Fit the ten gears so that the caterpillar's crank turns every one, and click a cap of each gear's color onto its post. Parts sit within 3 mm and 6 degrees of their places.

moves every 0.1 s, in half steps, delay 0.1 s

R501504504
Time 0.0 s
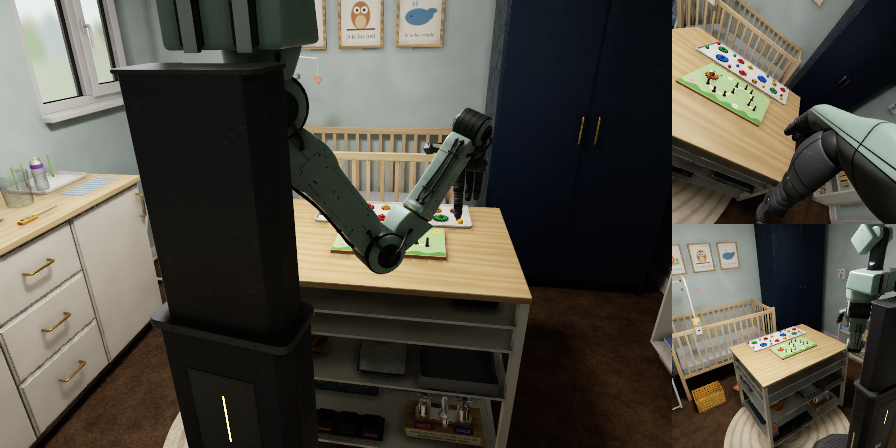C524 R577615534500600500534500594115t519487648i527625649m505626650r484626645e519621484

Rm500498500
Ri497500500m500477498r500488501
R501502502i495500500m501448482r500451492
Ri493500499m502436455r502430465
Rm502454450r503441438
Rm502480465r504473445
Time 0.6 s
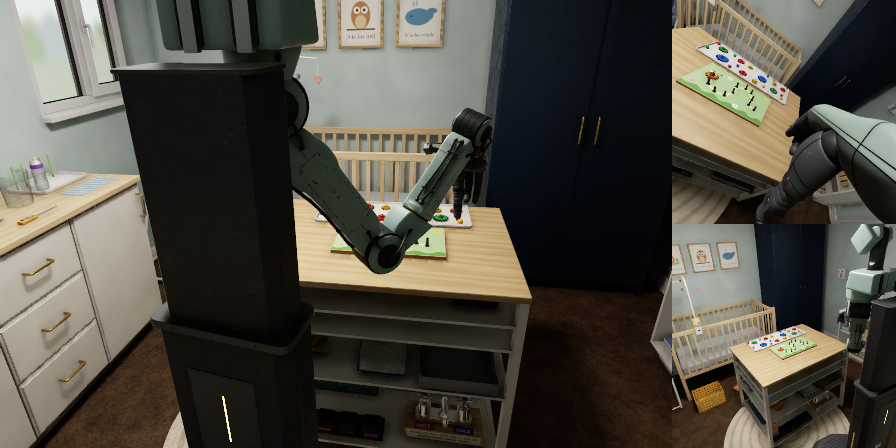C524 R577615534500600500534500594092t519487648i522623649m506572630r483576635e518621484

hold
Rm500498492r500500491
Rm500500494
B500500502
B500500508
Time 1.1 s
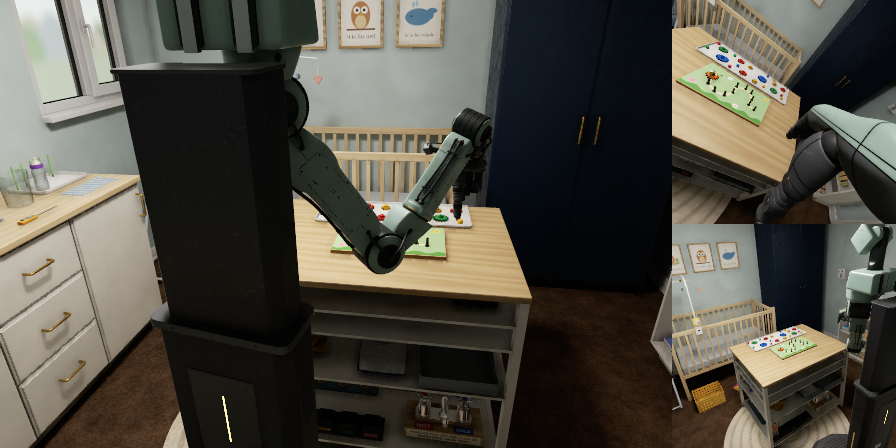C524 R577615534500600500534500594080t520487647i520621650m508552591r487549580e518621484

B500500517
B500500525
B500500532
R500504506 B500500539
B500500545
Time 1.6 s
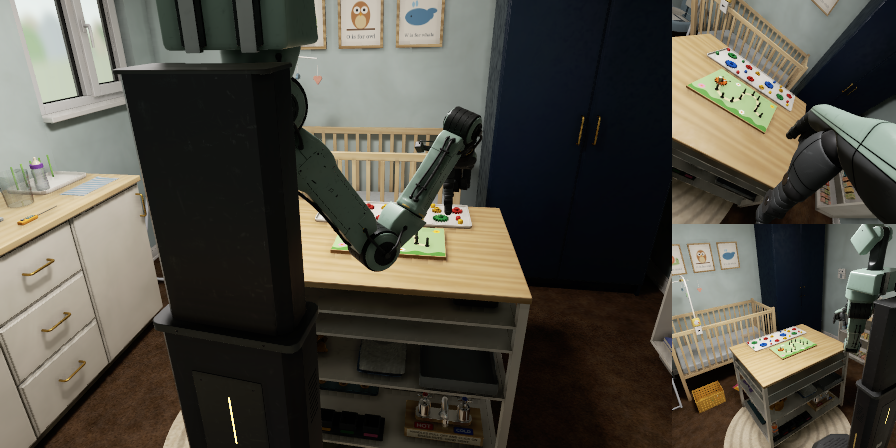C524 R570615542500600500527500596081t520487647i520621650m508553590r487549580e515621488

B500500551
B501500555
B501500557
B501500561
B500500565
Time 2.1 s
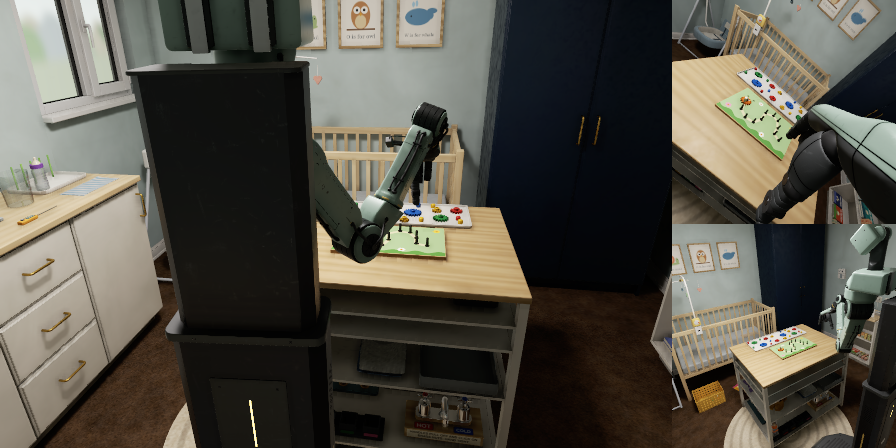C524 R548615562500600500507500600081t520487647i520621650m508553590r487549580e505621498

B500500567
B500500568
B501501569
R499504506 B501501565
B500501560
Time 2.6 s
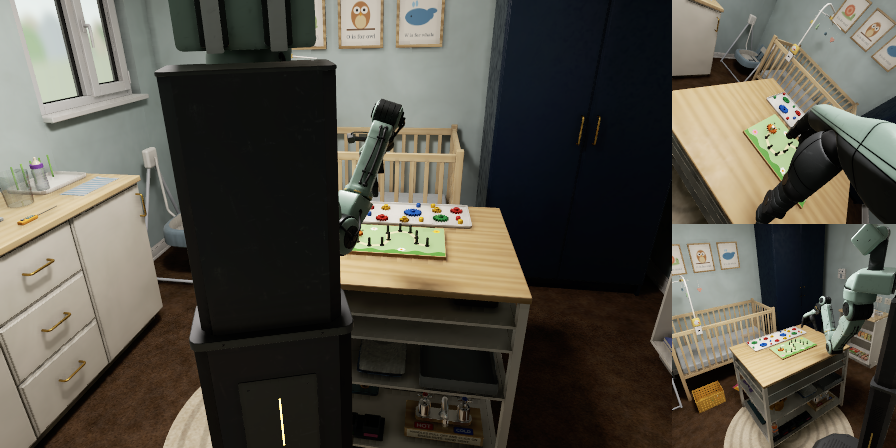C524 R516615580500600500482500598081t520487647i520621650m508553590r487549580e490621508

B499501556
B499501550
B499501545
B499501539
R502504505 B499501532
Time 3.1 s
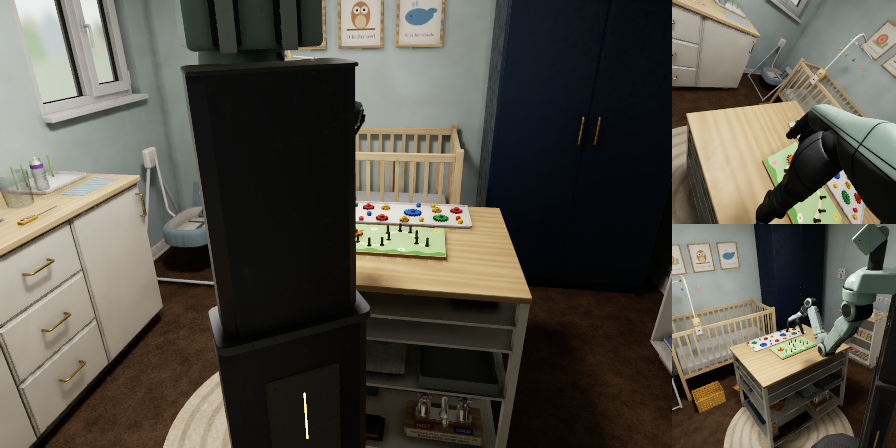C524 R486615589501600500462500592081t520487647i520621650m508553590r487549580e476621513

B500501525
B500501517
R501502503 B500501508
hold
hold
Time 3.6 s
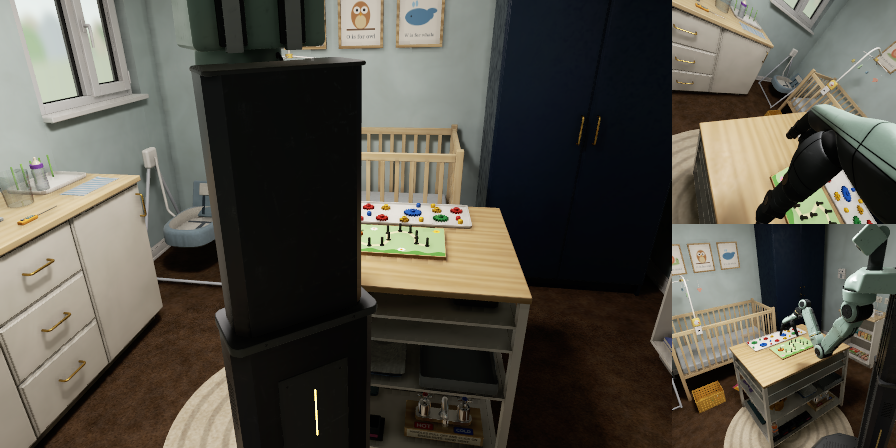C524 R473615590501600500454500589081t520487647i520621650m508553590r487549580e470621514

hold
hold
B500500500
B503500504
R498504503 B507500511
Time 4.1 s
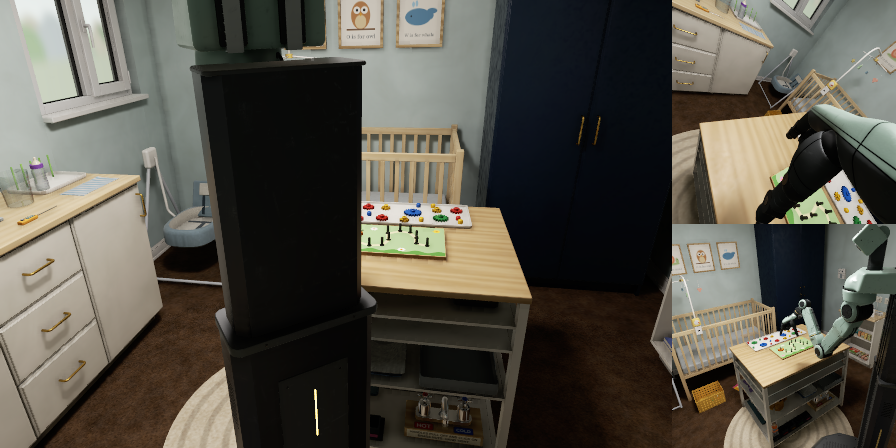C524 R473615590500600500454500589081t520487647i520621650m508553590r487549580e470621514

B512500518
B517500523
B522500529
R495504504 B526501536
B529501542
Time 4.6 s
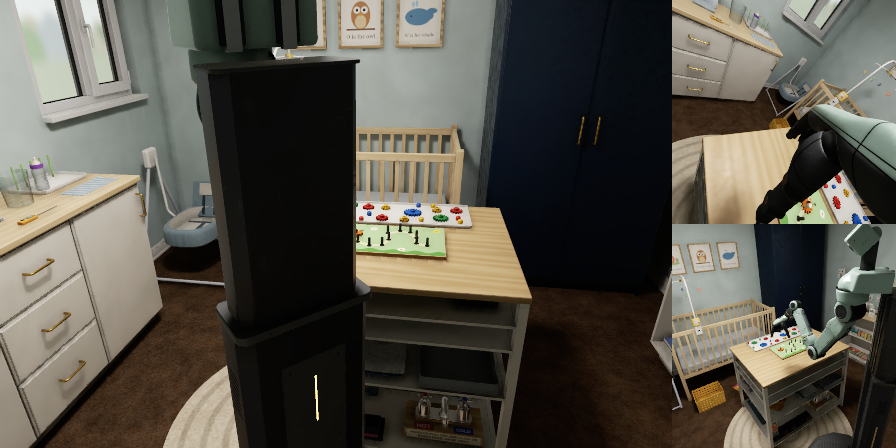C524 R454615599500600500446500584081t520487647i520621650m508553590r487549580e460621521

B533501546
B536501552
B539502559
B543502566
B543502565
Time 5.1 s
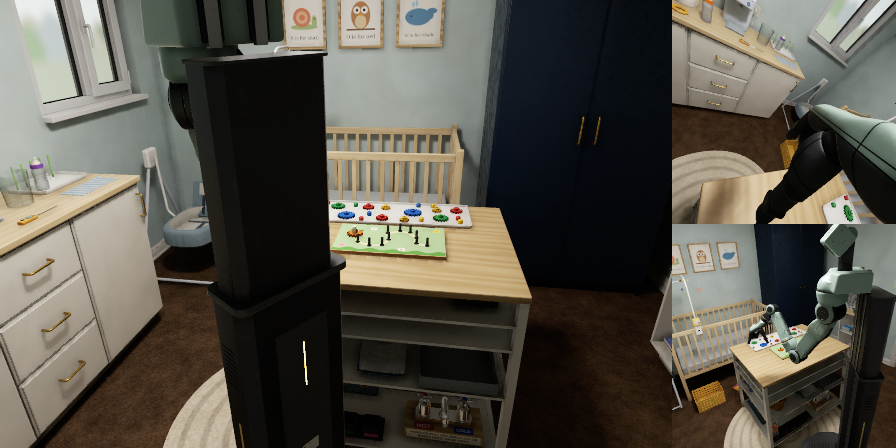C524 R409616611501600500429501571081t520487647i520621650m508553590r487549580e436622534

B542502565
B542502566
R493500493 B543503566
B542503565
B541502562
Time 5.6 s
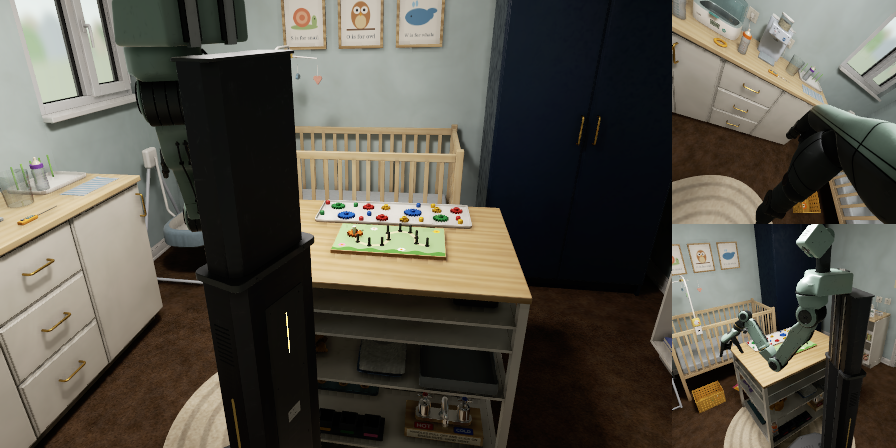C524 R356615612500600500414500551081t520487647i520621650m508553590r487549580e400622544

B539502558
B537502557
B534502553
B532502548
B528501541
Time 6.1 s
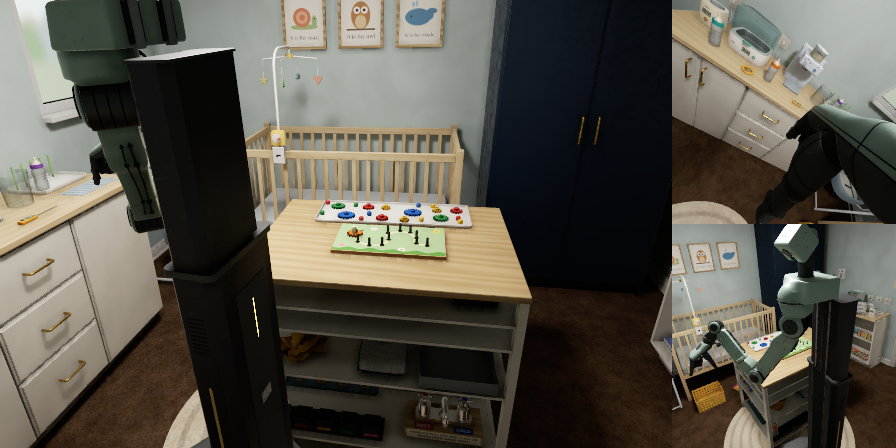C524 R307616603501600500405501531081t520487647i520621650m508553590r487549580e370621548

R525490491 B522501533
B517501528
B513501522
B509501514
R492508503
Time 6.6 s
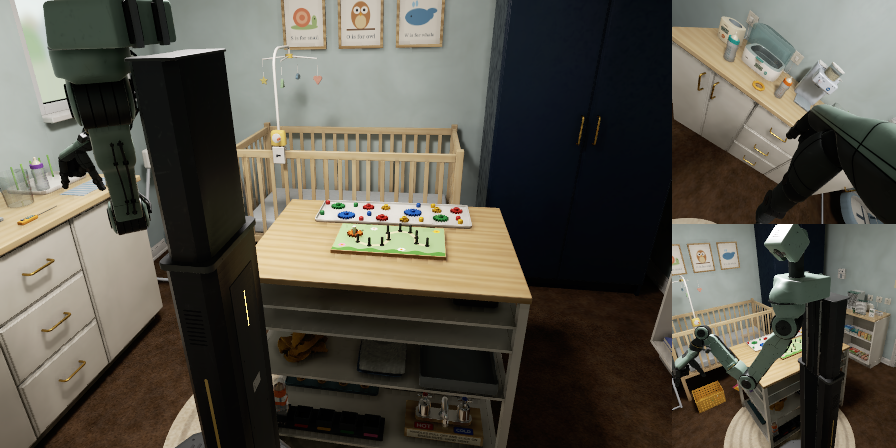C524 R289615595500600500402500520081t520487647i520621650m508553590r487549580e351622546

hold
hold
hold
hold
hold
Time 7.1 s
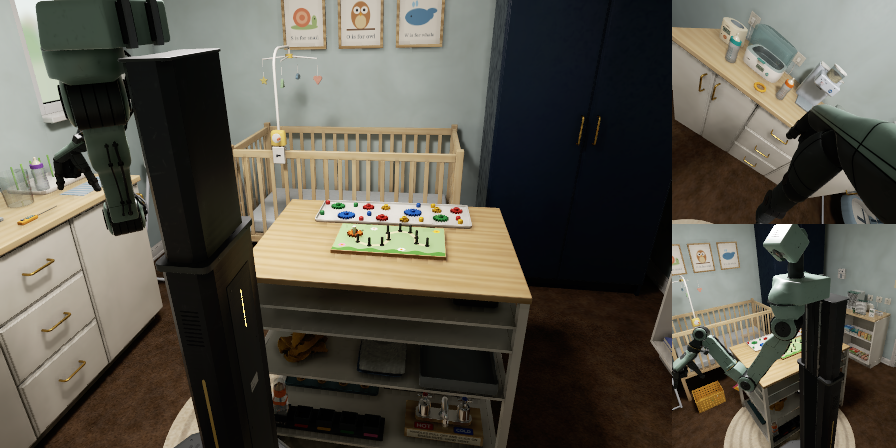C524 R287615594500600501402500520081t520487647i520621650m508553590r487549580e350622545

hold
hold
R507500503
hold
R503502506 B500500500
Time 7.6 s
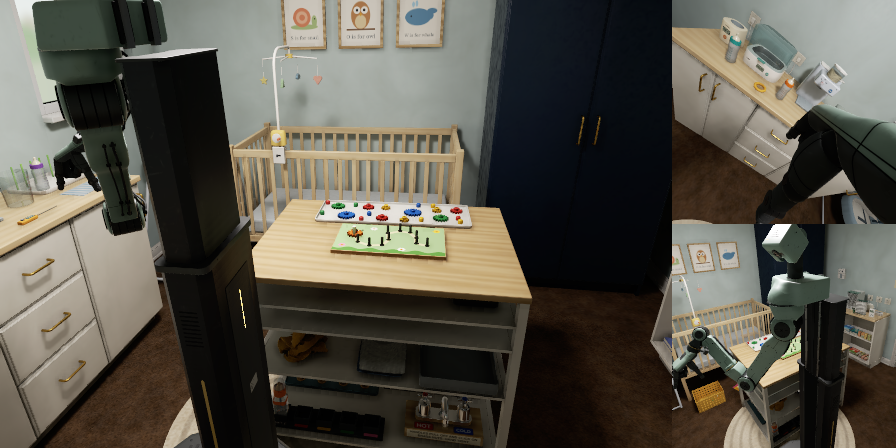C524 R287615594500600500402500520081t520487647i520621650m508553590r487549580e351622546

B502500498
B507500493
B512500486
R496506501500500500500 B518500478
B523499471
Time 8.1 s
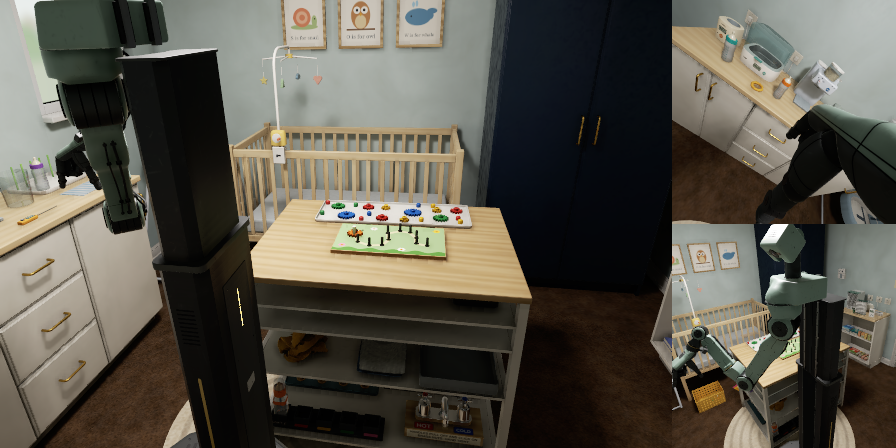C524 R287615598500600500402500522081t520487647i520621650m508553590r487549580e348622547

B528499464
R490502492 B533498459
B538498454
R489502490 B543497451
B547497448
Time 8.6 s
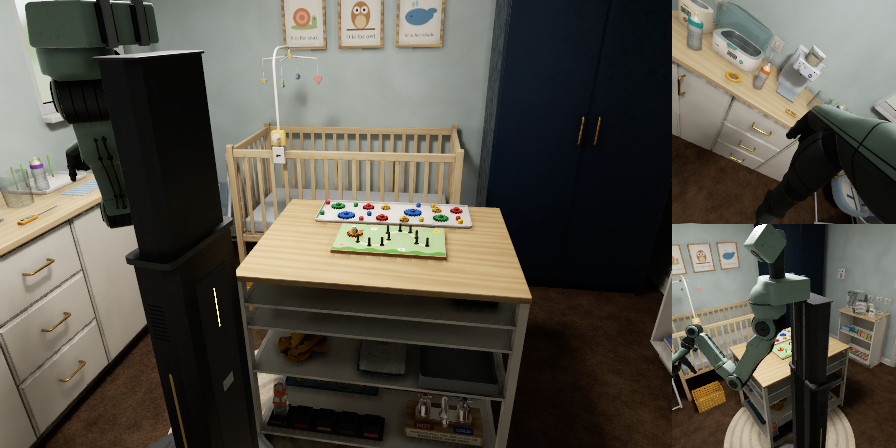C524 R285615615500600500406499535081t520487647i520621650m508553590r487549580e337622554

R501504508 B550497445
B554496441
B557496437
B559495437
B561495436
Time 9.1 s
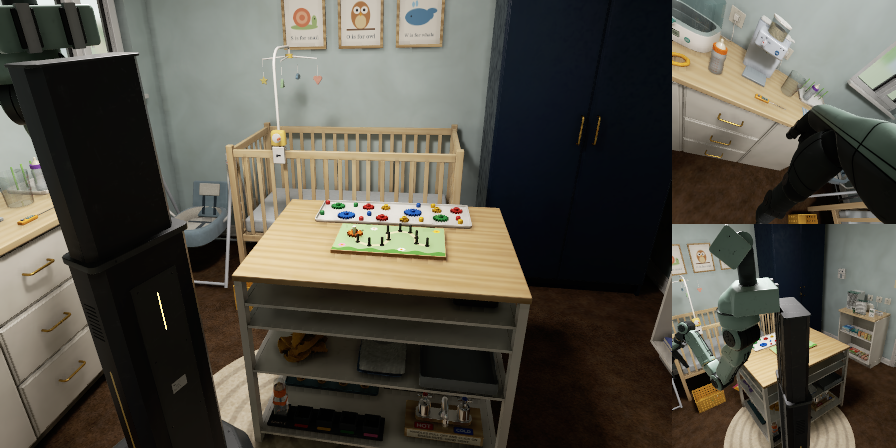C524 R286615645500600501416500554081t520487647i520621650m508553590r487549580e327621576

B563495435
B564495436
B565495435
B565495435
B564495434
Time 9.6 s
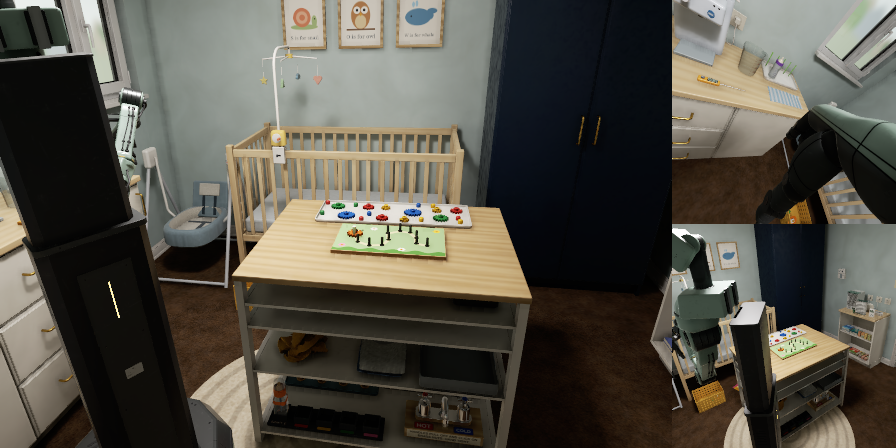C524 R295614678500600501433499574081t520487647i520621650m508553590r487549580e317621602

B564495435
B562495437
B561495439
B559495441
B556496444
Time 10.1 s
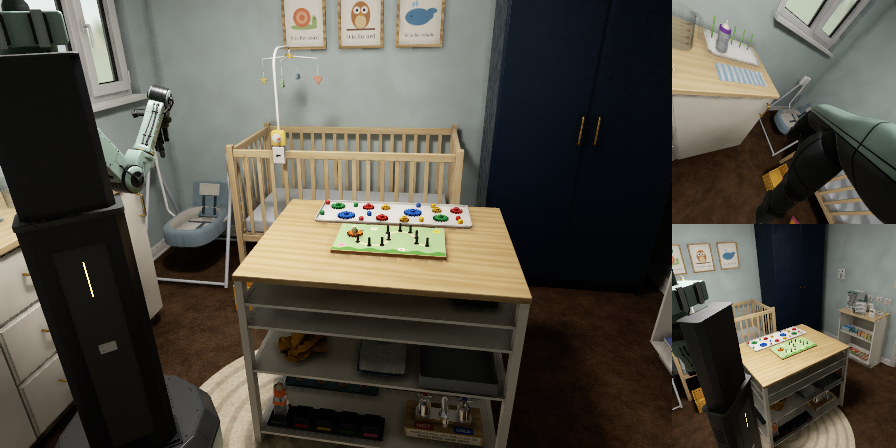C524 R314616712500600500454500589081t520487647i520621650m508553590r487549580e314622629

B552496446
B549496449
B545496454
B542497462
B538497468
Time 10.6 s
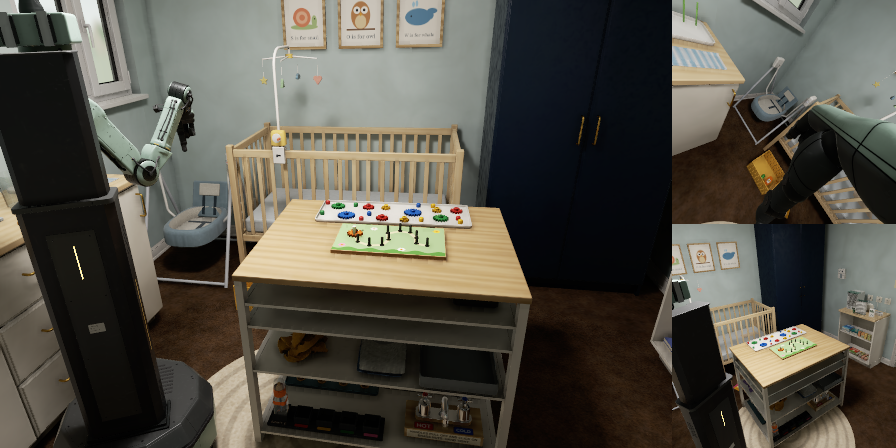C524 R334615731500600500474500597081t520487647i520621650m508553590r487549580e317622651

R498498493 B533498473
B528498480
B523499486
R499498494 B517499491
B512499494
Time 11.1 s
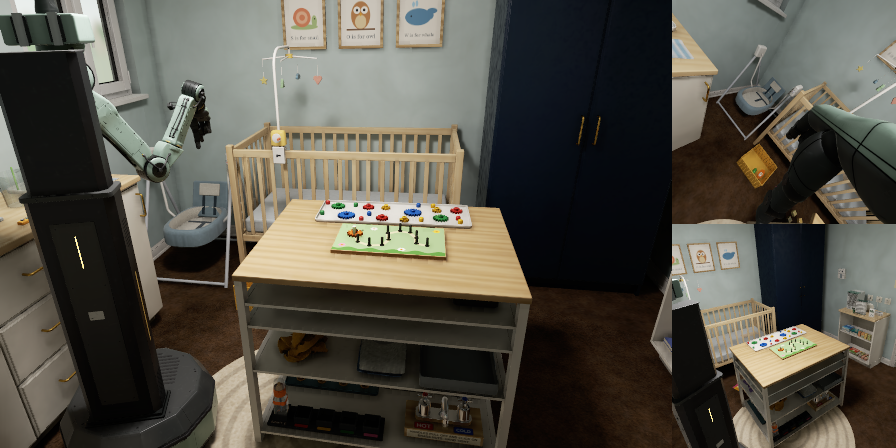C524 R346615741501600500485500599081t520487647i520621650m508553590r487549580e320623664

B507499497
hold
B500499499
B501499496
B503499494
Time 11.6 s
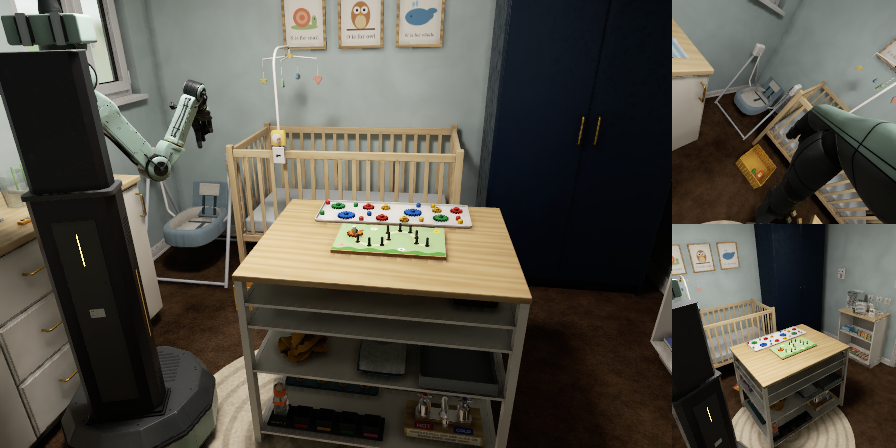C524 R347615743500600500486500599081t520487647i520621650m508553590r487549580e320623668

B504499495
B504499496
B505499496
B506499494
B506499494
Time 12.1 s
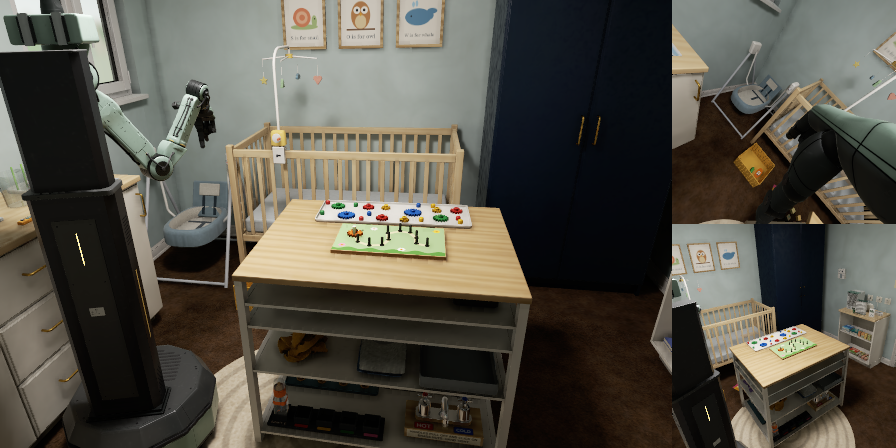C524 R350615744500600500488500599081t520487647i520621650m508553590r487549580e321623669

B507499494
B508499493
B508499493
B508499493
B509499491
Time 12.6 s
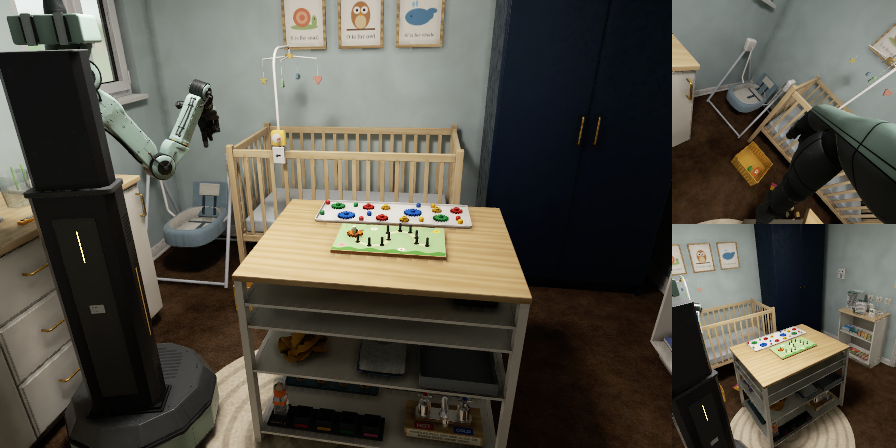C524 R354615747500600500491500600081t520487647i520621650m508553590r487549580e322623672

B510499491
B510499491
B510499491
B510499491
B511499492
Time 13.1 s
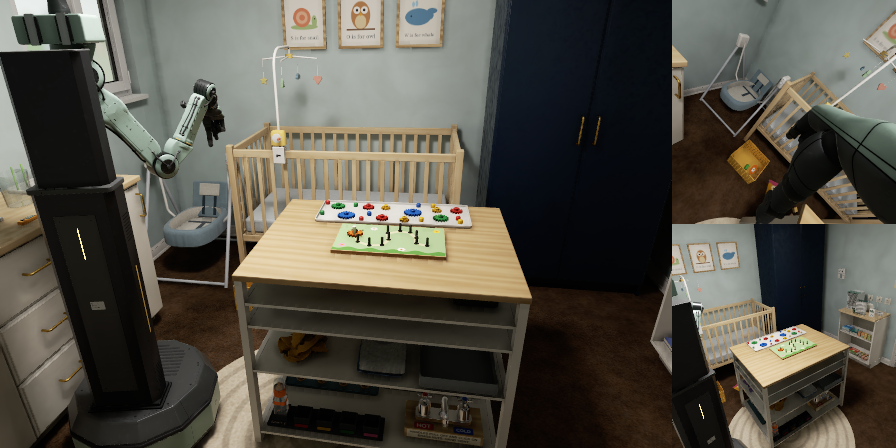C524 R359615749500600500496500600081t520487647i520621650m508553590r487549580e325623676

B510499492
B510499492
B510499491
B510499492
B509499492
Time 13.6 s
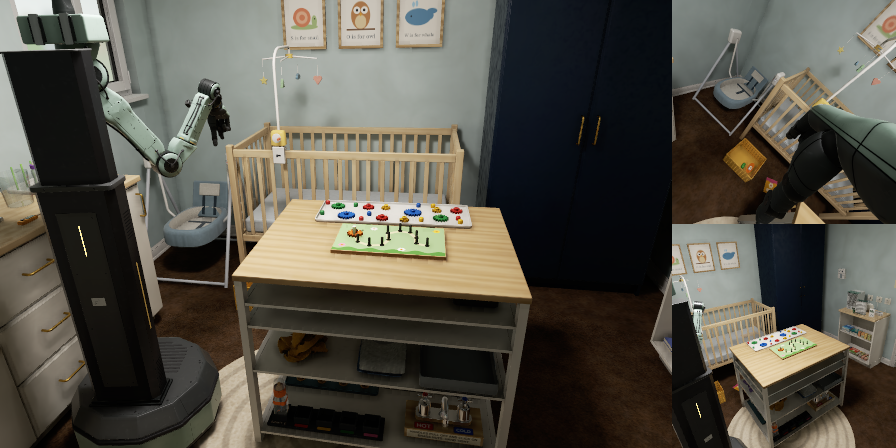C524 R364615752500600500500500600081t520487647i520621650m508553590r487549580e327623680

B509499492
B508499492
B508499493
B507499493
B507499494
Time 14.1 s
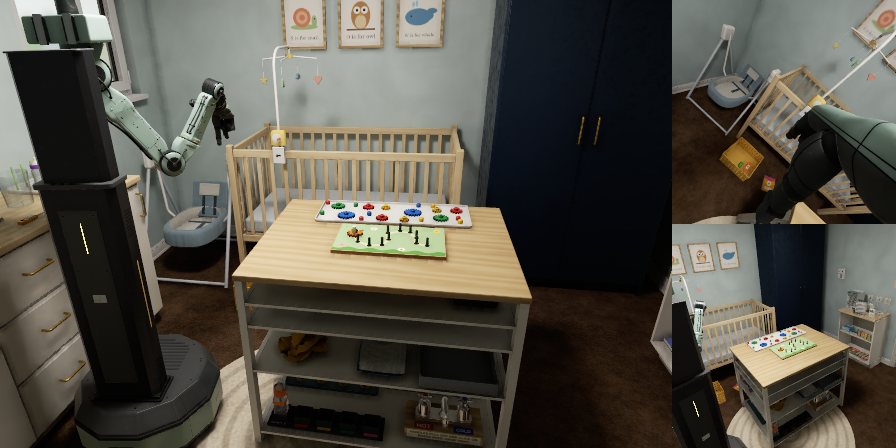C524 R369615754500600500503500600081t520487647i520621650m508553590r487549580e329623684

B506499494
B505499495
B504499495
B503499495
B502499496
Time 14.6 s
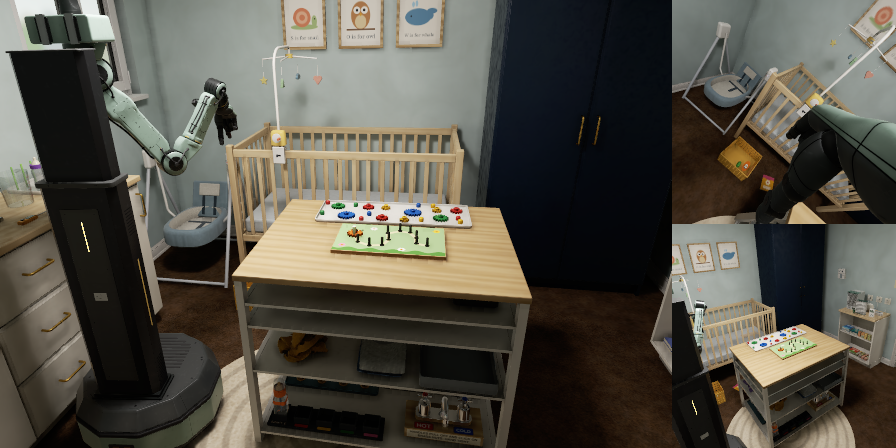C524 R371615755500600500505500600081t520487647i520621650m508553590r487549580e330623686

B502499497
hold
hold
hold
hold
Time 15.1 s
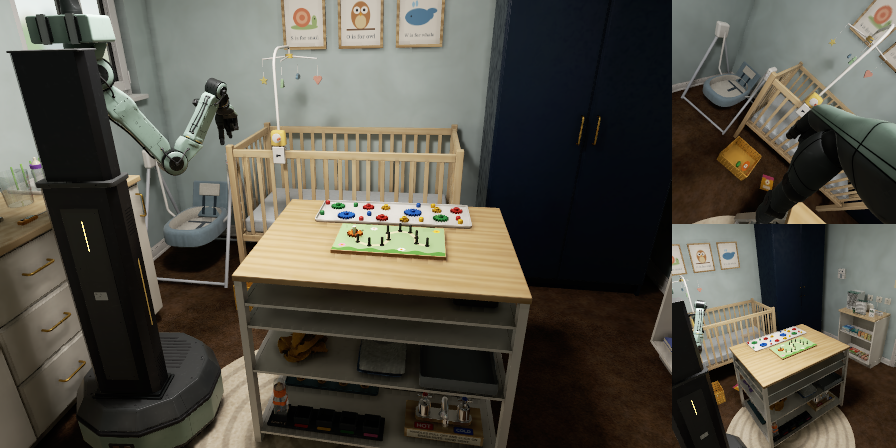C524 R371615756500600500506500600081t520487647i520621650m508553590r487549580e330623687

R500500496 B500500500
hold
R500502498
hold
hold
hold
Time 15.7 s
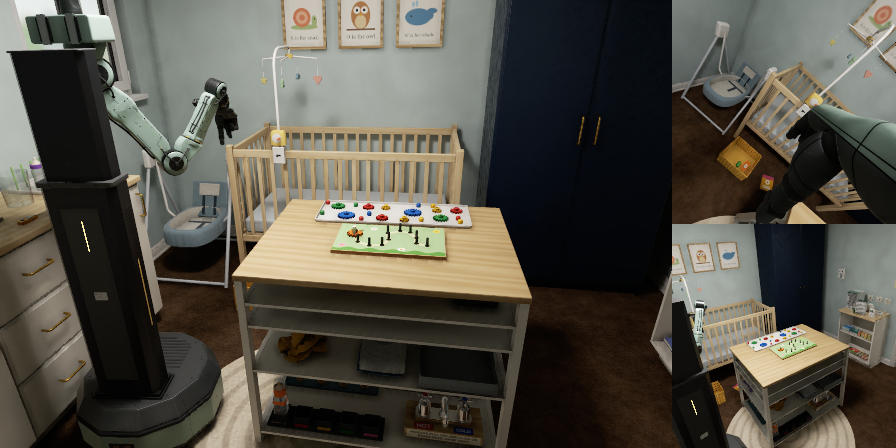C524 R371615756500600500506500600081t520487647i520621650m508553590r487549580e330623687

hold
hold
hold
hold
R500500496
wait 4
B498500502
B490500511
B476499525
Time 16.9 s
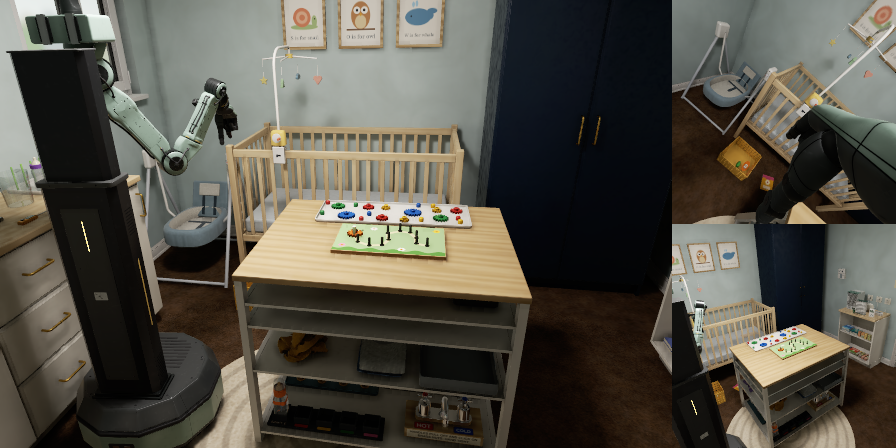C524 R371615756500600500505500600081t520487647i520621650m508553590r487549580e330623686

R496498492 B464499536
R496496488 B458499539
B459499539
R502502498 B465500534
B477500523
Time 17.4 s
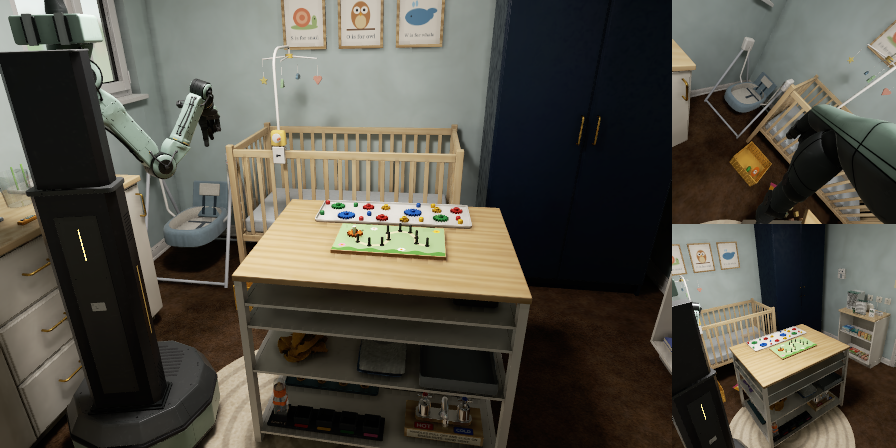C524 R352615747501600500491500600081t520487647i520621650m508553590r487549580e322623674

R509508507
R514508511 B500501495
B501501483
B500501472
R518508501 B500501462
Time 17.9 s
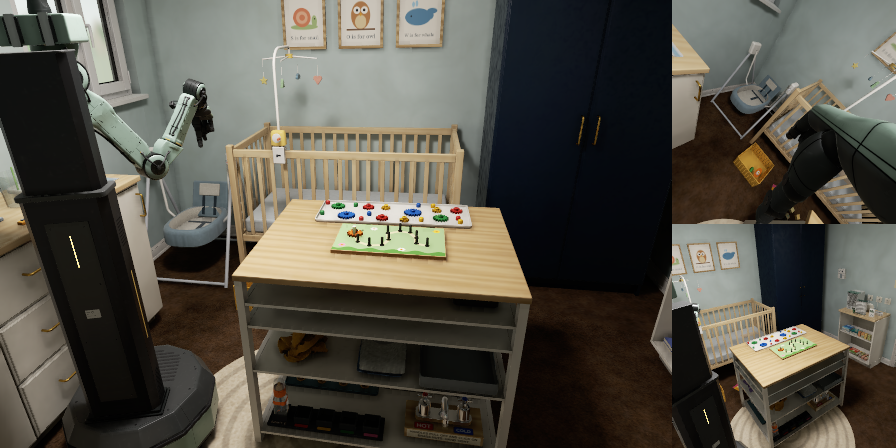C524 R350614742501600500490500599081t520487647i520621650m508553590r487549580e323622669

B500501453
B500501446
R492498496 B499501440
B499501439
R520510509 B500501442
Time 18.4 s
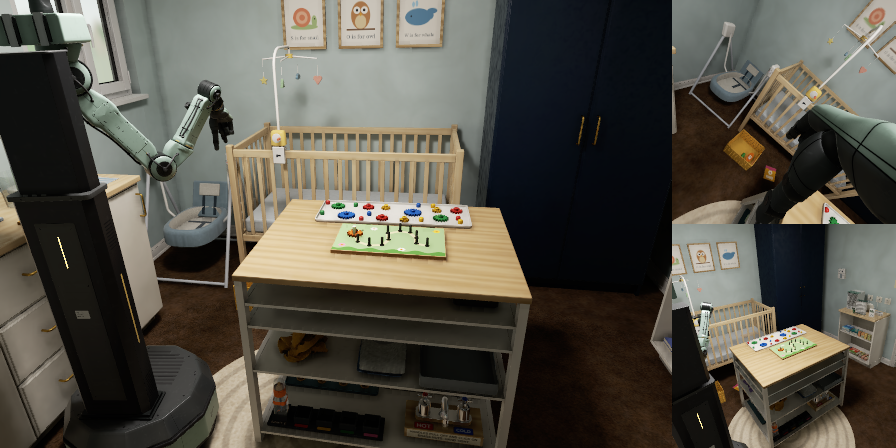C524 R373614727501600500508500600081t520487647i520621650m508553590r487549580e334622662

R531516511 B501501447
B501501454
B500501462
R487496499 B500501473
B500501485
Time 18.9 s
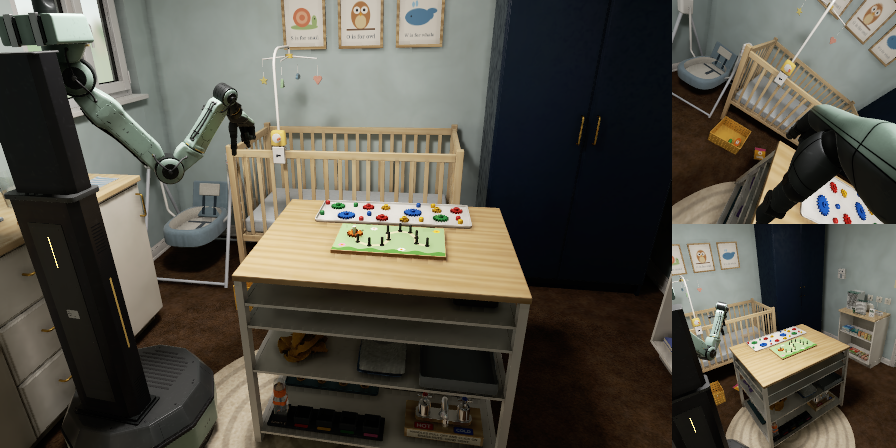C524 R398615708500600501527500596081t520487647i520621650m508553590r487549580e344621652

R494508524 B501501495
B508501499
B518501499
B528500496
B537500492
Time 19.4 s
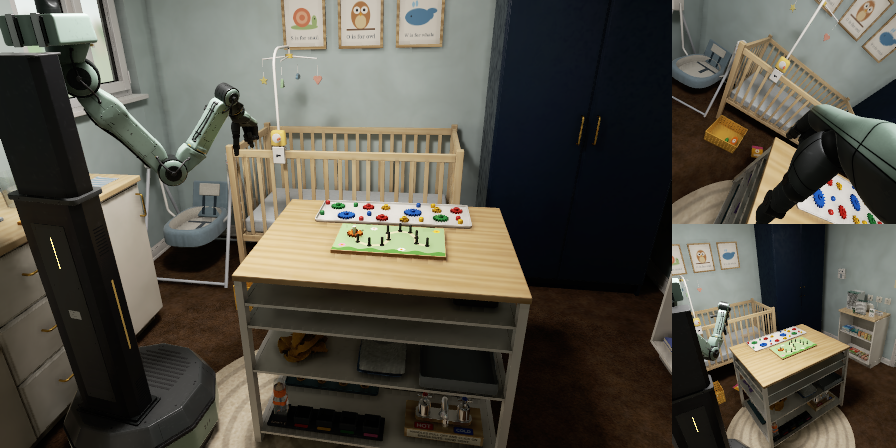C524 R400615708500600501529499596081t520487647i520621650m508553590r487549580e344622657

B545500492
B551500492
B555500492
B558500494
B558500492
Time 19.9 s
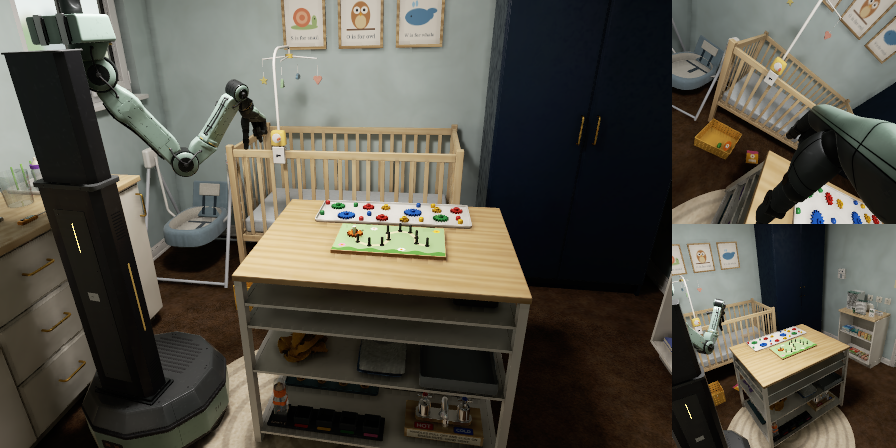C524 R406615735501600499531500595081t520487647i520621650m508553590r487549580e354622678

B556499490
B551499491
B546499494
B540499496
B532500496
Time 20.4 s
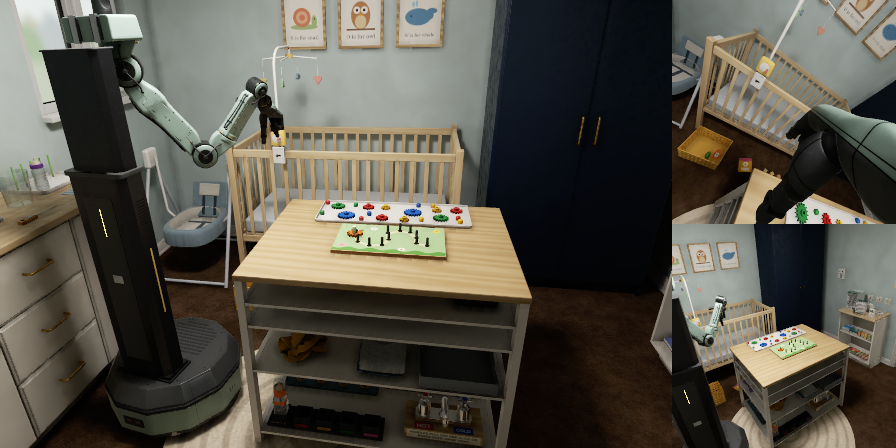C524 R422615757500600500534500594081t520487647i520621650m508553590r487549580e366621703

B522500498
B511500497
B503500498
B500500497
B502500492
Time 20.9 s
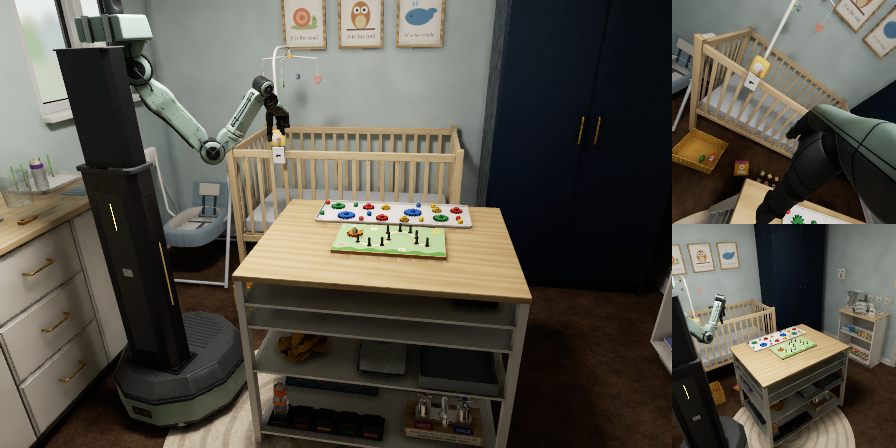C524 R427615765500600500535500594081t520487647i520621650m508553590r487549580e370621712

B504500485
B505499478
B506499471
R504502499 B507499467
B508499462
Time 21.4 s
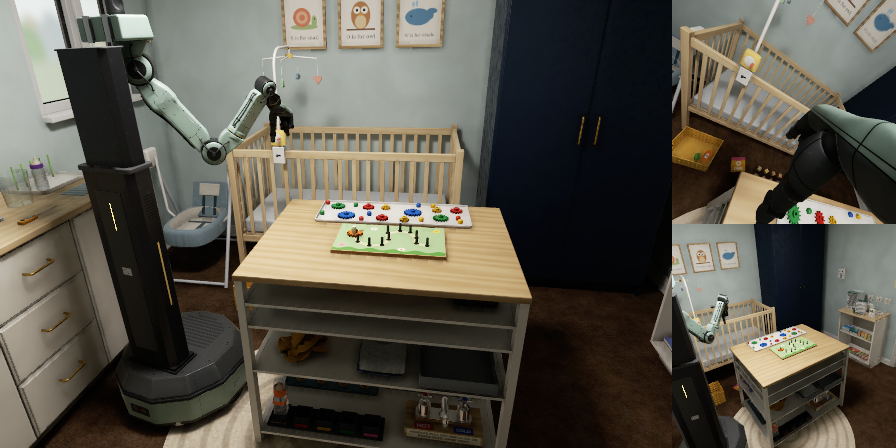C524 R433615759500600500542500591081t520487647i520621650m508553590r487549580e373621710

B509499457
B510499453
B510499449
R506504499 B511499445
B512499442
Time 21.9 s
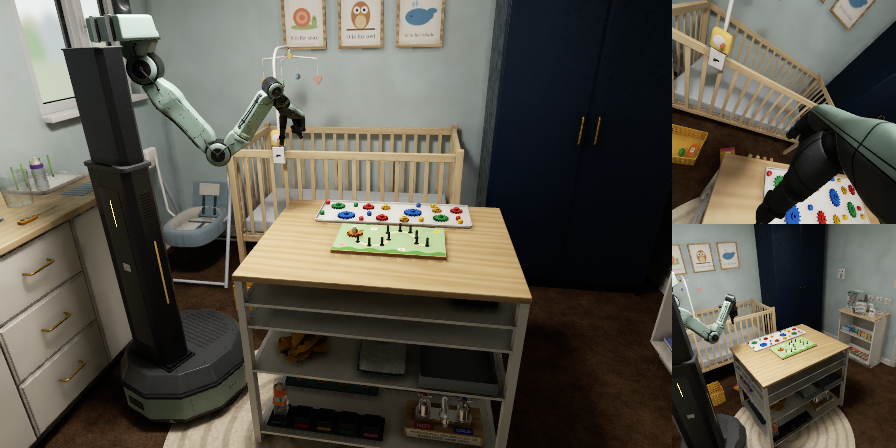C524 R448615741501600500557500582081t520487647i520621650m508553590r487549580e380621703

B513499439
B513499437
B514499435
B514499433
B514499432
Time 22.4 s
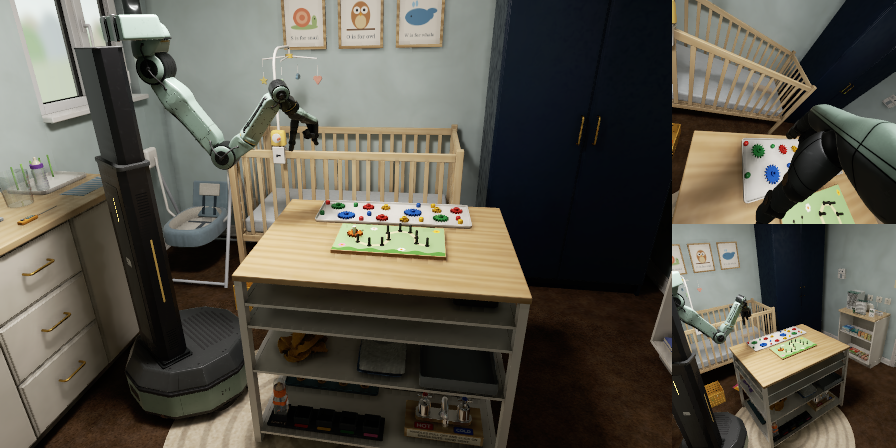C524 R463615711500600500575499566081t520487647i520621650m508553590r487549580e388621692

B514499432
B514499432
B514499432
B514499433
B513499435
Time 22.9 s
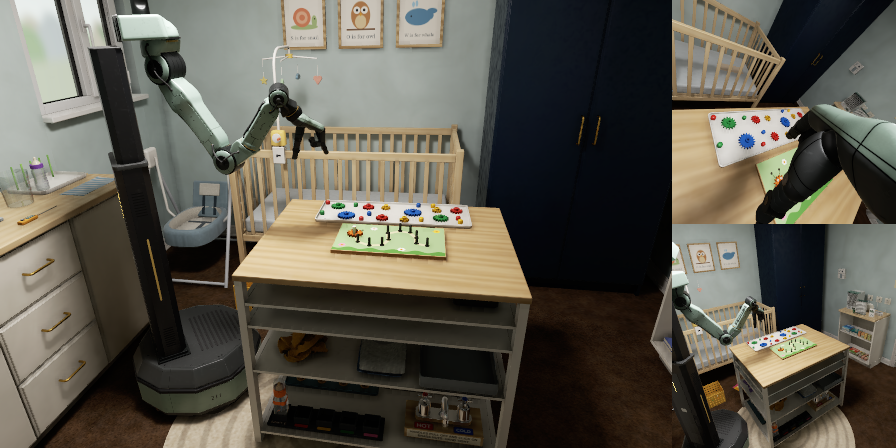C524 R471615676500600500589499545081t520487647i520621650m508553590r487549580e394622680

B513499437
B513499439
B512499442
B511499445
B510499449
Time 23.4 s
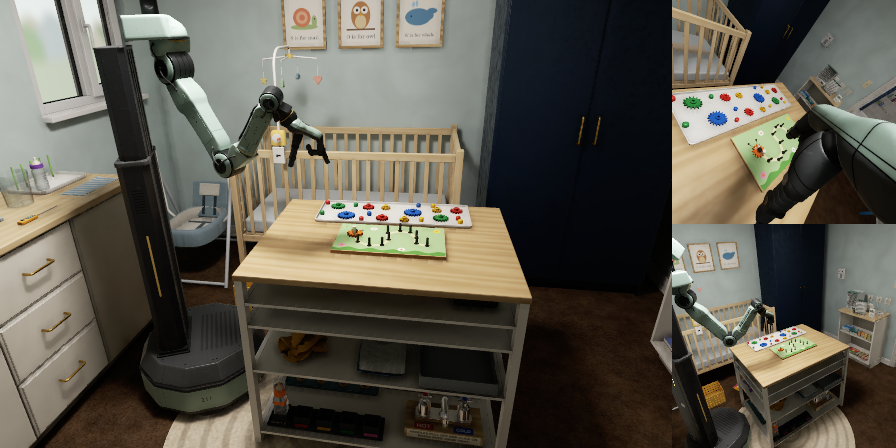C524 R470615646500600499598500522081t520487647i520621650m508553590r487549580e396622667

B510499453
B509499458
B508500463
B506500468
R502502498 B505500472
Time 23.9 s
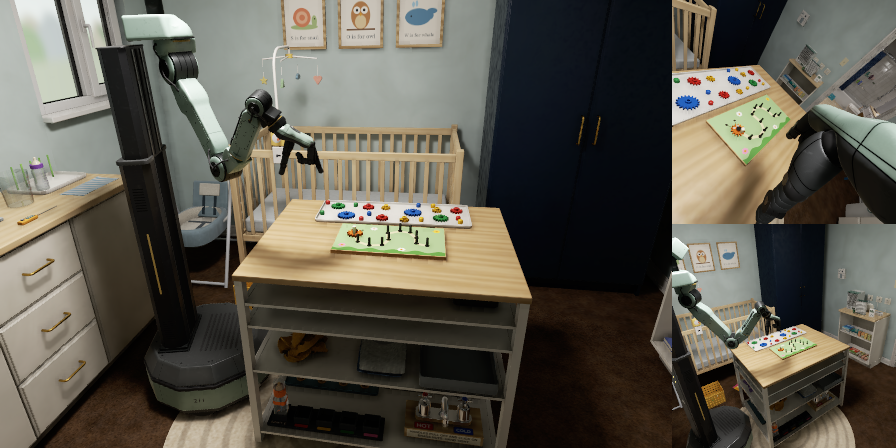C524 R465615622500600500600500505081t520487647i520621650m508553590r487549580e396622657

B504500477
B503500484
R506504504 B502500490
B501500495
hold
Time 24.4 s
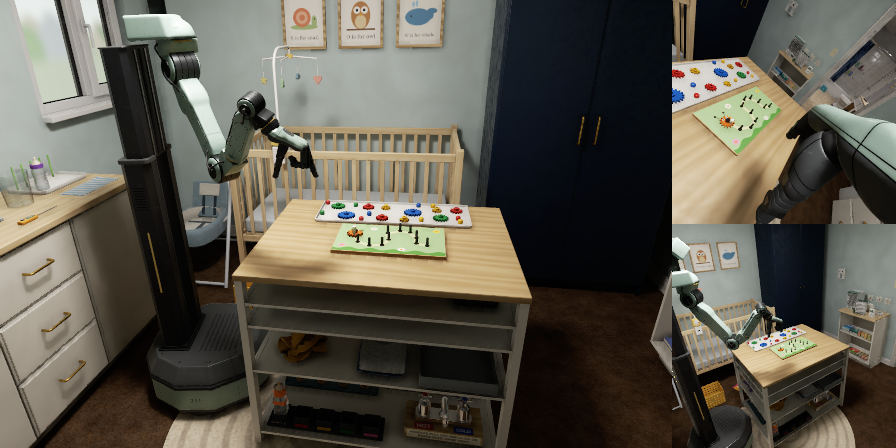C524 R461615613500600500600500497081t520487647i520621650m508553590r487549580e395622653

hold
hold
hold
hold
R524506506500502500500t500503501i500498500
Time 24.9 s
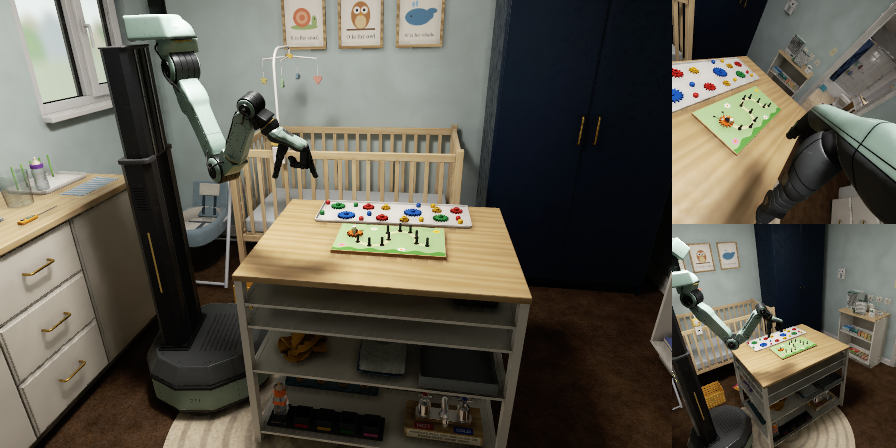C524 R461615612500600500600500497081t520487647i520621650m508553590r487549580e395622652

R546508512500506500500t500506501i500495500
R566508516500510500500t500509501i500493500
R580508519500512498500t500510500i500495498
R590506523500512498500t500510500i500497498
R598504525500514498500t500510500i500496499
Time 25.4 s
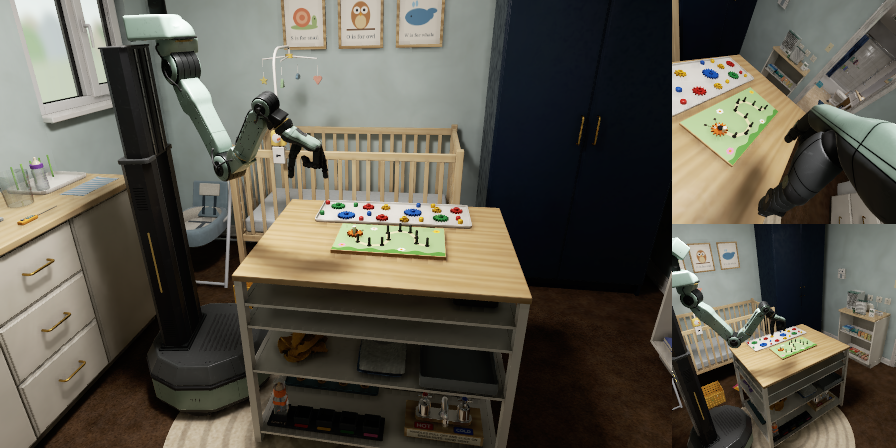C524 R473616616500600500600500490066t520497649i520610651m508553590r487549580e401620655

R602504527498514498500t500511500i500493500
R602506527498514496500t500510497i500490496
R602508525500514496500t500510491i500489490
R602510525500514496500t501511484i501490485
R602516525498516496500t502509483i502491485
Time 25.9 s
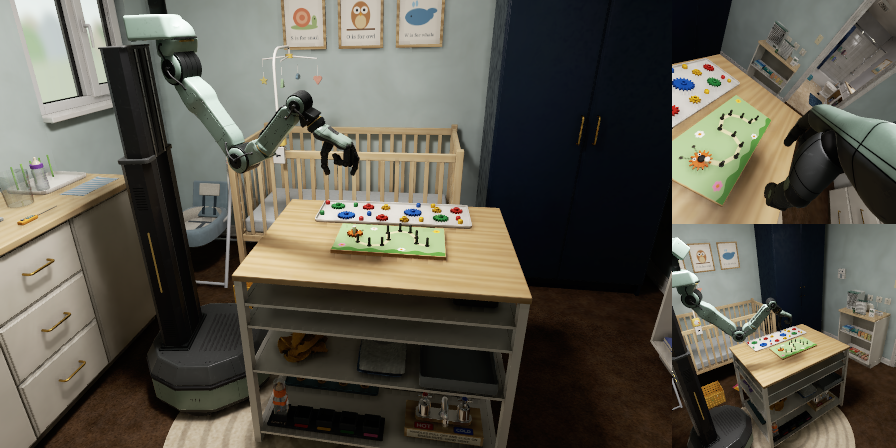C524 R500617623501600500597499478043t520514645i520598645m508553590r487549580e415614660

R600522525498516496500i502491491
R588526523498512498500t501506495i502491496
R574530519500510498500t500508499i501491499
R556530512500510496500t500510500
R538524506i500496500
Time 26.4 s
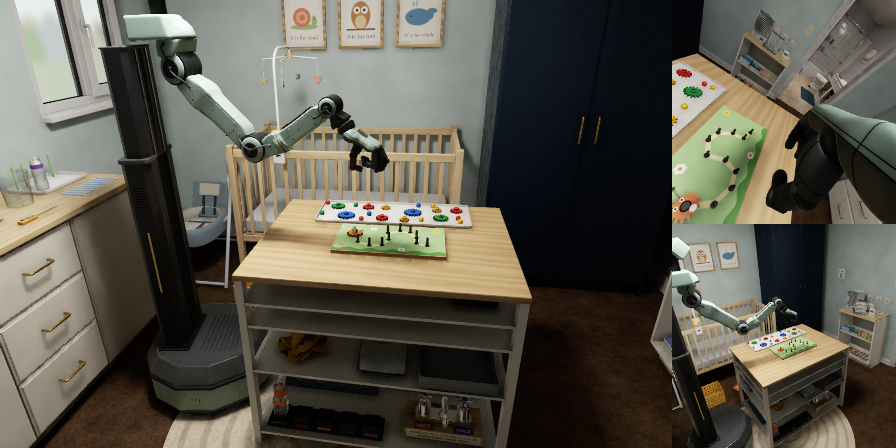C524 R524622629501600499594498466022t522526629i523582631m508553590r487549580e426606665

R520516502t500501500
R510508500500502498500t501500500
Rt500501500i500499500
Rt500500499i500498499
Rt500505498i501493498m500500497r500500497
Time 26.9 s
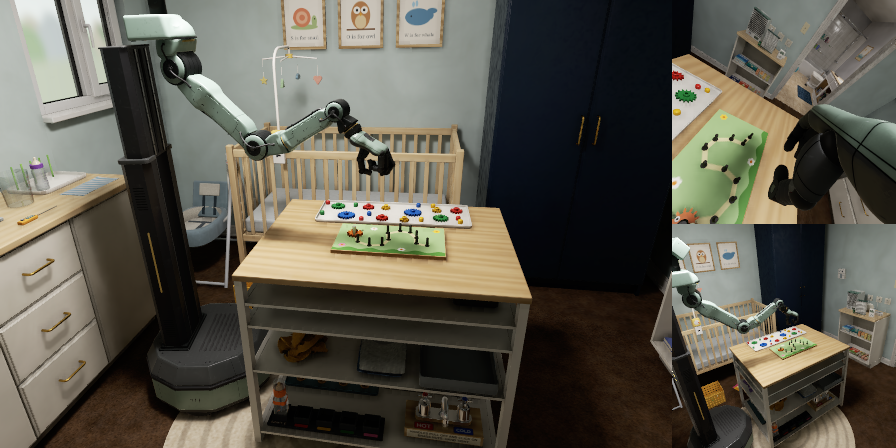C524 R528625631503600499593497463014t522532629i523579631m508552590r487549580e428605666

Rt500501500i500499500m500500499r499500500
R506506496t500505499i500497499m500500499r500500499
R508508496t500499501i500504501m500500502r500500502
R510506496i500503501
Rt500498501r500500501
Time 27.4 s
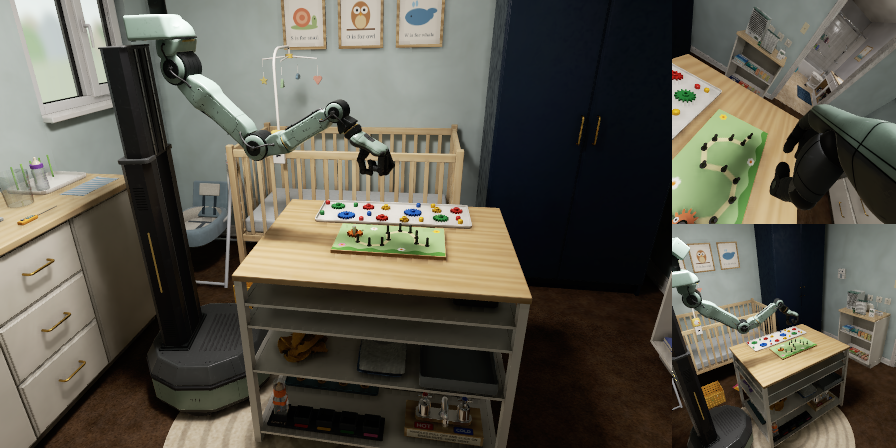C524 R529626630503600499593497463008t522536628i524575630m508552588r487549579e428605666

hold
hold
R504506498
R504512498e484524500
R506522498e484534500
R506532498e486544500
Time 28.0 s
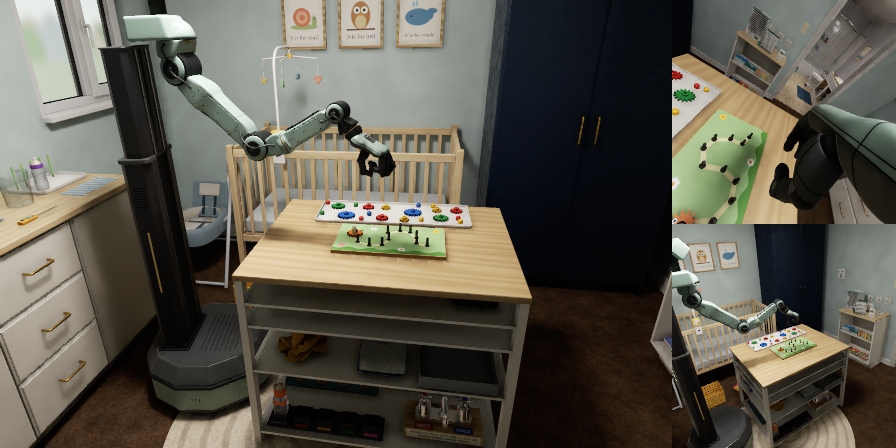C524 R529627630503600499593497463012t522534629i524578631m508552590r487548580e428606666

R506542500e484552500
R504550500e482558502
R504554498e482558502
R506550498e484556500
R506548498e484556500
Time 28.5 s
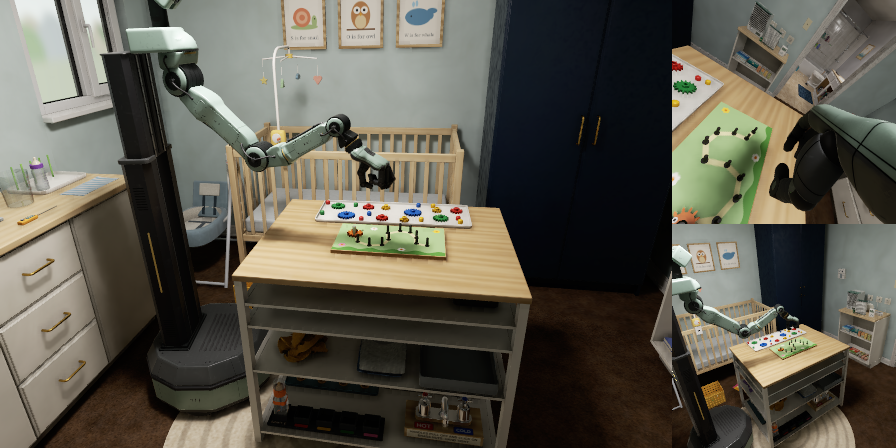C524 R529639630503600499593497463012t522534629i524578631m508552590r487548580e428616666

R504542498e486556500
R504546498e484556500
R506544500e486554500
R504544500e486554500
R504542498e486554500
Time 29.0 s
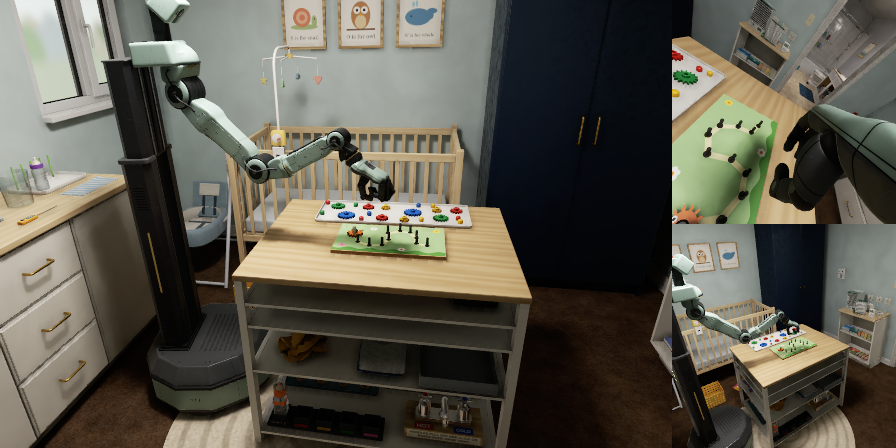C524 R529650630503600499593497463012t522534629i524578631m508552590r487548580e427628666

R504544498e486554500
R506544498e486554500
R506544500e486554500
R504546500e486554500
R504544498e486552500
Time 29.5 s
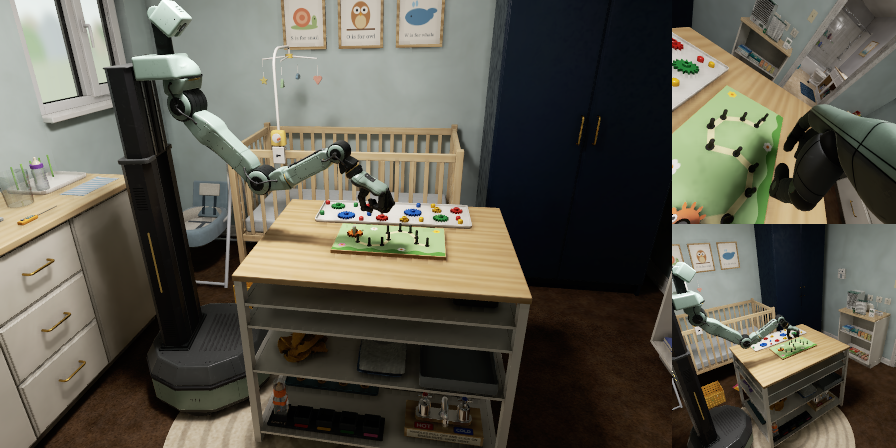C524 R529662630503600499593497463012t522534629i524578631m508552590r487548580e427639666

R504542498e488552500
R504544498e488554500
R504546500e488554500
R506540500e488552500
R506530498e492548498
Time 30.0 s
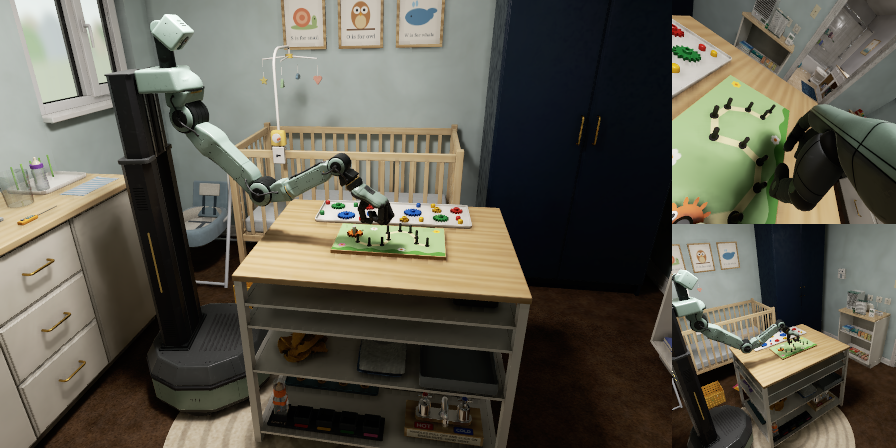C524 R529673630503600499593497463012t522534629i524578631m508552590r487548580e427651666

R504518498e490534498
hold
hold
hold
hold
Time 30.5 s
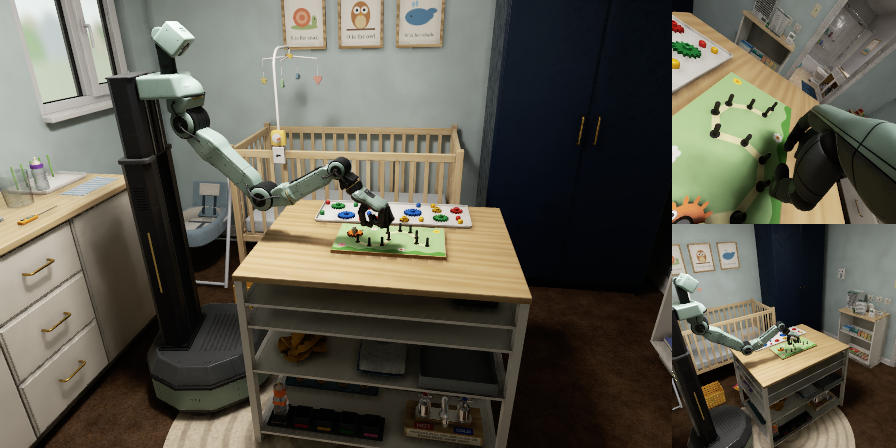C524 R529675630503600499593497463012t522534629i524578631m508552590r487548580e428655666

hold
R498508520498498500500
R490510544498494500500
R484512562498492502500
R479510574498492502500
R475510586498490502500
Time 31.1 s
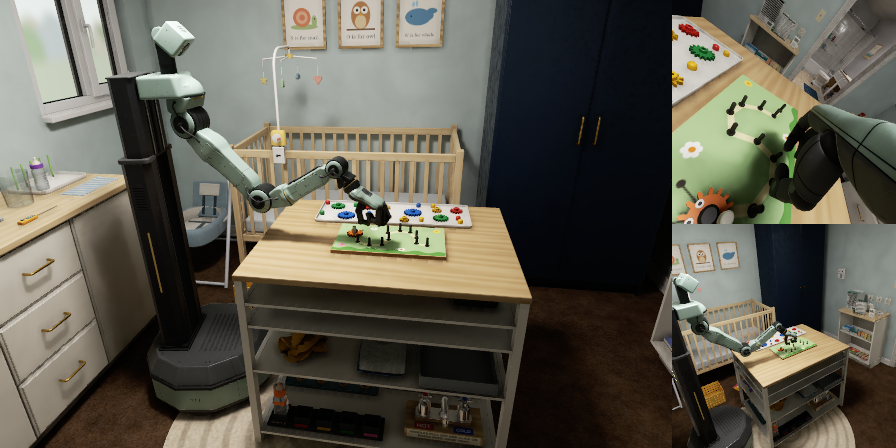C524 R526676639503600498594496466012t522534629i524578631m508552590r487548580e425660671

R473508596498488502500
R471508600498488502500
R471508600500488502500
R471508600500488502500
R473510598498488502500
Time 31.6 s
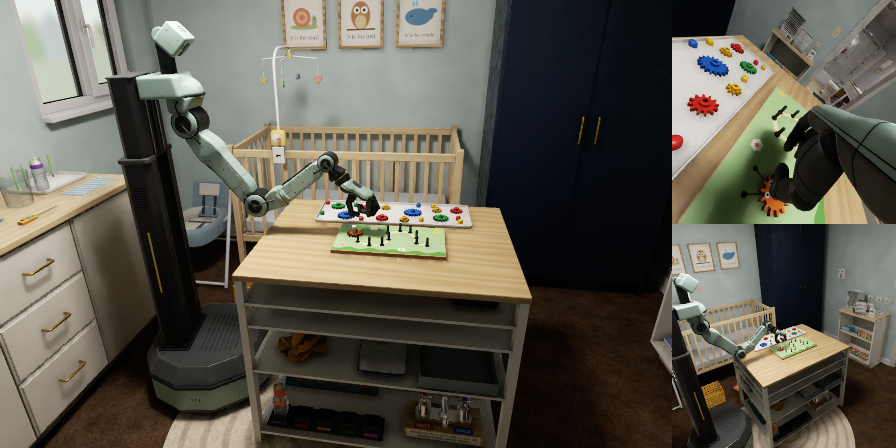C524 R518678665503600495597496476012t522534629i524578631m508552590r487548580e417668683

R471512600498488502500
R471516600500488502500
R471520596500488502500
R473524594498488502500
R477528586498488502500
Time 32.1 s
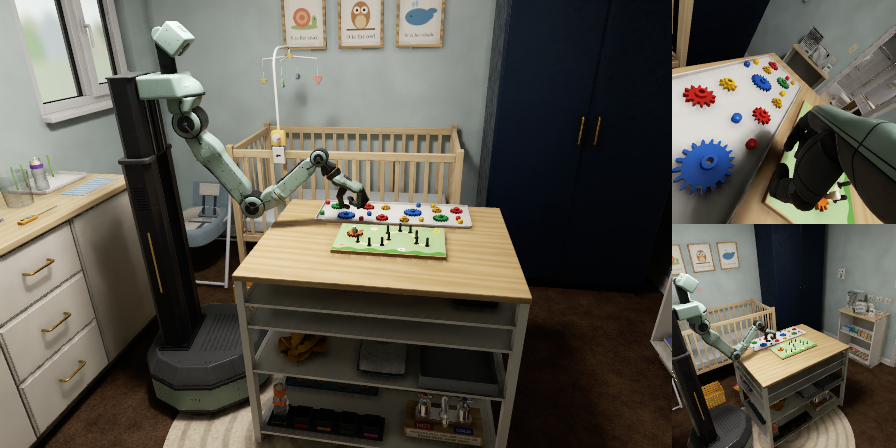C524 R510680692503600494599496488012t522534629i524578631m508552590r487548580e409674694

R481530572500490502500
R486530552500494502500
R492524532500496500500
R498516516
hold
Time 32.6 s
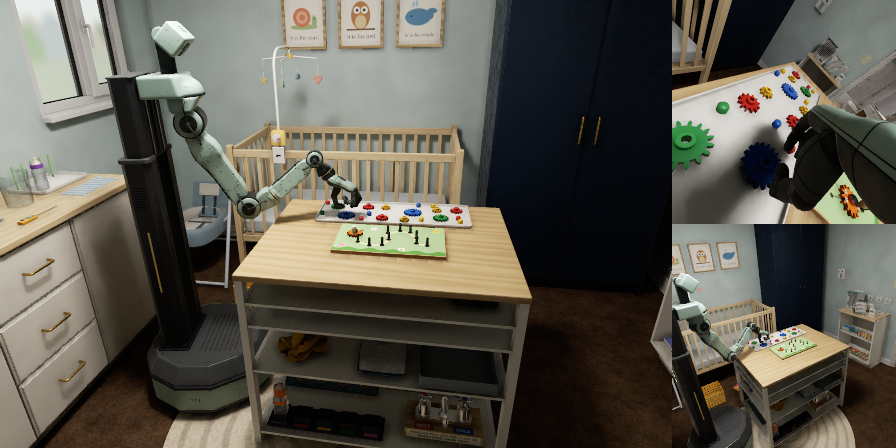C524 R504687710503600492600497495012t522534629i524578631m508552590r487548580e403677700

R504504500
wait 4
R502504502
hold
hold
hold
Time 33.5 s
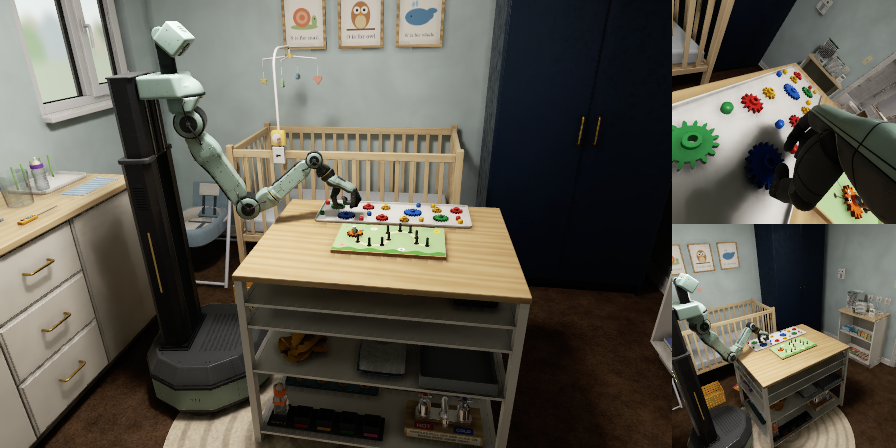C524 R504687710503600493600496496012t522534629i524578631m508552590r487548580e403678700

R504526506500498500500
R506546512
R504542510
R502530504
R502516500
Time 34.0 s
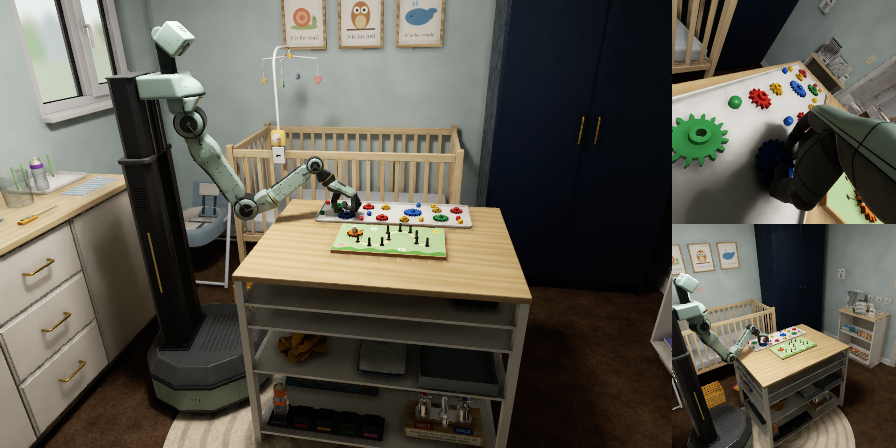C524 R504694712503600492600497497012t522534629i524578631m508552590r487548580e400679700

hold
Rt500502500i500498500
Rt500505500i500495500
hold
Rt500499500i500495500
Rt500499499i500499499
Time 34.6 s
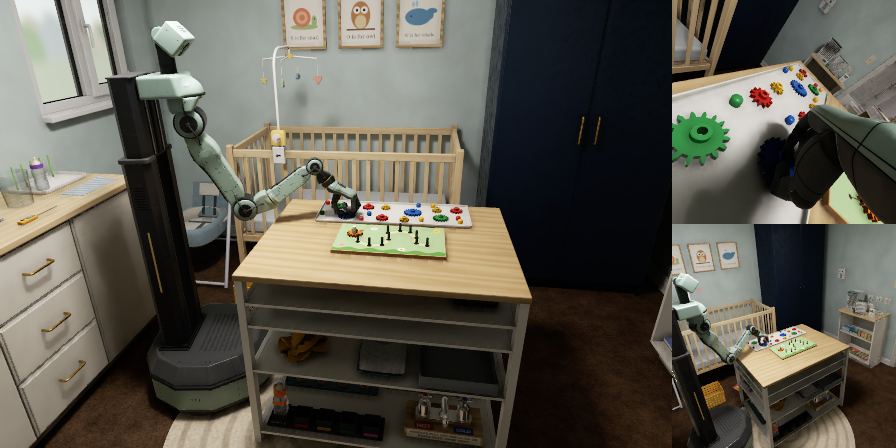C524 R504695712504600493600496497007t522537629i524575630m508552590r487548580e399679700

Rt500502498i500498498m500500497r500500497
Rt501506498i501497498m500499496r500500496
hold
R504502500i501496499m500500496r500500497
R504484500m500500496r500500497
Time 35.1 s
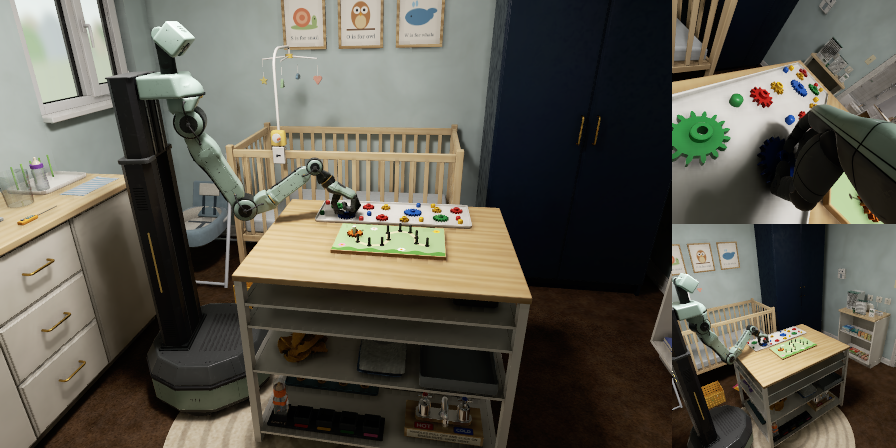C524 R504695712503600493600496497006t522538628i524574629m508552586r487549576e399679700

R504460496i500495499m500500496r500500497
R506444478t500505498m500500496r500501497
R508442456i501495498m500500496r500501497
R513446432500498502500
R515458414i501494498m500501497r500501497
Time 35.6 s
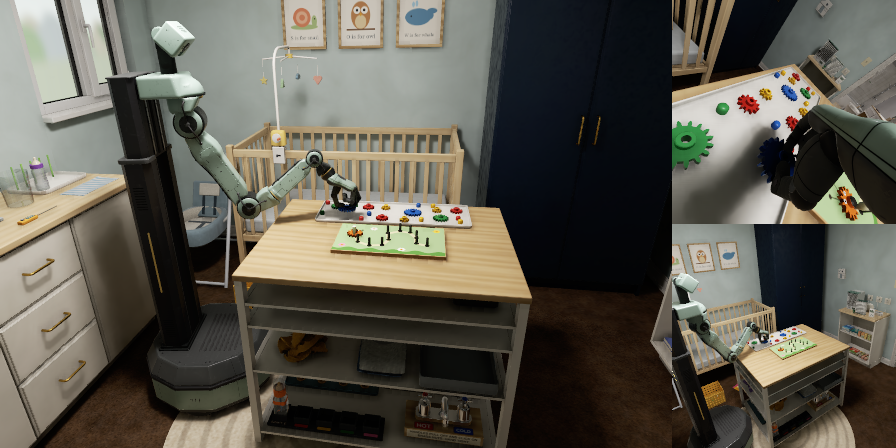C524 R505683707504600493600496496006t522538628i524573630m508552580r487549572e405677699

R517468404500498500500
R517476400500498500500
R517482398m500501499r500501498
R517490398500498500500
R519496398
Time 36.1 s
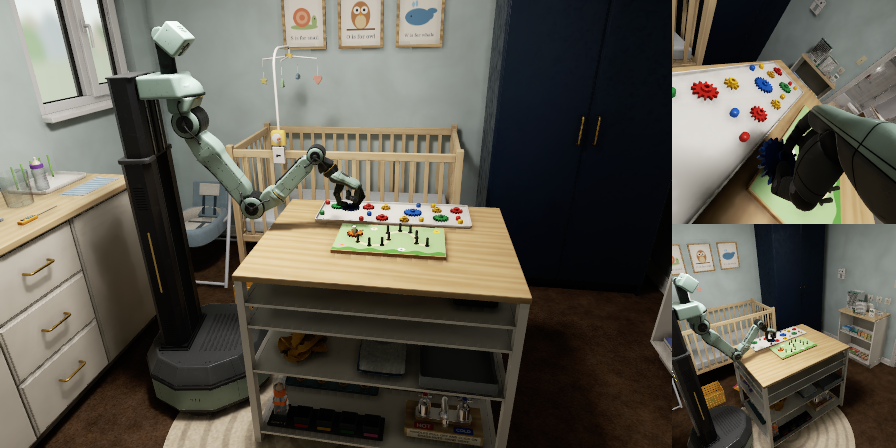C524 R508674681503600493600497498006t522538628i524573630m508553577r486551568e412672688

R519500396
R517506396498498500500
R517512400
R517518408t502506498
R513524422500500500500
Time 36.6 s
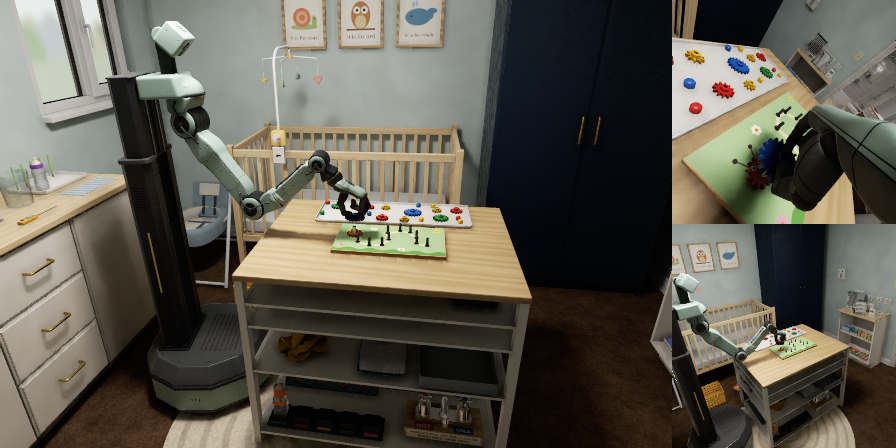C524 R511674653503600493600497501007t522538628i524573630m508554576r486551567e416668674

R510522444
R508520464
R506514482
hold
hold
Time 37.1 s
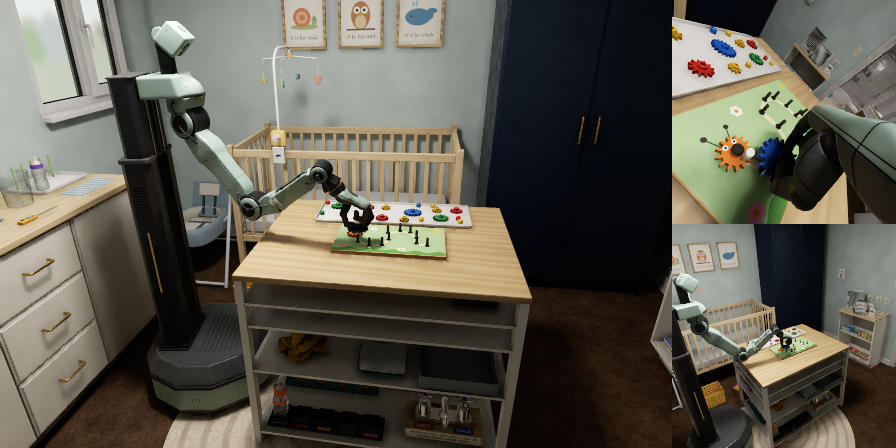C524 R513678639503600493600497501007t522538628i524573630m508554576r486551567e416666668

hold
R504504498500502500500
R502506498500508498500
R502508498500510498500
R502512500
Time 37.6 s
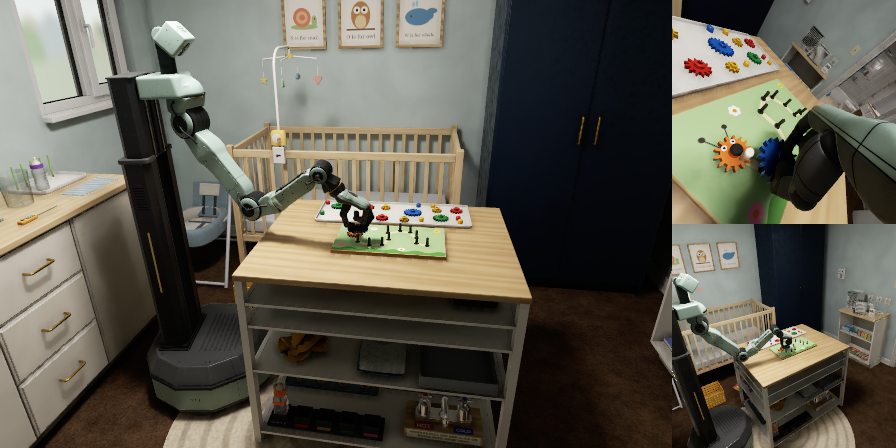C524 R513679638504600493600496498007t522538628i524573630m508554576r486551567e416666668

R504514500
R504516500
R504516498
R502516498
R502514498
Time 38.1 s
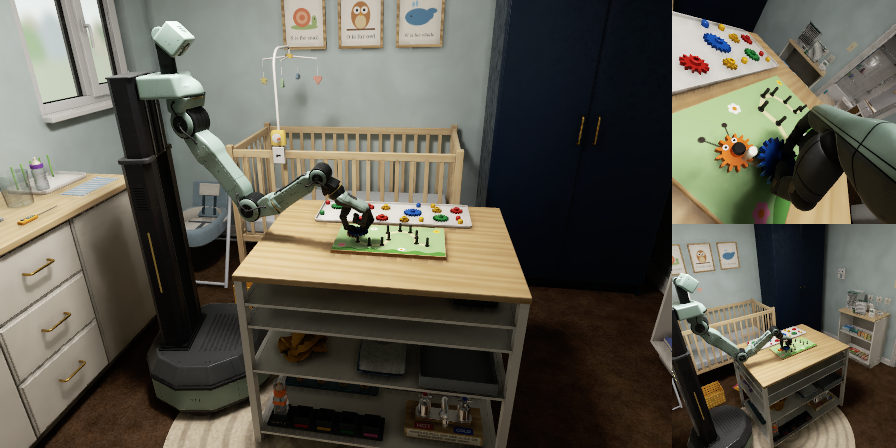C524 R513681639504600493600496496007t522538628i524573630m508554576r486551567e414668669

R504514500
R504514500
R504514500
R504514498
R504516498
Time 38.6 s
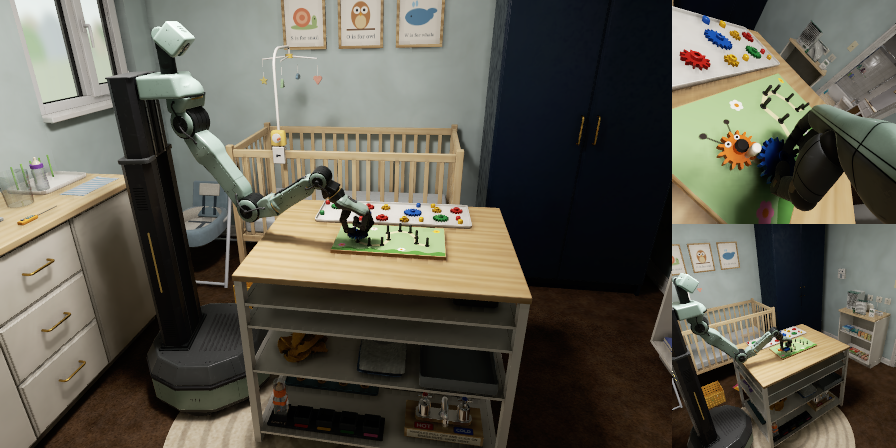C524 R513684639504600493600496496007t522538628i524573630m508554576r486551567e413668670

R504516500
R504516500
R504516500
R504514498
R504514498
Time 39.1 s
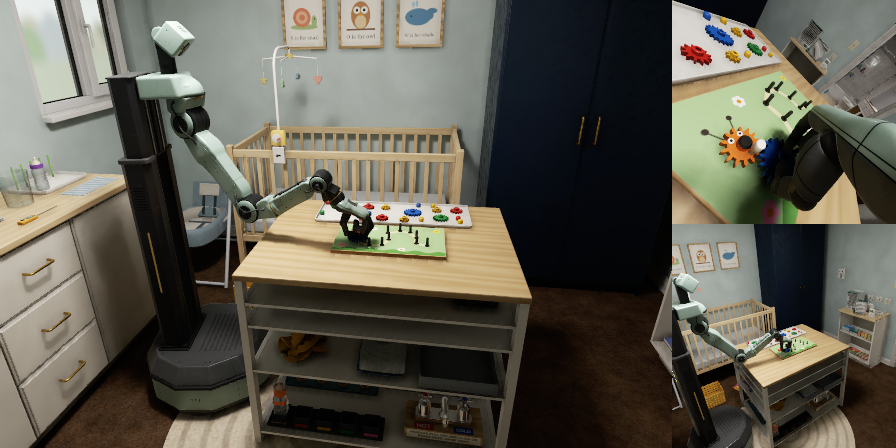C524 R513688639504600493600496496007t522538628i524573630m508554576r486551567e412669670

R504514500
R504514500
R504514498
R504512498
hold
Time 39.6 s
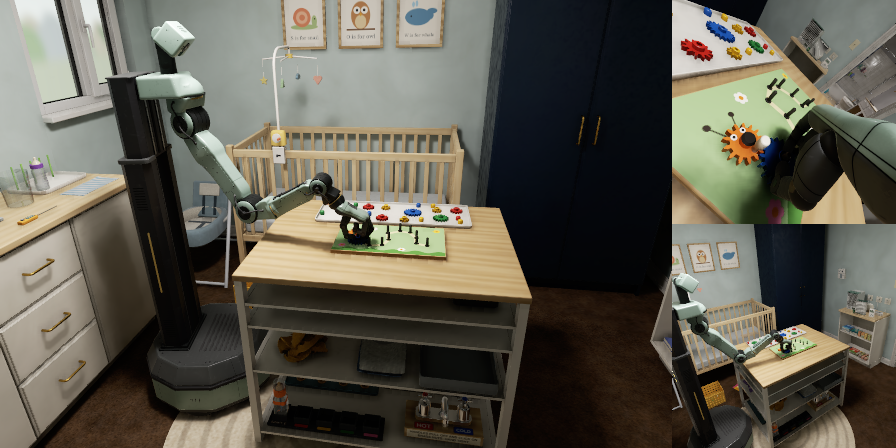C524 R513691639504600493600496496007t522538628i524573630m508554576r486551567e411670671

hold
R504506500500500502500t500503499i500497498
Rt500501500i500499500
Rt500499500i500501500
hold
Rt500499500i500501500
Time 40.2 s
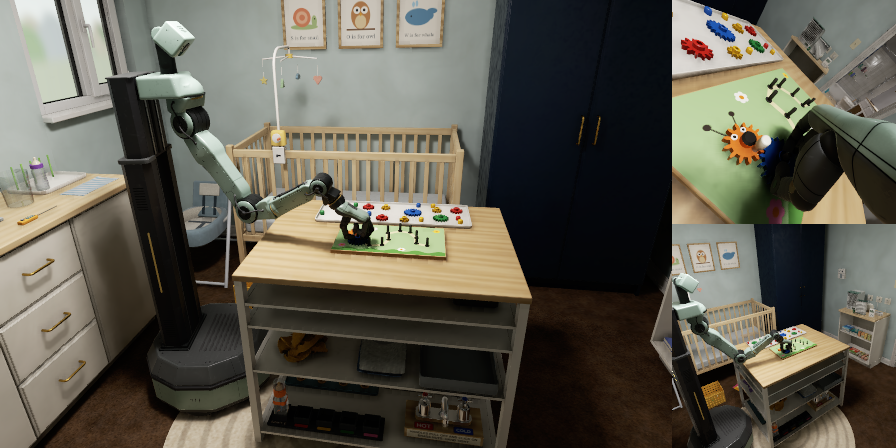C524 R513691639503600493600496496008t522536629i524574630m508554576r486551567e411670671

Rt501498500i500501500
Rt501497500i500503500
Rt500497500
R504496498t500497500i499503500
R504474498
R510456506t500501500i499502500m500499504r500499504
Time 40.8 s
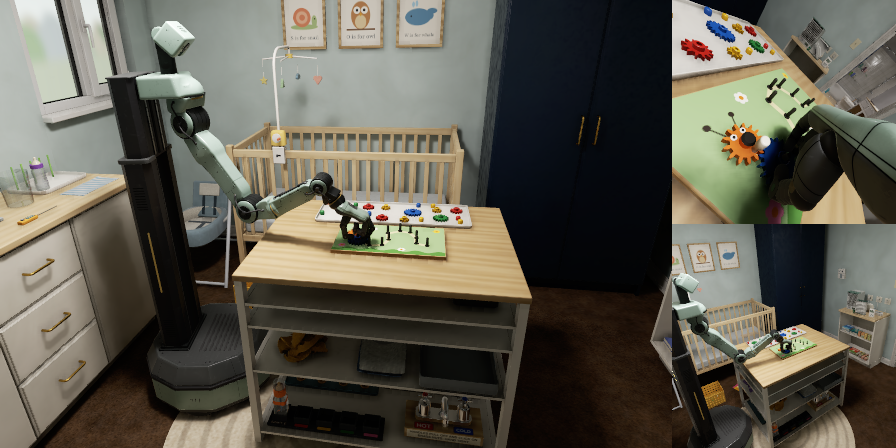C524 R513689639503600493600496496014t522532628i523577630m508554576r486551567e412670670

R524452522498498500500t500502500m500500507r500499506
R542462542t500502500m500500507r500499507
R564478560498498500500m500500507r500499507
R573492571496496500500m500499506r500499506
R575500575496496498500i500499500m500499505r500499504
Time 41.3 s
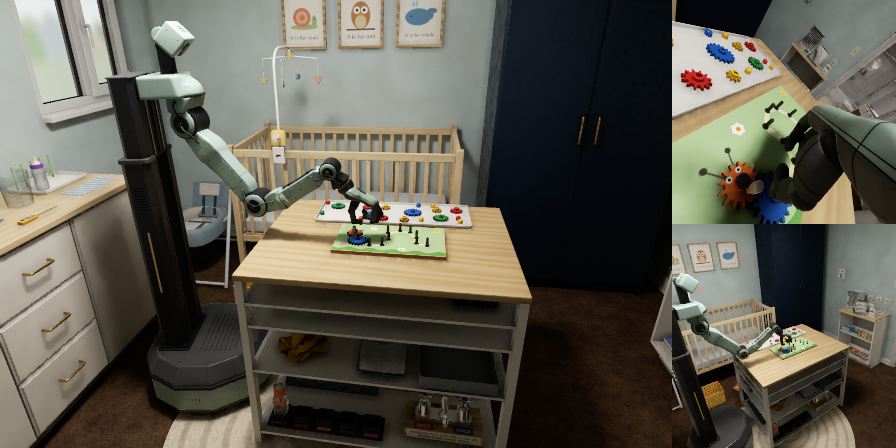C524 R523679649503600491600496498013t522534628i523579630m508553585r487549576e420664673

R575504575496498498500r500499502
R575506575496498498500
R577510575496496496500
R577514575496496496500
R577516575496496498500
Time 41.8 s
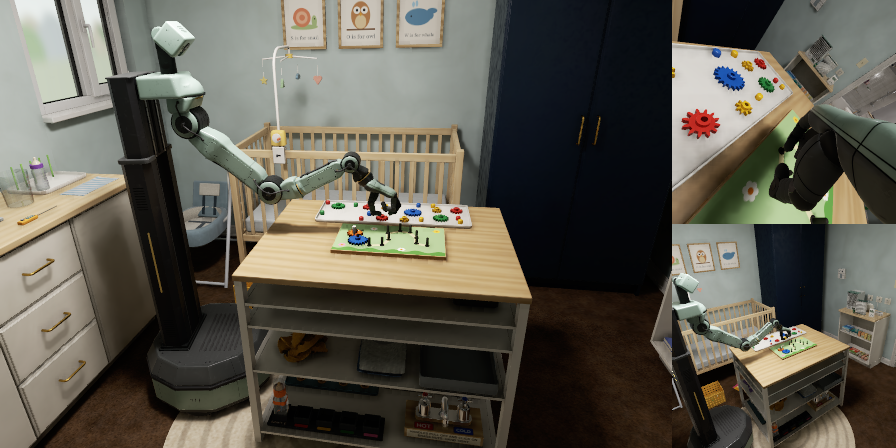C524 R543680670504599487600496501012t522534628i523578630m508552589r487548579e433655682

R577520575496496498500
R575524571496498496500
R570526563496498496500
R560528548498498496500
R548526534498498496500
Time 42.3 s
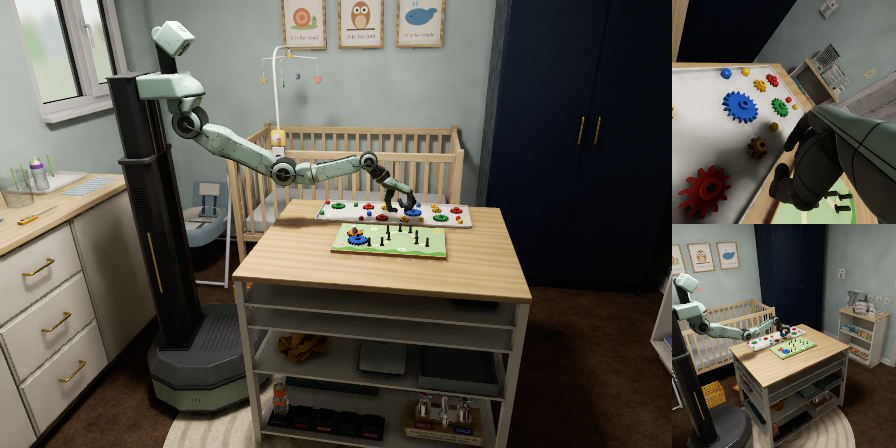C524 R561684689506598484600495504012t522534628i523578630m508552589r487548579e445639692

R534520520
R522512508
hold
hold
hold
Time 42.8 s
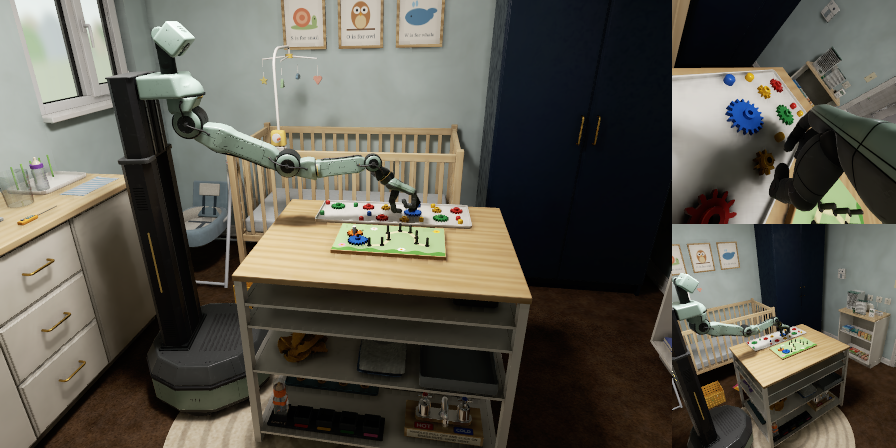C524 R565687692507598483600494505012t522534628i523578630m508552589r487548579e449631695

hold
R514530506500494500500
R514550512500490498500
R514548510
R516534504
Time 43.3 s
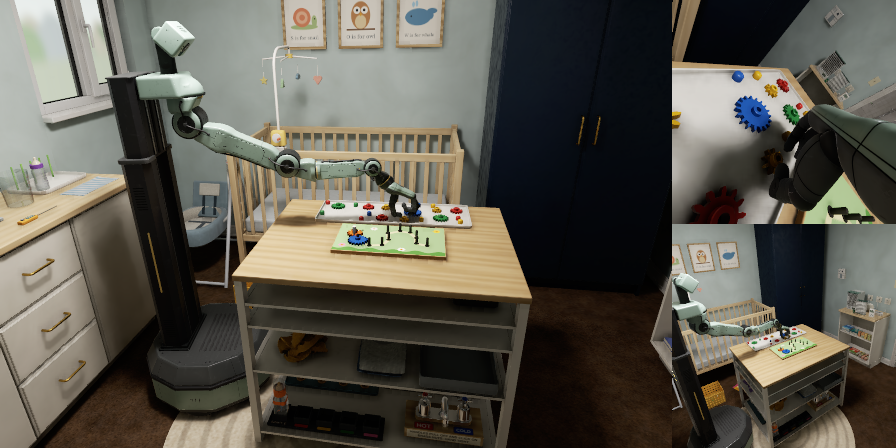C524 R566693694509598483599493509012t522534628i523578630m508552589r487548579e449632695

R516520500
Rt500500501
Rt500500501
Rt500501501i500499500
Rt500504501i501496501
R514512500
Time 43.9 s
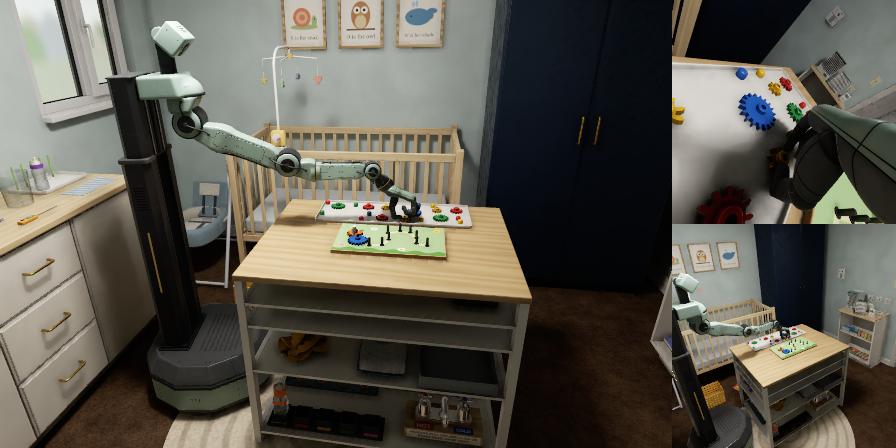C524 R566695694509598483599492509010t522535628i523577630m508552589r487548579e450631695

Ri500495500
Rt500498500i500499499
Rt500500499i500497498m500500498r500500499
Rt501503498i501495497m500500496r500500496
hold
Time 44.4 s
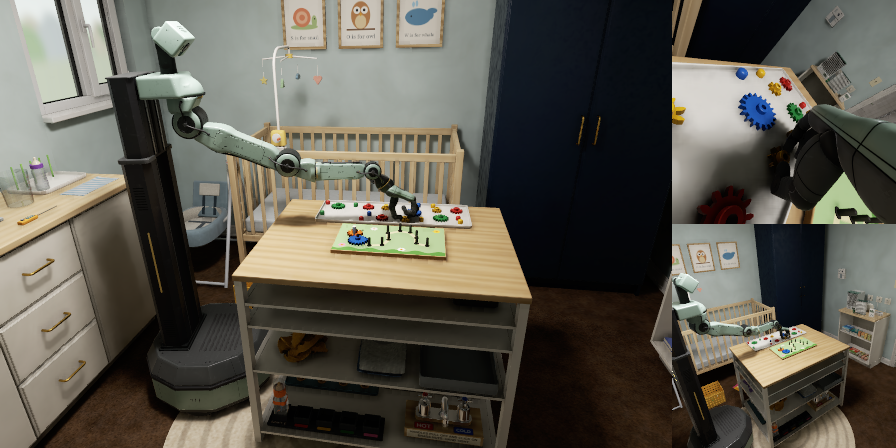C524 R566695694509598483599492509007t522538628i524574630m508552588r487548579e450631695

R514506500t501505499i501495498m500500496r500500496
R514488500m500500496r500500497
R510466494500498500500i501495498m500500496r500500497
R496454476500492502500m500500496r500501497
R476456454500488502500
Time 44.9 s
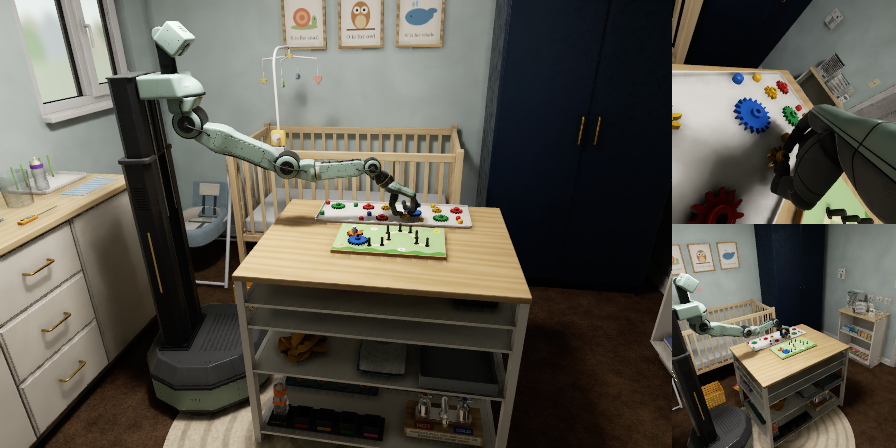C524 R565689693509598483599492510005t522538628i524573630m508552581r487548573e449633695

R463462432500486500500i501495498m500500496r500501497
R455474418500484502500
R453482414500482502500t500505498m500501497r500501497
R451486414500482502500
R449492412502484502500
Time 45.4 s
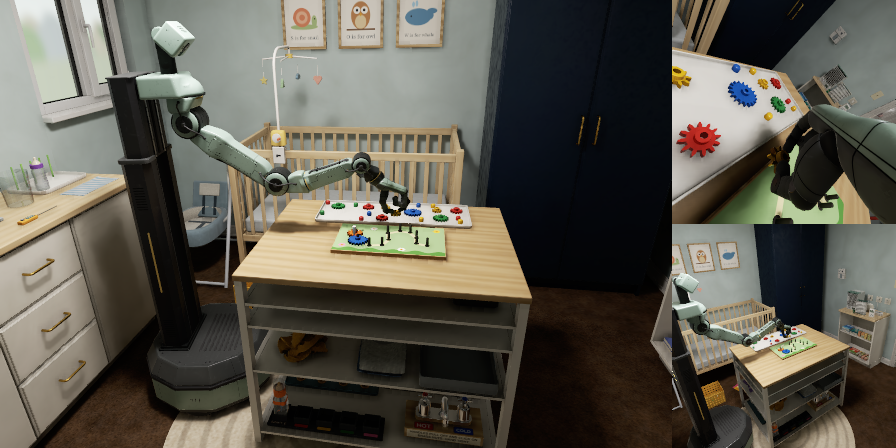C524 R552679673512598484597492525006t522538628i524573630m508553576r487550569e440647683

R449494410500484502500m500501499r500502499
R451498410500482502500
R451502410500482502500
R449506410500484502500
R451510412500484502500
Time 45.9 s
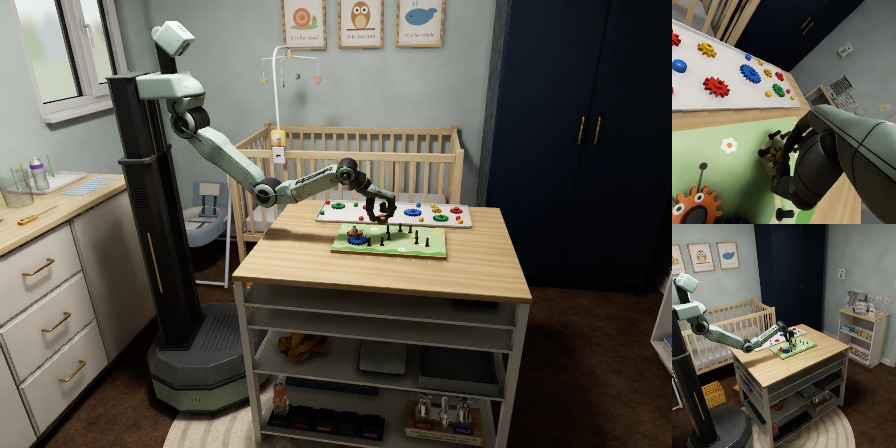C524 R537677649514598486591492540006t522539628i524573630m508554575r487552567e431653669

R457514420502486502500
R463518432502488502500
R472518450500490502500
R484516466500494502500
R494510482
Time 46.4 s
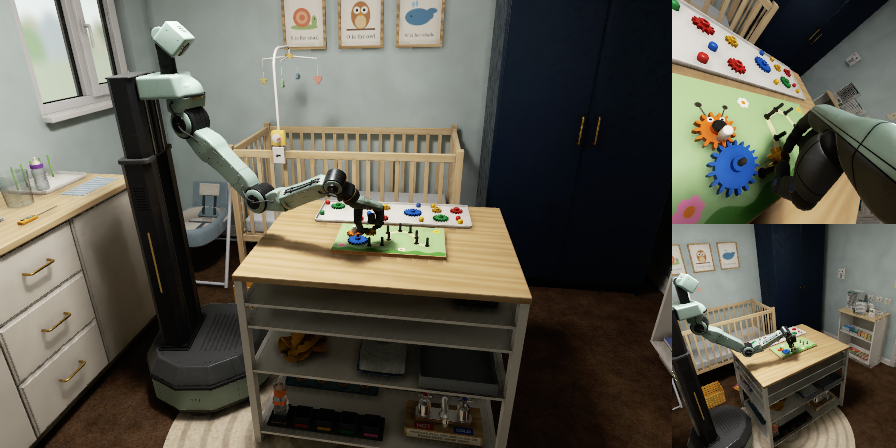C524 R525680632515598489586493551006t522539628i524573630m508554575r487552567e425654658

hold
hold
hold
R504506498498498500500
R504508498498494500500
R504510498
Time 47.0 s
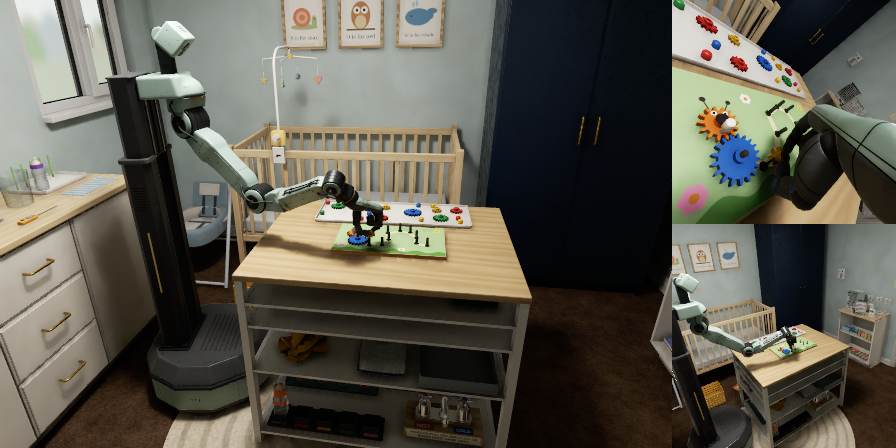C524 R524681630515598488585493552006t522539628i524573630m508554575r487552567e424654657

R506512498
R504516498
R504516498
R504516498
R504516498
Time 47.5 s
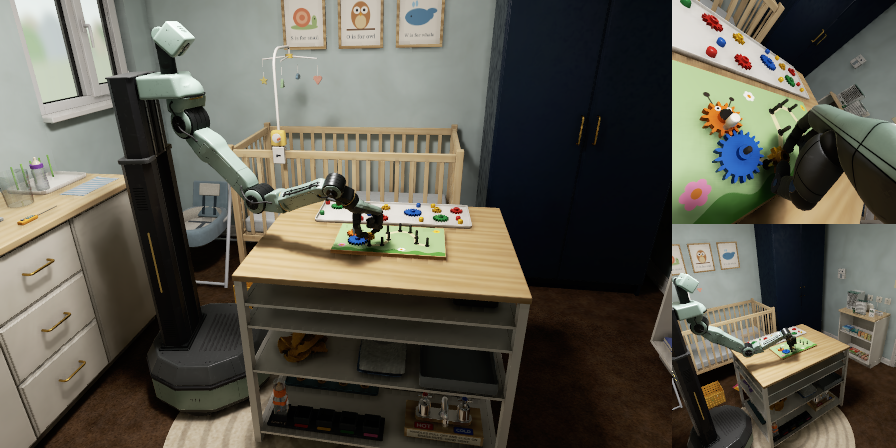C524 R524684630515598488584494553006t522539628i524573630m508554575r487552567e424654657

R504516498
R506514498
R506514500
R504514500
R504516498
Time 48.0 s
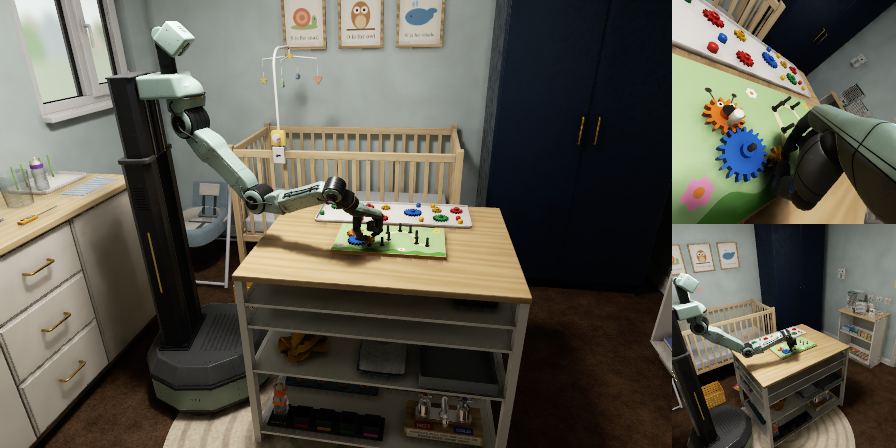C524 R524687630515598488584493553006t522539628i524573630m508554575r487552567e424655657

R504516498
R504516498
R504516498
R504516498
hold
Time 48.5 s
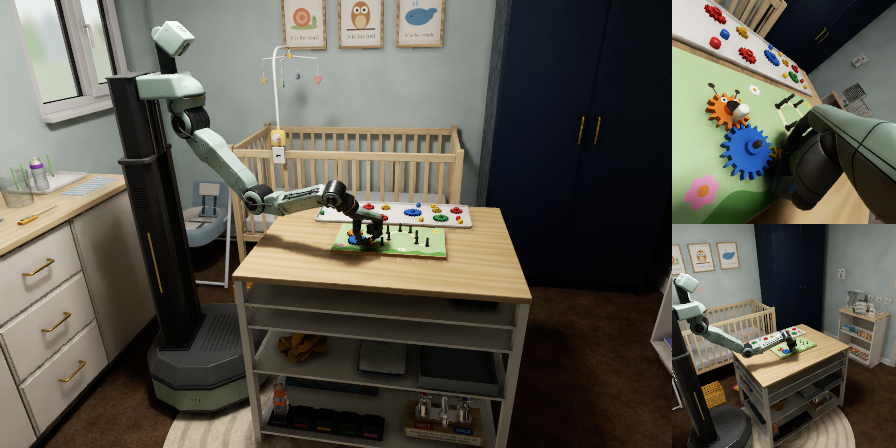C524 R524690630515598488584493553006t522539628i524573630m508554575r487552567e423656657

hold
R504506500
hold
hold
R506508498
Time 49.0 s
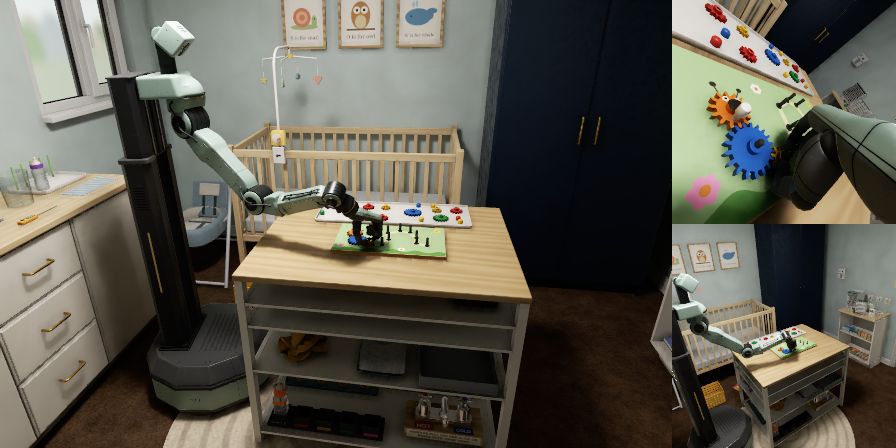C524 R524691630515598488584493553006t522539628i524573630m508554575r487552567e423656657

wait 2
Rt501504499i500497500
Rt500501500i500499500
Rt500499500i500501500
hold
Rt500499500
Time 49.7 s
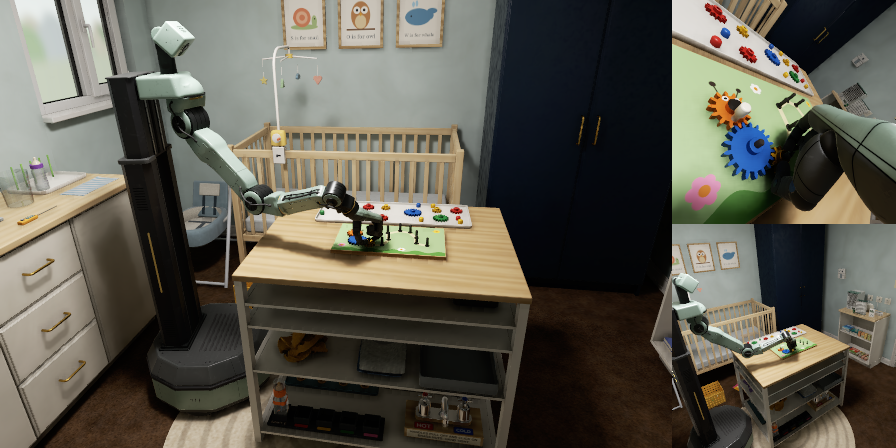C524 R524691630515598488584493553008t522538628i524575630m508554575r487552567e423656657

Rt500498500i500501499
Rt500497501i500502500
hold
R504502498
R504482498t500499500
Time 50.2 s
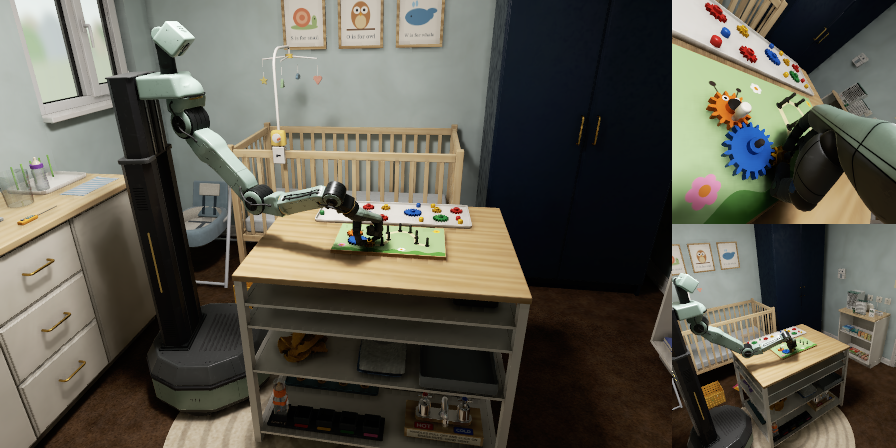C524 R524691630515598488584494553011t522535628i524576630m508554575r487552567e423656657

R504462504
R498452524502502500500m500499505r500498504
R492460550502506502500i499501500m500499507r500498506
R483476576502510504500t500500501m500500507r500499506
R479488592502512504500m500500507r500499507
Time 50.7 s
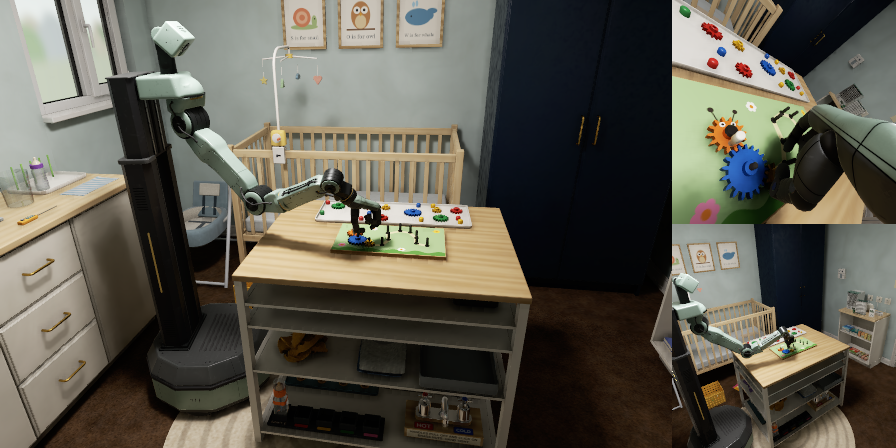C524 R522680638514598489586493551012t522535628i524577630m508553581r487550572e423657660

R477498600502512502500m500500506r500499506
R477500600502512502500m500499506r500498505
R477502600504512504500
R477504600504512504500
R477508600504512502500
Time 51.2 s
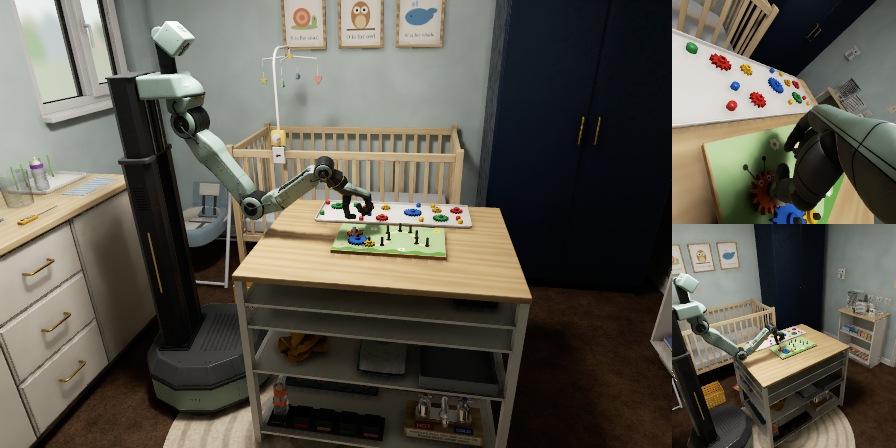C524 R515679666511599489592494540011t522535629i523578630m508552589r487548579e416668675

R475508600504512502500
R475508600502512504500
R477510600502512504500
R477512600504512502500
R477512602504512502500
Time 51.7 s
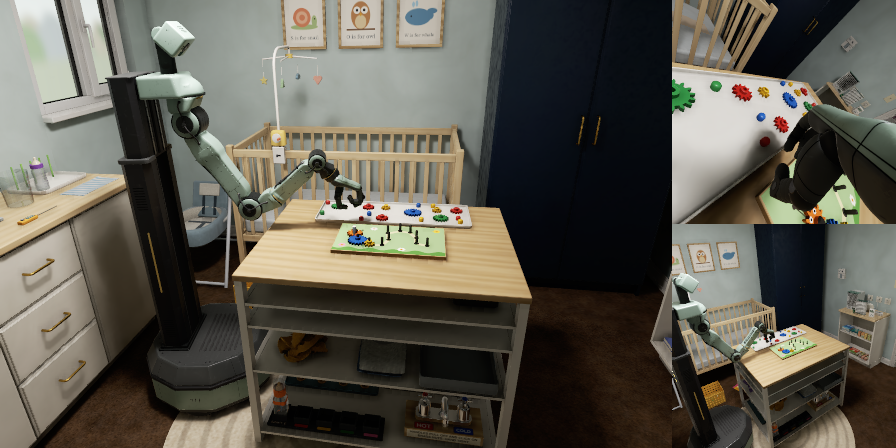C524 R507680694508599490596495528011t522535629i523578630m508552589r487548579e409674689

R477512600502512502500
R475516600502512502500
R475520600504512502500
R477520596504512502500
R481520588504510502500
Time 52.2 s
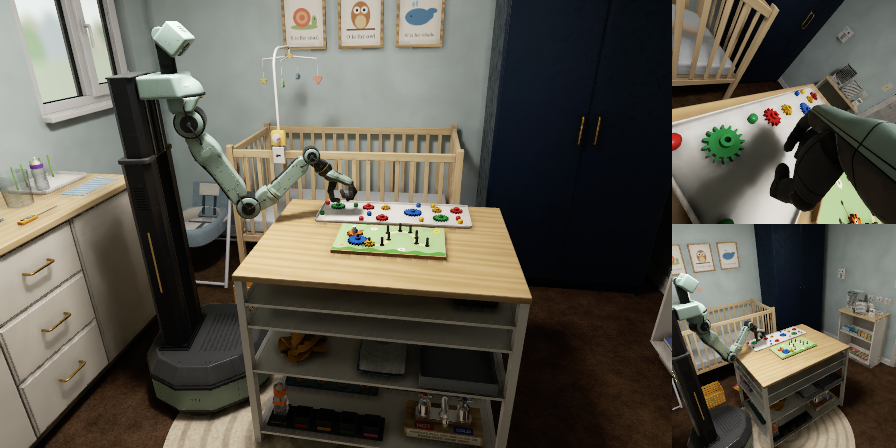C524 R500683722505600492599496516011t522535629i523578630m508552589r487548579e402678702

R483522574502508502500
R488520554502506500500
R494516536502504500500
R498510516
hold
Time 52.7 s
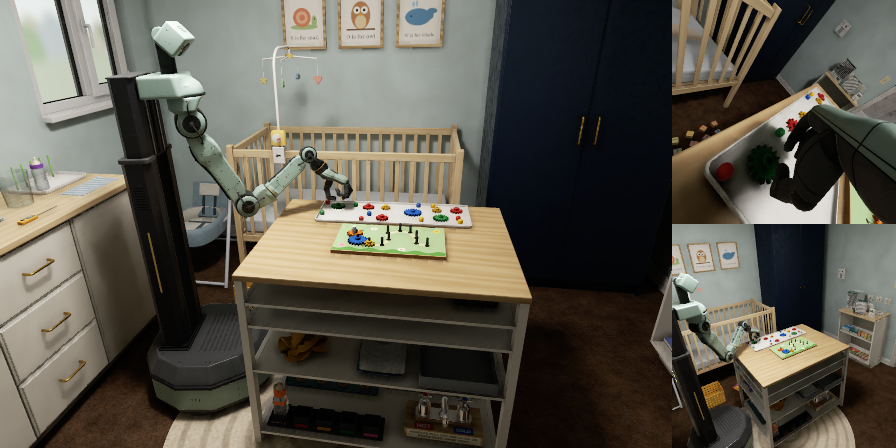C524 R496687738504600493599496509011t522535629i523578630m508552589r487548579e399678709

hold
R504504500
hold
hold
R502502500
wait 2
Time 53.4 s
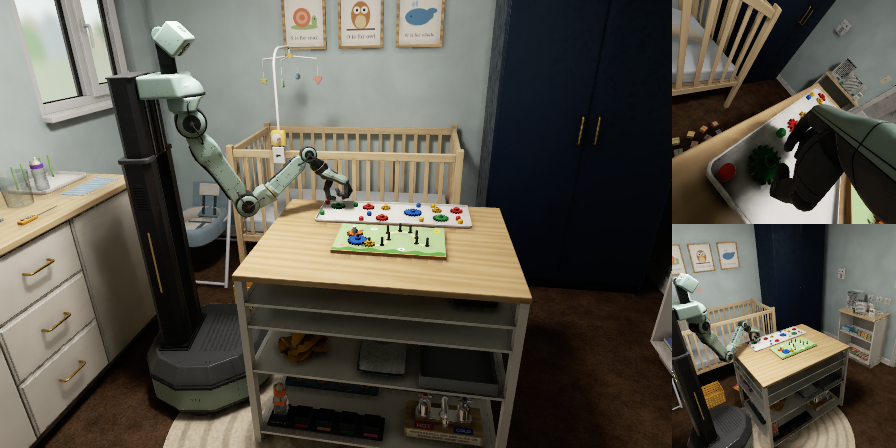C524 R496687738504600494599496510011t522535629i523578630m508552589r487548579e399678709

R506502498
R514492484
R524482468
R534474454
R538472446
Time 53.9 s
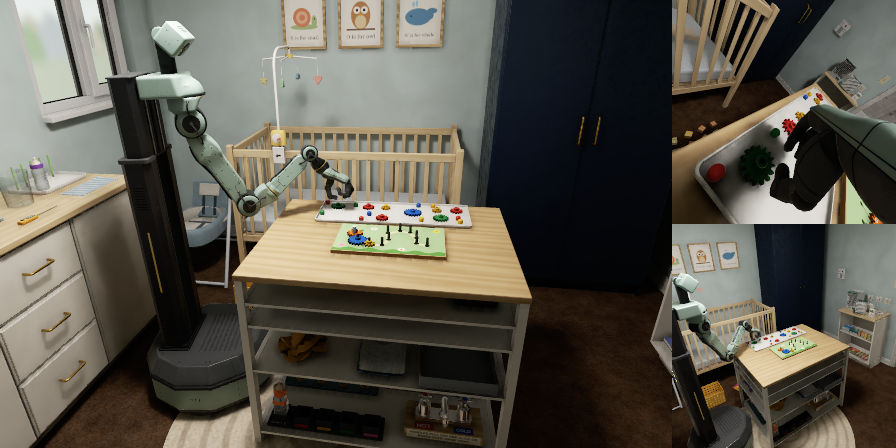C524 R498685735504600494599496510011t522535629i523578630m508552589r487548579e401677708

R532486454
R524500468
R514506484
hold
R502504500
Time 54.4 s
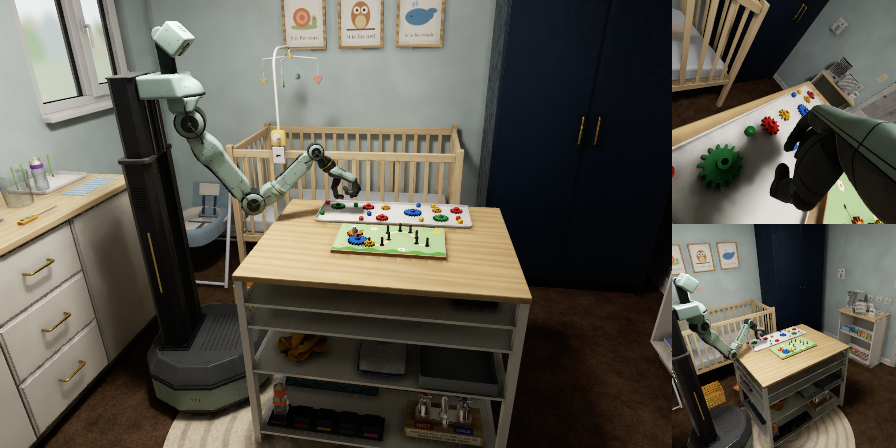C524 R505681724504600494599497510011t522535629i523578630m508552589r487548579e407675705

hold
hold
hold
R492514522
R478526546
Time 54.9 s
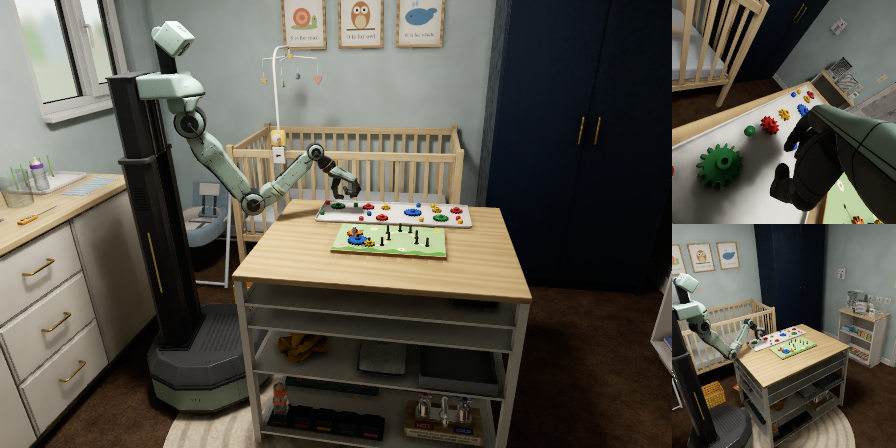C524 R505681725504600494599496509011t522535629i523578630m508552589r487548579e407675704

R468534560
R466538564
R474542550
R486544532
R494540516500502502500
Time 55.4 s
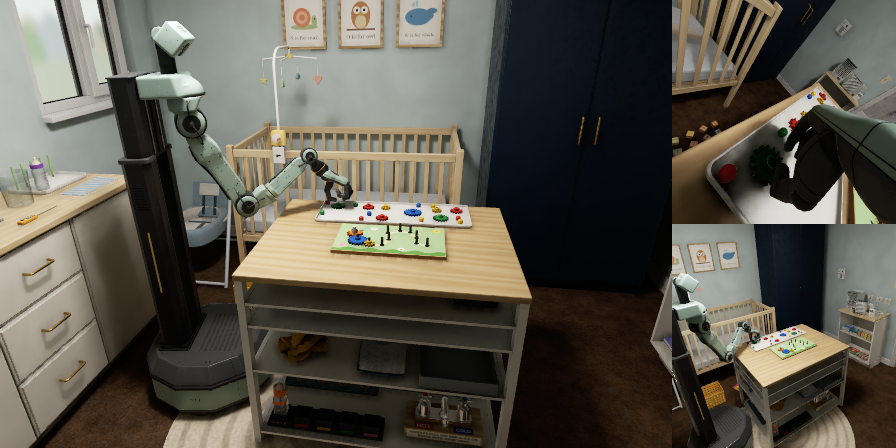C524 R496690739505600493599496510011t522535629i523578630m508552589r487548579e399678709

R500530506
R504516500500500500500
hold
Rt501500500
R502506500t501502500i500499500
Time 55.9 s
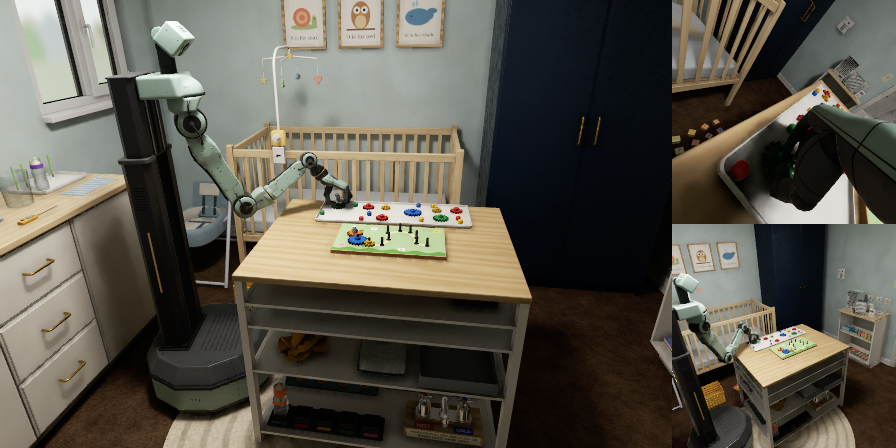C524 R496695740504600493600497509011t522535628i523578630m508552589r487548579e396679709

Rt500505500i500496500
hold
Ri500496501
Rt500498500i500500501
Rt501500499i501498499m500500498r500500499
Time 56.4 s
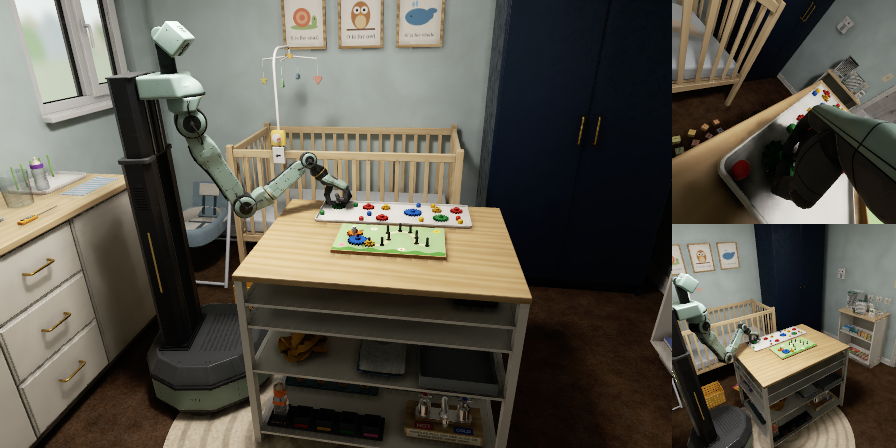C524 R495695741504600493600497509006t522538629i524575631m508552589r487548579e396680709

Rt501503498i501496498m500500496r500500496
Rt501505498
R504502500t500505498i500495498m500500496r500500496
R504482498m500500496r500500497
R506460492500502500500m500500496r500500497
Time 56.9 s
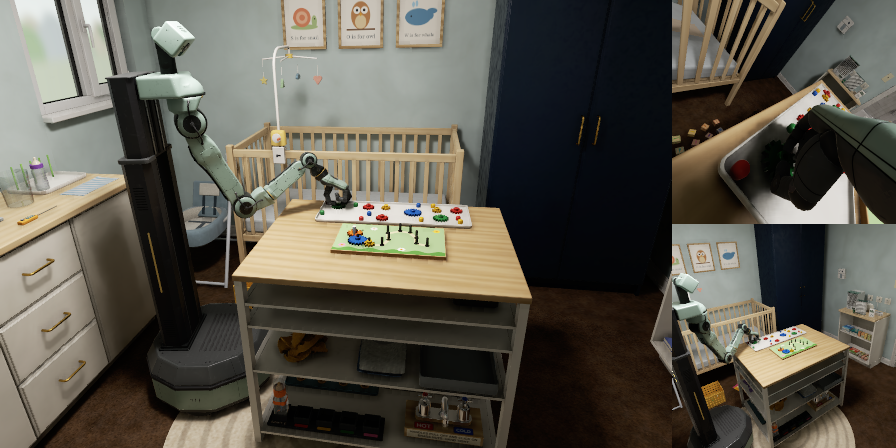C524 R495694740504600493600497509006t522538628i524573630m508552584r487548575e396680709

R514454470500508500500t501505499m500500496r500501497
R526460442500514500500m500500496r500501497
R535470418500518500500
R539476406500520500500m500501497r500501497
R539482402500520502500
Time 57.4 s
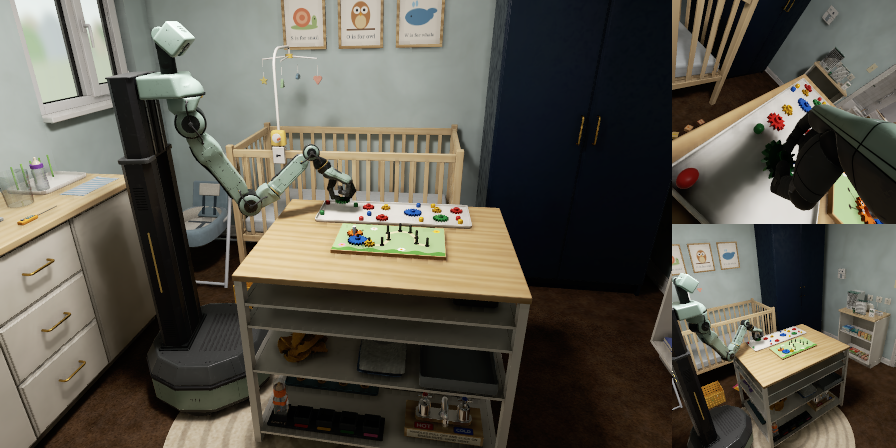C524 R501683726504600493600496497005t523538628i524573630m508552579r487549570e403677707

R541486402498520500500
R541490400498522500500t500505498m500501498r500502499
R541492400498522500500
R541494400498520500500
R541496400500520500500
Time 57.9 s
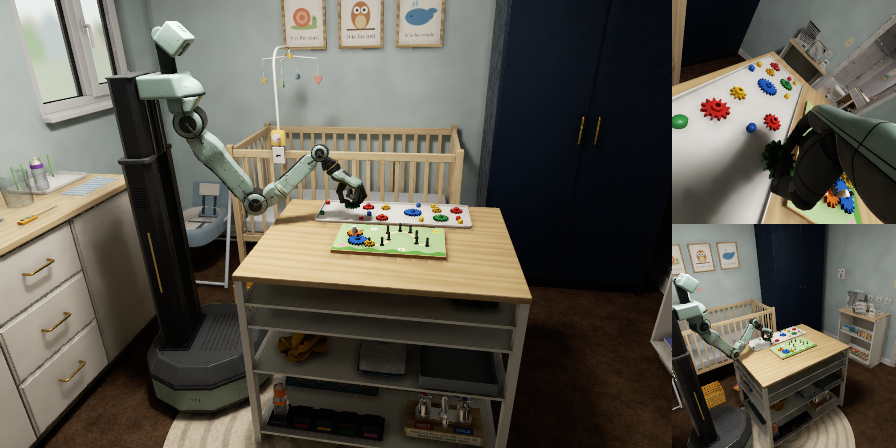C524 R511679698501600493597497477006t522538628i524573630m508554575r487552568e411673699

R539498400500520498500
R541498400498520498500
R541500400498522500500
R541502400498522500500
R541504400498520498500
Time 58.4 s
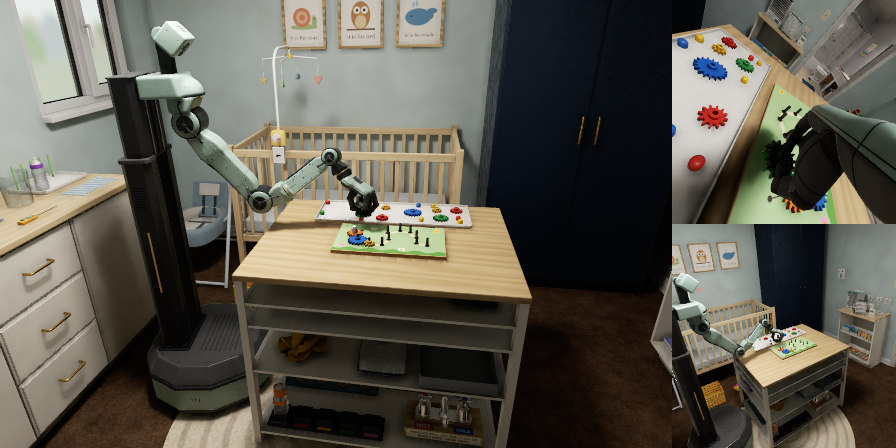C524 R521677670500600493591497458006t522538628i524573630m508554575r487552568e420667689

R543506398498520498500
R543508398500520500500
R541510402500520498500
R539514412498518498500
R535516424498516498500
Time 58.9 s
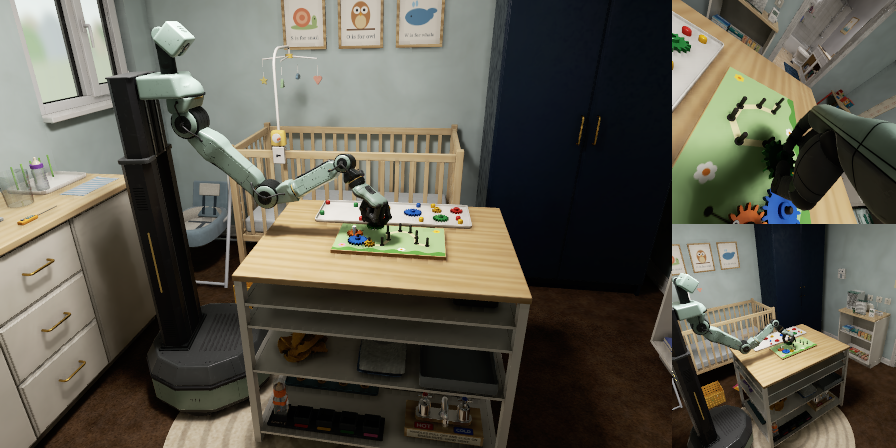C524 R530679642498600493581498442006t522538628i524573630m508554575r487552568e429658678

R526514442498512498500
R520512460498510498500
R514508482
hold
hold
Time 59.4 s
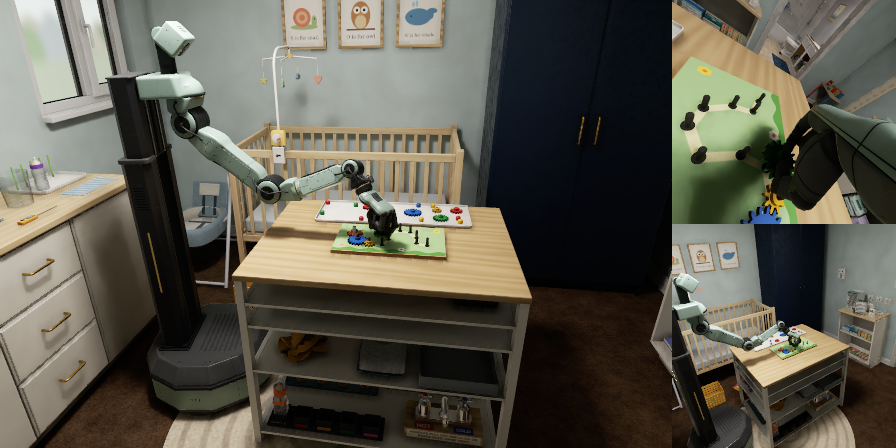C524 R535681631498600493576497435006t522538628i524573630m508554575r487552568e434651673

R504506500
R504510500500498500500
R504514498500496500500
R504516498
R506516498
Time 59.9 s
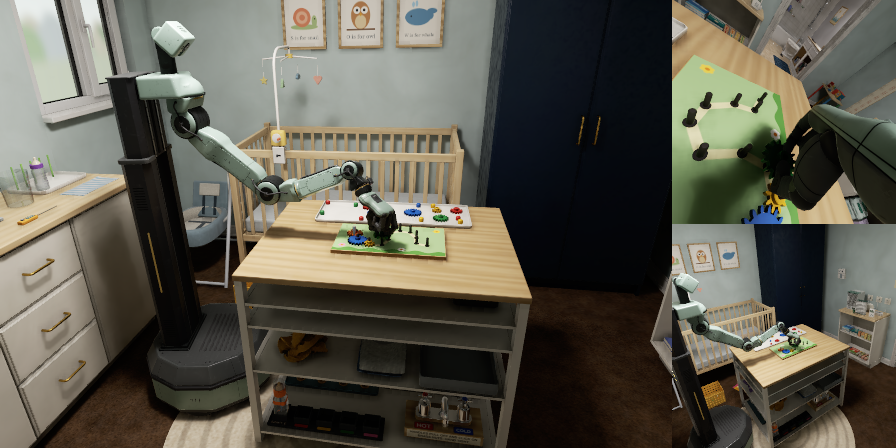C524 R534682631498600492577496436006t522538628i524573630m508554575r487552568e433652673

R506514500
R506514500
R506516500
R504516498
R504516498
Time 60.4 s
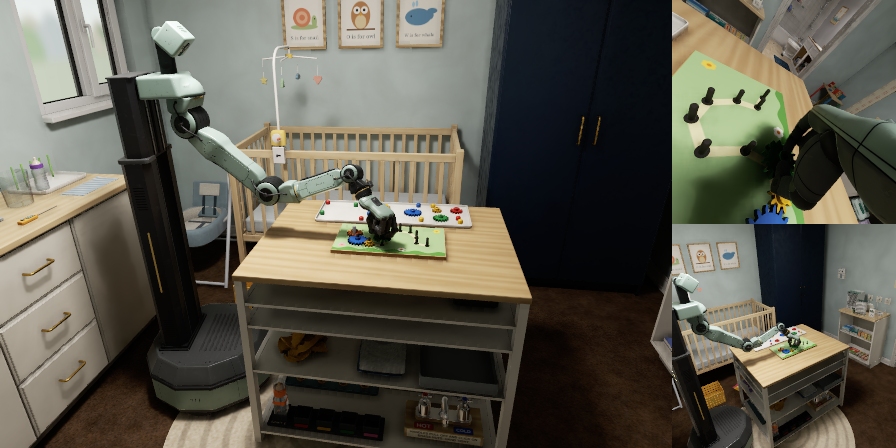C524 R534685631499600492577496436006t522538628i524573630m508554575r487552568e433653673

R506516498
R506516498
R504514500
R504516500
R506516498
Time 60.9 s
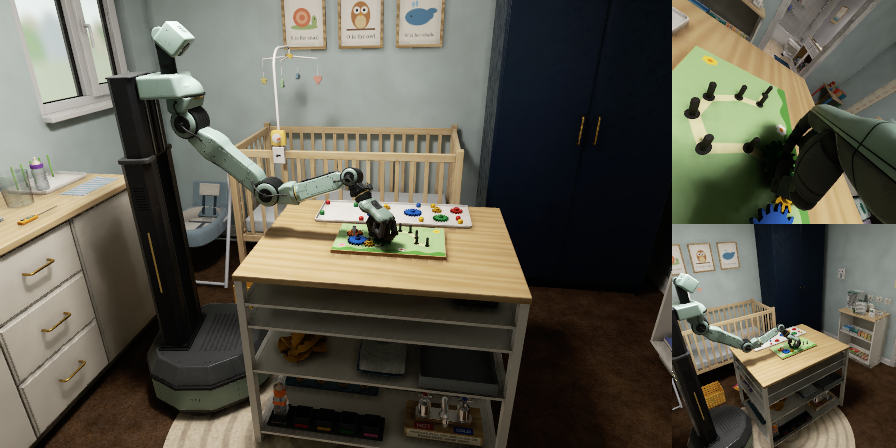C524 R534688631499600492577496436006t522538628i524573630m508554575r487552568e432653673

R506516498
R506514498
R504514498
hold
hold
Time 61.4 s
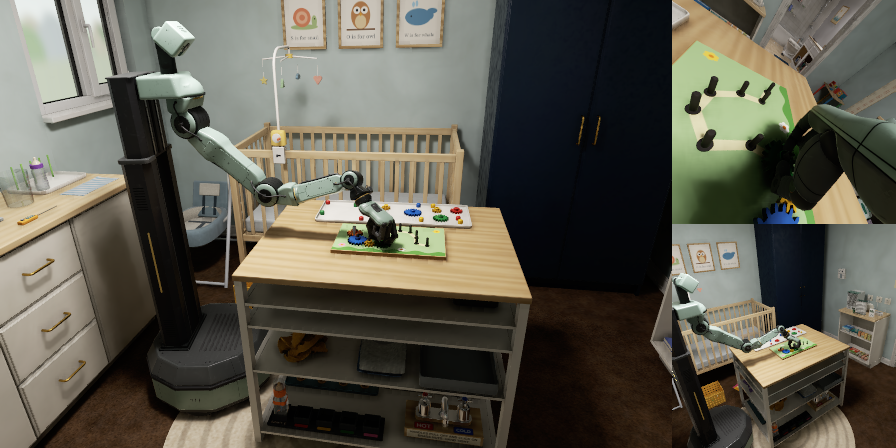C524 R534691631499600492577496436006t522539628i524573630m508554575r487552568e431654673

R506508500500500502500
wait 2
Rt500503499i500497499
Rt500501500i500499500
Rt500499500i500501500
hold
Rt500499500i500501500
Rt500499500i500501500
Rt500498500i499502500
Rt500497500
R506502498i500502500
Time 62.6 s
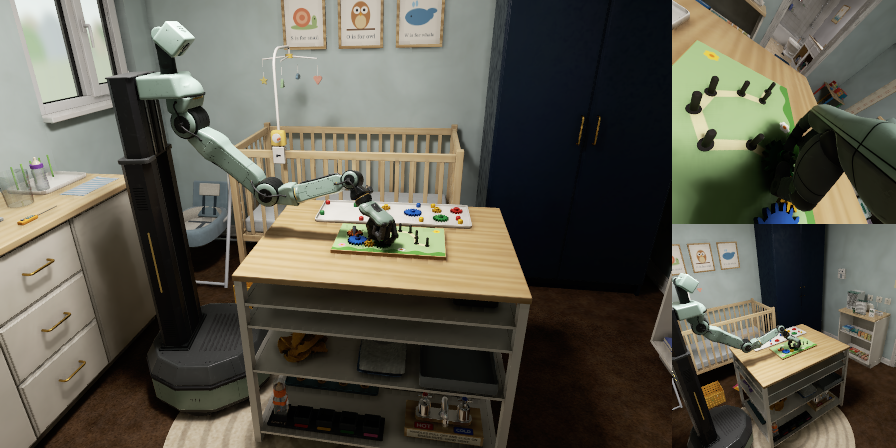C524 R534691631498600492577497436009t522537628i524576629m508554575r487552568e432654673

R506482498
R506462504m500499502r500499502
R506452520500494500500t501501501i500501501m500499507r500498506
R508456542500490500500t500501501r500497508
R513472570500486500500m500500507r500498508
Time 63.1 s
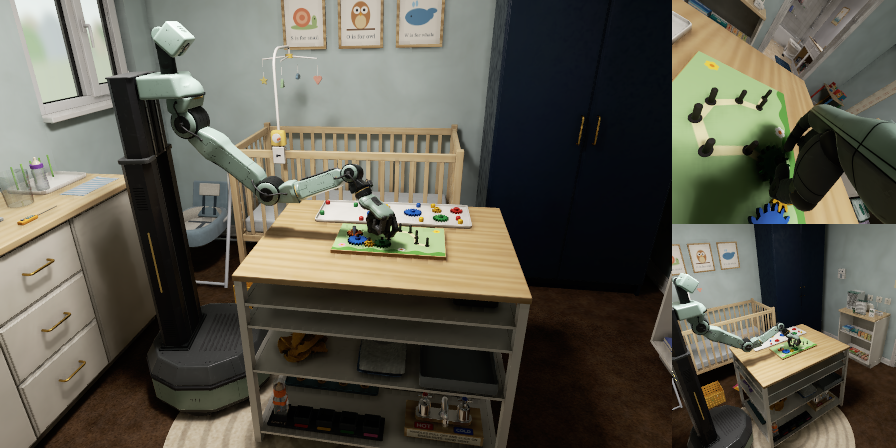C524 R534683633498600492578497438012t522534628i524578630m508553578r487551570e433653674

R515490590500482502500m500500507
R513500596500482502500m500500506r500500503
R513504594500482500500m500500504r500500502
R513508594500482500500
R513508594500482500500
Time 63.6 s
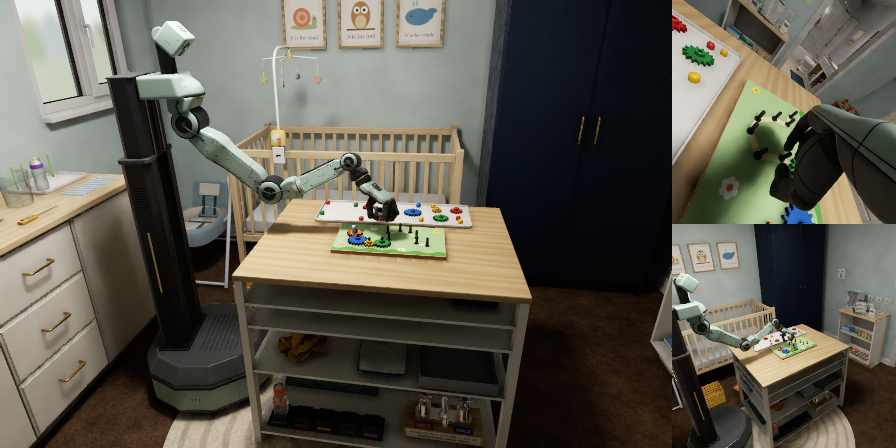C524 R537679656500600492587496451011t522535629i524578630m508553588r487549579e432655683

R513514594500482500500m500500501
R513518596502482500500
R513520596502482502500
R513522590500482500500
R513524580500484500500
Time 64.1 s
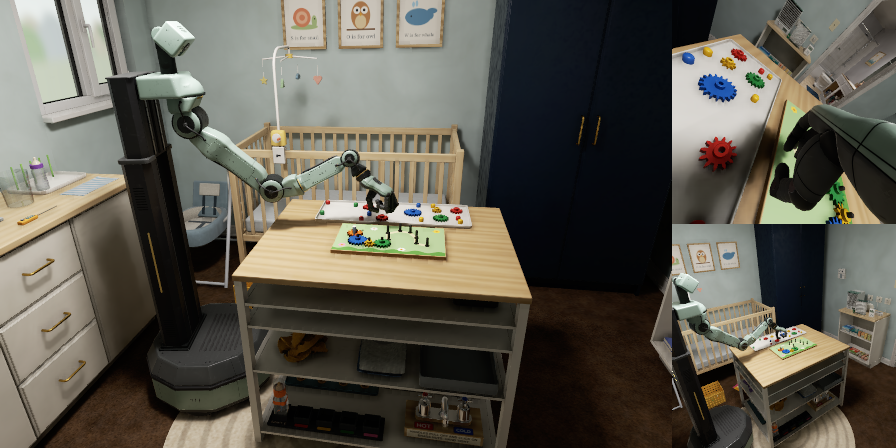C524 R540682683501600492594497467011t522535629i524578630m508553590r487549579e432657693

R512526566502486500500
R510522546502490500500
R508520530502494500500
R506512514500496500500
R504508502500498500500
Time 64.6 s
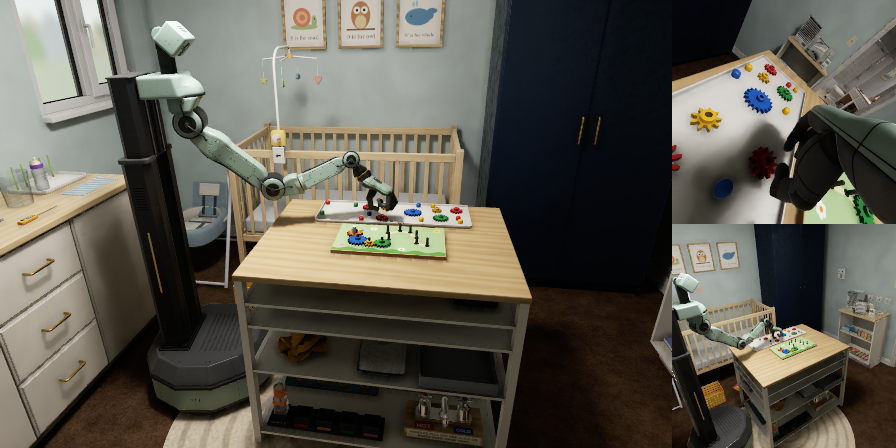C524 R542687699502600492597497478011t522535629i524578630m508553590r487549579e431657699

hold
R506504500
R506510502
R508528510
R510542514502500500500
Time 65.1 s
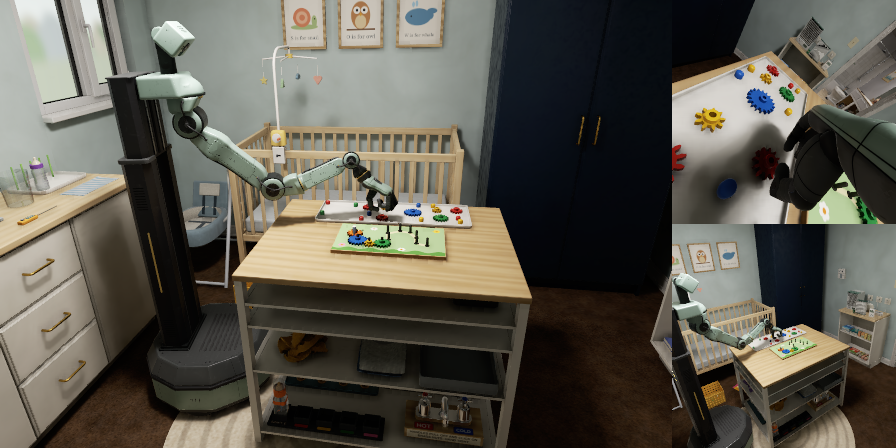C524 R542688700502600492598496479011t522535629i524578630m508553590r487549579e431657699

R508538510
R506528504
hold
hold
hold
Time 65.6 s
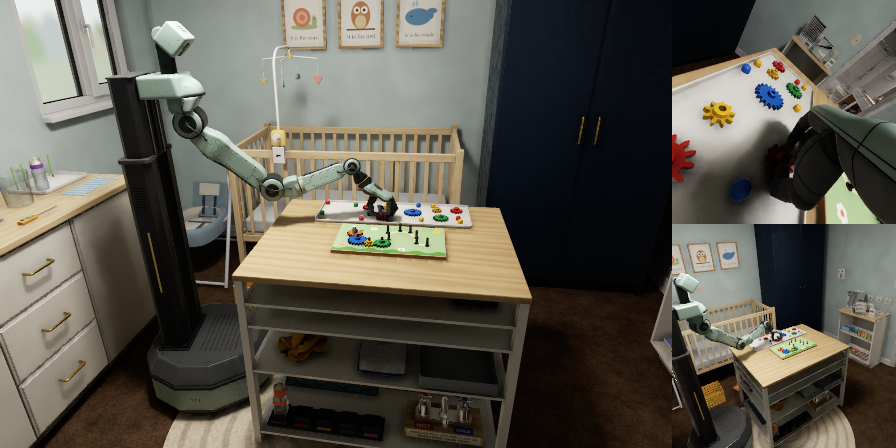C524 R542695702502600493598497479011t522535629i524578630m508553590r487549579e430658700

Rt500504500i500496500
Ri500495500
Rt500504500
Rt500498500i500500499
Rt500500499i500498499m500500499r500500499
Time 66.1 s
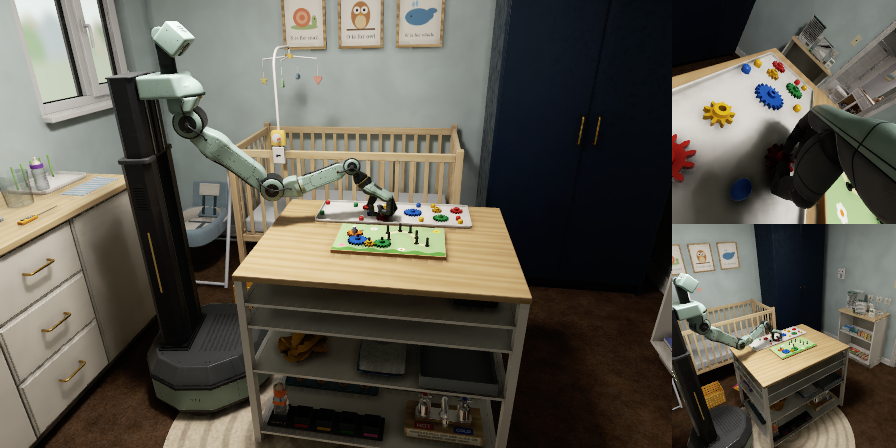C524 R542695702502600493598496479007t522538629i524575631m508553590r487549579e430658700

Rt501503498i501496498m500499496r500500496
Rt501505498i501495498
Rm500500496r500500496
R504490498t501505499i501496499m500500496r500500497
R504470498m500500496r500500497
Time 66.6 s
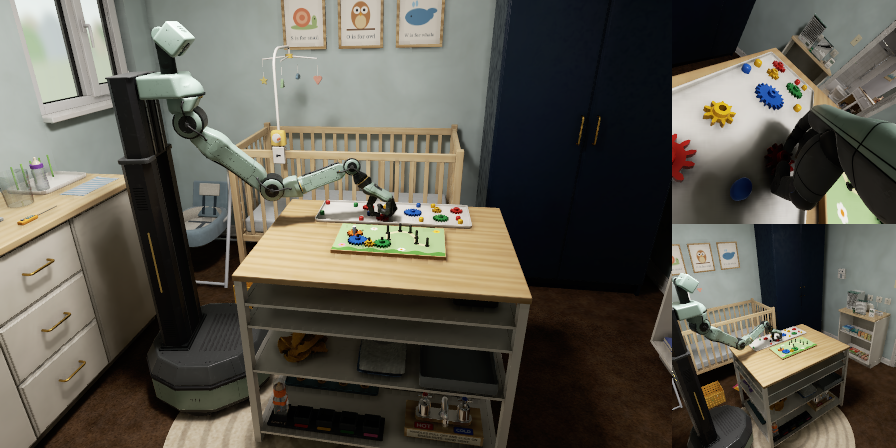C524 R542695702502600493598497479006t522538628i524573629m508552585r487549575e430658700

R506454484t501505498m500500496r500501497
R506450462i500495498m500500496r500501497
R506456436500498500500
R507466416m500500497r500501497
R507478408500498502500
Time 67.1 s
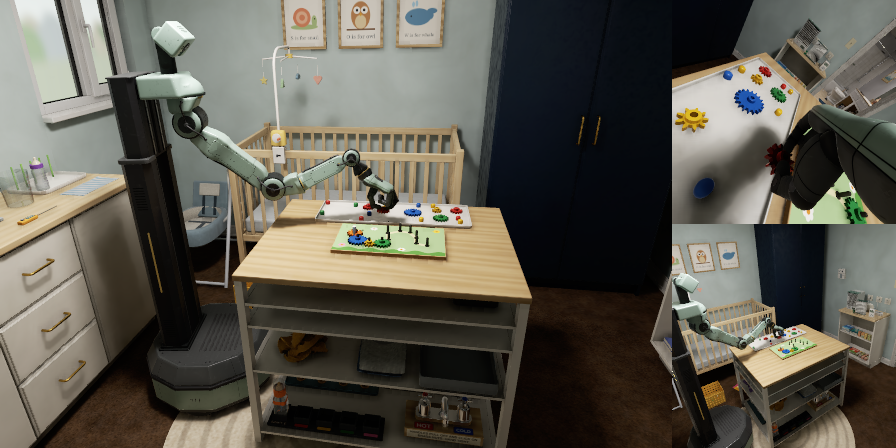C524 R542682691503600493598496479005t522539628i524573630m508552579r487550570e432656696

R507484406m500501498r500501498
R507490404500498500500
R507494402m500501498r500501499
R507500402500498500500
R507506404
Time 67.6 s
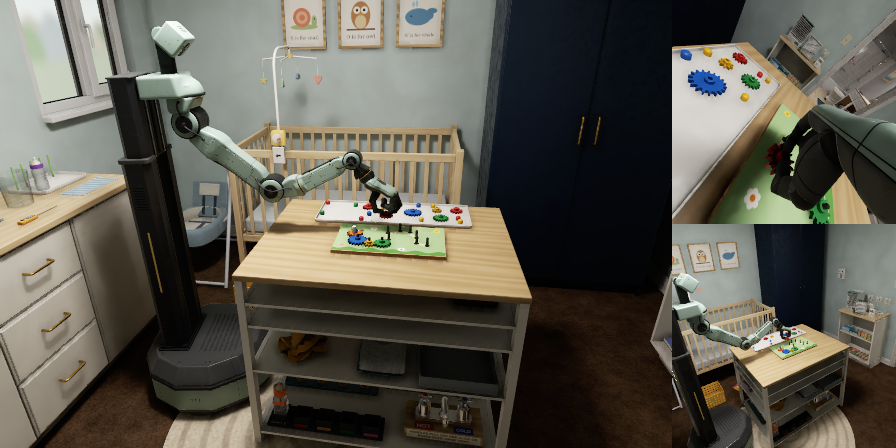C524 R542677665502600493598496481006t522539628i524573630m508554576r487551568e434653683

R509510410
R509514420
R506518440498498500500
R504518458
R506514476
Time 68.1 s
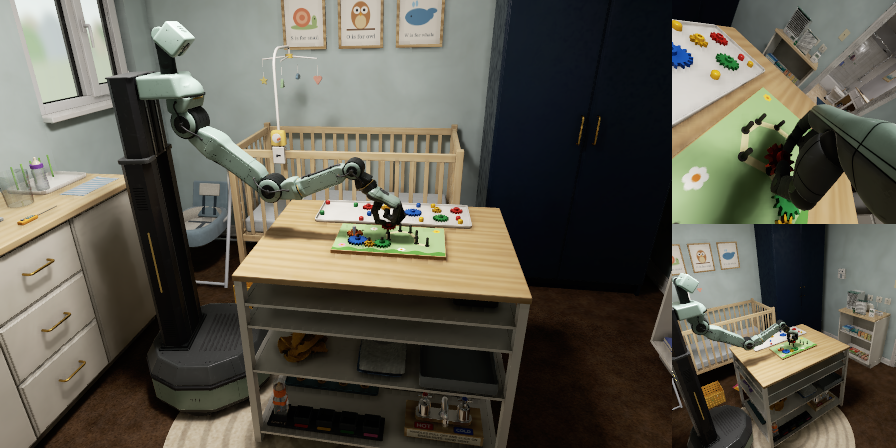C524 R542680644502600493598497483006t522539628i524573630m508554575r487551568e435649672

hold
hold
hold
R504506500500506500500
R504508498500512500500
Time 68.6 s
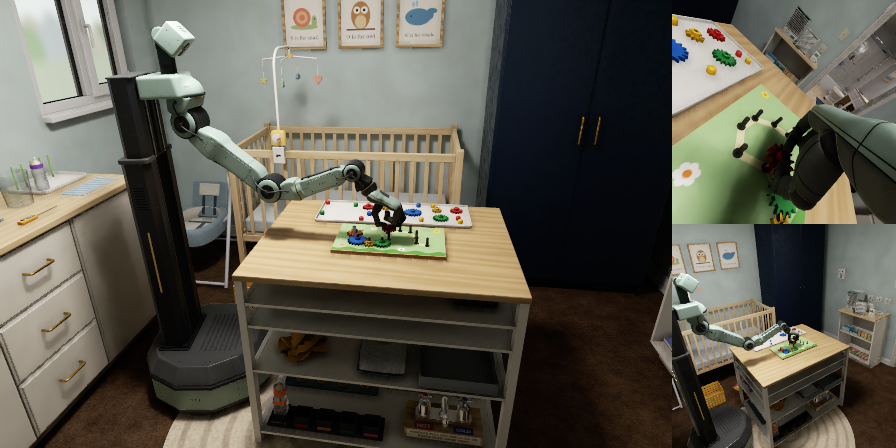C524 R543681642502600492598496482006t522539628i524573630m508554575r487551568e435649670

R504512498500510500500
R506514500
R506516500
R506516498
R506516498
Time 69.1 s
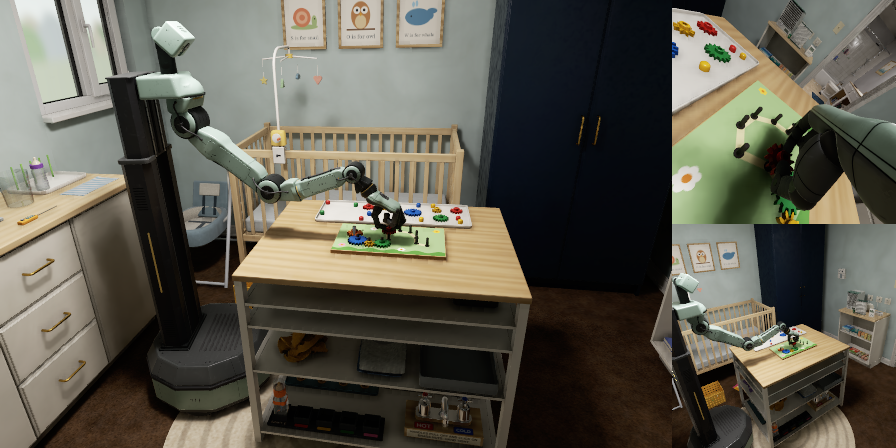C524 R542683642502600492597496477006t522539628i524573630m508554575r487551568e434650672

R506516500
R506516500
R506516498
R506516498
R506516498
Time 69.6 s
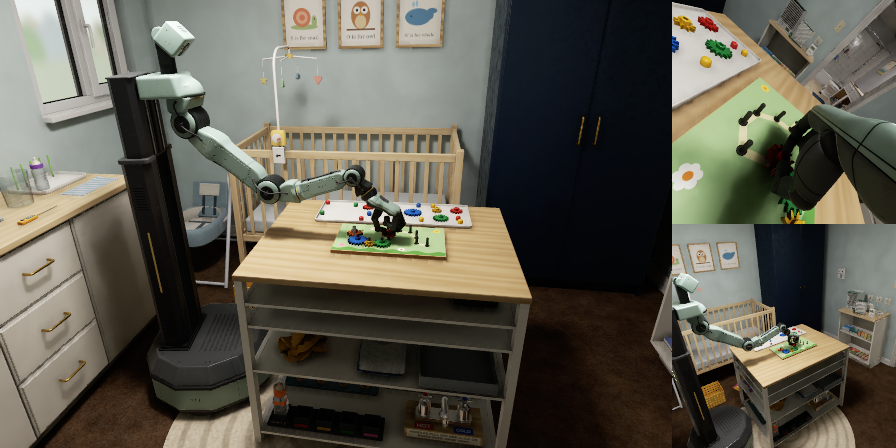C524 R542686642502600492597496477006t522538628i524573630m508554575r487551568e434651672

R506516498
R506516498
R506516500
R506516500
R506516498
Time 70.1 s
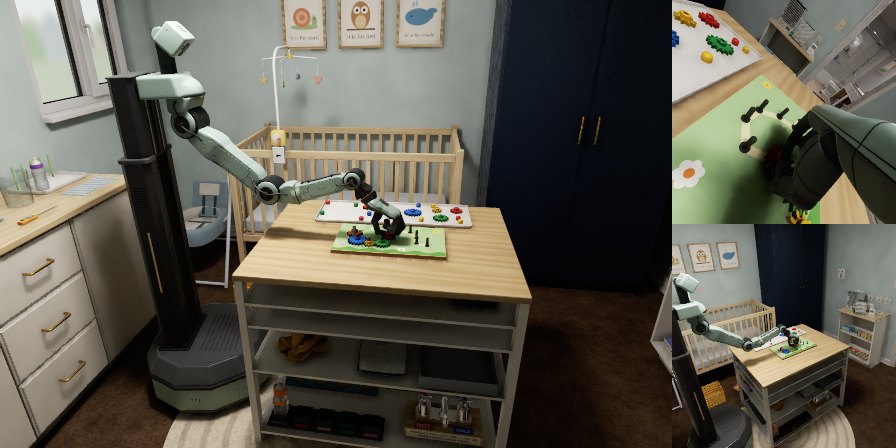C524 R542690642502600492597496477006t522538628i524573630m508554575r487551568e433651672

R506514498
hold
hold
R506502500t500504499i500496499
R506498500t500501500i500499500
R506494498t500499500i500500499
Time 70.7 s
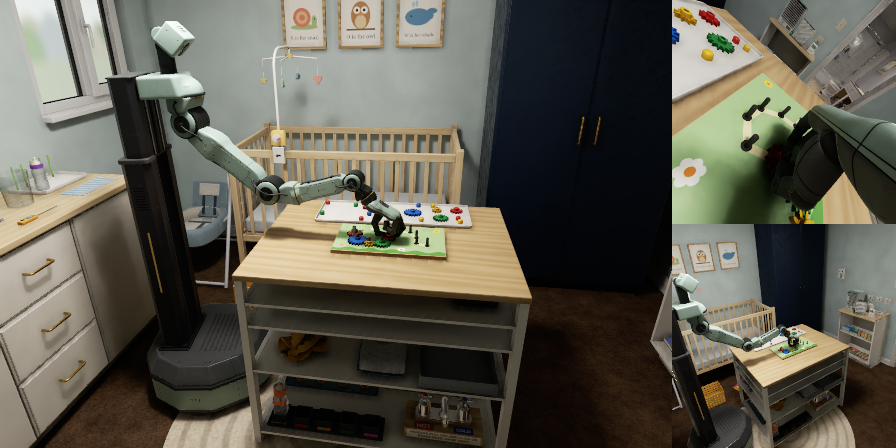C524 R542691642502600492597496477006t522538628i524573630m508554575r487551568e433652672

R506488498i500501500
R504474500t500499500
R502460510502500500500t500499500i500501500
R498464538502498500500t500497500i500502499
R491476570502496500500m500500501r500500501
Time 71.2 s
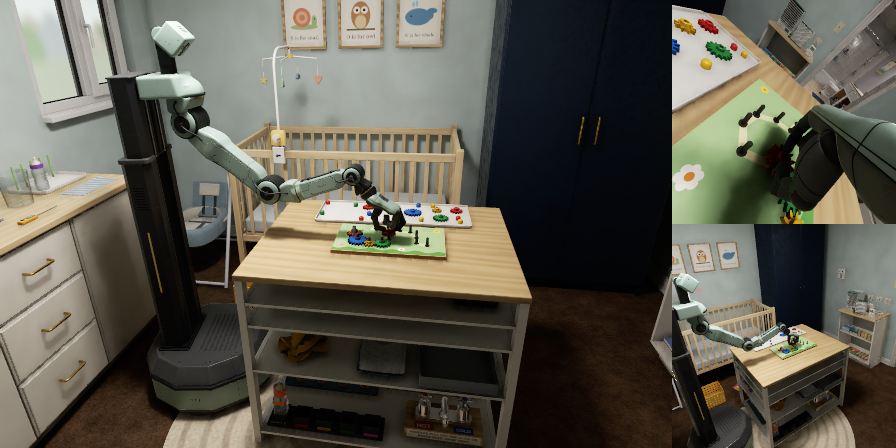C524 R542684643502600493597496477009t522536628i524575630m508554575r487551568e434651672

R485490592502496502500t500499500i499502500m500499506r500498505
R483496602504496502500m500498509r500499506
R483502606504494500500i500501501m500498509r500499506
R483506606504494500500m500500507r500499506
R483510608m500501505r500499505
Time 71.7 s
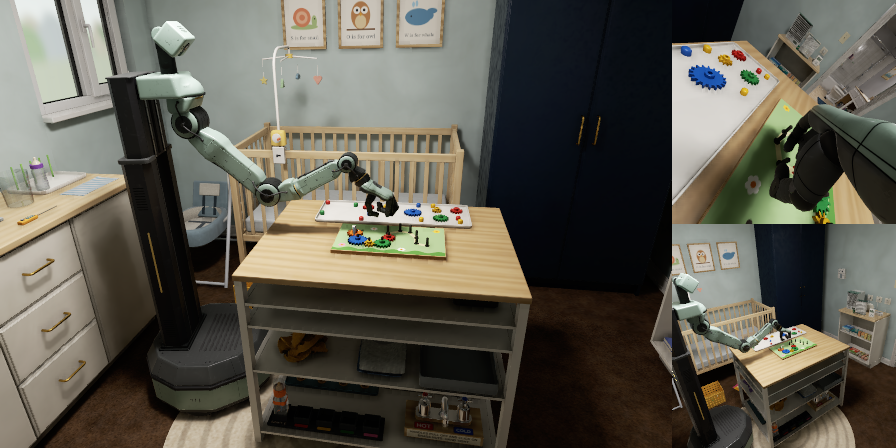C524 R537679668503600495598496481011t522534628i523577630m508552584r487550574e430658683

R483514608504496502500i500501500r500499504
R483518606504494502500
R483522602504494500500m500500501
R485524592r500500501
R487526580502496500500
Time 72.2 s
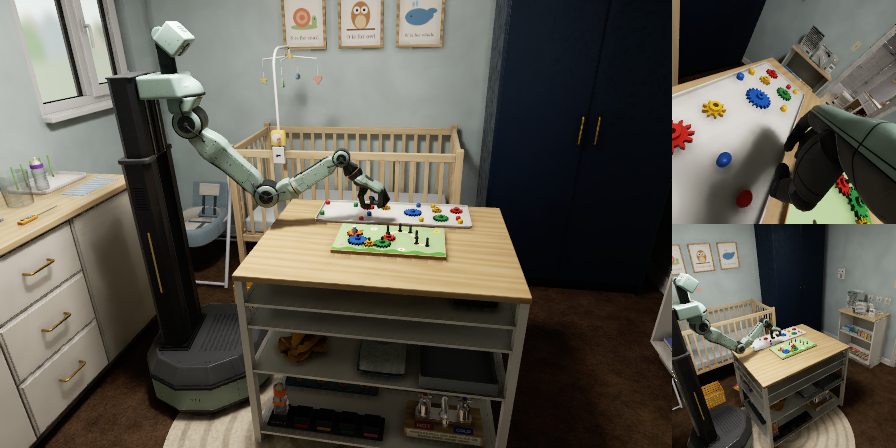C524 R532682698504600498599496485012t522535628i523578630m508552589r487549579e424664696

R492524560502496502500
R496522538502498502500
R502514518
hold
hold
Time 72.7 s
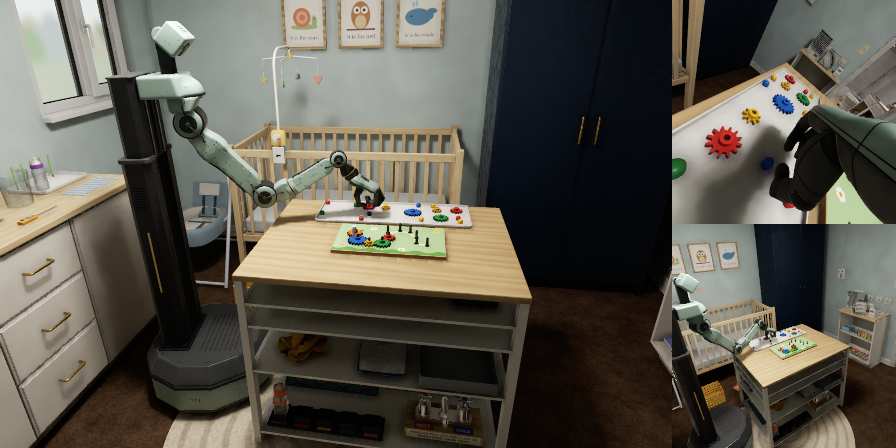C524 R529687712503600499599497487012t522535628i523578630m508552589r487549580e421666701

hold
hold
R504524508
R504544514
R504544512
R504530504500500498500
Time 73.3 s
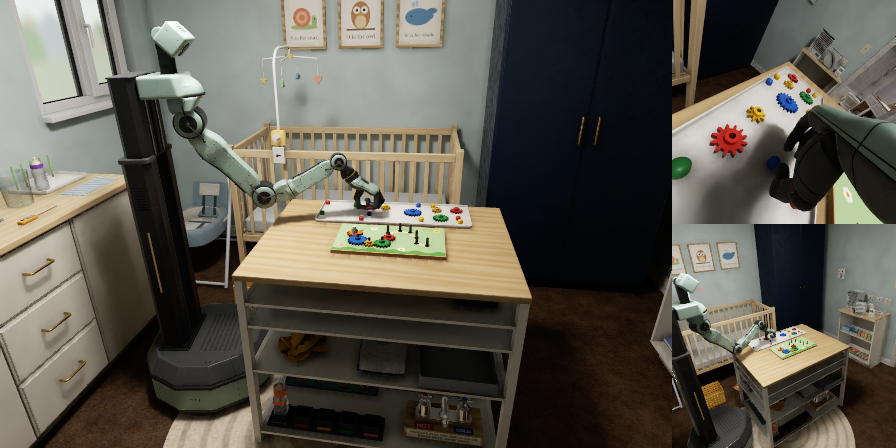C524 R529691714503600500599497487012t522535628i523578630m508552589r487549580e420666702

R504518498
R504508498
R504504500
Rt500501500i500498500
Rt500505500i500495500
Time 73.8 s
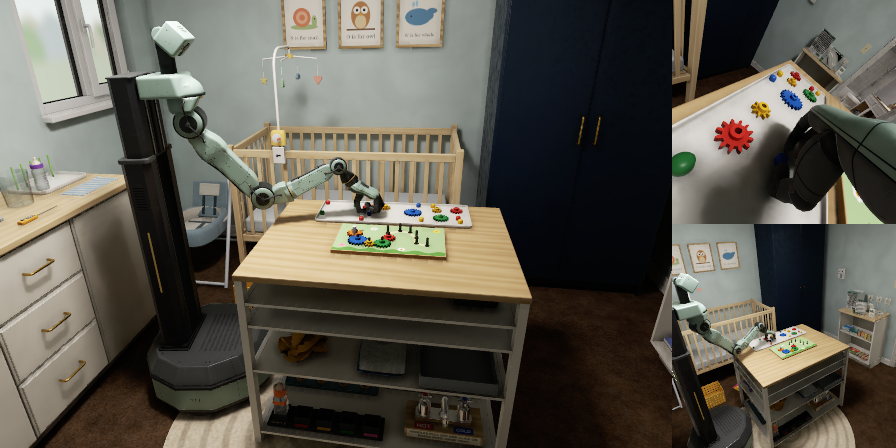C524 R529695714504600500599496487012t522535628i523578630m508552589r487549580e419668702

hold
Ri500495500
Ri500496500
Rt500496500i500499500
Rt501500499i501497498m500500499r500500499
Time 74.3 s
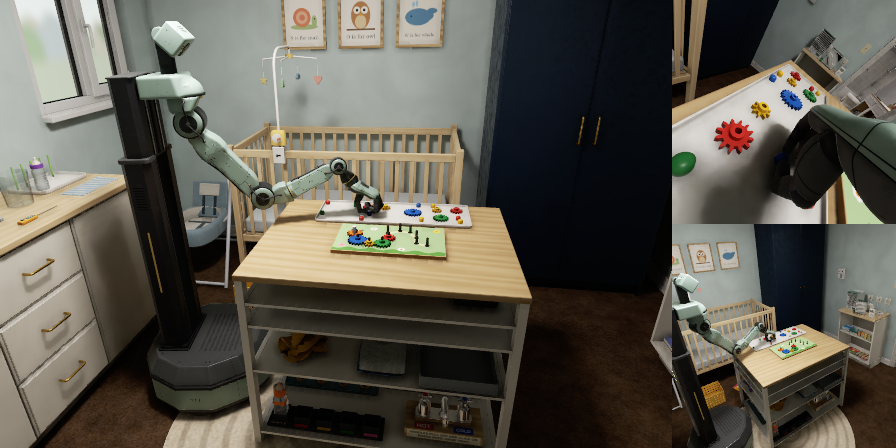C524 R529695714504600500599496487005t522539629i524573631m508552589r487549580e419668702

Rm500500497r500500497
R504500500t501504499i501496499r500500496
R504482498t500504499i500496499m500500497
R502462494t500505498m500500497r500501497
R498452472t500506498i501494498m500500497r500501497
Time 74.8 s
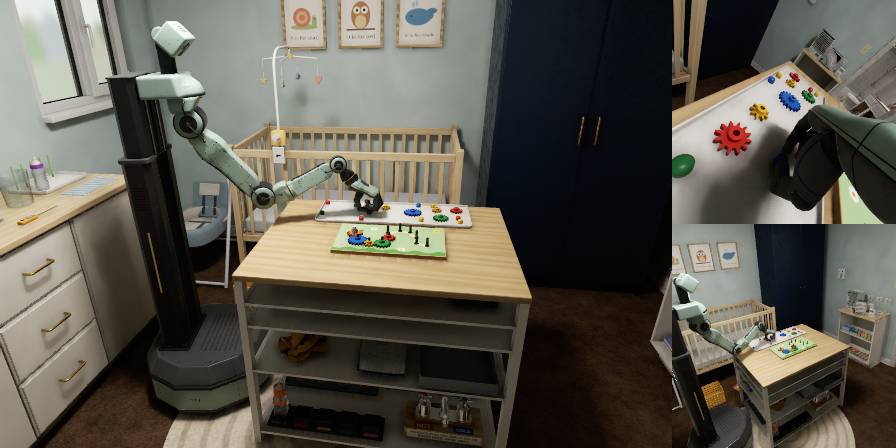C524 R529692714504600500599496487005t523538628i524571630m508552586r487549576e419667702

R492452446i501494497m500500497
R489460424t500507498i501493497m500500497r500500498
R485468408t501508497i502492496r500500498
R483478402t501509496m500501498
R485482400t501510496i502491496m500501498r500501498
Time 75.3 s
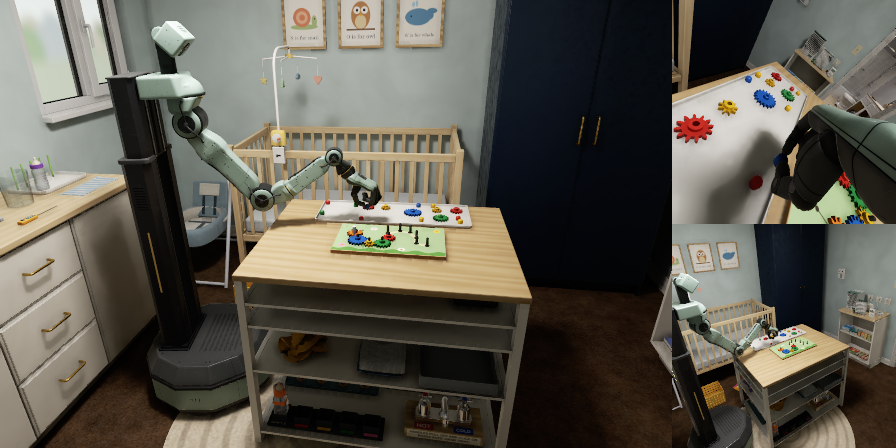C524 R525679695504600500599496487005t522538629i525571631m508552581r487550572e420667695

R485488398t501511495i501490495m500501498r500501498
R483492398500500502500m500500498
R483496398t501512495m500500498r500501499
R483498398i502489494r500501499
R483506396t502513494i503488494m500500498r500500498
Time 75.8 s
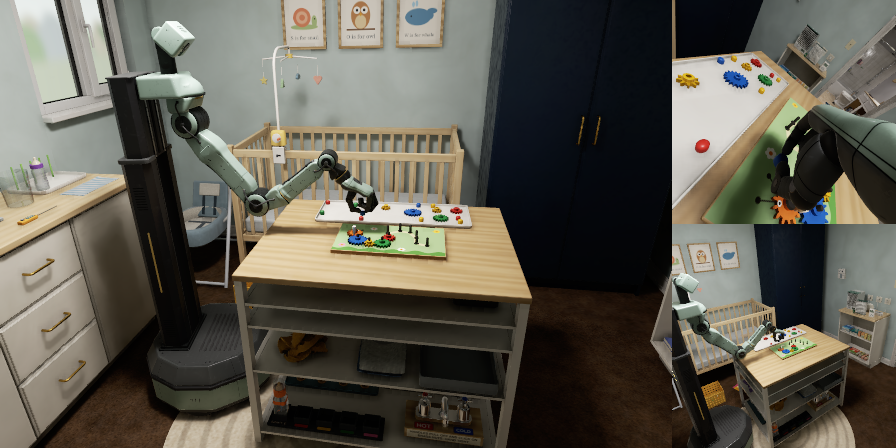C524 R519676667504600500599496488005t522538629i524571631m508553578r487551570e419667682

R483512398
R485518410
R489522424
R492524444t501512495i500489494m500501499r500501499
R496520462t501511495
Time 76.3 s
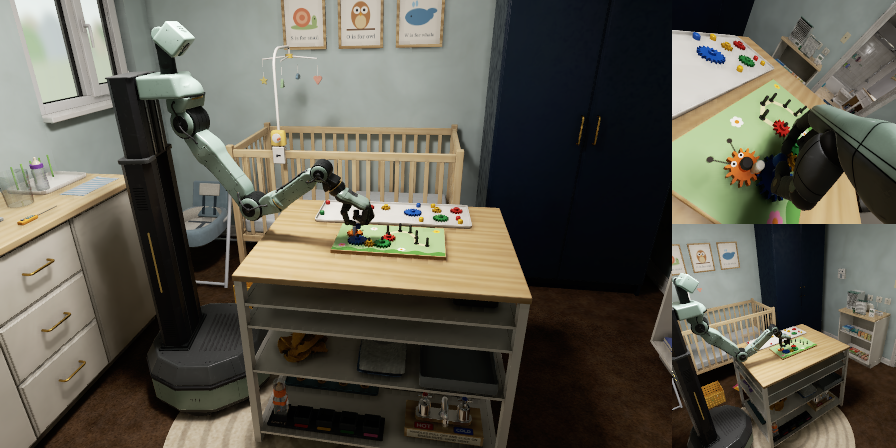C524 R513679642503600500599497487005t522538629i526571631m508553577r487551568e416667671

R500514480i500490495
Rt502511495
Ri502491495
Rt502509496i502492496
Rt501505498i501496498
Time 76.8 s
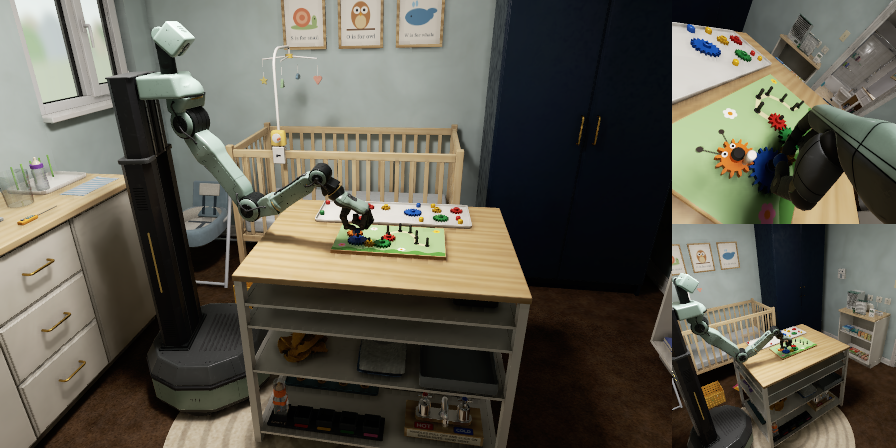C524 R513681639504600500599496487006t523538629i524571631m508554576r487552567e415667669

R504506500r500500501
R506510498m500499501
R506514498498500500500m500499502r500499501
R504514498
R502516500
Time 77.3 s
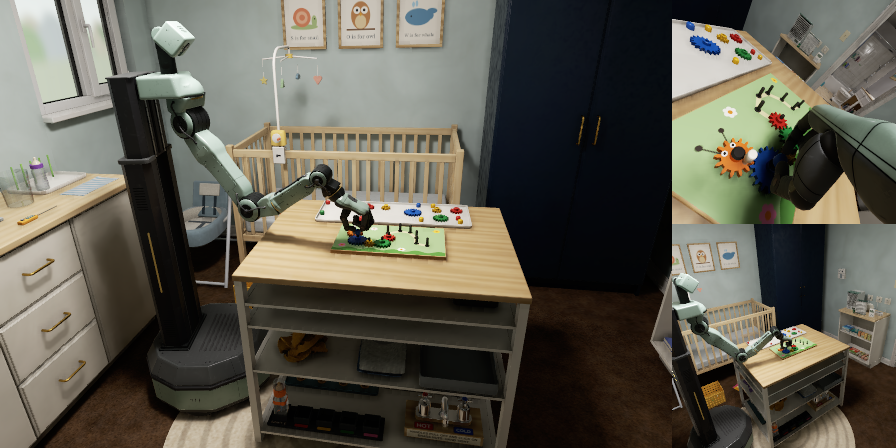C524 R513683639504600499599496487005t523538629i524571631m508553577r487551568e414667669

R504516500
R504516500t500506497i501494497
R504512498m500500499
Rr500501499
Rt501509496i501493496
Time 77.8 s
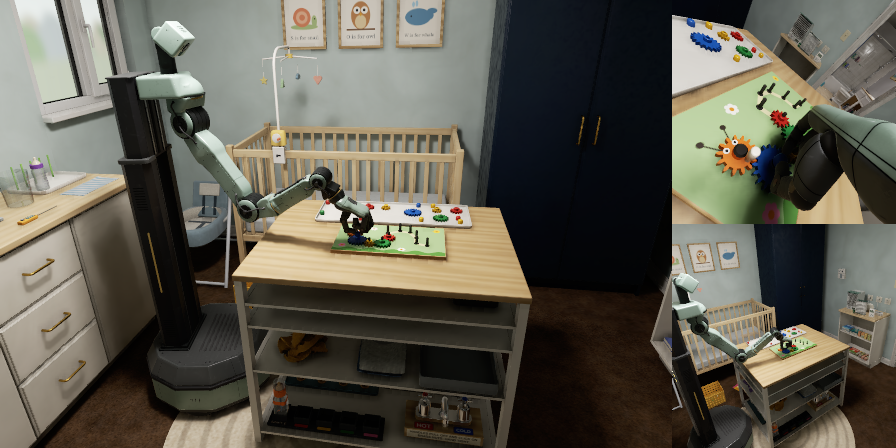C524 R513685639504600499599496488005t523538629i524571631m508553577r487551568e413668669

Rt501510495i501491495
R504508500t501512495i502490495m500501499
Rt501513494i502489494
Rt501514494i502488494
R504512498
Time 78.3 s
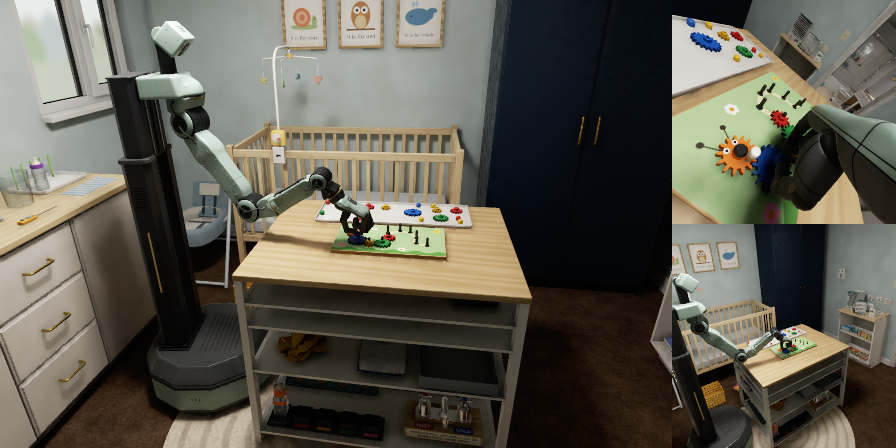C524 R513685639504600499599496487006t522538629i524571631m508554576r487552567e413668669

R504516498
R504520498
R504526498
R504530498502500502500
R504534498
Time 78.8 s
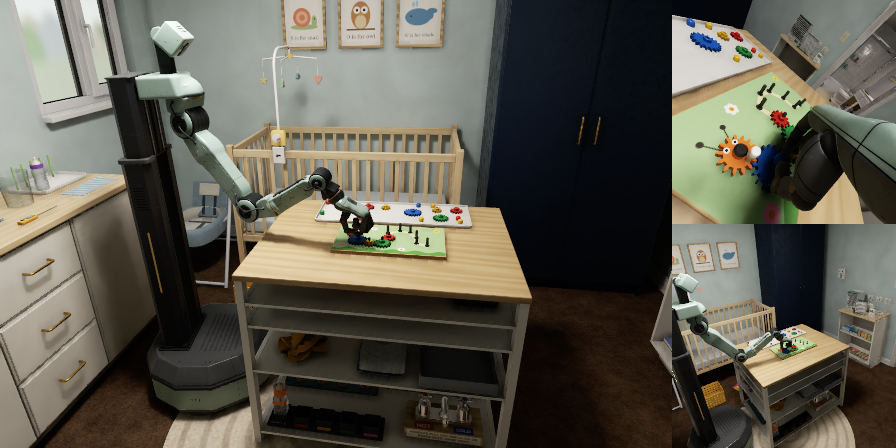C524 R513685639505600499599495488006t522537628i524571631m508554576r487552567e413668669

R504536500
R504540500
R506508498500500502500
hold
R506510498
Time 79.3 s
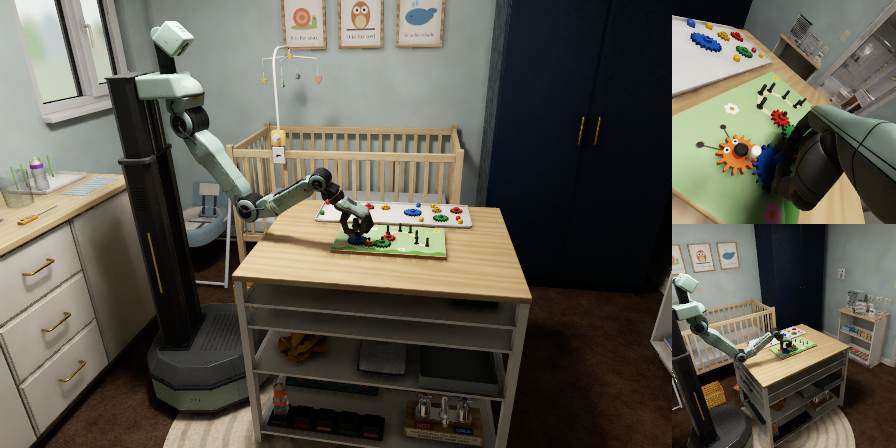C524 R513685639504600499599496488006t522537629i524570631m508554576r487552567e413668669

hold
hold
hold
R504506500500500502500t501512495i502490495
R504500500t501505498i501496498
R504494500t500499500i500500499
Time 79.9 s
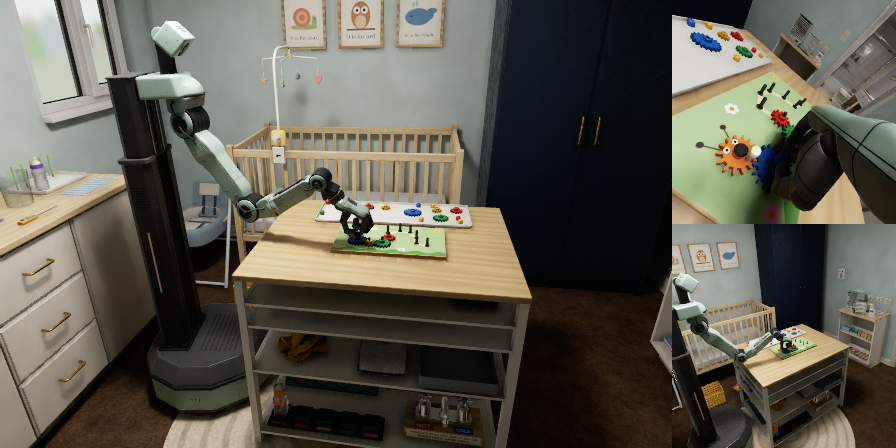C524 R513685639504600499599496488006t522537629i524570631m508554576r487552567e413668669

R504486500i500501500
R504470500500498500500t500498500
R500462504500496500500t500497500i499505500m500499504r500498503
R494470522500486500500t500495500i499508500m500498508r500499506
R486482542502476502500t500497500m500498509r500499506
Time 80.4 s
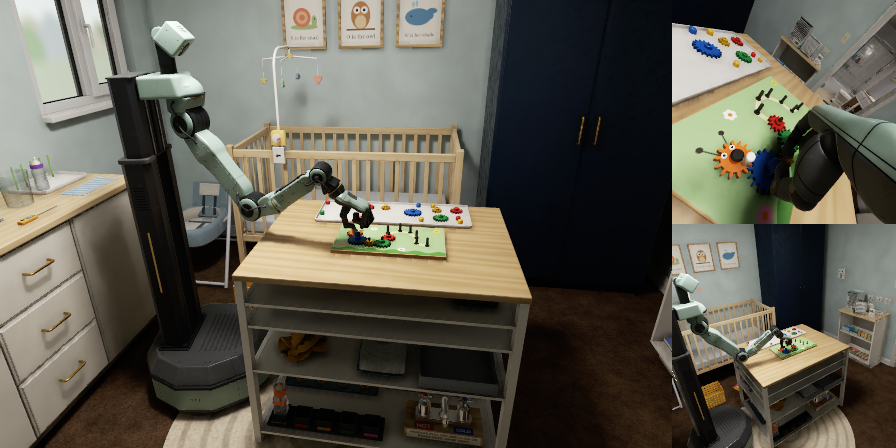C524 R513678639504600499599496489009t522535629i524572631m508554577r487551568e415667668

R480490558500470502500t500500499m500499508r500499507
R476496566500466500500t500502500m499500506r500499506
R474502566502464500500r500498505
R475504566502466502500
R475506568502466502500
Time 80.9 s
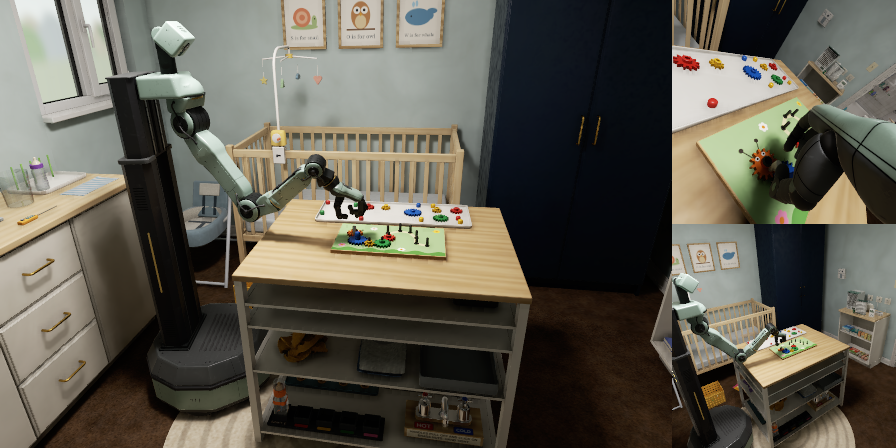C524 R507675655504600500598496518012t522534629i523579631m508552589r487549578e413669671

R475506568502464502500
R473508568502464502500
R473510568500466502500
R475512566500466502500
R475512568502464502500
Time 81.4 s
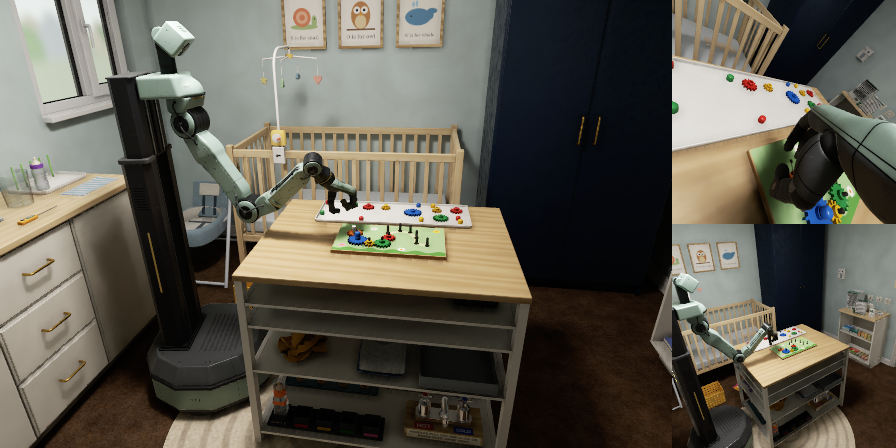C524 R499676674503600501587497549012t522534629i523579631m507552589r487548579e410672676

R475512568502464502500
R475514568502466502500
R473516568502466502500
R475516568502466500500
R476518566502466500500
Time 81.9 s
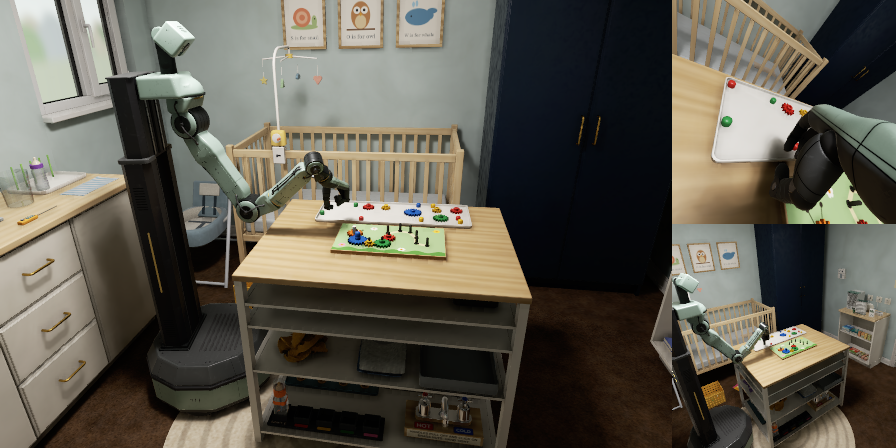C524 R491678693502600502566497575012t522534629i523579631m507552589r487548579e409674682

R476520566500464502500
R476522566500464502500
R476524564502466502500
R478524556502470502500
R484524548502474500500
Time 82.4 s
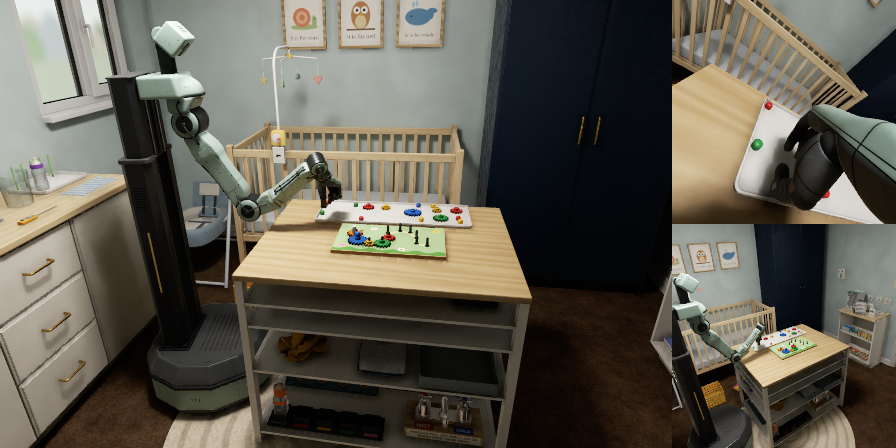C524 R483683712501600502537498593012t522534629i523579631m507552589r487548579e408675688

R488522536500480500500
R492518524500486500500
R498510512
hold
hold
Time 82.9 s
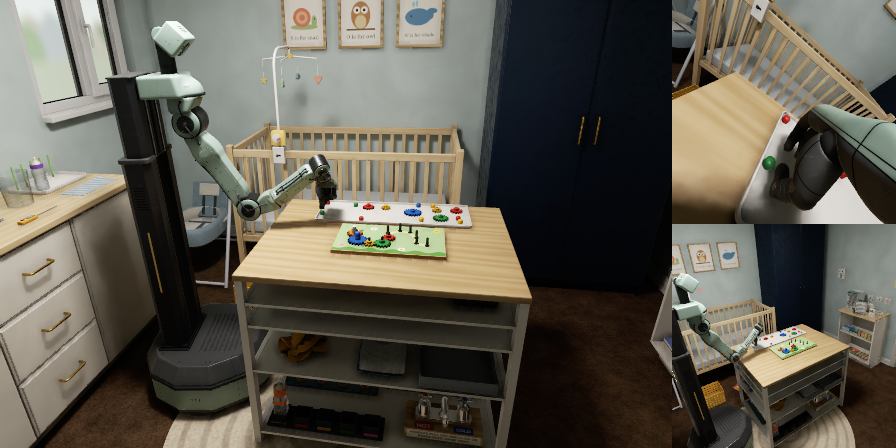C524 R479687721501600502521498598012t522534629i523579631m507552589r487548579e407676692

R504504500
R502508500
R496526502502500502500
R492542502
R494540502502500500500
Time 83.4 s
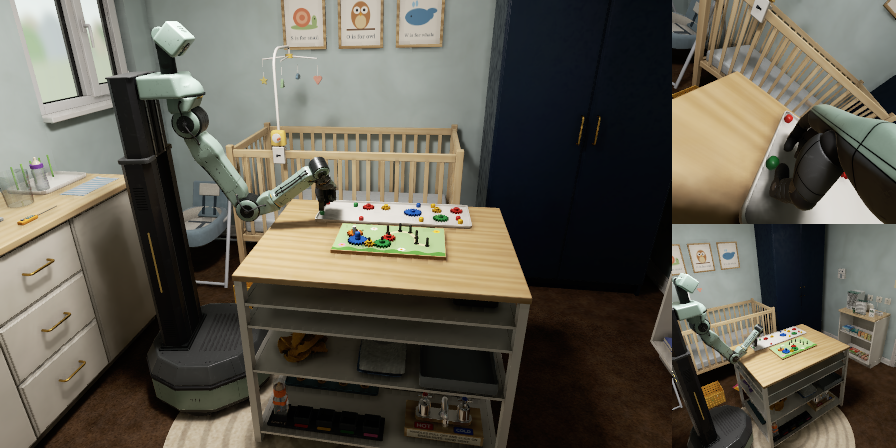C524 R478691721500600503522497598012t522534629i523579631m507552589r487548579e405676692

R500528500
R504516500
hold
hold
Rt500501500i500497500
Rt500504500i500494500
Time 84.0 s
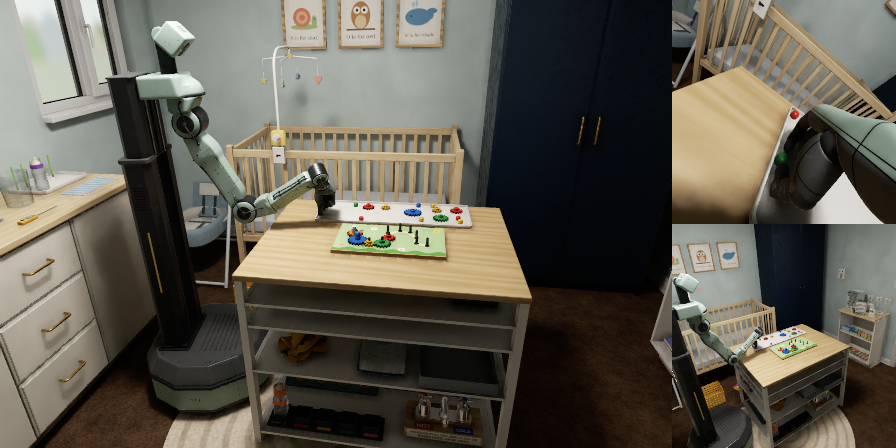C524 R478695721501600504522496598012t522534629i523579631m507552589r487548579e402678692

hold
Ri501494499
Rt500502499
Rt501499499
R504500500t501501498i501497498m500500498r500501498
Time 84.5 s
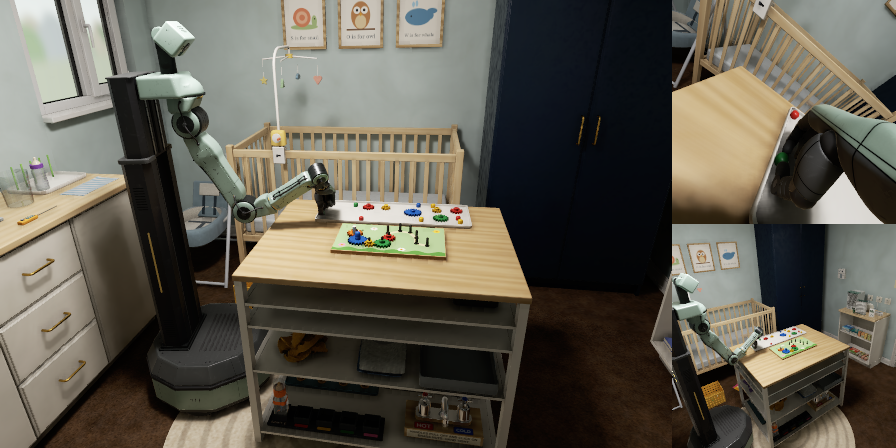C524 R478695721501600504522496598006t522537629i524573631m507552589r487548579e402678692

R504480498t501503498i501496498m501500497r500501497
R508460492500504500500t500503499i500496498
R522454470500512500500t500503499m500500497r500500497
R538458446500518502500t500504499i501495499m500500497
R553468426500522502500t500505498i501494498m500500497r500500497
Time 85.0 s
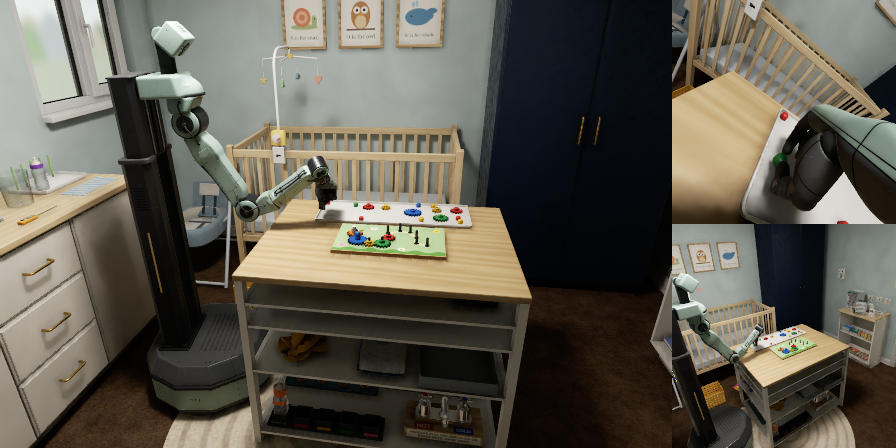C524 R480686717501600504528496596005t523537628i524571630m508552585r487549575e406676690

R561478414500526500500t500506498m500500497r500501498
R563482410500526500500t500508497i501493496r500501498
R563484408500526500500i501492496m500501498r500501498
R565490408498526500500t501509496i502491496m500501498
R565494408498526498500
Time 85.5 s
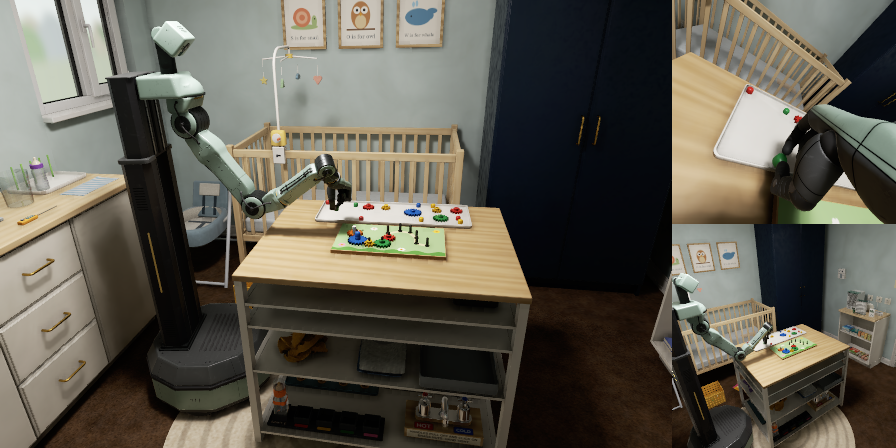C524 R496679693501600504550496587005t522537629i524570631m508553581r487550572e415669680

R565496408498526498500t501510496i502490495m500500498r500500498
R565496408500526498500
R565498406500528498500t501512495i502489494m500500498r500501498
R567502407498528498500
R567504409498526498500m500501498r500501498
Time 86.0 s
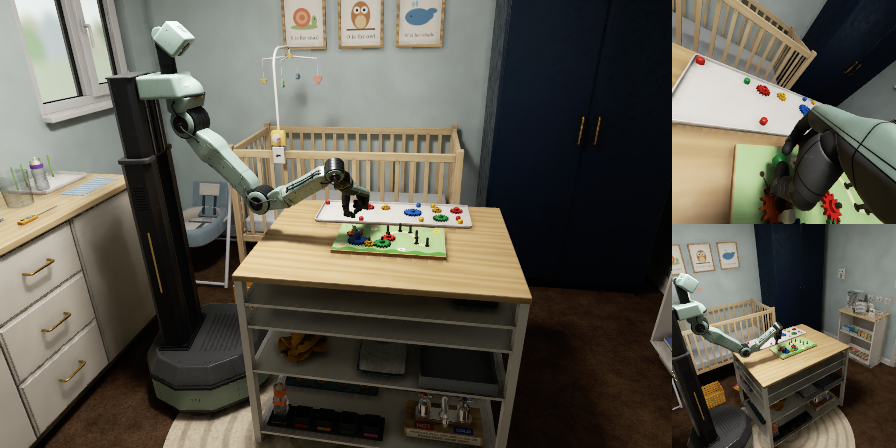C524 R512678667502600504570496571005t523538629i525570631m508553578r487551570e424660669

R567504409498526498500t500511495m500501498
R565508406498526498500i501490494
R565510408498526498500
R561514416498524498500i502490495
R557516428498522498500t501510496
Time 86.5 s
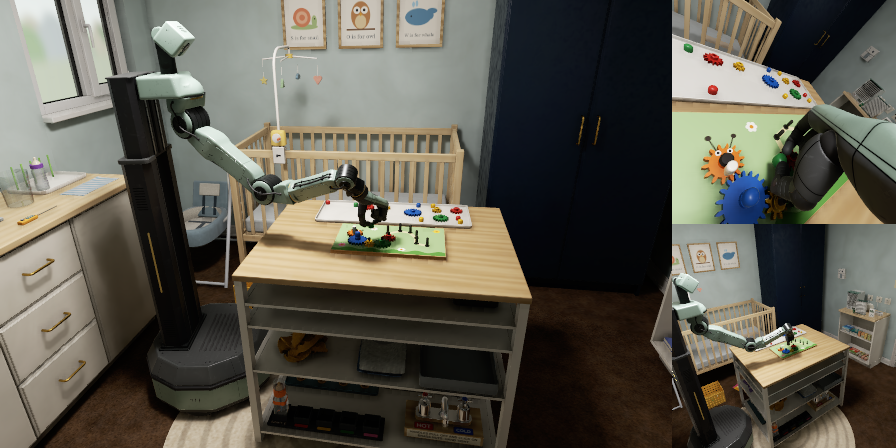C524 R529678642502600503585497552006t522538629i524570631m508554576r487551568e432646658

R544516444498518498500
R532514462498512498500
R522512480
Rt500509496i501491495
hold
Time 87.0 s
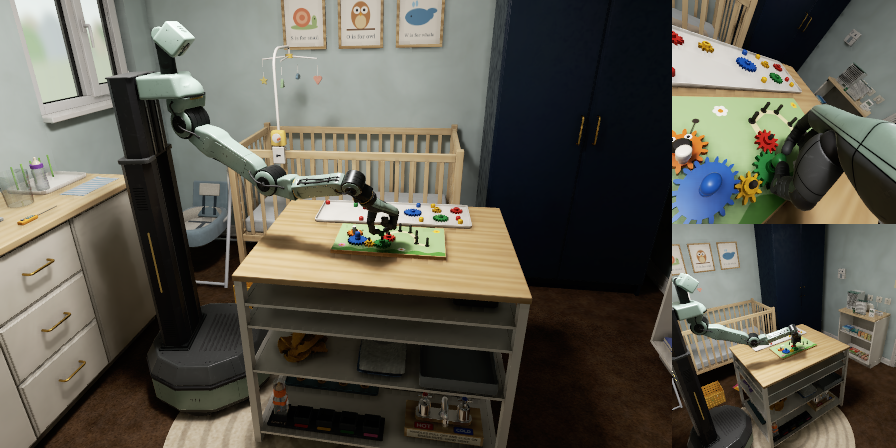C524 R536681631503600502590496542006t523538629i525570631m508554576r487551568e437635652

hold
R508506496
R510506496498500500500
R512508494
R510512496
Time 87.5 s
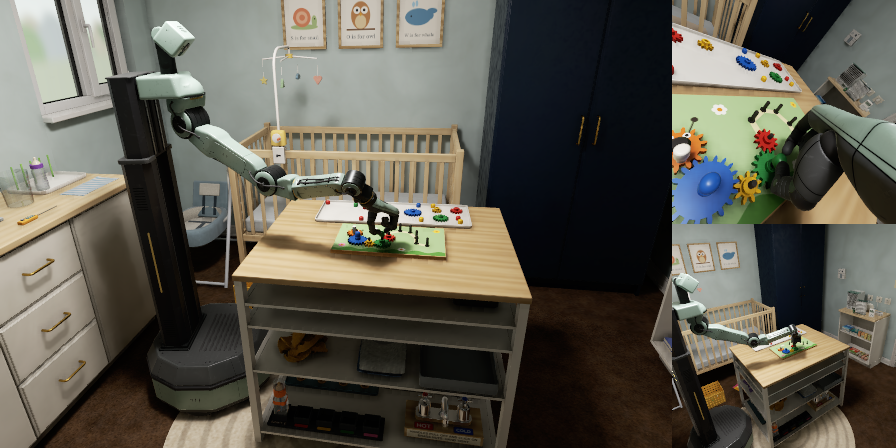C524 R536681631503600501590497542006t522538629i524570631m508554576r487551568e437636652

R508514496
R508516498
R508516498
R508518498
R508518496i502492496
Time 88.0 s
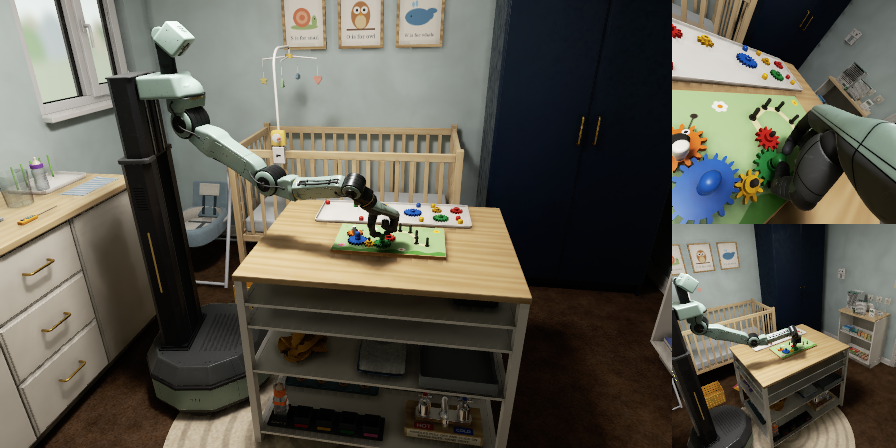C524 R536684631503600501590497542006t522538629i524570631m508554576r487551568e437636652

R508516496
R508520496t501510495i502491495
R508526496i501490495
R508528496t501511495i501489494
R508530498t502513495i502488494
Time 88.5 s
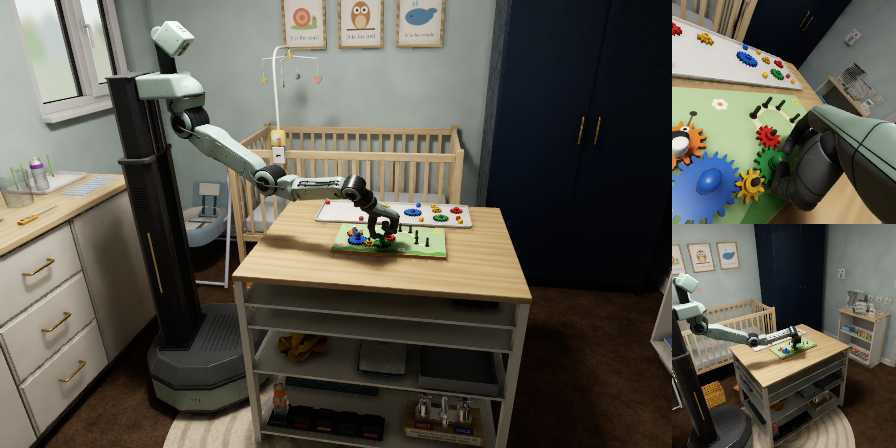C524 R536685630504600501590496542006t522537628i524570630m508554576r487551568e437635652

R508534498
R508540498
R508542498
R508548498500500502500
R514512496
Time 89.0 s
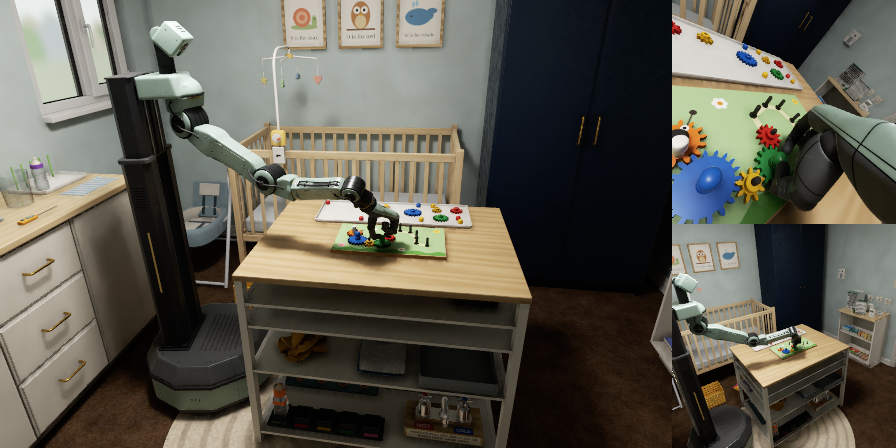C524 R536686630505600501590495542006t522537628i525571630m508554576r487551568e437635652

R514510496500500502500
hold
hold
hold
hold
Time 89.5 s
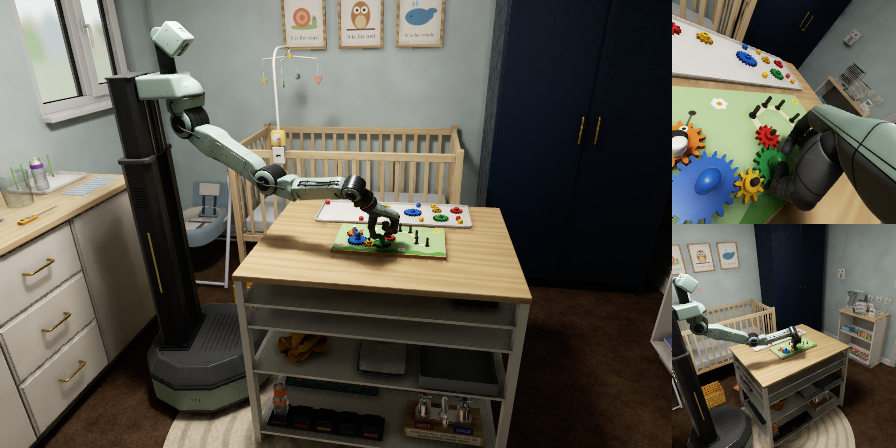C524 R537685630504600501590496542006t523537629i525569630m508554576r487551568e437635652

R514508496t500512495i501490495
R516502494t500506498i500495498
R516496494t500500499i501500500
R514488496t500499500i501501500
R510470500500498500500i500502500
R504460512500494500500t499498499i499504500m500499502r500499502
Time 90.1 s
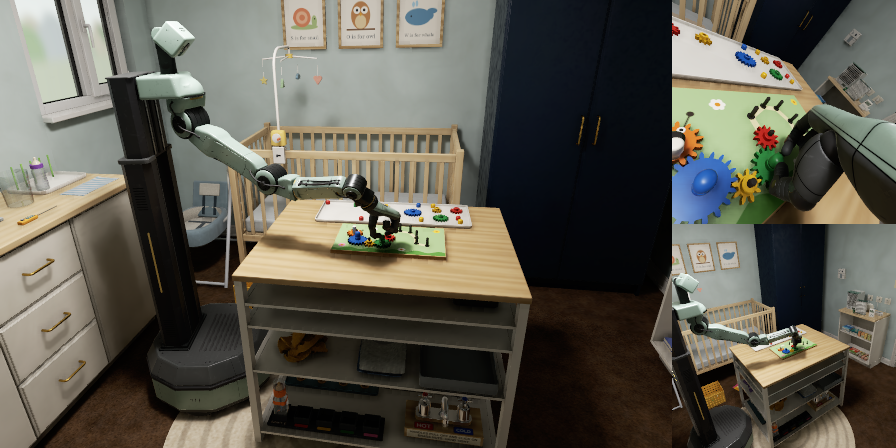C524 R537684630504600501590496542007t523536629i526569630m508554576r487551568e438634652

R490466538502486500500t499496500i498508500m500499506r500498506
R475482566502476500500t499498500m500498509r500499506
R467494588500470500500i499505500m500499509r500499507
R463500598502466500500t500502500m500500507r500499506
R461504602502466502500
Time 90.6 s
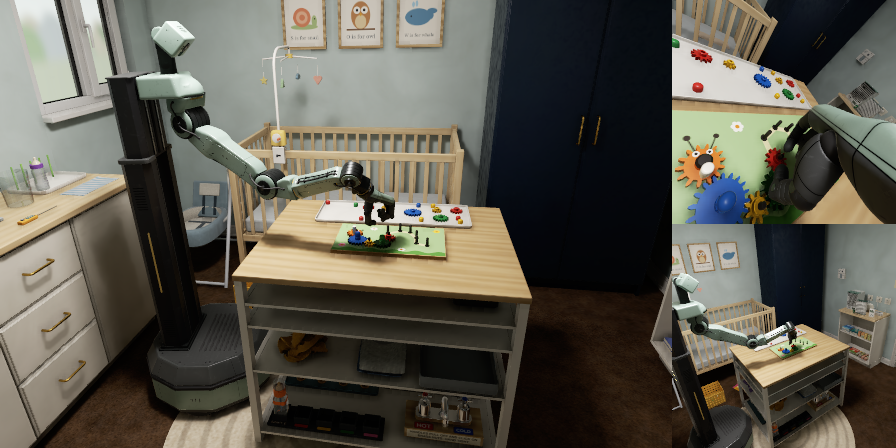C524 R532675644505600501582495557013t522533629i523577630m508552585r487550575e435642657

R461506602502466502500r500499503
R461506602502466502500m500500501
R459508602504464502500
R459510602504464502500
R461510602502466502500
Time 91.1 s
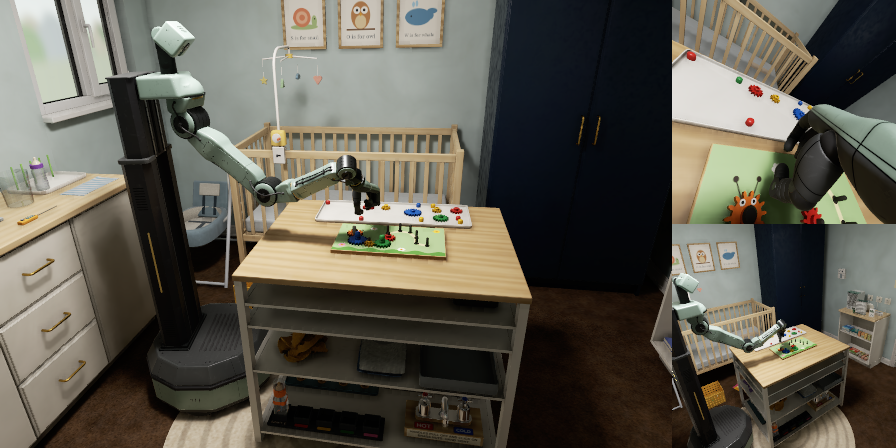C524 R520675672504600504560494580012t522534629i523578630m508552589r487548580e431652668

R461510602502466502500
R461512604502466502500
R461514602502466502500
R461514602504464502500
R461516602504466502500
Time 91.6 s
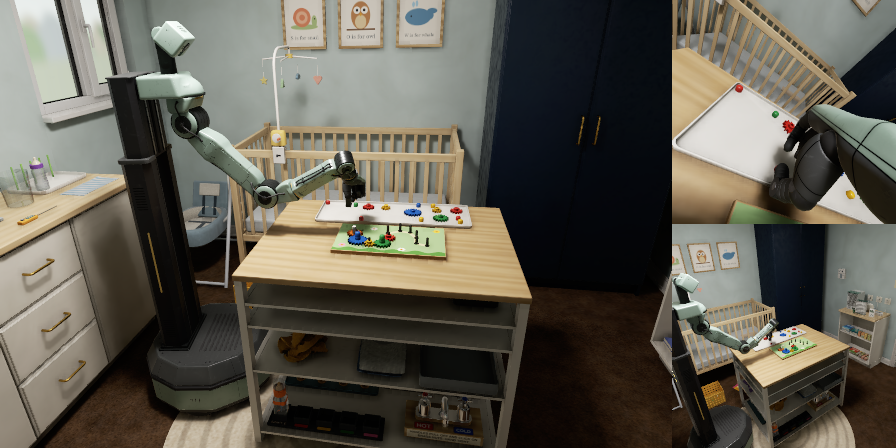C524 R508677701503600505531494595012t522534629i523578630m508552589r487548580e429659681

R461516602502466502500
R461518602502466502500
R461522600502466502500
R461524600502466502500
R461524598504468502500
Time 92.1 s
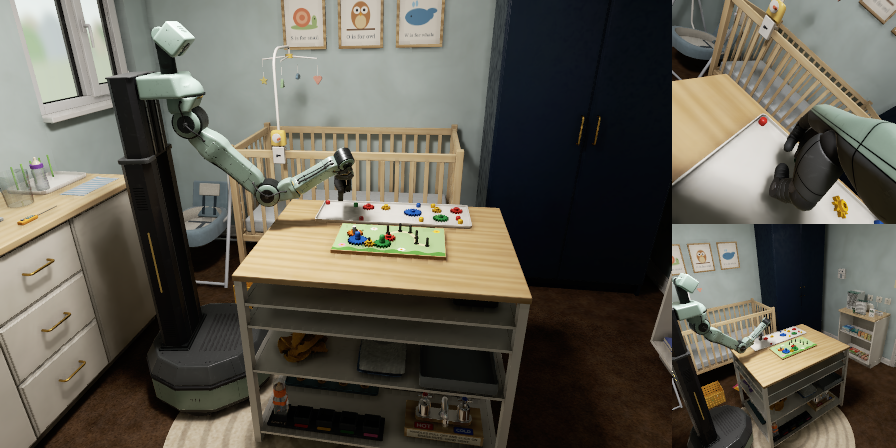C524 R496681729500600507498493600012t522534629i523578630m508552589r487548580e427661694

R465524588504470502500
R471524574502474500500
R482522556502482500500
R490518538502488500500
R496510518
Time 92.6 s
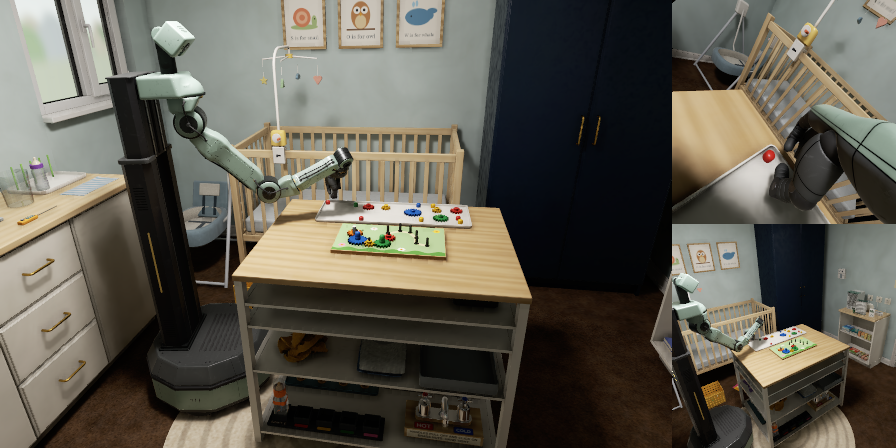C524 R487686751498600508473492596012t522534629i523578630m508552589r487548580e425662705

R502506506500498500500
R504504500
hold
hold
hold
R494524500502500502500
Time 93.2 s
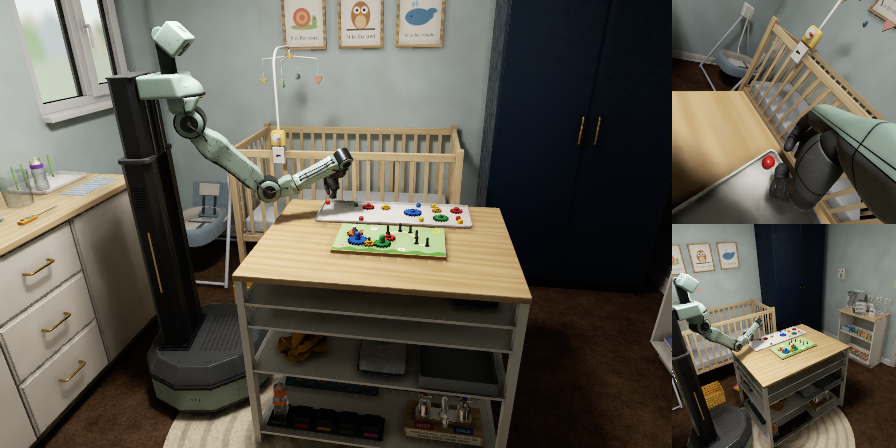C524 R486687754498600508470492595012t522534629i523578630m508552589r487548580e425662706

R486544500
R490542500
R502528500
R504518500
hold
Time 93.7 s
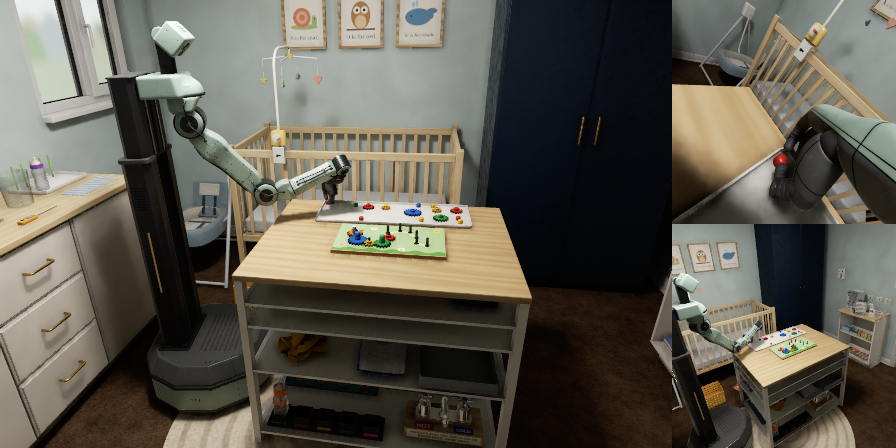C524 R483695754497600509470491595012t522534629i523578630m508552589r487548580e422665706

Rt500502500i500499501
Rt500505500i500496501
hold
Ri501495500
Ri501495500
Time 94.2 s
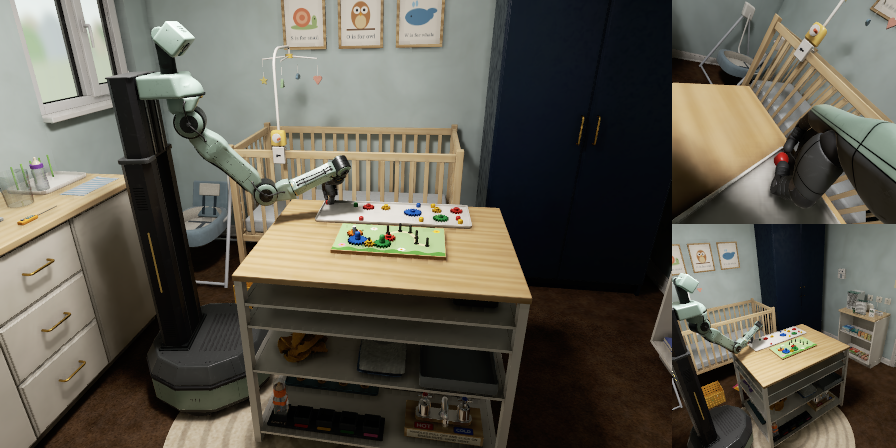C524 R483695754497600509470491595006t522539629i524575631m508552589r487548580e421665706

Rt500501500
Rt500499499i500498499
Rt501504497i501495497m500500497r500500497
Rt501509495i501491495m500500496r500500496
Rt501507497i501494497
R504502500t501505498i501495498m500500496r500500496
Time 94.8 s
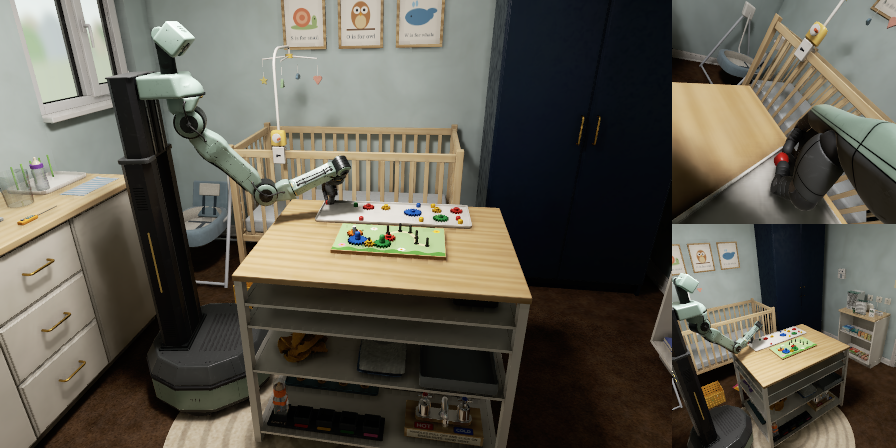C524 R483695753497600509470491595005t522538628i524572630m508552587r487548577e421665706

R506482500t501503498i501497498m500500496
R510462494500504500500m500500496r500500497
R520456470500514500500t500503499m500500496r500501497
R532462446500526500500t500505499i501495499m500500496r500501497
R547470426500532500500
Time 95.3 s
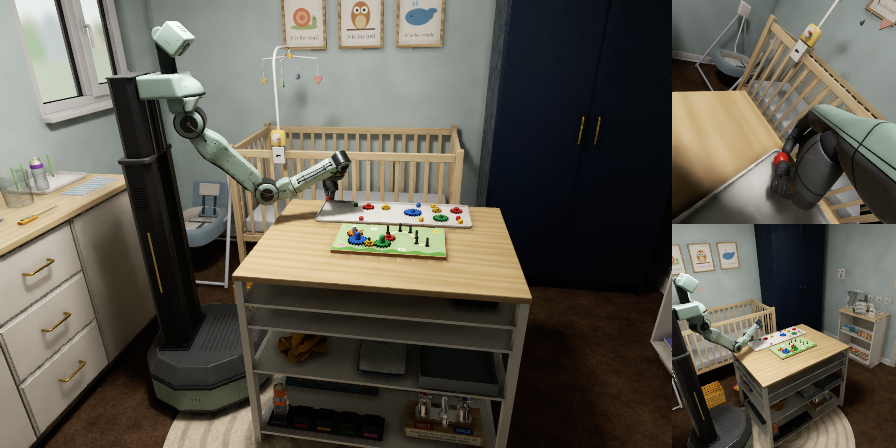C524 R485688751498600509475491596005t523538628i524572630m508553581r487549572e423664704

R553478414500534500500t500506498i500495498m500501497r500501497
R555484410500534500500
R555488408500536500500m500501498r500501498
R555490408500536500500t501505498r500502499
R555492408500536500500t501506497i501494497
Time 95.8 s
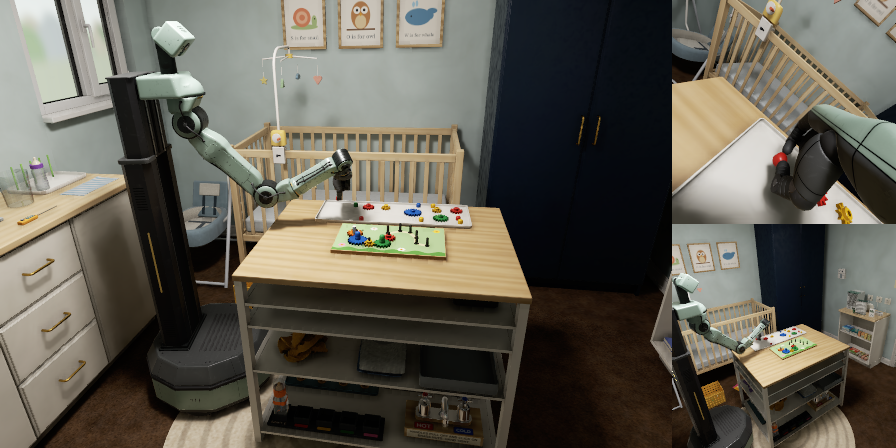C524 R498681727500600509507491599005t522538628i524571631m508554576r487550568e425663692

R555494408500536500500t501507497i502493497
R555496408500536500500t501509496i502492496
R555498408498536500500t501510496i502491496
R555498408498536498500t501511495i501490494
R557500408498534498500i501489494
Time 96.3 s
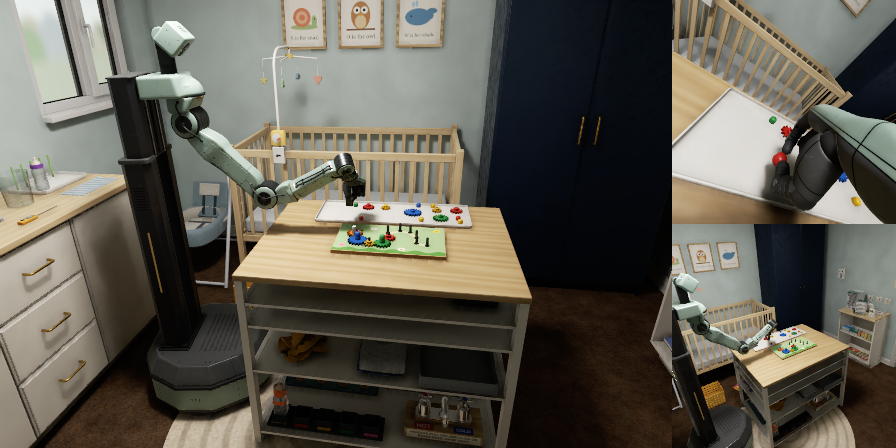C524 R512678702503600509541490591005t523538629i525571631m508554576r487552568e428659681

R557502408498534500500t501512495i502488494
R555502408500536500500
R555502408500536498500
R557506406498536498500
R557508408498536498500
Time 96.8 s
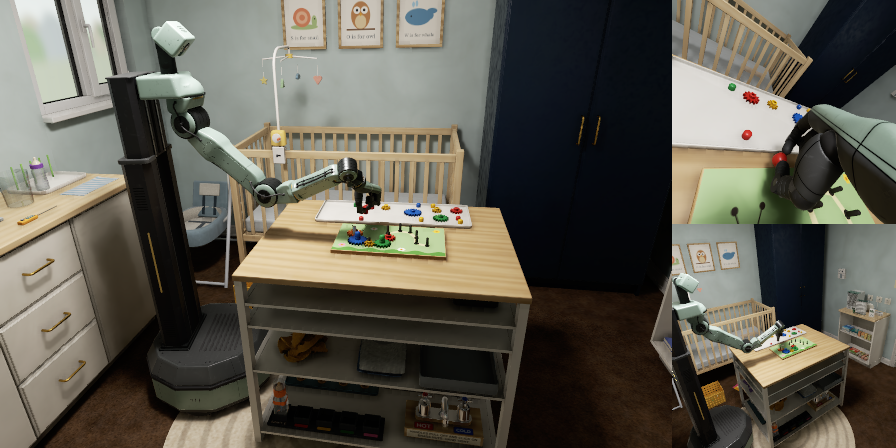C524 R525677676505600508569491572005t523538629i525571631m508554576r487552568e431653670

R557510408498536498500
R555512410498536498500
R551512418498532498500
R547514428498528498500
R538516446498522498500
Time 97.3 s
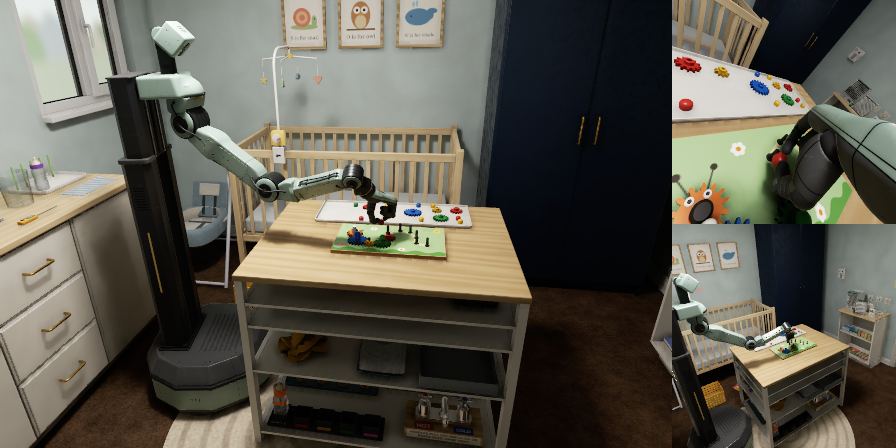C524 R538679651508600505589491546005t523538629i525571631m508554576r487552568e436644662

R528514464498514498500
R518508482498508500500
Rt501511495i501490495
Rt501507497i501493497r499500499
R508506500t501506497i501495497
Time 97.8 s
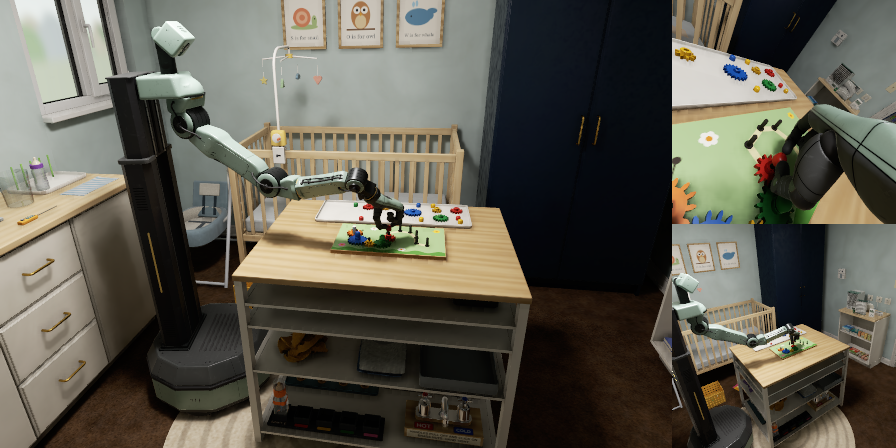C524 R543681642508600504594491534005t523538629i524571631m508554576r487552568e438640659

hold
R508508496
R508508494
R508510496
R508514498
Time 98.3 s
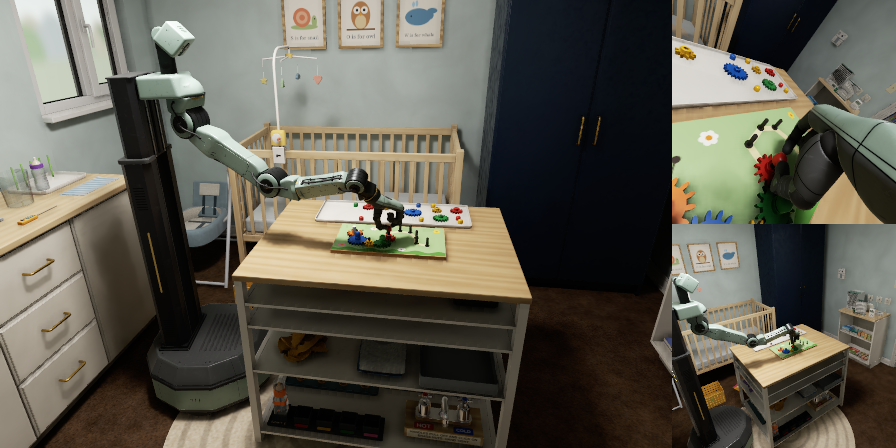C524 R543681642508600503593491534005t523538629i524571631m508554576r486552567e438640659

R508516498
R508516498498500502500
R508518498498500504500t500507497i501493497
R510518498498500506500t500508497i501492496
R510514498498500506500t501506498i501494498
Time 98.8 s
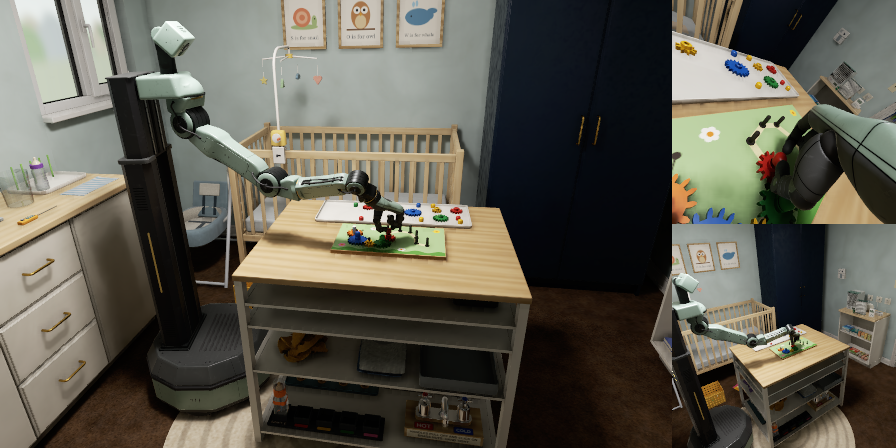C524 R543684642507600502594493534005t523539629i524571631m508554576r486552567e438639659

R508510498498500504500
Rt501508497i501493497
Rt501509496i501492496
Rt501510496i502491496
Rt501512495i502490495
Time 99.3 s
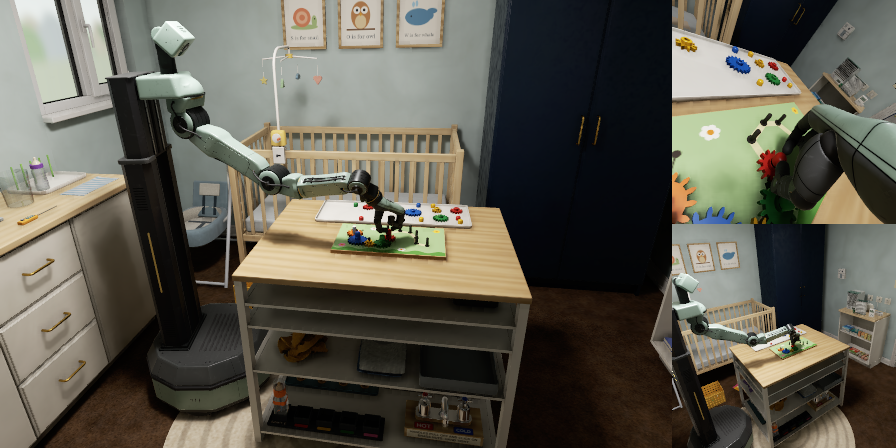C524 R544685642504600501594496535005t523538629i524571631m508554576r486552567e439637659

Rt501513494i502488494
R508512498
R508516498
R508522498
R508526498
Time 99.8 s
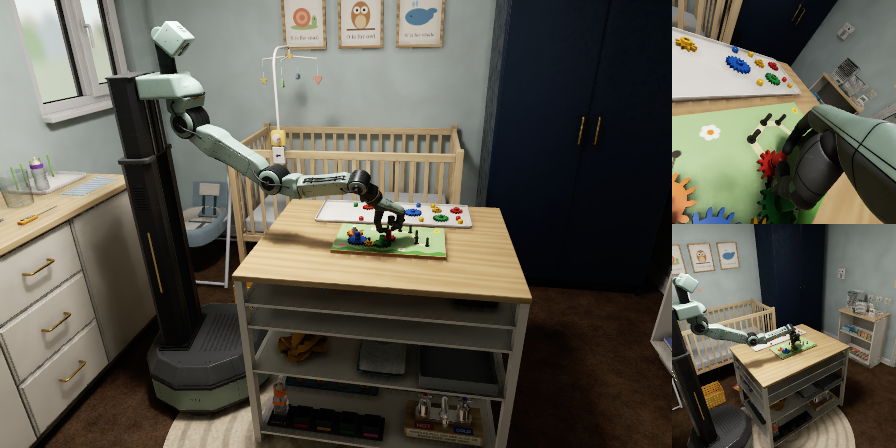C524 R544685642504600501594495535005t522538629i524571630m508554576r486552567e439637659

R508532498
R508536498
R508538498
R508542498500500504500
R508546498
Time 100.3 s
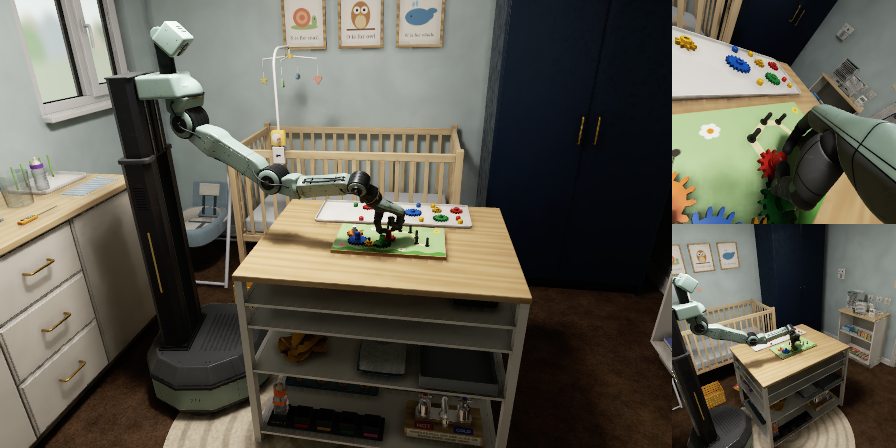C524 R544686641505600501594495534006t522538628i524571630m508554576r486552567e440637659

R512510498500500500500
R510510498500500502500
hold
R508512498500500500500
R510514498
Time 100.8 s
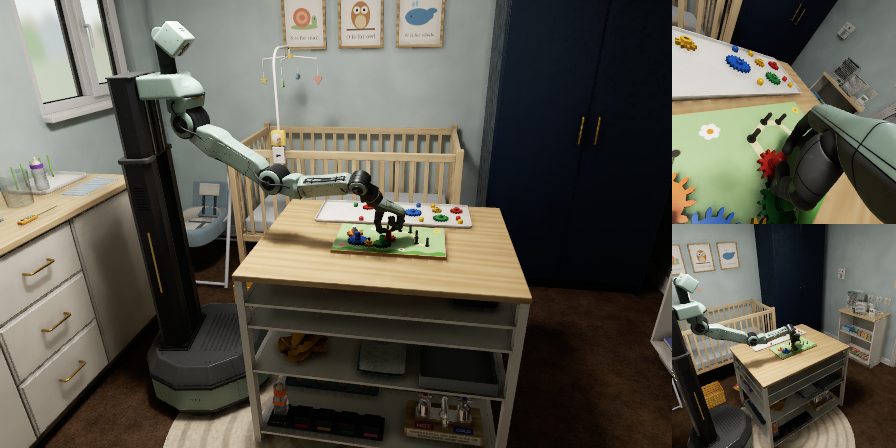C524 R544685642504600501594496535005t522537629i524570630m508554576r486552567e440637659

hold
R508512498t501510496i502492496
R508506498t500503499i500497499
R510500498t500499500i500501500
R510494498
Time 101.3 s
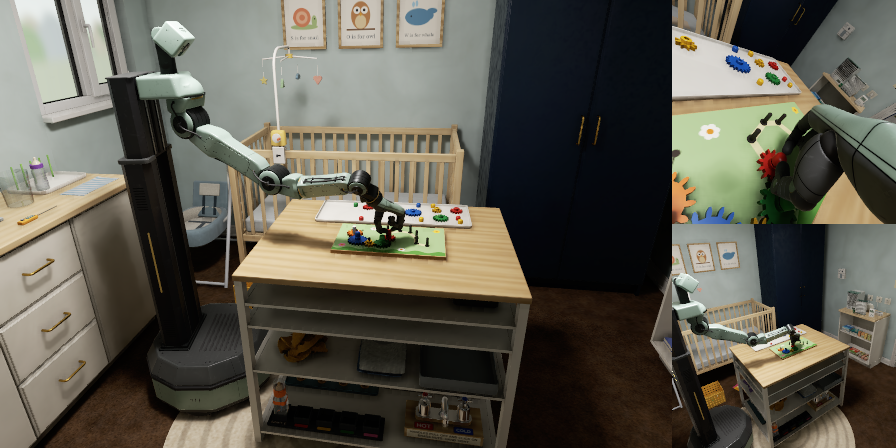C524 R544685642504600501594496535006t522537629i524570631m508554576r486552567e439637659

R510486498t500499500i500502500
R508472498t500499500
R504458502500500502500t500496500i499506500m500499506r500498505
R492446520500502502500t500497500i499506500m500499507r501496508
R480444542500504502500t500499500m500500507r501498509
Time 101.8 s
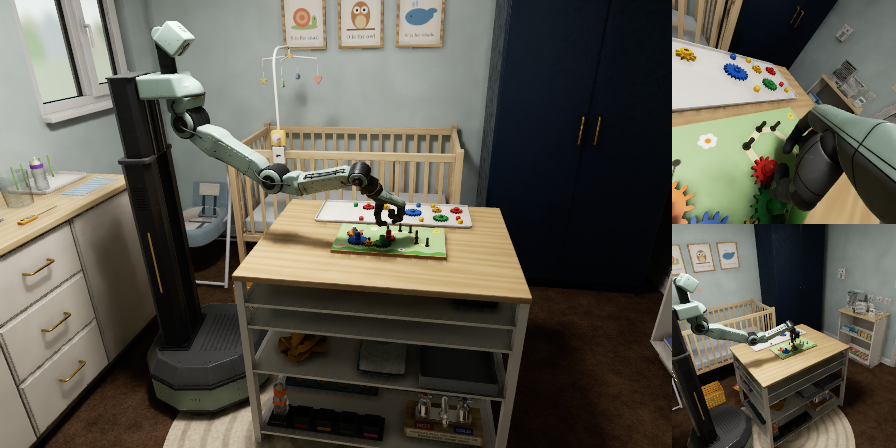C524 R543676643504600501594496534011t522534629i524575630m508553579r486550569e440636659

R470452560500504502500t500501500m500500507r501499507
R463462572502504502500i500501500m500500506r500500505
R457470580502504502500m500500505
R453472588500504502500
R449476592500506502500
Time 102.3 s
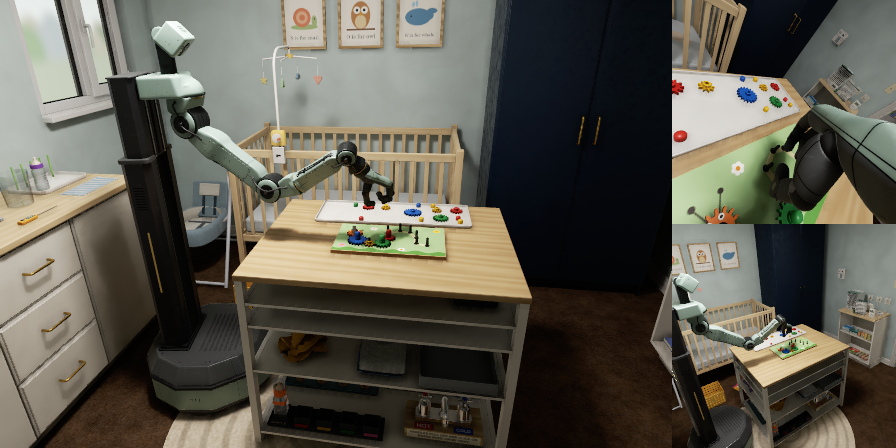C524 R533663661504600501595496530012t522534629i523578631m508553589r487548579e435648668

R449480594502506504500
R449484596502504504500
R449488596502504502500
R449492596500504502500
R447492596500506504500
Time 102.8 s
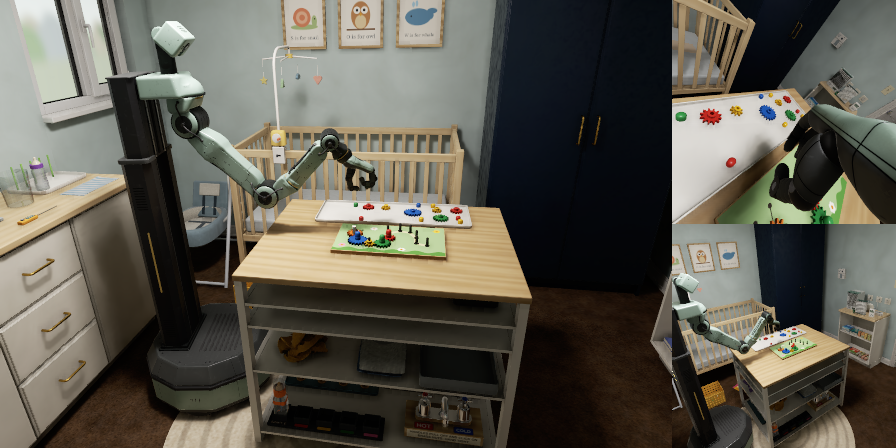C524 R518657687504600501597496525012t522534629i523578631m508553589r487548579e428659682

R447494596502506504500
R449498596502504502500
R449502596500504502500
R447504596500504502500
R451508590502504502500
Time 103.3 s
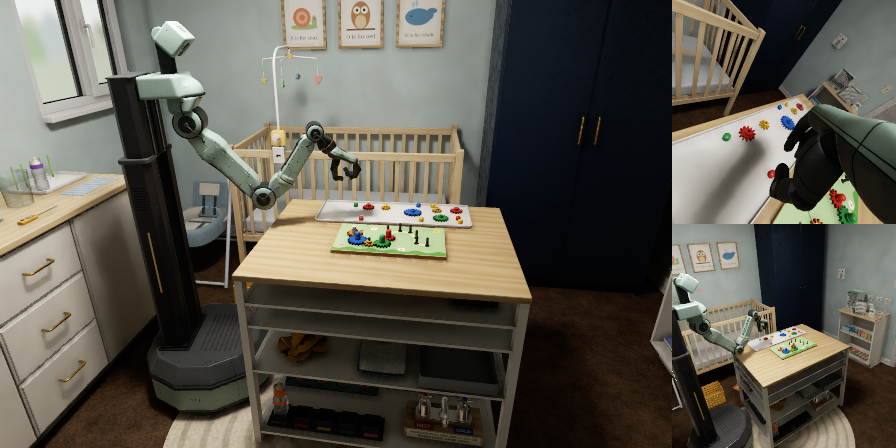C524 R503655714504600501598496520012t522534629i523578631m508553589r487548579e421666697

R459512578502504502500
R470512558500504502500
R480514540
R490512524
hold
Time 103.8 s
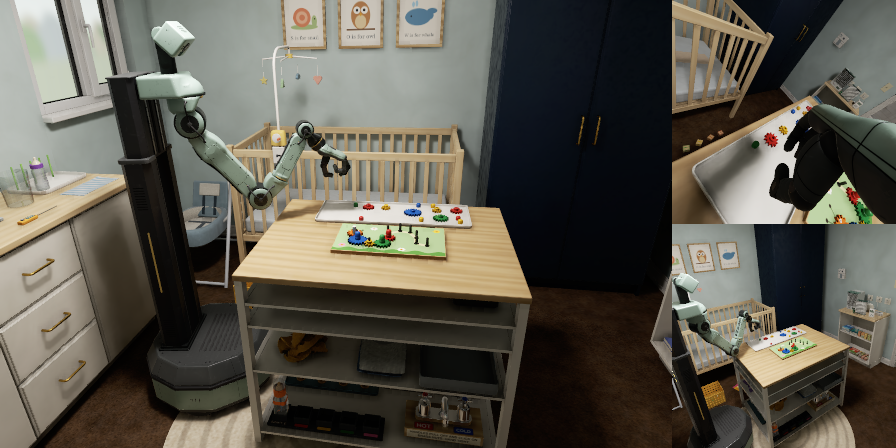C524 R493657731503600501599497517012t522534629i523578631m508553589r487548579e415670707

hold
R504502500
B500500499
B499500495
B499500491
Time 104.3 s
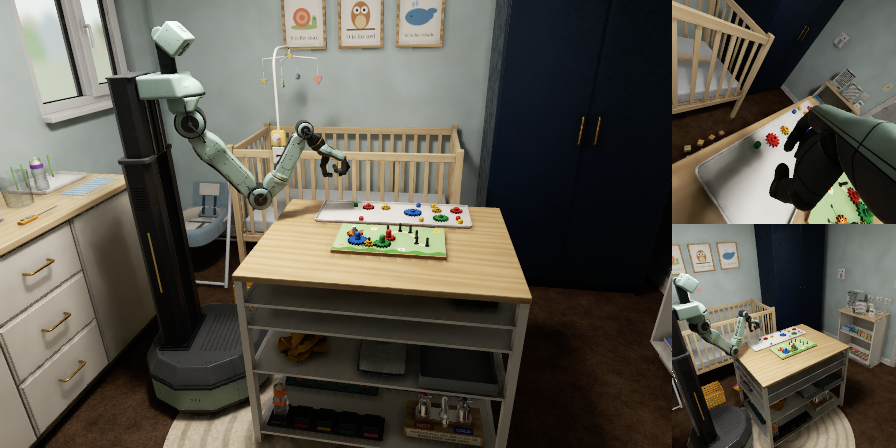C524 R493657731503600501599497517012t522534629i523578631m508553589r487548579e414670708

B499500486
B498500482
B497500478
R502504498 B497500475
B497500471
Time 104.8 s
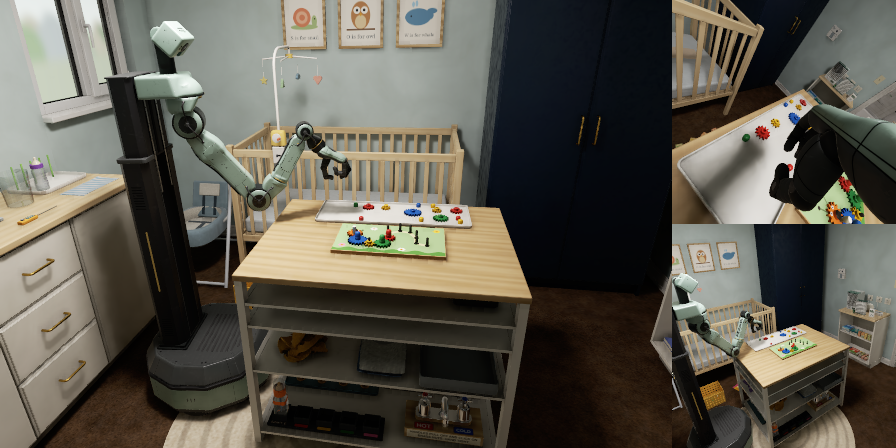C524 R494657721503600501599497510012t522534629i523578631m508553589r487548579e414670703

B496500467
B496500463
R504502500 B495500460
B495500457
B494500454
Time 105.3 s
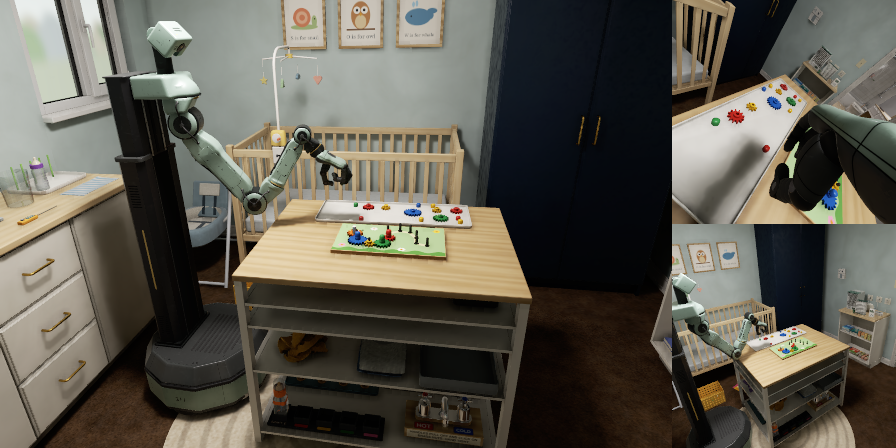C524 R494657699503600500600497496012t522534629i523578631m508553589r487548579e412670693

B494501450
B494501447
B494501445
R503504497 B494501443
B494500442
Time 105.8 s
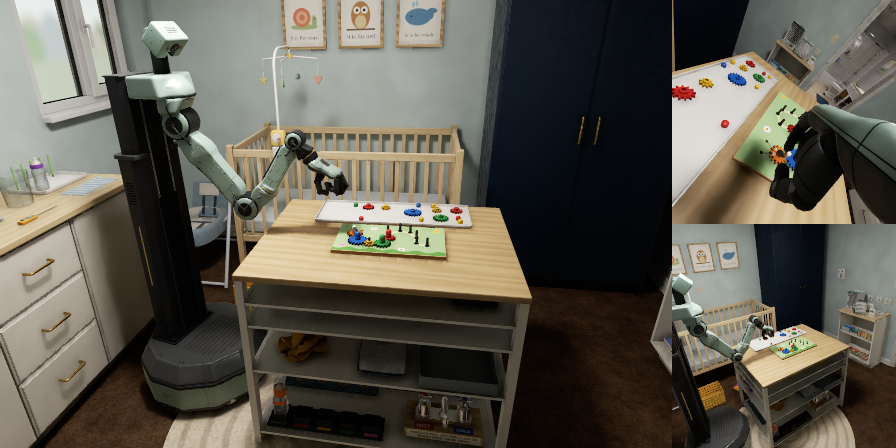C524 R488657667503600500597497476012t522534629i523578631m508553589r487548579e407670679

B493501439
B492501435
B492501434
B492501433
B492501432
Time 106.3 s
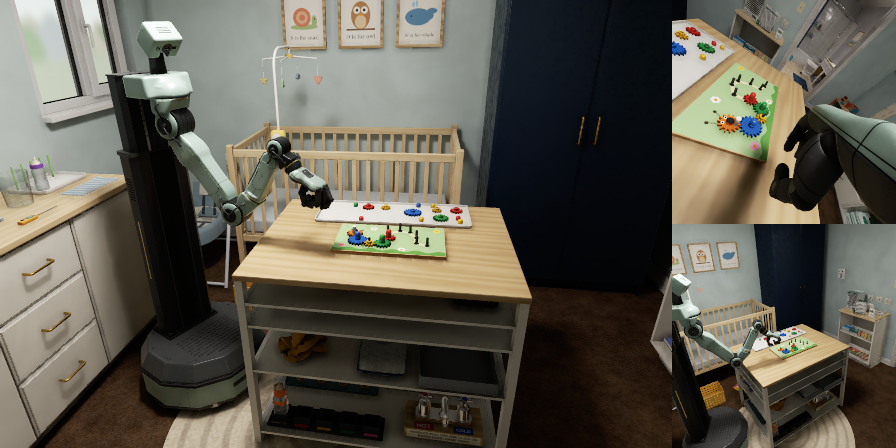C524 R473657632503600499588497453012t522534629i523578631m508553589r487548579e397670663

B492501431
B492501430
R501502499 B492501430
R500502500500502500500 B493501427
B494501425
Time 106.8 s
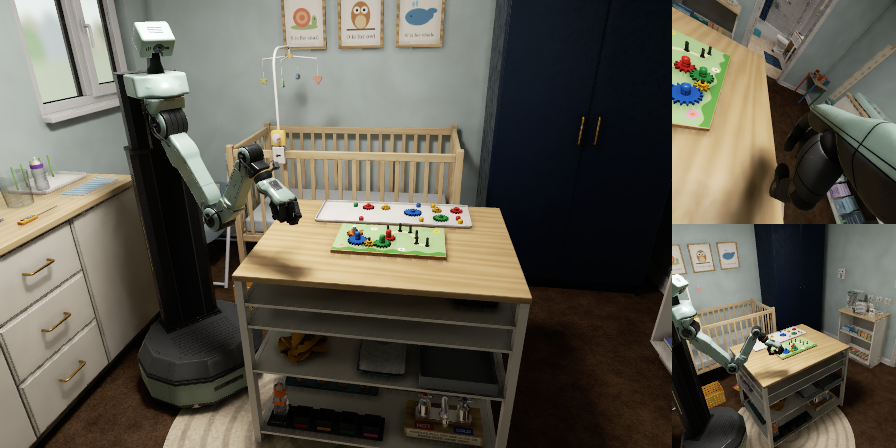C524 R447657601503600498573497432012t522534629i523578631m508553589r487548579e383670650

B494501427
R503504495 B493501430
B491501433
B491501434
B491501435
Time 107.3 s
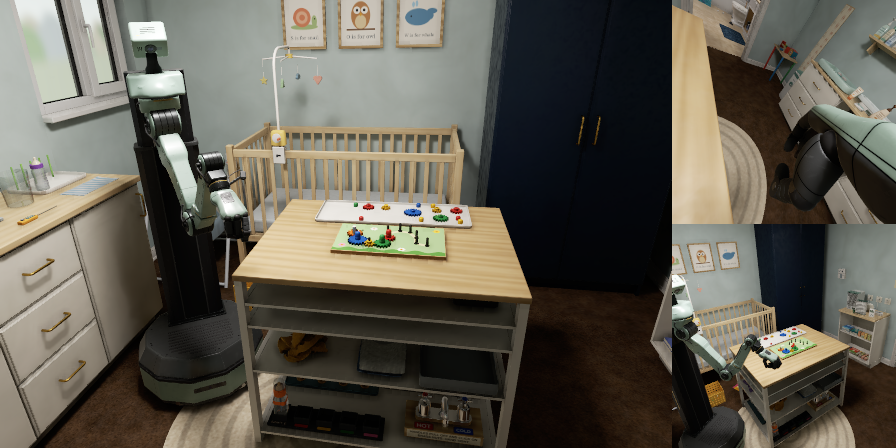C524 R412657574502600498551497414012t522534629i523578631m508553589r487548579e364670640

B492501436
B493501439
B493501440
B493501442
B493501444
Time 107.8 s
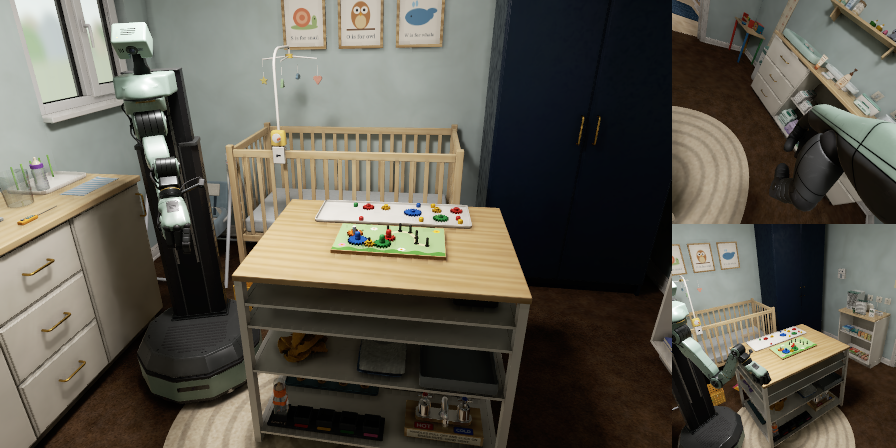C524 R375658559502600498528497404012t522534629i523578631m508553589r487548579e349670637

B494501447
B495501450
R496508492 B495501452
B495501455
B496501458
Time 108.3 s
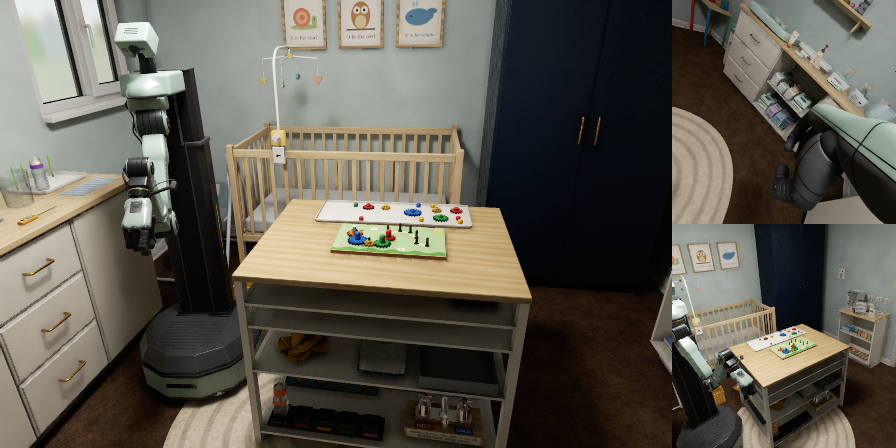C524 R348657556501600497509497400012t522534629i523578631m508553589r487548579e334670637

R498504494 B496501462
B496501466
B497501470
B498501474
B498501477
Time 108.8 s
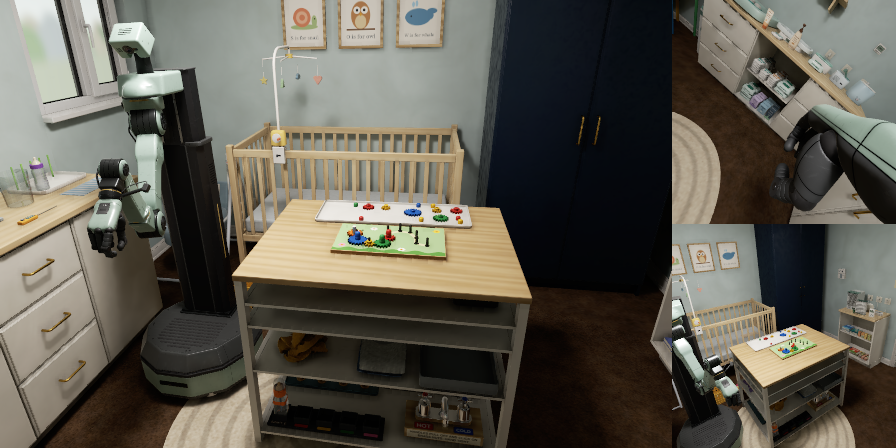C524 R325657556501600497496497400012t522534629i523578631m508553589r487548579e323670639

R514502499500498502500 B498501481
B498501485
R501504496 B499501489
B500501493
hold
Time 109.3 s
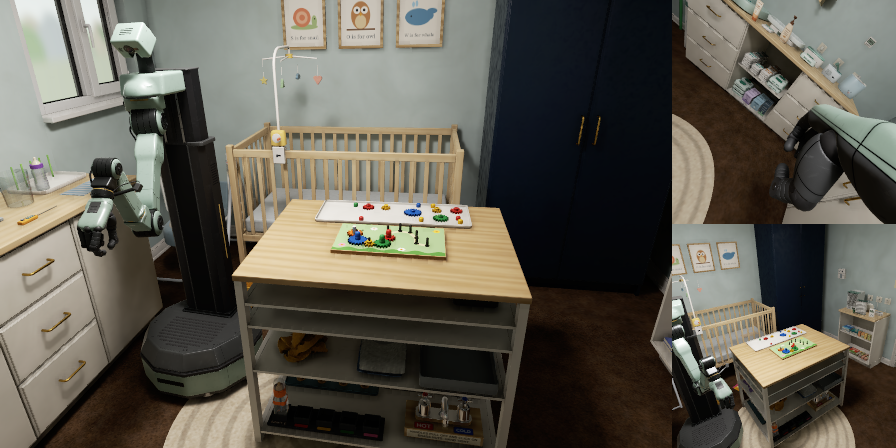C524 R318657557500600497491497400012t522534629i523578631m508553589r487548579e319670640

B505501500
B512501503
B520501501
B528501499
B535501498
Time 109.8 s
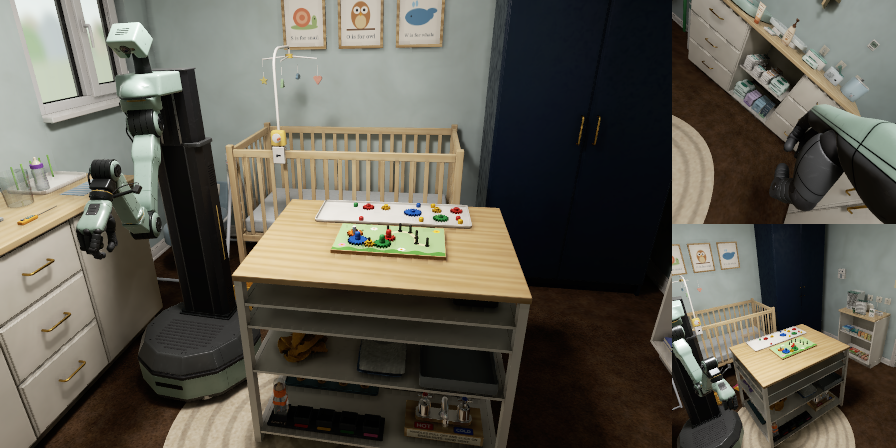C524 R320657551500600497493497400012t522534629i523578631m508553589r487548579e320670635

B540500499
B546500500
B551500503
B556499505
B559499506
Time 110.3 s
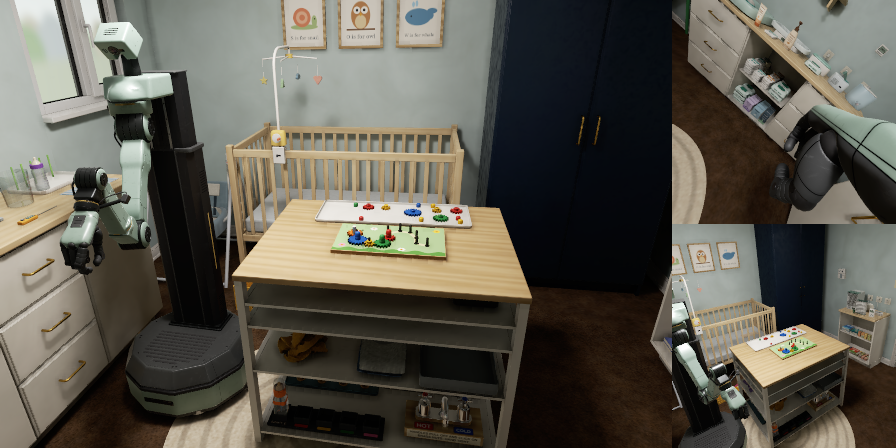C524 R320657527500600497497497400012t522534629i523578631m508553589r487548579e315670612

B561499509
B561499511
B563499509
B561499512
B557499514
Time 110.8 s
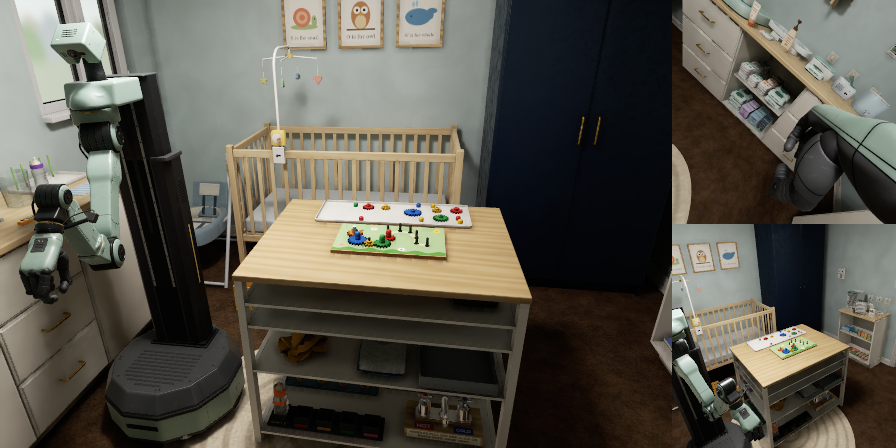C524 R316657493502600497501497400012t522534629i523578631m508553589r487548579e312670579

B554499514
B552499514
B547499513
B541499513
B534499512
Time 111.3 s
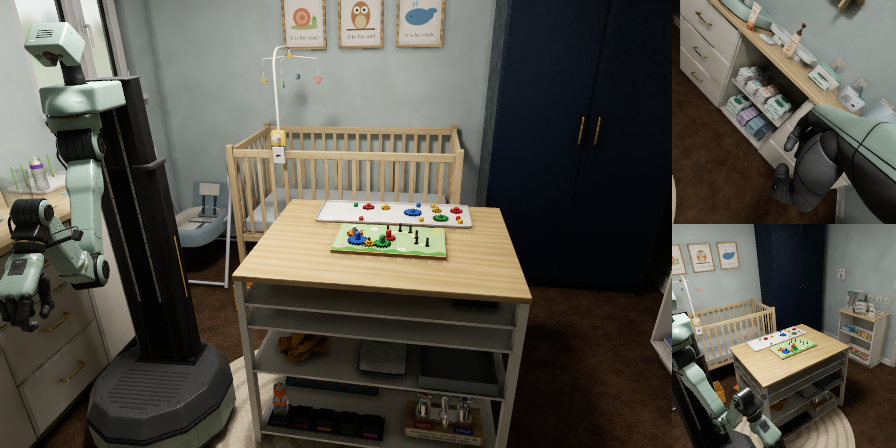C524 R320658465501600497506497400012t522534629i523578631m508553589r487548579e311670550

B528499510
B520499507
B512499505
B505499503
B503499503
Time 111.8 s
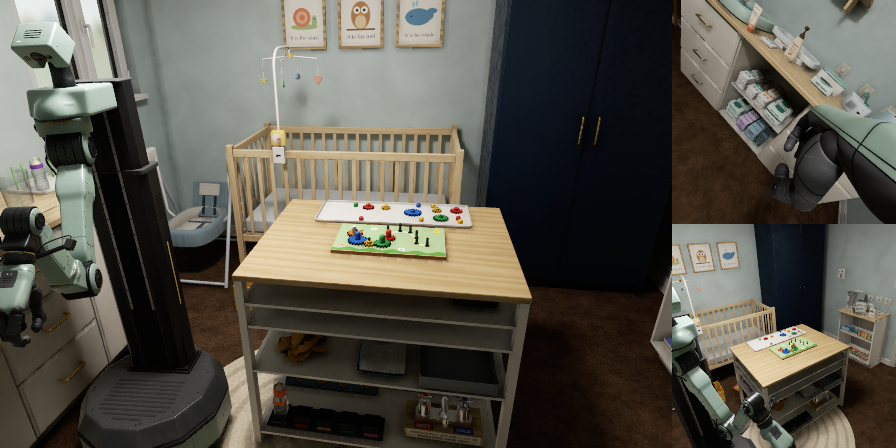C524 R323657454501600497508497400012t522534629i523578631m508553589r487548579e311670537

B506499506
B511499512
B515499519
B519499526
R506504500 B523500531
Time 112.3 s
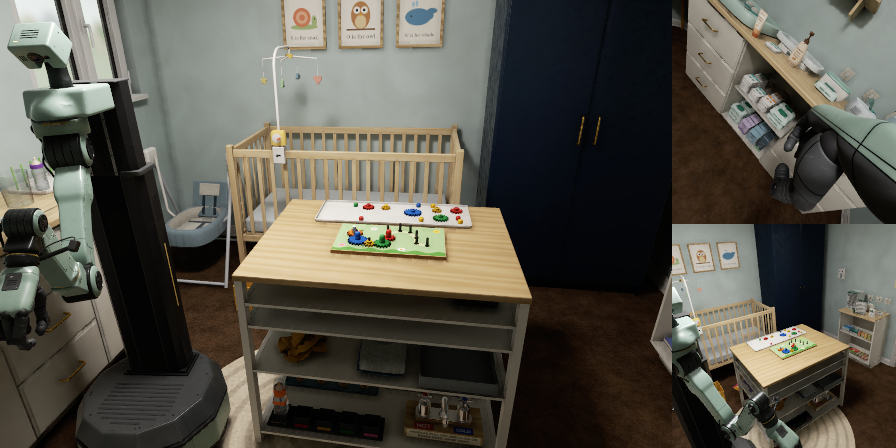C524 R329657450501600497512497401012t522534629i523578631m508553589r487548579e313670533

B527500538
B531501543
B535501548
B539501552
B542502556
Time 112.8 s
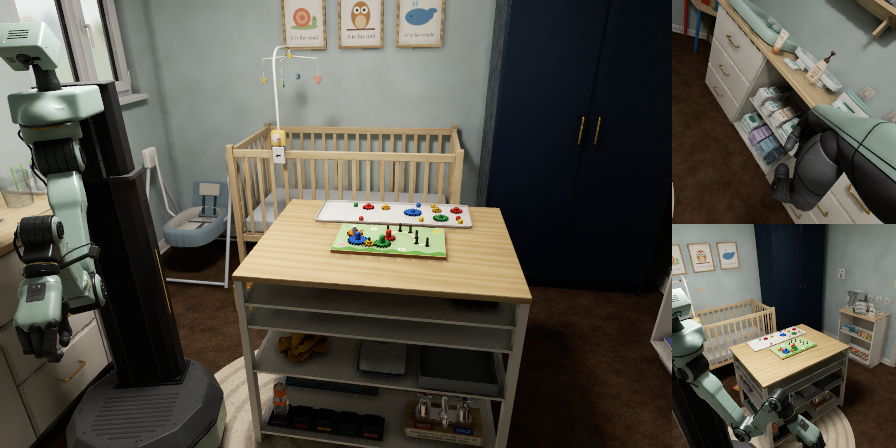C524 R350657439501600497526497403012t522534629i523578631m508553589r487548579e322670519

B544503561
R506504499 B547503563
B550503564
B552504566
B554504569
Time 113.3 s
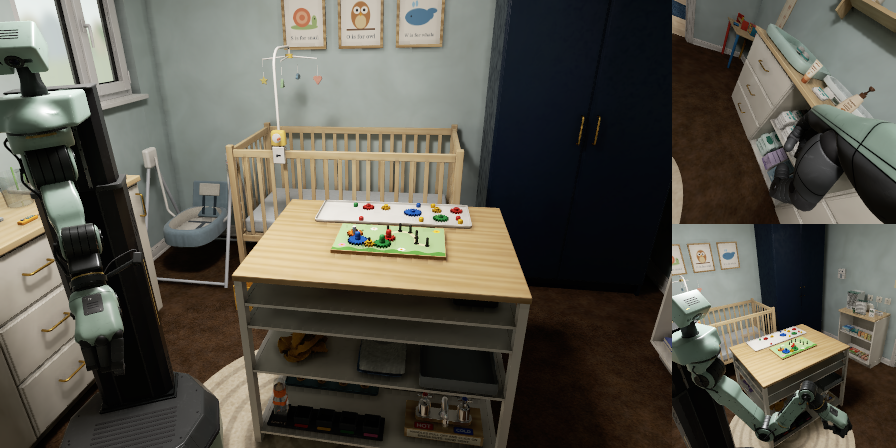C524 R387657429502600498546497411012t522534629i523578631m508553589r487548579e341670501

B555504568
B556505569
B557505570
B557505569
B557505567
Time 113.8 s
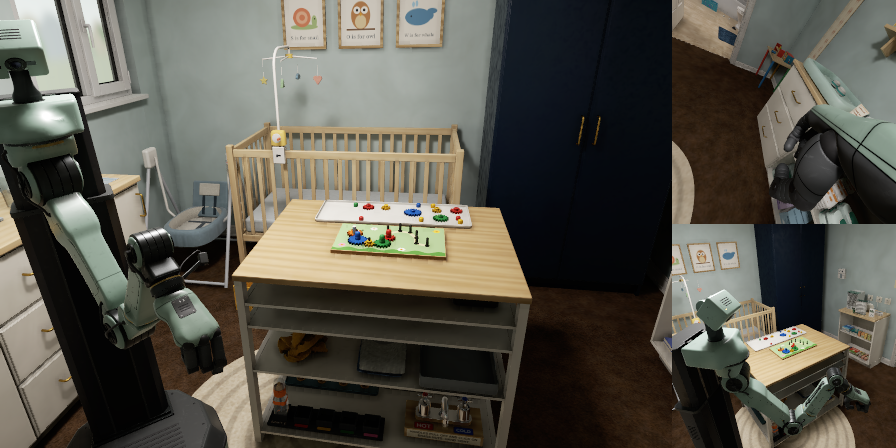C524 R432657428502600498568497427012t522534629i523578631m508553589r487548579e369670485

B557505567
B557505566
B556505564
B554504562
B552504560
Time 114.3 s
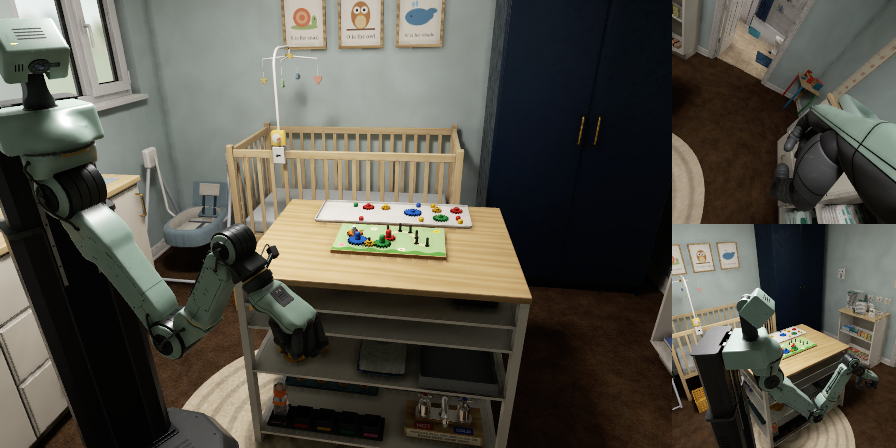C524 R477657438503600499585497448012t522534629i523578631m508553589r487548579e401670476

B551504559
B549504557
B546504553
B543503550
R501502502 B540503545
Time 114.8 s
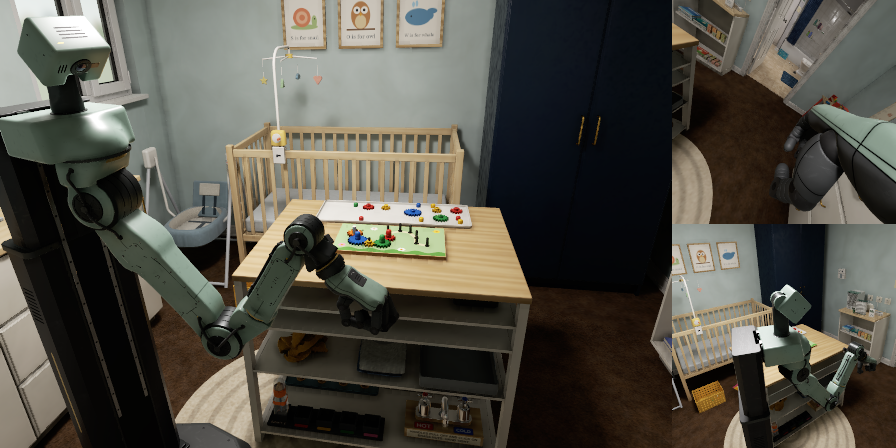C524 R512657456503600499595497469012t522534629i523578631m508553589r487548579e430670476

B536503541
B533502536
B530502530
B526502526
B522501521
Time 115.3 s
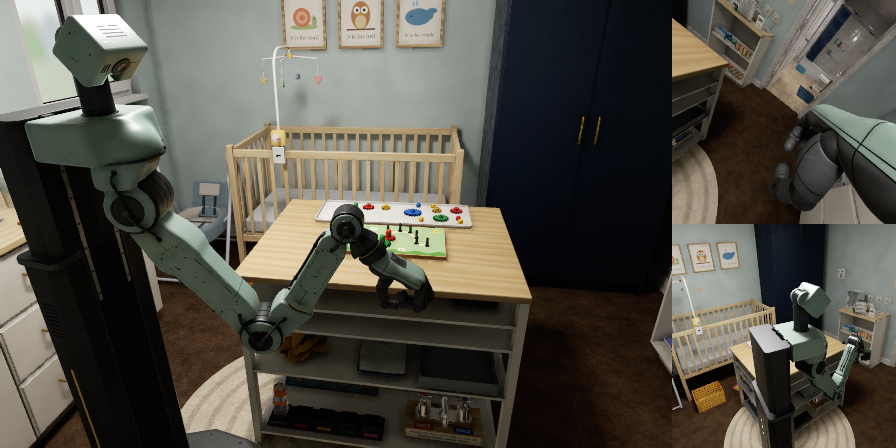C524 R534657474503600500599497485012t522534629i523578631m508553589r487548579e450670480

R500502500 B518501515
B514501512
B509501508
B504501504
B502501502
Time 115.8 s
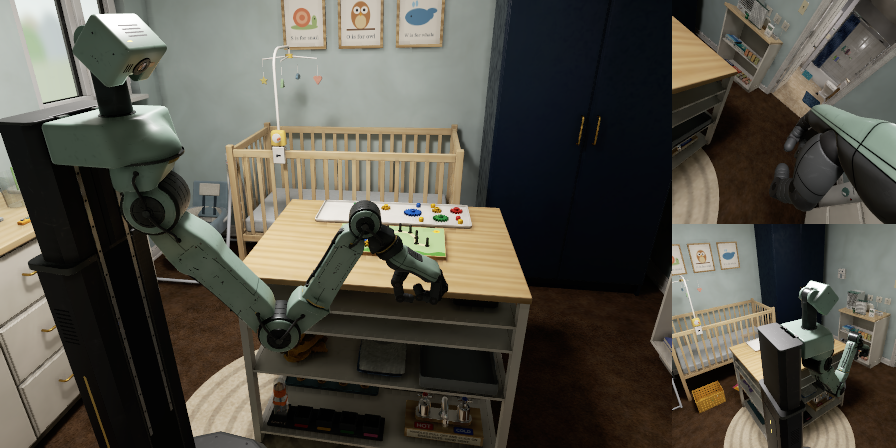C524 R542657479503600500599497490012t522534629i523578631m508553589r487548579e459670482

B503501503
B507501503
B512501502
B516501499
R504504501 B520501496
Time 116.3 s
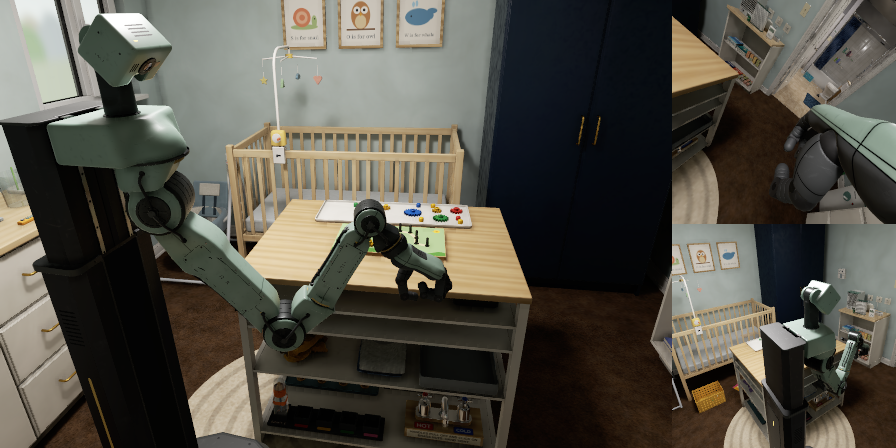C524 R546657481503600500600497492012t522534629i523578631m508553589r487548579e462670482

B524500495
B529500494
B532500494
B536500494
B539499494
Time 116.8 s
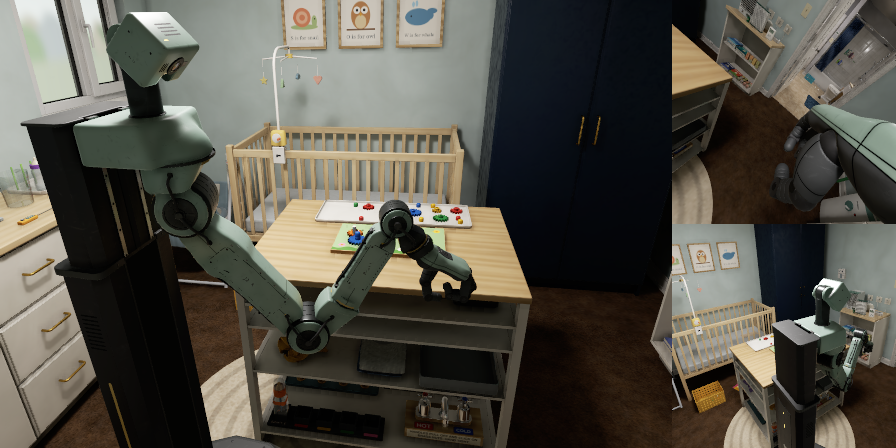C524 R561657479503600500600497494012t522534629i523578631m508553589r487548579e476670479

B542499495
B546499497
B549499498
B551499499
B554499501
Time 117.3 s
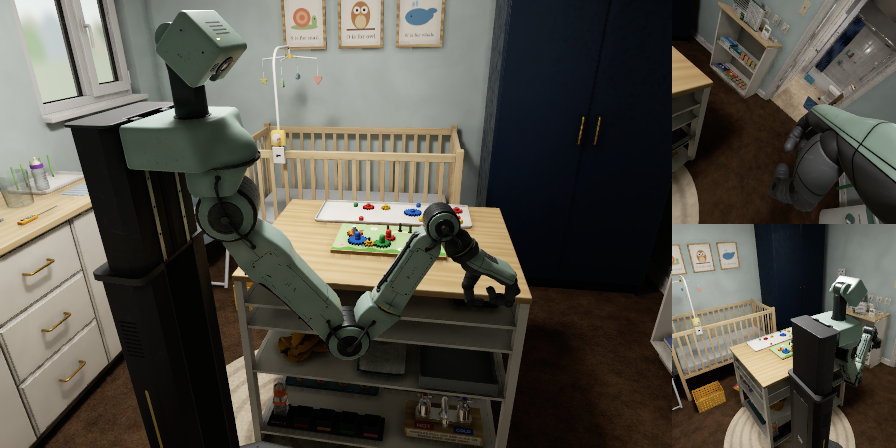C524 R585657473503600500600497494012t522534629i523578631m508553589r487548579e500670473

B556499502
B559499503
B561499505
B562499506
B563499506
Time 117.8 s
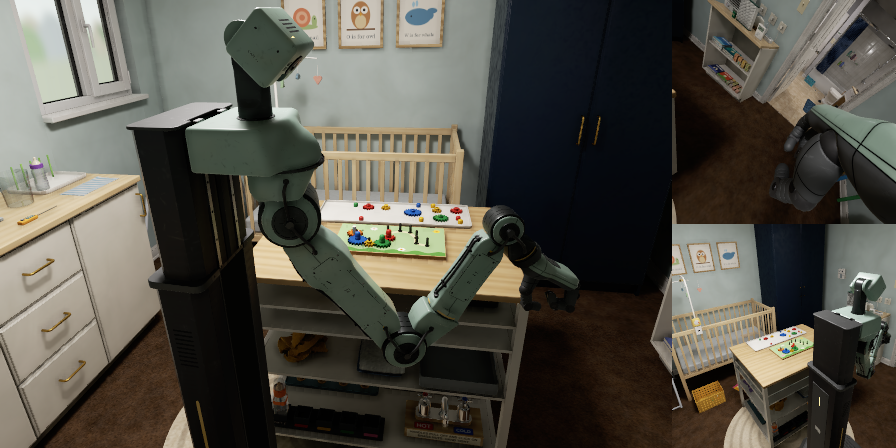C524 R617657467503600500600497495012t522534629i523578631m508553589r487548579e531670466

B564499507
B565499508
B566499508
B567500509
B566500509
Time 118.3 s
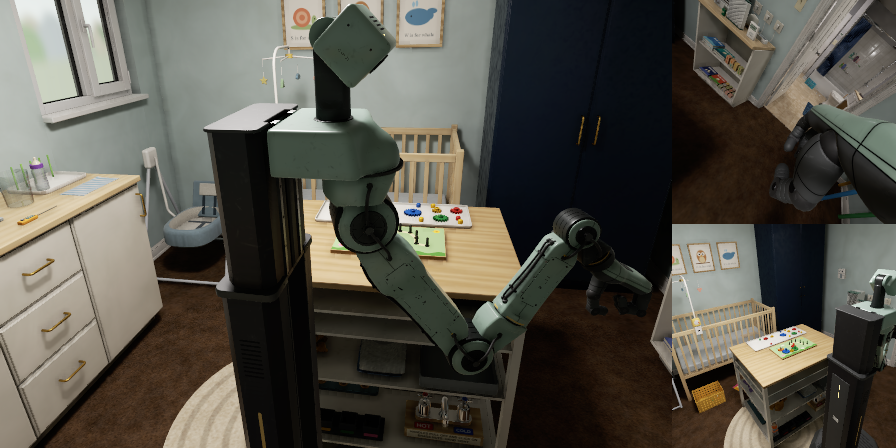C524 R652657461503600500600497497012t522534629i523578631m508553589r487548579e565670459

B565500507
B565500506
B565500507
B564500507
B562500507
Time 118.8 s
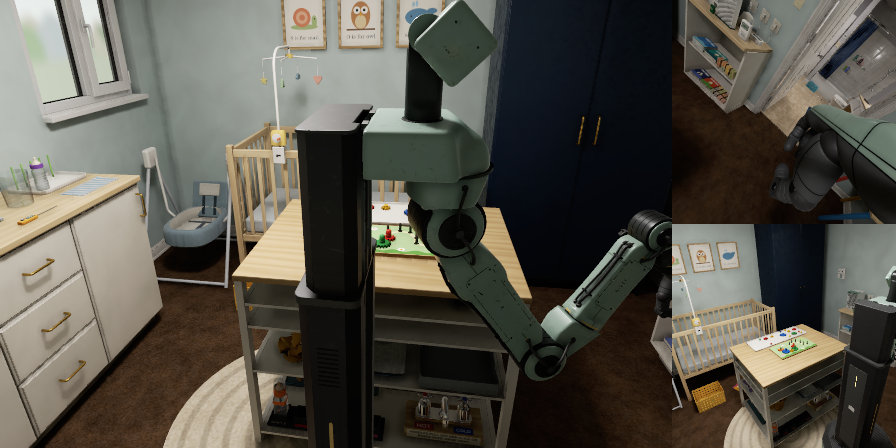C524 R688658459502600500600498500012t522534629i523578631m508553589r487548579e601670452

B561500506
B559500506
B556500506
B553500505
B552500505
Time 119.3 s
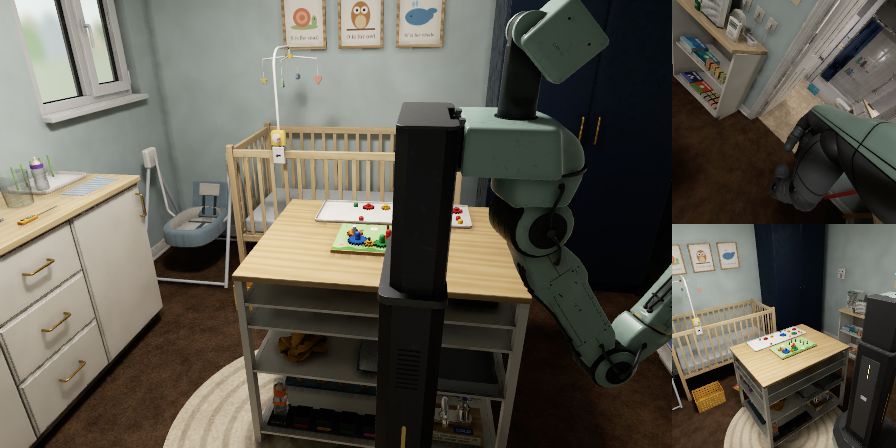C524 R719657454503600501600497502012t522534629i523578631m508553589r487548579e633671445

B549500505
B546500505
B543500505
B540500504
B536500503
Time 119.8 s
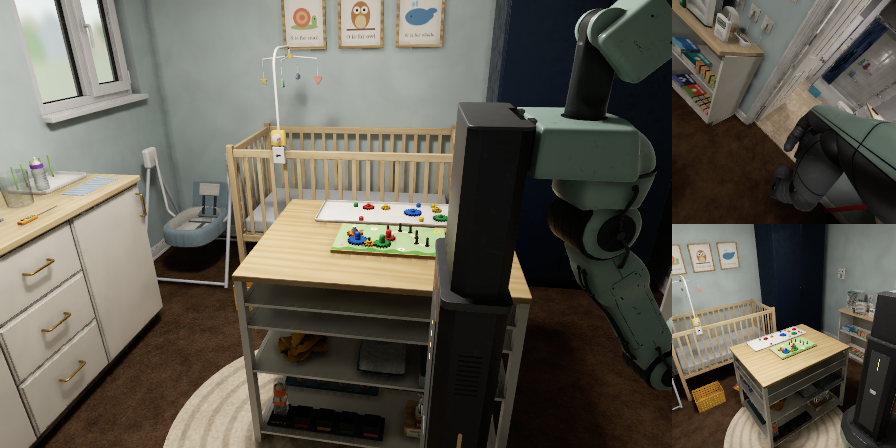C524 R746658454502600500600498504012t522534629i523578631m508553589r487548579e659671442

B532500504
B528500504
B525500503
B521500502
B517500501
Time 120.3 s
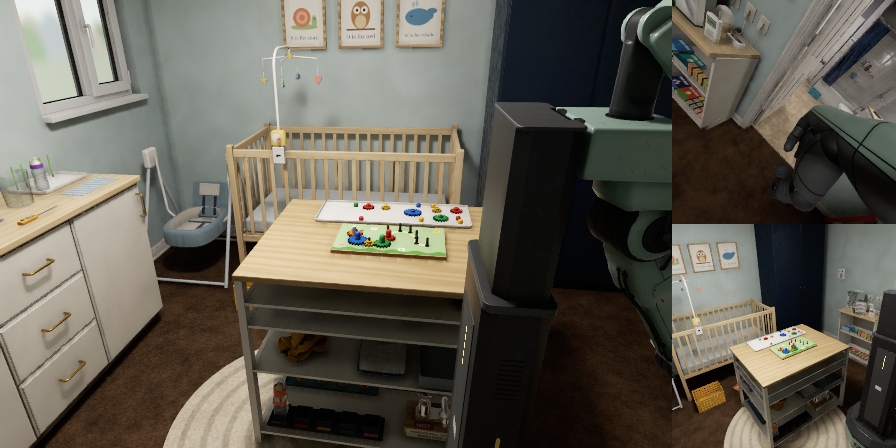C524 R761658453503600501600497505012t522534629i523578631m508553589r487548579e676671440

B513500500
B509500500
hold
B502500500
B504500503
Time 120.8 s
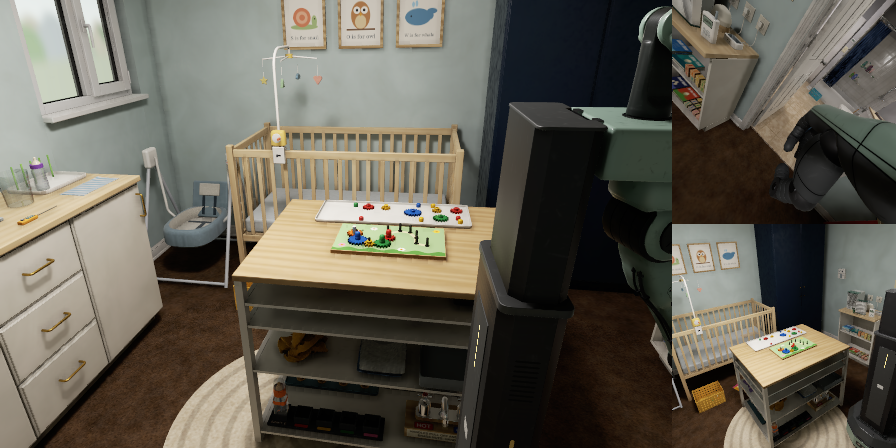C524 R766658452503600501600497505012t522534629i523578631m508553589r487548579e682671439

B509500509
B513500516
B518500522
R498502504 B522501527
B525501532
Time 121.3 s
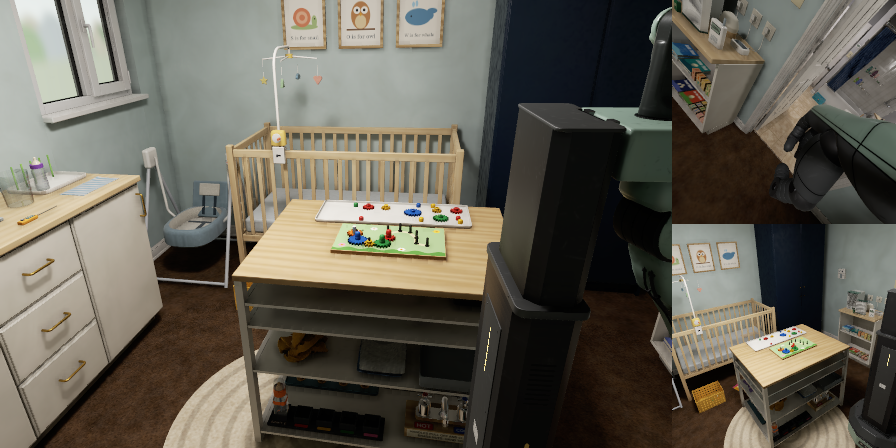C524 R771657460503600501599497511012t522534629i523578631m508553589r487548579e688671441

B528501536
B532501540
B537502544
B541502548
R492494503 B543502551
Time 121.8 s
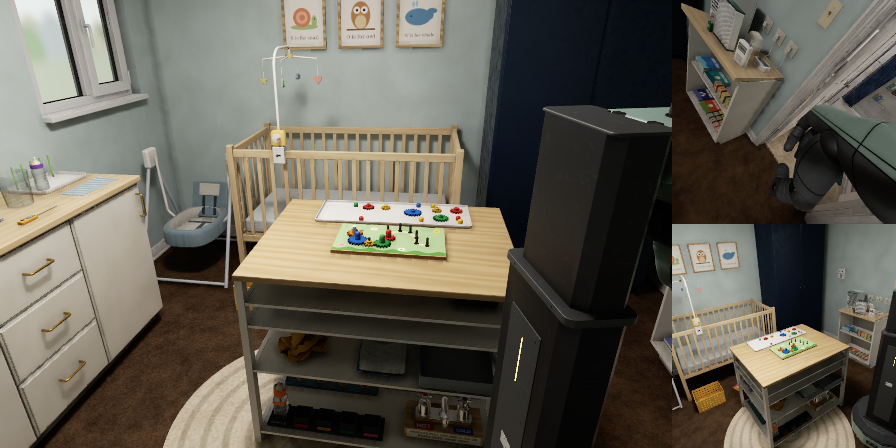C524 R783658484502600501597498526012t522534629i523578631m508553589r487548579e704670452

B545502554
B548503558
B550503561
B552503562
B553503563
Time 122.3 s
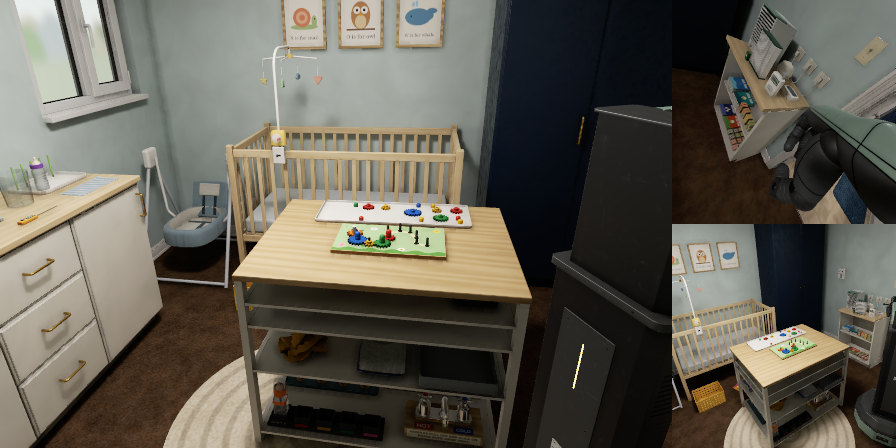C524 R794658520502600502588497547012t522534629i523578631m508553589r487548579e723670471

R499500502 B555504566
B556504568
B557504568
B556504567
B557504567
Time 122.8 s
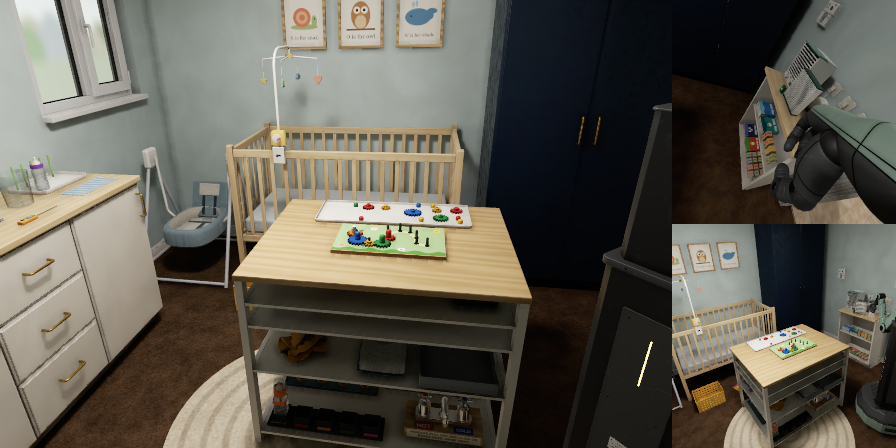C524 R795658566502600502573497568012t522534629i523578631m508553589r487548579e740670499

B556504567
B556504566
B555504565
B554504564
B551504562
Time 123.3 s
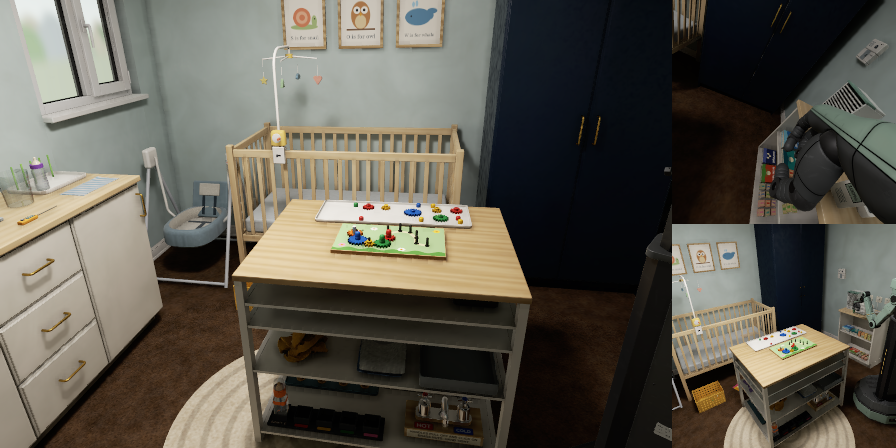C524 R785658610501600503553497585012t522534629i523578631m508553589r487548579e750670531

B550504558
B548503555
B545503552
B542503550
B539503547
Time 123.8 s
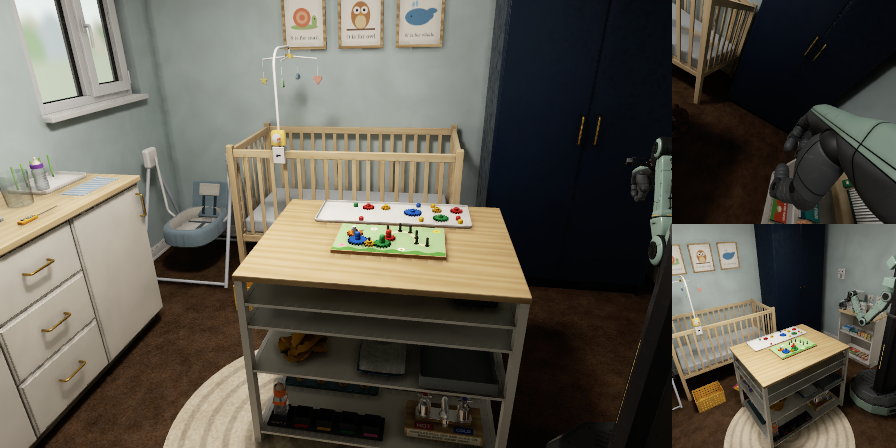C524 R768658645500600503532497595012t522534629i523578631m508553589r487548579e751670561

B536502542
R501500497 B533502536
B529502532
B525502527
B521501521
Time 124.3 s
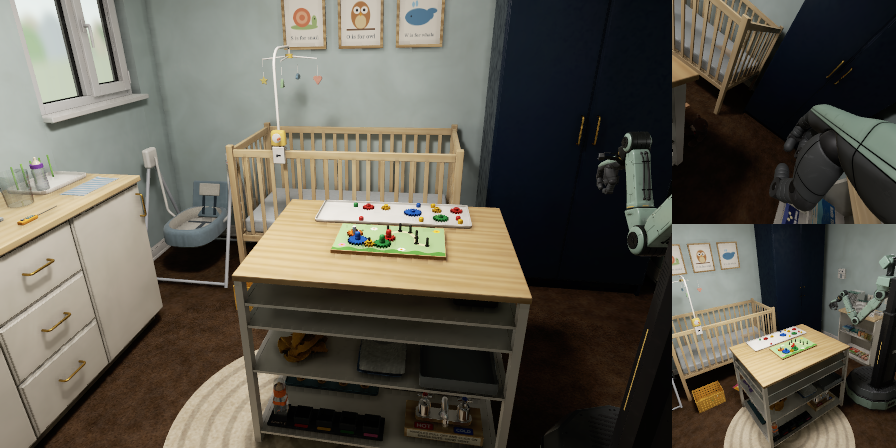C524 R751658666500600503516497599012t522534629i523578631m508553589r487548579e747670581

B517501516
R504498499 B513501513
B509501510
B504501505
hold
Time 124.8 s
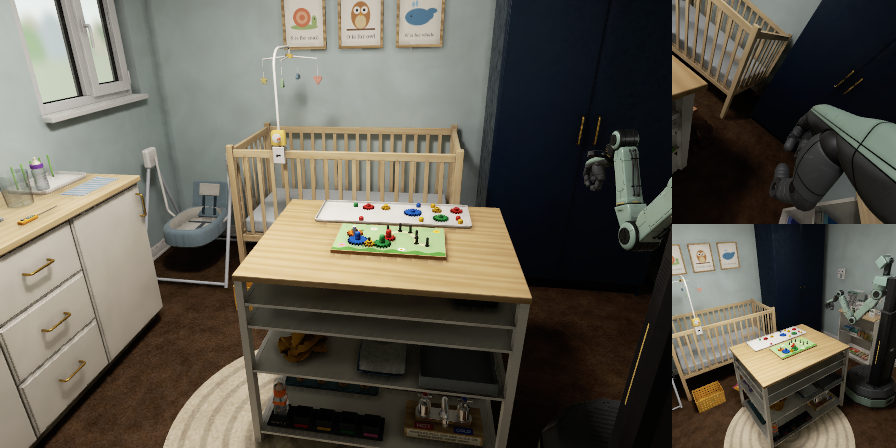C524 R745658674500600503511497599012t522534629i523578631m508553589r487548579e745670590

hold
R500500500
hold
hold
hold
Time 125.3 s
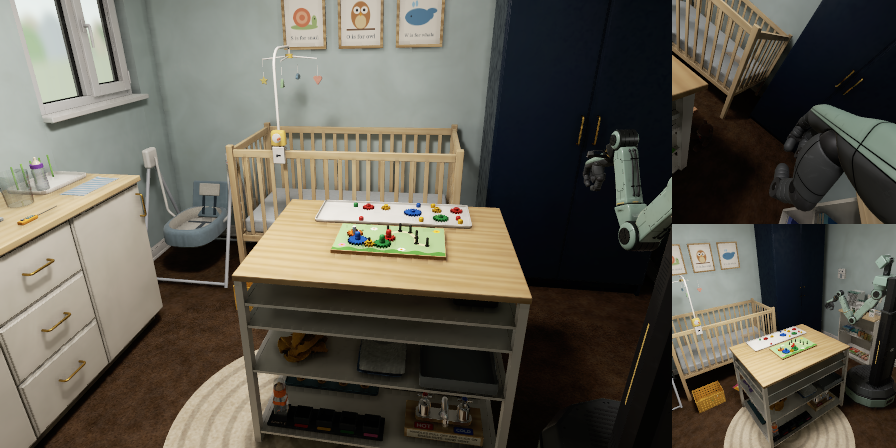C524 R744658674500600503511497599012t522534629i523578631m508553589r487548579e745670591

hold
hold
hold
B502500500
B506500501
B513500501
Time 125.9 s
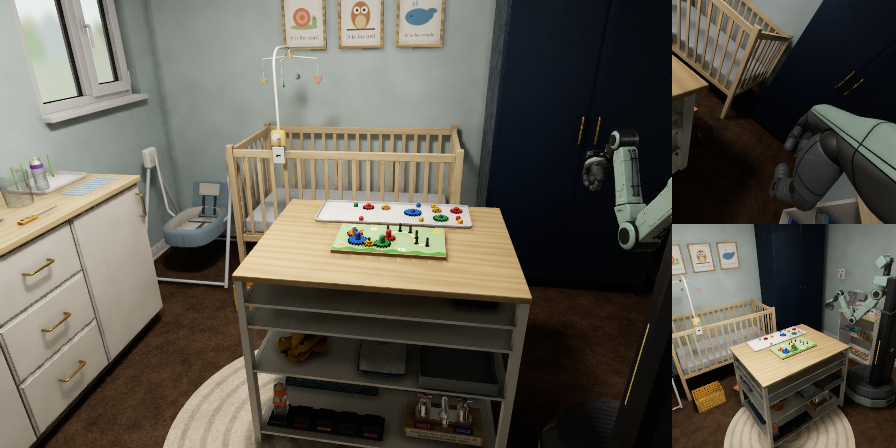C524 R744658674500600503510497599012t522534629i523578631m508553589r487548579e745670591

B521500500
B527500498
B533499497
B539499498
B545499501
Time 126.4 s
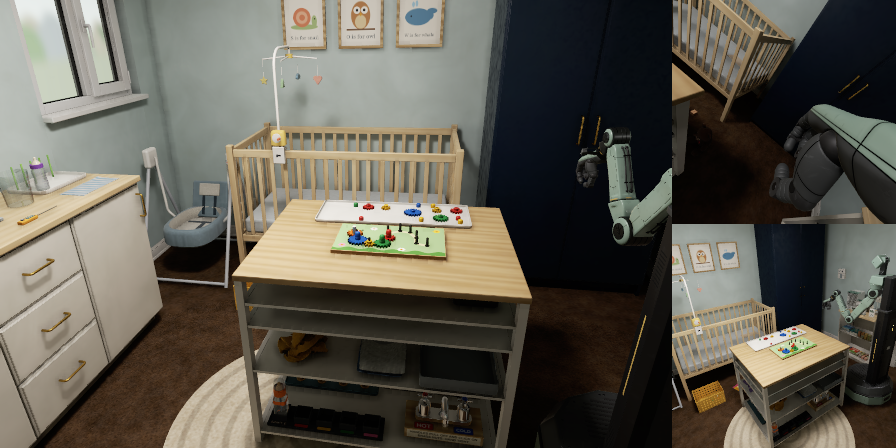C524 R743658686500600503508497600012t522534629i523578631m508553589r487548579e746670603

B549499503
B553499504
B557499506
B560499508
B561499509
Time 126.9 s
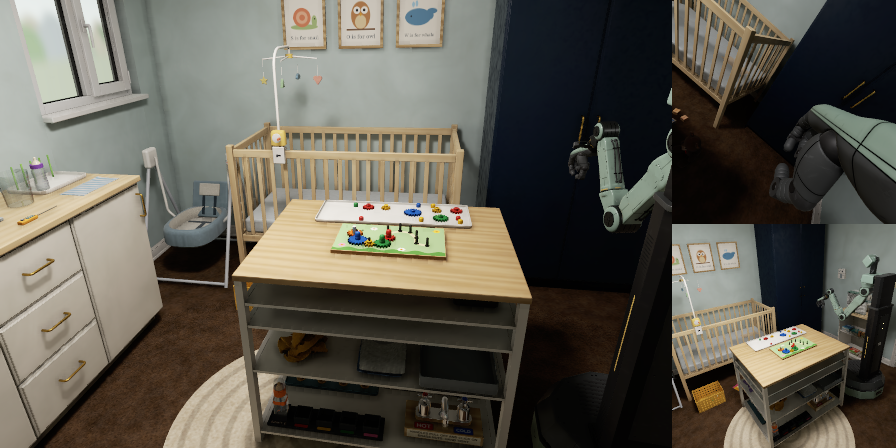C524 R748658713500600503506497600012t522534629i523578631m508553589r487548579e752670630

B562499510
B563499512
B563500513
B561500513
B559500511
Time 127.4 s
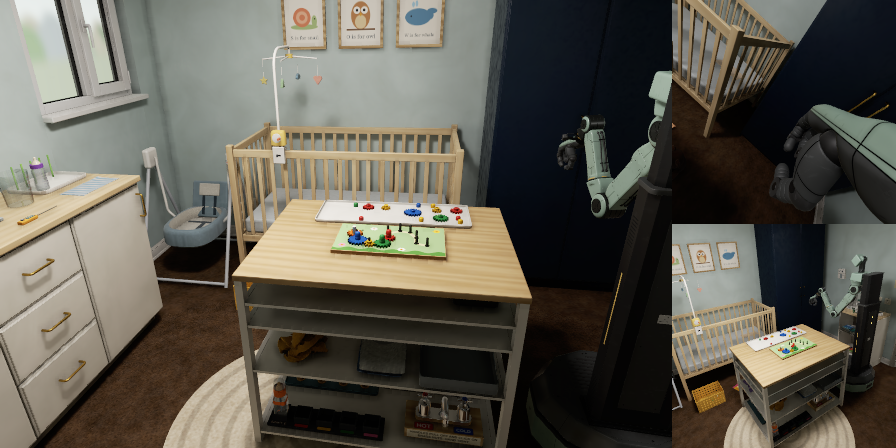C524 R750658746500600503502497600012t522534629i523578631m508553589r487548579e758670664

B556500510
B552500510
B548500509
B544500508
B539500507
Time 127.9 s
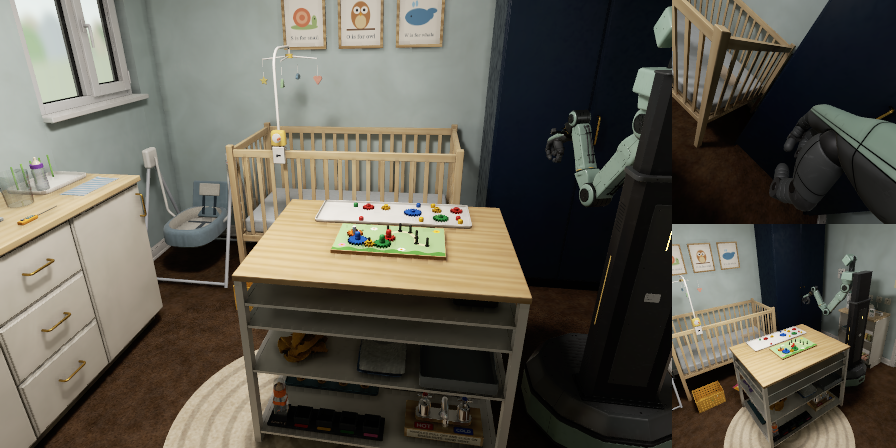C524 R751658776500600503499497600012t522534629i523578631m508553589r487548579e761670693

B533500506
B526500505
B519499504
B512499502
B506499502
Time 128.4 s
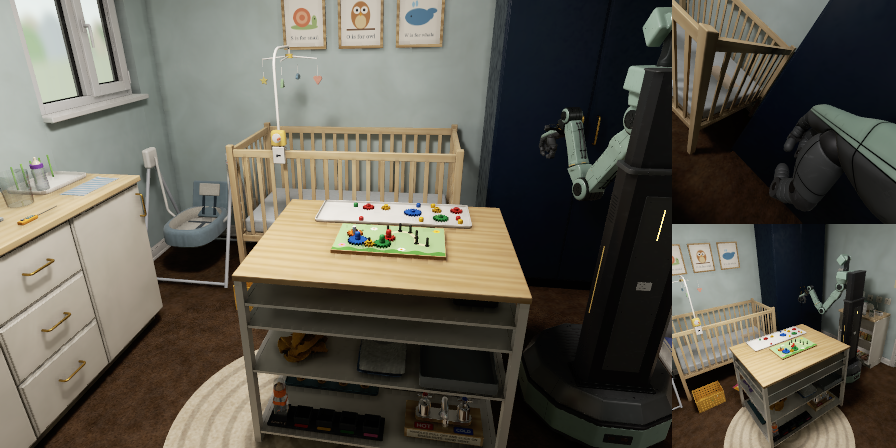C524 R751658792499600503497497600012t522534629i523578631m508553589r487548579e763670710

B502499503
B501499506
B502499510
B503499515
B504500521
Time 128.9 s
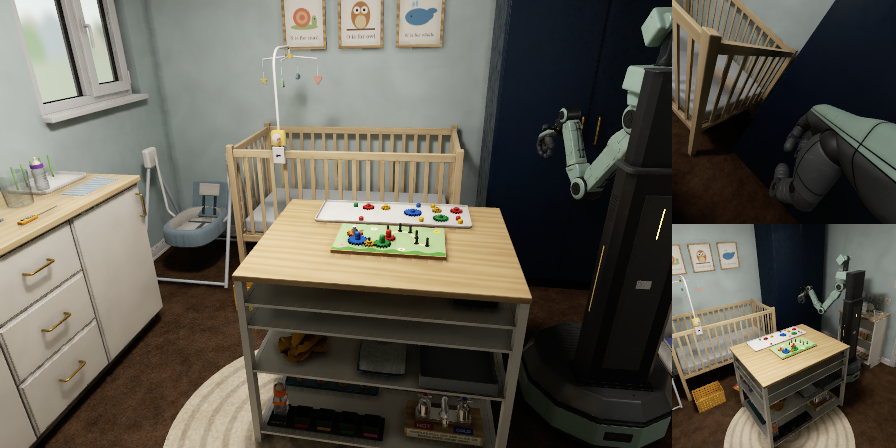C524 R748658793499600503495497600012t522534629i523578631m508553589r487548579e762670712

R498500500 B506500527
B507500531
B508500535
B509500540
B510500544
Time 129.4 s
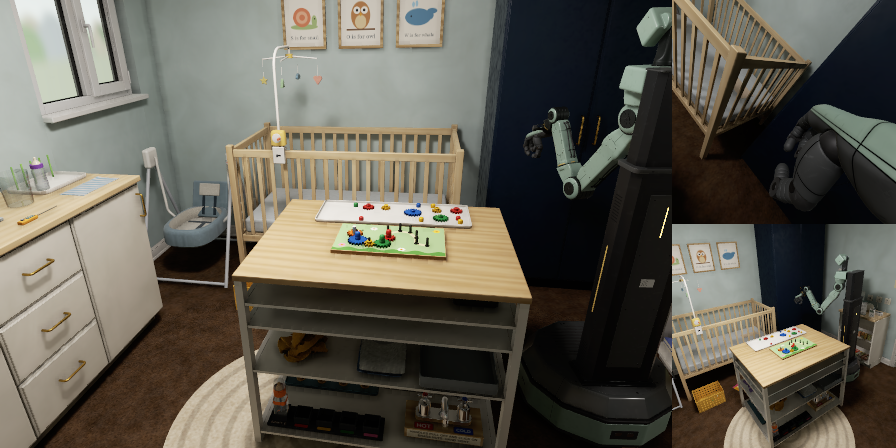C524 R732658794499600503484497599012t522534629i523578631m508553589r487548579e754670714

R498500500 B510500548
B511500552
B512500555
B513500558
B514500562
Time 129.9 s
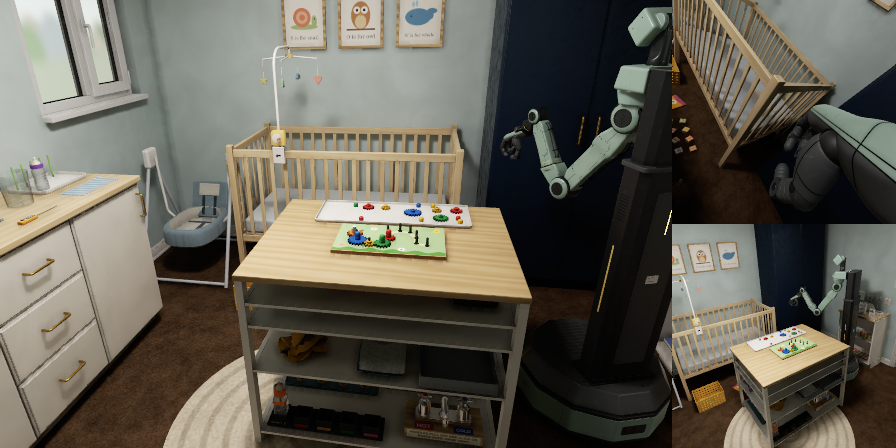C524 R703658791499600503466497594012t522534629i523578631m508553589r487548579e740670716

B514500565
B515500568
R499500497 B515501570
B515501572
B515501571
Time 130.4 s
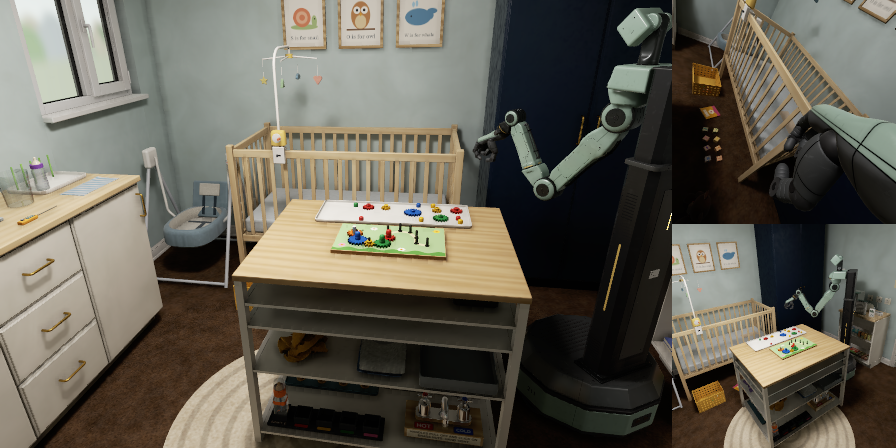C524 R668658779498600502445497583012t522534629i523578631m508553589r487548579e721670715

B516501571
B516501573
B516501573
B516501572
B516501571
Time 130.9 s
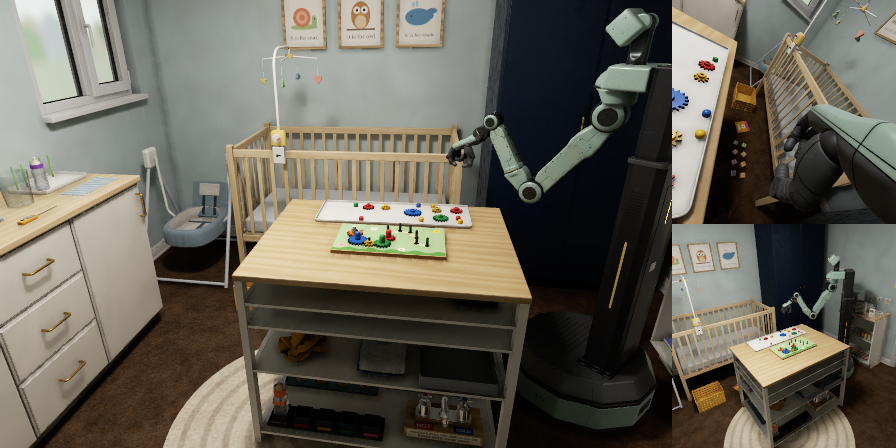C524 R633658756498600502425497566012t522534629i523578631m508553589r487548579e702670709

B515501570
B515501568
B515501566
B514501564
B513501561
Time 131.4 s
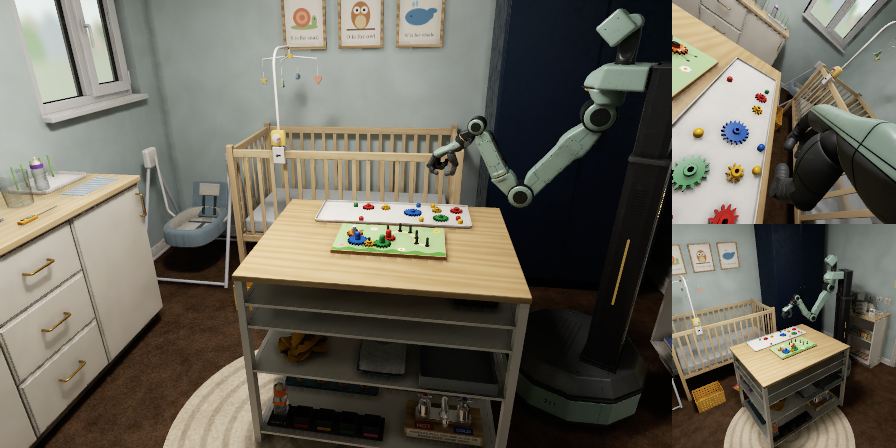C524 R607658726497600501410497544012t522534629i523578631m508553589r487548579e685670698

B513501557
B512501554
R501500502 B511501551
B510501546
B510501542
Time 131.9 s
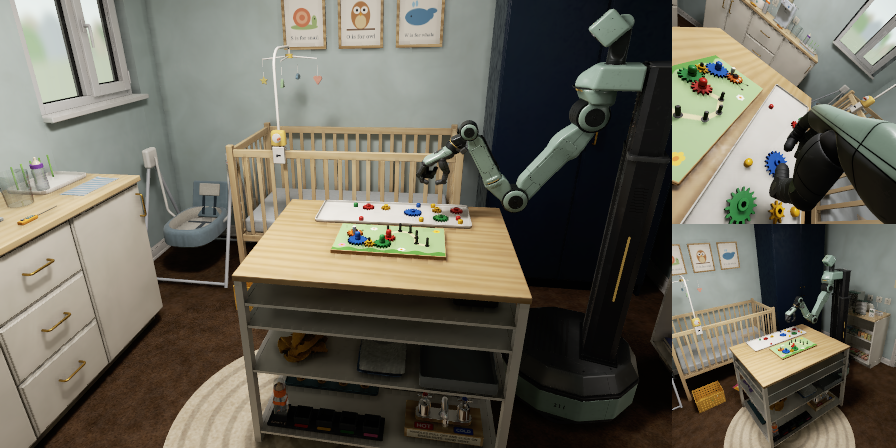C524 R592658696497600500403497524012t522534629i523578631m508553589r487548579e674670686

B509501537
B508500533
R501500502 B506500528
B505500524
B504500519
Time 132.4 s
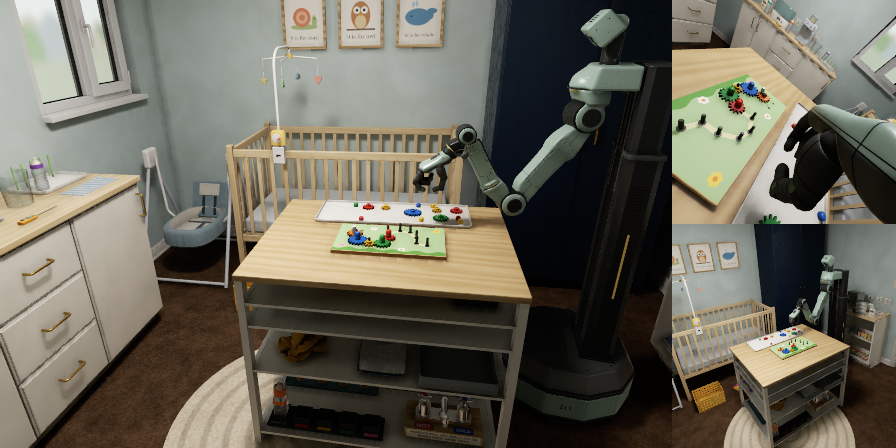C524 R585658676497600500401497510012t522534629i523578631m508553589r487548579e668670677

B504500514
R499500502 B502500509
B501500505
hold
hold
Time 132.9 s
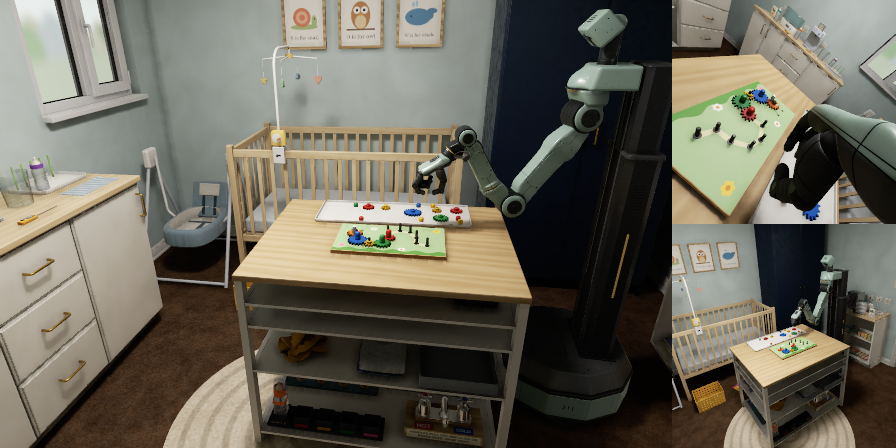C524 R584658669497600500400497505012t522534629i523578631m508553589r487548579e667670674

hold
R498510519500502500500
R494520540502502500500
R492526559502504500500
R491526572502504502500
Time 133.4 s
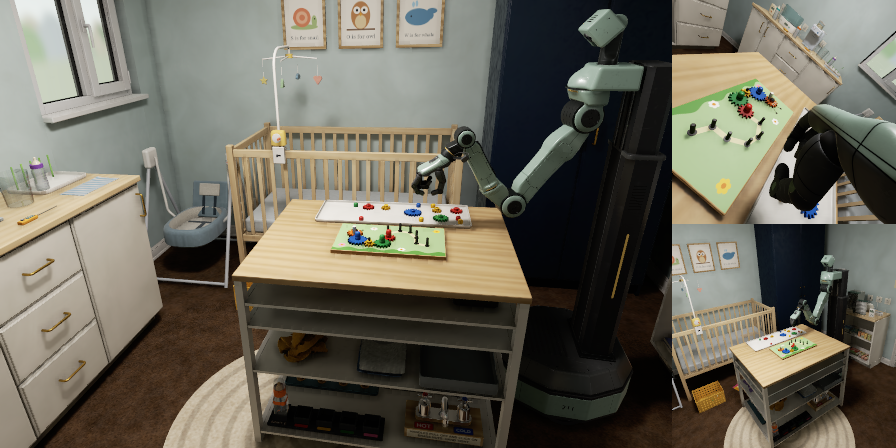C524 R583660673497600500400497506012t522534629i523578631m508553589r487548579e668671676

R489528582504504501500
R489530590504506501500
R487532593504508501500
R487536591504506499500
R488544586504506499500
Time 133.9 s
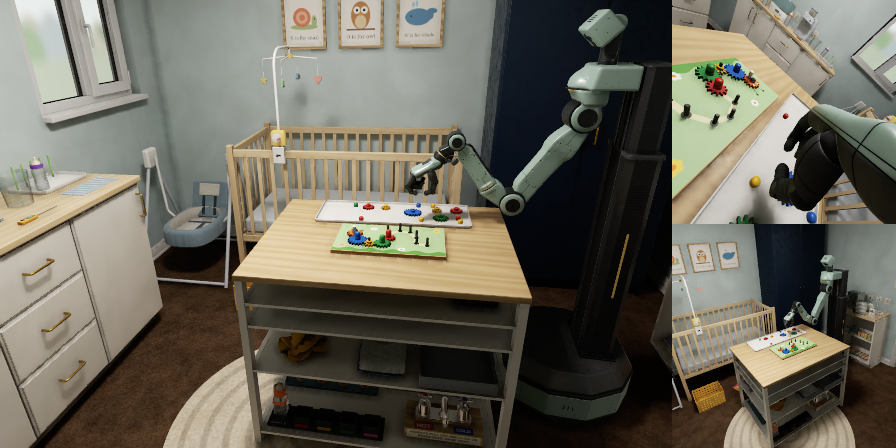C524 R580668696497600503401497511012t522534629i523578631m508553589r487548579e671673685

R489552580504506501500
R492558565504506501500
R495558550504504501500
R497546531504504501500
R498532519
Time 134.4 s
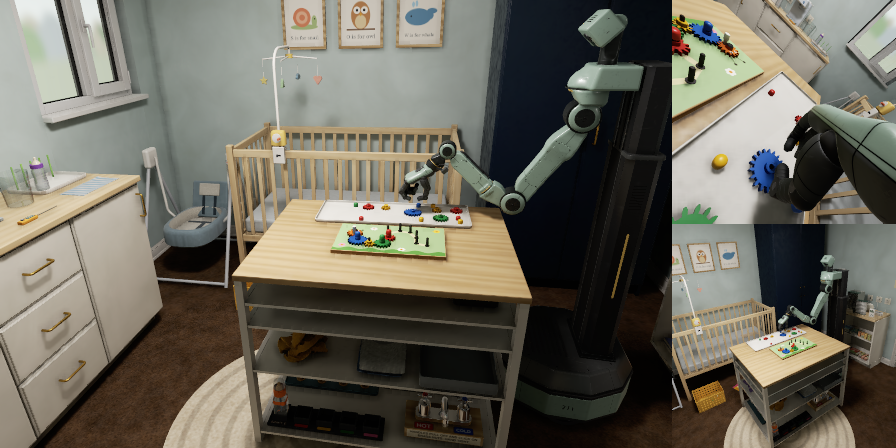C524 R578683716498600506401497516012t522534629i523578631m508553589r487548579e676675691

R500518508
hold
hold
hold
hold
hold
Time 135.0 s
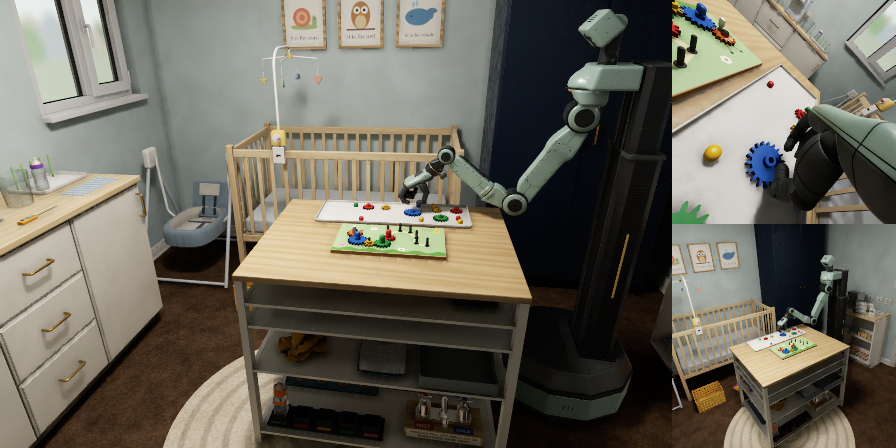C524 R577687719498600507401497517012t522534629i523578631m508553589r487548579e678676691

R502498498
R502496498
R502496500
hold
hold
hold
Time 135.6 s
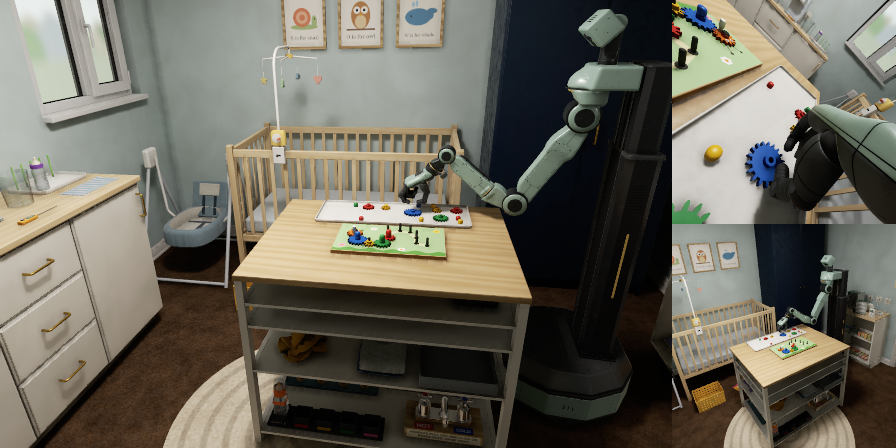C524 R578686719498600507401497517012t522534629i523578631m508553589r487548579e678676691

R496524493
R495544487
R497542488
R499528496
R500512500
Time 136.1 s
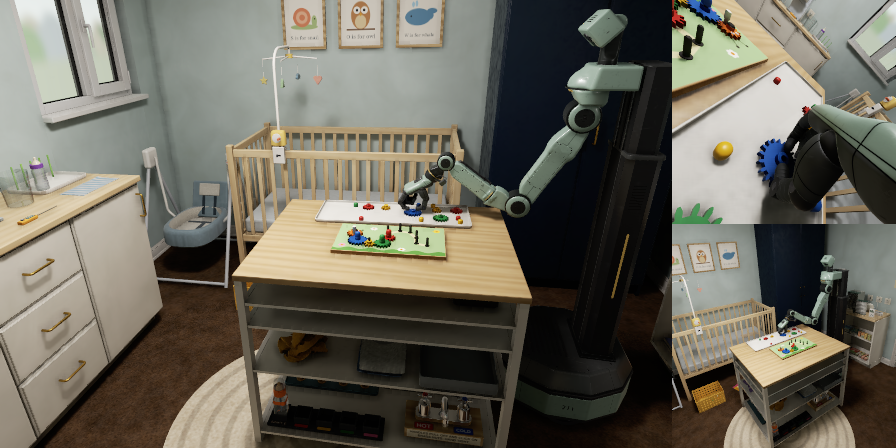C524 R577694717498600507401497517012t522534629i523578631m508553589r487548579e681678689

hold
Rt500502500i500499500
Rt500505500i500495500
hold
Rt500498500i500496500
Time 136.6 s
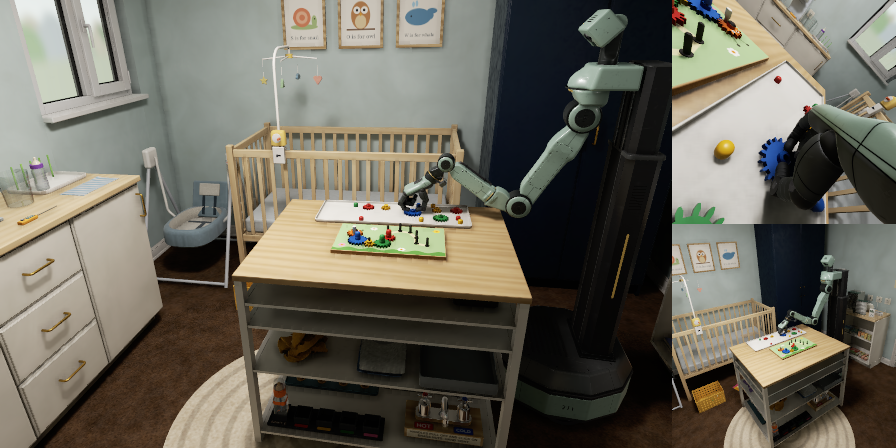C524 R577695717498600507401497517008t522537629i524575630m508553589r487548579e682678689

Rt500498500i500500499
Rt500501499i500498499m500499498r500500499
R500502500t501505498i501497499m500499496r500500496
Ri501496498
R500498500t501505499i501495499m500500496r500500496
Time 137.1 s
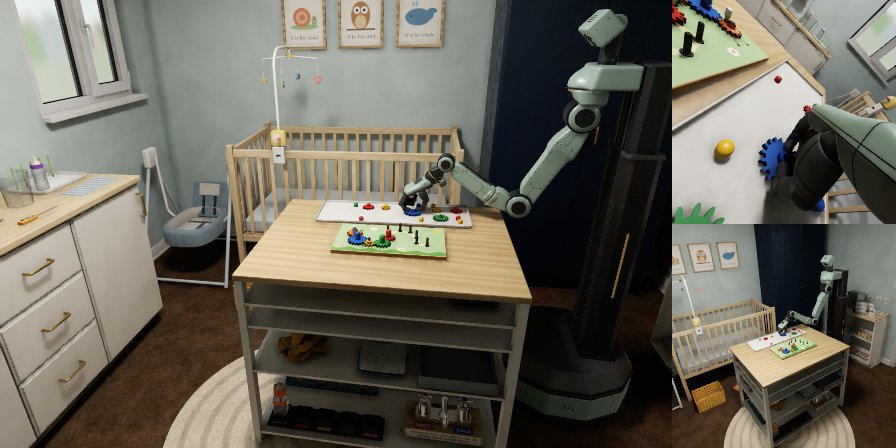C524 R577695717498600507401497517006t522537628i524573630m508552586r487548577e682678689

R500478500m500500496r500500497
R497456495500502502500m500500496r500500497
R484446475t500505498i501494498m500500496r500501497
R471448451500504500500t500506498m500500496r500501497
R458456429
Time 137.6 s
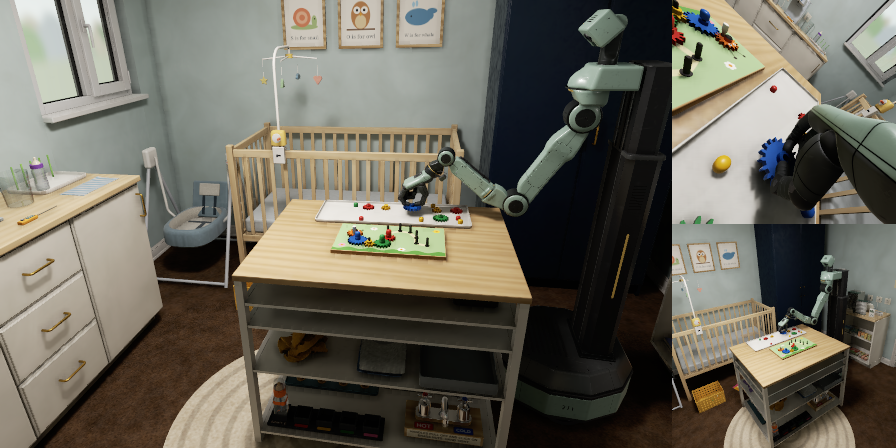C524 R575686713497600508402496518006t522538628i524573630m508552580r487549572e678676689

R451466416500504498500m500501497r500501497
R450474411500504500500
R450480409500504500500
R447486407500504500500m500501499r500502499
R447492407500504502500
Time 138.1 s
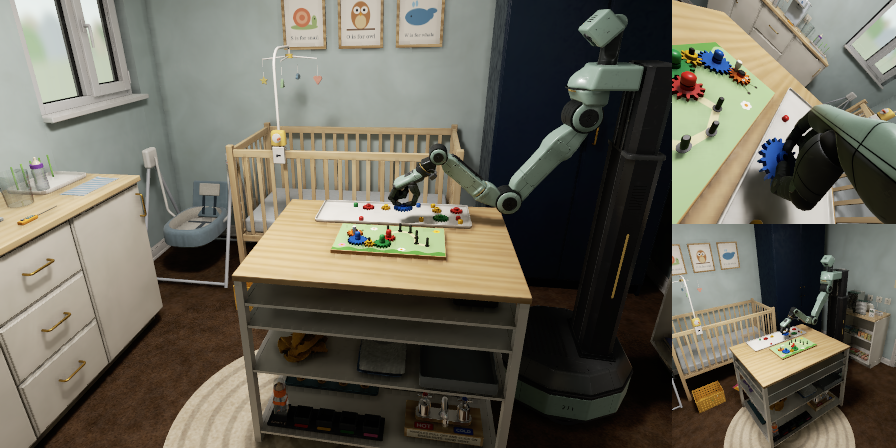C524 R561678690499600508403497522006t522538629i524573631m508553577r487550568e665669680

R447498407500504502500
R450502409500504500500
R454508418498504502500
R460512431498504502500
R471514449
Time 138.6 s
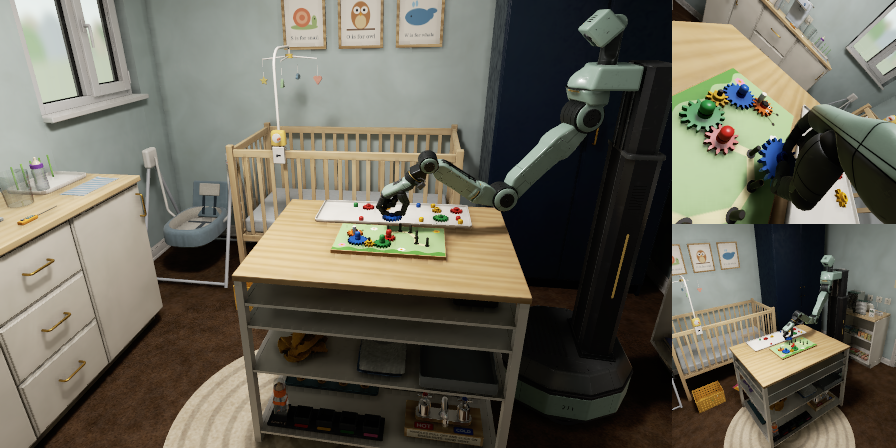C524 R547679665499600508404497526006t522538629i524573631m508554576r487552568e655661668

R481512467
R492508483
hold
R500500502
hold
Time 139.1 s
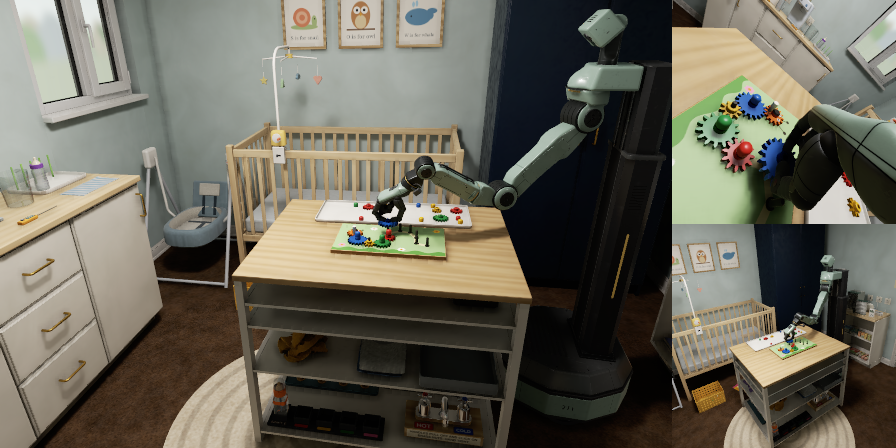C524 R543681659498600508404496527006t522538629i524573631m508554576r487552568e653658664

hold
R500500500500502500500
R500500502500498500500
R500502502500494500500
R498506502500494500500
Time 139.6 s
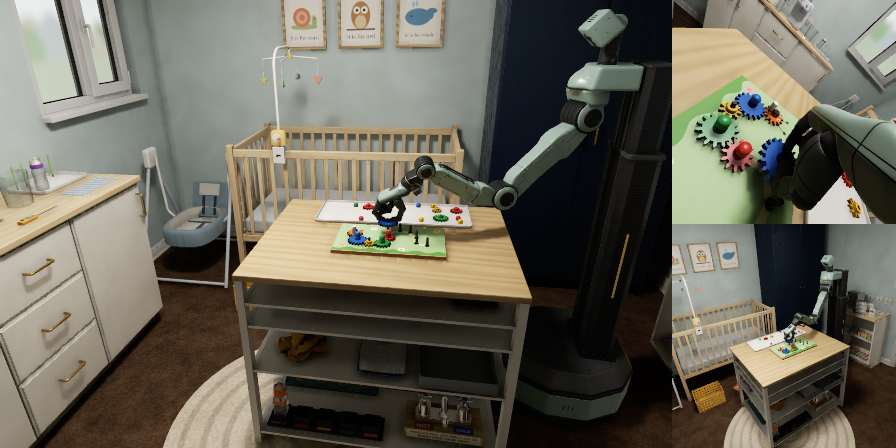C524 R543681659498600508403496526006t522538629i524573631m508554576r487552568e653658664

R498510500
R500510500
R502510500
R500510500
R500512500
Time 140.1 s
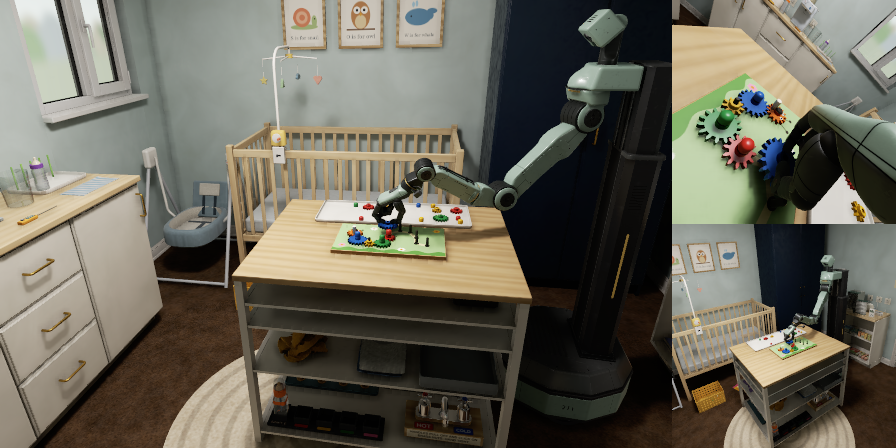C524 R543684659498600508403496524006t522538629i524573631m508554576r487552568e653659665

R500510500
R500510500
R500510500
R500512500
R500512500
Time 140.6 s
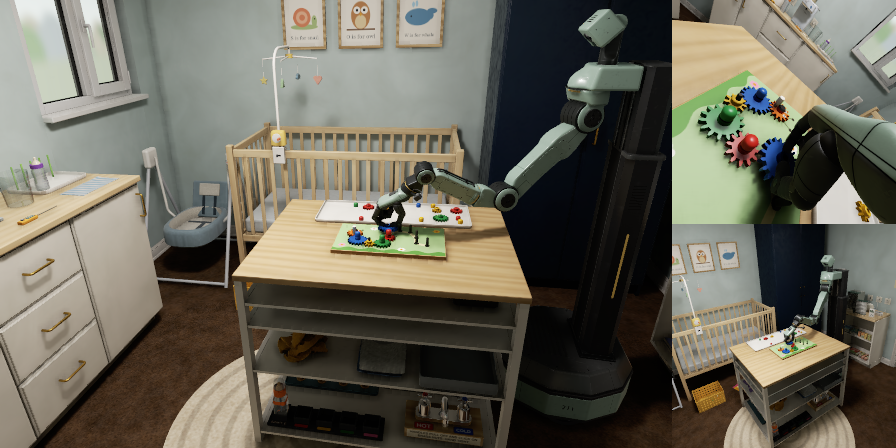C524 R543687659498600508403496524006t522538629i524573631m508554576r487552568e654660665

R500512500
R500510500
R500510500
R500510500
R500508500
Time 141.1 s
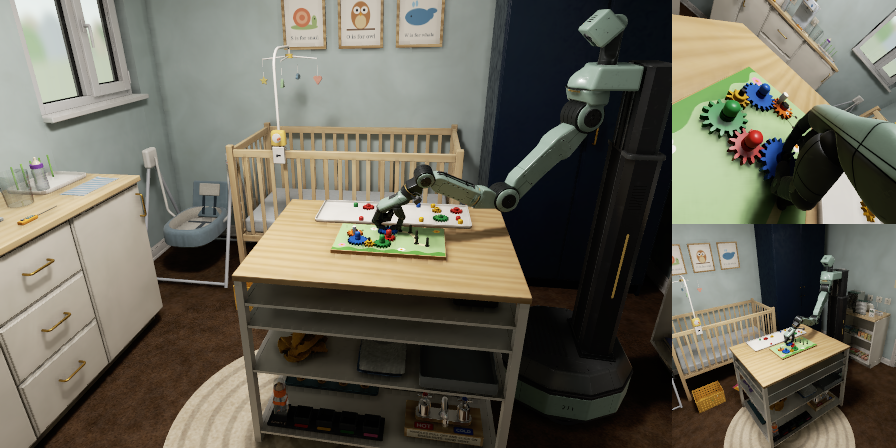C524 R543690659498600508403496524006t522538629i524573631m508554576r487552568e655661665

R500504500
hold
hold
Rt500503499i500497498
Rt500501500i500499500
Rt500499500i500501500
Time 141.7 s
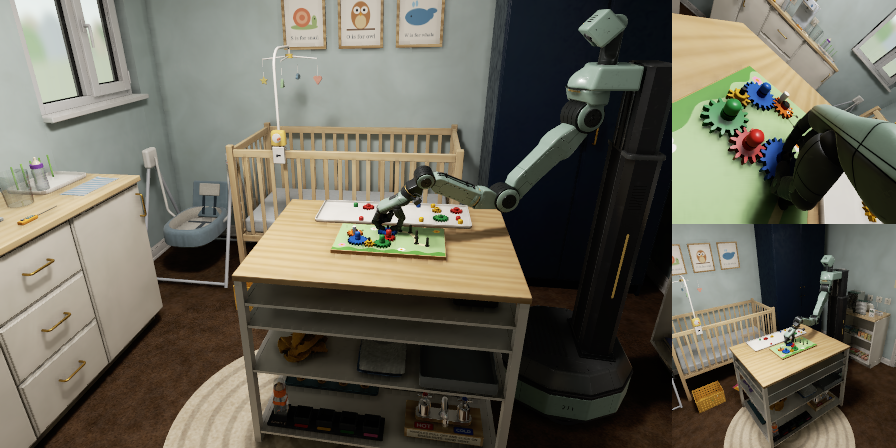C524 R543691659498600508403496524007t522538629i524573630m508554576r487552568e655661665

hold
Rt500499500i500501500
Rt500499500i500501500
Rt500496500i500504500
hold
Rt500496500
Ri499502501
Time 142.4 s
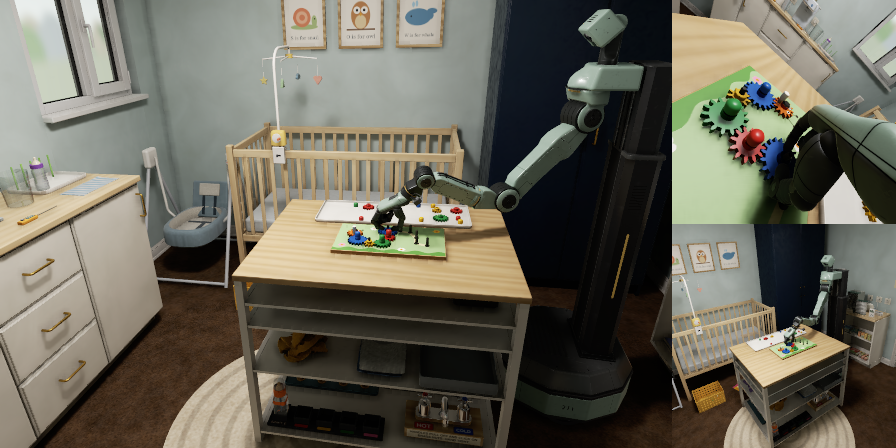C524 R543691659498600508403496524013t522533628i524577630m508554576r487552568e655661665

R500492500
R500470500t500502501m499498514r500496512
R500452510t500502500i500498499m500498513
R503448532500506500500t501504499i501496498m500500507r500498507
R505458560500512498500t500501500i500500499m500501503r500500503
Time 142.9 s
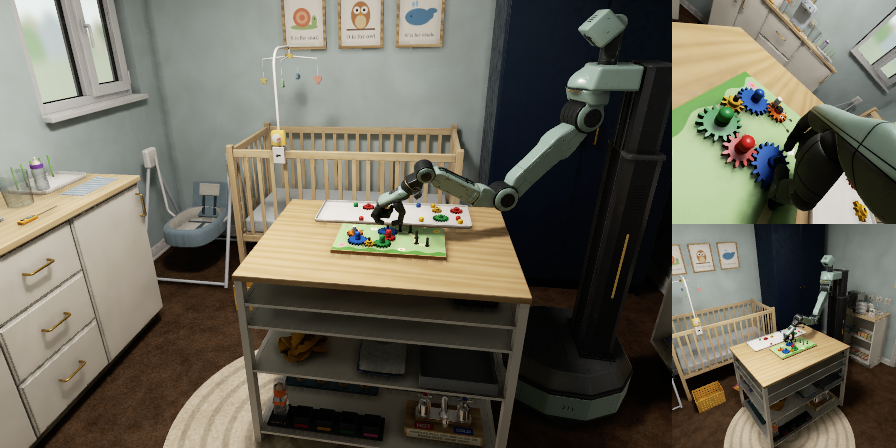C524 R543684661498600508403496525012t522533629i523577630m508552588r487548578e654660665

R506474585500514498500t500501500i499502500
R507488601500516500500i499502501
R510496604502518500500
R510498604502518500500
R508504605500518500500
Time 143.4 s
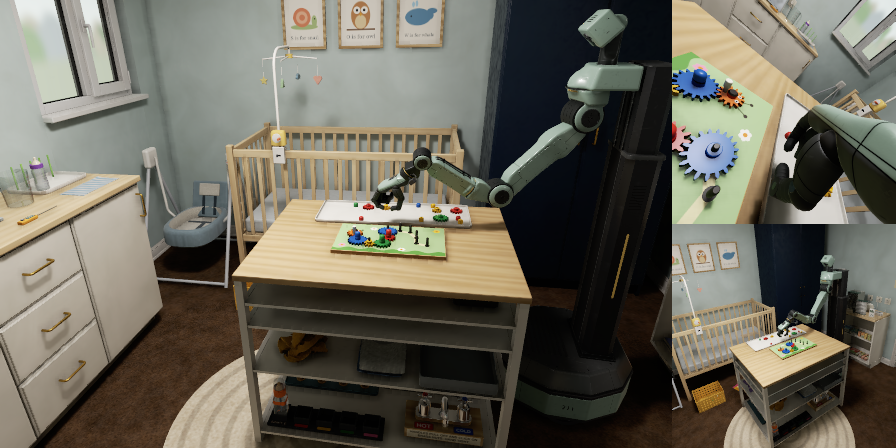C524 R546678686499600508408496539011t522535628i523578630m508553590r487548580e653659674

R508508605500518500500
R510510604502518500500
R510512602502518500500
R510516602500516500500
R509518596500516500500
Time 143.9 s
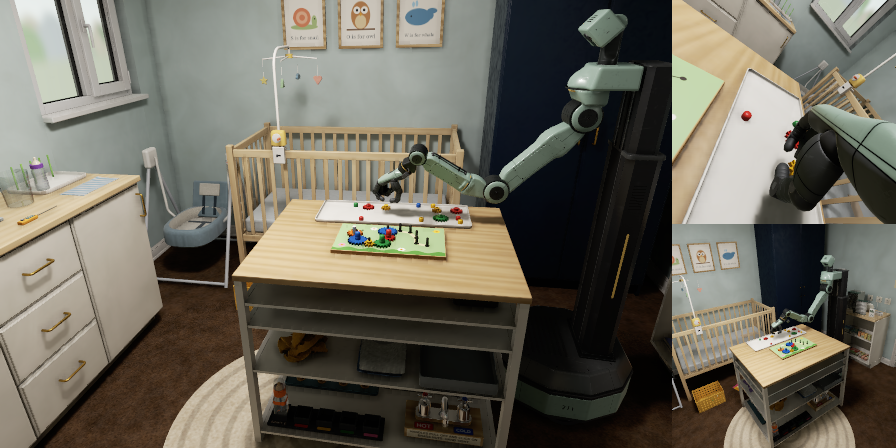C524 R549681715501600508416497554011t522535628i523578630m508553590r487548580e654660685

R506522587502516500500
R505520569502512500500
R504518548500508500500
R504512528500506502500
R503506512
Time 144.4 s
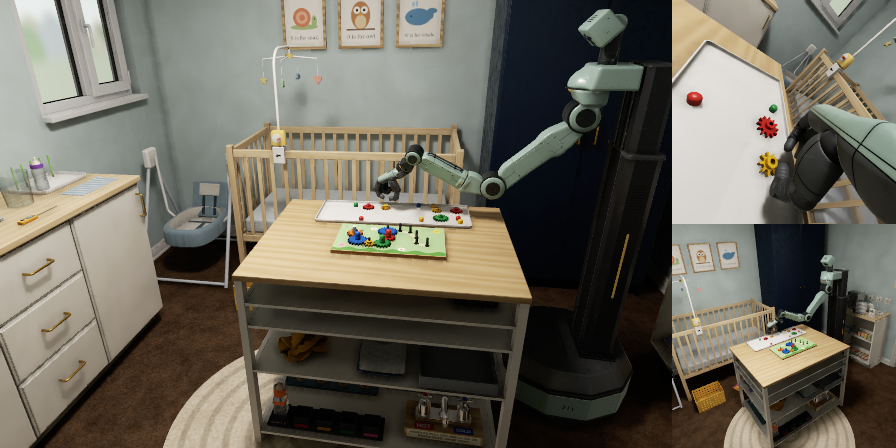C524 R551687734502600507423497563011t522535628i523578630m508553590r487548580e654658694

hold
hold
R496522491502500500500
R491542486
R494540489
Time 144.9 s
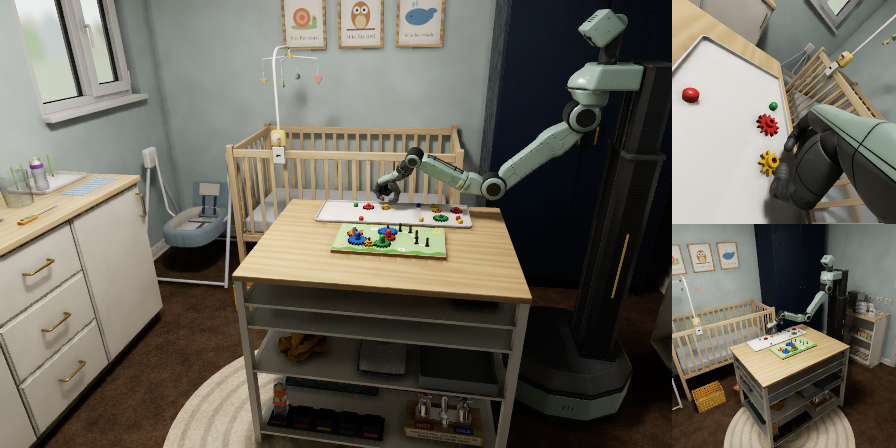C524 R550690734502600508423497564011t522535628i523578630m508553590r487548580e655659694

R497524497
R500512500
hold
R502502500
Rt500501501i500498500
Rt500504500i500495500
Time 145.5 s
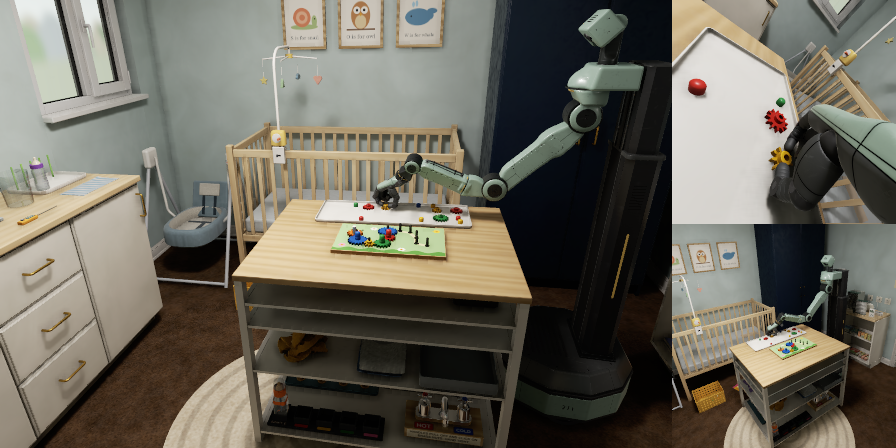C524 R549695733502600508423496564011t522535628i523578630m508553590r487548580e656660693

hold
Rt500501500i500498500
Ri500499499m500500499r500500499
Rt501502499i501497498m500500497r500500497
R500498500t501504498i501495497m500500496r500500496
R500480500i501495498m500500496
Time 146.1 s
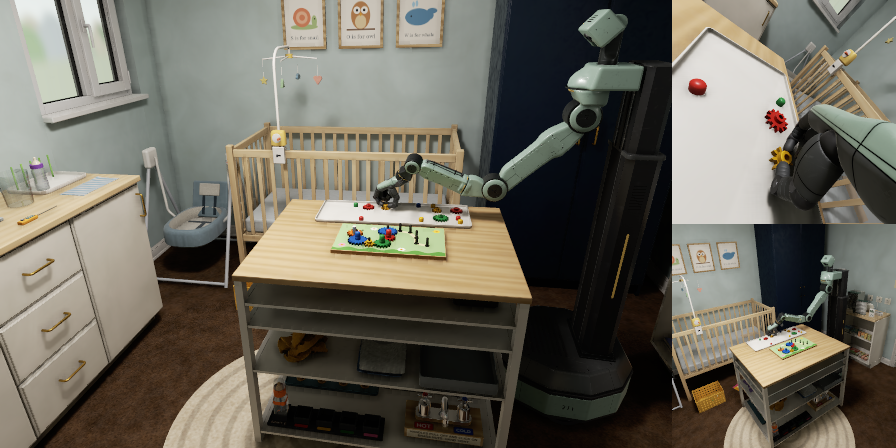C524 R550695733502600508423496564008t522537628i524575630m508553588r487548579e656660693

R499460496500502500500t500505499m500500496r500500496
R501450477500506500500m500500496
R506448454500510500500t500503499i500497499m500500496r500500497
R507456429500514500500t500502499m500500496r500501497
R508466414500514500500t501503499m500500496r500501497
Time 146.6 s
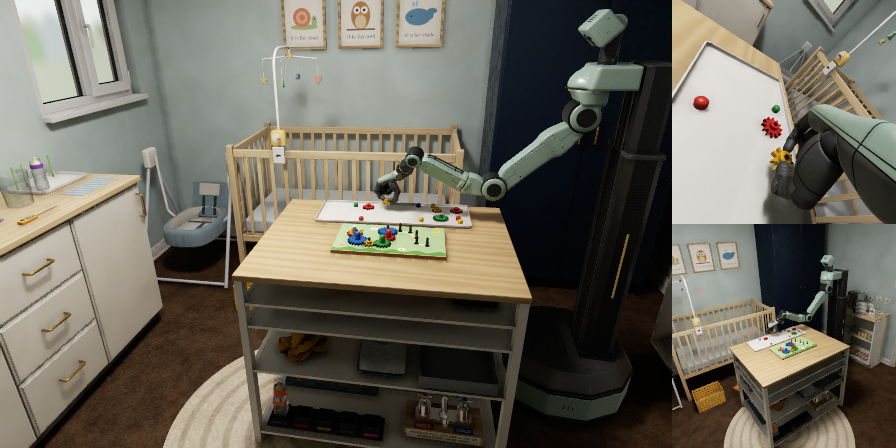C524 R550685728502600508426496567006t522538628i524574630m508553582r487548573e654659690

R511476408502514498500i501496499m500500497r500501497
R510482406500516498500t501504499m500501497
R510484404500516498500t501505498i501495498r500501498
R510490404500514498500
R510494404500514498500t501506498r500502499
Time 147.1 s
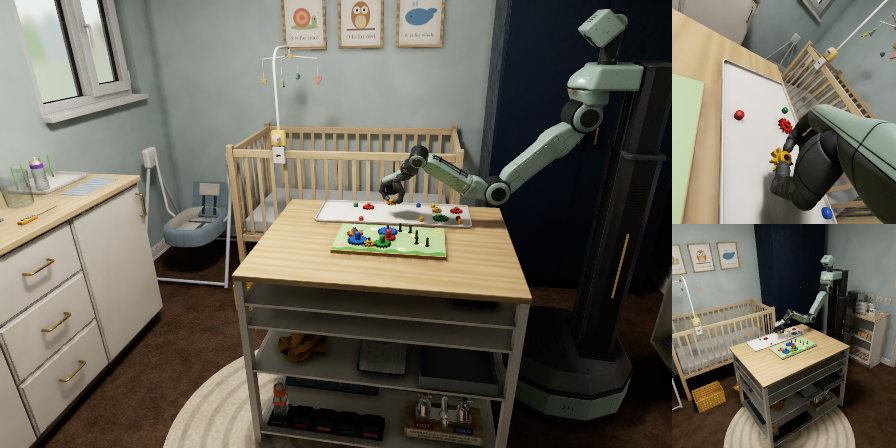C524 R553678703503600508436496577007t522538628i524574630m508554577r487550569e652658677

R512498403500514498500r500502499
R512500403500514500500
R510504406500514500500
R508510414500512498500
R507512429500510498500
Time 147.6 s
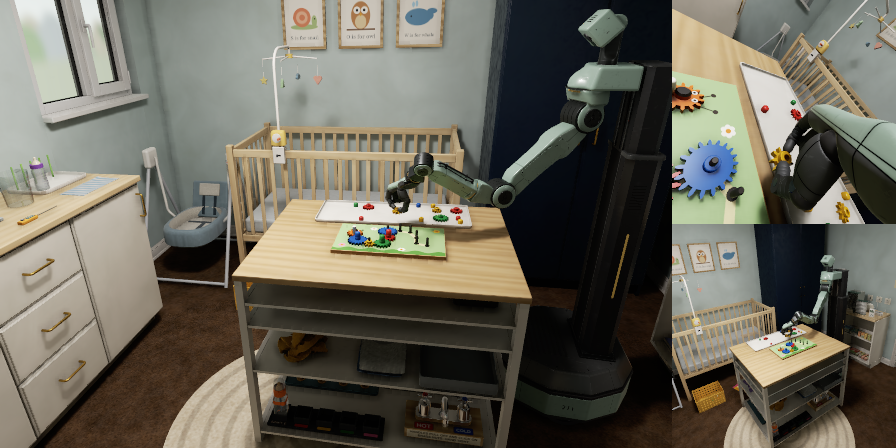C524 R556678676504600507448496585007t522538628i524574630m508554576r487552568e651656662

R507512447500508500500
R505510466498506500500
R502508483t501505499i501496499m500500499
Rt500504499i500496499
Rt501502499i500498499m500500501r500499501
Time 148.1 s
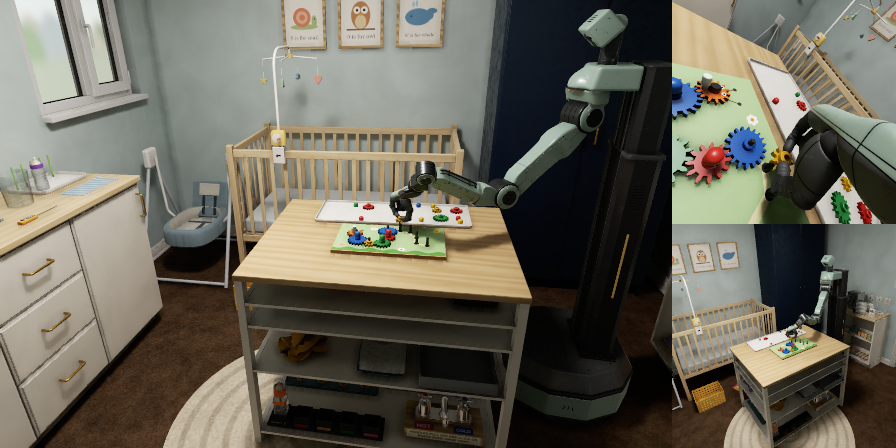C524 R557681663505600507453496588007t522538628i524574630m508554576r487552567e650654656

Rm500500503r500499502
R500500500500502500500m500499504r500498503
R498502500500504500500
R496504499500506500500
R498506498
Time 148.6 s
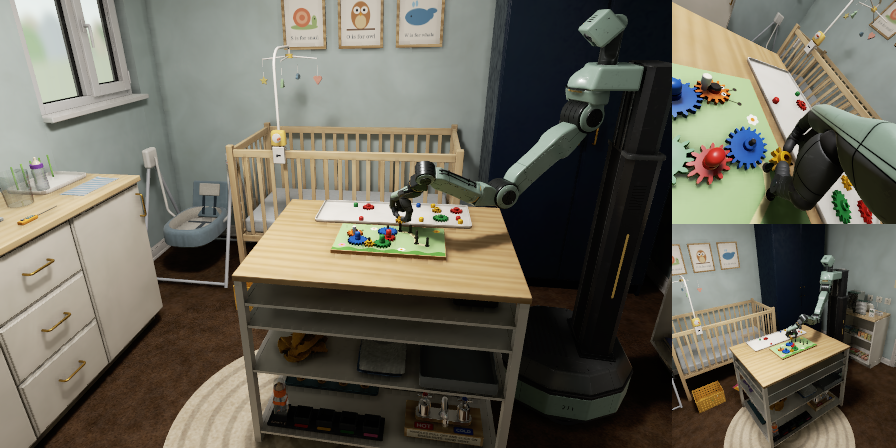C524 R557681663505600506455497589007t523538628i524574630m508553579r487550570e650653655

R500508500500502500500
R500510500
R500510500
R500512500
R500512500
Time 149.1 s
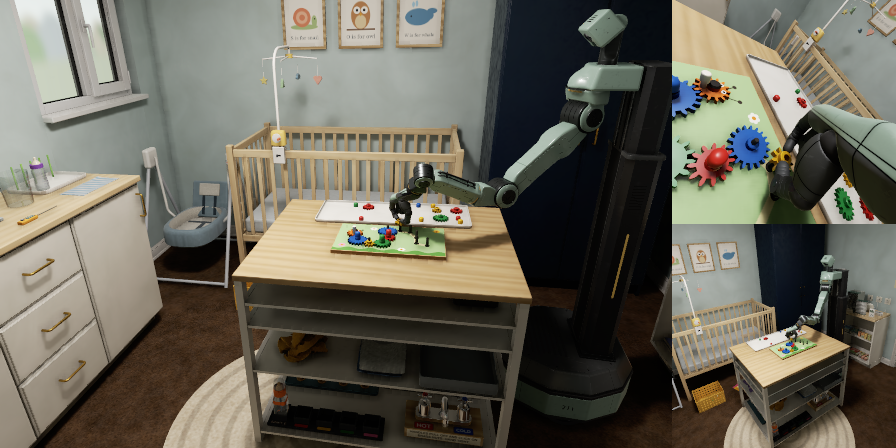C524 R556684663505600506457497590007t523538628i524574630m508553580r487550571e650653655

R500510500
R500510502
R500512502
R500512500
R500512500
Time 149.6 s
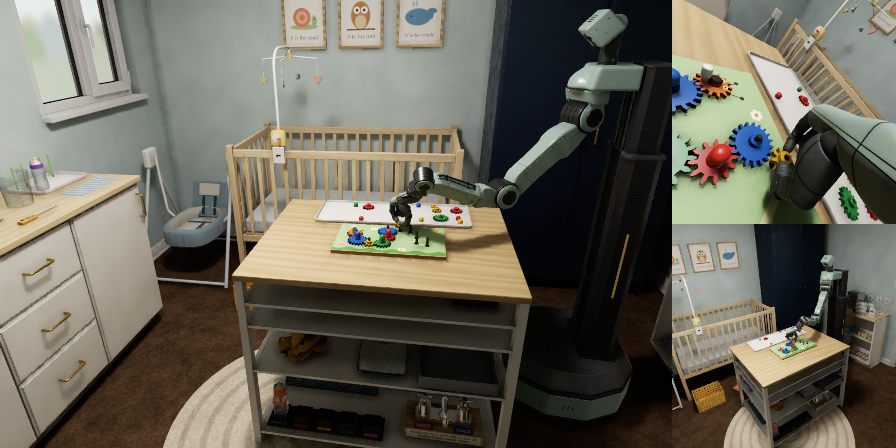C524 R556687663505600506457497590007t523538628i524574630m508553580r487550571e650654656

R500510500
R500510500
R500510500
R500510500
R500508500
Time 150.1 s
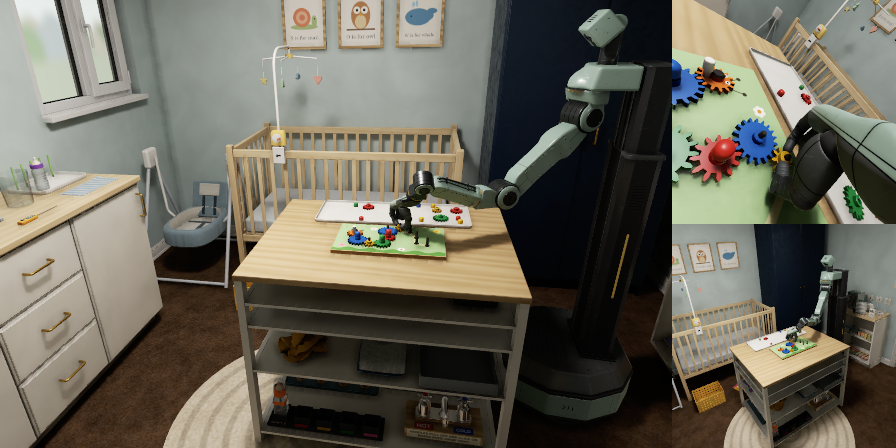C524 R556690663505600506457497590007t523538628i524574630m508553580r487550571e651655656

hold
hold
Rt499502500i500498500m500500501r500500501
Rt500501500i500499500m500500501r500500501
Rt500499500i500501500m500500499r500500499
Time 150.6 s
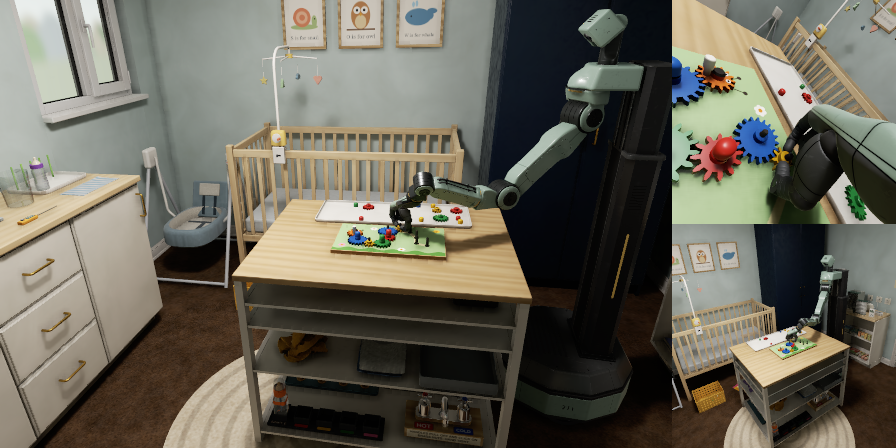C524 R556691663505600506457497590007t522537628i524574630m508553580r487550571e651655656

Rm500500499r500500499
Rt501499500i500501500
Rt501498500i500501500
R498496500i500502500
R498476500t500498500
R497454507m500500503r500499503
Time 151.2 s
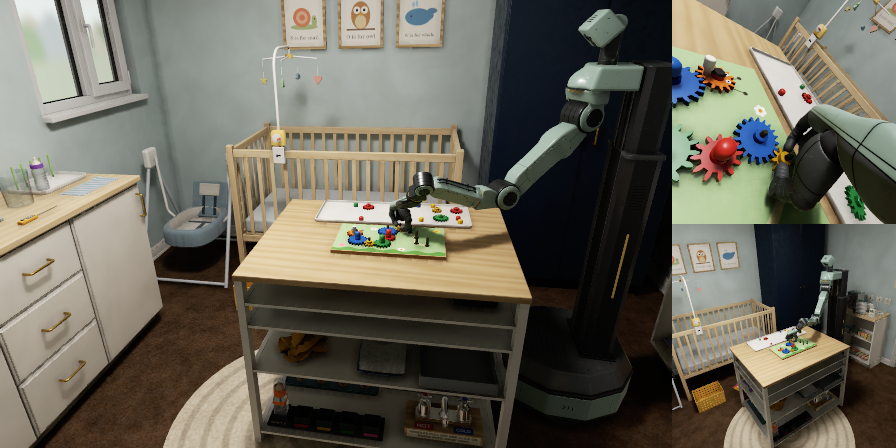C524 R556690663505600506457497590011t523535628i524577630m508553579r487550570e651655656

R491446526500492502500t499500500m500500506r500499506
R483454553500484500500m500500507r500499507
R473472582500480500500m500500506r500499505
R466486597500476500500i500501500m500500504r500500503
R465496604500474500500r500500502
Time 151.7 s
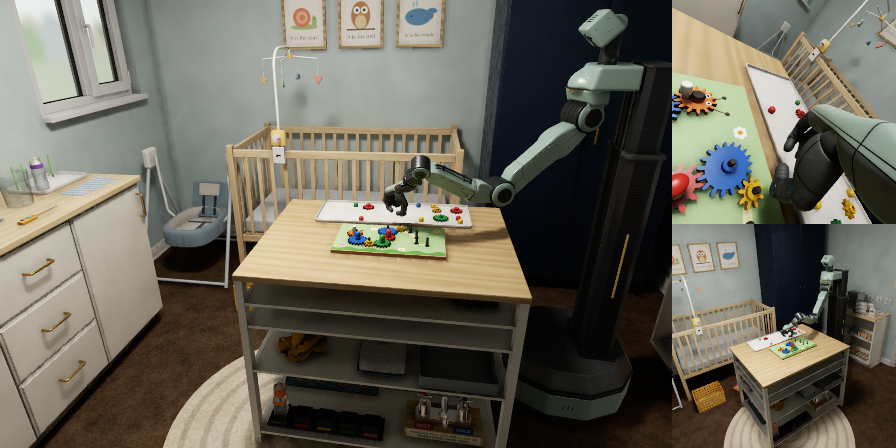C524 R552679677504600507446496584011t522535628i524577630m508552587r487548578e649653661

R465498604500474500500
R465502604500472502500m500500501
R463506604500472502500t500500501
R463510602500474502500
R463510604500474502500
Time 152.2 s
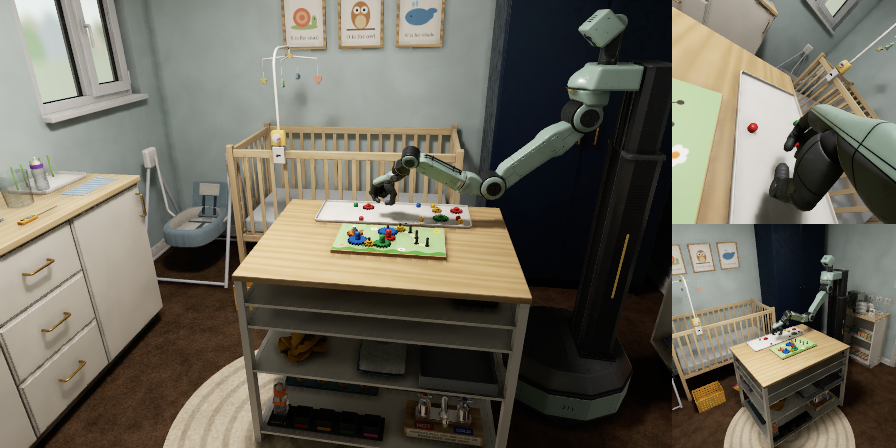C524 R542679706503600508426497567012t522534629i524578630m508552589r487548579e647653678

R465514604498474502500
R466518599498474502500
R468520589501476504500
R473522573501480504500
R481520553500486502500
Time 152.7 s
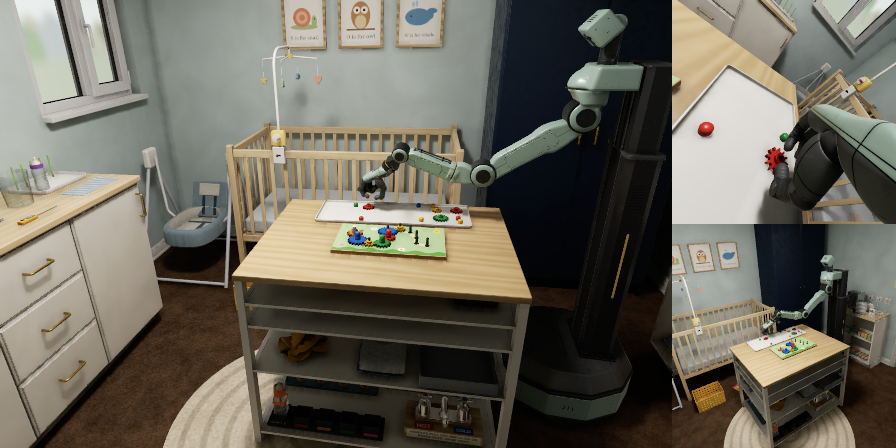C524 R533684732501600508412497547012t522535629i524578630m508552589r487548579e643645695

R487516536500490502500
R493510516
hold
hold
hold
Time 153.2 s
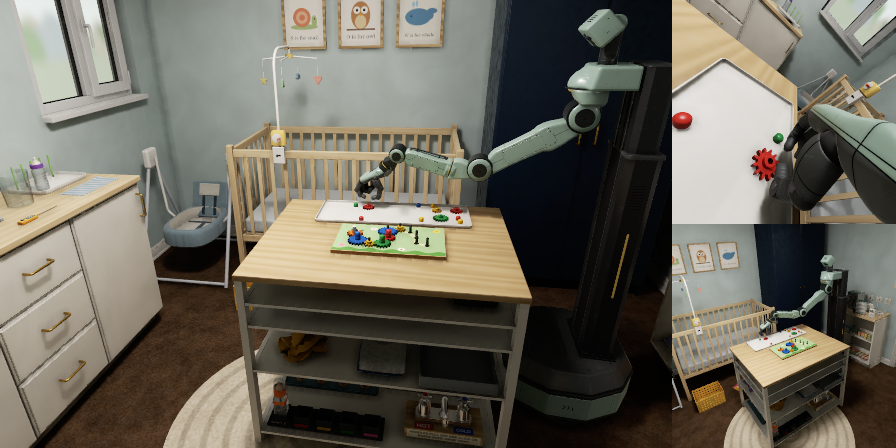C524 R530687739500600508409496542012t522535629i524578630m508552589r487548579e642641701

hold
R500504498
R498522492
R495540487498500498500
R496538489
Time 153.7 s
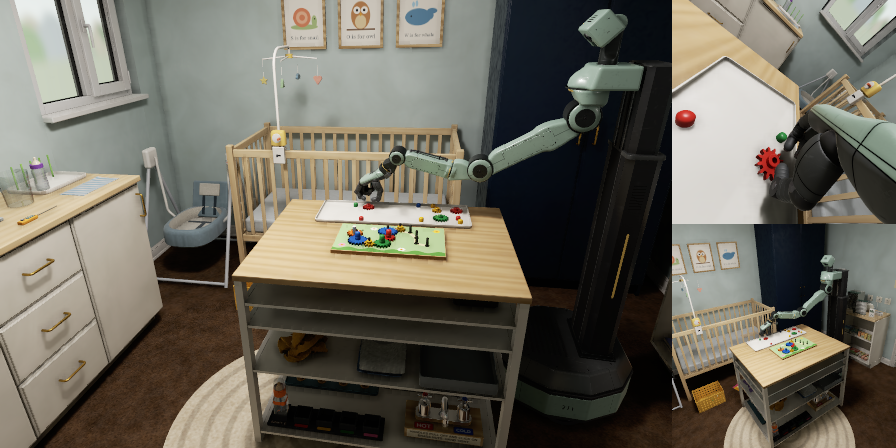C524 R530690738500600508409496542012t522535629i524578630m508552589r487548579e642641700

R497524497
R502512500
hold
hold
Rt500501500i500499500
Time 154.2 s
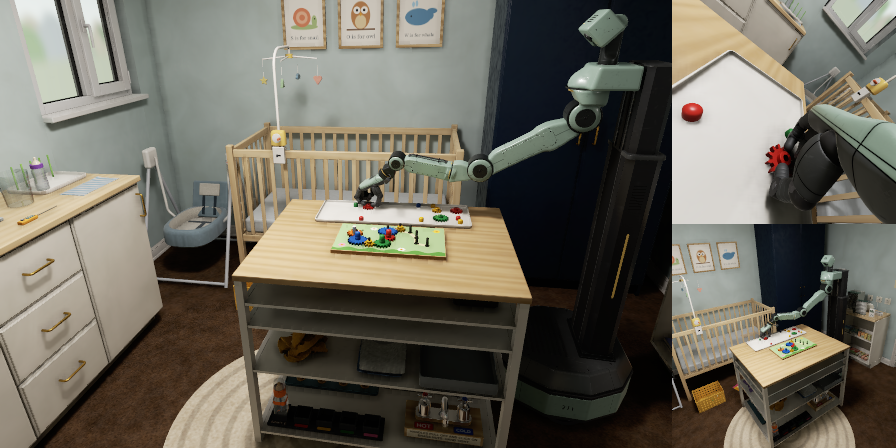C524 R530695737500600507409497542012t522535629i524578630m508552589r487548579e642641700

Rt500505500i500495500
hold
Ri500496501
Rt500498500i500499500
R500504500t500500498i500498498m500500498r500500499
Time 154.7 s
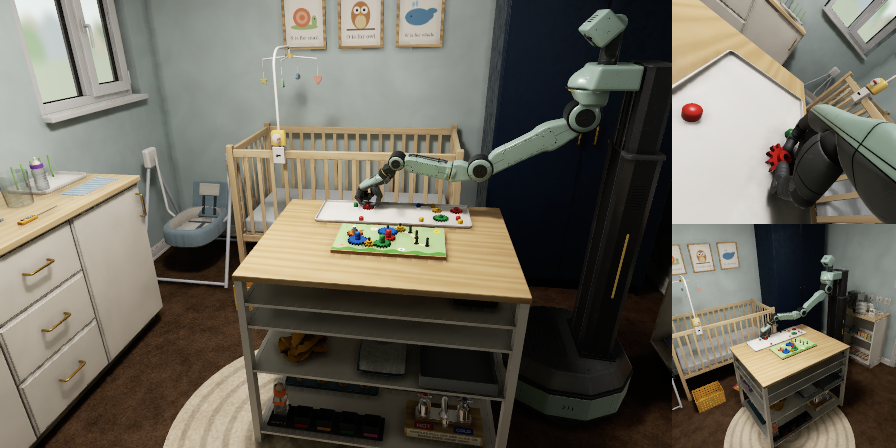C524 R530695737500600507409497542007t522538629i524575631m508552589r487548579e642641700

Rt501503497i501496497m500500496r500500496
Rt501505498i501496498
R500498500t501505499i501496499m500500496r500500496
R500478500m500500496r500500497
R501458496500496500500i500495499m500500496r500500497
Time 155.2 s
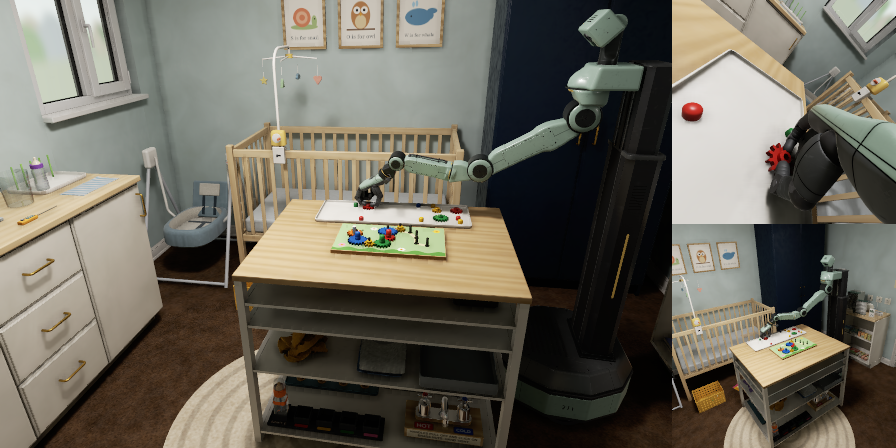C524 R530695737500600507409497542006t523538628i524574630m508553584r487549575e642641700

R511448475500488500500t500505499m500500496r500501497
R524452450500480500500m500500496r500501497
R532462430500476500500
R538470418500474500500i501494498m500500497r500501497
R542478411500472498500
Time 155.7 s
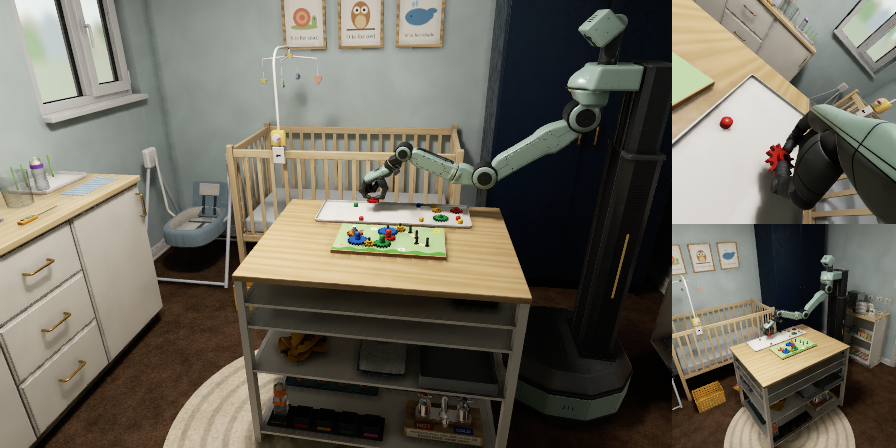C524 R535682725498600507404496527006t523538628i524574630m508553579r487550570e646648697

R544482409500470498500t500506498m500501498r500501498
R544486409500470498500
R541490407498472498500m500501499r500501499
R541492407498472498500
R541496407500472498500
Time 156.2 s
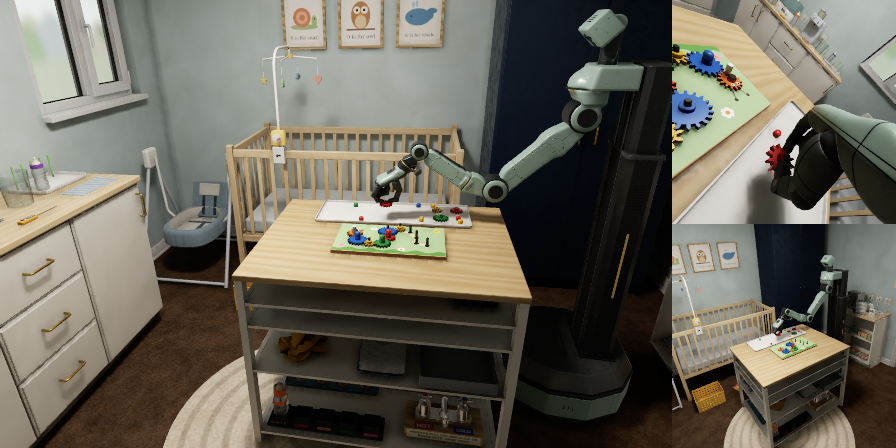C524 R546678699496600507400496500006t522538629i524573631m508554576r487551568e654659688

R543498407500472498500
R544500409498472498500
R542504409498472498500
R542508409500472498500
R537510416500474498500
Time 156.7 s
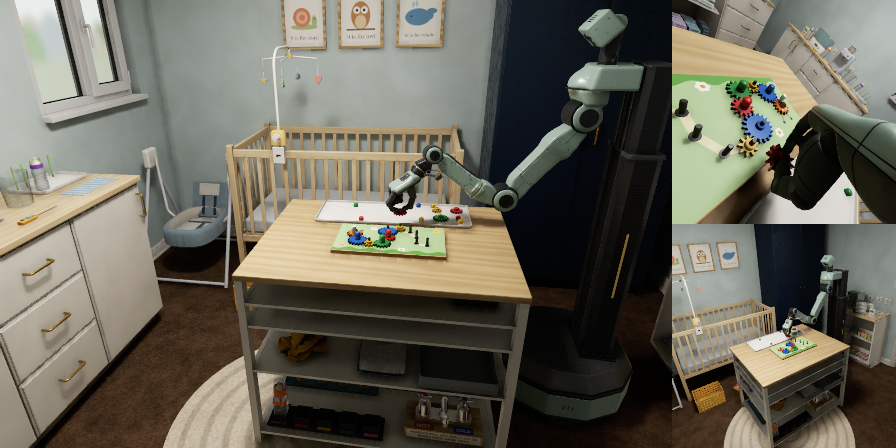C524 R558678674494600506404496474006t522538629i524573631m508554576r487551567e661666680

R532512430498478498500
R524514448498484498500
R517512466500488498500
R509506484
hold
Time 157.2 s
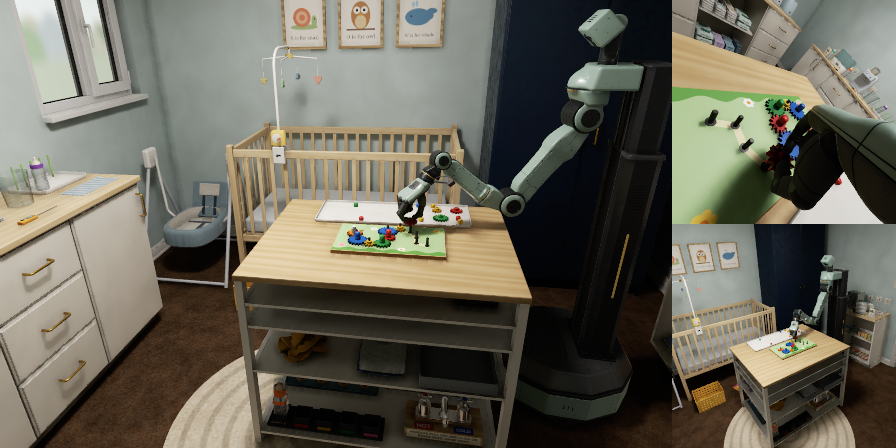C524 R565681659494600505409497458006t522538629i524573631m508554576r487551567e666670675

hold
R500500500
R500500500498498500500
R498502500498492500500
R498504500500488500500
R498508500500490500500
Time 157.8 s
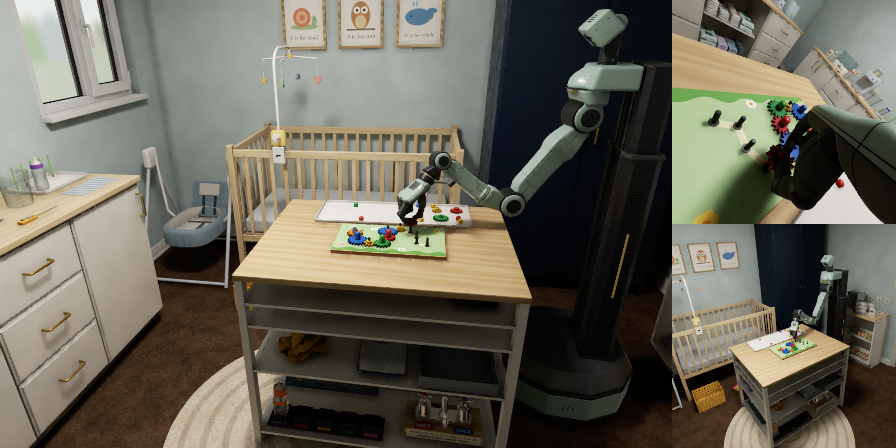C524 R565681658494600504410497456006t522538629i524573631m508554576r487551567e666670675

R500510500
R500510500
R500510500
R500512500
R500514500
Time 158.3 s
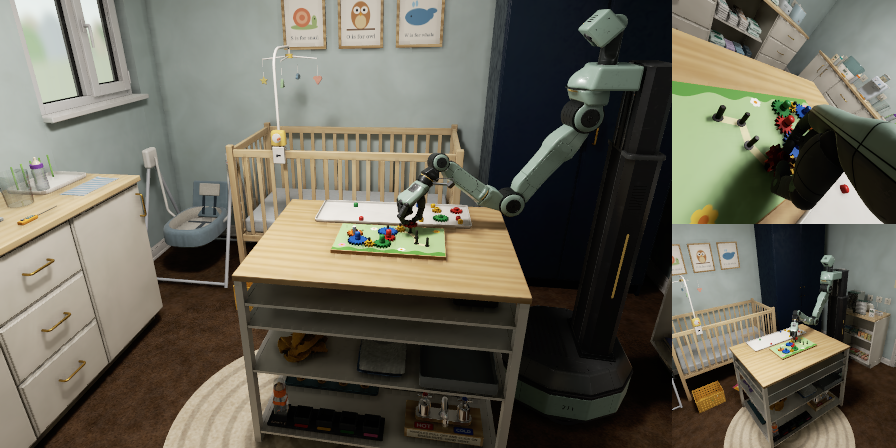C524 R565684658494600504412497452006t522538629i524573631m508554576r487551567e666670676

R500512500
R500510500
R500510500
R500510500
R500510500
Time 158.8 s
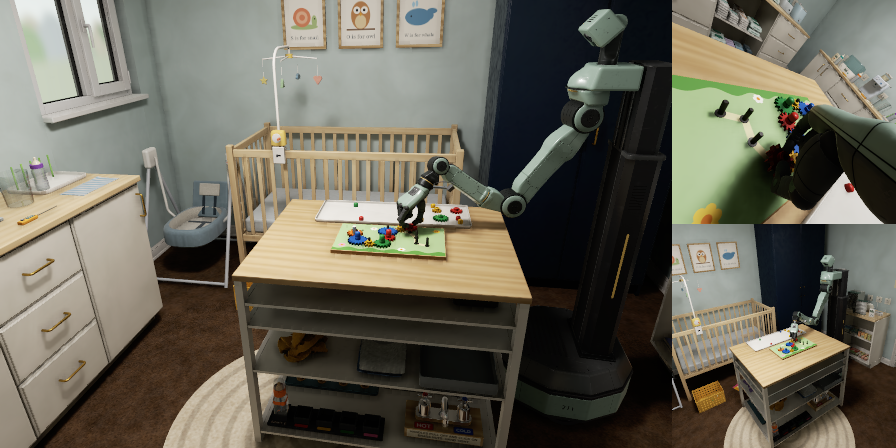C524 R565687658494600504412497452006t522538629i524573631m508554576r487551567e668671676

R500510500
R500512500
R500512500
R500512500
R500508500
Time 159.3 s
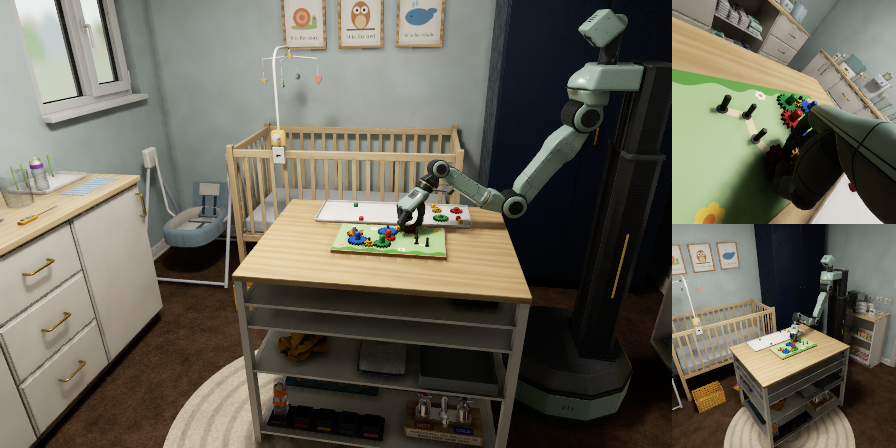C524 R565690658494600504412497452006t522538629i524573631m508554576r487551567e669672676

hold
hold
Rt500503499i501496498
Rt500501500i500499500
Rt500499500i500501500
hold
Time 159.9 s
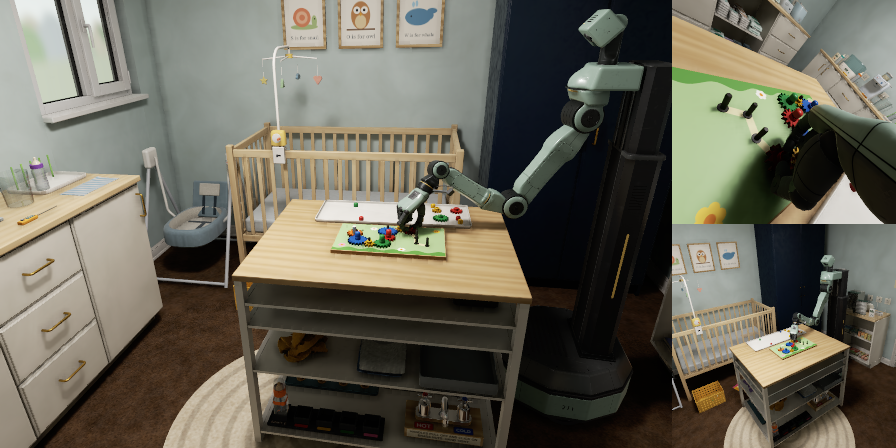C524 R565691658494600504412496452007t522537629i524574630m508554576r487551567e669672676

Rt500499500i500501500
Rt500499500i500501500
Rt500497501i499503500
Ri499504500
Rt500497500
hold
R500496500t500498500i500501501
R500478500i500502501m500499503r500499503
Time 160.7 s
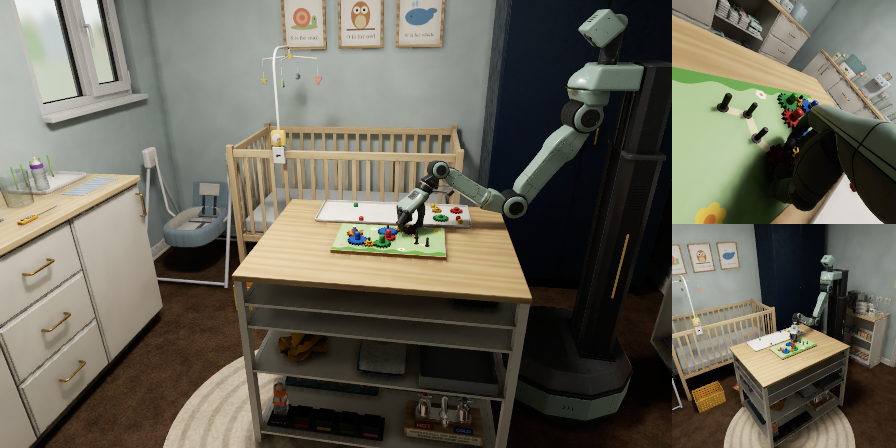C524 R565691658494600504412496452013t522534628i523578630m508554576r487551567e669672676

R503458503500502500500t500501500i500499500m500499514r500497512
R514448515500508500500t500504499i500497498m500499511r500497510
R527450531500514500500t500502500i500499500m500500509r500499508
R546468551500518500500
R559486567502522500500
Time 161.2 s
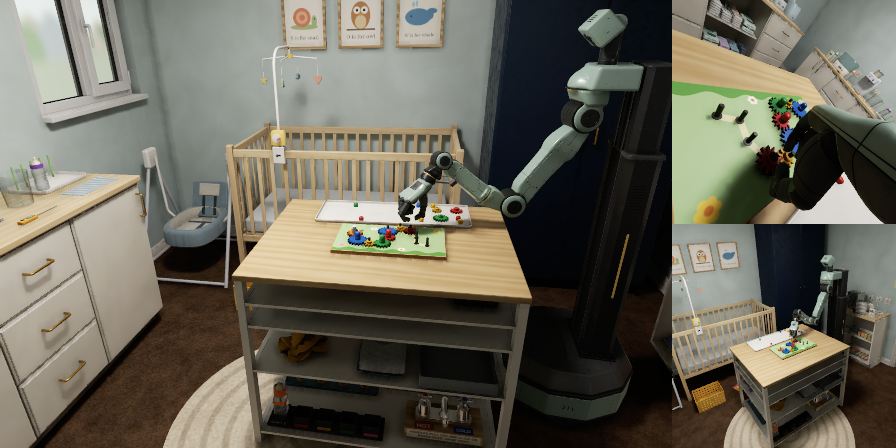C524 R568681662494600504410496457010t522535628i523577630m508552588r487548578e668672676

R565496572502524500500
R564502570502526498500
R566508570500526498500
R565512572500524498500
R565518572502524498500
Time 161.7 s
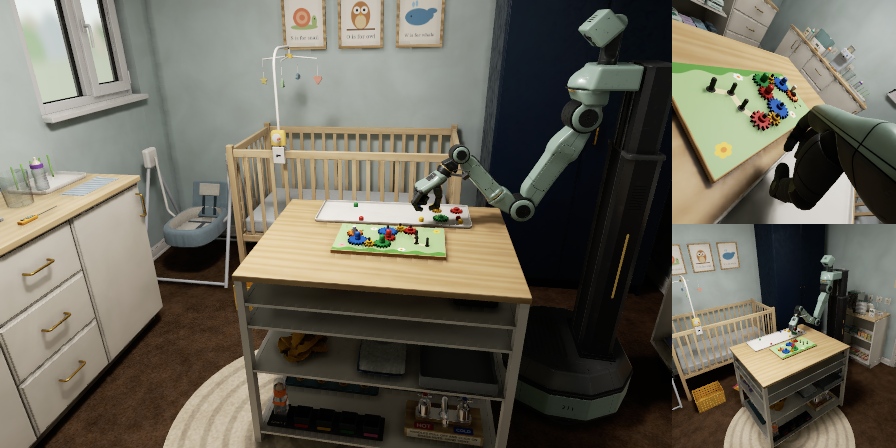C524 R585679681494600506402496479011t522535628i523578631m508552589r487549580e682679681

R562522568502524498500
R554524560502522498500
R545526548502518498500
R532524534502514498500
R519518522502510500500
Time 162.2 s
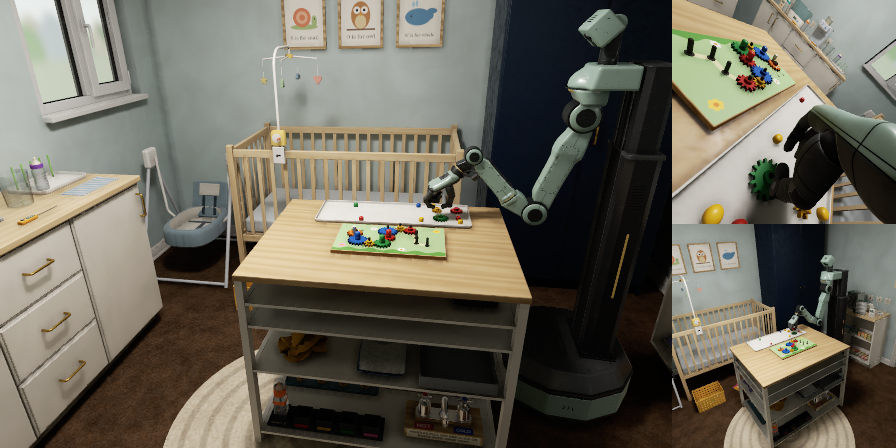C524 R601685698496600506400496500011t522535628i523578631m508552589r487549580e697684683

R508510510
hold
hold
R500520492
R501540485
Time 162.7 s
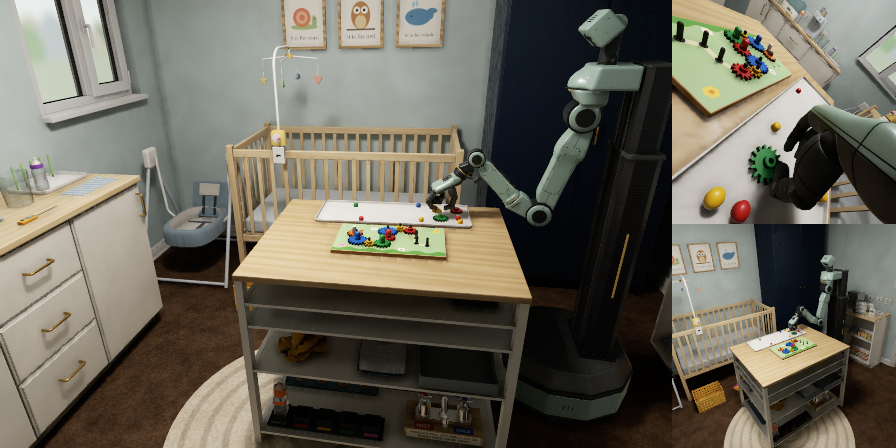C524 R604687701497600507400496504011t522535628i523578631m508552589r487549580e700685682

R502538489
R501526496
R500512500
R500504500
hold
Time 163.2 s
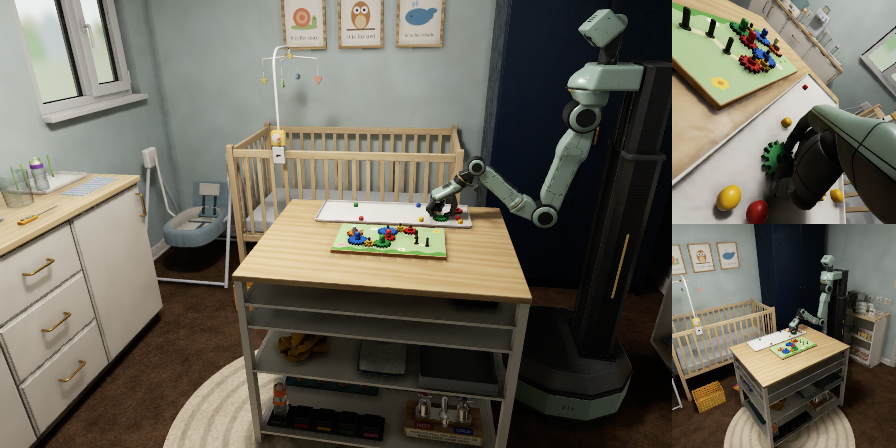C524 R604695699497600508400497504011t522535628i523578630m508552589r487549580e705686680

Rt500502500i500497500
Rt500503500i500495500
Rt500503500
Rt500503500i501496500
Rt500500499i500499500
Rt500502499i500498499m500500497r500500497
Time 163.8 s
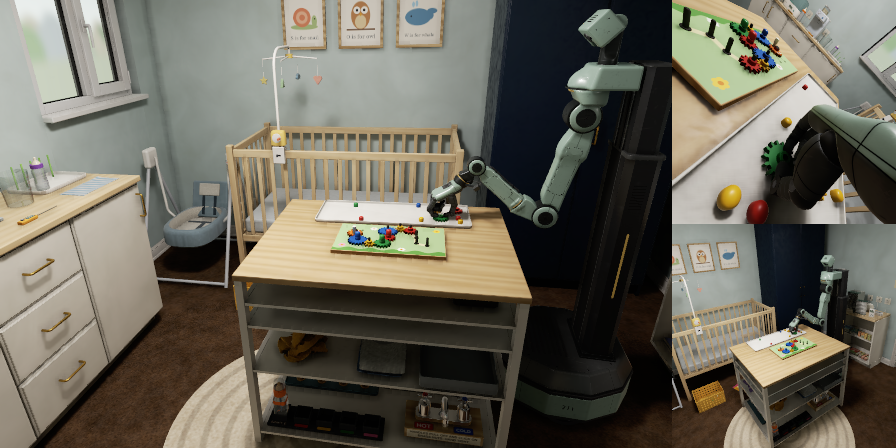C524 R604695699497600507400496504007t522537629i524574630m508552589r487549580e705686680

Rt501504498i501496498m500499496r500500496
hold
R500490500t501506498i501495498m500500496r500500497
R498468500m500500496r500500497
R491450488500498500500m500500496r500500497
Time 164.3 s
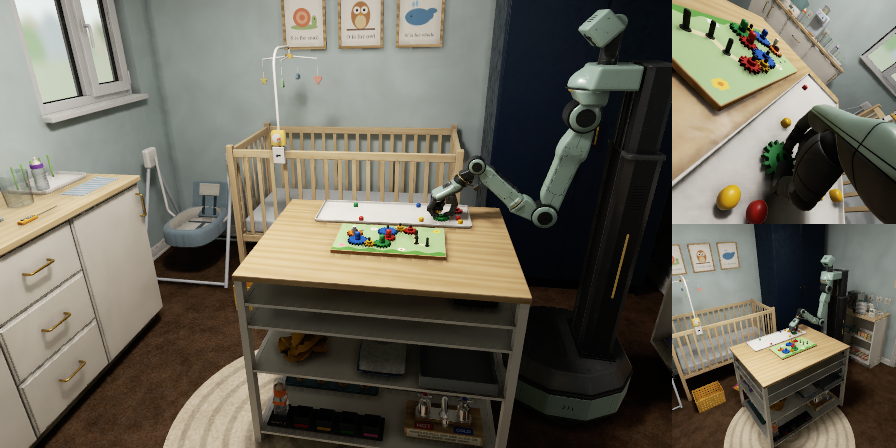C524 R604693699497600507400497504006t523538628i524573630m508552584r487549575e705686681

R479444468500496498500m500500496r500501497
R464452446500494498500m500500496r500501497
R452462429500492500500
R448470421500492500500m500501497r500501497
R447476417500492500500
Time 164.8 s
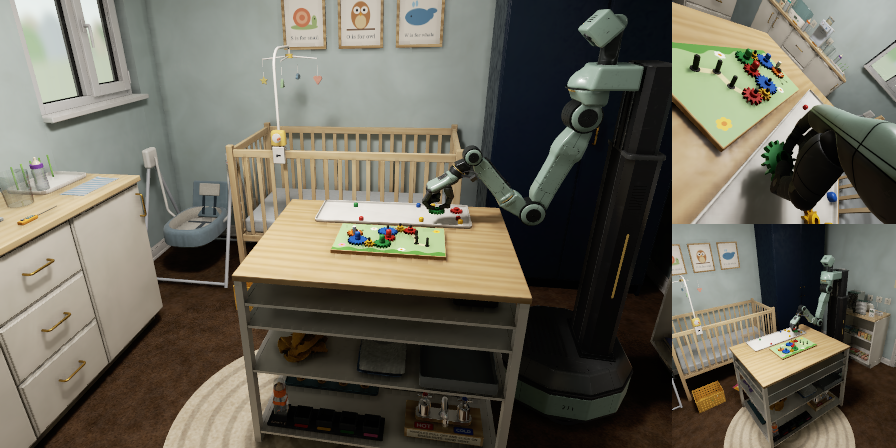C524 R595681685497600508400497499005t523538628i524573630m508552578r487550570e691683680

R447484415498492500500
R445490414498492500500m500501499r500501498
R445496414498492502500
R445500416500492502500
R450504421500492502500
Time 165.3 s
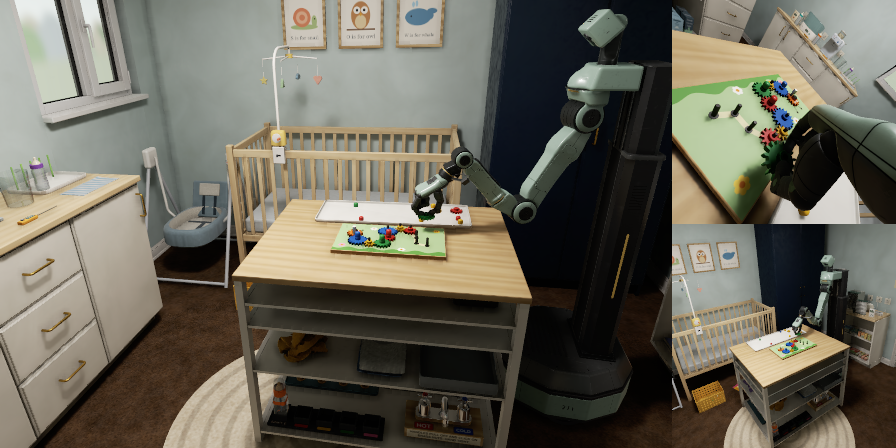C524 R580678662497600507400498492006t523538628i524573630m508554576r487551567e677677672

R454510430498494502500
R463514444498496502500
R475514460498496500500
R485510479
R494506493
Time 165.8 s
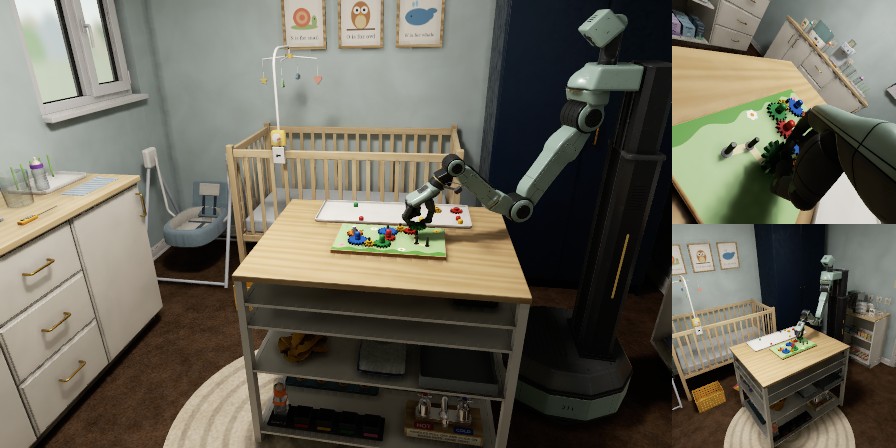C524 R569680646497600507401498487006t523538628i524573630m508554576r487551567e670672665

hold
hold
hold
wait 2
R500500502
hold
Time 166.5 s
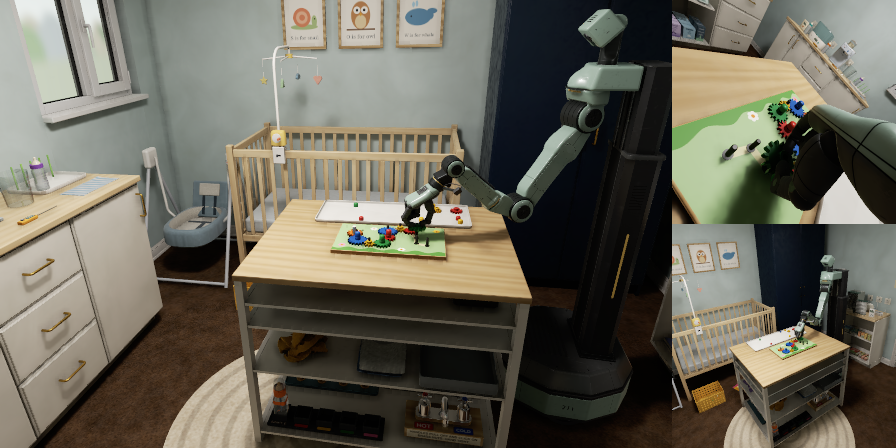C524 R569681646496600507401497487006t523538628i524573630m508554576r487551567e670672665

hold
hold
R500500502500498502500
R500504502500494502500
R498508502
R498510502
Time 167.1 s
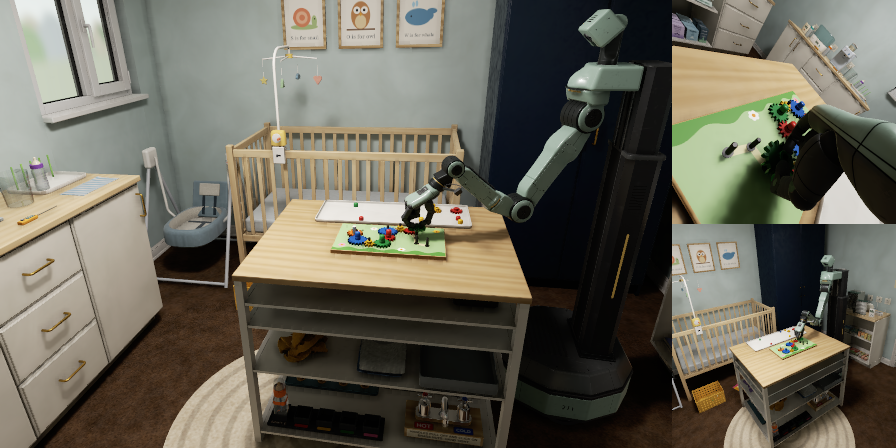C524 R569682646495600507401496484006t523538628i524573630m508554576r487551567e671673665

R500510500
R502510500
R500510500
R500510500
R500510500
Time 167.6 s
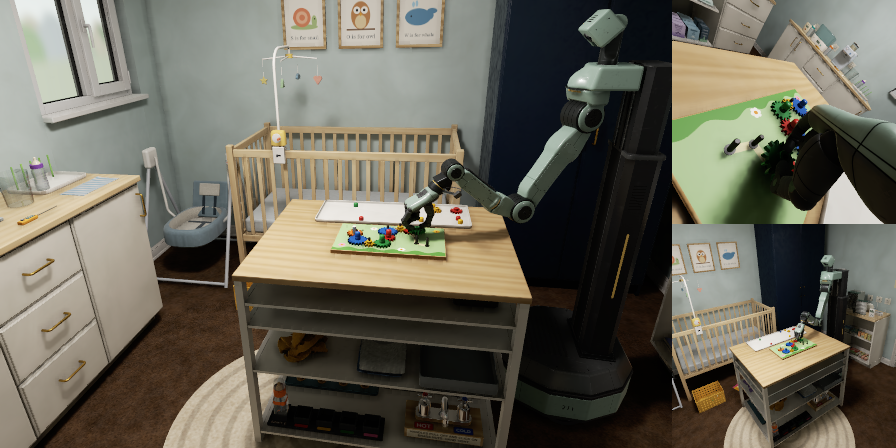C524 R569685646495600507401497484006t523538628i524573630m508554576r487551567e672673666

R500512500
R500512500
R500510500
R500510500
R500512500
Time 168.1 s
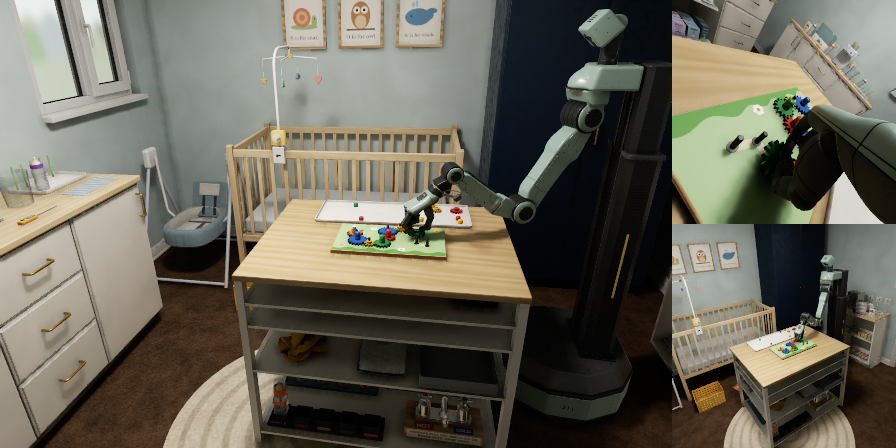C524 R569688646495600507401497484006t523538628i524573630m508554576r487551567e673674666

R500512500
R500510500
R500510500
R500508500
hold
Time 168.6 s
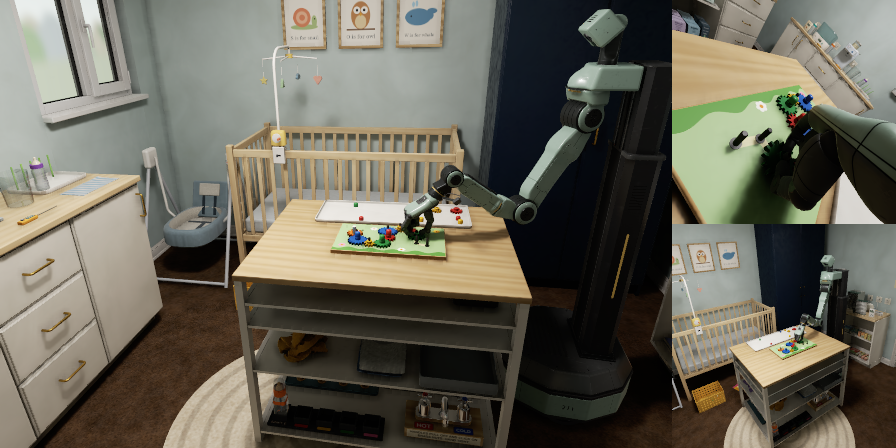C524 R569691646495600507401497484006t523538628i524573630m508554576r487551567e675675666

hold
Rt500502499i500497499
Rt499500500i500499500
Rt500499500i500501500
hold
Rt500499500i500501500
Rt500498500i500502500
Rt500497500i500503500
hold
R500490500
R500468500
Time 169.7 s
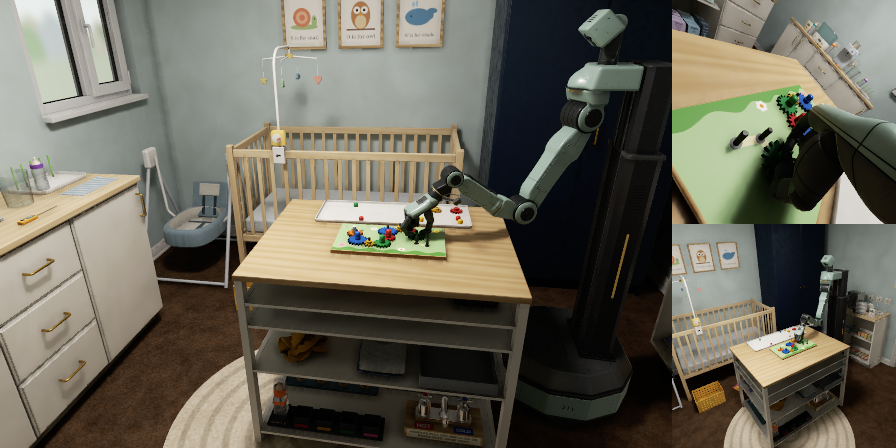C524 R569691646495600507401497484012t523534628i524576630m508554576r487551567e675675666

R504452511i499501500m500499504r500498504
R513450530500502500500t500501501i499501501m500500507r500497507
R524460552500504500500m500500507r500498509
R533474575500506500500m500500507r500499507
R539488588500506500500m500499506r500500505
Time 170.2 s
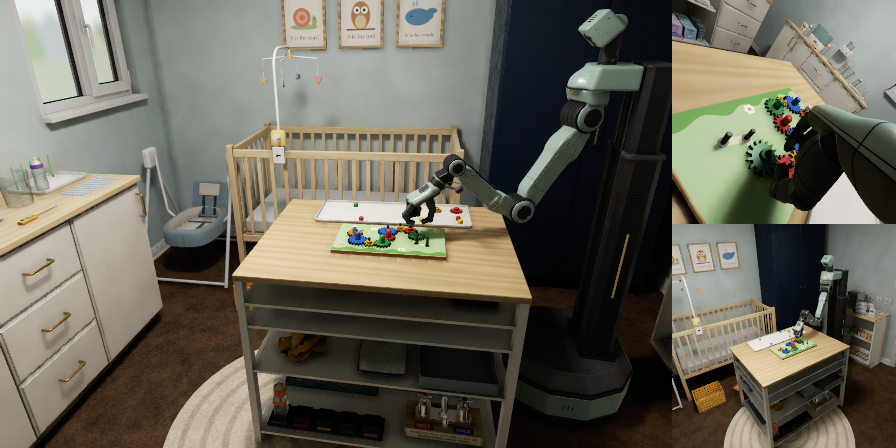C524 R572680653495600507401496486012t522534629i523578630m508553582r487548574e673674668

R543496593500506500500m500499505r500500503
R543500593500506498500r500500502
R541502594500506498500
R540504592502508498500
R540506592502508498500
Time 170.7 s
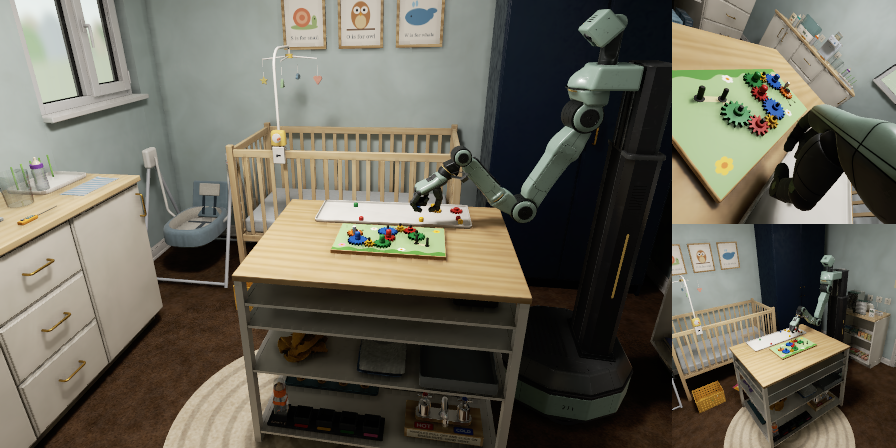C524 R583679678495600506400495491011t522535629i523578631m508552589r487548579e681679678

R540508592500506500500
R542512591500506500500
R542512591502508500500
R540516590502508498500
R537518584502506498500
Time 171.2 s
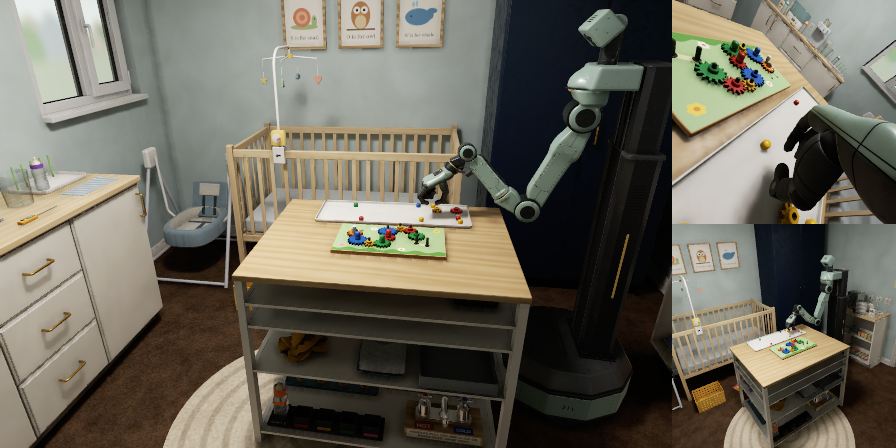C524 R595681703495600506400495498011t522535629i523578631m508552589r487548579e690682686

R534522574500506500500
R527520560500506500500
R519516541
R509512525
R504506509
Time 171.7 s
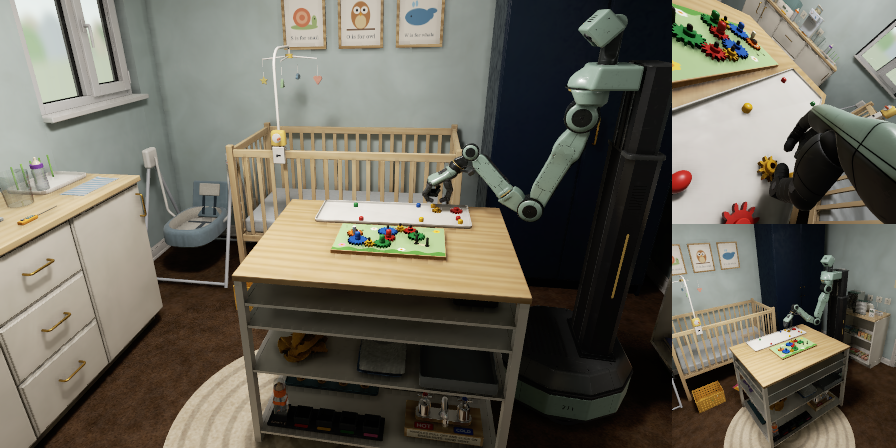C524 R604686721496600506400496503011t522535629i523578631m508552589r487548579e696683690

hold
hold
hold
hold
R498522492502502500500
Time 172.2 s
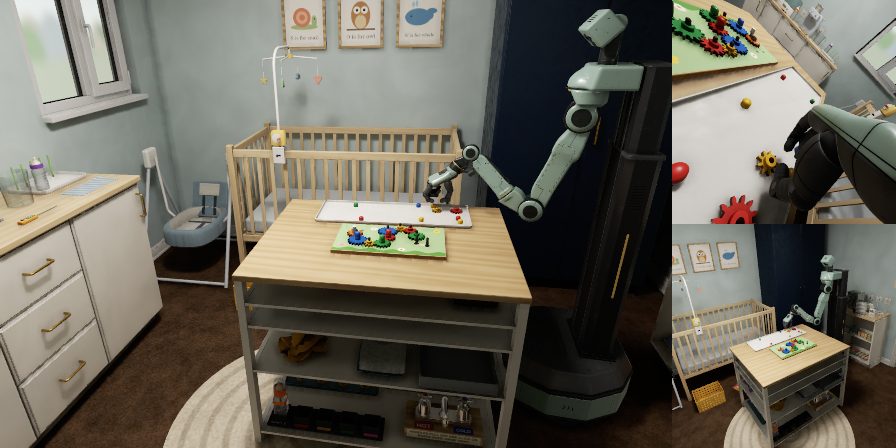C524 R604687723496600507400496503011t522535629i523578631m508552589r487548579e697683690

R497540486
R500538490
R501526496
R500512500
hold
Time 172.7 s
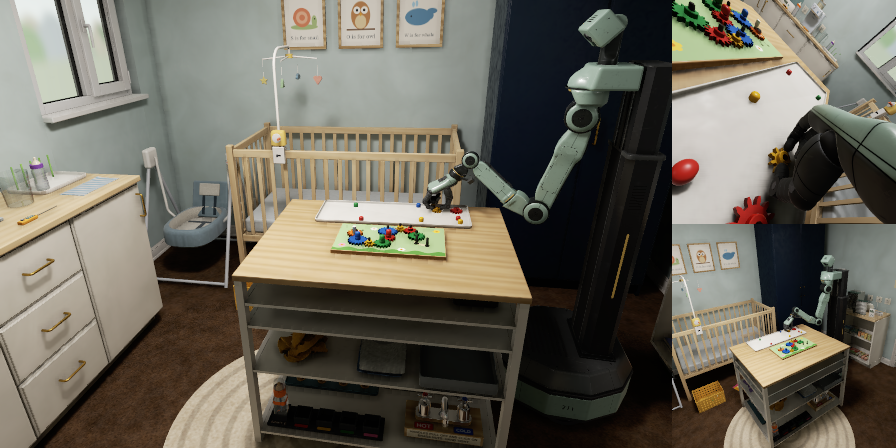C524 R604695721496600508400496504011t522535629i523578630m508552589r487548579e701685687

Rt500501500i500498500
Rt500505500i501495500
hold
Rt500499500i501495500
Rt500499499i500499499
Rt500502498i500498498m500500498r500500498
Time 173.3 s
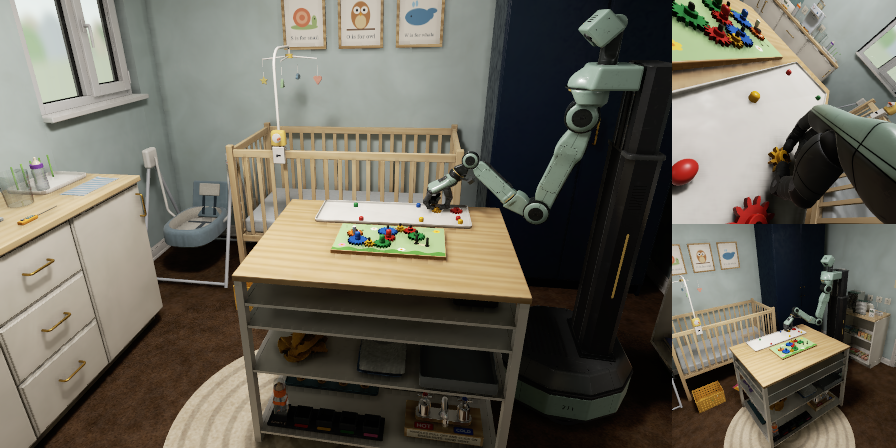C524 R604695721496600508400496504007t522537629i524574631m508552589r487548579e701685687

Rt500506498i500497498m500500496r500500496
hold
R500496500i501495499m500500496r500500496
R500478498m500500496r500500497
R496456493t501505498m500500496r500500497
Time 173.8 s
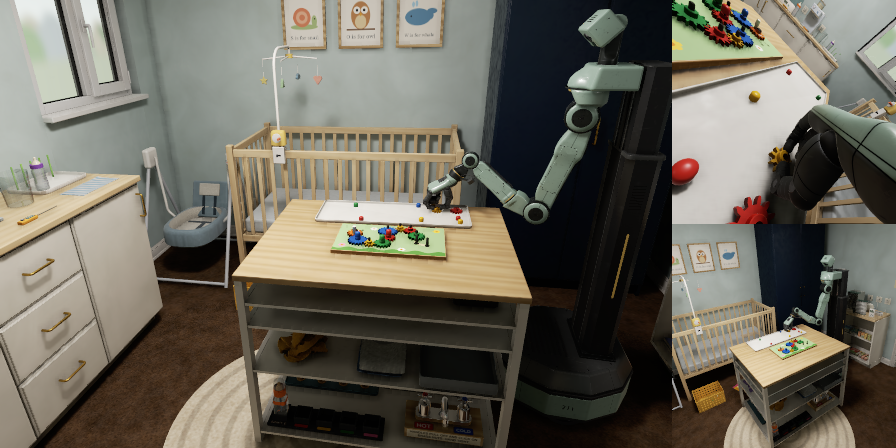C524 R604695721497600508400496504006t522538628i524574630m508552585r487548575e701685687

R485448470i501495498m500500496r500501497
R475452442500498498500t500504499i500496499m500500496r500501497
R466462419500496498500t500503499i500497499r500501497
R459470406500496500500i500496498m500501498r500501498
R458478403t500504499i501495498m500501498r500501498
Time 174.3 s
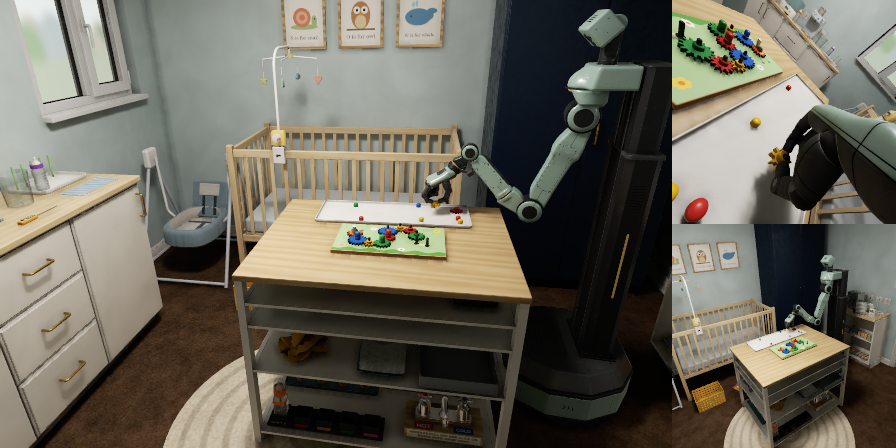C524 R599683709497600508400497503006t522538628i524574631m508552578r487549570e692682687

R460482400498496500500m500501498r500502499
R458486399498496500500t501505498i501494498r500502499
R458490401500496500500m500501499
R458492401500496500500t501506498
R458494399498496500500
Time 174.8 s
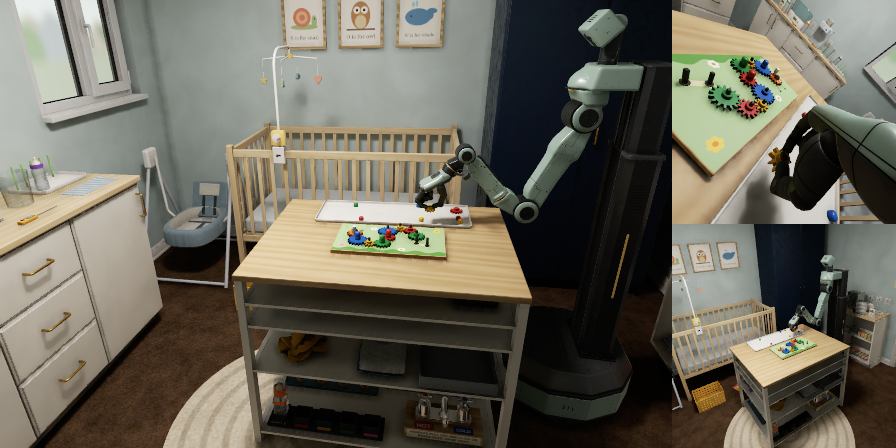C524 R587678682497600508400497499007t523538628i524573631m508554576r487552568e683679678

R458496399498496502500
R458498399498496502500
R460502400498496500500
R460506402500496500500
R463510412500496502500
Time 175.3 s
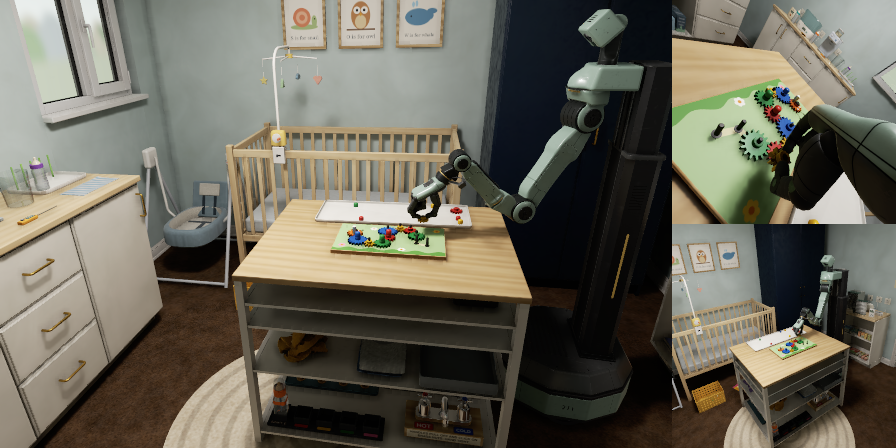C524 R575678653497600507400497496007t523538629i524573631m508554576r487552568e673674667

R469512425
R478512443498498502500
R484510463
R492506483
R497502497
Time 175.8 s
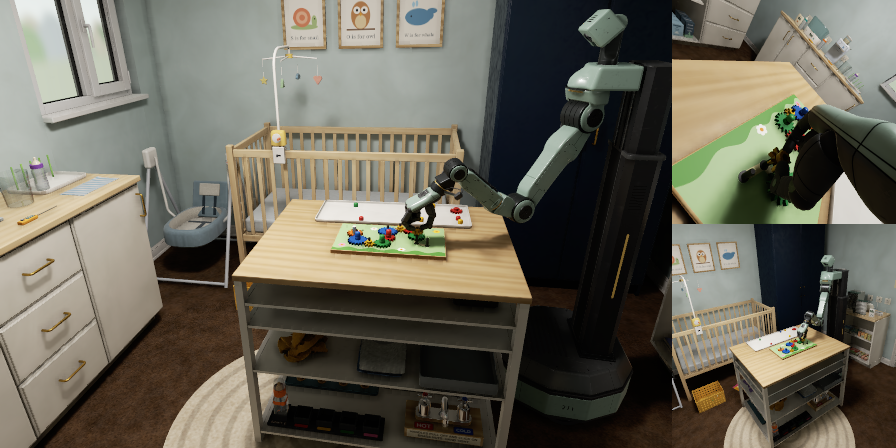C524 R567681635497600508400497494007t523538629i524573631m508554576r487552568e668670659

hold
hold
R500500502498498500500
R500500502498486500500
R498502502498478500500
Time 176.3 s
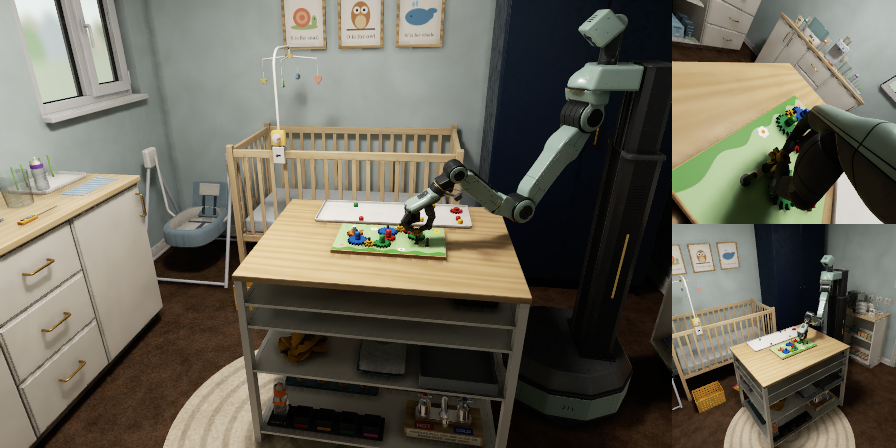C524 R567681634496600507400496493007t523538629i524573631m508554576r487552568e669670659

R498506502500484500500
R500510502
R500512500
R500512500
R500510500
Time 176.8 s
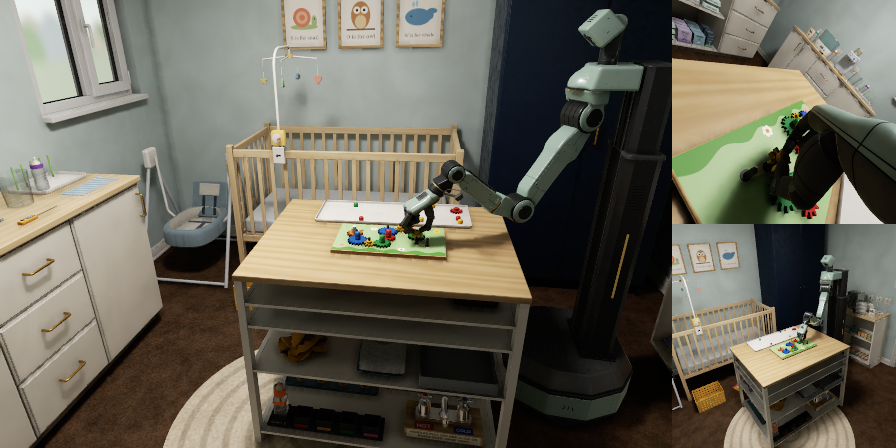C524 R567683634495600506402496482007t523538629i524573631m508554576r487552568e669671661

R500510500
R500510500
R500510500
R500512502
R500512502
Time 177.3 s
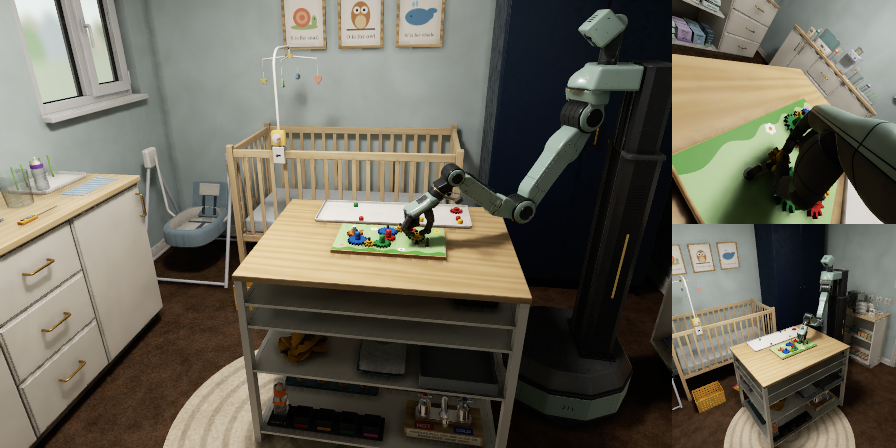C524 R567686634495600506402496482007t523538629i524573631m508554576r487552568e670672661

R500512500t499506498i501494497
R500510500
R500512500
R498512500
R498510500
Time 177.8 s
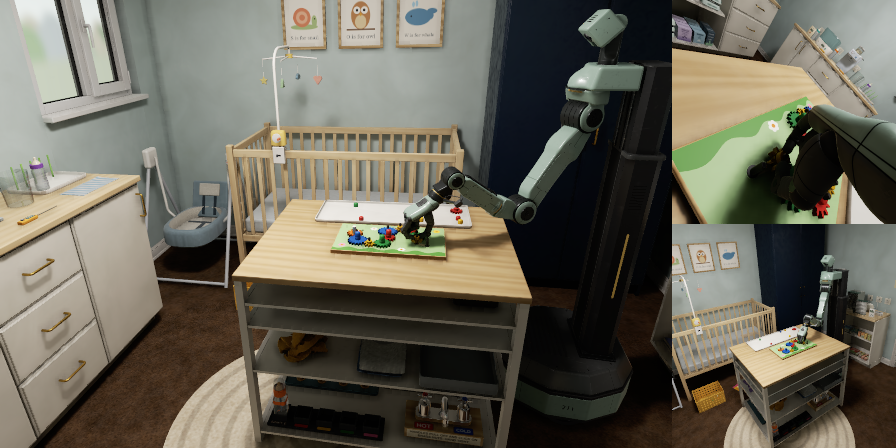C524 R567689634495600506402496482007t522538629i524573630m508554576r487552568e672673661

R500508502
hold
hold
R498502500t501505499r500500499
Rt500502499i500498499
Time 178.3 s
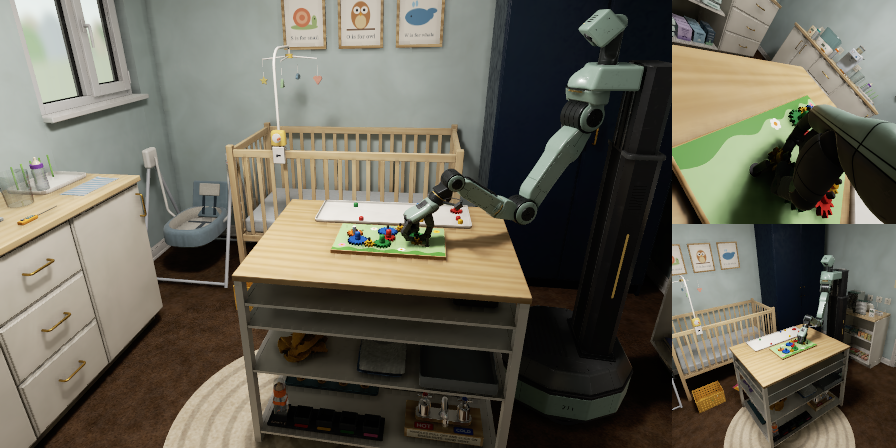C524 R567691634495600506402496482007t522538629i524573630m508554576r487552568e672673662

Rt499500500i500501500r500500501
Rt500499500r500500501
Ri500501500
Rt500499500i500501500
Rt500498500i500502500
Rt499497500i499503500
Rt499497500i499503500
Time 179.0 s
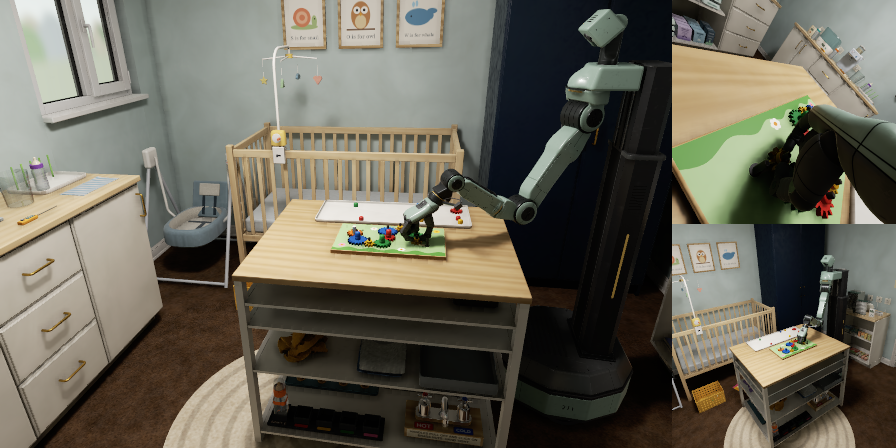C524 R567691634495600506402496482010t522535628i524575630m508554576r487552568e672673662

R500486500
R500464500
R497452513500504500500t501501500i500501500m500499505r500498503
R493452534500512498500m500499507r500497507
R505464560500520498500m500500507r500497508
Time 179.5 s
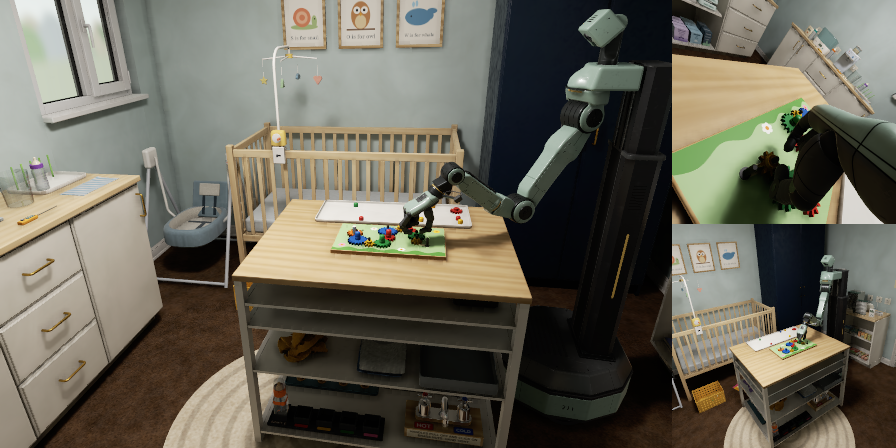C524 R566683637495600506401496485013t522533628i523578630m508553578r487551570e670671661

R526478580500526500500t500501500m500500507r500499507
R542490589500528500500m500499506r500499505
R548494590500530500500m500499505r500500503
R552498589502530498500
R554502587502530498500
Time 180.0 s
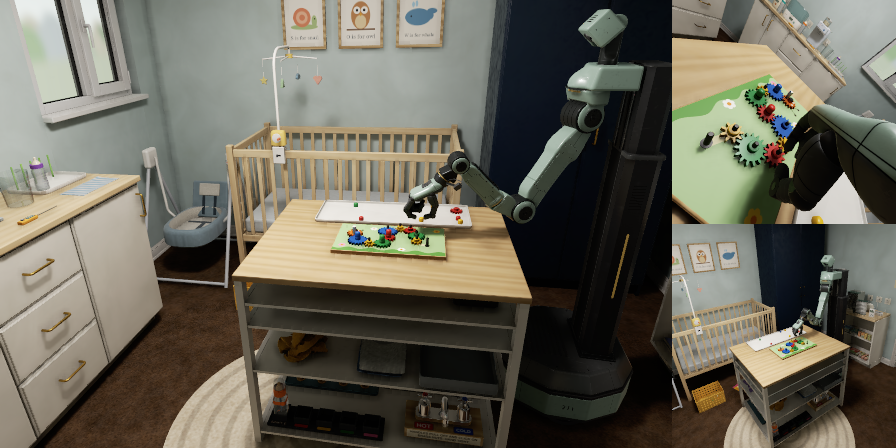C524 R575678659497600506401496510012t522534628i523578630m508552588r487548579e674674667

R555504586502530500500m500500501
R559504585502530500500
R561504583502528498500
R560506581502528498500
R562510581502530498500
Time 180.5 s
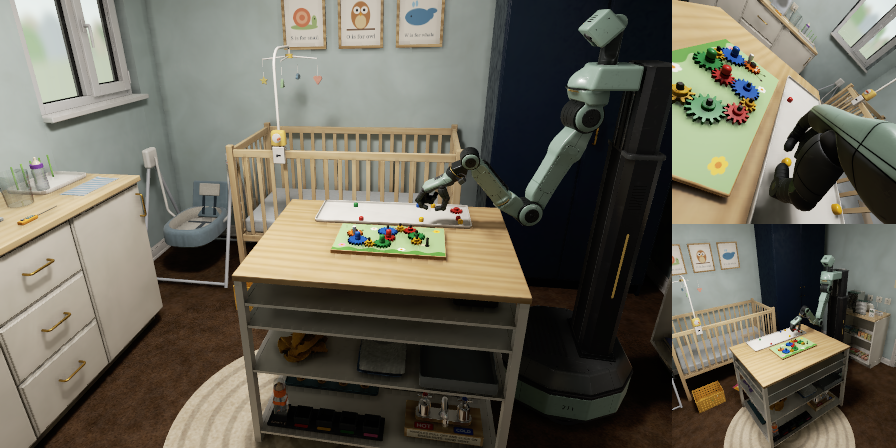C524 R592679682499600507407496537012t522534628i523578630m508552589r487549580e684680674

R564510580502530498500
R566510578502530498500
R566512576502530500500
R569516575502530498500
R571518573500530498500
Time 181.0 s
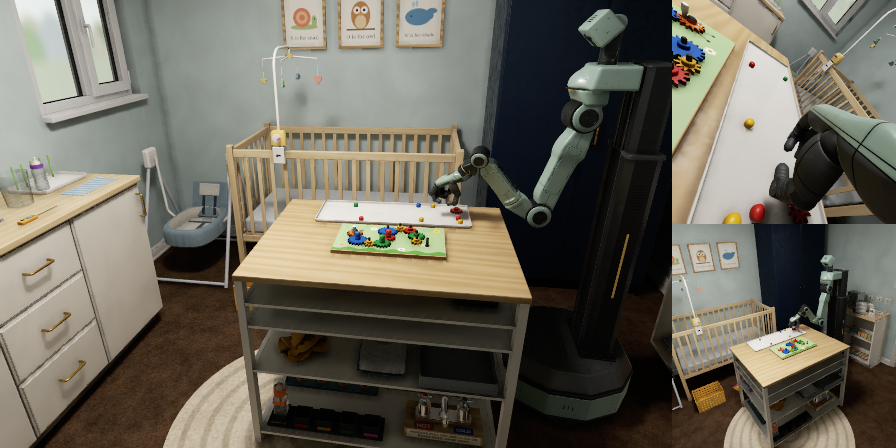C524 R610682703501600507421496562012t522534628i523578630m508552589r487549580e696684678

R567518565500528498500
R561518554502524500500
R548516541504518499500
R535514527502514498500
R519508514
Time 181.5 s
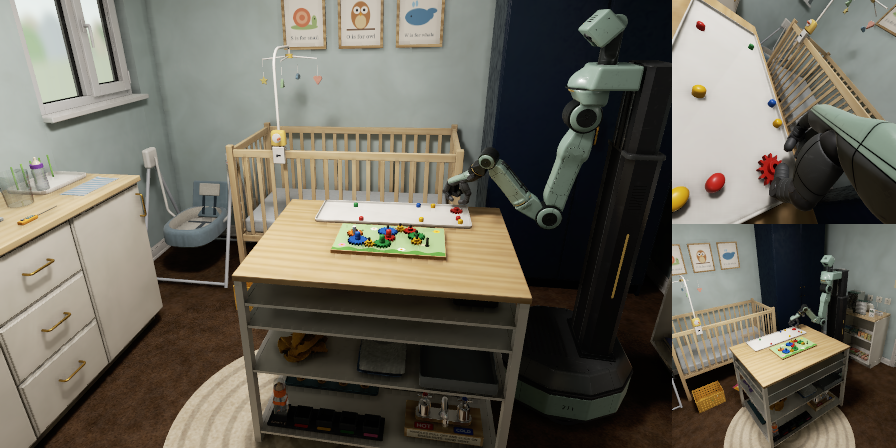C524 R626686718503600506437497577012t522534628i523578630m508552589r487549580e709687679

R507504505
hold
hold
R495522495502502500500
R490542492
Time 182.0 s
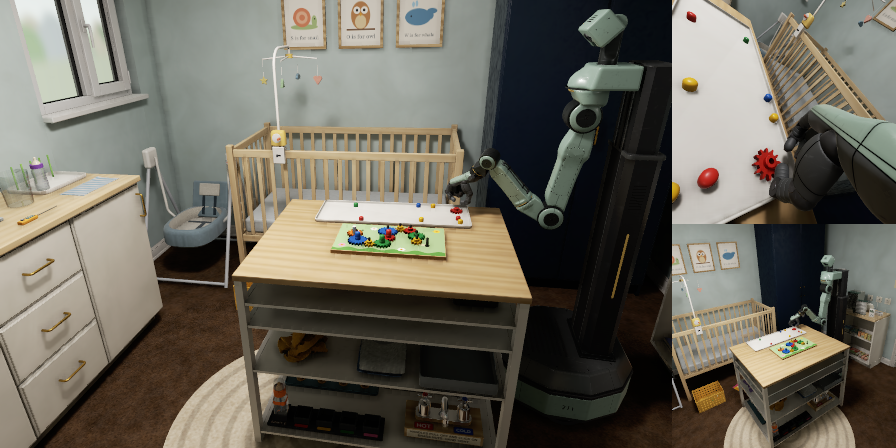C524 R627687719503600507439497579012t522534628i523578630m508552589r487549580e711687679

R494538493
R497524497
R500512500
R500504500
Ri500500501
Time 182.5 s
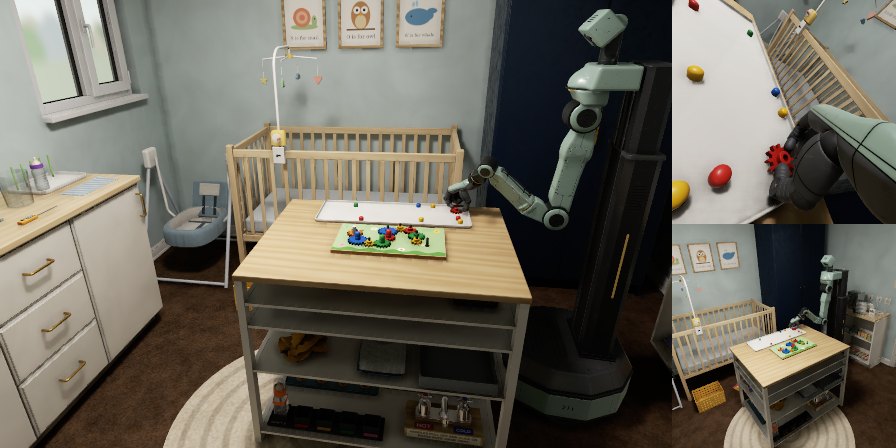C524 R626695718504600507439497579011t522535628i523578630m508552589r487549580e715688678

Rt500501501i500499501
Rt500504501i500496501
Ri500496500
Rt500503500i501495500
Rt500499499i500499499
Rt500501499i500498499m500500498r500500498
Rt501504498i501496498m500499496r500500496
hold
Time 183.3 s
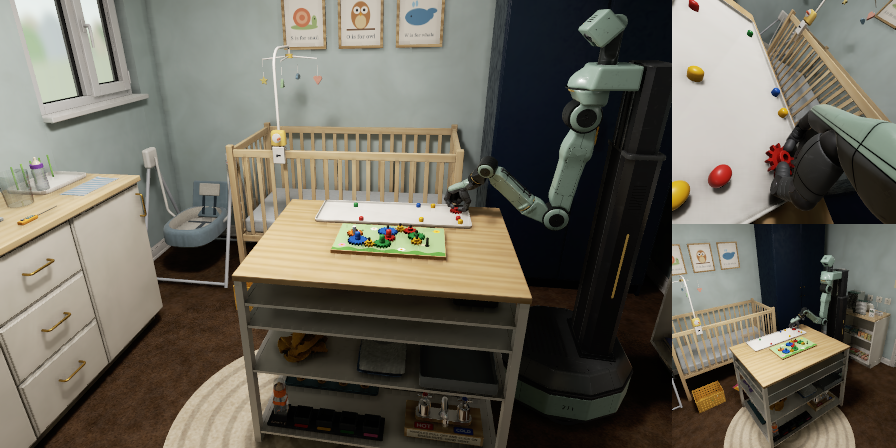C524 R626695718503600507439497579007t522537628i524574630m508552588r487549578e715688678

R500498500t501505498i501495498m500500496r500500496
R496480501i500495499m500500496r500500497
R487460499500496500500m500500496r500500497
R468454482500484500500m500500496r500501497
R447456462500474500500
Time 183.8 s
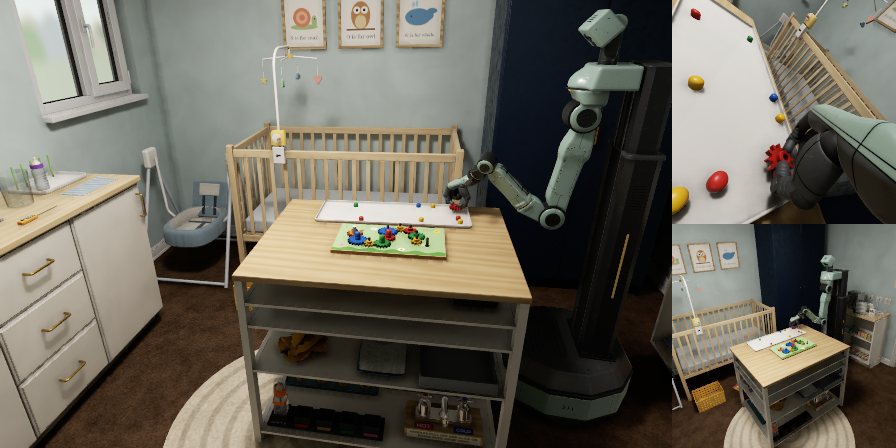C524 R624689718503600507437496577005t523538628i524573630m508552582r487549573e712687678

R436464442500470500500t500505499i501494498m500500496r500501497
R433470427500466500500
R437476417500464500500t500506498m500501497r500501497
R440480413498464502500
R442484410498464502500
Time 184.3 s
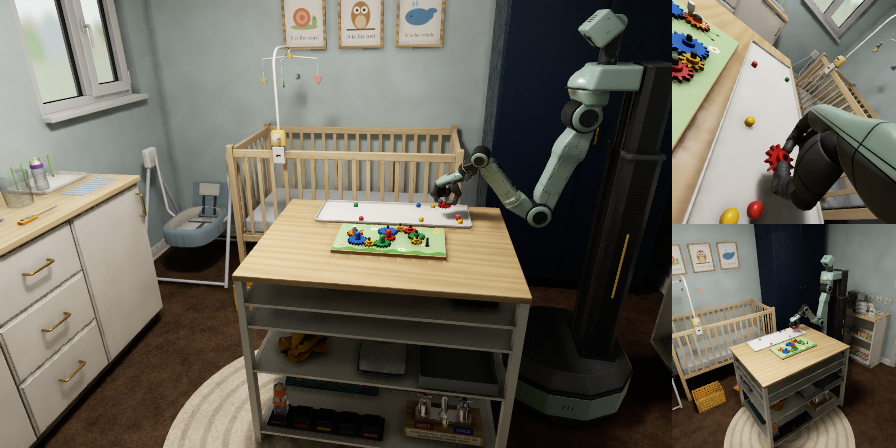C524 R607681699501600509416496554006t522538628i524573631m508552577r487550569e697684678

R443488408498464500500m500501499r500501499
R447492405498464500500
R449492405498464500500
R451494404498464502500
R453496404498464502500
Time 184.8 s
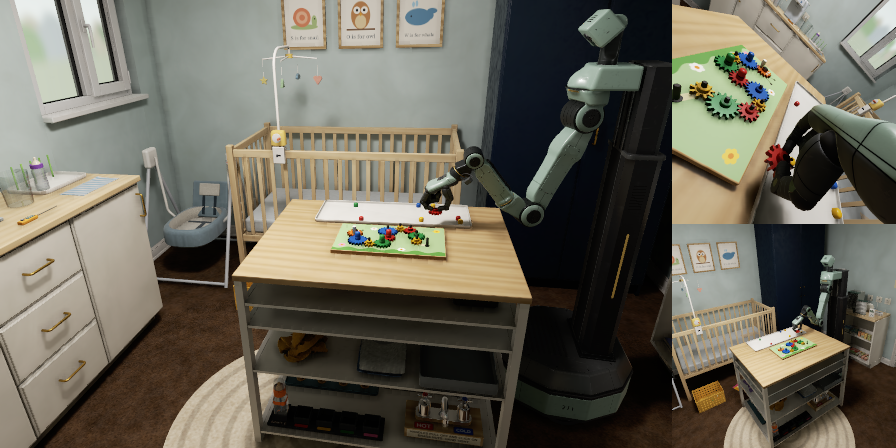C524 R591678674499600509403497523006t522538628i524573631m508554576r487552567e686681673

R456498401498464500500
R458502401498464500500
R462506398498464502500
R466508399498464502500
R474510409498468500500
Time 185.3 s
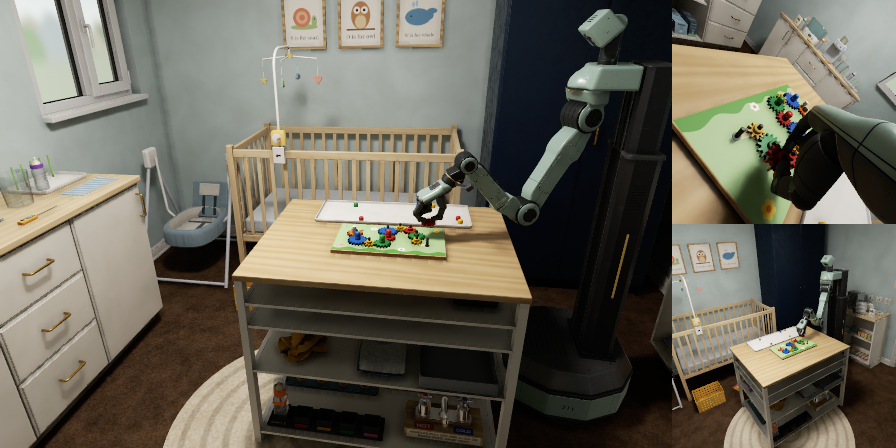C524 R579678646496600508401497488006t522538628i524573631m508554576r487552567e677676666

R483512422498472500500
R491512441496478501500
R497512460496486501500
R500508480
hold
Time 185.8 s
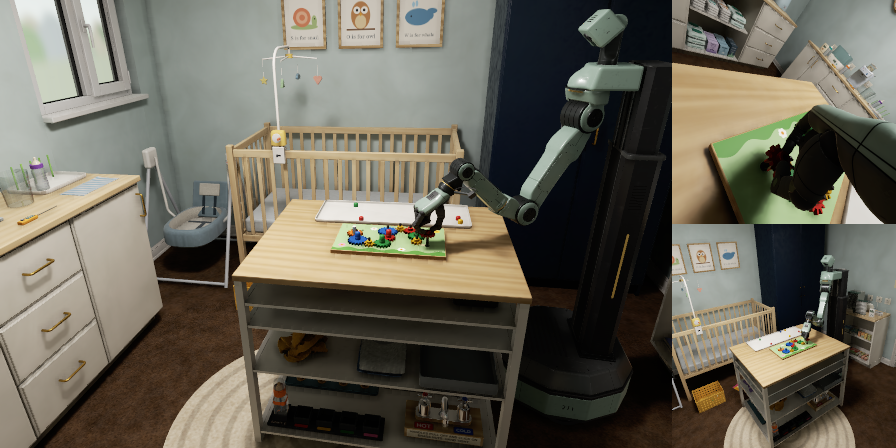C524 R576681629495600506405497468006t522538628i524573631m508554576r487552567e673673660

R500500500
hold
R500500500500498500500
R498504500
R498506500500498500500
R500508500500498500500
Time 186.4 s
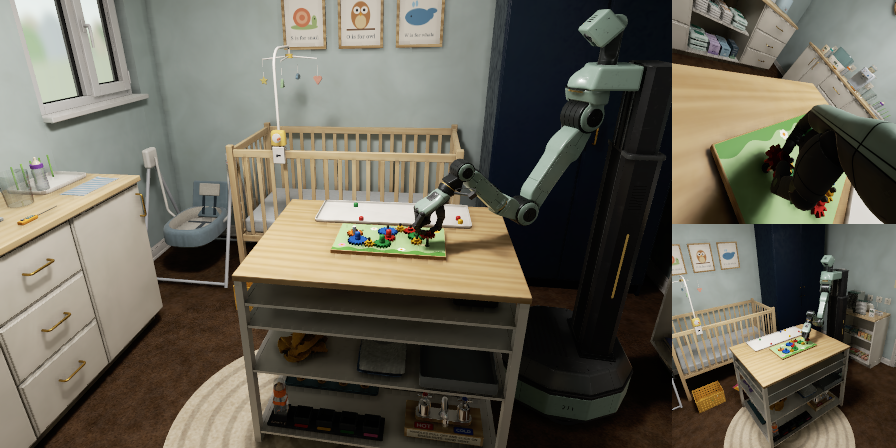C524 R576681629494600505405496468006t522538628i524573631m508554576r487552567e674673660

R500510502
R500512502
R500512500
R500512500
R500510500
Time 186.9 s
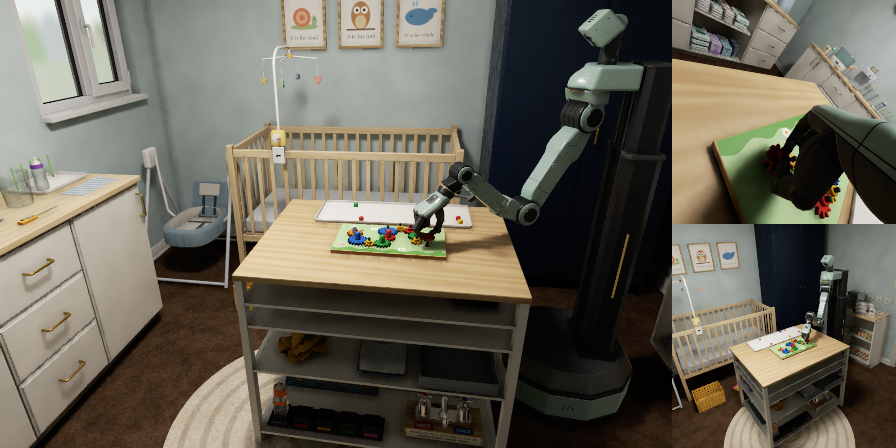C524 R575684629494600505406497467006t522538628i524573631m508554576r487552567e675674661

R500510500
R500510500t501505499i501494497
R500512500
R500512500
R500512500
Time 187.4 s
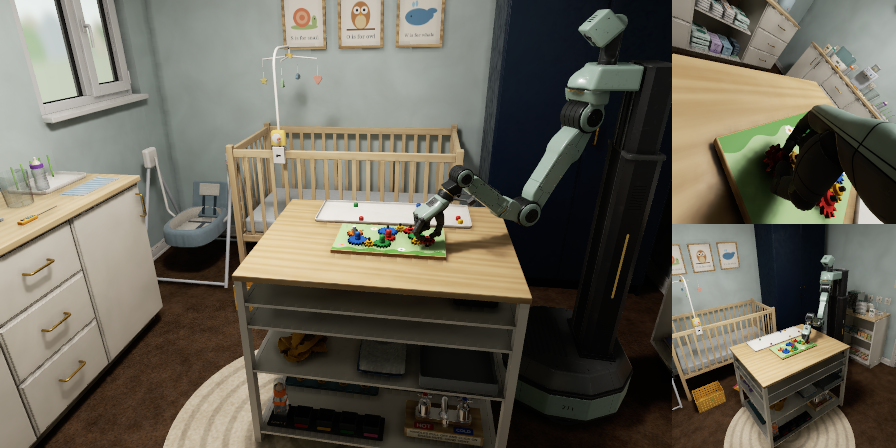C524 R576687629494600505406496467006t523538629i524572630m508554576r487552567e676675661

R500510500
R500510500
R500512500
R500510500
hold
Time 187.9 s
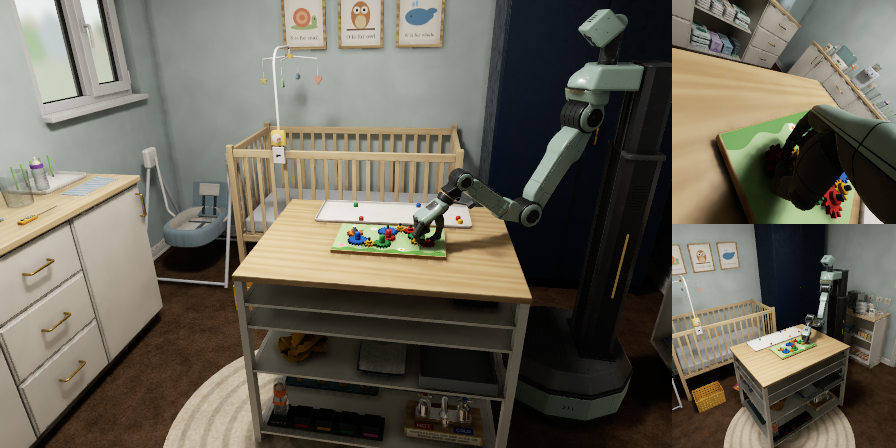C524 R576690629494600505406496467007t523537629i524572630m508554576r487552567e678676662

R500504500
hold
hold
R498498500t500504499i501496498
R498494500t500501500i500499500
R500488500t500499500i500501500
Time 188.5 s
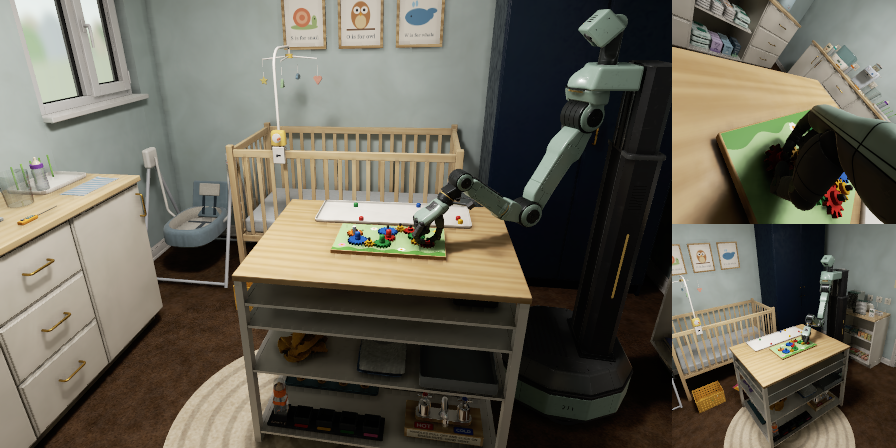C524 R575690629494600505406497467007t523537629i524572630m508554576r487552567e678676662

R500482500
R498470500500498500500t500499499i500501499
R499460506
R511460530502494500500t500497500i499503500
R526470556502488500500t500498500i499504500m500499505r500498504
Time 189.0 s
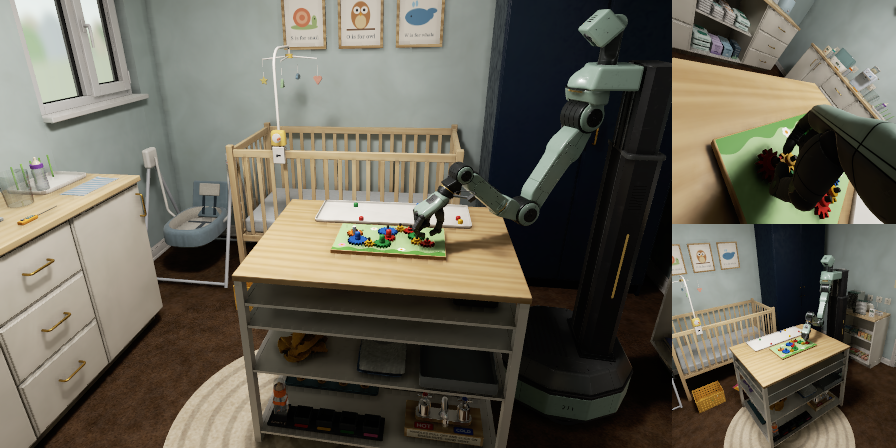C524 R576683630494600505406496465009t523535628i524574630m508554576r487552567e675674661

R542482571500486500500t500499500m500498508r500497507
R552490579502484500500t500501500m500499510r500498509
R557498582502482500500m500500508r500499507
R557502582502482500500m500501505r500500505
R559504581502484500500m500500503r500500503
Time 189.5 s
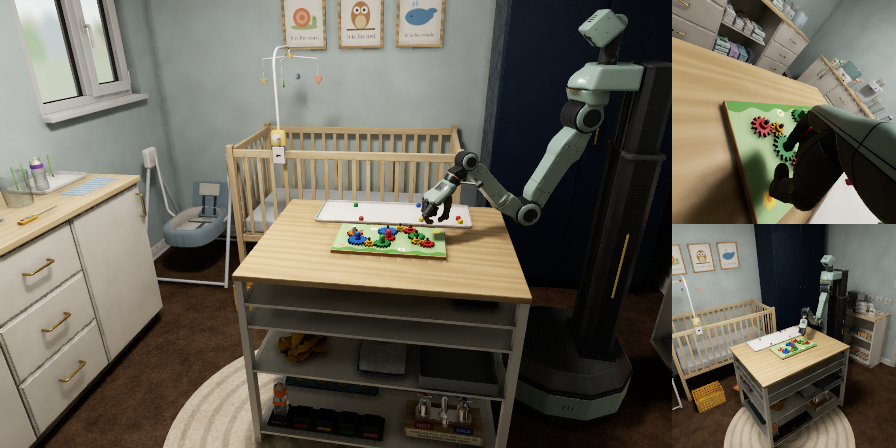C524 R588679650492599506412495452012t523534629i523578630m508552587r487549577e681678671

R560506579502484500500
R562510579504484499500
R562512579504484499500
R562516577502482498500
R561520575502482498500
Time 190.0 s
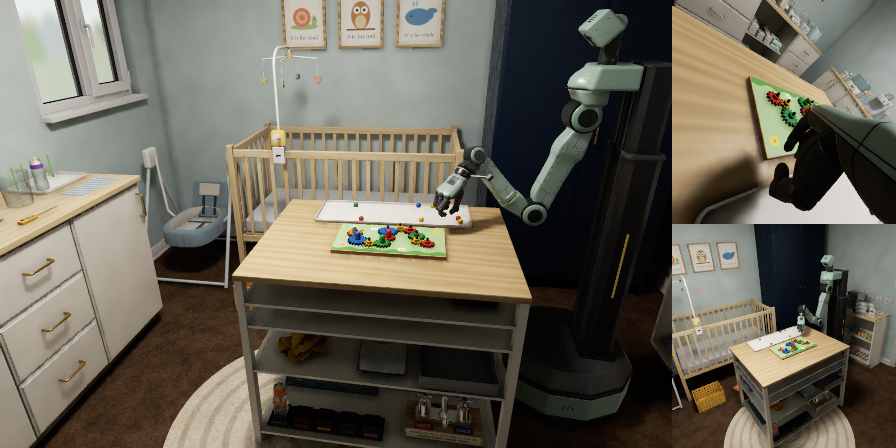C524 R605681672489599506421496439011t523535629i523578630m508552589r487549579e693683680

R558520567502486500500
R549522557502488500500
R538520541502490498500
R526516525502494498500
R513510514
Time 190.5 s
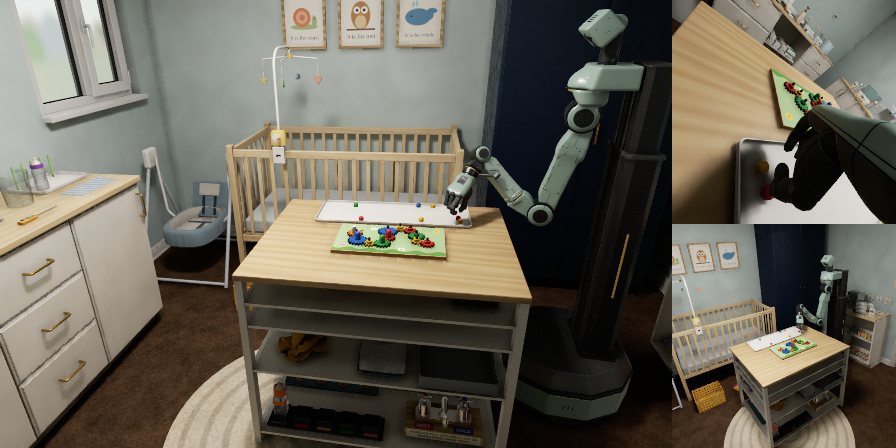C524 R618686687488599506429496430011t523535629i523578630m508552589r487549579e703686684

hold
hold
hold
R507522494
R512540489
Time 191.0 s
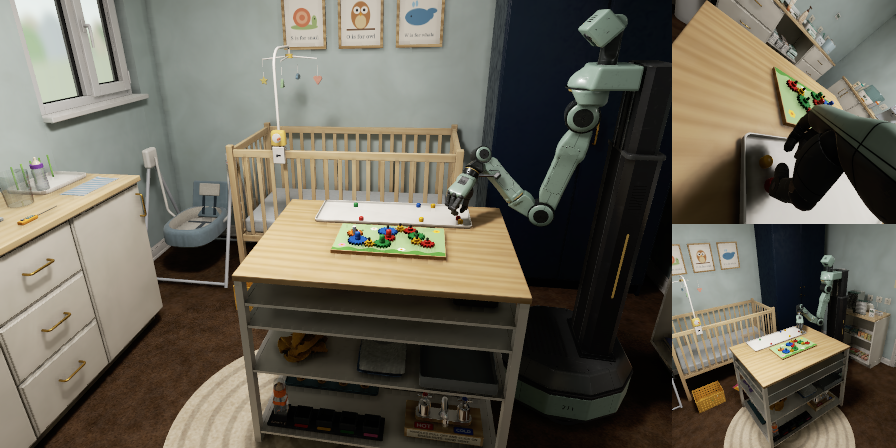C524 R620687688489599506429496429011t523535629i523578630m508552589r487549579e704686684

R510538492
R503526497
R500514500
hold
hold
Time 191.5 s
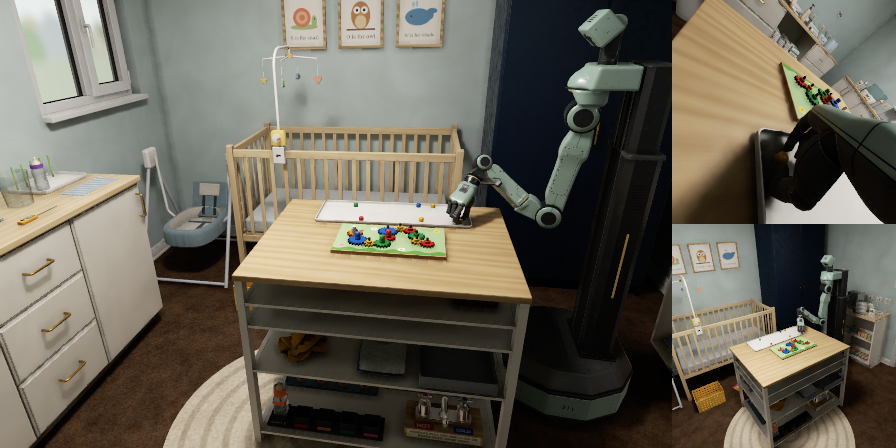C524 R621695686489599506429497429011t523535629i523578630m508552589r487549579e711687681

Rt499503500i500497500
Rt500505500i501496500
Rt500504500i501496500
Ri500496500
Rt500501500i500496501
Rt500499499i500499499
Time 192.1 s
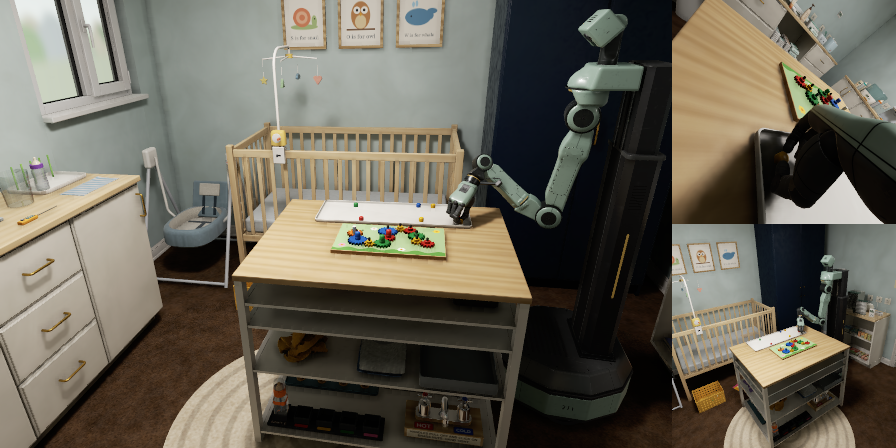C524 R621695686489599506429497429005t522539629i524573630m508552589r487549579e711687681

Rt500501498i500498498m500500498r500500498
Rt501503498i501496498m500500497r500500497
R498490498t500503499r500500497
R493472495t500504499m500500497r500500497
R477462487t500505499i500496499m500501497
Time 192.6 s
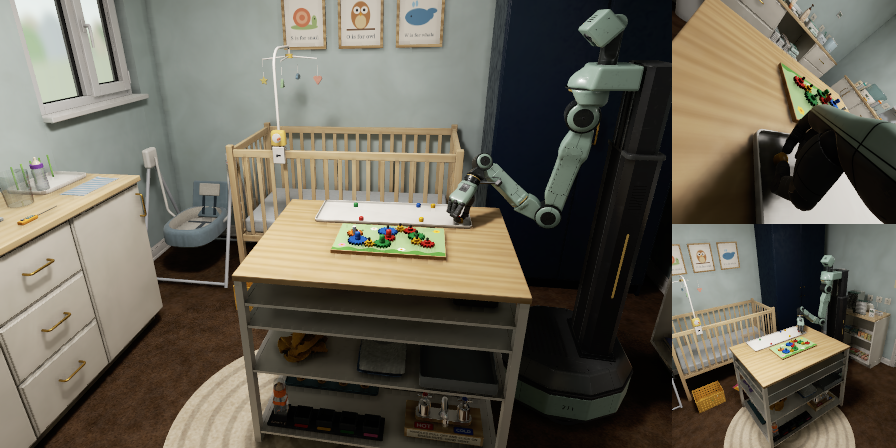C524 R621693686489599506429497429005t522538628i524572630m508552586r487549576e710687681

R453466473i501495498r500501498
R432470461500502500500t501506498i501494498m500500498r500501498
R419474456500504500500t501507497i501493497m500500498r500501498
R414474451500504500500
R411476450t501509496i502492496m500500498r500500498
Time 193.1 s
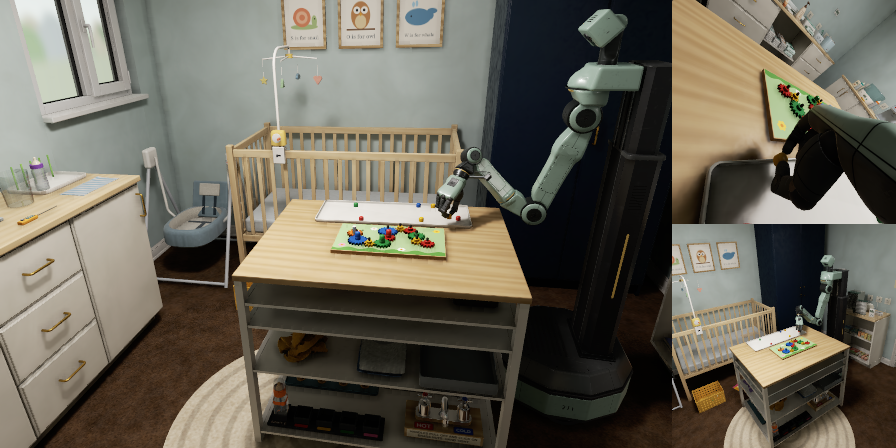C524 R604685677490599507428497430005t522538629i524572631m508553582r487550573e695684683

R412480452500502502500
R412482452498504502500t501510496i502491496m500500498r500501498
R411484450498504502500i501490495m500501498
R409486450500504502500t501511495i501489494m500501498r500501498
R409490450500504502500
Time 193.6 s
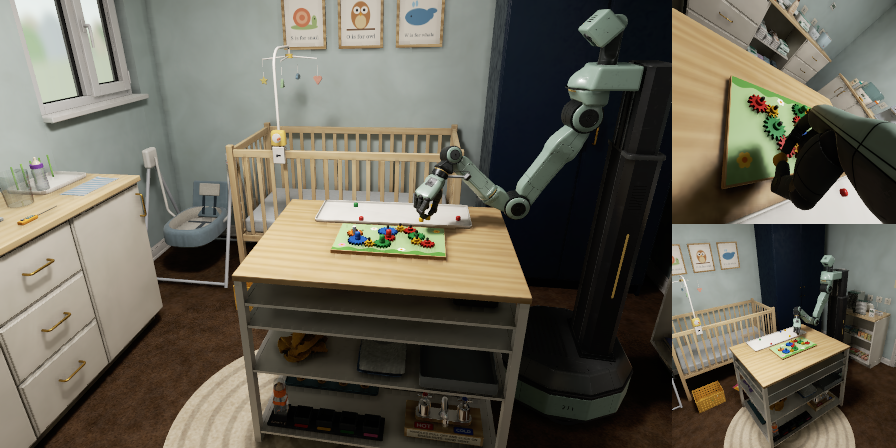C524 R580679663491599507426498433005t522539629i524572631m508553579r487551570e674675680

R409492450499504504500t501512494i502488494m500500498r500500498
R409492450499504504500
R412494452
R410498452500504502500
R409500450t501513494m500500499r500501499
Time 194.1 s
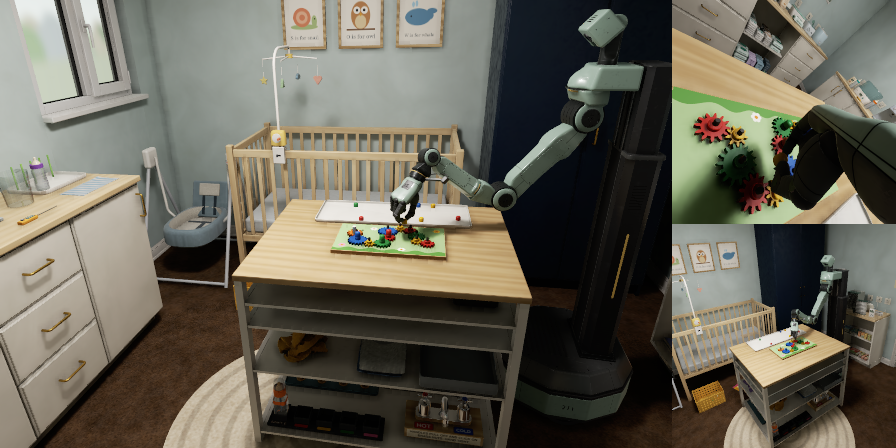C524 R555677650491599508424498435005t523539629i524572631m508554577r487551568e657663673

R412502452499504504500
R419504456499504504500
R426506461
R433508465499504504500
R440512470
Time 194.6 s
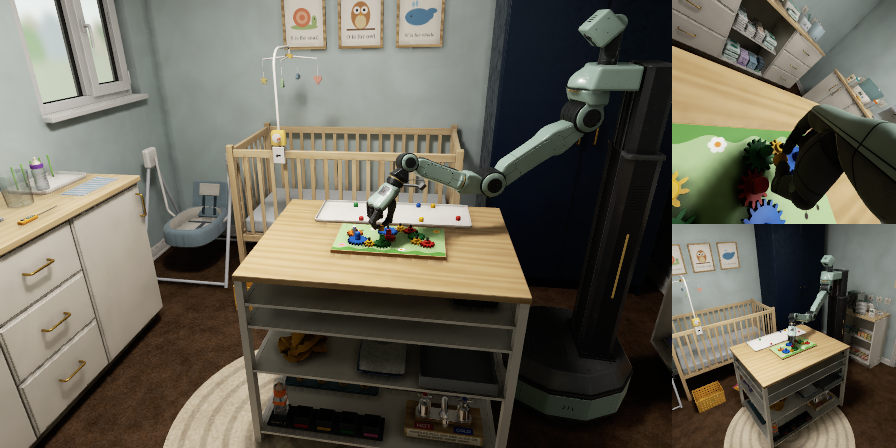C524 R532678637491599508422498437005t523539629i524572631m508554576r487552567e641645666

R454512475
R463510481500502502500
R477508491
hold
hold
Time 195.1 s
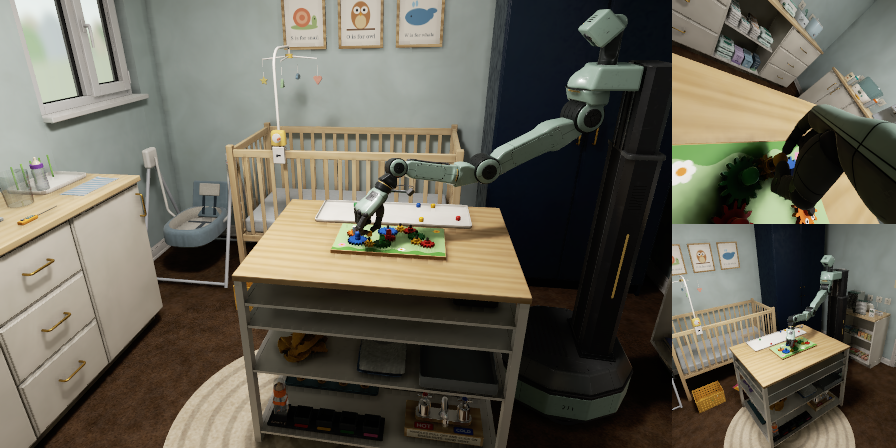C524 R522681632491599508421498439005t523539629i524572631m508554576r487552567e633630662

hold
hold
R498504500498500502500
R498508500
R498510502
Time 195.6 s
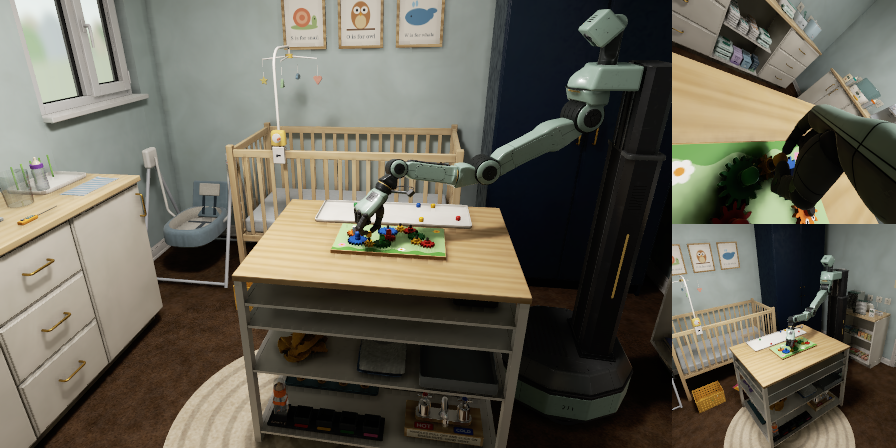C524 R522681632489599507421496439005t523539629i524572631m508554576r487552567e633631663

R500510502
R500510500
R500512500
R500514500
R500516500
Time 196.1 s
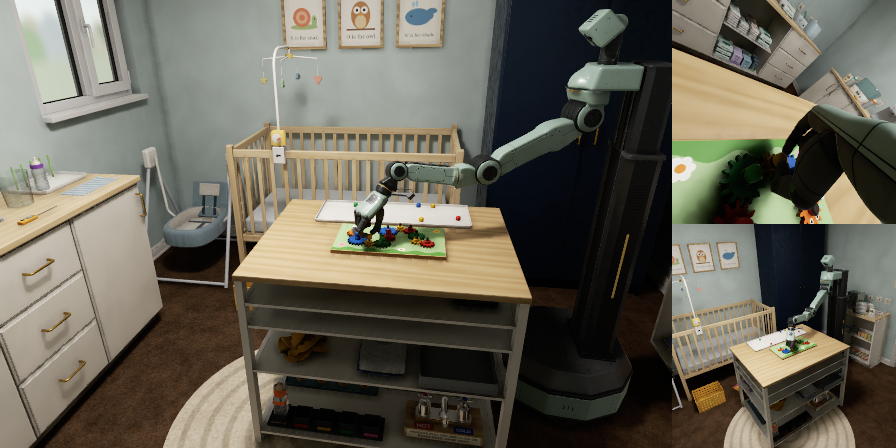C524 R522684632489599507421496439005t522539629i524572631m508554576r487552567e633632663

R500512500
R500518500
R498522500
R498526500
R500530500
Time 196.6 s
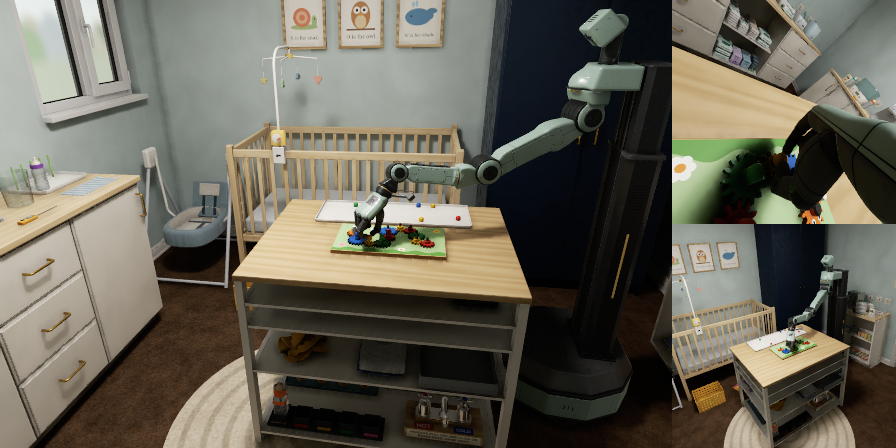C524 R522685632488599507421495439005t522538629i524571630m508554576r487552567e634632663

R500534500
R500538500
R500540500
R500544500
R494508499500500498500
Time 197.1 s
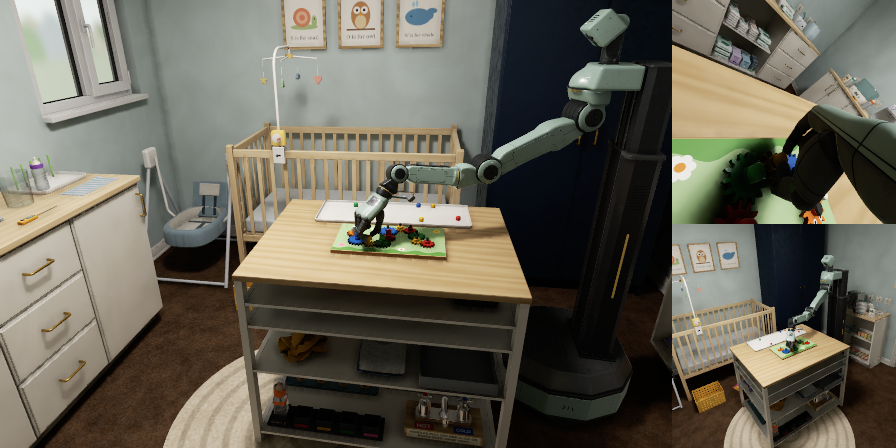C524 R522686632488599507421495439006t522537628i524571630m508554576r487552567e633631663

hold
hold
R496510499
hold
hold
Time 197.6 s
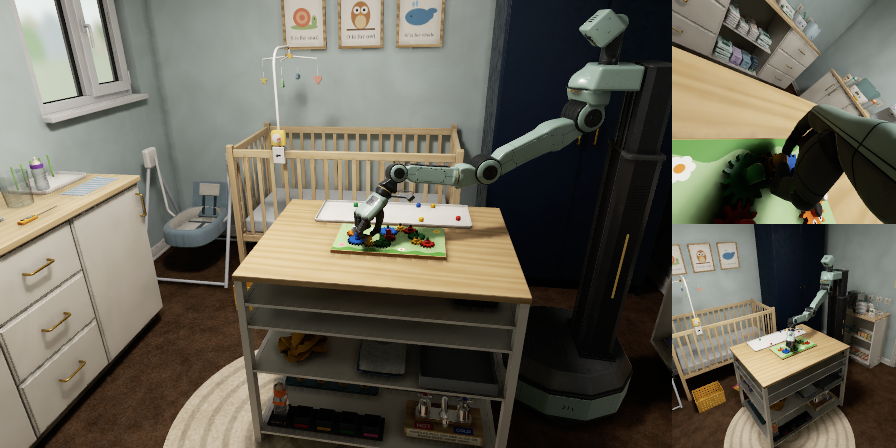C524 R521685632489599507421495439006t522537629i524570630m508554576r487552567e633631663

R494502499t501510496i502493496
R492496500t500503499i500498499
R492490500t500499500i500501500
R494482499
R498466500500502502500t499499499i500502500
R504456507500504500500i500503500m500500501r500500501
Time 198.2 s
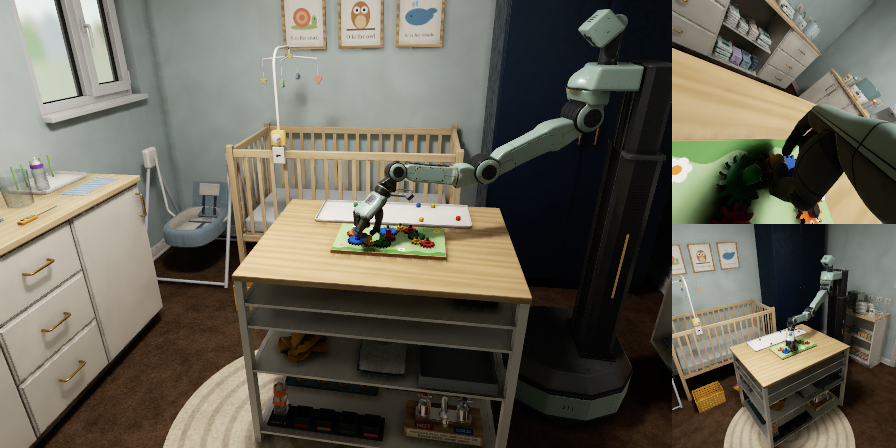C524 R521684632489599507421495439008t523535629i524570630m508554576r487552567e633631663

R518466529500508498500t500496500i499507500m500499506r500498505
R529478551500514498500t500498500m500498509r500497508
R539490569498520498500t500499500m500499509r500497508
R548492580498524498500t500502500m499500507r500499506
R554498587499524496500i500501500r500500504
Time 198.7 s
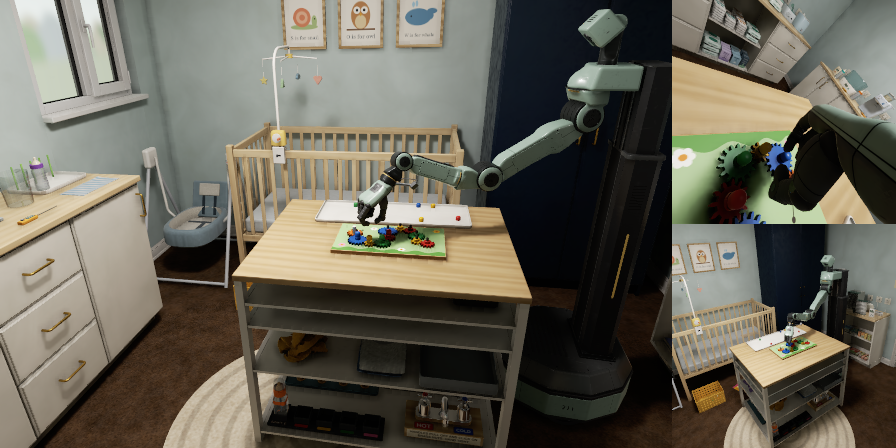C524 R526675642489599507415494448013t522533629i523577630m509552585r487549575e638641667

R554500589499524496500r500500503
R552502591497526497500
R554504591497526497500m500500501
R554504591499526496500
R554506591499526496500
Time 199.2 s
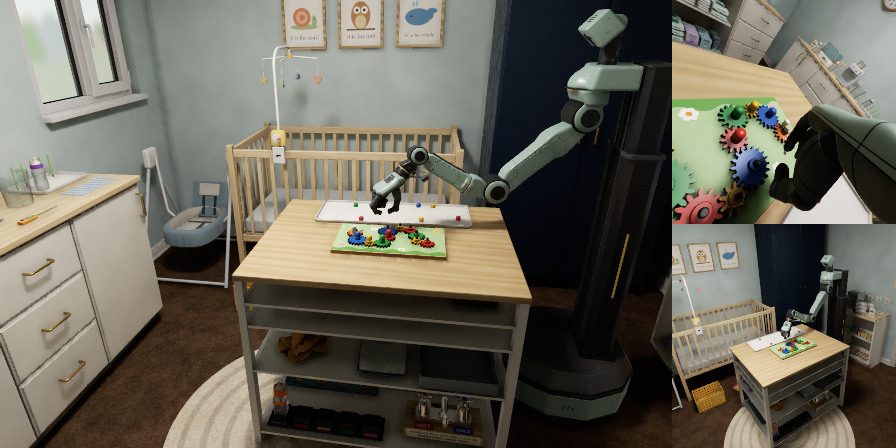C524 R542675666492600506405494469012t522534629i523578630m508552589r487548580e650657676

R554508591497526497500
R554510591497526497500
R554510591500526498500
R554510591500526498500
R554512591498526498500
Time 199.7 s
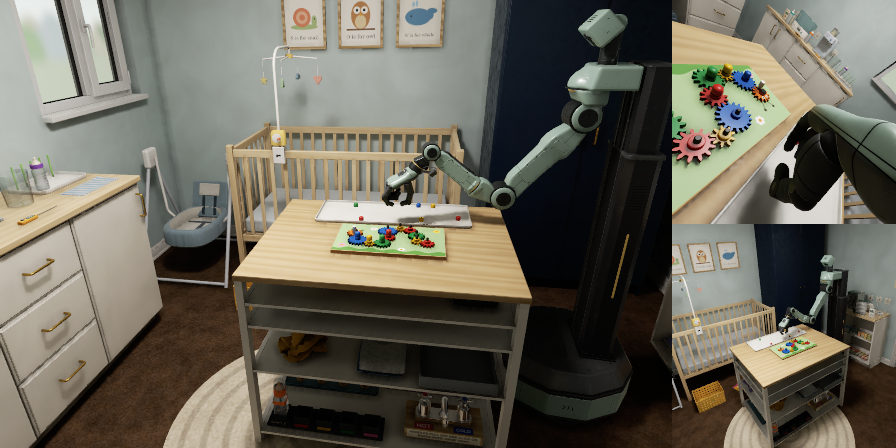C524 R557677691495600505400495494012t522534629i523578630m508552589r487548580e662667684

R552514591498526498500
R554514591498526498500
R554516589498526498500
R554518589498526498500
R554520589498526498500
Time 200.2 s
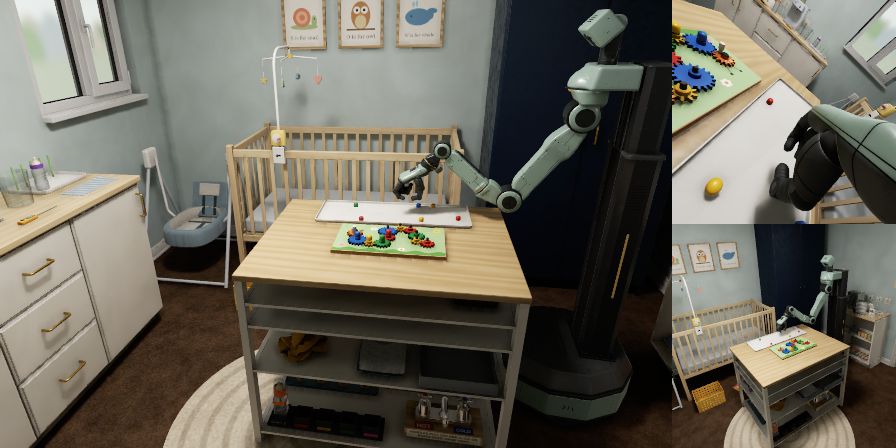C524 R572680715496600503402495519012t522534629i523578630m508552589r487548580e673673692

R548522582498524498500
R542522571500520498500
R534520554500516500500
R525516538500512500500
R513510522500508500500
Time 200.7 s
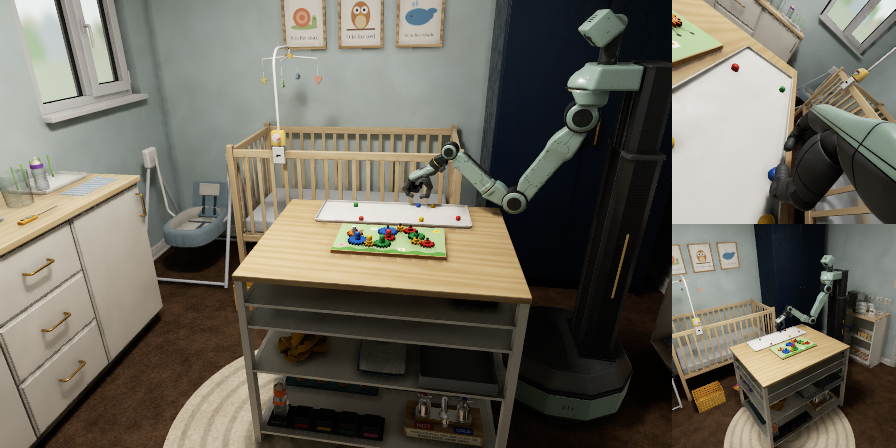C524 R585686736497600502408496539012t522534629i523578630m508552589r487548580e682677696

R504504509
hold
hold
hold
hold
R500522492
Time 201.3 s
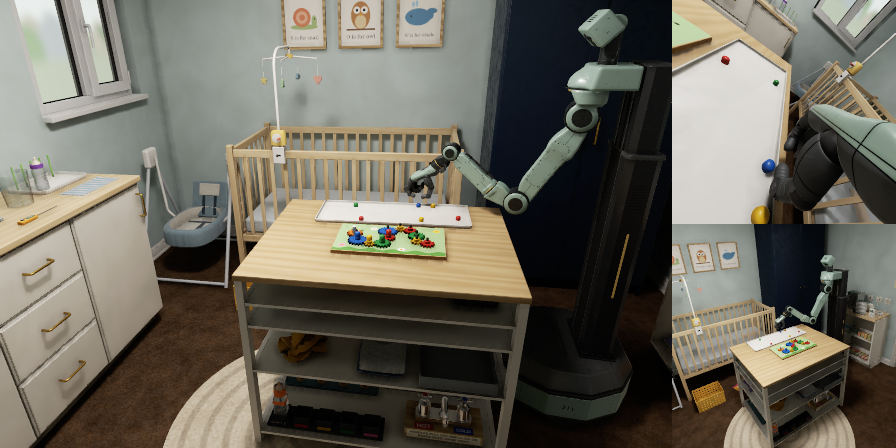C524 R587687739497600502409496542012t522534629i523578630m508552589r487548580e683677697

R503542487
R502538489
R501524496
R500512500
hold
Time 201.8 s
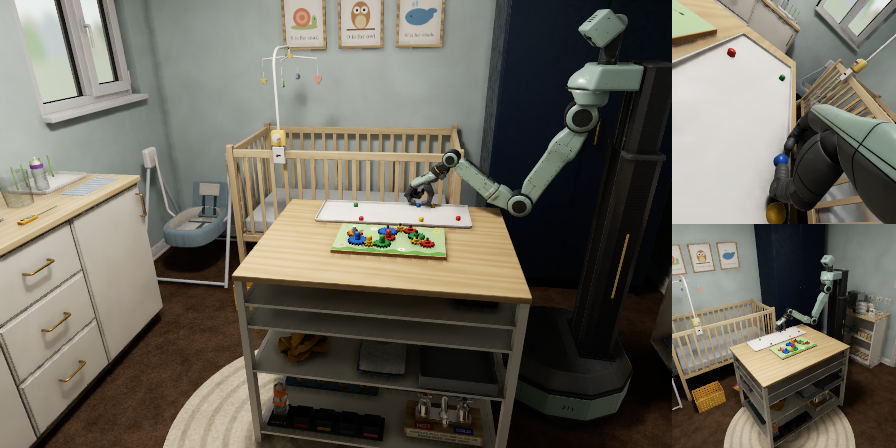C524 R587695737497600502409496542012t522534629i523578630m508552589r487548580e686679694

hold
Rt500501500i500499500
Rt500505500i500495500
hold
Ri501495500
Ri501495500
Rt500498499i500498499
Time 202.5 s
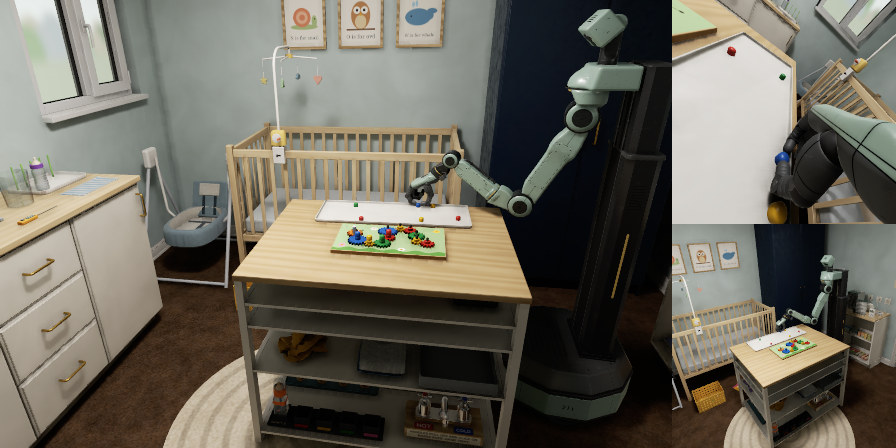C524 R587695737497600502409496542005t522539629i524574631m508552589r487548580e687679694

R500498500t500500498i500497498m500500498r500500498
R500478500t500503498i500496498m500500497r500500497
R497458495m500500497r500500497
R484450473500496500500t501504499m500500497r500501497
R473454449500494498500t501505498i501495498m500500497r500501497
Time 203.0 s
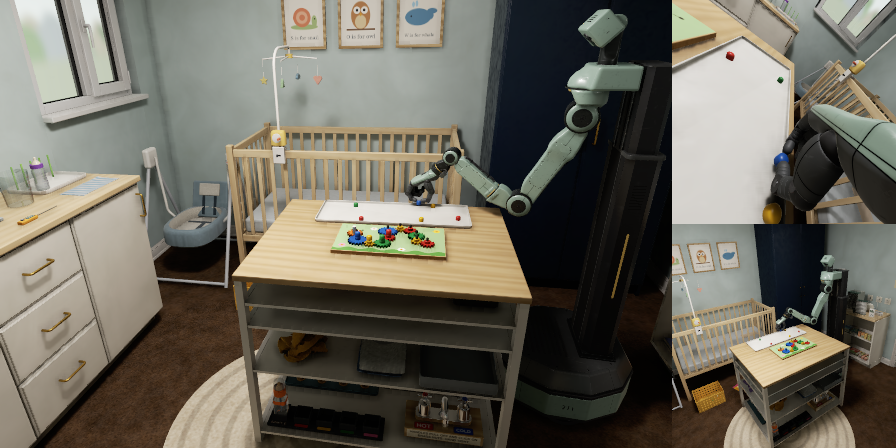C524 R587690736496600502409496542005t522538628i524572630m508552587r487548577e685678695

R460460429500494498500m500500496r500500497
R453470416500494500500t500506498i501494498m500500496r500500497
R450476411500494500500m500500496r500501497
R452482410500492500500t500507498i501493497m500500496r500501497
R450486409500492500500t500508497i501492496m500500496r500501497
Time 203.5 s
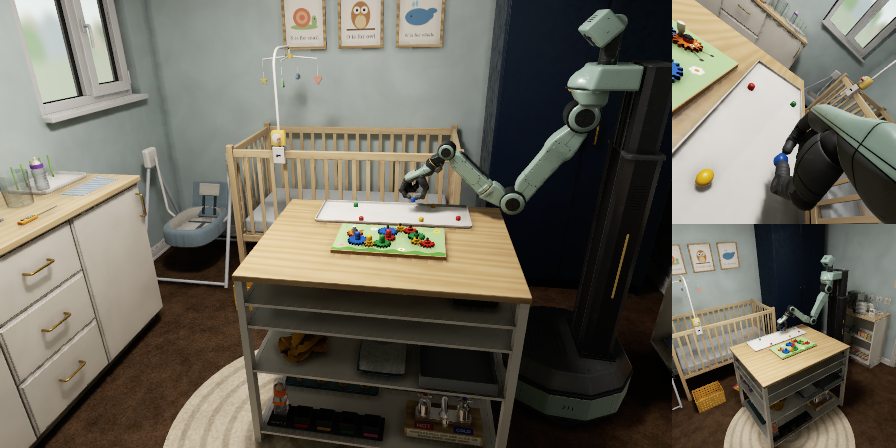C524 R576681717497600502407497537005t522538628i524571631m508552581r487549572e674674690

R450490409498492500500m500501497r500501497
R450490409498492500500t501509496i502491496
R450494411500494500500t501510495i502490495m500502499r500501498
R450498409500494502500t501509496i502491496m500501499
R450500409500492502500t500508497i501492496
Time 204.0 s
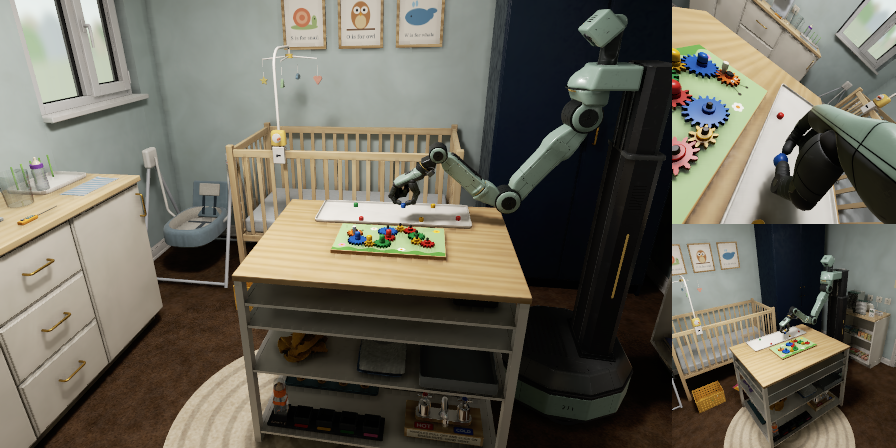C524 R561678692498600501405498530005t523538629i524571631m508553577r487551568e664669681

R450502409498492502500t500509496i501491495
R452504412498492500500t501511496i502490495
R456508419500494500500t501512495i502489494
R462512430500496502500t501513494i502488493
R473514451498496502500
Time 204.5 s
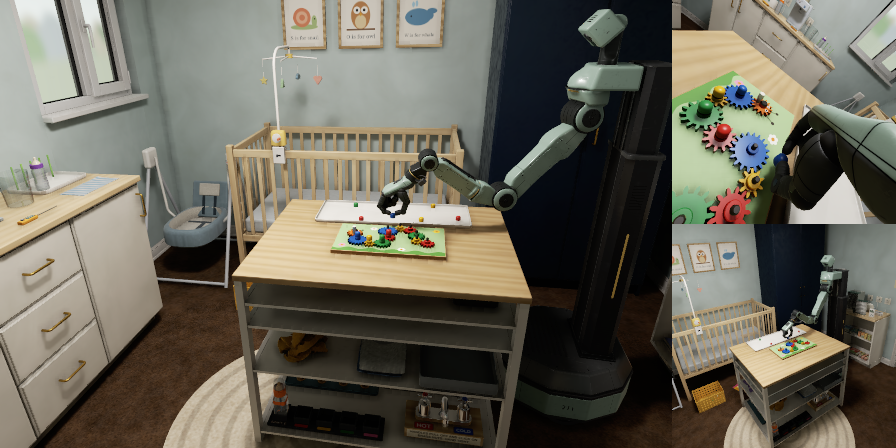C524 R548679667498600501403498524005t523538629i524571631m508554576r487552567e655661670

R481510467498496502500
R490506484
Rt501509496i502491496
Rt500506497i501494497
hold
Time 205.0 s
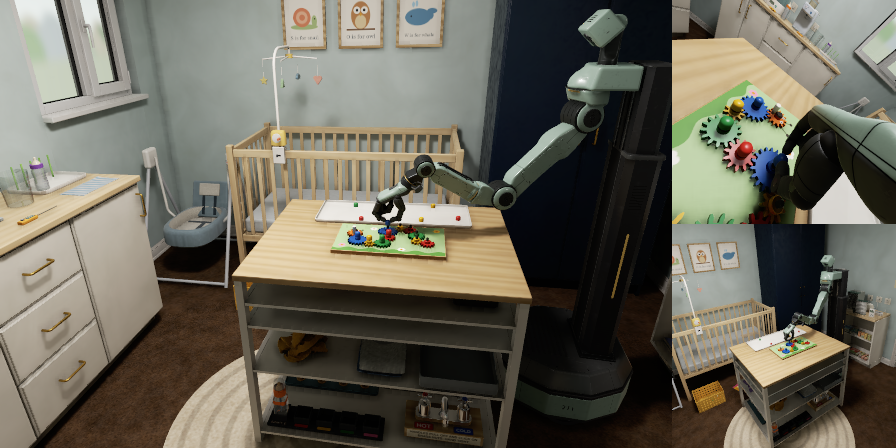C524 R543681659497600501402497521005t523538629i524571631m508554576r487552567e653659666

hold
R498502502
R497504505498500500500
R499506504
R500508502
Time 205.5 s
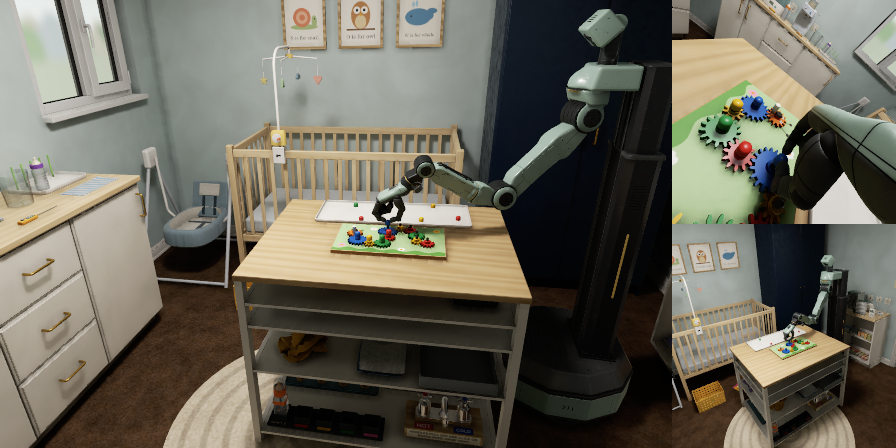C524 R543682659497600501402497521005t522538629i524571631m508554576r487552567e653659667

R500510500
R500512500
R502516500t500507497i501493496
R502516500t501508497i502491496
Rt501509497i502489494
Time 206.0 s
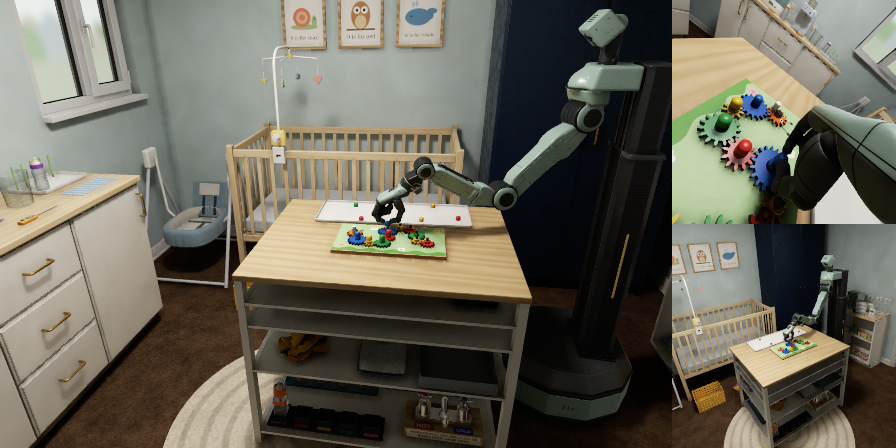C524 R542683660496600500402496521005t522539628i524572631m508554576r487552567e654660667

R500514498t501510497i502488494
Rt502511497i503486493
hold
Ri503486492
hold
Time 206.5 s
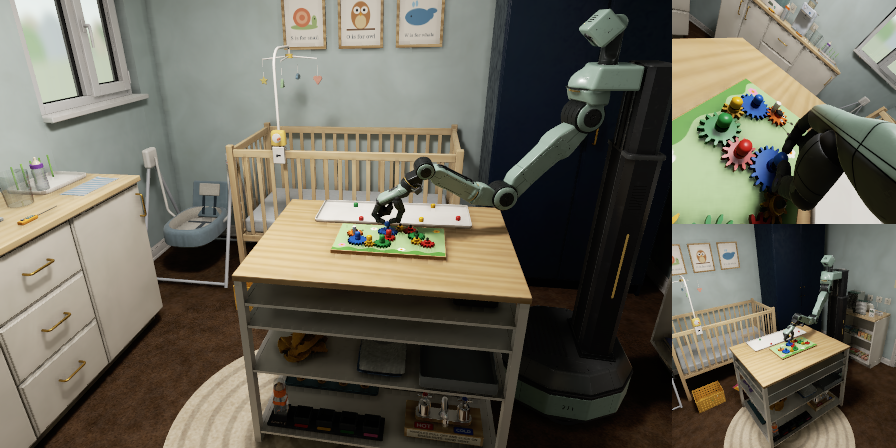C524 R542683660496600500402496521005t522539627i525572632m508554576r487552567e654660667

R502510498
R502494498
R500482498502500498500
R500482500502500500500
Rt501512494i501489493
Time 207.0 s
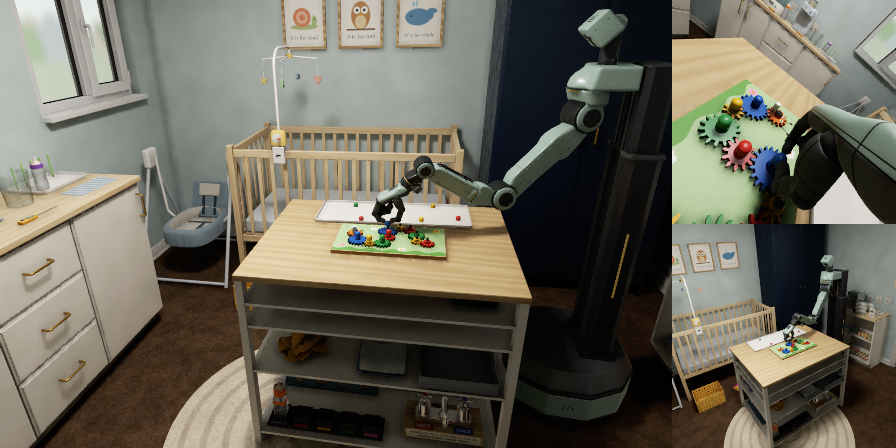C524 R542682659497600500402497521005t522538630i525571631m508554576r487552567e653659667

hold
Rt501511494i501490494
R498502500i502490495
R498504500
R500508500t502512494
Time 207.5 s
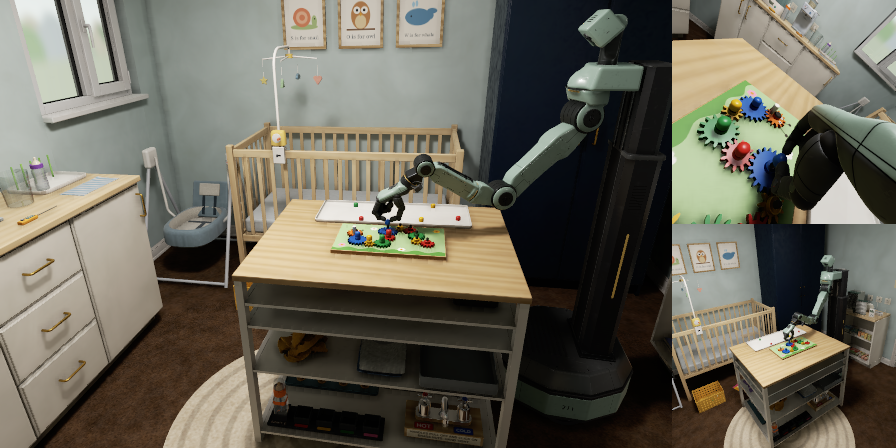C524 R543681659497600501402497521005t522538630i524570630m508554576r487552567e653659667

R500510500
R500512500
R500512500
R500516502
R500520502t501513494i502489494
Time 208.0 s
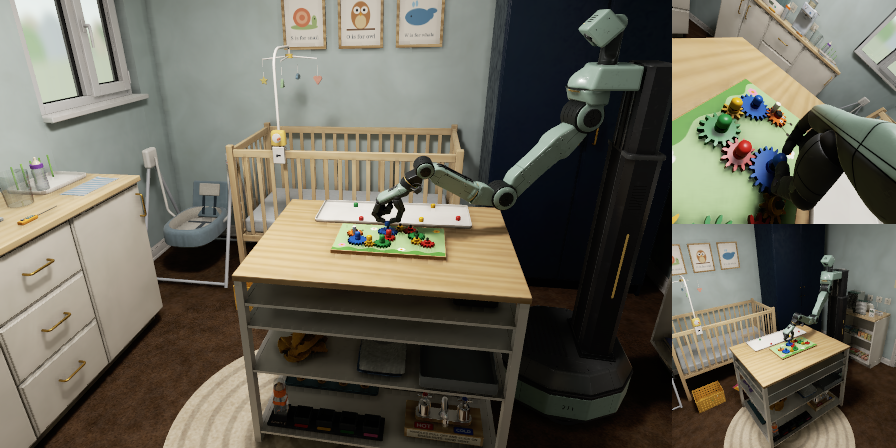C524 R542683660496600501402496521005t522538629i524571631m508554576r487552567e654659667

R502522500
R502524500t501511496i503487493
R502526500
R502530500
R502534500
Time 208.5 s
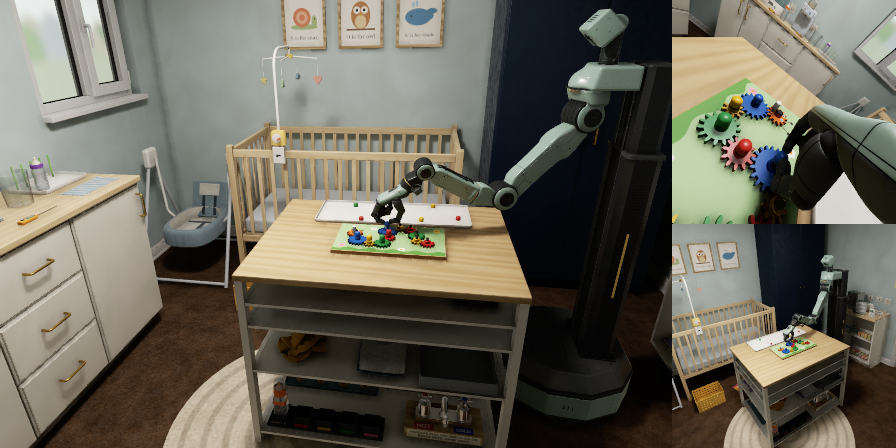C524 R542684660496600501402496521004t523540626i525573632m508554576r487552567e654660667

R502536500
R502538500
R504540499
R503544497t502513496i501487495
R502548498
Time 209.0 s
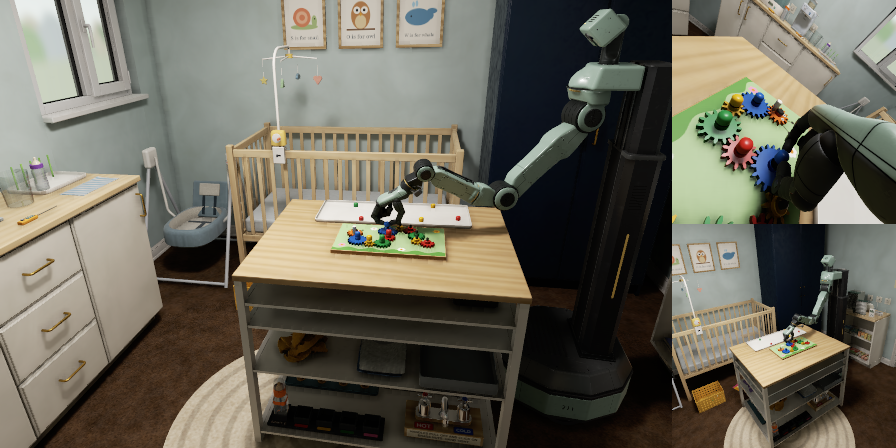C524 R542685660495600500402495521006t521538627i526572629m508554576r487552567e654660667

R496492499500500500500
hold
hold
hold
hold
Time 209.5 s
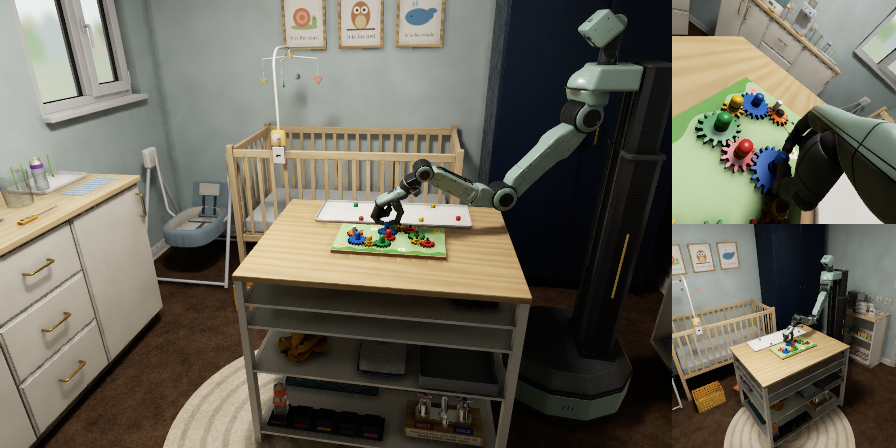C524 R541685660496600500402496521005t520538628i525570630m508554576r487552567e654660667

R500506500
R498506500
R498510500
R498516500
R498520500
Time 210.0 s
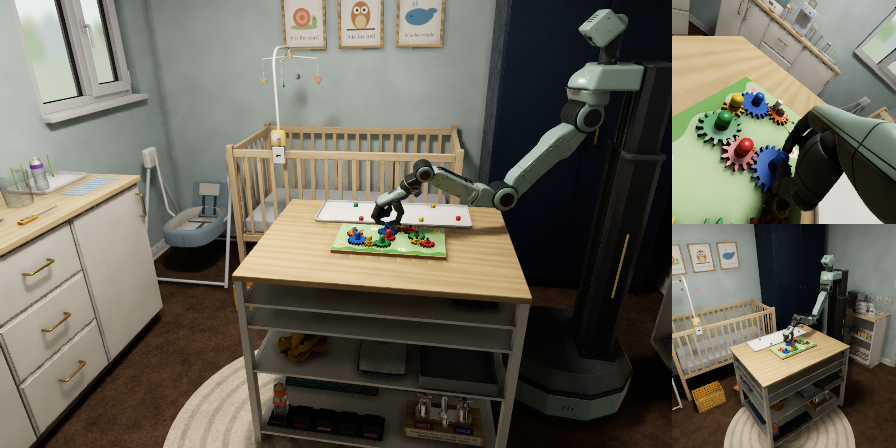C524 R542686660496600500402496521005t520538628i525570630m508554576r487552567e654660667

R498522500
R498526500
R498530500
R498534500
R498538498
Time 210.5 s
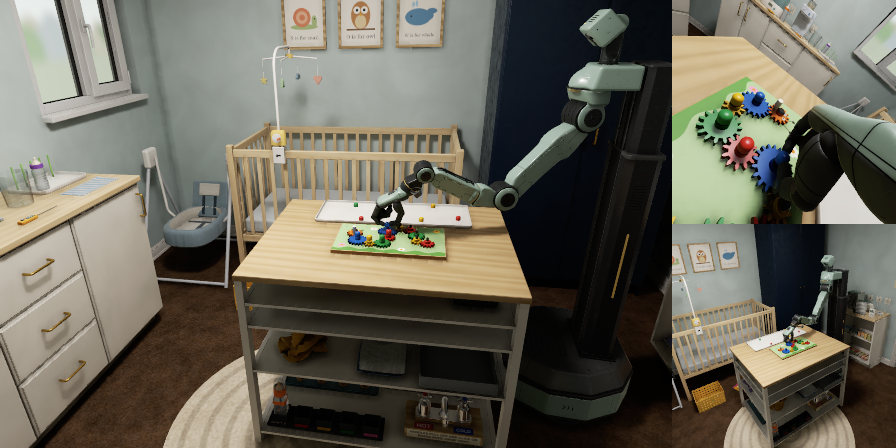C524 R542686660495600500402495521005t520538627i525570629m508554576r487552567e655661668

R498542498501500496500
R498546498
R496550501
R494508499500500498500
R494506499502500498500
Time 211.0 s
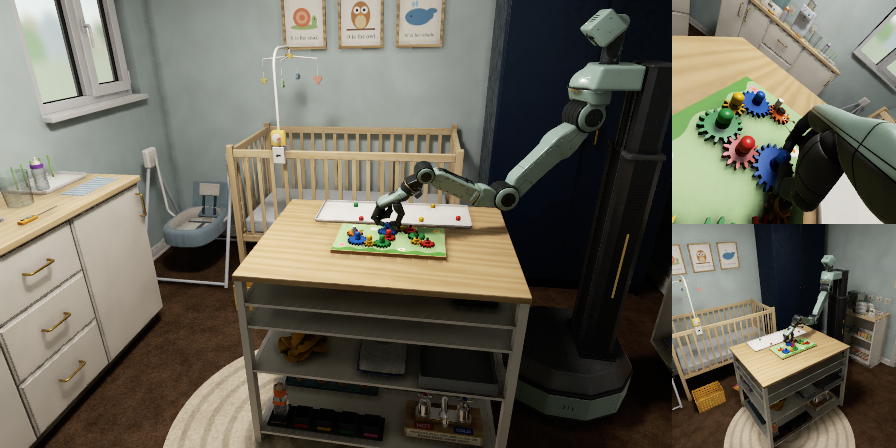C524 R542687660494600500402494521005t519538626i525571629m508554576r487552567e655661668

R496512499
hold
hold
hold
hold
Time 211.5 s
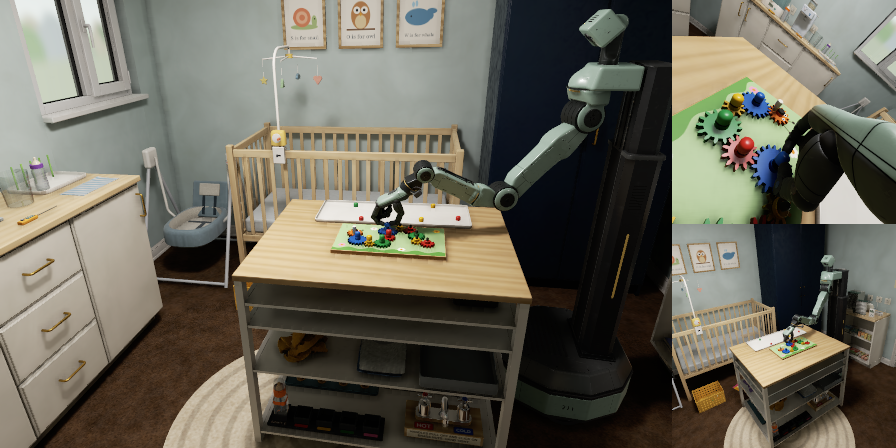C524 R542686660495600500402495521005t519538628i525570630m508554576r487552567e655661668

R498518500502502498500
R498522500
R498526498
R498530498
R498536498501500496500
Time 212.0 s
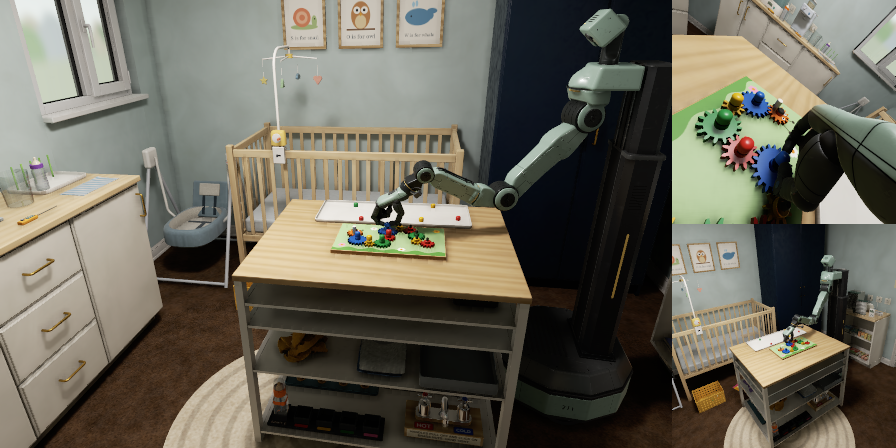C524 R542687660495600500402495522005t519538627i525570630m508554576r487552567e655661667

R498540498
R498544498
R498548498
R498552498
R498556498
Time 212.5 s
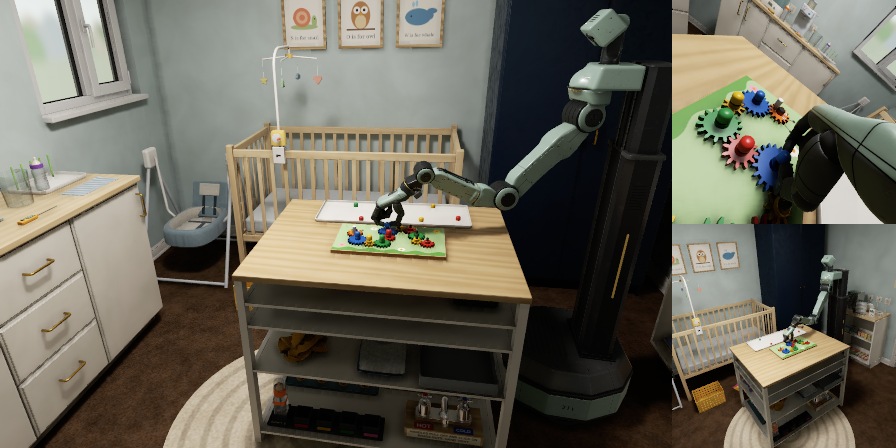C524 R542687660495600500402495521005t519538626i525571629m508554576r487552567e655661668

R496560499
R496564499503502493500
R489510498500500498500
R487500497
hold
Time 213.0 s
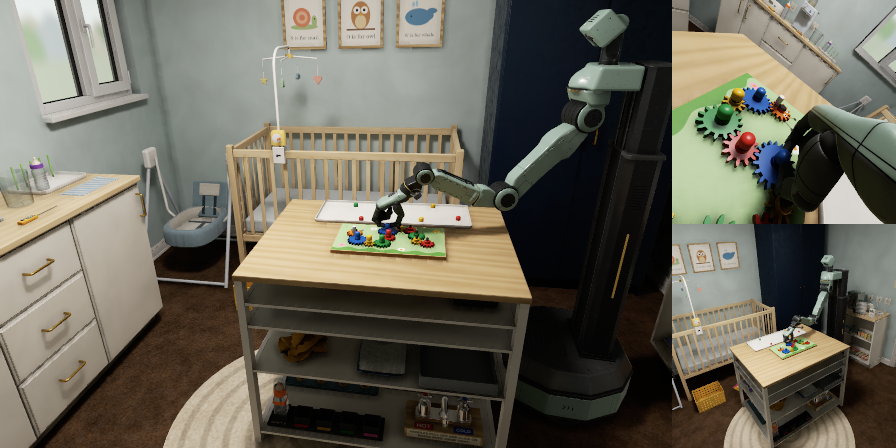C524 R541688660495600499402495521003t518539627i525566628m508554576r487552567e655661668

hold
hold
hold
hold
R505500497502500498500t504510496i501493496
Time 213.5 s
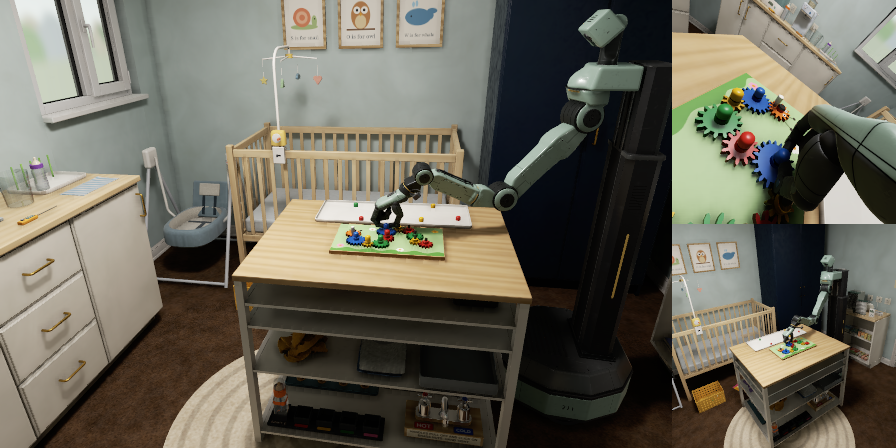C524 R541689660495600500402495521002t519540627i525567629m508554576r487552567e655661668

R509500496503500497500t503507498i501495498
R507500496t500502499i500497499
R505500497502500498500t499499500i501498499
Rt499498500i501499499
Rt499498500i500499499
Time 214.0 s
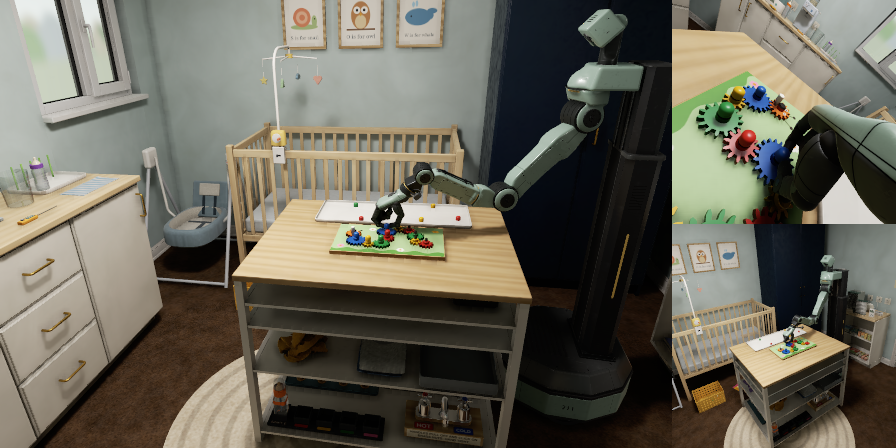C524 R542688660497600501402496521004t520539628i525570630m508554576r487552567e655661667

Ri500499499
Rt500496500i500501499
Rt501492500i499508499m500499504r500499503
Rt502489500i498513500m500500507r500499506
Rt503490501i498512501m500500507r500499506
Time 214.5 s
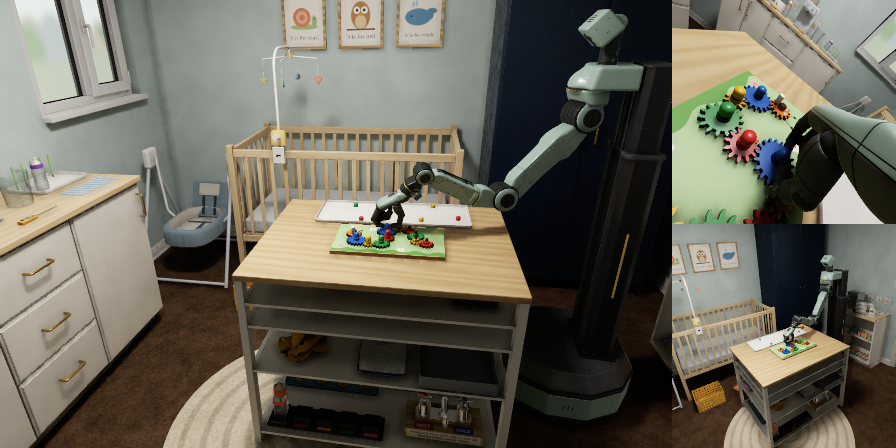C524 R542689659497600501402497521013t520532628i524575629m508553578r487551569e655661667

Rt502497501i499505501m500500507r500499507
Rt501503501i500500501m500499506r500499506
Rm500499505r500498505
Rt500503500i500499500r500499503
R500496500
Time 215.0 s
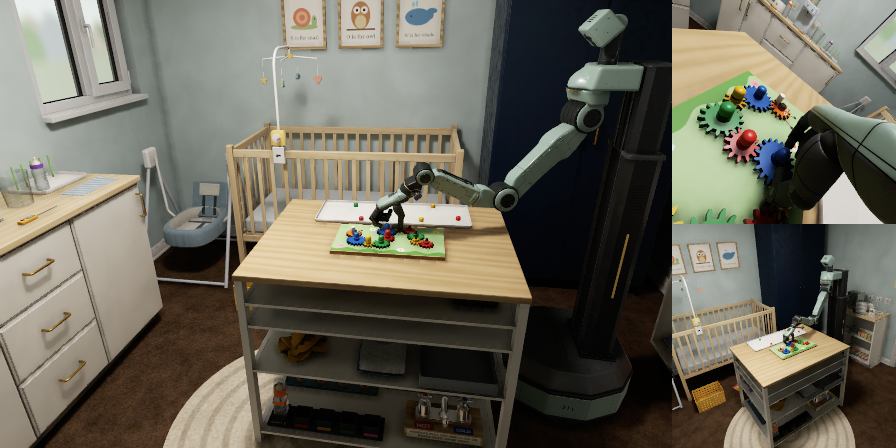C524 R542689659497600501402497521019t522529629i523583630m508552588r487549579e655661667

R500472500m500500501
R500450500
R500462500
hold
hold
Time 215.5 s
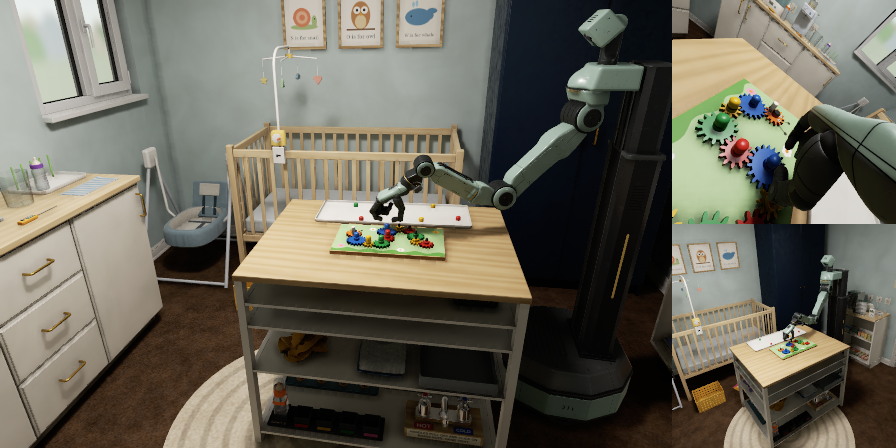C524 R542681660497600501402496521018t522530629i523582630m508552590r487548580e653659667

hold
hold
R500502498498500500500t500501500i500498500
R499502494t500505500i500495500
R498502490
R498500490i501496500
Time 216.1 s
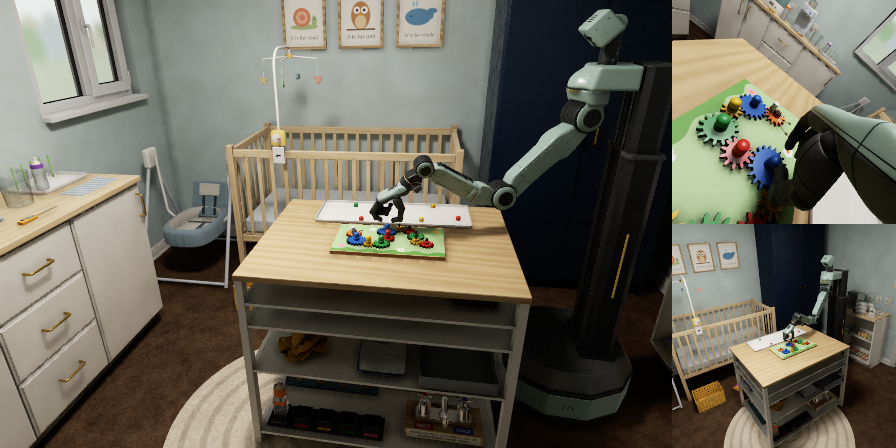C524 R542682659497600501402497521016t522532629i523580630m508552590r487548580e653659667

hold
Rt500501500
Rt500498500i500499500
Rt500501499i500496499m500500498r500500498
Rt500501500i500497500m500501500r499500500
Rt500504500i500496500m500500501r500500501
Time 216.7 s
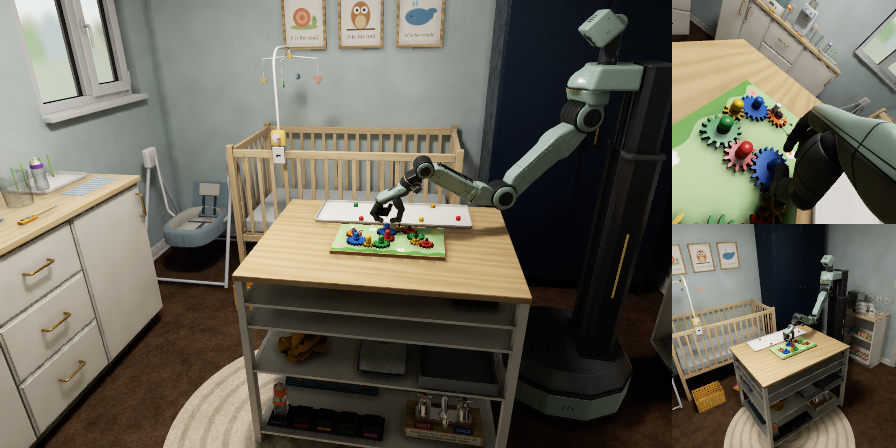C524 R542682658497600501402497521010t522535628i524576630m508552589r487549579e653659666

Rt500504501i500496501m500500501r500500501
Rt500504500i501496500
Ri501495500
Rt500503500i501495500
Rt500503500i500495500
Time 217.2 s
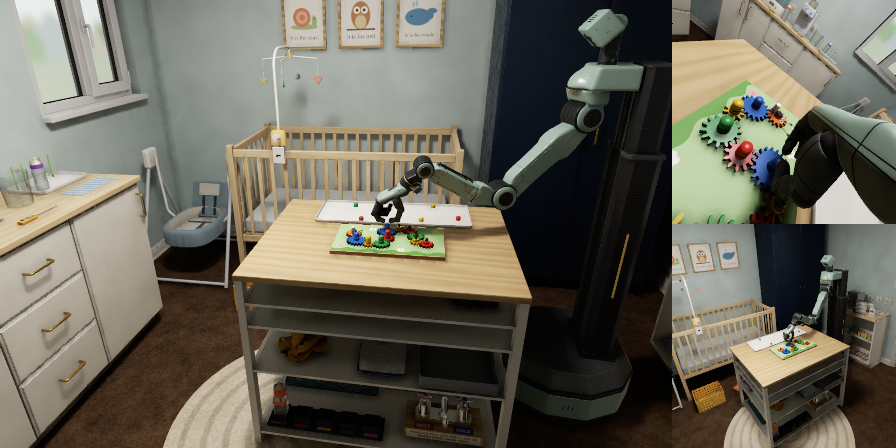C524 R542682658497600501402497521002t522540629i525570631m508552589r487548580e653659666

Rt500504500i500495500
Rt500504500i500496500
Rt500504500
Rt500504500
Rt500505500
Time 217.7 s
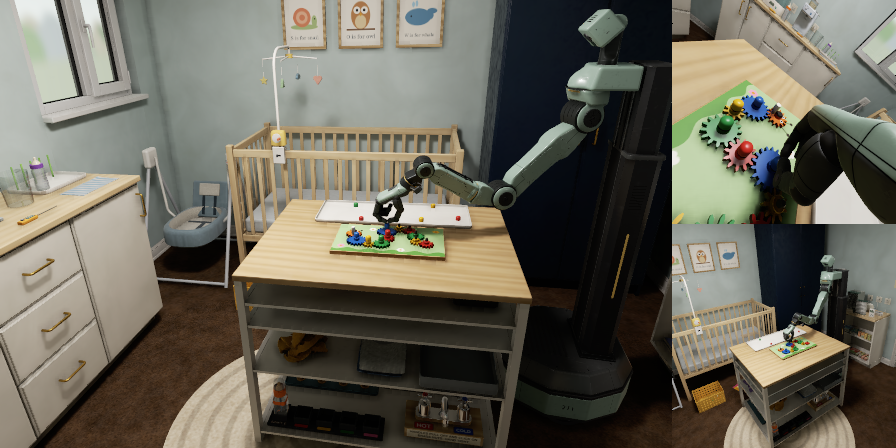C524 R542682658497600501402497521000t522545629i525563631m508552589r487548580e653659666

Rt500501499i500498499
Rt500502498i500497498m500500498r500500498
Rm500500496r500500496
hold
R502504502i500498499m500500496r500500497
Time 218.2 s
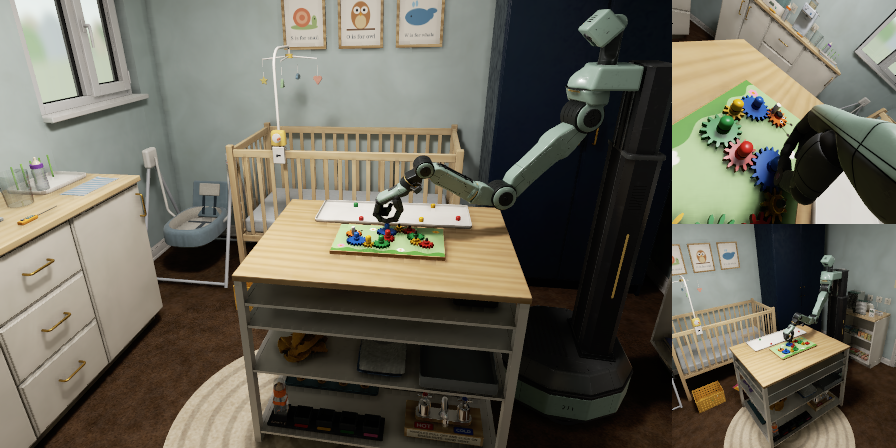C524 R542682658497600501402497521000t522547628i525562630m508552587r487549578e653659666

R502510502m500500497r500501497
R500512502
R500510500
R500514500t501504499i501496499
R500518500t501507497i501493497m500500498r500500499
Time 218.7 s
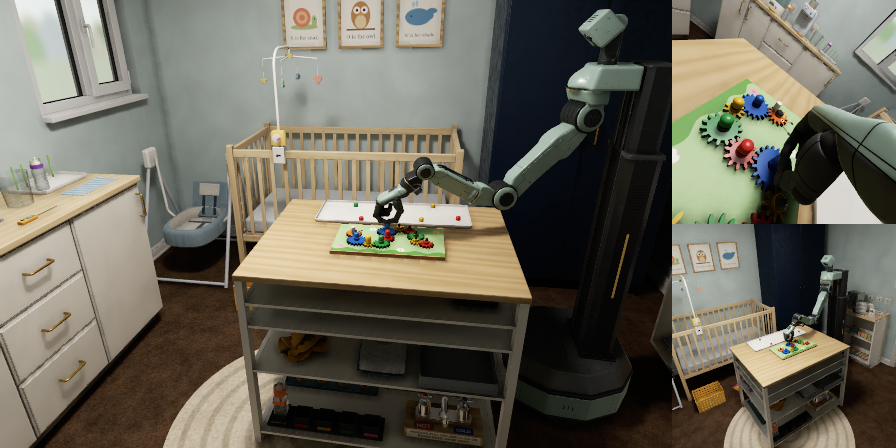C524 R542683658496600500402496521000t522547628i525562630m508552583r487550573e654659666

R500522500t501509496i501492496m500500496r500501497
R502528502
R502532502m500500496r500501497
R502534500m500501497r500501497
R502538500502500498500
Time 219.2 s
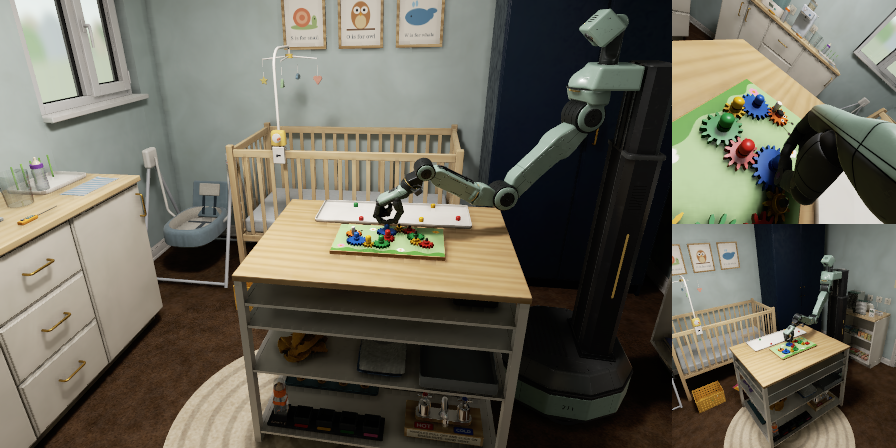C524 R542684658495600500402495521000t522548627i526561629m508553579r486551570e654660666

R502542500m500501498
R502548500
R502552500
R494506499500500498500
hold
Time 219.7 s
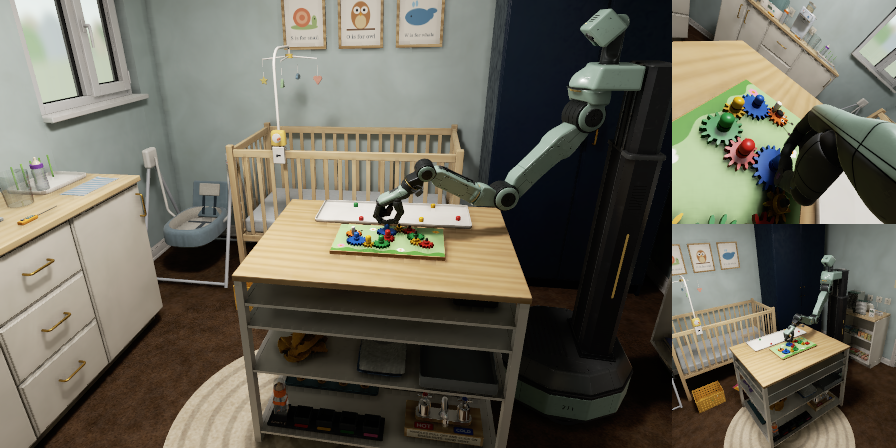C524 R542684658494600500402494521000t522547626i526562628m508554576r486551568e654660666

hold
Rt502509497
hold
hold
R498504500t502507497i501495497m500500501
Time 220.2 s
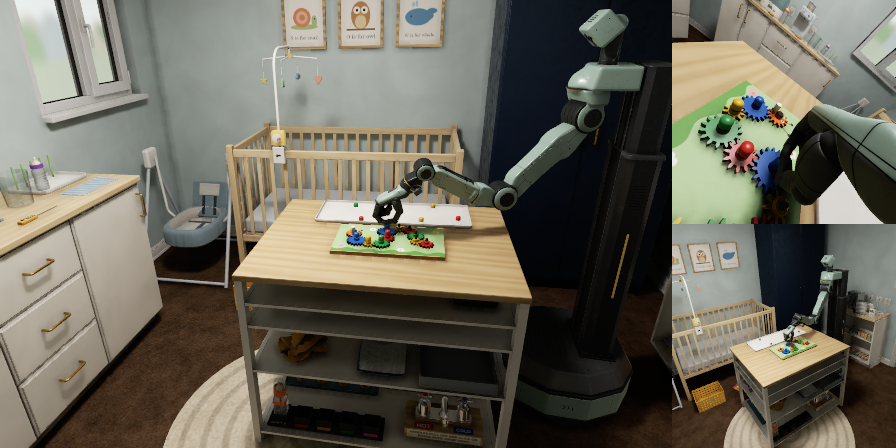C524 R541683658494600500402495521000t522548628i526561629m508554576r486551568e654660666

R494498499t501499499i500504500m500498504r500499504
R494492499t501490501i499514501m500500507r500497508
R498484498t500485503i498518501m500499508r500499507
R502468502t500488502i498513501m500500507r500499507
R506458507t500494500m500500507r500499505
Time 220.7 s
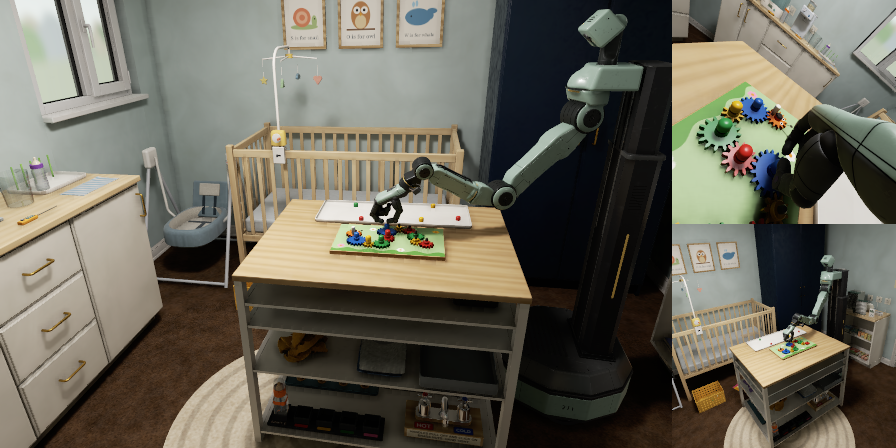C524 R540682658495600500402495521005t522539629i525573630m508553582r487549575e653659666

R523464530t500499499
R540476553
R554488570t500501500i500499500
R560496579502502498500
R565502582
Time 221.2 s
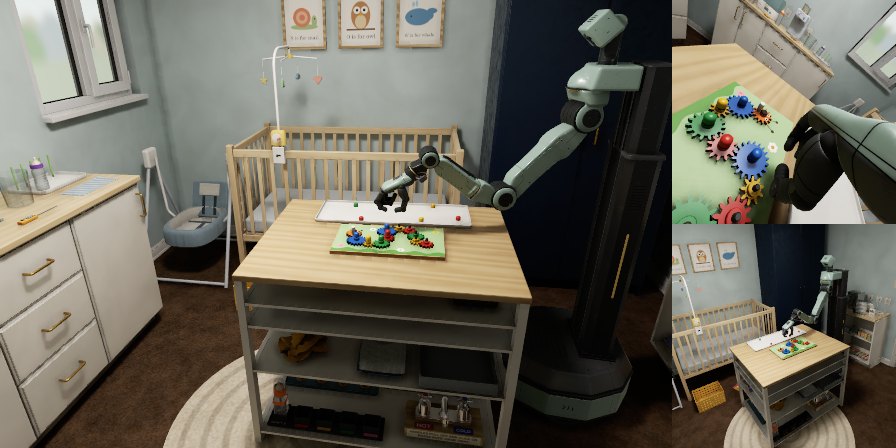C524 R548674668494600500402494521013t522534629i523579630m508553589r487548580e656662671

R565504582
R562506581500502498500
R562508581
R565512582
R563512583502502498500
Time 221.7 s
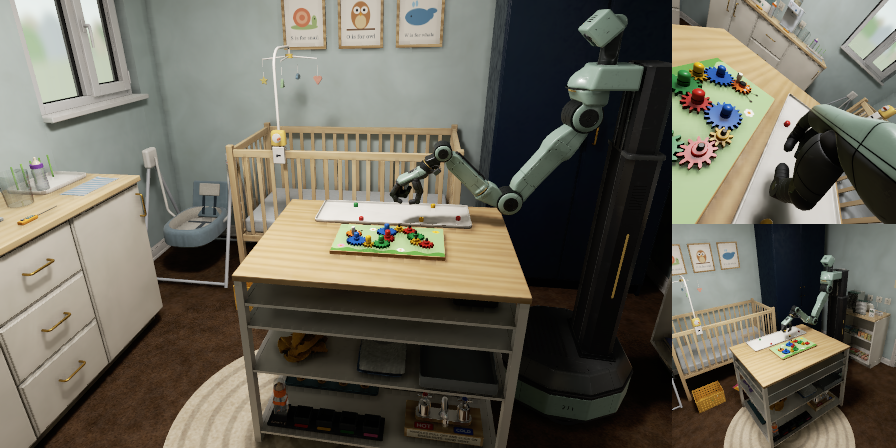C524 R566674690495600500403495523012t522535629i523578630m508553589r487548580e668671681

R562514581
R562516581
R562518581
R562518581502502498500
R562522579
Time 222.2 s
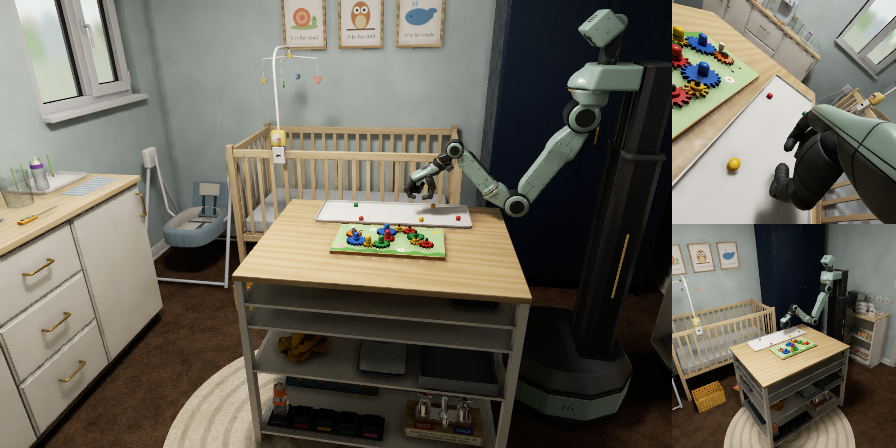C524 R584678712495600501403495524012t522535629i523578630m508553589r487548580e680677689

R559526575500502498500
R552526569
R545526558
R532522542502502498500
R522518528
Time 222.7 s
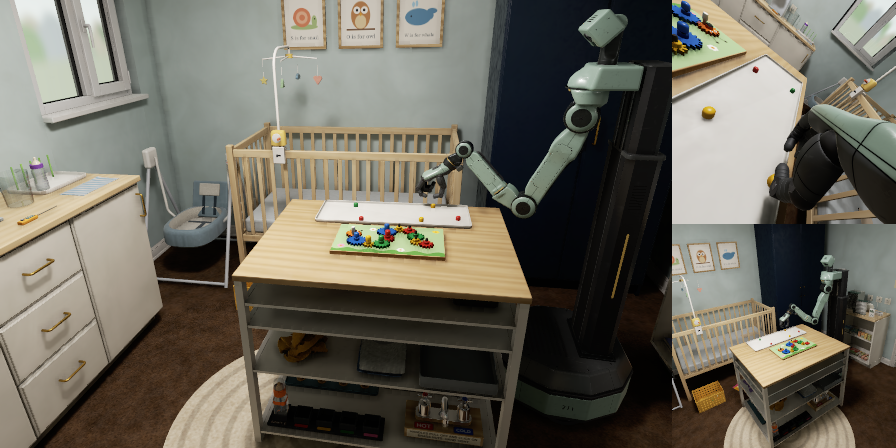C524 R600685732496600501403496525012t522535629i523578630m508553589r487548580e692681694

R511510514
hold
hold
hold
hold
R500520492
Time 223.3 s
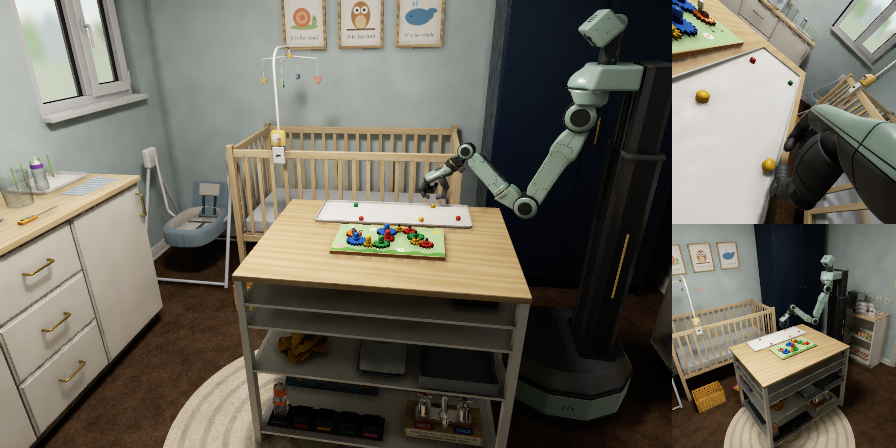C524 R603687736497600501403497526012t522535629i523578630m508553589r487548580e694682695

R501540485
R502538489
R502524498
R502512500
R500504500
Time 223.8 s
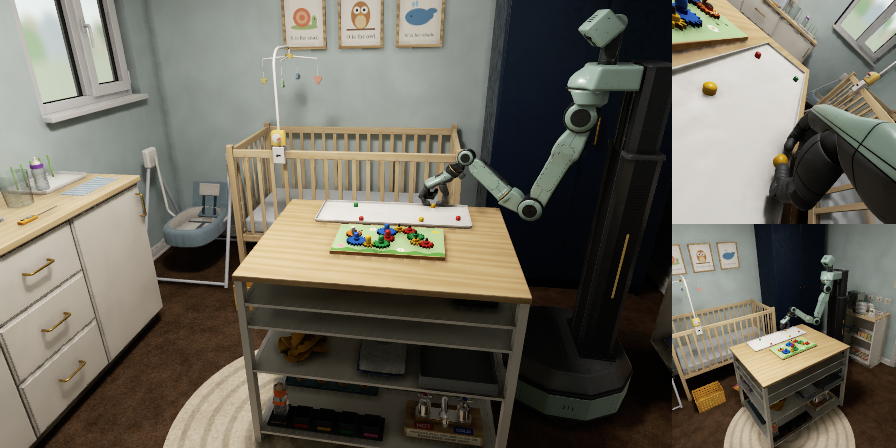C524 R603695734497600501403497526012t522535629i523578630m508553589r487548580e698683692

hold
Rt500501500i500498500
Rt500504500i500495500
hold
Rt500504500i501495500
Ri501496500
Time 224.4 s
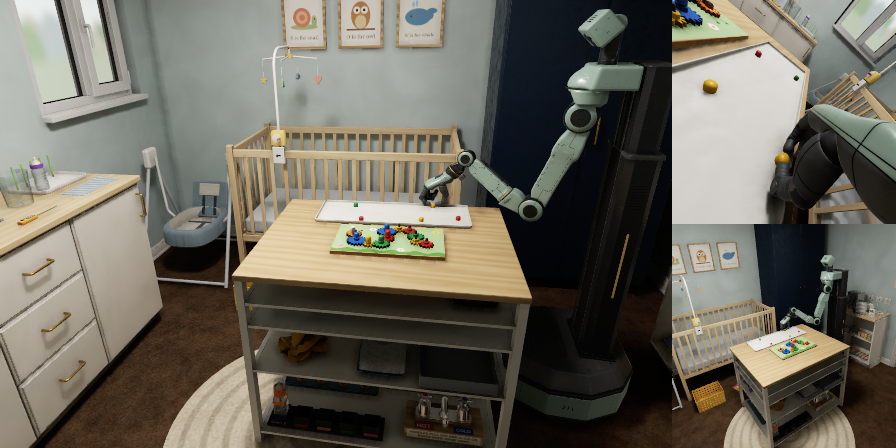C524 R603695734497600501403497526007t522537629i524574631m508553589r487548580e698683692

Rt500499499i500499499
R500496500t500501498i500497498m500500498r500501498
R500480500498500500500t500503498i500496498m500500497r500501497
R497460495498502500500i501496499m500500496r500500497
R485450477500508500500t501504499i501496499m500500497r500500497
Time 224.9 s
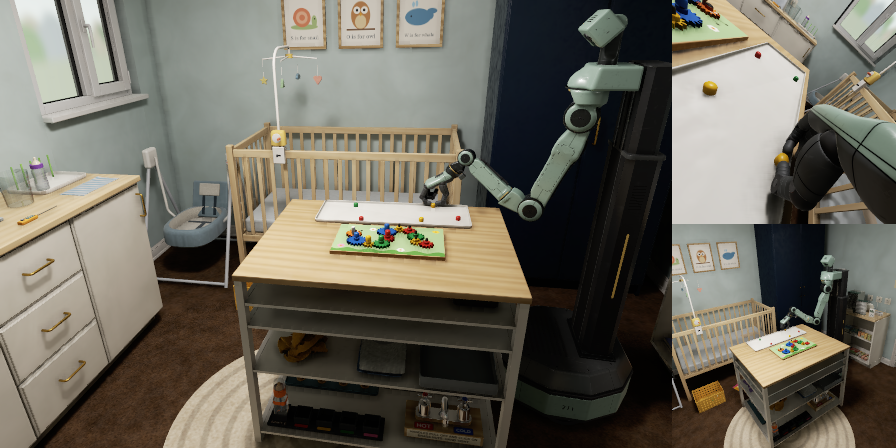C524 R603693734497600501403496526005t522538628i524572630m508553588r487549578e697683692

R470452455500514500500t501505498i501495498m500500497r500501497
R457460436500518500500t501506498i501494498m500500497r500501497
R451470423500520500500t501507497m500500497r500501497
R447476417500520500500t501508497i501493497
R445482416500520500500t501509497i501492496m500500498r500500498
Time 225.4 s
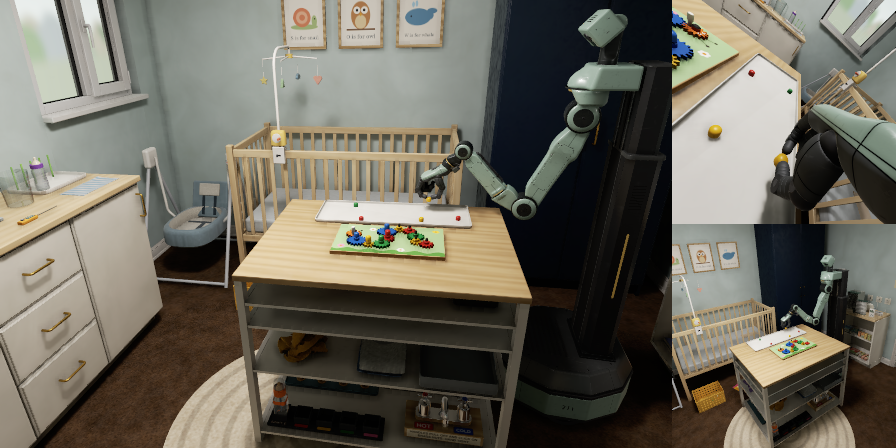C524 R594682720496600501408496539005t522538629i524571631m508553582r487550573e688680689

R445486416500520500500i501491496m500500498
R445490418500520500500t501510496m500500498r500500498
R445492416500522500500i502490495m500500498r500501498
R447494415500522500500t501511495
R447496415500520500500
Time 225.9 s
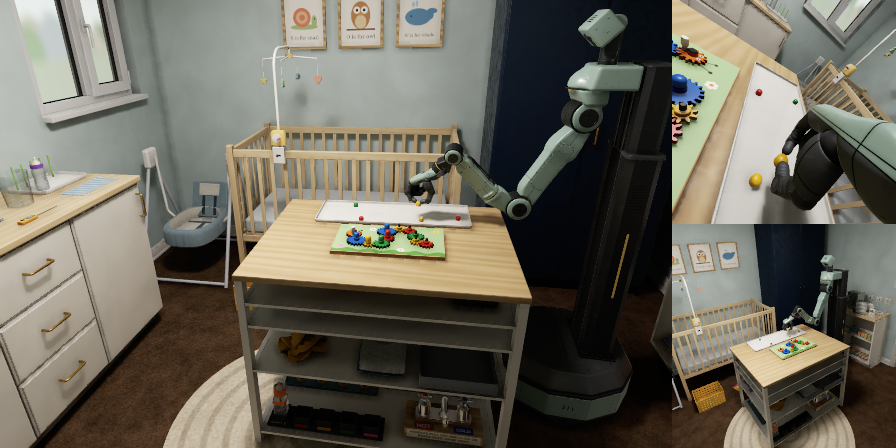C524 R578678697497600502418497557005t522538629i524571631m508553579r487550570e674675679

R445498416500520500500t501512494i502489494m500501498r500501499
R445502416500520500500
R445506418500520502500
R451510427500518502500m500500499r500500498
R460512437498516502500
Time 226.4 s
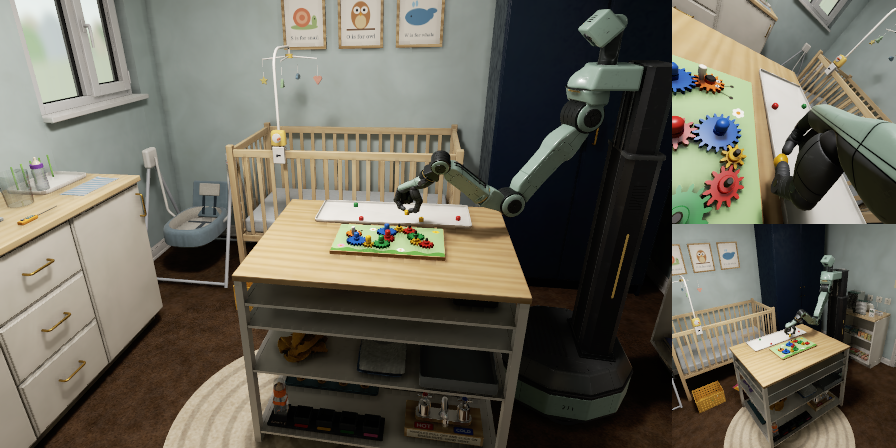C524 R563678674498600503431497572006t522538629i524571631m508554577r486552569e661666665

R471510453498512500500
R481510467500508500500
R489506486
R497502497
R500498500t501510495i502491495m500500499
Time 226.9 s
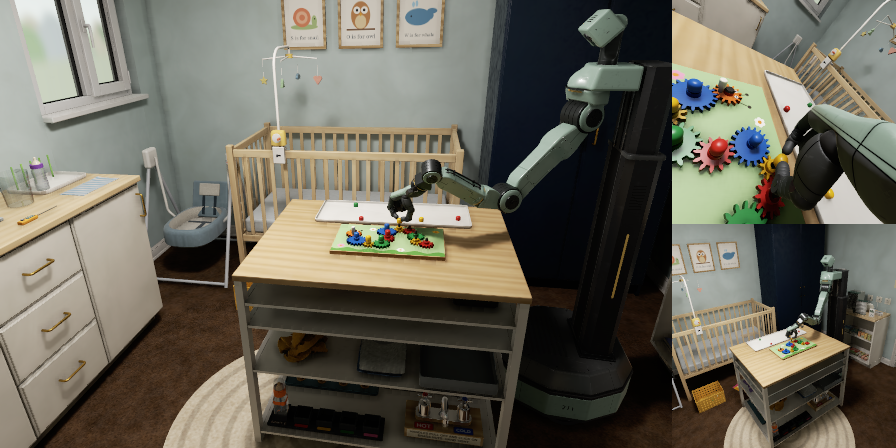C524 R555681662499600503439496579005t522538629i524571631m508554576r487551567e655659658

Rt501507497i501494497
Rt501506497i501495497
hold
R500502502
R500504502i501494497
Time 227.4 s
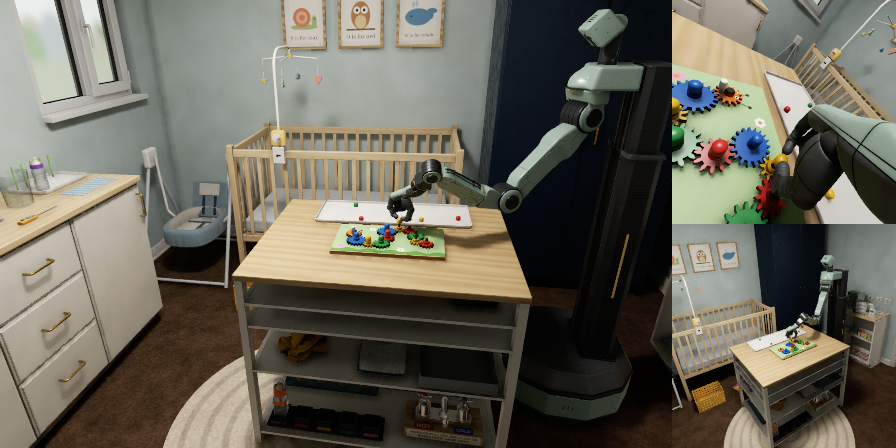C524 R555681662498600503439496579006t522538629i524571631m508554576r487551567e655659658

R500508502498500500500
R500510500
R500510500
R500512500
R500512502t500507497
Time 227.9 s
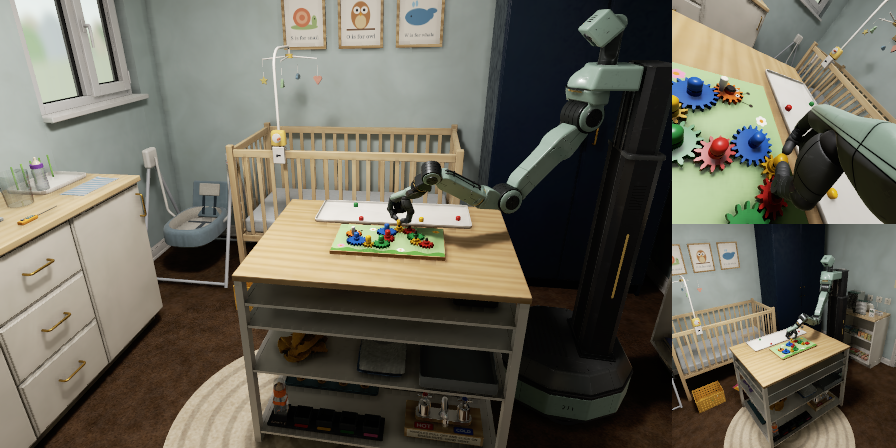C524 R555683662498600502439497579006t522538629i524571631m508554576r487551567e656660659

R500510502
R500506502t501507497
Rt501508497i501493497
R500504500t501509496i501492496
Rt502510496i502491496
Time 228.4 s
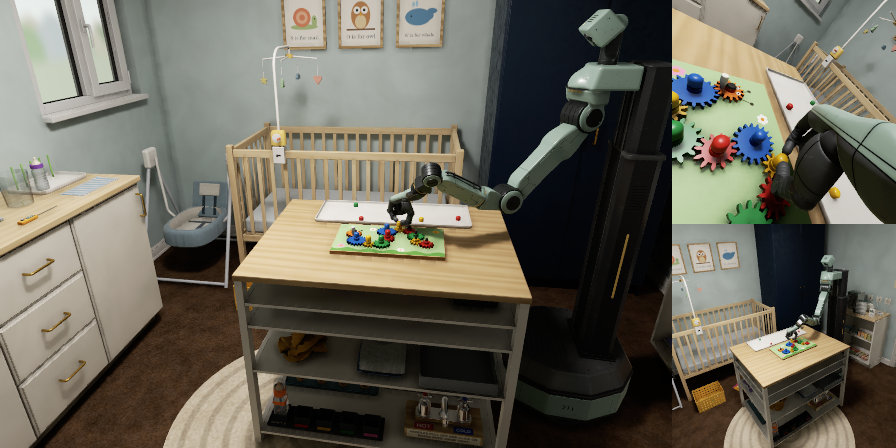C524 R555685663498600502439497579006t522538629i524571631m508554576r487551567e656660659

Rt502511495i502490495
Rt502513494i502489494
R500506500i502488494
R500510500
R500514500
R500520500
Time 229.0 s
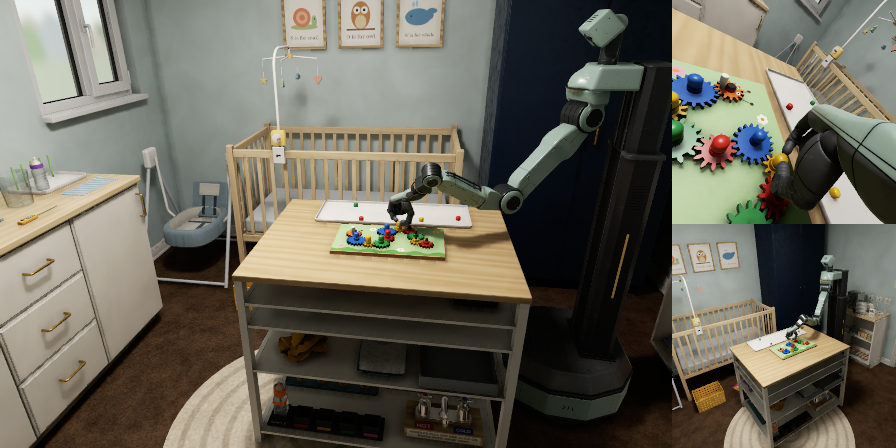C524 R555685663497600502439497579006t522538629i524571631m508554576r487551567e656661659

R500524500
R500528500
R500532500502500498500
R500536500
R496504501500500500500
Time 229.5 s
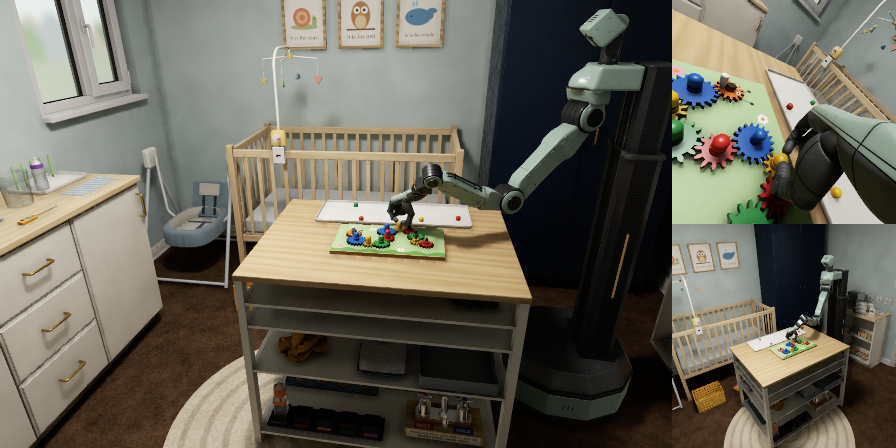C524 R555685662496600502439496579006t522537628i524571630m508554576r487551567e657661659

R496502501500500498500
hold
R498506500
hold
hold
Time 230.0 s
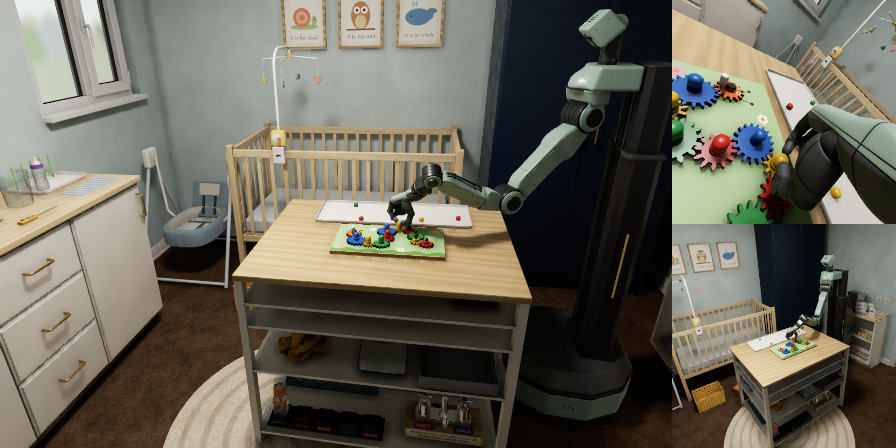C524 R555685663497600502439496579006t522537629i524570631m508554576r487551567e657661659

R500500500502500498500t502512495i502490495
R500494500t501506498i501495498
R500488500t500499500i500500499
R500480500i500501500
R500466502t500499500
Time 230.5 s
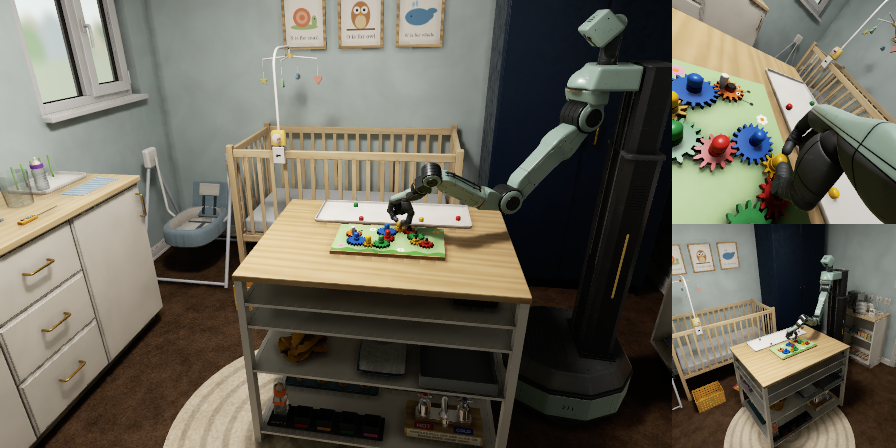C524 R555684663498600503439496579006t522537629i524570630m508554576r487551567e656661659

R507458505t500497500i499506500m500499505r500498504
R530468518500502498500t500496500i499507500m500498508r500497507
R556482533500504498500t500497500m500499510r500497508
R577496543500504500500t501500500m500500507r500499507
R588506548500506500500t500501500m499500505r500500505
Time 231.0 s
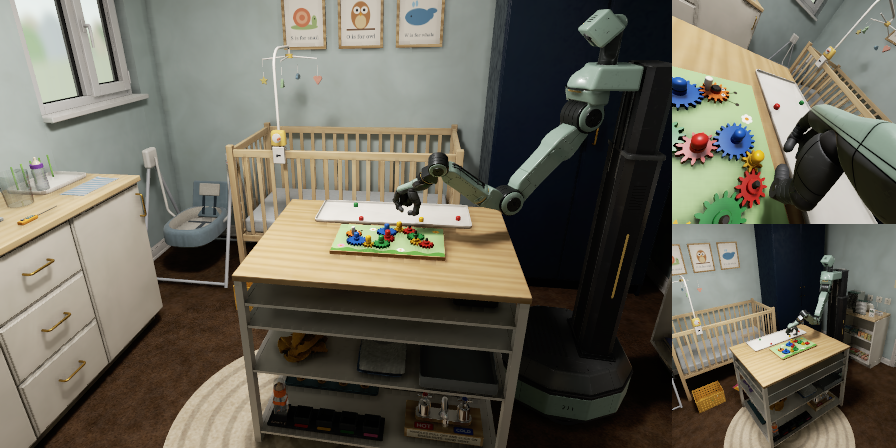C524 R564676667498600503440496580012t522533629i523578631m508552585r487548575e658662660

R590514548500506498500t500501500m499500503r500500504
R590516548502506498500m500500502r500500502
R592516548502506498500
R592518546
R592520546499504496500m500500501
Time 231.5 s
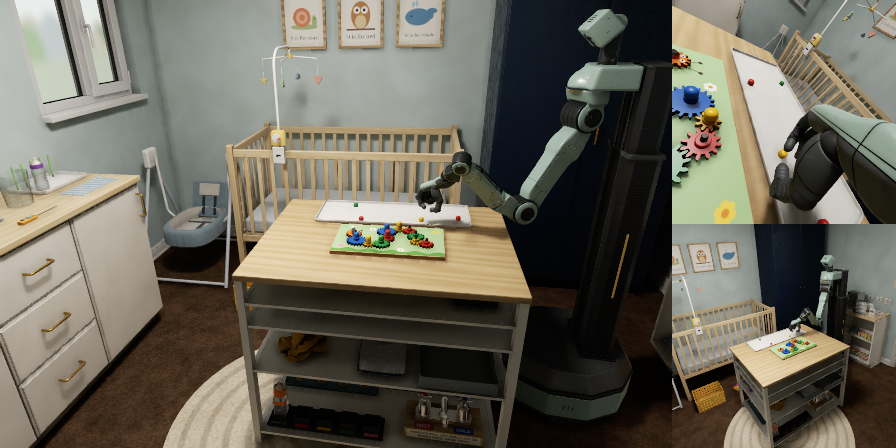C524 R589679680497600503444496583012t522534629i523578631m508552589r487548579e676675667

R592520546501506496500
R590522546502506498500
R589522544502506498500
R582520540502506498500
R571518534
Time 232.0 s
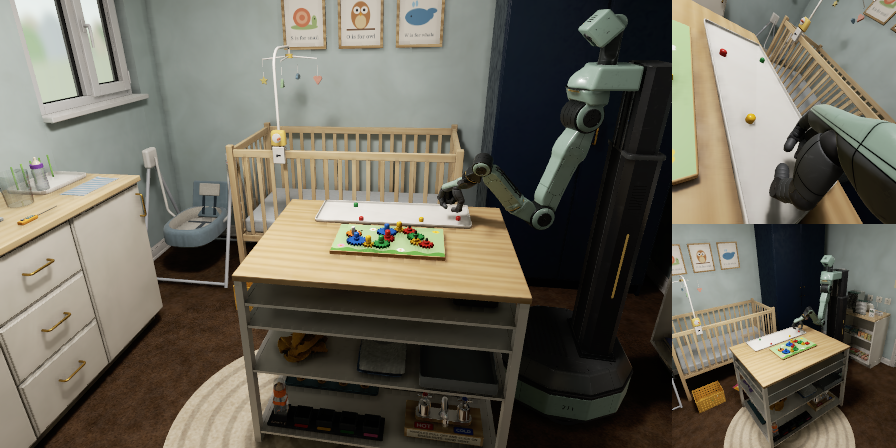C524 R614684692498600503448497585012t522534629i523578631m508552590r487548579e696684673

R555514525500504498500
R536510517
R518506508
hold
R500500500
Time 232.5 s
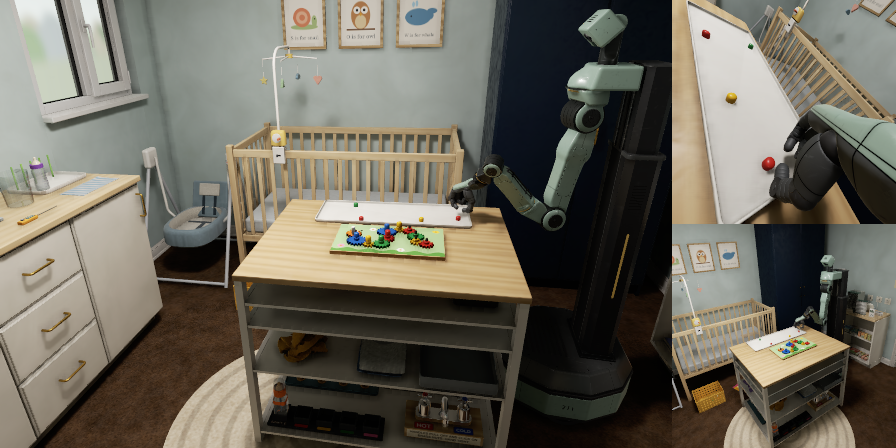C524 R625687697499600503450497586012t522534629i523578631m508552590r487548579e709687675

hold
R498502500500498500500
R493518495500490500500
R488536492500484500500
R491538496500488502500
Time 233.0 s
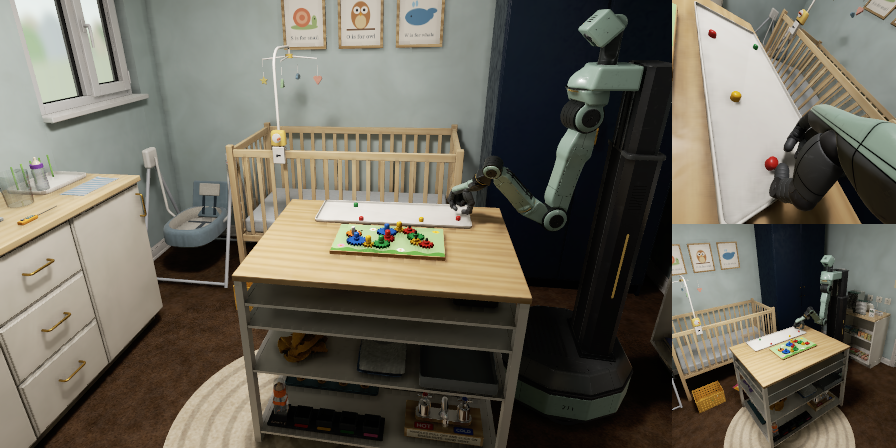C524 R623690696499600503445497584012t522534629i523578631m508552590r487548579e710687675

R498528500
R500516500
hold
hold
Rt500502500i500498500
Rt500505500i501495500
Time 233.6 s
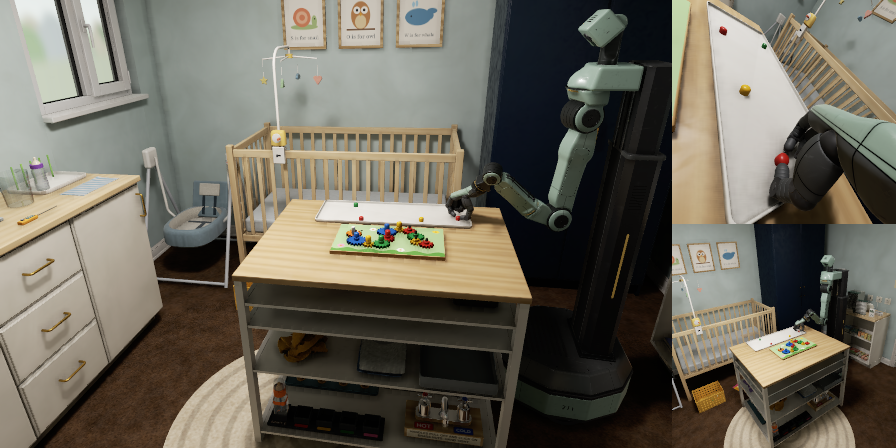C524 R623695696498600503443497582012t522534629i523578631m508552590r487548579e715688675

Ri501495500
Ri501495500
Rt500499500i500499500
Rt500500498i500496498m500500499r500500499
R500496500m500500497r500501498
R500478500500498500500t501503498i501496498r500501497
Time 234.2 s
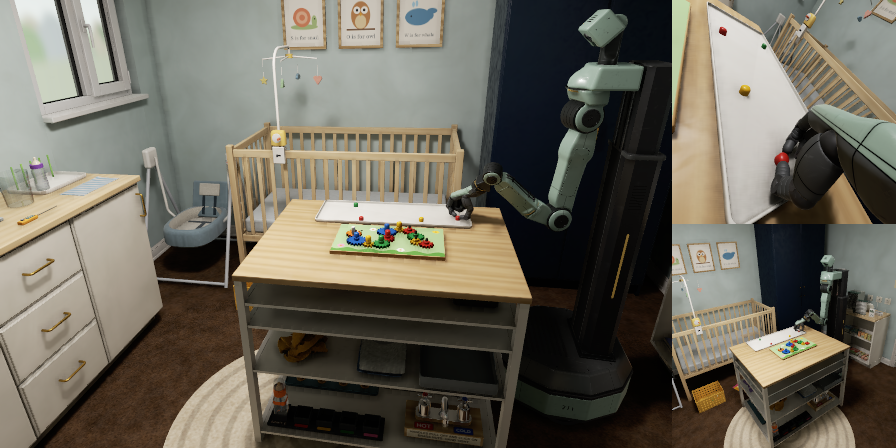C524 R623695696498600503443497582006t522538629i524573631m508552589r487548579e715688675

R495460497500494500500t501504499m500500497r500501497
R479454490500484500500i501496499m500500497r500500497
R463456481500474500500t500505499m500500497r500500497
R447464471500468498500i500495498m500500496r500500497
R437470463500466500500t500506498m500500496r500501497
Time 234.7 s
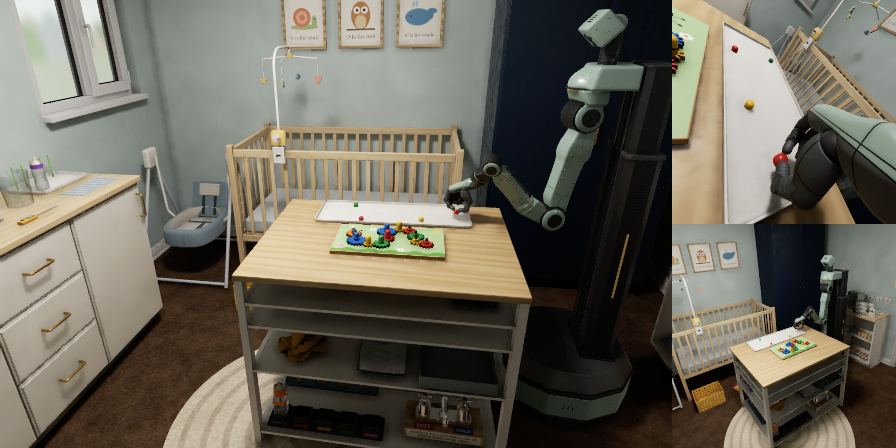C524 R618685694498600503433496574005t522538628i525571631m508552584r487549575e707687675

R433474457500464500500i501494497m500500496r500501497
R433480457500464500500t501508497i501493497m500500496r500501497
R431484456500464502500t501509496i501492496r500501497
R431488454498462502500i502491496m500501498r500501497
R431492454498462500500t501510496i502490496m500502498
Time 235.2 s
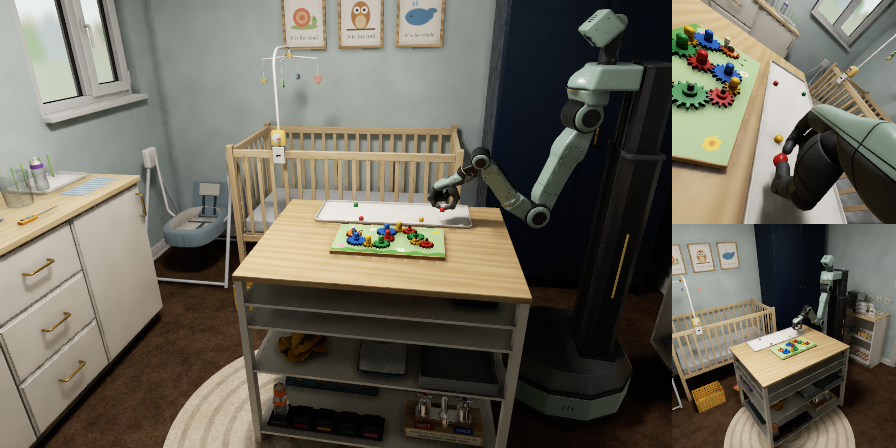C524 R600679682498600503412497548004t522538629i524571631m508552578r486551570e691683674

R431494454498464500500t501511495i502489495m500501499
R433496453498464502500
R433500453498464502500t501512495i502488494
R432504451498464502500
R433506453498464502500
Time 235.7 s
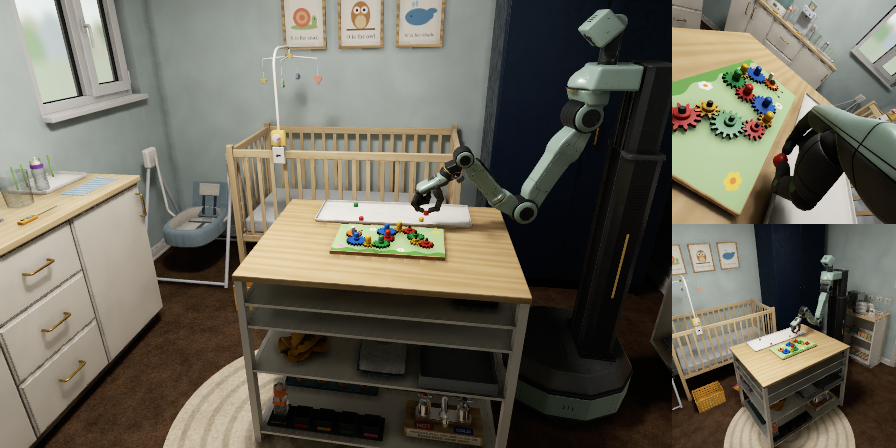C524 R580677670498600502401497514005t522538629i524571631m508554577r486551568e677677673

R440510458498466502500
R449512462498472502500t501510495i502490494m500501499
R463514471498478500500
R477514480498486500500t502509496i502491495
R490508490498494502500
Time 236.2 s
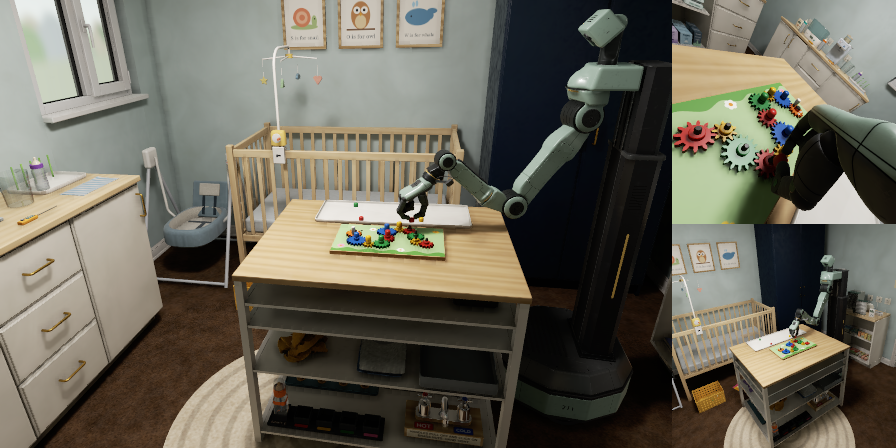C524 R565680659498600501401498485005t522538629i524571631m508554576r486551568e667671672

Rt501508496i501492495
Rt501506498i501495497r500501499
Rt500505498
R498502500
R498504502
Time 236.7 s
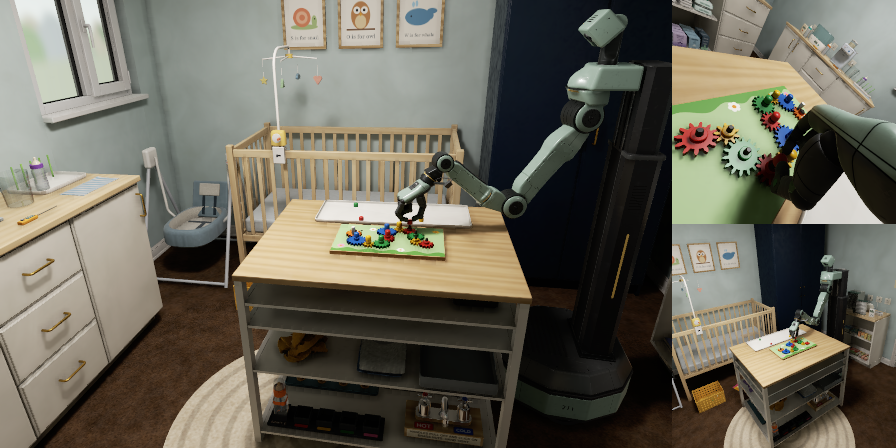C524 R564681658497600500402497483006t522538629i524571631m508555576r486552567e667671672

R499508504498500500500t501506497
R498510502
R500510500
R500512500
R500512500i501494497
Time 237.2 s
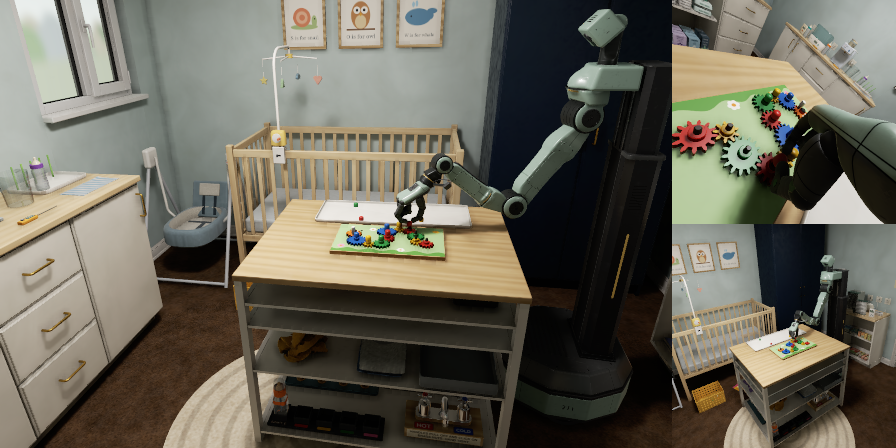C524 R563683658496600499402496483006t523538629i524571631m508555576r486552567e668671673

R500512498t501508497i501493497
R500508498
R500506500t501509496i501492496
Rt501510496
Rt501512495i502490495
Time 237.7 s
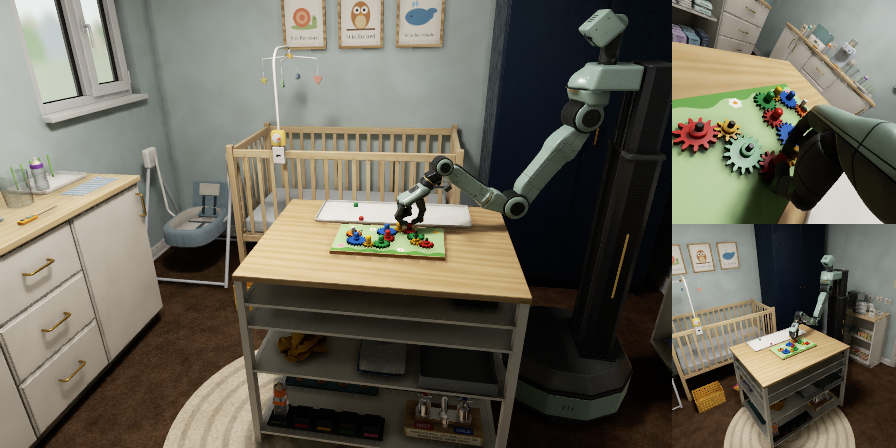C524 R563685658496600499402496483006t522538629i524571631m508555576r486552567e669672673

Ri502489494
Rt501513494
hold
R500508500
R500514500
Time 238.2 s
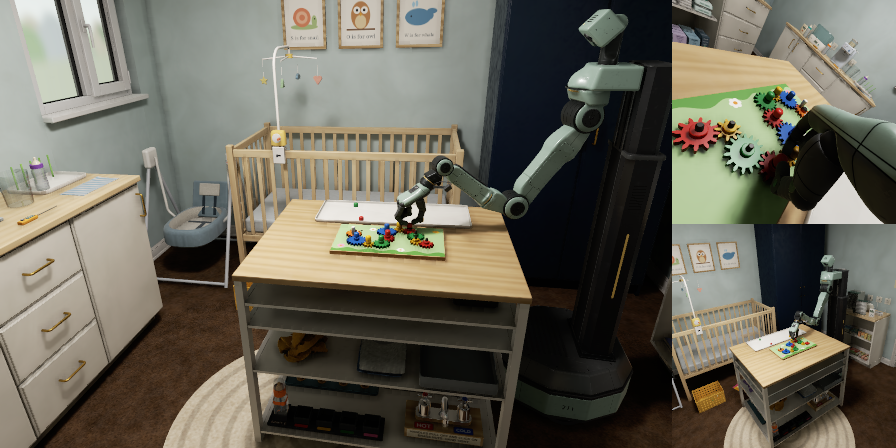C524 R564685658496600499402496483006t522538629i524571631m508555576r486552567e669672673

R500518500
R500522500
R500526500
R500530500
R498534500
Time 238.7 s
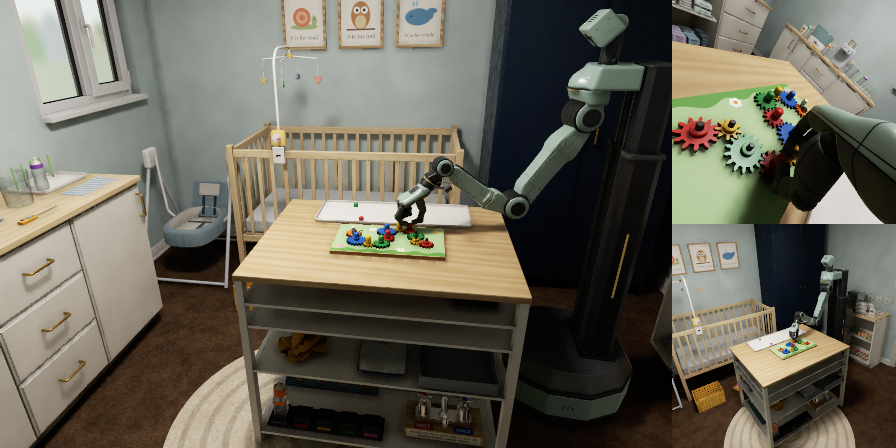C524 R564685658495600499402495483006t522537628i524571630m508555576r486552567e669672673

R498538500
R498504500
hold
R496504499500500500500
hold
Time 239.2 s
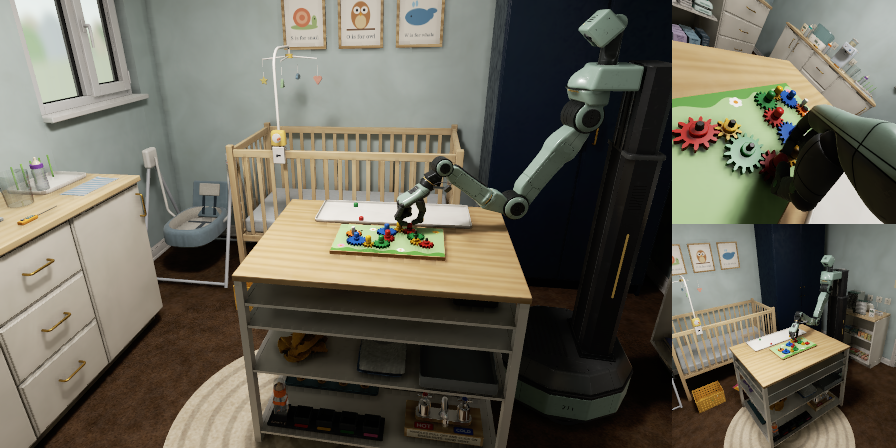C524 R563685658496600499402496483006t522537628i524570630m508555576r486552567e669672673

hold
hold
R500500500502500498500t501507497i501494497
R500494500t500501500i500500501
R498488500500500500500t500499500i500501500
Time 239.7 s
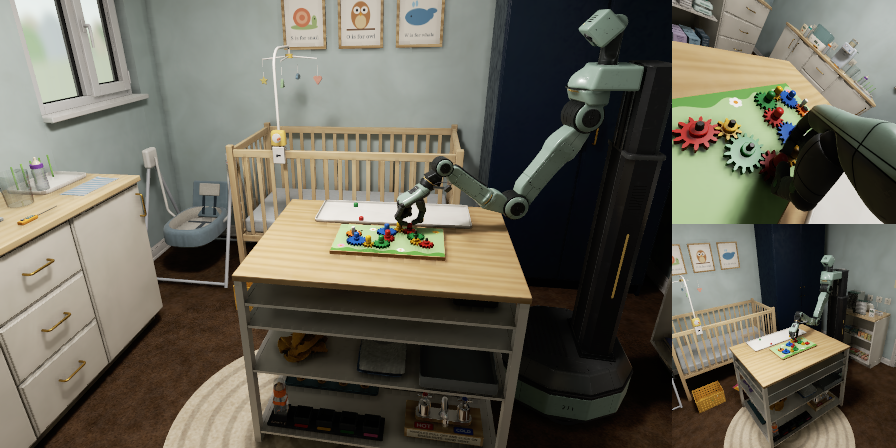C524 R564685658496600499402496482006t522538629i524571631m508555576r486552567e669672673

R500480500t500499500
R500468502t500498499i500502499
R495458507500504500500t500496500i499506500m500499505r500498505
R484458530498510498500i499506500m500499507r500496508
R471466557496518499500t500499500i499505500m500500507r500497509
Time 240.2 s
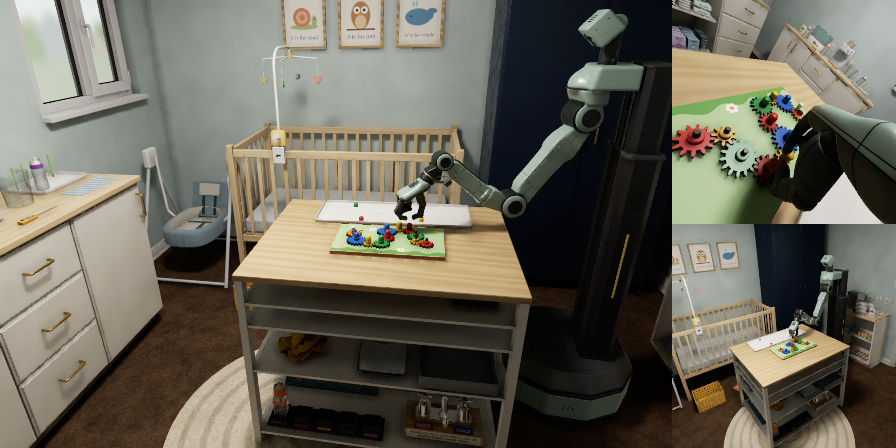C524 R563678659496600499401496484010t522535628i524573630m508554577r487552568e666670673

R462474578494524501500m500500507r500499507
R455482585494524501500m500499506r500500505
R453486588494524501500t500501500m500499505
R454488590495526503500
R454492592495528503500
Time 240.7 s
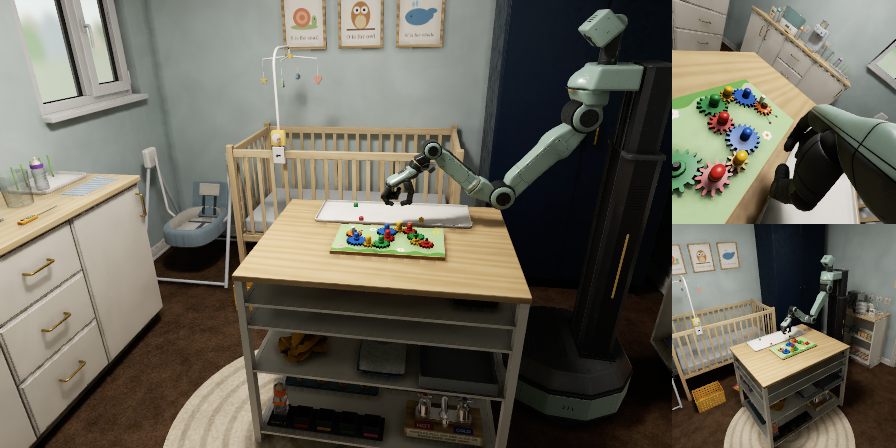C524 R553672679496600494400496504012t522534628i523578630m508553588r487548579e657663681

R454496592495526503500
R452498592495526503500
R452498590495526505500
R453500588495526505500
R454502590495526505500
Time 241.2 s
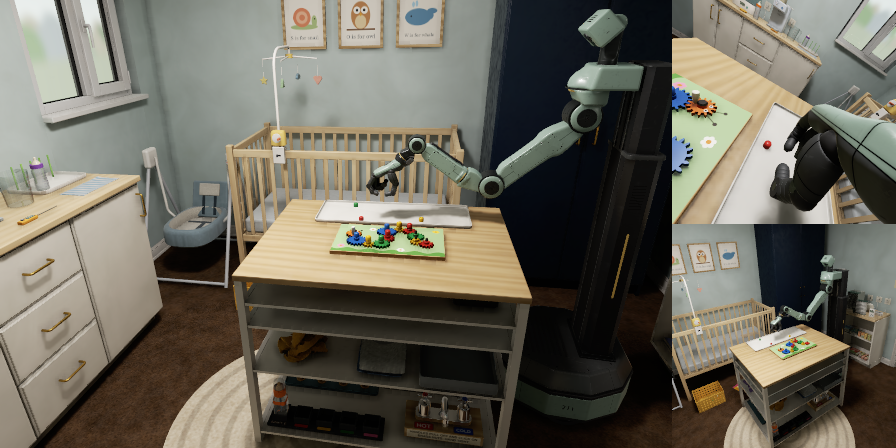C524 R540670704491599490405495529012t522534628i523578630m508553589r487548579e650655691

R454504590497526505500
R454506590497528505500
R452508590497528507500
R454508588497526507500
R459512576497522507500
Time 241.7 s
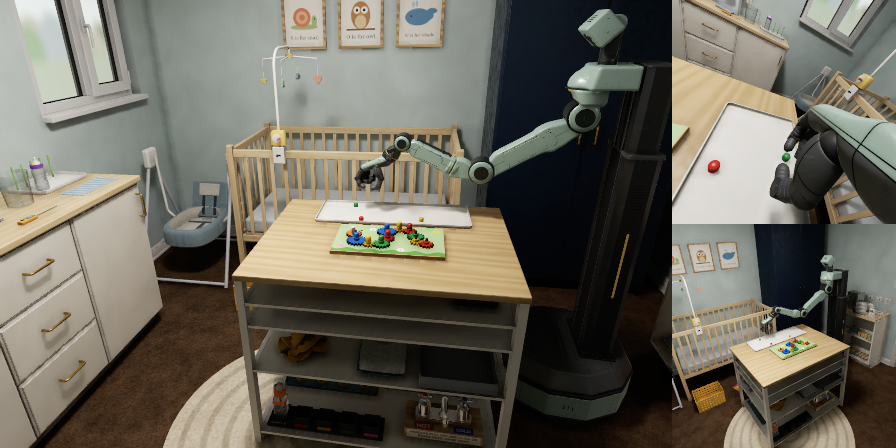C524 R527671729485598488415494553012t522534628i523578630m508553589r487548579e642642701

R465514567499520506500
R474512549501516504500
R481508533501512504500
R489506517
hold
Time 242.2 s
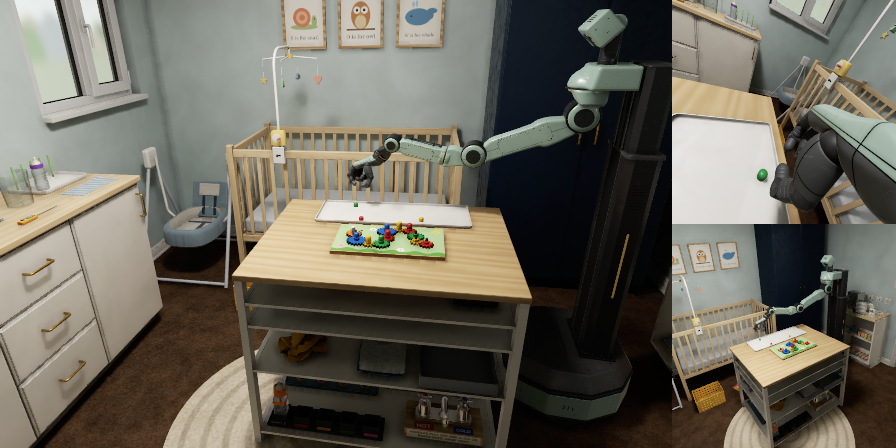C524 R518674746480597488426493566012t522534628i523578630m508553589r487548579e636627707

hold
hold
hold
R500502500
R500510500e500510500
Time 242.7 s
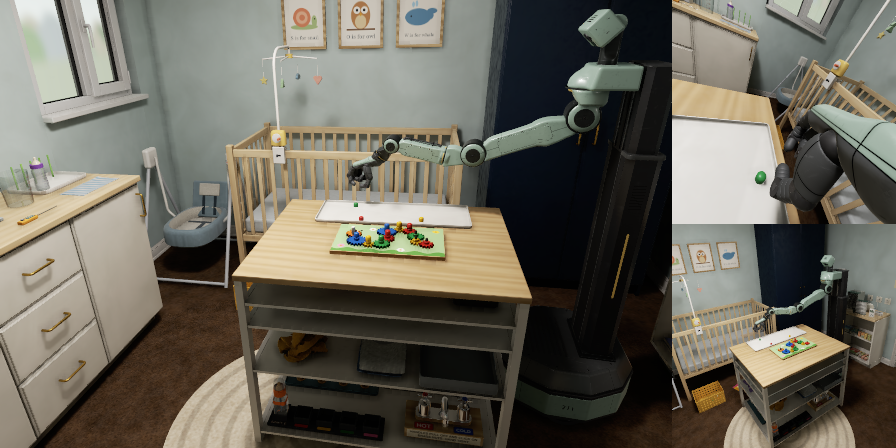C524 R518675747479597489426492567012t522534628i523578630m508553589r487548579e636627707

R500526500e500526500
R500542500e500540500
R500546500e500544500
R500542500e500542500
R500530500e500538500
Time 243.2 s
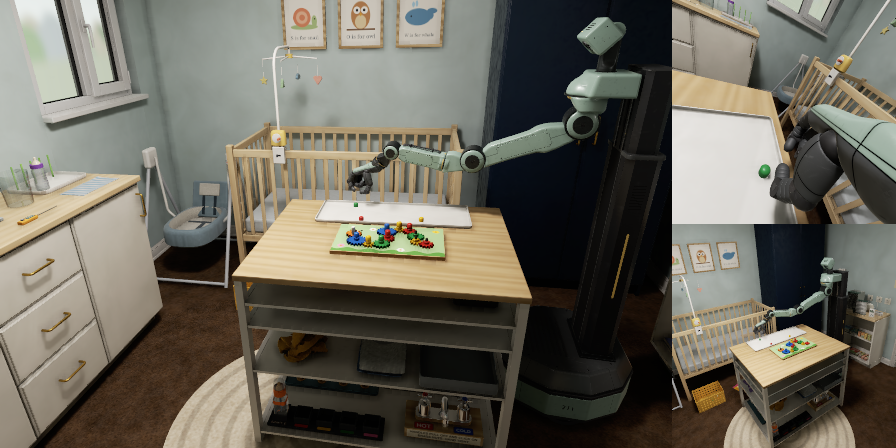C524 R518683747479597489426492567012t522534628i523578630m508553589r487548579e636635707

R500514500e500522500
hold
hold
hold
hold
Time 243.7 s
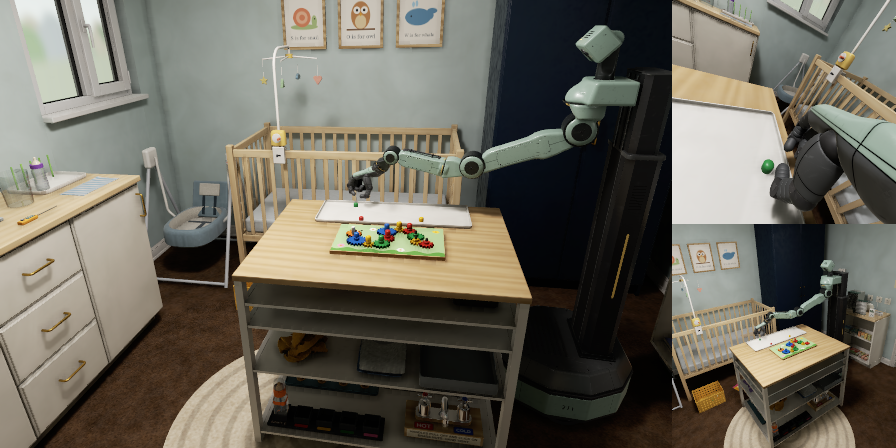C524 R518687747479597489426492567012t522534628i523578630m508553589r487548579e636640707

R491522488
R483540477
R486540481
R494528493500502502500
R500514500
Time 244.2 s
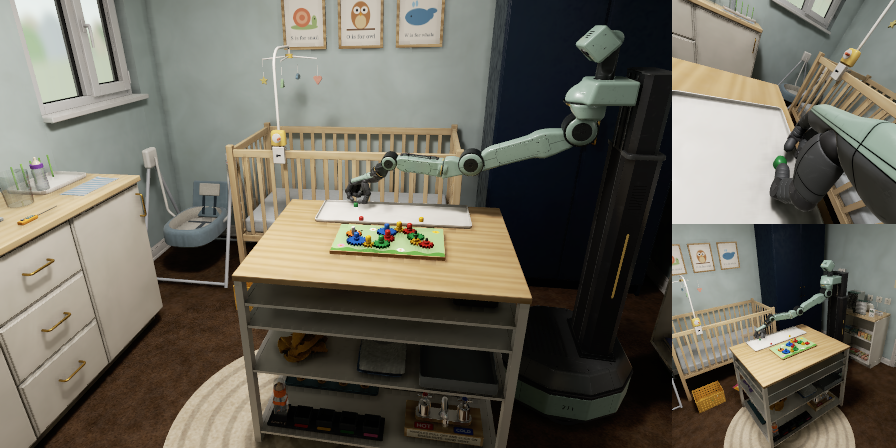C524 R515694743480597489426492567012t522534628i523578630m508553589r487548579e634636706

hold
hold
Rt500501500i500498500
Rt501505500i501495500
hold
Ri500495500
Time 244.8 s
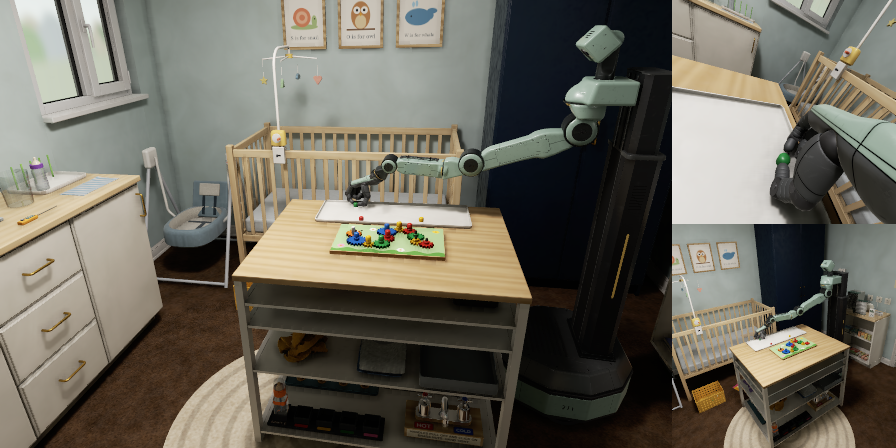C524 R515696743479597489427491567010t522536628i523576631m508553589r487548579e634637706

Rt500497500i499500500
Rt500500499i500497498m500500499r500500499
R500498500m500500498r500500498
R500478500500498500500t500503499i500496499m500500496r500500497
R503458495500494500500r500500497
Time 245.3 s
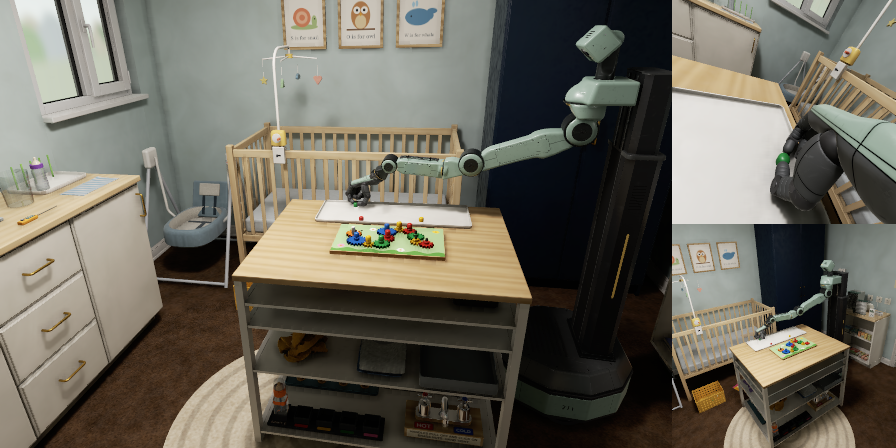C524 R515695743479597489427491567006t522537628i524573630m508553588r487549578e634637706

R512456479500488500500t500503499i500496499m500500497r500501497
R519464465500484500500t501505498i501496498m500500498
R525472454500480498500t501506498i501495498m500500498r500501498
R530474442498474498500i501494498m500500498r500500498
R536476431498472498500t501507498i501493497m500500498r500500498
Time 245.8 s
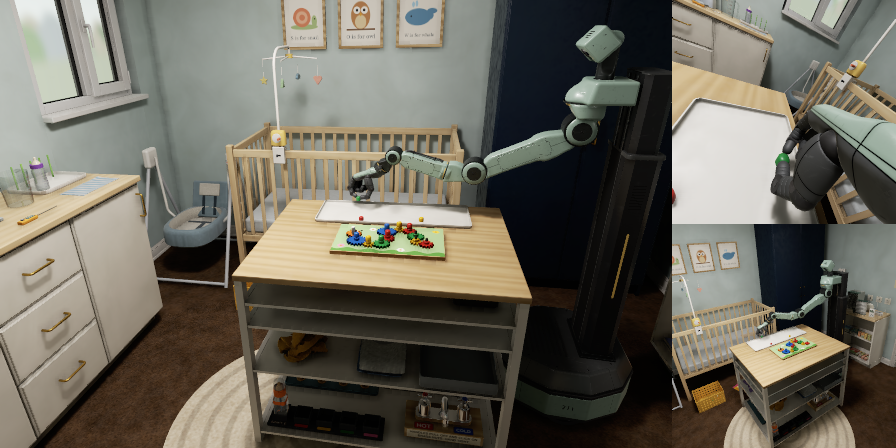C524 R519685737480597487419491558006t522538628i524572630m508553584r487550574e638646704

R541478424500470500500t501508497i501492496m500500498r500500498
R545482415500466500500t501509497m500500498
R548486410498464498500i502491496m500500498r500501498
R548486408498464498500t501510496i502490495m500500498
R548488408498464498500
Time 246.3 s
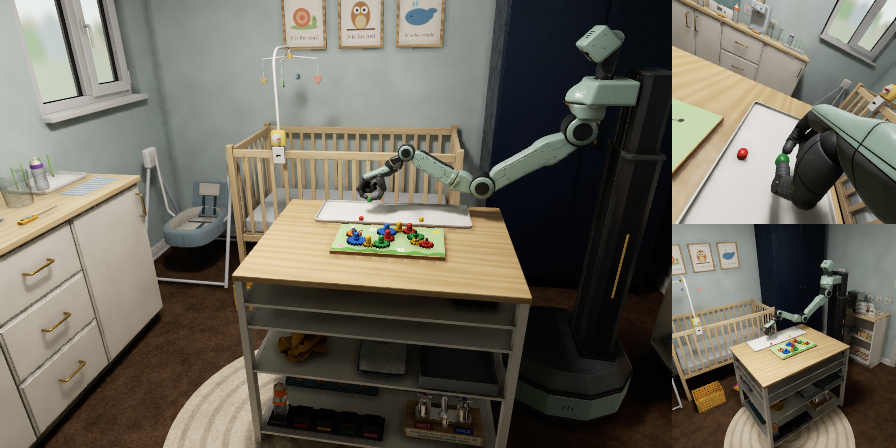C524 R530679714484597482406490532005t522538629i524572631m508553580r486550571e646660698

R550490407497464497500t502511495i502489494m500501498r500500499
R550494407499462496500
R548494408500462498500t502513495i502488494m500501498r500501498
R547496406498464498500
R549498405498464498500
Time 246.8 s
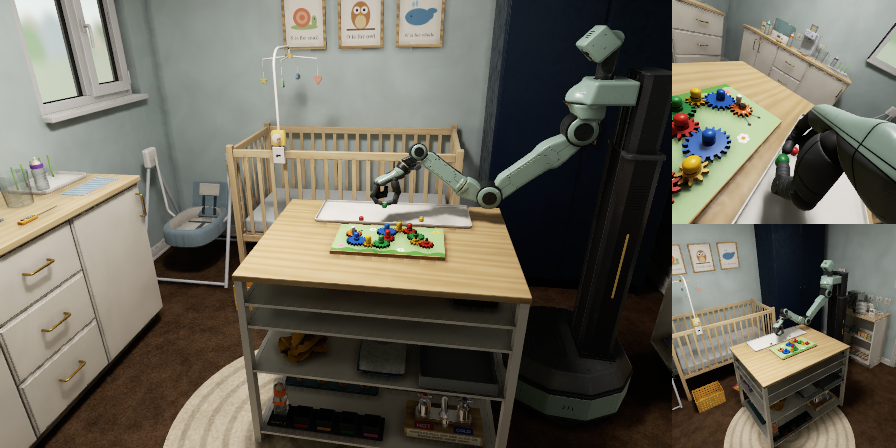C524 R544676689491597479400491498006t522538629i524572631m508554578r486551569e651668691

R549502405498464498500
R548504408498464498500
R548508408498464498500
R548510408500464498500
R545514415500466498500
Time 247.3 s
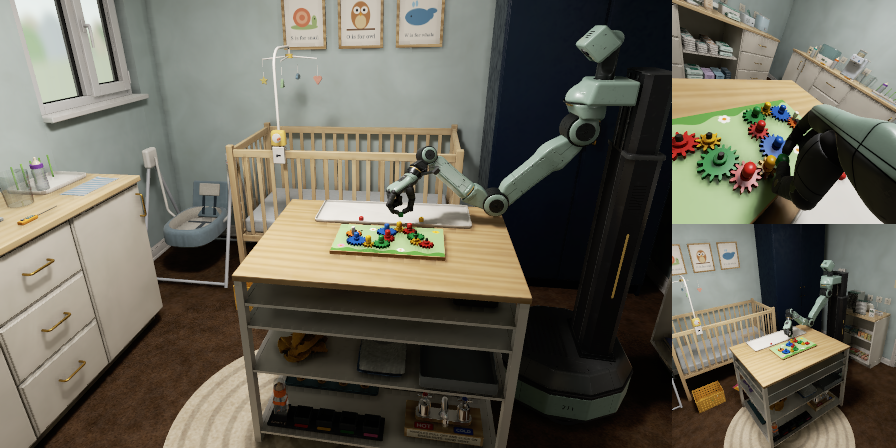C524 R557677663499597477407491466005t521538629i524572631m508554577r486552568e655673684

R539516424498470498500
R530518442497478497500
R522516460500484498500
R511510477t503512494m500500499r500500499
R502502491498496498500t503508496i502491495m500500498
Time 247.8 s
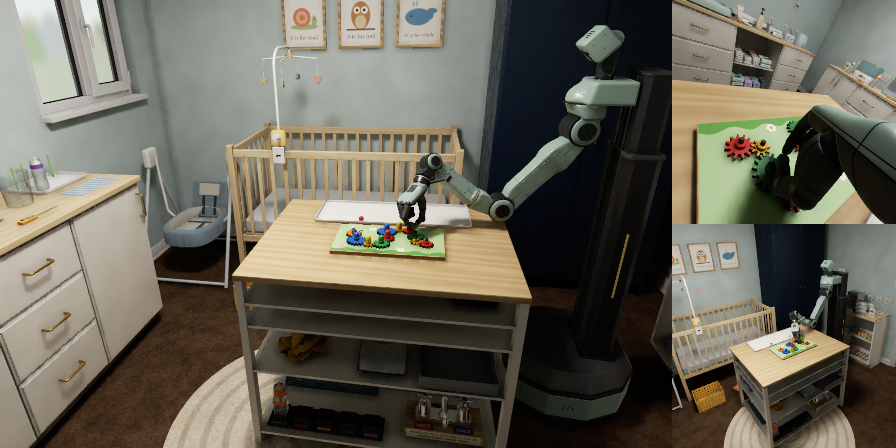C524 R567681645506597477418492444005t521538629i524572631m508554577r486552568e658676677

Rt502506498i501494497
hold
hold
R500502502t501506497
R500506502500500502500
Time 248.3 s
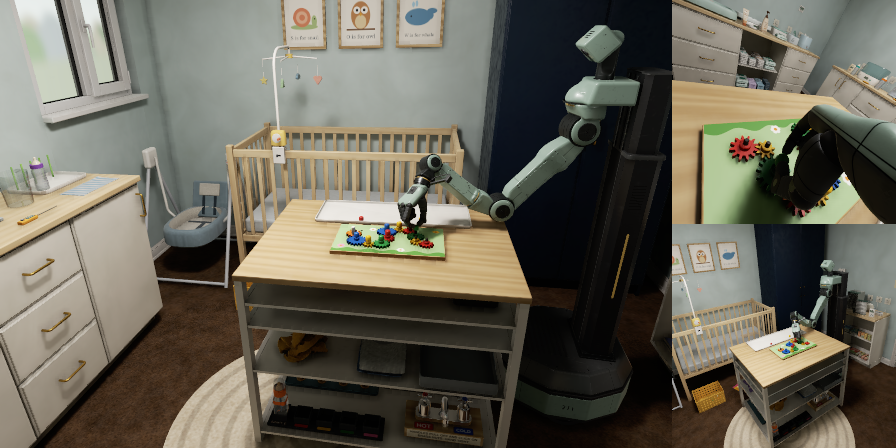C524 R568681644507597477419492442006t522538629i524572631m508554575r486551567e658676677

R500508502
R500510500
R500512500
R500512500
R500512500
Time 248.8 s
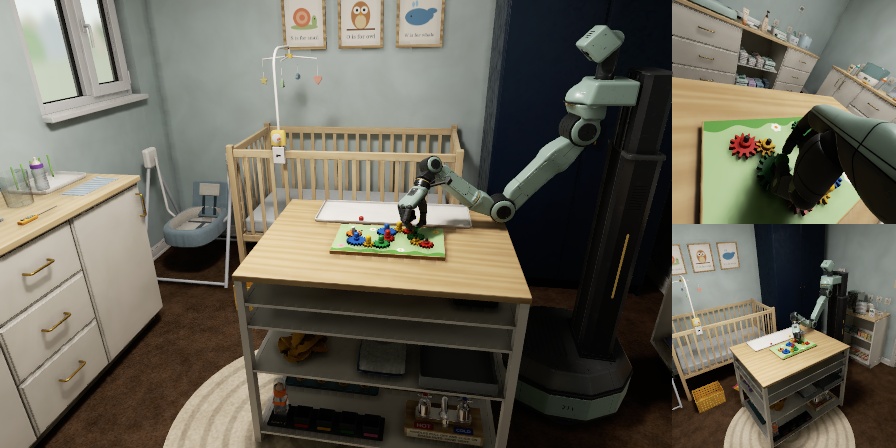C524 R568684644506597477419491442006t522538629i524572631m508554575r486551567e659677677

R500510500
Ri501494497m500500501
Rt501507497i501493496
Rt501509497i501492496
Rt502510496i502490495
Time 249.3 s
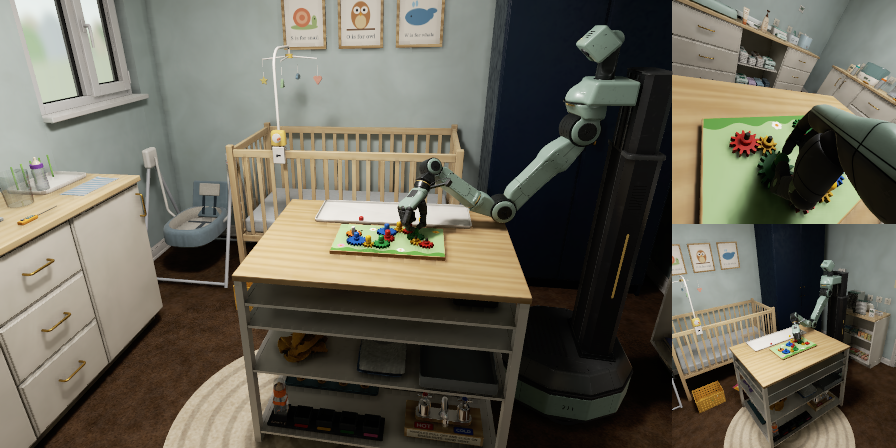C524 R568685644506597477419491442006t523538629i524571631m508554576r486551567e659678677

Rt501511496i502489495
Rt501513495i502488494
R502506498
R500510498
R500514498
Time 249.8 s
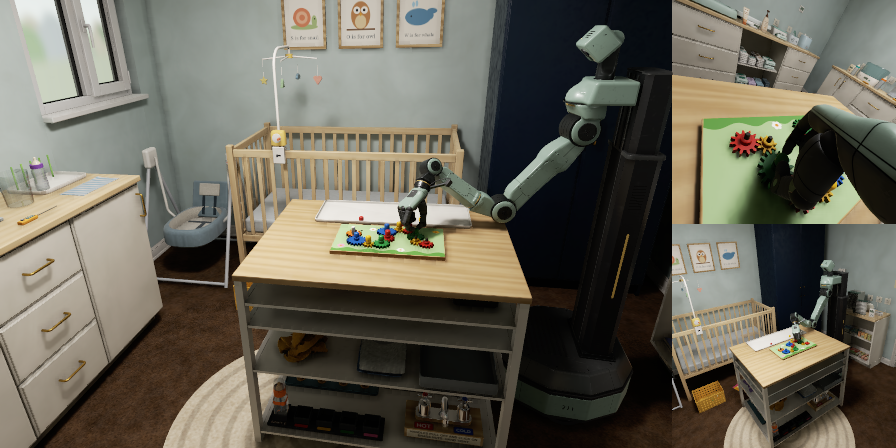C524 R568685644506597477419491442005t522538628i524571631m508554576r486551567e660678677

R500520498
R502524498
R502528498
R500532498
R502536498
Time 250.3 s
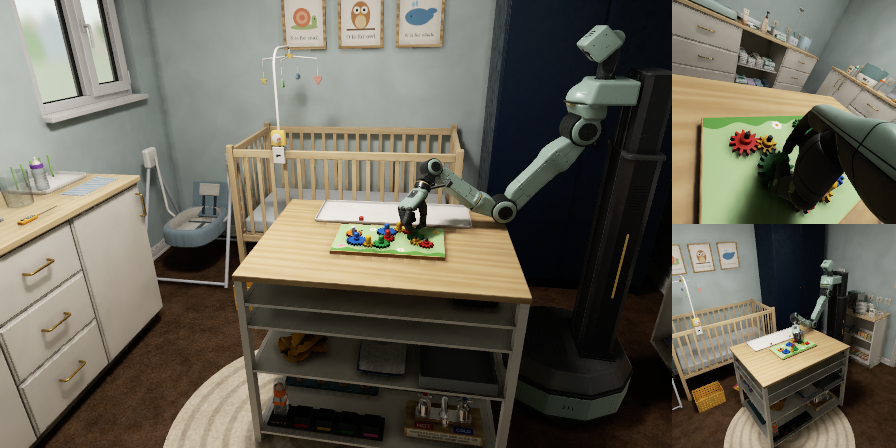C524 R567686644505597476419490442006t522538628i524572630m508554576r486551567e660678677

R501538496
R496504499500500498500
R498502498502500498500
hold
hold
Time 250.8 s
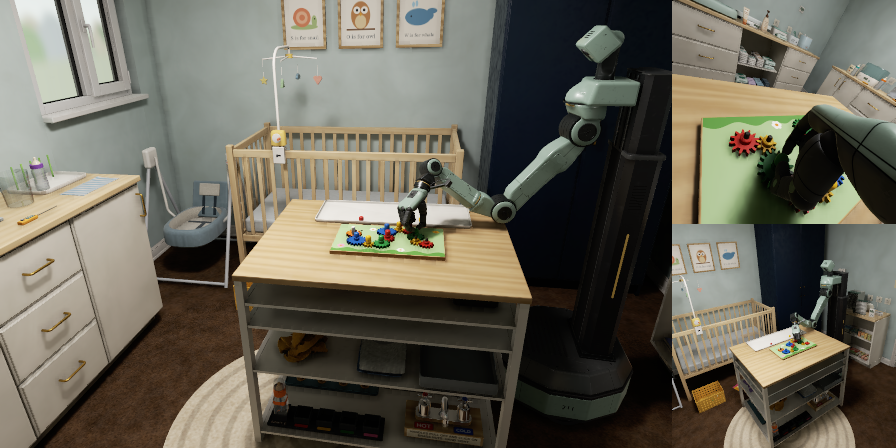C524 R567686644505597477419491442006t522538629i524571630m508554576r486551567e660678677

hold
hold
R502500500t501509496i502492496
R500494500t500503499i500498499
R500490500500500498500t500499500i500500499
R500482500t500499500i500501500
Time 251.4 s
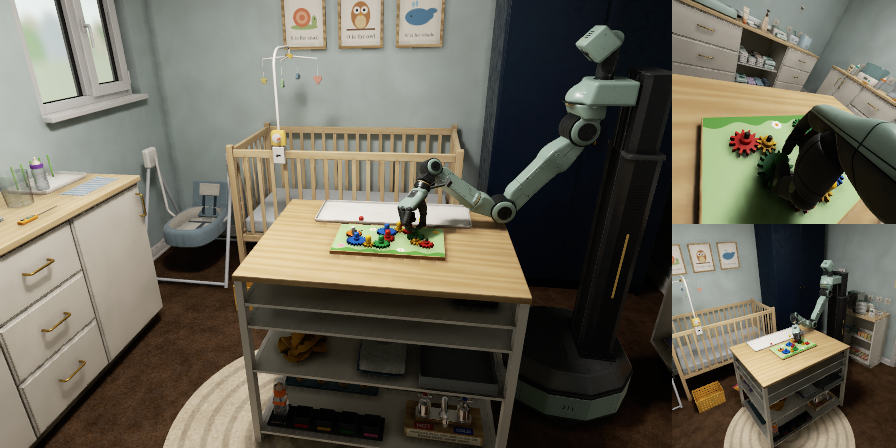C524 R567685644505597477419491442005t522538629i524571631m508554576r486551567e660678677

R500466502t500498500
R502458508502498502500t500497500i499504500m500499503r500499502
R507462533505494503500t500496500i499507500m500499507r500499506
R515474562507488503500t500498500m500500507r500497508
R520488584509484502500m500500507r500498508
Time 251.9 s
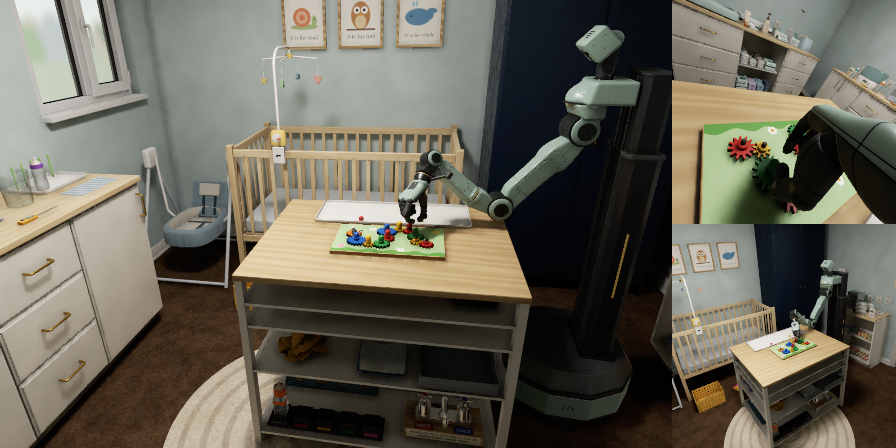C524 R568677648505598479420491441010t522535629i524575631m508553579r487551570e656675679

R523500595511484504500t500501500m500500506r500499506
R525508597511484504500m500499505
R525514595511482504500r500500502
R525522595511482506500m500500502
R522528593510484506500
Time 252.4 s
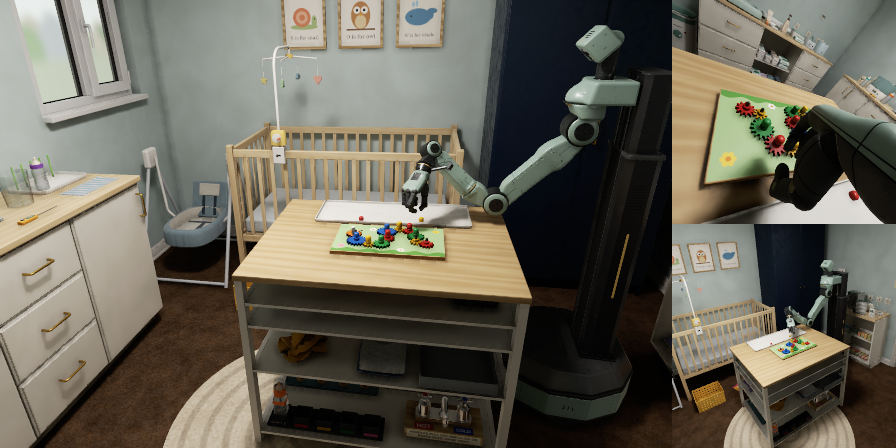C524 R575677673503599489431494428012t522535629i523579631m508552588r487549579e657674690

R520532582509484504500
R516534566509486504500
R512530546507490503500
R509524531504494501500
R503512516502496502500
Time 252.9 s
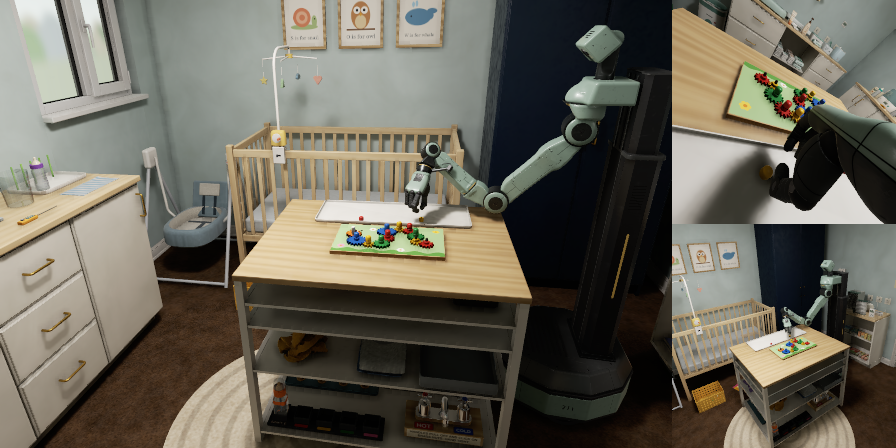C524 R580685694499600496441497419012t522535629i523579631m508553589r487548579e662676699

R501504504
hold
hold
R505520495
R510540492
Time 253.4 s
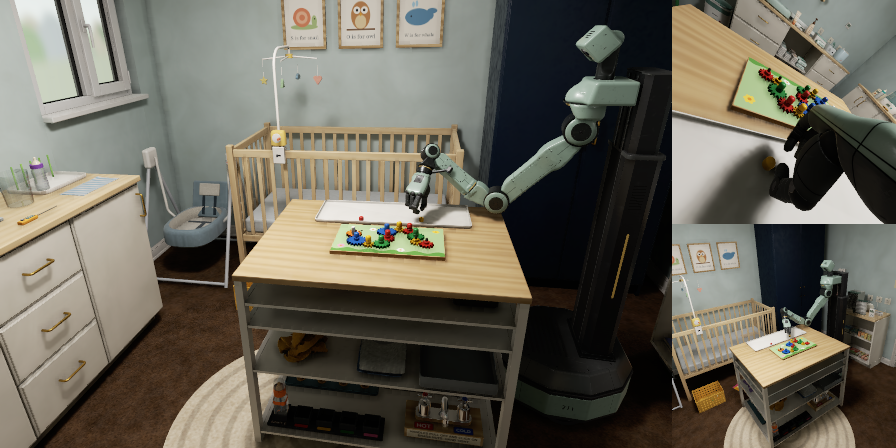C524 R580687696499600497443497418012t522535629i523579631m508553590r487548579e662676699

R509538492
R503524497
R502514500
hold
hold
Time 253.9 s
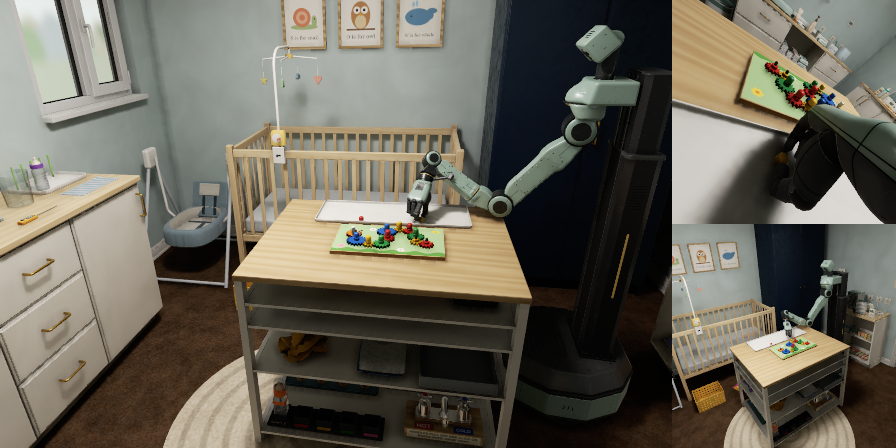C524 R582695694499600497443497418012t522535629i523579631m508553590r487548579e666680697

Rt500501500i500498500
Rt500504500i501495500
Ri501495500
Ri501495500
Rt500502500i500496500
Rt500497499i500499499
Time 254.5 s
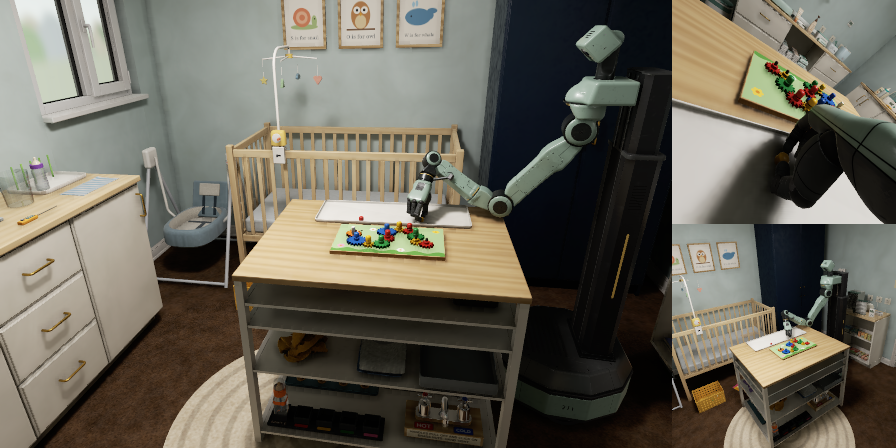C524 R582695694499600497443497418006t522538629i524573631m508553590r487548579e666680697

Rt500501498i500497498m500500499r500500499
Rm500500497r500500497
R500496500t501503499i501496499m500500496
R500478500500502500500t501504499m500500496r500500497
R497456495500504502500t501505499i501495498m500500496r500501497
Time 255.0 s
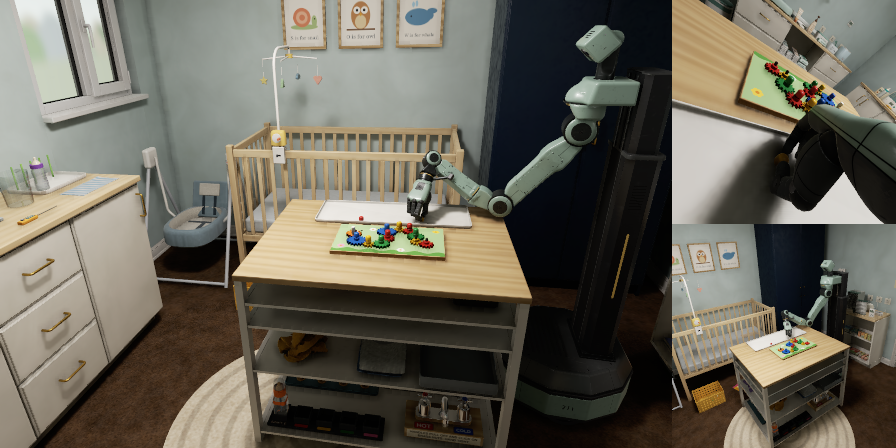C524 R582694694499600497442497418006t522537628i524571630m508553586r487548577e666680698

R493446475500512502500t500506498i500494498m500500497r500501497
R489446449500522500500t500507497i501493497m500500497r500501497
R482452426500528498500t500508497
R477462411500530500500t501509497i502492496m500500498r500501498
R475470403500532500500t501509496i502491496m500500498
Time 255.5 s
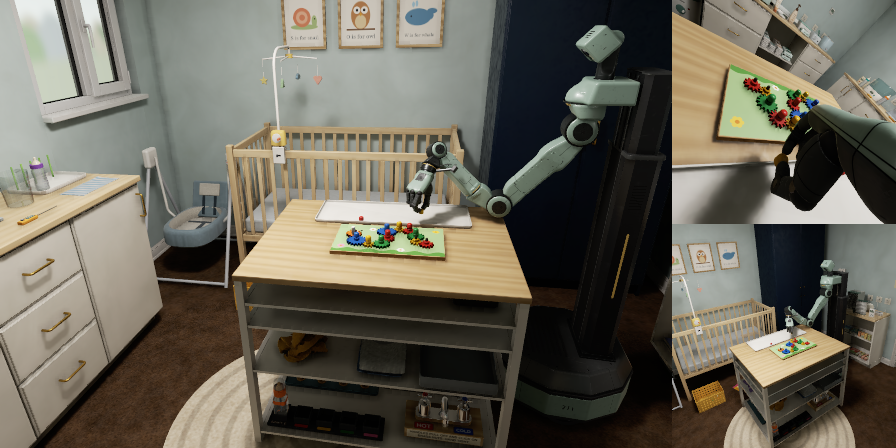C524 R578680682498600498429497430005t522538629i524571631m508553582r487550572e663678693

R477478403500532500500
R476484401500532502500t501511495i501490495m500500498r500500498
R476490399500532502500
R474498399500532500500t501512495i501489494m500501498
R475504401498530500500i502488494m500501498r500501498
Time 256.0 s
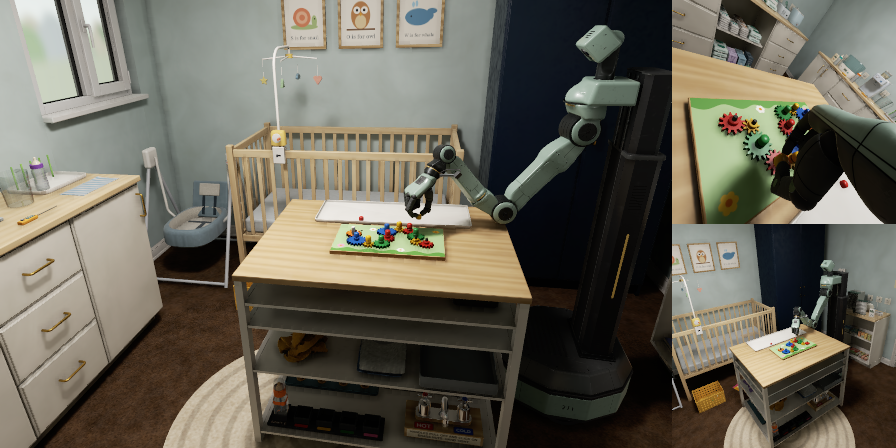C524 R571676654498600499410497456005t522538629i524571631m508553579r487550570e660678676

R479512411498528502500t501513494
R482520426500524502500
R486522446500518502500
R492520465500512502500
R497512484t501510495i502491495m500500499r500500499
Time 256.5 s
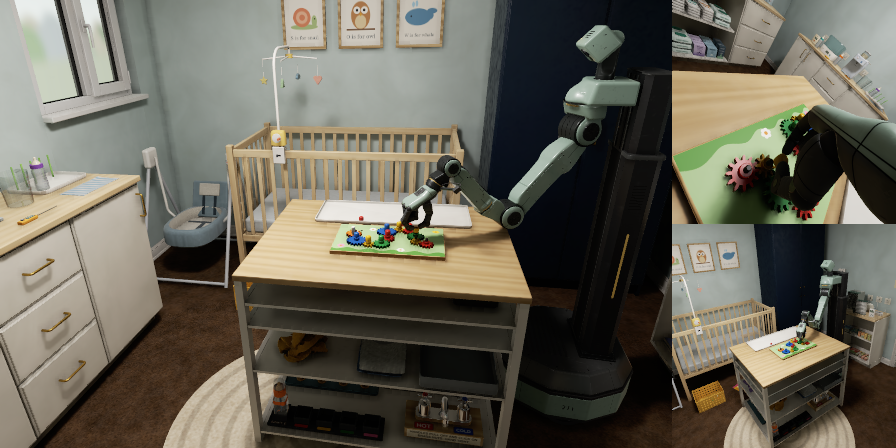C524 R566680634497600499403497477006t522538629i524571631m508554577r487551568e661677662

Rt501507497i501494497m500500498
Rt501506497i501495497
hold
R500502500
R500506500i501494497
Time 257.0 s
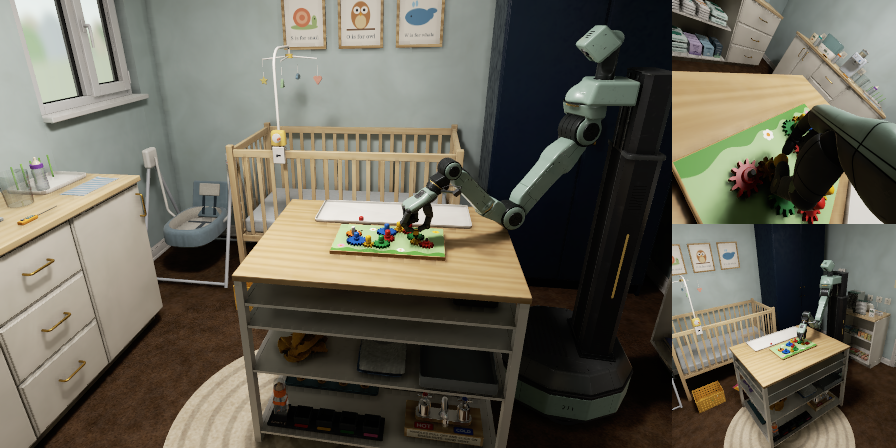C524 R565681633497600500402497478006t522538629i524571631m508554575r487551567e661678661

R500508500498500500500
R500510500
R500510500
R500510500
R500512500t500507497
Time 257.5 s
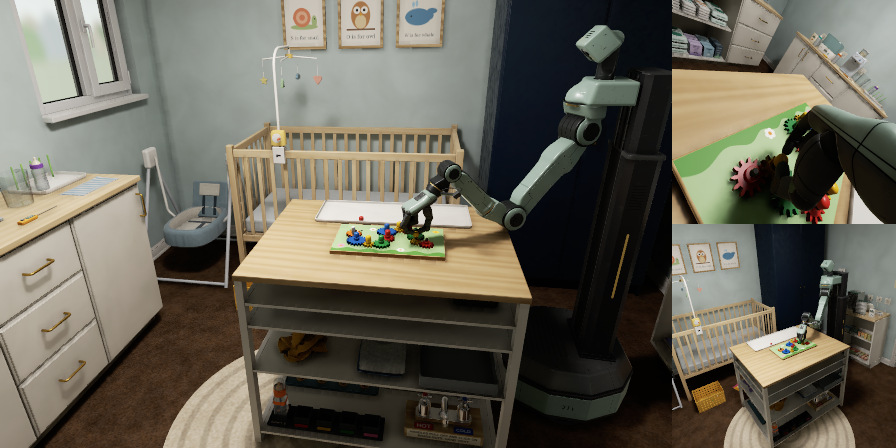C524 R565683633496600499403496478006t522537629i524571631m508554575r487551567e662679661

R500516500t500509496i501492496m500500501
hold
R500504500t501510496
Rt501511496i502491496
Rt501512495i502489495
Rt501513494i502488494
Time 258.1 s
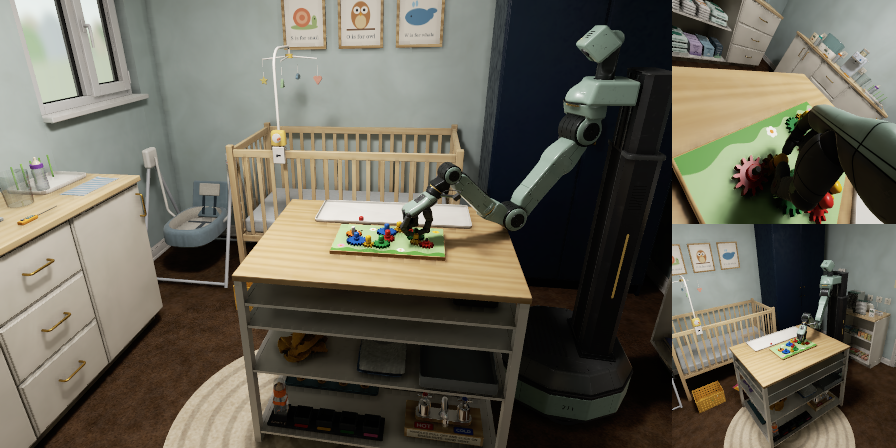C524 R566685633496600499403496478006t522537629i524571631m508554576r487551567e663679661

hold
hold
R500508500
R500512500
R500516500
R498522500
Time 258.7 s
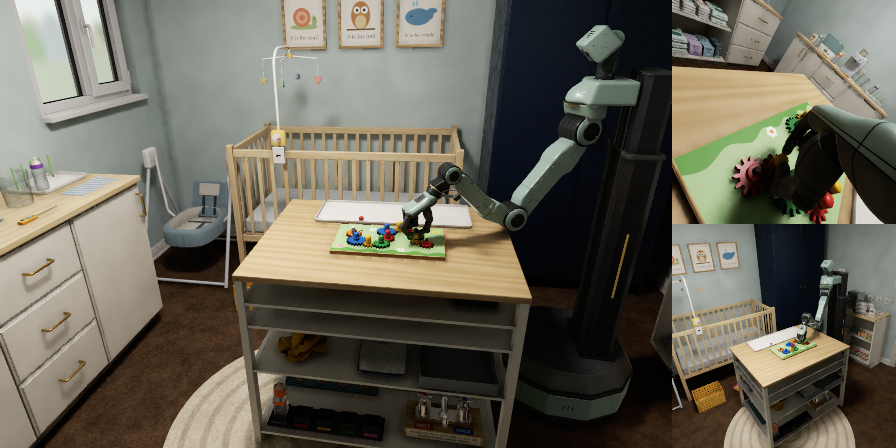C524 R566685633496600499403496478006t522537629i524571631m508554576r487551567e664680661

R498526500
R500530500
R498534498
R496504499500500500500
R496504499502500498500
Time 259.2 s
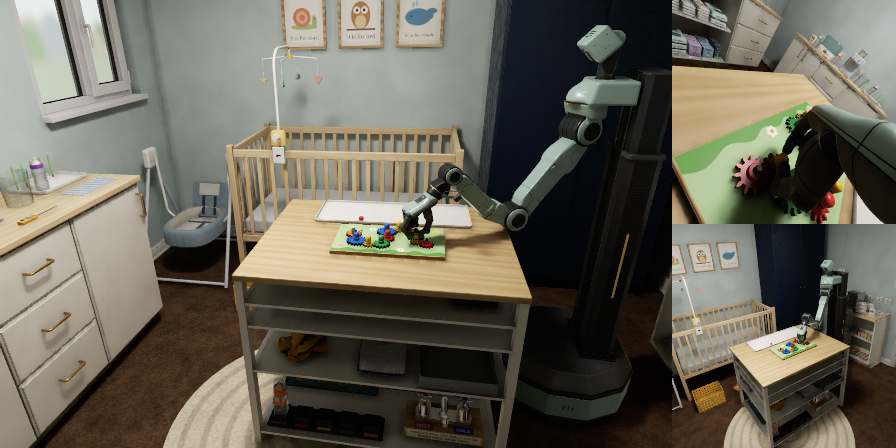C524 R566686633495600498403495478006t522537628i524571630m508554576r487551567e664680661

hold
hold
hold
hold
R498506500t502513495i502489494
R500500500t501506498i501495498
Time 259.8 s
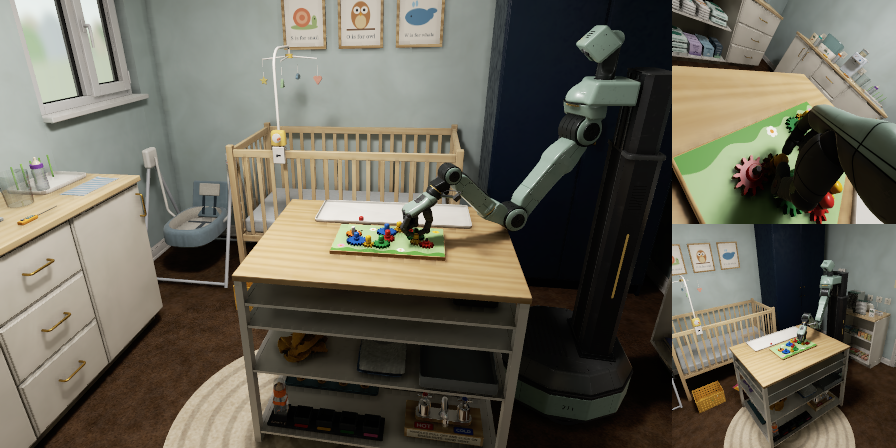C524 R566685633496600499403496478006t522537629i524570631m508554576r487551567e664680661

R500494500t500499500i500499500
R500490500i500501500
R500482500
R500468502t500499500i500503500m500500501r500500501
R495460507t500495500i499507500m500499506r500498506
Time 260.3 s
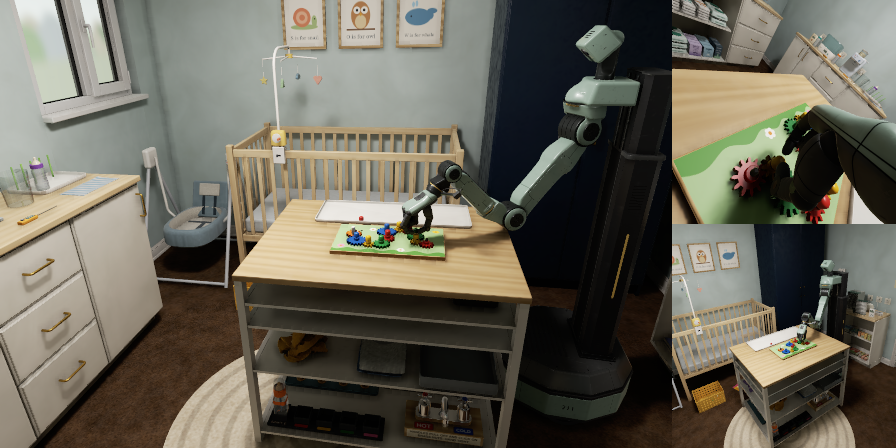C524 R566682633496600499403496478007t522536629i524571631m508554576r487551567e663679661

R480464529500502498500t500497500m500500507
R464474553m500500507r500499506
R452486570t501502500m499500507r500499506
R446494579500502500500m499499506r500499506
R444498584
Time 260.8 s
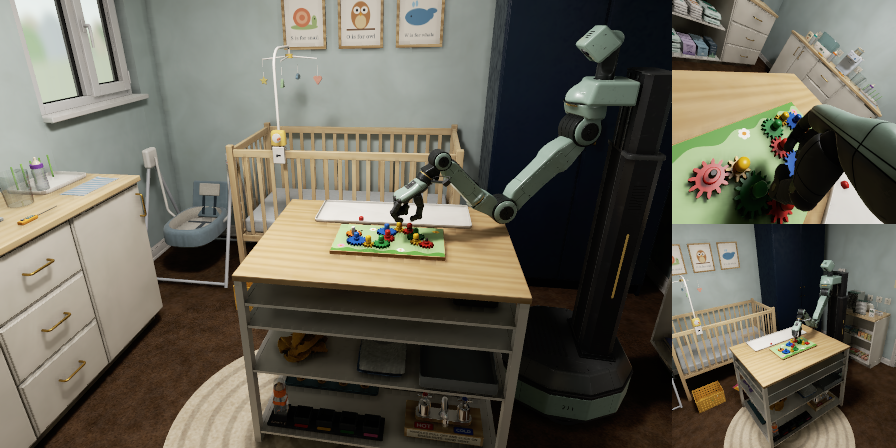C524 R557675646497600499402497479013t522534629i523578631m508553586r487549576e655673665

R446502583m500500502
R446506581r500500501
R444508582500502502500
R444510582
R446512581502502502500
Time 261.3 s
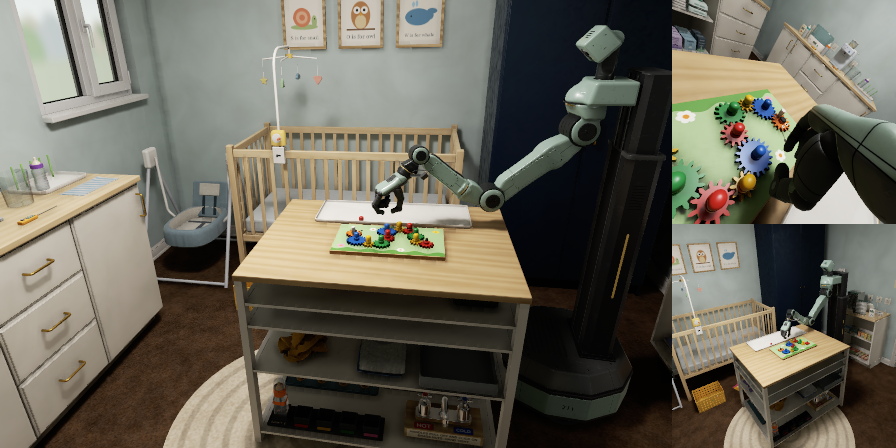C524 R542676669498600499402497480012t523535628i523578631m508553589r487548580e646665677

R446514581
R446518579500502502500
R446520579
R447522577500502502500
R454526569
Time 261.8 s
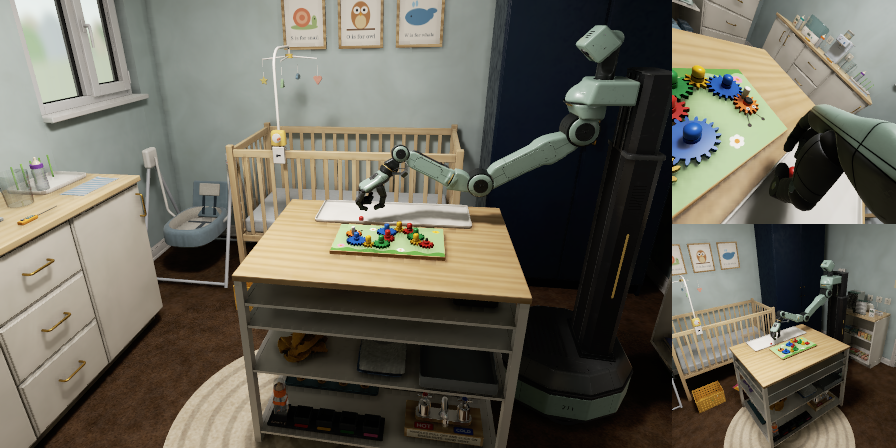C524 R527681691498600499402498481012t523535628i523578631m508553589r487548580e638653688

R461526557500502502500
R470522543
R479516527
R490510512
R497504503
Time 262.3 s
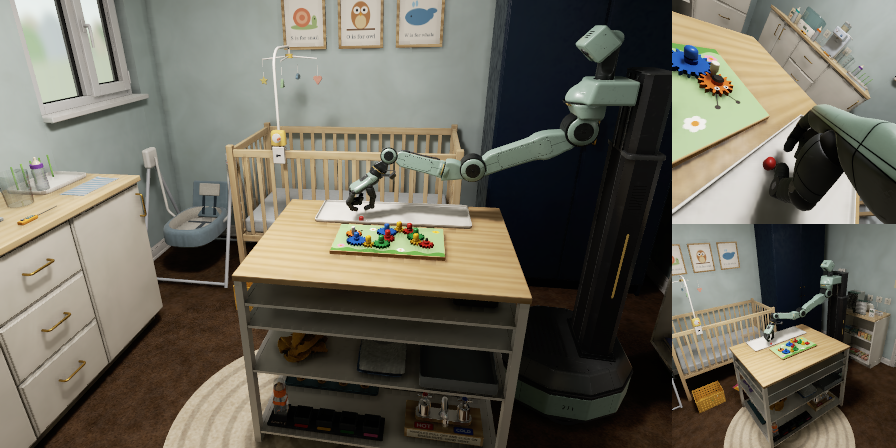C524 R519687704498600499402498482012t523535628i523578631m508553589r487548580e633639696

hold
hold
hold
hold
R502520491
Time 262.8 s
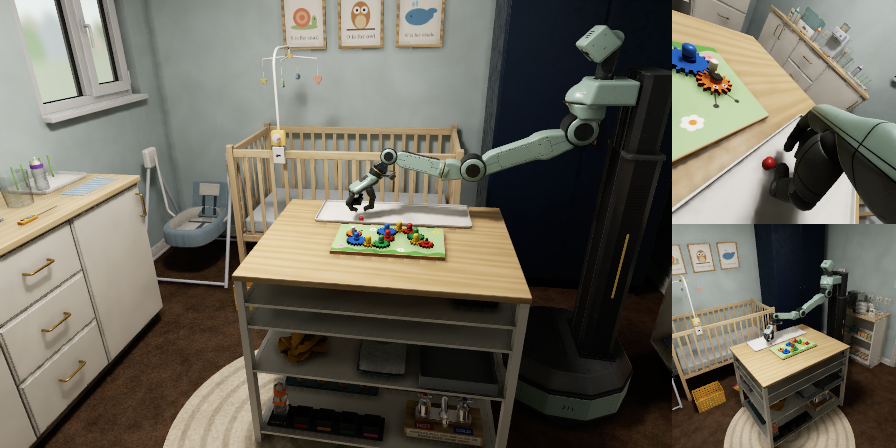C524 R519687704497600499402497482012t523535628i523578631m508553589r487548580e633639696

R503540485500502502500
R501540487
R499524496
R500510500
hold
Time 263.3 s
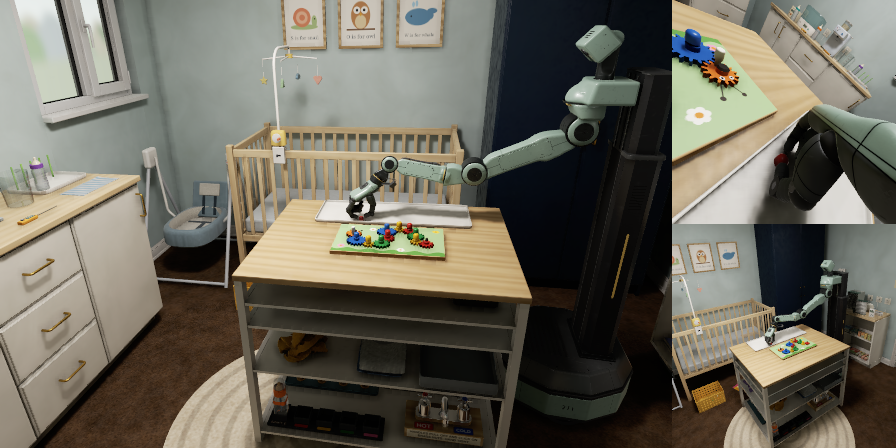C524 R519695702497600500401497483012t523535628i523578631m508553589r487548580e634643695

R500500500
Rt500501500i501498499
Rt500504500i501494499
hold
Rt500504500i500495500
Ri500497500
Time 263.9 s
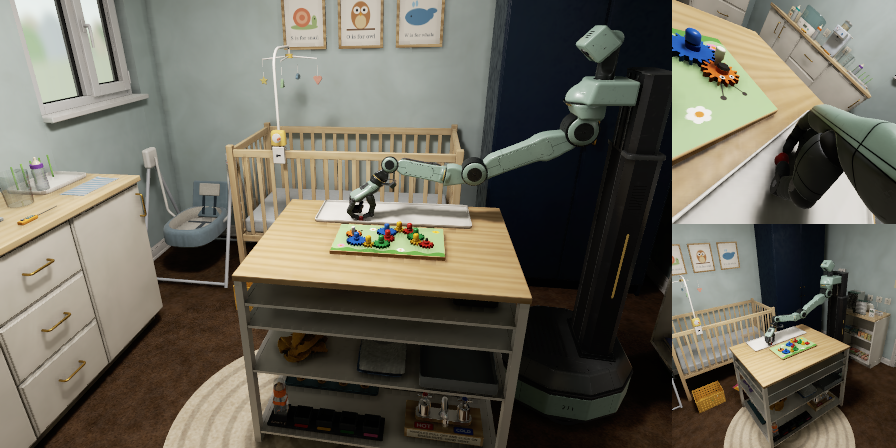C524 R519695702496600499401496483006t523538629i524573630m508553589r487548580e634643695

Rt500499499i500499499
R500496500t500500498i501497498m500500498r500500498
R502478500500498500500t500503498i501496498m500500497r500500497
R505456495500496500500m500500496r500500497
R518448478500494500500i500496499m500500497r500500497
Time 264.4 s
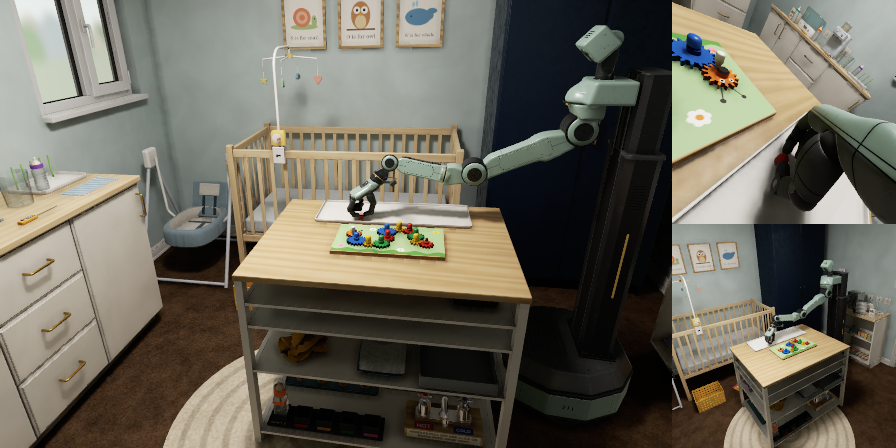C524 R519692702496600499402496482006t522537628i524571630m508553587r487548577e634643695

R531450456500490500500t500505499i500495499m500500497r500501497
R544458439500486500500t501506498i501494498m500500497r500501497
R554464427500484498500t501507497i501493497m500500497r500501497
R561470421500484498500
R563474415500482498500t500509496i501492496m500500498r500501498
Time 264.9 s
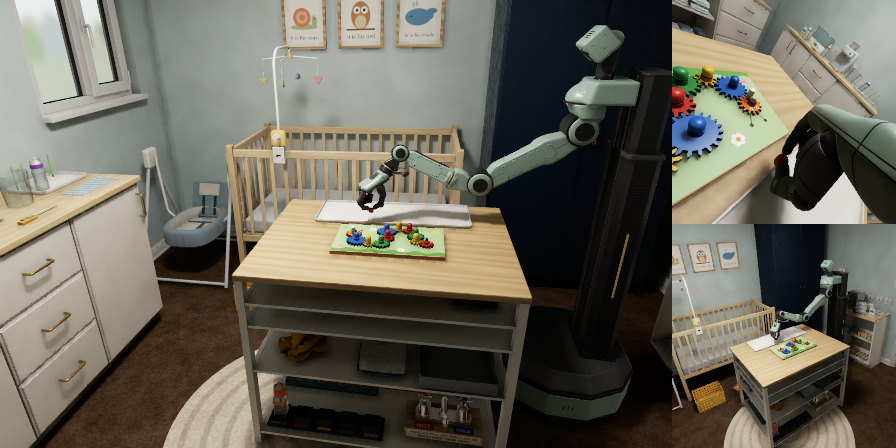C524 R530679687495600499404496471005t523537629i524571631m508553582r487550573e638653690

R567478412500482498500
R566482410500482498500t501510496i502491496m500500498r500500498
R566488410499482496500
R566490410499482496500t501511495i502490495m500501498r500500498
R568496409499482496500
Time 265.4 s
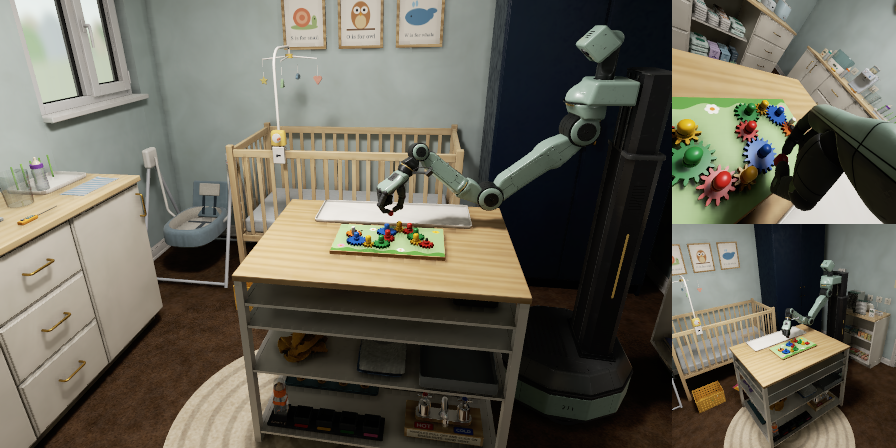C524 R548674663496600499410496456005t523538629i525571631m508553580r487550570e646664680

R568500409500482498500t501513495i502488494m500501498r500501499
R566506410500482498500
R566512410500482498500t501513494i502487493m500500498r500501499
R562520417500484498500
R554526427498486498500t501512494i502488494r500501499
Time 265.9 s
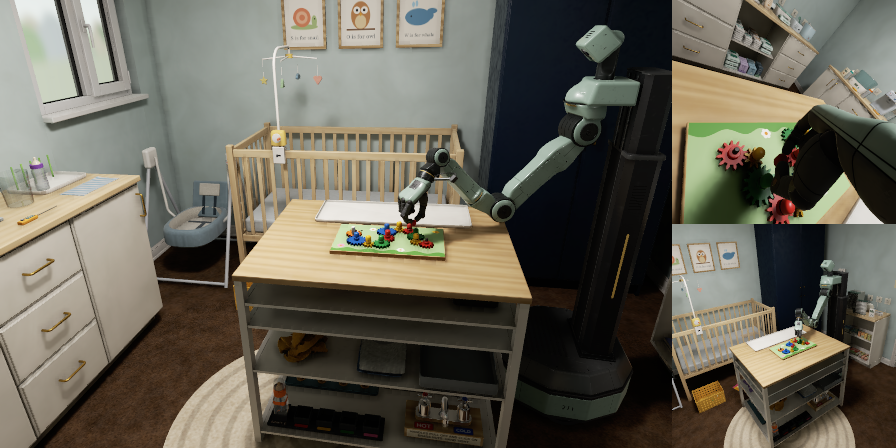C524 R566675638496600499419496442005t523538629i524571631m508554577r487551569e654673669

R541526444498488498500
R529524463500492498500i502489494r500500499
R516518480500496498500t500511495
hold
Ri502490494m500500499
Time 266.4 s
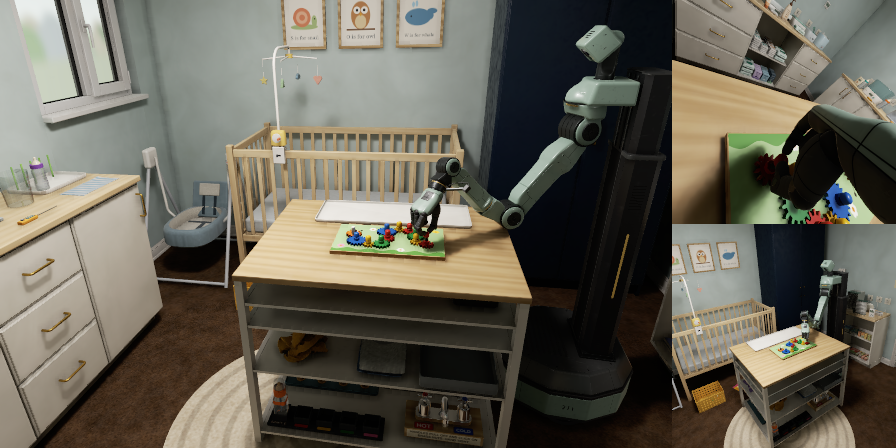C524 R574681627497600498423496436005t523538629i524571631m508554576r487552567e662679664

Rt501510495
hold
R500502500
R500506500500498498500
R500510500t500512494i502489494
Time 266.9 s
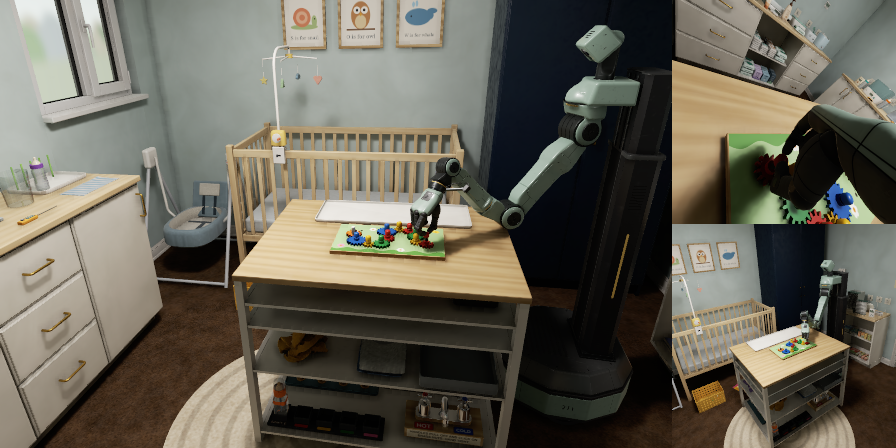C524 R574681627497600498423496436006t523538630i524571631m508554575r487552567e662679664

R500510500
R500512500
R500512500
R500516500t501513494i502488494
R500516498
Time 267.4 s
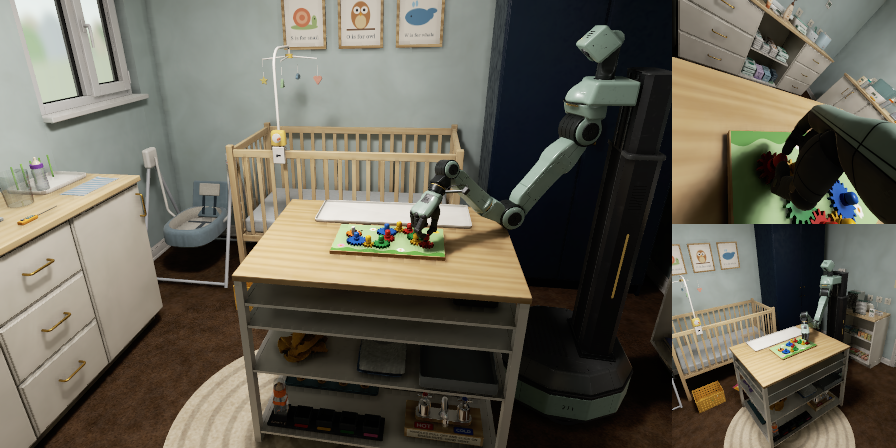C524 R574684627498600498424497436005t522538629i524571631m508554575r487552567e662679664

R500512498
R500516498
R500522498
R500526498
R500530498
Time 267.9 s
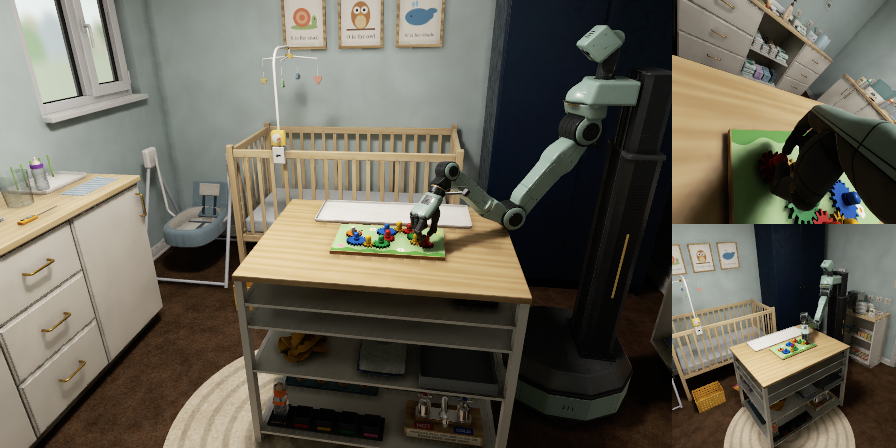C524 R574685627497600497424496436006t522537628i524570630m508554575r487552567e663680665

R500530498
R496504499500500500500
R497502497
hold
Rt502512496i502491495m500500501
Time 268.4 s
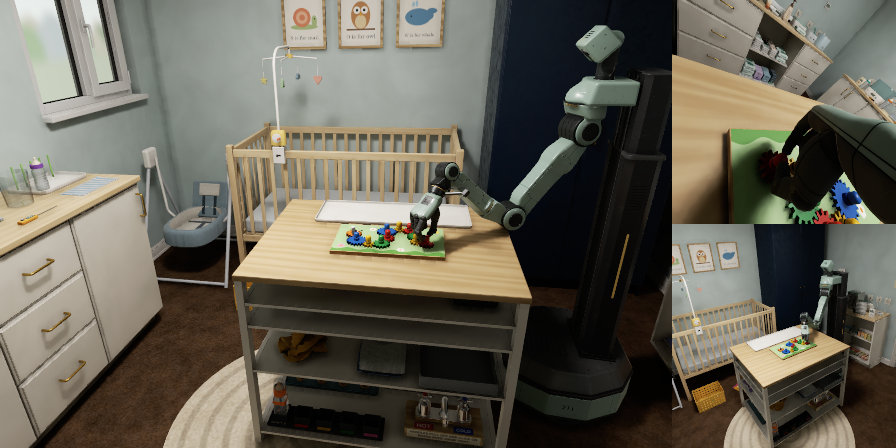C524 R574685627497600497424495436006t522537628i524570631m508554575r487552567e664680665

R500504498502500498500
Rt502511496m500500502r500499501
Rt501510496i501492496
R502502498t500505498i500496498m500500501r500500501
R500496498t499500500i500500501m500500499r500501499
R500490500t500499500i500501500
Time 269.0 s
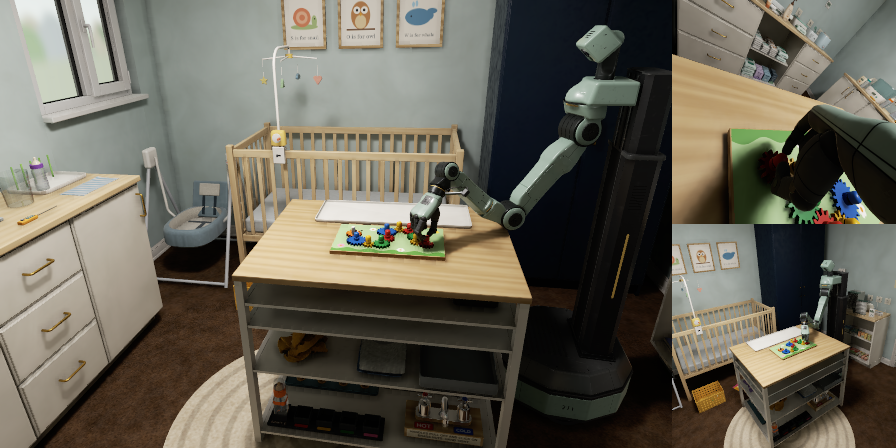C524 R574685627497600497423496436006t522537629i524570631m508554577r487551568e663680665

R500486500
R500476500t501499500i500502500
R500462500500502500500t500496500i499506500m500499505r500498505
R498448511500508500500t500496500i499507500m500498508r500497507
R496438528500516500500t501500500i499502500m500498509r500498509
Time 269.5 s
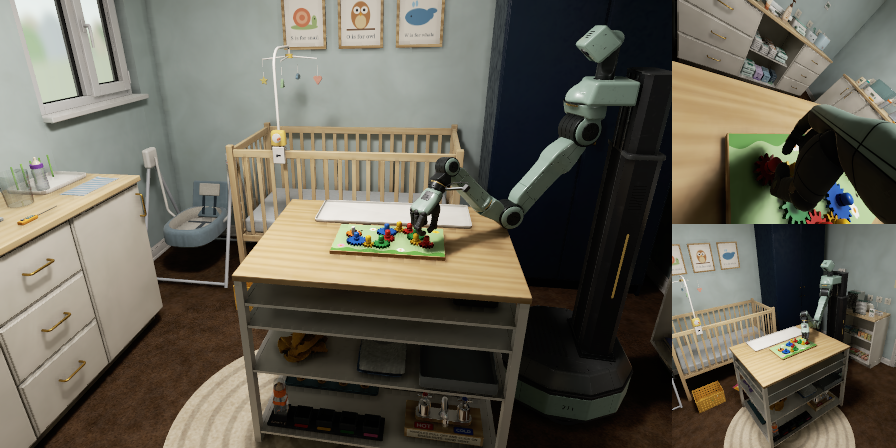C524 R574680627497600497423496436009t522535629i524573631m508553577r487551568e661678664

R494438550500522500500t501500500i500503500m500500507r500499507
R493442571502524500500t500497500i499505500m500501505r500499505
R492454586502526498500t500492502i499509499m500500503
R489462592500526498500t500490501i499509499m500500502
R488472595500526500500t500494500r500500501
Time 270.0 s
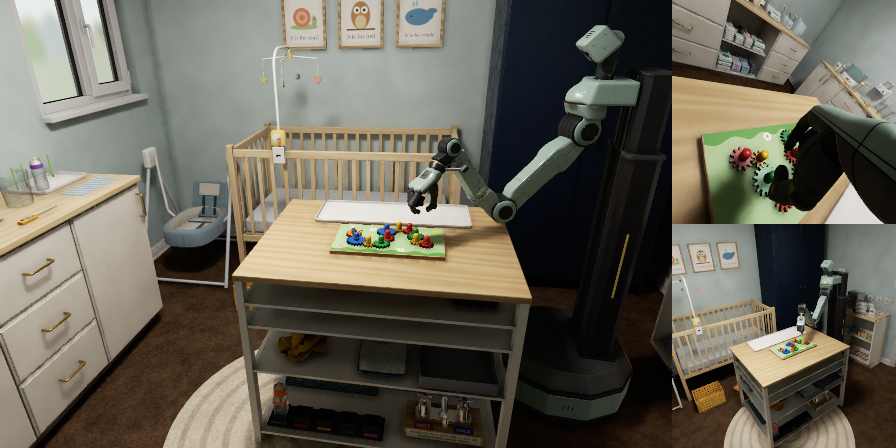C524 R573664643497600498412497453018t522530629i523582631m508552589r487548579e654673668

R488478595502526500500
R490484594502526500500
R490490596502526500500
R491498592502524500500
R491506582502522500500
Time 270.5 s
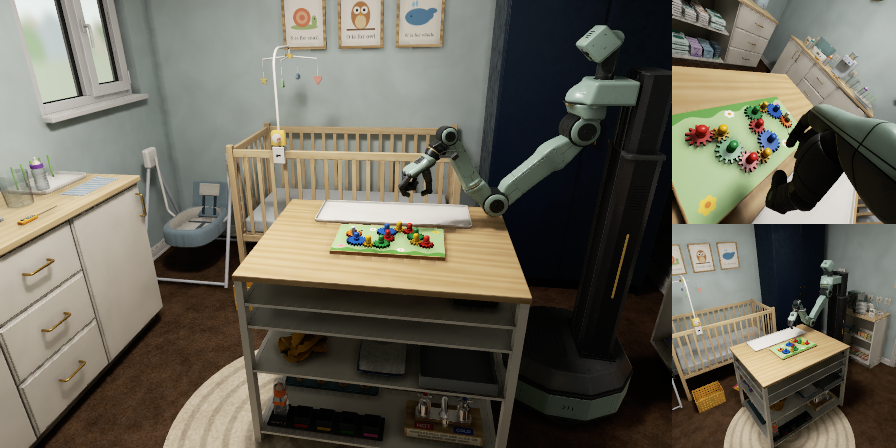C524 R570658669497600499403497477027t522524629i522588630m508552589r487548580e651670679

R493512561500518500500
R495514542500512500500
R497510525502506500500
hold
hold
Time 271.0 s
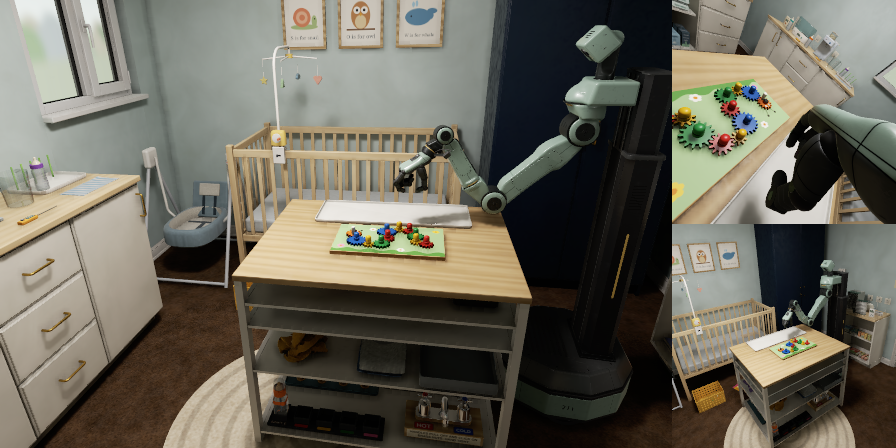C524 R568661685498600499400497491027t522524629i522588630m508552589r487548580e653671686

R500500498
hold
hold
hold
hold
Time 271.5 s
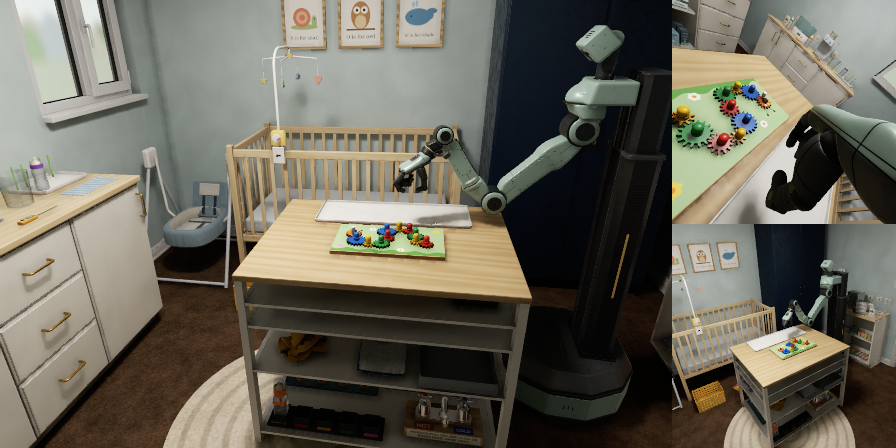C524 R568661685497600500400497491027t522524629i522588630m508552589r487548580e653671685

hold
hold
hold
hold
hold
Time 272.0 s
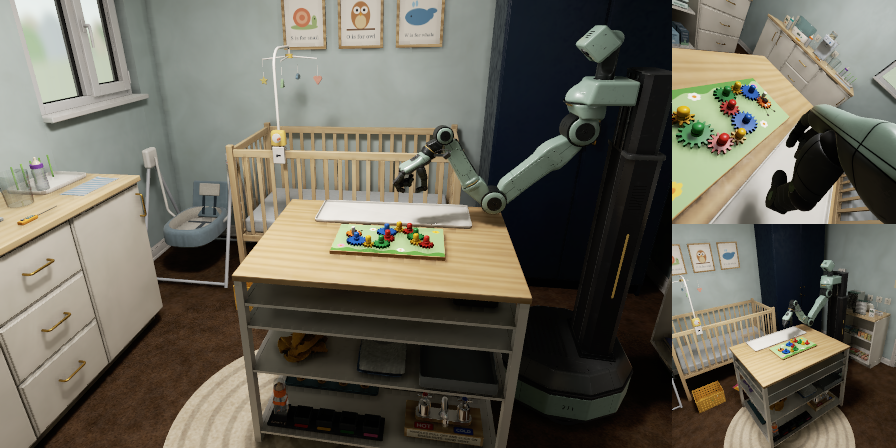C524 R568661685497600500400497491027t522524629i522588630m508552589r487548580e653671685

done
